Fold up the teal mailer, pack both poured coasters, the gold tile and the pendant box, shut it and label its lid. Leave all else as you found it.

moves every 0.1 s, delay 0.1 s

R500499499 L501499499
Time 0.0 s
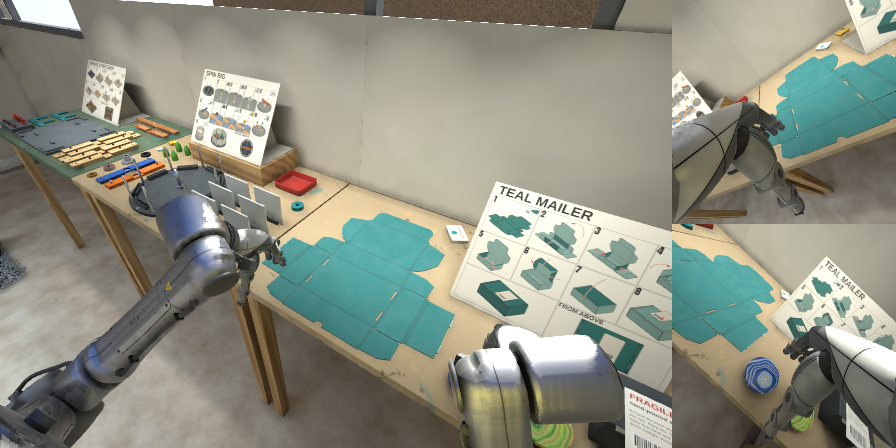C537 R564630316500600499541500591103t509490633i525612635m507613635r489613631e558647240 L463623364500600500459500409104t509510633i525388635m506387635r489387631e397626299 E524537

B501502497
B502506490
R501500499 L500499499 B504513479
B506520468
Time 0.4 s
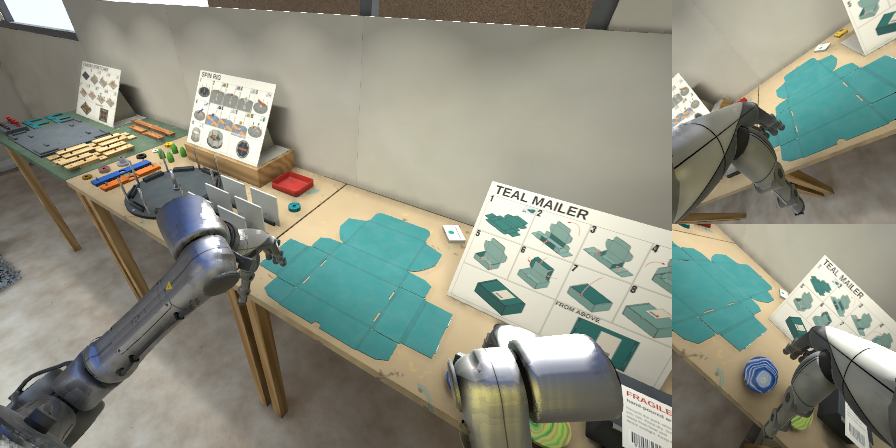C537 R563630316500600499541500591103t509490633i525612635m507613635r489613631e557647241 L463623365500600500459500409104t509510633i525388635m506387635r489387631e397626300 E524537

B508526457
B511531448
B513536440
B514540432
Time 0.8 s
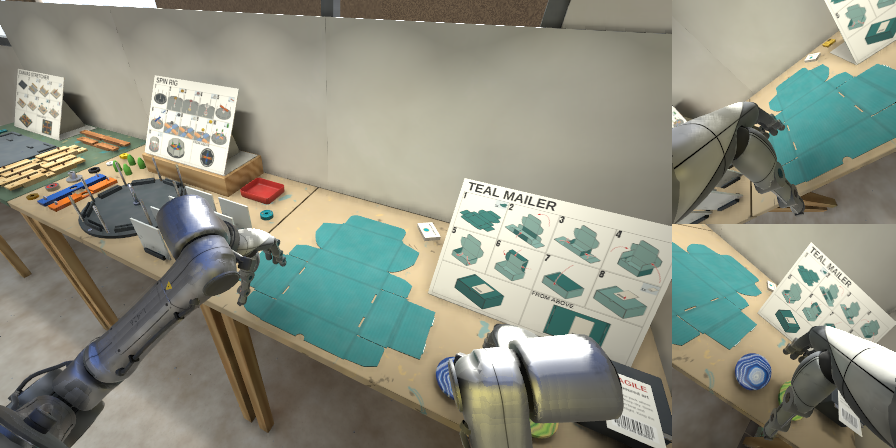C537 R564630316500600499541500591103t509490633i525612635m507613635r489613631e558647241 L463623365500600500459500409104t509510633i525388635m506387635r489387631e397626300 E524537

B516544426
B517546422
R500499499 B518548419
B519549416
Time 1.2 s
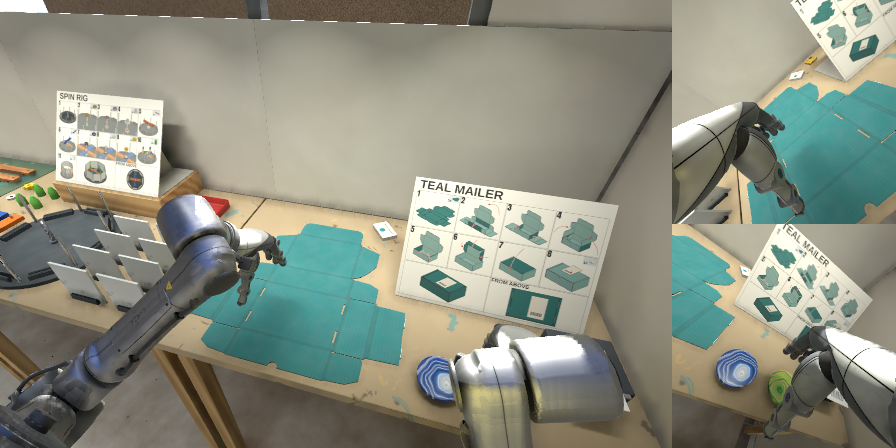C537 R564630316500600499541500591103t509490633i525612635m507613635r489613631e558647241 L464623365500600499459500409104t509510633i525388635m506387635r489387631e398626300 E524537

B519550416
B518548419
B517547422
B516544425
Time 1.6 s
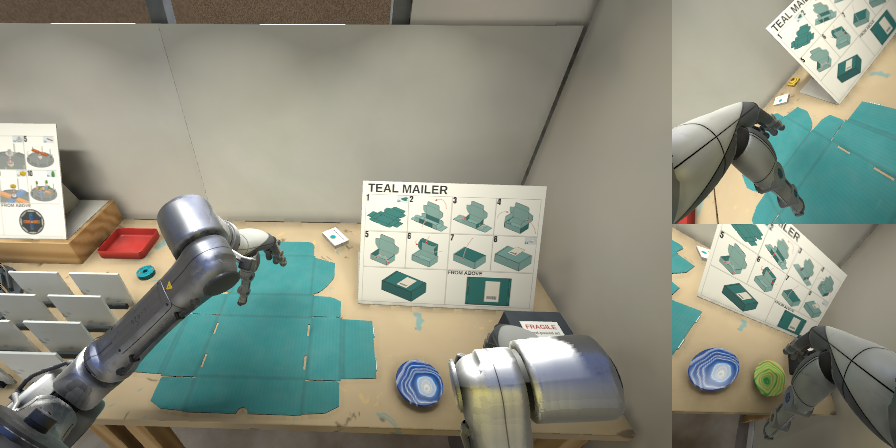C537 R564630316500600499541501591103t509490633i525612635m507613635r489613631e558647240 L464623364500600499459500409104t509510633i525388635m506387635r489387631e398626300 E524537

B515541431
B513537438
B511532447
B509526456
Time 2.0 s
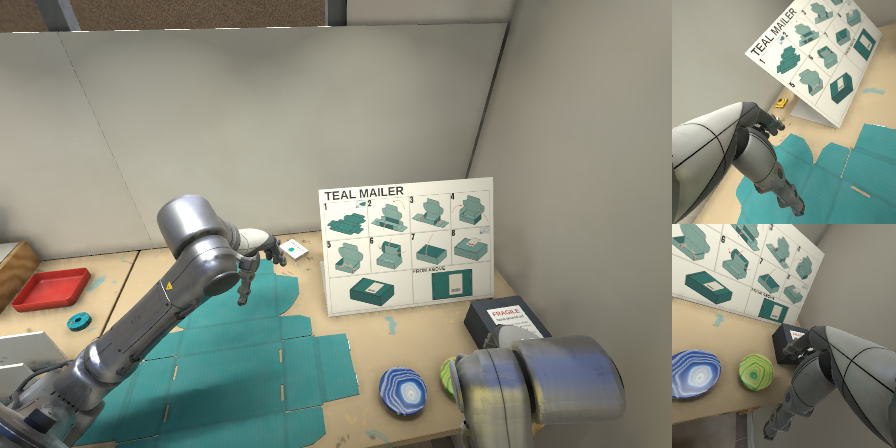C537 R564630316500600499541501591103t509490633i525612635m507613635r489613631e558647240 L464623364500600499459499409104t509510633i525388635m506387635r489387631e398626299 E524537

B507520466
B504514476
B502507488
hold
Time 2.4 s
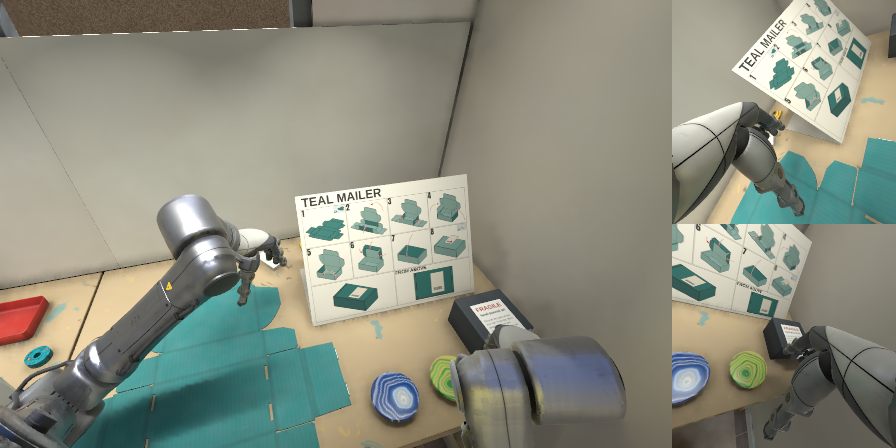C537 R564630316500600499541501591103t509490633i525612635m507613635r489613631e558647240 L464623364500600499459499409104t509510633i525388635m506387635r489387631e398626299 E524537

hold
hold
hold
L499501503
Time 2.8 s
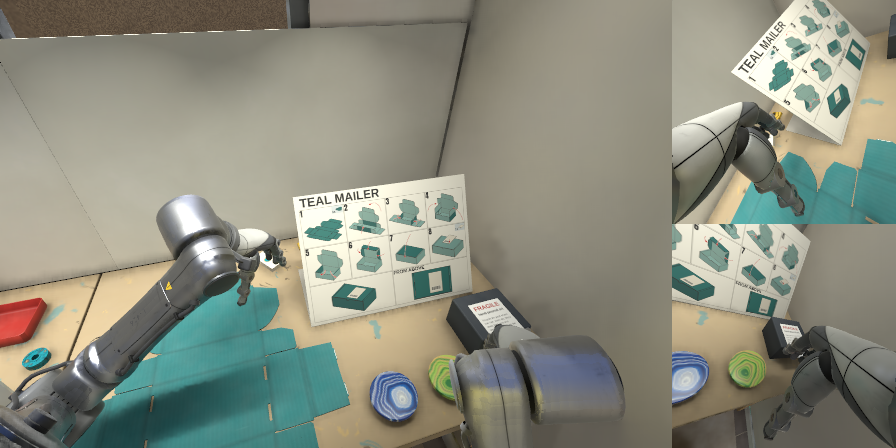C537 R564630316500600499541501591103t509490633i525612635m507613635r489613631e557647241 L463623364500600500459500409104t509510633i525388635m506387635r489387631e397626300 E524537

L493507518501503500500t501496501i500504501m500504500r500504500
L487513535501506501500t501493501i500507501m500507500r500507500
L484518545501507501500t502490500i500510500m500510500r500510500
L485518548502507501500t502490500i500510500m500511500r500511500
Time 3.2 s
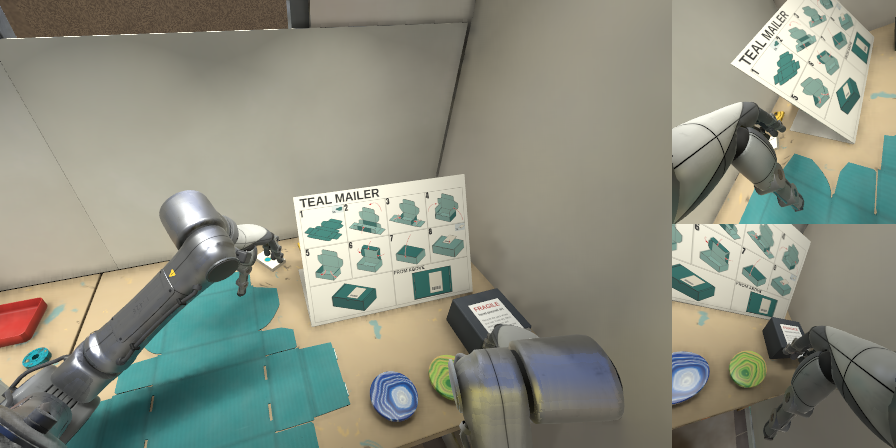C537 R564630316500600499541500591103t509490633i525612635m507613635r489613631e558647241 L459628377499600500453499412092t510503634i525395636m506394635r489394631e396623301 E524537

L487519548503507501500t500497500i500501500m500502500r500505500
L489518549503507501500t501481501i500510501m500507500r500505500
L493518549503507501500t500498500i500502500m500502500r500502500
L497517550503506501500t500499499i500501499m500504500r500503500
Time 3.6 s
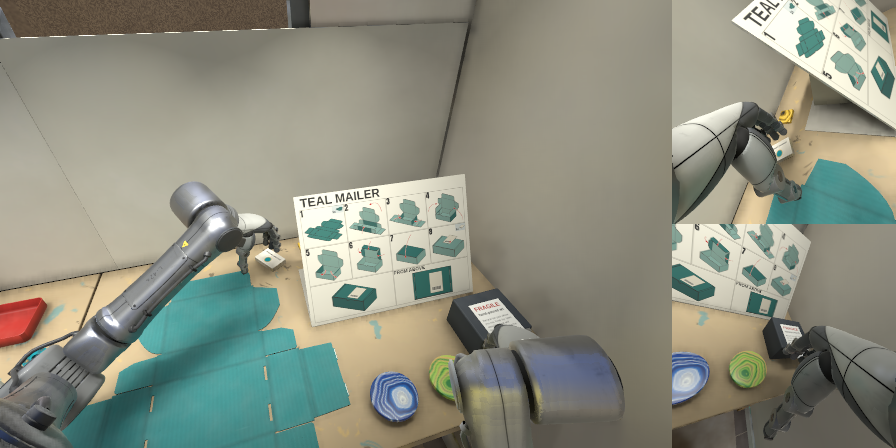C537 R564630316500600499541500591103t509490633i525612635m507613635r489613631e558647240 L455637398498600502444500417069t512489635i525405636m506402635r489401631e397619309 E524537

L500517550503506501500t499503499
L501516546503506501500t501483499i499507500m500506500
L501509529502504500500t500501500i500502500m500501500
L501502511
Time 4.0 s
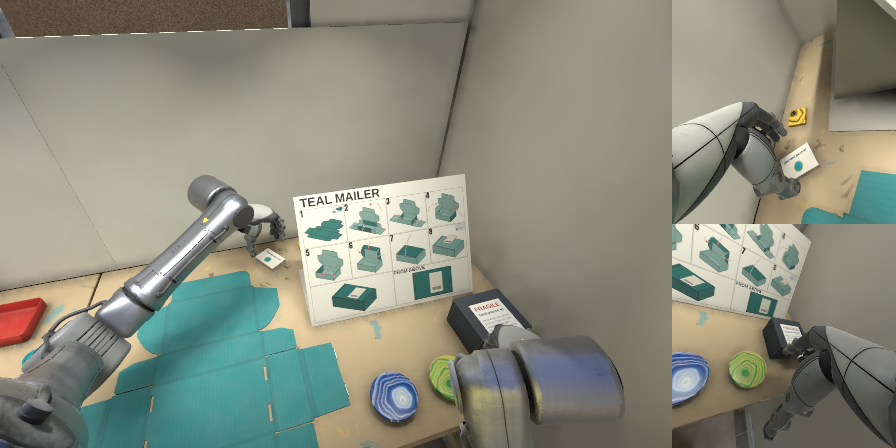C537 R564630316500600499541501591103t509490633i525612635m507613635r489613631e558647240 L454643415497600503437501422062t513484634i524406636m506406635r489403631e404615318 E524537

Lm500497500
L500498498
hold
hold
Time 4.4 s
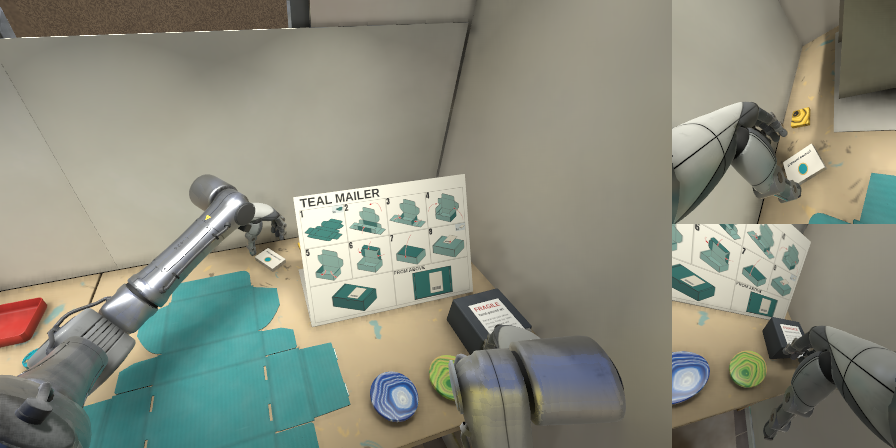C537 R564630316500600499541500591103t509490633i525612635m507613635r489613631e558647240 L454643416497600504437502422075t511495634i525404635m506403635r489403631e404615319 E524537

L501499499
L502498498
hold
hold
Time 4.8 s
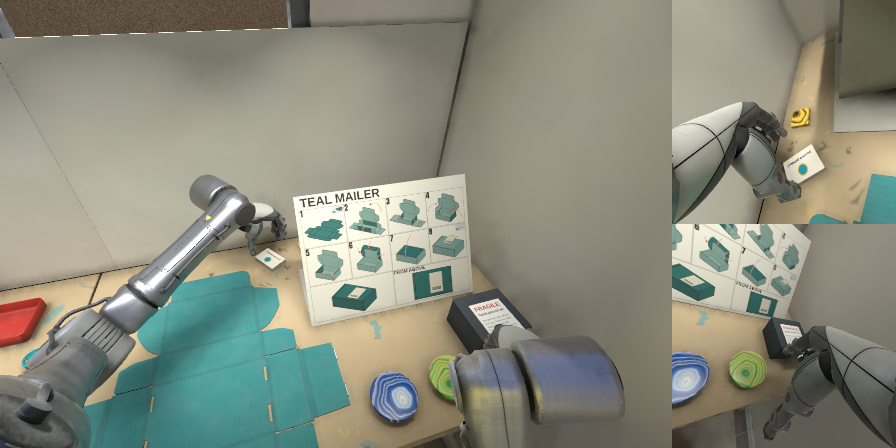C537 R564630316500600499541501591103t509490633i525612635m507613635r489613631e558647240 L455643416497600504437502422075t511495634i525403635m506403635r489403631e404615318 E524537

hold
L500514499
L500529499
L500535498
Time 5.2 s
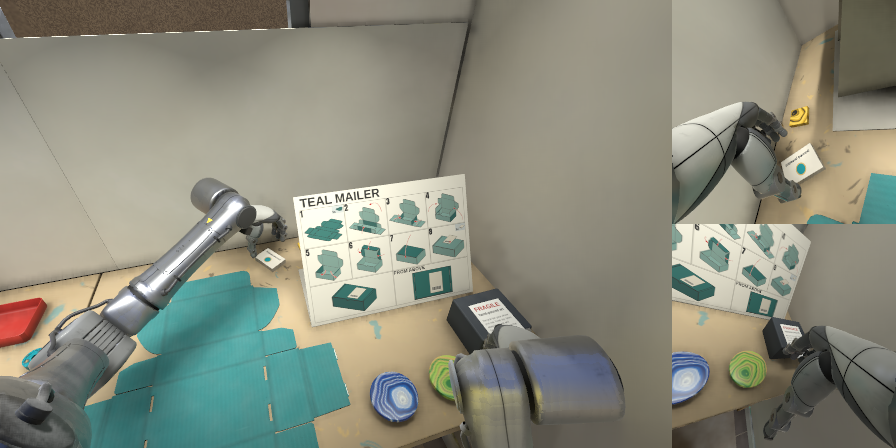C537 R564630316500600499541500591103t509490633i525612635m507613635r489613631e558647240 L455649416497600504437501422075t511495634i525403635m506403635r489403631e405617317 E524537

L500528498
L500515498
hold
hold
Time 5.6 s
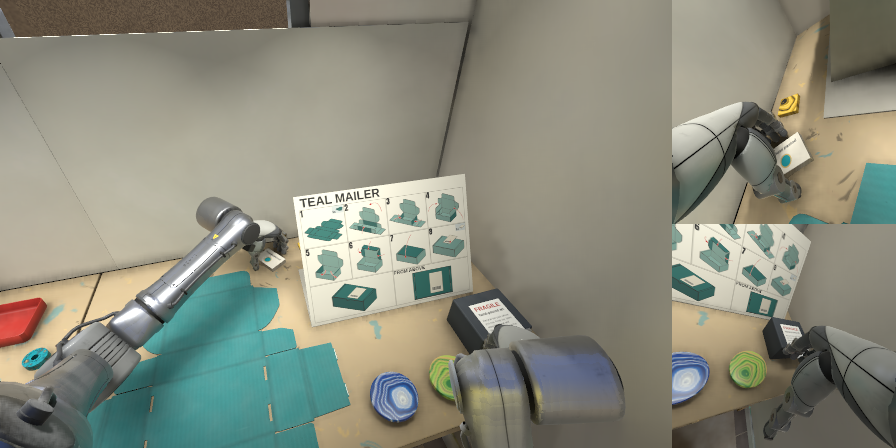C537 R564630316500600499541500591103t509490633i525612635m507613635r489613631e558647240 L455657416497600504437502422075t511495634i525403635m506403635r489403631e406620315 E524537

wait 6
Lt501496500i500503500m500503500r500504500
Lt501493500i500507500m500507500r500507500
Lt502490500i500510500m500510500r500510500
Lt502489500i500511500m500511500r500511500
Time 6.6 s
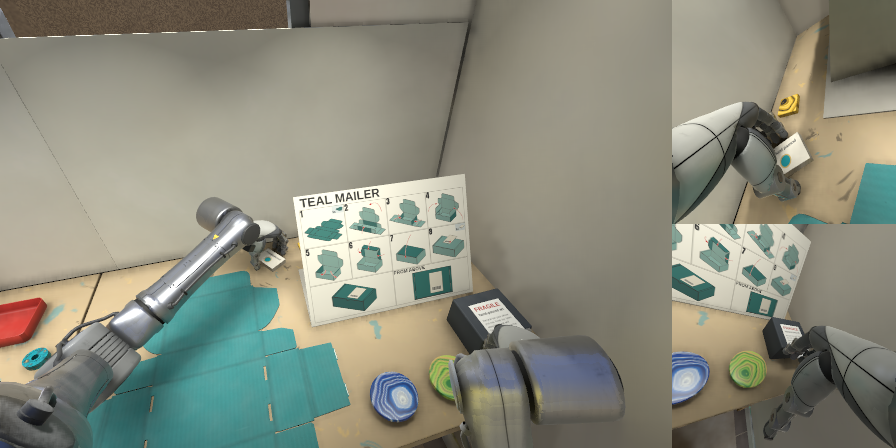C537 R564630316500600499541501591103t509490633i525612635m507613635r489613631e558647240 L455657416497600504437502422063t512489634i525410635m506409635r489409631e406620315 E524537

Lt502489500i500511500m500511500r500511500
Lt502490500i500511500m500511500r500511500
Lt501491500i500511500m500511500r500511500
Lt500498500i500501500m500500499r500501500
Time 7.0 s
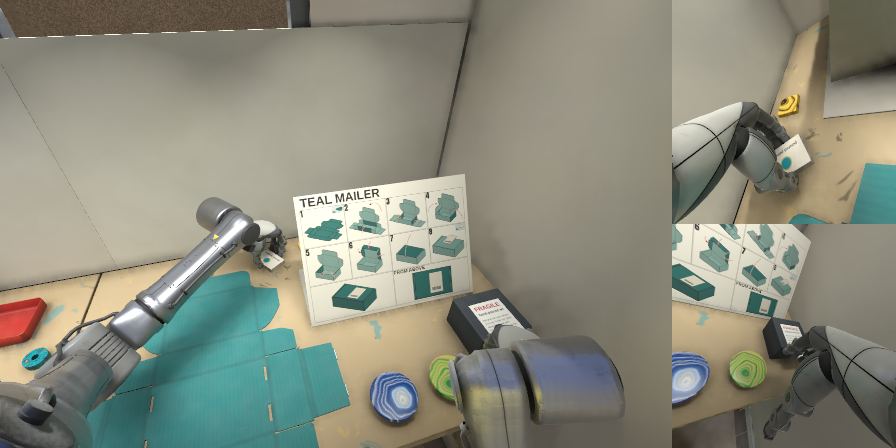C537 R564630316500600499541501591103t509490633i525612635m507613635r489613631e558647240 L455657416497600504437502422046t513482634i525421636m506420636r489421632e406620315 E524537

Lt501491499i499502499m500499499r500501500
Lt501484497i499503498m500500498
Lt501485497i499505498
Lt501484497i500509498m500506499r500502499
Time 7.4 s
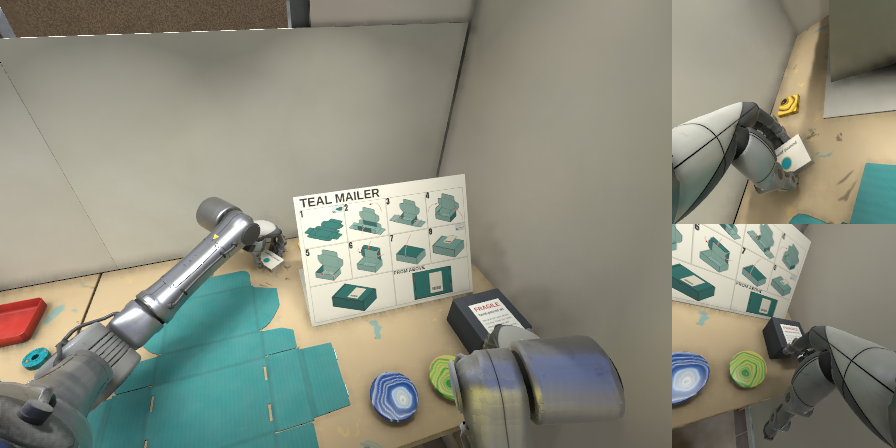C537 R564630316500600499541501591103t509490633i525612635m507613635r489613631e558647240 L455657416497600504437502422046t514480634i524419635m506418635r489420632e406620315 E524537

Lt501485498i500510499
Lt501485498
Lt501485498m500505499r500502500
L500491495t501484497r500501500
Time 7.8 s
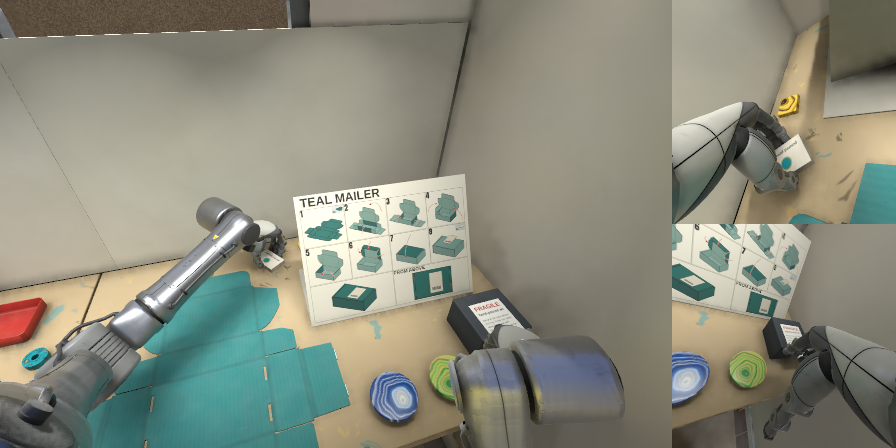C537 R564630316500600499541501591103t509490633i525612635m507613635r489613631e558647240 L455657416497600504437502422045t513481634i525420635m507419635r489420631e406620315 E524537

L499478489500501500500t501484497e494498498
L498471477500503500500t501484497
L497474463500505500500t501485497
L498480452500507500500t501485497
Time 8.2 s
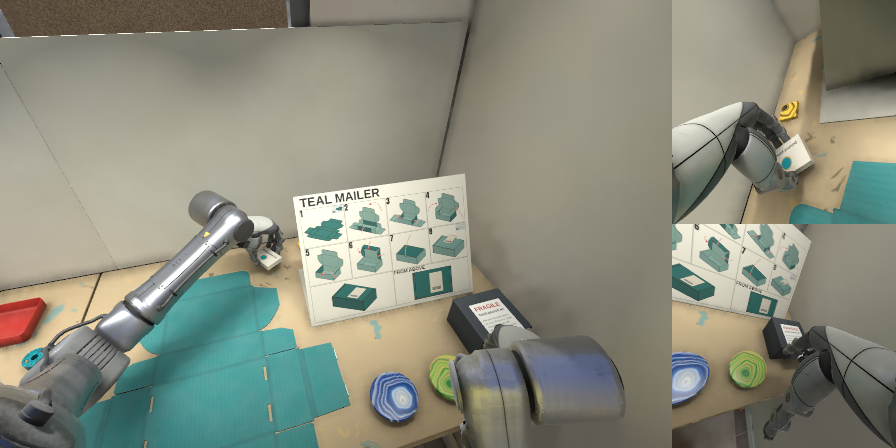C537 R564630316500600499541501591103t509490633i525612635m507613635r489613631e557647240 L454648407497600505435502424045t513481634i525420636m507419635r489420631e400619311 E524537

L500485445500509500500t501485497
L504489443499510500500t501484498
L509492443499511500500t501485498
L514494444499511500500t501485498
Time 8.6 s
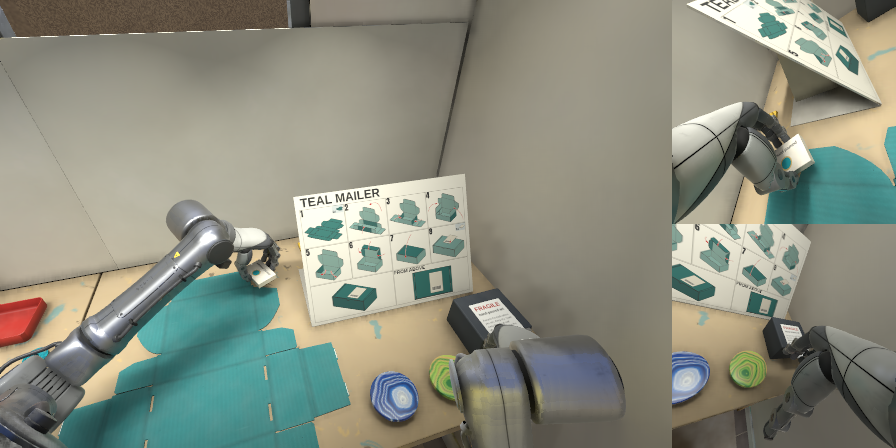C537 R564630316500600499541501591103t509490633i525612635m507613635r489613631e558647241 L455643385498600506425502434045t513481634i525420636m507419635r489420631e390620298 E524537

L517496445499512500500t501484497e489503476
L519497445498513500500t501484497e492504478
L520498444498513500500t501484497
L523498446499513500500t501485497
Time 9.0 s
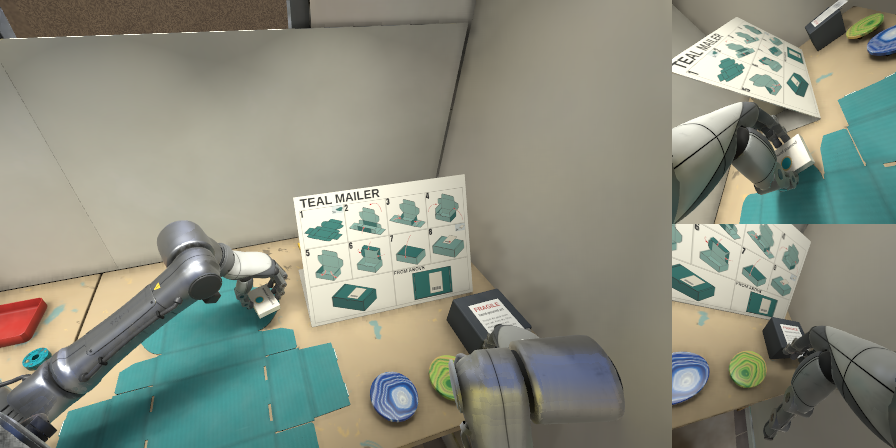C537 R564630316500600499541501591103t509490633i525612635m507613635r489613631e558647240 L462642362498600506415502448045t513481634i525420636m507419635r489420631e385622288 E524537

L527498449499514500500t501485497
L535499457499515500500t501485497
L545500468499515500500t501485498e518510516
L553500482499515499500t501485498e530513528
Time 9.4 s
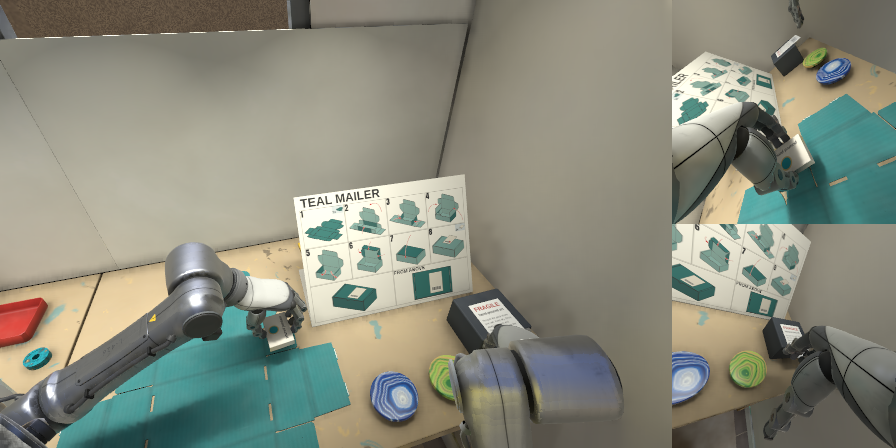C537 R564630316500600499541500591103t509490633i525612635m507613635r489613631e558647241 L477642345499600506406501466045t513481634i525420636m507419635r489420631e388624288 E524537

L556501495499514499500t501484498e538512537
L557501503499513499500t501484497e542509540
L557501506500512500500t501484497e545506539
L556501507500512500500t501485497e546504536
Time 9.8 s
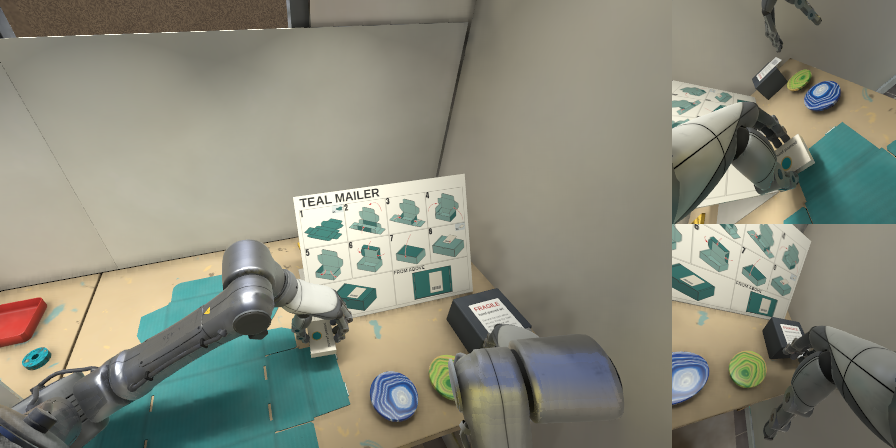C537 R564630316500600499541500591103t509490633i525612635m507613635r489613631e558647240 L499643345500600505401501484045t513480634i525420636m507419635r489420631e404628303 E524537

L555502509500511499500t501485497
L553503510500510499500t501485497
L550504511501509499500t501485497
L548505512501507499500t501485498
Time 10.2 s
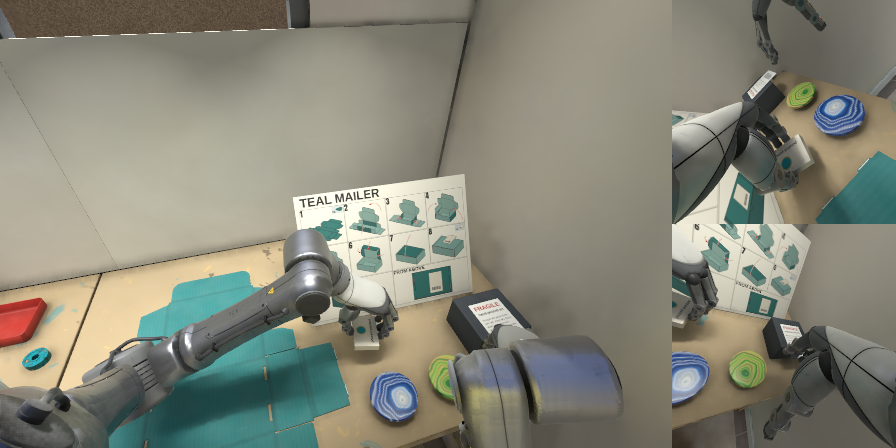C537 R563630316500600499541500591103t509490633i525612635m507613635r489613631e557647240 L521645350501600505400501499045t513481634i525420636m507419635r489420631e423628316 E524537

L546506513500506499500t501485498
L542507513500506499500t501484498
L537508512501505499500t501484497
L531510510501503499500t501484497
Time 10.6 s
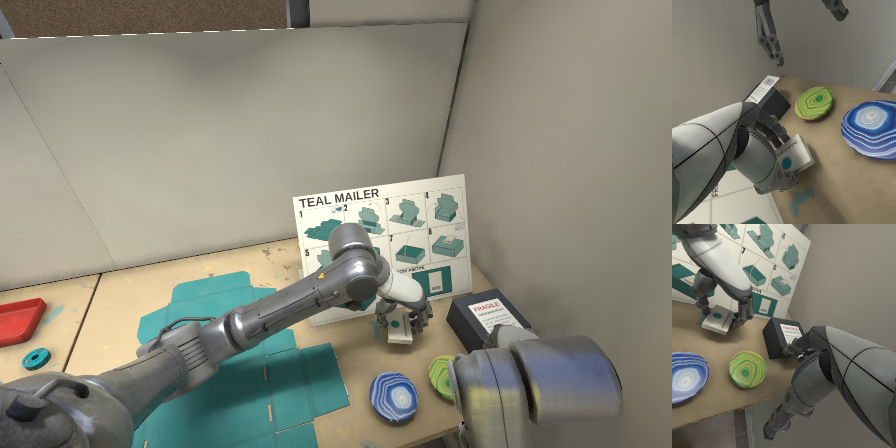C537 R563630316500600499541500591103t509490633i525612635m507613635r489613631e557647240 L538649355501600504400501508045t513481634i525420636m507419635r489420631e438626323 E524537

L524513507501502499500t501485497
L515515505501502499500t501485497r500502500
L506517502t501485497
L502514500t501485497
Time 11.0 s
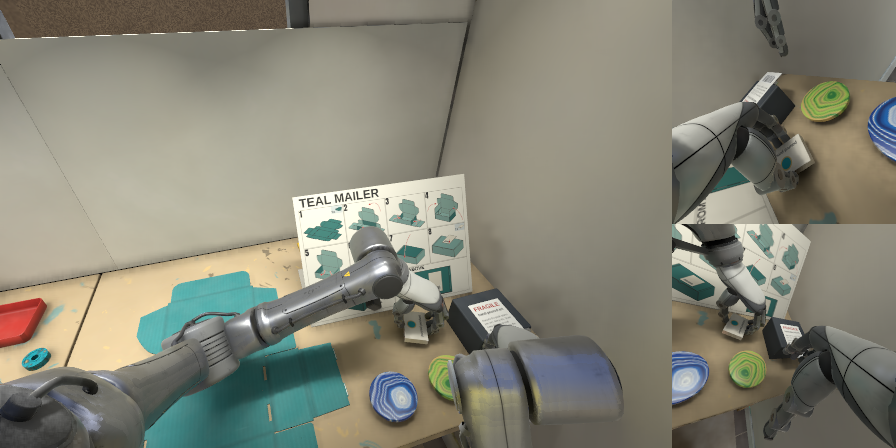C537 R563630316500600499541500591103t509490633i525612635m507613635r489613631e557647240 L545655358502600505401501510045t513481634i525420636m507419635r489421631e444626323 E524537

L500507499t501485498
Lt501485498
Lt501485498
Lt501484497
Lt501484497
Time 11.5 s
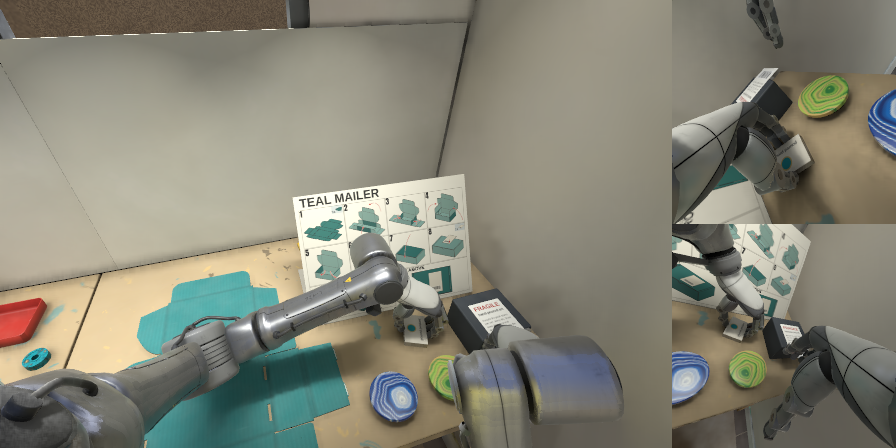C537 R563630316500600499541501591103t509490633i525612635m507613635r489613631e557647240 L545657358502600505401502510045t513481634i525420636m507419635r489421631e444627323 E524537

Lt501484497
L499500499t501485497
Lt501485497
Lt501485497
Lt501484497
Lt501484498
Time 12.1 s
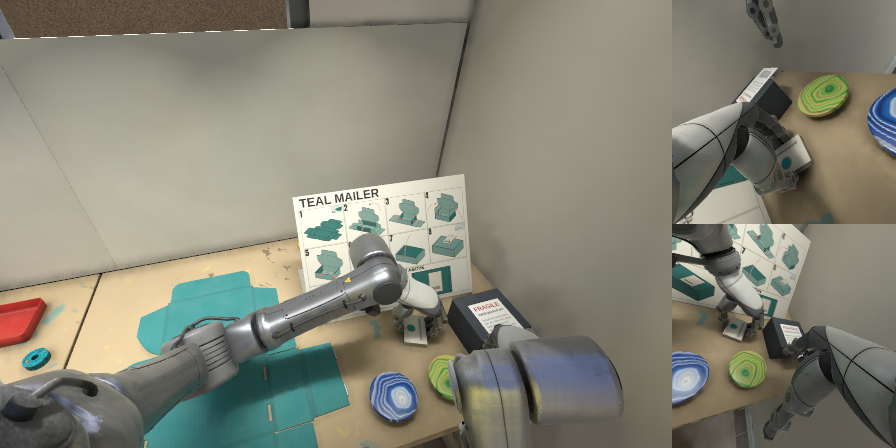C537 R563630316500600499541501591103t509490633i525612635m507613635r489613631e557647240 L545657358502600505401502510045t513481634i525420636m507419635r489421631e444627323 E524537

Lt501488499i499506499m500504500
L500499499t500496500i500502500m500501500r500501500
Lt500500499i500499500m500499500r500499500
L500498499t500500499e504502499
L499495498t500501500i500499500m500499500r500498500
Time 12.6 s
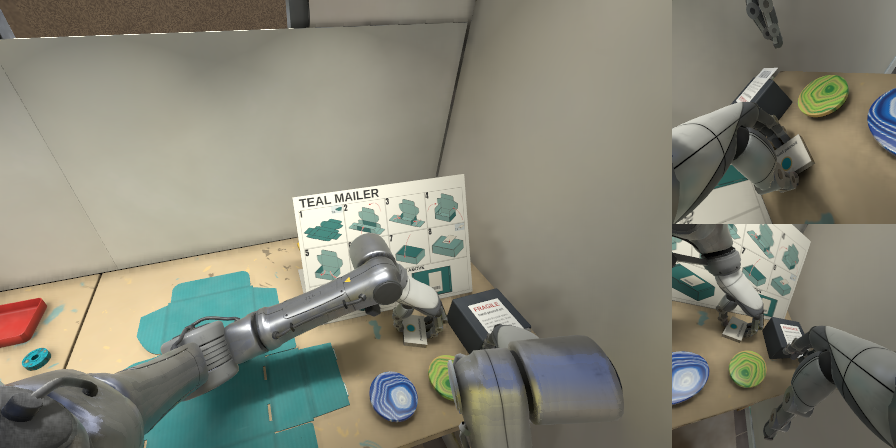C537 R563630316500600499541501591103t509490633i525612635m507613635r489613631e557647240 L545657358502600505401502510048t513482634i525419636m507418636r489420631e444627322 E524537

L494485496500499500500i500499500m500499500
L485475494500498500500t500503500i500497500m500497500r500497500
L471475488500496500500t499505500i500493500m500494500r500492500
L458481484500495500500t499508500i500490500m500491500r500489500
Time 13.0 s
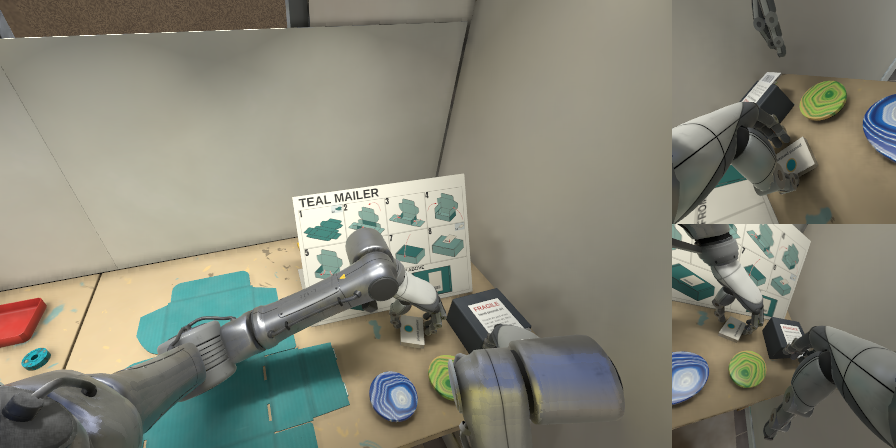C537 R563630316500600499541501591103t509490633i525612635m507613635r489613631e557647240 L541650356503600505400502508052t513484634i525417636m507416636r489418631e438627322 E524537

L450487481500494500500t499509500i500489500m500490500r500488500
L447490482499493501500t499506500
L446493483499491501500
L446494484499490501500e454502472
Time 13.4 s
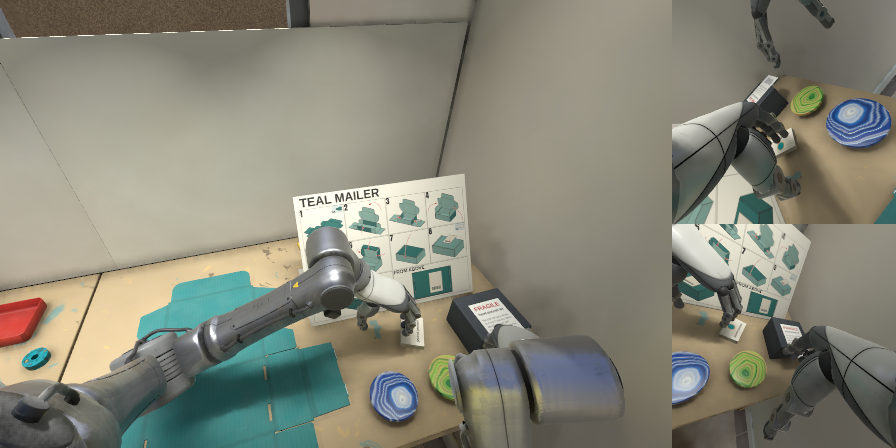C537 R563630316500600499541501591103t509490633i525612635m507613635r489613631e557647241 L520645350502600506400502499072t511493634i525405636m507405636r489405632e419628314 E524537

L445496485499490501500e455500468
L444497487499489501500e454497466
L444498488500488501500e454494464
L444498489500488501500e456492461
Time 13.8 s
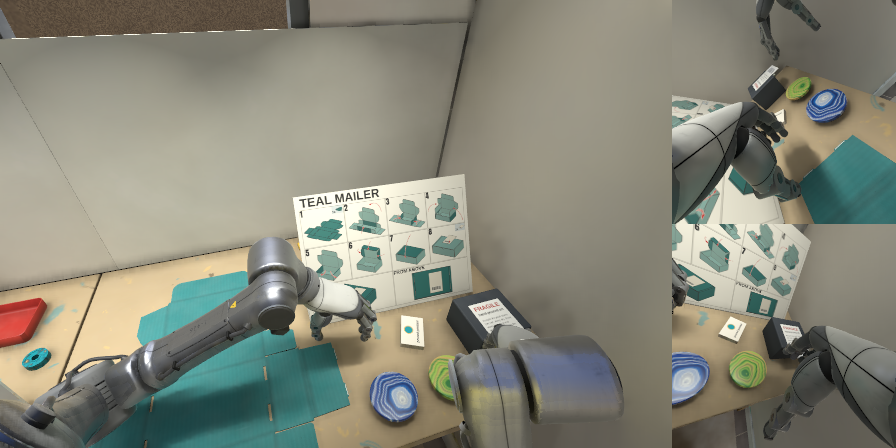C537 R563630316500600499541501591103t509490633i525612635m507613635r489613631e557647240 L497643344502600506402503483073t511494634i525404636m507405636r489404632e399628299 E524537

L444499492499488501500e459489461
L445499498499488501500e462486463
L449499512500488501500e470486473
L454500526500488501500
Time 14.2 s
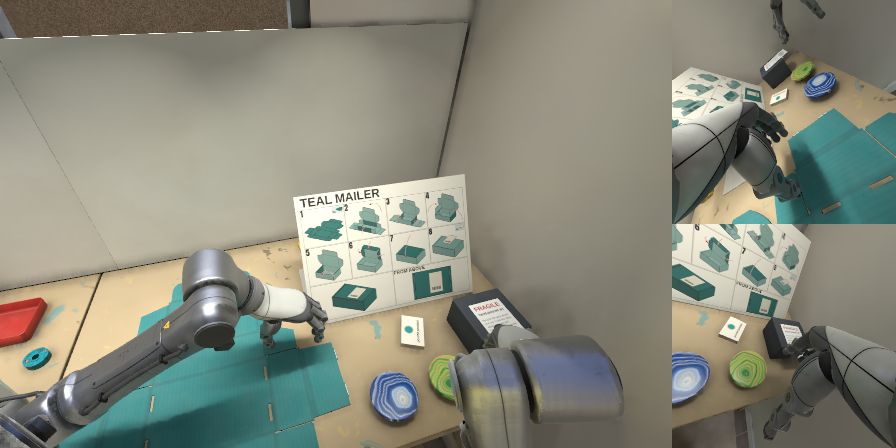C537 R564630316500600499541501591103t509490633i525612635m507613635r489613631e558647241 L475643343501600506406502466073t511494634i525404636m507405636r489404632e384623284 E524537

L463501539500489501500
L472501547500490501500
L478500551500491501500
L480500552501492501500
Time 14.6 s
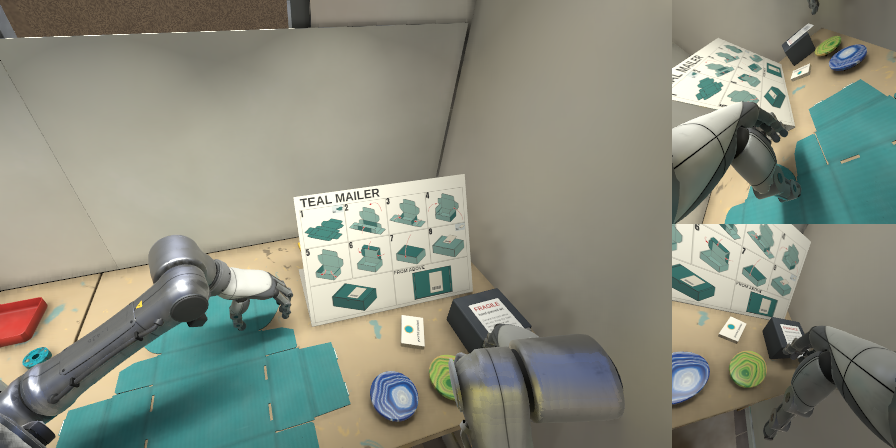C537 R564630316500600499541501591103t509490633i525612635m507613635r489613631e558647241 L460643360499600505412502452073t511494634i525404636m507405636r489404632e382618288 E524537

L482500552501493500500e511497525
L484501553502494501500
L488501554
L492501554503499502500
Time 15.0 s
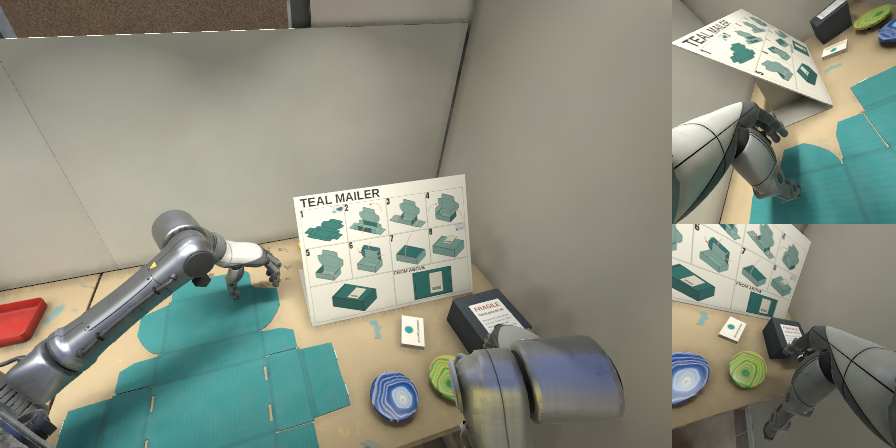C537 R564630316500600499541500591103t509490633i525612635m507613635r489613631e558647240 L453644382498600505417501445073t511494634i525404636m507405636r489404632e386616300 E524537

L497501554504501502500
L502501554505503502500
L509502550505505502500
L517502545505506503500
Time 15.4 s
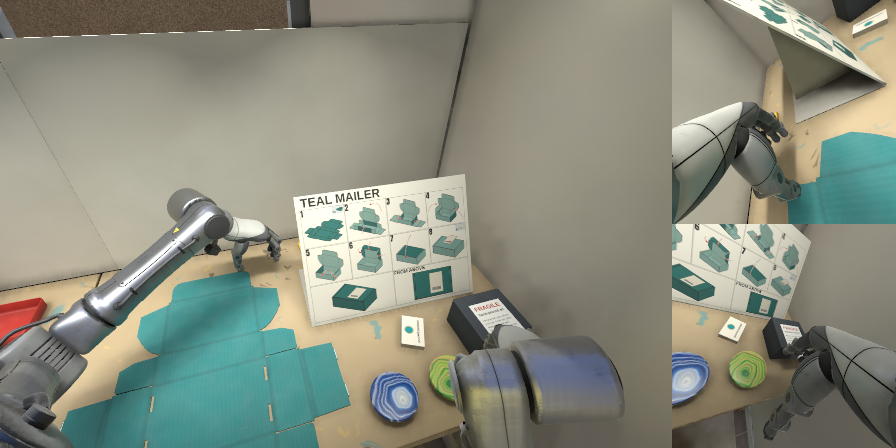C537 R564630316500600499541500591103t509490633i525612635m507613635r489613631e558647240 L452645405496600509415502447073t511494634i525404636m507405636r489404632e395611315 E524537

L525501537504506502500
L531501530504506502500
L535501522504506501500
L538501517503506501500
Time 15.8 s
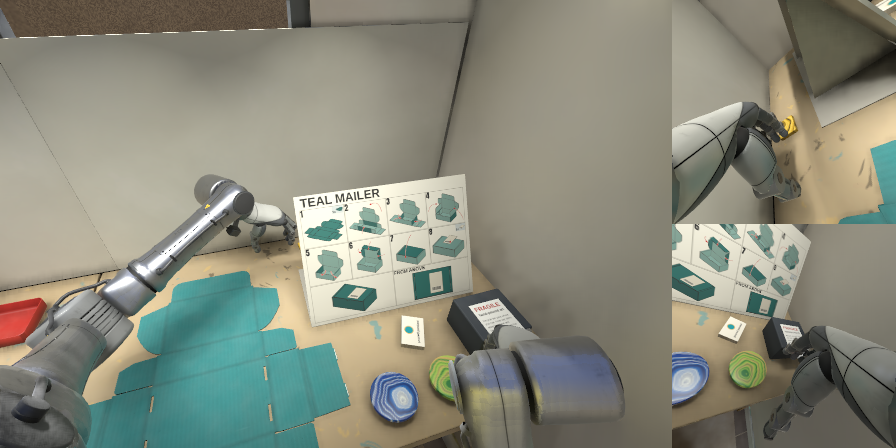C537 R564630316500600499541500591103t509490633i525612635m507613635r489613631e558647240 L462647421495599513411501454073t511494634i525404636m507405636r489404632e408609327 E524537

L539501514502506501500
L537501513502506501500
L523500507
L509499502
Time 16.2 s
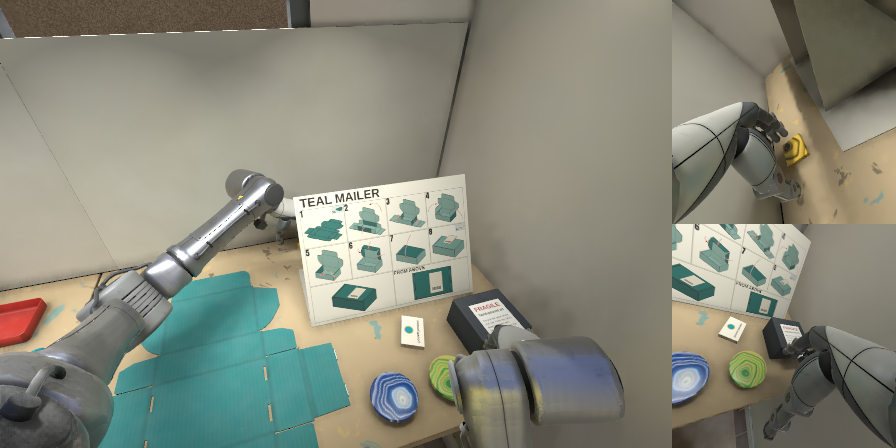C537 R563630316500600499541500591103t509490633i525612635m507613635r489613631e557647240 L476648427495599516408501462073t511494634i525404636m507405636r489404632e419607333 E524537

hold
L500498498
hold
hold
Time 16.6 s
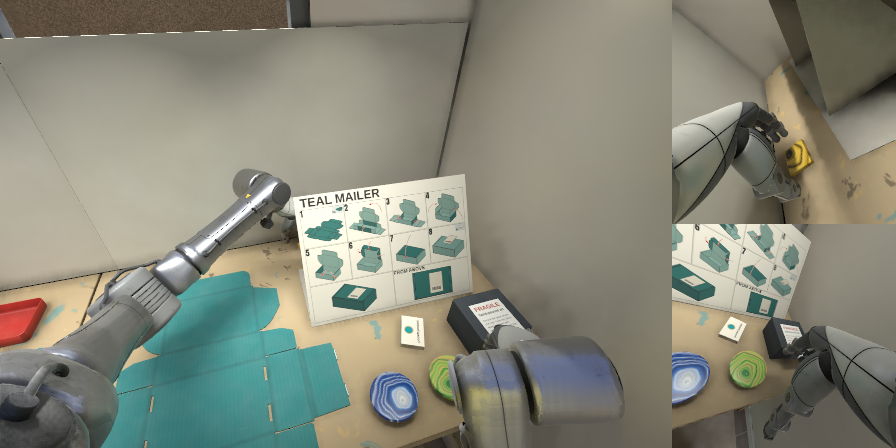C537 R563630316500600499541500591103t509490633i525612635m507613635r489613631e558647240 L477648427495599516407502462073t511494634i525404636m507405636r489404632e419607333 E524537

hold
L501498498
L501498498
hold
hold
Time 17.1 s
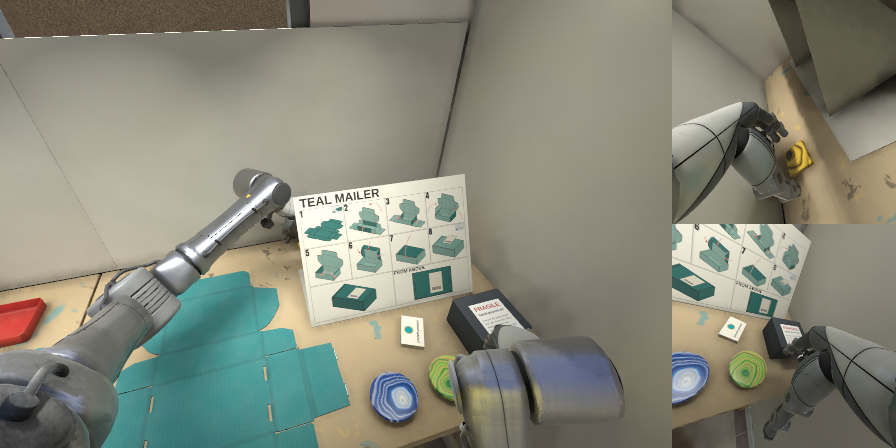C537 R563630316500600499541500591103t509490633i525612635m507613635r489613631e557647240 L477648427495599516407502462073t511494634i525404636m507405636r489404632e419607333 E524537

L505508502497502499500
L508518504494504498500
L507522503495503498500
L503519501
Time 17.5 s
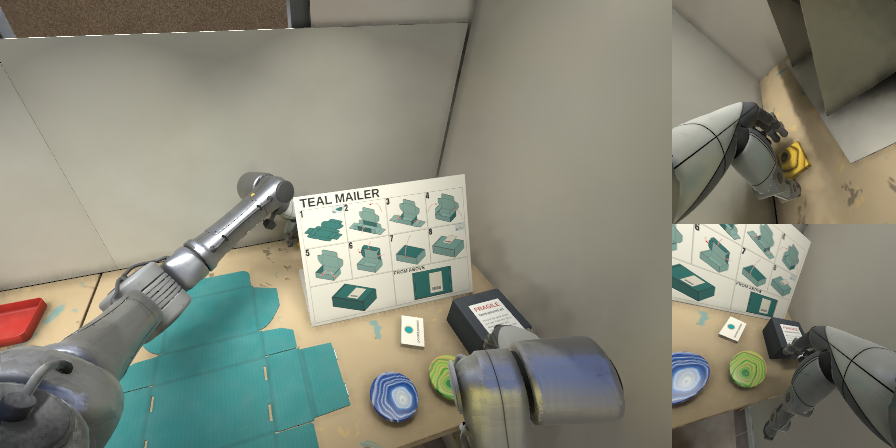C537 R563630316500600499541500591103t509490633i525612635m507613635r489613631e557647240 L479654429498599511406501465073t511494634i525404636m507405636r489404632e424606336 E524537

L501511498
L500503498
hold
L501499499500500500500
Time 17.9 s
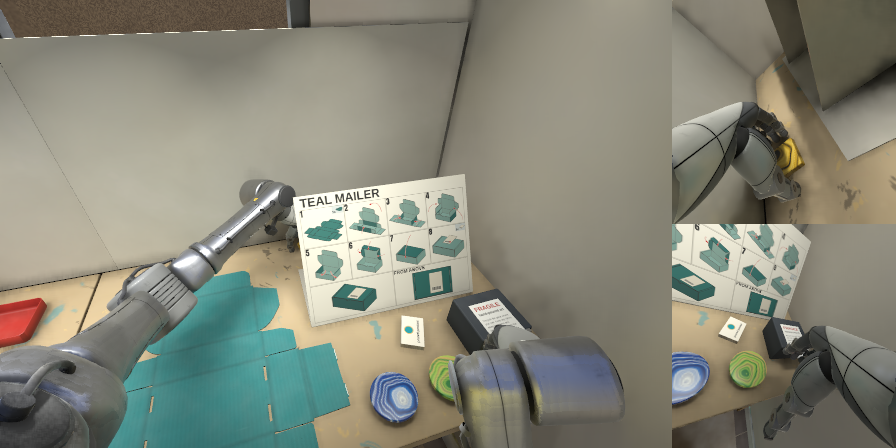C537 R563630316500600499541500591103t509490633i525612635m507613635r489613631e558647240 L480657429498599510406502465073t511494634i525404636m507405636r489404632e426607336 E524537

hold
hold
L500498498t500497500m500502500r500501500
Lt501494500i500504500m500505500r500505500
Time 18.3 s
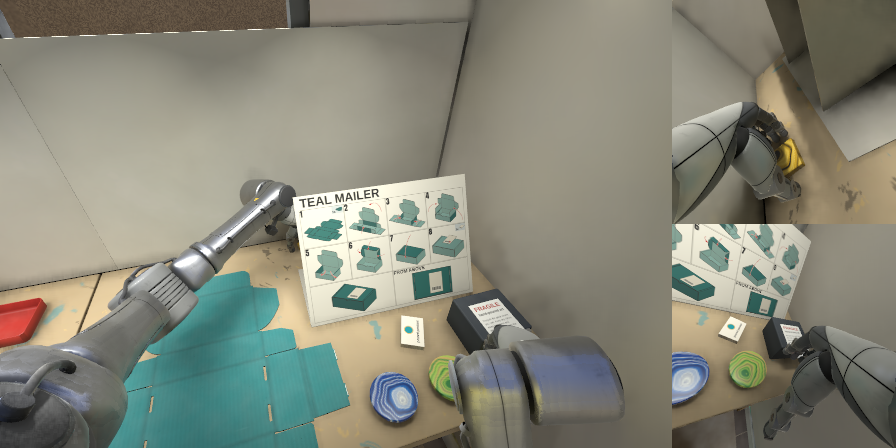C537 R563630316500600499541501591103t509490633i525612635m507613635r489613631e557647240 L480657428498599510406502465072t511493634i525404636m507405636r489404632e426607336 E524537

Lt502491500i500507499m500509499r500508500
Lt502489500i500510499m500510499r500511500
Lt502489500i500511500m500511500r500511500
Lt502490500i500511500m500511500r500511500
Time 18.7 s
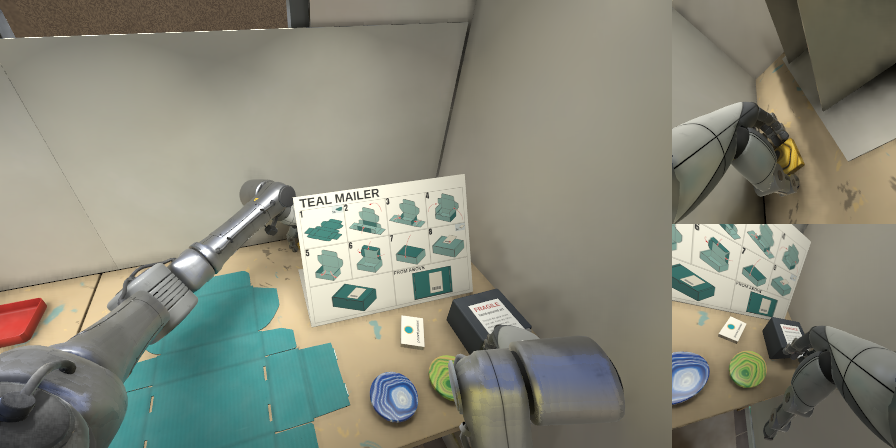C537 R563630316500600499541501591103t509490633i525612635m507613635r489613631e557647240 L480657428498599510406502465050t513481634i525415635m507416635r489416632e426607336 E524537

Lt501491500i500511500m500511500r500511500
Lt500499500i499500500m500500499r500503500
Lt500492499i499501500m500500499
Lt501486497i499503499m499501498
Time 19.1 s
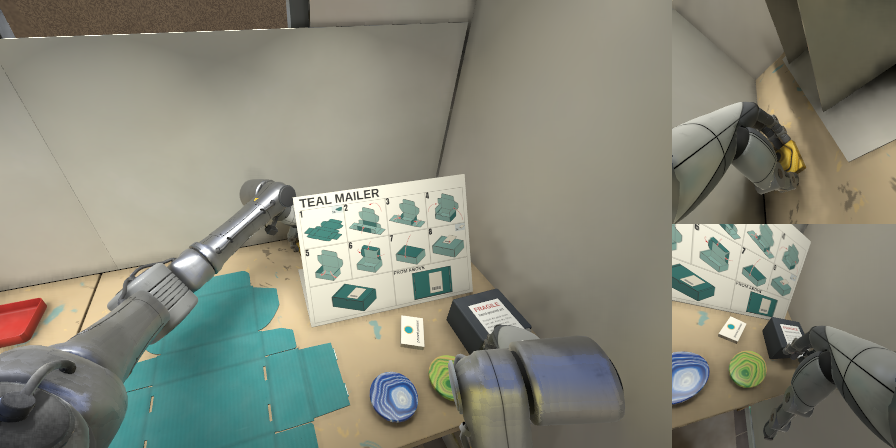C537 R563630316500600499541500591103t509490633i525612635m507613635r489613631e557647240 L480657429498599510406502465047t513481634i525418636m507418635r489423632e425607336 E524537

Lt501486497i500506499m499504499
Lt501485498i500509499m500507499r500501500
Lt501487498r500504500
Lt501487498i499509499
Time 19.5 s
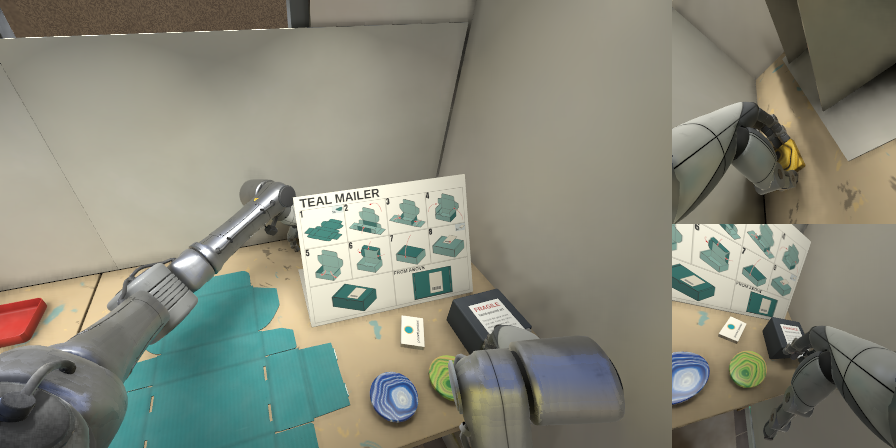C537 R563630316500600499541501591103t509490633i525612635m507613635r489613631e557647240 L480657429498599510406502465045t514480634i525418636m507418635r489423632e425607336 E524537

Lt501486498r500502500
Lt501485498r500504499
Lt501485498r500503499
Lt501485497
Lt501485497
Lt501485497
Lt501485498
L496494497t501485498
L489485494t501485498
L478480489500498500500t501485497m499505499
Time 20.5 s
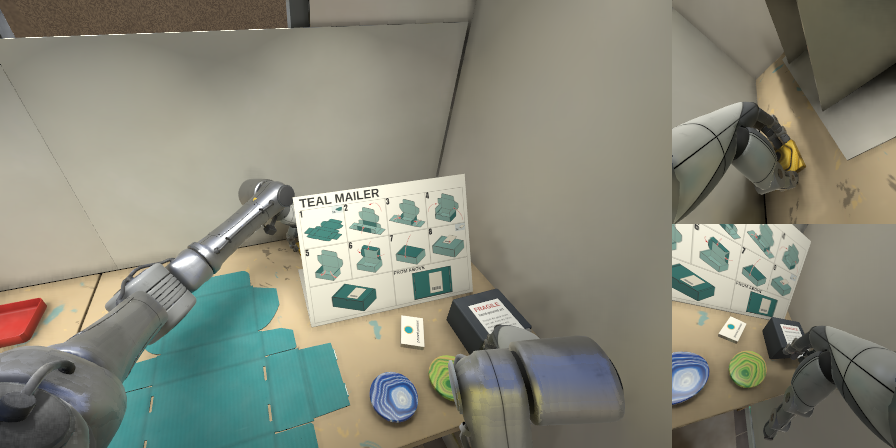C537 R563630316500600499541501591103t509490633i525612635m507613635r489613631e557647240 L478655428498599510406501465045t513480634i525419636m507419635r489424632e423607335 E524537

L468481484500497500500t501485497
L460485479500495500500t501485497
L456487474500494500500t501485497m500505499e461506475
L459490466500494500500t501485498
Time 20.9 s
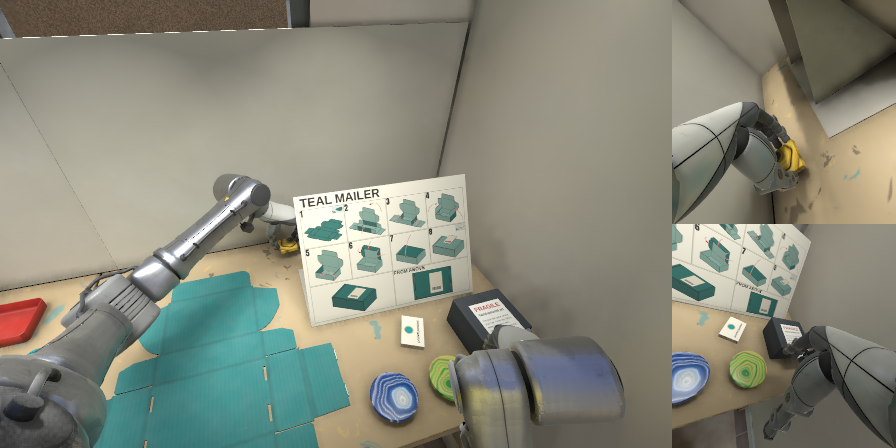C537 R563630316500600499541501591103t509490633i525612635m507613635r489613631e558647240 L462649420497599511409502459045t514480634i525419636m506419636r489424631e407608327 E524537

L467491458499493500500t500485498
L479492451499493500500t500485498
L490493446499493500500t500485497
L498495444499494500500t500485497
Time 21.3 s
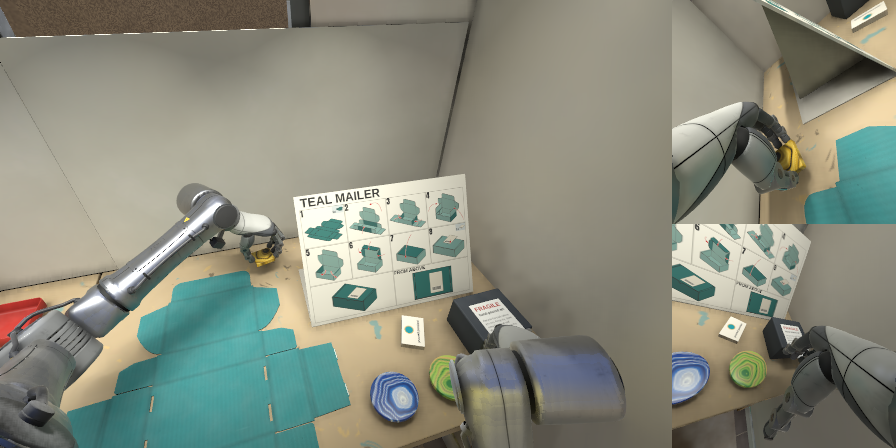C537 R564630316500600499541501591103t509490633i525612635m507613635r489613631e558647240 L452645401496599511413502450045t513480634i525419636m506419636r489424631e391612310 E524537

L505496443499495500500t500485497e482513462
L510497444t500485497e488514465
L513497444t500485497
L516497445499502500500t500485497
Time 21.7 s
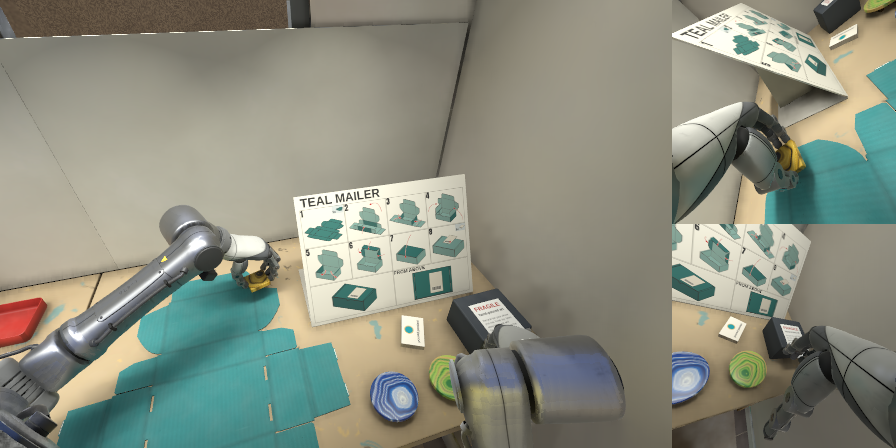C537 R564630316500600499541501591103t509490633i525612635m507613635r489613631e558647240 L455644379495599510416502446045t514480634i525419636m506419636r489424631e385617295 E524537

L519498446499503500500t500485498
L522498447499504499500t500485498
L523498447499505500500t500485498
L520498456499504500500t500485497
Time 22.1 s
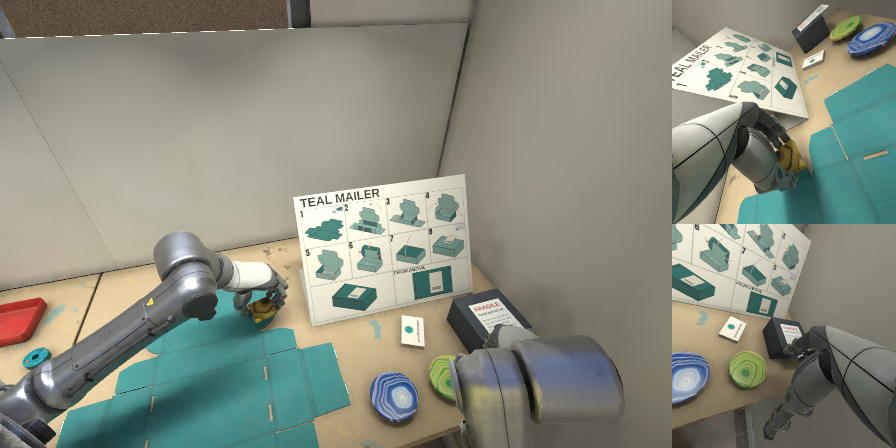C537 R564630316500600499541501591103t509490633i525612635m507613635r489613631e558647241 L463643357496599511413502451045t513480634i525419636m506419636r489424631e382621284 E524537

L516499470499503500500t500485497e505509491
L513500482t500485497
L513500487499502500500t500485497
L512499487500502500500t500485497
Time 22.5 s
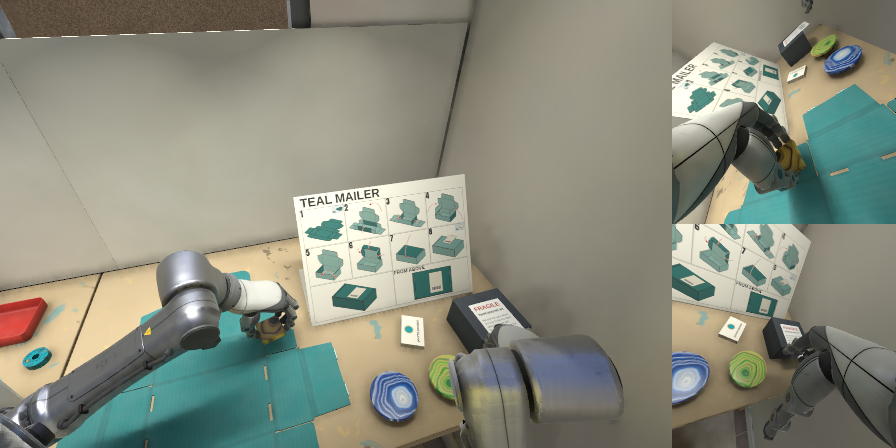C537 R564630316500600499541501591103t509490633i525612635m507613635r489613631e558647241 L469643348496599510412501453045t514480634i525419636m506419636r489424631e384624282 E524537

L514497488501502500500t500485497e479470518
L518498487500502499500t499485498e458429543
L527501487499503499500t499485498e473431555
L538504490499504499500t499485498e507475546
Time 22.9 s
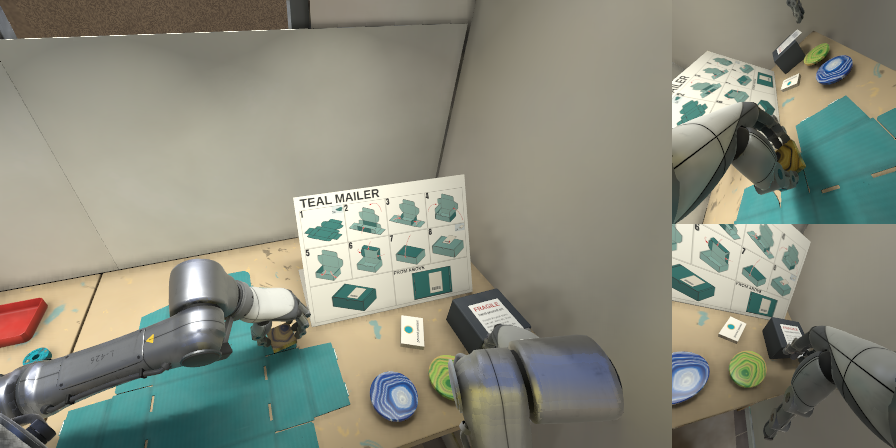C537 R564630316500600499541500591103t509490633i525612635m507613635r489613631e558647241 L477644343496599510410501456045t513480634i525419636m506419636r489424631e375605296 E524537

L545503498499504499500t499485497
L547502505499504499500t499485497
L546502509500504499500t499485497
L544502510t499485497
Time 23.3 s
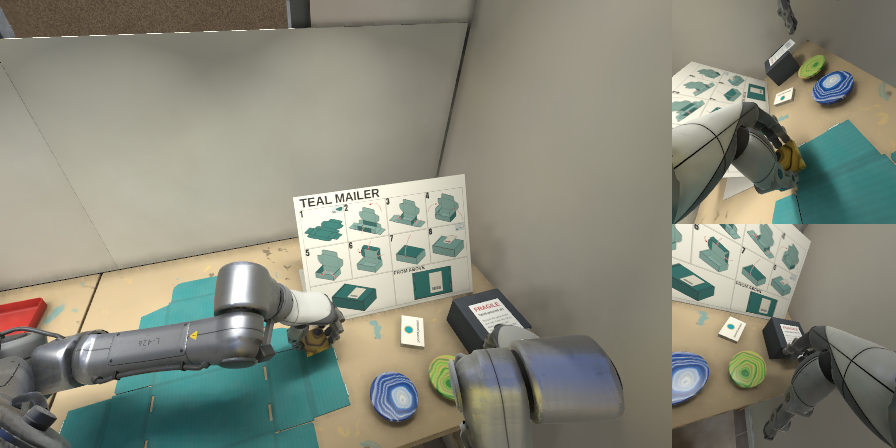C537 R564630316500600499541500591103t509490633i525612635m507613635r489613631e557647240 L495646344497599510408501461045t513480634i525419636m506419636r489424631e390612309 E524537

L541503509500503499500t499485497
L537505508500503500500t499485497
L532507507501502500500t499485497
L526509506501501500500t499485497
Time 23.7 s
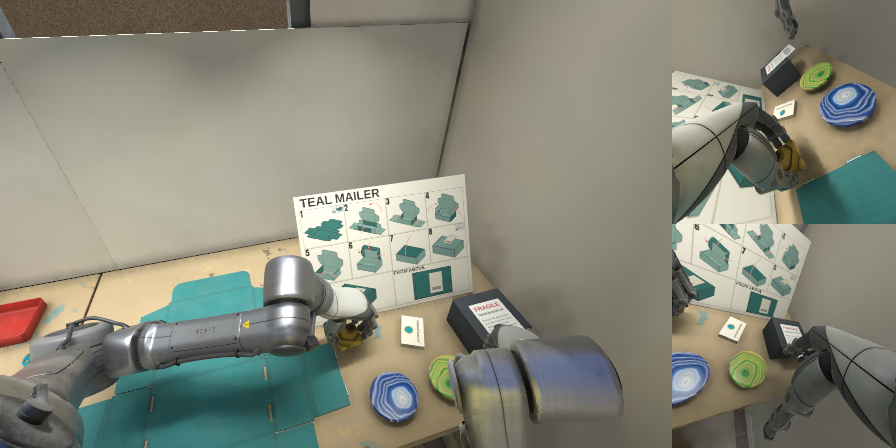C537 R563630316500600499541500591103t509490633i525612635m507613635r489613631e557647240 L511648348497600510406501465045t514480634i525419636m506419636r489424631e405618317 E524537

L517513503501501499500t499485497
L509515501t499485497
L504517499t499485497
L501515499t499485497
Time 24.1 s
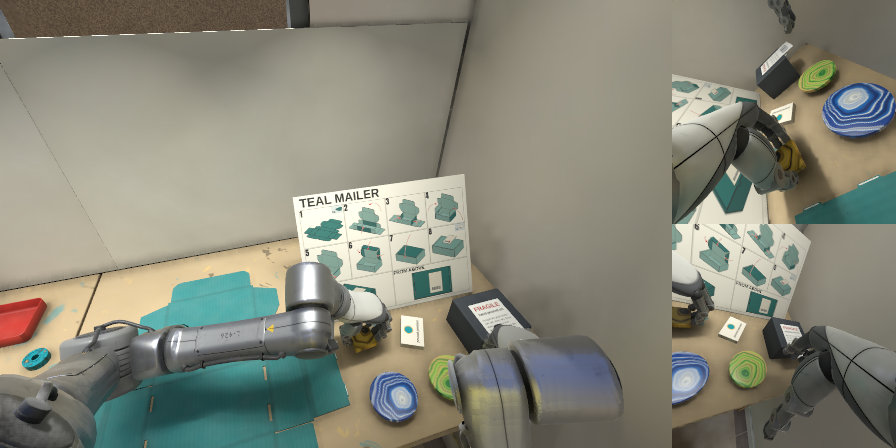C537 R563630316500600499541500591103t509490633i525612635m507613635r489613631e557647240 L516655350498599510406502465045t514480634i525419636m506419636r489424631e409621316 E524537

L500509498500500500500t499485498
Lt499485498
Lt499485498r500502500
Lt499485497
Lt499485497
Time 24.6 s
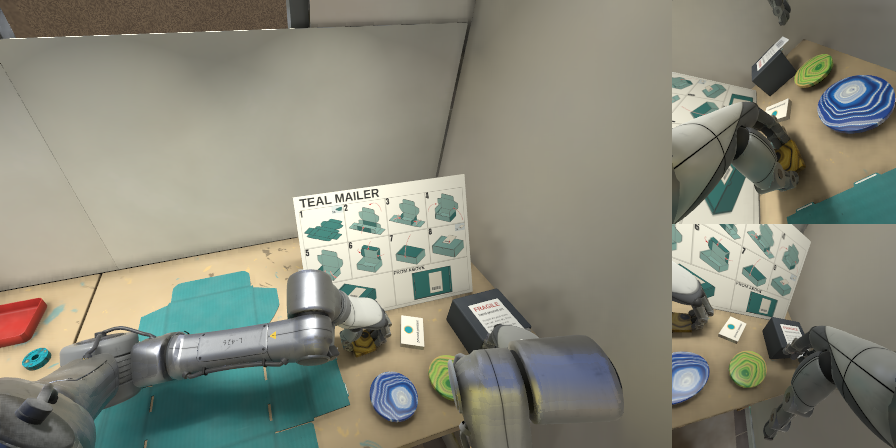C537 R563630316500600499541501591103t509490633i525612635m507613635r489613631e557647240 L515657350498599510406502465045t513480634i525419636m506419636r489424632e409622315 E524537

Lt498485497
L500499499t498485497
Lt498485497
Lt498485497
Lt498485497
Lt498485497i500507499
Lt498486498m500504499
Lt499494499i500503499m500502499r500501500
Lt500501500i499500500m500499500r500499500
L500498499i500499500
L500497499i500499500m500499500
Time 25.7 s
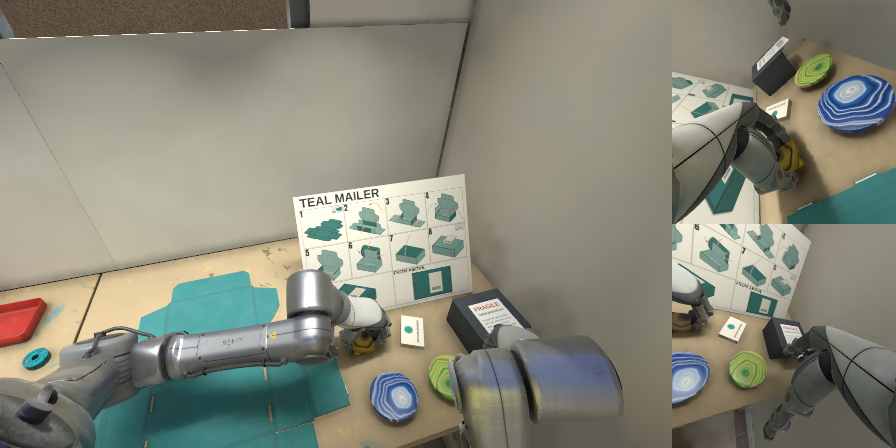C537 R563630316500600499541501591103t509490633i525612635m507613635r489613631e557647240 L515657350498599510406502465048t513482634i525418636m506418635r489424632e409622315 E524537

L500488499t500501500i500499500m500499500r500498500
L500476499t500502500i500498500m500498500r500497500
L497468497500497500500t499505500i500495500m500495500r500493500
L492465493499493500500t499507500i500493500m500492500r500488500
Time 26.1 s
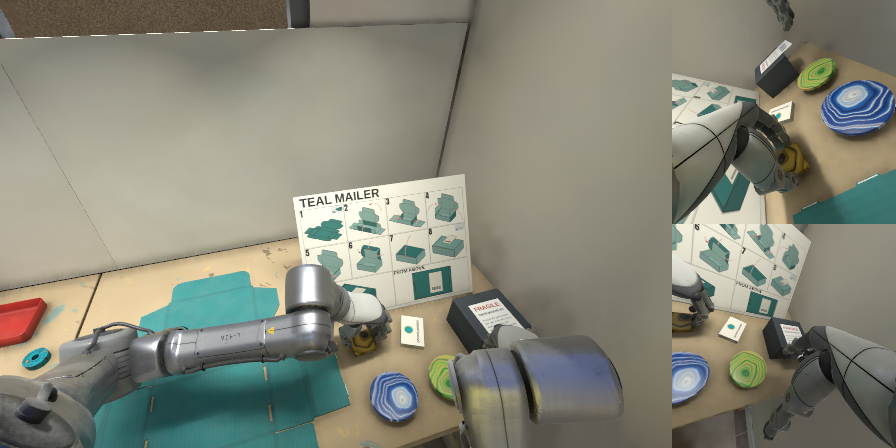C537 R563630316500600499541501591103t509490633i525612635m507613635r489613631e557647240 L515650350498599510406502465051t513483634i525416636m506416636r489421632e409619318 E524537

L486467489498488499500i500494500m500494500r500489499
L483471487498485499500
L481474487498484499500t500501500
L481474487498484499500r500499500e501508493
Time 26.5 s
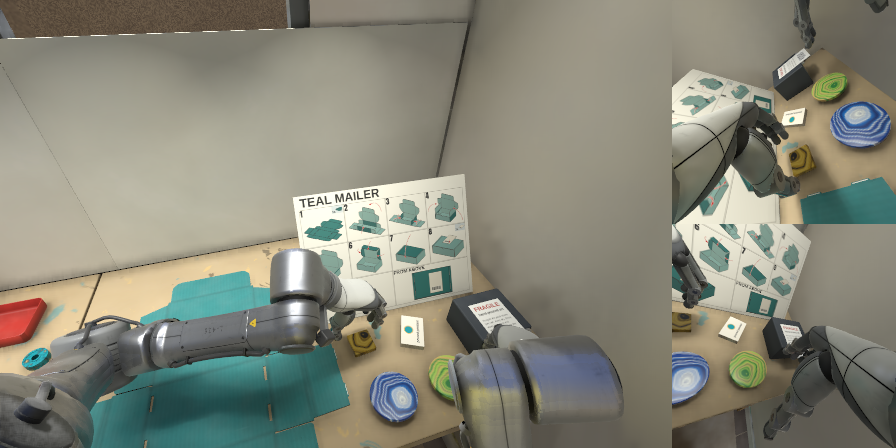C537 R563630316500600499541501591103t509490633i525612635m507613635r489613631e557647240 L509638346498600508414503449063t512489634i525410636m506410636r489409631e406619317 E524537

L486481490498489500500e506511492
hold
hold
L501500499500499501500
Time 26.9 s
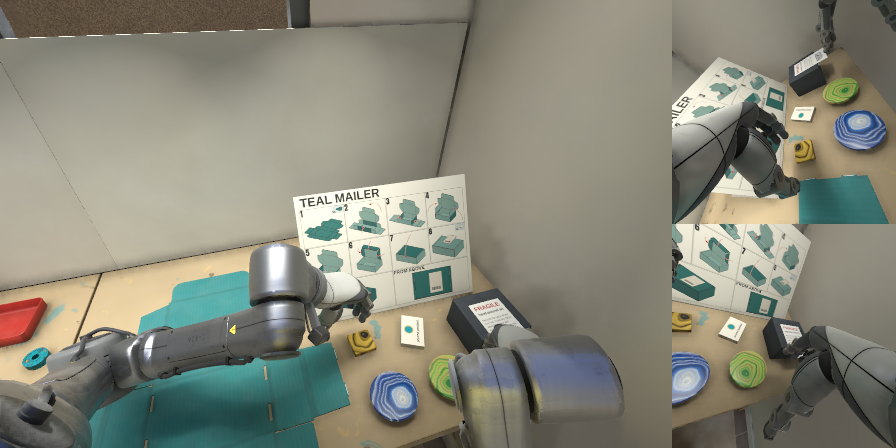C537 R563630316500600499541501591103t509490633i525612635m507613635r489613631e557647241 L504632343498600505421502439064t512489634i525409636m506410636r489408631e407622315 E524537

L500499499
L500499499500500500500
hold
hold
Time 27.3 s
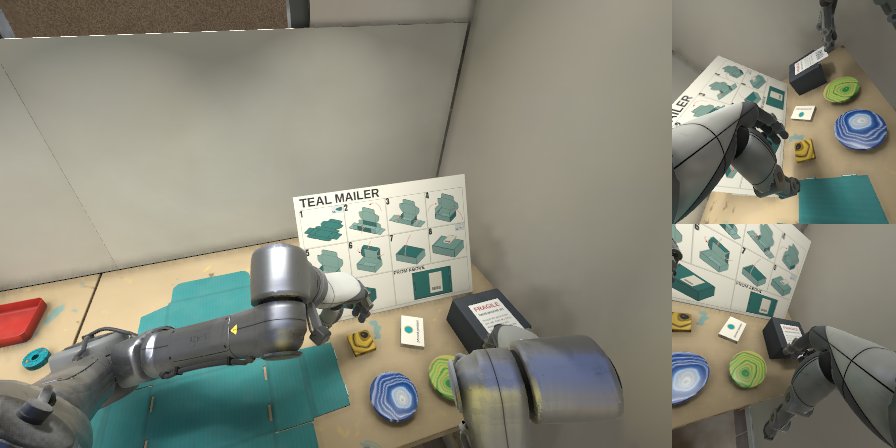C537 R563630316500600499541501591103t509490633i525612635m507613635r489613631e557647240 L504632343498600505421502438064t512489634i525409636m506410636r489408631e407622315 E524537

hold
B495497504
B484491514
B470483527
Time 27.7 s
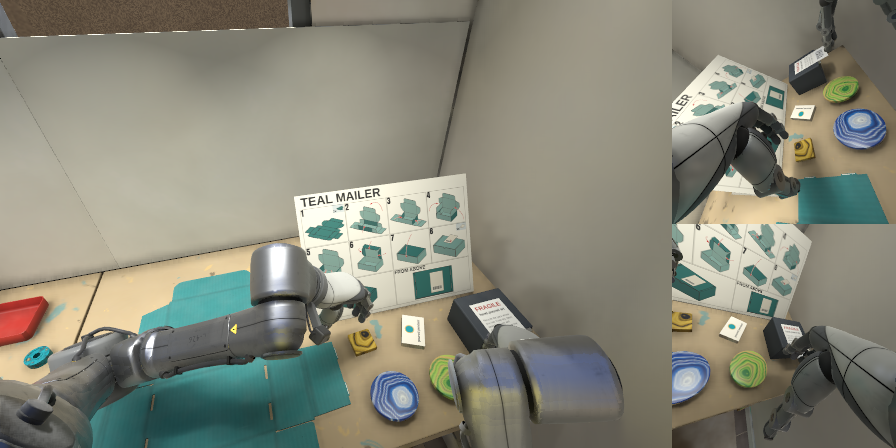C538 R563630315500600499541501591103t509490633i525612635m507613635r489613631e557647239 L504632342498600504421501438064t512489634i525409636m506410636r489408631e408621315 E524537

B459477537
L500496493 B453473542
B453473542
B458476538
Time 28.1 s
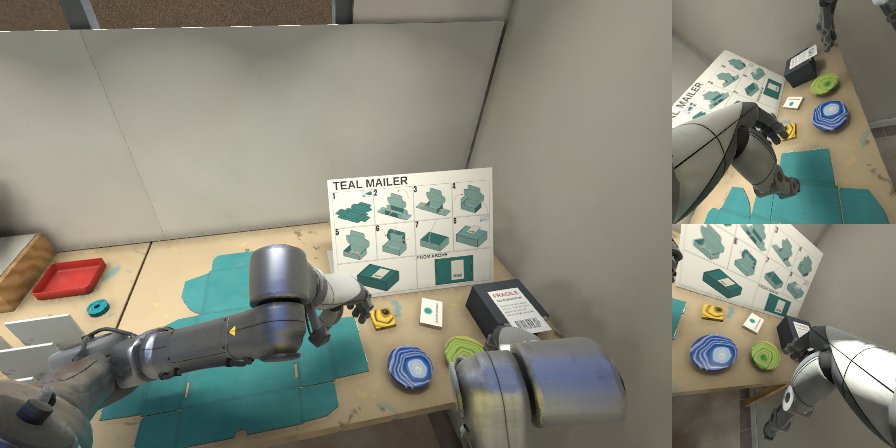C537 R564629316500600500541500591103t509490633i525612635m507613635r489613631e558647241 L504631343498600505421502438064t512489634i525409636m506410636r489408631e408622316 E524537

B469483528
B484491516
B493498510
B492502516
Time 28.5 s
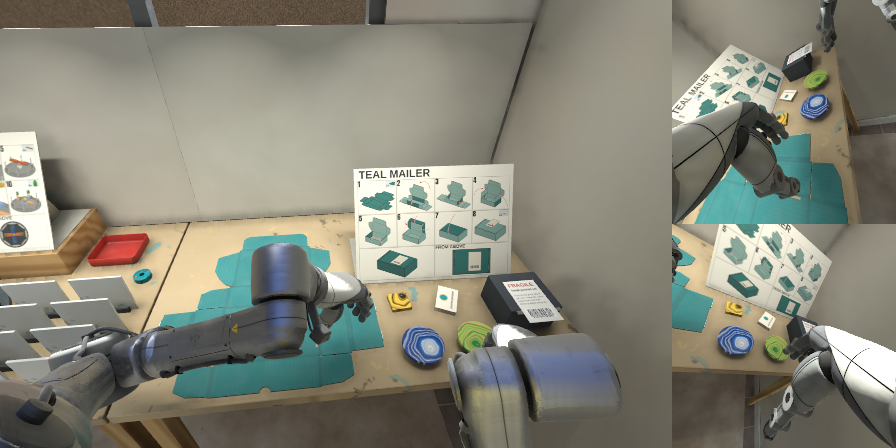C537 R563630317500600500541500591103t509490633i525612635m507613635r489613631e557647242 L504632344498600505421502438064t512489634i525409636m506410636r489408631e407622316 E524537

B485504530
B478505545
B471507557
B466508567
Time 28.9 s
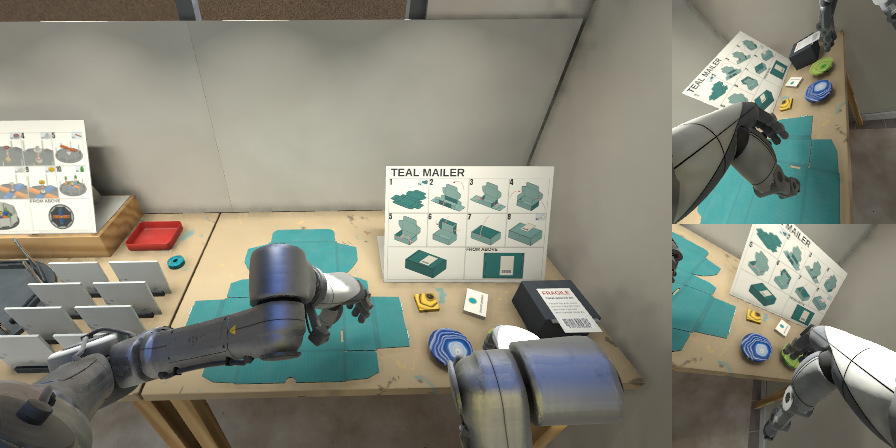C537 R563630315500600500541500591103t509490633i525612635m507613635r489613631e557647240 L504632342498600505421502438064t512489634i525409636m506410636r489408631e407622314 E524537

B463508573
B462507576
B462507576
B464507572
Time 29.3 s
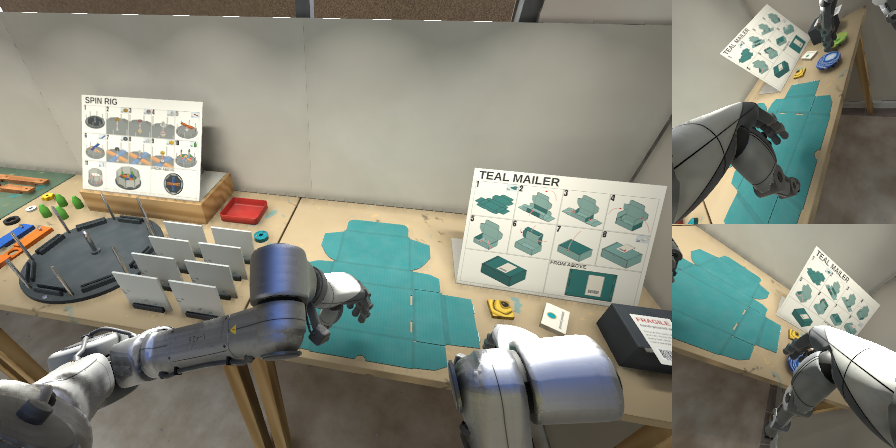C537 R564630316500600499541501591103t509490633i525612635m507613635r489613631e558647240 L504632343498600505421502438064t512489634i525409636m506410636r489408631e408622314 E524537

B468507564
B472507555
B479505542
B487503527
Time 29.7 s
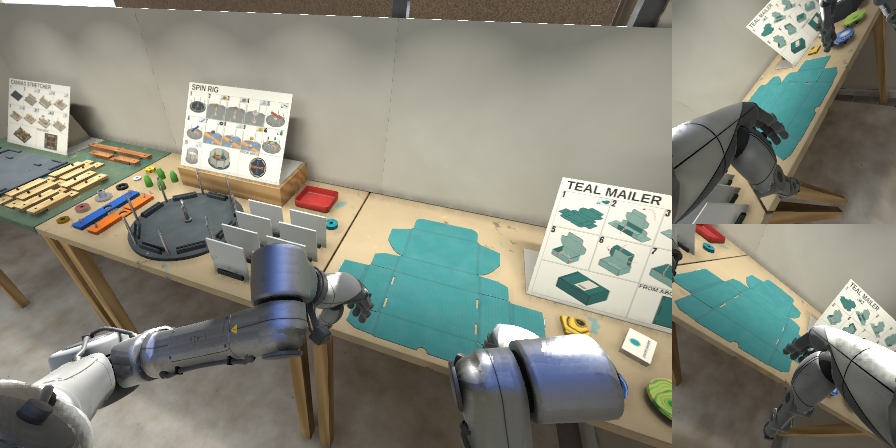C537 R564630316500600499541500591103t509490633i525612635m507613635r489613631e559647241 L505632343498600505421502438064t512489634i525409636m506410636r489408631e409622315 E524537

B494501512
hold
hold
hold
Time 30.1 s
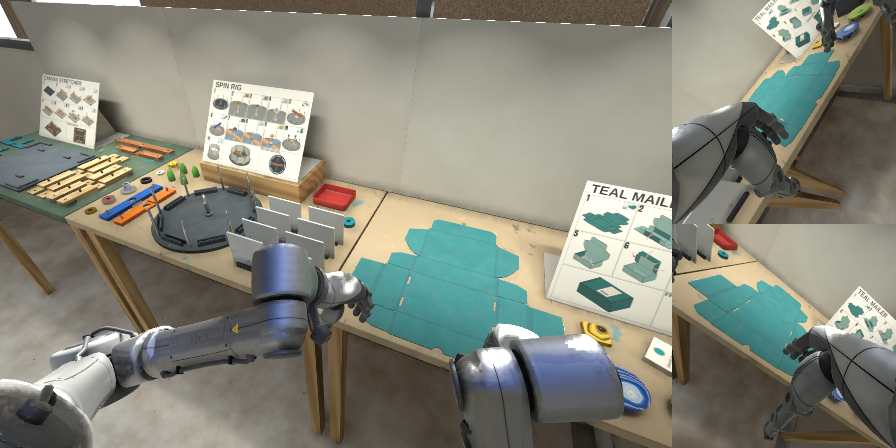C537 R564630316500600499541501591103t509490633i525612635m507613635r489613631e557647240 L504632343498600505421502438064t512489634i525409636m506410636r489408631e407622315 E524537

hold
hold
hold
hold
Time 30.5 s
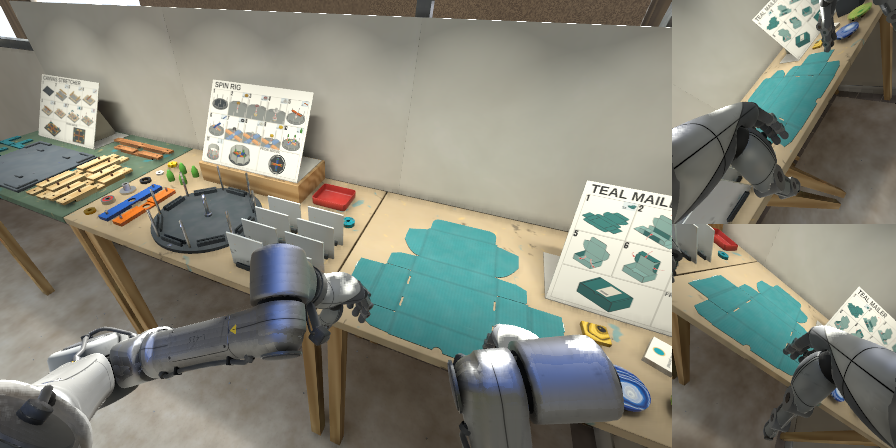C537 R563630316500600499541500591103t509490633i525612635m507613635r489613631e558647241 L504632343498600505421502438064t512489634i525409636m506410636r489408631e408622315 E524537

E498501
E481507
E452517
E418529
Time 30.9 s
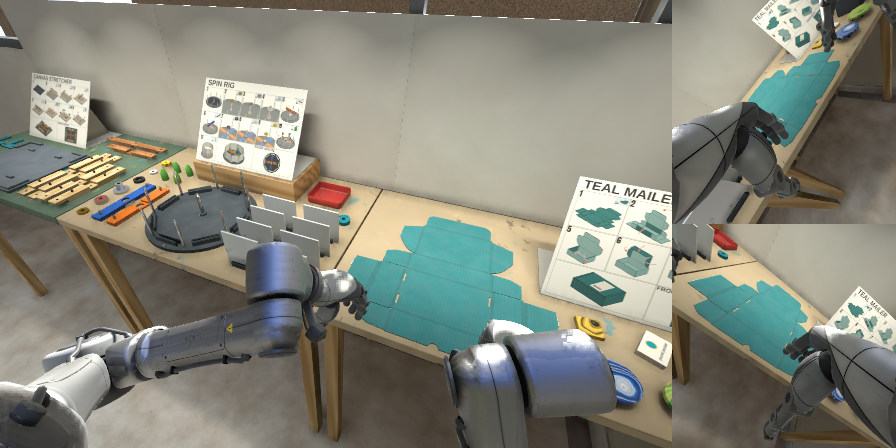C539 R558629320500600499535501594103t509490633i525612635m507613635r489613631e557646244 L497631343498600505425502433064t512489634i525409636m506410636r489408631e402621309 E520538

E394538
E387541
E401536
E433524
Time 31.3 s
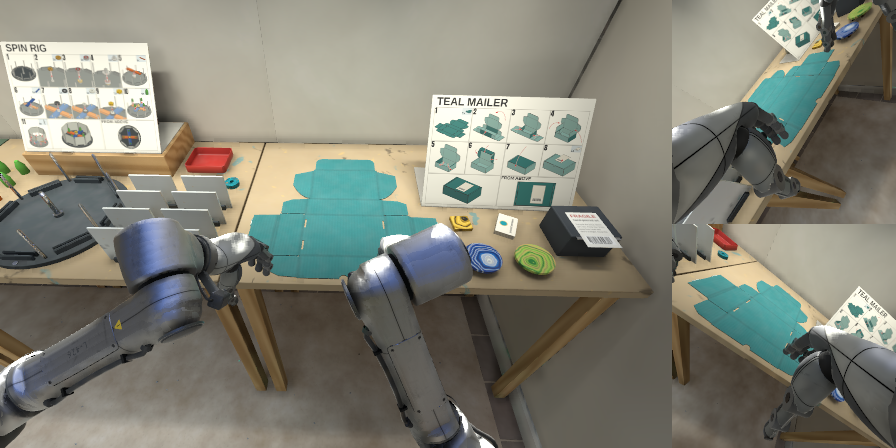C548 R513626337500600500492501600103t509490633i525612635m507613635r489613631e544643268 L448628332496600503461502408064t512489634i525409636m506410636r489408631e377618261 E495547

hold
hold
hold
hold
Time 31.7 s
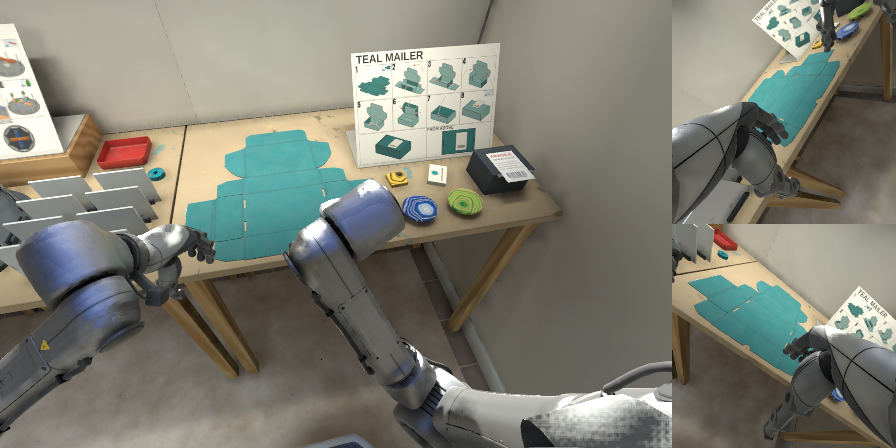C550 R500625339501600500480501598103t509490633i525612635m507613635r489613631e539642274 L436627326496600503473502404064t512489634i525409636m506410636r489408631e374617246 E488550

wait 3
Lt500501500i499498500m500503499r500501500
Lt499507501i497491501m499518491r500513497
Lt497514500i494484500m499536473r499534483
Lt497518499i493484499m500537455r500546457
Lt498514498i495488498m501524456r501532450
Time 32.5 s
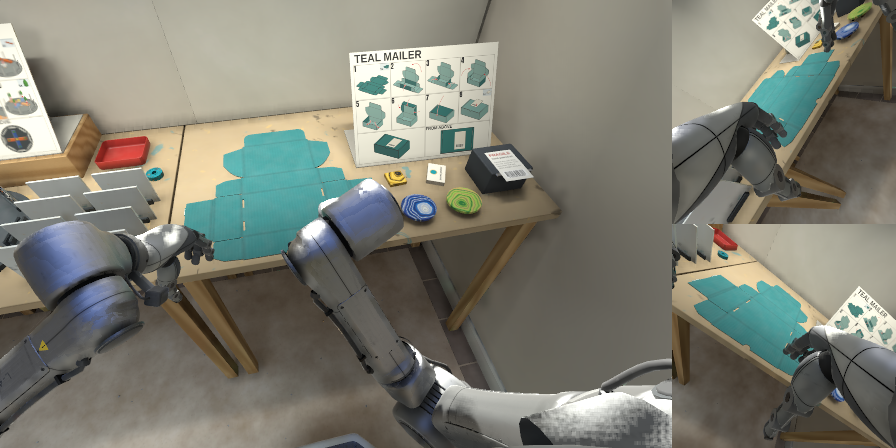C550 R500625339501600500480501598103t509490633i525612635m507613635r489613631e539642274 L436627326496600503473502404066t510499635i521397636m506438618r488433621e374617246 E488550

Lm501509477r502514459
Li499497499m501503492
Lm500500496
Lr500500498
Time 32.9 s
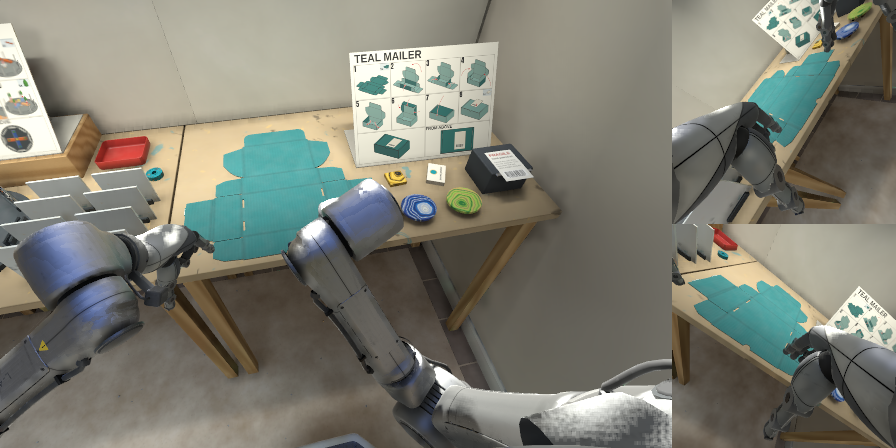C550 R500625339501600500480501598103t509490633i525612635m507613635r489613631e539642274 L436627326496600503473502404073t509510633i517388634m507454584r490457573e374617246 E488550

Ri499500500m500496500
Ri497500500m499475496r499483501
Ri494500500m499446477r499454491
Ri493500499m500443458r500434460
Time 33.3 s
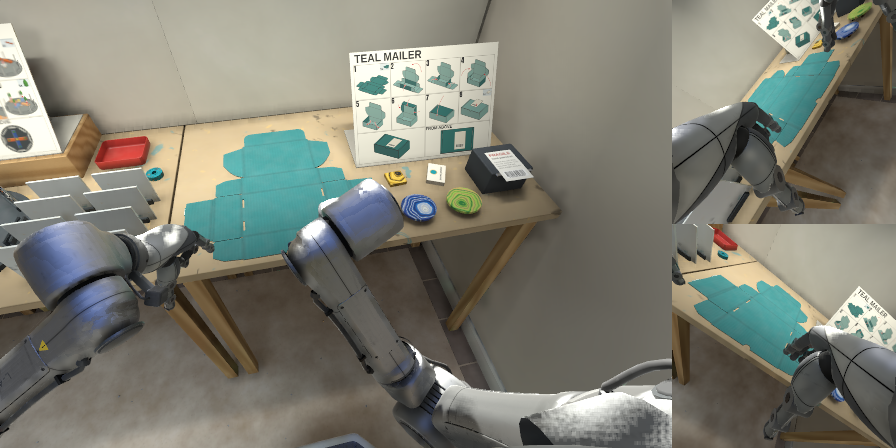C550 R500625339501600500480501598098t509490633i523612635m506597634r488603632e539642274 L436627326496600503473502404074t509510633i517387634m506453581r489457572e374617246 E488550

Rm501464454r501450443
Rm501486471r502477452
Rr501497477
Rm500498493r501500493
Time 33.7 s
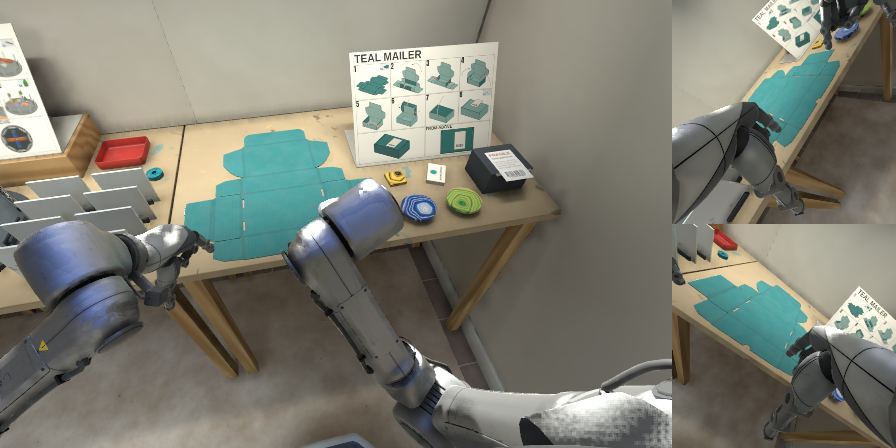C550 R500625339501600500480500598074t509490633i517612634m506548586r489543576e539642274 L436627326496600503473502404074t509510633i517387634m506453581r489457572e374617246 E488550

hold
hold
Rr500500499
hold
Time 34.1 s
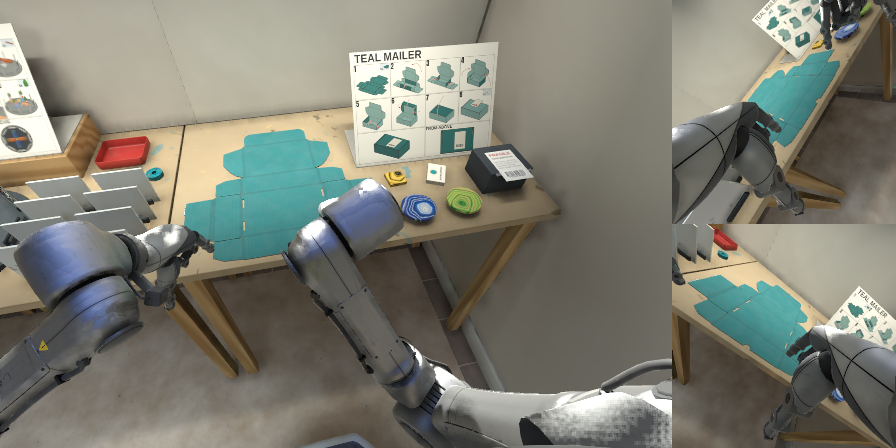C550 R500625339501600500480501598073t509490633i517612634m506547580r490543571e539642274 L436627326496600503473502404074t509510633i517387634m506453581r489457572e374617246 E488550

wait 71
R502503521502495502500t501505501i500492502e525498520 L495503520503497501500t501494501i500507501
R503507544505489503500t501507501i499492502e551494538 L488506540505495502500t501491501i499511501
R505509557506486504500e565488546 L486509552506493503500t502488501i500513501
R506509558506486505500t500503501i500496501e558484539 L486509553507493503500t502489500i500511500
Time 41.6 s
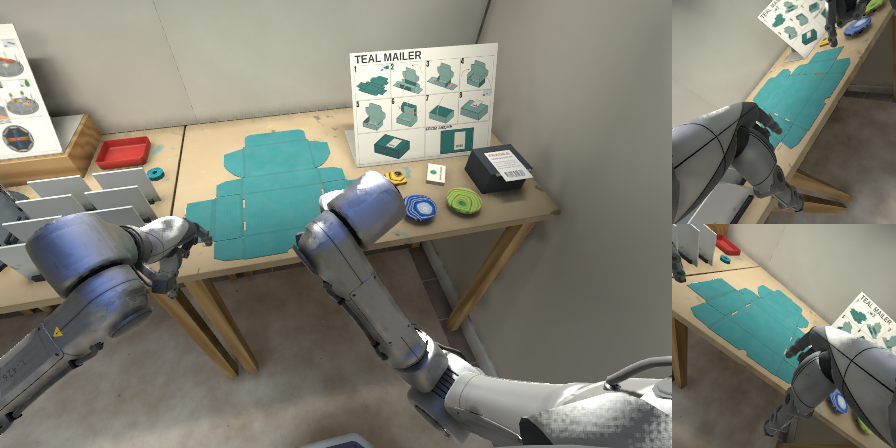C550 R500627351499600504470496595064t510496634i516605636m506547580r490543571e556640287 L433629337494600507477505403062t510503634i516397635m506453581r489457572e377617252 E488550

R505508555506487506500t500512502i501486502m500500498r500500498e541485528 L485508551507493503500t502489500i500510500
R504507554506487506500t500501499i500500499m500501500r499500500 L484507550507493503500t502489500i500511500
R504507554506487505500t500508501i500493501m500500499r500500499 L484508549508493503500t502489500i500511500
R505508555507487505500t500518500i501484500m500500497r500501497 L484509550508493504500t502490500i500505500
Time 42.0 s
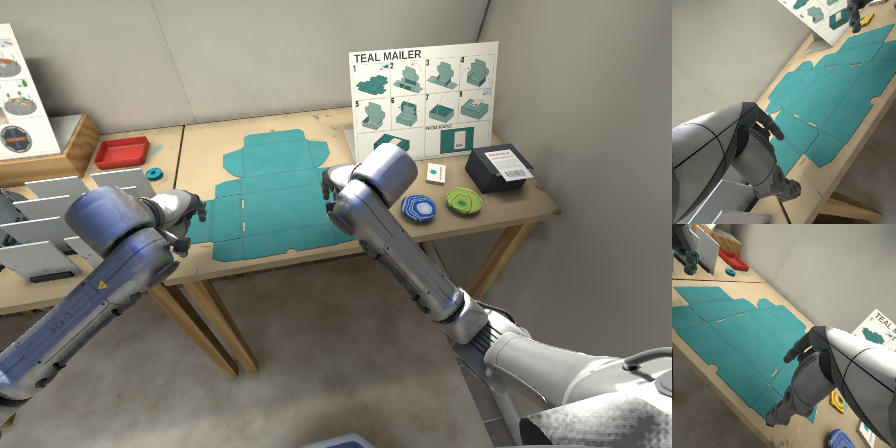C550 R501631374492599509453488587054t511502635i517598637m506547579r489543570e568633298 L426633358489598514487512402042t512489634i516410635m506453581r489457572e381618260 E488550

R505509556507487506500t500496499i500505499m500500501r500500501 L484508551508493504500t501497500i500505500
R505509556507487506500 L485508552508493503500t500498500
R505507556507487505500 L485508551508493503500
R505508556507486505500 L485508551508493503500t500499500e519496528
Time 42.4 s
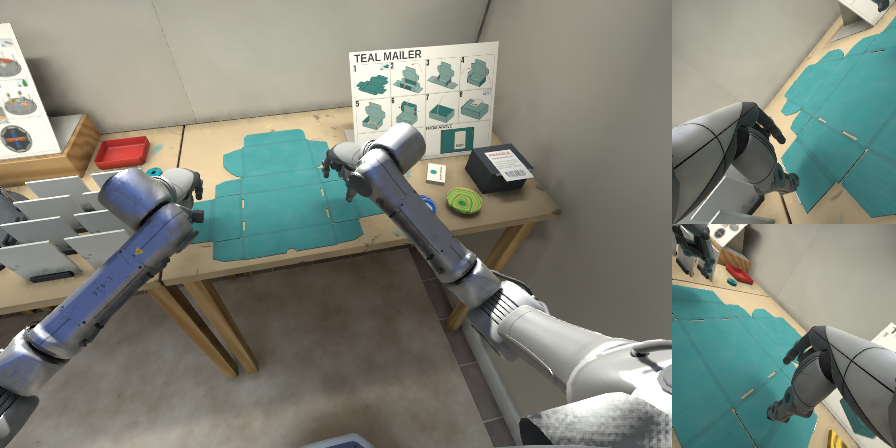C550 R502635397484598514438479575057t510501634i516602636m506547580r489543571e573625308 L419637380483596521496521402033t513483634i516416635m506453581r489457572e389618270 E488550

R504508556507486505500 L484508550508493503500i500503500
R504508556507487505500 L484509551507493504500t500495499i500508499m500500498r500500498
R504508556506487505500 L485509551507493504500t500499500i499500500m500500499r500499500
R505507553506488504500 L486508547507494503500i500498500r500499500
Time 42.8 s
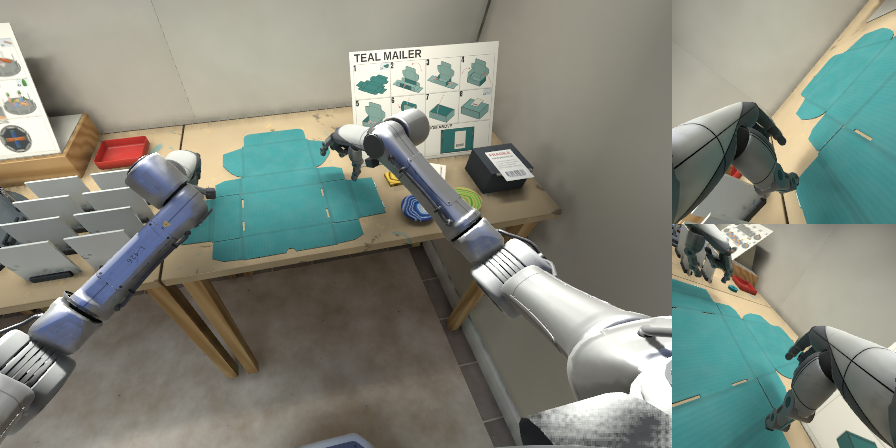C550 R503639420475595518426469559061t510498634i516604635m506547580r489543571e572611322 L412641401476593527504529404027t514480634i516421635m506453579r489457571e398614283 E488550

R504502533505493503500 L491504529506496502500m500500501r500500501
R501498511
hold
hold
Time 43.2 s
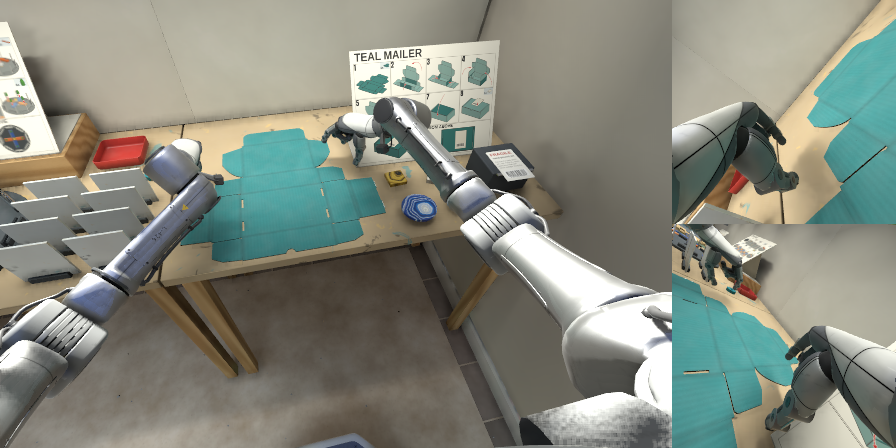C550 R504640432470593519422464551062t510498634i516604635m506547580r489543571e569603328 L409642411473591531508534406030t513481634i516417635m506453580r489456571e402613286 E488550

hold
hold
L499501501
R499499498 L498500500
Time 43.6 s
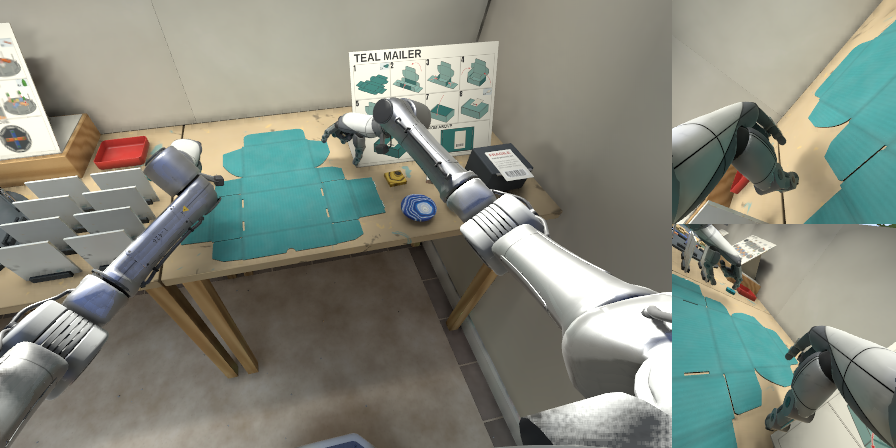C550 R504641432470593520422464551062t510498634i516604635m506547580r489543571e568603328 L409643412473591531508535407030t513481634i517417635m506453580r489457571e403613287 E488550

L499499499
hold
hold
hold
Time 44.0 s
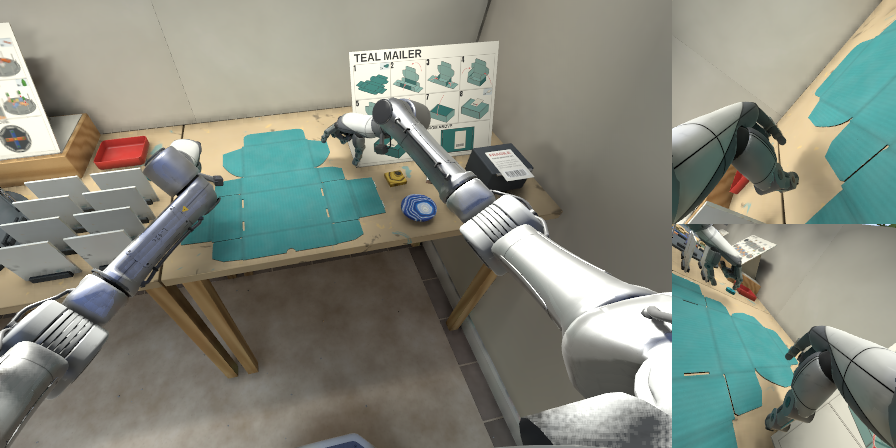C550 R504641432470593520422464551062t510498634i516604635m506547580r489543571e568603328 L408643412473591532508535407030t513481634i517417635m506453580r489457572e403613287 E488550

R501508497 L501508497
R502516495 L501516495
R502521493 L502522494
R502519493 L502519494
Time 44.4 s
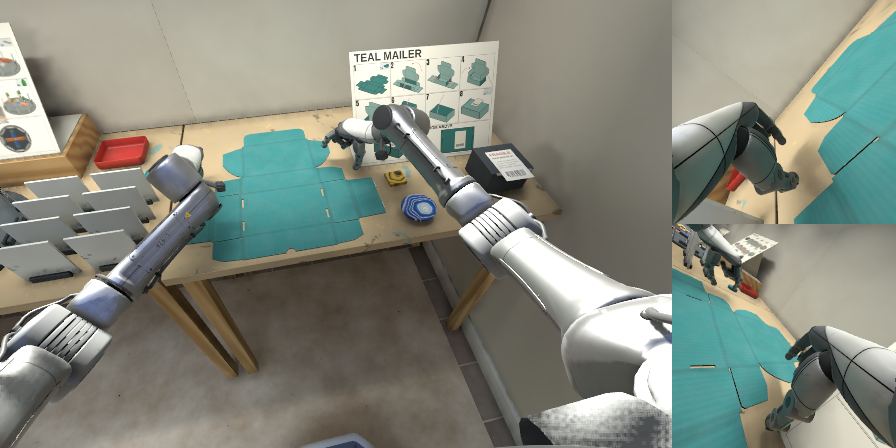C550 R504646431470593520422464551062t510498634i516604635m506547580r489543571e568606327 L409649411473591532508535407030t513481634i517417635m506453580r489457571e404615285 E488550

R503512490 L503512490
R504504485 L503505485e496504492
R504504479 L504503480
R505503474t499495499 L504503475t499507501
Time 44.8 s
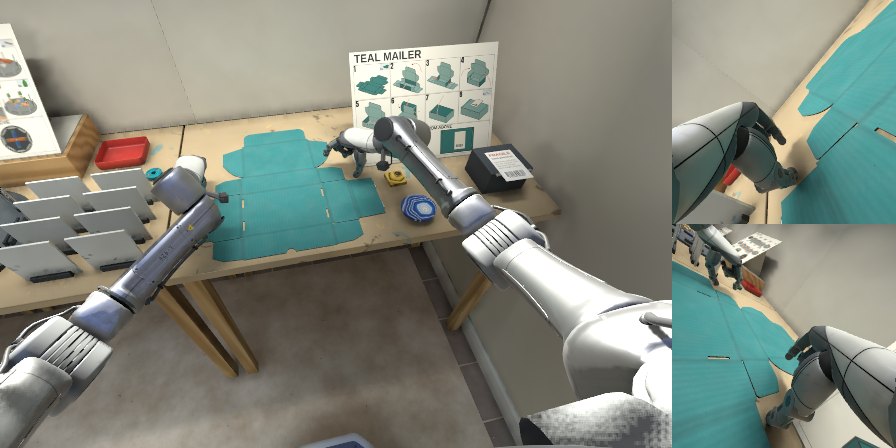C550 R505649426471593520422464551057t511502634i516604635m506547580r489543571e571610323 L410651406473591532508535407024t514475633i517417635m506453580r489457572e402618281 E488550

R505503470t499494499 L505503472t499509501
R505503470t499493499e513521478 L505502471t498511501
R506503471t499492499 L505502471t498513501
R506503471t499492499 L505503472t498513501
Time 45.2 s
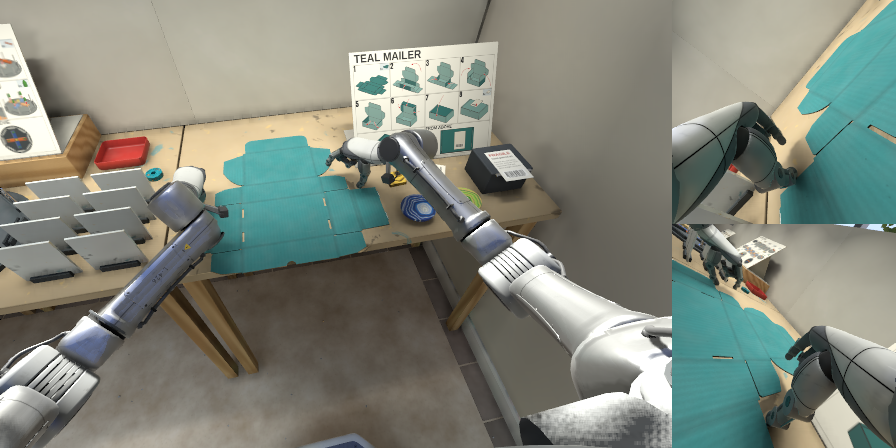C550 R507649415471593520422464551059t510501634i516604635m506547580r489543571e578618314 L412651395473591532508535407025t514476633i517417635m506453580r489457571e399623273 E488550

R506503471t499492499 L505503472t498513501
R505503471t499492499 L505503471t498514501
R505504471 L505503471t498514501e494507479
R506504472 L505504472t498514501e494506480
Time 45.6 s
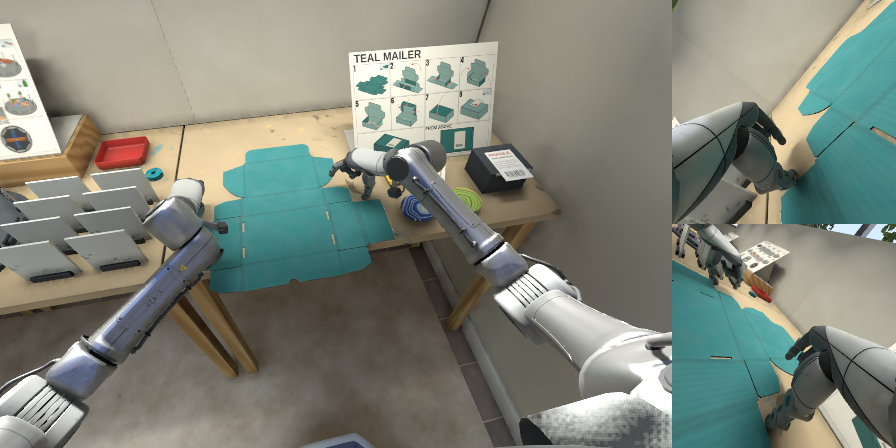C550 R509649404471593520421465551061t510498634i516604635m506547580r489543571e584624306 L415651384473591532508535407028t514479634i517417635m506453580r489457571e397627264 E488550

R505504477t499493498 L504504477t498514501
R504504482 L503504482t498514501
R502504490 L501505490
Lt498514501
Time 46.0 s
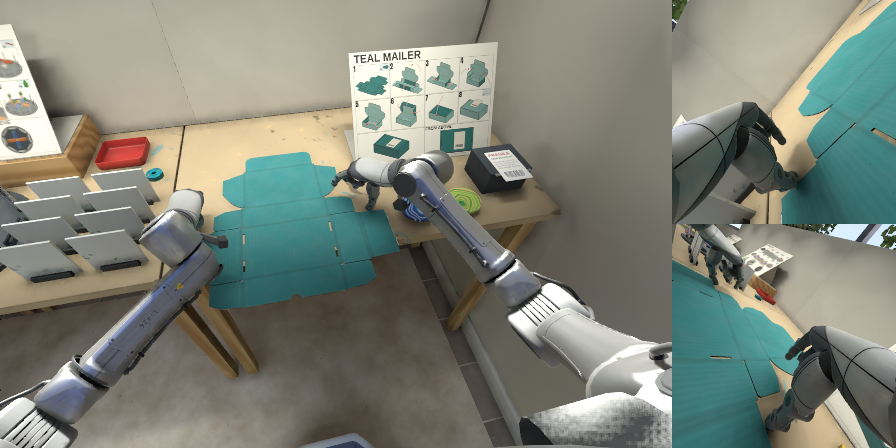C550 R511649397471594520421465551062t510497634i516604635m506547580r489543571e587626301 L416651378473591532508535407028t514480634i517417635m506453580r489457571e395629259 E488550

hold
Lt498515500
R499501497 L500502497t498516500
R494488492499498499500 L506488491501501499500
R488475486499494497500t499495499 L514474482503502498500t498515500
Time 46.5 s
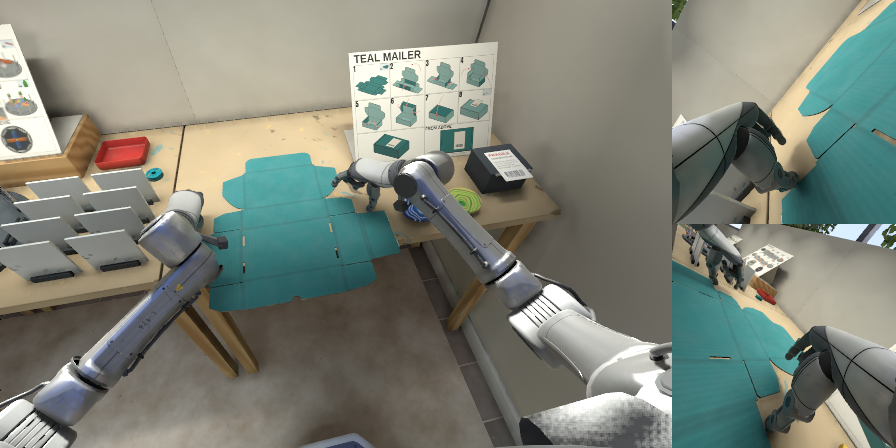C550 R510648395471594518420466550066t509493633i516604635m506547580r489543571e588626300 L417649376474591532507535406038t512489635i517417635m506453580r489457571e395629258 E488550

R481477479498489494500t500502500 L525475470505503497500t500502500
R476491473497486491500t501505501 L534487461506504496500t502491500e506514472
R473501470496484490500t501505501 L539496457506504495500t502488500e510516467
R472503470497484490500 L539499457506504495500e513516464
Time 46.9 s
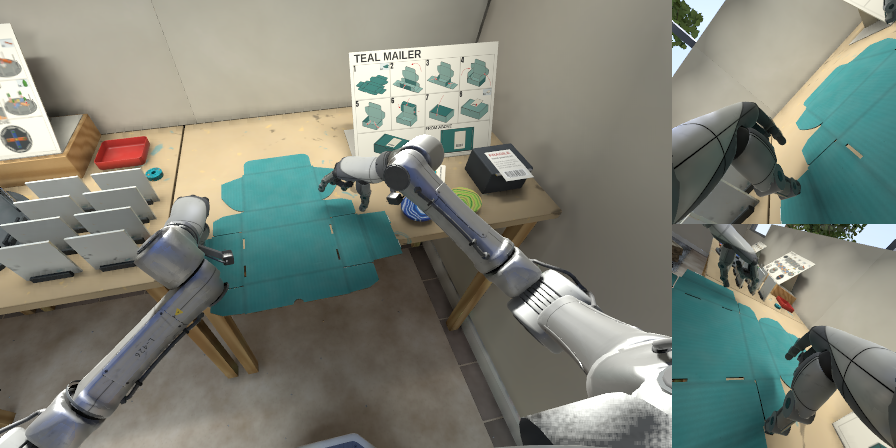C550 R501643385480597511409477536064t510496633i516604635m506547580r489543571e587622307 L430642362480589540505542409035t512486635i517417635m506453580r489457571e397634247 E488550

R472504471497484490500 L539499457507504495500e516516463
R472504470496484489500 L540499457507505495500e517515462
R472504470496484489500 L540499457506505495500e518513461
R473506471496484490500 L540500457506505494500e519511460
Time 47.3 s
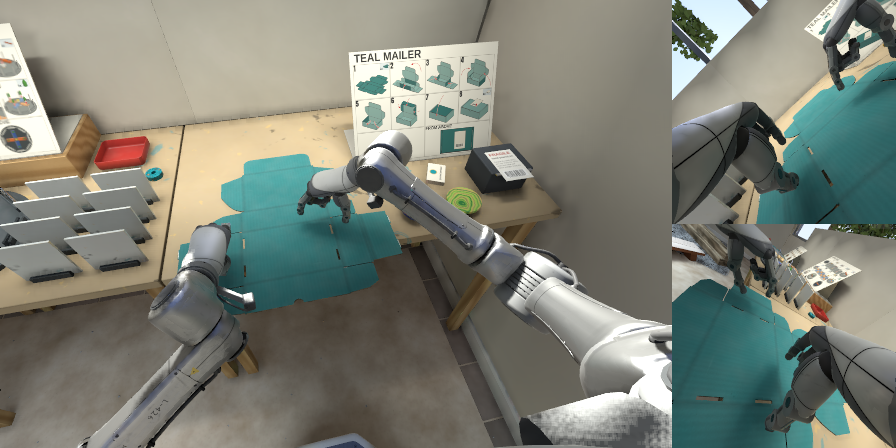C550 R490645373494600503401493514062t510497633i516604635m506547580r489543571e581618313 L447642345489586549502550413031t513482634i517417635m506453580r489457571e404640231 E488550

R480515479497488493500 L539501457507504494500e520509458
R488522487498493496500 L538505460507504495500
R495523494 L535515468508503497500
R499519498 L530525478509502498500
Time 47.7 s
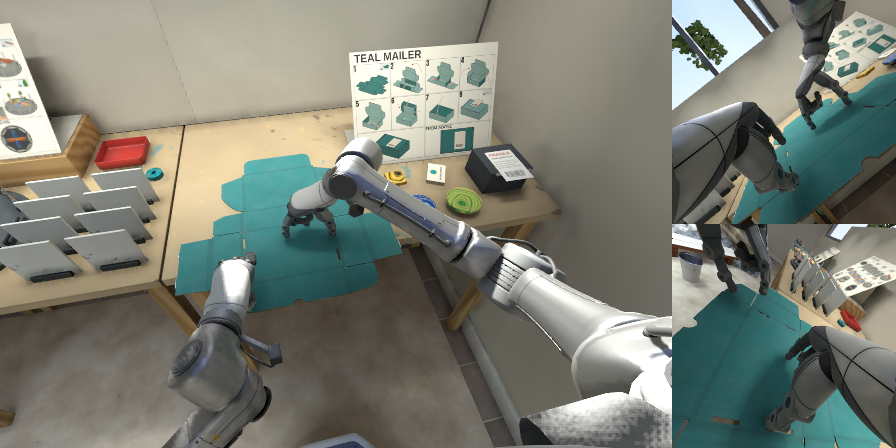C550 R485653367501600500400501503062t510497634i516604635m506547580r489543571e576618315 L462644330497581558502558419031t513482634i517417635m506453580r489457571e413643213 E488550

R501511499 L523530490509502499500e519502474
L516530503508501500500e513502491
Rt500501500 L506520517t500499499e507503509
L500507524501501499500
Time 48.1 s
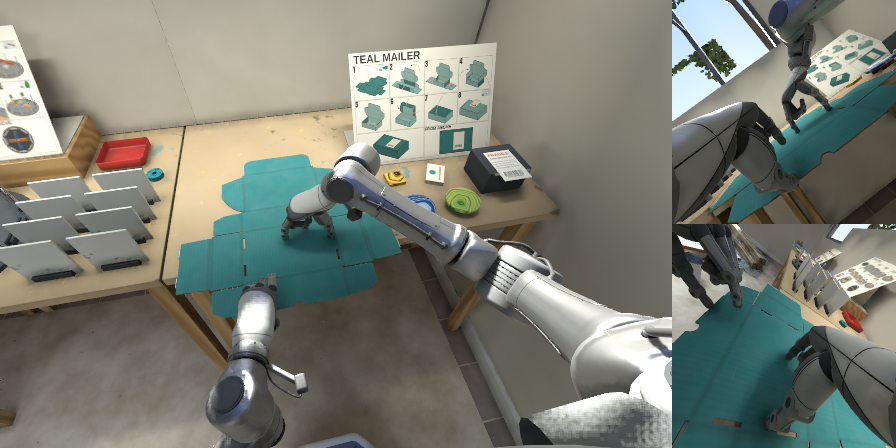C550 R484653368500600501400500502063t510496633i516604635m506547580r489543571e575618317 L469655331497575566501566425035t512486634i517417635m506453580r489457571e420645209 E488550

Rt500502501 L498492520497500499500
L498481512495499499500t502487500
Ri503501501 L499476509492499499500t503481500
Rt501503501 L500476511490499500500t504477500
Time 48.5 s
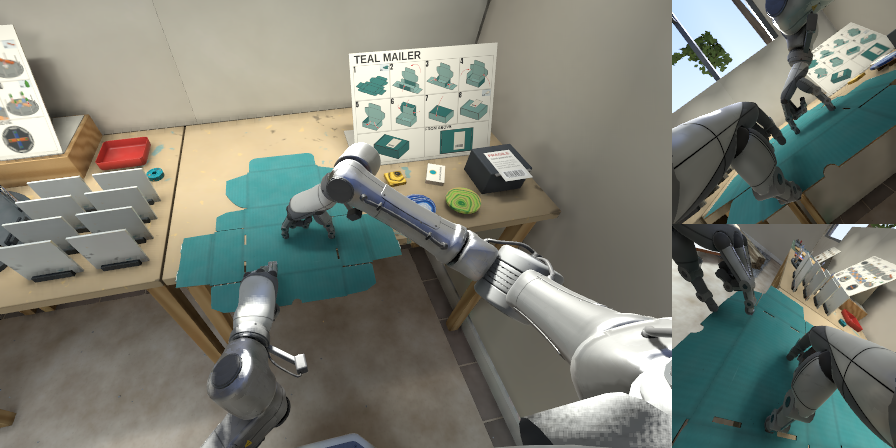C550 R484653369500600501400500503065t510495634i514606635m506547580r489543571e575618316 L468649335498580560503560420042t511493634i517417635m506453580r489457571e420645216 E488550

Rt501504501i504499501 L500478514490498500500t504477499
R502510497499500499500t500505501i503494501 L498481514490498500500t500498500
Rt500513502i502486502m500500497r500500497 L497482516492498500500t499506500e504500536
Rt500521501i502477502 L497485518495498500500e504499535
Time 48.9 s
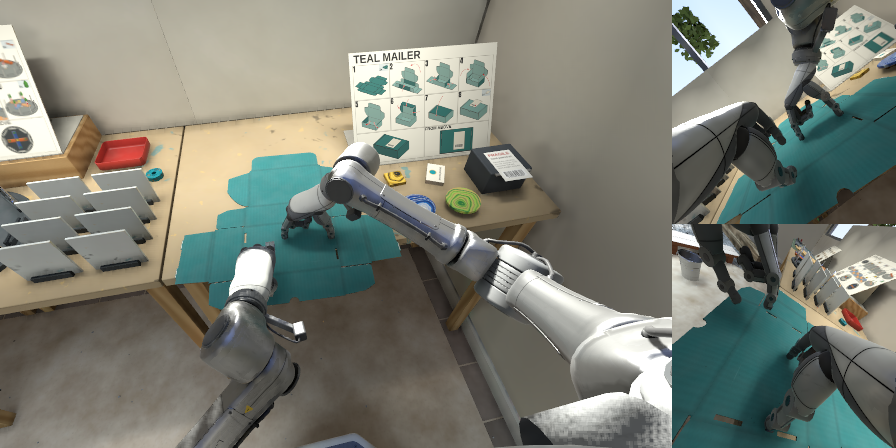C550 R484653368501600501400501503064t510496634i514607635m506547580r489543571e575618316 L467642341497587549505549413025t514477634i517417635m506453580r489457571e422646230 E488550

Rt501523501i503475502m500500496r500500497 L496488521496497500500e504497532
Rt501522501i503477502m500500497r500500497 L495492523496497500500e497494534
Rt500517501i503482502m500500497r500500497 L495496524495498500500e489491536
Rt500510500i502490501m500500497r500500497 L494501524494498500500e491491533
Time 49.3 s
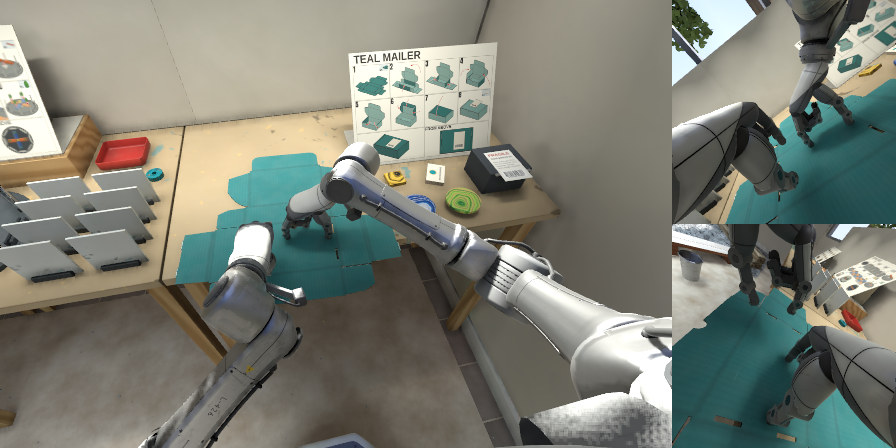C550 R484653368500600501400500503054t511503635i515599636m507547575r489543567e575618316 L465639350496590543508543410030t513481634i517417635m506453580r489457571e421644244 E488550

R502512498t500506500i502494501m500500497r500501497 L495505524493498499500e498492529
Rt500503500i502497501m500500497r500501497 L496509523492499499500
Rt500501500i502499500m500500497 L497510518493500499500
Rt499500500i501500500r500501499 L497508513494500499500
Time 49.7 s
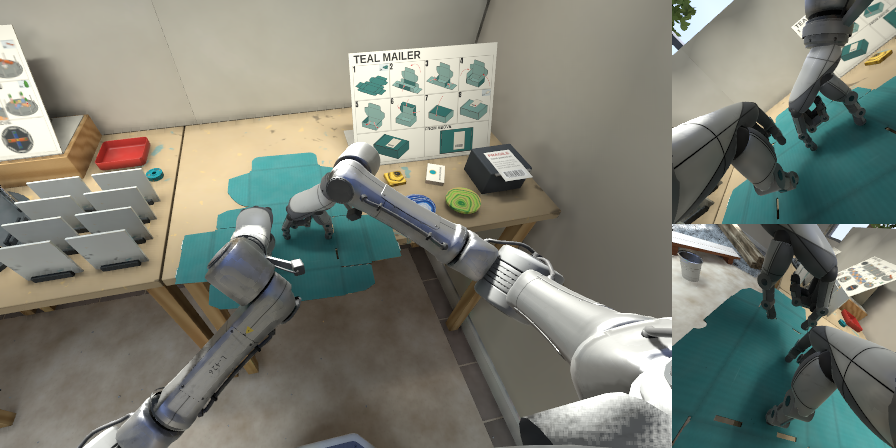C550 R484653368500600501400500503054t511503634i515600636m507547571r489544563e575618316 L464642359496594533510533406030t513481634i517417635m506453580r489457571e421641254 E488550

Rt499498500i501501500m500500501r500501501 L497504506
Ri501502500m500500503r500500503 L499501502
Rt499497500m500500504
Rm500500504r500499503
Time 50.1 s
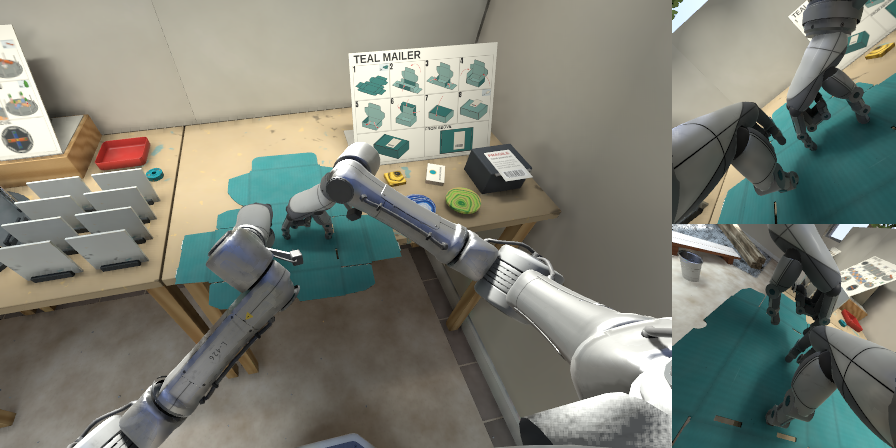C550 R484653368500600501400500503054t511503634i515600636m507547573r489545565e575618316 L463644360497595530510530405030t513481634i517417635m506453580r489457571e421640256 E488550

Ri502503500r500499503 L500497499t500502500i500498500
Rm500500503 L500483498t499506500i500495500
Rr500500502 L500468494t499508500i500492500e494494514
Rt499496499 L496466481503497497500e491498502
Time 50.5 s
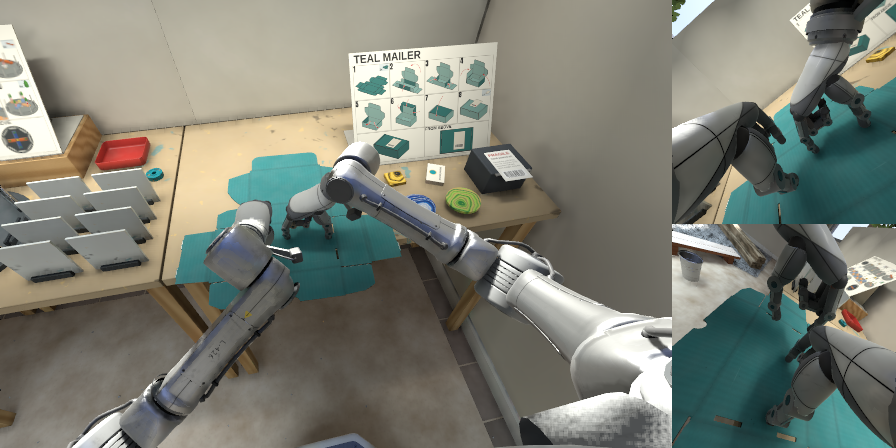C550 R484653368500600501400500503054t511503635i515600636m506547577r489544568e575618316 L463637359497595531510531405037t513486634i516413635m506453580r489457571e421639259 E488550

Rm500500501r500500501 L492473469507495494500e493506480
L489488457511493492500e496514453
L486500451513491491500e497516433
Rr500500501 L485507449513490490500e499513420
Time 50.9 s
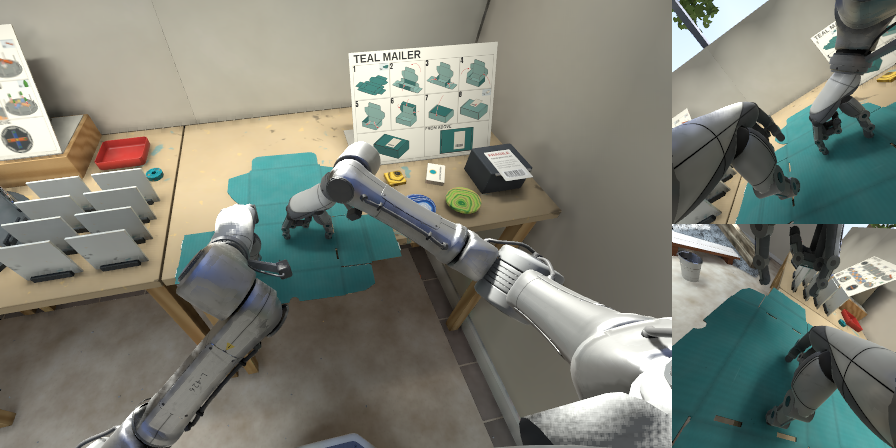C550 R484653368500600501400500503054t511503634i515600636m506547578r489544569e575618316 L459630344503590544523542412042t512489634i516409635m506453580r489457571e418643242 E488550

L485509449513490490500e501507415
L484514452513490490500e501500412
L483519457512491491500e501493415
Rm500500501 L482528471508494494500e497489435
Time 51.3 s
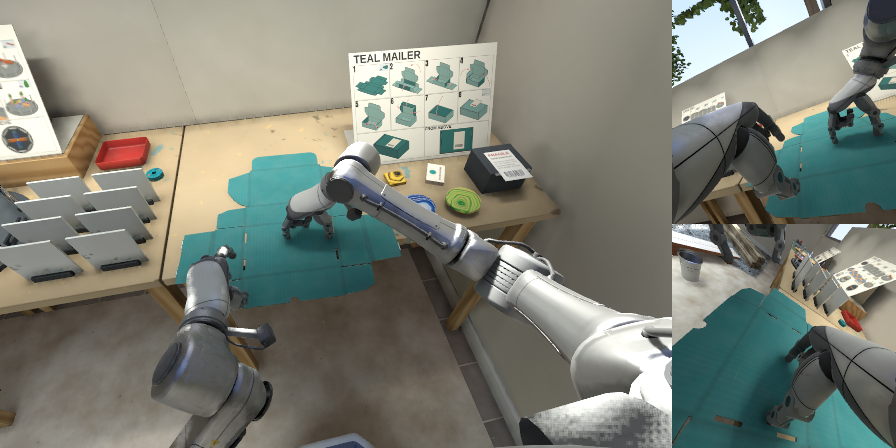C550 R484653368500600501400500503055t511503634i515600636m506547578r489544570e575618316 L453635325508580560541552425042t512489634i516409635m506453580r489457571e418644207 E488550

L483537487504498497500e493489458
L483541498e492492476
R502512498499500499500 L483538503e493494487
L484521509e490498502
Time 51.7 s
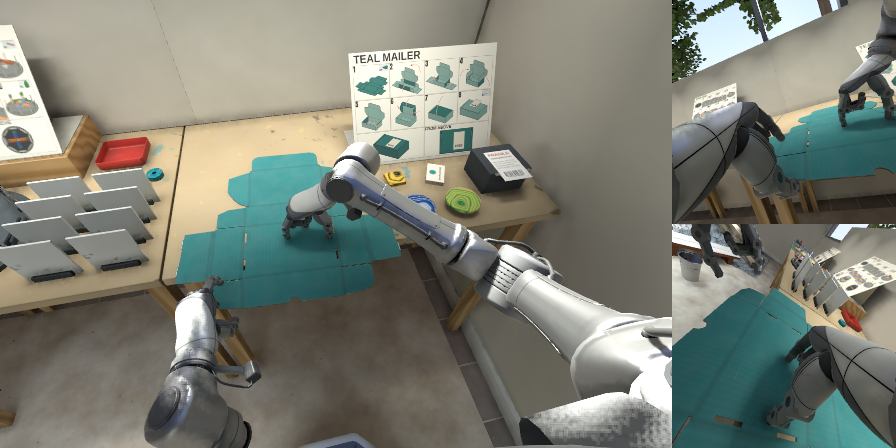C550 R484653368500600501400500503055t511502634i515600636m506547579r489544570e575618316 L446650323509577563544554428042t512489634i516409635m506453580r489457571e415640195 E488550

L486503516499501500500e484500516
L489493522496505501500
L492491524493509502500
L496490525491511502500
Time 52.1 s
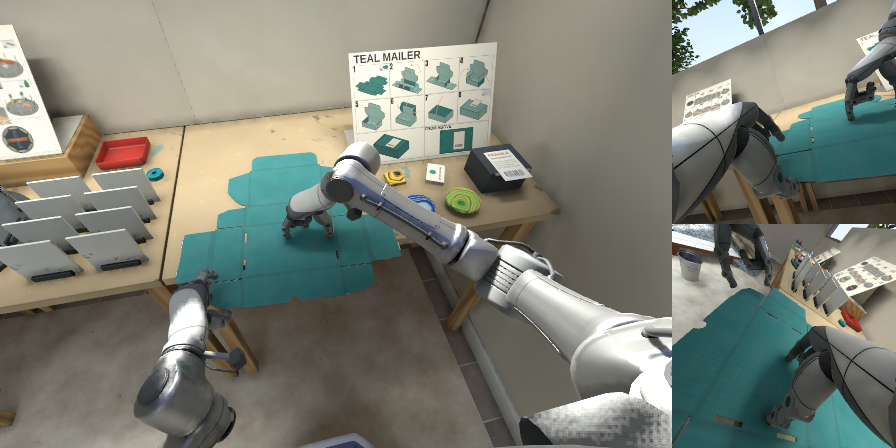C550 R484653368500600501400500503055t511502634i515600636m506547579r489544570e575618316 L441649331512580558538550422042t512489634i516409635m506453580r489457571e405639206 E488550

L501490524489512503500
L508490522489511504500
L515490518489508505500e479490551
L521491511490505506500
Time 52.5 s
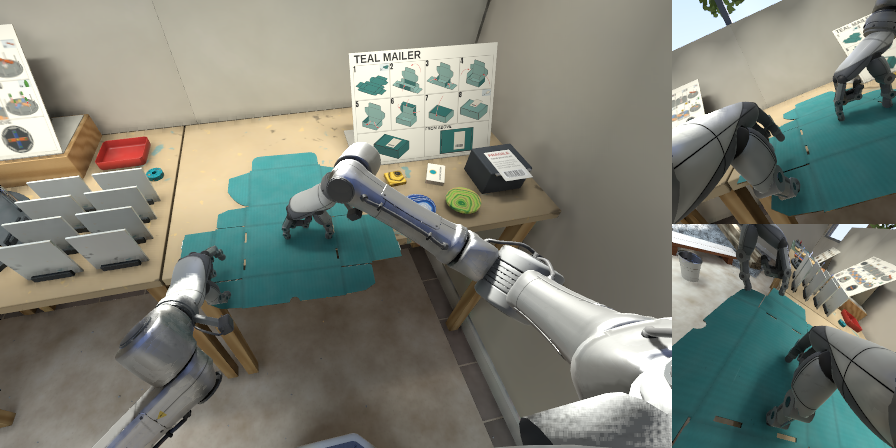C550 R484653368500600501400500503055t511502634i515599636m506547579r489544570e575618316 L444646339515589544523540411042t512489634i516409635m506453580r489457571e393635226 E488550

L524492505491503506500
L525494498493504505500
L524496494494504505500
L523499490495505504500
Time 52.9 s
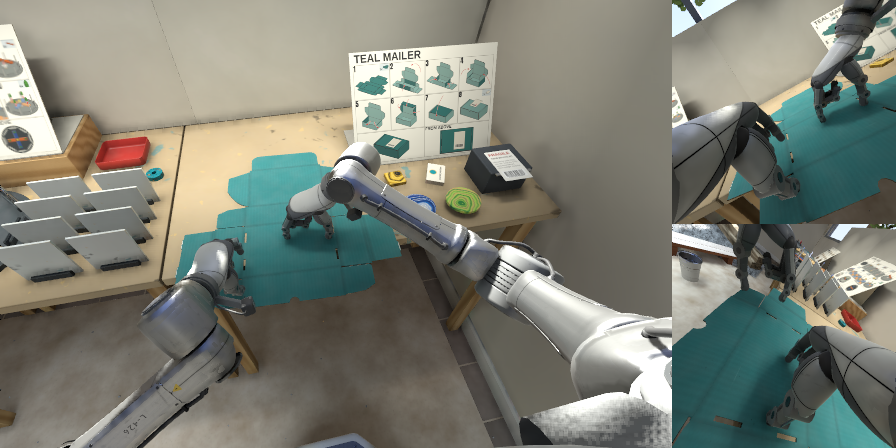C550 R484653368500600501400500503055t511502634i515599636m506547579r489544570e575618316 L454644338510594533515532406042t512489634i516409635m506453580r489457571e396636238 E488550

L521501488495505504500e506501511
L515503489496504503500e503500507
L508501493
L503489499
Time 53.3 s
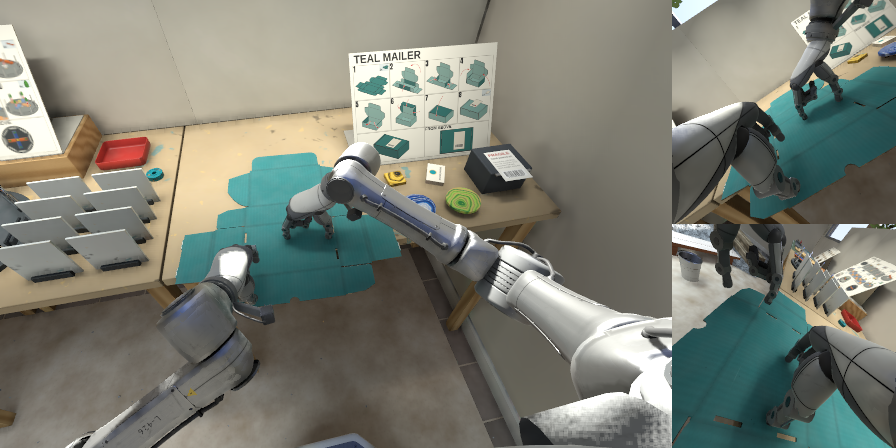C550 R484653368500600501400500503055t511502634i515600636m506547579r489544570e575618316 L460645334507596528509527404042t512489634i516409635m506453580r489457571e398636240 E488550

R502510498 L500475505499500500500
R502500498 L499463511
R502489498 L499460514e500489537
R501487499i501502500m500500501r500500501 L499472509e499491527
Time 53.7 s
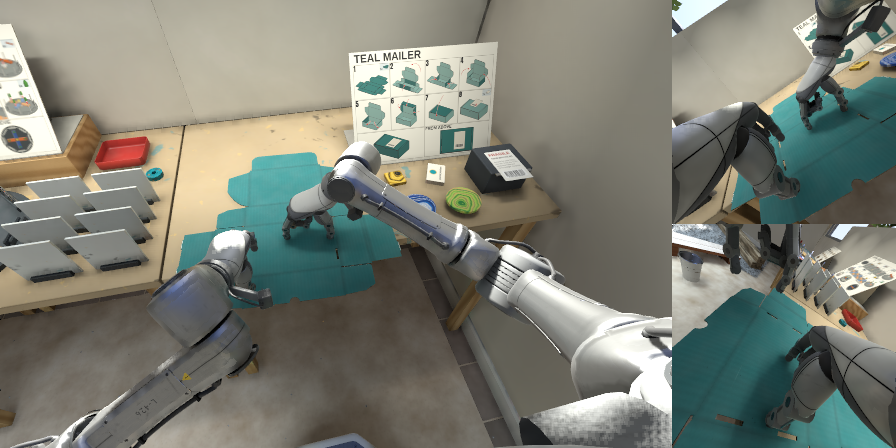C550 R485652367501600500400501503059t510499634i516602636m506547579r489544570e576618315 L460632337508596527509527404042t512489634i516409635m506453580r489457571e399634250 E488550

Rt500498500i500502500 L499488502
L500497498
R500498498
R502498501500500501500t500503500i500499500 L501501502499501500500t500501500i500498500
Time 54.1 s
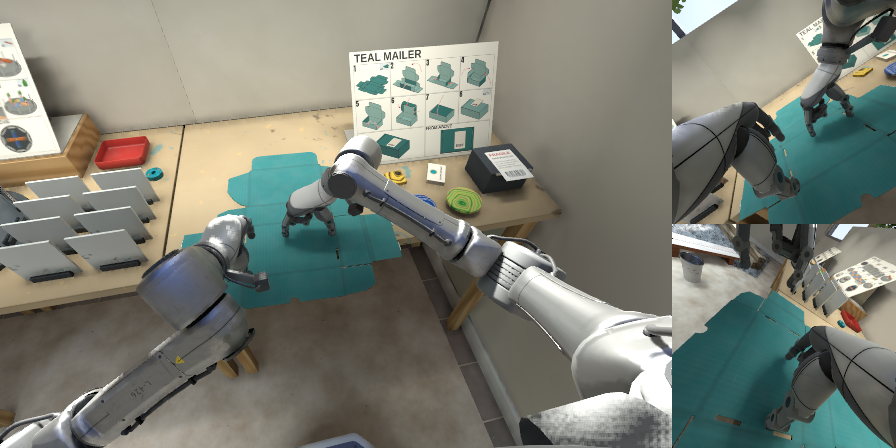C550 R485649367501600500400501503062t510497634i516605636m506547580r489544571e576617316 L460629338508596527509527404042t512489634i516409635m506453580r489457571e399633253 E488550

R512492510499499506500t501506500i500496500 L504506517494502502500t499504500i500496500
R525485520498499511500t502509500i500492500 L508510533488502504500i500496500
R534485527497498514500t502510500i500490499e520494499 L512512542485502505500
R537488530497498516500t502511500i500490499 L512514541485503505500
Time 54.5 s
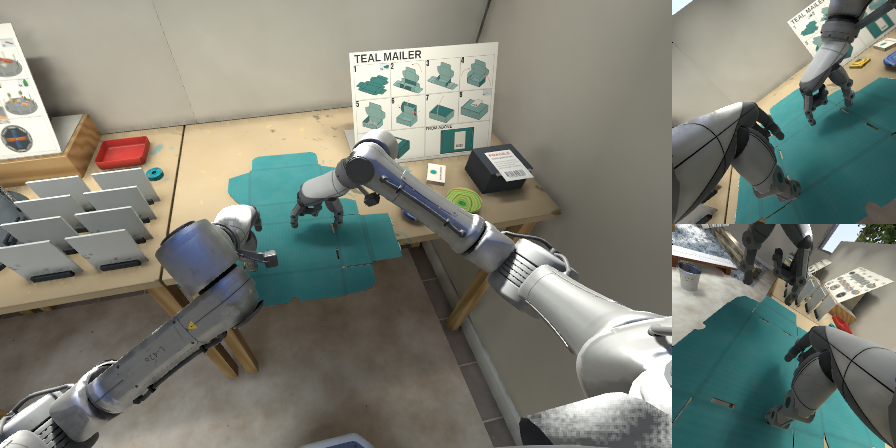C550 R493645374488599498401488501049t511506634i516596636m506547580r489544571e582615316 L462633349504599513505513401048t512493634i516405635m506453580r489457571e403629267 E488550

R537490530497498517500t502511501i500490500 L508524530489503504500
R537491529497498516500t501504500 L503533518493502502500
R536492528496498516500t501503500i500494500 L500535507e502503496
R533495527497498515500i500495500 L500532500500500500500e499506490
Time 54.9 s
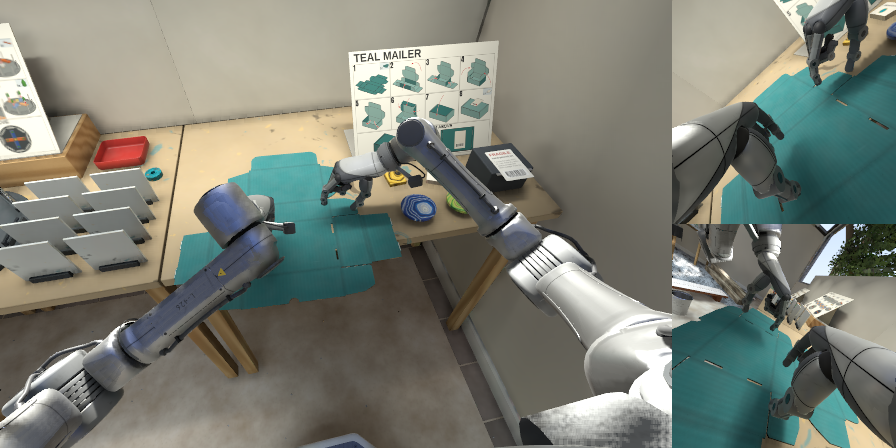C550 R507641386465593492406465499036t513515634i516586635m506547580r489544571e587612316 L464645358500600500502500400048t511493634i516405635m506453580r489457571e407627273 E488550

R523505519498499511500 L500529497e499507487
R512516510499500505500t500501500 L499525496502500500500
R504520503t500502500 L499514495505500501500
R500519500500500500500t500499500i500499500 L499508494508500502500
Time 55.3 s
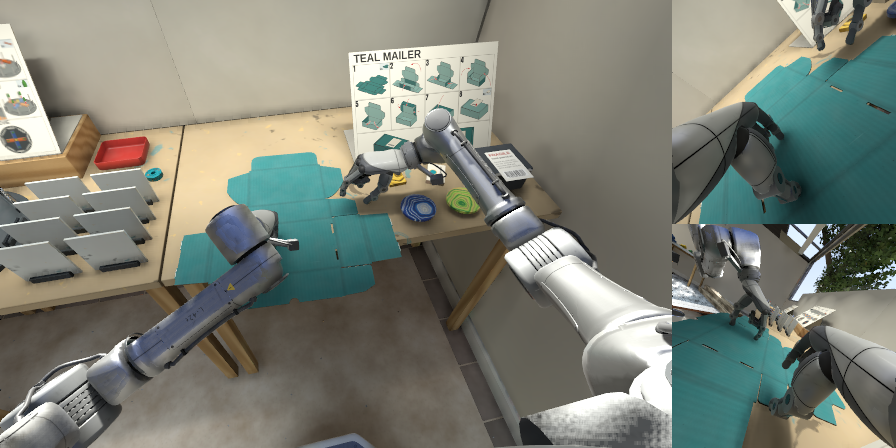C550 R513646392455589490411454499032t513516634i516583635m506547580r489544571e585611318 L464653358499600503502503400048t512493633i516405635m506453580r489457571e406629269 E488550

R498512500t500506499i500492499m500500499r500500499 L500508495510500502500
R499505500t500501500i499500500m500500501r500500501 L500508496511500502500
Rt500502500i500499500 L499508496511499502500t500502501
Ri500504501m500500501 L499508496510499502500
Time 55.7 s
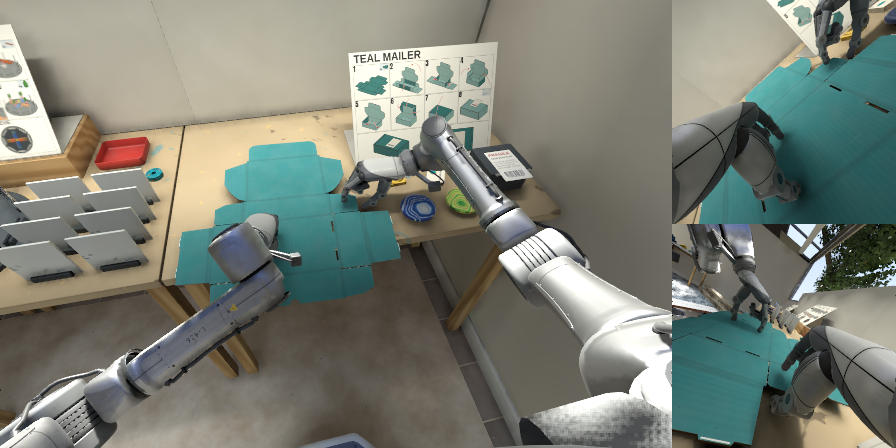C550 R513649392455589490411454499029t513519634i516581635m507547580r489544571e584612319 L465652357496598517502517402048t512493633i516404635m506453580r489457571e406632264 E488550

Ri500502500 L499509497507500501500
hold
Li500501501
hold
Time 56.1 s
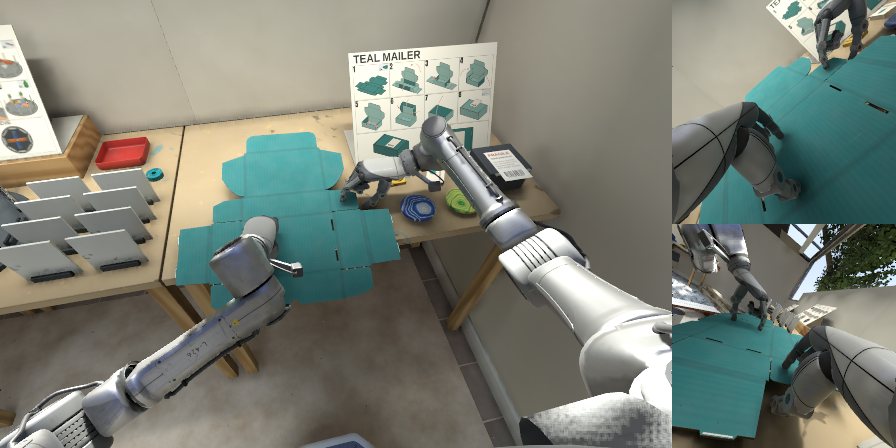C550 R513649393455589490411454499030t513519634i516583635m507547580r489544572e584612319 L465652357496597523501523403047t512492634i516404635m506453580r489457571e405633262 E488550

Lt500503501
hold
R499499500 Lt500498500i500503500
R499498500 Lt500492499i500508500m500500497r500500497
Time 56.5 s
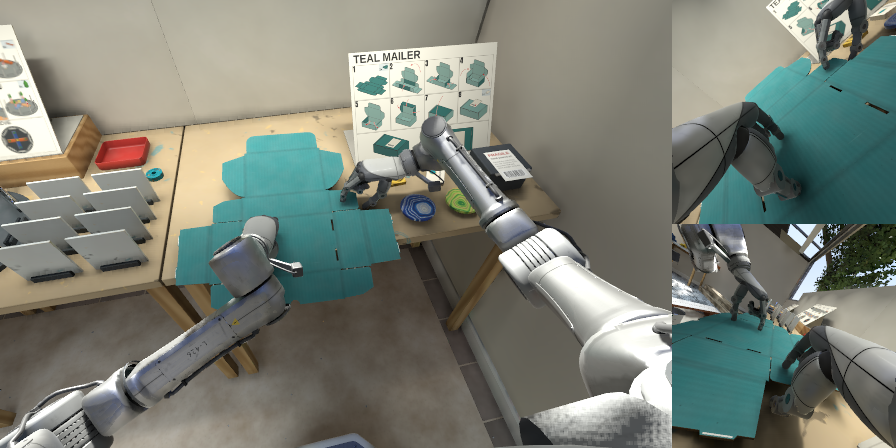C550 R513649393455589490411455499030t513519634i516583635m507547580r489544572e584612319 L465652357496597523501523403047t512492634i516405636m506453580r489457571e405633263 E488550

Lt501486499i501513500
Lt501485499i501514500m500500496r500500497
Lt500489500i501511500m500500497r500500497
Lt500493500i501504500m500500497r500500497
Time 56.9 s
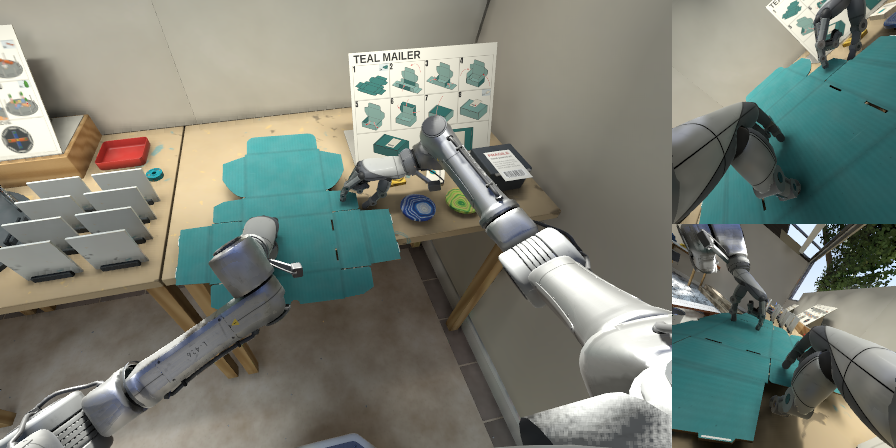C550 R513649393455589490411455499030t513519634i516583635m507547580r489544572e584612319 L465652357496597522501522403042t512491634i516411636m507453576r489457568e405633263 E488550

R496500500 Lt500497500i500499500m500500497r500500497
R489500498 Lt500498500i500498500m500500497r500499497
R484500497 Lt500499501i500497500r500499499
R483500497 Li500496500m500500501
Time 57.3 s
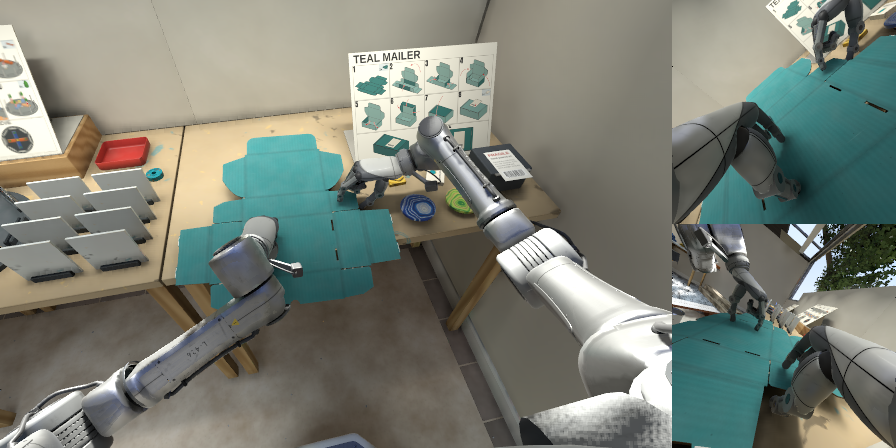C550 R510649392455589490411455499030t513519634i516583635m507547580r489544572e582612319 L464652357496597522501522403043t512491633i516411636m507453572r489456564e405633263 E488550

R487500498 Lt500500501m500500502r500500502
Li500495500m500500503r500500503
Lm500500503
R499499500 Lt500501500r500500502
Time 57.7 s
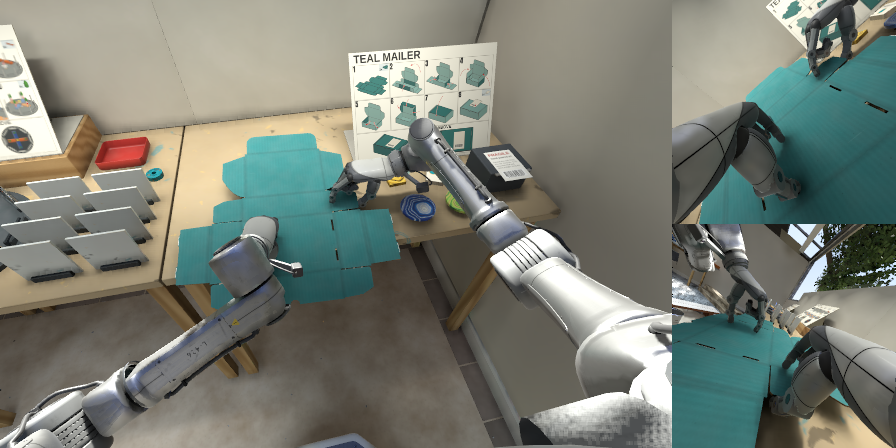C550 R507649392455589490411455499030t513518634i516583635m507547580r489544572e581613319 L465652357496597522502522403043t512491634i516411636m507453575r489456567e405633263 E488550

Lm500500502r500501502
R498500499i500497500 L498510501499499500500
R497500498500500499500i500495500 L498510502495499499500m500500502
R497499498499500497500 L498510503492500498500r500500501
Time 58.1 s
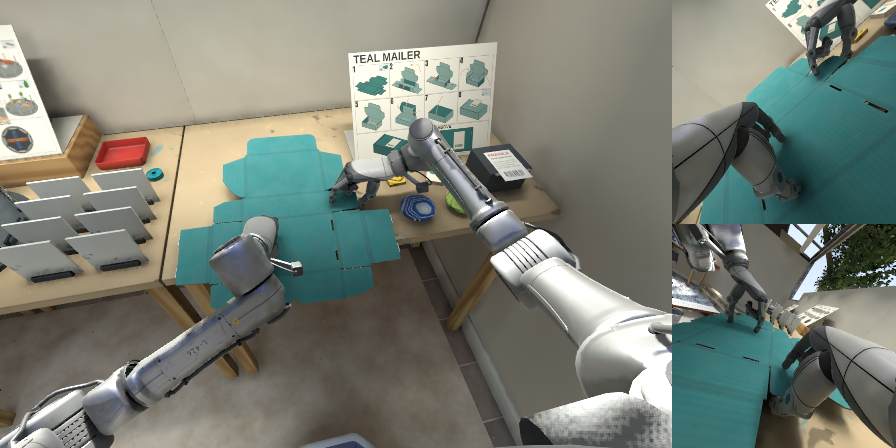C550 R506649391455589490411455499029t513518634i516581635m507547580r489544572e581613319 L464652357496598519502519402043t512491634i517411636m506453577r489457569e406632264 E488550

R497496499499500496500t500500501i500495500 L498511503491500498500i500495500
R496493499499499494500t500501500i500499500 L498511502490499498500
R495490499499498492500t501513498i501489498m500500498r500500498 L498511502490499498500e501495511
R494489498498498490500t502529493i503475492m500500496r500500497 L499511501492500498500
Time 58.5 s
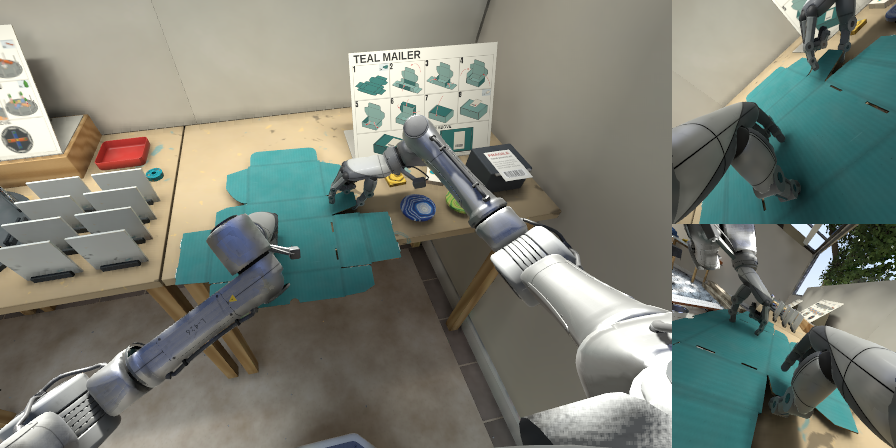C550 R505647391463592488407462498025t514520634i517576635m507547580r489544571e581611321 L464653358499600504503504400044t512492634i517411636m506453578r489456570e407630269 E488550

R492488497498498489500t504542486i506462484r500500497 L499511500
R492490497498498490500t503534487m500500497r500500497 L499511498
R495494499t497485505i497521507m500500502r500500502
Rt497481505i497525508 L499511498
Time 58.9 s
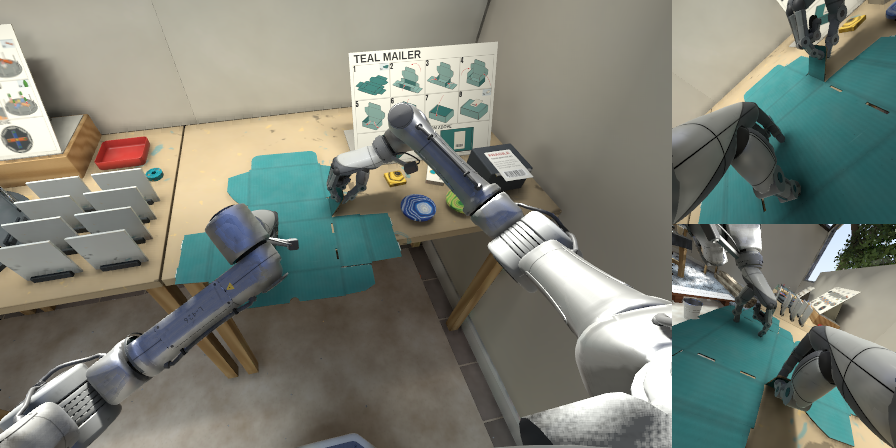C550 R503643390475596485403474497000t517541630i519556629m507547576r489544568e579607324 L465653358500600501502501400044t512492634i516411635m506453578r489456570e407629270 E488550

Rt496479505i497528507
Rt498486502i499509502m500500502
Ri500498499
Rt500501500i500494499
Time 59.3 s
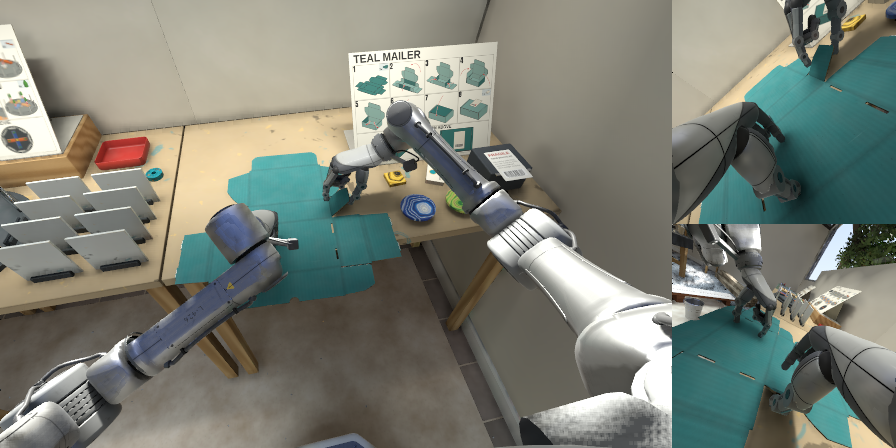C550 R503643390475596485403474497028t513518636i516579636m507547579r489544571e579607325 L464653358500600501502501400044t512492634i516411635m506453578r489456570e407629271 E488550

Rt501507499
Rt501506499
R495498499500498495500i500496500
R490496497500496488500i500495500
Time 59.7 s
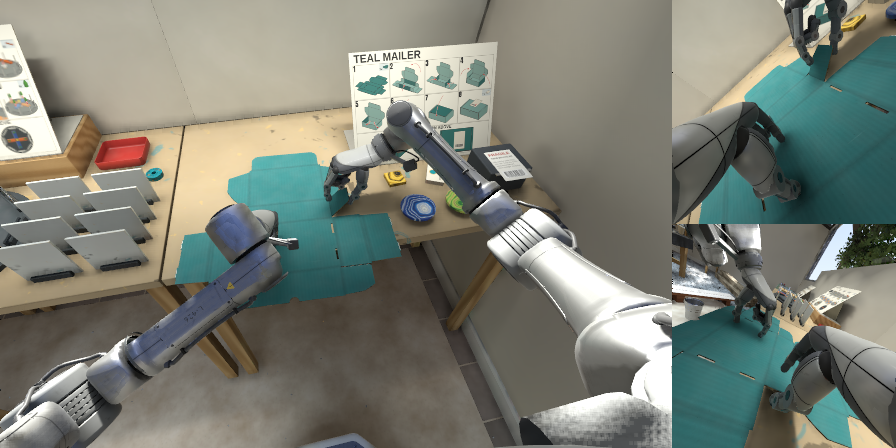C550 R503643390477596484403476496021t514523635i516575636m507547580r489544571e578606325 L464653358500600501502501400044t512492634i516411635m506453578r489456570e406629271 E488550

R486494497500495484500i500494500
R486495497500495484500i500494500
R486495497500495484500i500494500
R487495497500495484500i500494500
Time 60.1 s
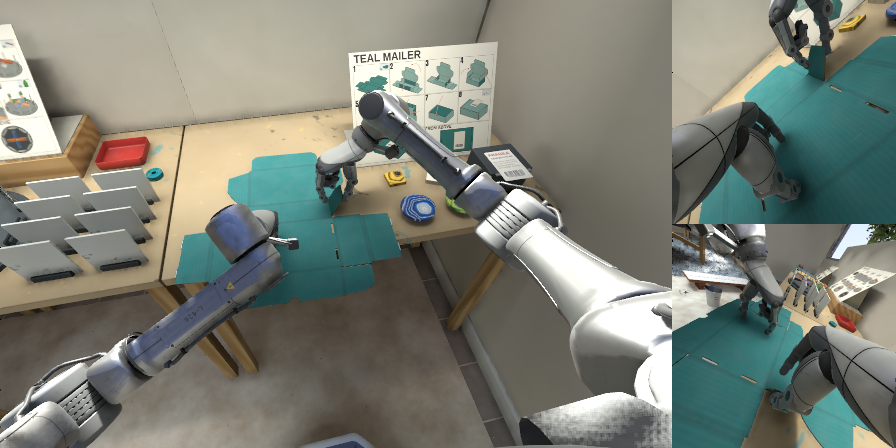C550 R498641388500599483401499489018t514523635i516568636m507547580r489544571e572599332 L464653358500600501502501400044t512492634i516411635m506453578r489456570e407629271 E488550

R490496498501496489500i500494500
Ri501494500
R500499499500500499500i501494500
Ri501494500
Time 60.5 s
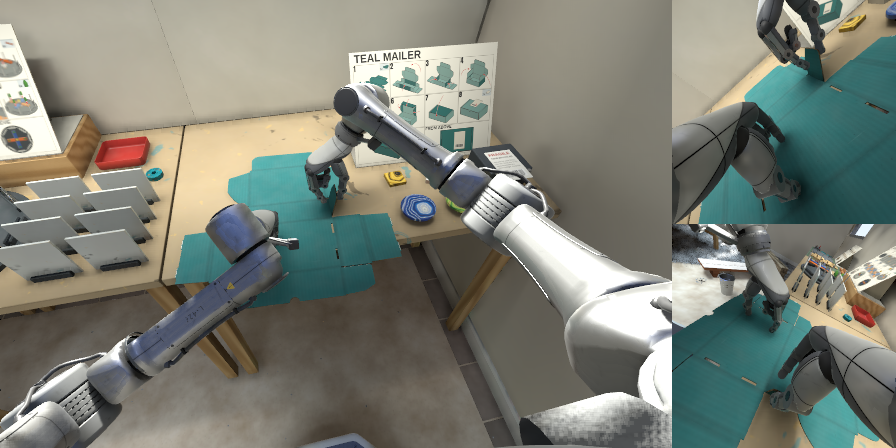C550 R496640388511598484401508486014t514523635i517561636m507547580r489544571e568596334 L465653358500600501502501400044t512492634i516411635m506453578r489456570e407629271 E488550

R500500500t501504500i501495500
Rt501513497i501491496m500500499r500500499
Rt503528492i504478488m500500497r500500497
Rt505539484i507468478m500500496
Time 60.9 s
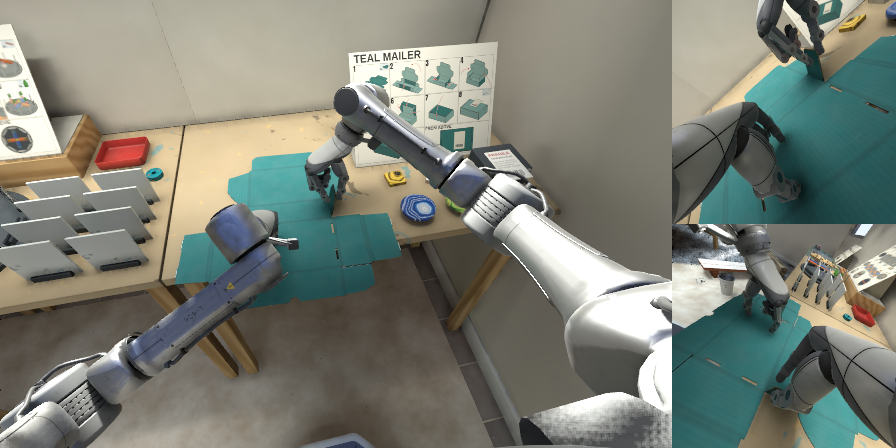C550 R496640388511598484401509486000t516533633i519549632m507547579r489544570e568596334 L464653358500600501502501400044t512492634i516411635m506453578r489456570e407629271 E488550

Rt504538482i507470478r500500497 L499512498
Rt504537482i507470479m500500497r500500497 L499514498
Rt504537482i507469479m500500497r500500497
Rt504537482i507469478m500500497r500500497
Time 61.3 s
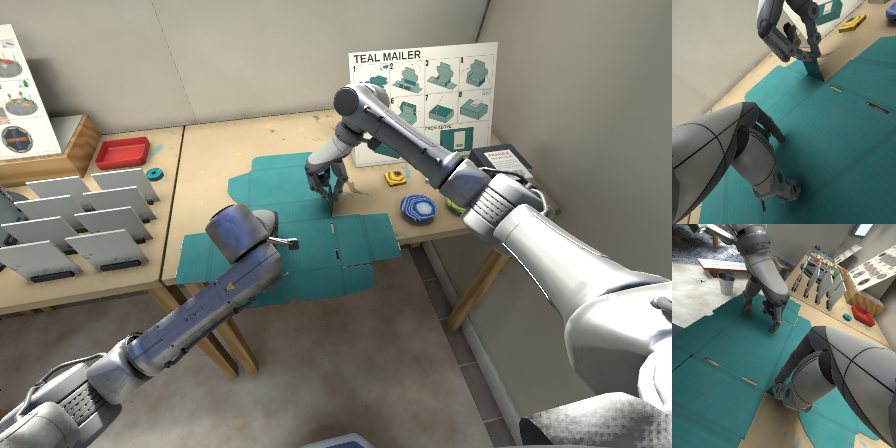C550 R496640388511598484401508486000t516536632i519548632m507547575r489544566e567596334 L464653358500600501502501400044t512492634i516411635m506453578r489456570e407629271 E488550

Rt504537482m500500497r500501497
Rt504537481m500500497r500501497
Rt504537481m500500497r500501497
Rt504537481i507469477m500500497
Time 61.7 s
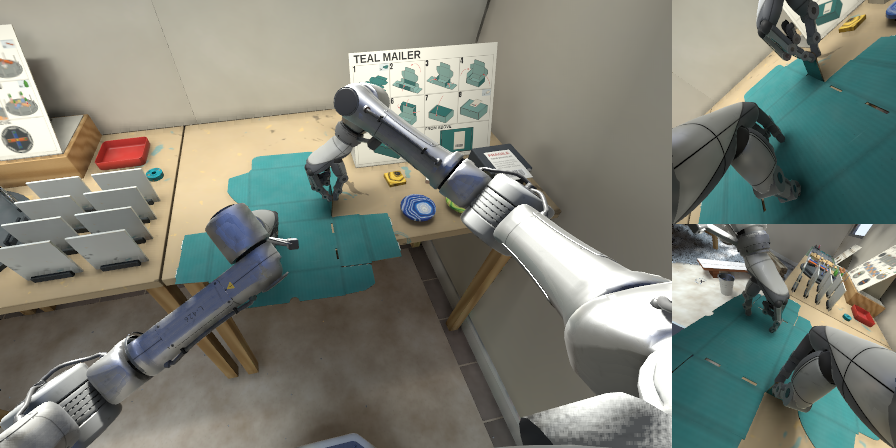C550 R496640388511598484401508486000t516536632i519548632m507547571r489545562e567596334 L464653358500600501502501400044t512492634i516411635m506453578r489456570e407629271 E488550

Rt504537481m500501497r500501498
Rt504537481
R500500500t504537481m500501499r500501499
Rt504537481
Rt504537481
Rt504537481
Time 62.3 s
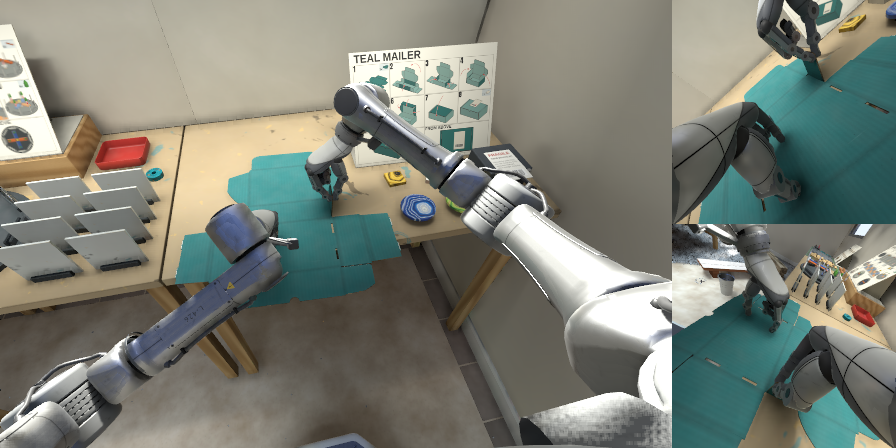C550 R496640388511598484401508486000t516536632i519548632m507548568r489546560e567596334 L464653358500600501502501400044t512492634i516411635m506453578r489456570e407629271 E488550

Rt504537481
Rt504537481
R500500497503500499500t504537481
R500500490510501499500t504537481
R500500482516501499500t504537481
R499502478519502499500t504537481
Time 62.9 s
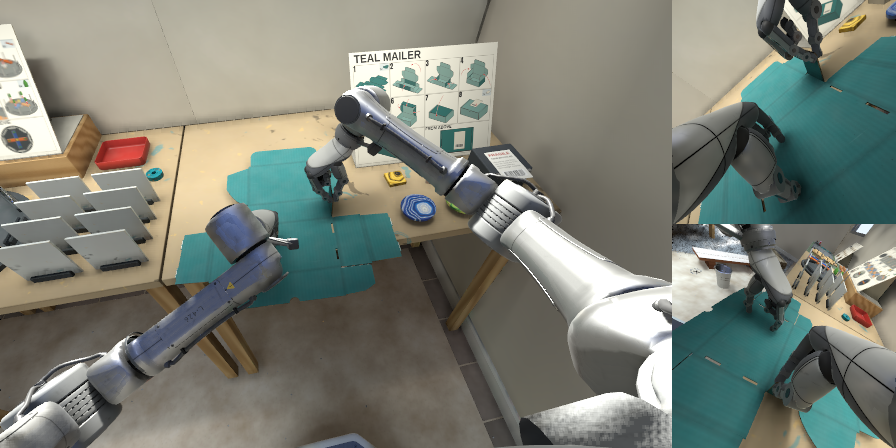C550 R497640385512599497401511489000t516536632i519548632m507548568r489546560e574600331 L465653358500600501502501400044t512493634i516412635m506453578r489456570e407629271 E488550

R498504478519503499500t504537481
R497507479518503499500t504537481
R497509480518504500500t504537482
R497511480518504501500t504537482
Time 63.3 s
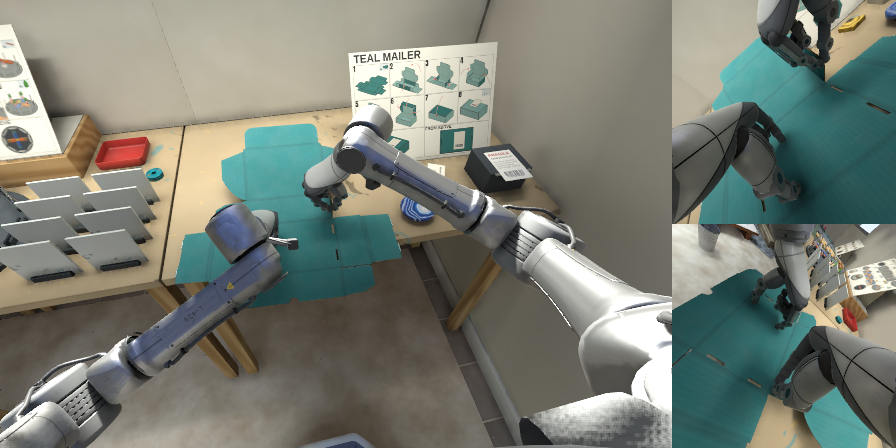C550 R496642379514596523401515497000t516536632i519548632m507548568r489546560e582609322 L464653358500600501502501400044t511493634i517412635m506453578r489456570e407629271 E488550

R497513481518504501500t504537482
R497515483518505502500t504537482
R497517485518505503500t504537482
R497519487518505503500t504537482
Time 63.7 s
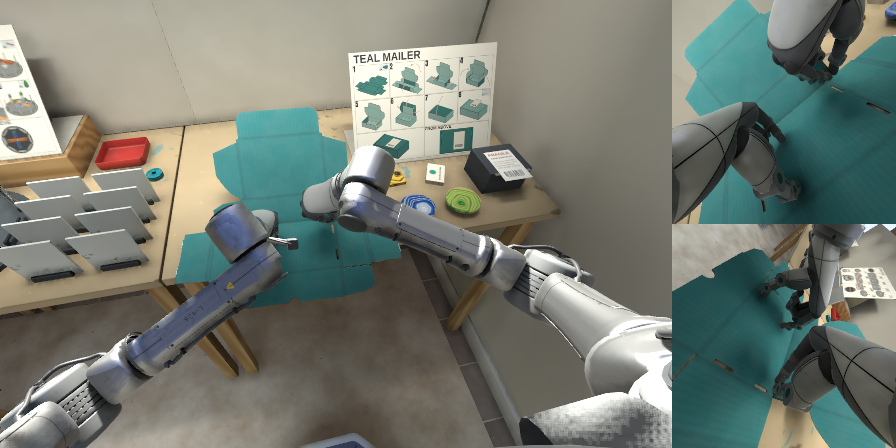C550 R495646374513587547401511508000t516536632i519548632m507548568r489546560e586620310 L464653358500600501502501400044t512493634i517412635m506453578r489456570e407629271 E488550

R496519489518505504500t504537482
R496520491518505505500t504537482
R497520493515504504500t504537482
R498518496508502502500t504537482
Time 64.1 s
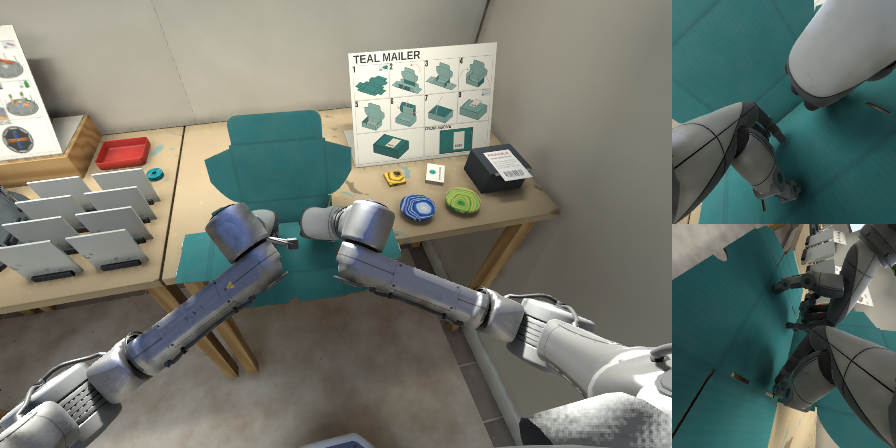C550 R494652371513574566401502516000t516536632i519548632m507548568r489546560e585631295 L464653359500600501502501400044t512492634i517411635m506453578r489456570e407629272 E488550

R499516499t504537482
R499514500500500500500t504537482
R499515501t504537481
R500515501t504537481
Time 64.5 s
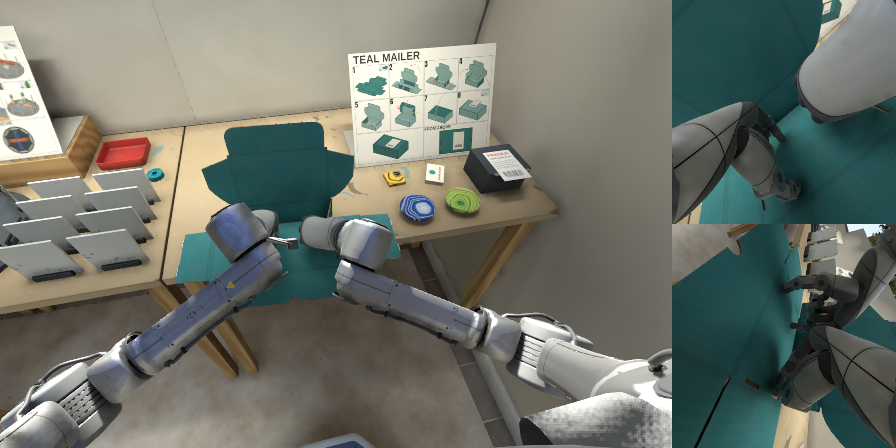C550 R493654371513571569402501517000t516535632i519547632m507548568r489546560e584633292 L464653359500600501502501400044t512492634i517411635m506453578r489456570e406629272 E488550

R500515501t504538481
Rt504538481
Rt504538481
R500515501496500500500t504538481 L499509499t501493500i500502500
R500515501492500499500t504538481 L499497499t501488500i500507500m500500498r500500499
R500515502489500498500t504538481 L500485495503499500500t501483499i500513499m500500497r500500497
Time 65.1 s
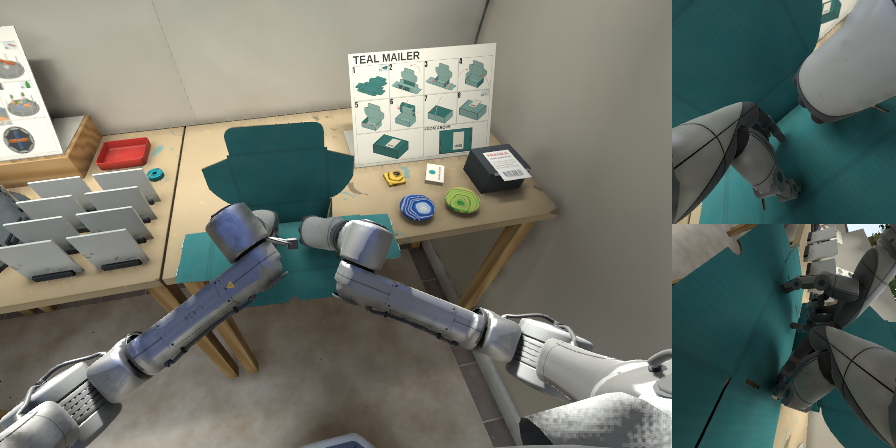C550 R493653371513572568402501517000t516535632i519547632m507548568r489546560e584633293 L464653359500600501502501400043t512490634i517409635m506453578r489456570e406629272 E488550

R500515502487499498500t504538481 L502478484510500500500t501484499i501514499m500500497
R500515501487499498500t504538481 L503481473515501500500t501487498i501512498m500500497r500500497
R500515501488500498500t504538481 L503489472515501500500t499507501i499496501m500500504r500500504
R500516500492500499500t504538481 L502496483509501500500t499509501m500500505
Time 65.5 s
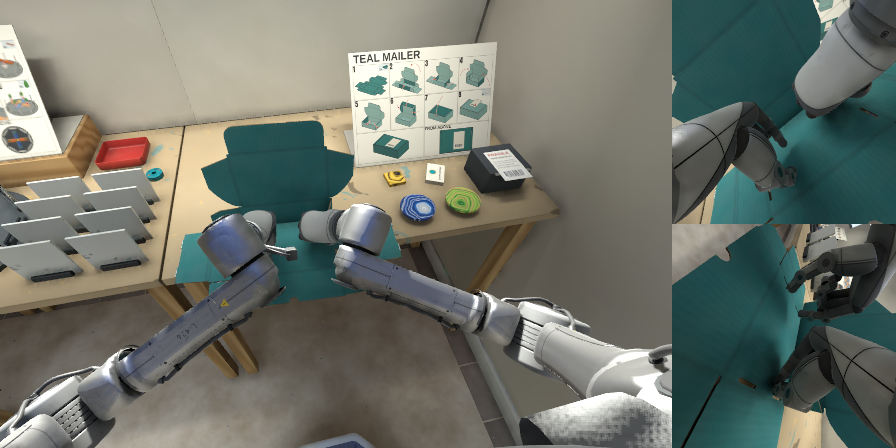C550 R493653371514580558402506516000t516535632i519547632m507548568r489546560e584629300 L465645351500599515501515401015t515471632i518426634m507453575r489456566e404632262 E488550

Rt504538481 Lm500500502
Rt504538481i507470478 Li500497500m500500502
Rt505538481
R500500500500500500500t505538481
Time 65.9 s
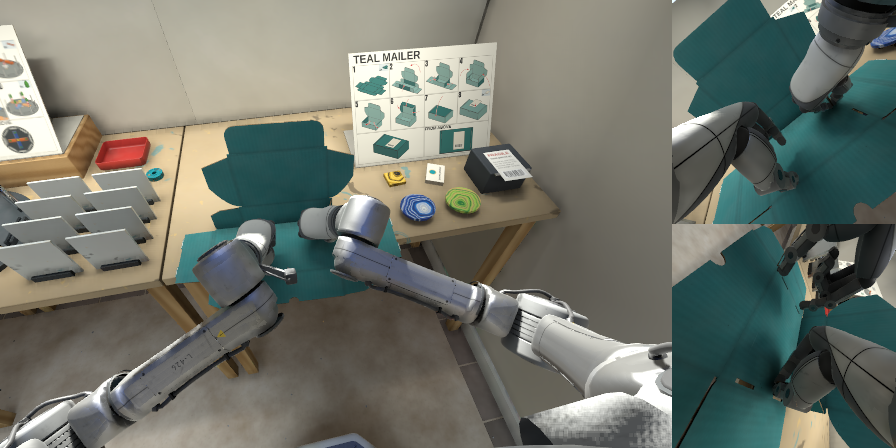C550 R493653371515582556402506517000t516535632i520547632m507548568r489546560e584629300 L465645349500598520501520402030t513481634i516417636m507453579r489456571e403633260 E488550

Rt504538481
R499501501t504538481
Rt504537481
Rt504538481
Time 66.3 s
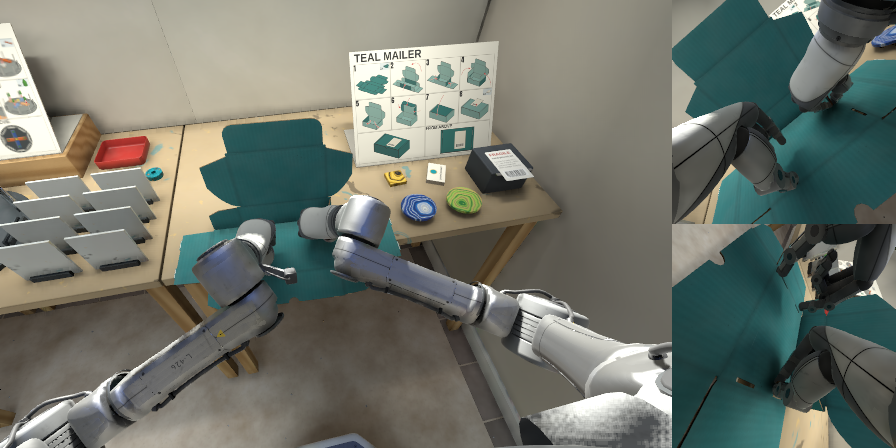C550 R493653370515582556402506517000t516535632i519548632m507548568r489546560e584628299 L466645348500598520501520402030t513481634i516417636m507453580r489456571e404633259 E488550

R500504499497500500500t504538481 L501499493503500500500
R500508499494500499500t504537481i507469477 L502498483508501500500
R500511499491499499500t504538481 L503497475512501500500
R501516499489499499500t504538481 L504497472514501500500
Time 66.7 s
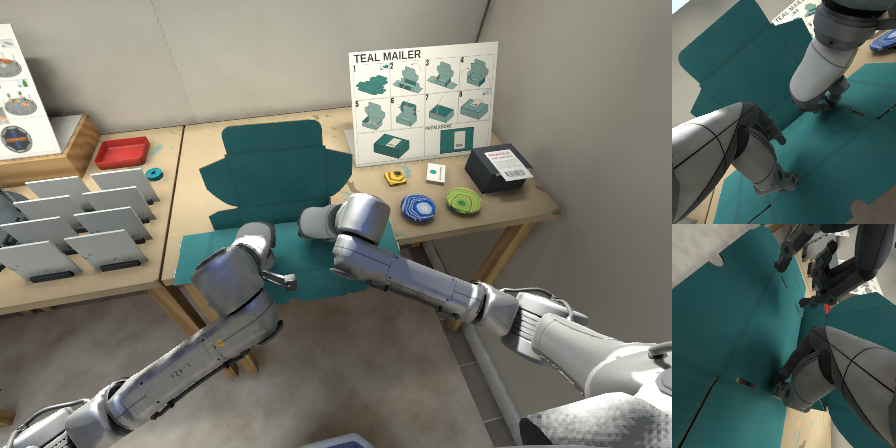C550 R493653370515584553402507516000t516535632i519547632m507548568r489546560e584627301 L466644344500596527500527404030t513481634i516417636m507453580r489456571e403635252 E488550

R501518499488500498500t504538481 L504498472515502500500
R501518499487500498500t504538481 L504498470516502500500e492506457
R501518498489500498500t504538481 L504499469517502500500e492505454
Rt505538481i507470478 L505500469518502500500e493503451
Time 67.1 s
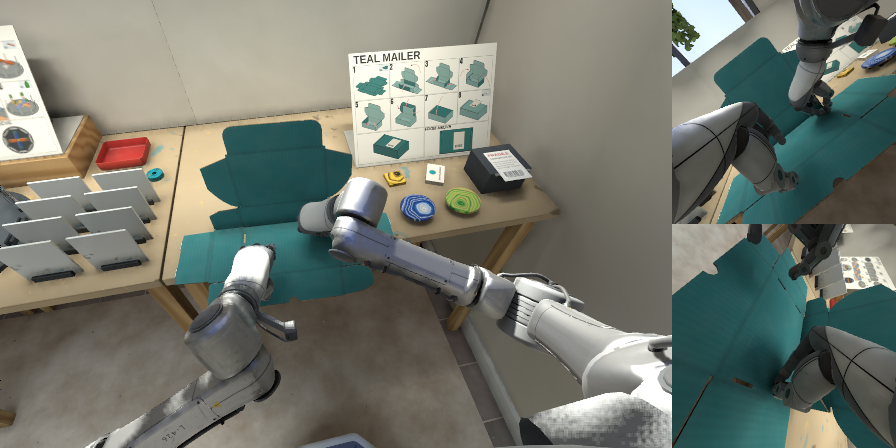C550 R493653372516590541402510515000t516535632i520547632m507548568r489546560e582624308 L468642333501588548498548412030t513481634i516417636m507453580r489456571e400638235 E488550

Rt505538481 L505506472519502499500e495501451
Rt505538481 L505515477519501499500e497499455
Rt505538481 L505525483518501499500e499498465
Rt505538481 L505533488517501500500e498498479
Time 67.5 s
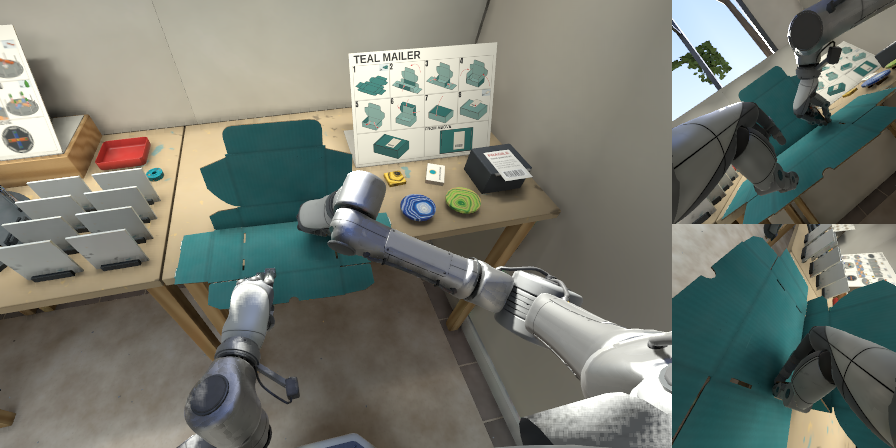C550 R493653372516590540402511515000t516535633i520547631m507548568r489546560e582624308 L470644324502572569498569428030t513481634i516417636m507453580r489456571e399638217 E488550

Rt505538481 L504536496516501500500
Rt505538481 L503532505515501499500
Rt505539481 L501521513512501499500
Rt505539481 L499509519507501499500
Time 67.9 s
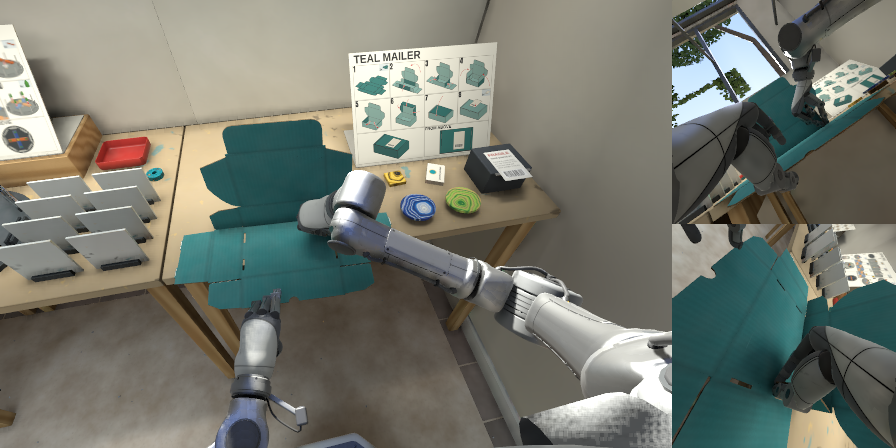C550 R493653372516590540402511515000t516534633i520546631m507548568r489546560e582624308 L471657324503555584498584445030t513481634i516417636m507453580r489456571e399638219 E488550

Rt505539481 L497500523503501500500
Rt505539481 L496497524502501500500
Rt505539481 L497495518499500500500
Rt505539481 L499490507494500500500
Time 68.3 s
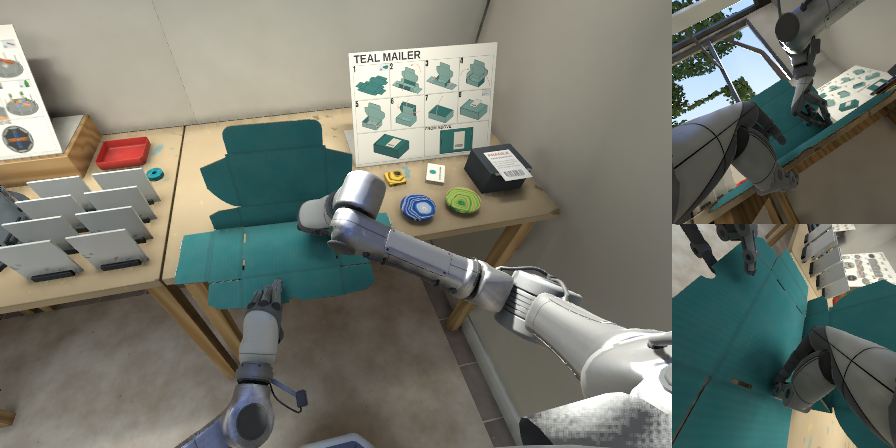C550 R493653371516590540402511515000t516534633i520546631m507548568r489546560e582624308 L470657333504550587498587450030t513481634i516417636m507453580r489456571e399638226 E488550

Rt505539481 L501486500489500501500
Rt505539481 L501484499488500501500
Rt505539481 L501484502487499500500
Rt505539481 L500484505486498500500
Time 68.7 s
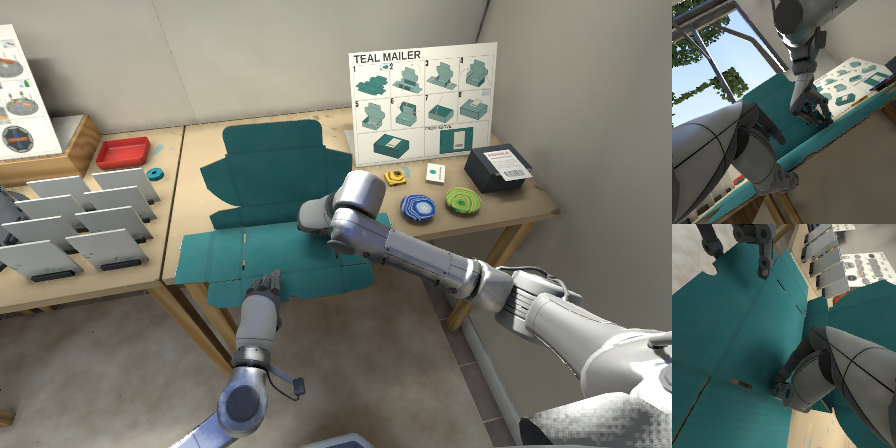C550 R493653372516590540402511515000t516534633i520546631m507548568r489546560e582624308 L470652333503562578497578438032t513483634i516417636m507453580r489456571e402640222 E488550

Rt505539481 L501488504488499501500
Rt505539481 L501493502
Rt505539481 L501497500498499500500t501496500
Rt505539481
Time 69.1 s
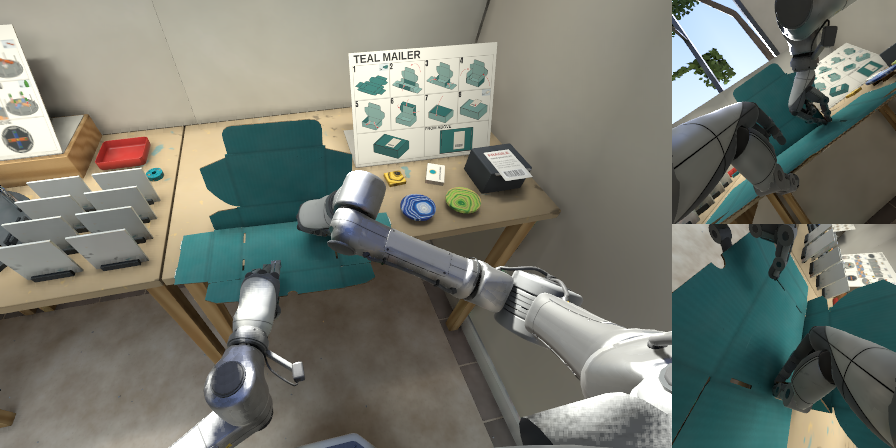C550 R493653371516590540402511515000t516534633i520546631m507548568r489546560e582624308 L470648334502572569497569428033t513484634i516417636m507453580r489456571e404641223 E488550

Rt505539481 Lt501495500
Rt505539481 L500497502498500500500t501495500
Rt505539481 L499493505494498500500t501494500
Rt505539481 L498489509490497500500
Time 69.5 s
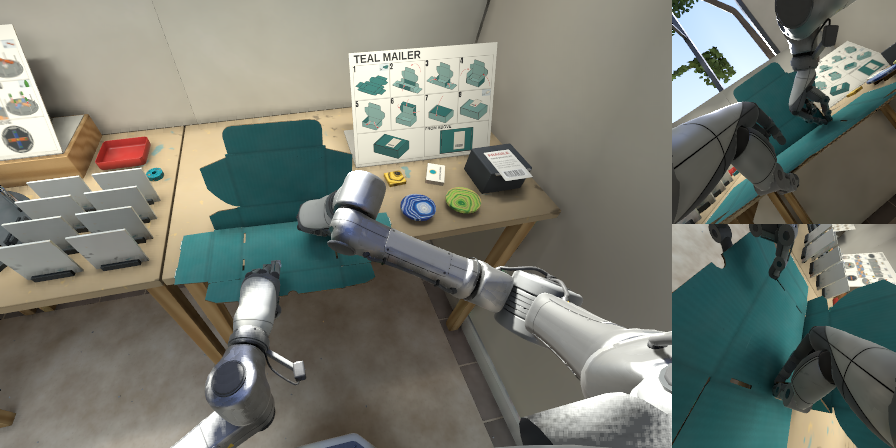C550 R493653371516590540402511515000t516534633i520546631m507548568r489546560e582624308 L470648335502574568498568427033t513484634i516417636m507453580r489456571e405641225 E488550

Rt505539481 L498486513486498500500t501493500e505500530
Rt505539481 L498484515486499501500e504498537
Rt505539481 L498484517488498501500t502491500e506497537
Rt505539481 L498485518491498500500
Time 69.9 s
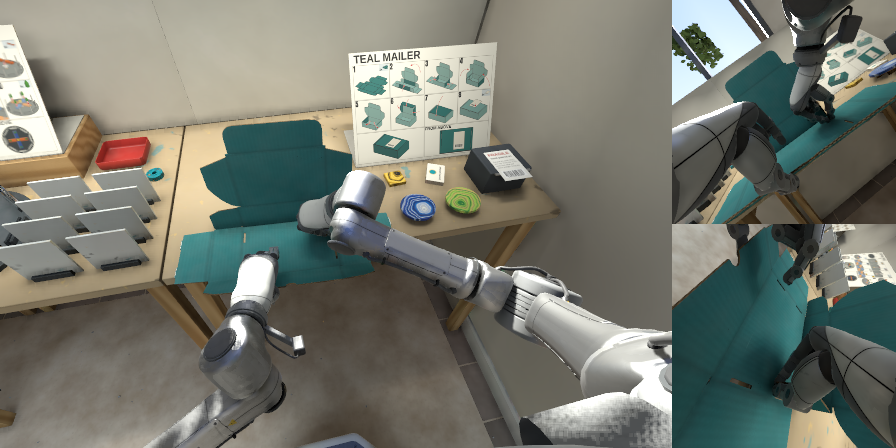C550 R493653372516590540402511515000t516534633i520546631m507548568r489546560e582624308 L469643339500584554500554416034t513485635i516417636m507453580r489456571e407641237 E488550

Rt505539481 L498486520493498500500t502490499
Rt505539481 L497489521495498501500t502489499
Rt505539481 L496492523496497501500
Rt505539481 L496496524496497500500t502489498
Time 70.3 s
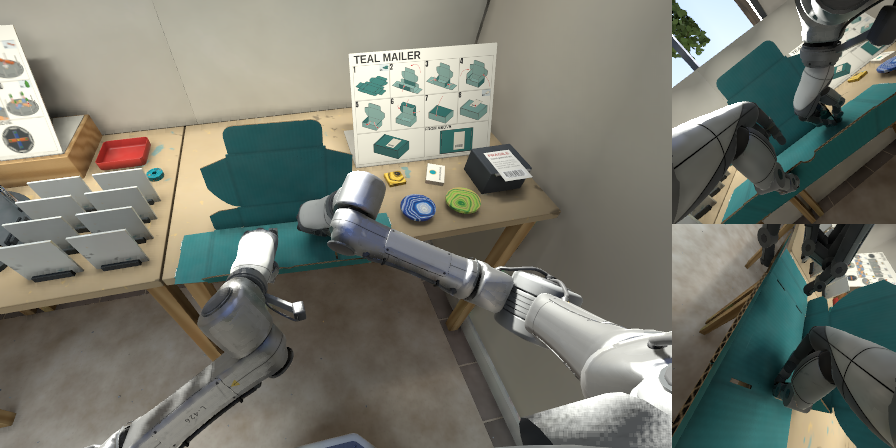C550 R493653371516590540402511515000t516534633i520546631m507548568r489546560e582624308 L468639346498589546503546411033t513484635i516417636m507453580r489456571e410640248 E488550

Rt505539481 L496500525495498500500t502489498
Rt505539481 L496504525494499500500t502489498e502493525
Rt505539481 L496507523493499499500e501492524
Rt505539481 L497509520493499499500
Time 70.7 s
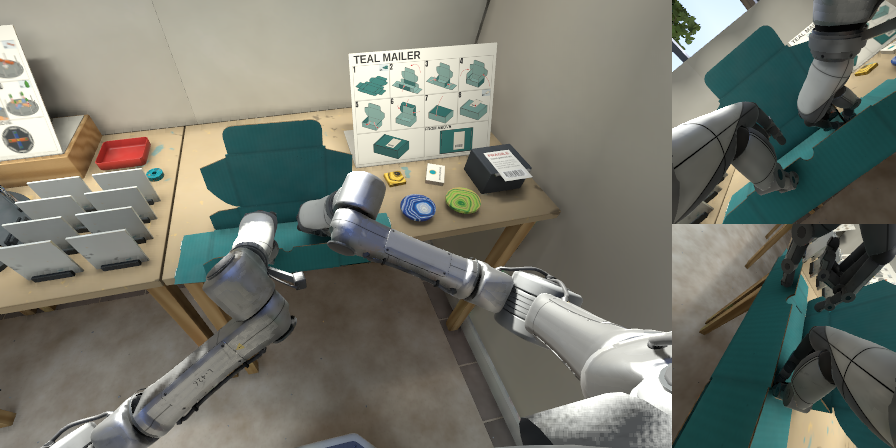C550 R493653371516590540402511515000t516534633i520546631m507548568r489546560e582624308 L467640356498592538505538408029t514480634i516417636m507453580r489456571e411637258 E488550

Rt505539481 L497509516494499500500
Rt505539481 L498507512496500500500
Rt505539481 Lt501494500
Rt505539481
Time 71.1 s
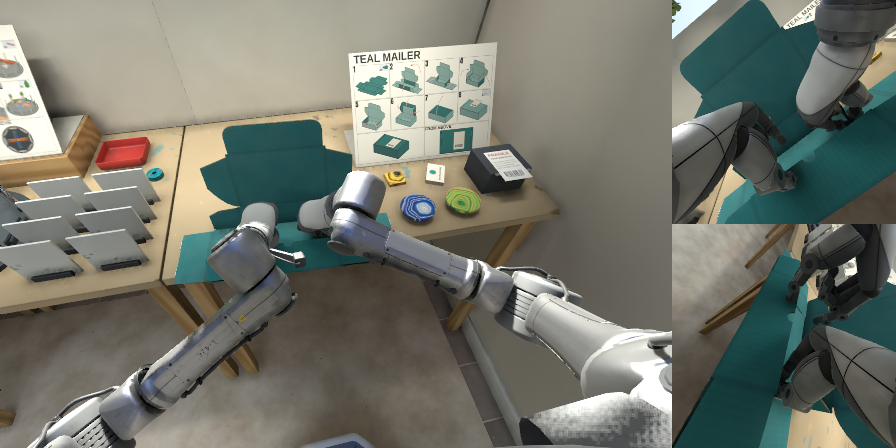C550 R493653372516590540402511515000t516535633i520547631m507548568r489546560e582624308 L466642361498595531505531405029t514480633i516417636m507453580r489456571e412636262 E488550

Rt505539481 Lt501493500
Rt505539481
Rt505539481 L498496501t501497500i500497500
Rt505539481 L499481499t500501500i500494500
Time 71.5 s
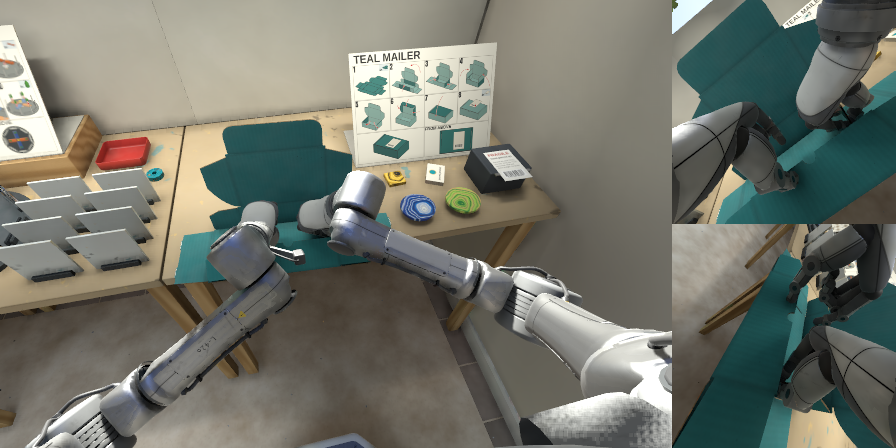C550 R493653372516590540402511515000t516534633i520546631m507548568r489546560e582624308 L466641360498595530505530405029t514480634i516416636m507453580r489456571e413635263 E488550

Rt505539481 L498469493502499499500t499505500i500493500
Rt505539481 L495467483504497498500t499507500i500495500e497500498
Rt505539481 L490477471507494495500t499506500e495507479
Rt505539481 L486491461509491493500t499505500e494515456
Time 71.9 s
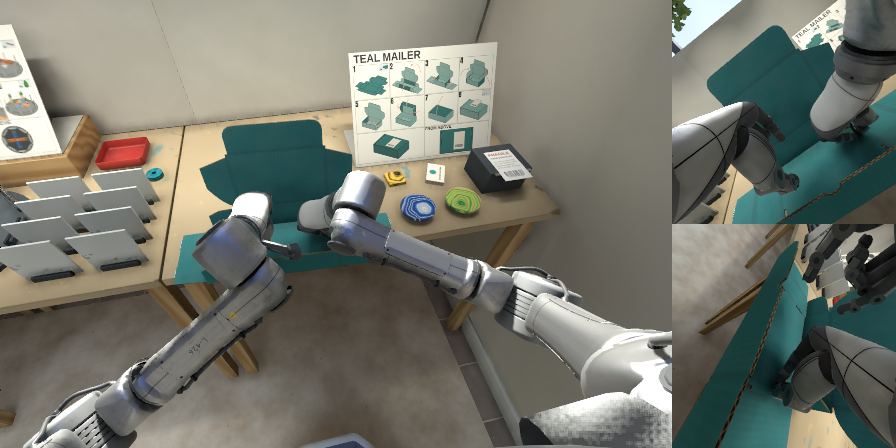C550 R493653371516590540402511515000t516534633i520546631m507548568r489546560e582624307 L464629354501593536510535407039t513486634i516409636m507453580r489456571e412636260 E488550

Rt505539481 L483502455511490491500e495518438
Rt505539481 L483506453512490491500e496516429
Rt505539481 L483507453512490491500e498512425
Rt505539481 L484507453512489490500e500506423
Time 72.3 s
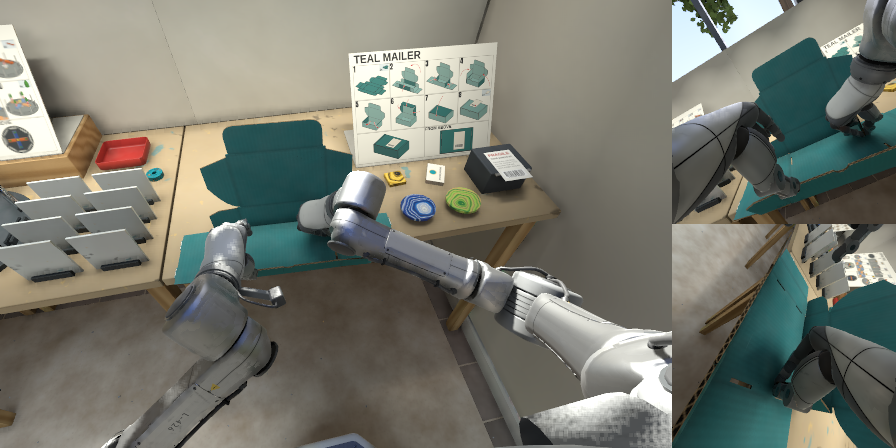C550 R493653371516590540402511515000t516534633i520546631m507548568r489546560e582624308 L458630336506586551528547416042t512489634i516409636m507453580r489456571e410642233 E488550

Rt505539481 L482512457511490491500e497499422
Rt505539481 L478520463510491492500e493492425
Rt505539481 L475530475507494495500
Rt505539481 L476538490
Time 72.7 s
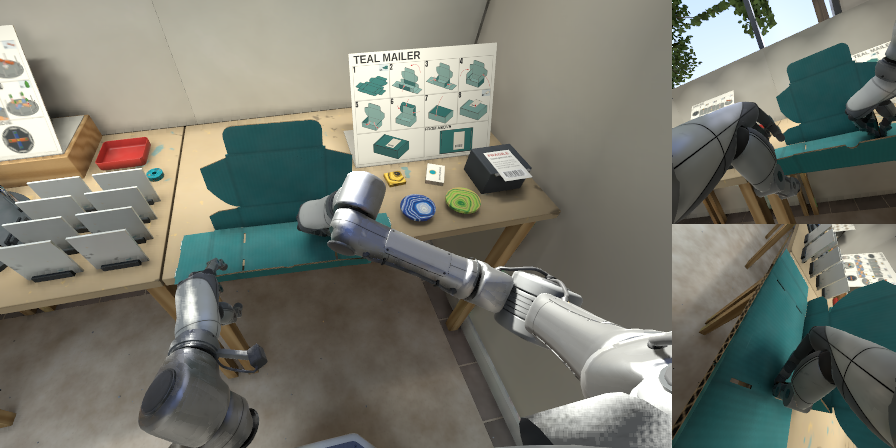C550 R493653372516590540402511515000t516535633i520547631m507548568r489546560e582624308 L449637321509577563543554428042t512489634i516409636m507453580r489456571e408640205 E488550

Rt505539481 L482540500e490491478
Rt505539481 L491537502e496495489
Rt505539481 L495525506e497498499
Rt505539481 L492508513
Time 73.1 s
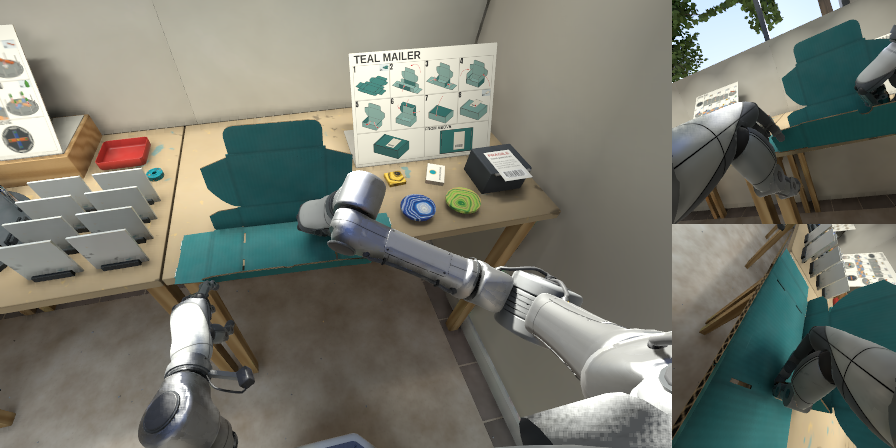C550 R493653372516590540402511515000t516534633i520547631m507548568r489546560e582624308 L444651322509577563544554428042t512489634i516409636m507453580r489456571e405638199 E488550

Rt505539481 L489496520497503500500
Rt505539481 L490492523494507501500
Rt505539481 L494490525492510502500
Rt505539481 L498491526490512503500e461485547
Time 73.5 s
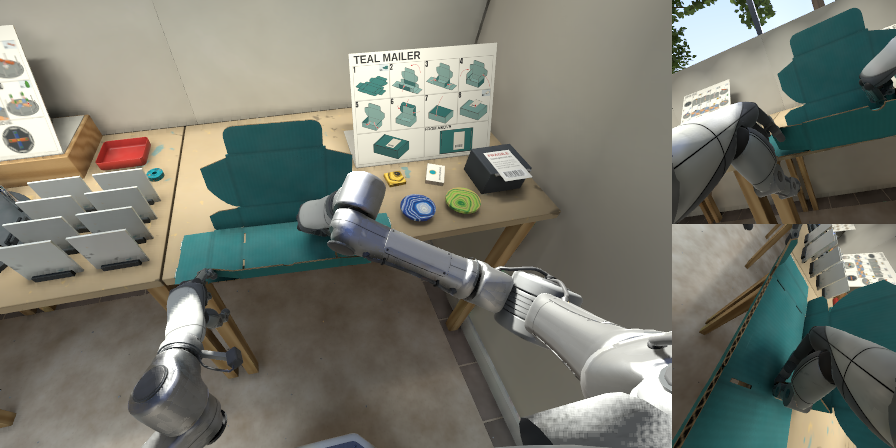C550 R493653372516590540402511515000t516534633i520546631m507548568r489546560e582624308 L441649331513581557537550421041t512489634i516411636m507453580r489456571e396636210 E488550

Rt505539481 L505490524489512503500i500498500
Rt505539481 L512490521489510505500i500497500
Rt505539481 L519490515490507506500
Rt505539481 L523491508491504506500i500497500
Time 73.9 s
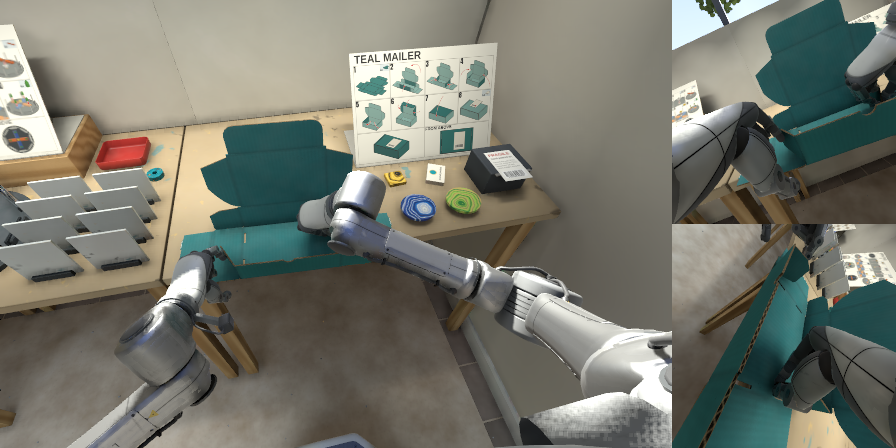C550 R493653371517590540402511515000t516534633i520546631m507548568r489546560e582624308 L445646339514589542522539411042t512489634i516410636m507453580r489456571e387631230 E488550

Rt505539481 L525492502492503506500e507501536
Rt505539481 L525495497493504505500
Rt505539481 L524498493494505504500
Rt505539481 L523501489495505504500
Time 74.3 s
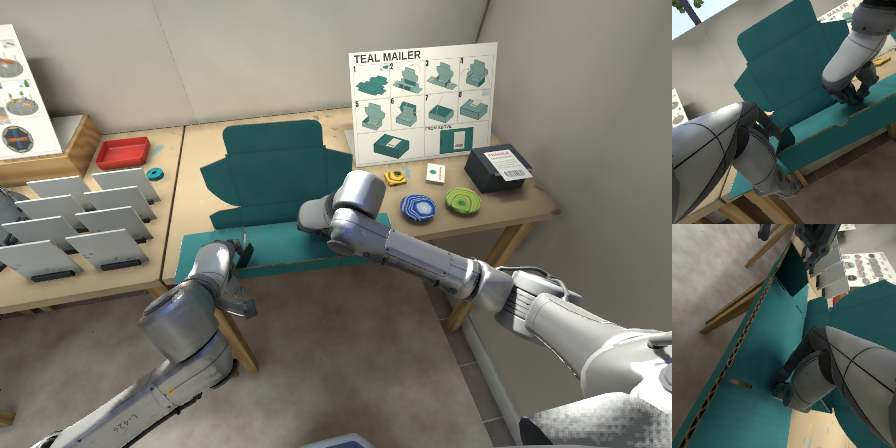C550 R493653371517590540402511515000t516534633i520546631m507548568r489546560e582624308 L455643337510594533514531406043t512489634i516407635m507453580r489456571e390632241 E488550

Rt505539481 L518502489496504504500i501501500
Rt505539481 L512503491497503502500
Rt505539481 L506496495498502501500i501502500
Rt505539481 L502482501
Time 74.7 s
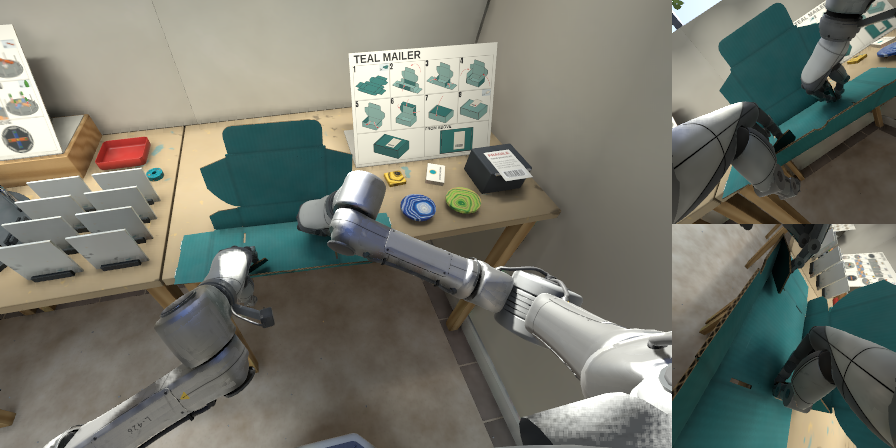C550 R493653371516590540402511515000t516534633i520546631m507548568r489546560e582624308 L460643333508596528509528404043t512489634i516408635m507453580r489456571e393633244 E488550

Rt505539481 L500469508e499492526
Rt505539481 L499460514i500502500e499488535
Rt505539481 L498465513i500501500
Rt505539481 L499481507
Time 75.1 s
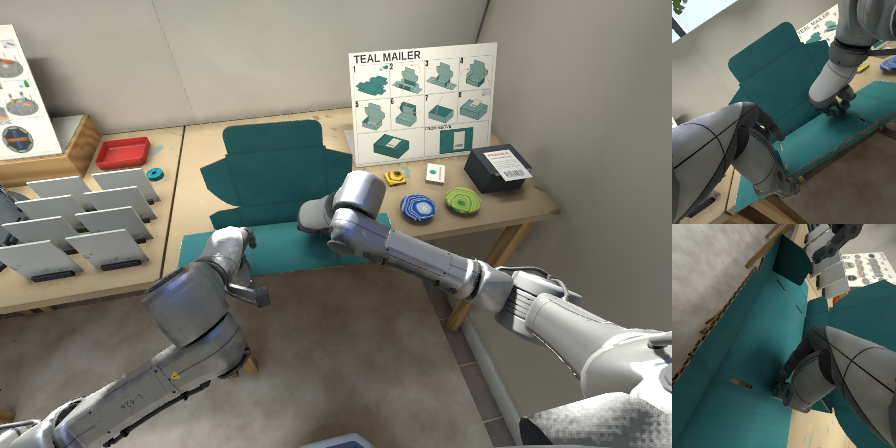C550 R493653371516590540402511515000t516534633i520546631m507548568r489546560e582624308 L459630337508596528509528404042t512489634i517409635m507453580r489456571e393629255 E488550

Rt505539481
Rt505539481 L500500500
Rt505539481
Rt505539481
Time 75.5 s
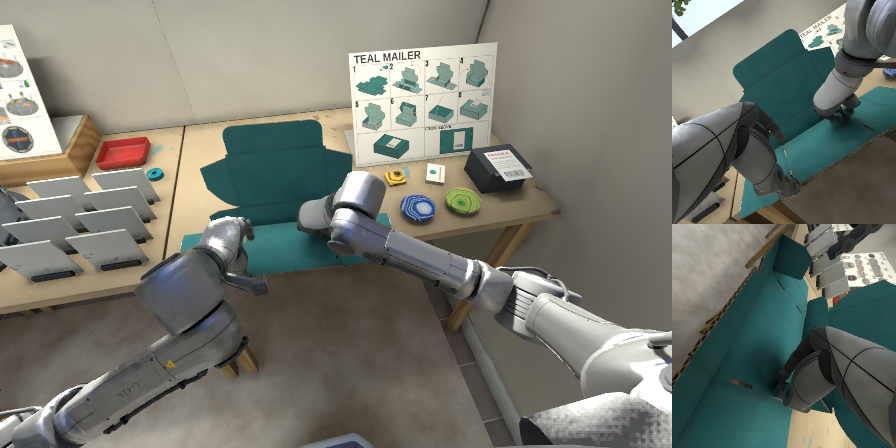C550 R493653371516590540402511515000t516534633i520546631m507548568r489546560e582624308 L459628338508596528509528404042t512489634i517409635m507453580r489456571e393629256 E488550

Rt505539481 L500497501t500503500i500497500
Rt505539481 L500483506503501499500t499506500i500493500
Rt505539481 L501470512506501498500
Rt505539481 L502473518511502497500
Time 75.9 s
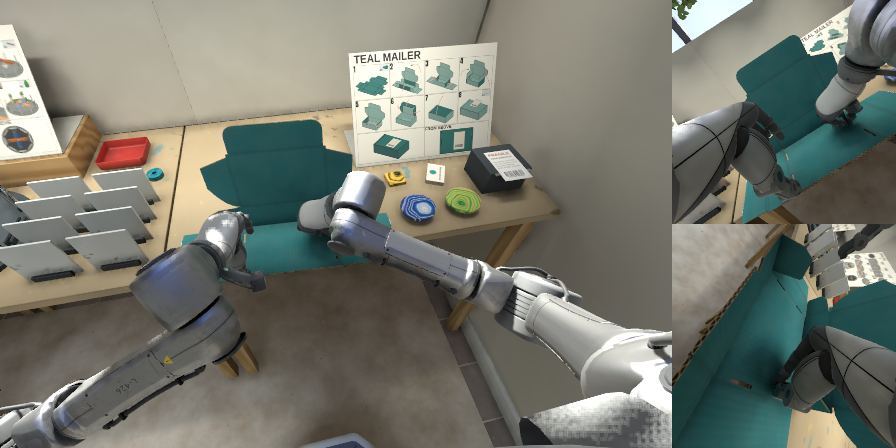C550 R493653371516590540402511515000t516534633i520546631m507548568r489546560e582624308 L459622340509594532508531405049t511494634i517404635m507453580r489456571e393628259 E488550

Rt505539481 L503485522515503496500
Rt505539481 L502494523517503495500e494503485
Rt505539481 L502498523517503494500e496505482
Rt505539481 L503500523518504494500
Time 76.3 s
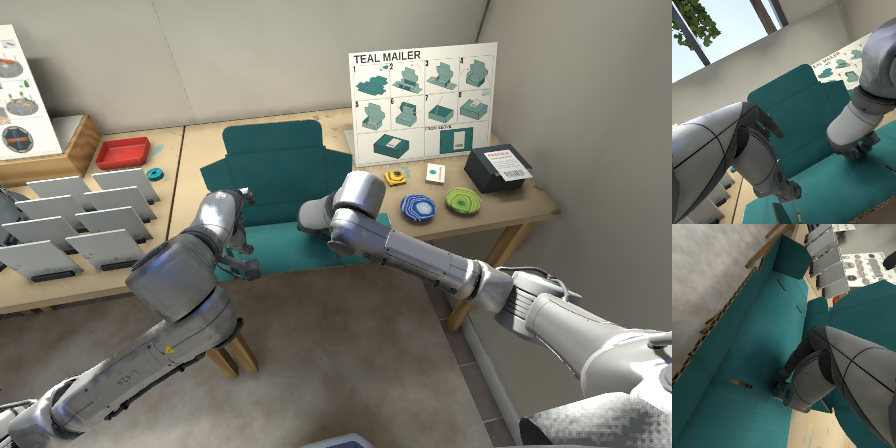C550 R493653371516590540402511515000t516534633i520546631m507548568r489546560e582624308 L461617350517584551508550414051t511495634i517402635m507453580r489456571e392628256 E488550

Rt505539481 L503501523518504495500
Rt505539481 L503501522518504495500
Rt505539481 L504501522518504494500
Rt505539481 L503501523518504494500
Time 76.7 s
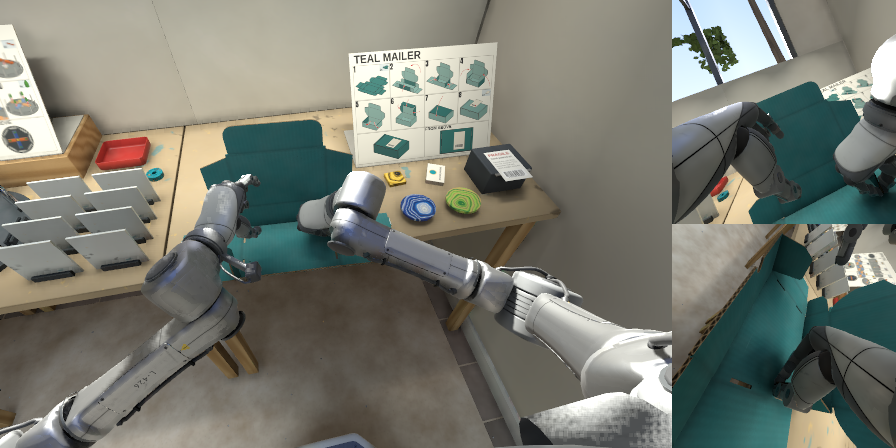C550 R493653371516590540402511515000t516534633i520546631m507548568r489546560e582624308 L462616360525568569508569428051t511495634i517402635m507453580r489456571e396633249 E488550

Rt505539481 L503501524516504495500e529518489
Rt505539481 L499500529509503497500e515505508
Rt505539481 L496498534501503499500
Rt505539481 L493498538493504501500
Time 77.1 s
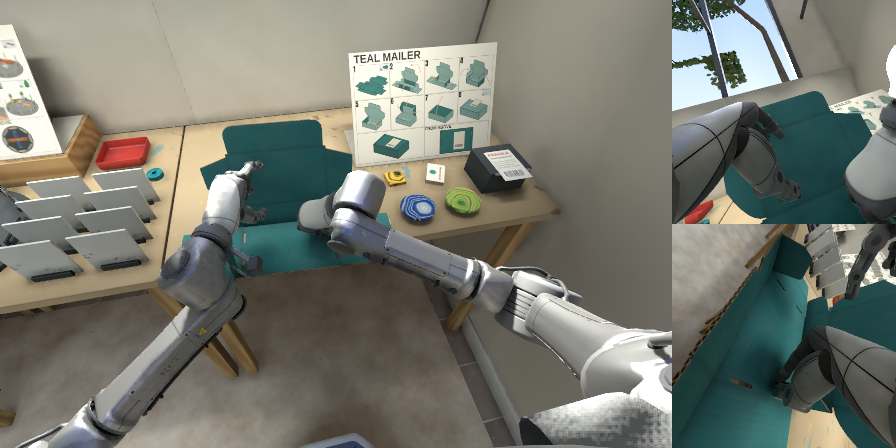C550 R493653371516590540402511515000t516534633i520546631m507548568r489546560e582624308 L462615373532557576508578438051t511495634i517402635m507453580r489456571e401635252 E488550

Rt505539481 L492501537488506502500
Rt505539481 L491504536486507503500
Rt505539481 L491508535486507504500i499499500
Rt505539481 L492511531486506504500
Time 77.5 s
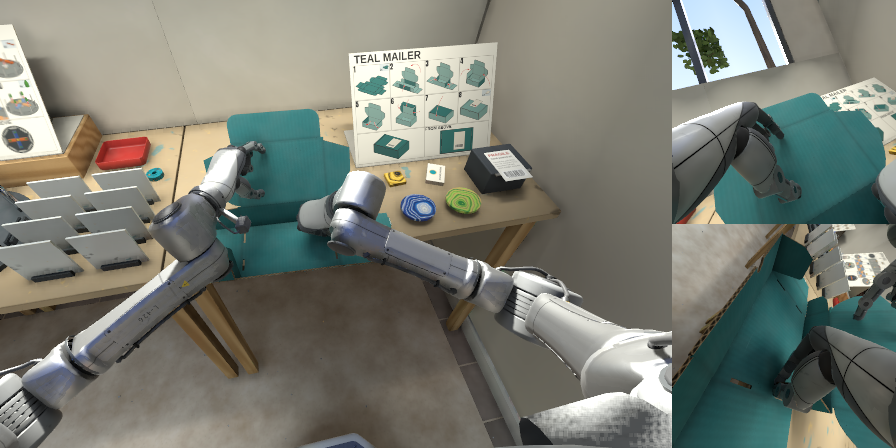C550 R493653371517590540402511515000t516534633i520546631m507548568r489546560e582624308 L459617387536571561498566425051t511495634i517404636m507453580r489456571e388618270 E488550

Rt505539481 L494511523489505503500e481461530
Rt505539481 L500503500498500501500e496495502
Rt505539481 L504494476508495498500i500498500e511529474
Rt505539481 L502490459512493497500
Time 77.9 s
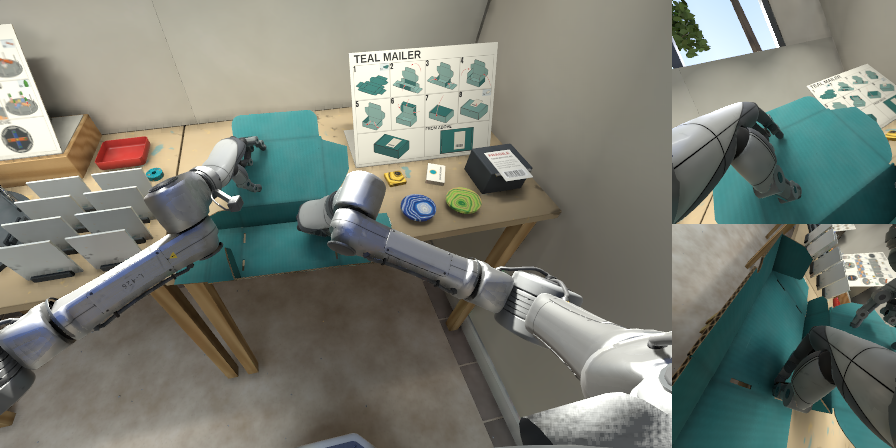C550 R493653371517590540402511515000t516534633i520546631m507548568r489546560e582624307 L459618387536573558497563423052t511495634i516402635m507453580r489456571e386615272 E488550

Rt505539481 L494491456509495498500
Rt505539481 L481498459501500500500
Rt505539481 L469505464493504502500i500501500
Rt505539481 L462508466488506503500
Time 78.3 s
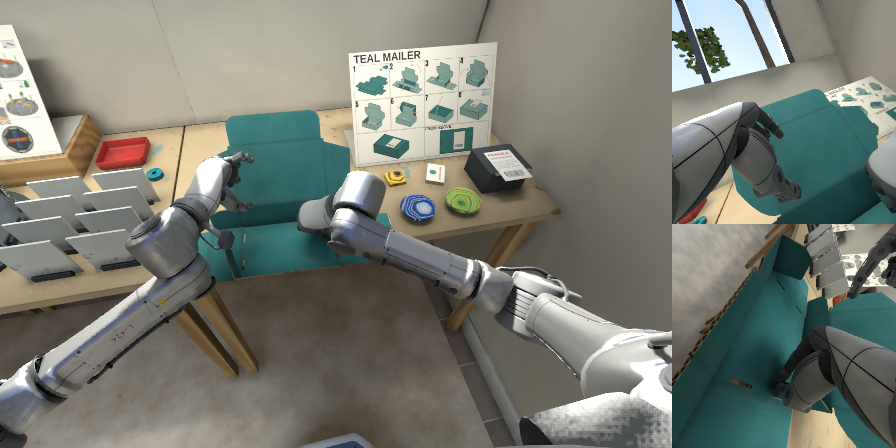C550 R493653371516590540402511515000t516534633i520546631m507548568r489546560e582624308 L452617371535571561498566424052t511495634i516402636m507453580r489456571e379618256 E488550

Rt505539481 L460508467486507503500e442443479
Rt505539481 L461511472484507504500
Rt505539481 L462515479484508503500
Rt505539481 L465519491484509502500
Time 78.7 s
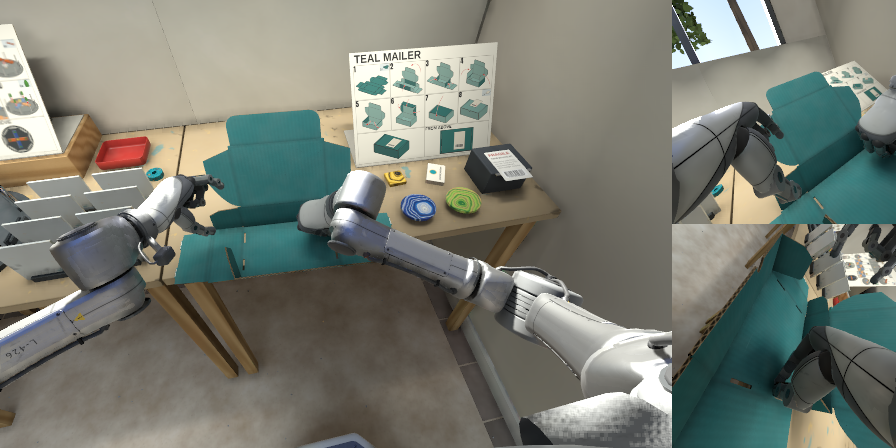C550 R493653371517590540402511515000t516534633i520546631m507548568r489546560e583624308 L436622359536583542488549413051t511495634i516402636m507453580r489456571e358595249 E488550

Rt505539481 L468523501483510502500
Rt505539481 L469525508483510502500
Rt505539481 L470526512483509501500
R503518497t505539481 L477527519486507501500
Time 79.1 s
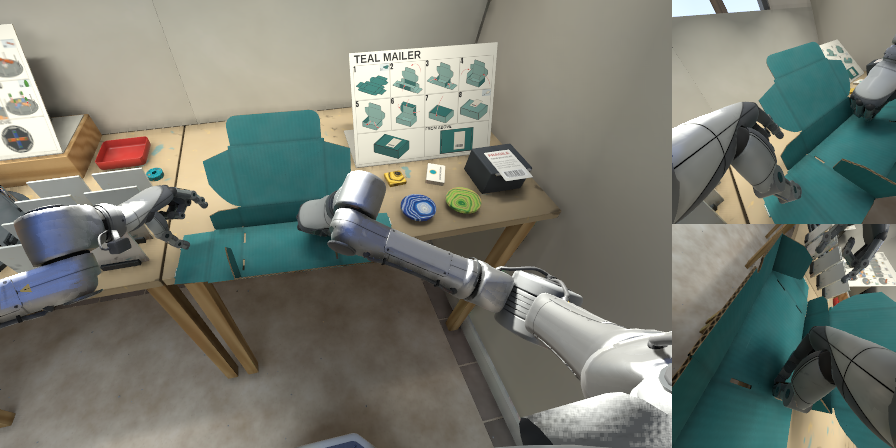C550 R493653371517590540402512515000t516534633i520546631m507548568r489546560e583624308 L423634360539591516474527407051t511495634i516402636m507453580r489456571e352570258 E488550

Rt505539481 L485526525490505502500
Rt505539481 L498523526494503502500
Rt505539481 L510518523496501502500
Rt505539481 L520513513
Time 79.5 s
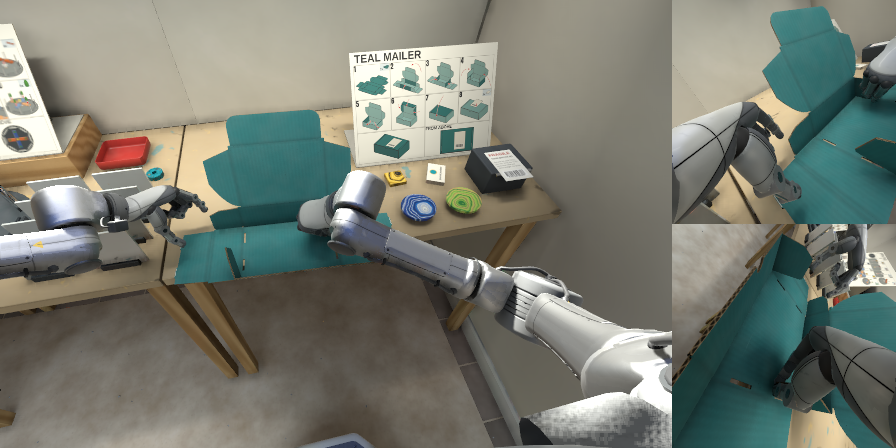C550 R493653371517590540402512515000t516534633i520546631m507548568r489546560e583624307 L421643369539592505469518406051t511495634i516402636m507453580r489456571e358559275 E488550

Rt505539481 L523507503
Rt505539481 L516504490
Rt505539481 L507501482501500500500
Rt505539481 L504501477
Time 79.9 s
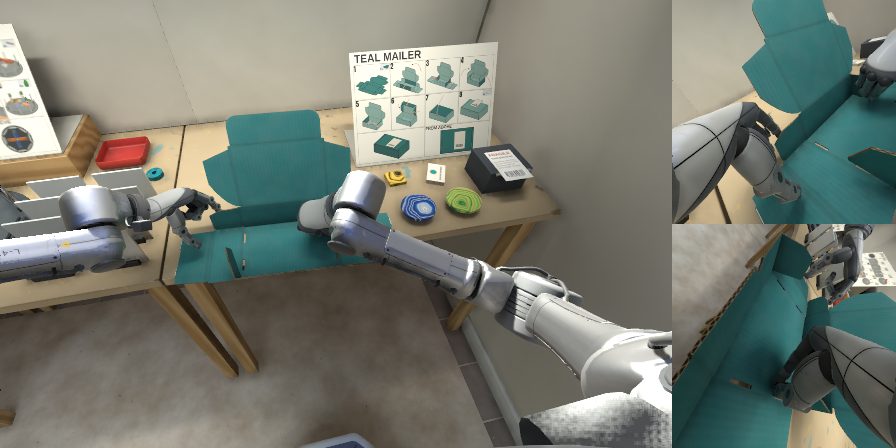C550 R493653371517590540402511515000t516534633i520546631m507548568r489546560e582624307 L427645367538593504469517406051t511495634i516402636m507453580r489456571e358566273 E488550

Rt505539481 L507501477502499499500
Rt505539481 L512501479
Rt505539481 L516502481502499499500
Rt505539481 L520502485504499499500i501503500
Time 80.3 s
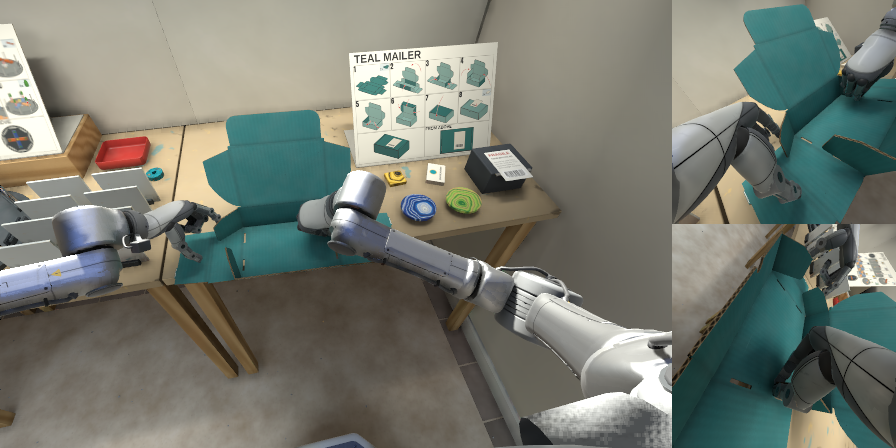C550 R493653371517590540402511515000t516534633i520546631m507548568r489546560e583624308 L431645358538592507471520406052t511495634i516401635m507453580r489456571e356575264 E488550

Rt505539481 L522503488505499499500
Rt505539481 L523503492507498499500i501503500
Rt505539481 L525504496508498500500
Rt505539481 L523503501509501503500e514530497
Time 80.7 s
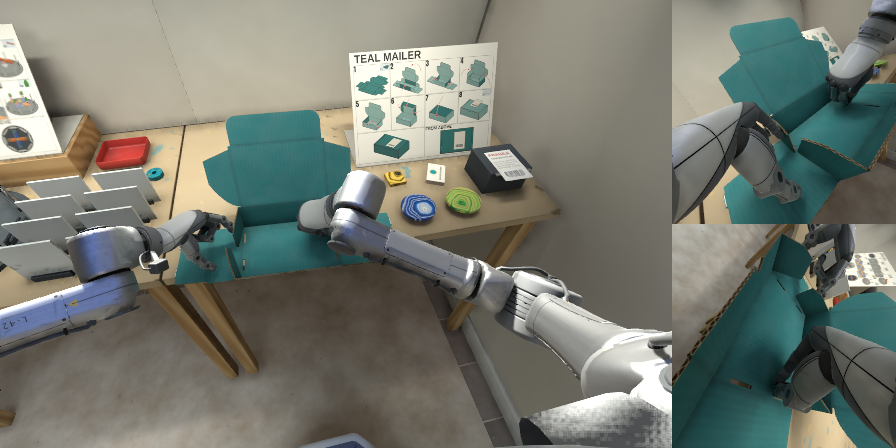C550 R493653371517590540402511515000t516534633i520546631m507548568r489546560e583624308 L440646355539591517474528408051t511495634i516404635m507453580r489456571e359591257 E488550

Rt505539481 L522502506509504507500
Rt505539481 L518502509508506511500
Rt505539481 L513501509507508513500
Rt505539481 L510500511507509514500i501499501
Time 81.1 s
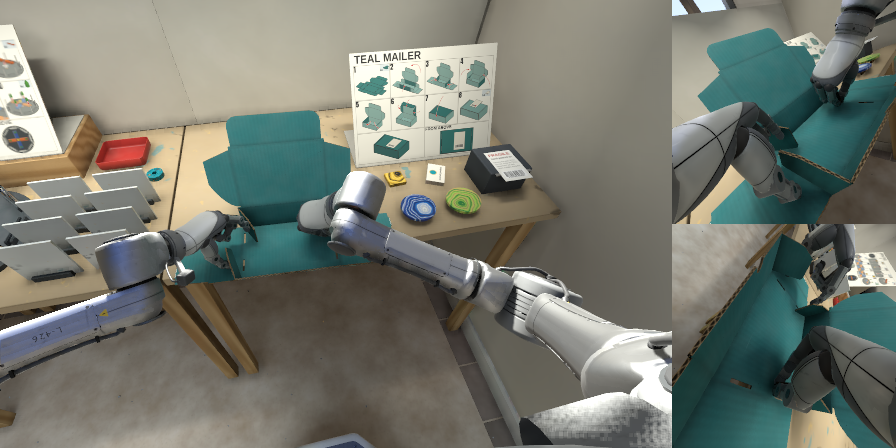C550 R493653371517590540402511515000t516534633i520546631m507548568r489546560e582624308 L446647358527593525462534414050t511495634i516405635m507453580r489456571e363595262 E488550

Rt505539481 L508500512507509514500i501498501
Rt505539481 L507500513508510513500
Rt505539481 L505500514508510512500i500498500
Rt505539481 L503500513506508509500i500497500
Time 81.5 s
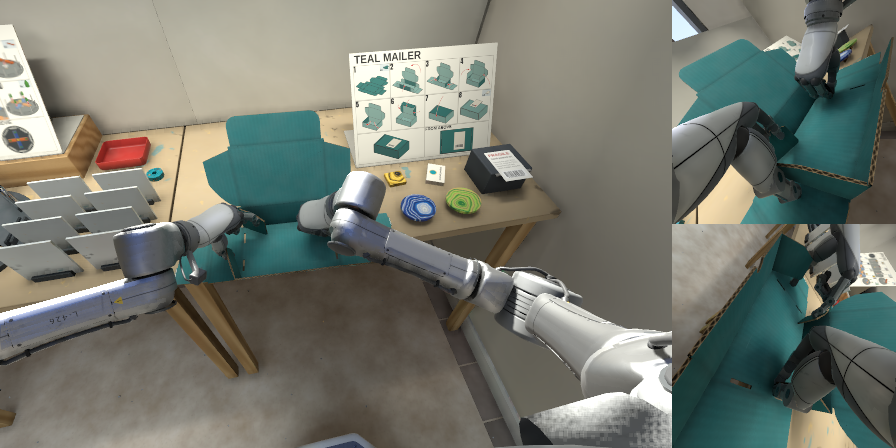C550 R493653371517590540402511515000t516534633i520546631m507548568r489546560e582624308 L448647363514593533444535425051t511495634i517404636m507453580r489456571e365592269 E488550

Rt505539481 L502500511503505506500t500494500i499503500m500500498r500500499
Rt505539481 Lt501488500i500510500m500500496r500500497
Rt505539481 L501499503501501501500t500486500i500513500
Rt505539481 L501500501t499505500i499495499m500500502r500500501
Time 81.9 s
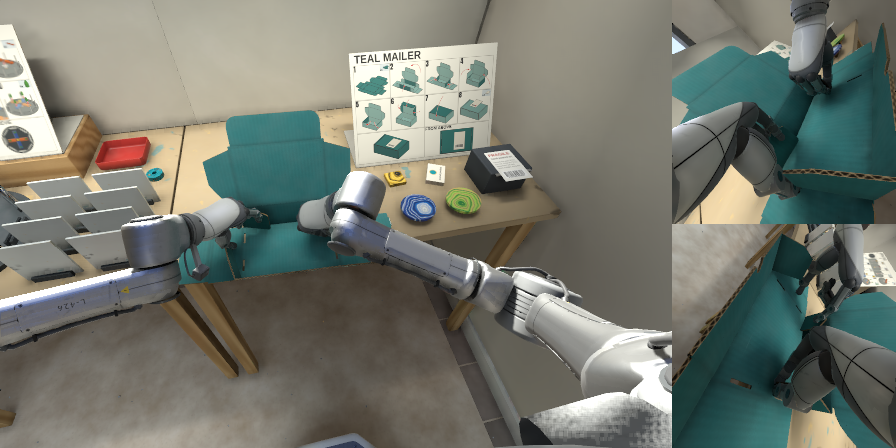C550 R493653371517590540402511515000t516534633i520546631m507548568r489546560e582624307 L449647366510593536439534429036t513485634i517413636m507453577r489456569e366590272 E488550

Rt505539481 Li499488499
Rt505539481 Li499485498
Rt505539481 Li499490498
Rt505539481 L501500500
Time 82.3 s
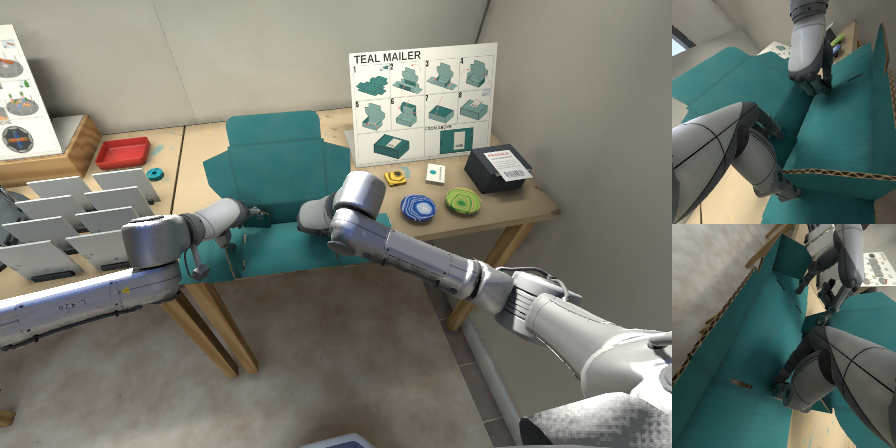C550 R493653371517590540402511515000t516534633i520546631m507548568r489546560e582624308 L449647366510593536438534429052t511495634i516401635m507453580r489456571e366590272 E488550

Rt505539481 L502500500
Rt505539481 Li500498500
Rt505539481 Li501500501
Rt505539481 Li501501501
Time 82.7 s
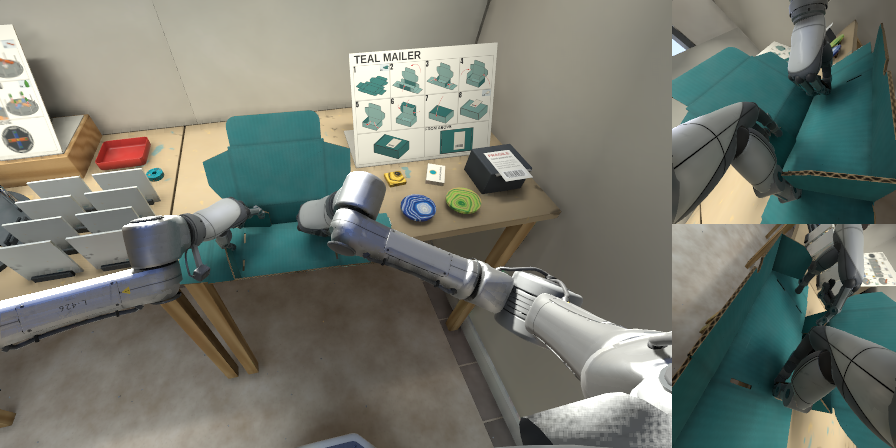C550 R493653371517590540402511515000t516534633i520546631m507548568r489546560e582624308 L449647366510593536439534429054t511495634i516398635m507453580r489456571e366590272 E488550

Rt505539481 Li501502501
Rt505539481 L500493499500499500500t500499499i500505500
Rt505539481 L498479497500498499500t501495500i500509500
Rt505539481 L489472493500494499500t501492500i499511500
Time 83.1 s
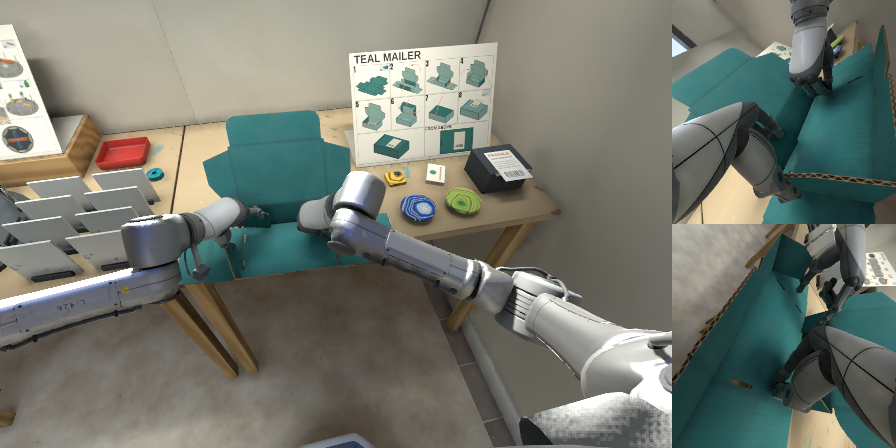C550 R493653371517590540402511515000t516534633i520546631m507548568r489546560e582624307 L449643366510593536440535428049t511494634i517404635m507453580r489456571e365589272 E488550

Rt505539481 L475476488499488499500t502490500i500511500e484488481
Rt505539481 L465482484499483499500t502490500i500505500e483494472
Rt505539481 L461485484500481498500t500497500i500505500e485498469
Rt505539481 L462488488500480498500t500498500i500504500e488501472
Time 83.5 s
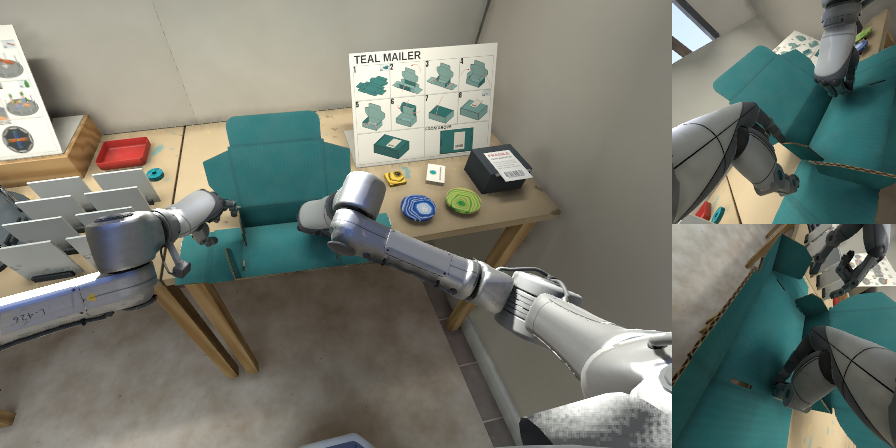C550 R493654371517590540402511515000t516534633i520546631m507548568r489546560e582624308 L436635360505593537457535417034t513483634i516414635m507453580r489456571e358585261 E488550

Rt505539481 L463492495500480499500t500499500e493502480
Rt505539481 L469498512500481499500e501506496
Rt505539481 L478505534500484500500t500501500i500501500e511511517
Rt505539481 L485510550500486501500t500496500i500506500m500500499r500500499e520516532
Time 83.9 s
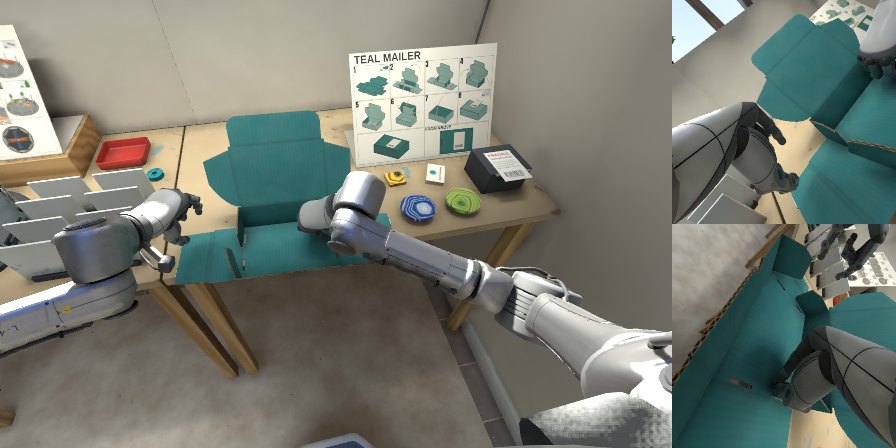C550 R493653372517590540402512515000t516534633i520546631m507548568r489546560e583624308 L422633365497593537481536409031t513483634i516417635m507453580r489456571e358587260 E488550

Rt505539481 L487512556500486501500t500501500i499500500m501500500r500500501e525517537
Rt505539481 L490518548501488500500t500498500i500501500m500500499r500500501e526519531
Rt505539481 L494530533501492500500i500497500m500500501r500500501
R503516497t505539481 L497536516501496501500
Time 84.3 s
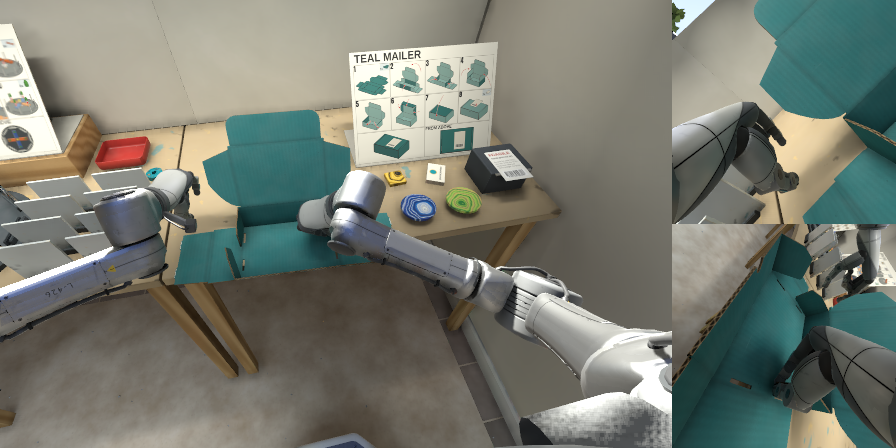C550 R493653371517590540402511515000t516534633i520546631m507548568r489546560e582624307 L417641383491593536496536407029t513481634i516419635m507453580r489456572e368594271 E488550

R503512497t505539481 L499533505500498501500
R503510497t505539481 L501523496
Rt505539481 L503511490
R502510497t505539481 L503502487501500500500
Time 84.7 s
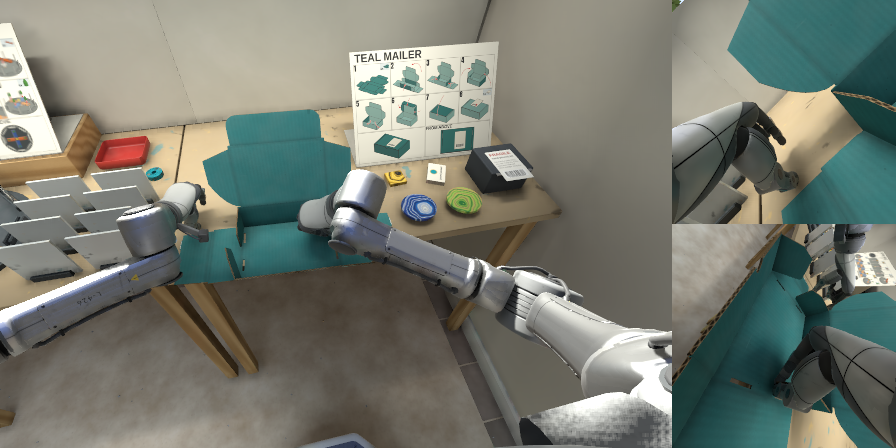C550 R494653370517591539402512515000t516535633i520547632m507548568r489546560e583623307 L417650382490593536497536407027t514479634i516417635m507453581r489456572e371601269 E488550

Rt505538481 L503501487t500503500
Rt505538481 L503501488t499504500e497500494
Rt505538481 L503501488
Rt505539481 L503501491t499506501
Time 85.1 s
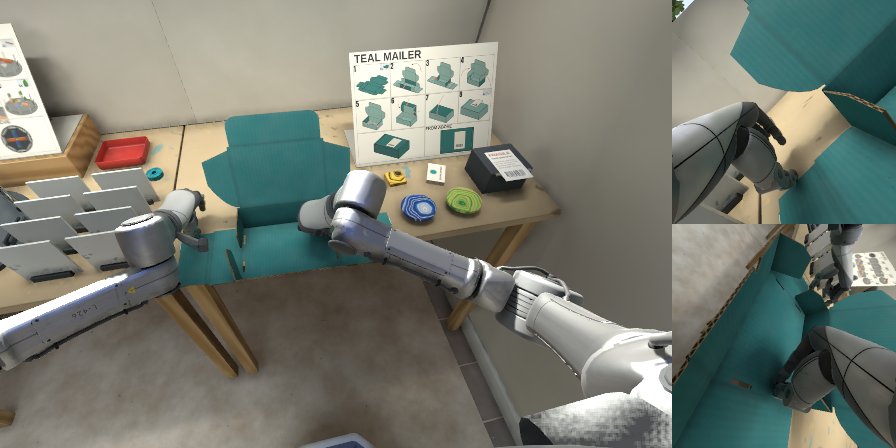C550 R494653370517591539402512515000t516534633i520547631m507548568r489546560e583623307 L418651377490593536497536407027t514478634i516417635m507453581r489456572e369601265 E488550

Rt505539481
Rt505539481 L502502498t499507501
Rt505539481
Rt505539481 Lt499508500
Rt505539481
Rt505539481 Lt499509500
R502512499t505539481 L503496499
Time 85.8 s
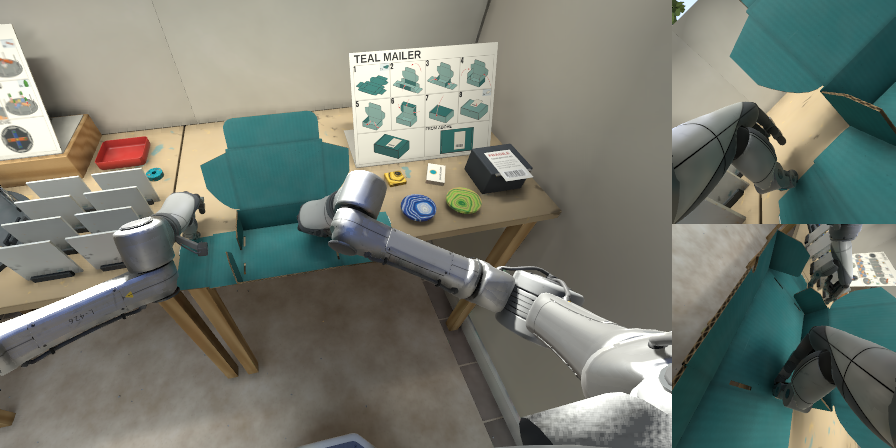C550 R494653370517591539402512515000t516534633i520546631m507548568r489546560e583623307 L418651376490593536497536407028t514479634i516417635m507453581r489456572e369601265 E488550

R502516499t505539481 L504484499t498510501
R502518499t505539481 L508473494
Rt505539481 L513466484501500500500t500499500e491487499
Rt505539481 L515474470504500499500t501494500e490496485
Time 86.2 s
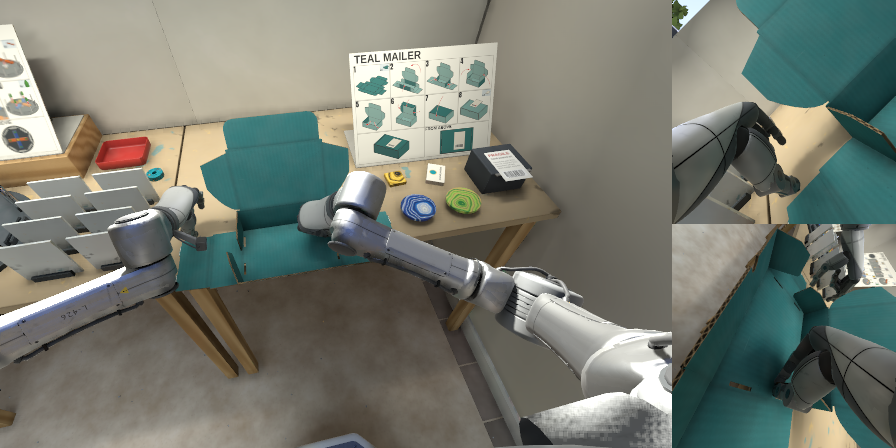C550 R493653371516590539402511515000t516534633i520546631m507548568r489546560e583624308 L421641373490592537497537407037t512488634i516417635m507453581r489456572e367598265 E488550

Rt505539481 L512491458508500498500e492512466
Rt505539481 L509506451511499497500t501496500e496525451
Rt505539481 L507513448513499496500e500529443
Rt505539481 L507514448513500496500e503527440
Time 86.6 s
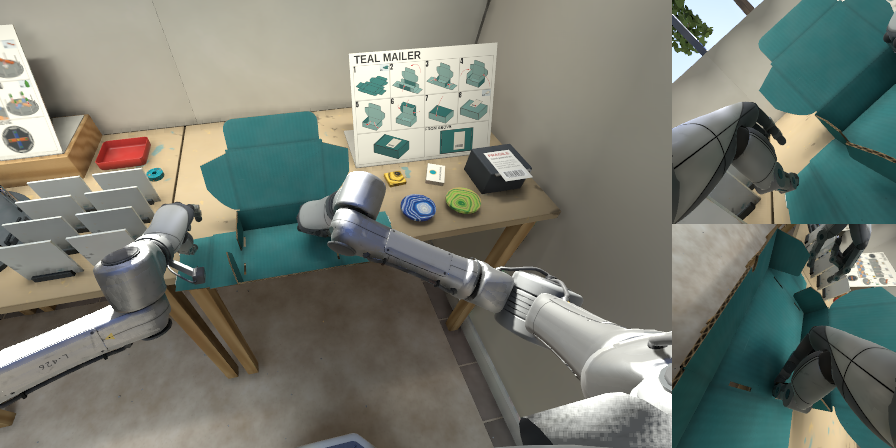C550 R493653371517590539402512515000t516534633i520545631m507548568r489546560e583624308 L425640355493586550500550413031t513482634i516417635m507453581r489456572e364605248 E488550

Rt505540481 L508515448513500496500e506524439
Rt505540481 L508515449513499496500e509520439
Rt505540481 L508516449513499496500e511516439
Rt505540481 L508516448513500496500e511511441
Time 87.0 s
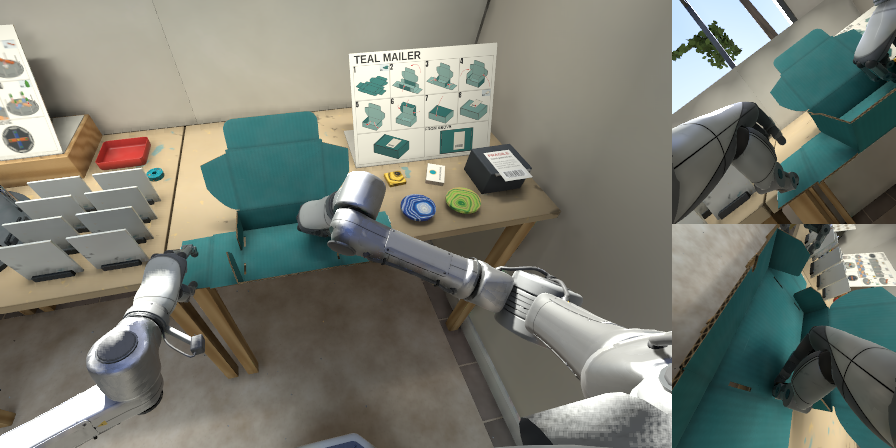C550 R493654371517590539402512515000t516534633i520545631m507548568r489546560e582624308 L428645334497576565504565424030t513482634i516417635m507453581r489456572e367613223 E488550

Rt505540481 L508516448513500496500e510506446
Rt505540481 L507513460510500497500
Rt505540481 L504508480
Rt505539481
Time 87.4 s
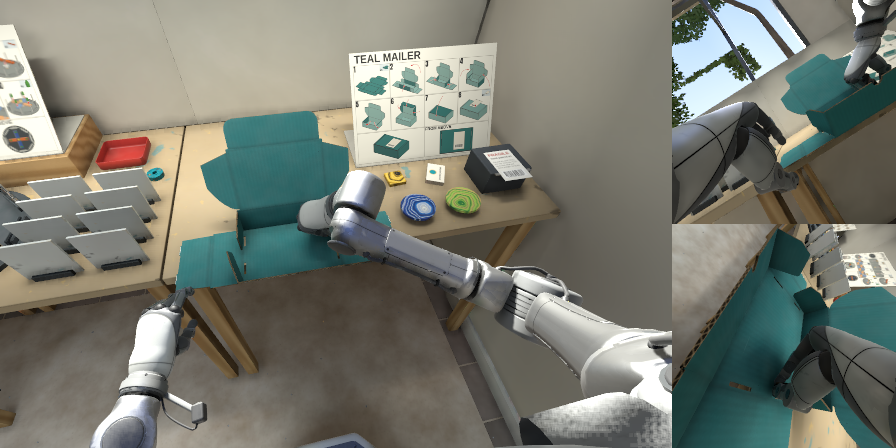C550 R493653372517590539402512515000t516534633i520545631m507548568r489546560e582624309 L430649318500566575507575434030t513482634i516417635m507453581r489456572e370615207 E488550

R503518499t505540481
Rt505540481
Rt505540481
Rt505540481
Rt505540481 Lt500503501i501495501m500500504
Rt505540481 Lt498511501i503486502m499495522r499502514
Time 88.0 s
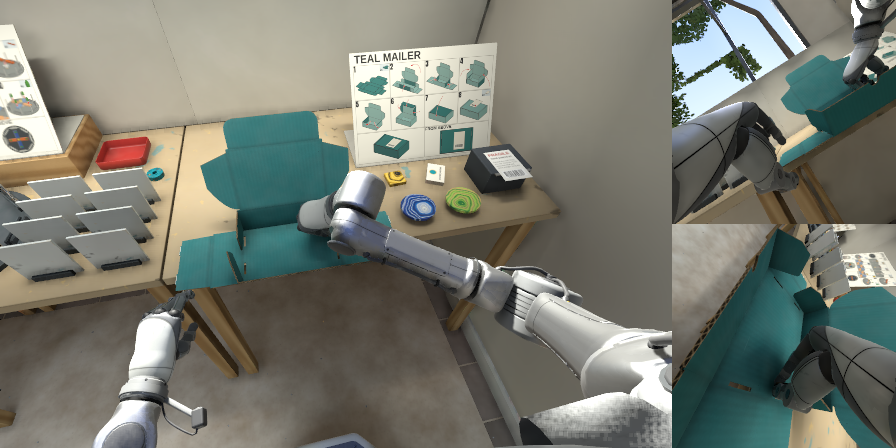C550 R493653371517590539402512515000t516534633i520545631m507548568r489546560e582624308 L430649318500567575507574434031t513482634i516416636m507453581r489456572e370615207 E488550

Rt505540481 Lt497519500i505480501m498472545r499493539
Rt505540481 Lt497520499i506476498m499446548r497453557
Rt505540481 Lt498515499i506484498m500442531r500433545
Rt505540481 Lt498510498i504491498m502466509r501444520
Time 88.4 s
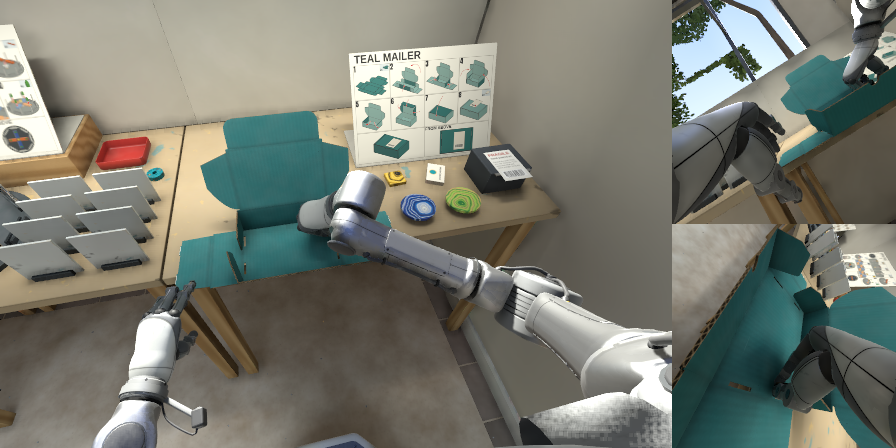C550 R493653371517590539402512515000t516534633i520545631m507548568r489546560e582624308 L430649318500567575507574434090t510504634i523390635m505406635r488419631e370615207 E488550

Rt505540481 Lt499506498m501483500r501470501
Rt505540481 Lm501492500r501488498
Rt508539481i507472479
Rt505540481 Lt500501500
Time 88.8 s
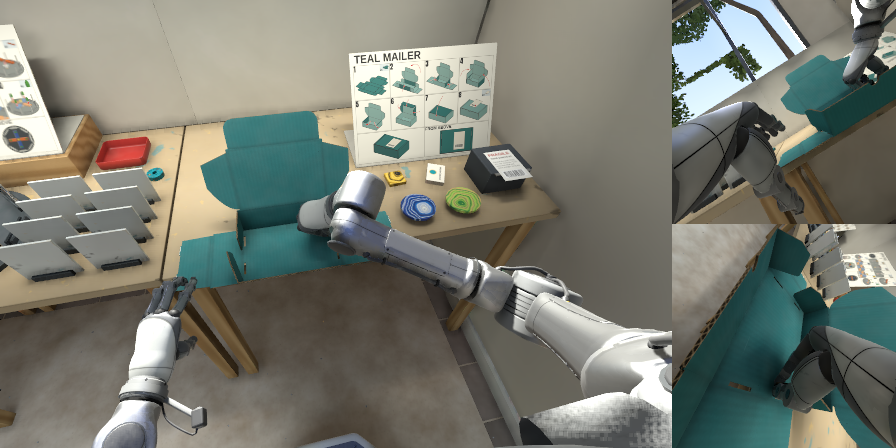C550 R493653371517590539402512515000t516534633i520545631m507548568r489546560e582624308 L430649318500567575507574434104t509510633i525390636m506388635r489387631e370615207 E488550

Rt505540481 L500503499t501494501i500499500m500503500r500502500
Rt505540481 L496516492t501491501i500503500m500507500r500506500
Rt505540481 L491529485i500507500m500510500r500509500
Rt505540481 L487536484t501494500i500510500m500510500r500511500
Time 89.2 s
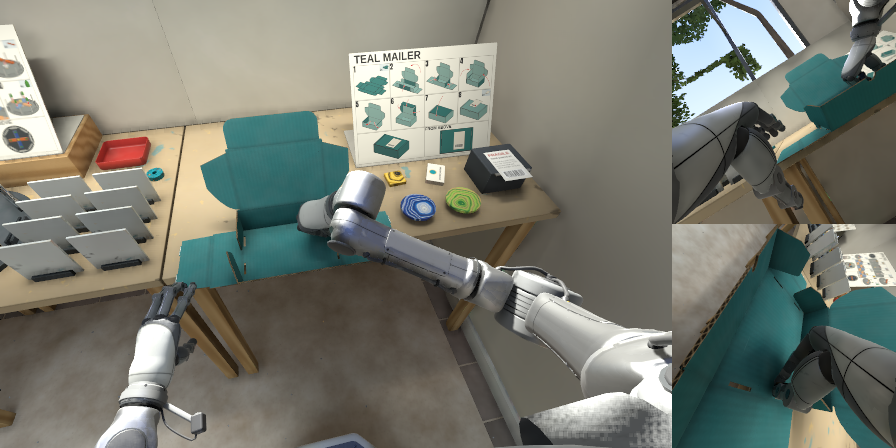C550 R493653371517590539402512515000t516534633i520545631m507548568r489546560e582624308 L428655315500566575507575434092t510502634i525393636m507394635r489393631e370614204 E488550

Rt505540481 L486538488t501496500i500503500m500505500r500505500
Rt505540481 L484538495i500504500m500503500r500504500e499500504
Rt505540481 L483536503t500495501i500501500e500502511
Rt505540481 L484528516t500491501i500505500m500502500e501505517
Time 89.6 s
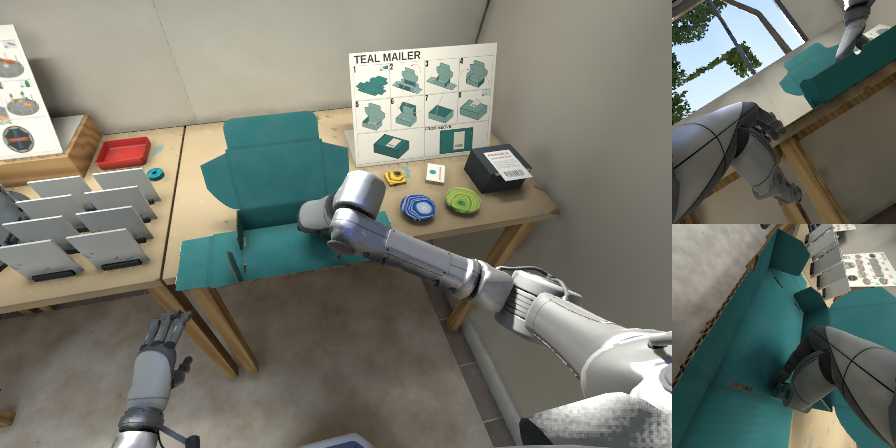C550 R493653371517590539402512515000t516534633i520545631m507548568r489546560e582624308 L422670312500566575507575434082t511498634i525400636m506400635r489399631e370614205 E488550

Rt505540481 L487520526t500499500i500500499m500501500e502507521
Rt505540481 L490510529t500503500i500501500
Rt505540481 L493503527i500499500
Rt505540480 L495498523
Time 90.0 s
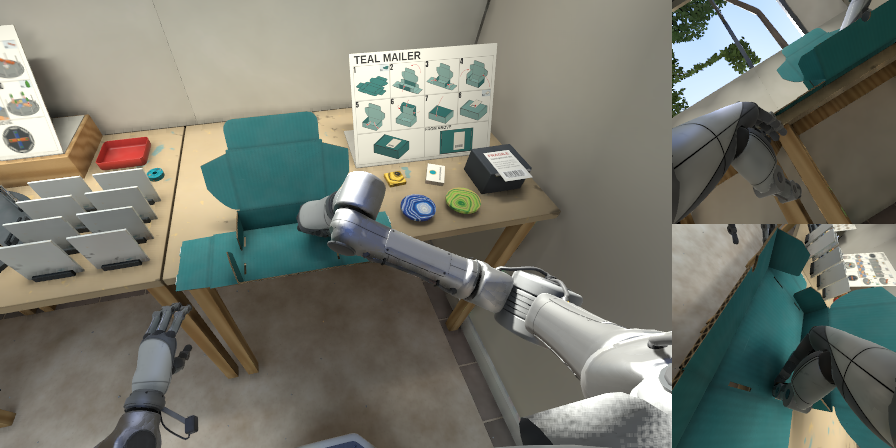C550 R493654371517590539402512515000t516534633i520545631m507548568r489546560e582624308 L417676323500566575507575434080t511497634i525401636m506401635r489400631e371617214 E488550

Rt505540480 L496494520
Rt505540480 L496482511500501499500
Rt505540481 L497469504500502498500
Rt505540481 L499463500500502497500
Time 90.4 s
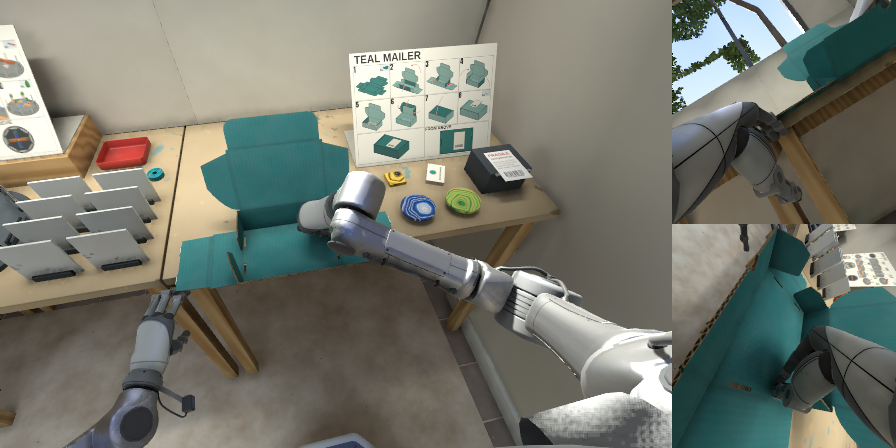C550 R493654371517590539402512515000t516533633i520545631m507548568r489546560e582624308 L415669328502566575508574434081t511498634i525401636m506401635r489400631e368614215 E488550

Rt505540481 L502463500500503497500
Rt505540480 L506463501501503496500e487483498
Rt505540480 L510464503501503496500e489486500
Rt505540481 L514466504500502496500e494492501
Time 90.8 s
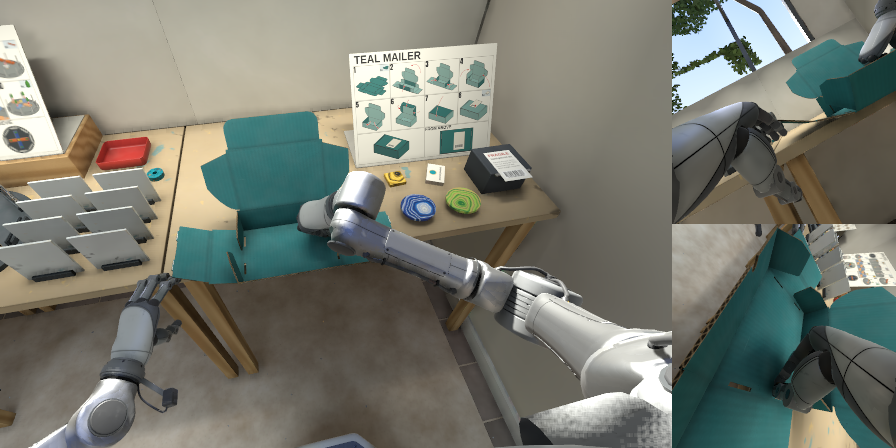C550 R493653371517590539402512515000t516533633i520545631m507548568r489546560e583624308 L417654328509566574509574433080t511498634i525402636m506401635r489400631e363607214 E488550

Rt505540481 L518468504500501497500e498498502
Rt505540481 L523470504501501497500
Rt505540480 L526473505501501496500i501498499
Rt505540480 L529477506500500496500
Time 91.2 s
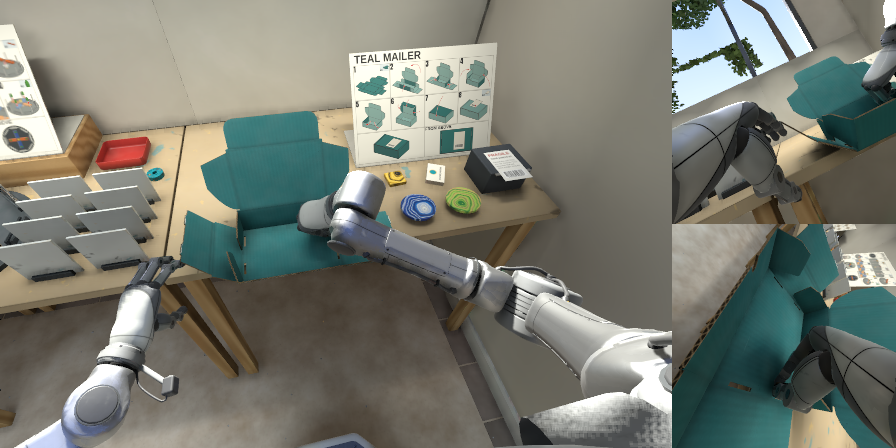C550 R493653371517590539402512515000t516533633i520545631m507548568r489546560e582624308 L426641329513566574512573433081t511498634i524401636m506401635r489400631e363608215 E488550

Rt505540481 L532481506500499497500e514519513
Rt505540481 L535486507500497498500e519525517
Rt505540481 L536489507500496499500e524529519
Rt505540480 L538494507500496500500e530532518
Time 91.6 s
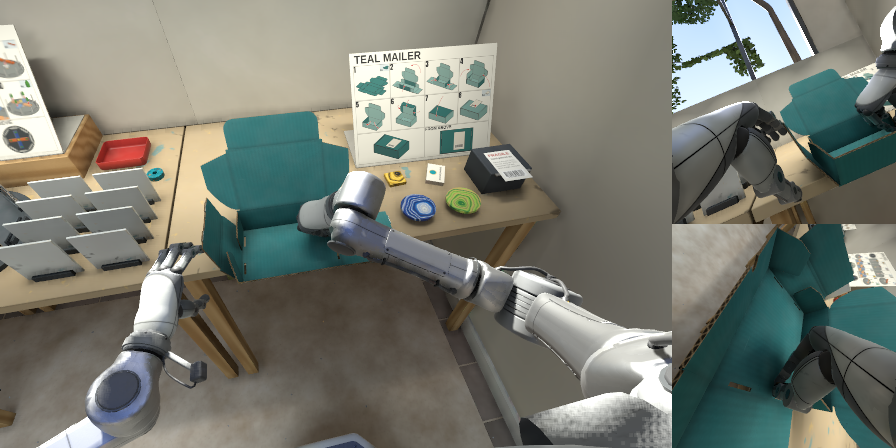C550 R493653371517590539402512515000t516533633i520545631m507548568r489546560e582624308 L439635332513565575517573433081t511498634i525400635m506401635r489400631e371617222 E488550

Rt505540480 L537497507501495501500e535533518
Rt505540480 L530501507504491501500i500500501e541534513
Rt505540481 L523504507505489501500e540530510
Rt505540481 L516504510502496501500e521515512
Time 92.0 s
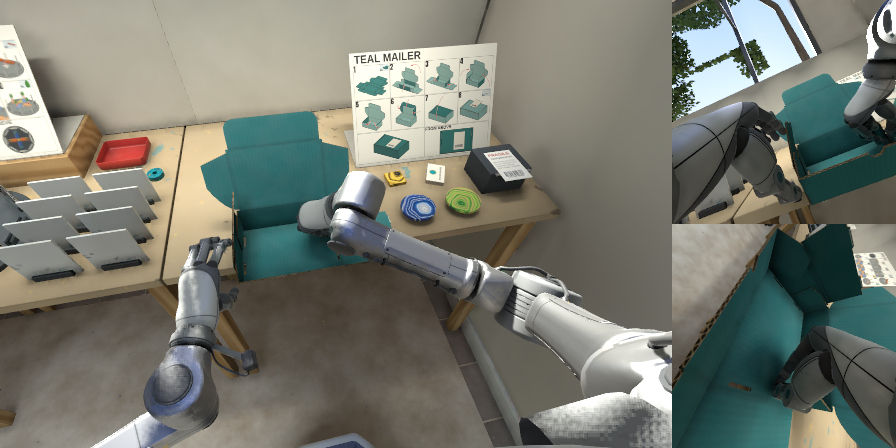C550 R493654371517590539402512515000t516534633i520545631m507548568r489546560e582624308 L451635334503562578524576439082t511498634i525399635m506401635r489400631e386631227 E488550

Rt505540480 L511502515497506503500
Rt505540481 L507501518492512505500i501501500
Rt505540480 L505501518489514506500i501500500r500502500
Rt505540481 L505502517488514507500t500494500i500504500m500502500r500505500
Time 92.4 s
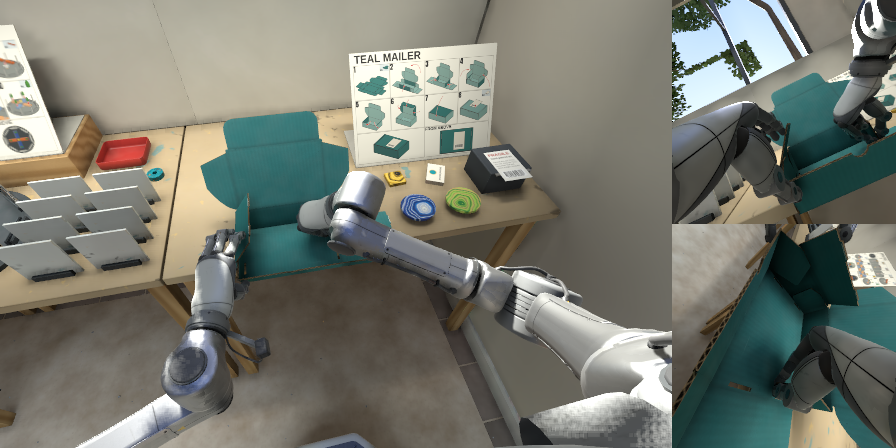C550 R493653371517590539402512515000t516534633i520545631m507548568r489546560e582624308 L455635340509569572511571431082t511499634i524400635m506401635r489400631e383628236 E488550

Rt505540480 L505503517487512508500t500487501i500506501m500504500
Rt505540480 L505503515486508510500t500486501i500508501m500504500e486478539
Rt505540480 L505503514485505512500t500490500m500504500e492480543
Rt505540481 L505504511485501513500t499497500i501501500m500501500r499503500e501485542
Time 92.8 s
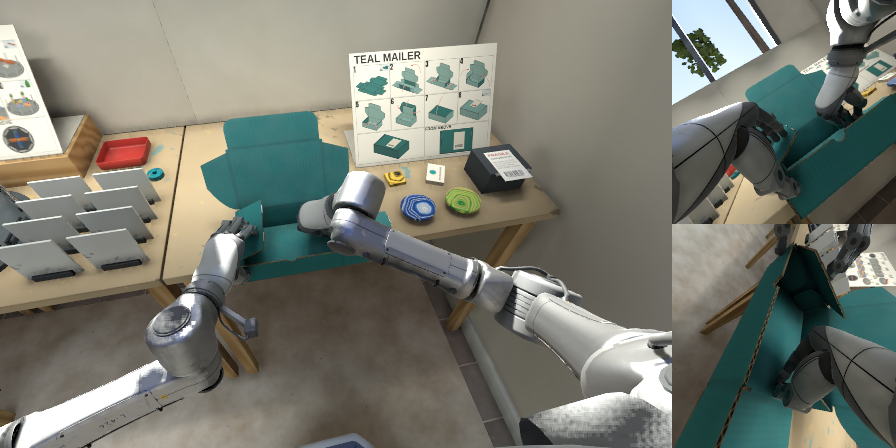C550 R493653371517590540402512515000t516533633i520545631m507548568r489546560e582624308 L457637346507582557493557418069t512491635i524406636m506405635r489405631e377619250 E488550

Rt505540481 L506505509486498514500t499498499i501500499m500501499e508490541
Rt505540480 L505505507486496515500t499499500m500501500r500504500
Rt505540480 L505506506487496515500t499500500i500499500
Rt505540480 L504506506487495515500t499501499m500500501
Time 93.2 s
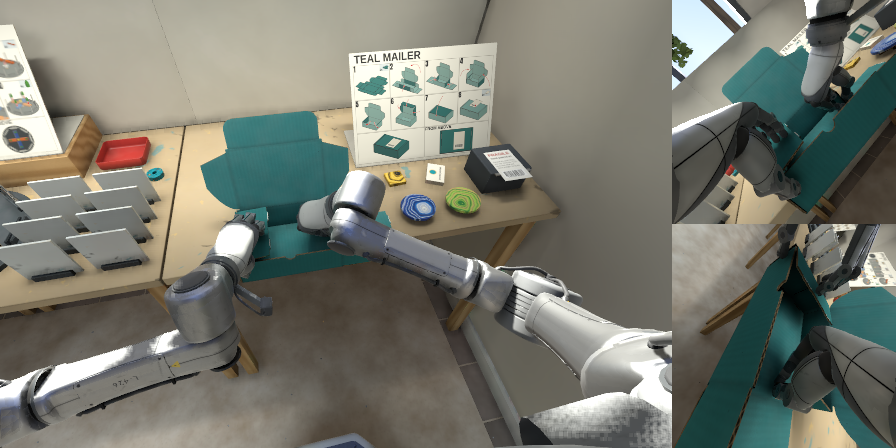C550 R493653371517590539402512515000t516534633i520545631m507548568r489546560e582624308 L458639347488591540486538409070t512492635i525406635m506406635r489409631e382616266 E488550

Rt505540481 L502507505488496515500i500499500m500499500
Rt505540481 L499506500490501514500i500501500m500501500r500501500
Rt505540480 L496506495492508513500t500499500r500502500
Rt505540480 L493506493495514511500t499502500i500497500m500496500r500491500e483482503
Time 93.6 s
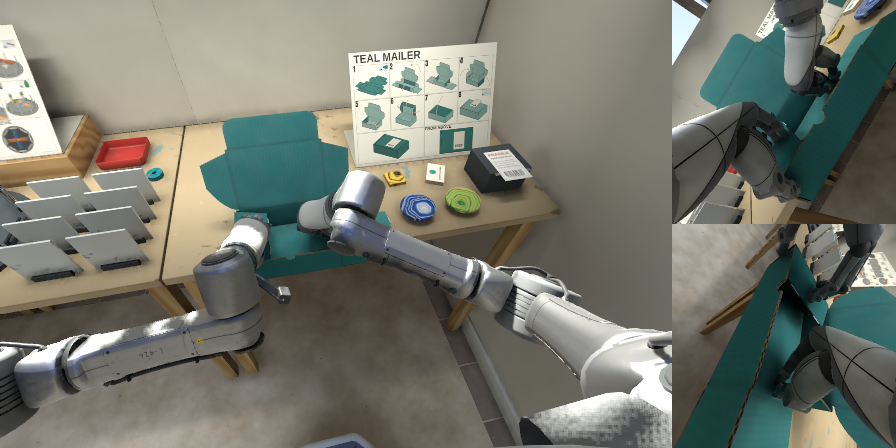C550 R493653371516590539402511515000t516534633i520545631m507548568r489546560e582624308 L457641347470591528478522405073t511493634i525405636m506404635r489410631e386613275 E488550

Rt505540480 L492505495497517508500t500502500i500499500m500499500r500493500e476478498
Rt505540481 L492505497497518504500t499504500i500496500m500497500r500491500
Rt505540481 L494504499498514501500
Rt505540480 L497502500499507500500i501498500m501499500
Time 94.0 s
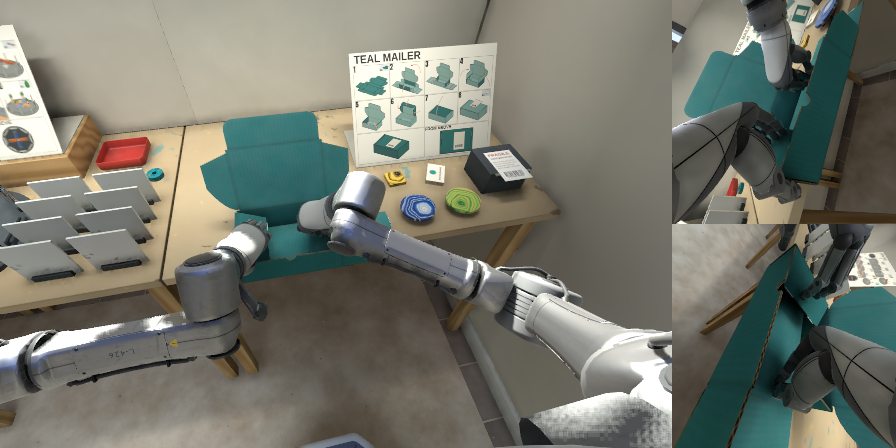C550 R493654371517590539402512515000t516533633i520545631m507548568r489546560e582624308 L454643345469589533455517412080t511496634i524400636m506400635r489401631e377606273 E488550

Rt505540480 L499501501m501500500
Rt505540480 Lm501501500
R501500501500500500500t505540481 L501500501500500500500i500501500
Rt505540481 Lm500502500
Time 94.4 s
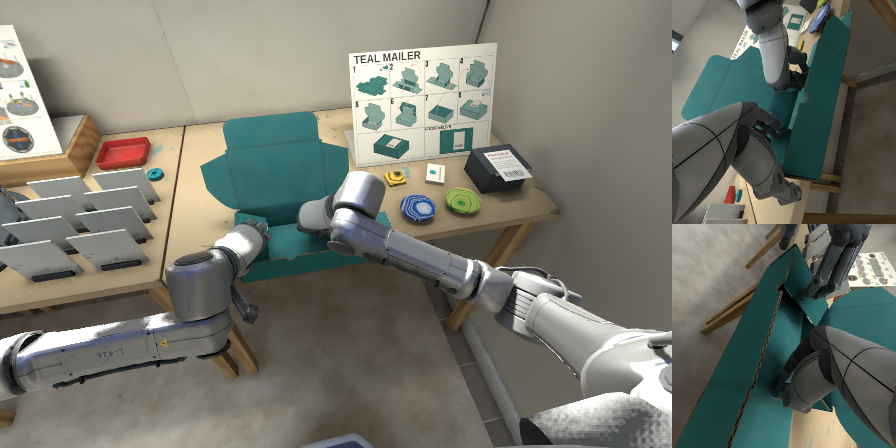C550 R493653371517590539402512515000t516534633i520546631m507548568r489546560e582623308 L454643345470589533453517413082t511497634i525400635m507399635r489400631e376605272 E488550

Rt505539481
R500502498t505539481
Rt505539481i507471478
Rt505539481
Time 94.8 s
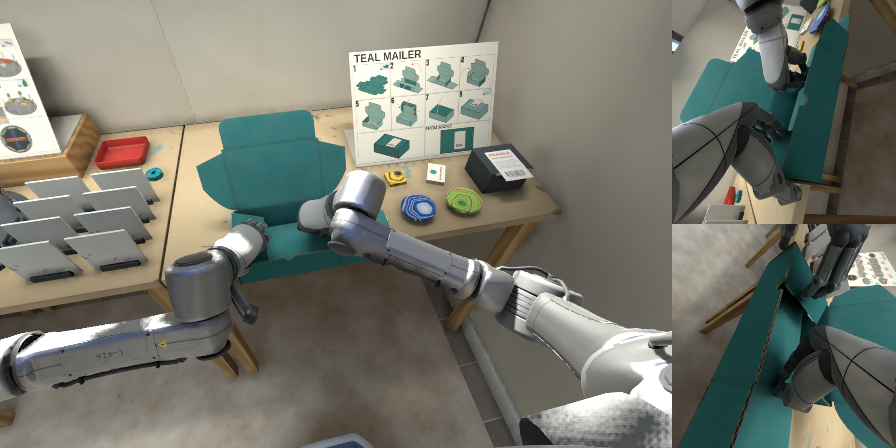C550 R493653370517590540402512515000t516534633i520546631m507548568r489546560e583623307 L454643345470589534453517413081t511497634i525400635m507400635r489400631e376605271 E488550

R500504499t505539481 L499501499499502500500i500501500
R500508498498500500500t505539481 L496502499499506499500
R501511498t505539481 L494503500499510499500i500502500
R501516497497500500500t505539481 L493504500498512499500m500501501
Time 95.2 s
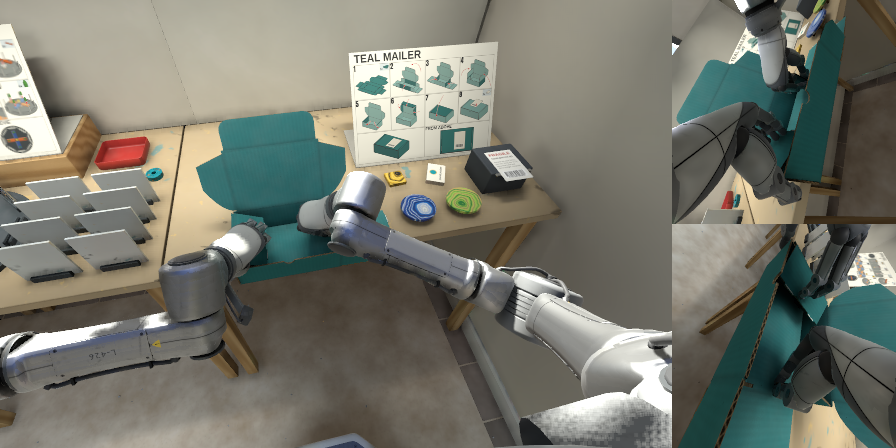C550 R493653371516590540402511515000t516534633i520546631m507548568r489546560e582624307 L453643345473590535447516417081t511497634i525400635m506400635r489400631e372602270 E488550

R502518497t505539481i507471479 L493504501497513498500
R502518496t505539481 L493504503497515496500
Rt505539481 L493504505496517495500
Rt505539481 L493503506495518494500i501501500m501502500
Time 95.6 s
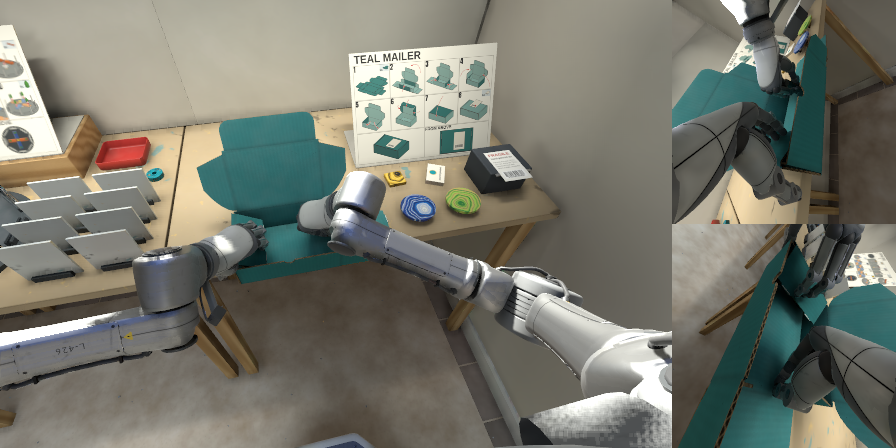C550 R493654371516590540402511515000t516534633i520545631m507548568r489546560e582624308 L451645346485592536431516430081t511497634i525401635m506400636r489400631e365594267 E488550

Rt505539481 L494502506494518494500
Rt505540481 L494503506493518494500
Rt505540481 L495503507493518493500
Rt505540481 L496502508492517493500
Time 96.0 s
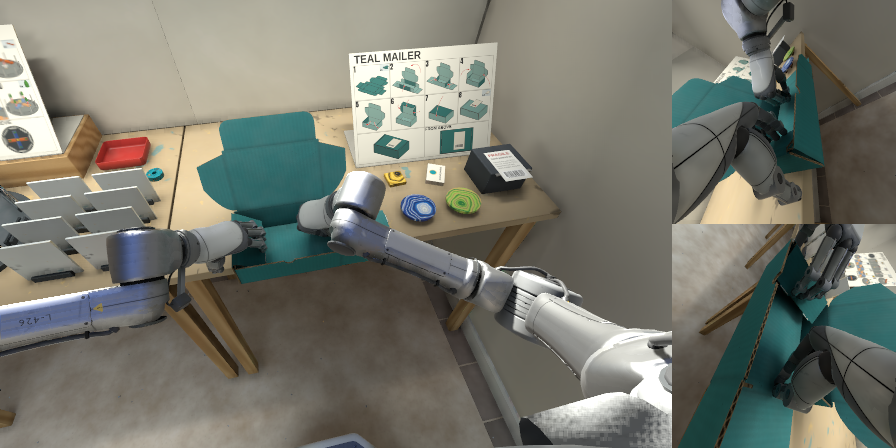C550 R493653371516590540402511515000t516533633i520545631m507548568r489546560e582624308 L449646348501595530416517448080t511497634i526401635m507401636r489400631e360579270 E488550

Rt505540481 L496502508491517495500m500501499
Rt505540481 L498502508491516496500i499500500
Rt505540480 L499502509491516496500m499500499
Rt505540480 L498502510492515497500m499500500e552417565
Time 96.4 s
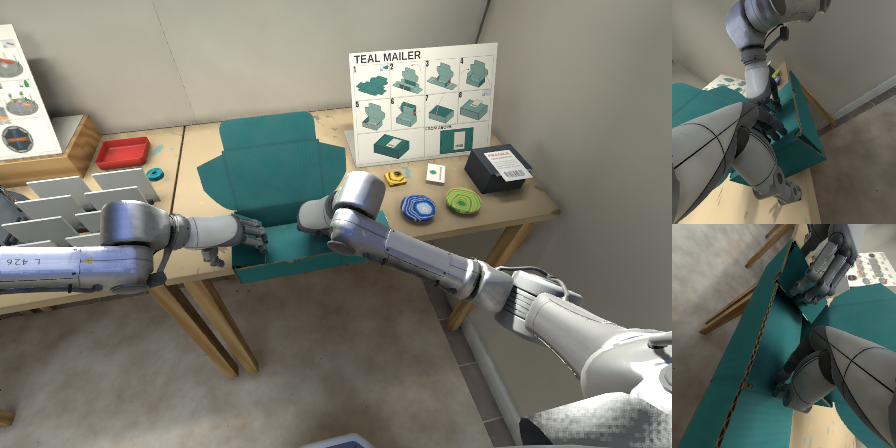C550 R493653371517590540402511515000t516533633i520545631m507548568r489546560e583624308 L450648350515598517407519468080t511497634i525401635m507402635r489400631e367552288 E488550

Rt505540480 L494500511492513499500e558436556
Rt505540481 L496501505492508503500m500500501e547460538
Rt505540481 L498502503494502508500i500501501m500500501e532477523
Rt505540480 L500504501495499511500
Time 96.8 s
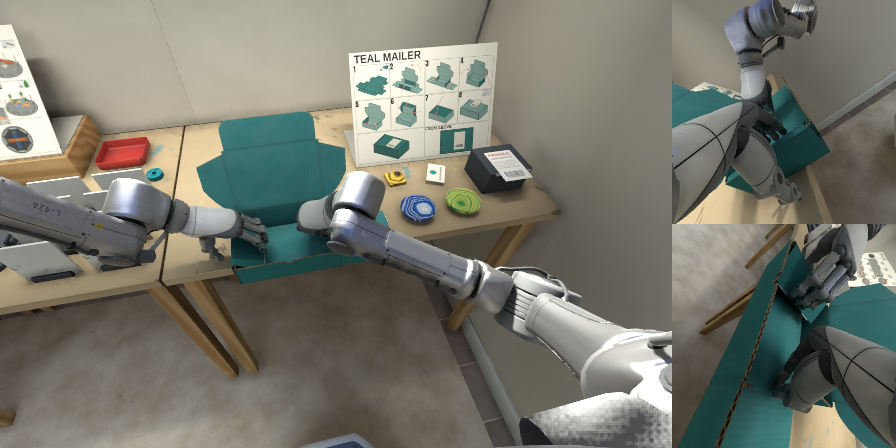C550 R493653371516590539402511515000t516533633i520545631m507548568r489546560e582624307 L447648353513599506404515477081t511497634i525400635m506400635r489400631e383534303 E488550

Rt505540481 L501504501496499510500
Rt505540481 L501503501497499507500
Rt505540481
Rt505540481 L500500500500500501500i500501500
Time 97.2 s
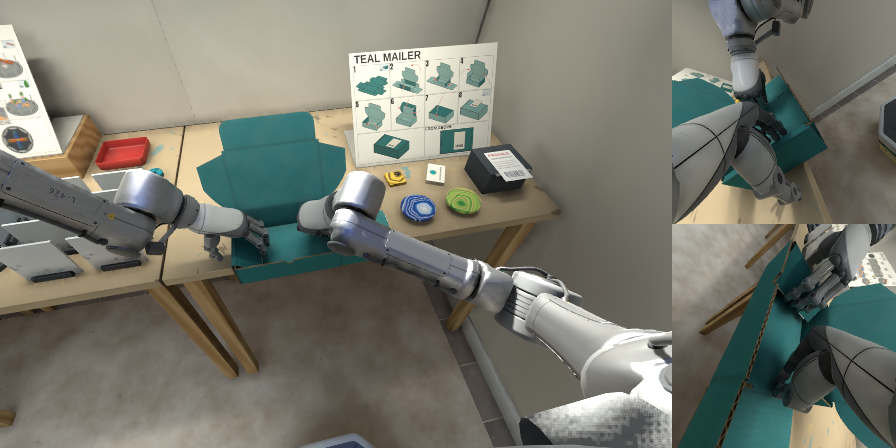C550 R493654371516590540402511515000t516533633i520545631m507548568r489546560e582624307 L447649353504600502403504475081t511497634i525400636m506400635r489400631e389530307 E488550

Rt505540481
Rt505540480
Rt505540480 Lt501491501i500499500m500499500r500506500
Rt505540481 Lt502487502r499507500
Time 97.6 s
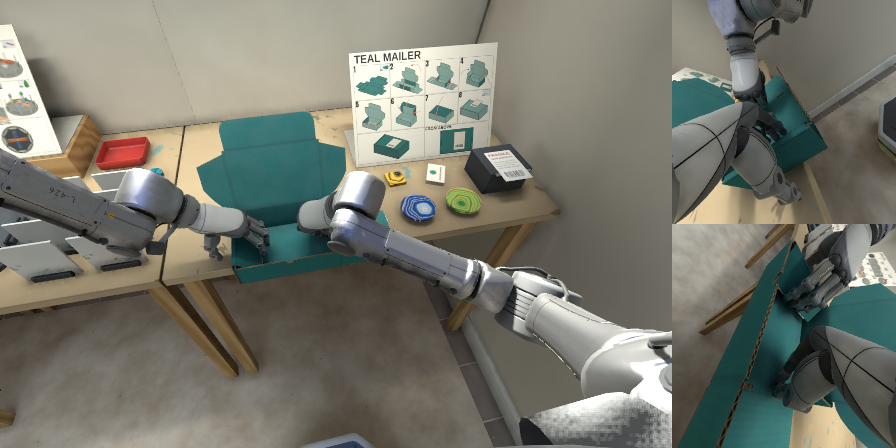C550 R493654371516590540402511515000t516533633i520545631m507548568r489546560e582624307 L447649353504600503403504476080t511496634i525400636m506400635r489401631e389530307 E488550

Rt505540481 Lt502488501r498504501
Rt505540481 Lt502488501i501507501m500507500r498507500
Rt505540481 Lt502488500i502507501m501505501r498507500
Rt505540481 Lt502488500i502507501m501507500r498506500
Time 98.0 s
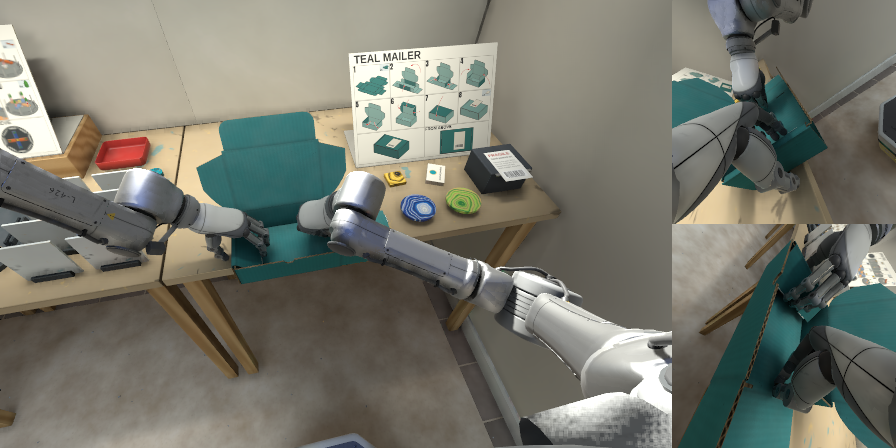C550 R493654371516590540402511515000t516533633i520545631m507548568r489546560e582624307 L447649353504600503403504476061t513480635i526403637m507403636r487407632e389530307 E488550

Rt505540481 Lt502488499i502507500m502507499r499504500
Rt505540481 Lt502488499i502507500m501507499r499504500
Rt505540481 Lt502488498i502507500m501507499r499504500
Rt505540481 Lt502489499i502507500m499507499r499504500
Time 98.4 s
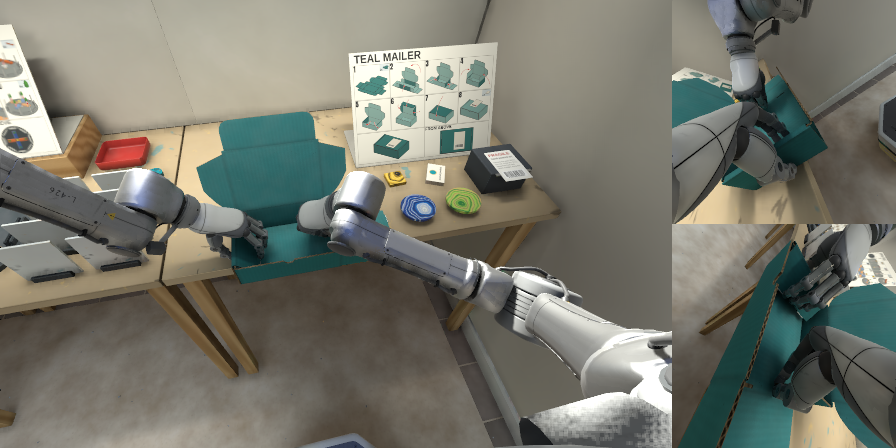C550 R493654371516590539402511515000t516533633i520545631m507548568r489546560e582624307 L447649353504600503403504476041t516466635i529409637m508409635r485411632e389530307 E488550

Rt505540481 Lt502488498i501507500m499506499
Rt505540480 Lt502488498i501507500m498506499r499503500
Rt505540480 Lt502488498i500507500m498506499
Rt505540480 Lt502488497m498506498
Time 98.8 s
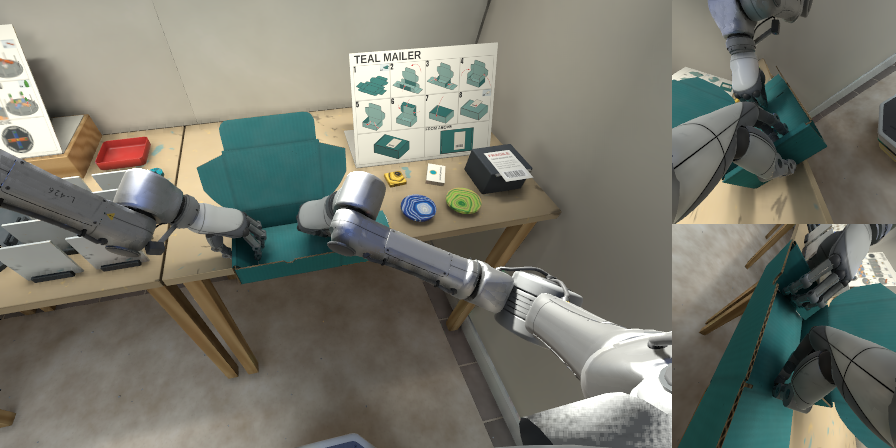C550 R493654371516590540402511515000t516533633i520545631m507548568r489546560e583624307 L447649353503600503403504476032t516463635i530415637m506415634r484415632e389530307 E488550

Rt505540480 Lt500498498i494509498m500499501r505502500
Rt505540480 L500501499500499501500t501492497i494511498m501499501r505506500
Rt505540480 L498501499499498501500t501487495i495512497m501500501r504508500
Rt505540481 L497500499500499499500t501486496i499508499
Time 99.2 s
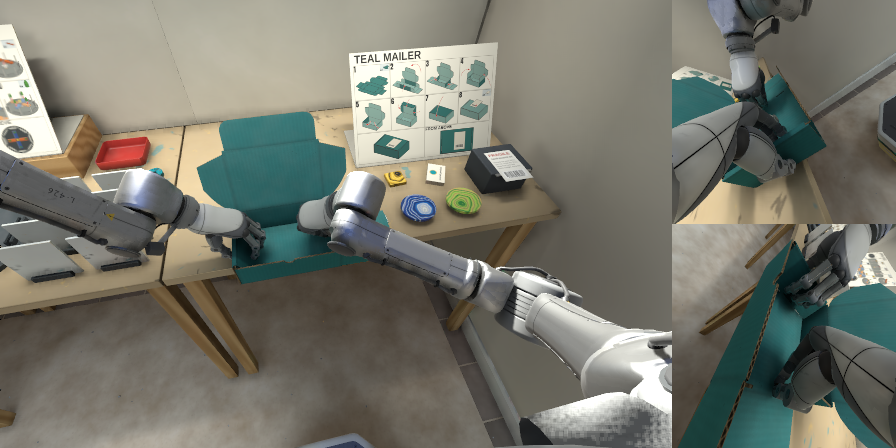C550 R493654371516590539402511515000t516533633i520545631m507548568r489546560e582624307 L446650352502600502403503474026t517461634i525422636m507416635r489420632e388530306 E488550

Rt505540481 L499500499501500498500t499493498i500503499m500501500
Rt505540480 L500499499501500496500t498497499m500499500
Rt505540480 L499499499501500495500t498496499r500502499
Rt505540480 L498499499501500495500t498494498m499500500
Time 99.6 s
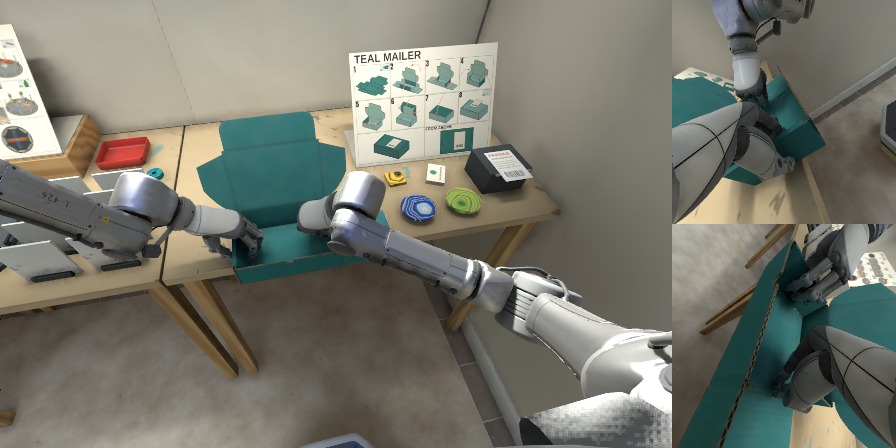C550 R493654371516590539402511515000t516533633i520545631m507548568r489546560e582624307 L446650352507600504404508474024t517460634i525423635m507416635r489422632e385532304 E488550

Rt505540481 L498500499501500496500t498493497i500503500m500501500
Rt505540481 L498500499501500496500t497494498
Rt505540480 L497500499501500495500t497495498i500504500
Rt505540480 L497499499501500495500t496495498
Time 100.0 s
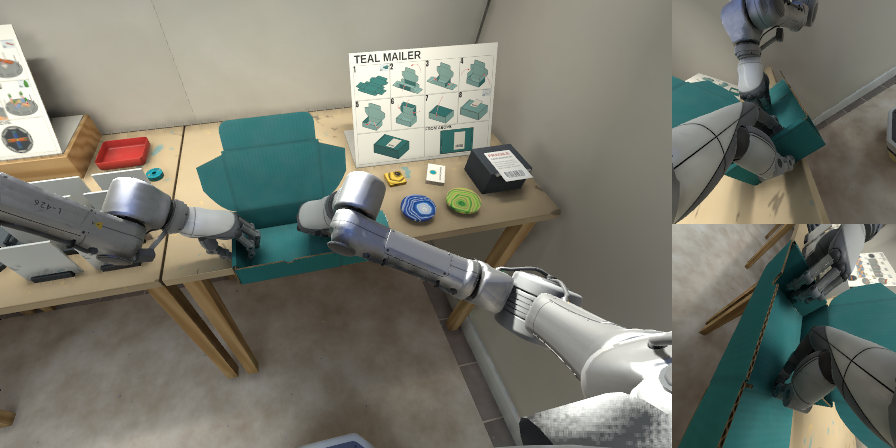C550 R493654371516590539402511515000t516533633i520545631m507548568r489546560e582624307 L445650352514599505404515475022t517457633i526422636m507417635r489422631e382535303 E488550

Rt505540481 L497499500502500495500t496494498i500505499m500501500
Rt505540481 L498500500502500495500t496494498i500506499
Rt505540481 L498500499501500495500t495493498r499503499
Rt505540481 Lt495494498i499507499m500501500
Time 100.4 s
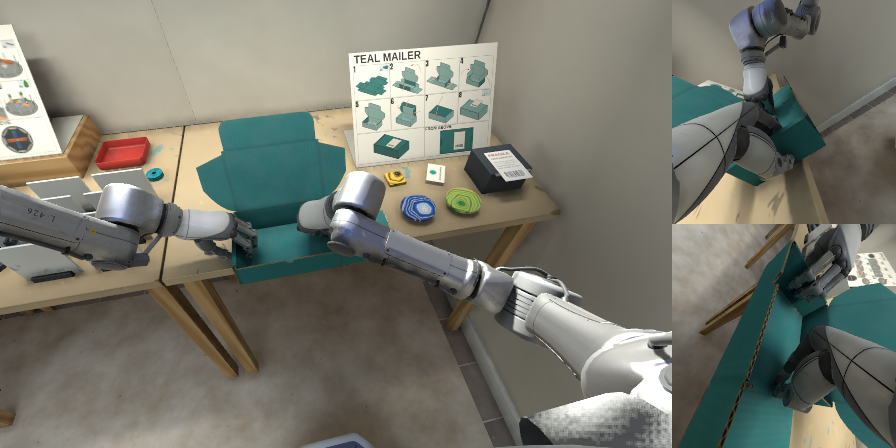C550 R493654371516590539402511515000t516533633i520545631m507548568r489546560e582624307 L445649352521598507406522475020t518456632i526422636m507417635r489421632e379538301 E488550

Rt505540480 Lt495494498
Rt505540480 Lt494494498i499508499m500501500
Rt505540481 Lt494494497m500501500
Rt505540481 Lt494493497m500501500
Rt505540481 L499500500501500499500t494493497i499508498m500501500
Rt505540480 L499500500501500498500t494493498e494508496
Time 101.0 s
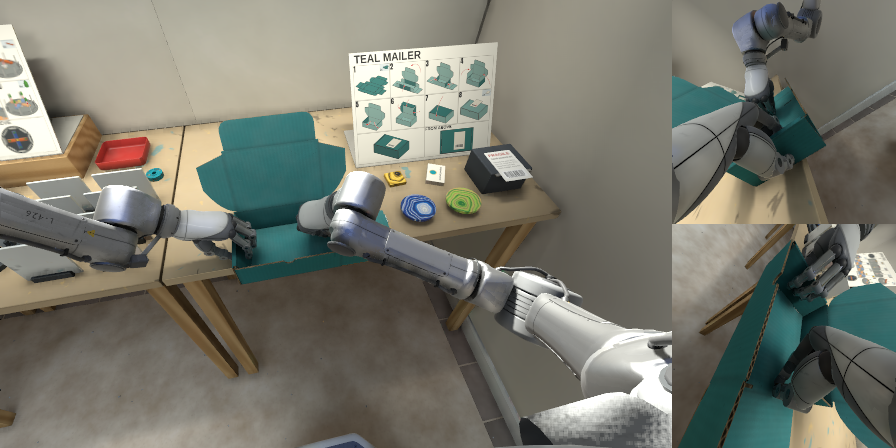C550 R493654371516590539402511515000t516533633i520545631m507548568r489546560e582624307 L445649352522597508406523476019t518456632i526423636m507419635r488421631e378538300 E488550

Rt505540481 Lt494493498e493510495
Rt505540481 L498500500500499498500t494493497
Rt505540480 L498500500500499498500t494493497
Rt505540480 L499500500501500498500t494493497
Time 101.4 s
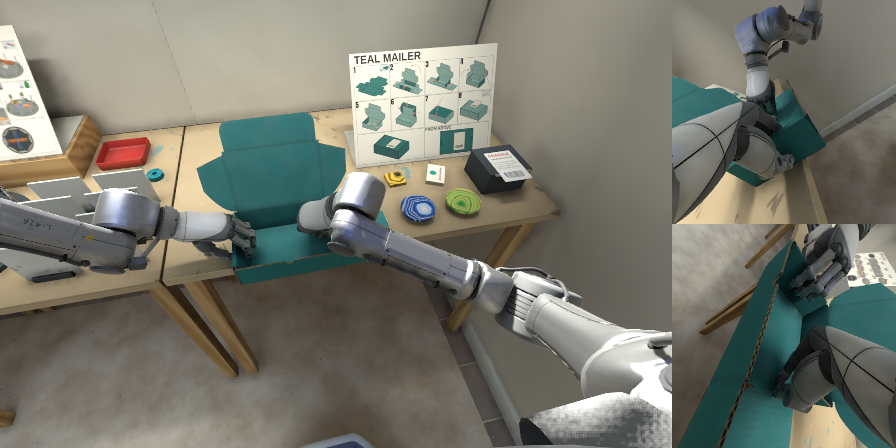C550 R493654371516590539402511515000t516533633i520545631m507548568r489546560e582624307 L445650352525597508407526475018t518455632i526423636m507419635r488421631e376542298 E488550

Rt505540481 Lt494493498
Rt505540481 L499499500t494493498
Rt505540480 Lt494493498
Rt505540480 Lt494493497
Rt505540481 Lt494493497m500501500
Rt505540481 L499500500500499499500t494493497
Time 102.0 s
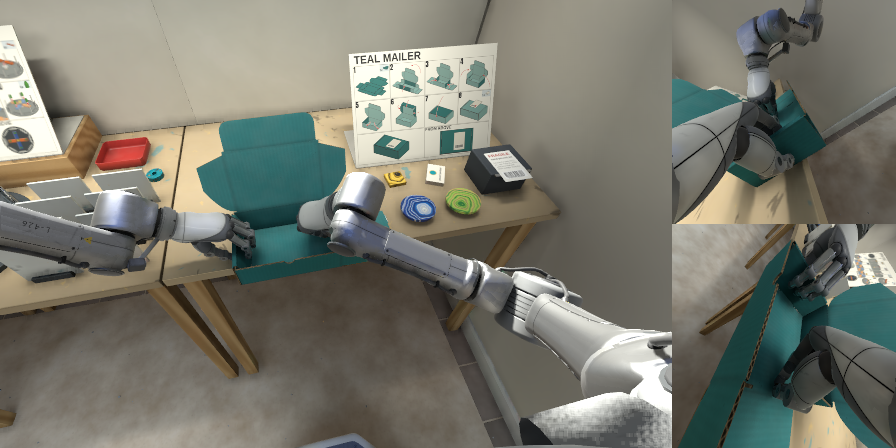C550 R493654371516590539402511515000t516533633i520545631m507548568r489546560e582624307 L445650352526596509407527476018t518455633i526423636m507420635r488421631e376542298 E488550

Rt505540481 L499500500500500498500t494493497
Rt505540481 L499499500500500497500t494493497
Rt505540480 L499499500501500497500t494493497
Rt505540480 Lt494493497
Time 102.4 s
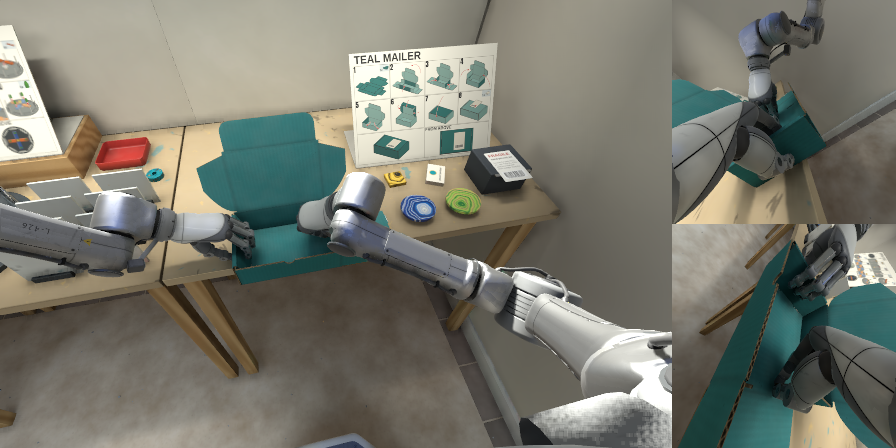C550 R493654371516590539402511515000t516533633i520545631m507548568r489546560e582624307 L445650352529595510408531476018t518455633i526423636m506420635r488421631e375543297 E488550

Rt505540480 L499499500501500498500t494493498
Rt505540481 Lt494493498
Rt505540481 Lt494493497
Rt505540480 Lt494492497
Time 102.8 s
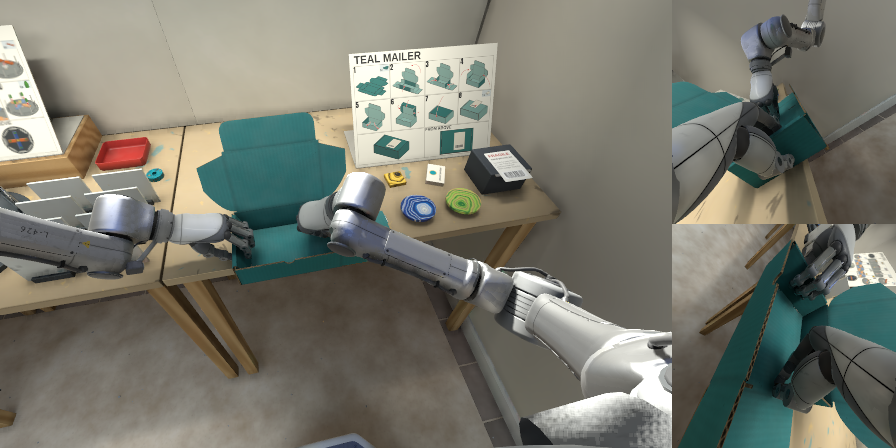C550 R493654371516590539402511515000t516533633i520545631m507548568r489546560e582624307 L445650352531595510408532476018t518456633i526423636m506420635r488421631e374544297 E488550

Rt505540480 Lt494492497
Rt505540481 L500499500499499501500t494492497i499508498r500504499
Rt505540481 L501499500498499506500t494492497
Rt505540480 L503500501497500511500t494492497
Rt505540480 L504500501496500513500t494492497
Rt505540481 L505501501496500514500t496496498i499505499m500499500r500502500
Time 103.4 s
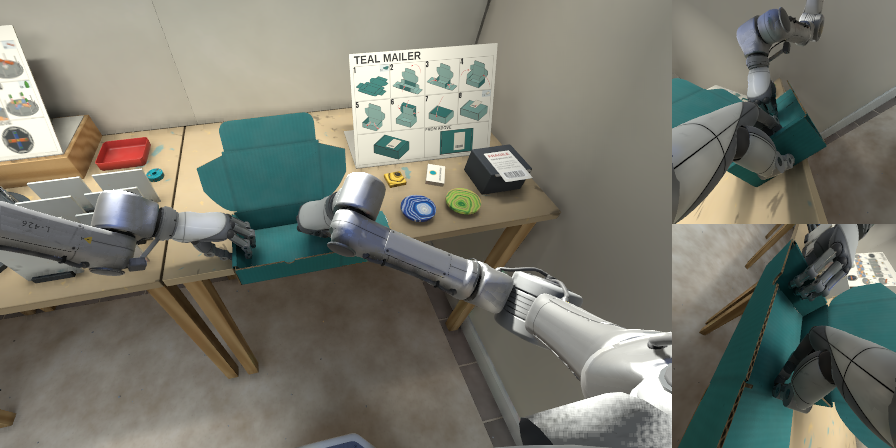C550 R493654371516590540402511515000t516533633i520545631m507548568r489546560e582624307 L445650352521597507406522475018t518456633i526424635m506420635r488422631e378539300 E488550

Rt505540481 L505502502496499514500t496495498
Rt505540481 L505502501497499513500t495492497
Rt505540480 L504502501498500508500t495490497i500505500
Rt505540480 Lt495488496i500506500m500501500
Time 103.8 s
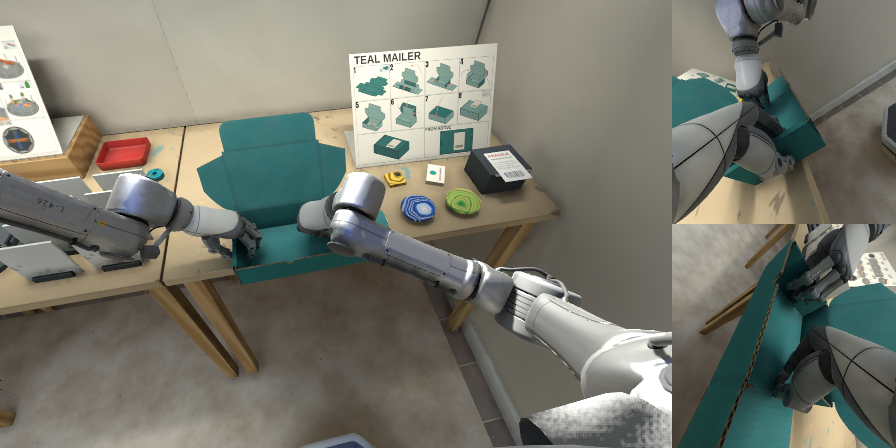C550 R493654371516590540402511515000t516533633i520545631m507548568r489546560e582624307 L446650352503600503404504474020t517458633i525425635m507419635r488423631e385532305 E488550

Rt505540481 Lt495488496r500501500
Rt505540481 Lt495488496
Rt505540480 Lt495483493i499508498m500502499r500502499
Rt505540480 Lt498469485i498516495m500506498r500504499
Rt505540480 L501502500t500460477i497522493m500509497r500506499
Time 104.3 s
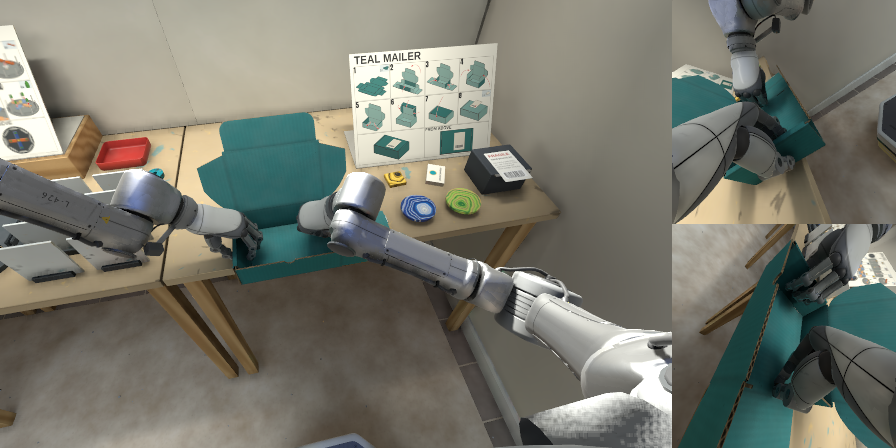C550 R493654371516590540402511515000t516533633i520545631m507548568r489546560e582624307 L446650352502600502404503474019t517458633i526425636m506421634r488424631e386532305 E488550

Rt505540481 L501502500500500499500t500460477
Rt505540480 L501501500501500497500t499461478
Rt505540480 L501501500501500496500t499463479i498519494r500505499
Rt505540480 L502500500501500495500t498464479m500504499r500505499
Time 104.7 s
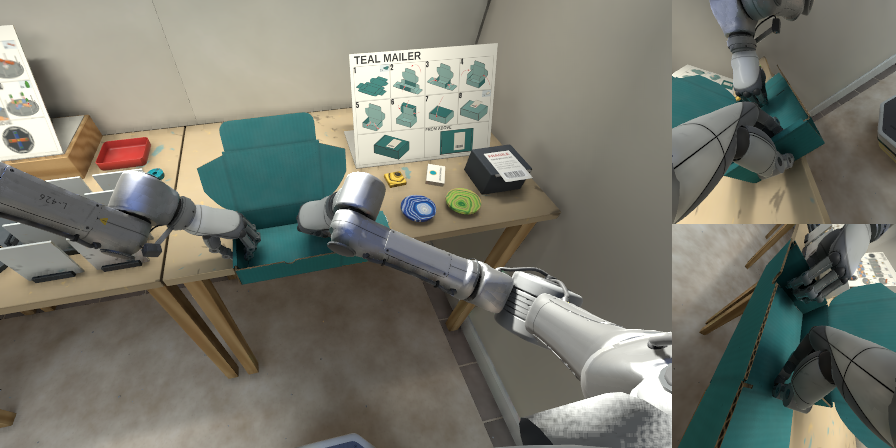C550 R493654371517590539402511515000t516533633i520544631m507548568r489546560e583624307 L445650352504600503404505474005t519451631i525432634m507428632r488428630e384533304 E488550

Rt505540480 L503499501501500495500t497467481i498516495r501503500
Rt505540480 L502499501501501495500t497467481i498515495
Rt505540480 L502499501502501495500t496467481
Rt505540480 L502499500502500495500t496467480i497518494m499505499r500505499
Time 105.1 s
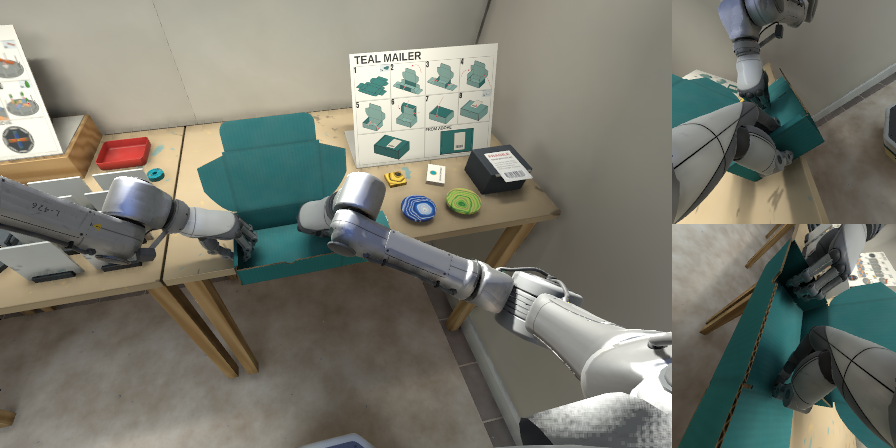C550 R493654371517590539402511515000t516533633i520544631m507548568r489546560e583624307 L445650352511599504404512474004t519450631i526431635m507428632r489428631e381536302 E488550

Rt505540480 L501498500502500495500t496467481
Rt505540480 L501498500501500494500t495468481i497518494r500506498
Rt505540480 L501498501501500494500t495468481i497519493m500506498
Rt505540480 L501498501502500494500t494468481m500507497r500507498
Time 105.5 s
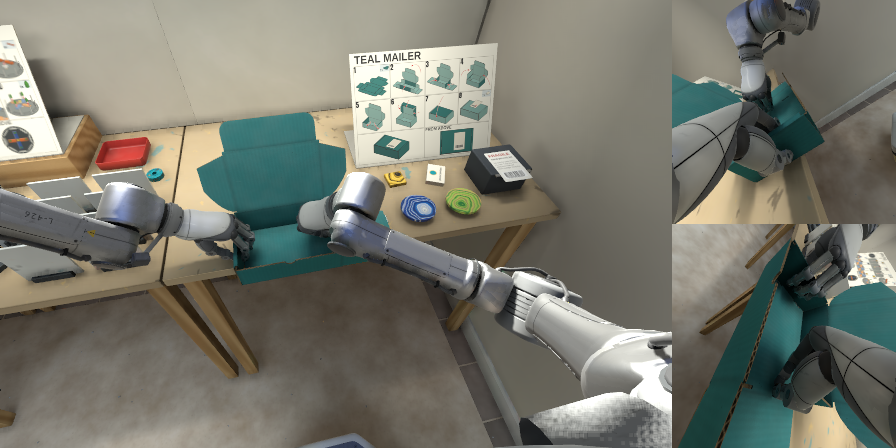C550 R493654371516590539402511515000t516533633i520544631m507548568r489546560e583624307 L444650352518598506405519474004t519449631i526431635m506428633r488427631e378539299 E488550

Rt505540480 Lt494468481
Rt505540480 Lt494468481
Rt505540480 Lt494468481
Rt505540480 Lt494468482
Rt505540480 Lt497478489i498514496m500505498r500505498
Rt505540480 Lt498493497i500504499m500502499r500501500
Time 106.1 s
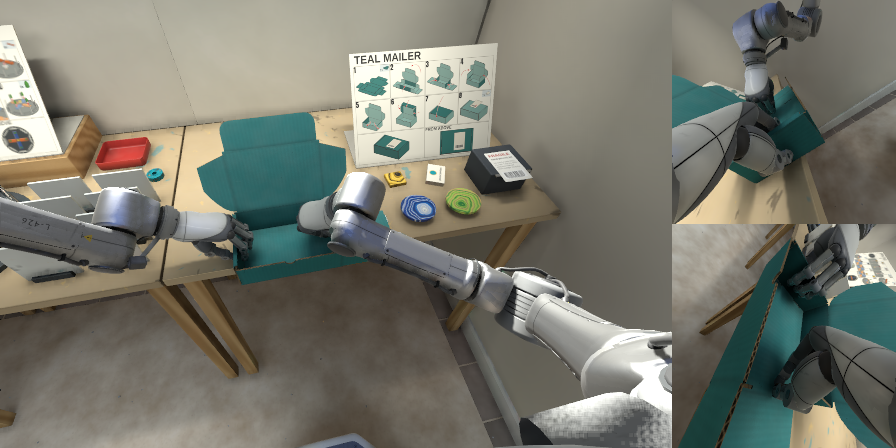C550 R493654371516590539402511515000t516533633i520544631m507548568r489546560e583624307 L444650352522597507406523475005t519450632i526430635m506428633r488427631e376541299 E488550

Rt505540480 L502497501t500500499i500499500m500499500r500499500
Rt505540480 Lt500500499
Rt505540480 L501493501t500500499i500499500m500499500r500499500
Rt505540480 L501480500i500499500m500499500r500499500
Rt505540480 L501467500t500501499i500496500m500496500r500496500e505468499
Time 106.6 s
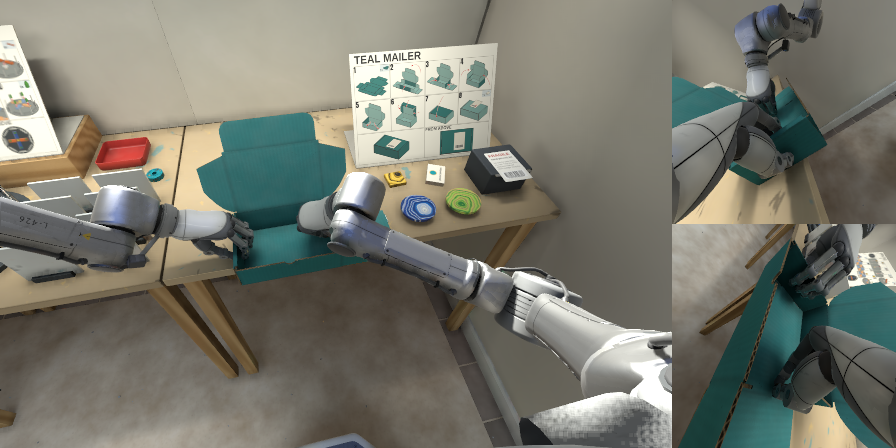C550 R493654371516590539402511515000t516533633i520544631m507548568r489546560e583624307 L444646352522597508406523475009t518453632i526429635m506427633r488426631e376538298 E488550

Rt505540481 L500464500498501503500t498511501i499493500m500492501r500493500e509461500
R503518497t505540481 L498468502497501506500t497520502m500491502e512465502
Rt505540480 L495480503495502510500t497520502i499497500r500497500e519469508
Rt505540480 L493492503494502513500t498512501i499501500m500498501r501500500e527473514
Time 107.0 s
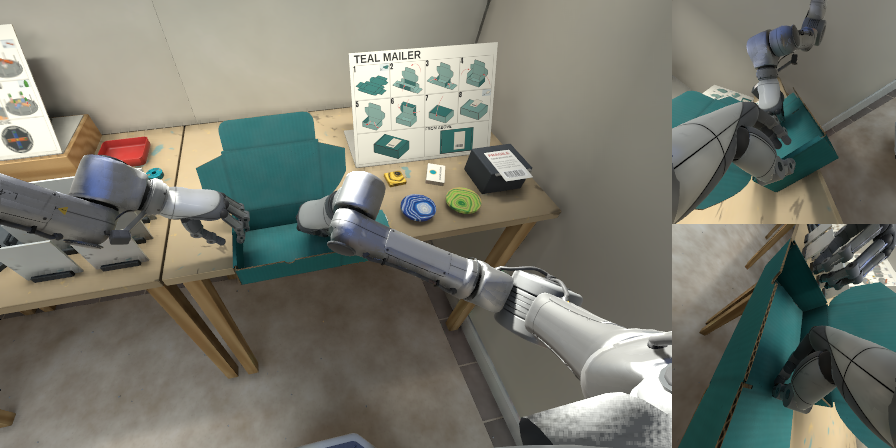C550 R493654371516590539402511515000t516533633i520544631m507548568r489546560e582624308 L443633352514599505404515475034t515470634i525422635m506418635r488419631e380523298 E488550

Rt505540480 L493502504494502513500r500502500e529481517
Rt505540481 L495508503495502510500i500502500m500502500r500503500e523490514
Rt505540480 L497511502r500503500
Rt505540480 L499512500499500502500m500503500r500503500
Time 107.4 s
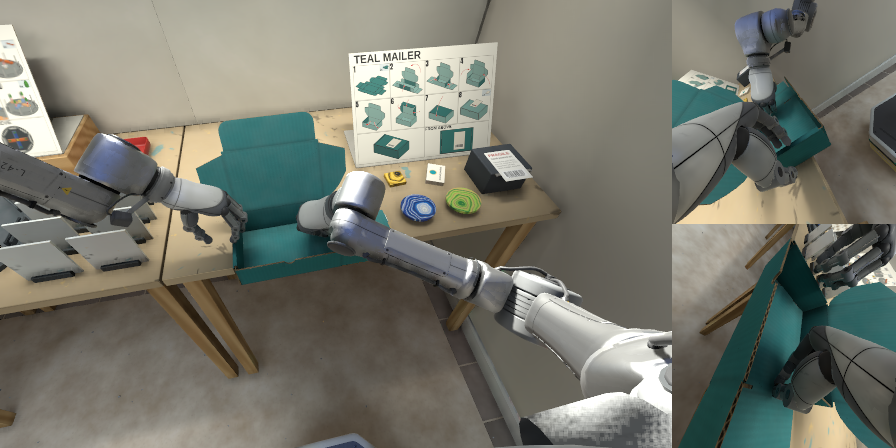C550 R493654371516590539402511515000t516533633i520544631m507548568r489546560e582624307 L440635353501600498403500477037t515474634i525424635m506419635r488422631e388518303 E488550

Rt505540480 L499512500e497513502
Rt505540480 L499514500m500503500e496515502
Rt505540481 L498514500
Rt505540481 Lm500502500
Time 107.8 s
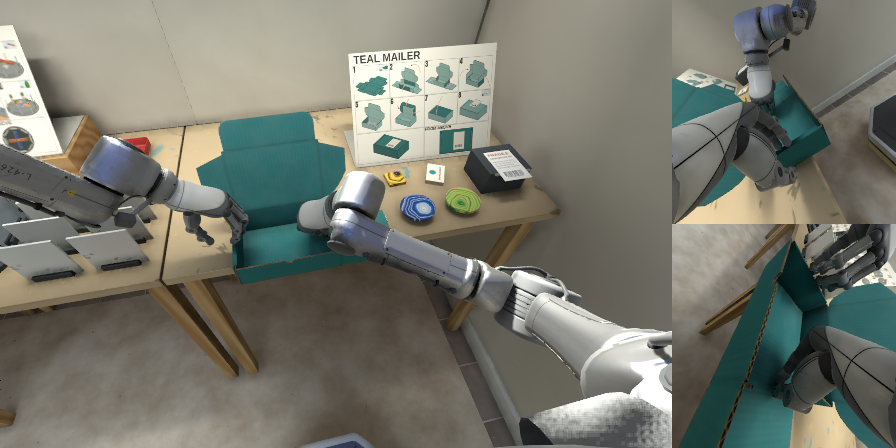C550 R493654372516590540402511515000t516533633i520545631m507548568r489546560e582624308 L440636354502600498403502477034t515474634i525427634m506422635r489424631e386521304 E488550

Rt505540481 Li500496502
Rt505540481 L497513499m500502500
Rt505540481 Li500495503
Rt505540481 Lm500502501
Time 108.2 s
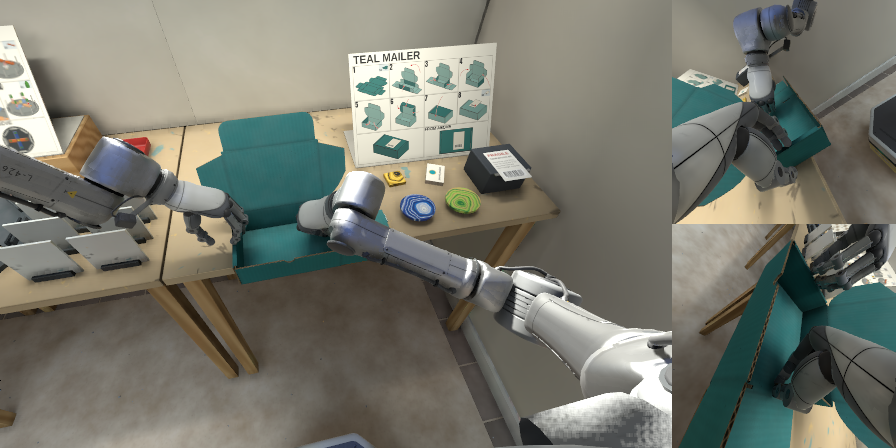C550 R493654372516590539402511515000t516533633i520545631m507548568r489546560e582624308 L440636354503600498403502477033t515474634i525427634m506422635r489424631e386521304 E488550

Rt504535485i506476483 Li500494503
R502514497t501516496i502489494 Lm500502500
R502510497t500499500i500501500 Li500492502
R502506497 Lm501503499
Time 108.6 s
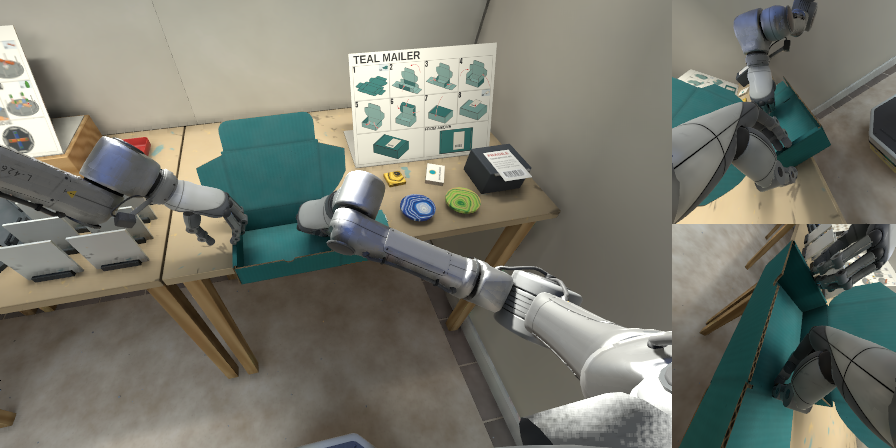C550 R493653371516591539402511515000t515531633i520545631m507548568r489546560e582623308 L440636354503600498403502477033t515474634i525428635m506423636r489424631e386521303 E488550

R502504498t500500499i500501500 Li500491502
R501503498t500501499i500501500
R500502499t500500499i500503500 Li500490502
R497498499504497502500t499497500i498511502m500499502r500499502 Li500489503m500503499
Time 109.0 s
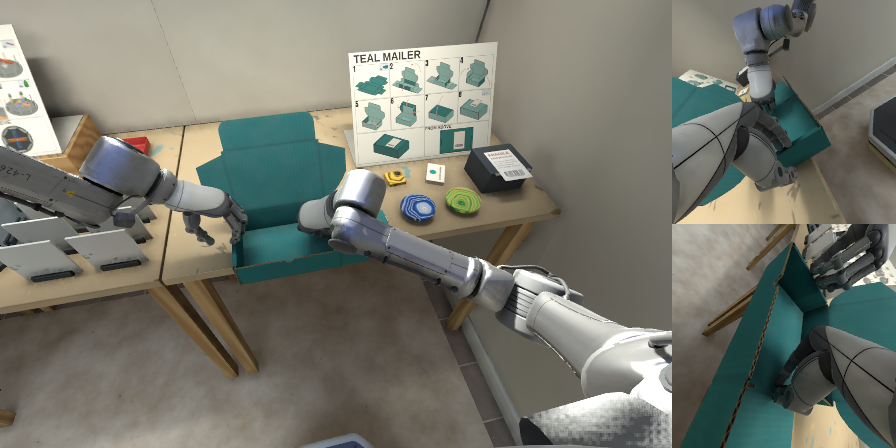C550 R493653370516591538402512515001t515529633i520547631m507548568r489546560e582623308 L440636353503600498403502477033t515474634i525427635m507422636r489424631e386521303 E488550

R493492499511493504500t499493501i497525503m500500503r500499506
R491487499515492505500t499491501i497526503m500499508r500497507 Li500488503
R491487499515492506500t499492501i498517502m500500505r500498507 Lm500504499
R488490500512492505500i499507502r500499505 Li500487503
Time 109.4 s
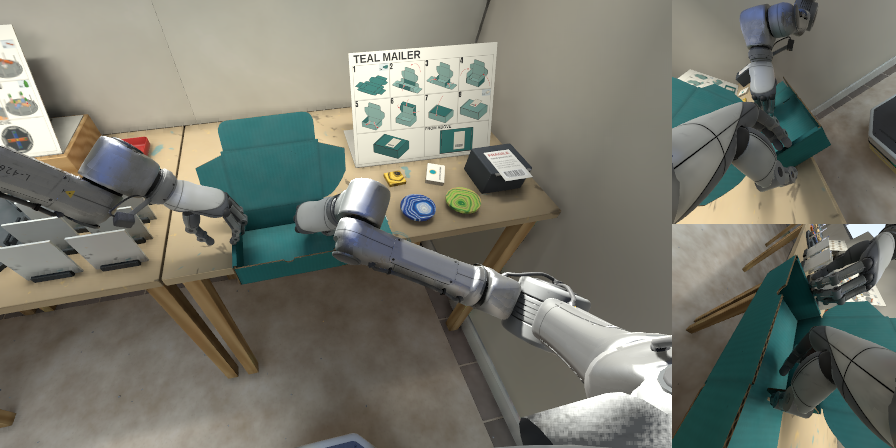C550 R490648370506584555400503506024t514520634i517573634m507547575r489543567e585625304 L440636353503600498403502477033t515474634i525427635m507422636r489424631e386521303 E488550

R486494501507492503500m500500502r500500504 Lm499504499
R483496504502492502500t500501500 Li500486502m499505498
R482499507498492501500t500503500m500500502
R482500510496492500500t501504500m500500502 Li500485502
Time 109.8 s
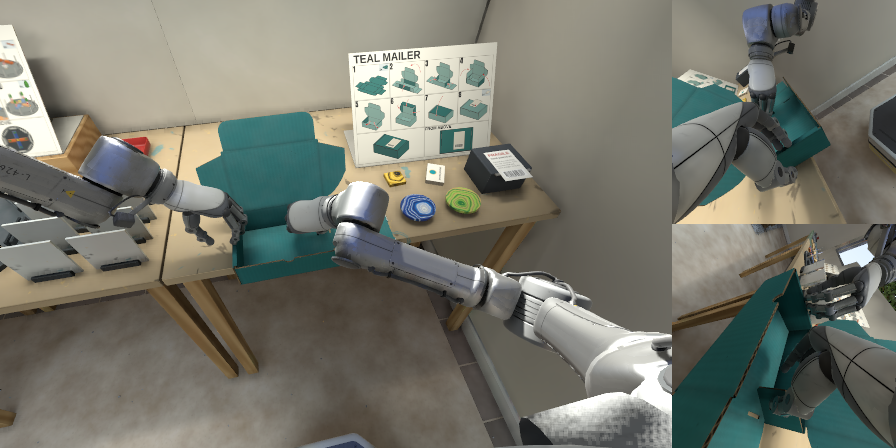C550 R483647372497581559400500494026t513518634i516575636m507547576r489543571e584623308 L440636353503600498403502478034t515474634i524427635m506422636r489424631e386521303 E488550

R484501511495492500500m500500502 Lm500506498
R488501511496493500500t501504500m500500502 Li500484502
R493500508497495500500t501504500m500500502 Li501484502
R499490501m500500502 Lm500507498
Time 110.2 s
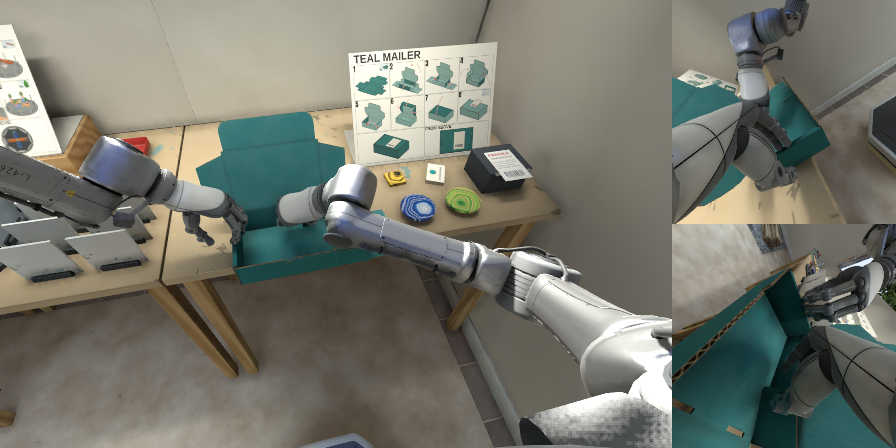C550 R478647376492584554401500485023t514521634i516575636m507547578r489543571e582617315 L440636353503600498403502478034t515474634i524426635m506422635r489424631e386521303 E488550

R505479494t501503500 Li501483502
R510468489 Li501483503
R513463488 Lm500508498
R510472491 Li501482503
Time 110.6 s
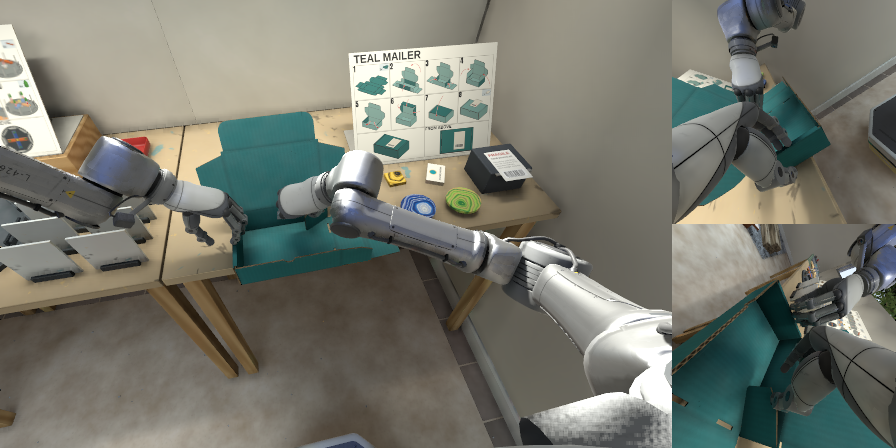C550 R481635372491584554401500484020t514524634i516575636m507547580r489543571e586613317 L440636353503600498403502478034t515474634i525426635m507422636r489424631e386521303 E488550

R505488496 Lm500509498
hold
Rt500501500 Li501481502
Rt500502500 Lm499510497
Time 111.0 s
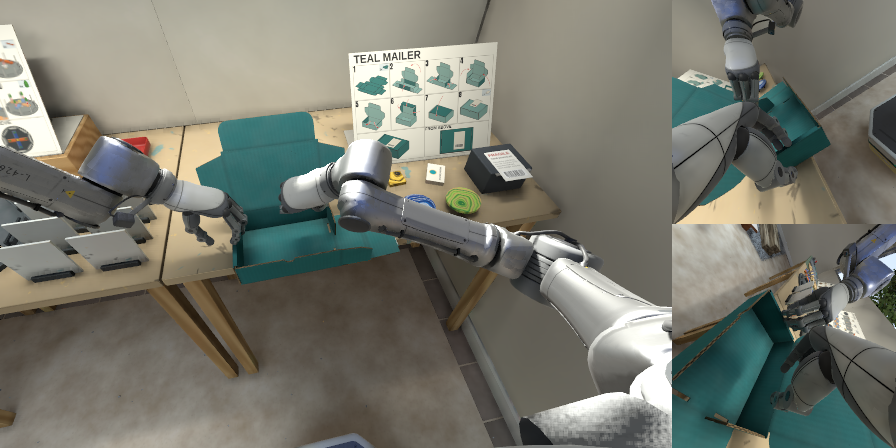C550 R482632371491584553401500484020t514524634i516575636m507547580r489543571e588612318 L440636353503600498403502478034t515474634i525426635m507421636r489424631e386521303 E488550

hold
Li500480502
R500500501t500501500 Lm500511496
hold
Li501479502
Lm500512496
hold
R504500497498502502500t500498500i500502500 L502508501t499504500i501474501m500508496r500496500
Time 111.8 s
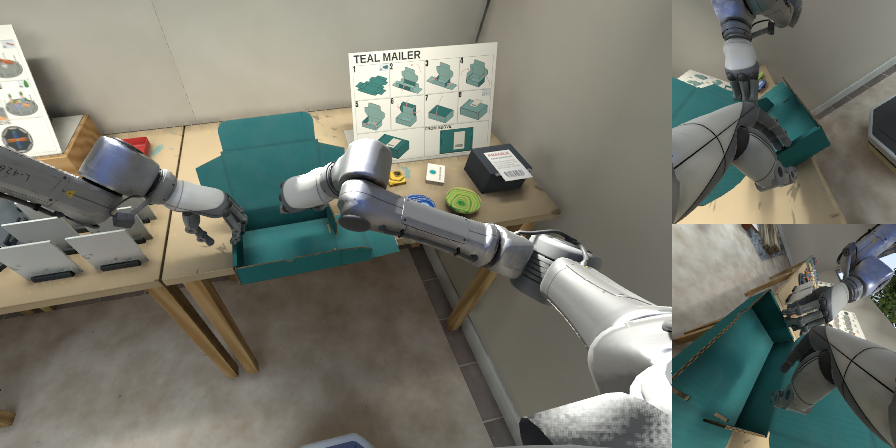C550 R482632371491584553401500484018t515526634i516575636m507547580r489543571e588611318 L440636353503600498403502478034t515474634i525426635m507422636r489424631e386521303 E488550

R513500490494507505500t499495500i500506500 L512496504500497503500t499507500i500469500m500504497r500493500
R521499484491511508500t499491500i500509500e516516476 L526487508500494503500t498510500i500469499m499499497r500490500
R525497480490512510500t498489500i500511500e518517471 L541482511501491502500t498511500i499500499m500484502r500489500
R527497478489513510500t498489500i500511500 L548491511501491502500t498511500i500508500m500480503r500489500
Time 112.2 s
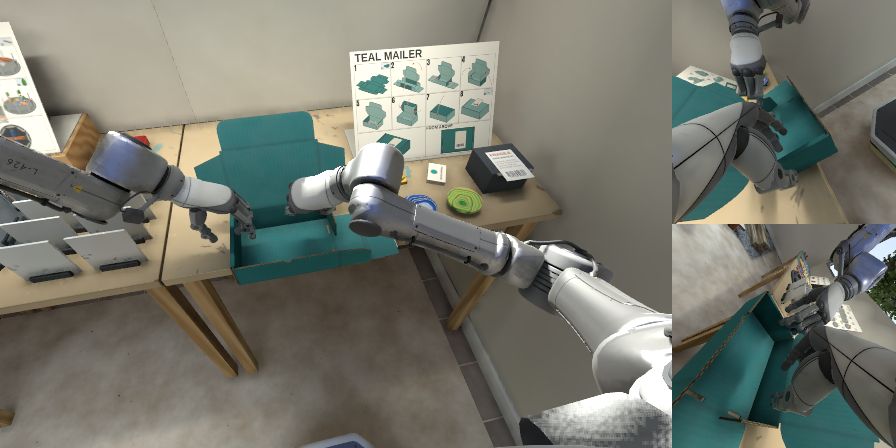C550 R489632365490588546401491496028t514520634i516582636m507547580r489543571e595617308 L448633355501600497404500472056t513482634i525396635m506424633r488416631e392517303 E488550

R526499479489513509500 L545506511501491501500t498511500i500507500m500481502r500489500
R524500481489513509500 L534521510501493500500t499509500i501500500m500488501r500491500
R523500482490513509500 L517535506i500498500
R523500481490513509500 L504540501
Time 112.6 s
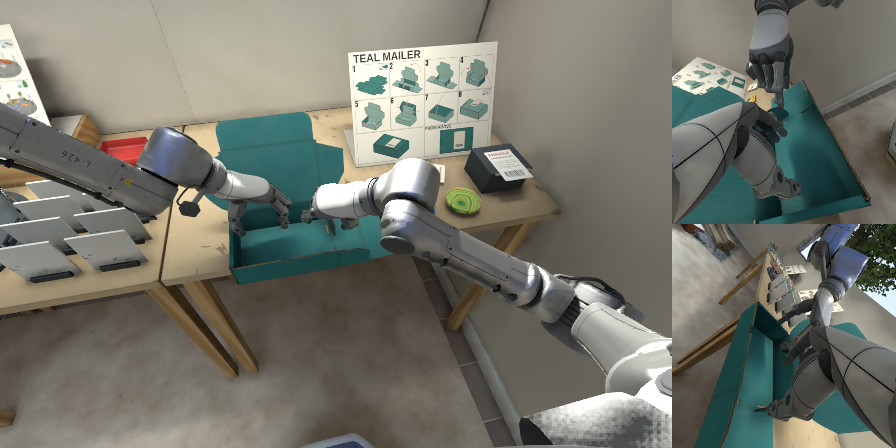C550 R498631357484593534404478517041t512511634i516591636m507547580r489543571e601622295 L463638360500600497408499462076t511494634i525403635m506402635r488403631e396527310 E488550

R524499480489513510500 L499535499501500500500
R525499479489513510500 L499527498
R526500479490513509500 L500520498
R529505478491511508500 L500516498
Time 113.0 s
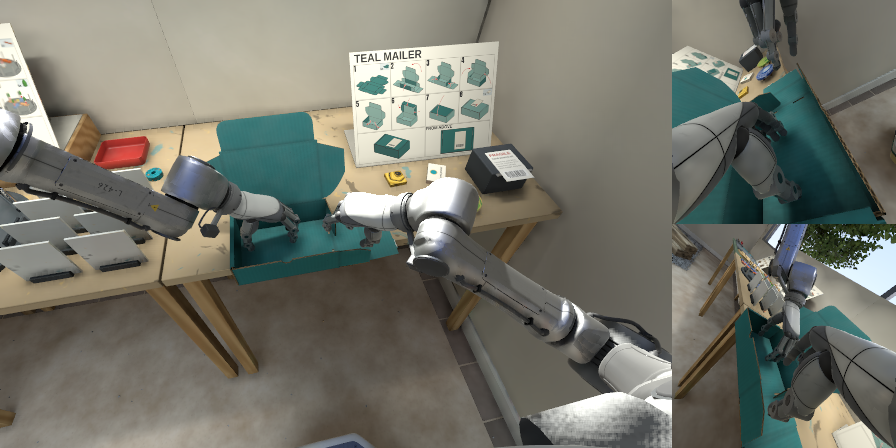C550 R509631348476594524413468538041t512511634i516591636m507547580r489543571e608627279 L464651360499600498408498462078t511496634i525402635m506402636r488402631e396539311 E488550

R534513476493508506500e521502451 L499513499
R533525477495505504500 L498514499
R524540484
R513542497499502500500
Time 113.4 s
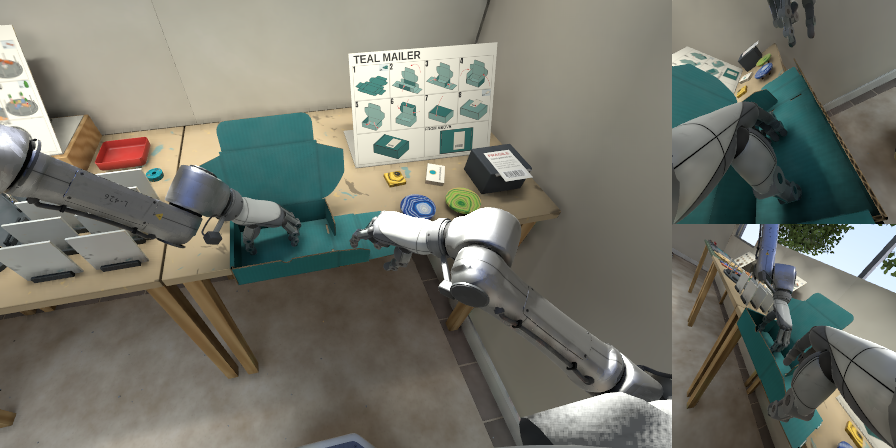C550 R521638340470594518421465550041t512511634i516591636m507547580r489543571e616627260 L464653362501600499408500462077t511496634i525403635m506404634r488402631e394542313 E488550

R506526511498504500500 Lm500497502
R501507520497507501500 Li500498500m500496502
R496499523497510502500
R492499522497511502500 L497514498m500495502
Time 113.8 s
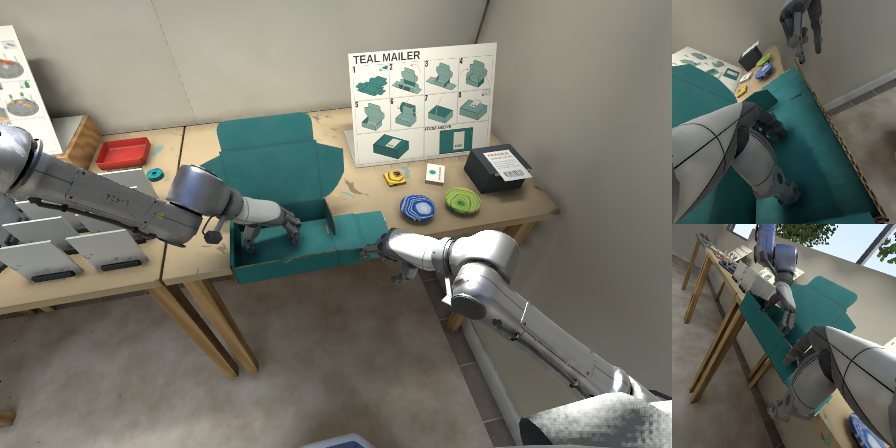C550 R523647344470594517425466557042t512511634i516591636m507547580r489543571e612630259 L464653362501600499408500462077t511497634i525403635m507404634r488402631e394542313 E488550

R487498519497511502500
R483498516497511502500 Li500497501m500494503
R479498513498511502500
R477499510498512500500i499502499 Lt500499501m500493503
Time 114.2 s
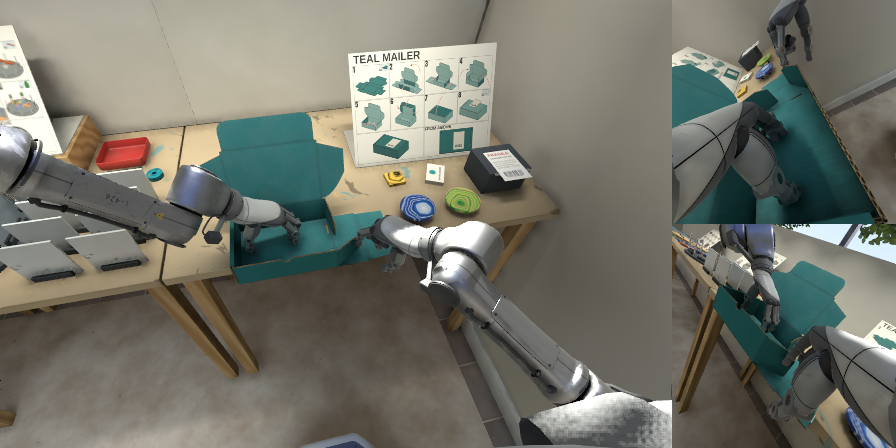C550 R518647352470594518436466569041t512511634i517589636m507547580r489543571e599637262 L464653362501600499408501462077t511497634i525403636m507404635r488402631e394542312 E488550

R476499506498513499500
R475498502498513498500i499503500 Lt500499500m500492502
R475499497498513498500i500503500 Lt500501500i500494499m500493502
R476499494497513498500 Lt500493500i499500500m500499501
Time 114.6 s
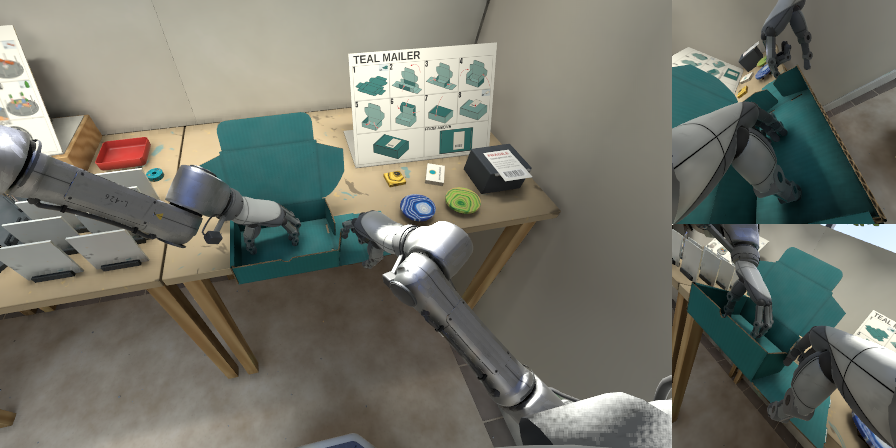C550 R509646354474594520450469581042t512511634i515591635m507547580r489543571e579644261 L464653362501600500408501462078t511497634i525401636m507404635r488402631e394542312 E488550

R476499491497513498500e464508495 Lt500485500i499506500m500502500
R477499489498511498500e477504500 Lt501482500i499510501m500503501
R480499486499509498500e486501502 L498514498498500501500t501484500m500503501
R482499484498508498500i501500500e492500502 Lt500487500i500507500m500502501
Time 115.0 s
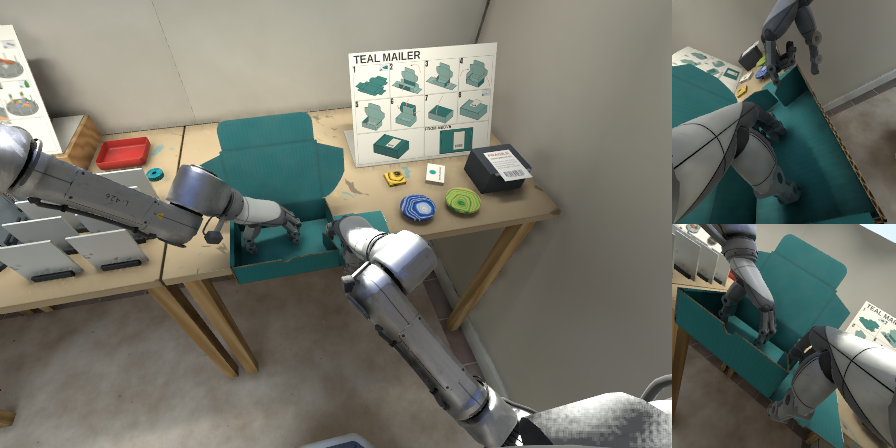C550 R500646350479596521464473589042t512511634i515592635m507547580r489543571e569647259 L464653362500600499408500462078t511496634i525399636m507404634r488402631e395541313 E488550

R484500480498507498500e495500502 Lt500490500i500506500m499501501
R488501481499505498500e499500502 L497514498t500493500i500504500m499500501
R493501486499503499500i501499501e503500503 Lt500495500m499499501
R499496493499502499500i501498501e508498511 Lt500496500i500503500
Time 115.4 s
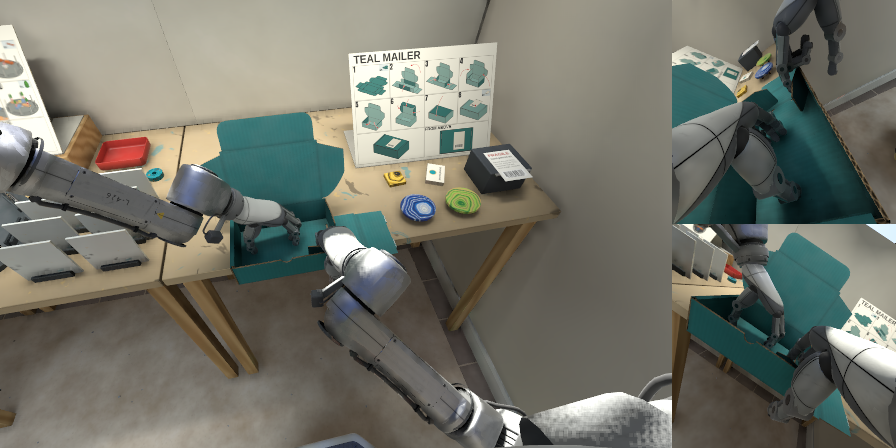C550 R494646342484596521472475593043t512511634i516593635m507547580r489543571e568647260 L464653362500600499408500462077t511495634i525399635m507404634r488402631e395541313 E488550

R506483499e509496520 Lt500497500
R514470502i500497500 Lt500498500m500499501
R525464500e502497511
R528468497e503498505 Lt500498501
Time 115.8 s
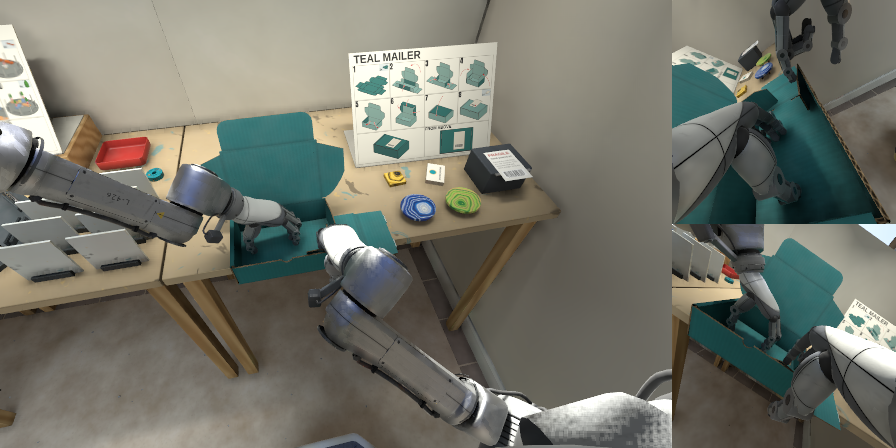C550 R498637342484597521473476593042t512511634i517591636m507547580r489543571e570645266 L464653362501600499408500462078t511496633i525400635m507404634r488402631e395541313 E488550

R517482497 Lt500499501m499498502
Ri500501500
hold
hold
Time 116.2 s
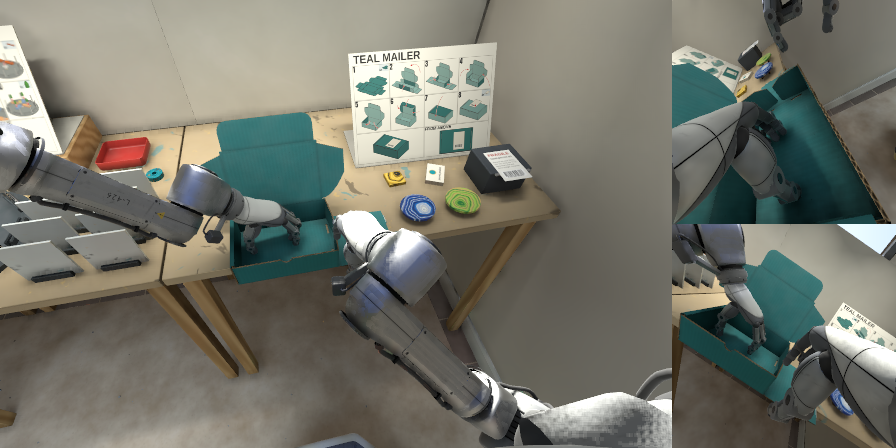C550 R504631341484597520473476593042t512511634i517591636m507547580r489543571e571645267 L464653362500600499408500462077t511496634i525400635m507405634r488402631e395541313 E488550

R500500500 Li500502501
hold
hold
Rt500499500i500502500m500500503
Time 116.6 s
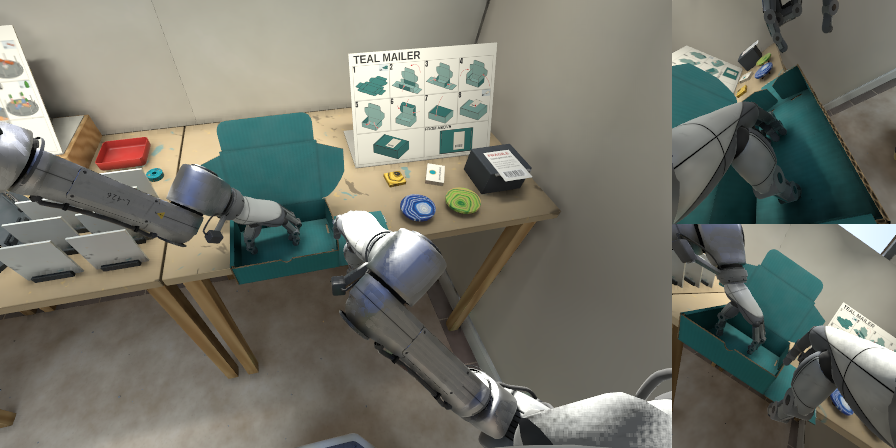C550 R504631341485597520473476593042t512511634i517591636m507547580r489543571e571645267 L464653362500600499408500462077t511495634i525400635m507404634r488402631e395541313 E488550

Rt499493501i502509501m499501518r500498510
Rt498486500i505515500m498520541r499508537
Rt497482499i506514500m499546550r498536556
Rt498486498i506512499m500557537r499565548
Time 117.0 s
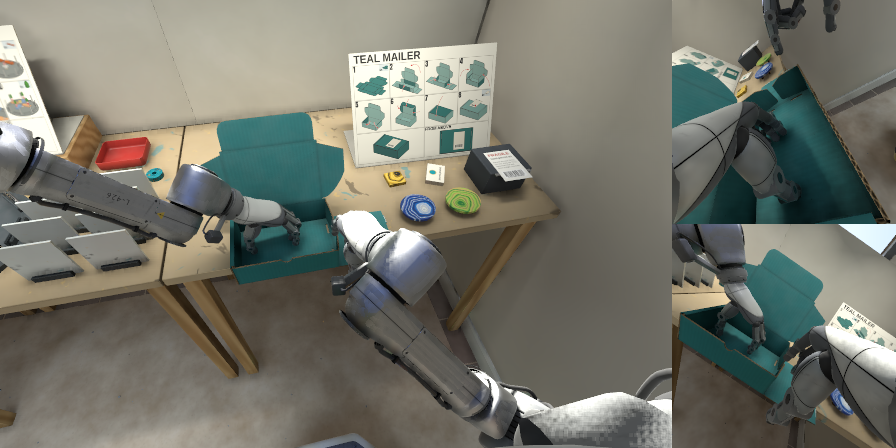C550 R504631341485597520473476593070t510498635i521605636m505564621r488550608e571645267 L464653362500600499408500462077t511495634i525400635m507404634r488402631e395541313 E488550

Ri504507499m501547515r501561523
Rm501526501r501532504
Rr501514498
R501501500t500503500i500499500m501500499r500501499
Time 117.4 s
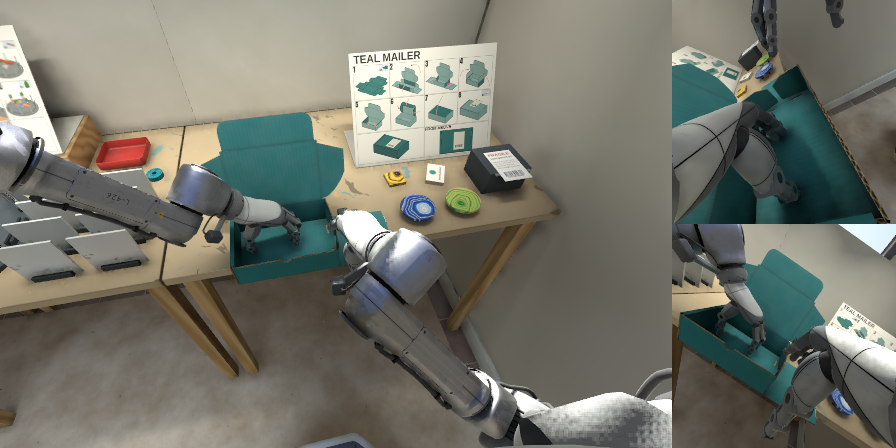C550 R504631341485597520473476593103t509490633i525612635m506612635r489608632e571645267 L464653362501600499408500462077t511495634i525400635m507404634r488402631e395541313 E488550

R508508497505500502500t501506501i500496501m500494500r500497499
R518518492512500504500t501509500i500493500m500491500r500491500
R524524488517500505500t501505500i500491500m500495500r500494500
R526525487518500505500t501504500i500496500m500495500r500495500
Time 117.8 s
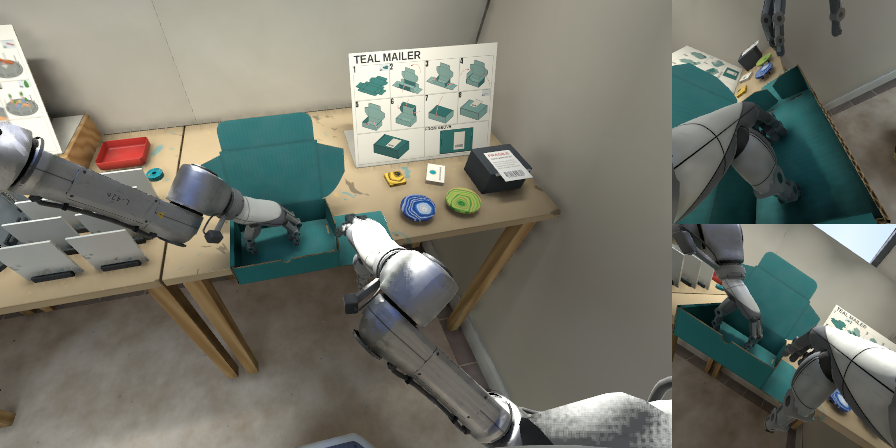C550 R510636339481592534474462589089t510499634i525604636m506604635r489603631e582645250 L464653362500600499408500462077t511495634i524400635m507404634r488402631e395541313 E488550

R525526487518500505500t501504500i500497500m500495500
R524526487518500505500m500499500
R524527487518500505500t500515501i500491501m500497500
R525528488518500505500t500501500i500499500m500499500
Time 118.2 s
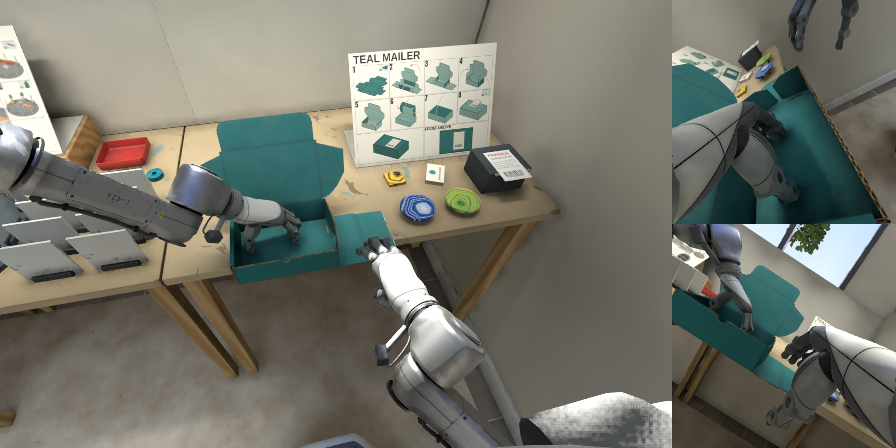C550 R520646335475579556478439577080t511504634i525600636m506601635r489600631e589639219 L464653362501600499408500462077t511496634i524400635m507404634r488402631e395541313 E488550

R527535490515500504500i500499500
R530542493511500503500i500502499
R531545498507500502500
R530545503
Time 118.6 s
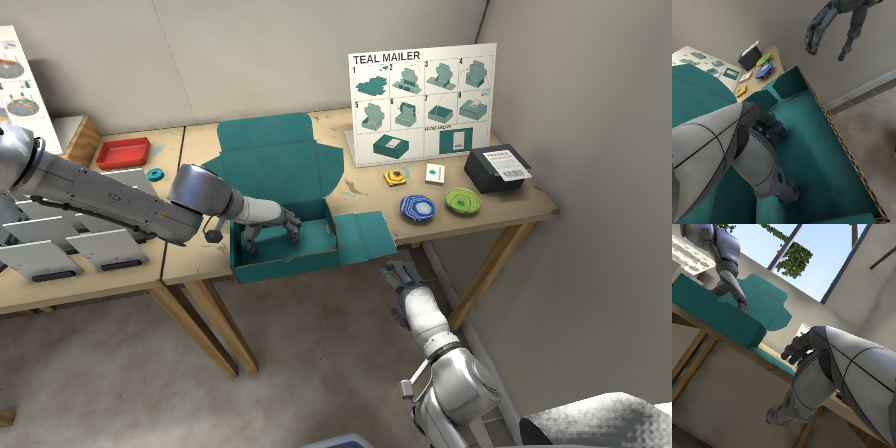C550 R532661332471567568481426565080t511503634i525599635m506599635r489600631e567635200 L464653362500600499408500462077t511495634i524400635m507404634r488402631e396541314 E488550

R524541514
R517536525
R508526533
R500514535
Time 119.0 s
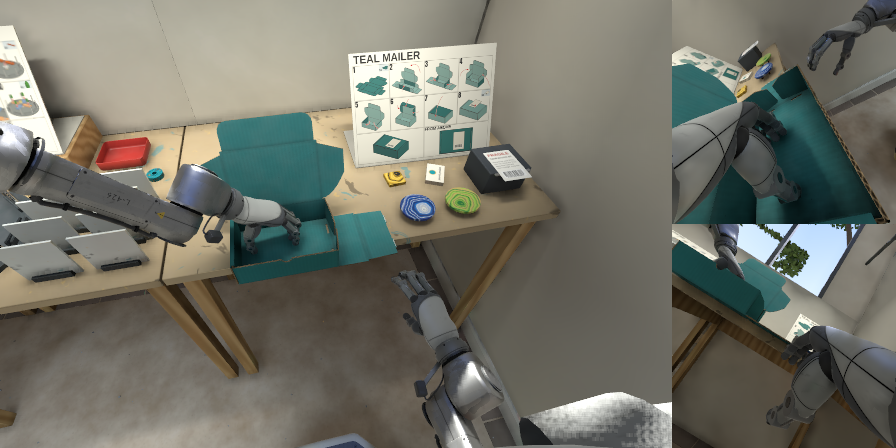C550 R540676341471566569481425564080t511503634i525599635m506599635r489600631e563640209 L464653362500600499408500462077t511495634i524400635m507404634r488402631e395541313 E488550

R496503533
R495497528
R498486517499499501500
R501472507499498502500
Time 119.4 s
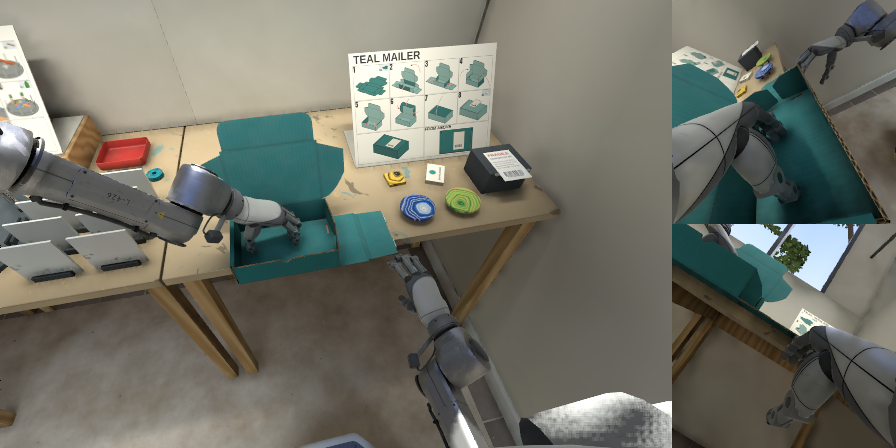C550 R538675352470567568481426564080t511503634i525599635m506600635r489600631e567644220 L464653362501600499408500462077t511496634i524400635m507404634r488402631e395541313 E488550

R502464502499498503500
R500462500499497503500
R496462500499497503500
R492463499499497503500i500501500
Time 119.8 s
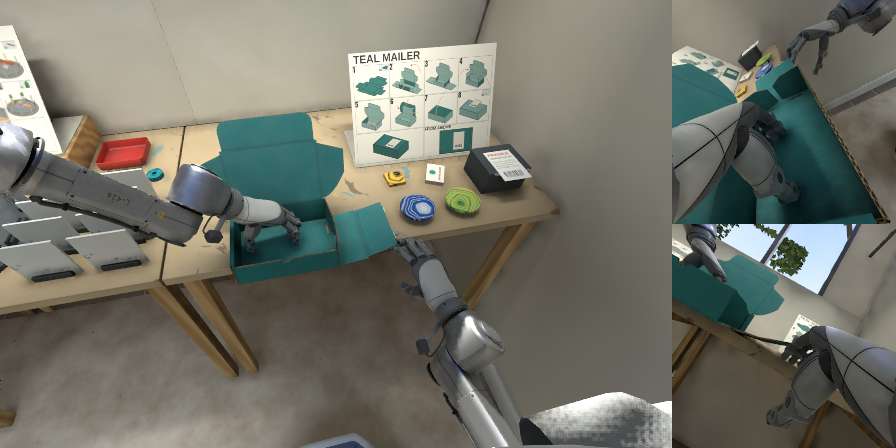C550 R538659352465567566482427565079t511503634i525598635m506599635r489600631e584641222 L464653362501600499408500462077t511496634i524400635m507405634r488402631e395541313 E488550

R487465498499498504500
R482467497499498504500i500502500
R478469496499499504500e519496514
R476471495499499503500i501502500e514498515
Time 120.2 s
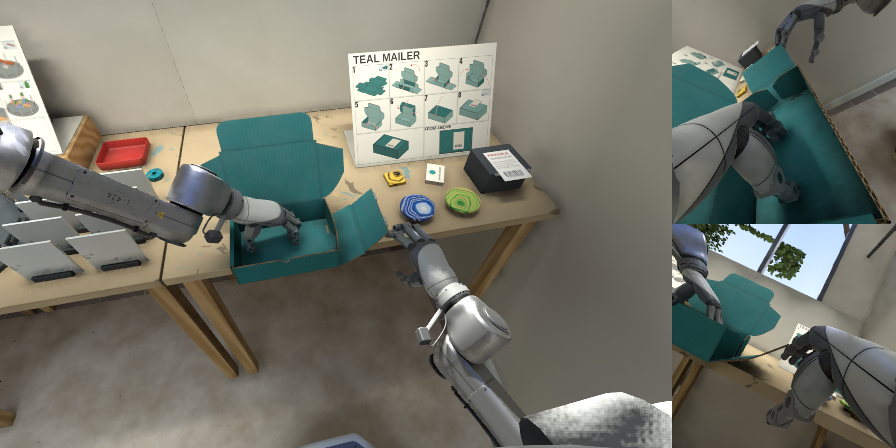C550 R531645351460566563484427566080t511503634i524599636m506600635r489600631e594639227 L464653362501600499408500462077t511496634i524400635m507405634r488402631e395541313 E488550

R473475495499500503500e504502514
R470478494499500503500e494505512
R467481493499502502500
R465485492499503501500
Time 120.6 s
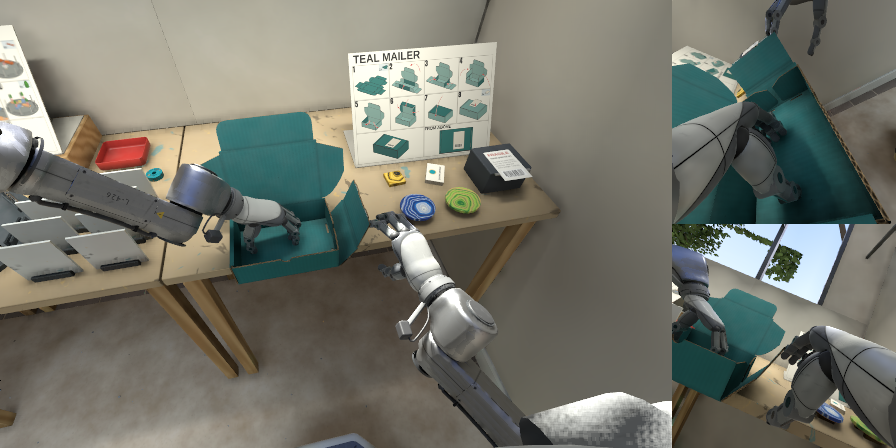C550 R519636348458566563488428568080t511503634i525600636m506599635r489600631e592640231 L464653362501600499408500462077t511496634i524400636m507405634r488402631e395541313 E488550

R463489492500504500500
R463493492500504500500
R468497494501505501500e460508493
R475500498503506501500e460505488
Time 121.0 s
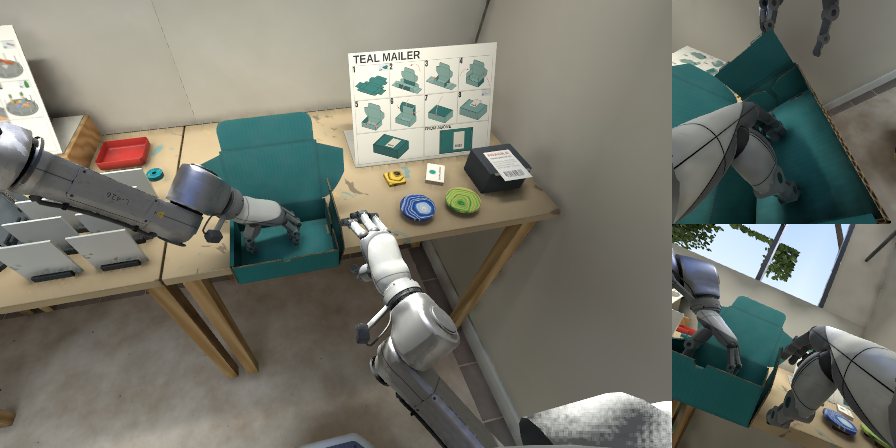C550 R505633346462565566493427568080t511503634i525600636m506600635r489600631e576645230 L464653362501600499408500462077t511496634i524400636m507404634r488402631e395541313 E488550

R481503503502501499500
R485504507500494497500
R487504512497489495500
R487505514494487492500
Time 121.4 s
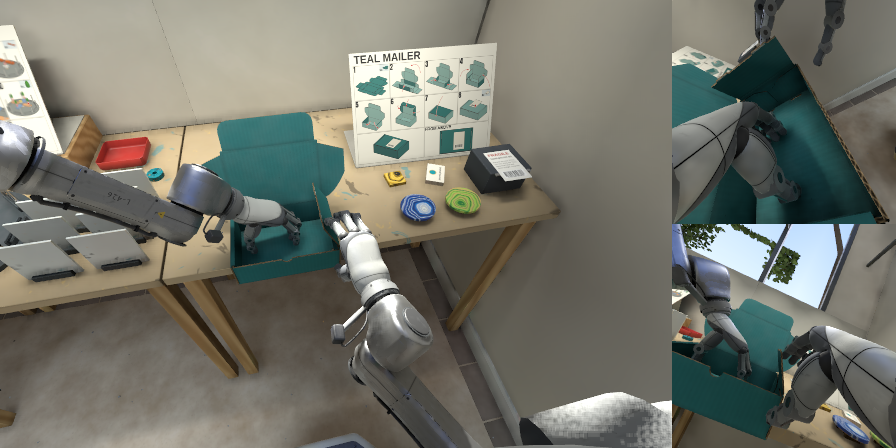C550 R498634348461566564488427567081t511503634i525600635m506599635r489600631e576646237 L464653362500600499408500462077t511495634i524400635m507404634r488402631e395541313 E488550

R488506514492488489500i500499499
R490506512491490486500i500499500
R490506510492493484500i500498500
R491506509492496483500
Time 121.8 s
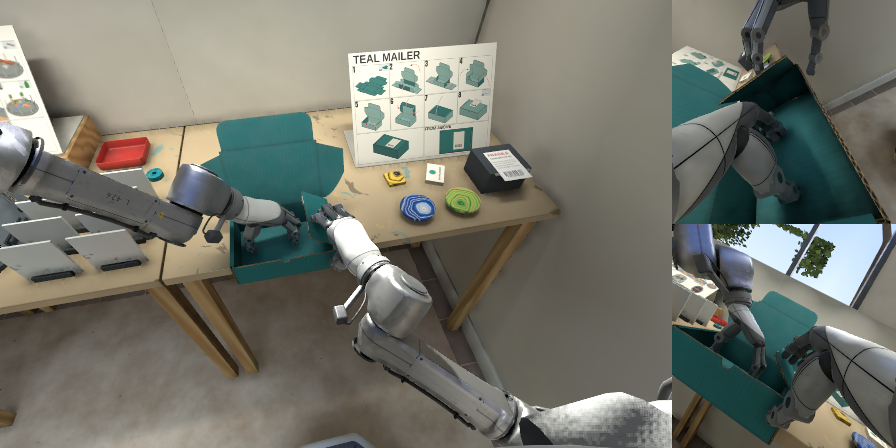C550 R494637352467579551466439571081t511503634i525600635m506600635r489600631e588642263 L464653362501600499408500462077t511496634i524400636m507405634r488402631e395541313 E488550

R491506507492500482500i501498500
R492506506492502482500
R493505504493503482500
R494505504494504482500e477495533
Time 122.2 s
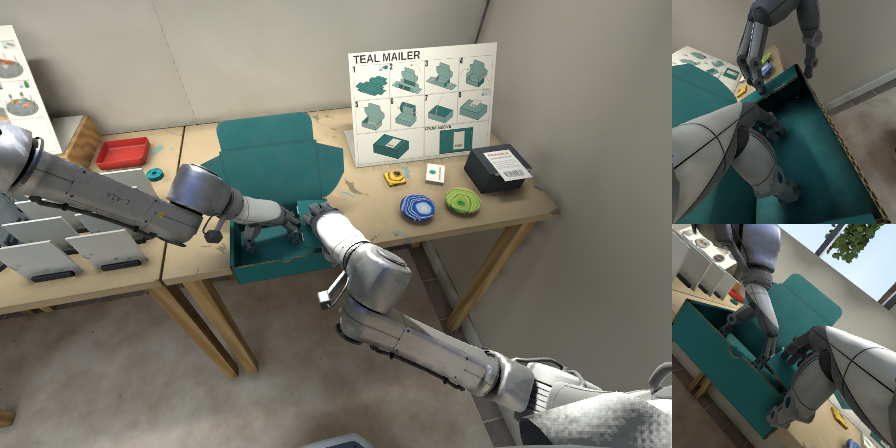C550 R492640354489590543454457578080t511502634i525599635m506599635r489600631e583639279 L464653362501600499408500462077t511496634i524400636m507404634r488402631e395541313 E488550

R495506503494504482500i500500501
R496506504494504482500
R499506501496500483500
R503506497497493485500
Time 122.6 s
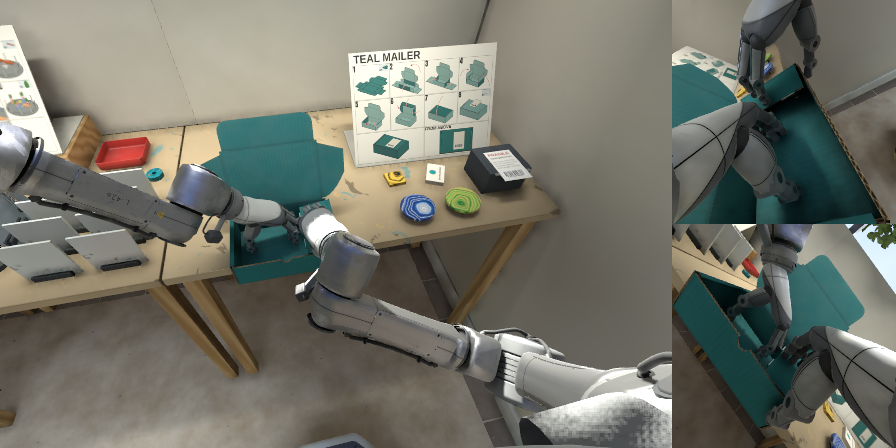C550 R492642355513592537448475582081t511503634i525600636m506600635r489600631e574637289 L464653362501600499408500462077t511495634i524400636m507404634r488402631e395541313 E488550

R507504496499487488500i500499500
R509504497500483491500
R509505500500482494500i500497500m500498500
R508505502499481497500m500497500
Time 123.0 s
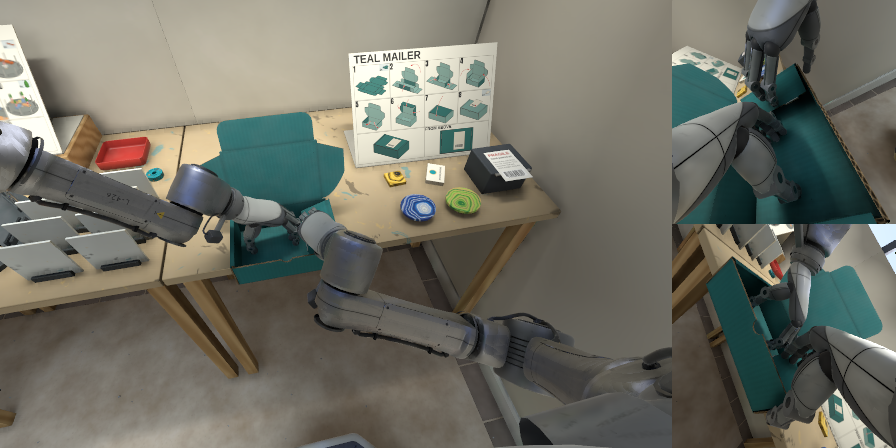C550 R496643354517590541429483568082t511503634i525601635m506601635r489600631e583633293 L464653362500600499408500462077t511495634i524400635m507404634r488402631e395541313 E488550

R507504504498481500500i500497500
R507503504497481502500i500497500
R507503505496481503500m501497500
R506503506495481503500
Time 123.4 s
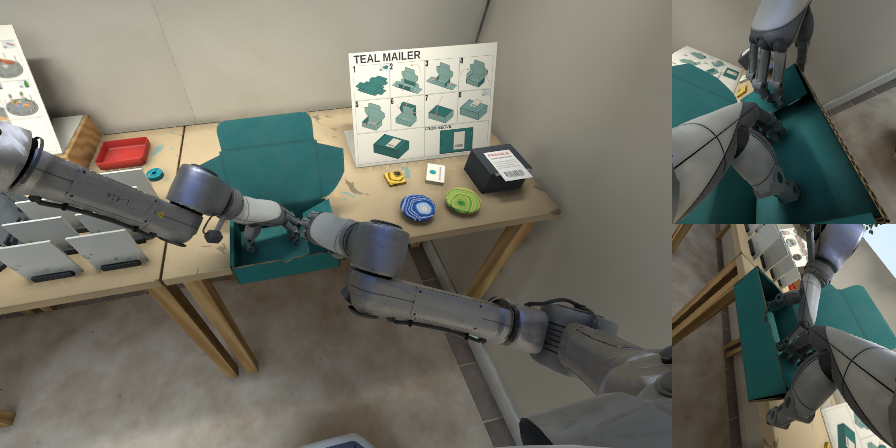C550 R498645355506591541413484547081t511503634i525599635m506600635r489600631e597625297 L464653362501600499408500462077t511495634i524400636m507404634r488402631e395541313 E488550

R505503508494482503500m501497501
R504503508492482504500
R503503508491482504500
R502503509491483504500
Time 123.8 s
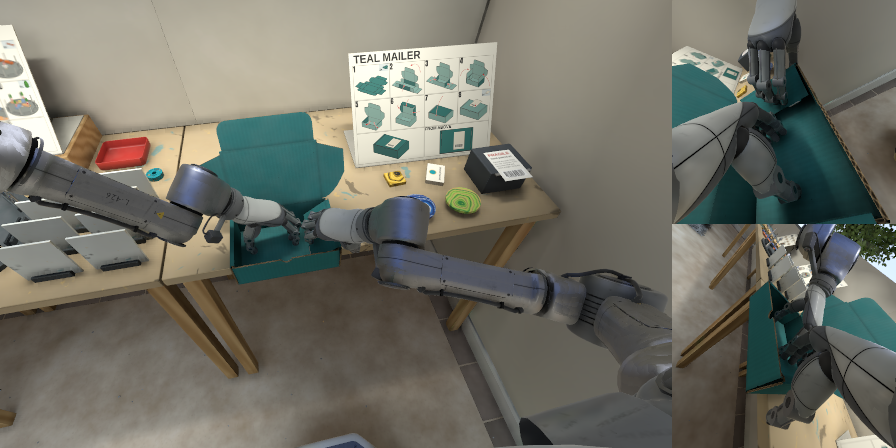C550 R499646357492594532404484524080t511503634i525598635m507599636r489600631e607612305 L464653362500600499408500462077t511496634i524400635m507404634r488402631e395541313 E488550

R501503510491483504500m500498500
R501502510490483503500
R500502510490483502500i500500501
R499502511490483501500m499500500
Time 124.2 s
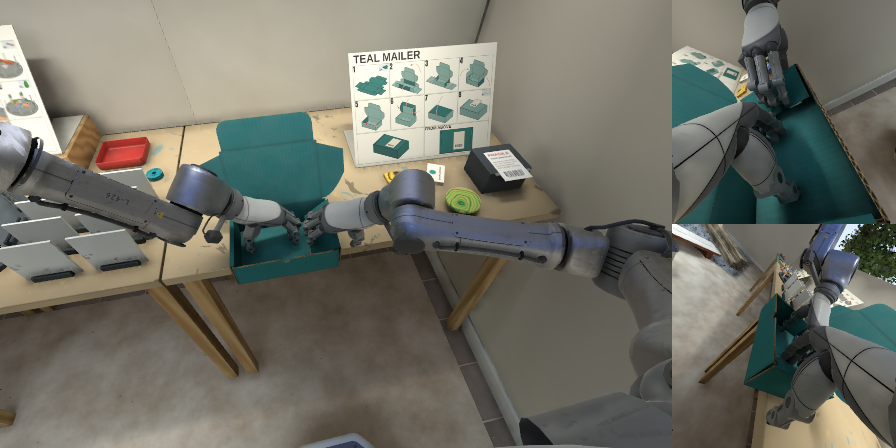C550 R499647360483597517402482502079t511503634i525598635m507598636r489600631e611594317 L464653361501600499408500462077t511496634i524400635m507405634r488402631e395541313 E488550

R499502511490484500500
R498502511490484499500i499500500
R497502507492490497500i500500499m499500500
R496502503496497493500m500501500
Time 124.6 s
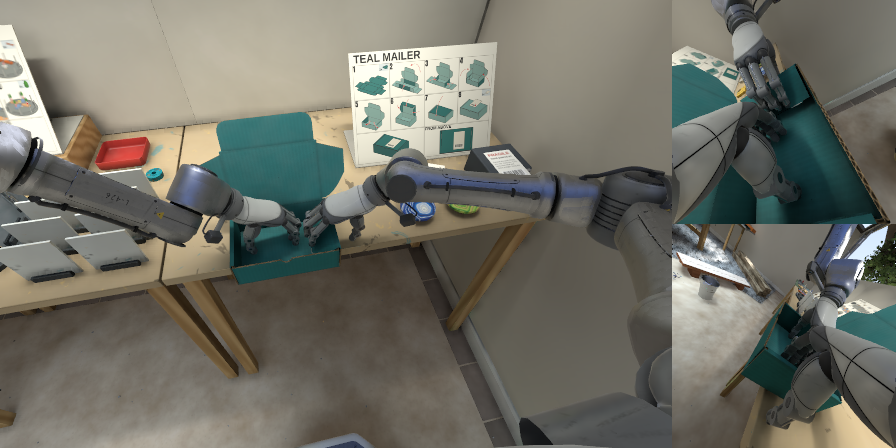C550 R499648363482598501403482483080t511503634i525599636m506599635r489600631e605584327 L464653361501600499408500462077t511496634i524400636m507405634r488402631e395541312 E488550

R497504501499501490500
R497504501500501490500
R498504501500501493500
R499502501501501496500
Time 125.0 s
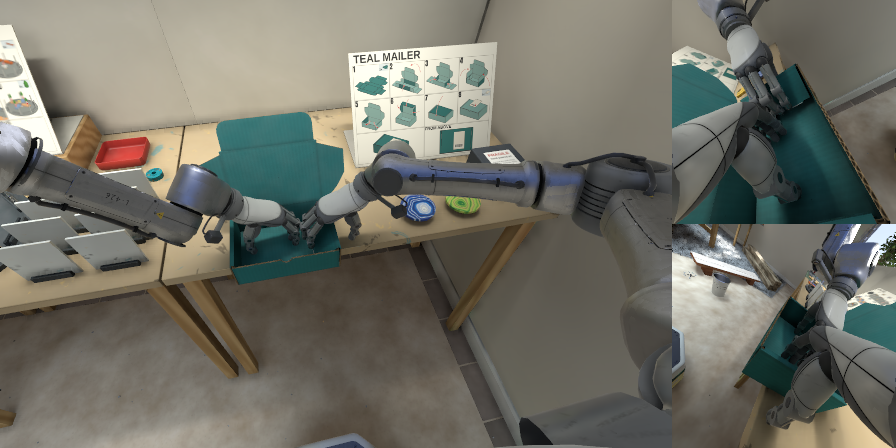C550 R499650363494600500401494484081t511503634i525600635m506600635r489600631e601581330 L464653361501600499408500462077t511496634i524400636m507405634r488402631e395541312 E488550

Rm500499500
hold
Rt501504500i500501500m500501500r500495500
Rt503520500r500483500
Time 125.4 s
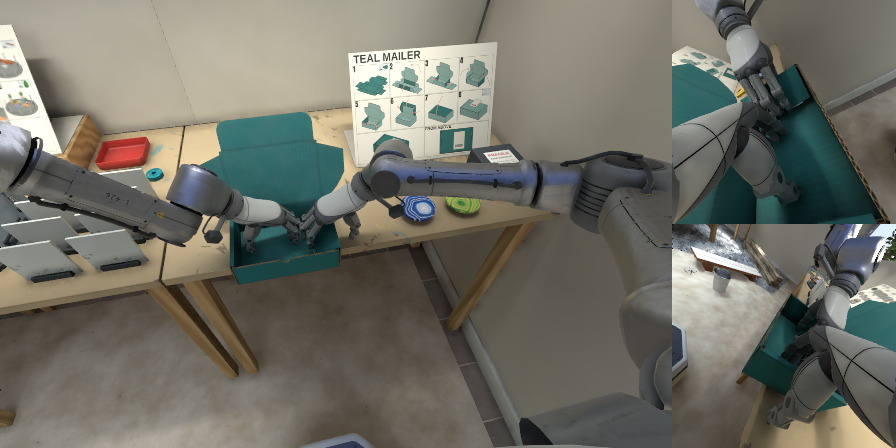C550 R499650363495600501401495485080t511503634i525600635m506600635r489599631e601581330 L464653361501600499408500462077t511496634i524400636m507405634r488402631e395541312 E488550

Rt505531501r499487502
Rt504527501i500489500m500490500r498481498
R500500501t504525499i501483501m501485501r497481497
Rt503517498i505490502m502491504r497481497
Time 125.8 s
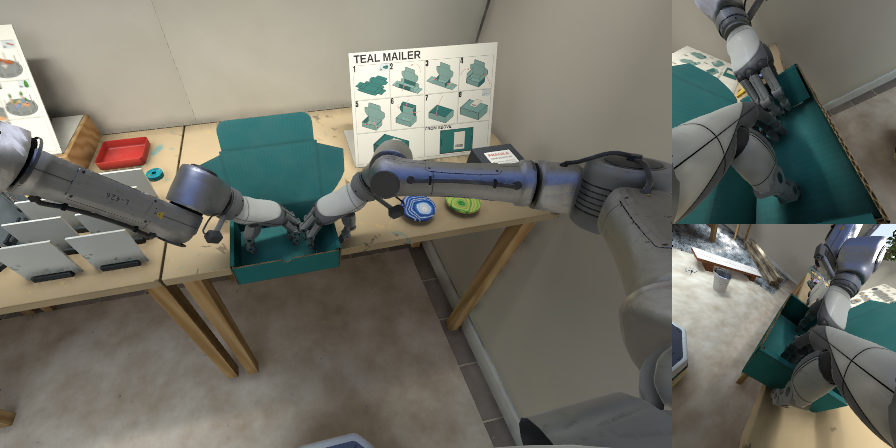C550 R499650363495600501401495485041t516535635i525591635m507593636r486583631e601581330 L464653361501600499408500462077t511496634i524400636m507404634r488402631e395541312 E488550

Rt502513498i501481498m500482496r498482495
Rt504521494i499481497m499482495r501483495
Rt505527491i497481497m499482495r502485495
Rt506530489i497482494m499484494
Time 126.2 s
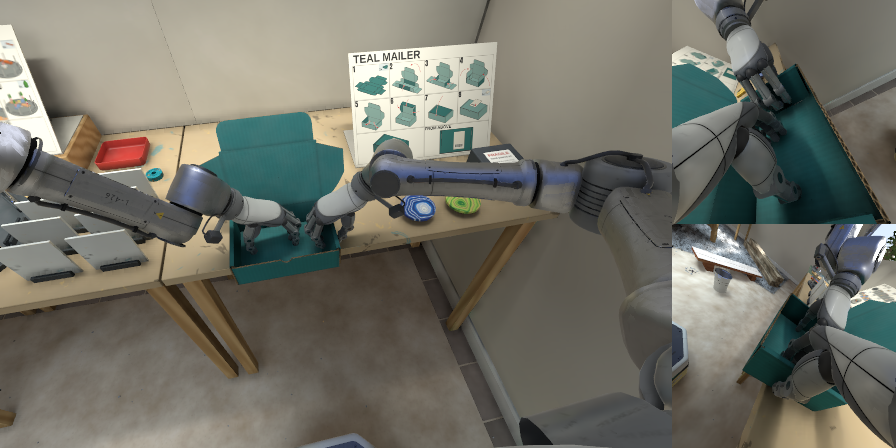C550 R499650363496600501401496484019t516539635i527574635m507575633r484573629e600581330 L464653361501600499408500462077t511496634i524400636m507405634r488402631e395541312 E488550

Rt506532488i498482494m499483492
Rt507533487
Rt507533487i498488496m500488495
hold
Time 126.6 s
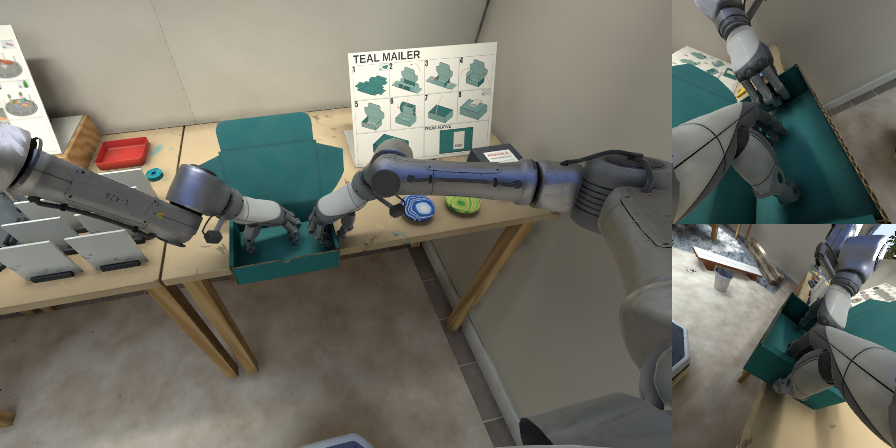C550 R499650364496600501401496484004t517543635i526563631m506564629r486565627e600581330 L464653361501600499408500462077t511496634i524401636m507405634r488402631e394541312 E488550

Rt501506498i498507504m501509507r503506504
R497500500500500500500t503523490i498498501m500505505
R498501500t505538479i497488496m500499501r503502502
R498500500t506544473i498481492m499492497r501497500
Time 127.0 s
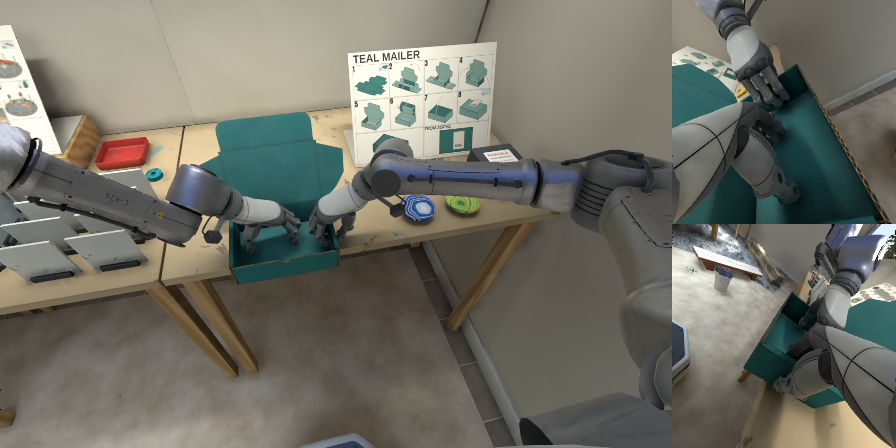C550 R500650364497600501401497484005t518546634i524565634m506569634r489570630e600581330 L464653361501600499408500462077t511496634i524401636m507405634r488402631e394541312 E488550

R497499500499500502500t506541475
R497499500499500504500t506541475i498480491m500492497r500496499
R498499500499500505500t505541475r500495499
R498498500499500505500t505541475
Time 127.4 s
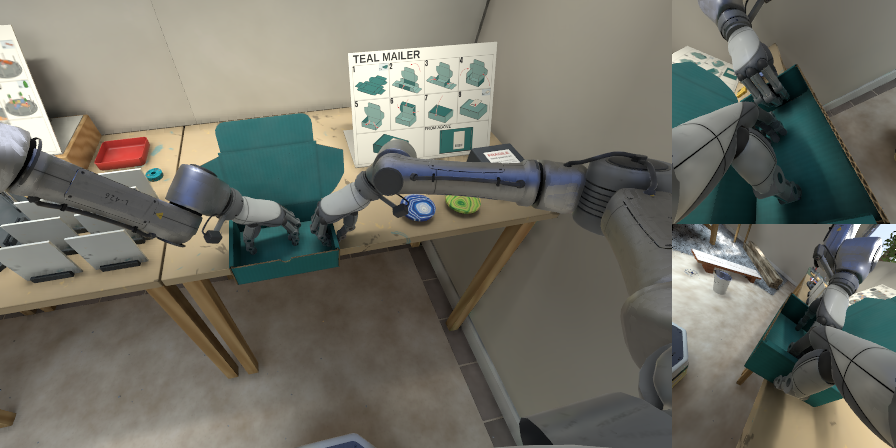C550 R500650364492600500402493484003t518547634i525566634m507568633r489569631e602582329 L464653361501600499408500462077t511496634i524401636m507405634r488402631e394541312 E488550

R499498500500500505500t505541475
R499498500500500506500t505541475
R500498500499500506500t505540476r500494498
R500498501499500505500t505540476
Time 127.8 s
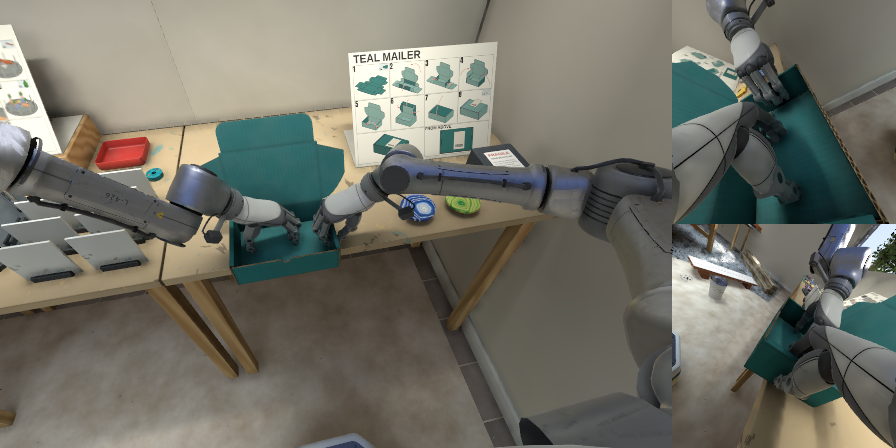C550 R501650364485599499402485484003t518548633i525566634m507568634r489569631e604583327 L464653361501600499408500462077t511496634i525400636m507405634r488402631e395541312 E488550

R500497501499501505500t505539476i497479491
R500497500499501506500t505539476
R501497501499501506500t505539477i498478491
Rt505539477
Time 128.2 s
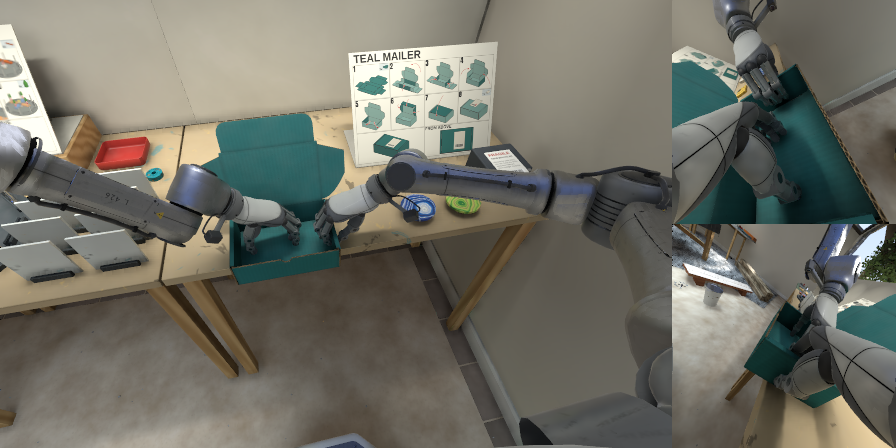C550 R501650364478598498404478484003t518548633i523567634m507569634r489570631e606585325 L464653361501600499408500462077t511496634i524400636m507405634r488402631e395541312 E488550

R500497501500500502500t504538477r500492497
R499497500t504538477m499490495
Rt504538478i496477490
R499497500500501500500t504538478
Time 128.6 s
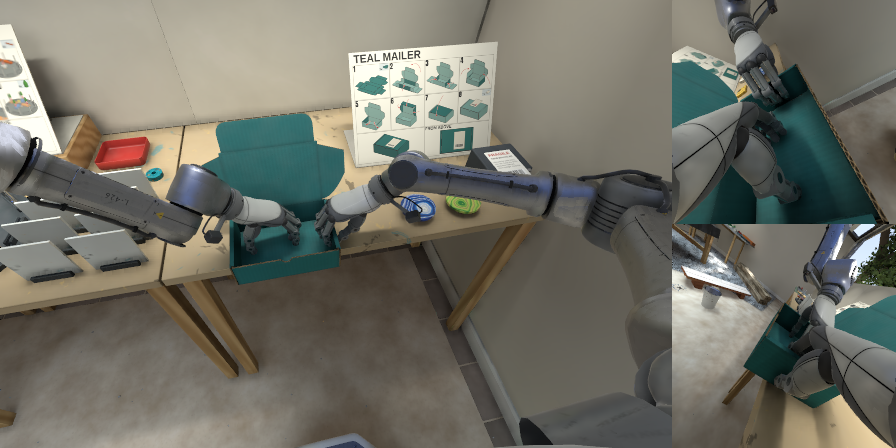C550 R501650364477597498404477484003t518548633i525567635m507569634r489570631e606586324 L464653361501600499408500462077t511496634i524400636m507405634r488402631e395541312 E488550

R498497500501501495500t504538478e496491507 L496511497
R497498500502501490500t504538478 L496508498
R496498505501501492500t504538478 L496507503
R496498511t504538477 L495507510m500498501
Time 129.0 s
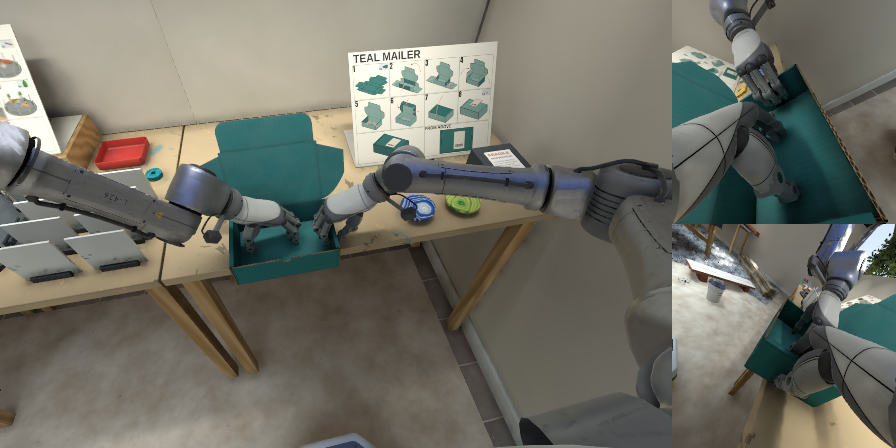C550 R501650364487599499402487484003t518548634i524567634m506569634r489570631e604582328 L464653361501600499408500462077t511495634i524400636m507404634r488402631e395541312 E488550

R495499518t504538477m500491496 L494507517
R495499521t504538477 L493507520
R495499523t504538477 L493507522
R495499523t504538477 L493507522
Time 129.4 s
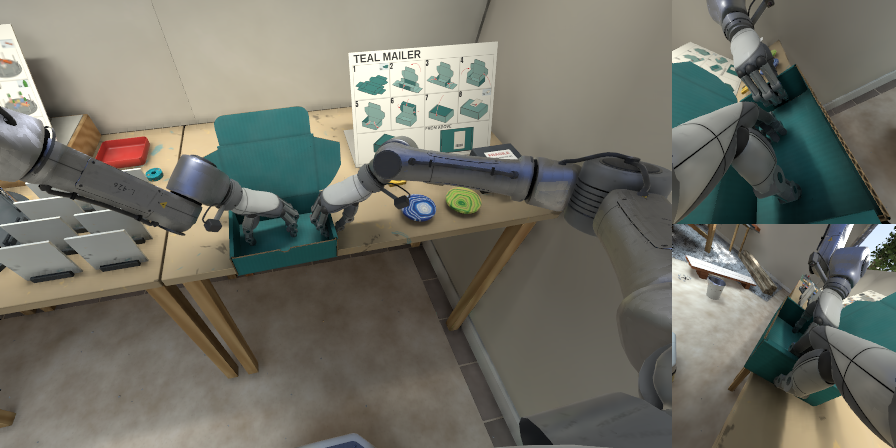C550 R499650373487599499402487484003t518548634i524567634m507569634r489570631e598583330 L462653369501600498408500461077t511496634i525400636m507405634r488402631e401540315 E488550

R495499521t503538477 L493507520
R496499517t503538477 L494507516
R497499510501501499500t503538477 L496510509
Rt503537478 L497513503
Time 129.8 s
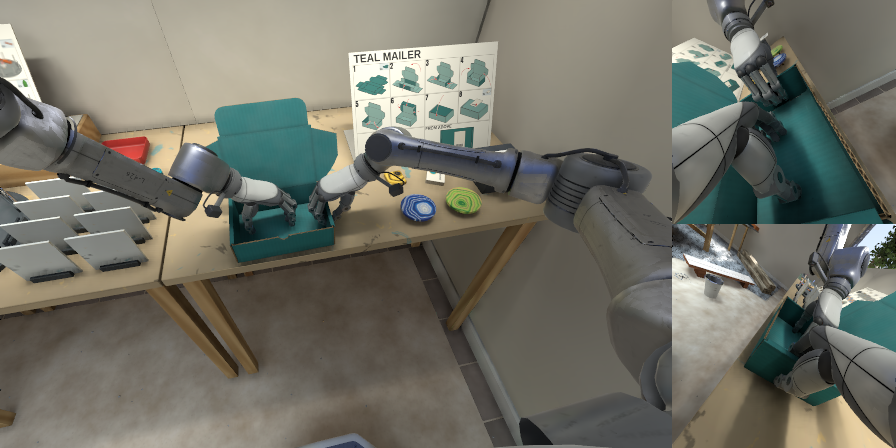C550 R498650380487599499402487484003t518548634i524567634m507569634r489570631e593583333 L461653376501600498408500461077t511496634i525400636m507405634r488402631e407540317 E488550

R499499500500501500500t503538477 L497514499
Rt503538478
Rt503538478
Rt503537478
Rt503537478
Rt503537478
Rt501522490i499487495m499495498r500496499
Rt500502499i500499500m500499500r500499500
R500498500t500499500i500501500m500501500r500501500
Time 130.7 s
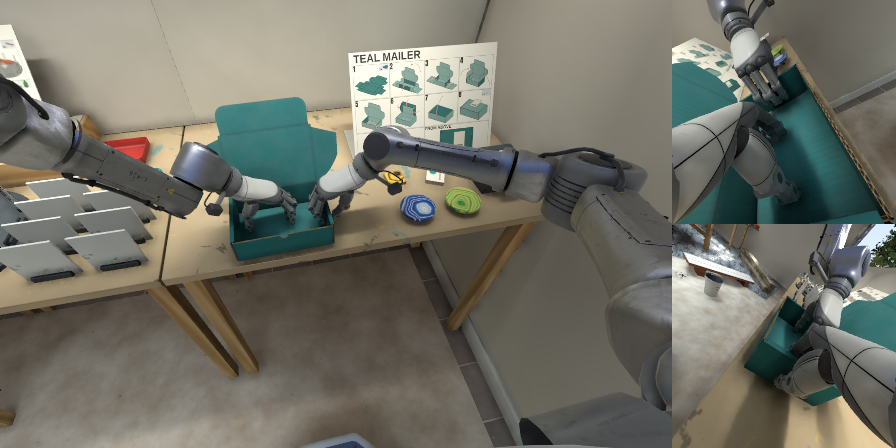C550 R497650380487599499402488484005t518547634i524567634m506569634r489570631e593583333 L461653377501600498408500461077t511496634i525401636m507405634r488402631e407541318 E488550

R500498500
R500490500t500500499i500501500m500501500r500501500e502492502
R500475500i500501500m500501500r500501500e504485504
R501464502500500499500t500497500i500504500m500505500r500505500e505477506
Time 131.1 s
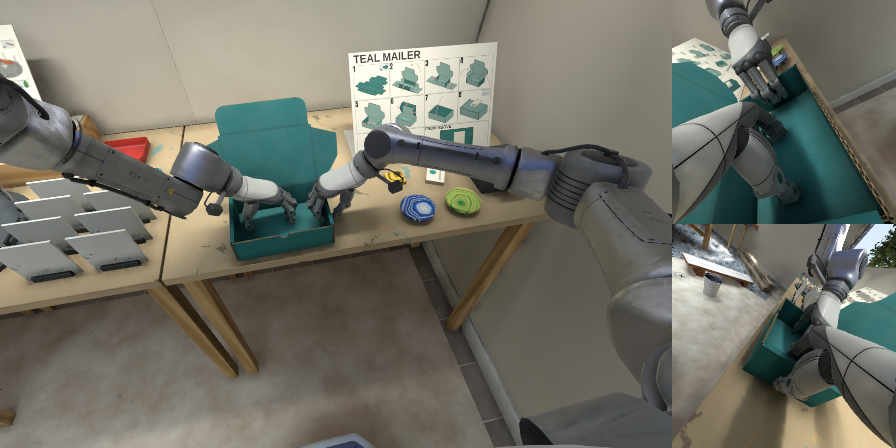C550 R498645380487599499402487485009t518545634i524569635m507571634r489572631e594580334 L461653377501600498408500461077t511496634i525401636m507405634r488402631e407541318 E488550

R503463505500498496500t498487500i500510500m500509500r500509500e500476508
R505473507499497493500t497481500i501513500m500511501r500509500
R507490509498496491500
R506504508498496492500i501503500m500503501r500501500
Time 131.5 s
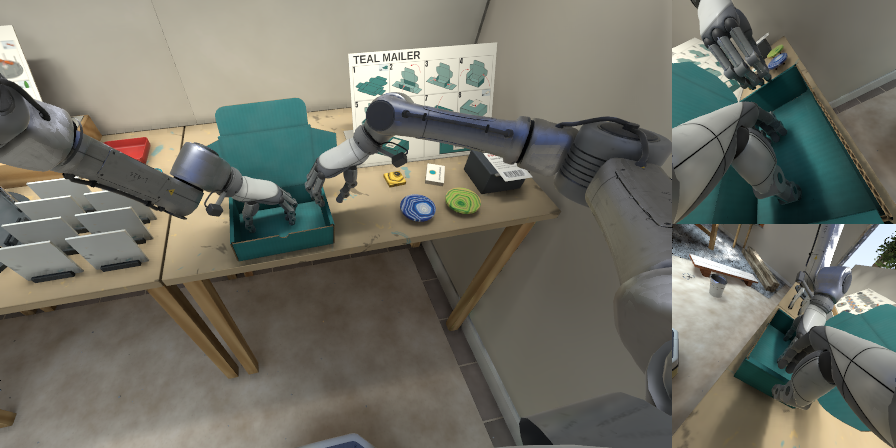C550 R500634382496600498402495481037t515529634i524582635m507582635r489582632e593572337 L461653378501600499408500461077t511496634i525401636m507405634r488402631e407541318 E488550

R503510505500498495500i500498500r500499500
R500512501m500498500r500497500
R500512500500500499500i500497500r500497500
R501513500t500500501i500497501m499498501r500497500
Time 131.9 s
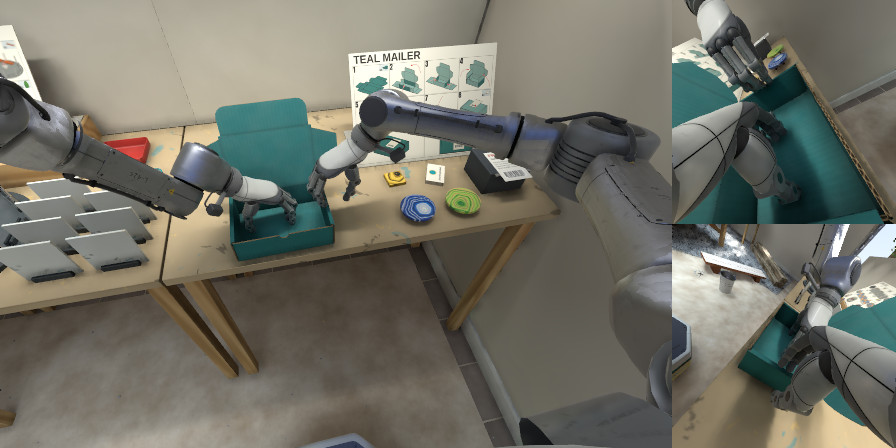C550 R501637384499600498402499479039t515526634i525580635m507581634r489579632e591573338 L461653378501600499408500461077t511496634i525400636m507405634r488402631e407541318 E488550

Rr500498500
Rr500498500
R503511501i500497500m500500503
Rm500501503
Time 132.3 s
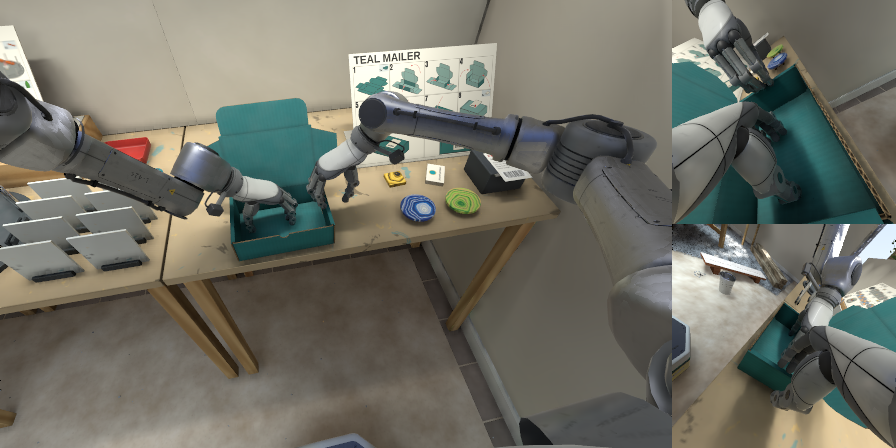C550 R500638384498600498402498479037t514526635i525580636m506579633r489578631e590573339 L461653378501600499408500462077t511496634i525400635m507405634r488402631e407541319 E488550

R503508501i500496500r500498500
R504504501m500502504
R504499501i500496499
R504496501
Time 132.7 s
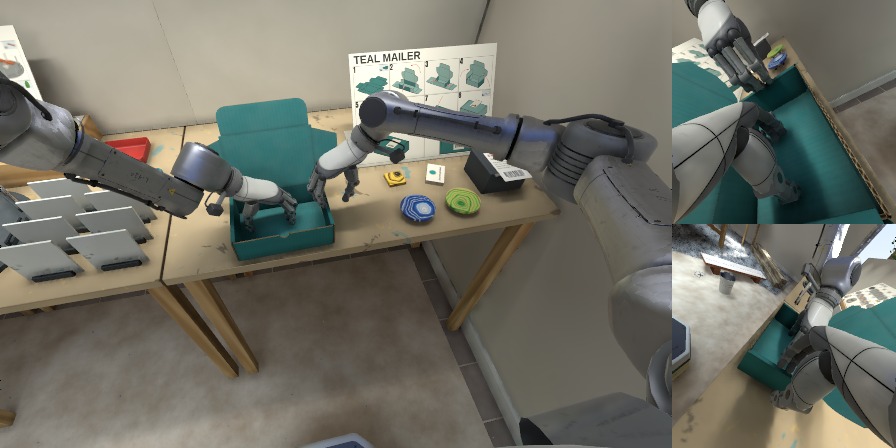C550 R501637384499600498402499479038t514526635i525580636m507580636r489577632e591573338 L461653378501600499408500462077t511496634i525400635m507405634r488402631e407541318 E488550

R503496501
R502497501
R500500500i499500500m499498499
R499505500i500501500m499498498
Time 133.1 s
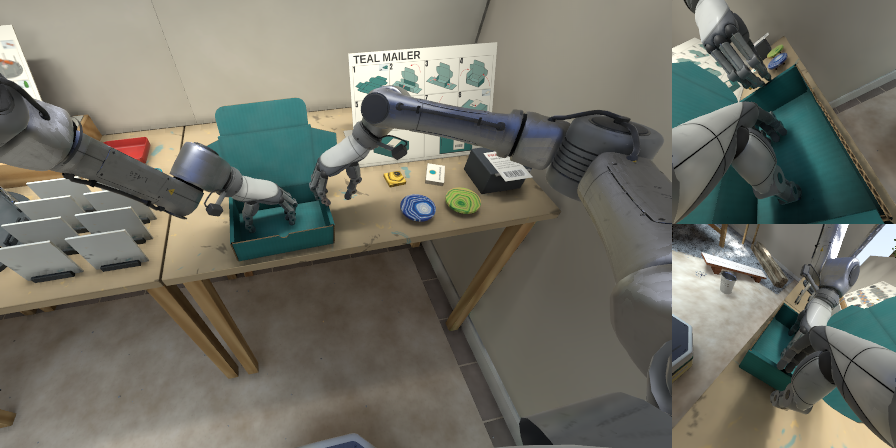C550 R502635384500600498402500479037t514526635i525576635m507582638r489576631e591572338 L461653377501600498408500461077t511496634i525401636m507405634r488402631e407541318 E488550

R499509500i500500501m500497497
R500510501i500499500
R501512501
R502515501
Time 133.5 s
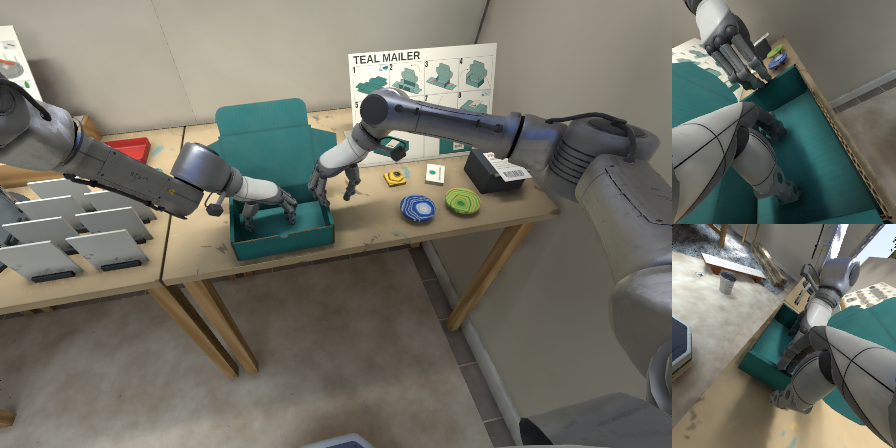C550 R501636384499600498402498479035t514526635i525575634m506580635r489576631e591573338 L461653378501600499408500462077t511496634i525400636m507405634r488402631e407541319 E488550

R502516501
R503517501i500501502
Rm500499500
Rm500498501
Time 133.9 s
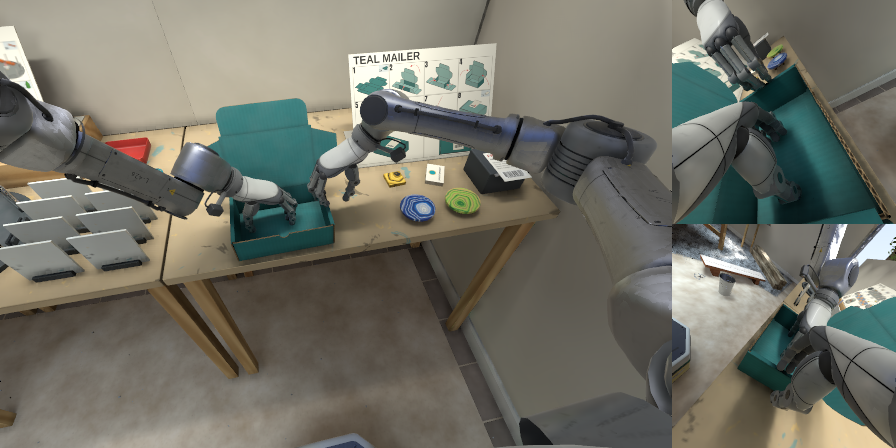C550 R501637384498600497402497479035t514526635i525574634m506579635r489576631e590574339 L461653378500600499408500462077t511496634i525400635m507405634r488402631e408541319 E488550

R503517501i500502502m500497500
Ri500503502
Ri500503503m500497500
R504512501t500497500i500508503m500501500r500504500 L498504499t500499500
R505502500t499493500i500513503m500505500r500507500 L498485499t500501500i500501500m500496501r500499500
R509494497501502497500t498490499i500519501m500509499r500510500e510489499 L498464499t500503500i500501500m500496501r500498500
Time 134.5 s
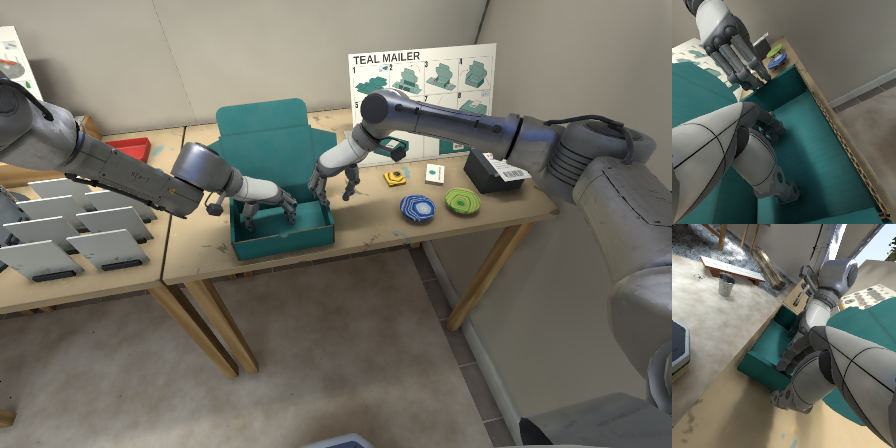C550 R501636384498600497402497479036t514524635i525574636m507580636r489578632e591573338 L461653377500600498408500462077t511495634i525400636m507403634r488402631e407539318 E488550

R515488491502504498500t498489500i499523500m500512499r500511500 L499448498t499504500i500498500r500497500
R520485485502506499500t498489499i499516498m500512499r500511500 L494449490500498500500
R524487483501507499500t498489500i500507499m500510500r500511500 L483458481500493500500t500501500i500499500
R524492484500508499500t498489499i500504499m500509500r500511500 L470473474500488500500
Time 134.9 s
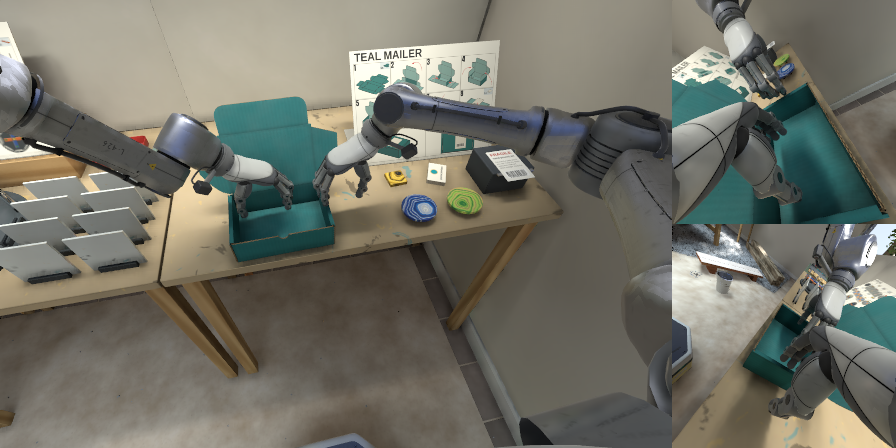C550 R508631379500600498401499486068t512511634i524598636m507593635r489591632e602567332 L459634374500600498409499459083t510499634i525399636m507400635r488399631e402520310 E488550

R522495486500508500500t498489500i500505500m500510501r500511500 L462487470500485500500
R523495487500508500500t498489500i500508500m500511500r500511500 L459494468500484500500
R524495486500507500500t498490500i500508500m500509500r500510500 L460496467500484500500
R524494486501507500500 L461495466500484500500
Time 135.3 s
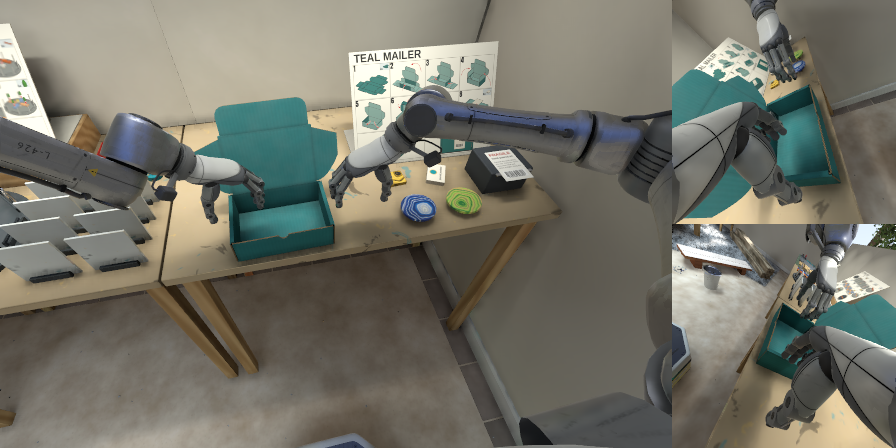C550 R518629374500600499400500497092t510497634i525605636m507606636r488605632e614564325 L444628362500600499420499440083t511499634i525400636m507400635r488399631e380519295 E488550

R524494485500507500500 L461495466500484500500
R524494486500508500500 L460495467500484500500
R524495486500508500500e521488482 L460496467500484500500
R520496488500506500500e517488485 L468497473500487500500
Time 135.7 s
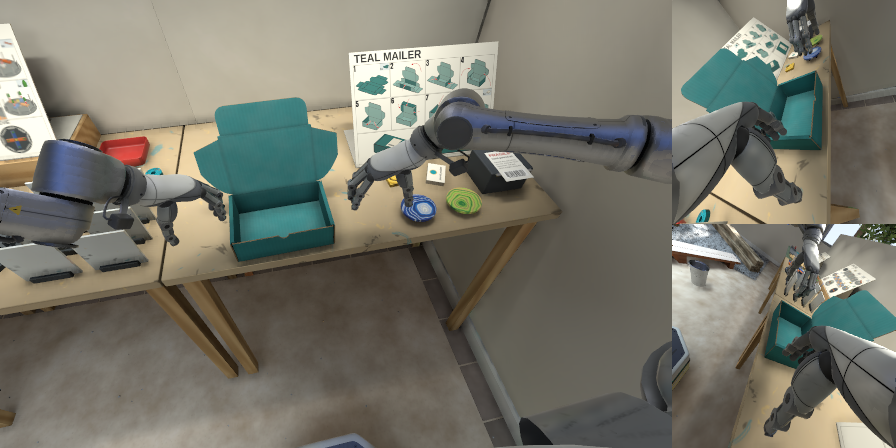C550 R528627368500600500400500508100t509493634i525609635m507609635r488610632e625559317 L427626349500600500436500423083t511499634i525400636m507400635r488399631e362523275 E488550

R511498493 L483498485
hold
hold
hold
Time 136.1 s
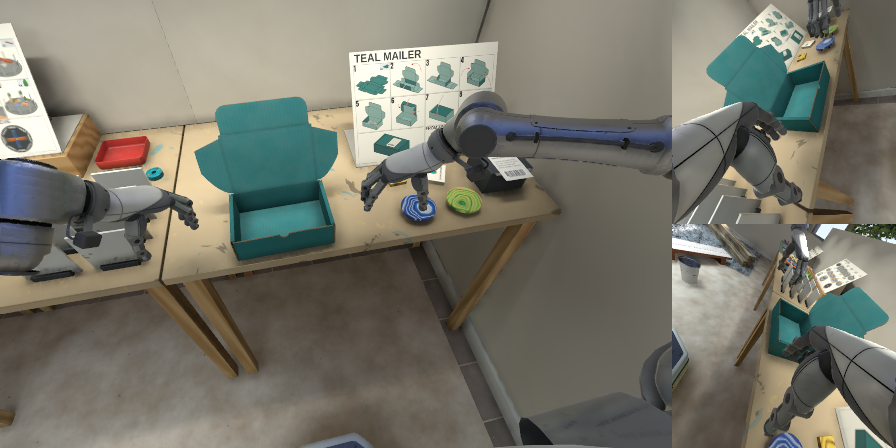C550 R532626367499600500401500512100t509493634i525609636m507609635r488610632e627557315 L420625344500600500443500418083t511499634i525400636m507400635r488399631e359523270 E488550

Ri500502500 L500500498
Rt499493498i500510496m500505498r500502499
Rt498481492i500517490m500515492r500510495
Rt497472484i500525482m500524485r500523486
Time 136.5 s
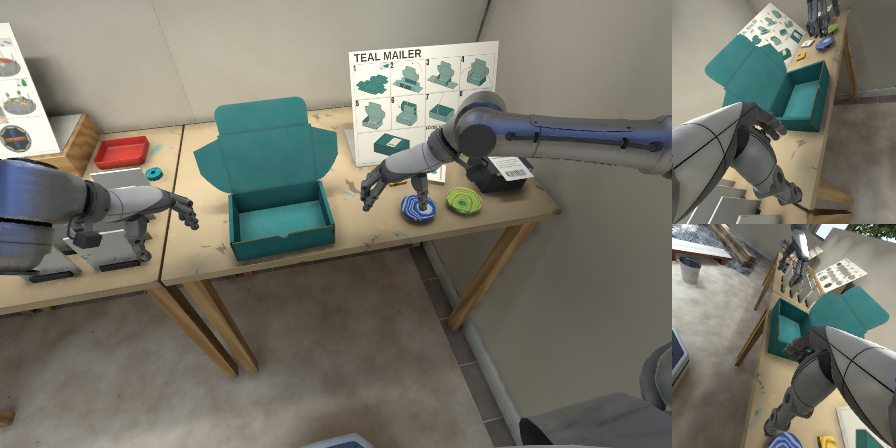C550 R532626366499600499401500512103t509489633i525614634m507612634r488611631e627557315 L420625344500600500443500418083t511499634i525400636m507400635r488399631e358523270 E488550

Rt497475483i500524481m500528480r500525483
Ri500515487m500519485r500523482
Ri500508492m500510491
R500499498
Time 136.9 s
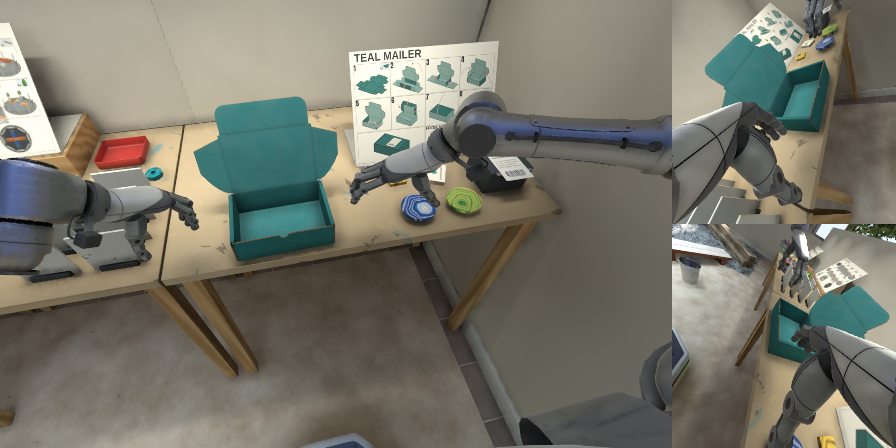C550 R532626366499600499401500512103t506462617i525640615m507641614r488639612e627557315 L420625344500600500443500418083t511499634i525400636m507400635r488399631e359523270 E488550

hold
B503500500
B512500500
B524501500
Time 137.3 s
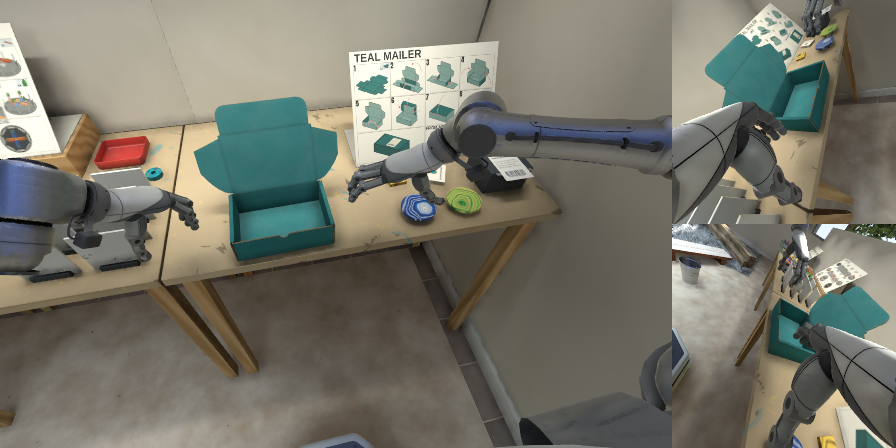C550 R532625367499600500401500512103t506461615i525642612m507642613r488643609e626557317 L420625344500600500443500418083t511499634i525400636m507400635r488399631e358523272 E488550

B535501500
B539501499
B536501499
B527501500
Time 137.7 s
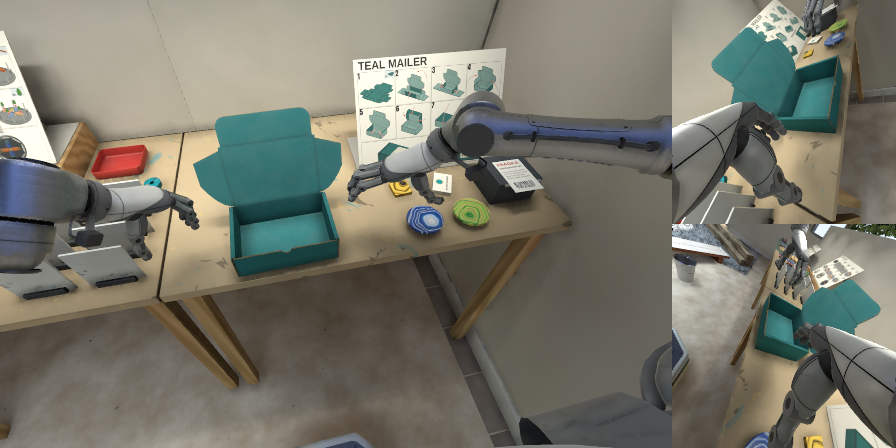C550 R532626367500600499401500512103t506461615i525642612m507642613r488643609e626557316 L420626344500600499443499418083t511499634i525400636m507400635r488399631e359523271 E488550

B513500500
hold
hold
hold
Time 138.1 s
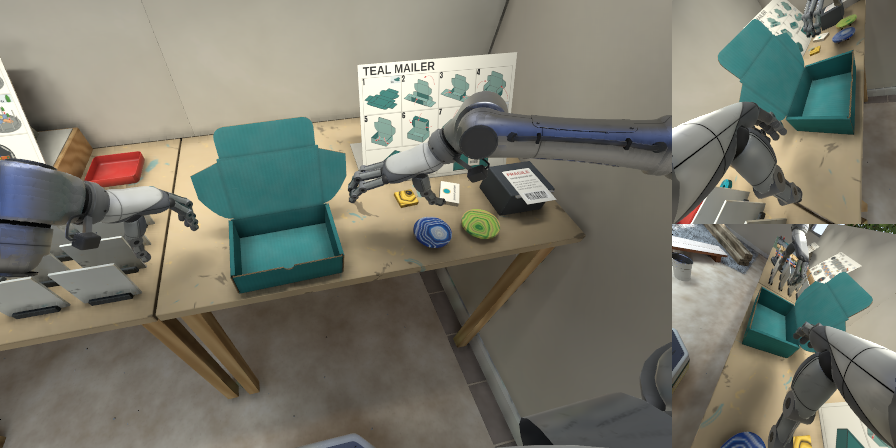C550 R533625365499600499401500512103t506461615i525642612m507642613r488643609e627556314 L421625343500600500443500418083t511499634i525400636m507400635r488399631e358523269 E488550

hold
hold
hold
hold
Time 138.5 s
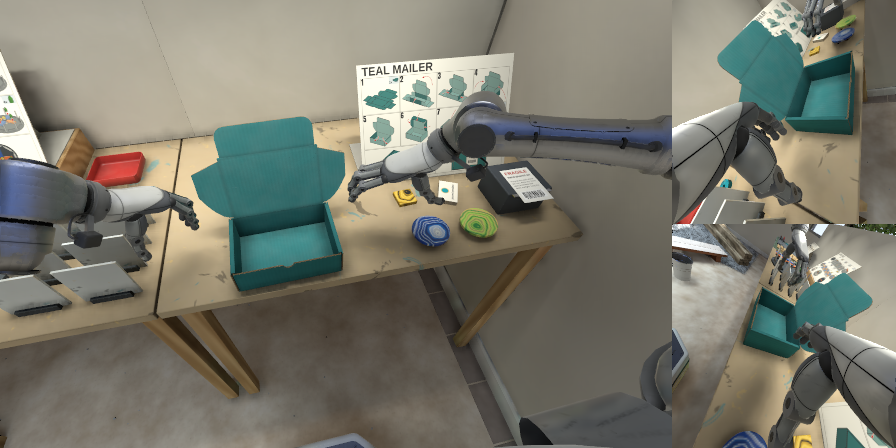C550 R532626366500600499401500512103t506461615i525642612m507642613r488643609e627557315 L420625344500600499443500418083t511499634i525400636m507400635r488399631e359523269 E488550

hold
hold
hold
R509504501501502500500t500501501i500496503m500497503r500497503
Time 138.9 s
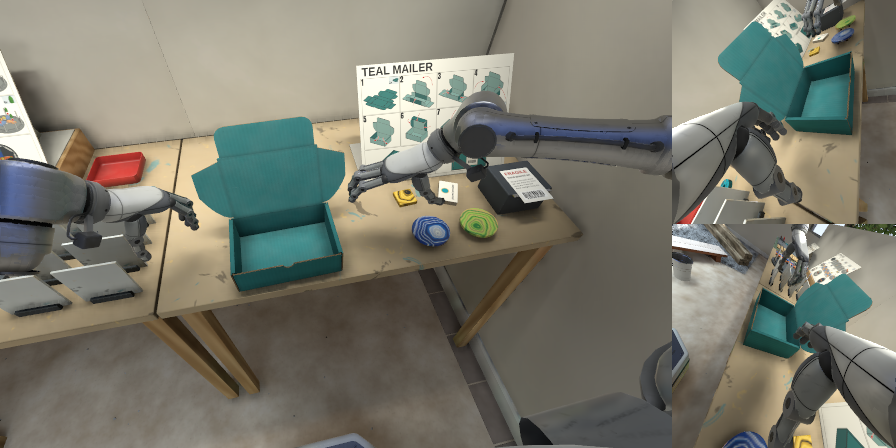C550 R532626366499600499401500512103t506461615i525642612m507642613r488643609e627557315 L420625344500600500443500418083t511499634i525400636m507400635r488399631e358523270 E488550

R519508501501504500500t501505504i500493507m500493507r500493506
R525509501502505500500t501508507i500490509m500490509r500490509
R526509501502505500500t501511510i500489510m500489510r500489510
R525510502502505500500t501511508i500489509m500489509r500489509
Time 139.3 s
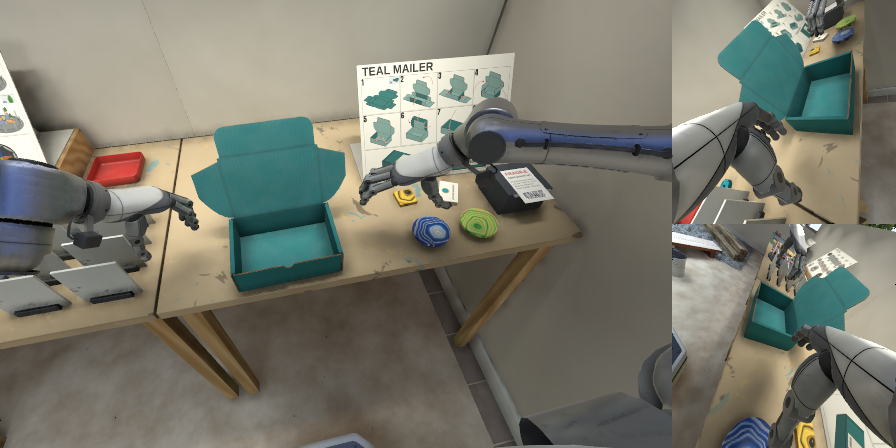C550 R540629367499600501402499517103t506466620i525634619m507634620r488635616e632556310 L420625344500600500443500418083t511499634i525400636m507400635r488399631e358523270 E488550

R524510502502505500500t501510505i500489508m500489508r500489509
R524510502502505500500t501510504i500495504m500495504r500495504
R523510502502504500500i500495504m500495504r500495503
R524510501502504500500t499503502i500495502m500498501
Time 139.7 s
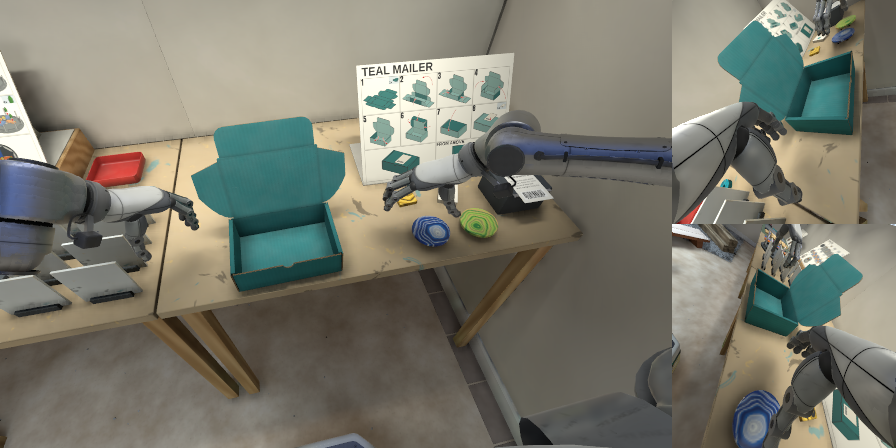C550 R550633368499600504403498524103t507480629i525624628m507624629r489624625e636555304 L420625344500600500443500418083t511499634i525400636m507400635r488399631e359523270 E488550

R522509501501504500500t499491496i500498501r500498501
R515505500501503499500t499495497i500499500m500499500r500499501
R505501500
Rt500502500
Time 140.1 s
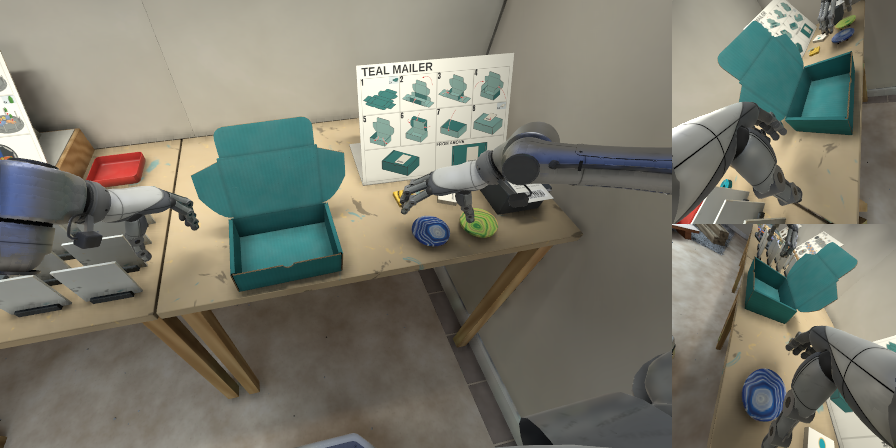C550 R558637369500600505404498529103t507476627i525621630m507621630r489622626e637555301 L420625344500600500443500418083t511499634i525400636m507400635r488399631e358523270 E488550

Rt501504501
Rt500503501
Rt499516505i500492503m500495501
R500498498t500501500i500500501m500500501
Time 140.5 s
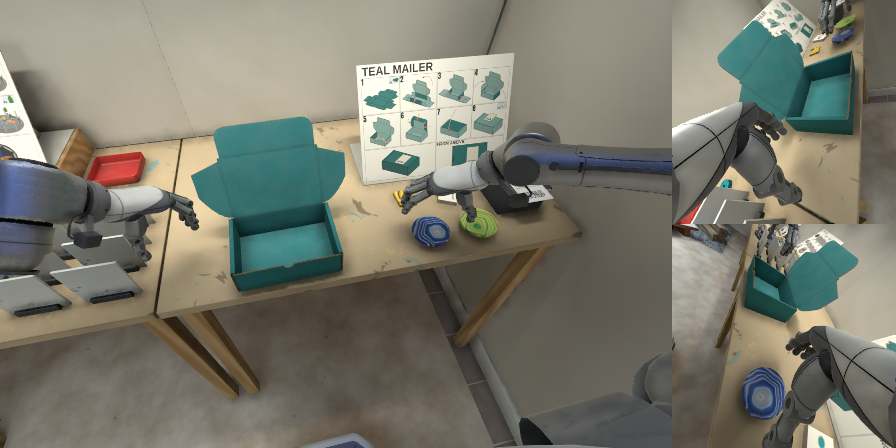C550 R558637369500600505404499529103t508480628i525620630m507621630r489621627e638555301 L420625344500600500443500418083t511499634i525400636m507400635r488399631e359523270 E488550

R499498497t500499500i500501500m500501500
Rt499495498
hold
hold
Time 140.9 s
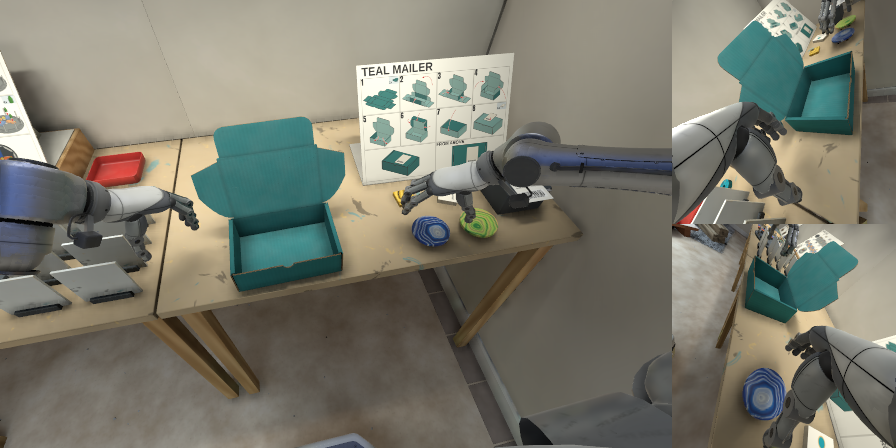C550 R557636369500600505404499529103t508482628i525620631m507621631r489621627e638555301 L420625344500600500443500418083t511499634i525400636m507400635r488399631e358523270 E488550

R500516498t500503502i500497502m500496502r500497502
R499532497t501506504i500493504m500493504r500493504
R499537497t501509505i500490505m500490505r500490504e494521506
R500529498t501511504i500489503m500489503r500489503 L500499499
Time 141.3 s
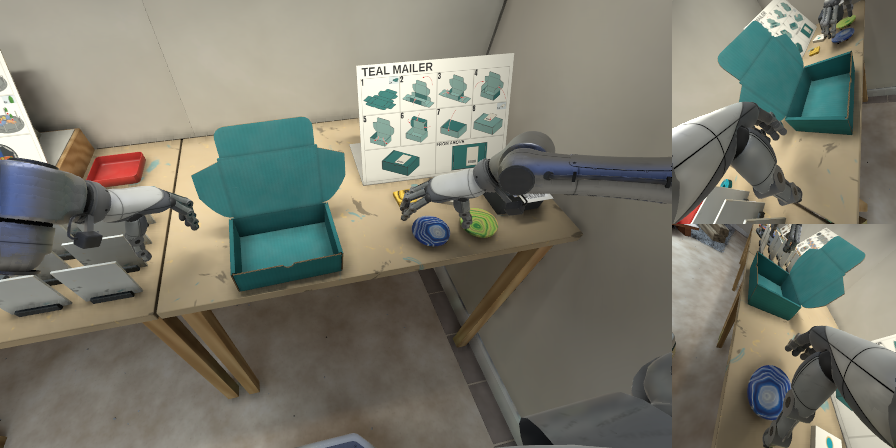C550 R557645369500600505404499529103t508485631i525616633m507616633r489617629e636560302 L420625344500600500443500418083t511499634i525400636m507400635r488399631e359523270 E488550

R500516499t502512502i500489501m500489501r500489501
Rt502510501i500490500m500489500r500490500
Rt501505500i500491500m500489500r500490500
Rt501503500i500490500m500489500r500490500
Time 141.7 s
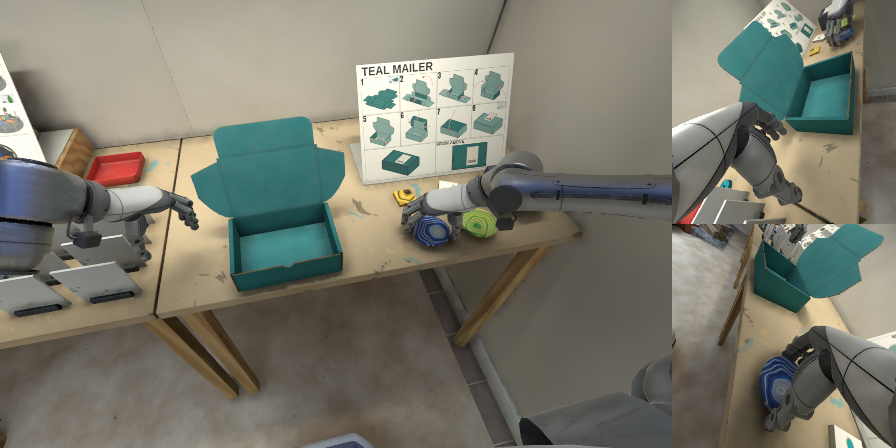C550 R557651368500600505404499529087t510499634i524602635m507603635r489603631e636563303 L420625344500600500443500418083t511499634i525400636m507400635r488399631e358523270 E488550

R500499499t500499500i500489500m500501500r500489500
Rt500503500i501500500m500501500r500496500
Rt501511502i500500501m500500499
Rt501519502i500499501m500496500
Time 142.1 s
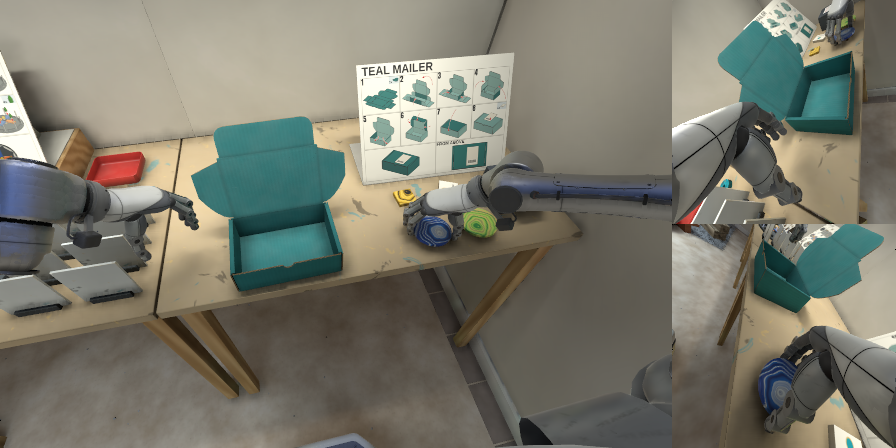C550 R557651368500600505404499529086t510496633i525596635m507601635r489595631e636563303 L420625344500600500443500418083t511499634i525400636m507400635r488399631e358523270 E488550

Rt501518501i499494500m500495500r500498500
Rt500515501i499493500
R500496499t500514501i499492500
R500482499t500514501i499493500
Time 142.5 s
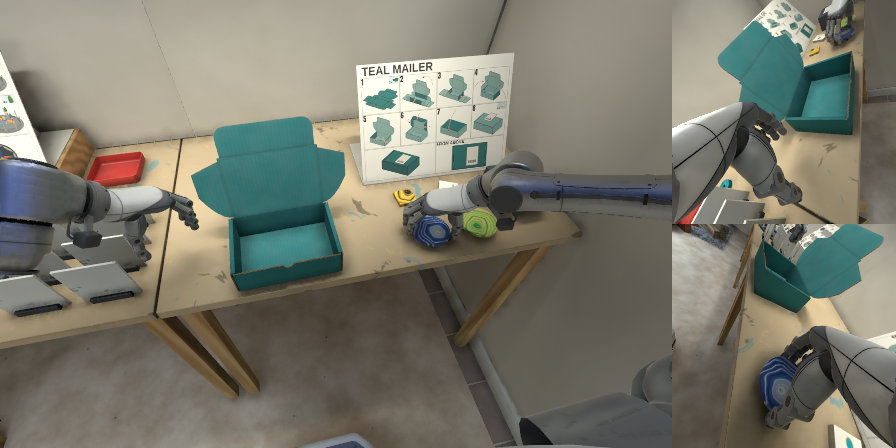C550 R557651368500600505404499529082t510500634i525597636m507601635r488597631e636562303 L420625344500600500443500418083t511499634i525400636m507400635r488399631e358523270 E488550

R499465499t500514501
R498452499t500514501
R494450498t500514501
R479459496t500514501
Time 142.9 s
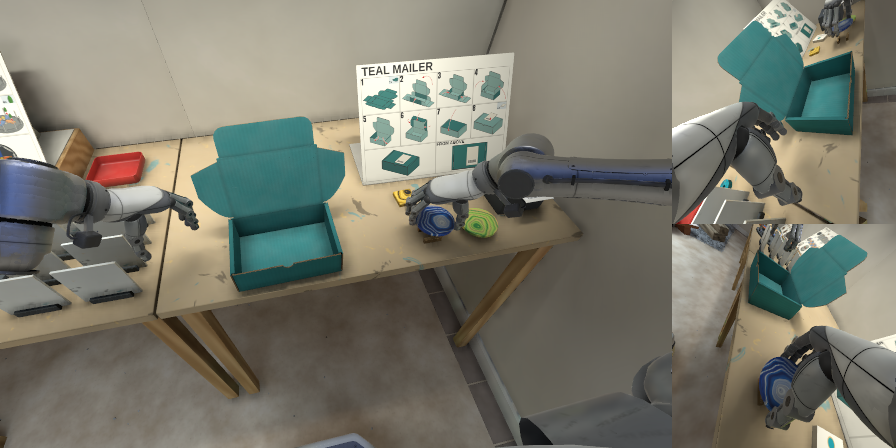C550 R557636368500600506404499529082t510500634i525597635m507600635r488597631e638553301 L420625344500600500443500418083t511499634i525400636m507400635r488399631e358523270 E488550

R463472494t500514501
R452486493t500514501
R447495492t500514501e480518526
R446500491500500501500t500514501
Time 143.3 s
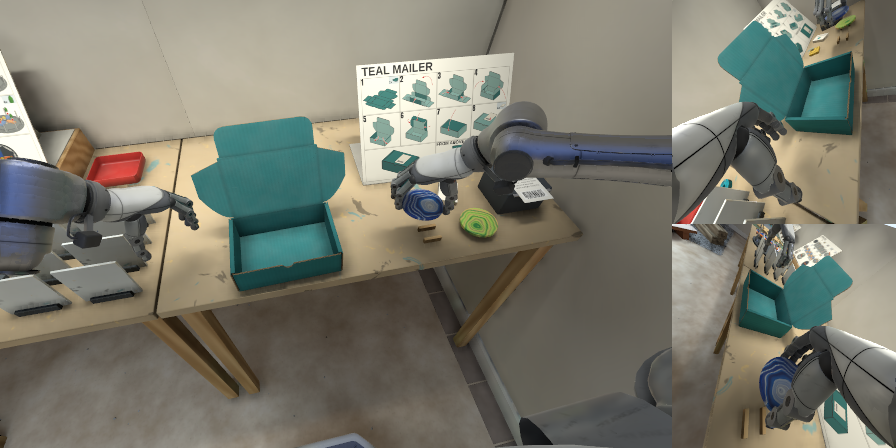C550 R541627367501600505404499529082t510500634i525597635m507600635r488597631e633556308 L420625344500600500443500418083t511499634i525400636m507400635r488399631e359523270 E488550

R446499491t500514501
R447499490t500514501
R446499490t500514501
R446499491t500514501r501497500
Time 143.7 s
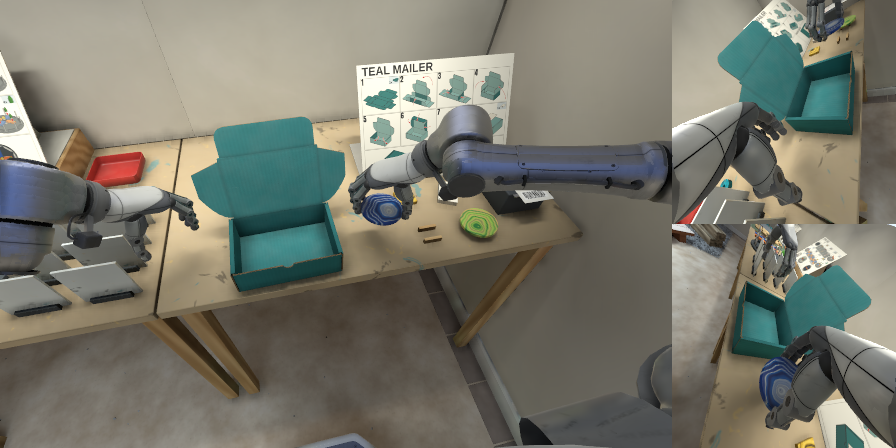C550 R519627363500600505404499529082t510500634i525597635m507600635r488597631e621567319 L420625344500600500443500418083t511499634i525400636m507400635r488399631e359523270 E488550

R446499492t500514501
R447499491t500514501
R448500491t500514501
R449502491t500514501
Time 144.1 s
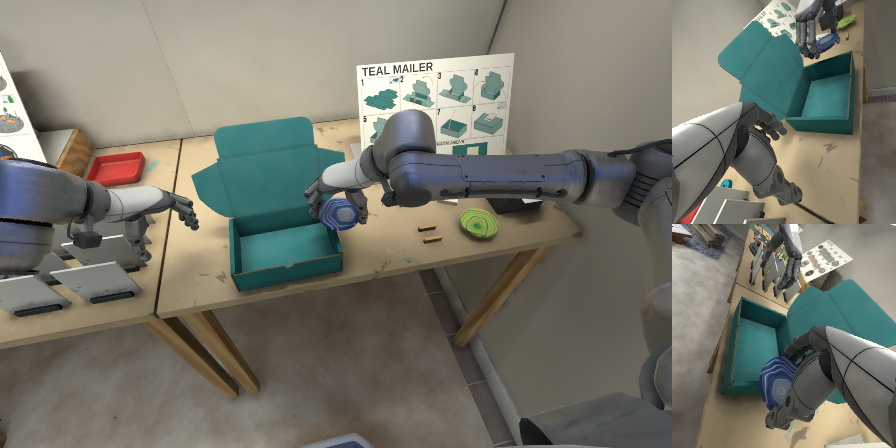C550 R497627360500600505404499529082t510500634i525597635m507600635r489597631e604577329 L421625344500600500443500418083t511499634i525400636m507400635r488399631e359523270 E488550

R453507491t500514501
R464518494t500514501
R477529496t499514501
R491535497t499514501
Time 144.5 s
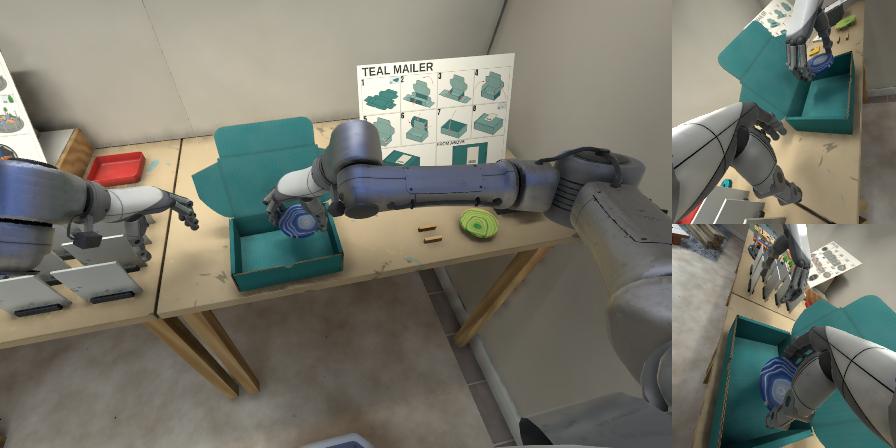C550 R479633358500600505404499529082t510500634i525597635m507600635r489597631e589586333 L421625344500600500443500418083t511499634i525400636m507400635r488399631e359523270 E488550

R499534498t499514501e495519493
R502531499t499514501
R502526499t499514501
R502522499t499514501
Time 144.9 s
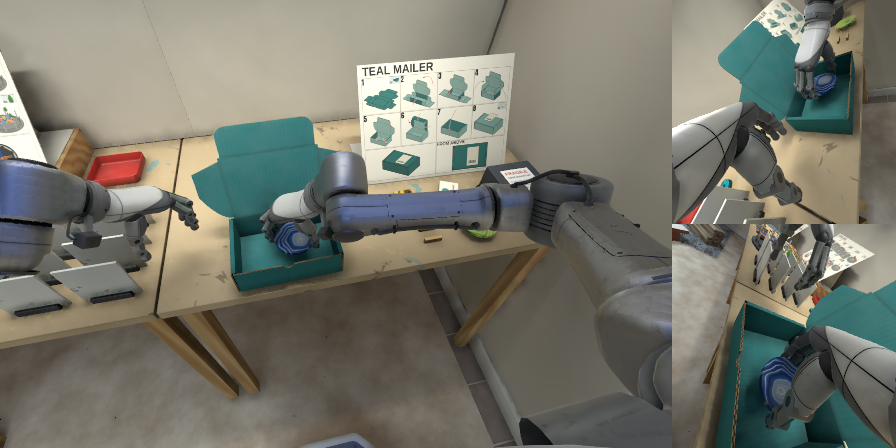C550 R477646357500600505404499529082t510500634i525597635m507600635r489597631e588593330 L421625344500600500443500418083t511499634i525400636m507400635r488399631e359523270 E488550

R501517499t499514501
R501509499t499514501
R501502499t499514501
Rt499515501
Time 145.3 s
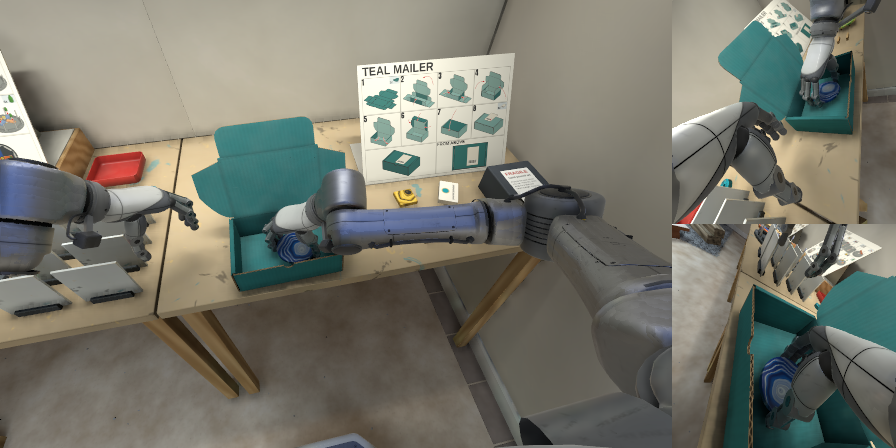C550 R477652357500600506404498529083t510499634i525597635m507600635r489597631e587596328 L421625344500600500443500418083t511499634i525400636m507400635r488399631e359523270 E488550

Rt499515501
Rt499515501
Rt499514501
R502500500t499514501
Rt499514501
Rt499514501
R502500499t499514501
Rt499514501
Rt499514501
Rt500507501i500497500m500498500r500498500
R501499499t500499500i500499500m500499500r500499500
Ri500501500m500501500r500501500
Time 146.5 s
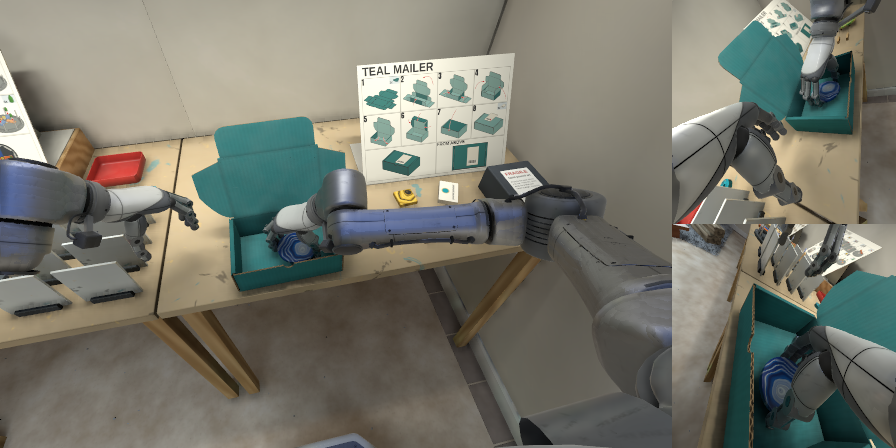C550 R478652357500600506404499529084t510498634i525597635m507600635r489597631e588596329 L421625344500600500443500418083t511499634i525400636m507400635r488399631e359523270 E488550

R501498499
R501488499t500500501i500502500m500502500r500502500
R501472499t500499500i500502500m500502500r500502500
R503458500t499496500i500506500m500506500r500506500
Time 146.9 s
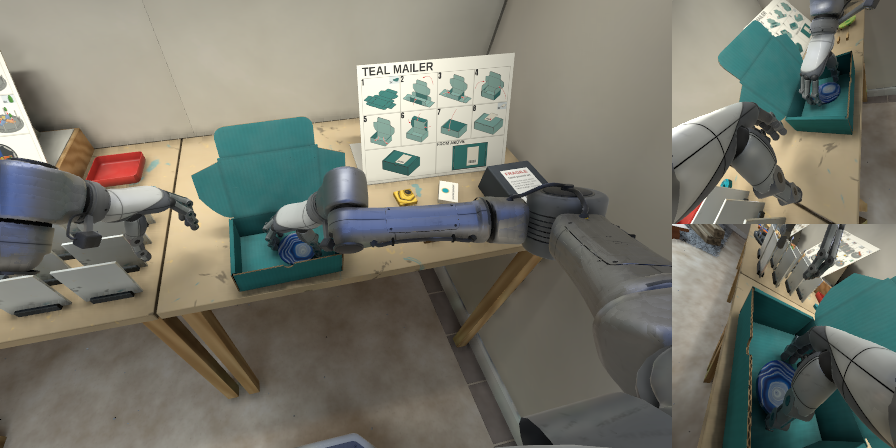C550 R478647357500600506404498529087t510497634i525599635m507602635r489599631e588593329 L421625344500600500443500418083t511499634i525400636m507400635r488399631e359523270 E488550

R507451501t499492498i500509501m500509500r500512500
R520456502499501500500t499490496i500513499m500511499r500515499
R537469504499503500500t499489494i500513496m500511497r500515497
R551483506500504500500t499489494i500511494m500510495r500512495
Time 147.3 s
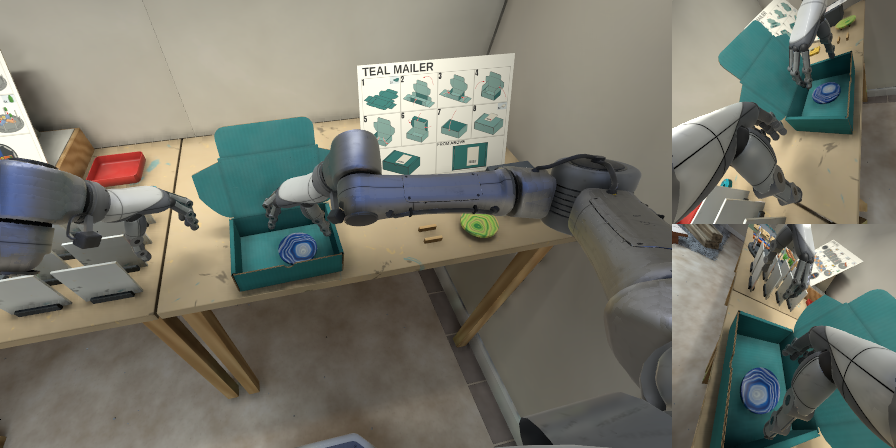C550 R486630359500600506405498531103t508487631i525612635m507614634r489614630e597582331 L421625344500600500443500418083t511499634i525400636m507400635r488399631e359523270 E488550

R557492507500504500500t499493496i500509495
R558496508499503500500t500498499r500503498
R557497508499503499500t500501501e541475478
R556496508500504499500e539473476
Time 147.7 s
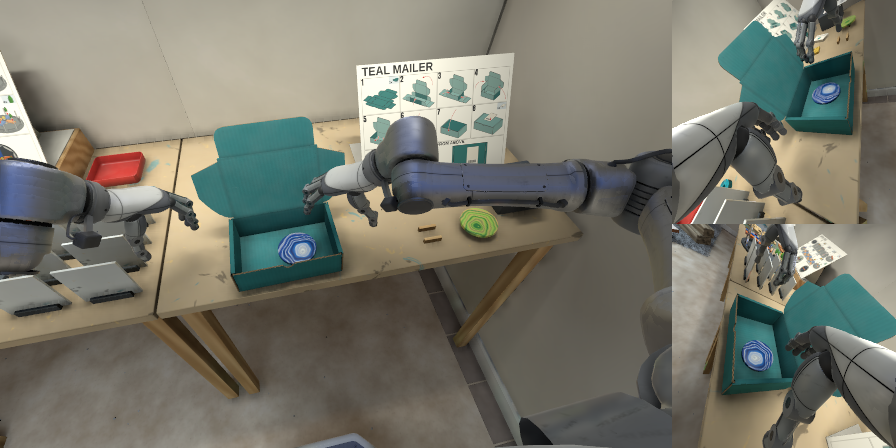C550 R509628362500600506406498535103t508481628i525620630m507621630r489621626e616574322 L420625344500600500443500418083t511499634i525400636m507400635r488399631e358523270 E488550

R555497507500504499500e536473475
R555498507500504500500
R556498508500504500500
R556497509500504500500
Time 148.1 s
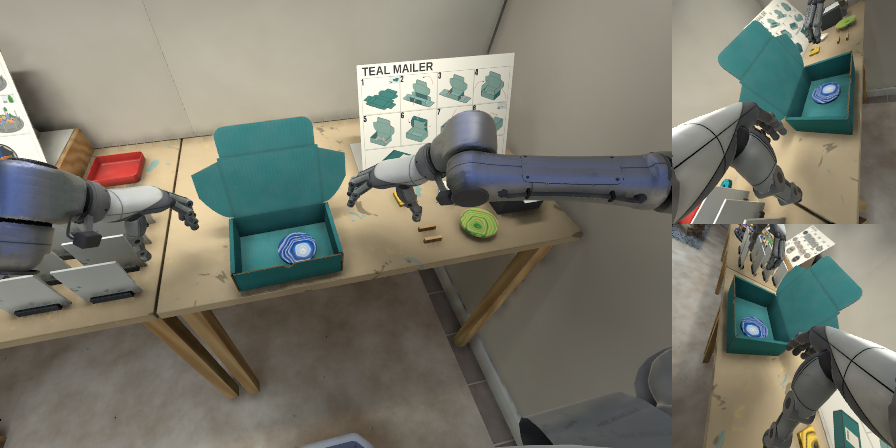C550 R532627365500600506409498541103t508482629i525621630m507621630r489621627e631562310 L420625344500600500443500418083t511499634i525400636m507400635r488399631e359523270 E488550

R556498510499504499500
R555499510499504499500
R555499510500504499500
R555498509500504500500
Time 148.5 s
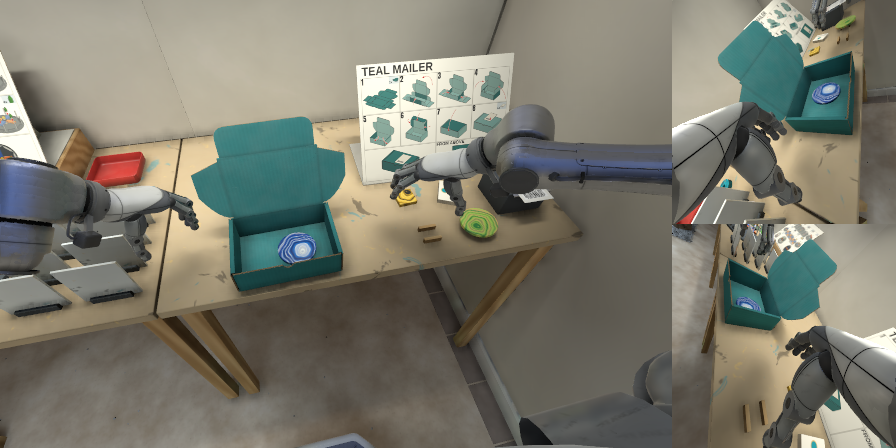C550 R555627370501600506411498546103t508482629i525621630m507621630r489621627e639551299 L420625344500600500443500418083t511499634i525400636m507400635r488399631e358523270 E488550

R555498509500504500500
R555499509500504499500
R555501510500504499500
R547511508500503499500
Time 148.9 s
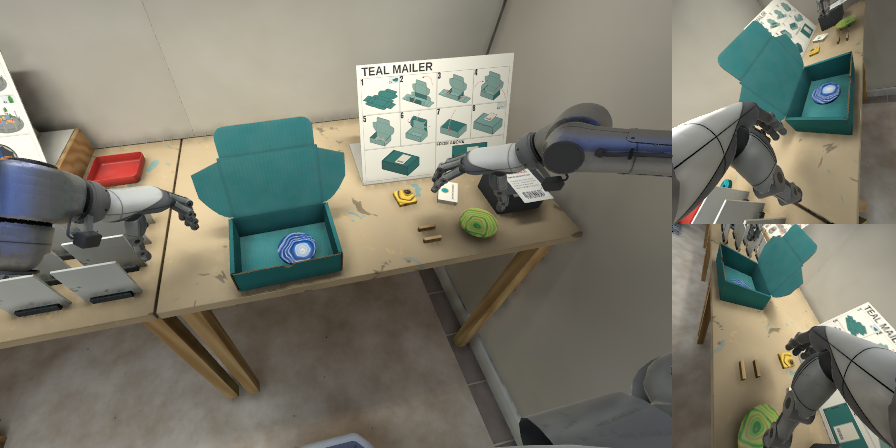C550 R578627374501600506414498551103t508482629i525621630m507621630r489621627e643543291 L420625344500600500443500418083t511499634i525400636m507400635r488399631e358523270 E488550

R534528505499502499500
R519530503499502499500
R508517501
hold
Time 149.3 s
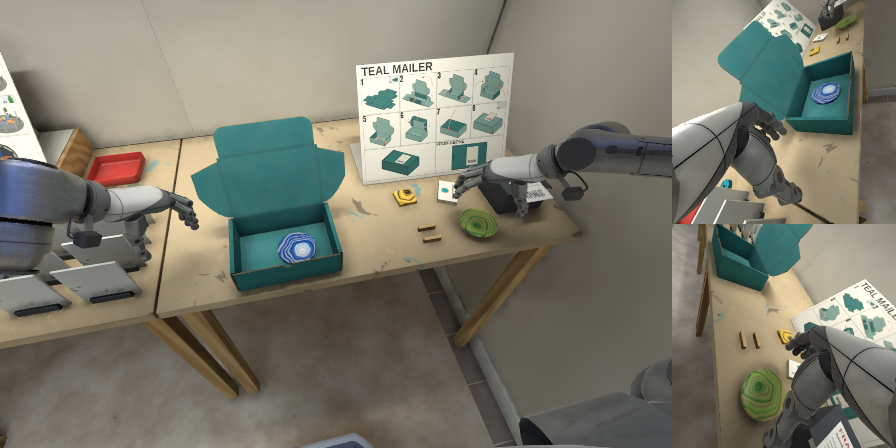C550 R588636376501600505415498553103t508482629i525621630m507621630r489621627e643547291 L420625344500600500443500418083t511499634i525400636m507400635r488399631e358523270 E488550

hold
R499498498501500500500
hold
hold
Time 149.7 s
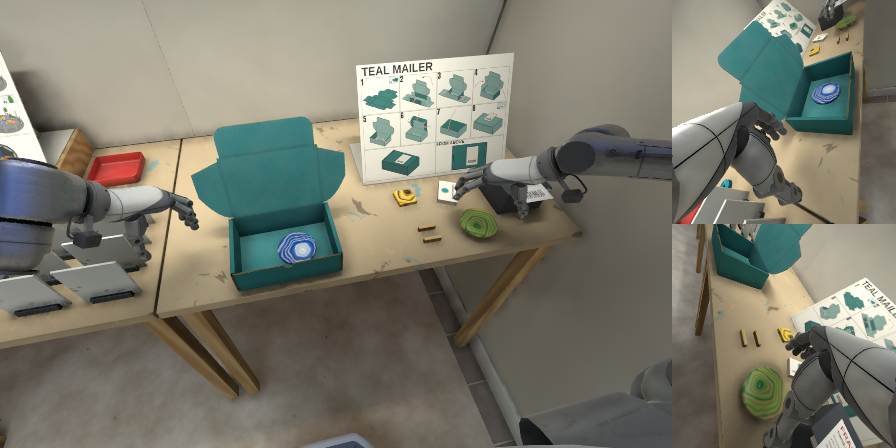C550 R588636376501600505415498553103t508482629i525621630m507621630r489621627e643547291 L420625344500600500443500418083t511499634i525400636m507400635r488399631e358523270 E488550

R498516497t500504502i500497502m500498502r500497502e497508507
R497532496t501507504i500493504m500494504r500494504
R497536496t501510505i500490505m500491505r500491504
R499530498t501511503i500489503m500489503r500489503
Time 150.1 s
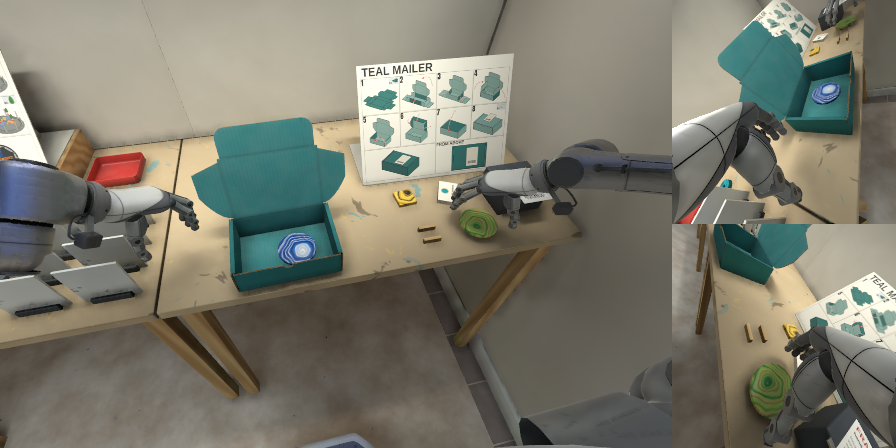C550 R587647375501600505415498553103t508488632i525615634m507615634r489616630e642552293 L420625344500600500443500418083t511499634i525400636m507400635r488399631e358523270 E488550

R500517498t502511502i500489502m500489502r500489501
Rt501509500i500491500m500489500r500490501
Rt500503500i500491500m500489500r500490500
Ri500490500m500489500r500490500
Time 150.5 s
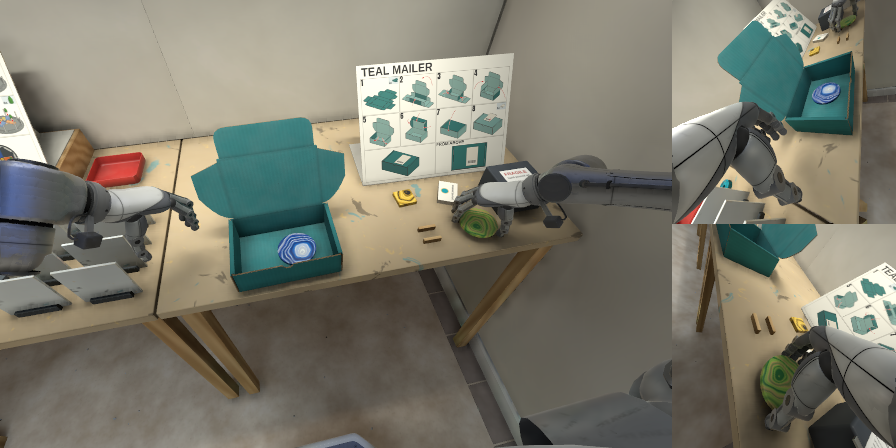C550 R587652375501600505415498553086t510499634i525601635m507602635r489602631e642555294 L420625344500600500443500418083t511499634i525400636m507400635r488399631e358523270 E488550

Ri500490500m500501500r500489500
Ri500496500m500501500r500495500
Rt501509501i500500501m500500499
Rt501516502i500498501m500496500
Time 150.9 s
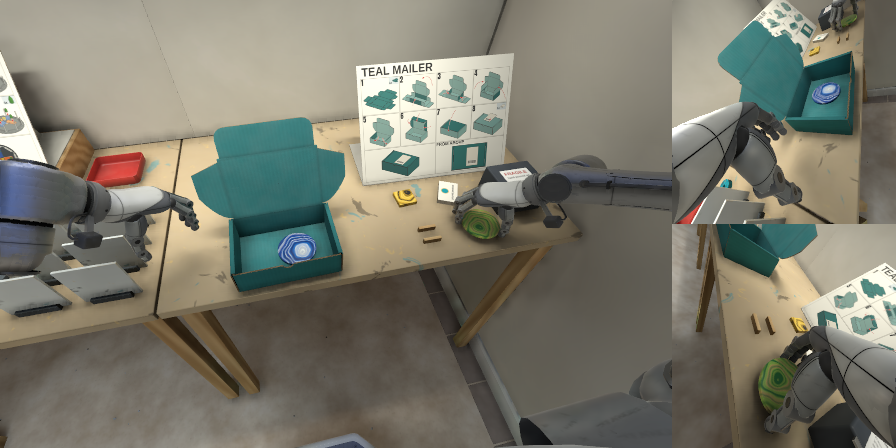C550 R587652375501600505415498553085t510496633i525595635m507601635r489595631e642555294 L420625344500600500443500418083t511499634i525400636m507400635r488399631e358523270 E488550

Rt501519501i499495500m500495500
Rt500516501i499493500
R499499499t500515501m500495500r500497500
Rt500514501i499492500
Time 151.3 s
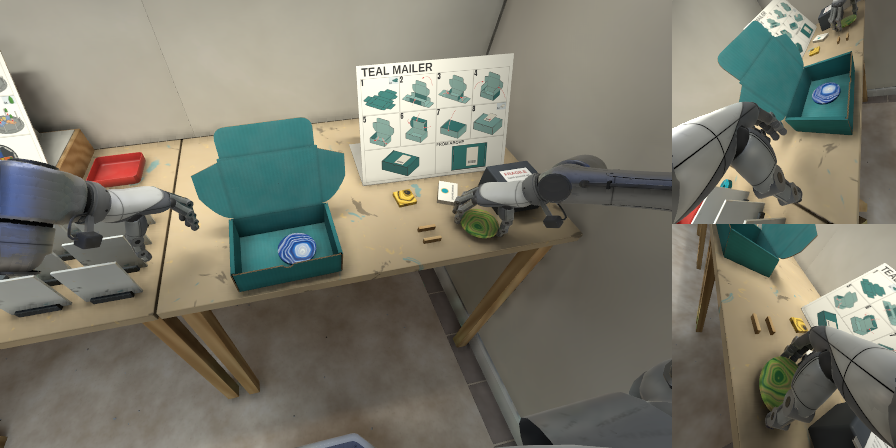C550 R587652375501600505415498553082t510500634i525596636m507600635r489597631e642555294 L420625344500600500443500418083t511499634i525400636m507400635r488399631e358523270 E488550

R499489499t500514501
R499472499t500514501
R499456499t500515501
R497448498t500515501i500493500
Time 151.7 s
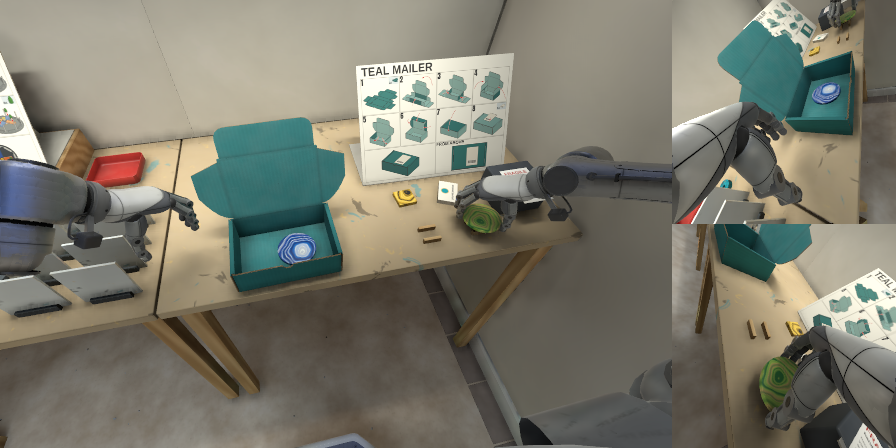C550 R587642375501600506415498553082t510499634i525596636m507600635r489596631e643549291 L420625344500600500443500418083t511499634i525400636m507400635r488399631e358523270 E488550

R485452496500499500500t500515501
R467466493499497500500t500515501
R454481491499496500500t500515501i499493500
R446492491500496500500t500515501e491510519
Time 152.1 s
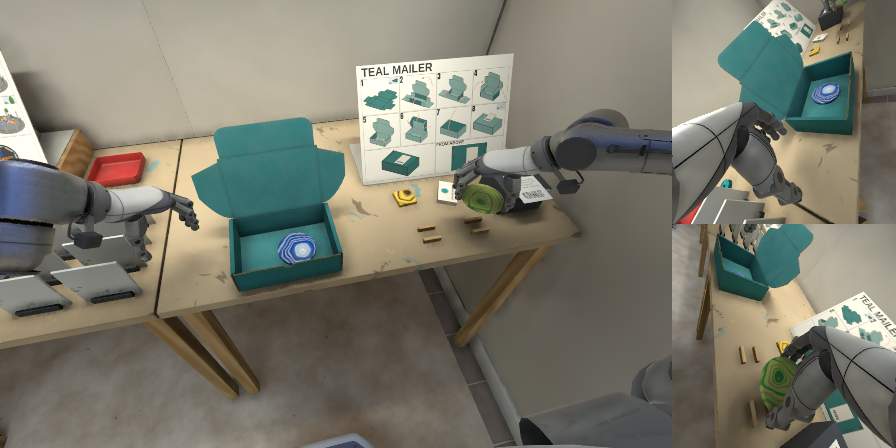C550 R576628373502600505414499550082t510499634i525596635m507600635r489596631e643544292 L420625344500600500443500418083t511499634i525400636m507400635r488399631e358523270 E488550

R444497490500496500500t500515501
R444499489500496501500t500515501
R445500488500496501500t499515501
R444499489501496501500t499515501
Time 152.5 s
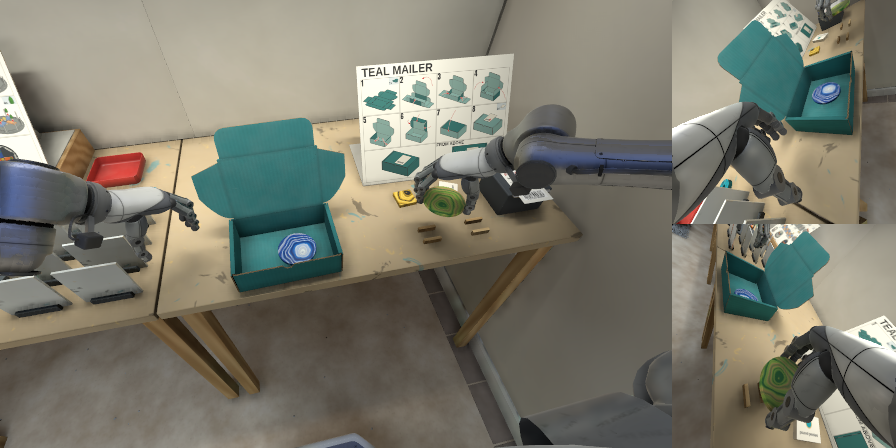C550 R553628369501600505411499545082t510499634i525596635m507600635r489596631e638552300 L420626344500600500443500418083t511499634i525400636m507400635r488399631e358523270 E488550

R444499489501496501500t499515501
R445499489500496500500t499515501
R445499489500496500500t499515501
R445499490500496501500t499515501
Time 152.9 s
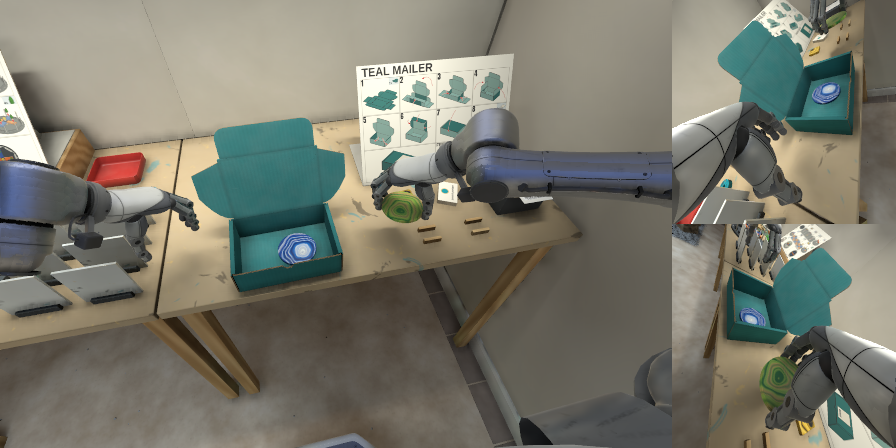C550 R530628365501600505409499540082t510499634i525596635m507600635r489596631e629563311 L420626344500600500443500418083t511499634i525400636m507400635r488399631e358523270 E488550

R444500490500496501500t499515501
R445499491501496500500t499515501
R445499491501497500500t499515501e459521529
R445499491500497501500t499515501e457517528
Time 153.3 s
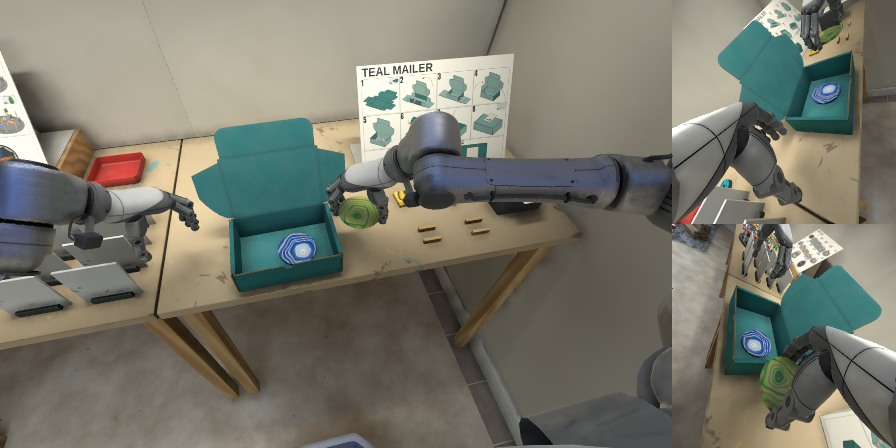C550 R507628362501600505407499536082t510499634i525596635m507600635r489596631e614573323 L420625344500600500443500418083t511499634i525400636m507400635r488399631e359523270 E488550

R445499491500496501500t499515501
R446500490501496500500t499515501
R452506491501496500500t499515501
R460518493t499515501
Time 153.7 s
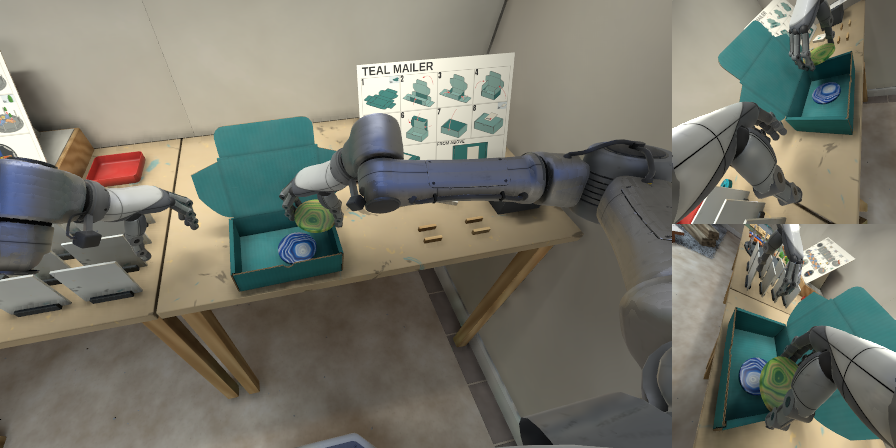C550 R485628359501600505405499530082t510499634i525596635m507600635r489596631e595579333 L421625344500600500443500418083t511499634i525400636m507400635r488399631e359523270 E488550

R474528495500498501500t499515501
R489534497t499515501r501497500
R499534498t499515501
R502530499t498515501
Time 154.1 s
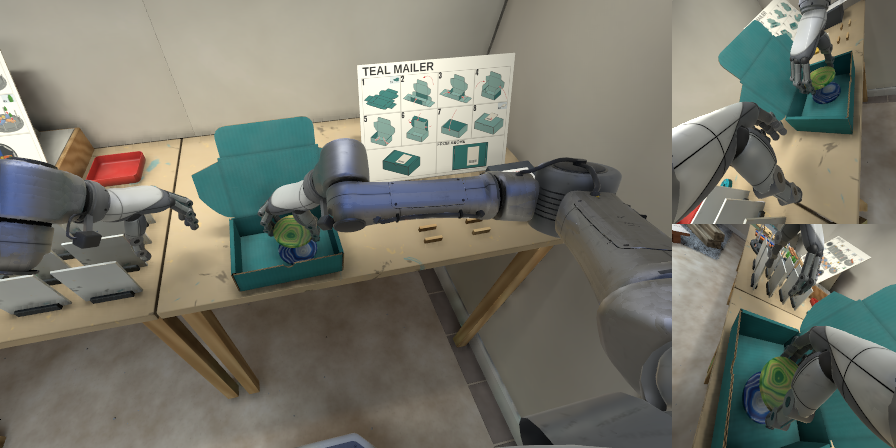C550 R477641358500600505404499529082t510499634i525596635m507600635r489596631e588589332 L421625344500600500443500418083t511499634i525400636m507400635r488399631e359523270 E488550

R502525499t498515501
R502521499t498515501
R501514499t498515501
R501507499t498515501
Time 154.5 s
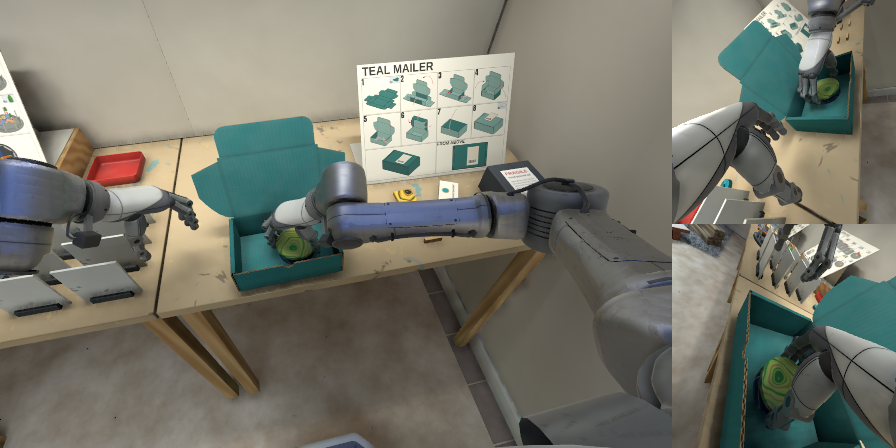C550 R477650358500600505404499529082t510499634i525596635m507600635r489596631e588594329 L421625344500600500443500418083t511499634i525400636m507400635r488399631e359523270 E488550

Rt498515501
Rt498515501
Rt498515501
Rt499507501i500497500m500498500r500498500
R501498499t500499500i500499500m500499500r500499500
R501497499i500501500m500501500r500501500
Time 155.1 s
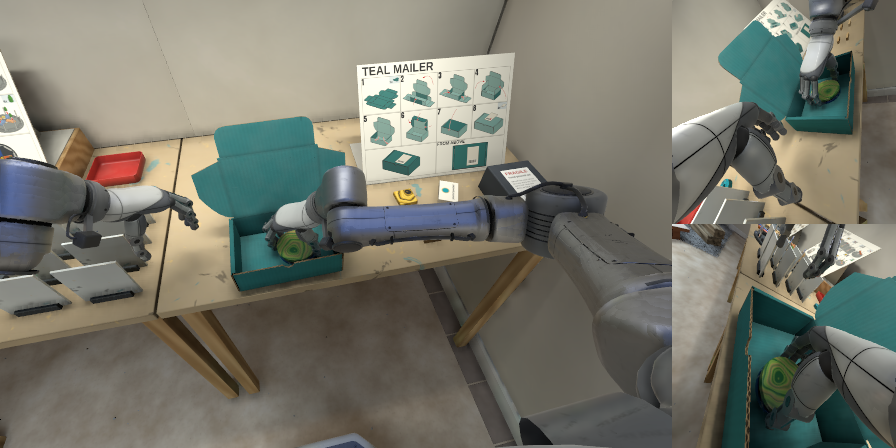C550 R477651357500600505404499529084t510498634i525596635m507600635r489596631e588595329 L421625344500600500443500418083t511499634i525400636m507400635r488399631e359523270 E488550

hold
R501489500t500501500i500502500m500502500r500502500
R501475500t500499500i500502500m500502500r500502500
R504461500500501500500t499496500i500506500m500505500r500506500
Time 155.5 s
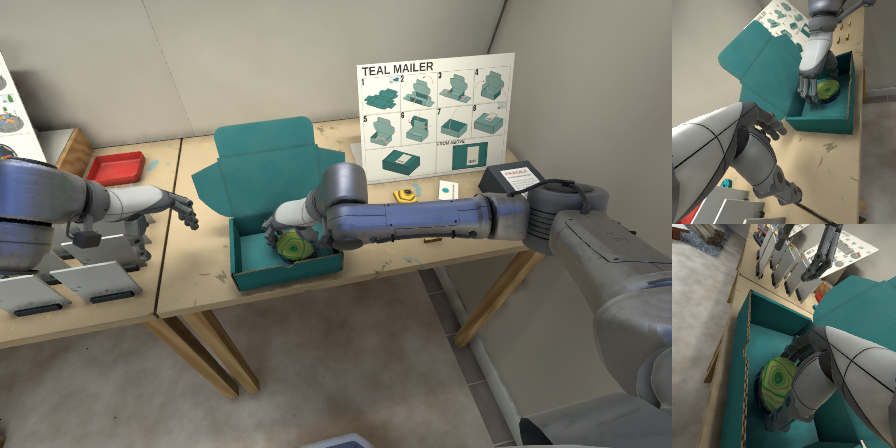C550 R478646358500600505404498529086t510497634i525598635m507602635r489598631e588592330 L421625344500600500443500418083t511499634i525400636m507400635r488399631e359523270 E488550

R508454499500503500500t499492499i500512500m500509500r500511500
R519458501500507500500t499494499i500511500r500512500e516475504
R532472503500512500500t500498500e526484495
R543485505500517500500e533492487
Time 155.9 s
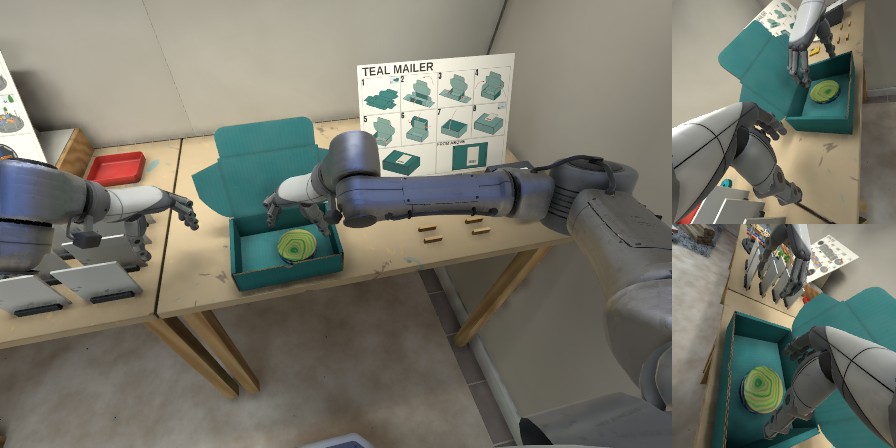C550 R485630359500600506408498538103t509490633i525611635m507610635r489611631e596584331 L421625344500600500443500418083t511499634i525400636m507400635r488399631e359523270 E488550

R547494506499518500500t500502501e534498483
R547496506499518500500e533498481
R547498506500518499500
R546497506500518499500
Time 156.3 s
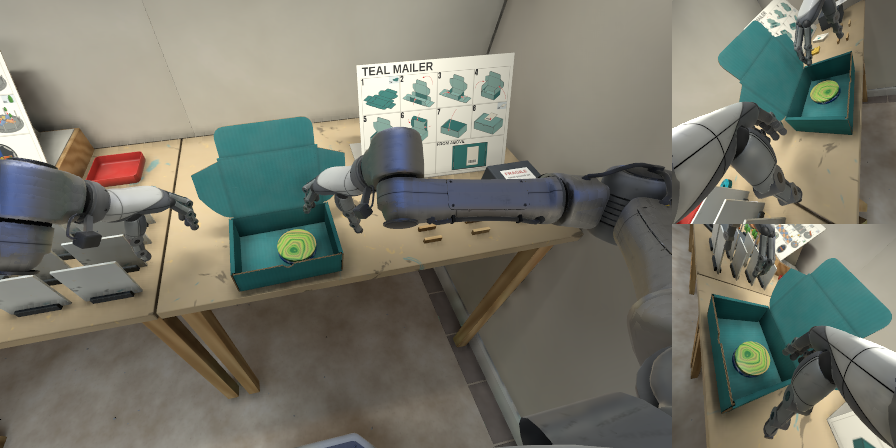C550 R504628361501600505421498561102t509492634i525610635m507610635r489611631e610583323 L420625344500600500443500418083t511499634i525400636m507400635r488399631e359523270 E488550

R546498506500518499500
R545498509500518499500
R544498515500519499500
R540498523500518500500
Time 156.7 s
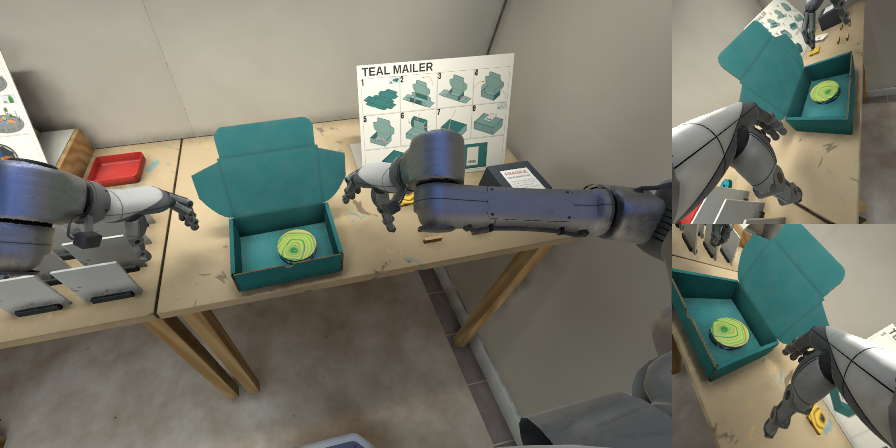C550 R523627366503600504440498580102t509492634i525610635m507610635r489611631e621581314 L420625344500600500443500418083t511499634i525400636m507400635r488399631e358523270 E488550

R536498533500517500500
R531497541500516499500e502492502
R528498544500515499500e496493507
R525499545501514499500e493496509
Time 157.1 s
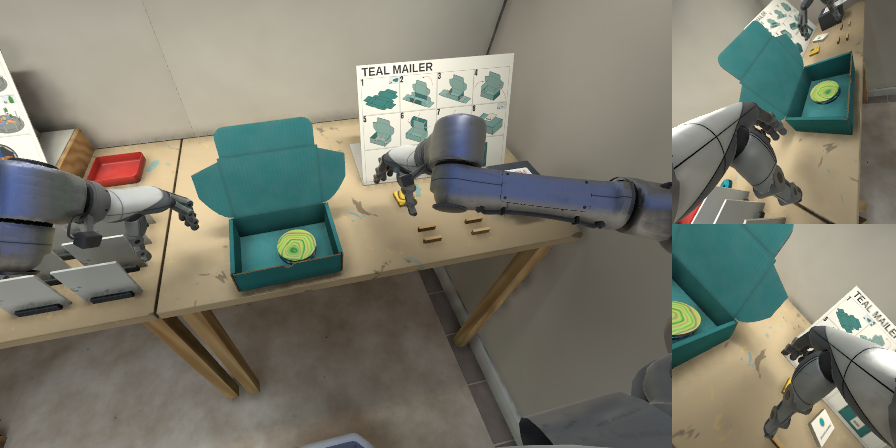C550 R536627382504600503460499592102t509492634i525610635m507610635r489611631e623577314 L420625344500600500443500418083t511499634i525400636m507400635r488399631e359523270 E488550

R525500545501514499500
R521510538501512500500
R515527527501508500500
R508531514501504499500
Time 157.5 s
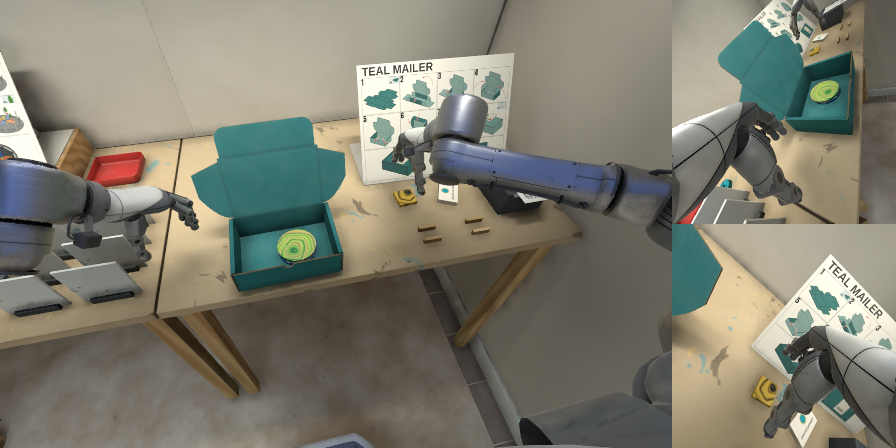C550 R545632397504600502476499597102t509492634i525610635m507611635r489612631e620579316 L420625344500600500443500418083t511499634i525400636m507400635r488399631e359523270 E488550

R503518504
R500504499501501500500
hold
hold
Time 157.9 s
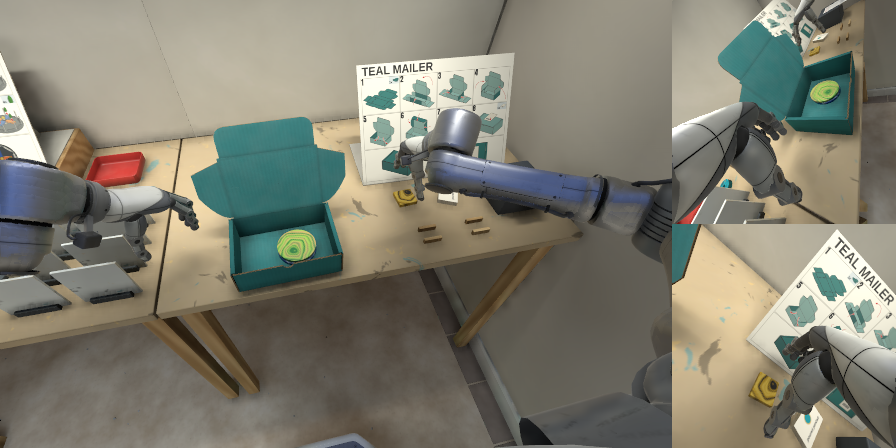C550 R546636399505600502478499597102t509492634i525610635m507611635r489612631e619582316 L420625344500600500443500418083t511499634i525400636m507400635r488399631e359523270 E488550

R499513501t500501500i500496500m500497500r500496500
R500526502t501505500i500493500m500493500r500493500
R500530501t501508500i500491500m500490500r500490500
R500525500t501509500i500490500m500489500r500490500
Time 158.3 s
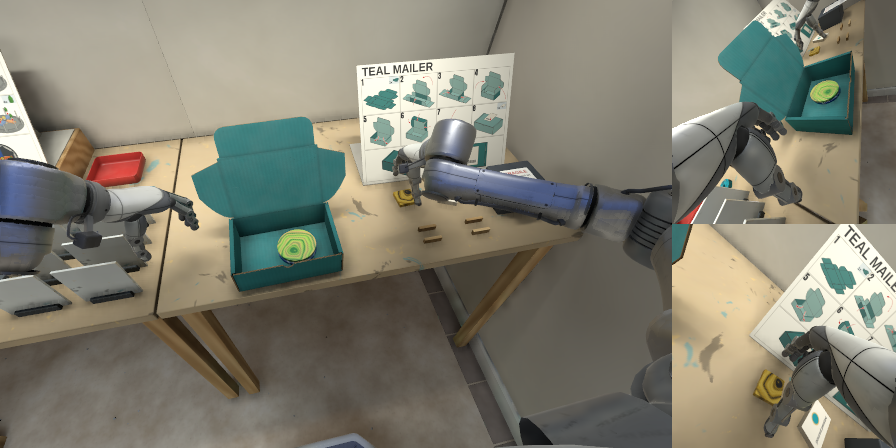C550 R546645400505600502478499597091t510496635i525603636m507604635r489605631e617587315 L420625344500600500443500418083t511499634i525400636m507400635r488399631e359523270 E488550

R500523499t498487495i500490500m500489500r500489500
R500519499t498486496i500489500m500489500r500489500
R500511499t499492499i500489500m500489500r500489500
R500504499t501505502i500489500m500489500r500489500
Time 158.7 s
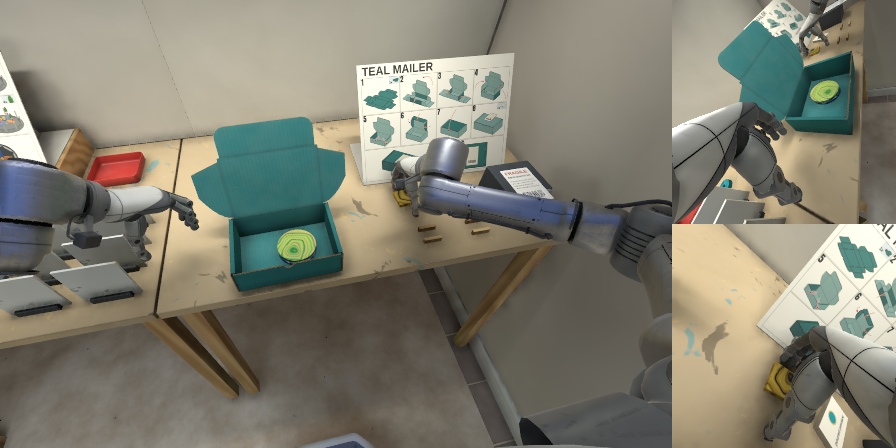C550 R546653400505600502478499597087t508487631i525590636m507590635r489591631e615592314 L420625344500600500443500418083t511499634i525400636m507400635r488399631e359523270 E488550

Rt501510502i500489500m500489500r500489500
Rt501509501i500488500m500489500r500489500
Rt501508501i500487500m500488500r500489500
Rt501508501i500494500m500495500r500495500
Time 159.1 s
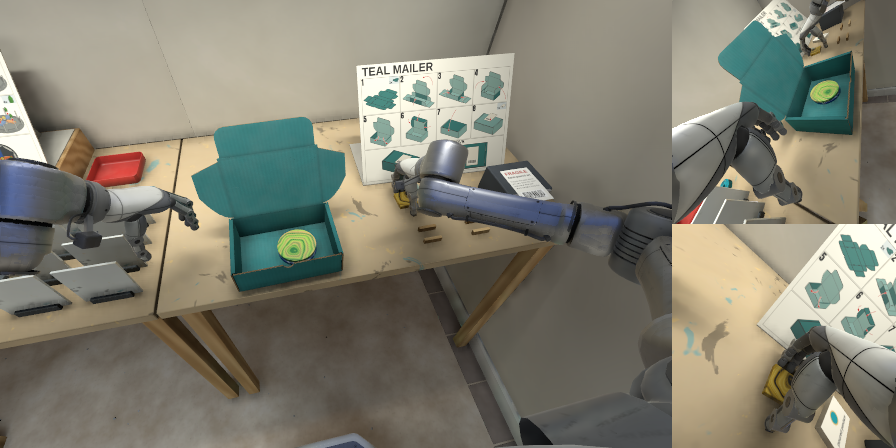C550 R546653400505600503478498597063t510498634i525578636m507577636r489577631e615592314 L420625344500600500443500418083t511499634i525400636m507400635r488399631e359523270 E488550

Rt502510500i500494499m500495499r500495500
Rt502510500i499495500m500497500
Rt502509500
Rt502509500i500497500
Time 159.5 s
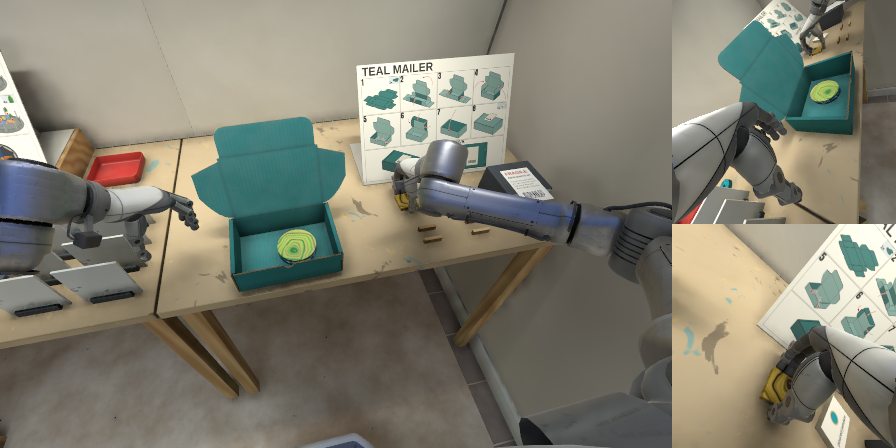C550 R546653400504600503478498597048t512509634i525574636m507573636r489572631e615592314 L420625344500600500443500418083t511499634i525400636m507400635r488399631e359523270 E488550

Rt500505500i500497499m500498499r500497500
Rt500509500i499494498m500496498r500495500
Rt500515499i499491497m500494498r500498499
Rt500515499r500497499
Rt501518498i499490498m499493498
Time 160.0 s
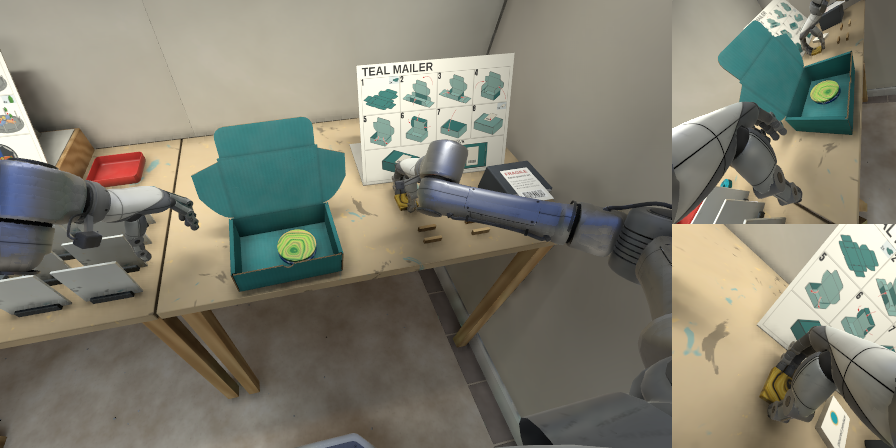C550 R546653400505600503478499597045t512510634i525571635m506572635r489571631e615592314 L420625344500600500443500418083t511499634i525400636m507400635r488399631e359523270 E488550

Rt501518498i499491498r500498500
Rt501517498
R501497499t501518498
R501482499t500518499e503488505
R500464499t500518499e506478507
R500451498t500518499
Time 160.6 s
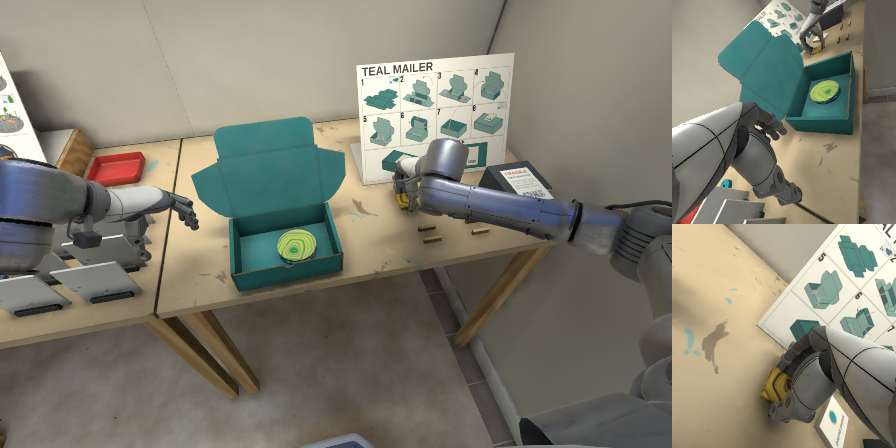C550 R546648400505600503478498597045t512510634i525571635m506571635r489571631e617587315 L420625344500600500443500418083t511499634i525400636m507400635r488399631e359523270 E488550

R497448495t500518498m500494498r500498499
R490456482t500518498
R482466469t500518498
R476482458t500518498
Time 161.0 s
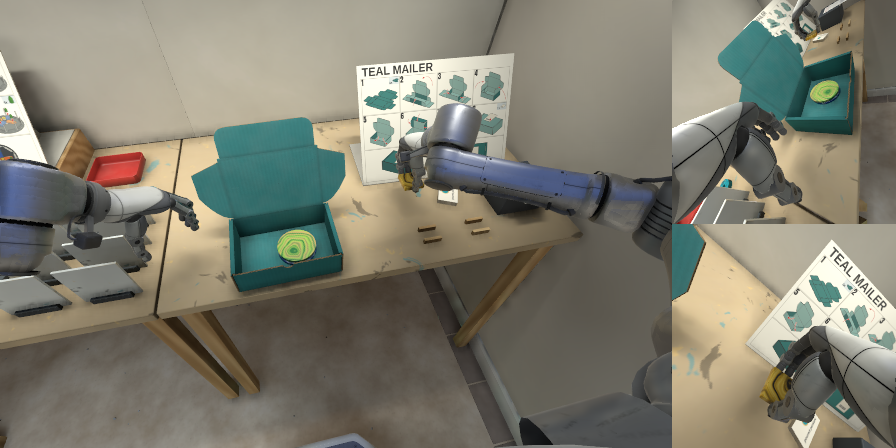C550 R543630395505600503478498597045t512510634i525571635m506571635r489571631e620580316 L420625344500600500443500418083t511499634i525400636m507400635r488399631e359523270 E488550

R473492453t500518499e497505501
R472499451t500517499
R470500452499499500500t499517499r500499500
R465501456t499518498
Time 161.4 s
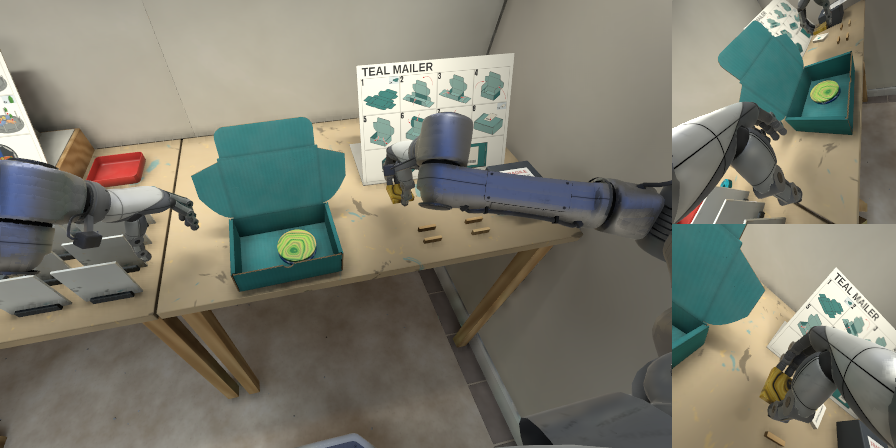C550 R532627377505600504478498597045t512510634i525571635m506571635r489571631e618584316 L420625344500600500443500418083t511499634i525400636m507400635r488399631e359523270 E488550

R460501462t499518498
R453500472t499518498e459519521
R448500480t499517498m500493498e451517524
R445499486t499517499e446515524
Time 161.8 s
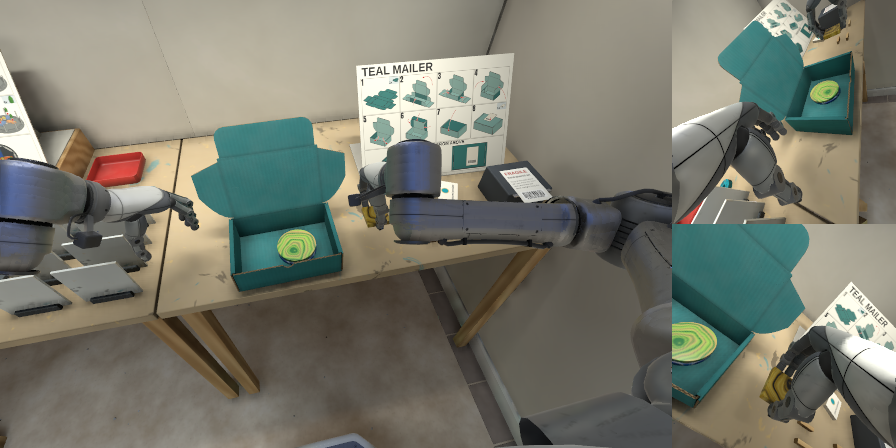C550 R515627363505600503477498597045t512510634i525571635m506571635r489571631e603592323 L420625344500600500443500418083t511499634i525400636m507400635r488399631e359523270 E488550

R445499488t499517499e444513521
R446499489t499518499e443511518
R446499489t499518498e444508515
R446499489t499518498i500492498e443506512
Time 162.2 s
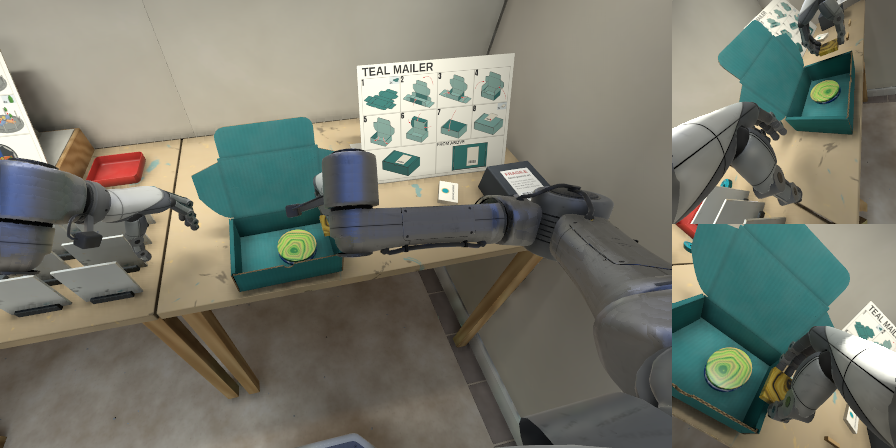C550 R492627359505600503477499597045t512510634i525571635m506571636r489571631e580597331 L421625344500600500443500418083t511499634i525400636m507400635r488399631e359523270 E488550

R446499489t499518498e444504508
R447501489t498518498e446503505
R450504490t498518498i499492498e450502502
R461516492t498518498e463506497
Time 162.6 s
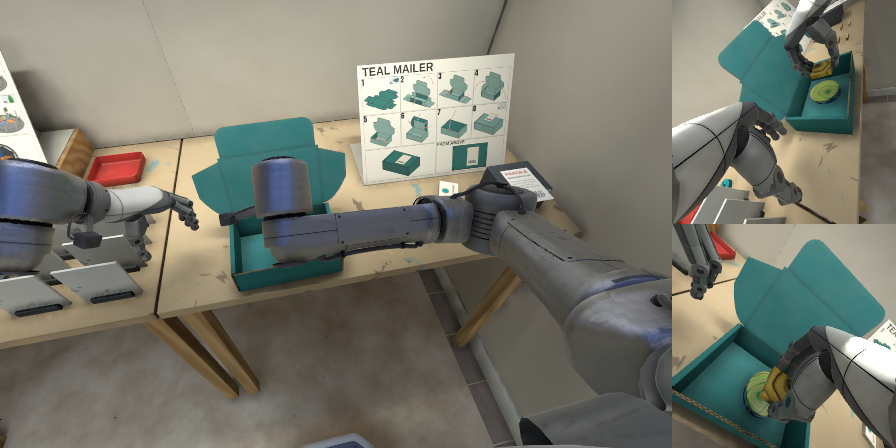C550 R469628355505600502477499597045t512510634i526571635m507571636r489571631e557598333 L421625344500600500443500418083t511499634i525400636m507400635r488399631e359523270 E488550

R473527494t498518498e476511492
R487534496t498517498e491514490
R498535498t498517498e500514491
R503532499t498517498
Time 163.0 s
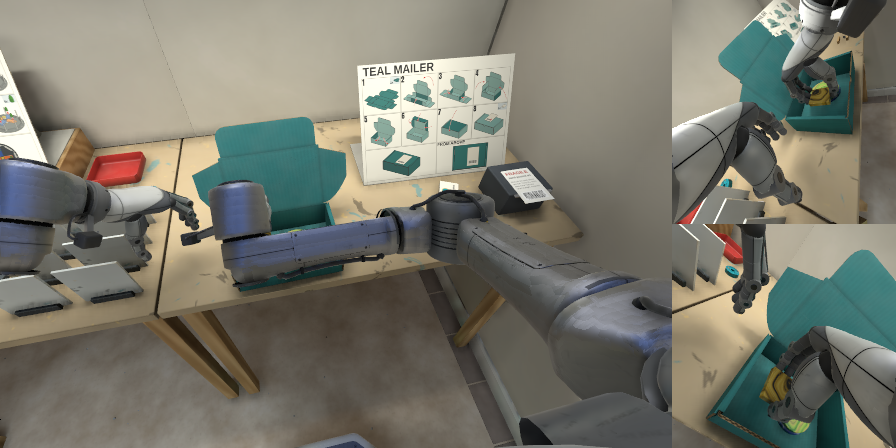C550 R459639353506600503477499597045t512510634i525571635m507571636r489571631e551603330 L421625344500600500443500418083t511499634i525400636m507400635r488399631e359523270 E488550

R503527499t498518498
R501522499t498518498
R501517499t498517498
R501510499t498517498
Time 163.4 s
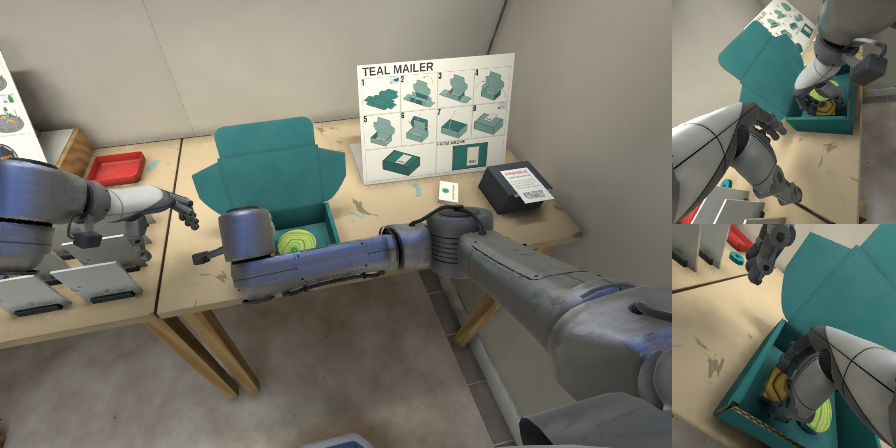C550 R459650353505600503477499597045t512510634i525571635m507571636r489571631e552607327 L421625344500600500443500418083t511499634i525400636m507400635r488399631e359523270 E488550

Rt498517499
Rt498518499
Rt498518498
R502500500t498513499i499494499m500495498
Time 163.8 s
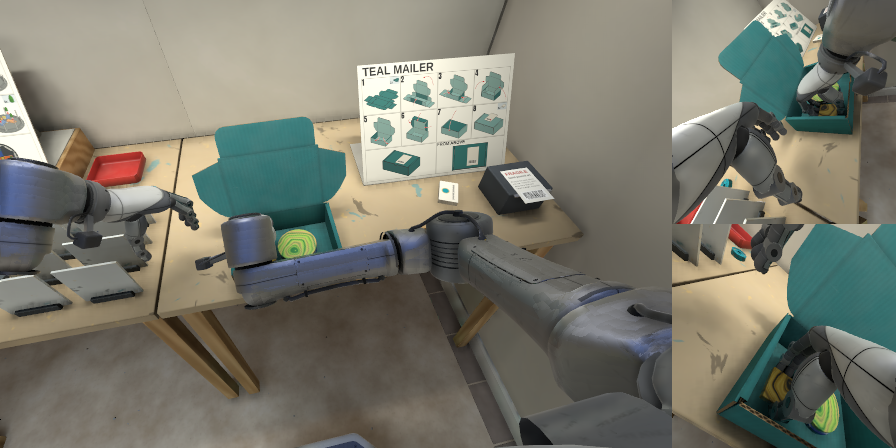C550 R459652353505600503477498597045t512510634i525571635m507571636r489571631e552607327 L421625344500600500443500418083t511499634i525400636m507400635r488399631e359523270 E488550

R502499500t499504500i500498500m500498500
Rt500499500i500501500m500501500r500501500
R501498499
R501495499i500501500m500501500r500502500
R501481499t500499500i500501500m500501500
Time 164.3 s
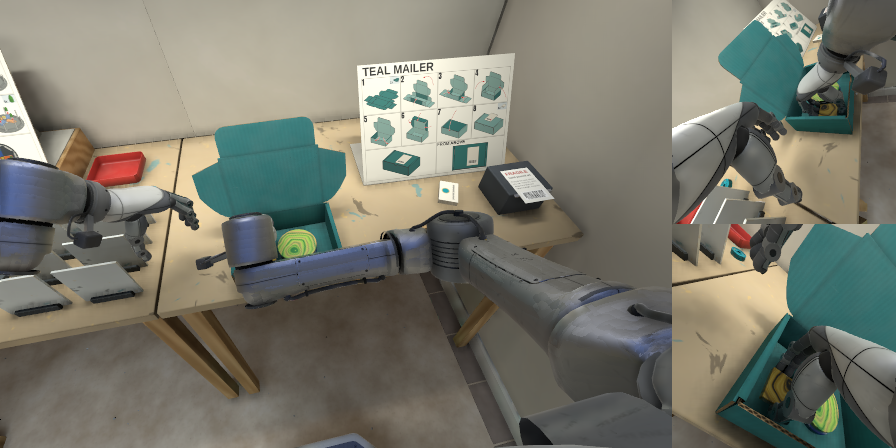C550 R459651353505600503477498597048t512508634i525572636m507573636r489572631e552607327 L421625344500600500443500418083t511499634i525400636m507400635r488399631e359523270 E488550

R502466500t500497500i500503500m500503500r500503500e498485510
R505455500500499500500t499496500i500509500m500509500r500509500e501480514
R512453501500497500500t499495500i500515500m500515500r500514500e508479514
R528463504500493500500t499494500i500518500m500518500r500515500e528482512
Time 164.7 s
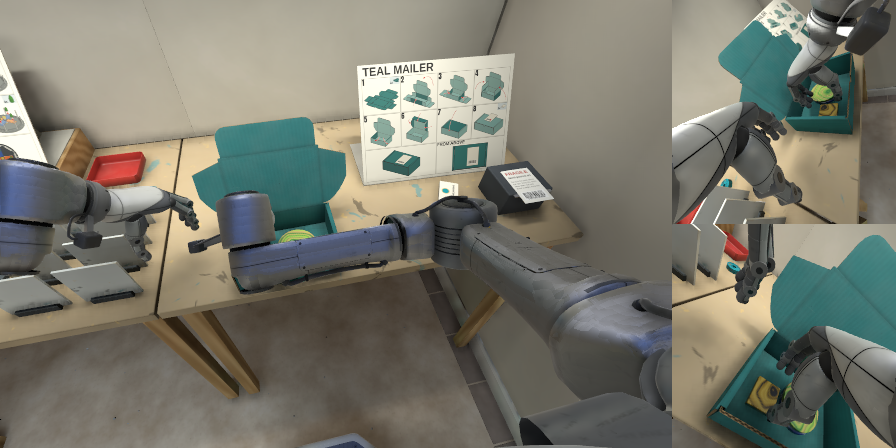C550 R462635353504600503475498597060t511504634i525581636m507581636r489581631e554601331 L421625344500600500443500418083t511499634i525400636m507400635r488399631e359523270 E488550

R544477507500490500500t499493500i499516500m500516500r500517500e549484508
R554489509500487500500t499496500
R556494509499486499500t500499500m500504499
R556497509499486499500t500502500
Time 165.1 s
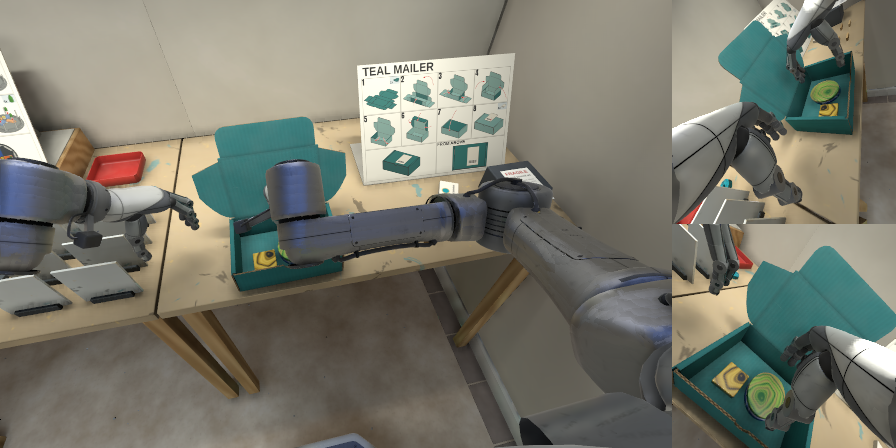C550 R481629357504600504459498591082t510498634i525596636m507597636r489597631e577595332 L421625344500600500443500418083t511499634i525400636m507400635r488399631e359523270 E488550

R555497509500487500500t500503500
R555498509500487500500t500503500e566478482
R555498508500487500500t500503500e563471480
R555497509499487500500t500503500e558469477
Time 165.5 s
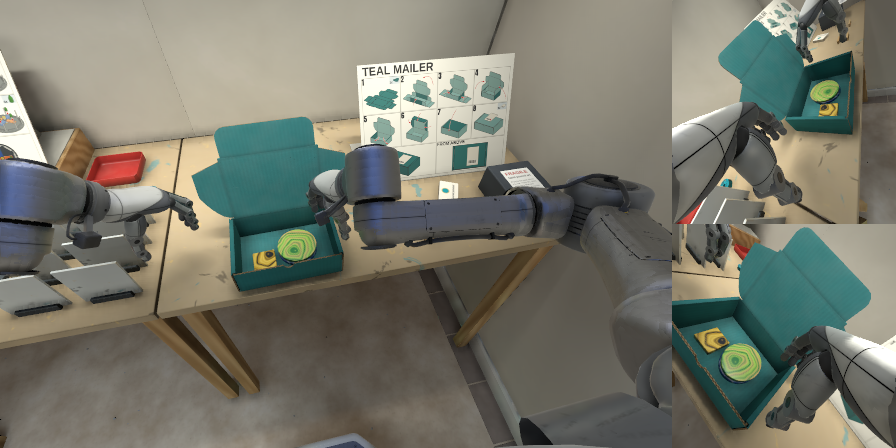C550 R503628361504600505442498581079t511501634i524597636m507596635r489597631e604586325 L421625344500600500443500418083t511499634i525400636m507400635r488399631e359523270 E488550

R555497509499486500500t500503500e555468473
R554497512500486500500t500503500e549464473
R552498516500487501500
R550498521500487500500
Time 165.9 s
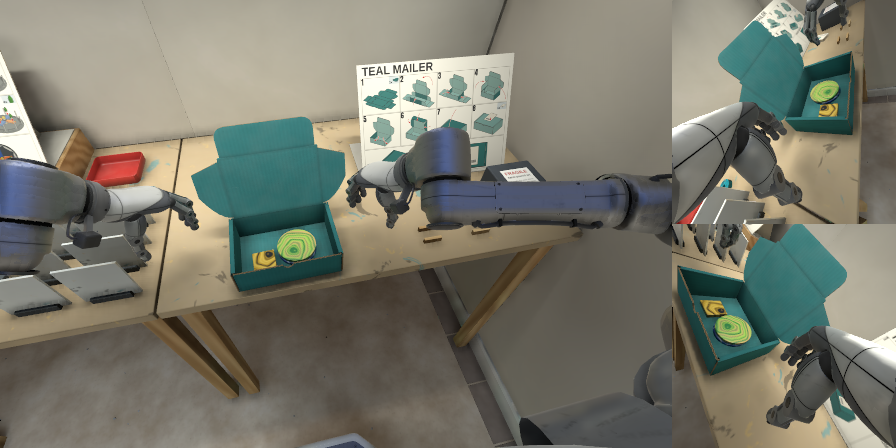C550 R525627366502600505427498568076t511504634i524597636m507596635r489597631e625571314 L420625344500600500443500418083t511499634i525400636m507400635r488399631e359523270 E488550

R548498527499487500500
R545498531499488500500
R544498533500488500500
R544499533500488500500
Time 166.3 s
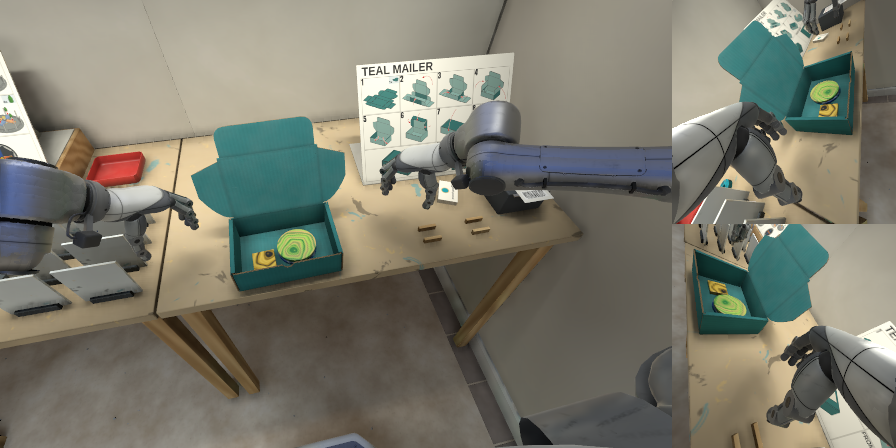C550 R544627378502600505415499553075t511505634i524597636m507596635r489597631e632557309 L420625344500600500443500418083t511499634i525400636m507400635r488399631e359523270 E488550

R544498533500488500500
R543498533500488500500
R542498533501488499500
R542500532500488499500
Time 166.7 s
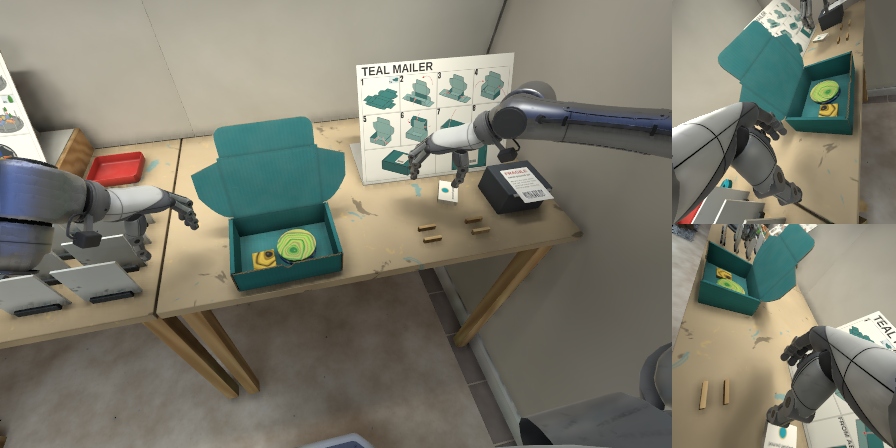C550 R562626393500600506407498538075t511505634i524597636m507596635r489597631e631553311 L420625344500600500443500418083t511499634i525400636m507400635r488399631e358523270 E488550

R540504530500488499500
R530519522500491500500
R520532514500494499500
R510526506500497499500
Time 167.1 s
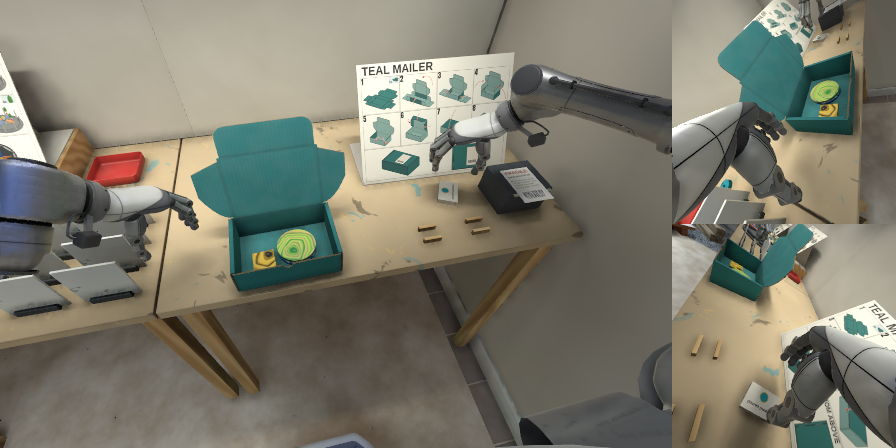C550 R576634402499600505403498525075t511505634i524597636m507596635r489597631e625561316 L420625344500600500443500418083t511499634i525400636m507400635r488399631e358523270 E488550

R502509501
hold
hold
hold
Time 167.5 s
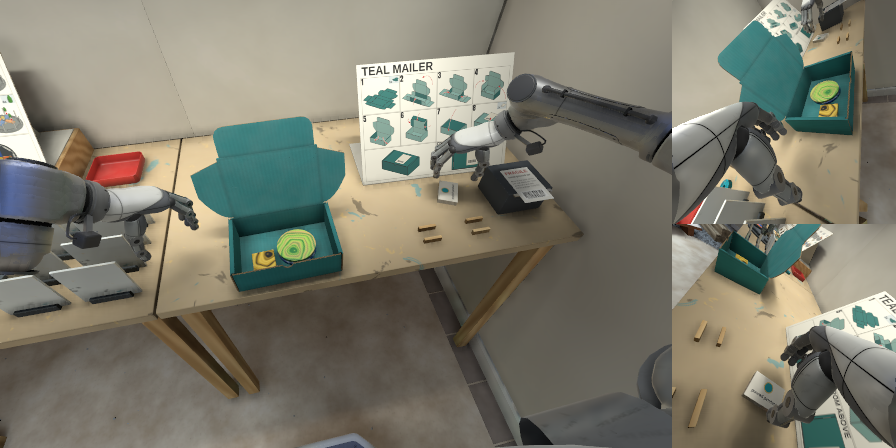C550 R576636403499600505403498524075t511505634i524597636m507596635r489598631e625563316 L420625344500600500443500418083t511499634i525400636m507400635r488399631e358523270 E488550

hold
hold
R498499499
R498498499
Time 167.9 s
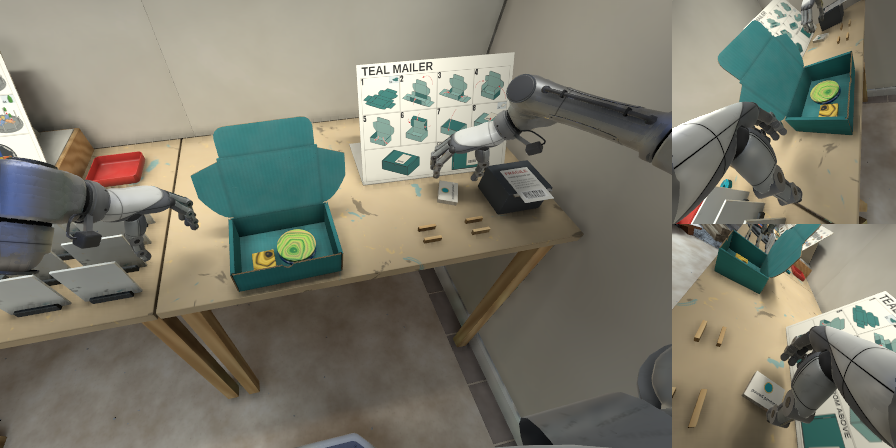C550 R576637403499600505403498524075t511505634i524597636m507596635r489597631e624563316 L420625344500600500443500418083t511499634i525400636m507400635r488399631e358523270 E488550

hold
hold
hold
R496499503500507500500e497497504
R492499508500514500500
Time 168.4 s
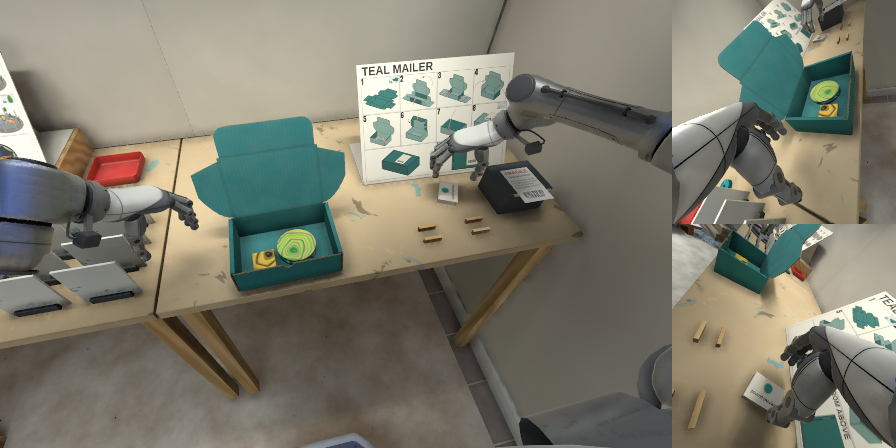C550 R576636403500600505403498525075t511505634i524597636m507596635r489597631e624562317 L420625344500600500443500418083t511499634i525400636m507400635r488399631e358523270 E488550

R489498510500517500500
R489499509501518500500
R489498509501518500500
R490498509501518500500
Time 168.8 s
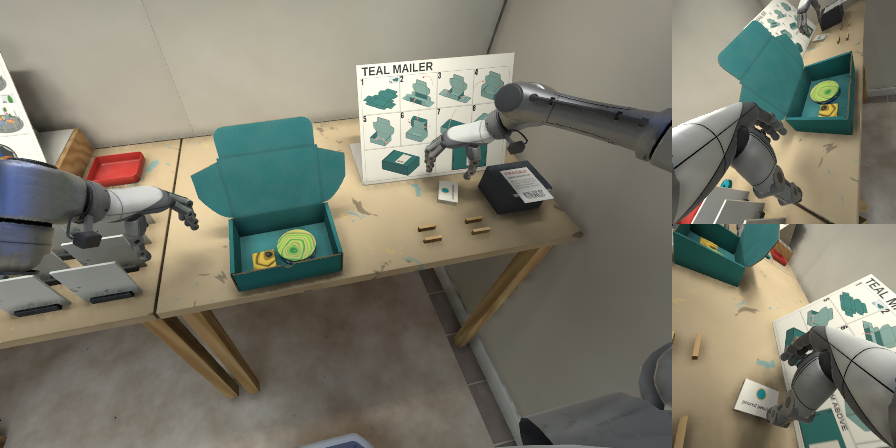C550 R572637408501600505412499548075t511505634i524597636m507596635r489597631e624560317 L420625344500600500443500418083t511499634i525400636m507400635r488399631e358523270 E488550

R490498510501518500500
R490499510501517500500
R489499510501517500500
R489500509500518500500e491502508
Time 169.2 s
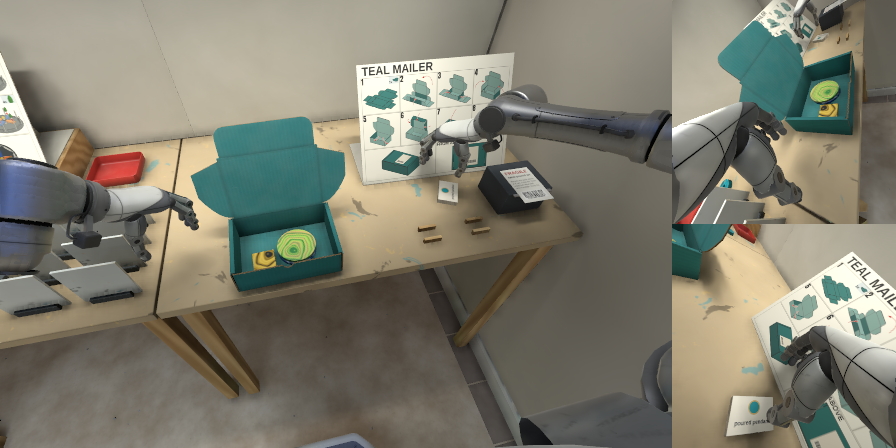C550 R568636412502600504427499568075t511505634i524597636m507596635r489597631e622559319 L420625344500600500443500418083t511499634i525400636m507400635r488399631e358523270 E488550

R489499509500518500500
R489498510501517500500
R489499510501518500500
R490499510501518500500
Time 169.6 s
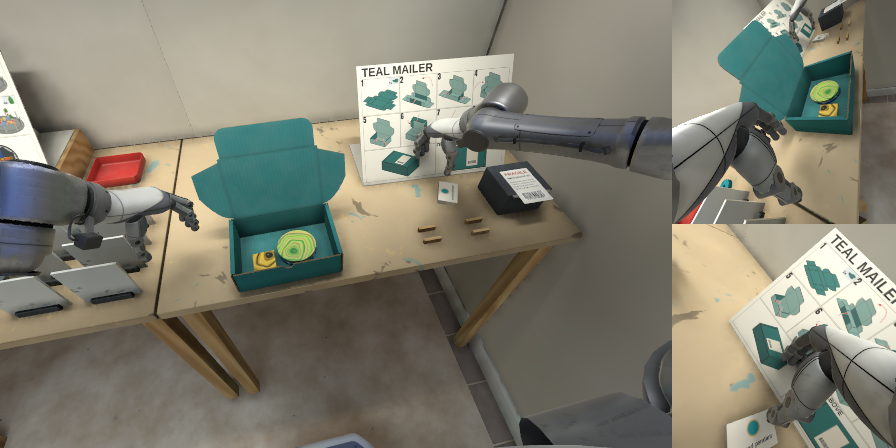C550 R564637417503600503447499585075t511505634i524597636m507596635r489597631e619562322 L420626344500600500443500418083t511499634i525400636m507400635r488399631e358523270 E488550

R490500510501518499500r499501500
R490500510501517499500
R490500511501517500500m499501500
R490499510500516500500m499502501
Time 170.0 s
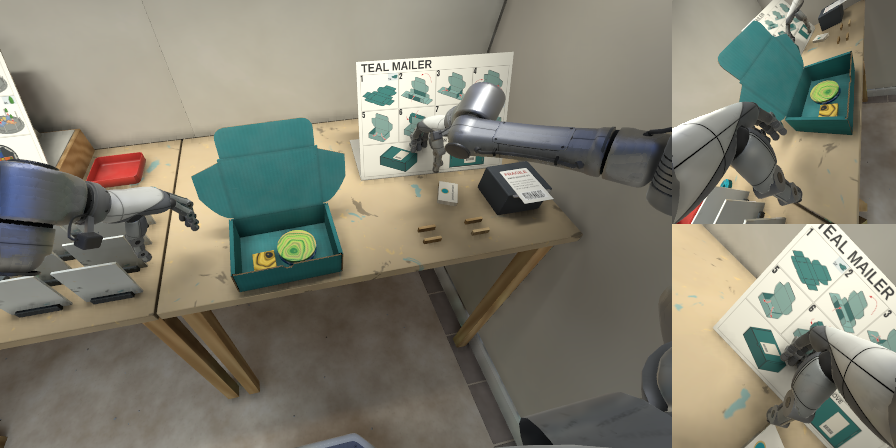C550 R559637422504600503470498595075t511505634i524597636m507596635r488597631e614568325 L420625344500600500443500418083t511499634i525400636m507400635r488399631e358523270 E488550

R494499505500511500500
R497499501
hold
hold
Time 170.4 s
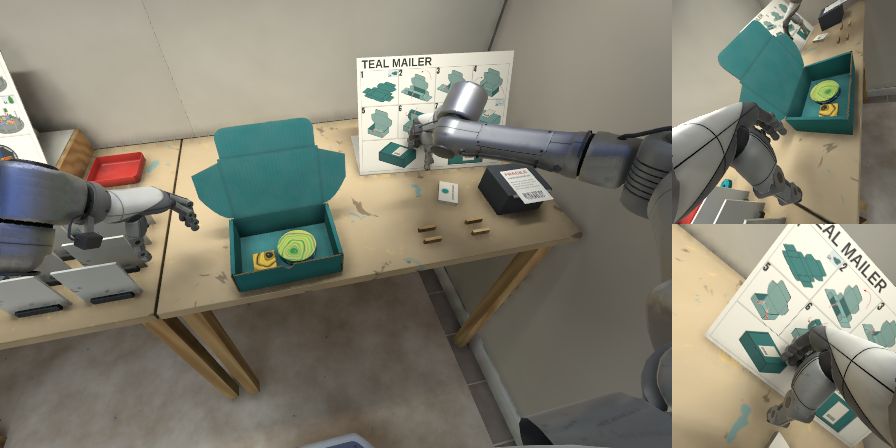C550 R557637424504600503483498598075t511505634i524597636m506597636r488597631e611570326 L421626344500600500443500418083t511499634i525400636m507400635r488399631e359523270 E488550

hold
Rm501501499
R503500497500496499500
R507502492500488499500
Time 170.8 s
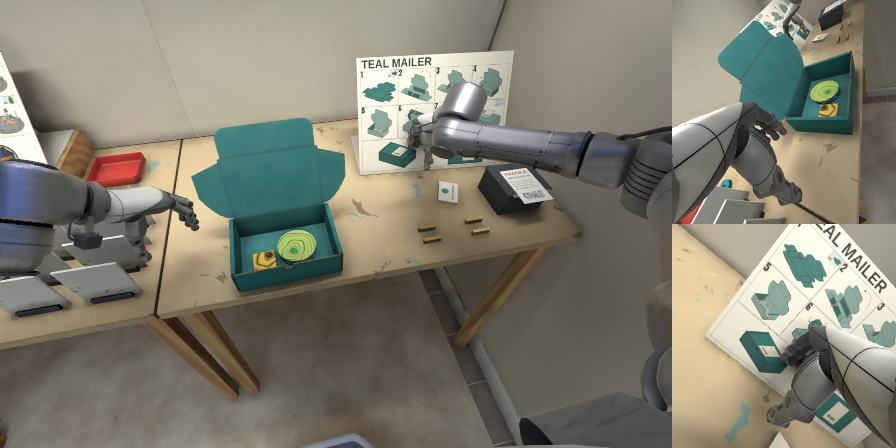C550 R558637424505600503481498598076t511505634i524597636m507597635r488597631e612570326 L420626344500600500443500418083t511499634i525400636m507400635r488399631e359523270 E488550

R511504488500482500500
R512504487500480501500m500499500
R512504487500481501500e510486496
R512504487500481500500
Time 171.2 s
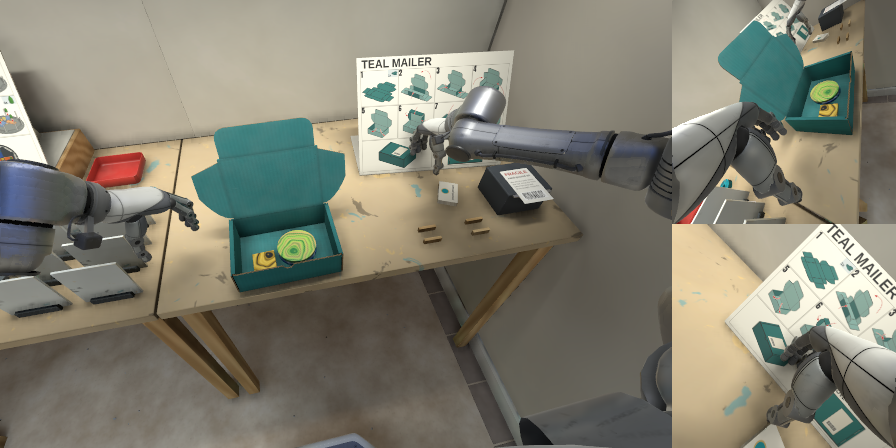C550 R562639419504600504455498589076t511505634i524597636m507597635r488597631e618566322 L420625344500600500443500418083t511499634i525400636m507400635r488399631e358523270 E488550

R511503487500481500500
R511504487500480500500
R512504487500480500500
R512504487499481500500
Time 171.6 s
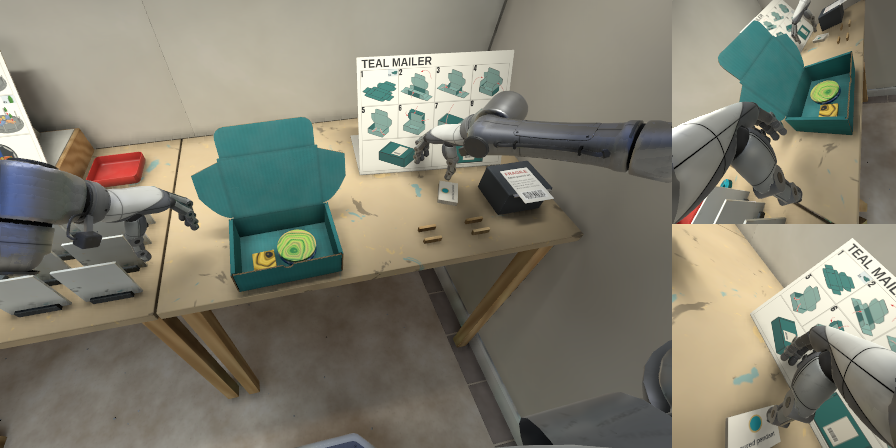C550 R567641414503600506432498573076t511505634i524597636m507597635r488597631e621560320 L420625344500600500443500418083t511499634i525400636m507400635r488399631e358523270 E488550

R512504487499481500500
R511504487499481500500
R510504487499480500500
R511504487499480500500
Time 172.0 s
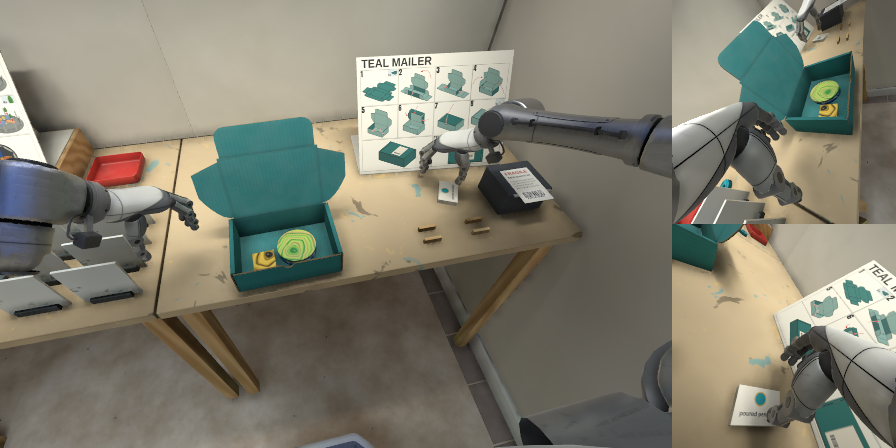C550 R571643409502600506414499552076t511505634i524597636m507597635r488597631e622561319 L420625344500600500443500418083t511499634i525400636m507400635r488399631e358523270 E488550

R511506487499480500500
R511509486499481500500
R509515488499484500500
R505522492499490500500
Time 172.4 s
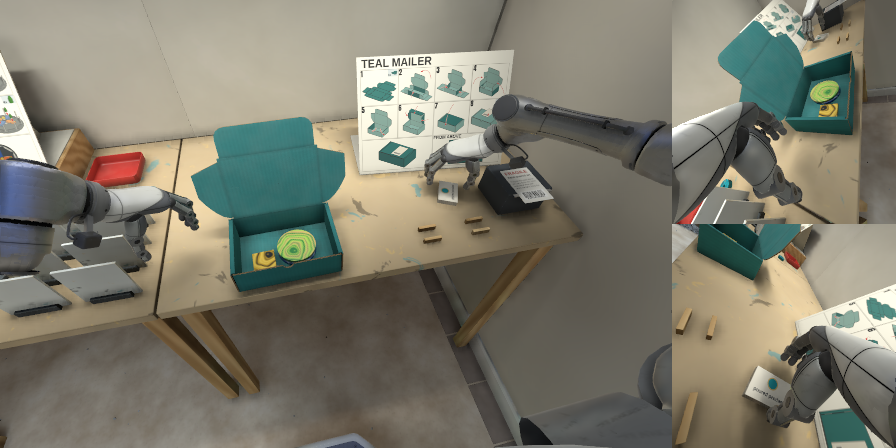C550 R576648405500600506404498527076t511505634i524597636m507597635r488597631e621567319 L420625344500600500443500418083t511499634i525400636m507400635r488399631e358523270 E488550

R502520496
R500511498500499500500
hold
hold
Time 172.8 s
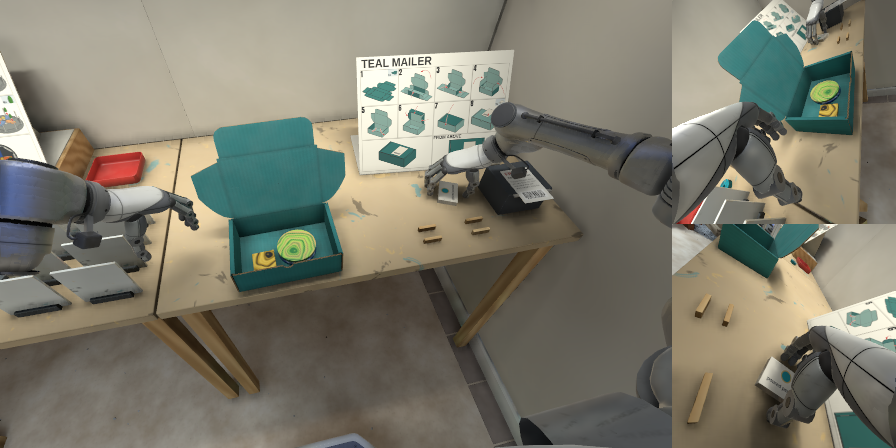C550 R576653404500600506403498524076t511505634i524597636m507597635r488597631e620570319 L420625344500600500443500418083t511499634i525400636m507400635r488399631e358523270 E488550

hold
Rt501504500i500498499m500496500r500497500
Rt501508500i500495499m500493500r500493500
Rt502511500i500492500m500490500r500490500
Rt502513500i500490500m500489500r500489500
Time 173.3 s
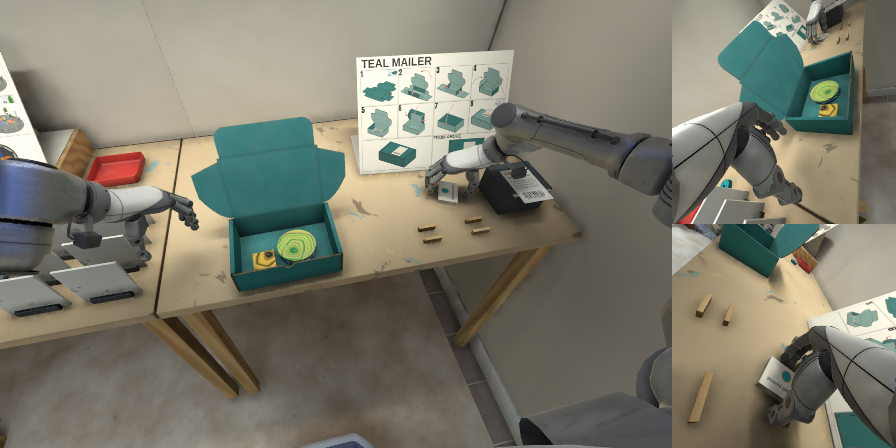C550 R577653404500600505403499524070t511507634i524593635m507592635r488593631e620570319 L420625344500600500443500418083t511499634i525400636m507400635r488399631e358523270 E488550

Rt502512500i500489500m500489500r500489500
Rt502511500i500488500m500489500r500489500
Rt502510500i500489500m500489500r500489500
Rt500502500m499500500r500496500
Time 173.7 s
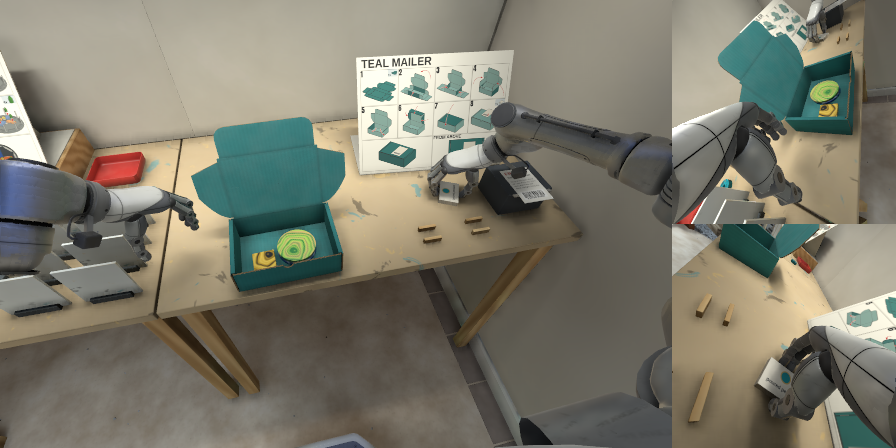C550 R576653404500600505403499524048t513516634i524581635m507579635r488579631e620570319 L420625344500600500443500418083t511499634i525400636m507400635r488399631e358523270 E488550

Rt500505500i500501500m500501500r500499500
Rt501512499i500499500m500500499r500499499
Rt501516498i500497499m500497499r500498499
Rt501515498
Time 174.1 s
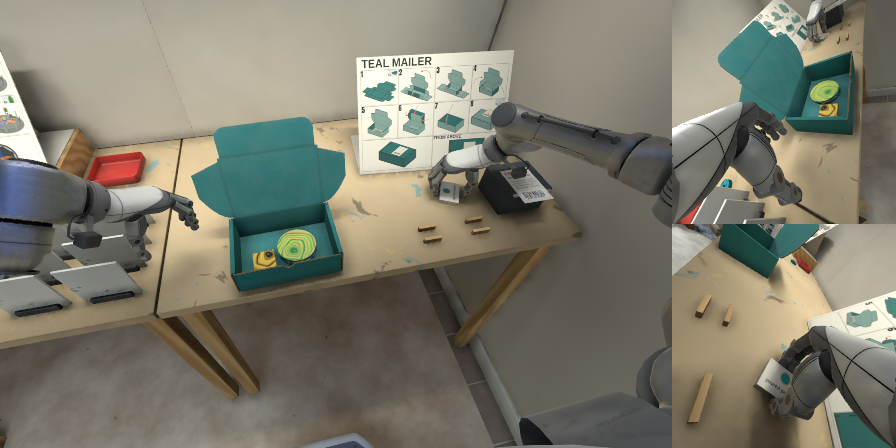C550 R576653404500600506403499524046t513517634i525580636m507579635r488578631e620570319 L420625344500600500443500418083t511499634i525400636m507400635r488399631e358523270 E488550

Rt501516498i500492499m500493499
Rt501516498r501498500
Rt501516498m500494499
Rt501516498
Rt501516498r500497499
R499491499t501516498
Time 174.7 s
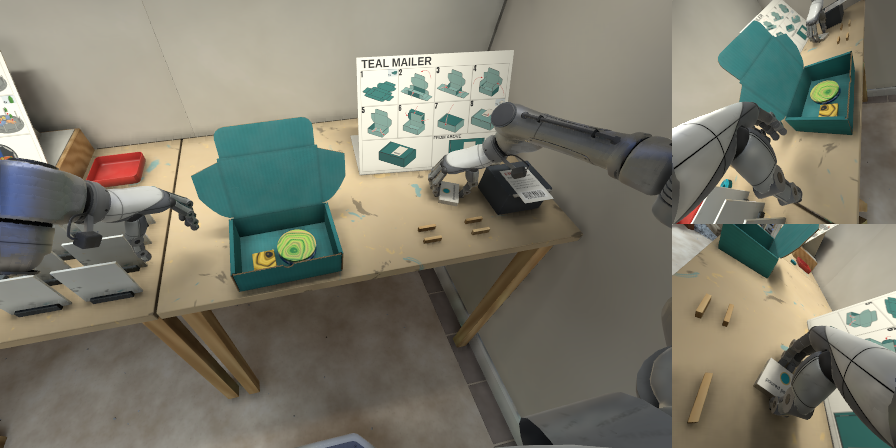C550 R576653404500600506403498524045t513517634i525579636m507579636r489578632e620570319 L420625344500600500443500418083t511499634i525400636m507400635r488399631e358523270 E488550

R499474499t501516498e503485502
R499457499t501516497r500498500e508475498
R499448497t501516497e509472497
R491450491t501516497
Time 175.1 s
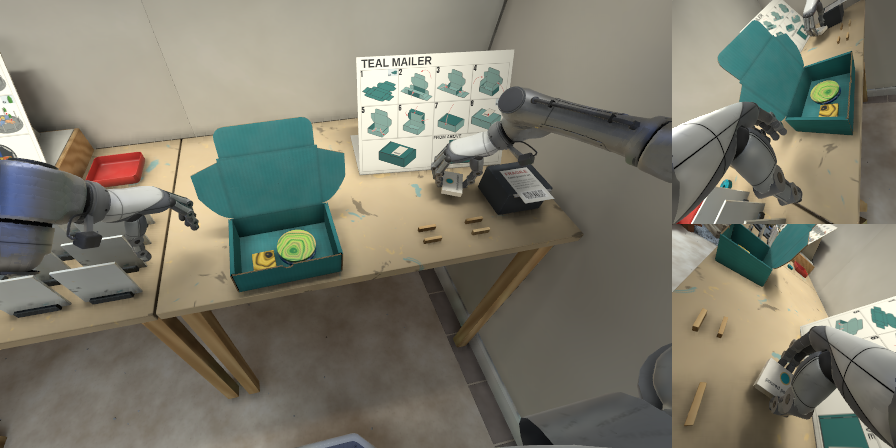C550 R576638404500600506403499524045t513518634i525579636m507579636r489578632e623561318 L420625344500600500443500418083t511499634i525400636m507400635r488399631e358523269 E488550

R478460482t501516498
R467475473t501516498r500497499
R460488467t501516498
R457496464t501516497i499493498e505491495
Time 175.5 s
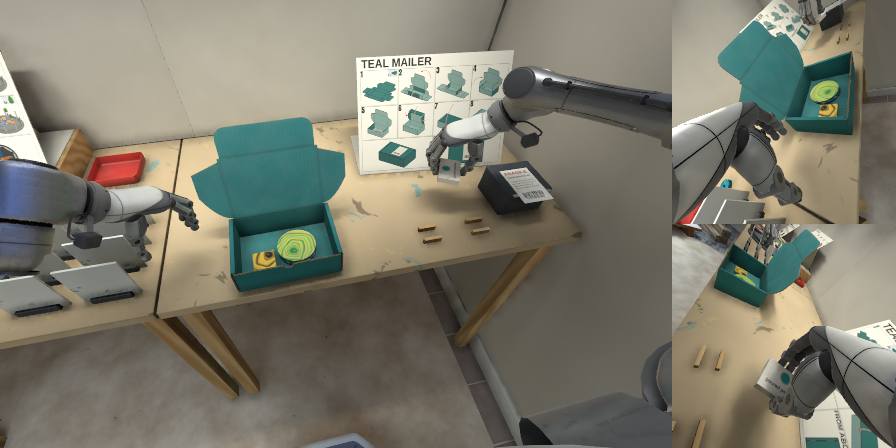C550 R564627394500600506403499524045t513518634i525579636m507579636r489578631e628553314 L420625344500600500443500418083t511499634i525400636m507400635r488399631e358523270 E488550

R456499464t501516497e502494498
R457500464t501516498r500498500e499498501
R456500464t501516498e498499503
R456500464t501516498
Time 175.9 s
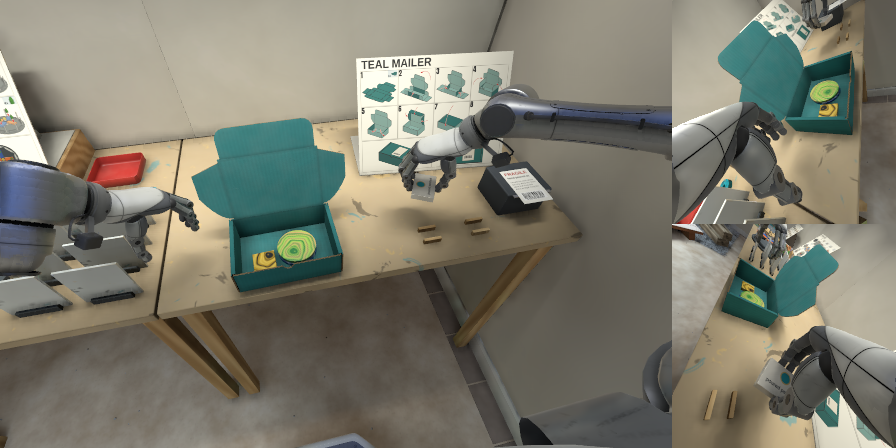C550 R546627380500600506403499524045t513518634i525579635m507579636r489578632e629551313 L420625344500600500443500418083t511499634i525400636m507400635r488399631e358523270 E488550

R456499464t501516498
R455498466t501516498r500497499
R453500470t501516498
R450500476t501516498
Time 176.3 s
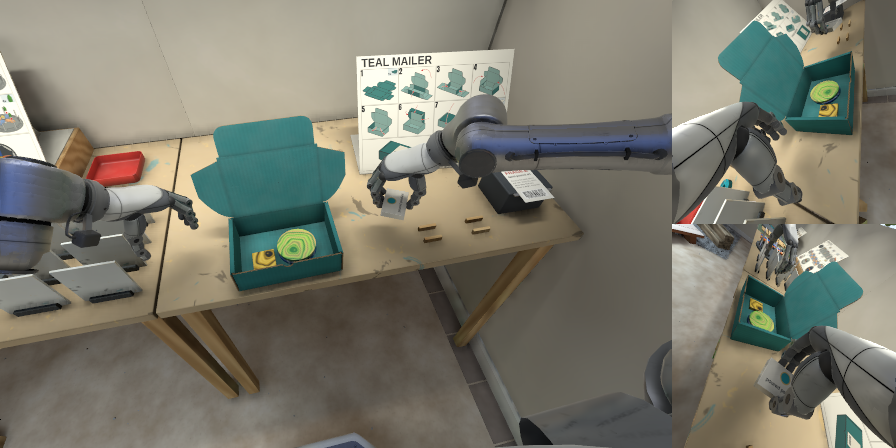C550 R527626367501600506403499524045t513517634i525579635m507579636r489578631e625554317 L420624344500600500443500418083t511499634i525400636m507400635r488399631e359522270 E488550

R448500482t501516498r500498500
R447500486t501516498
R446499488500500501500t501516497
R446499488t501516497
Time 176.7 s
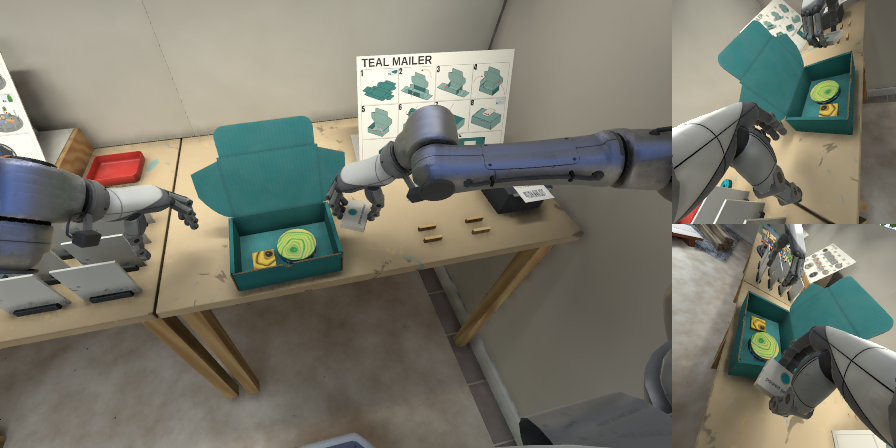C550 R505627361500600505403499524045t513518634i525579635m507579636r489578632e613565326 L420625344500600500443500418083t511499634i525400636m507400635r488399631e359522270 E488550

R446499489t501516497r500497499
R448502489t501516498
R452508490t501516498
R463518492t501516498
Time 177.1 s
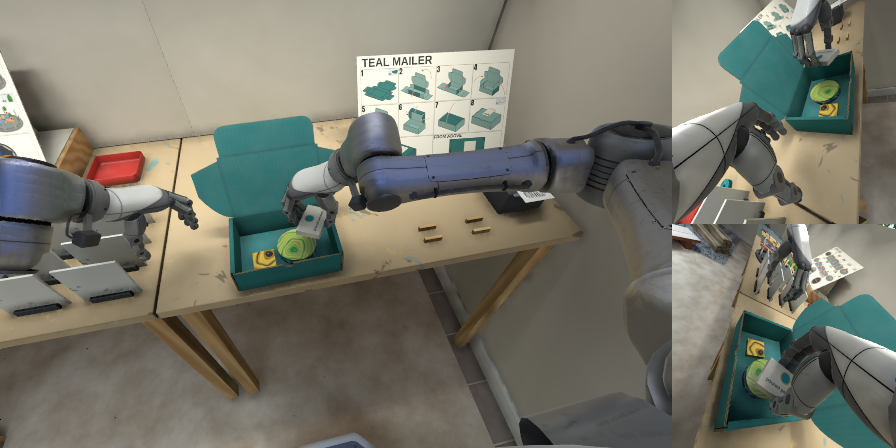C550 R484628357500600505403499524045t513517634i525579635m507579636r489578631e595574335 L421625344500600500443500418083t511499634i525400636m507400635r488399631e359522270 E488550

R479528495t501516498r500498500e478522501
R493533497t501516498
R501531498t501516498
R503526499t501516497
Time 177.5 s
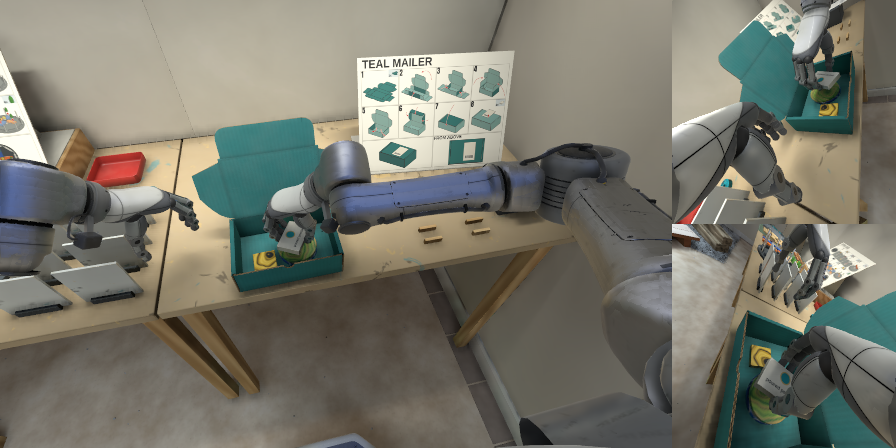C550 R477642356500600505403499524045t513518634i525579635m507579636r489578632e589583334 L421625344500600500443500418083t511499634i525400636m507400635r488399631e359523270 E488550

R502521500t501516497r500497499
R501515499t501516497
Rt501516498
Rt501516498
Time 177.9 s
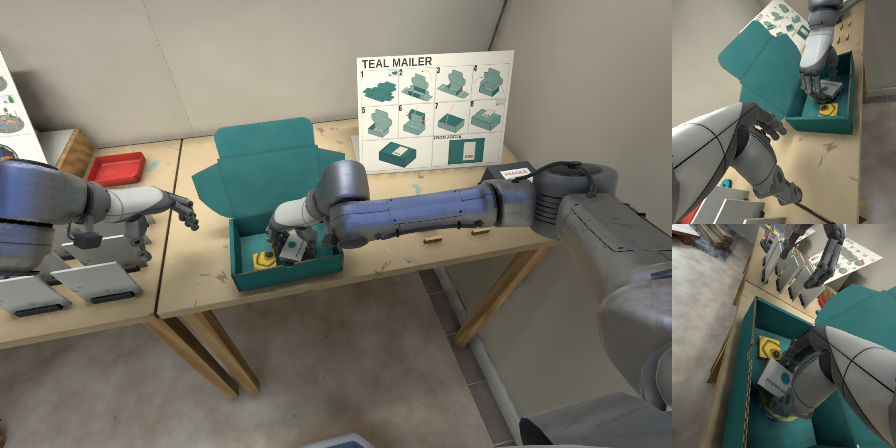C550 R478648356500600505403499524045t513518634i525579635m507579636r488578631e589588332 L421625344500600500443500418083t511499634i525400636m507400635r488399631e359523270 E488550

Rt501516498r500498500
Rt501516498
Rt501516498
Rt501516498
R503500499t501516497
Rt501516497
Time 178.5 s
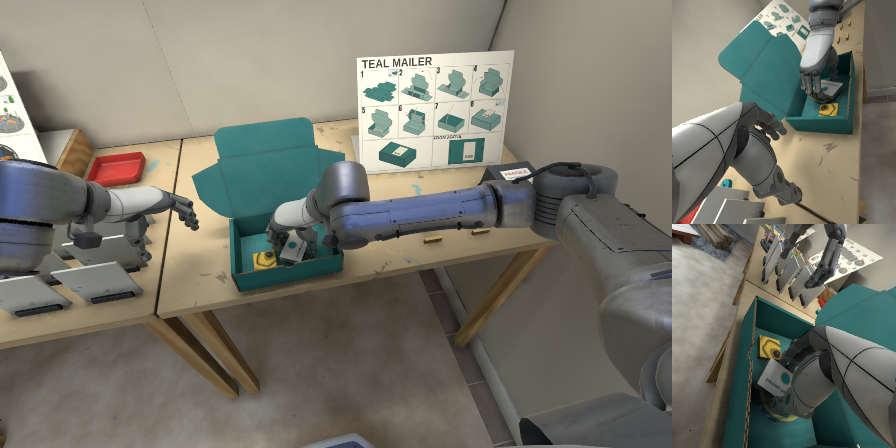C550 R478648356500600506403499524045t513518634i525579635m507579636r488578632e589588332 L421625344500600500443500418083t511499634i525400636m507400635r488399631e359523270 E488550

Rt501516497
Rt501516498
Rt501516498
Rt501512499i500495500m500496499
Rt500504500i500498500m500499500r500499500
R501499499t500499500i500501500m500501500r500501500
R501498500
R501495500i500501500m500501500r500501500
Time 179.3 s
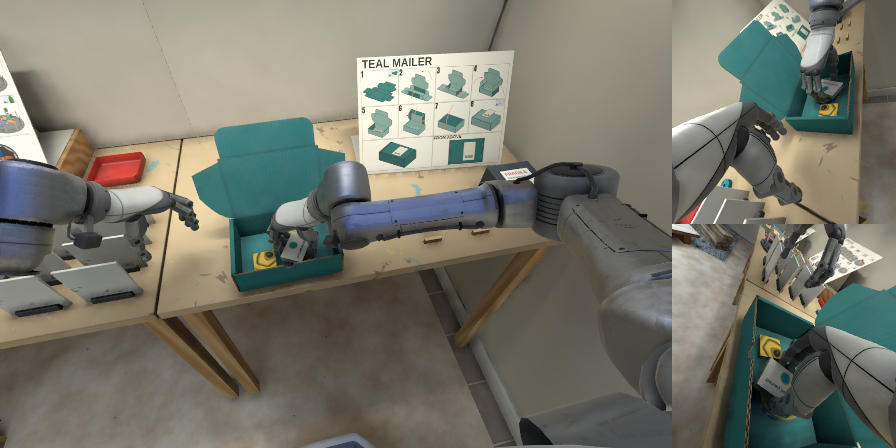C550 R478648356500600506403499524048t513516634i525580635m507580636r488579632e589587332 L421625344500600500443500418083t511499634i525400636m507400635r488399631e359523270 E488550

R501483499t500500499i500501500m500501500r500501500
R501469499t500498500i500503500m500503500r500503500
R505458499498502502500t499494500i500507500m500508500r500508500
R511457500496504504500t499492500i500509500m500511499r500512500
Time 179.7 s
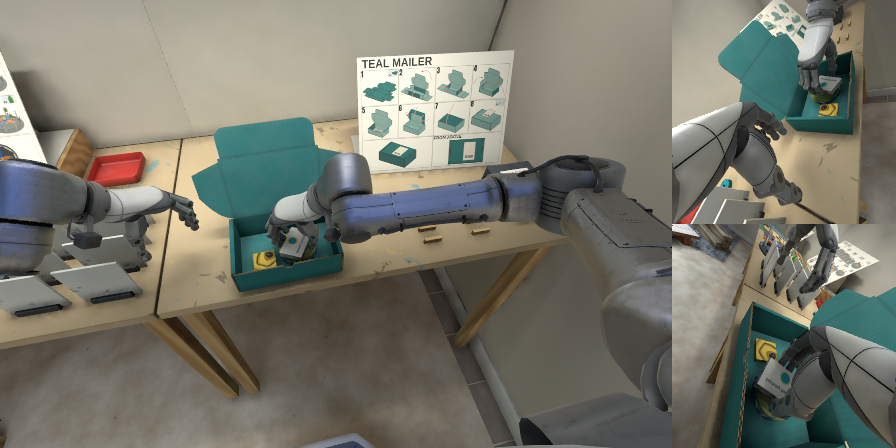C550 R478639356499600506403498524051t513515634i525582635m507582636r488581632e591581334 L421625344500600500443500418083t511499634i525400636m507400635r488399631e359523270 E488550

R518467501494507506500t499496500m500508499
R524478502492510508500t500499500i500504500
R527487502490512509500t500501500
R527491502490512509500t500501500
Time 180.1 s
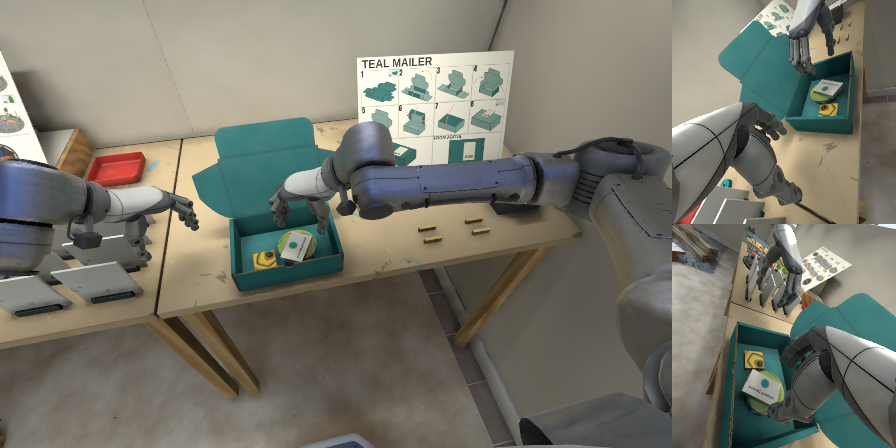C550 R486627356490599497407492536065t512509634i525591635m507591635r488592632e603577330 L421625344500600500443500418083t511499634i525400636m507400635r488399631e359523270 E488550

R527494502490511509500
R526494501490511509500
R527494502491512509500e527496481
R525494501491511508500
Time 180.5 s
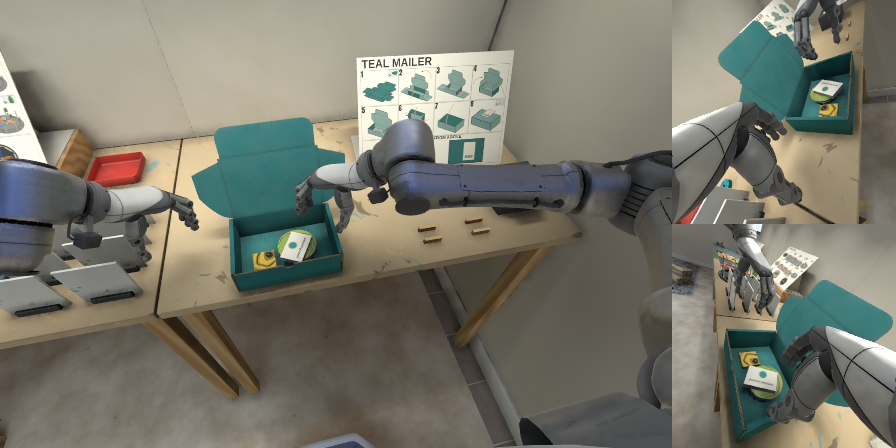C550 R496624357475596486416486553065t512510634i525591635m507591635r488592632e615577321 L420625344500600500443500418083t511499634i525400636m507400635r488399631e359523270 E488550

R516496500494507506500
hold
R500500499500500500500
hold
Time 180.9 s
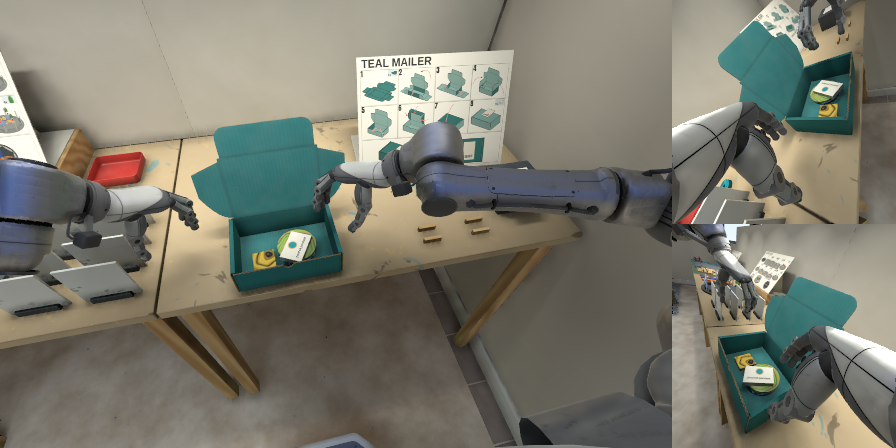C550 R501623357467593482422484561065t512510634i525591635m507591635r488592632e619576318 L420625344500600500443500418083t511499634i525400636m507400635r488399631e358523270 E488550

R501499500500501500500t500502500i500498500m500498500r500499500 L501500499500499500500t500499500i500501500m500502500r500501500
R510499504497504504500t501506500i500495500m500495500r500495500 L508500500500492501500t501496500i500504500m500505500r500505500
R519500508493508507500t501509500i500492500m500492500r500492500 L514499502501485503500t501493500i500508500m500509500r500508500
R524501511492510508500t502511500i500490500m500490500r500489500 L518499503501481504500t502490500i500510500m500510500r500511500
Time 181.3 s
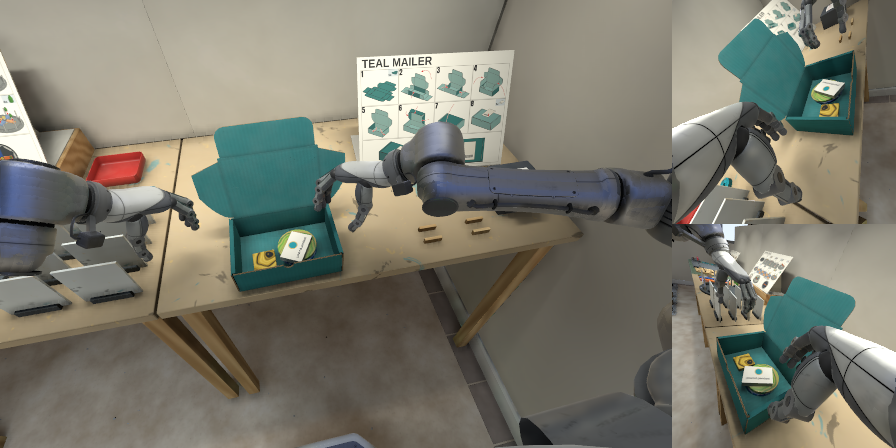C550 R503622359464591481425484564058t512513634i525588635m507588635r488590632e623575315 L422625344499600499449499414078t511496634i525402636m507403635r488401631e359526271 E488550

R523500511492511508500t502511500i500489500m500489500r500489500 L519500504502481504500t501496500i500504500m500505500r500505500
R523500511491511509500t500502500i500498500m499500500r500494500 L518501504502481503500t501496500i500504500m500504500r500505500
R522501510491511509500t500506499i500496499m500499500r500495499 L517501503501481503500t500501500i500499500m499500500e516510527
R522501510491511509500t500499500i500498500m500498500 L517501503501481504500t500490500i500506500m500503500e520506531
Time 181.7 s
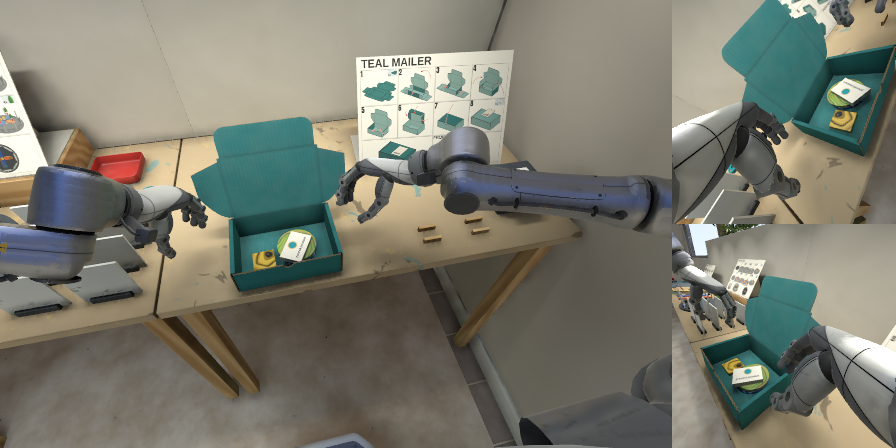C550 R512622363450583476438484577040t514523634i525579636m506580635r488578632e629574309 L429626346494600500475499403063t512489634i525409636m507411635r488410631e362532279 E488550

R522501511492511508500t500503500r500498500 L518500504501481504500t500499500i500501500m500501500
R520500514492511508500t500498500i500501500m500501500 L518500503501481504500t500498500
R515500518492511508500t500506500i500497500m500499500 L518501503501481504500i500499500
R504501527492510508500t500500501i500499500 L518501504501481504500i500501500
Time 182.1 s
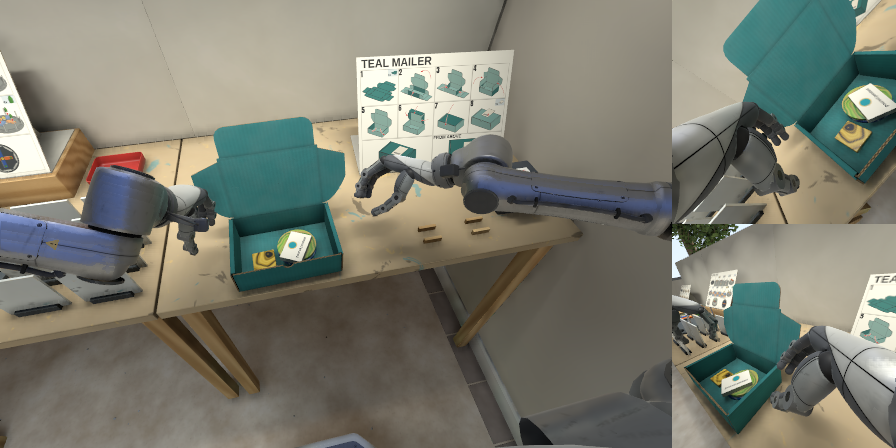C550 R520623369436573476452488587037t514524634i525577635m507578635r488576632e632574304 L436626348489599499502499400059t513486634i525411636m506412635r488411631e370534291 E488550

R493500536493508507500t500501500i500499500m500499500 L517501504501481504500i500501500e533503533
R487500542494507505500t500506499i500497499m500497500 L516503505501481504500
R485499543495507505500t500500499i500501500m500499500 L515506507501482504500
R483500542495507505500t500499500 L509514510500487503500
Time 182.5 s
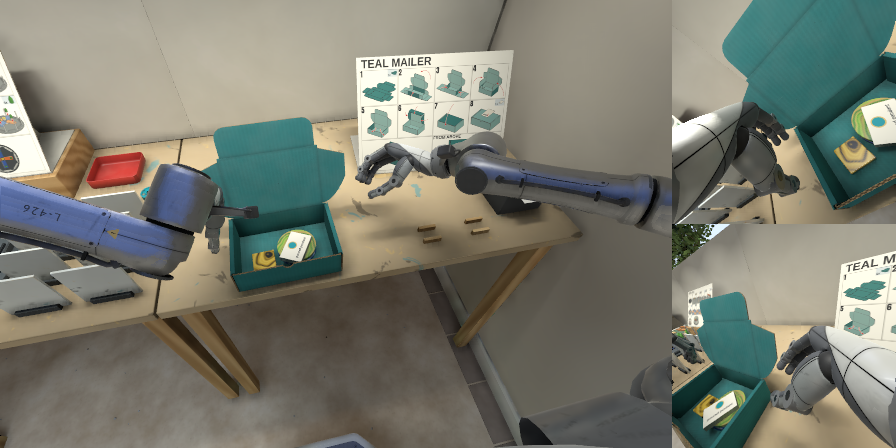C550 R517623384427564476464493593030t515529634i525574635m507576635r488576632e624578312 L443628350485599497529501404058t512486634i525412636m506412635r488411631e383537303 E488550

R482500539496507504500 L503520513500493502500
R479502528497506503500 L499520510
R476503516 L498517505e507511505
R475505504500502500500 L499513501501500500500
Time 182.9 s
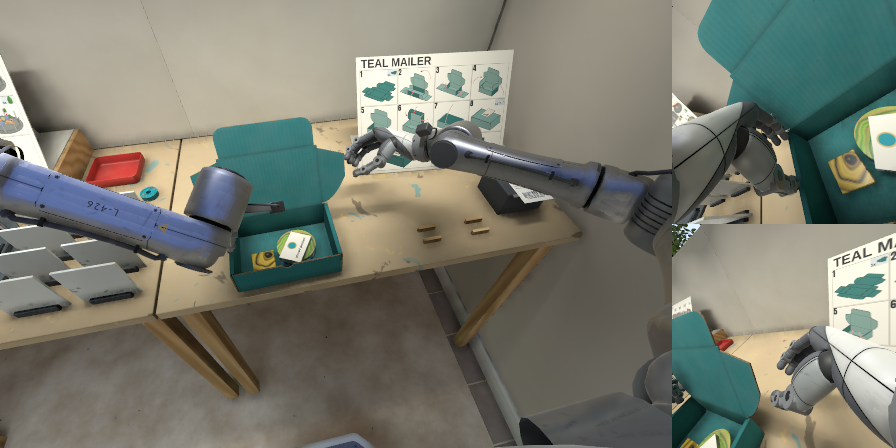C550 R509624398421557478472497596033t515526634i525576635m507576635r488576632e613583319 L444635355483598495538502408058t512486634i525412636m506412635r488411631e388543307 E488550

R478505497 L499514498
R486505496500501500500 Li501498500
L498514498
Li502498500
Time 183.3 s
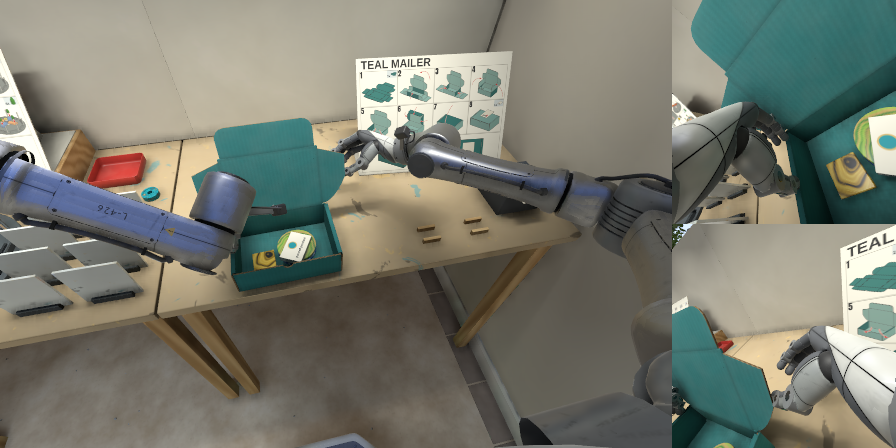C550 R502626400421557479473497596033t515526634i525576635m507576635r488576632e609587322 L444636357483598496538503408058t513486634i524413635m506412635r488411631e389544309 E488550

hold
Li503497501
hold
R498500500 Lt500499501i503497502
R497500501 Li503496502
Lt500498501
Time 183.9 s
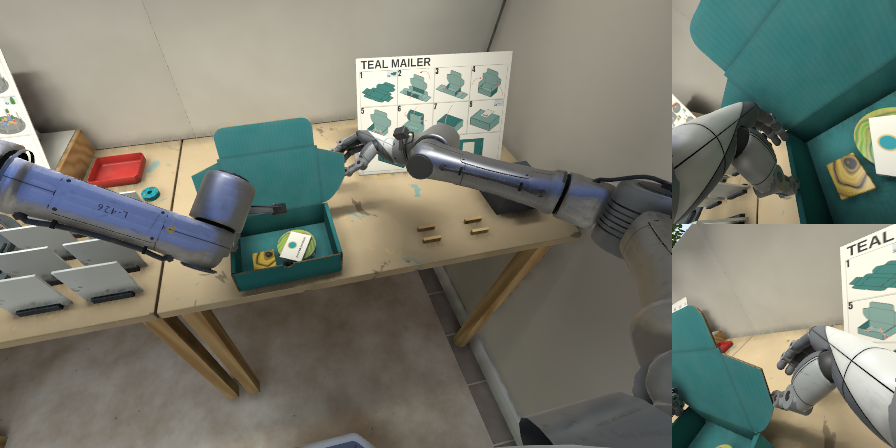C550 R502626400421557479473497596033t515526634i525576635m507576635r488576632e609587322 L444636357483599496539503408058t512487634i524414635m506412635r488411631e389544309 E488550

hold
Li503494500
hold
R498498499t499496500i500504500m500504500r500504500
R497495498t499492500i500507500m500507500r500508500
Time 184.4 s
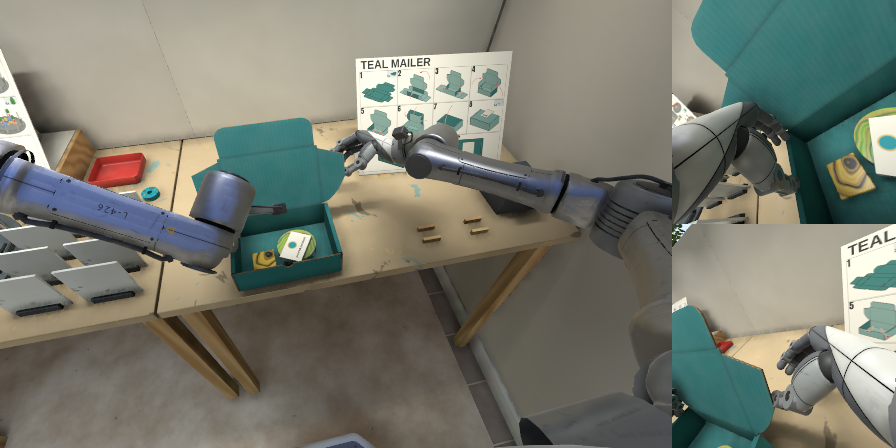C550 R501626400421557479473497596033t515526634i525576635m507576635r488576632e609587322 L444636357483598496538503408058t512487634i525413635m506412635r488411631e389544309 E488550

R498494494t498489500i500510500m500510500r500510500 Lt500498500i502495500
R500494488t498488500i500509500m500509500r500509500 Li502495500
R501495483t498489500
R499494481t499491500
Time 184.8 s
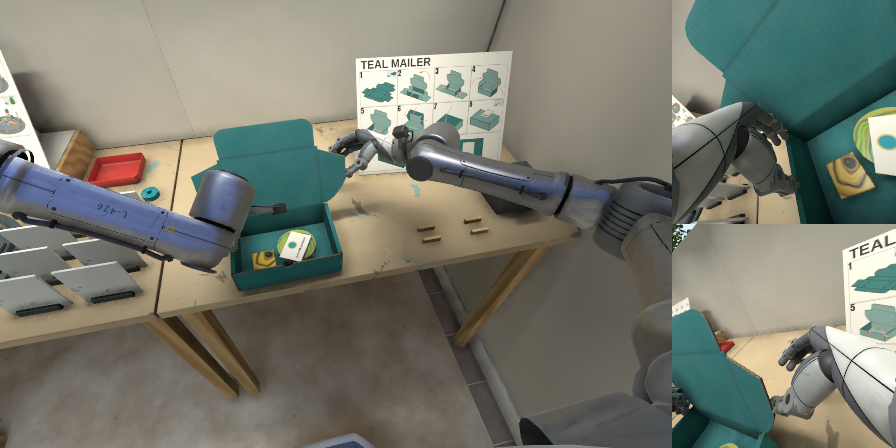C550 R501624397421557480473497596055t513516634i525587635m507587635r488587632e611588320 L444636357483598496538503408058t513486634i526412635m506412635r488411631e389544309 E488550

R495492482t499493500
R491490484 L497514498t500499500m500499500
R487489486e499504499 Li501496501
R485488488
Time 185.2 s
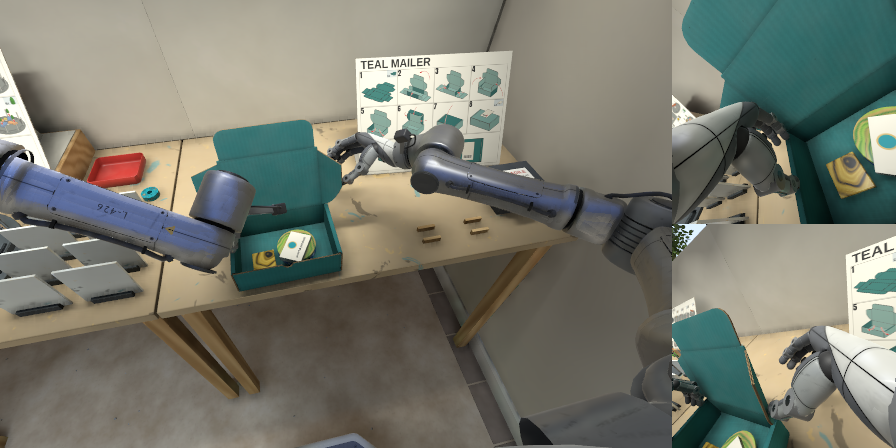C550 R500620390421558480473497596060t512512634i525588635m507588635r488588632e613591317 L444636357483598496538503408058t513486634i526412635m506412635r488411631e388544309 E488550

R482488491
R479489495t500499500
R476491500t500501500
R475493503t500503500
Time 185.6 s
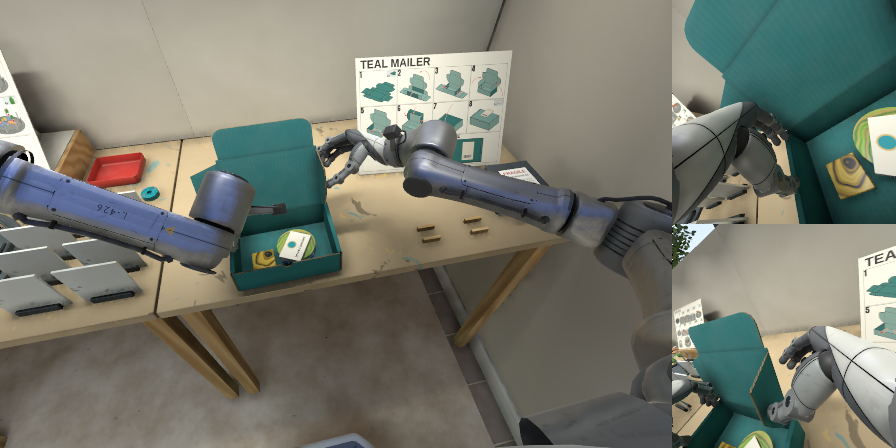C550 R493616387421557479473497596064t512508634i525588635m507588635r488588632e608593319 L444636357483598497538503408059t513487634i525412635m506412635r488411631e388544309 E488550

R478496504t501504500
Rt501505500 Li502495501
Rt501505500
R499500500t501505500
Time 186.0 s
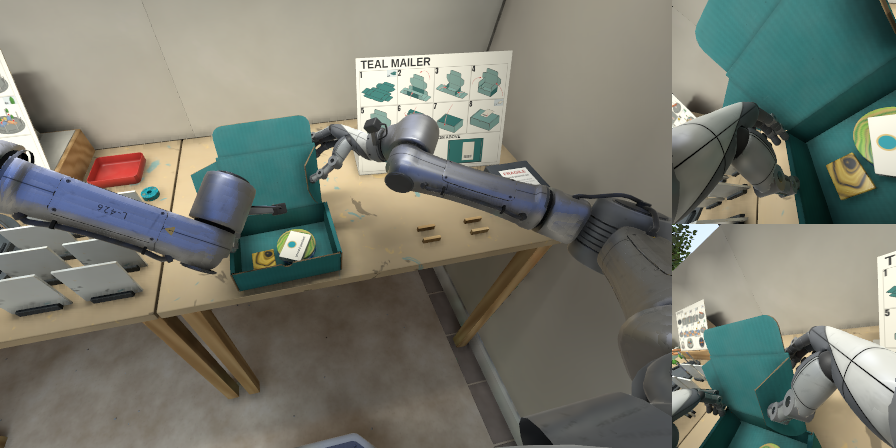C550 R486614388421557479473497596061t512510634i525588635m507588635r488589632e604595321 L445636357483599497538504408059t512487634i525412635m506412635r488411631e389544309 E488550

Rt501505500
hold
R497502500t500501500i500496500m500497500r500496500
R495504499499500500500t500499500i500495500m500495500r500495500 Lt500498501
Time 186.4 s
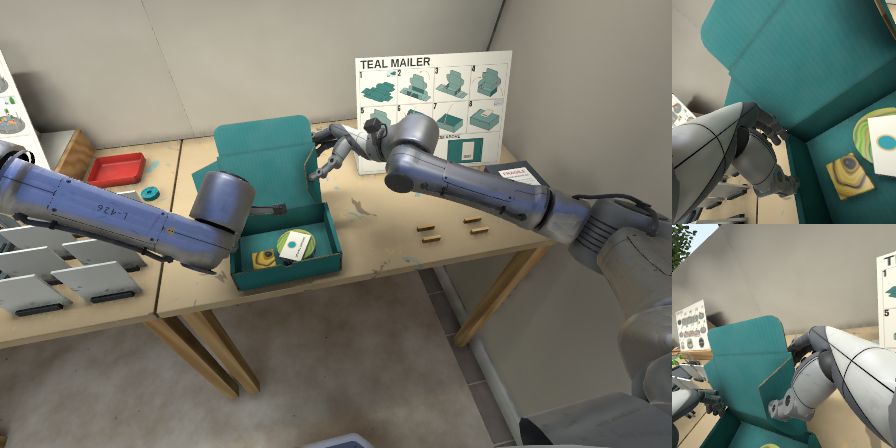C550 R486614388421557479473497596058t512513634i525588635m507588635r488588632e604595321 L444636357483599497538504408059t512487634i525412636m506412635r488411631e388544309 E488550

R494506499499500501500i500495500r500495500
R493507498499500501500i500495500m500495500r500495500 Li502494500
R493507498499500501500i500495500m500495500r500495500
R494507498i500495500m500495500r500494500
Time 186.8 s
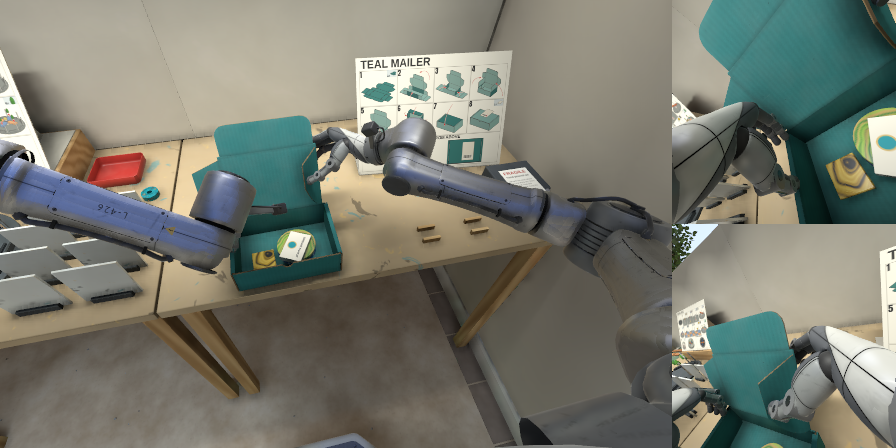C550 R484616387420556478472498596054t512512634i525581635m507582635r488582632e602597321 L444636357483599496538503408058t513486634i525412636m506412635r488411631e388544309 E488550

R494507498499500501500i500495500m500495500r500494500
R494507498i500495500m500495500r500494500
R494507498499500501500i500495500m500495500r500494500
R494507498499500501500i500495500m500495500r500494500
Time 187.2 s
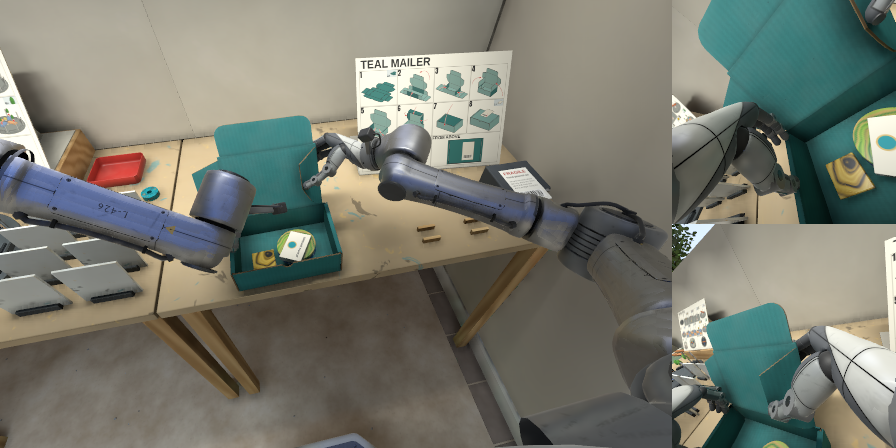C550 R483619386419555477472499596048t512511634i525575635m507576635r489575632e601599320 L444636357483599496539503408058t513486634i525412635m506412635r488411631e388544309 E488550

R493506498499500501500i500495500m500495500r500494500
R493506498i500495500m500495500r500494500 Lt500499500
R495505498499500500500i500495500m500495500r500494500
Ri500495500m500495500r500494500
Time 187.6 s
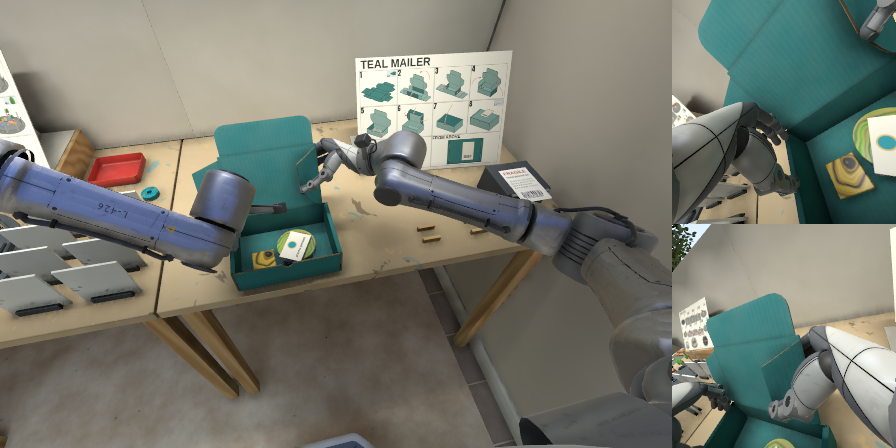C550 R481621385419553476472500596042t512511634i525569635m507570635r489567632e600601320 L444636357483599496539503408058t513486634i525412635m506412635r488411631e389544309 E488550

Ri500495500m500495500r500494500
R498500501i500500499m500495500r500494500 Li503495500
Rm500495500r500494499
Ri500501500m500495500r500495499
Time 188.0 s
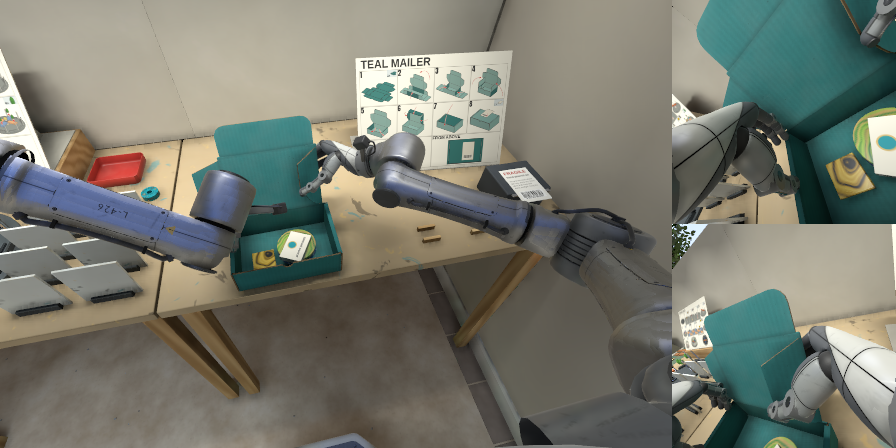C550 R480621385419553476472500596038t512510634i525566635m507563635r489560632e599601320 L445636357483599496539503408059t513486634i525412635m506412635r488411631e389544309 E488550

Ri500501500m500495500
Ri500501500m500495500r500498500 Li501496501
Rt501512500i499498499m500499499r500503500
Rt502523498i499493498m500497498 Lt500498500
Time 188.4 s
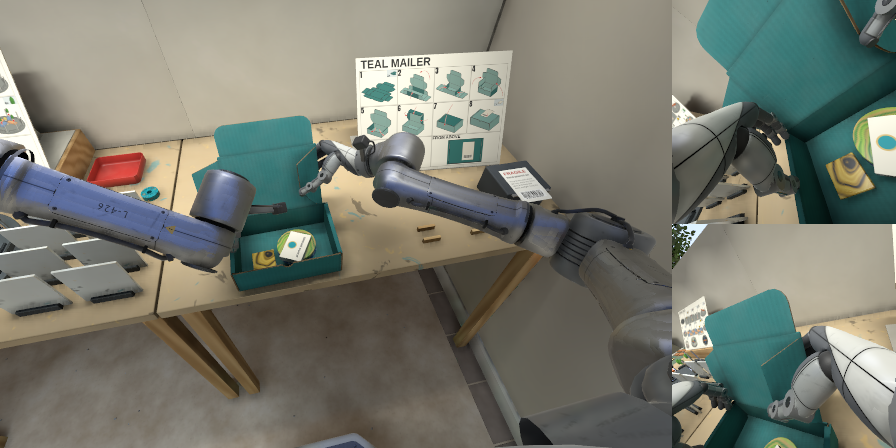C550 R480621385419553476472500596037t512510634i525568635m507559636r489556631e599601320 L445636357483599496538503408059t512487634i526411635m506412635r488411631e389544309 E488550

Rt503532495i498487496m499495496
Rt502526495i499487496m499491496
Rt500518495i498485495m499487495r500499500 Li500497501
Rt498511497i499488497m500489497r500495500
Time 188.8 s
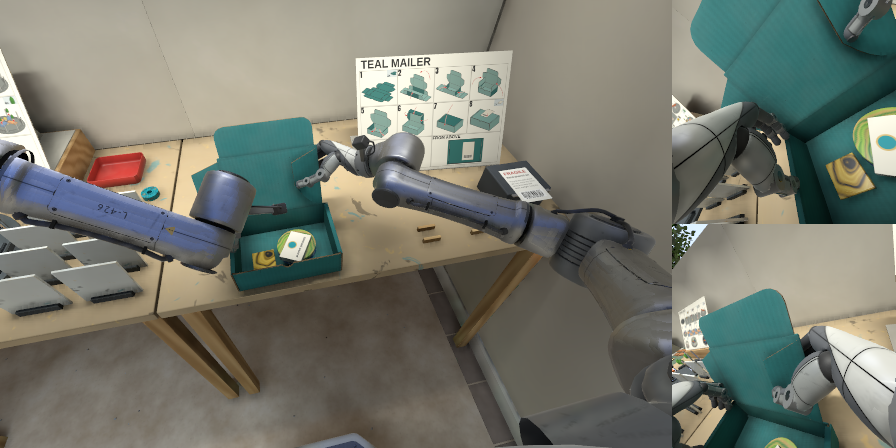C550 R480621385419553476472500596006t516534632i524559633m506555633r489559631e599601320 L445636357483599497538503408059t513487634i526411635m506412635r488411631e389544309 E488550

Rt498512497i499488497m500490497r500493500
Rt498515496i499488496m499489496r500494500
Rt498517495i498487496m499489496
Rt498519494
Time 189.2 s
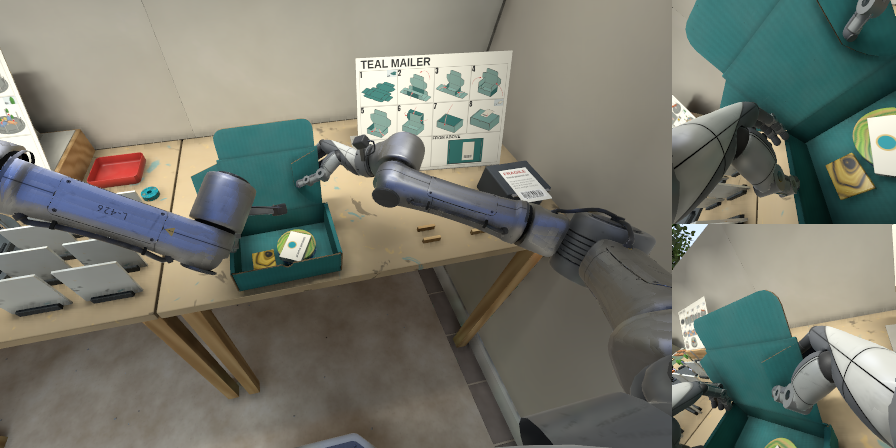C550 R480621385419553476472500596004t516532633i525555634m504551634r489552631e599601320 L445636357483599497538504408059t513486634i525411636m506412635r488411631e388544309 E488550

Rt497519494m503490494
Rt497520494 Li500498500
Rt496520494m502490494
Rt496519494
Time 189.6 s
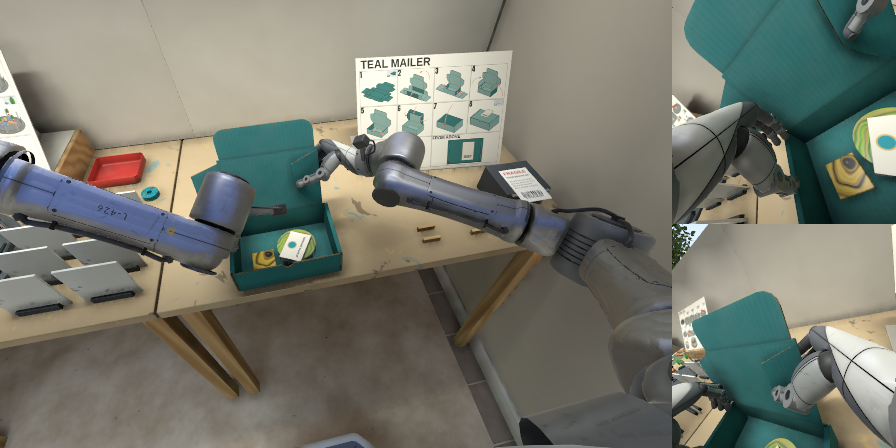C550 R481621385419553476472500596004t515531633i525554634m503549634r488551631e599601320 L445636357483599497538504408059t513486634i525411636m506412635r488411631e388544309 E488550

R499502499t498509498i499495498m501495498
R500501499t500500499i500501500m497500500r500499500 Lt500498501i500499500m501500500
R503501499t500499500r500500499
R506501499m498500499r500501500
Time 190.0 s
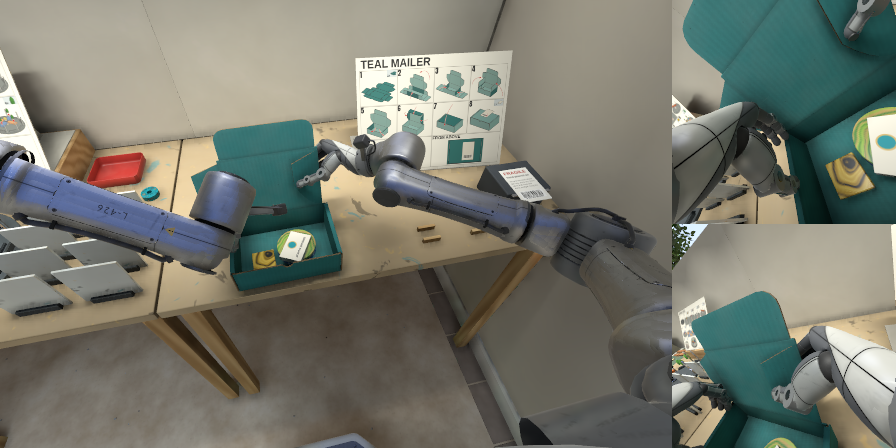C550 R481621385419553476472500596007t515530633i525555635m505551635r489551631e600601320 L445636357483599497538503408059t513486634i525411635m506412635r488411631e389544309 E488550

R510499499t500499500i500500499m499500499r500502500
R514498499t500499500i500501499m499501499r500503500
R518498500t499496500i500505499m499507499r500508501 Li500500501
R520499502t499493500i500513499m501514498r500513501 Lm500499500
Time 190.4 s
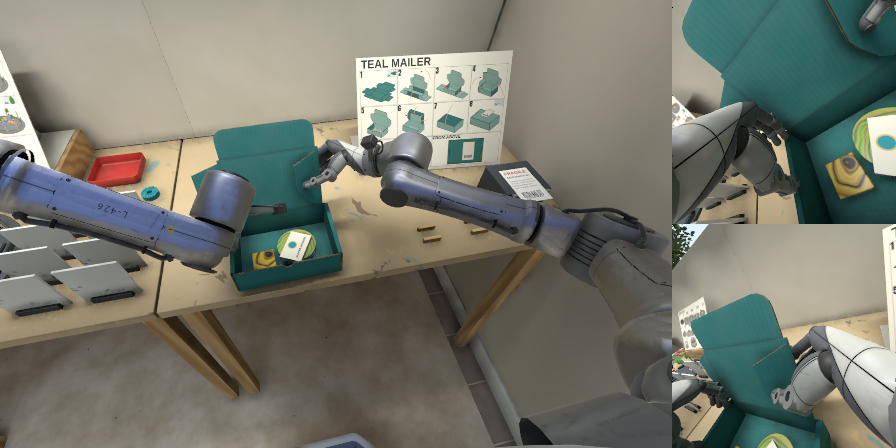C550 R486621385419553476472500596015t515527633i526561635m502556636r488554631e605598318 L445636357483599496538503408058t513486634i525411635m507413635r488411631e389544309 E488550

R523499503t498490501i500517499m503519499r500519501
R524499504t498488500i499521498m502520499r500517500 Lm500498500
R525500504t498490500i499513500m502516500r500517500
R526499505500500500500t499491500i499509501m502512500r500515500e519475499
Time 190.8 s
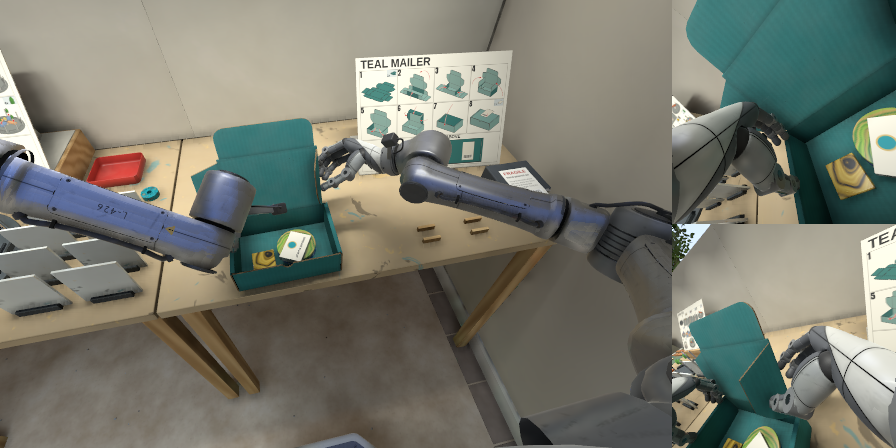C550 R496621386419553476472500596047t513516634i526581634m504577634r488574631e612592316 L444636357483599496538503408059t512487634i525412636m507412635r488411631e388544309 E488550

R520499504t499495500 Lt500498500
R510499503t500499500m501504501
Li501500500
Rt500503500
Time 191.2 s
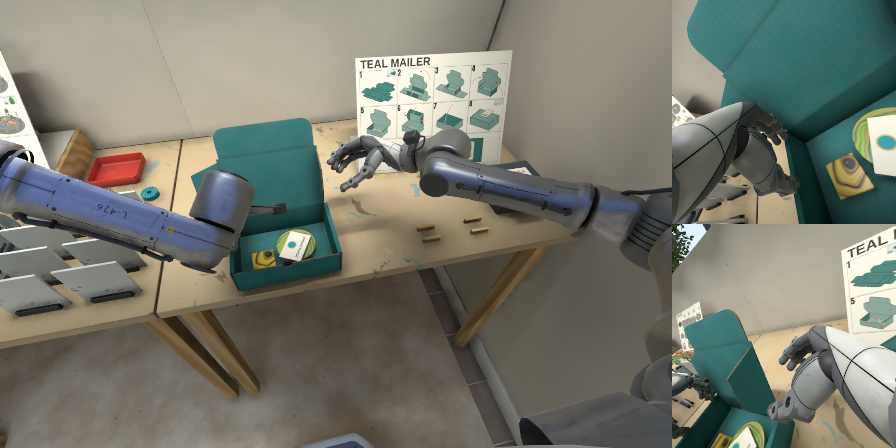C550 R503620387418553476472500596060t512510634i525587635m506586635r488586632e616586316 L444636357483598497538503407059t512487634i525412636m507411635r488411631e388544309 E488550

hold
Rt500503500
R498501499t500503500 Li500501500m500500501
R497501499
Rt500502500 Lm500501500
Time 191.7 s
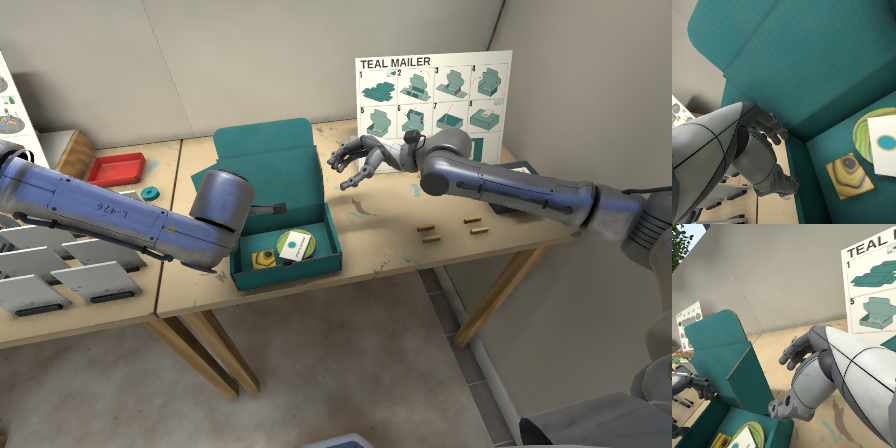C550 R503621387419553476472500596056t513514634i525587635m506587635r488586632e616586316 L444636357483598496538503408060t512487634i525412635m507411636r488411631e388544309 E488550

Lt501497500
hold
hold
R505482508503500495500
R510463517506499489500 Li500501501
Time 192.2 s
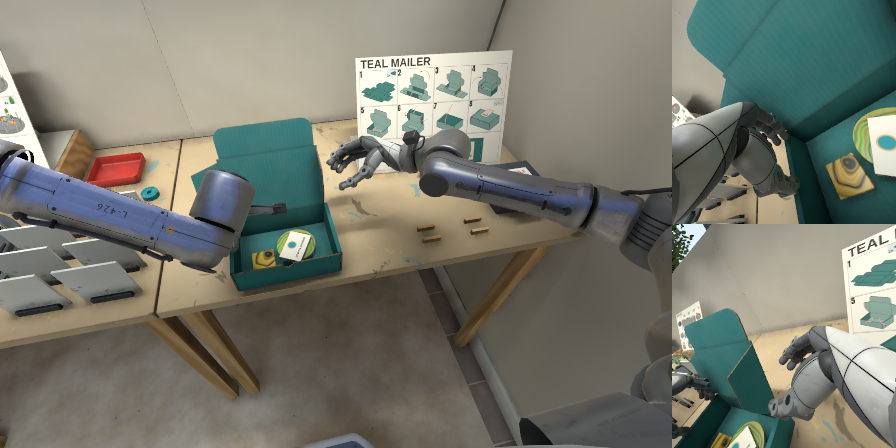C550 R503618388420555477472499596055t513515634i525587635m506586635r488586632e617585316 L444636357483598496538503408059t512487634i525412635m507412635r488411631e388544309 E488550

R506452521508499486500 Lt501496500
R496452520508499486500
R484453517508499487500
R474456515507500488500
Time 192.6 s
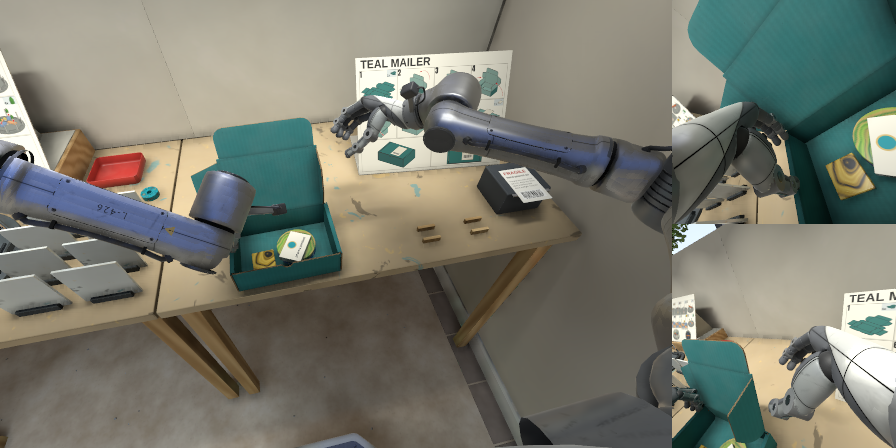C550 R504599397432572483470494595055t513515634i525587635m506586635r488586632e614571325 L444636357483598497538503408059t512487634i525412635m507412635r488411631e388544309 E488550

R465460514507500489500 Li500502501
R460465513507499489500
R454476511506499490500e456484528
R450490508505500492500e454493524 Lt501495501
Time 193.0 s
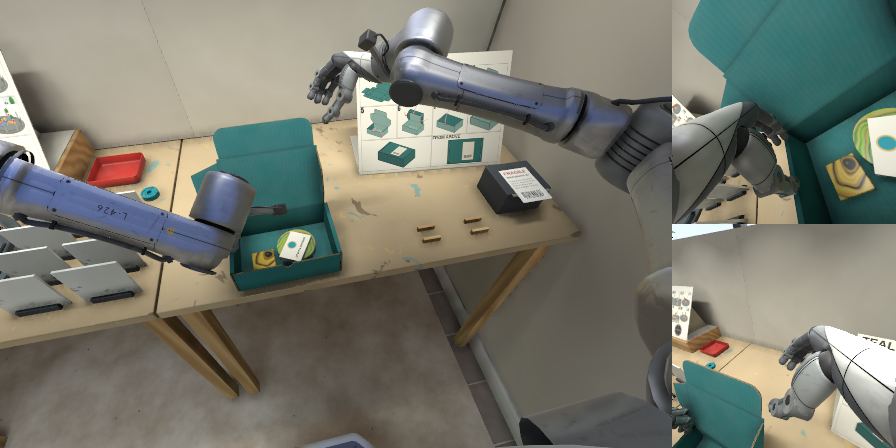C550 R489586402444582489468490594055t513515634i525587635m506586635r488586632e599563336 L445636357483599497538504408059t512487634i524412636m507412635r488411631e388544309 E488550

R448500506504500494500e451501521 Li501501500
R449506505504500495500e453502517
R453510501503500496500e456505513
R458512498502501497500e461508509
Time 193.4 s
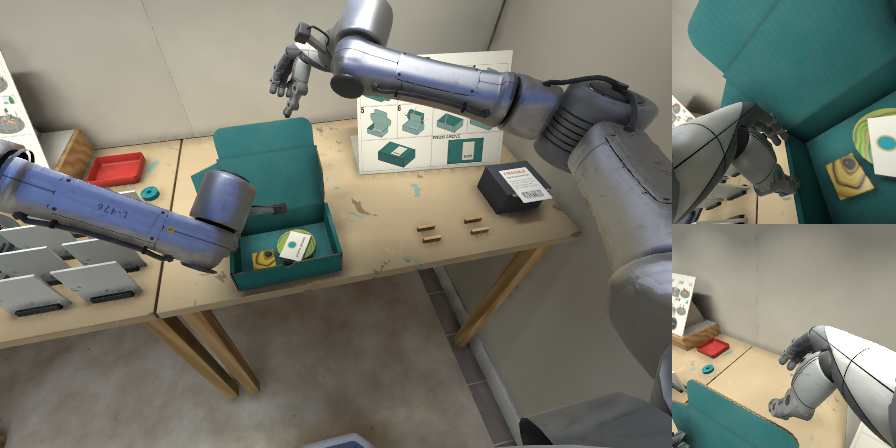C550 R469587405451587493467489594055t513515634i525587635m506586635r488586632e580563343 L445636357483599496538503408059t512487634i525412635m507412635r488411631e389544309 E488550

R465513495 Lt501495500
R471512491501500500500
R485504482
R499496473 Li501502500
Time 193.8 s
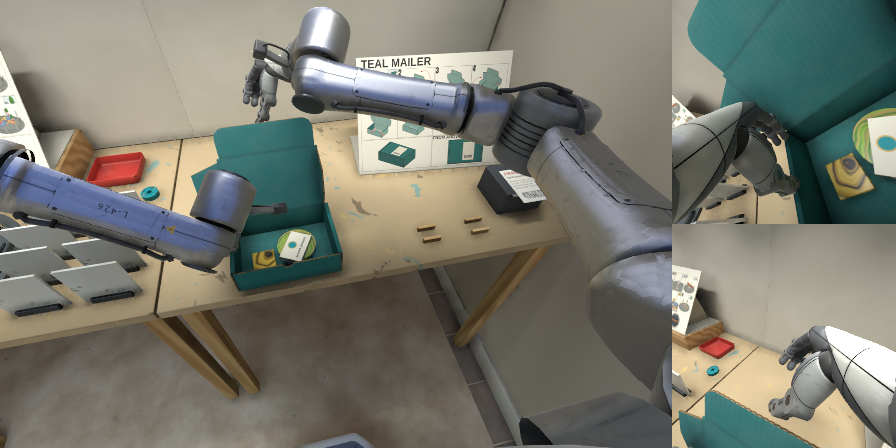C550 R458591400452588494467488594055t513515634i525587635m506586635r488586632e572566344 L445636357483599496538503408059t512487634i525412635m507412635r488411631e389544309 E488550

R507493467
R508494465
R506497467e513501497 Lm500498500
R505500471e512501497 Li500504500
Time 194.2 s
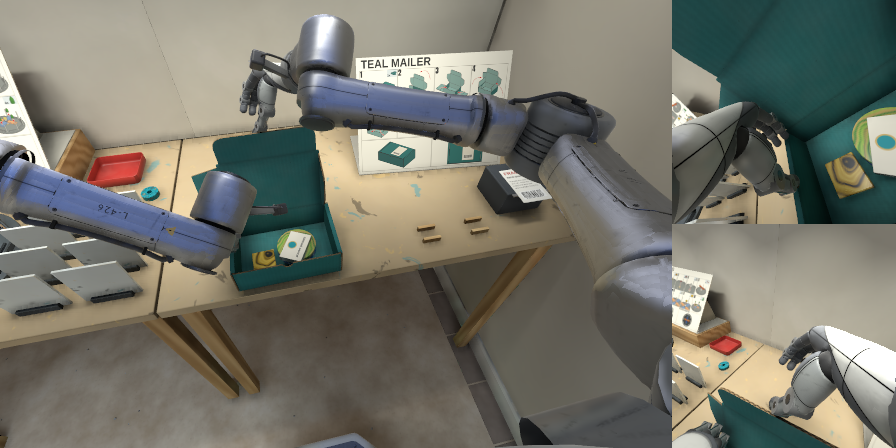C550 R461588387452587495467487594052t513518634i525587635m506586635r488586632e578568343 L445636356483599497539503408056t513484634i526410635m506415635r488411631e389544309 E488550

R504503475t499496501e509503497 Lt500498500i500505500m500495500
R504504478t499495501e507504497
R503507481t499493501 Lt500499500i499506500m501493499
R503509483t499491500 Lt500500501i499507500
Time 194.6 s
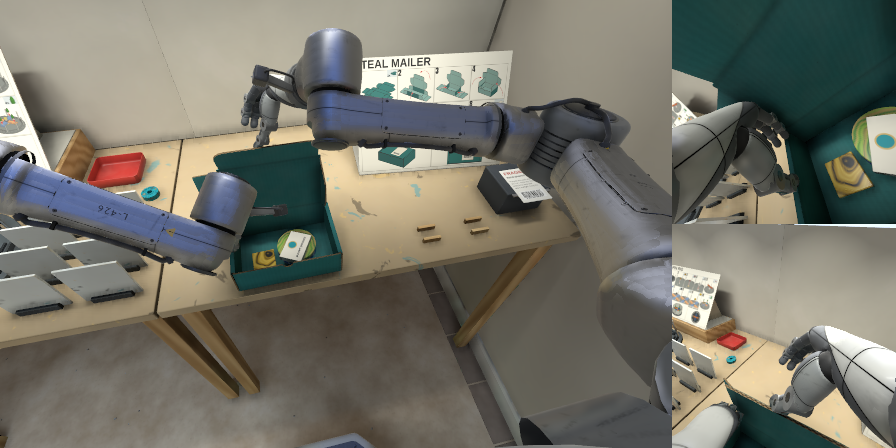C550 R463589378452587495467487594049t514521634i525587635m506586635r488586632e582570342 L445636356483599497538504408055t513484633i526409636m506416635r488411631e389544309 E488550

R502511486t498489500 Lm501492500
R501512488t498487500 Lt500501501i499508500m501490500
R500515492t498486500 Li499508499
R499516495t498485500 Lt500502501i499509499m501490500
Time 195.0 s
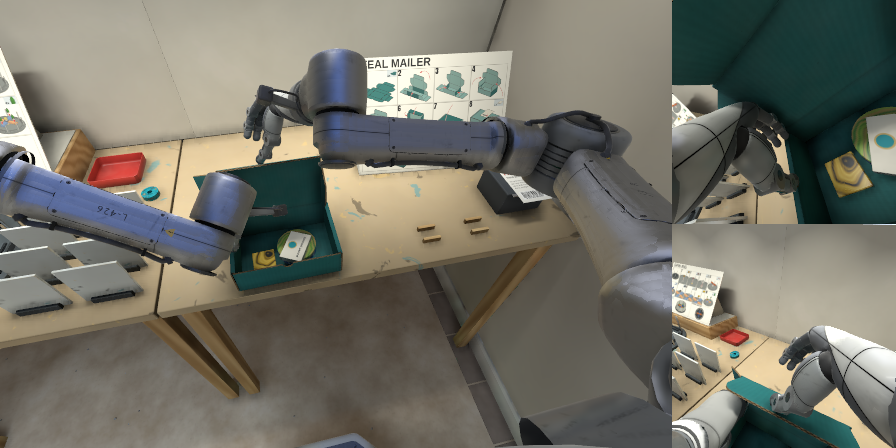C550 R464593373452587495467487594049t514521634i525587635m506586635r488586632e583573341 L445636356483599497538504408056t513484634i525410636m506415635r488411631e389544309 E488550

R498517501t497484500 Lt500502501m501490500
R497516506 Lt499503500i499507499m501490499
R497515511t498488500
R497513513 Lt499503501
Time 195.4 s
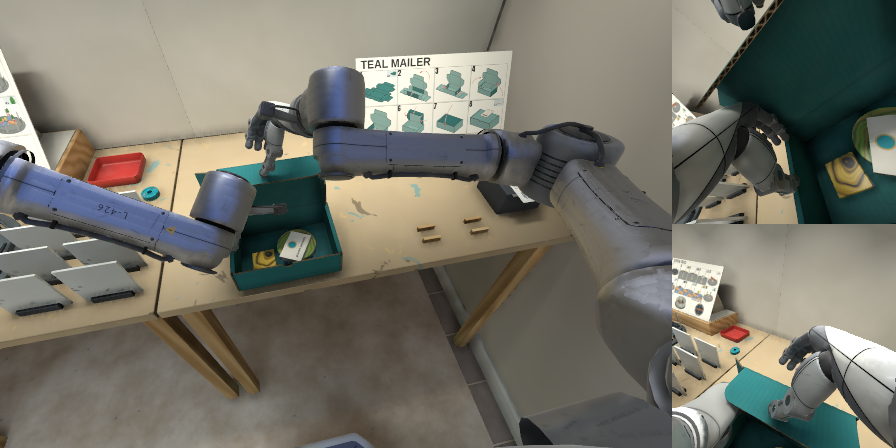C550 R464599374452587494467488594060t512510634i525587635m506586635r488586632e583577340 L445636357484599496539503408057t513486634i525415635m506410635r488411631e389544309 E488550

R497509509t499495500 Li499502500
Rt500498500 Li500501501m502496500
Rt500501500 Li500500501
Rt500503500 Li500499501m502498500
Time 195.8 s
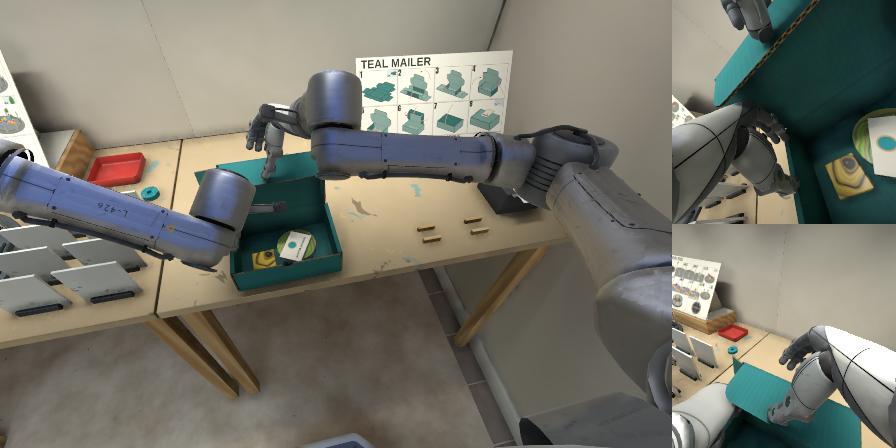C550 R463600376452587494467488594063t512507634i525587635m506586635r488586632e582577339 L445636357484599496539502408058t513486634i525416635m506408635r488411631e389544309 E488550

R499502501t501504500 Lm501499500
Rt501504500 Lt500502500i500498501m501500500
Rt501504500 Li500497501m501501500
R499502501t501504500 Li500496501m501502500
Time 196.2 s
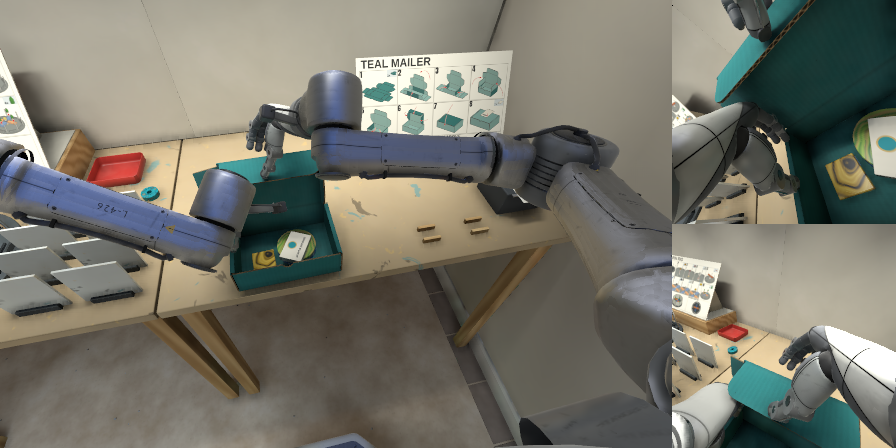C550 R463600376452587494467488594058t512512634i525587635m506586635r488586632e582577339 L445636357484599496539503408058t512487634i525416635m507408635r488411631e388544309 E488550

Li500495501m501502500
Rt501503500 Li500494501m501502500
Li500493501
Lm500501500
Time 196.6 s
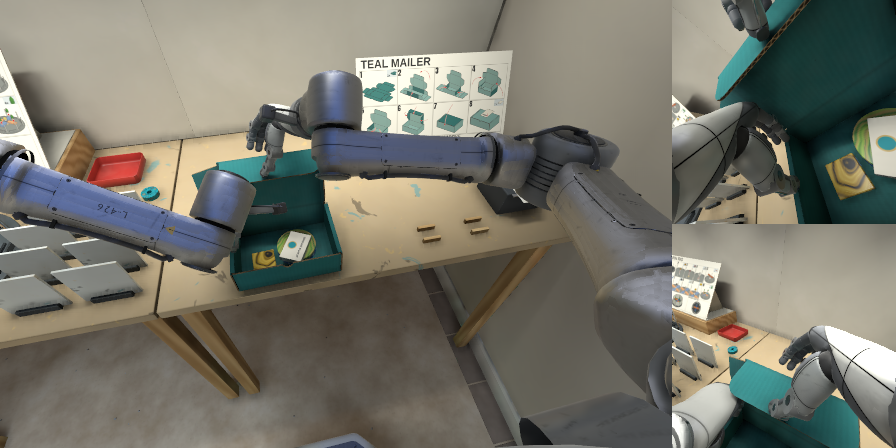C550 R463600376452587494467488594056t513514634i525587635m506586635r488586632e582577339 L445636357483599496538503408057t513486634i524416635m508411635r488411631e389544309 E488550

Rt500502500 Li500492501m500501500
Li500491501
Rt500502500 Li501490501m499501500
hold
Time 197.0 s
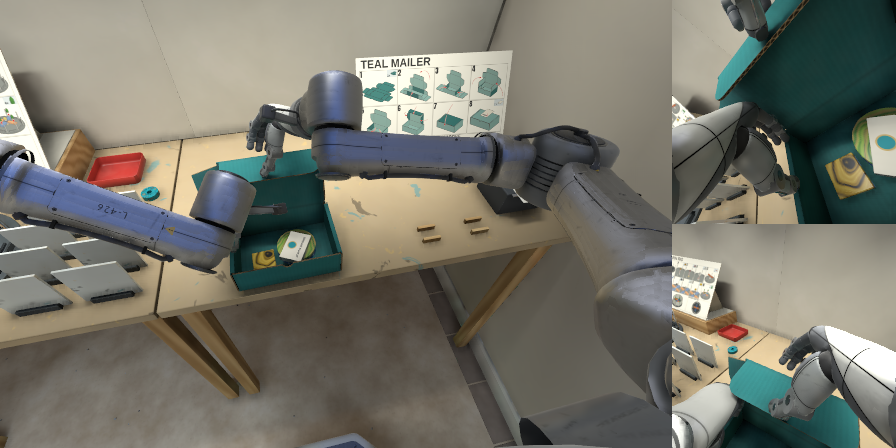C550 R463600376452587494467488594055t513515634i525587635m506586635r488586632e582577339 L445636357483599496538503407056t513486634i524416635m507412635r488411631e389544309 E488550

Rt500502500 L499500500500500500500i501489501m499500500
Rt500503500 Li501488500
Li501493500
Lt500499499i500503499
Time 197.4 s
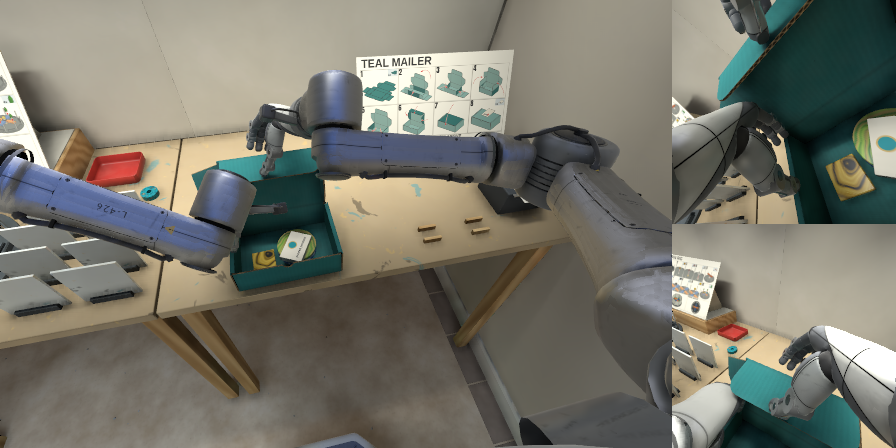C550 R464601376452588494467488594054t513516634i525587635m506586635r488586632e583577338 L445635356483599496538503407063t512488634i525405636m506412635r488411631e389543308 E488550

Li500505500
L500499498t500498499i500507499
Rt500500501 Lt500499500i500506500
hold
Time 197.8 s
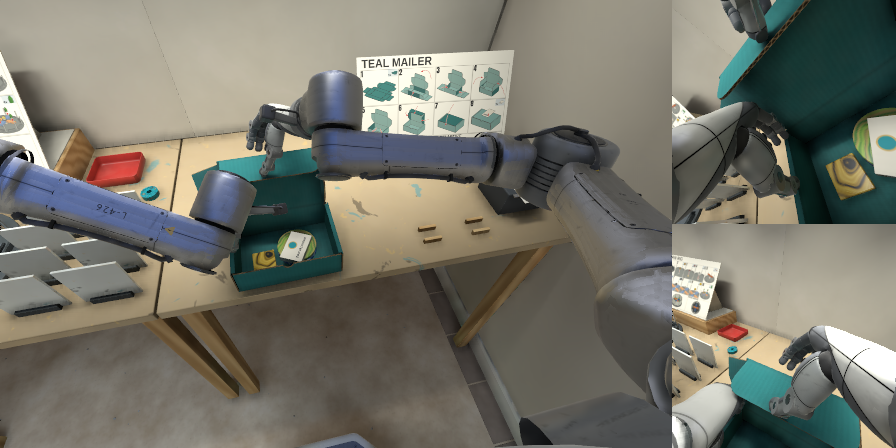C550 R464601376452588494467488594053t513517634i525587635m506586635r488586632e583577338 L445635356483599496538503407059t513487633i525412635m506412635r488411631e389543308 E488550

Rt500499500 Li500501500
Li500499500
R499493502t500498500i500501501m500502500r500502500 Lt500502500i500496500m500497500r500498500
R499481506t500498500
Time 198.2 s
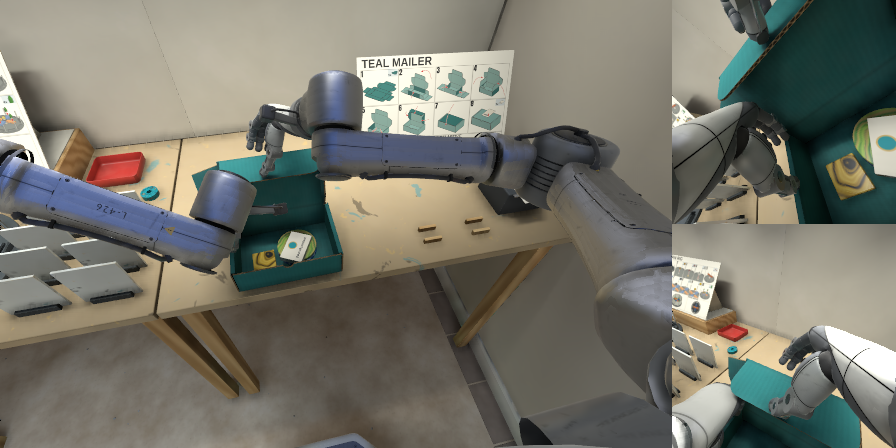C550 R463600376452588494467488594055t513515634i525587635m506587635r488587632e583577338 L445635356483599496538503407059t512487634i525412635m506411635r488411631e389543308 E488550

R503473510500501500500t500498500i500501500 Lm500498500r500498500
R510472512500502499500
R523477505500503499500
R537483493499504498500
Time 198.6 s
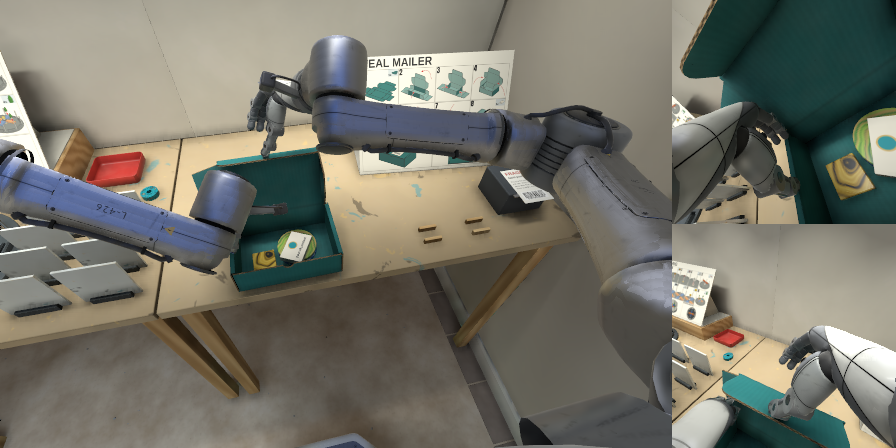C550 R468589380453588495469489594058t512514634i525588635m506588635r488588632e586569339 L445636356483599496538503407062t512488634i525409635m506410635r488409631e389543307 E488550

R547489484499505498500e539486488 L499497495500500499500
R550489481499505497500 L496495488500500497500
R550490480498505497500 L489492485501501492500
R549491480498505497500 L482490487503502487500
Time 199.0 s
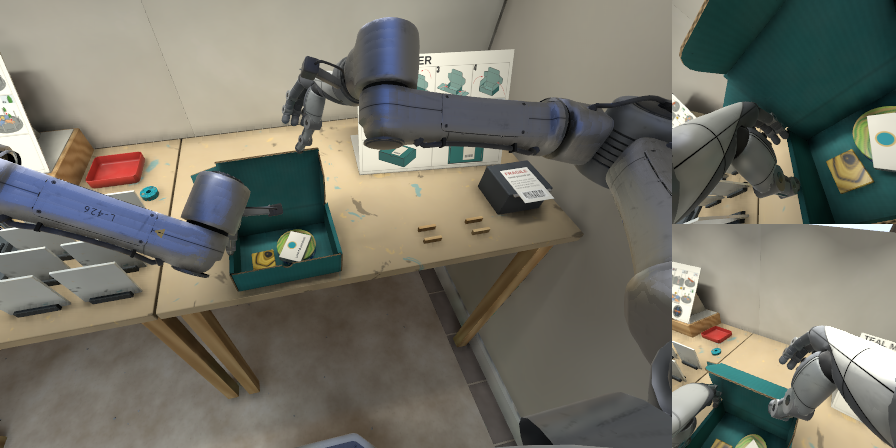C550 R488585373455589497476491597058t512513634i525588635m506588635r488588632e602563333 L443633352488599497537502407063t512488634i525409635m506410635r488409631e383542303 E488550

R543503481497505497500 L478490489505503484500
R535519481495505496500 L477491491506504483500
R524535484494506496500 L477492492505504482500e459500453
R514546486494506495500 L477493493505503482500
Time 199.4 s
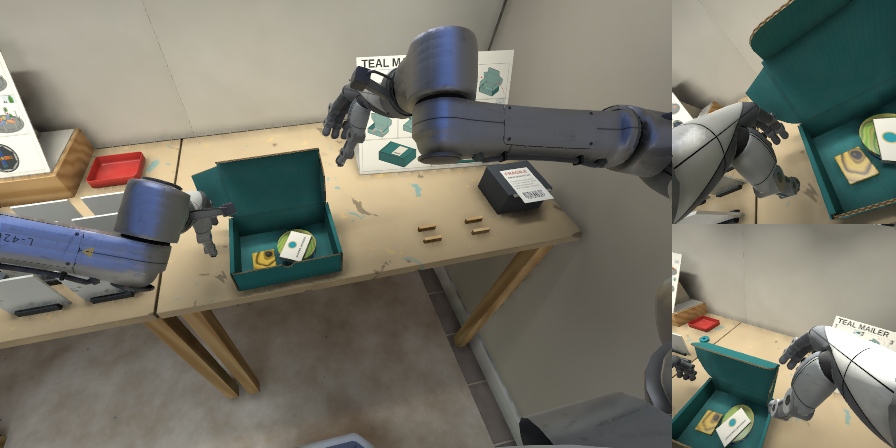C550 R503591367458591496484497599058t512513634i525588635m506588635r488588632e615563325 L436630350511599504533500406063t512488634i525409635m506410635r488409631e366543287 E488550

R508552488494506496500e499525495 L477493493505503482500
R506553488494506496500 L477493493505503482500
R503550489495505497500 L478493496506504482500
R499546490497503498500 L479493500506504482500
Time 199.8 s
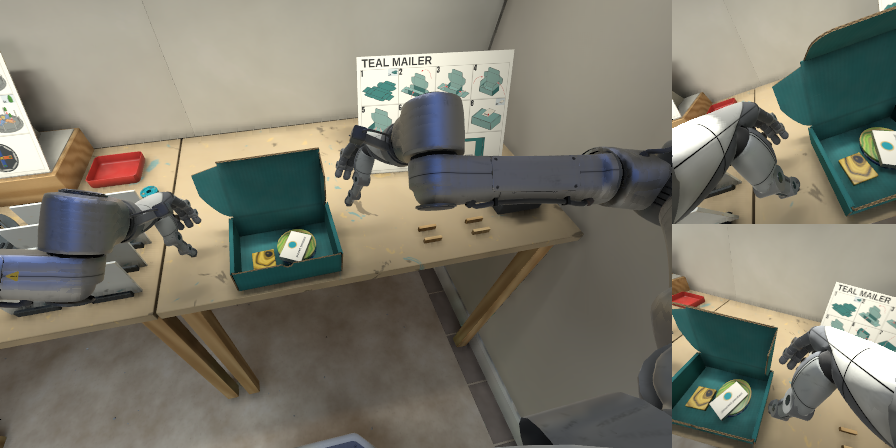C550 R506612362463592492492506600058t512513634i525588635m506588635r488588632e615574323 L428626348536593510528499404063t512488634i525409635m506410635r488409631e354544267 E488550

R494542493498502499500 L482494512506504482500
R491540495499501499500e488528497 L486494527505503482500
R491535497e488523498 L489496540505503482500
R492529498e490520497 L492496548506503482500
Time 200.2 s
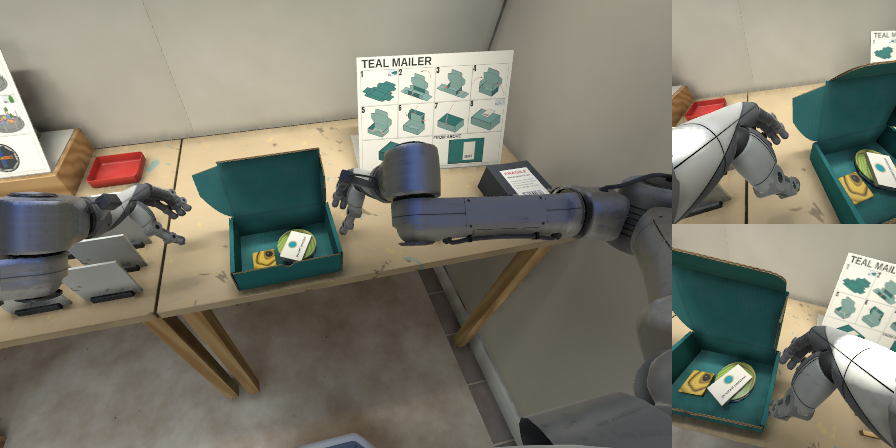C550 R503629360464593491494508600058t512513634i525588635m506588635r488588632e611586321 L422624358558580514523500403063t512488634i525409635m506410635r488409631e351550261 E488550

R495523497e493515497 L493496551506503482500
R498517498e495511497 L493495551506503483500
R500513498 L499497546505502485500
R501514498 L508500539505501488500
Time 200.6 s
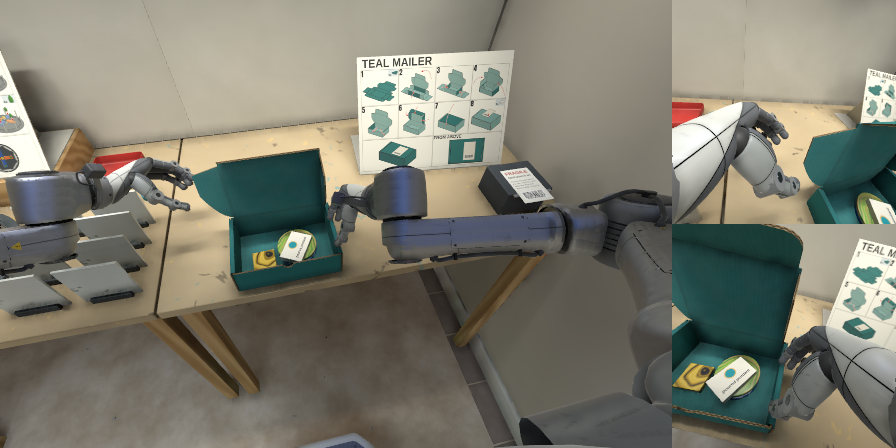C550 R501636360463593492494506600058t512513634i525587635m506588635r488588632e609591320 L421622379576563515518502402063t512488634i525409635m506410635r488409631e356562270 E488550

R501515498 L516505528503500492500
L522508517
Ri499501501 L519506509
Rt500501500i499502501
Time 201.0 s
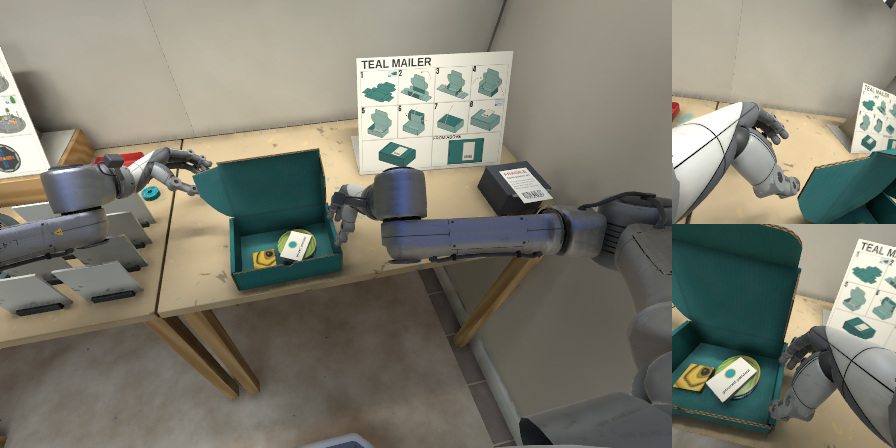C550 R501636361463592492494507600058t512513634i525587635m506588635r488588632e609591320 L428624387580558516518503402063t512488634i525409635m506410635r488409631e361570277 E488550

R500515498
hold
Rt500502501i499503501
hold
Ri499504501
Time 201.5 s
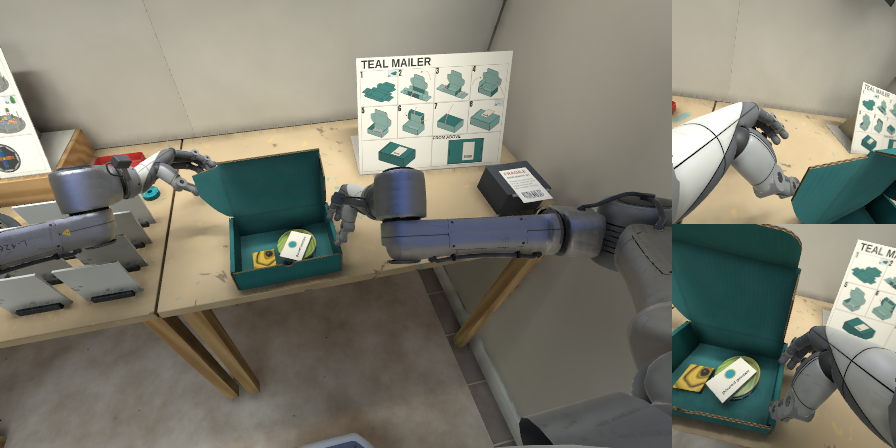C550 R501636361463592492494506600058t512513634i525586635m506588635r488588632e608591321 L428624387580558516518503402063t512488634i525409635m506410635r488409631e361571277 E488550

hold
hold
Rt500503500i499505501 L501498485t500498500i500502500m500502500r500502500
L502497469t500495500m500501500
Ri499506501 L504499462t501489500i499506500m500503500
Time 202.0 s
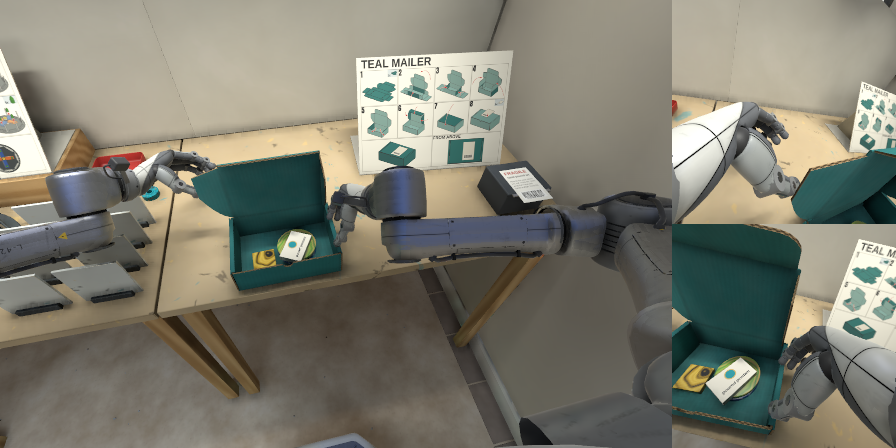C550 R501636361463592492494506600058t512512634i525586635m506588635r488588632e608591320 L428623381580558517519503402059t513486634i525411635m506411635r488410631e358571272 E488550

L508502466t500501500i500501500m500501500
Ri499506501 L511505473500501499500
L511505479t499508500
L508504487t499508500
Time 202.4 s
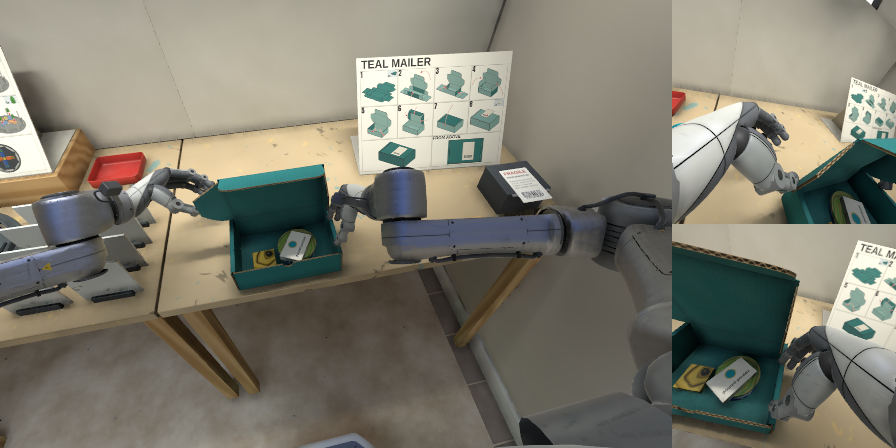C550 R501636361463592492494506600058t512513634i525587636m506588635r488588632e609591321 L432625370580557517518503402054t513482634i525412635m506412635r488411631e355576262 E488550

Ri499507501 Lt499508500
Rt501504501i499507500 Lt499509500
Lt498509501
Ri499508500 Lt498509501
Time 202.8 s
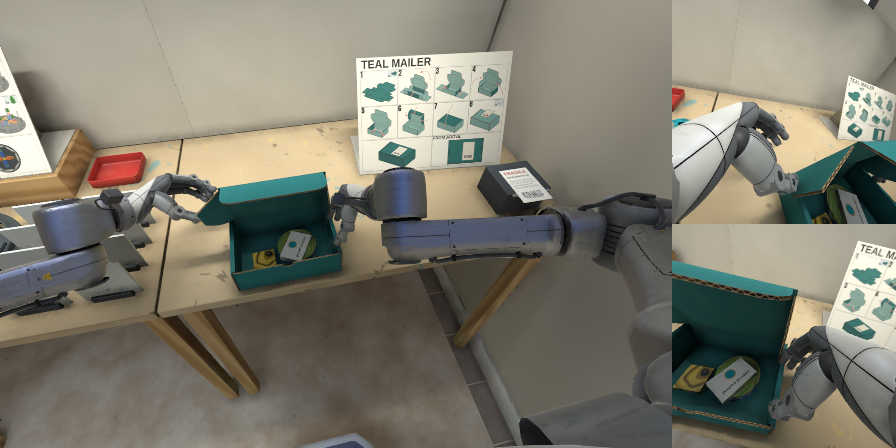C550 R501636361463592492494506600058t512513634i525587636m506588635r488588632e609591321 L433625368580557517518503402056t513484634i525412635m506412635r488411631e355576261 E488550

hold
Lt499508500
Ri499508500
hold
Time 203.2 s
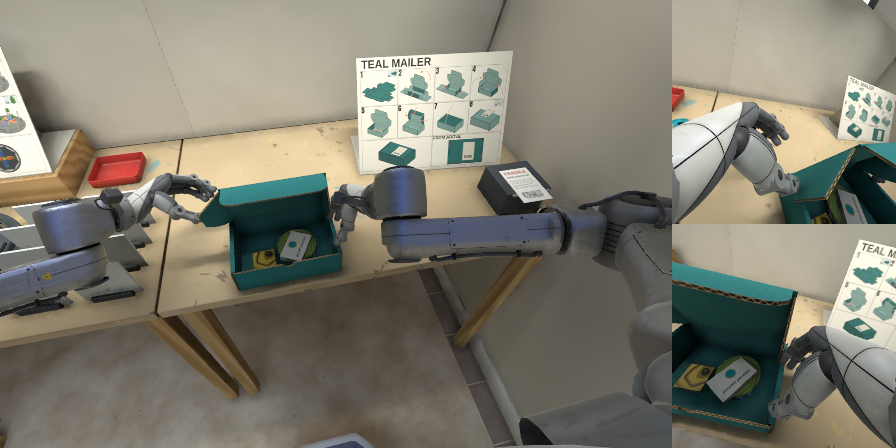C550 R501636361463593492493506600058t512514634i525587635m506588635r488588632e609591321 L433625368580557516518503402059t512487634i525412635m506412635r488411631e355576261 E488550

hold
Rt501503500 L507497497
Ri499508501 L514492495t499506499
L518488496t499505499
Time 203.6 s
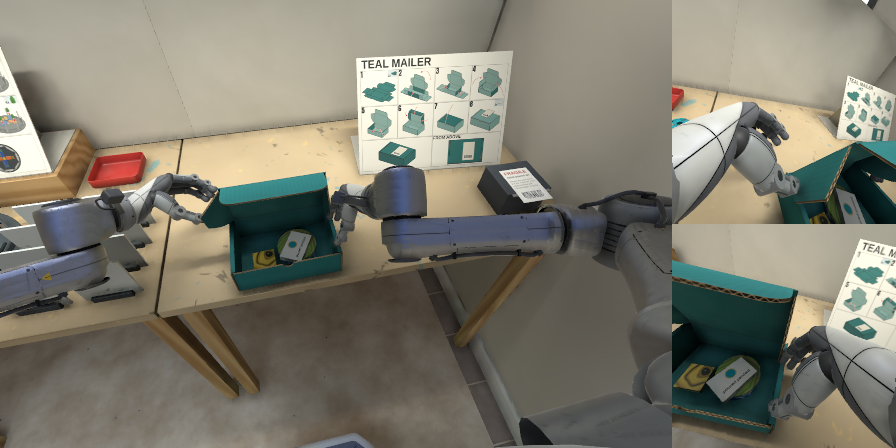C550 R501636361463593491493507600058t512514634i525587635m506588635r488588632e609591321 L435623367580557516518503402061t512489634i525412635m506412635r488411631e355576261 E488550

Ri499509501 L519487500
L520487504t500502500
Rt500503500 L521487508t500501500
L521489512t500499500e507495519
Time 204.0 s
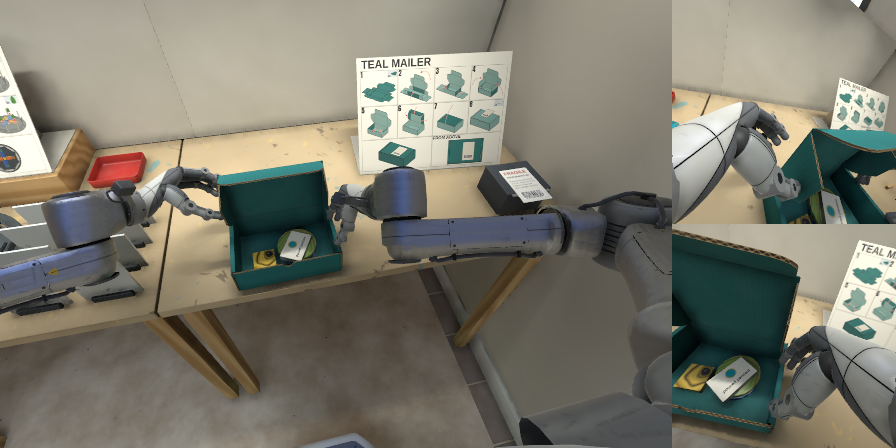C550 R501636361463593492493506600057t513514634i525588636m506588635r488588632e609591321 L442618368580557516518503402064t512492634i525412635m506412635r488411631e356575265 E488550

Ri498509500 L519492513t500497500e508496519
Rt500502500 L512496510t501496500e506498513
L505499504t501495500e503501505
Le501502501
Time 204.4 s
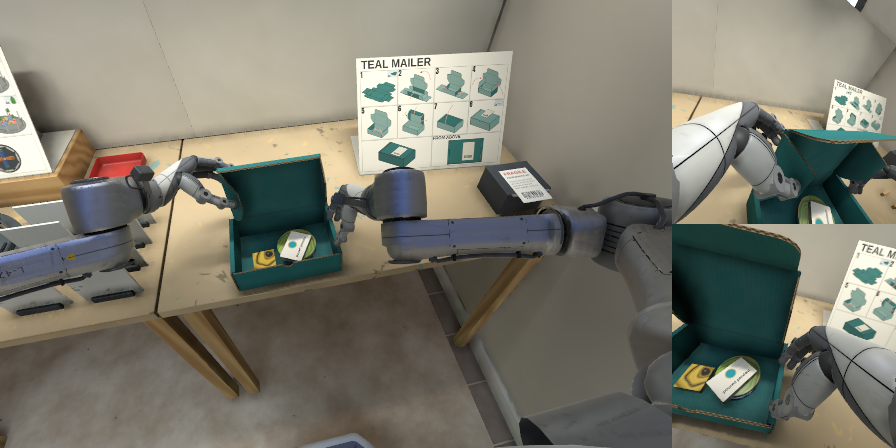C550 R501636361463592492493506600058t513514634i525587635m506588635r488588632e608591321 L447616371580557516518503402062t512489634i525412635m506412635r488411631e358574270 E488550

Lt501496501
Lt501496501
hold
hold
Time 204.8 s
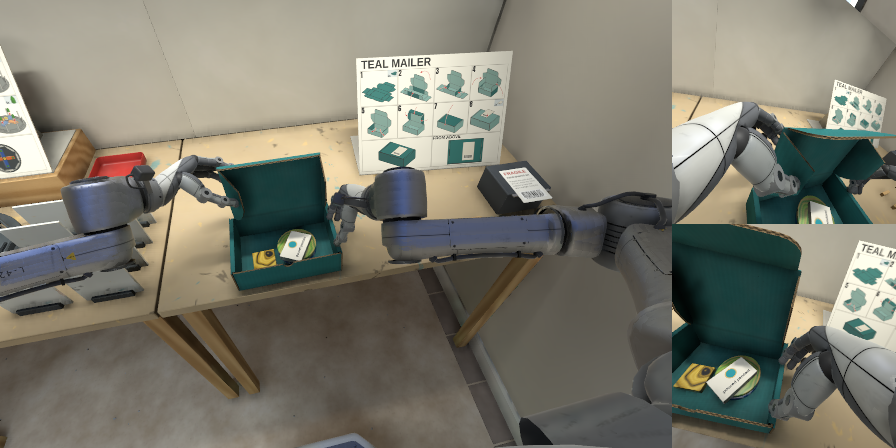C550 R501636361463593492493506600058t513514634i525588635m506588635r488588632e609591321 L448616371580557516518503402058t513486634i525412635m506412635r488411631e358574270 E488550

hold
Ri499510500 L502502502t500499500i500502500m500502500r500502500
L504503503500500499500t500500499i500505500m500505500r500505500
L506504503t500501500r500505500
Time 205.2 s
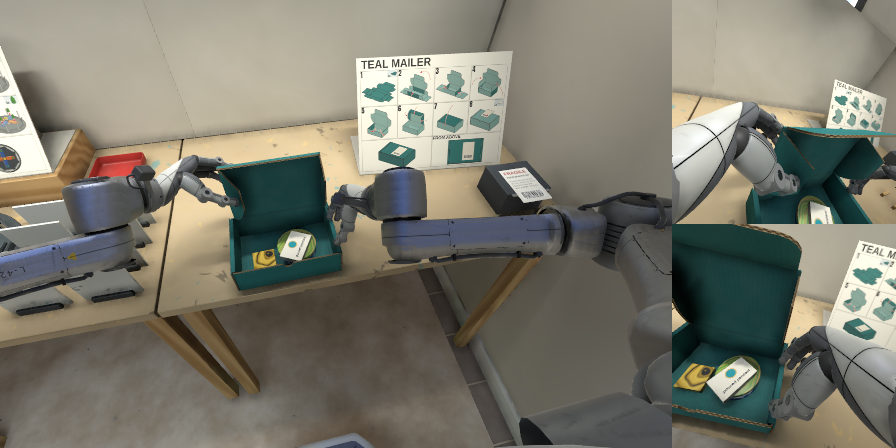C550 R501636361463593492493506600058t513514634i525588635m506588635r488588632e609591321 L448616372581557516518503402056t513486634i525414635m506414635r488413631e358575271 E488550

L506505502499500499500i500505500m500505500r500505500
L506505502499500498500i500505500m500505500r500505500
L505504502i500505500m500505500r500505500
Rt500501500 L505504502i500505500m500505500r500505500
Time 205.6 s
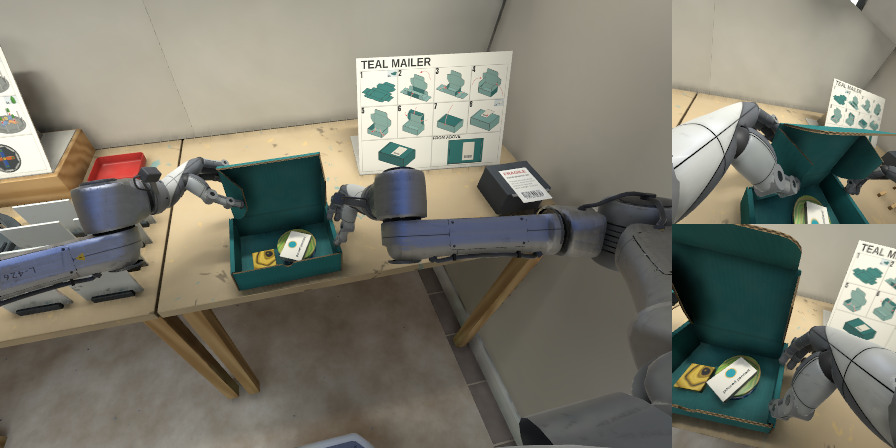C550 R501636361463592492493506600058t513514634i525588635m506588635r488588632e609591321 L450618372582555515517502402051t512488634i525420635m506420635r489419632e360577272 E488550

L506504502499500499500t500499500i500505500m500505500r500505500
L506505502499500498500i500505500m500505500r500505500
L505504502i500505500m500505500r500505500
L505504502i500505500m500505500r500505500
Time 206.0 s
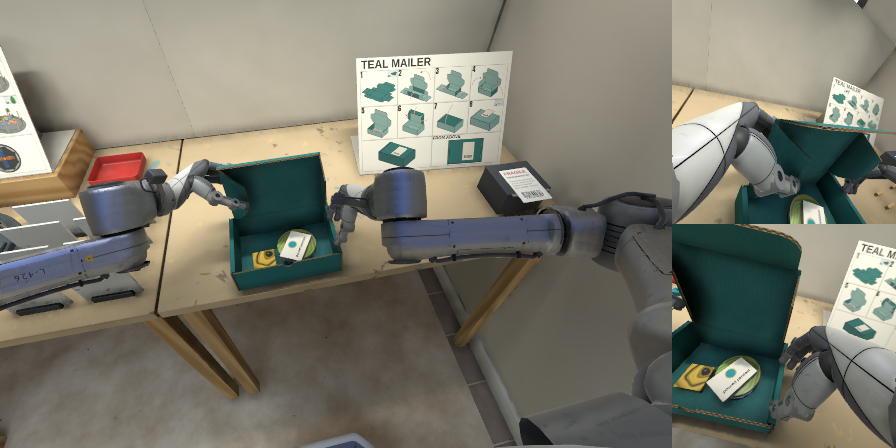C550 R501636361463592492493506600058t513514634i525588635m506588635r488588632e609591321 L452619372583554515517500401046t512488634i525426635m506426635r489426631e361579273 E488550

L505504502500500499500i500505500m500505500r500505500
L504503502i500505500m500505500r500505500
Rt500501501 Li500505500m500505500r500505500
Li500505500m500505500r500505500
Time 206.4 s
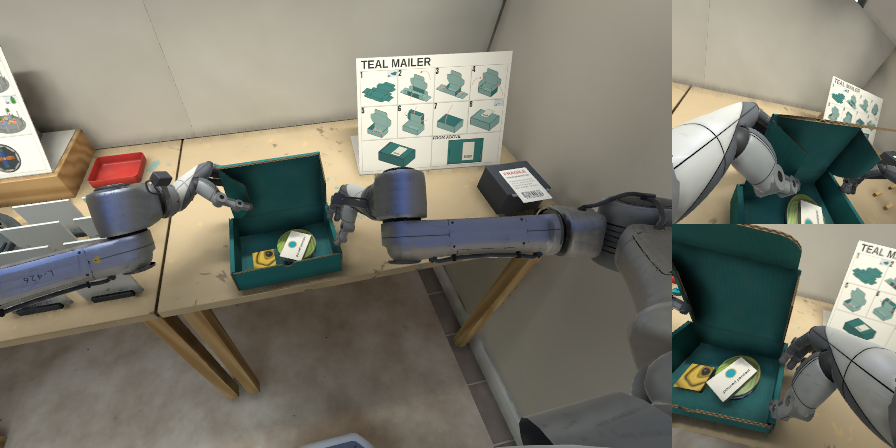C550 R501636361463592492493506600058t513514634i525588635m506588635r488588632e609591321 L454620373584553514517500401040t512488634i525432636m506432635r489432632e362581273 E488550

Li500505500m500505500r500506500
Li500501500m500505500r500506500
Lm500505500r500506500
Lt502485499i499506498m500502499
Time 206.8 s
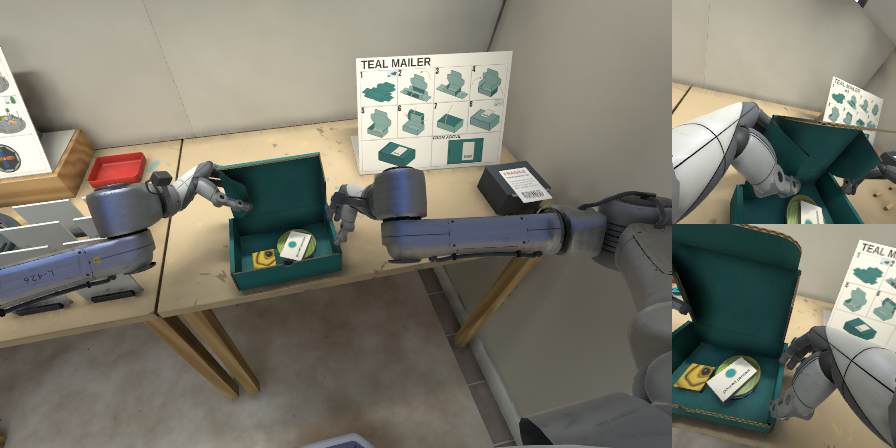C550 R501636361463592492493506600058t513514634i525588635m506588635r488588632e609591321 L454620373583553515517500401038t512489634i525435636m506437636r489438632e362581273 E488550

Lt502474496i498511496m500503497r500503499
Ri499511500 Lt503467494i498515495m500506496r500505498
Lt501478495i498513495r500507497
Lt498490498i498514496m500507499r500503499
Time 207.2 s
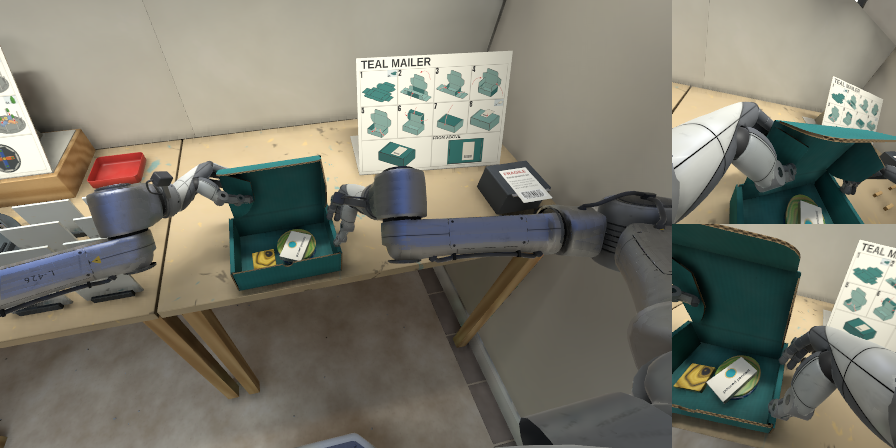C550 R501636361463592492493506600058t513514634i525588635m506588635r488588632e608591321 L454620373584553515517500401006t516465631i524444633m506442633r489443631e362581273 E488550

Lt497493498i498514495m500506499r500502499
L499500500t499496499i499506498m500502500r500501500
L498501499t500498499i500497499m500498499r500499500
L496501498i500496500m500496500
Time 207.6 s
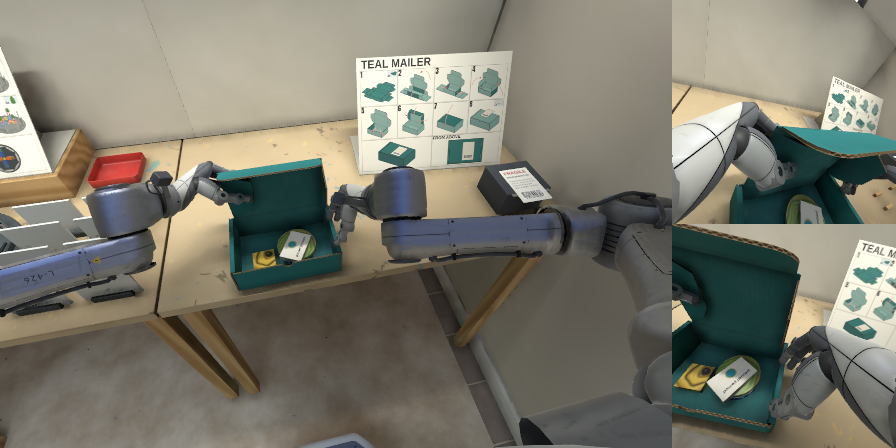C550 R501636361463592492493506600058t513514634i525588635m506588635r488588632e608591321 L454620372584553515517500401007t516468632i524445633m506444633r488444630e362581273 E488550

Rt500500501 L493501497t500499499r500498500
Rt500500501 L490500495i500498500m500498500r500498500
Rt500499500 L487500494t500500499m500498500
R501516499 L484500493t499504500i500495500m500494500r500495500
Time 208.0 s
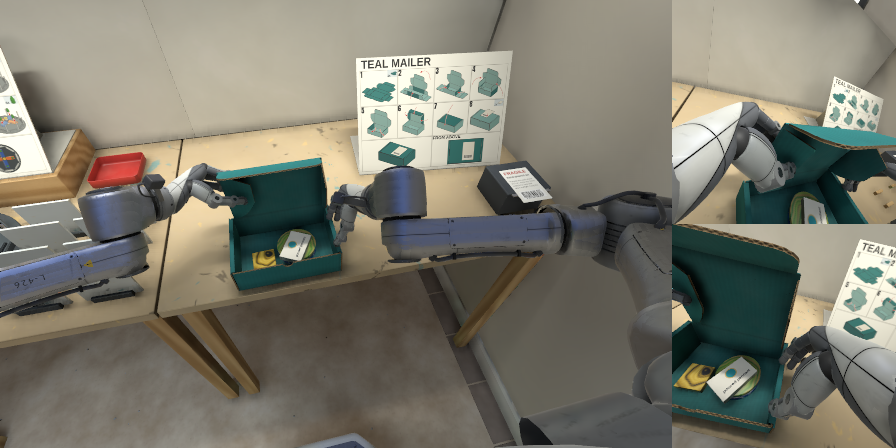C550 R501636361463592491493507600057t513514634i525588635m506588635r488588632e608591321 L450620370583553515517500401013t516469632i524440634m506439633r488439631e359580269 E488550

L481500493t498511502i501484501m500486501r500489500
L479500493t497518502i501475501m500478501r500482500
L477501493t497516501i501480500m500483501r500480499
L475501493t499508501i500492501m500492501r500487500
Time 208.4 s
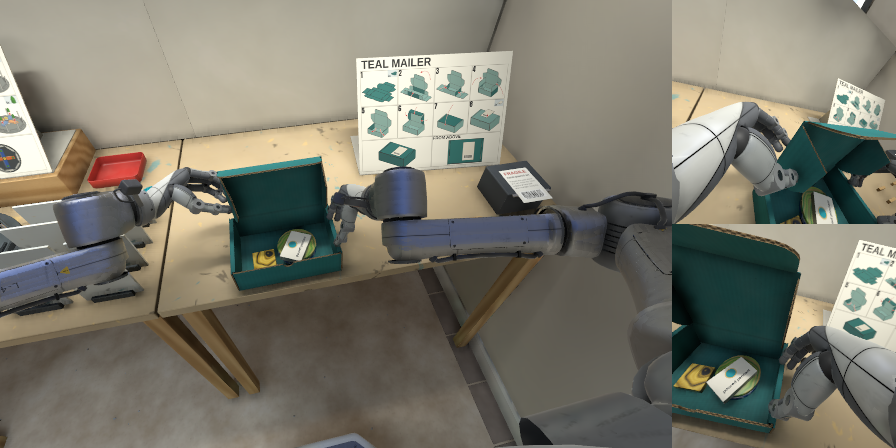C550 R501636361463592492493506600058t513514634i525588635m506588635r488588632e609591321 L441620367583553515517500401050t513485634i525418635m506419635r488422631e356577264 E488550

L473500493t500500501r500495500
L478500495t501497501
L489501497t501496500
L498501500t501497500
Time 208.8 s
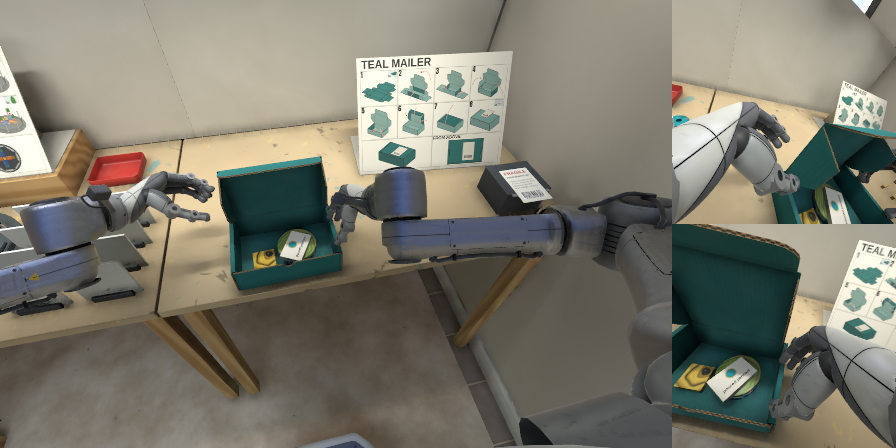C550 R501636361463592492493506600058t513514634i525588635m506588635r488588632e609591321 L433620365584553515517500401051t513485634i525418636m506418635r488417631e353574259 E488550

Lt501497500
Lt500497500
L502488501499501502500
L503468502498504507500
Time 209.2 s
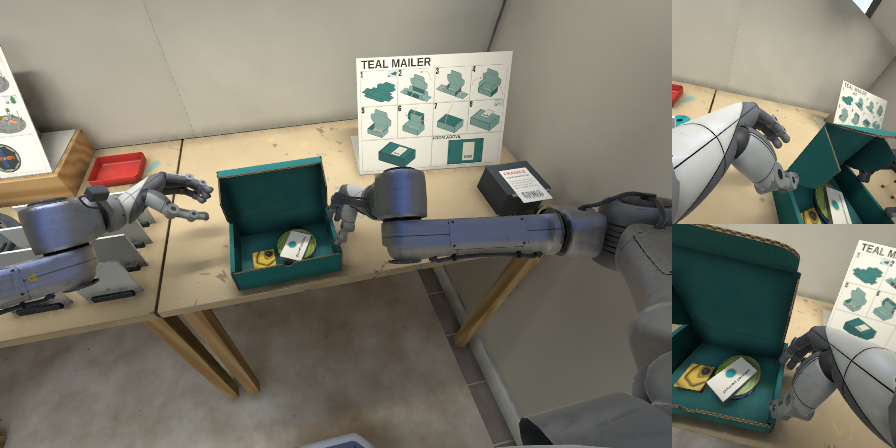C550 R501636361463592492493506600058t513514634i525588635m506588635r488588632e609591321 L433619365583554514517500401047t513481634i525418636m506418635r488417631e353571260 E488550

L503453504497506510500
L504451504496507511500
L507456504496507511500
Rt500499501i498512501 L515464505496508513500
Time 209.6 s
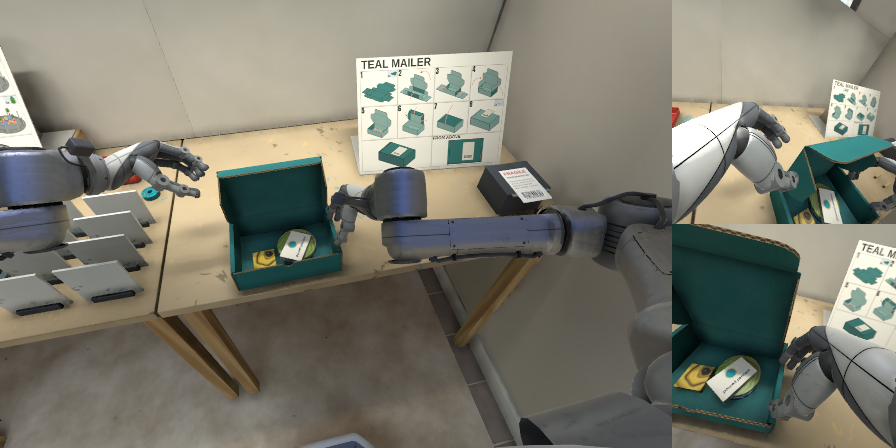C550 R501636361463592492493506600058t513514634i525588635m506588635r488588632e609591321 L434601366576565504508498400047t513481634i525418636m506418635r488417631e354538269 E488550

L524472508495509515500
L532481510495510516500
Ri499512500 L536487511495510516500
Rt500498500 L538491511495509516500e565441539
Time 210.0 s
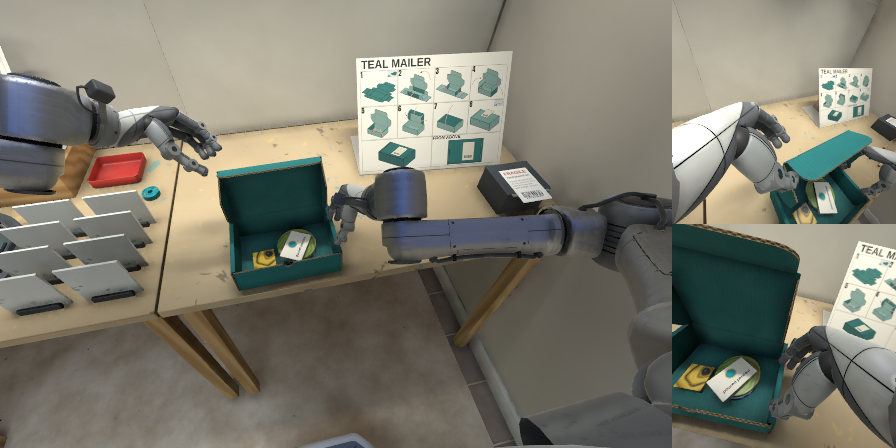C550 R501636361463592492493506600057t513514634i525588636m506588635r488588632e609591321 L445593368561579491496492400047t513481634i525418636m506418635r488417631e372508284 E488550

Ri499512499 L539491510495509516500e571447535
L540493511495509516500e577454531
L540496511496509515500e576466527
L538502511497507511500
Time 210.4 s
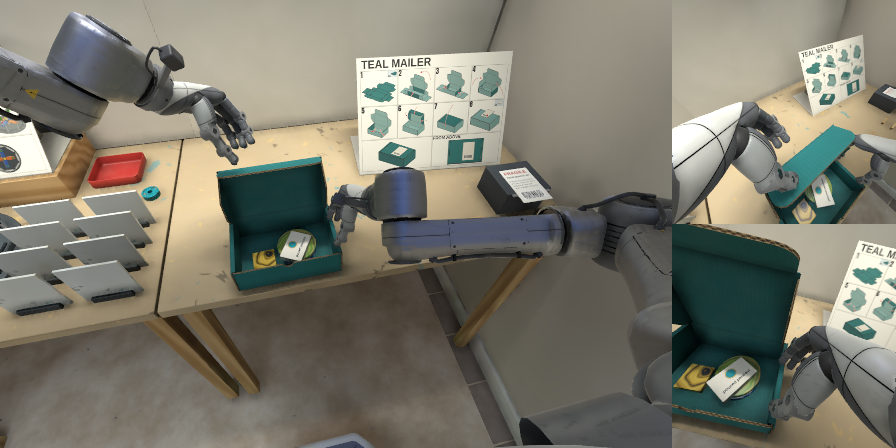C550 R501636361463592492493506600058t513514634i525588635m506588635r488588632e608591321 L461590372541589479486483402047t513481634i525418636m506418635r488417631e401490296 E488550

Ri499512500 L535507511498504506500
L531512511
L527515507500500501500
L518519495498501504500
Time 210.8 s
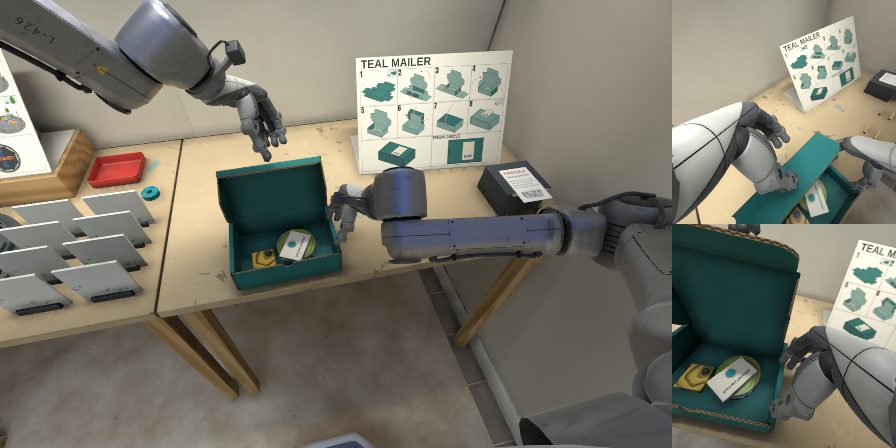C550 R501636361463592492493506600058t513514634i525588635m506588635r488588632e608591321 L474594375535591475483480403047t513481634i525418636m506418635r488417631e417490303 E488550

L510521483498501507500
Ri499513500 L507522476502500508500
Rt500498501 L506523474506498507500
L505524474510497505500
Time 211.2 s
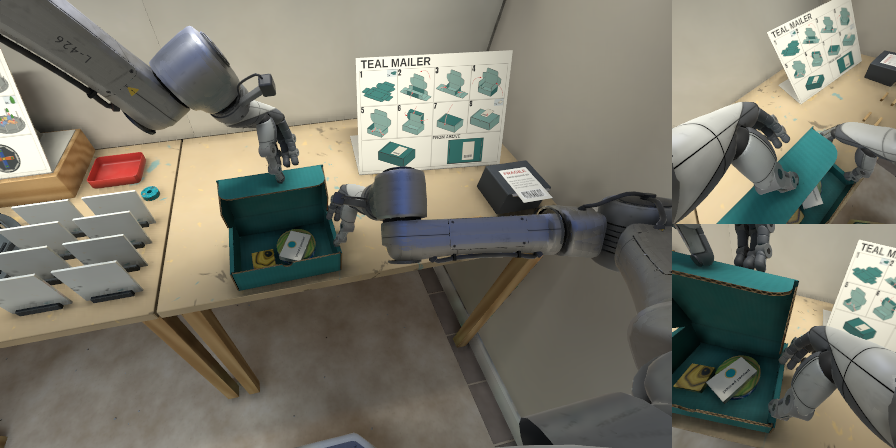C550 R500636361462592492493506600057t513514634i525588635m506588635r488588632e608591321 L477603367525594478486481403048t513482634i525418636m506418635r488417631e421490304 E488550

L504525474513497503500e462528506
L503525476515497500500t500498500e450544509
Rt499496500 L501525478515496499500e451555510
Ri498512500 L501524481516496498500e458561510
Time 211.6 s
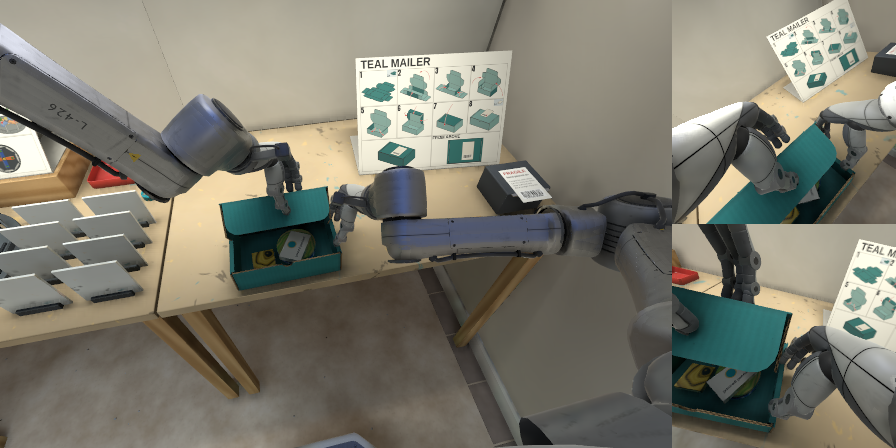C550 R501636361463592492493506600057t513515634i525588635m506588635r488588632e608591321 L479613357523597498491500400047t513481634i525418636m506418635r488417631e405504308 E488550

L501524483517496498500e466565510
L500524486518496497500e472568508
Rt499496500 L499524489518495497500t500498499e480570507
L499524490517495497500e486571504
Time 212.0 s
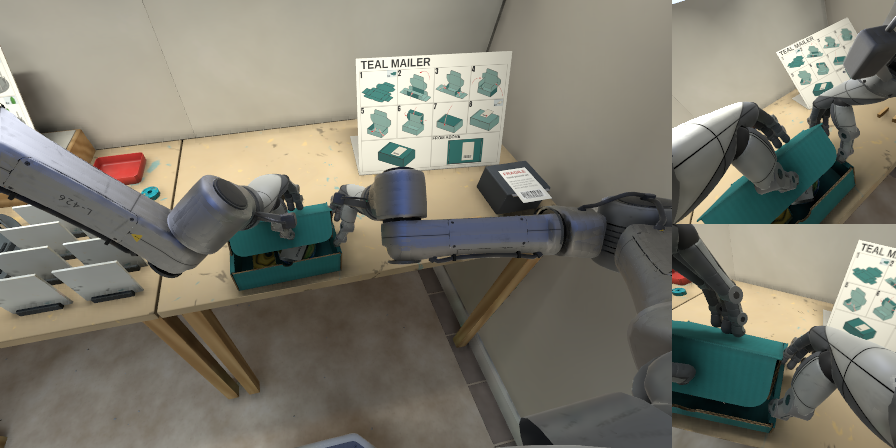C550 R501636361463592492493506600057t513514634i525588635m506588635r488588632e608591321 L479621352525594523497524403047t513481634i525418636m506418635r488417631e394530311 E488550

L499524491517496498500e488573501
L499525492517496498500e491573496
L500522492515496499500e494567493
Rt499496501 L501515491506498500500e497543493
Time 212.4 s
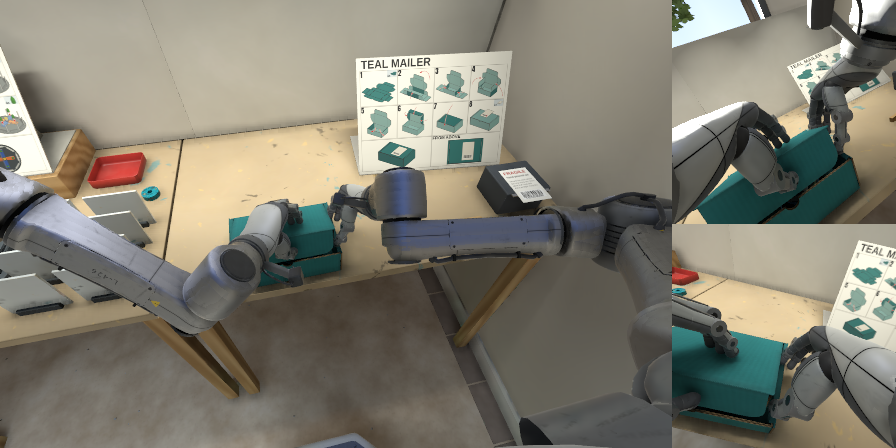C550 R501636361463592492493506600058t513514634i525588635m506588635r488588632e608591321 L480629348525586545503545411047t513481633i525418636m506418635r488417631e391557310 E488550

L504507490498501502500t500498501e500516497
L504505490492502504500t500498501
Rt499496500i498512499 L503507490489503505500t500500501
L502509492487503507500t500501500m500506499
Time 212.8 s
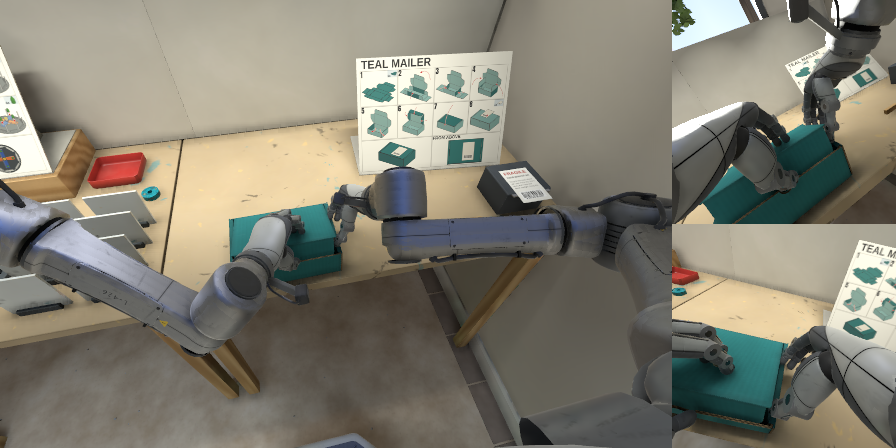C550 R501636361463592492493506600058t513514634i525588635m506588635r488588632e608591321 L481632343522590538500539408048t514479634i525417636m507413636r488417631e391559310 E488550

R500514499 L501510494487502508500m500507499
R500509499i499512500 L501511497488502507500m500508499e511482508
R502503498 L501512498490501505500m500509499e510486507
R508494498 L500511498493501503500m500511499e507494504
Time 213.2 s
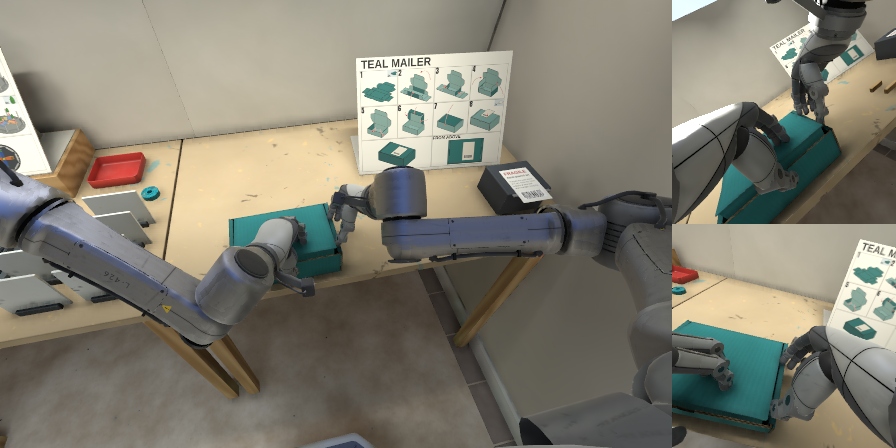C550 R501635360463593491493506600060t512513634i525590635m506588635r488588632e609590320 L481636341513596523494524403048t514480634i525418636m507414636r488417631e395552312 E488550

R513487498 L500507498m499510499e502500501
R509487497t500502500i500497500 Lm499505499e501501500
Ri501490501 Lm500502499
R500498498t501503500i501490501
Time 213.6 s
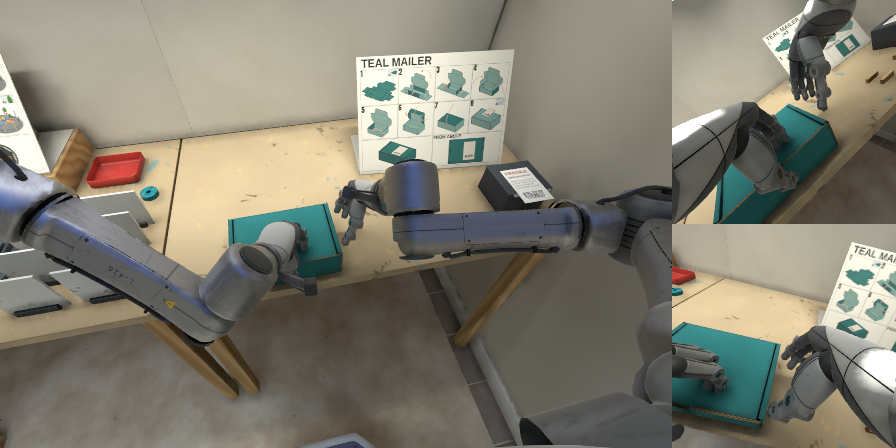C550 R505632359464593491494507600064t512512634i524595635m506588635r488588632e612587319 L481637340512597520493521402044t514480634i525418636m506423634r488417631e396552312 E488550

Ri501493500 Lm500497500
Lm500495501
hold
Lm500496501
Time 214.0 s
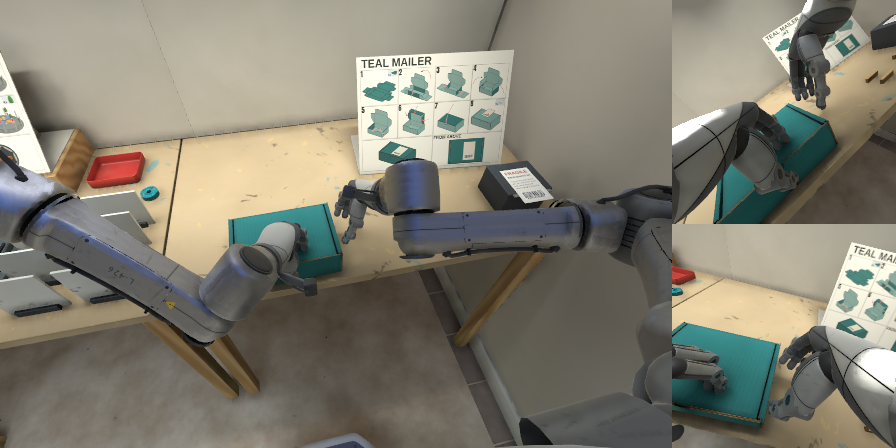C550 R505632359464593491494508600058t512513634i525588635m506588635r488588632e612587319 L481638340512597520493521402045t514480634i525418636m506420635r488417631e396552312 E488550

R501499498 L499500498m500497501
Lm500499501
L499500498
hold
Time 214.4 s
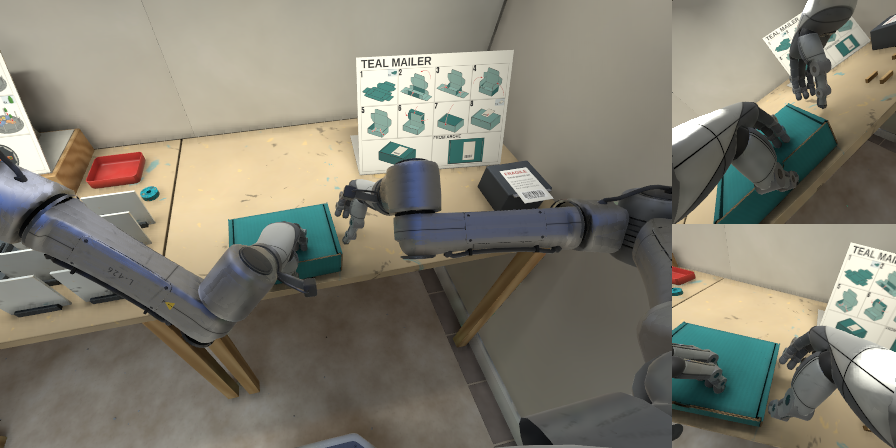C550 R505632359464593491494507600058t512513634i525588635m506588635r488588632e612587319 L481637340512597520493521402047t514480634i525418636m506417636r488417631e395553312 E488550

hold
Re497512496 Lm500501500
Re494529488
Re489541482
Re485545479
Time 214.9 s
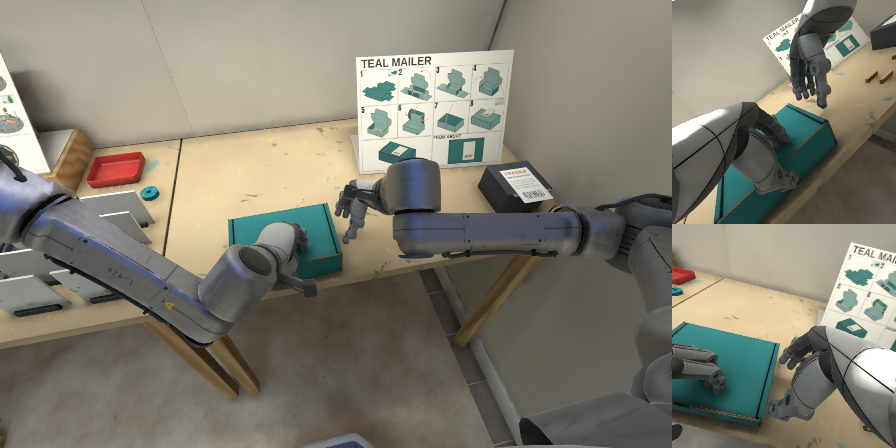C550 R505632359464593490494508600058t512513634i525588635m506588635r488588632e611596314 L481637340512597520493521402047t514480634i525418636m507417636r488417631e395553312 E488550

Re481546478 Lm500501499
Re477546477
R509498496502500499500t500502500i500497500m500497500r500497500e487535475 L499494499t499503500i500498500m500498499r500498500
R529494489504501499500t501506500i500493500m500493500r500493500e515514472 L498481499500501500500t499507500i500494500m500493500r500494500
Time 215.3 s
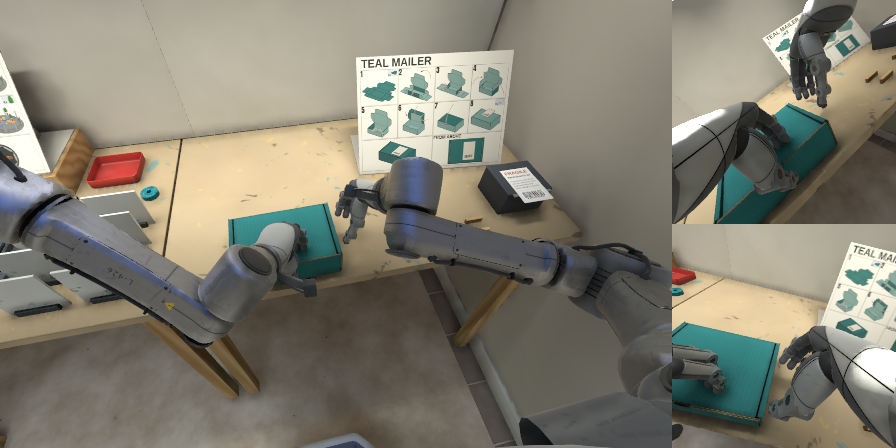C550 R506632359463593490494508599058t512513634i525588635m506588635r488588632e604614304 L481637340512597520493521402046t514480634i525418636m507418635r488417631e395552312 E488550

R547491486508501498500t501509500i500490500m500490500r500490500e539496466 L494474501500505501500t498510500i500491500m500490501r500491500
R555493489513501497500t502511500i500495500m500493500r500495500e548489459 L486478504499511502500t498511500i500489500m500489501r500489500
R556495494517500496500t501504500i500495500m500495500r500495500 L480486506499516502500t498511500i500489500m500489501r500489500
R554498498519500496500t500503500i500496500m500496500r500496500 L475493507499517501500t498511500i500489500m500489500r500489500
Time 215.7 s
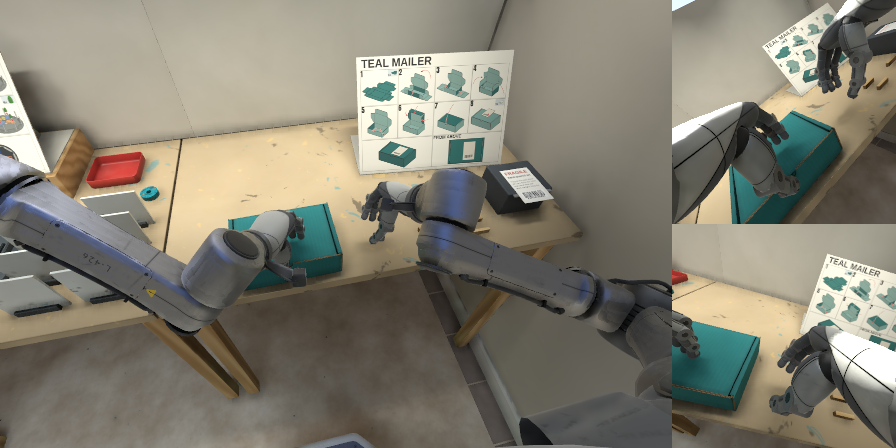C550 R525629355466594504495494600039t514523634i525579635m506579635r488580632e621611288 L477629341513598518483520404068t512491634i525407636m507406636r488406631e387541307 E488550

R553499500520501496500t500501500i500498500m500499500 L474497508499518501500t498511500i500489500m500489500r500489500
R553500500520501496500t501514497i499493499m500496499 L474498508499518501500t498511499i500489499m500489499r500490500
R554500500519501496500t500501500i500499500m500499500e526489440 L475497507499518501500t498510499i500493500m500490500r500490500
R555500500520501496500t500506499i499496499m500497499e518492439 L475497507499518501500i500494499
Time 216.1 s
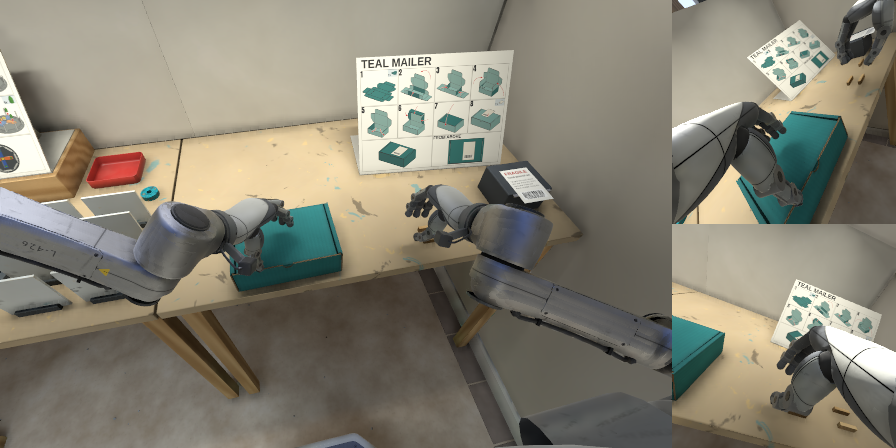C550 R548628357472591530494467594028t515530633i525574635m506575635r488576632e636605263 L468628344515598513458518411096t510505634i525393635m507393636r488392631e376535297 E488550

R554500500520501496500t499495501i500503500m500501500 L476497507499518501500m500497500
R554501499520501496500 L475498507499518501500
R554501500520501496500 L475498507499518501500
R554501500520501496500i500501501 L475498508499518502500i500499500
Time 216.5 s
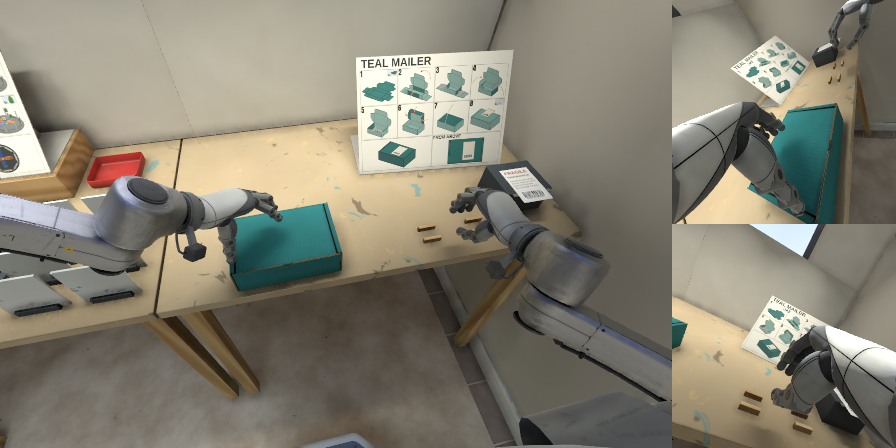C550 R570627358477581554492443582032t515527634i525575635m506575635r488576632e636607237 L458626347515598508436516425104t509510633i525388635m507388636r488388631e369533289 E488550

R554502501520501496500 L475498508499517502500
R555504503519501496500 L476497508498517501500
R553507505516501497500 L476498507498517501500
R550510510512501498500 L477498508499518502500
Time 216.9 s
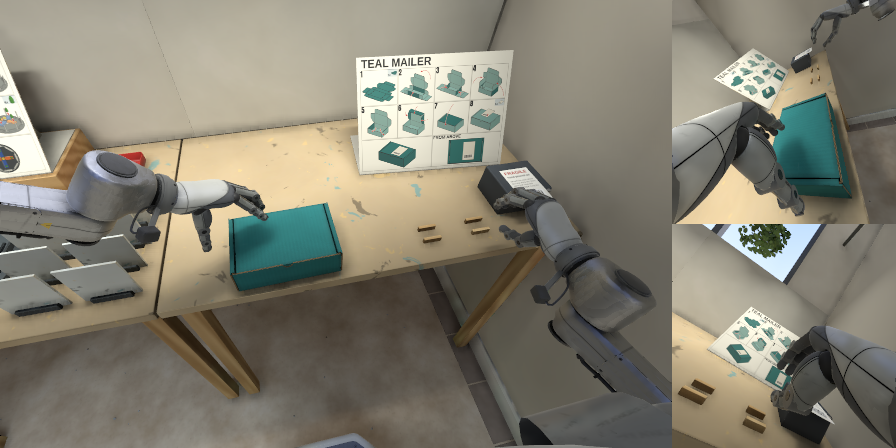C550 R593627360482565574488424564033t515526634i525576636m506576635r488576632e619622222 L448626351515599503419514443104t509510633i525387635m507388636r488388631e367532287 E488550

R547513515508501499500 L477497508499518502500
R543515519504501500500 L477497508499517502500
R540516520 L481497506499514501500e503506505
R539516521501501500500 L490498502e502506504
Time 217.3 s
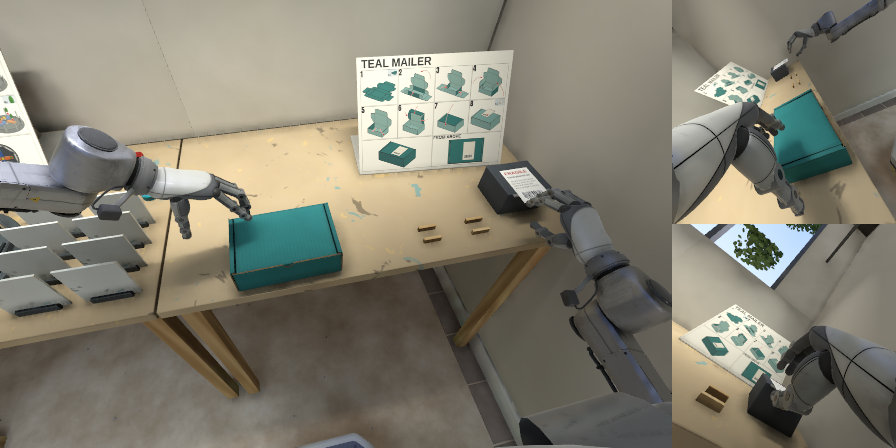C550 R613633367483558580488418556033t515526634i525576636m506576635r488576632e616627230 L438625354512599499407511465104t509510633i525388635m507388636r488388631e367534287 E488550

R532512517
R517506508 L500500498500500501500
hold
L500499499500500500500
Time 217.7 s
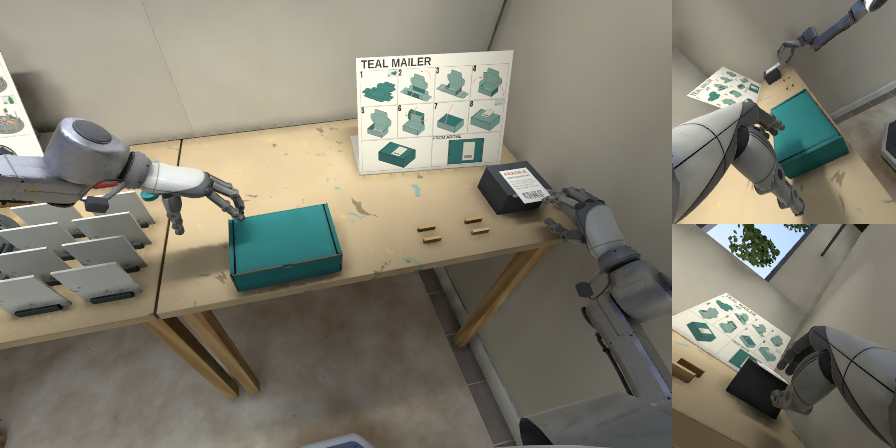C550 R623638373483557580488418556033t515526634i525576636m506576635r488576632e616627236 L437625354512599498406510469104t509510633i525388635m507388636r488388631e367534287 E488550

L499499499
hold
hold
hold
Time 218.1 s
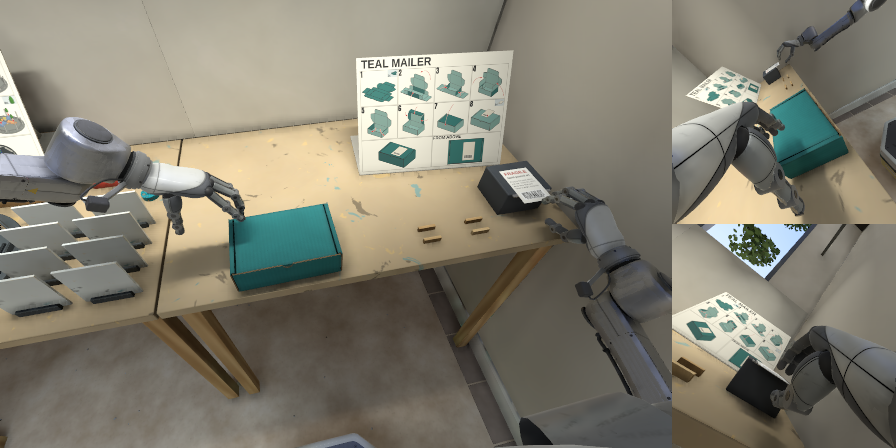C550 R623638373483557580488418556033t515526634i525576636m506576635r488576632e616627236 L437625354512599497406510469104t509510633i525388635m507388636r488388631e367534288 E488550

Lt500503499i500496498m500498499r500499500
Lt499512495i500485493m500490495r500494497
Lt498521489i500476484m500484490r500487493
Lt497525484i500473479m500478483r501480486
Lt498519486i500485485m500479482r500475480
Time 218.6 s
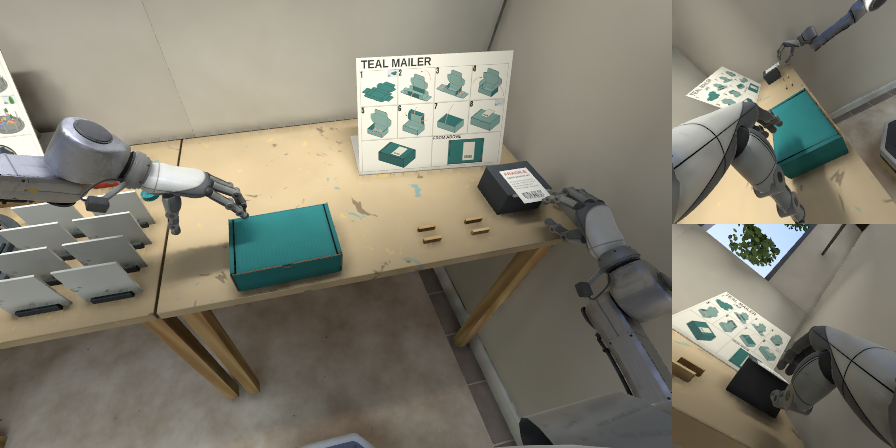C550 R623638373483557580488418556033t515526634i525576636m506576635r488576632e616627236 L437625354512599497406510469104t507524627i525370625m507376629r488379627e367534288 E488550

Li500492491r500482484
Lm500492493
hold
hold
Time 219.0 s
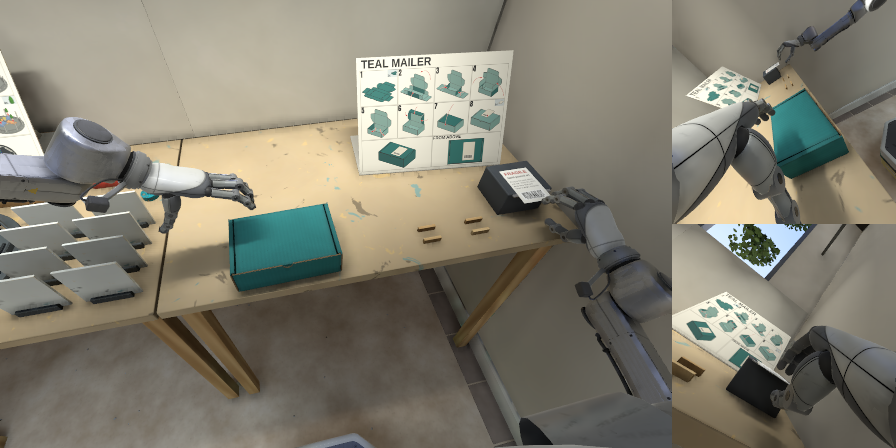C550 R623638373483557580488418556033t515526634i525576636m506576635r488576632e616627236 L437625354512599497406510469104t506538616i525358612m507358613r488357609e367534288 E488550

R498499507t500501500i500497499m500499500r500498500
R496499516t501504500i500494499m500496500r500494500
R496500520i500495500
R496499520t501504500i500497500m500496500r500494500e499503522
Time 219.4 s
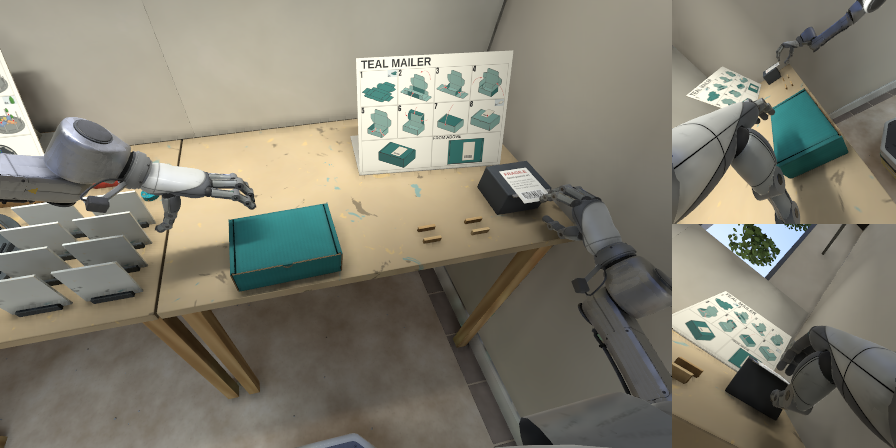C550 R622638377483557580488418556028t515528634i525572635m506573635r488572632e616628241 L437625354512599497406510469104t506539615i525358612m507357612r488357609e367534288 E488550

R496499519500499500500t500503500i500496500m500496500r500494500e499503522
R496499517t500503500i500495500m500496500r500494500e499501520
R497499510t500503500m500496500r500494500e499500513
Rt500503500i500496500m500496500r500494500
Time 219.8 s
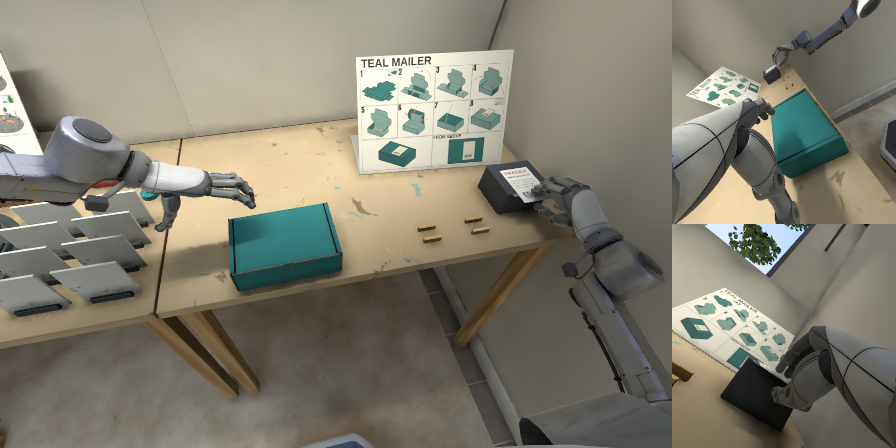C550 R621638385482557580488418556019t516532634i525567635m506568635r488565632e616628248 L437625354512599497406510469104t506539615i525358612m507357612r488357609e367534287 E488550

Rt500503500i500495500m500496500r500494500
R500498499t500503500m500496500r500494500
Rt501503500i500495500m500496500r500499499
R500499499t501504501i500501500m500496501
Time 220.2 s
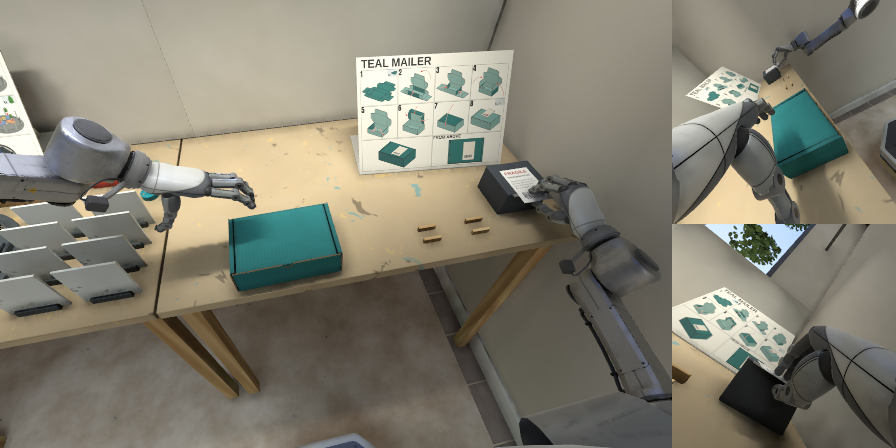C550 R621638386483557580488418556011t516536634i525563636m506564635r488559632e616628248 L437625354512599497406510469104t506539615i525358612m507357612r488357609e367534288 E488550

Rm500496500
Rt501504501i500501500m500501500
Rt501506500m500501499 L500499499
Rt501507499
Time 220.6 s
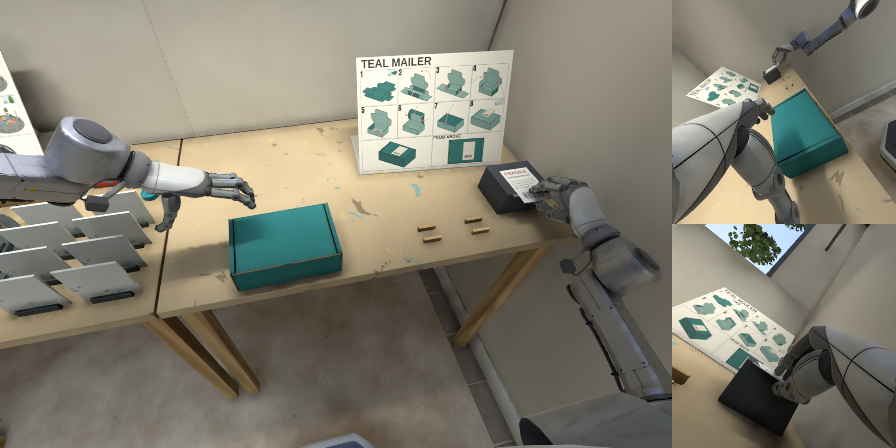C550 R621638385483557580488418556008t517539635i525564636m506563636r488560631e616628248 L437625354512599497406510469104t506539615i525358612m507357612r488357609e367534288 E488550

Rt501505498i500497499m500497499
Rt501509497i499494498m500496499
Rt501512495i499491497m500494498r501498499
Rt501512496m500494498
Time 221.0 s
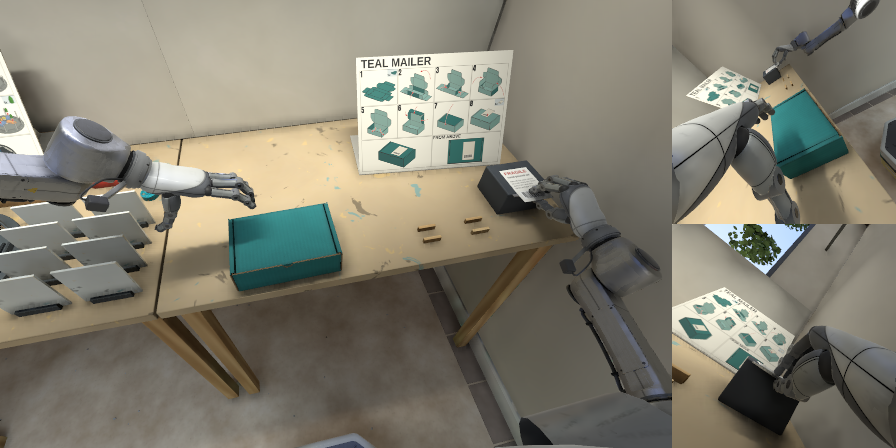C550 R621637385483557580488418556002t518544634i525562636m506563635r488560631e616628248 L437625354512599497406510469104t506539615i525358612m507357612r488357609e367534288 E488550

Rt500510497i499492497r500497499
Rt500508497m500494498
R499499499t500508497
R499489498t500508496
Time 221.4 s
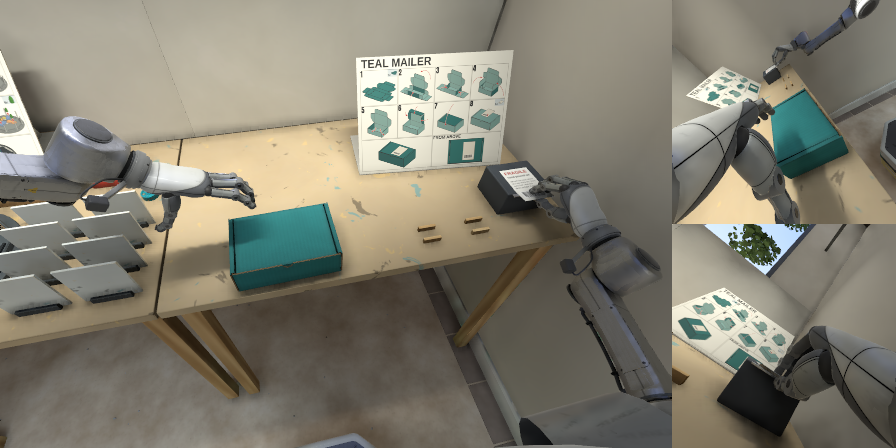C550 R621637385483557580488418555000t518546633i525561635m507562635r488559631e616628248 L437625354512599497406510469104t506539615i525358612m507357612r488357609e367534288 E488550

R499476495t500508497
R497462492t500508497
R493454489t499508497
R483454487t499507497
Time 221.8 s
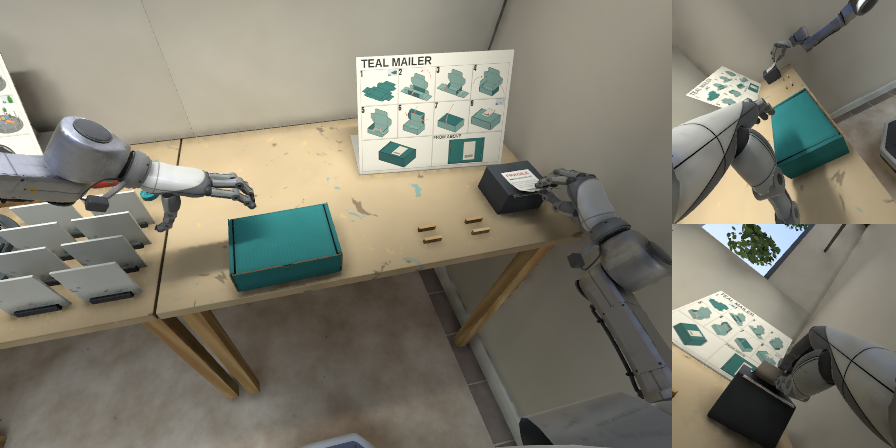C550 R620626383483557580488418556000t518547633i525559634m507560635r488557630e624622244 L437625354512599497406510469104t506539615i525358612m507357612r488357609e367534287 E488550

R471459485t499507497
R460468484t499507497
R452477484t499507498
R448487486t499507498m500496498
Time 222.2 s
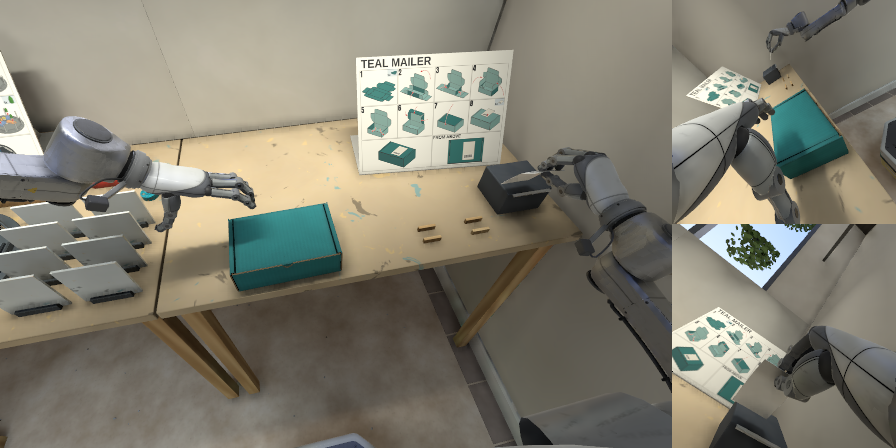C550 R607612378483558580488418556000t518547632i525559634m507560635r488557630e628616239 L437625354512599497406510469104t506539615i525358612m507357612r488357609e367534288 E488550

R446494488501499500500t499507498
R445498490t498507497
R445499491501499500500t498507497m499496498e488513509
R445500490501498500500t498507497e487513511
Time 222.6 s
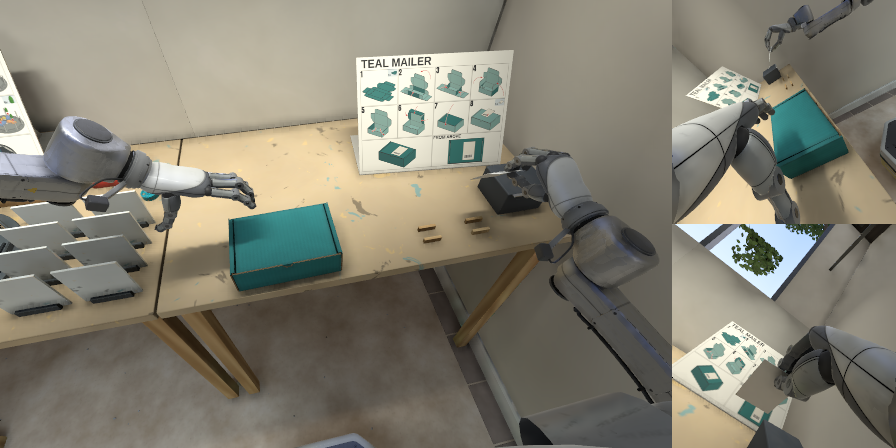C550 R585609374483557580488418556000t518547633i525559634m507560635r488557630e624621240 L437625354512599497406510469104t506539615i525358612m507357612r488357609e367534288 E488550

R445500490501498500500t498507498e485514512
R445500490501499500500t498507498e482516514
R445500490501499500500t498507498e480516516
R446500490501498500500t498507497e478517517
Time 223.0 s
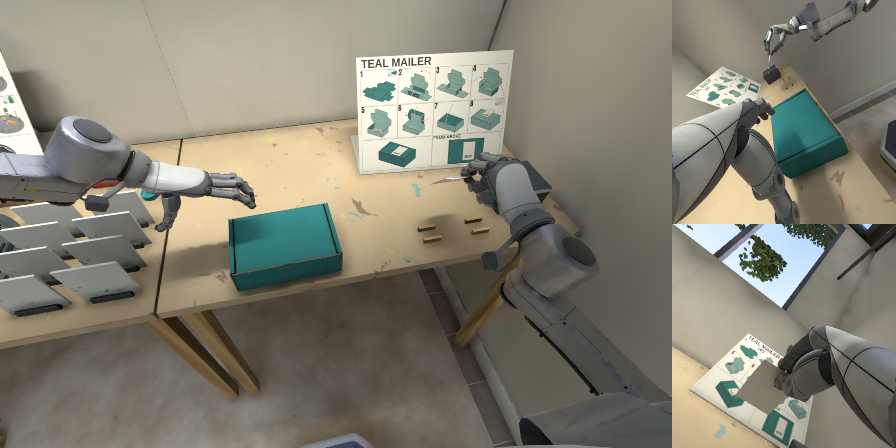C550 R562610370482556581487417554000t518547633i525559634m506559634r488557630e616628245 L437625354512599497406510469104t506539615i525358612m507357612r488357609e367534288 E488550

R446500491t498507497m500496498e475518519
R446500491501499499500t498507497e471518519
R445500490501499499500t497507498e467518518
R446500490501498500500t497507498e464518517
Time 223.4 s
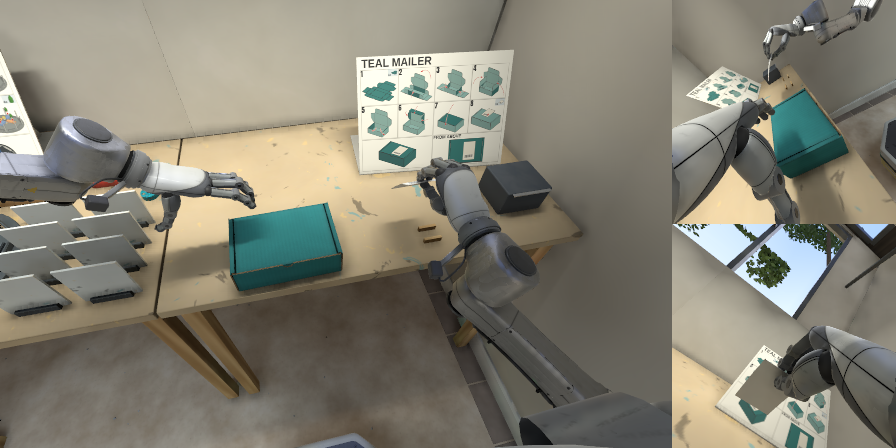C550 R539610367482555582486416553000t518547633i525559634m506559634r488557630e604636251 L437625354512599497406510469104t506539615i525358612m507357612r488357609e367534288 E488550

R446501490t497507498e462518516
R446501491t497507497e459516514
R446501490501499500500t497507497e456514512
R446501490501498500500t497507497
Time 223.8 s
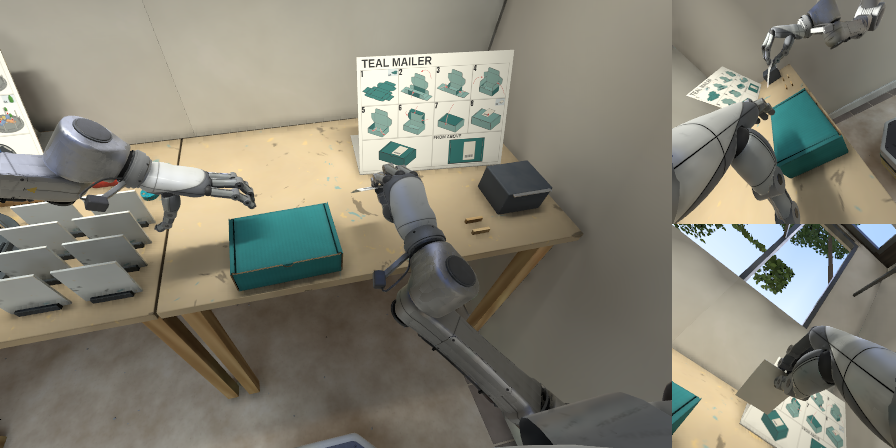C550 R517611363481554582485416552000t518547633i525559634m506559634r488557630e587643256 L437625354512599497406510469104t506539615i525358612m507357612r488357609e368534287 E488550

R447504489t497507498m500495498
R446505488t497507498e458507506
R447506488501499500500t497507498e471502518
R447507488t496507497e483497533
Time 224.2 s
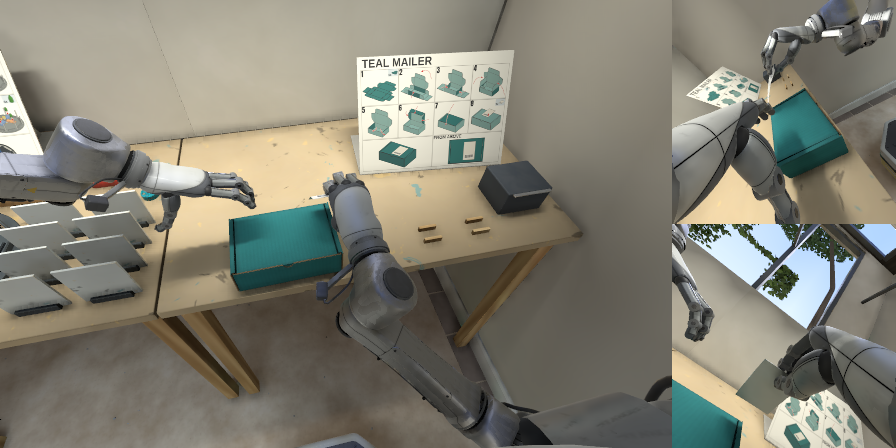C550 R494613359480553582484415551000t518547633i525559634m507559635r488557630e570646260 L437625354512599497406510469104t506539615i525358612m507357612r488357609e368534288 E488550

R452507489t496508497e488494540
R470504493500498500500t496508497e492495528
R490501497t496508497e498498512
Rt496508497e501499503
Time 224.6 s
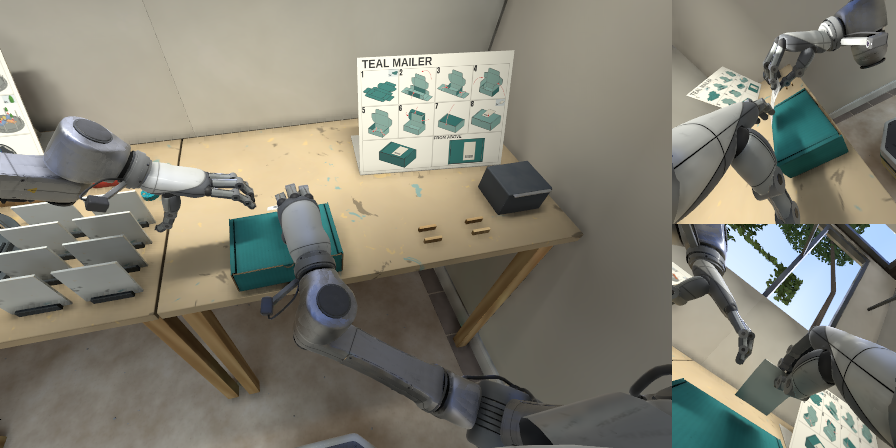C550 R478615355480552583483415549000t518547633i525559634m507559635r488557630e567645270 L437625354512599497406511469104t506539615i525358612m507357612r488357609e368534287 E488550

Rt496508497
Rt496508497
Rt496508497
Rt496508497
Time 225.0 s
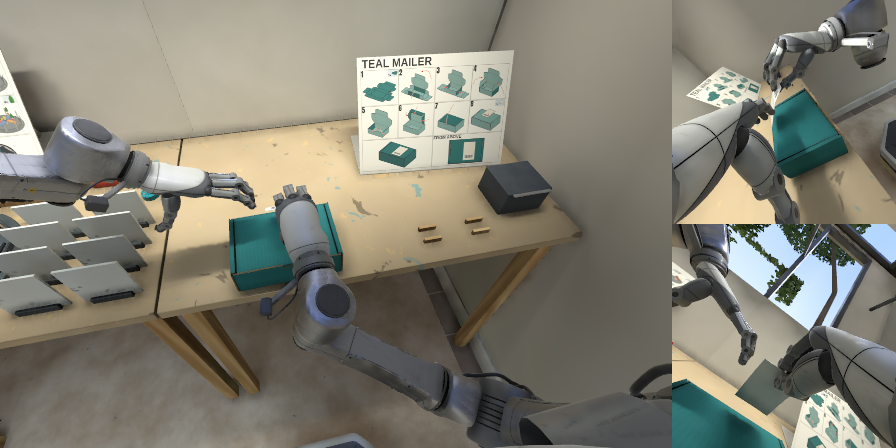C550 R478615355479552583483415550000t518547633i525559634m507559635r488557630e567645270 L437625354512599497406511469104t506539615i525358612m507357612r488357609e368534288 E488550

R502499499t496508497m500495497
R503499499t496508497
Rt496508497
Rt496508497
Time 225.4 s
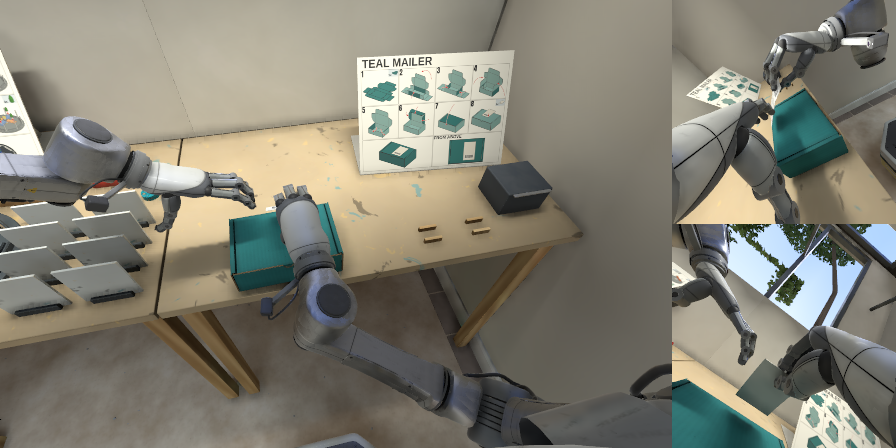C550 R478615355479552583483415550000t518547633i525559634m507558634r488557630e567644270 L437625354512599497406511469104t506539615i525358612m507357612r488357609e368534287 E488550

Rt496508497
R502503500t496508497
R503510500499501500500t496508497
R504514500t496508497
R503512500t496508497
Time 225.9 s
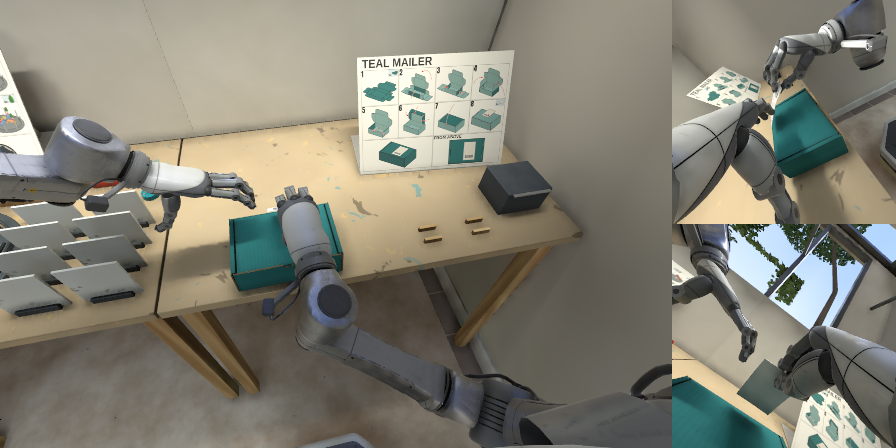C550 R478618356480553582483415550000t518547633i525559634m507558634r488557630e568645269 L437625354512599497406511469104t506539615i525358612m507357612r488357609e368534287 E488550

R503510497499500499500t496508497i499495499
R503509493497500499500t496508497
R503509490495500499500t496508497
R503511490494500499500t496508497e502501494
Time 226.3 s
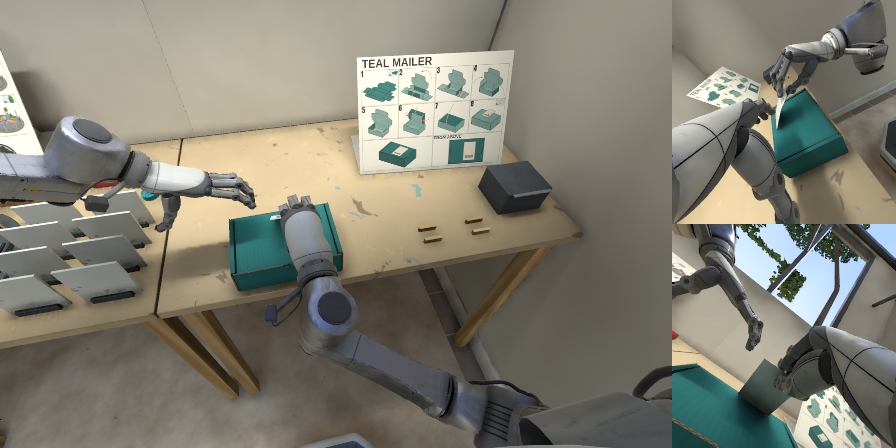C550 R479623354480556581482417553000t518546633i525560635m507558634r488557630e569645265 L437625354512599497406511469104t506539615i525358612m507357612r488357609e368534287 E488550

R503513491493500498500t496508497 L507503500
R503514493492500498500t496508497 L519511503
R502513495490500498500t496508497 L527518506
R502512497489500498500t496508497e496500504 L530519506
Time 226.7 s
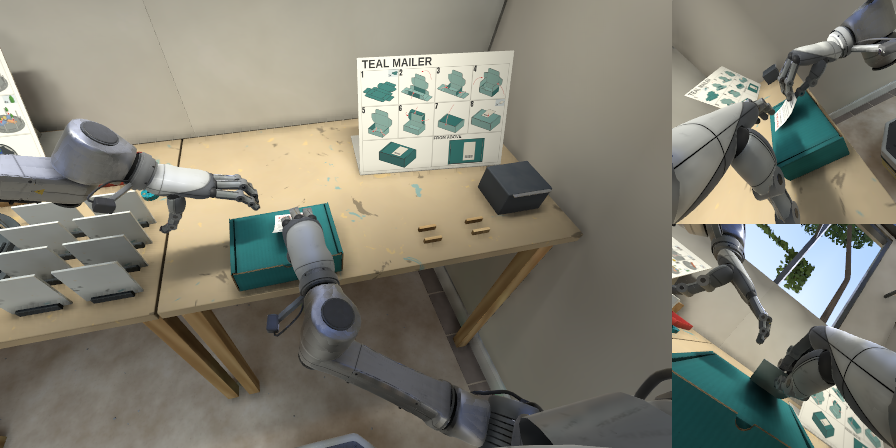C550 R480629351482564574480424561000t518546633i525559635m507558634r488557630e569646263 L442628355512599497406511469104t506539615i525358612m507357612r488357609e371537292 E488550

R501508498491500498500t496508497e499499510 L528520506
Rt496508497 L526521504
R501499499t496508497 L519522503
Rt496508497 L510522501
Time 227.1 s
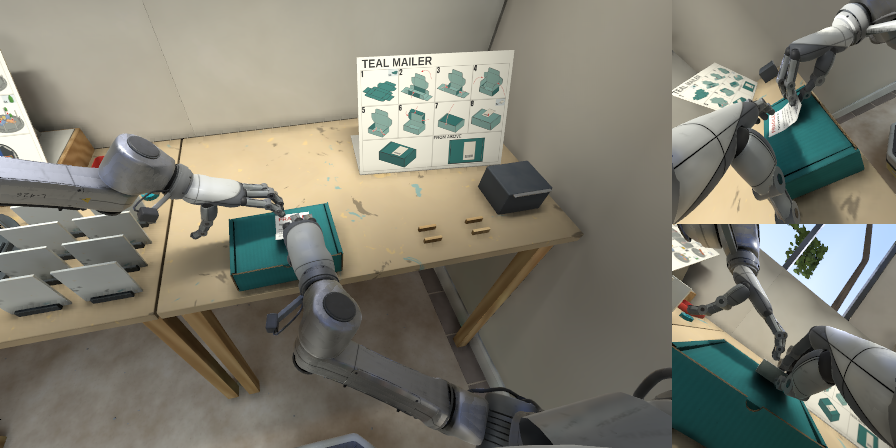C550 R480632350483572567479431569000t518546633i525559635m507558634r488557630e569645265 L453637357512599497406510469104t506539615i525358612m507357612r488357609e377544298 E488550

Rt496508497 L503520499
Rt496508497 L501516499
Rt496508497 L501513499
Rt496508497i499494498 L501513499
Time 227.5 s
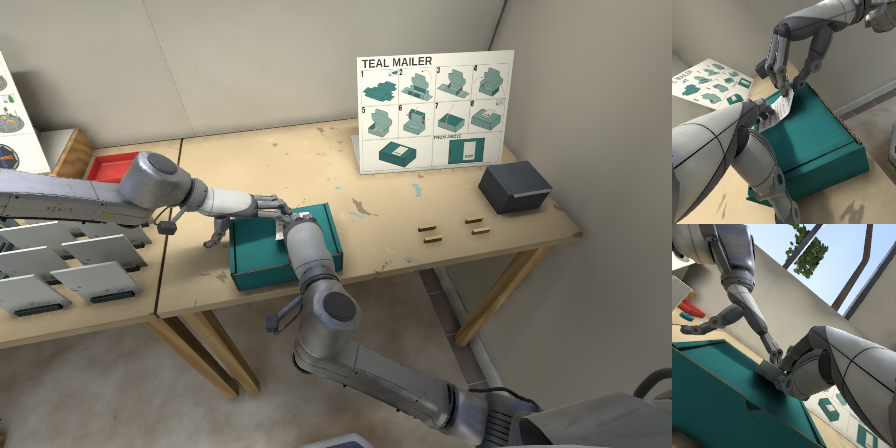C550 R480632350483572568479430569000t518546633i525560635m507558634r488557630e569645265 L454644358512599498406511469104t506539615i525358612m507355610r488357609e378550299 E488550

Rt496508497m499496498 L501512499m499503503
Rt496508497 Lm499505505
Rt496509497 L501508499i500502501m498507506
Rt496509497 Li500503502m498508507
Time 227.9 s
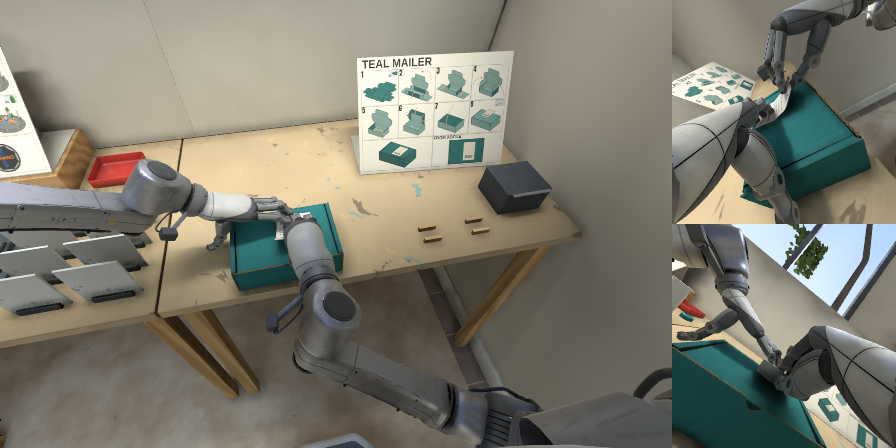C550 R480632350483572568479430569000t518546633i525559635m506558634r488557630e569645266 L454646359516599500406515469104t506539615i525356610m508353608r489356607e376554298 E488550

Rt496509497 Lm498509507
R501500501498500500500t498504498i500497499m500498499 Li500503502m498510508r500502502
R501501502495500499500t500500499i500499500m500499500 Li500503503
R500502503494500498500t500499500i500501500m500501500r500501500 Li500504503m497511509r500502502
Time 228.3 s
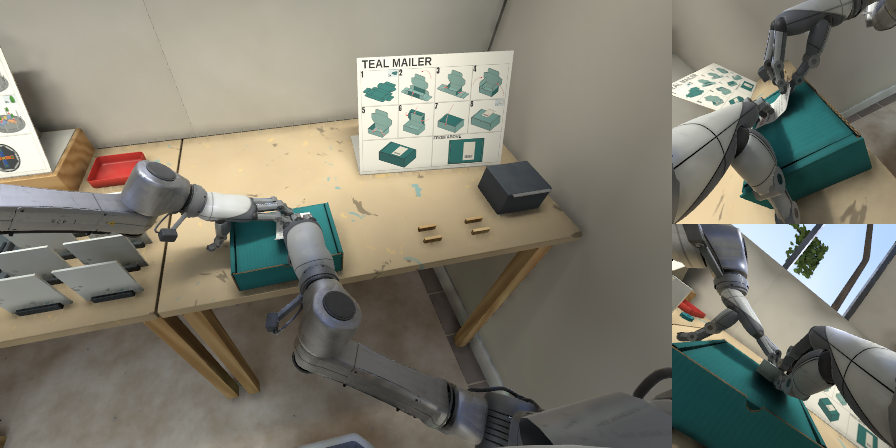C550 R480632351483573566479432570000t518546633i525560635m506558634r488557630e568646266 L454646359516599500406516469104t506539615i525356611m508353609r489356608e376555298 E488550

R500502503493500498500t500499500e497497513 Lm497512509
R501502503493500499500t500499500i500502500m500502500r500502500e499496517 Lm497513510
R501501502493500499500t500499500i500502500m500502500r500502500e500496518 Lm497513509r500502501
R501502502493500498500t499494500i500505500m500505500r500506500 Lm497514509
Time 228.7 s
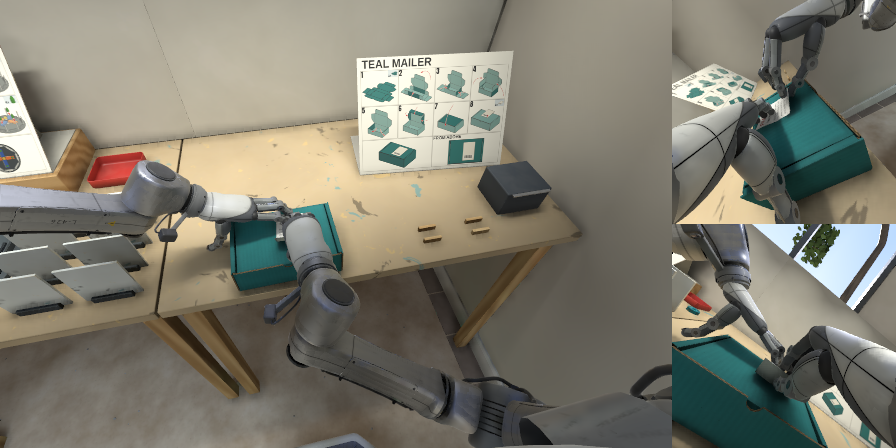C550 R480634352485579559477439576000t518545633i525561635m506559634r488559630e567644272 L454646359517599500406516469104t506539615i525358611m507354610r489357609e376555298 E488550

R501501501493500498500t498487501i500507500m500509501r500509501 Lm497515509
R501501500493500498500t497484501r500508501e495497510 L500508498
R501501500494500498500t497484501r500505501e499496513 Lm497516510
R503500500495500499500t498487501e502496514
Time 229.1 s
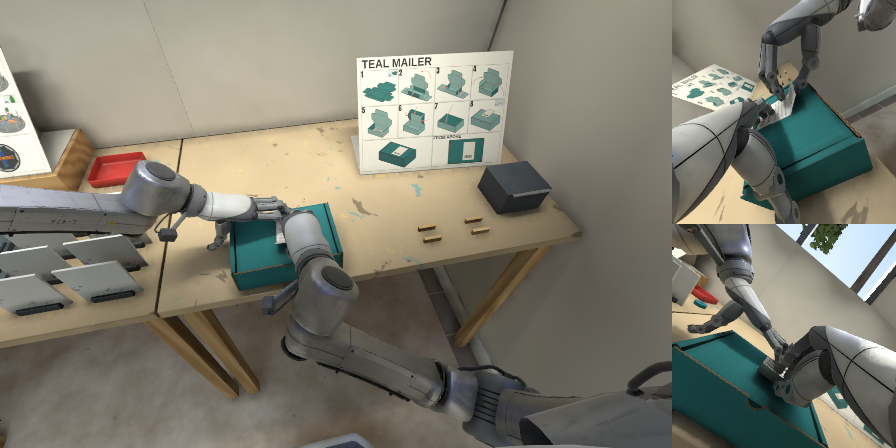C550 R480634351487585551475448582016t516535633i525568635m506568635r488567631e565643276 L455646359517599500406516469104t506539615i525358612m507354610r488357609e376555298 E488550

R504499498r500501500e504496512 Lm497517510
R504499496498501499500t498489502e504497509 Lm496518510
R504500494 Lm496519511
R503499493499500500500t498489502 Lm496519511r501500500
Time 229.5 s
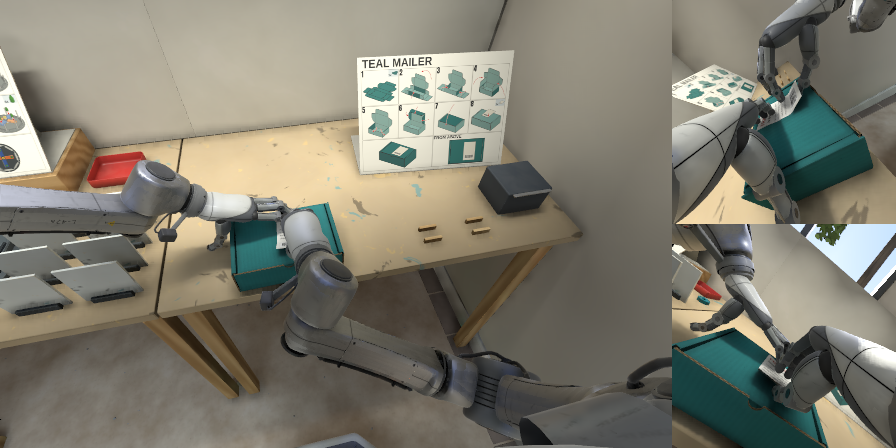C550 R480635350488587547476451584018t516534633i525568635m506568635r488569631e566642279 L455646359517599500406516470104t506539615i525358612m507354610r489358609e376555297 E488550

R503499494 Lm496520511
Rt498487502 Lr500499500
Rt498488502 Lm496519510
Li499501501
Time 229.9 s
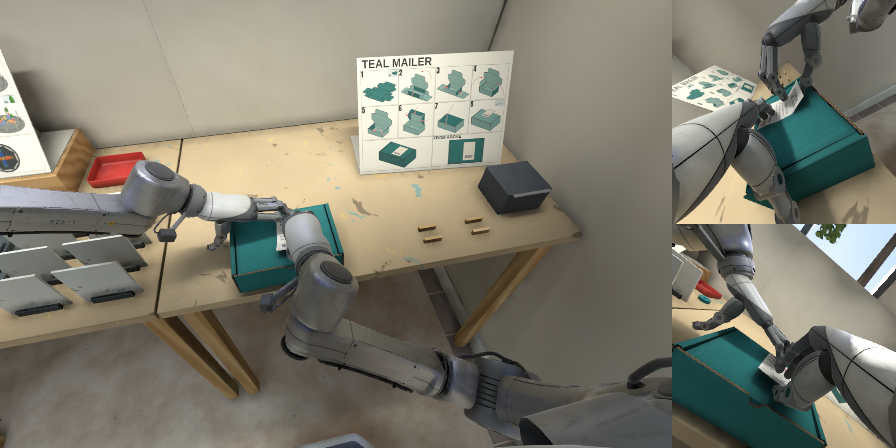C550 R480634349488587547476452584020t516532634i525568635m506568635r488569631e567642279 L455646359517599501406516470104t506539615i525359612m507356611r489357609e376555297 E488550

R501502500498500499500 Li499500501m497520510
R501503503494500498500 Lm497520510
R500503503492500498500t499492502e493497510
R500504502491500498500t499493502e494496514
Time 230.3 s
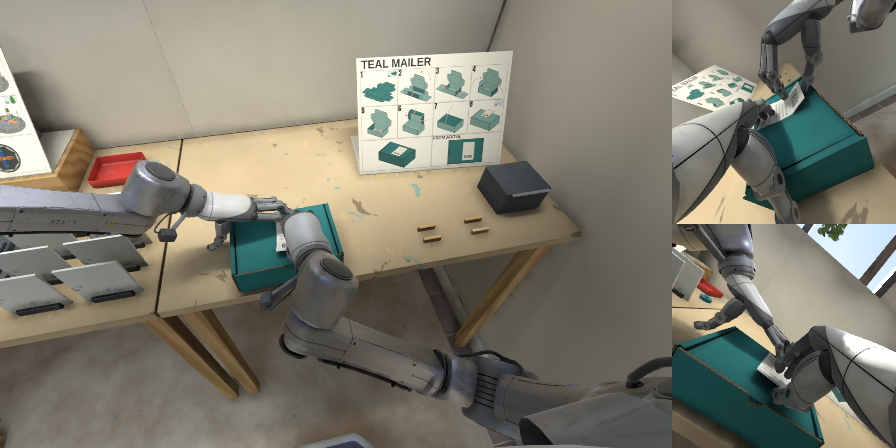C550 R480634350489590542475456586022t515530634i525568635m506568635r488569631e564642281 L455646359517599501406516470104t506539615i524358613m506356611r489357609e376555298 E488550

R501504501491500498500e497495516 Li501500500
R501504500493500498500t499493502e499494514 Lm498521510
R500503499496500499500e501496510 Li501500499
R501503497e502498504
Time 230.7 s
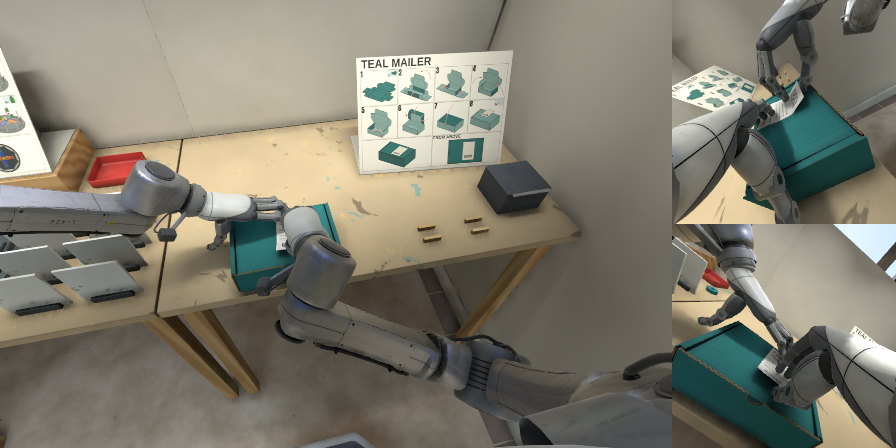C550 R480635349492594533474466590019t516533635i525568635m506568635r488569631e564640287 L455646359517599501406516470104t506539615i525358613m506356611r489357609e376555298 E488550

R501503497499500500500 Li500500499
Rt498490501
Li500499500
Lm497521511
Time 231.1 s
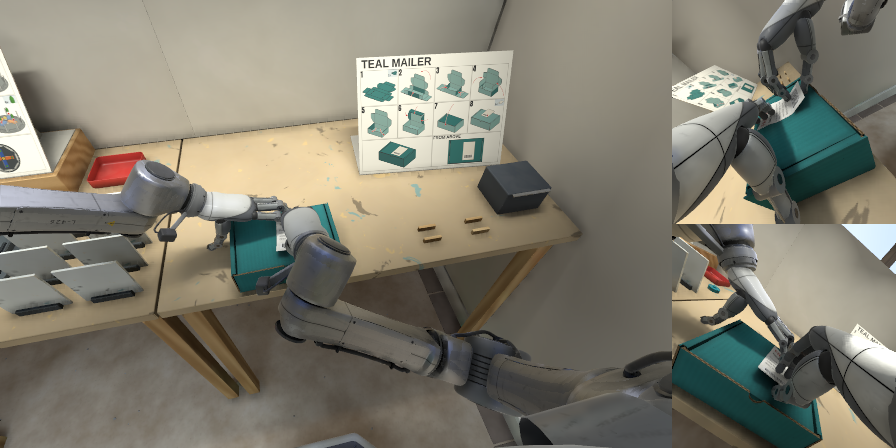C550 R481635349491595531474467591019t516533635i525568635m506568635r488569631e564639287 L455645359517599501406516470104t506539615i525358612m507356611r489357609e375555298 E488550

Rt498490501
R502501494501500500500 Lm497522511
R504498486504501501500
R506497481508501502500
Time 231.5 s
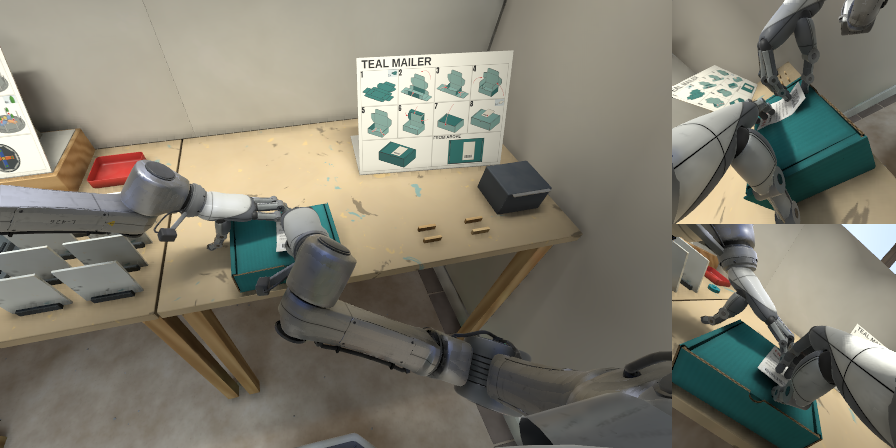C550 R481634347491594532474467591022t515530635i525568635m506568635r488569631e564640285 L455645359517599501406517470104t506539615i525357612m507356612r489357609e375555298 E488550

R506497480513501503500
R508498481517501504500t499494500 L499504498
R510498485518501505500t501504499e529502480 L499495498
R516497491518500506500t501508499e536498484 L500489495m498522510
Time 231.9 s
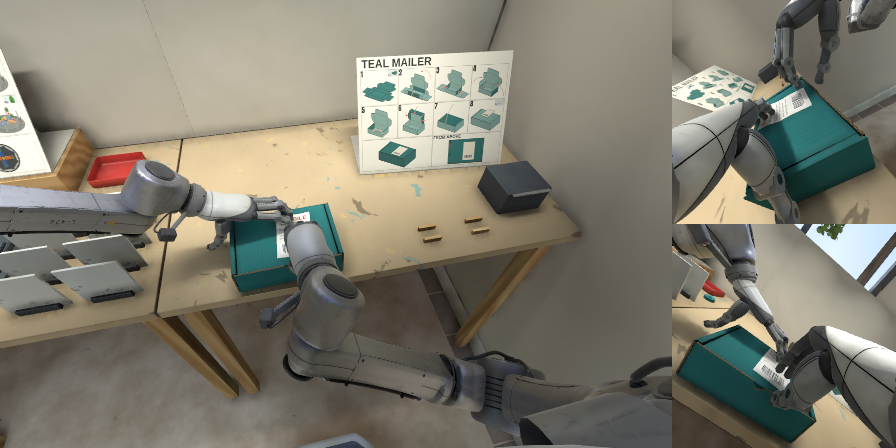C550 R484633340488586550477449583028t514524635i525568635m506568635r488569631e573642276 L455645359517599500406516470104t506539615i525357612m506358613r489357609e376553298 E488550

R523497497518499506500e544493487 L502489488
R530496502518499505500e550488490 L504494479m500509503
R535495505518498505500t500502500e553483493 L506500473m501503502
R538495511514497505500e554478499 L505506477m501498500
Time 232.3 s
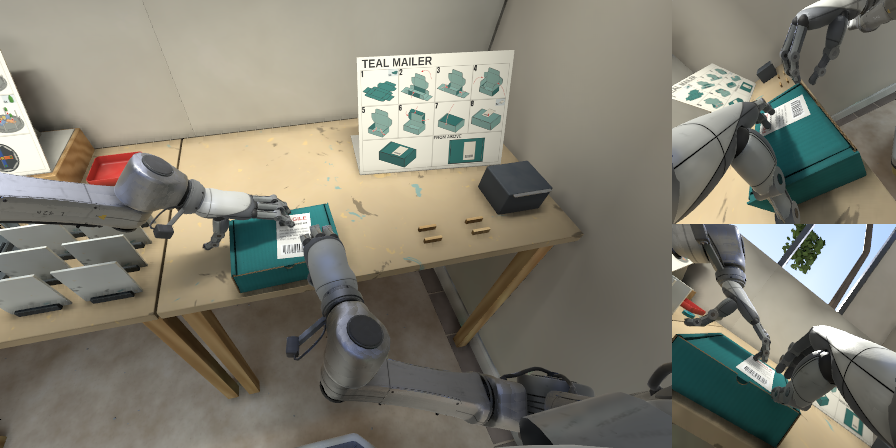C550 R493630340482570570482428567020t515532635i525568635m506568635r488569631e592638271 L455641353513599498406512469104t506539615i525357612m504376621r489357609e374546296 E488550

R541495521509496503500e553473507 L503511487m502496499
R543494528504496501500e551467511 L501515495m503493498
R543494531502496501500e548464511 L501517498m503490497
R544494531502496501500e545462508 L501515498m504490498
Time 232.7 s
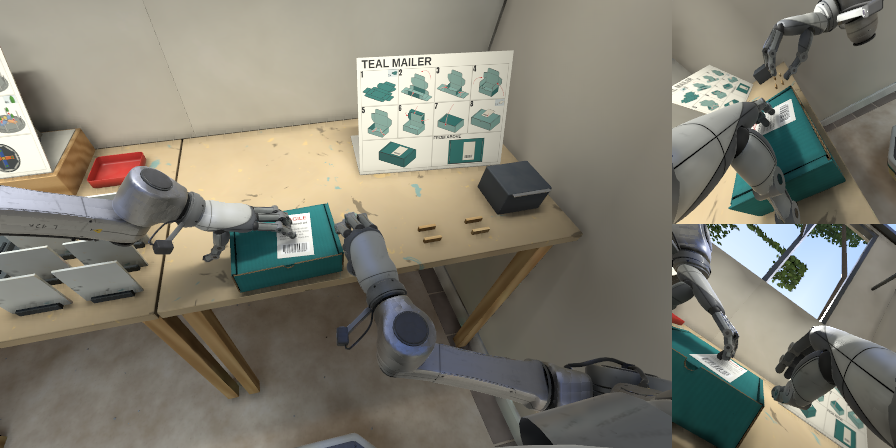C550 R510628350476561576481421558020t516532635i525568635m506568635r488569631e613625275 L456644349514599500406514468104t506539615i525357612m504367615r489357609e373550295 E488550

R544494531502496501500e541462506 L502511498m503494499
R535494524501497500500 L502503498
R518497511 L502493498
R504499501 L502487495m501504504
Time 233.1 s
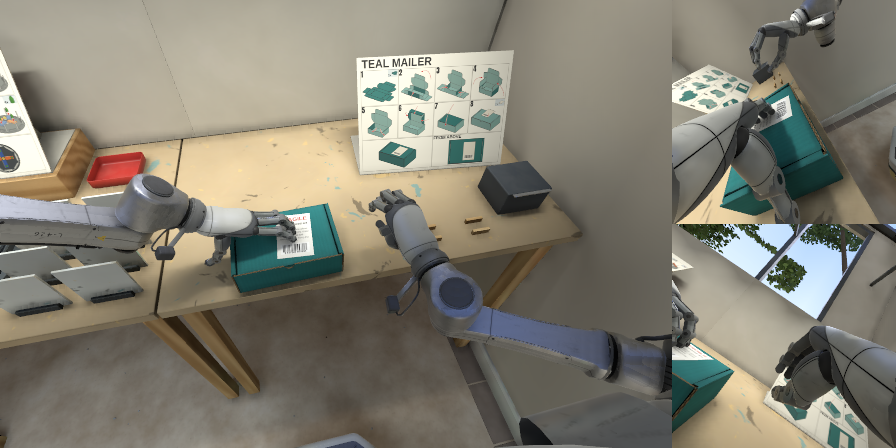C550 R525625361472559575478420555020t516532635i525568635m506568635r488569631e626613275 L456645348515599499406513468104t506539615i525357612m507354610r489357609e372550295 E488550

R500498498501500500500 L502486489m500503502
R499498498 L503491482m499501500
L505498477m499500499
L505505480m499499499
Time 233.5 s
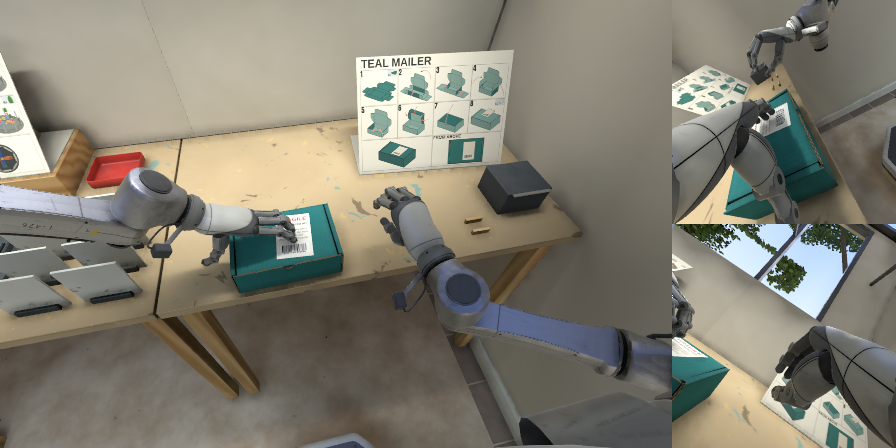C550 R525625361471559575478419555020t516532635i525568635m506568635r488569631e626613275 L457641343512599498406511469104t506539615i525357612m507358613r489357609e372544294 E488550

L502511489
L500513496
L500512499
L500509499
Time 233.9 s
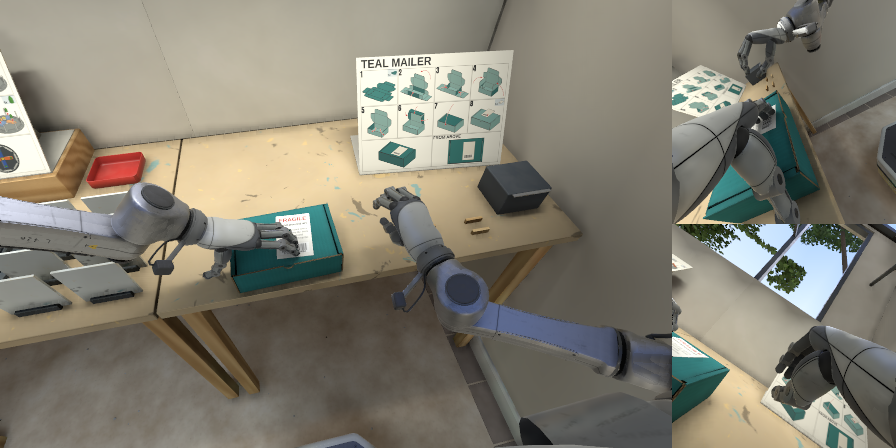C550 R525625361471559575478419555020t516532635i525568635m506568635r488569631e626613275 L458645339512599498406511469104t506539615i525357612m507355610r489357609e371548293 E488550

L500507499m499503503
Lm499505504r500501500
Li500502501m499506505
Lm499507505
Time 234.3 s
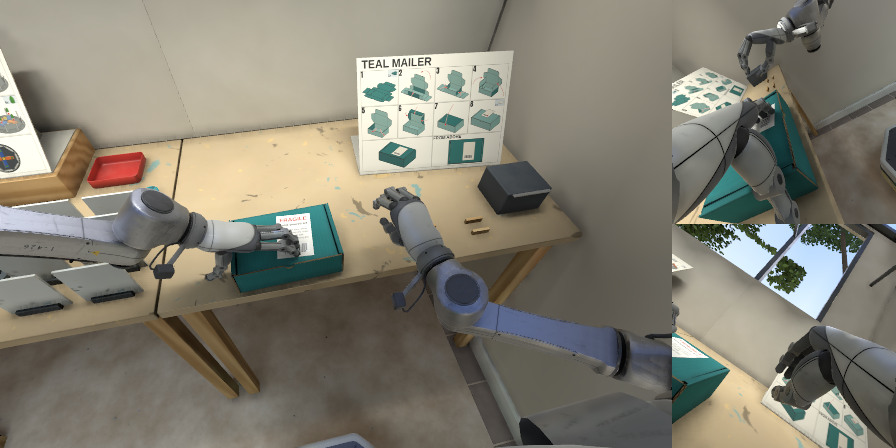C550 R525625361471559576478419555020t516532635i525568635m506568635r488569631e626613276 L458646340514599499406513469104t506539615i525356611m507353609r489356608e370551293 E488550

Li499502501m499507506
Lm499508506
Lm499508507
Lm499509507
Li500502501
Lm499510507
R499499500 Lm499511507
hold
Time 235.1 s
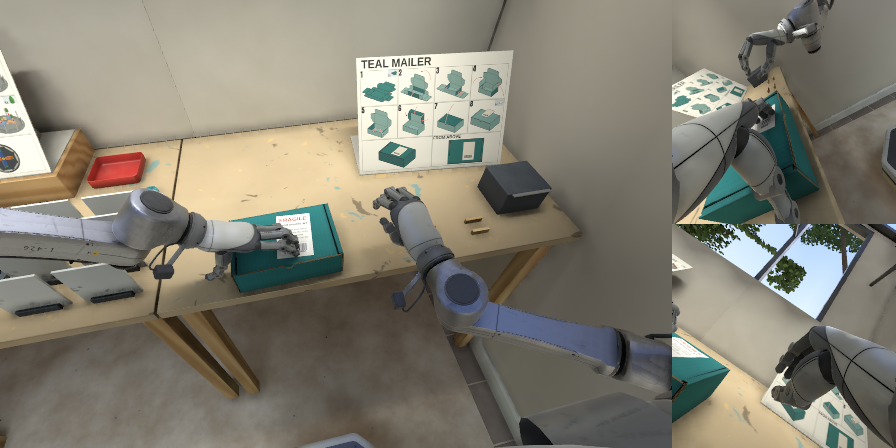C550 R525625361471559576478419555020t516532635i525568635m506568635r488569631e626613276 L458646340515599499406514469104t506539615i525358612m507355610r489357608e370551293 E488550

Lm499511508
Rt500499500i500501500m500502501r500502500 L499503498i500500501m498512508
R501498499t499495500i500505500m500505501r500505500 L499495498
R502496499t499492499i500508500m500508500r500508500 L498485498m499513508
R503494499t498490500i500511500m500510500r500510500 L491476497i500499500
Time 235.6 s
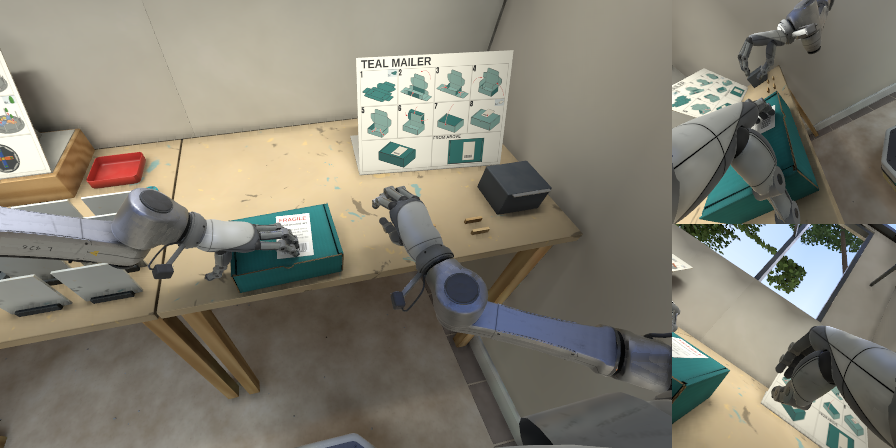C550 R525625361471559575479419555025t515530635i525571635m506572636r488572631e626613276 L458644339514599499406513469104t506539615i525358613m506360615r489357608e370547293 E488550

R502494499t498489500i500511500m500511500r500511500 L482471495i500499499m500501500
R502494499 L471471492m501492495
R502494499 L464474490m501491494
R502494499 L460476490
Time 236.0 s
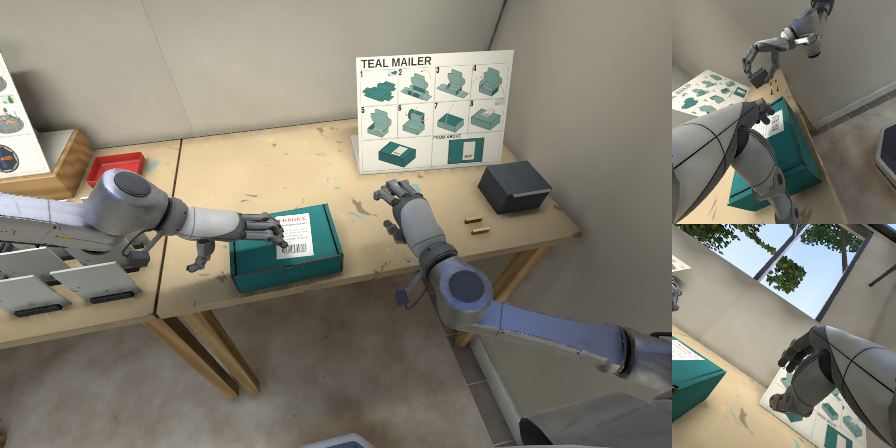C550 R526623361471559576478419555048t513518635i525583635m506583636r488584631e627612275 L449633337512599498406511469104t506539615i525358612m506362616r489357608e365536285 E488550

R501495500 L460476490m500497498
R501497500 L460476490
L463477491
L476486494
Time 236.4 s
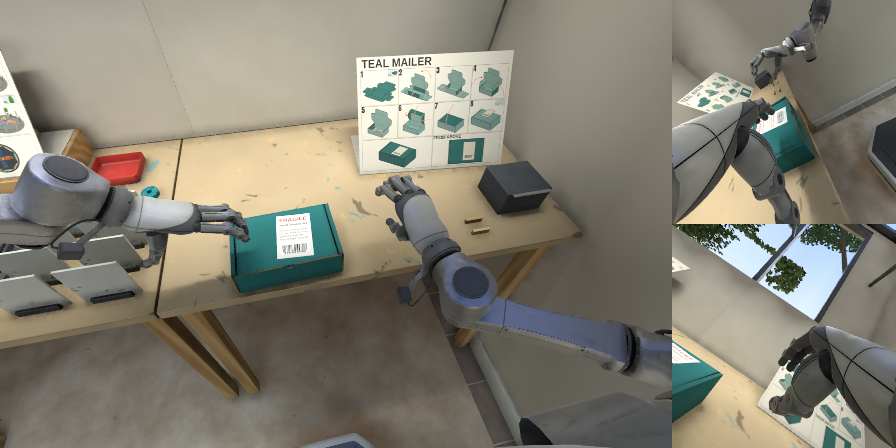C550 R527621361471559575478419555050t513518635i525584635m506584636r488584631e628611276 L433623333512599498406511469104t506539615i525357612m506358613r489357608e358529271 E488550

hold
hold
hold
L501499499
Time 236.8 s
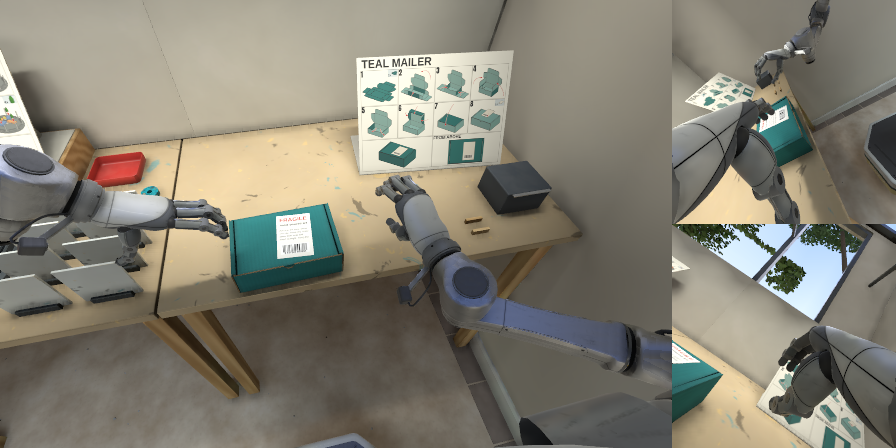C550 R527621361471559575478419555050t513518635i525584635m506584636r488584631e628611276 L429621333512599497406511469104t506539615i525357612m506358613r489357608e357528270 E488550

hold
R500498497 L500498498
L501498498
L501499498
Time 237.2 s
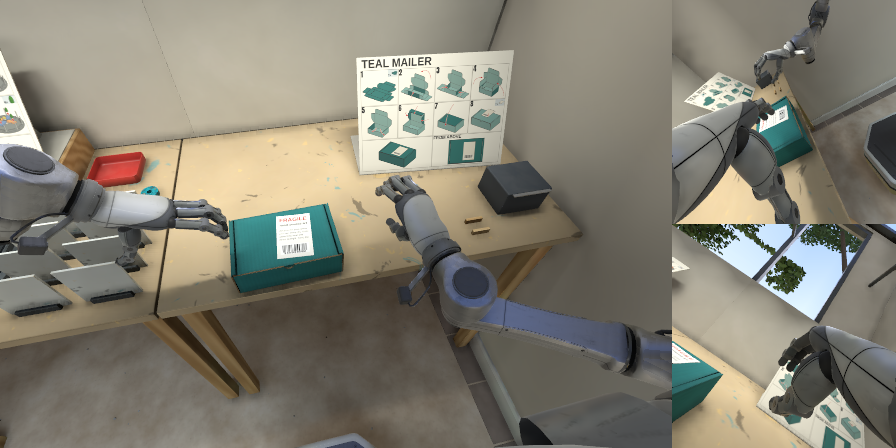C550 R527621361471559576479419555050t513518635i525584635m506584636r488584631e628611276 L429621333512599497406510469104t506539615i525357612m506358613r489357608e357527270 E488550

hold
hold
hold
hold
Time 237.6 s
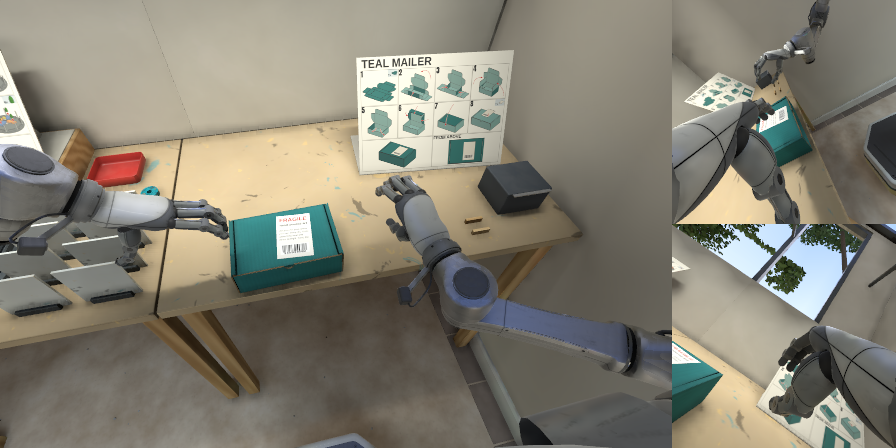C550 R527621361471559575478419555050t513518635i525584635m506584636r488584631e628611276 L429621332512599497406510469104t506539615i525357612m506358613r489357608e357527270 E488550

hold
hold
hold
hold
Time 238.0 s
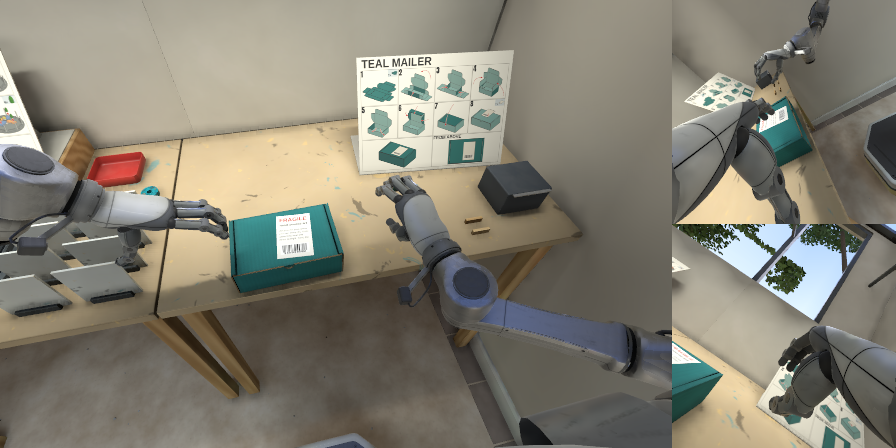C550 R527621361471559575478419555050t513518635i525584635m506584636r488584631e628611276 L429621332512599497406510469104t506539615i525357612m506358613r489357608e357527270 E488550

done
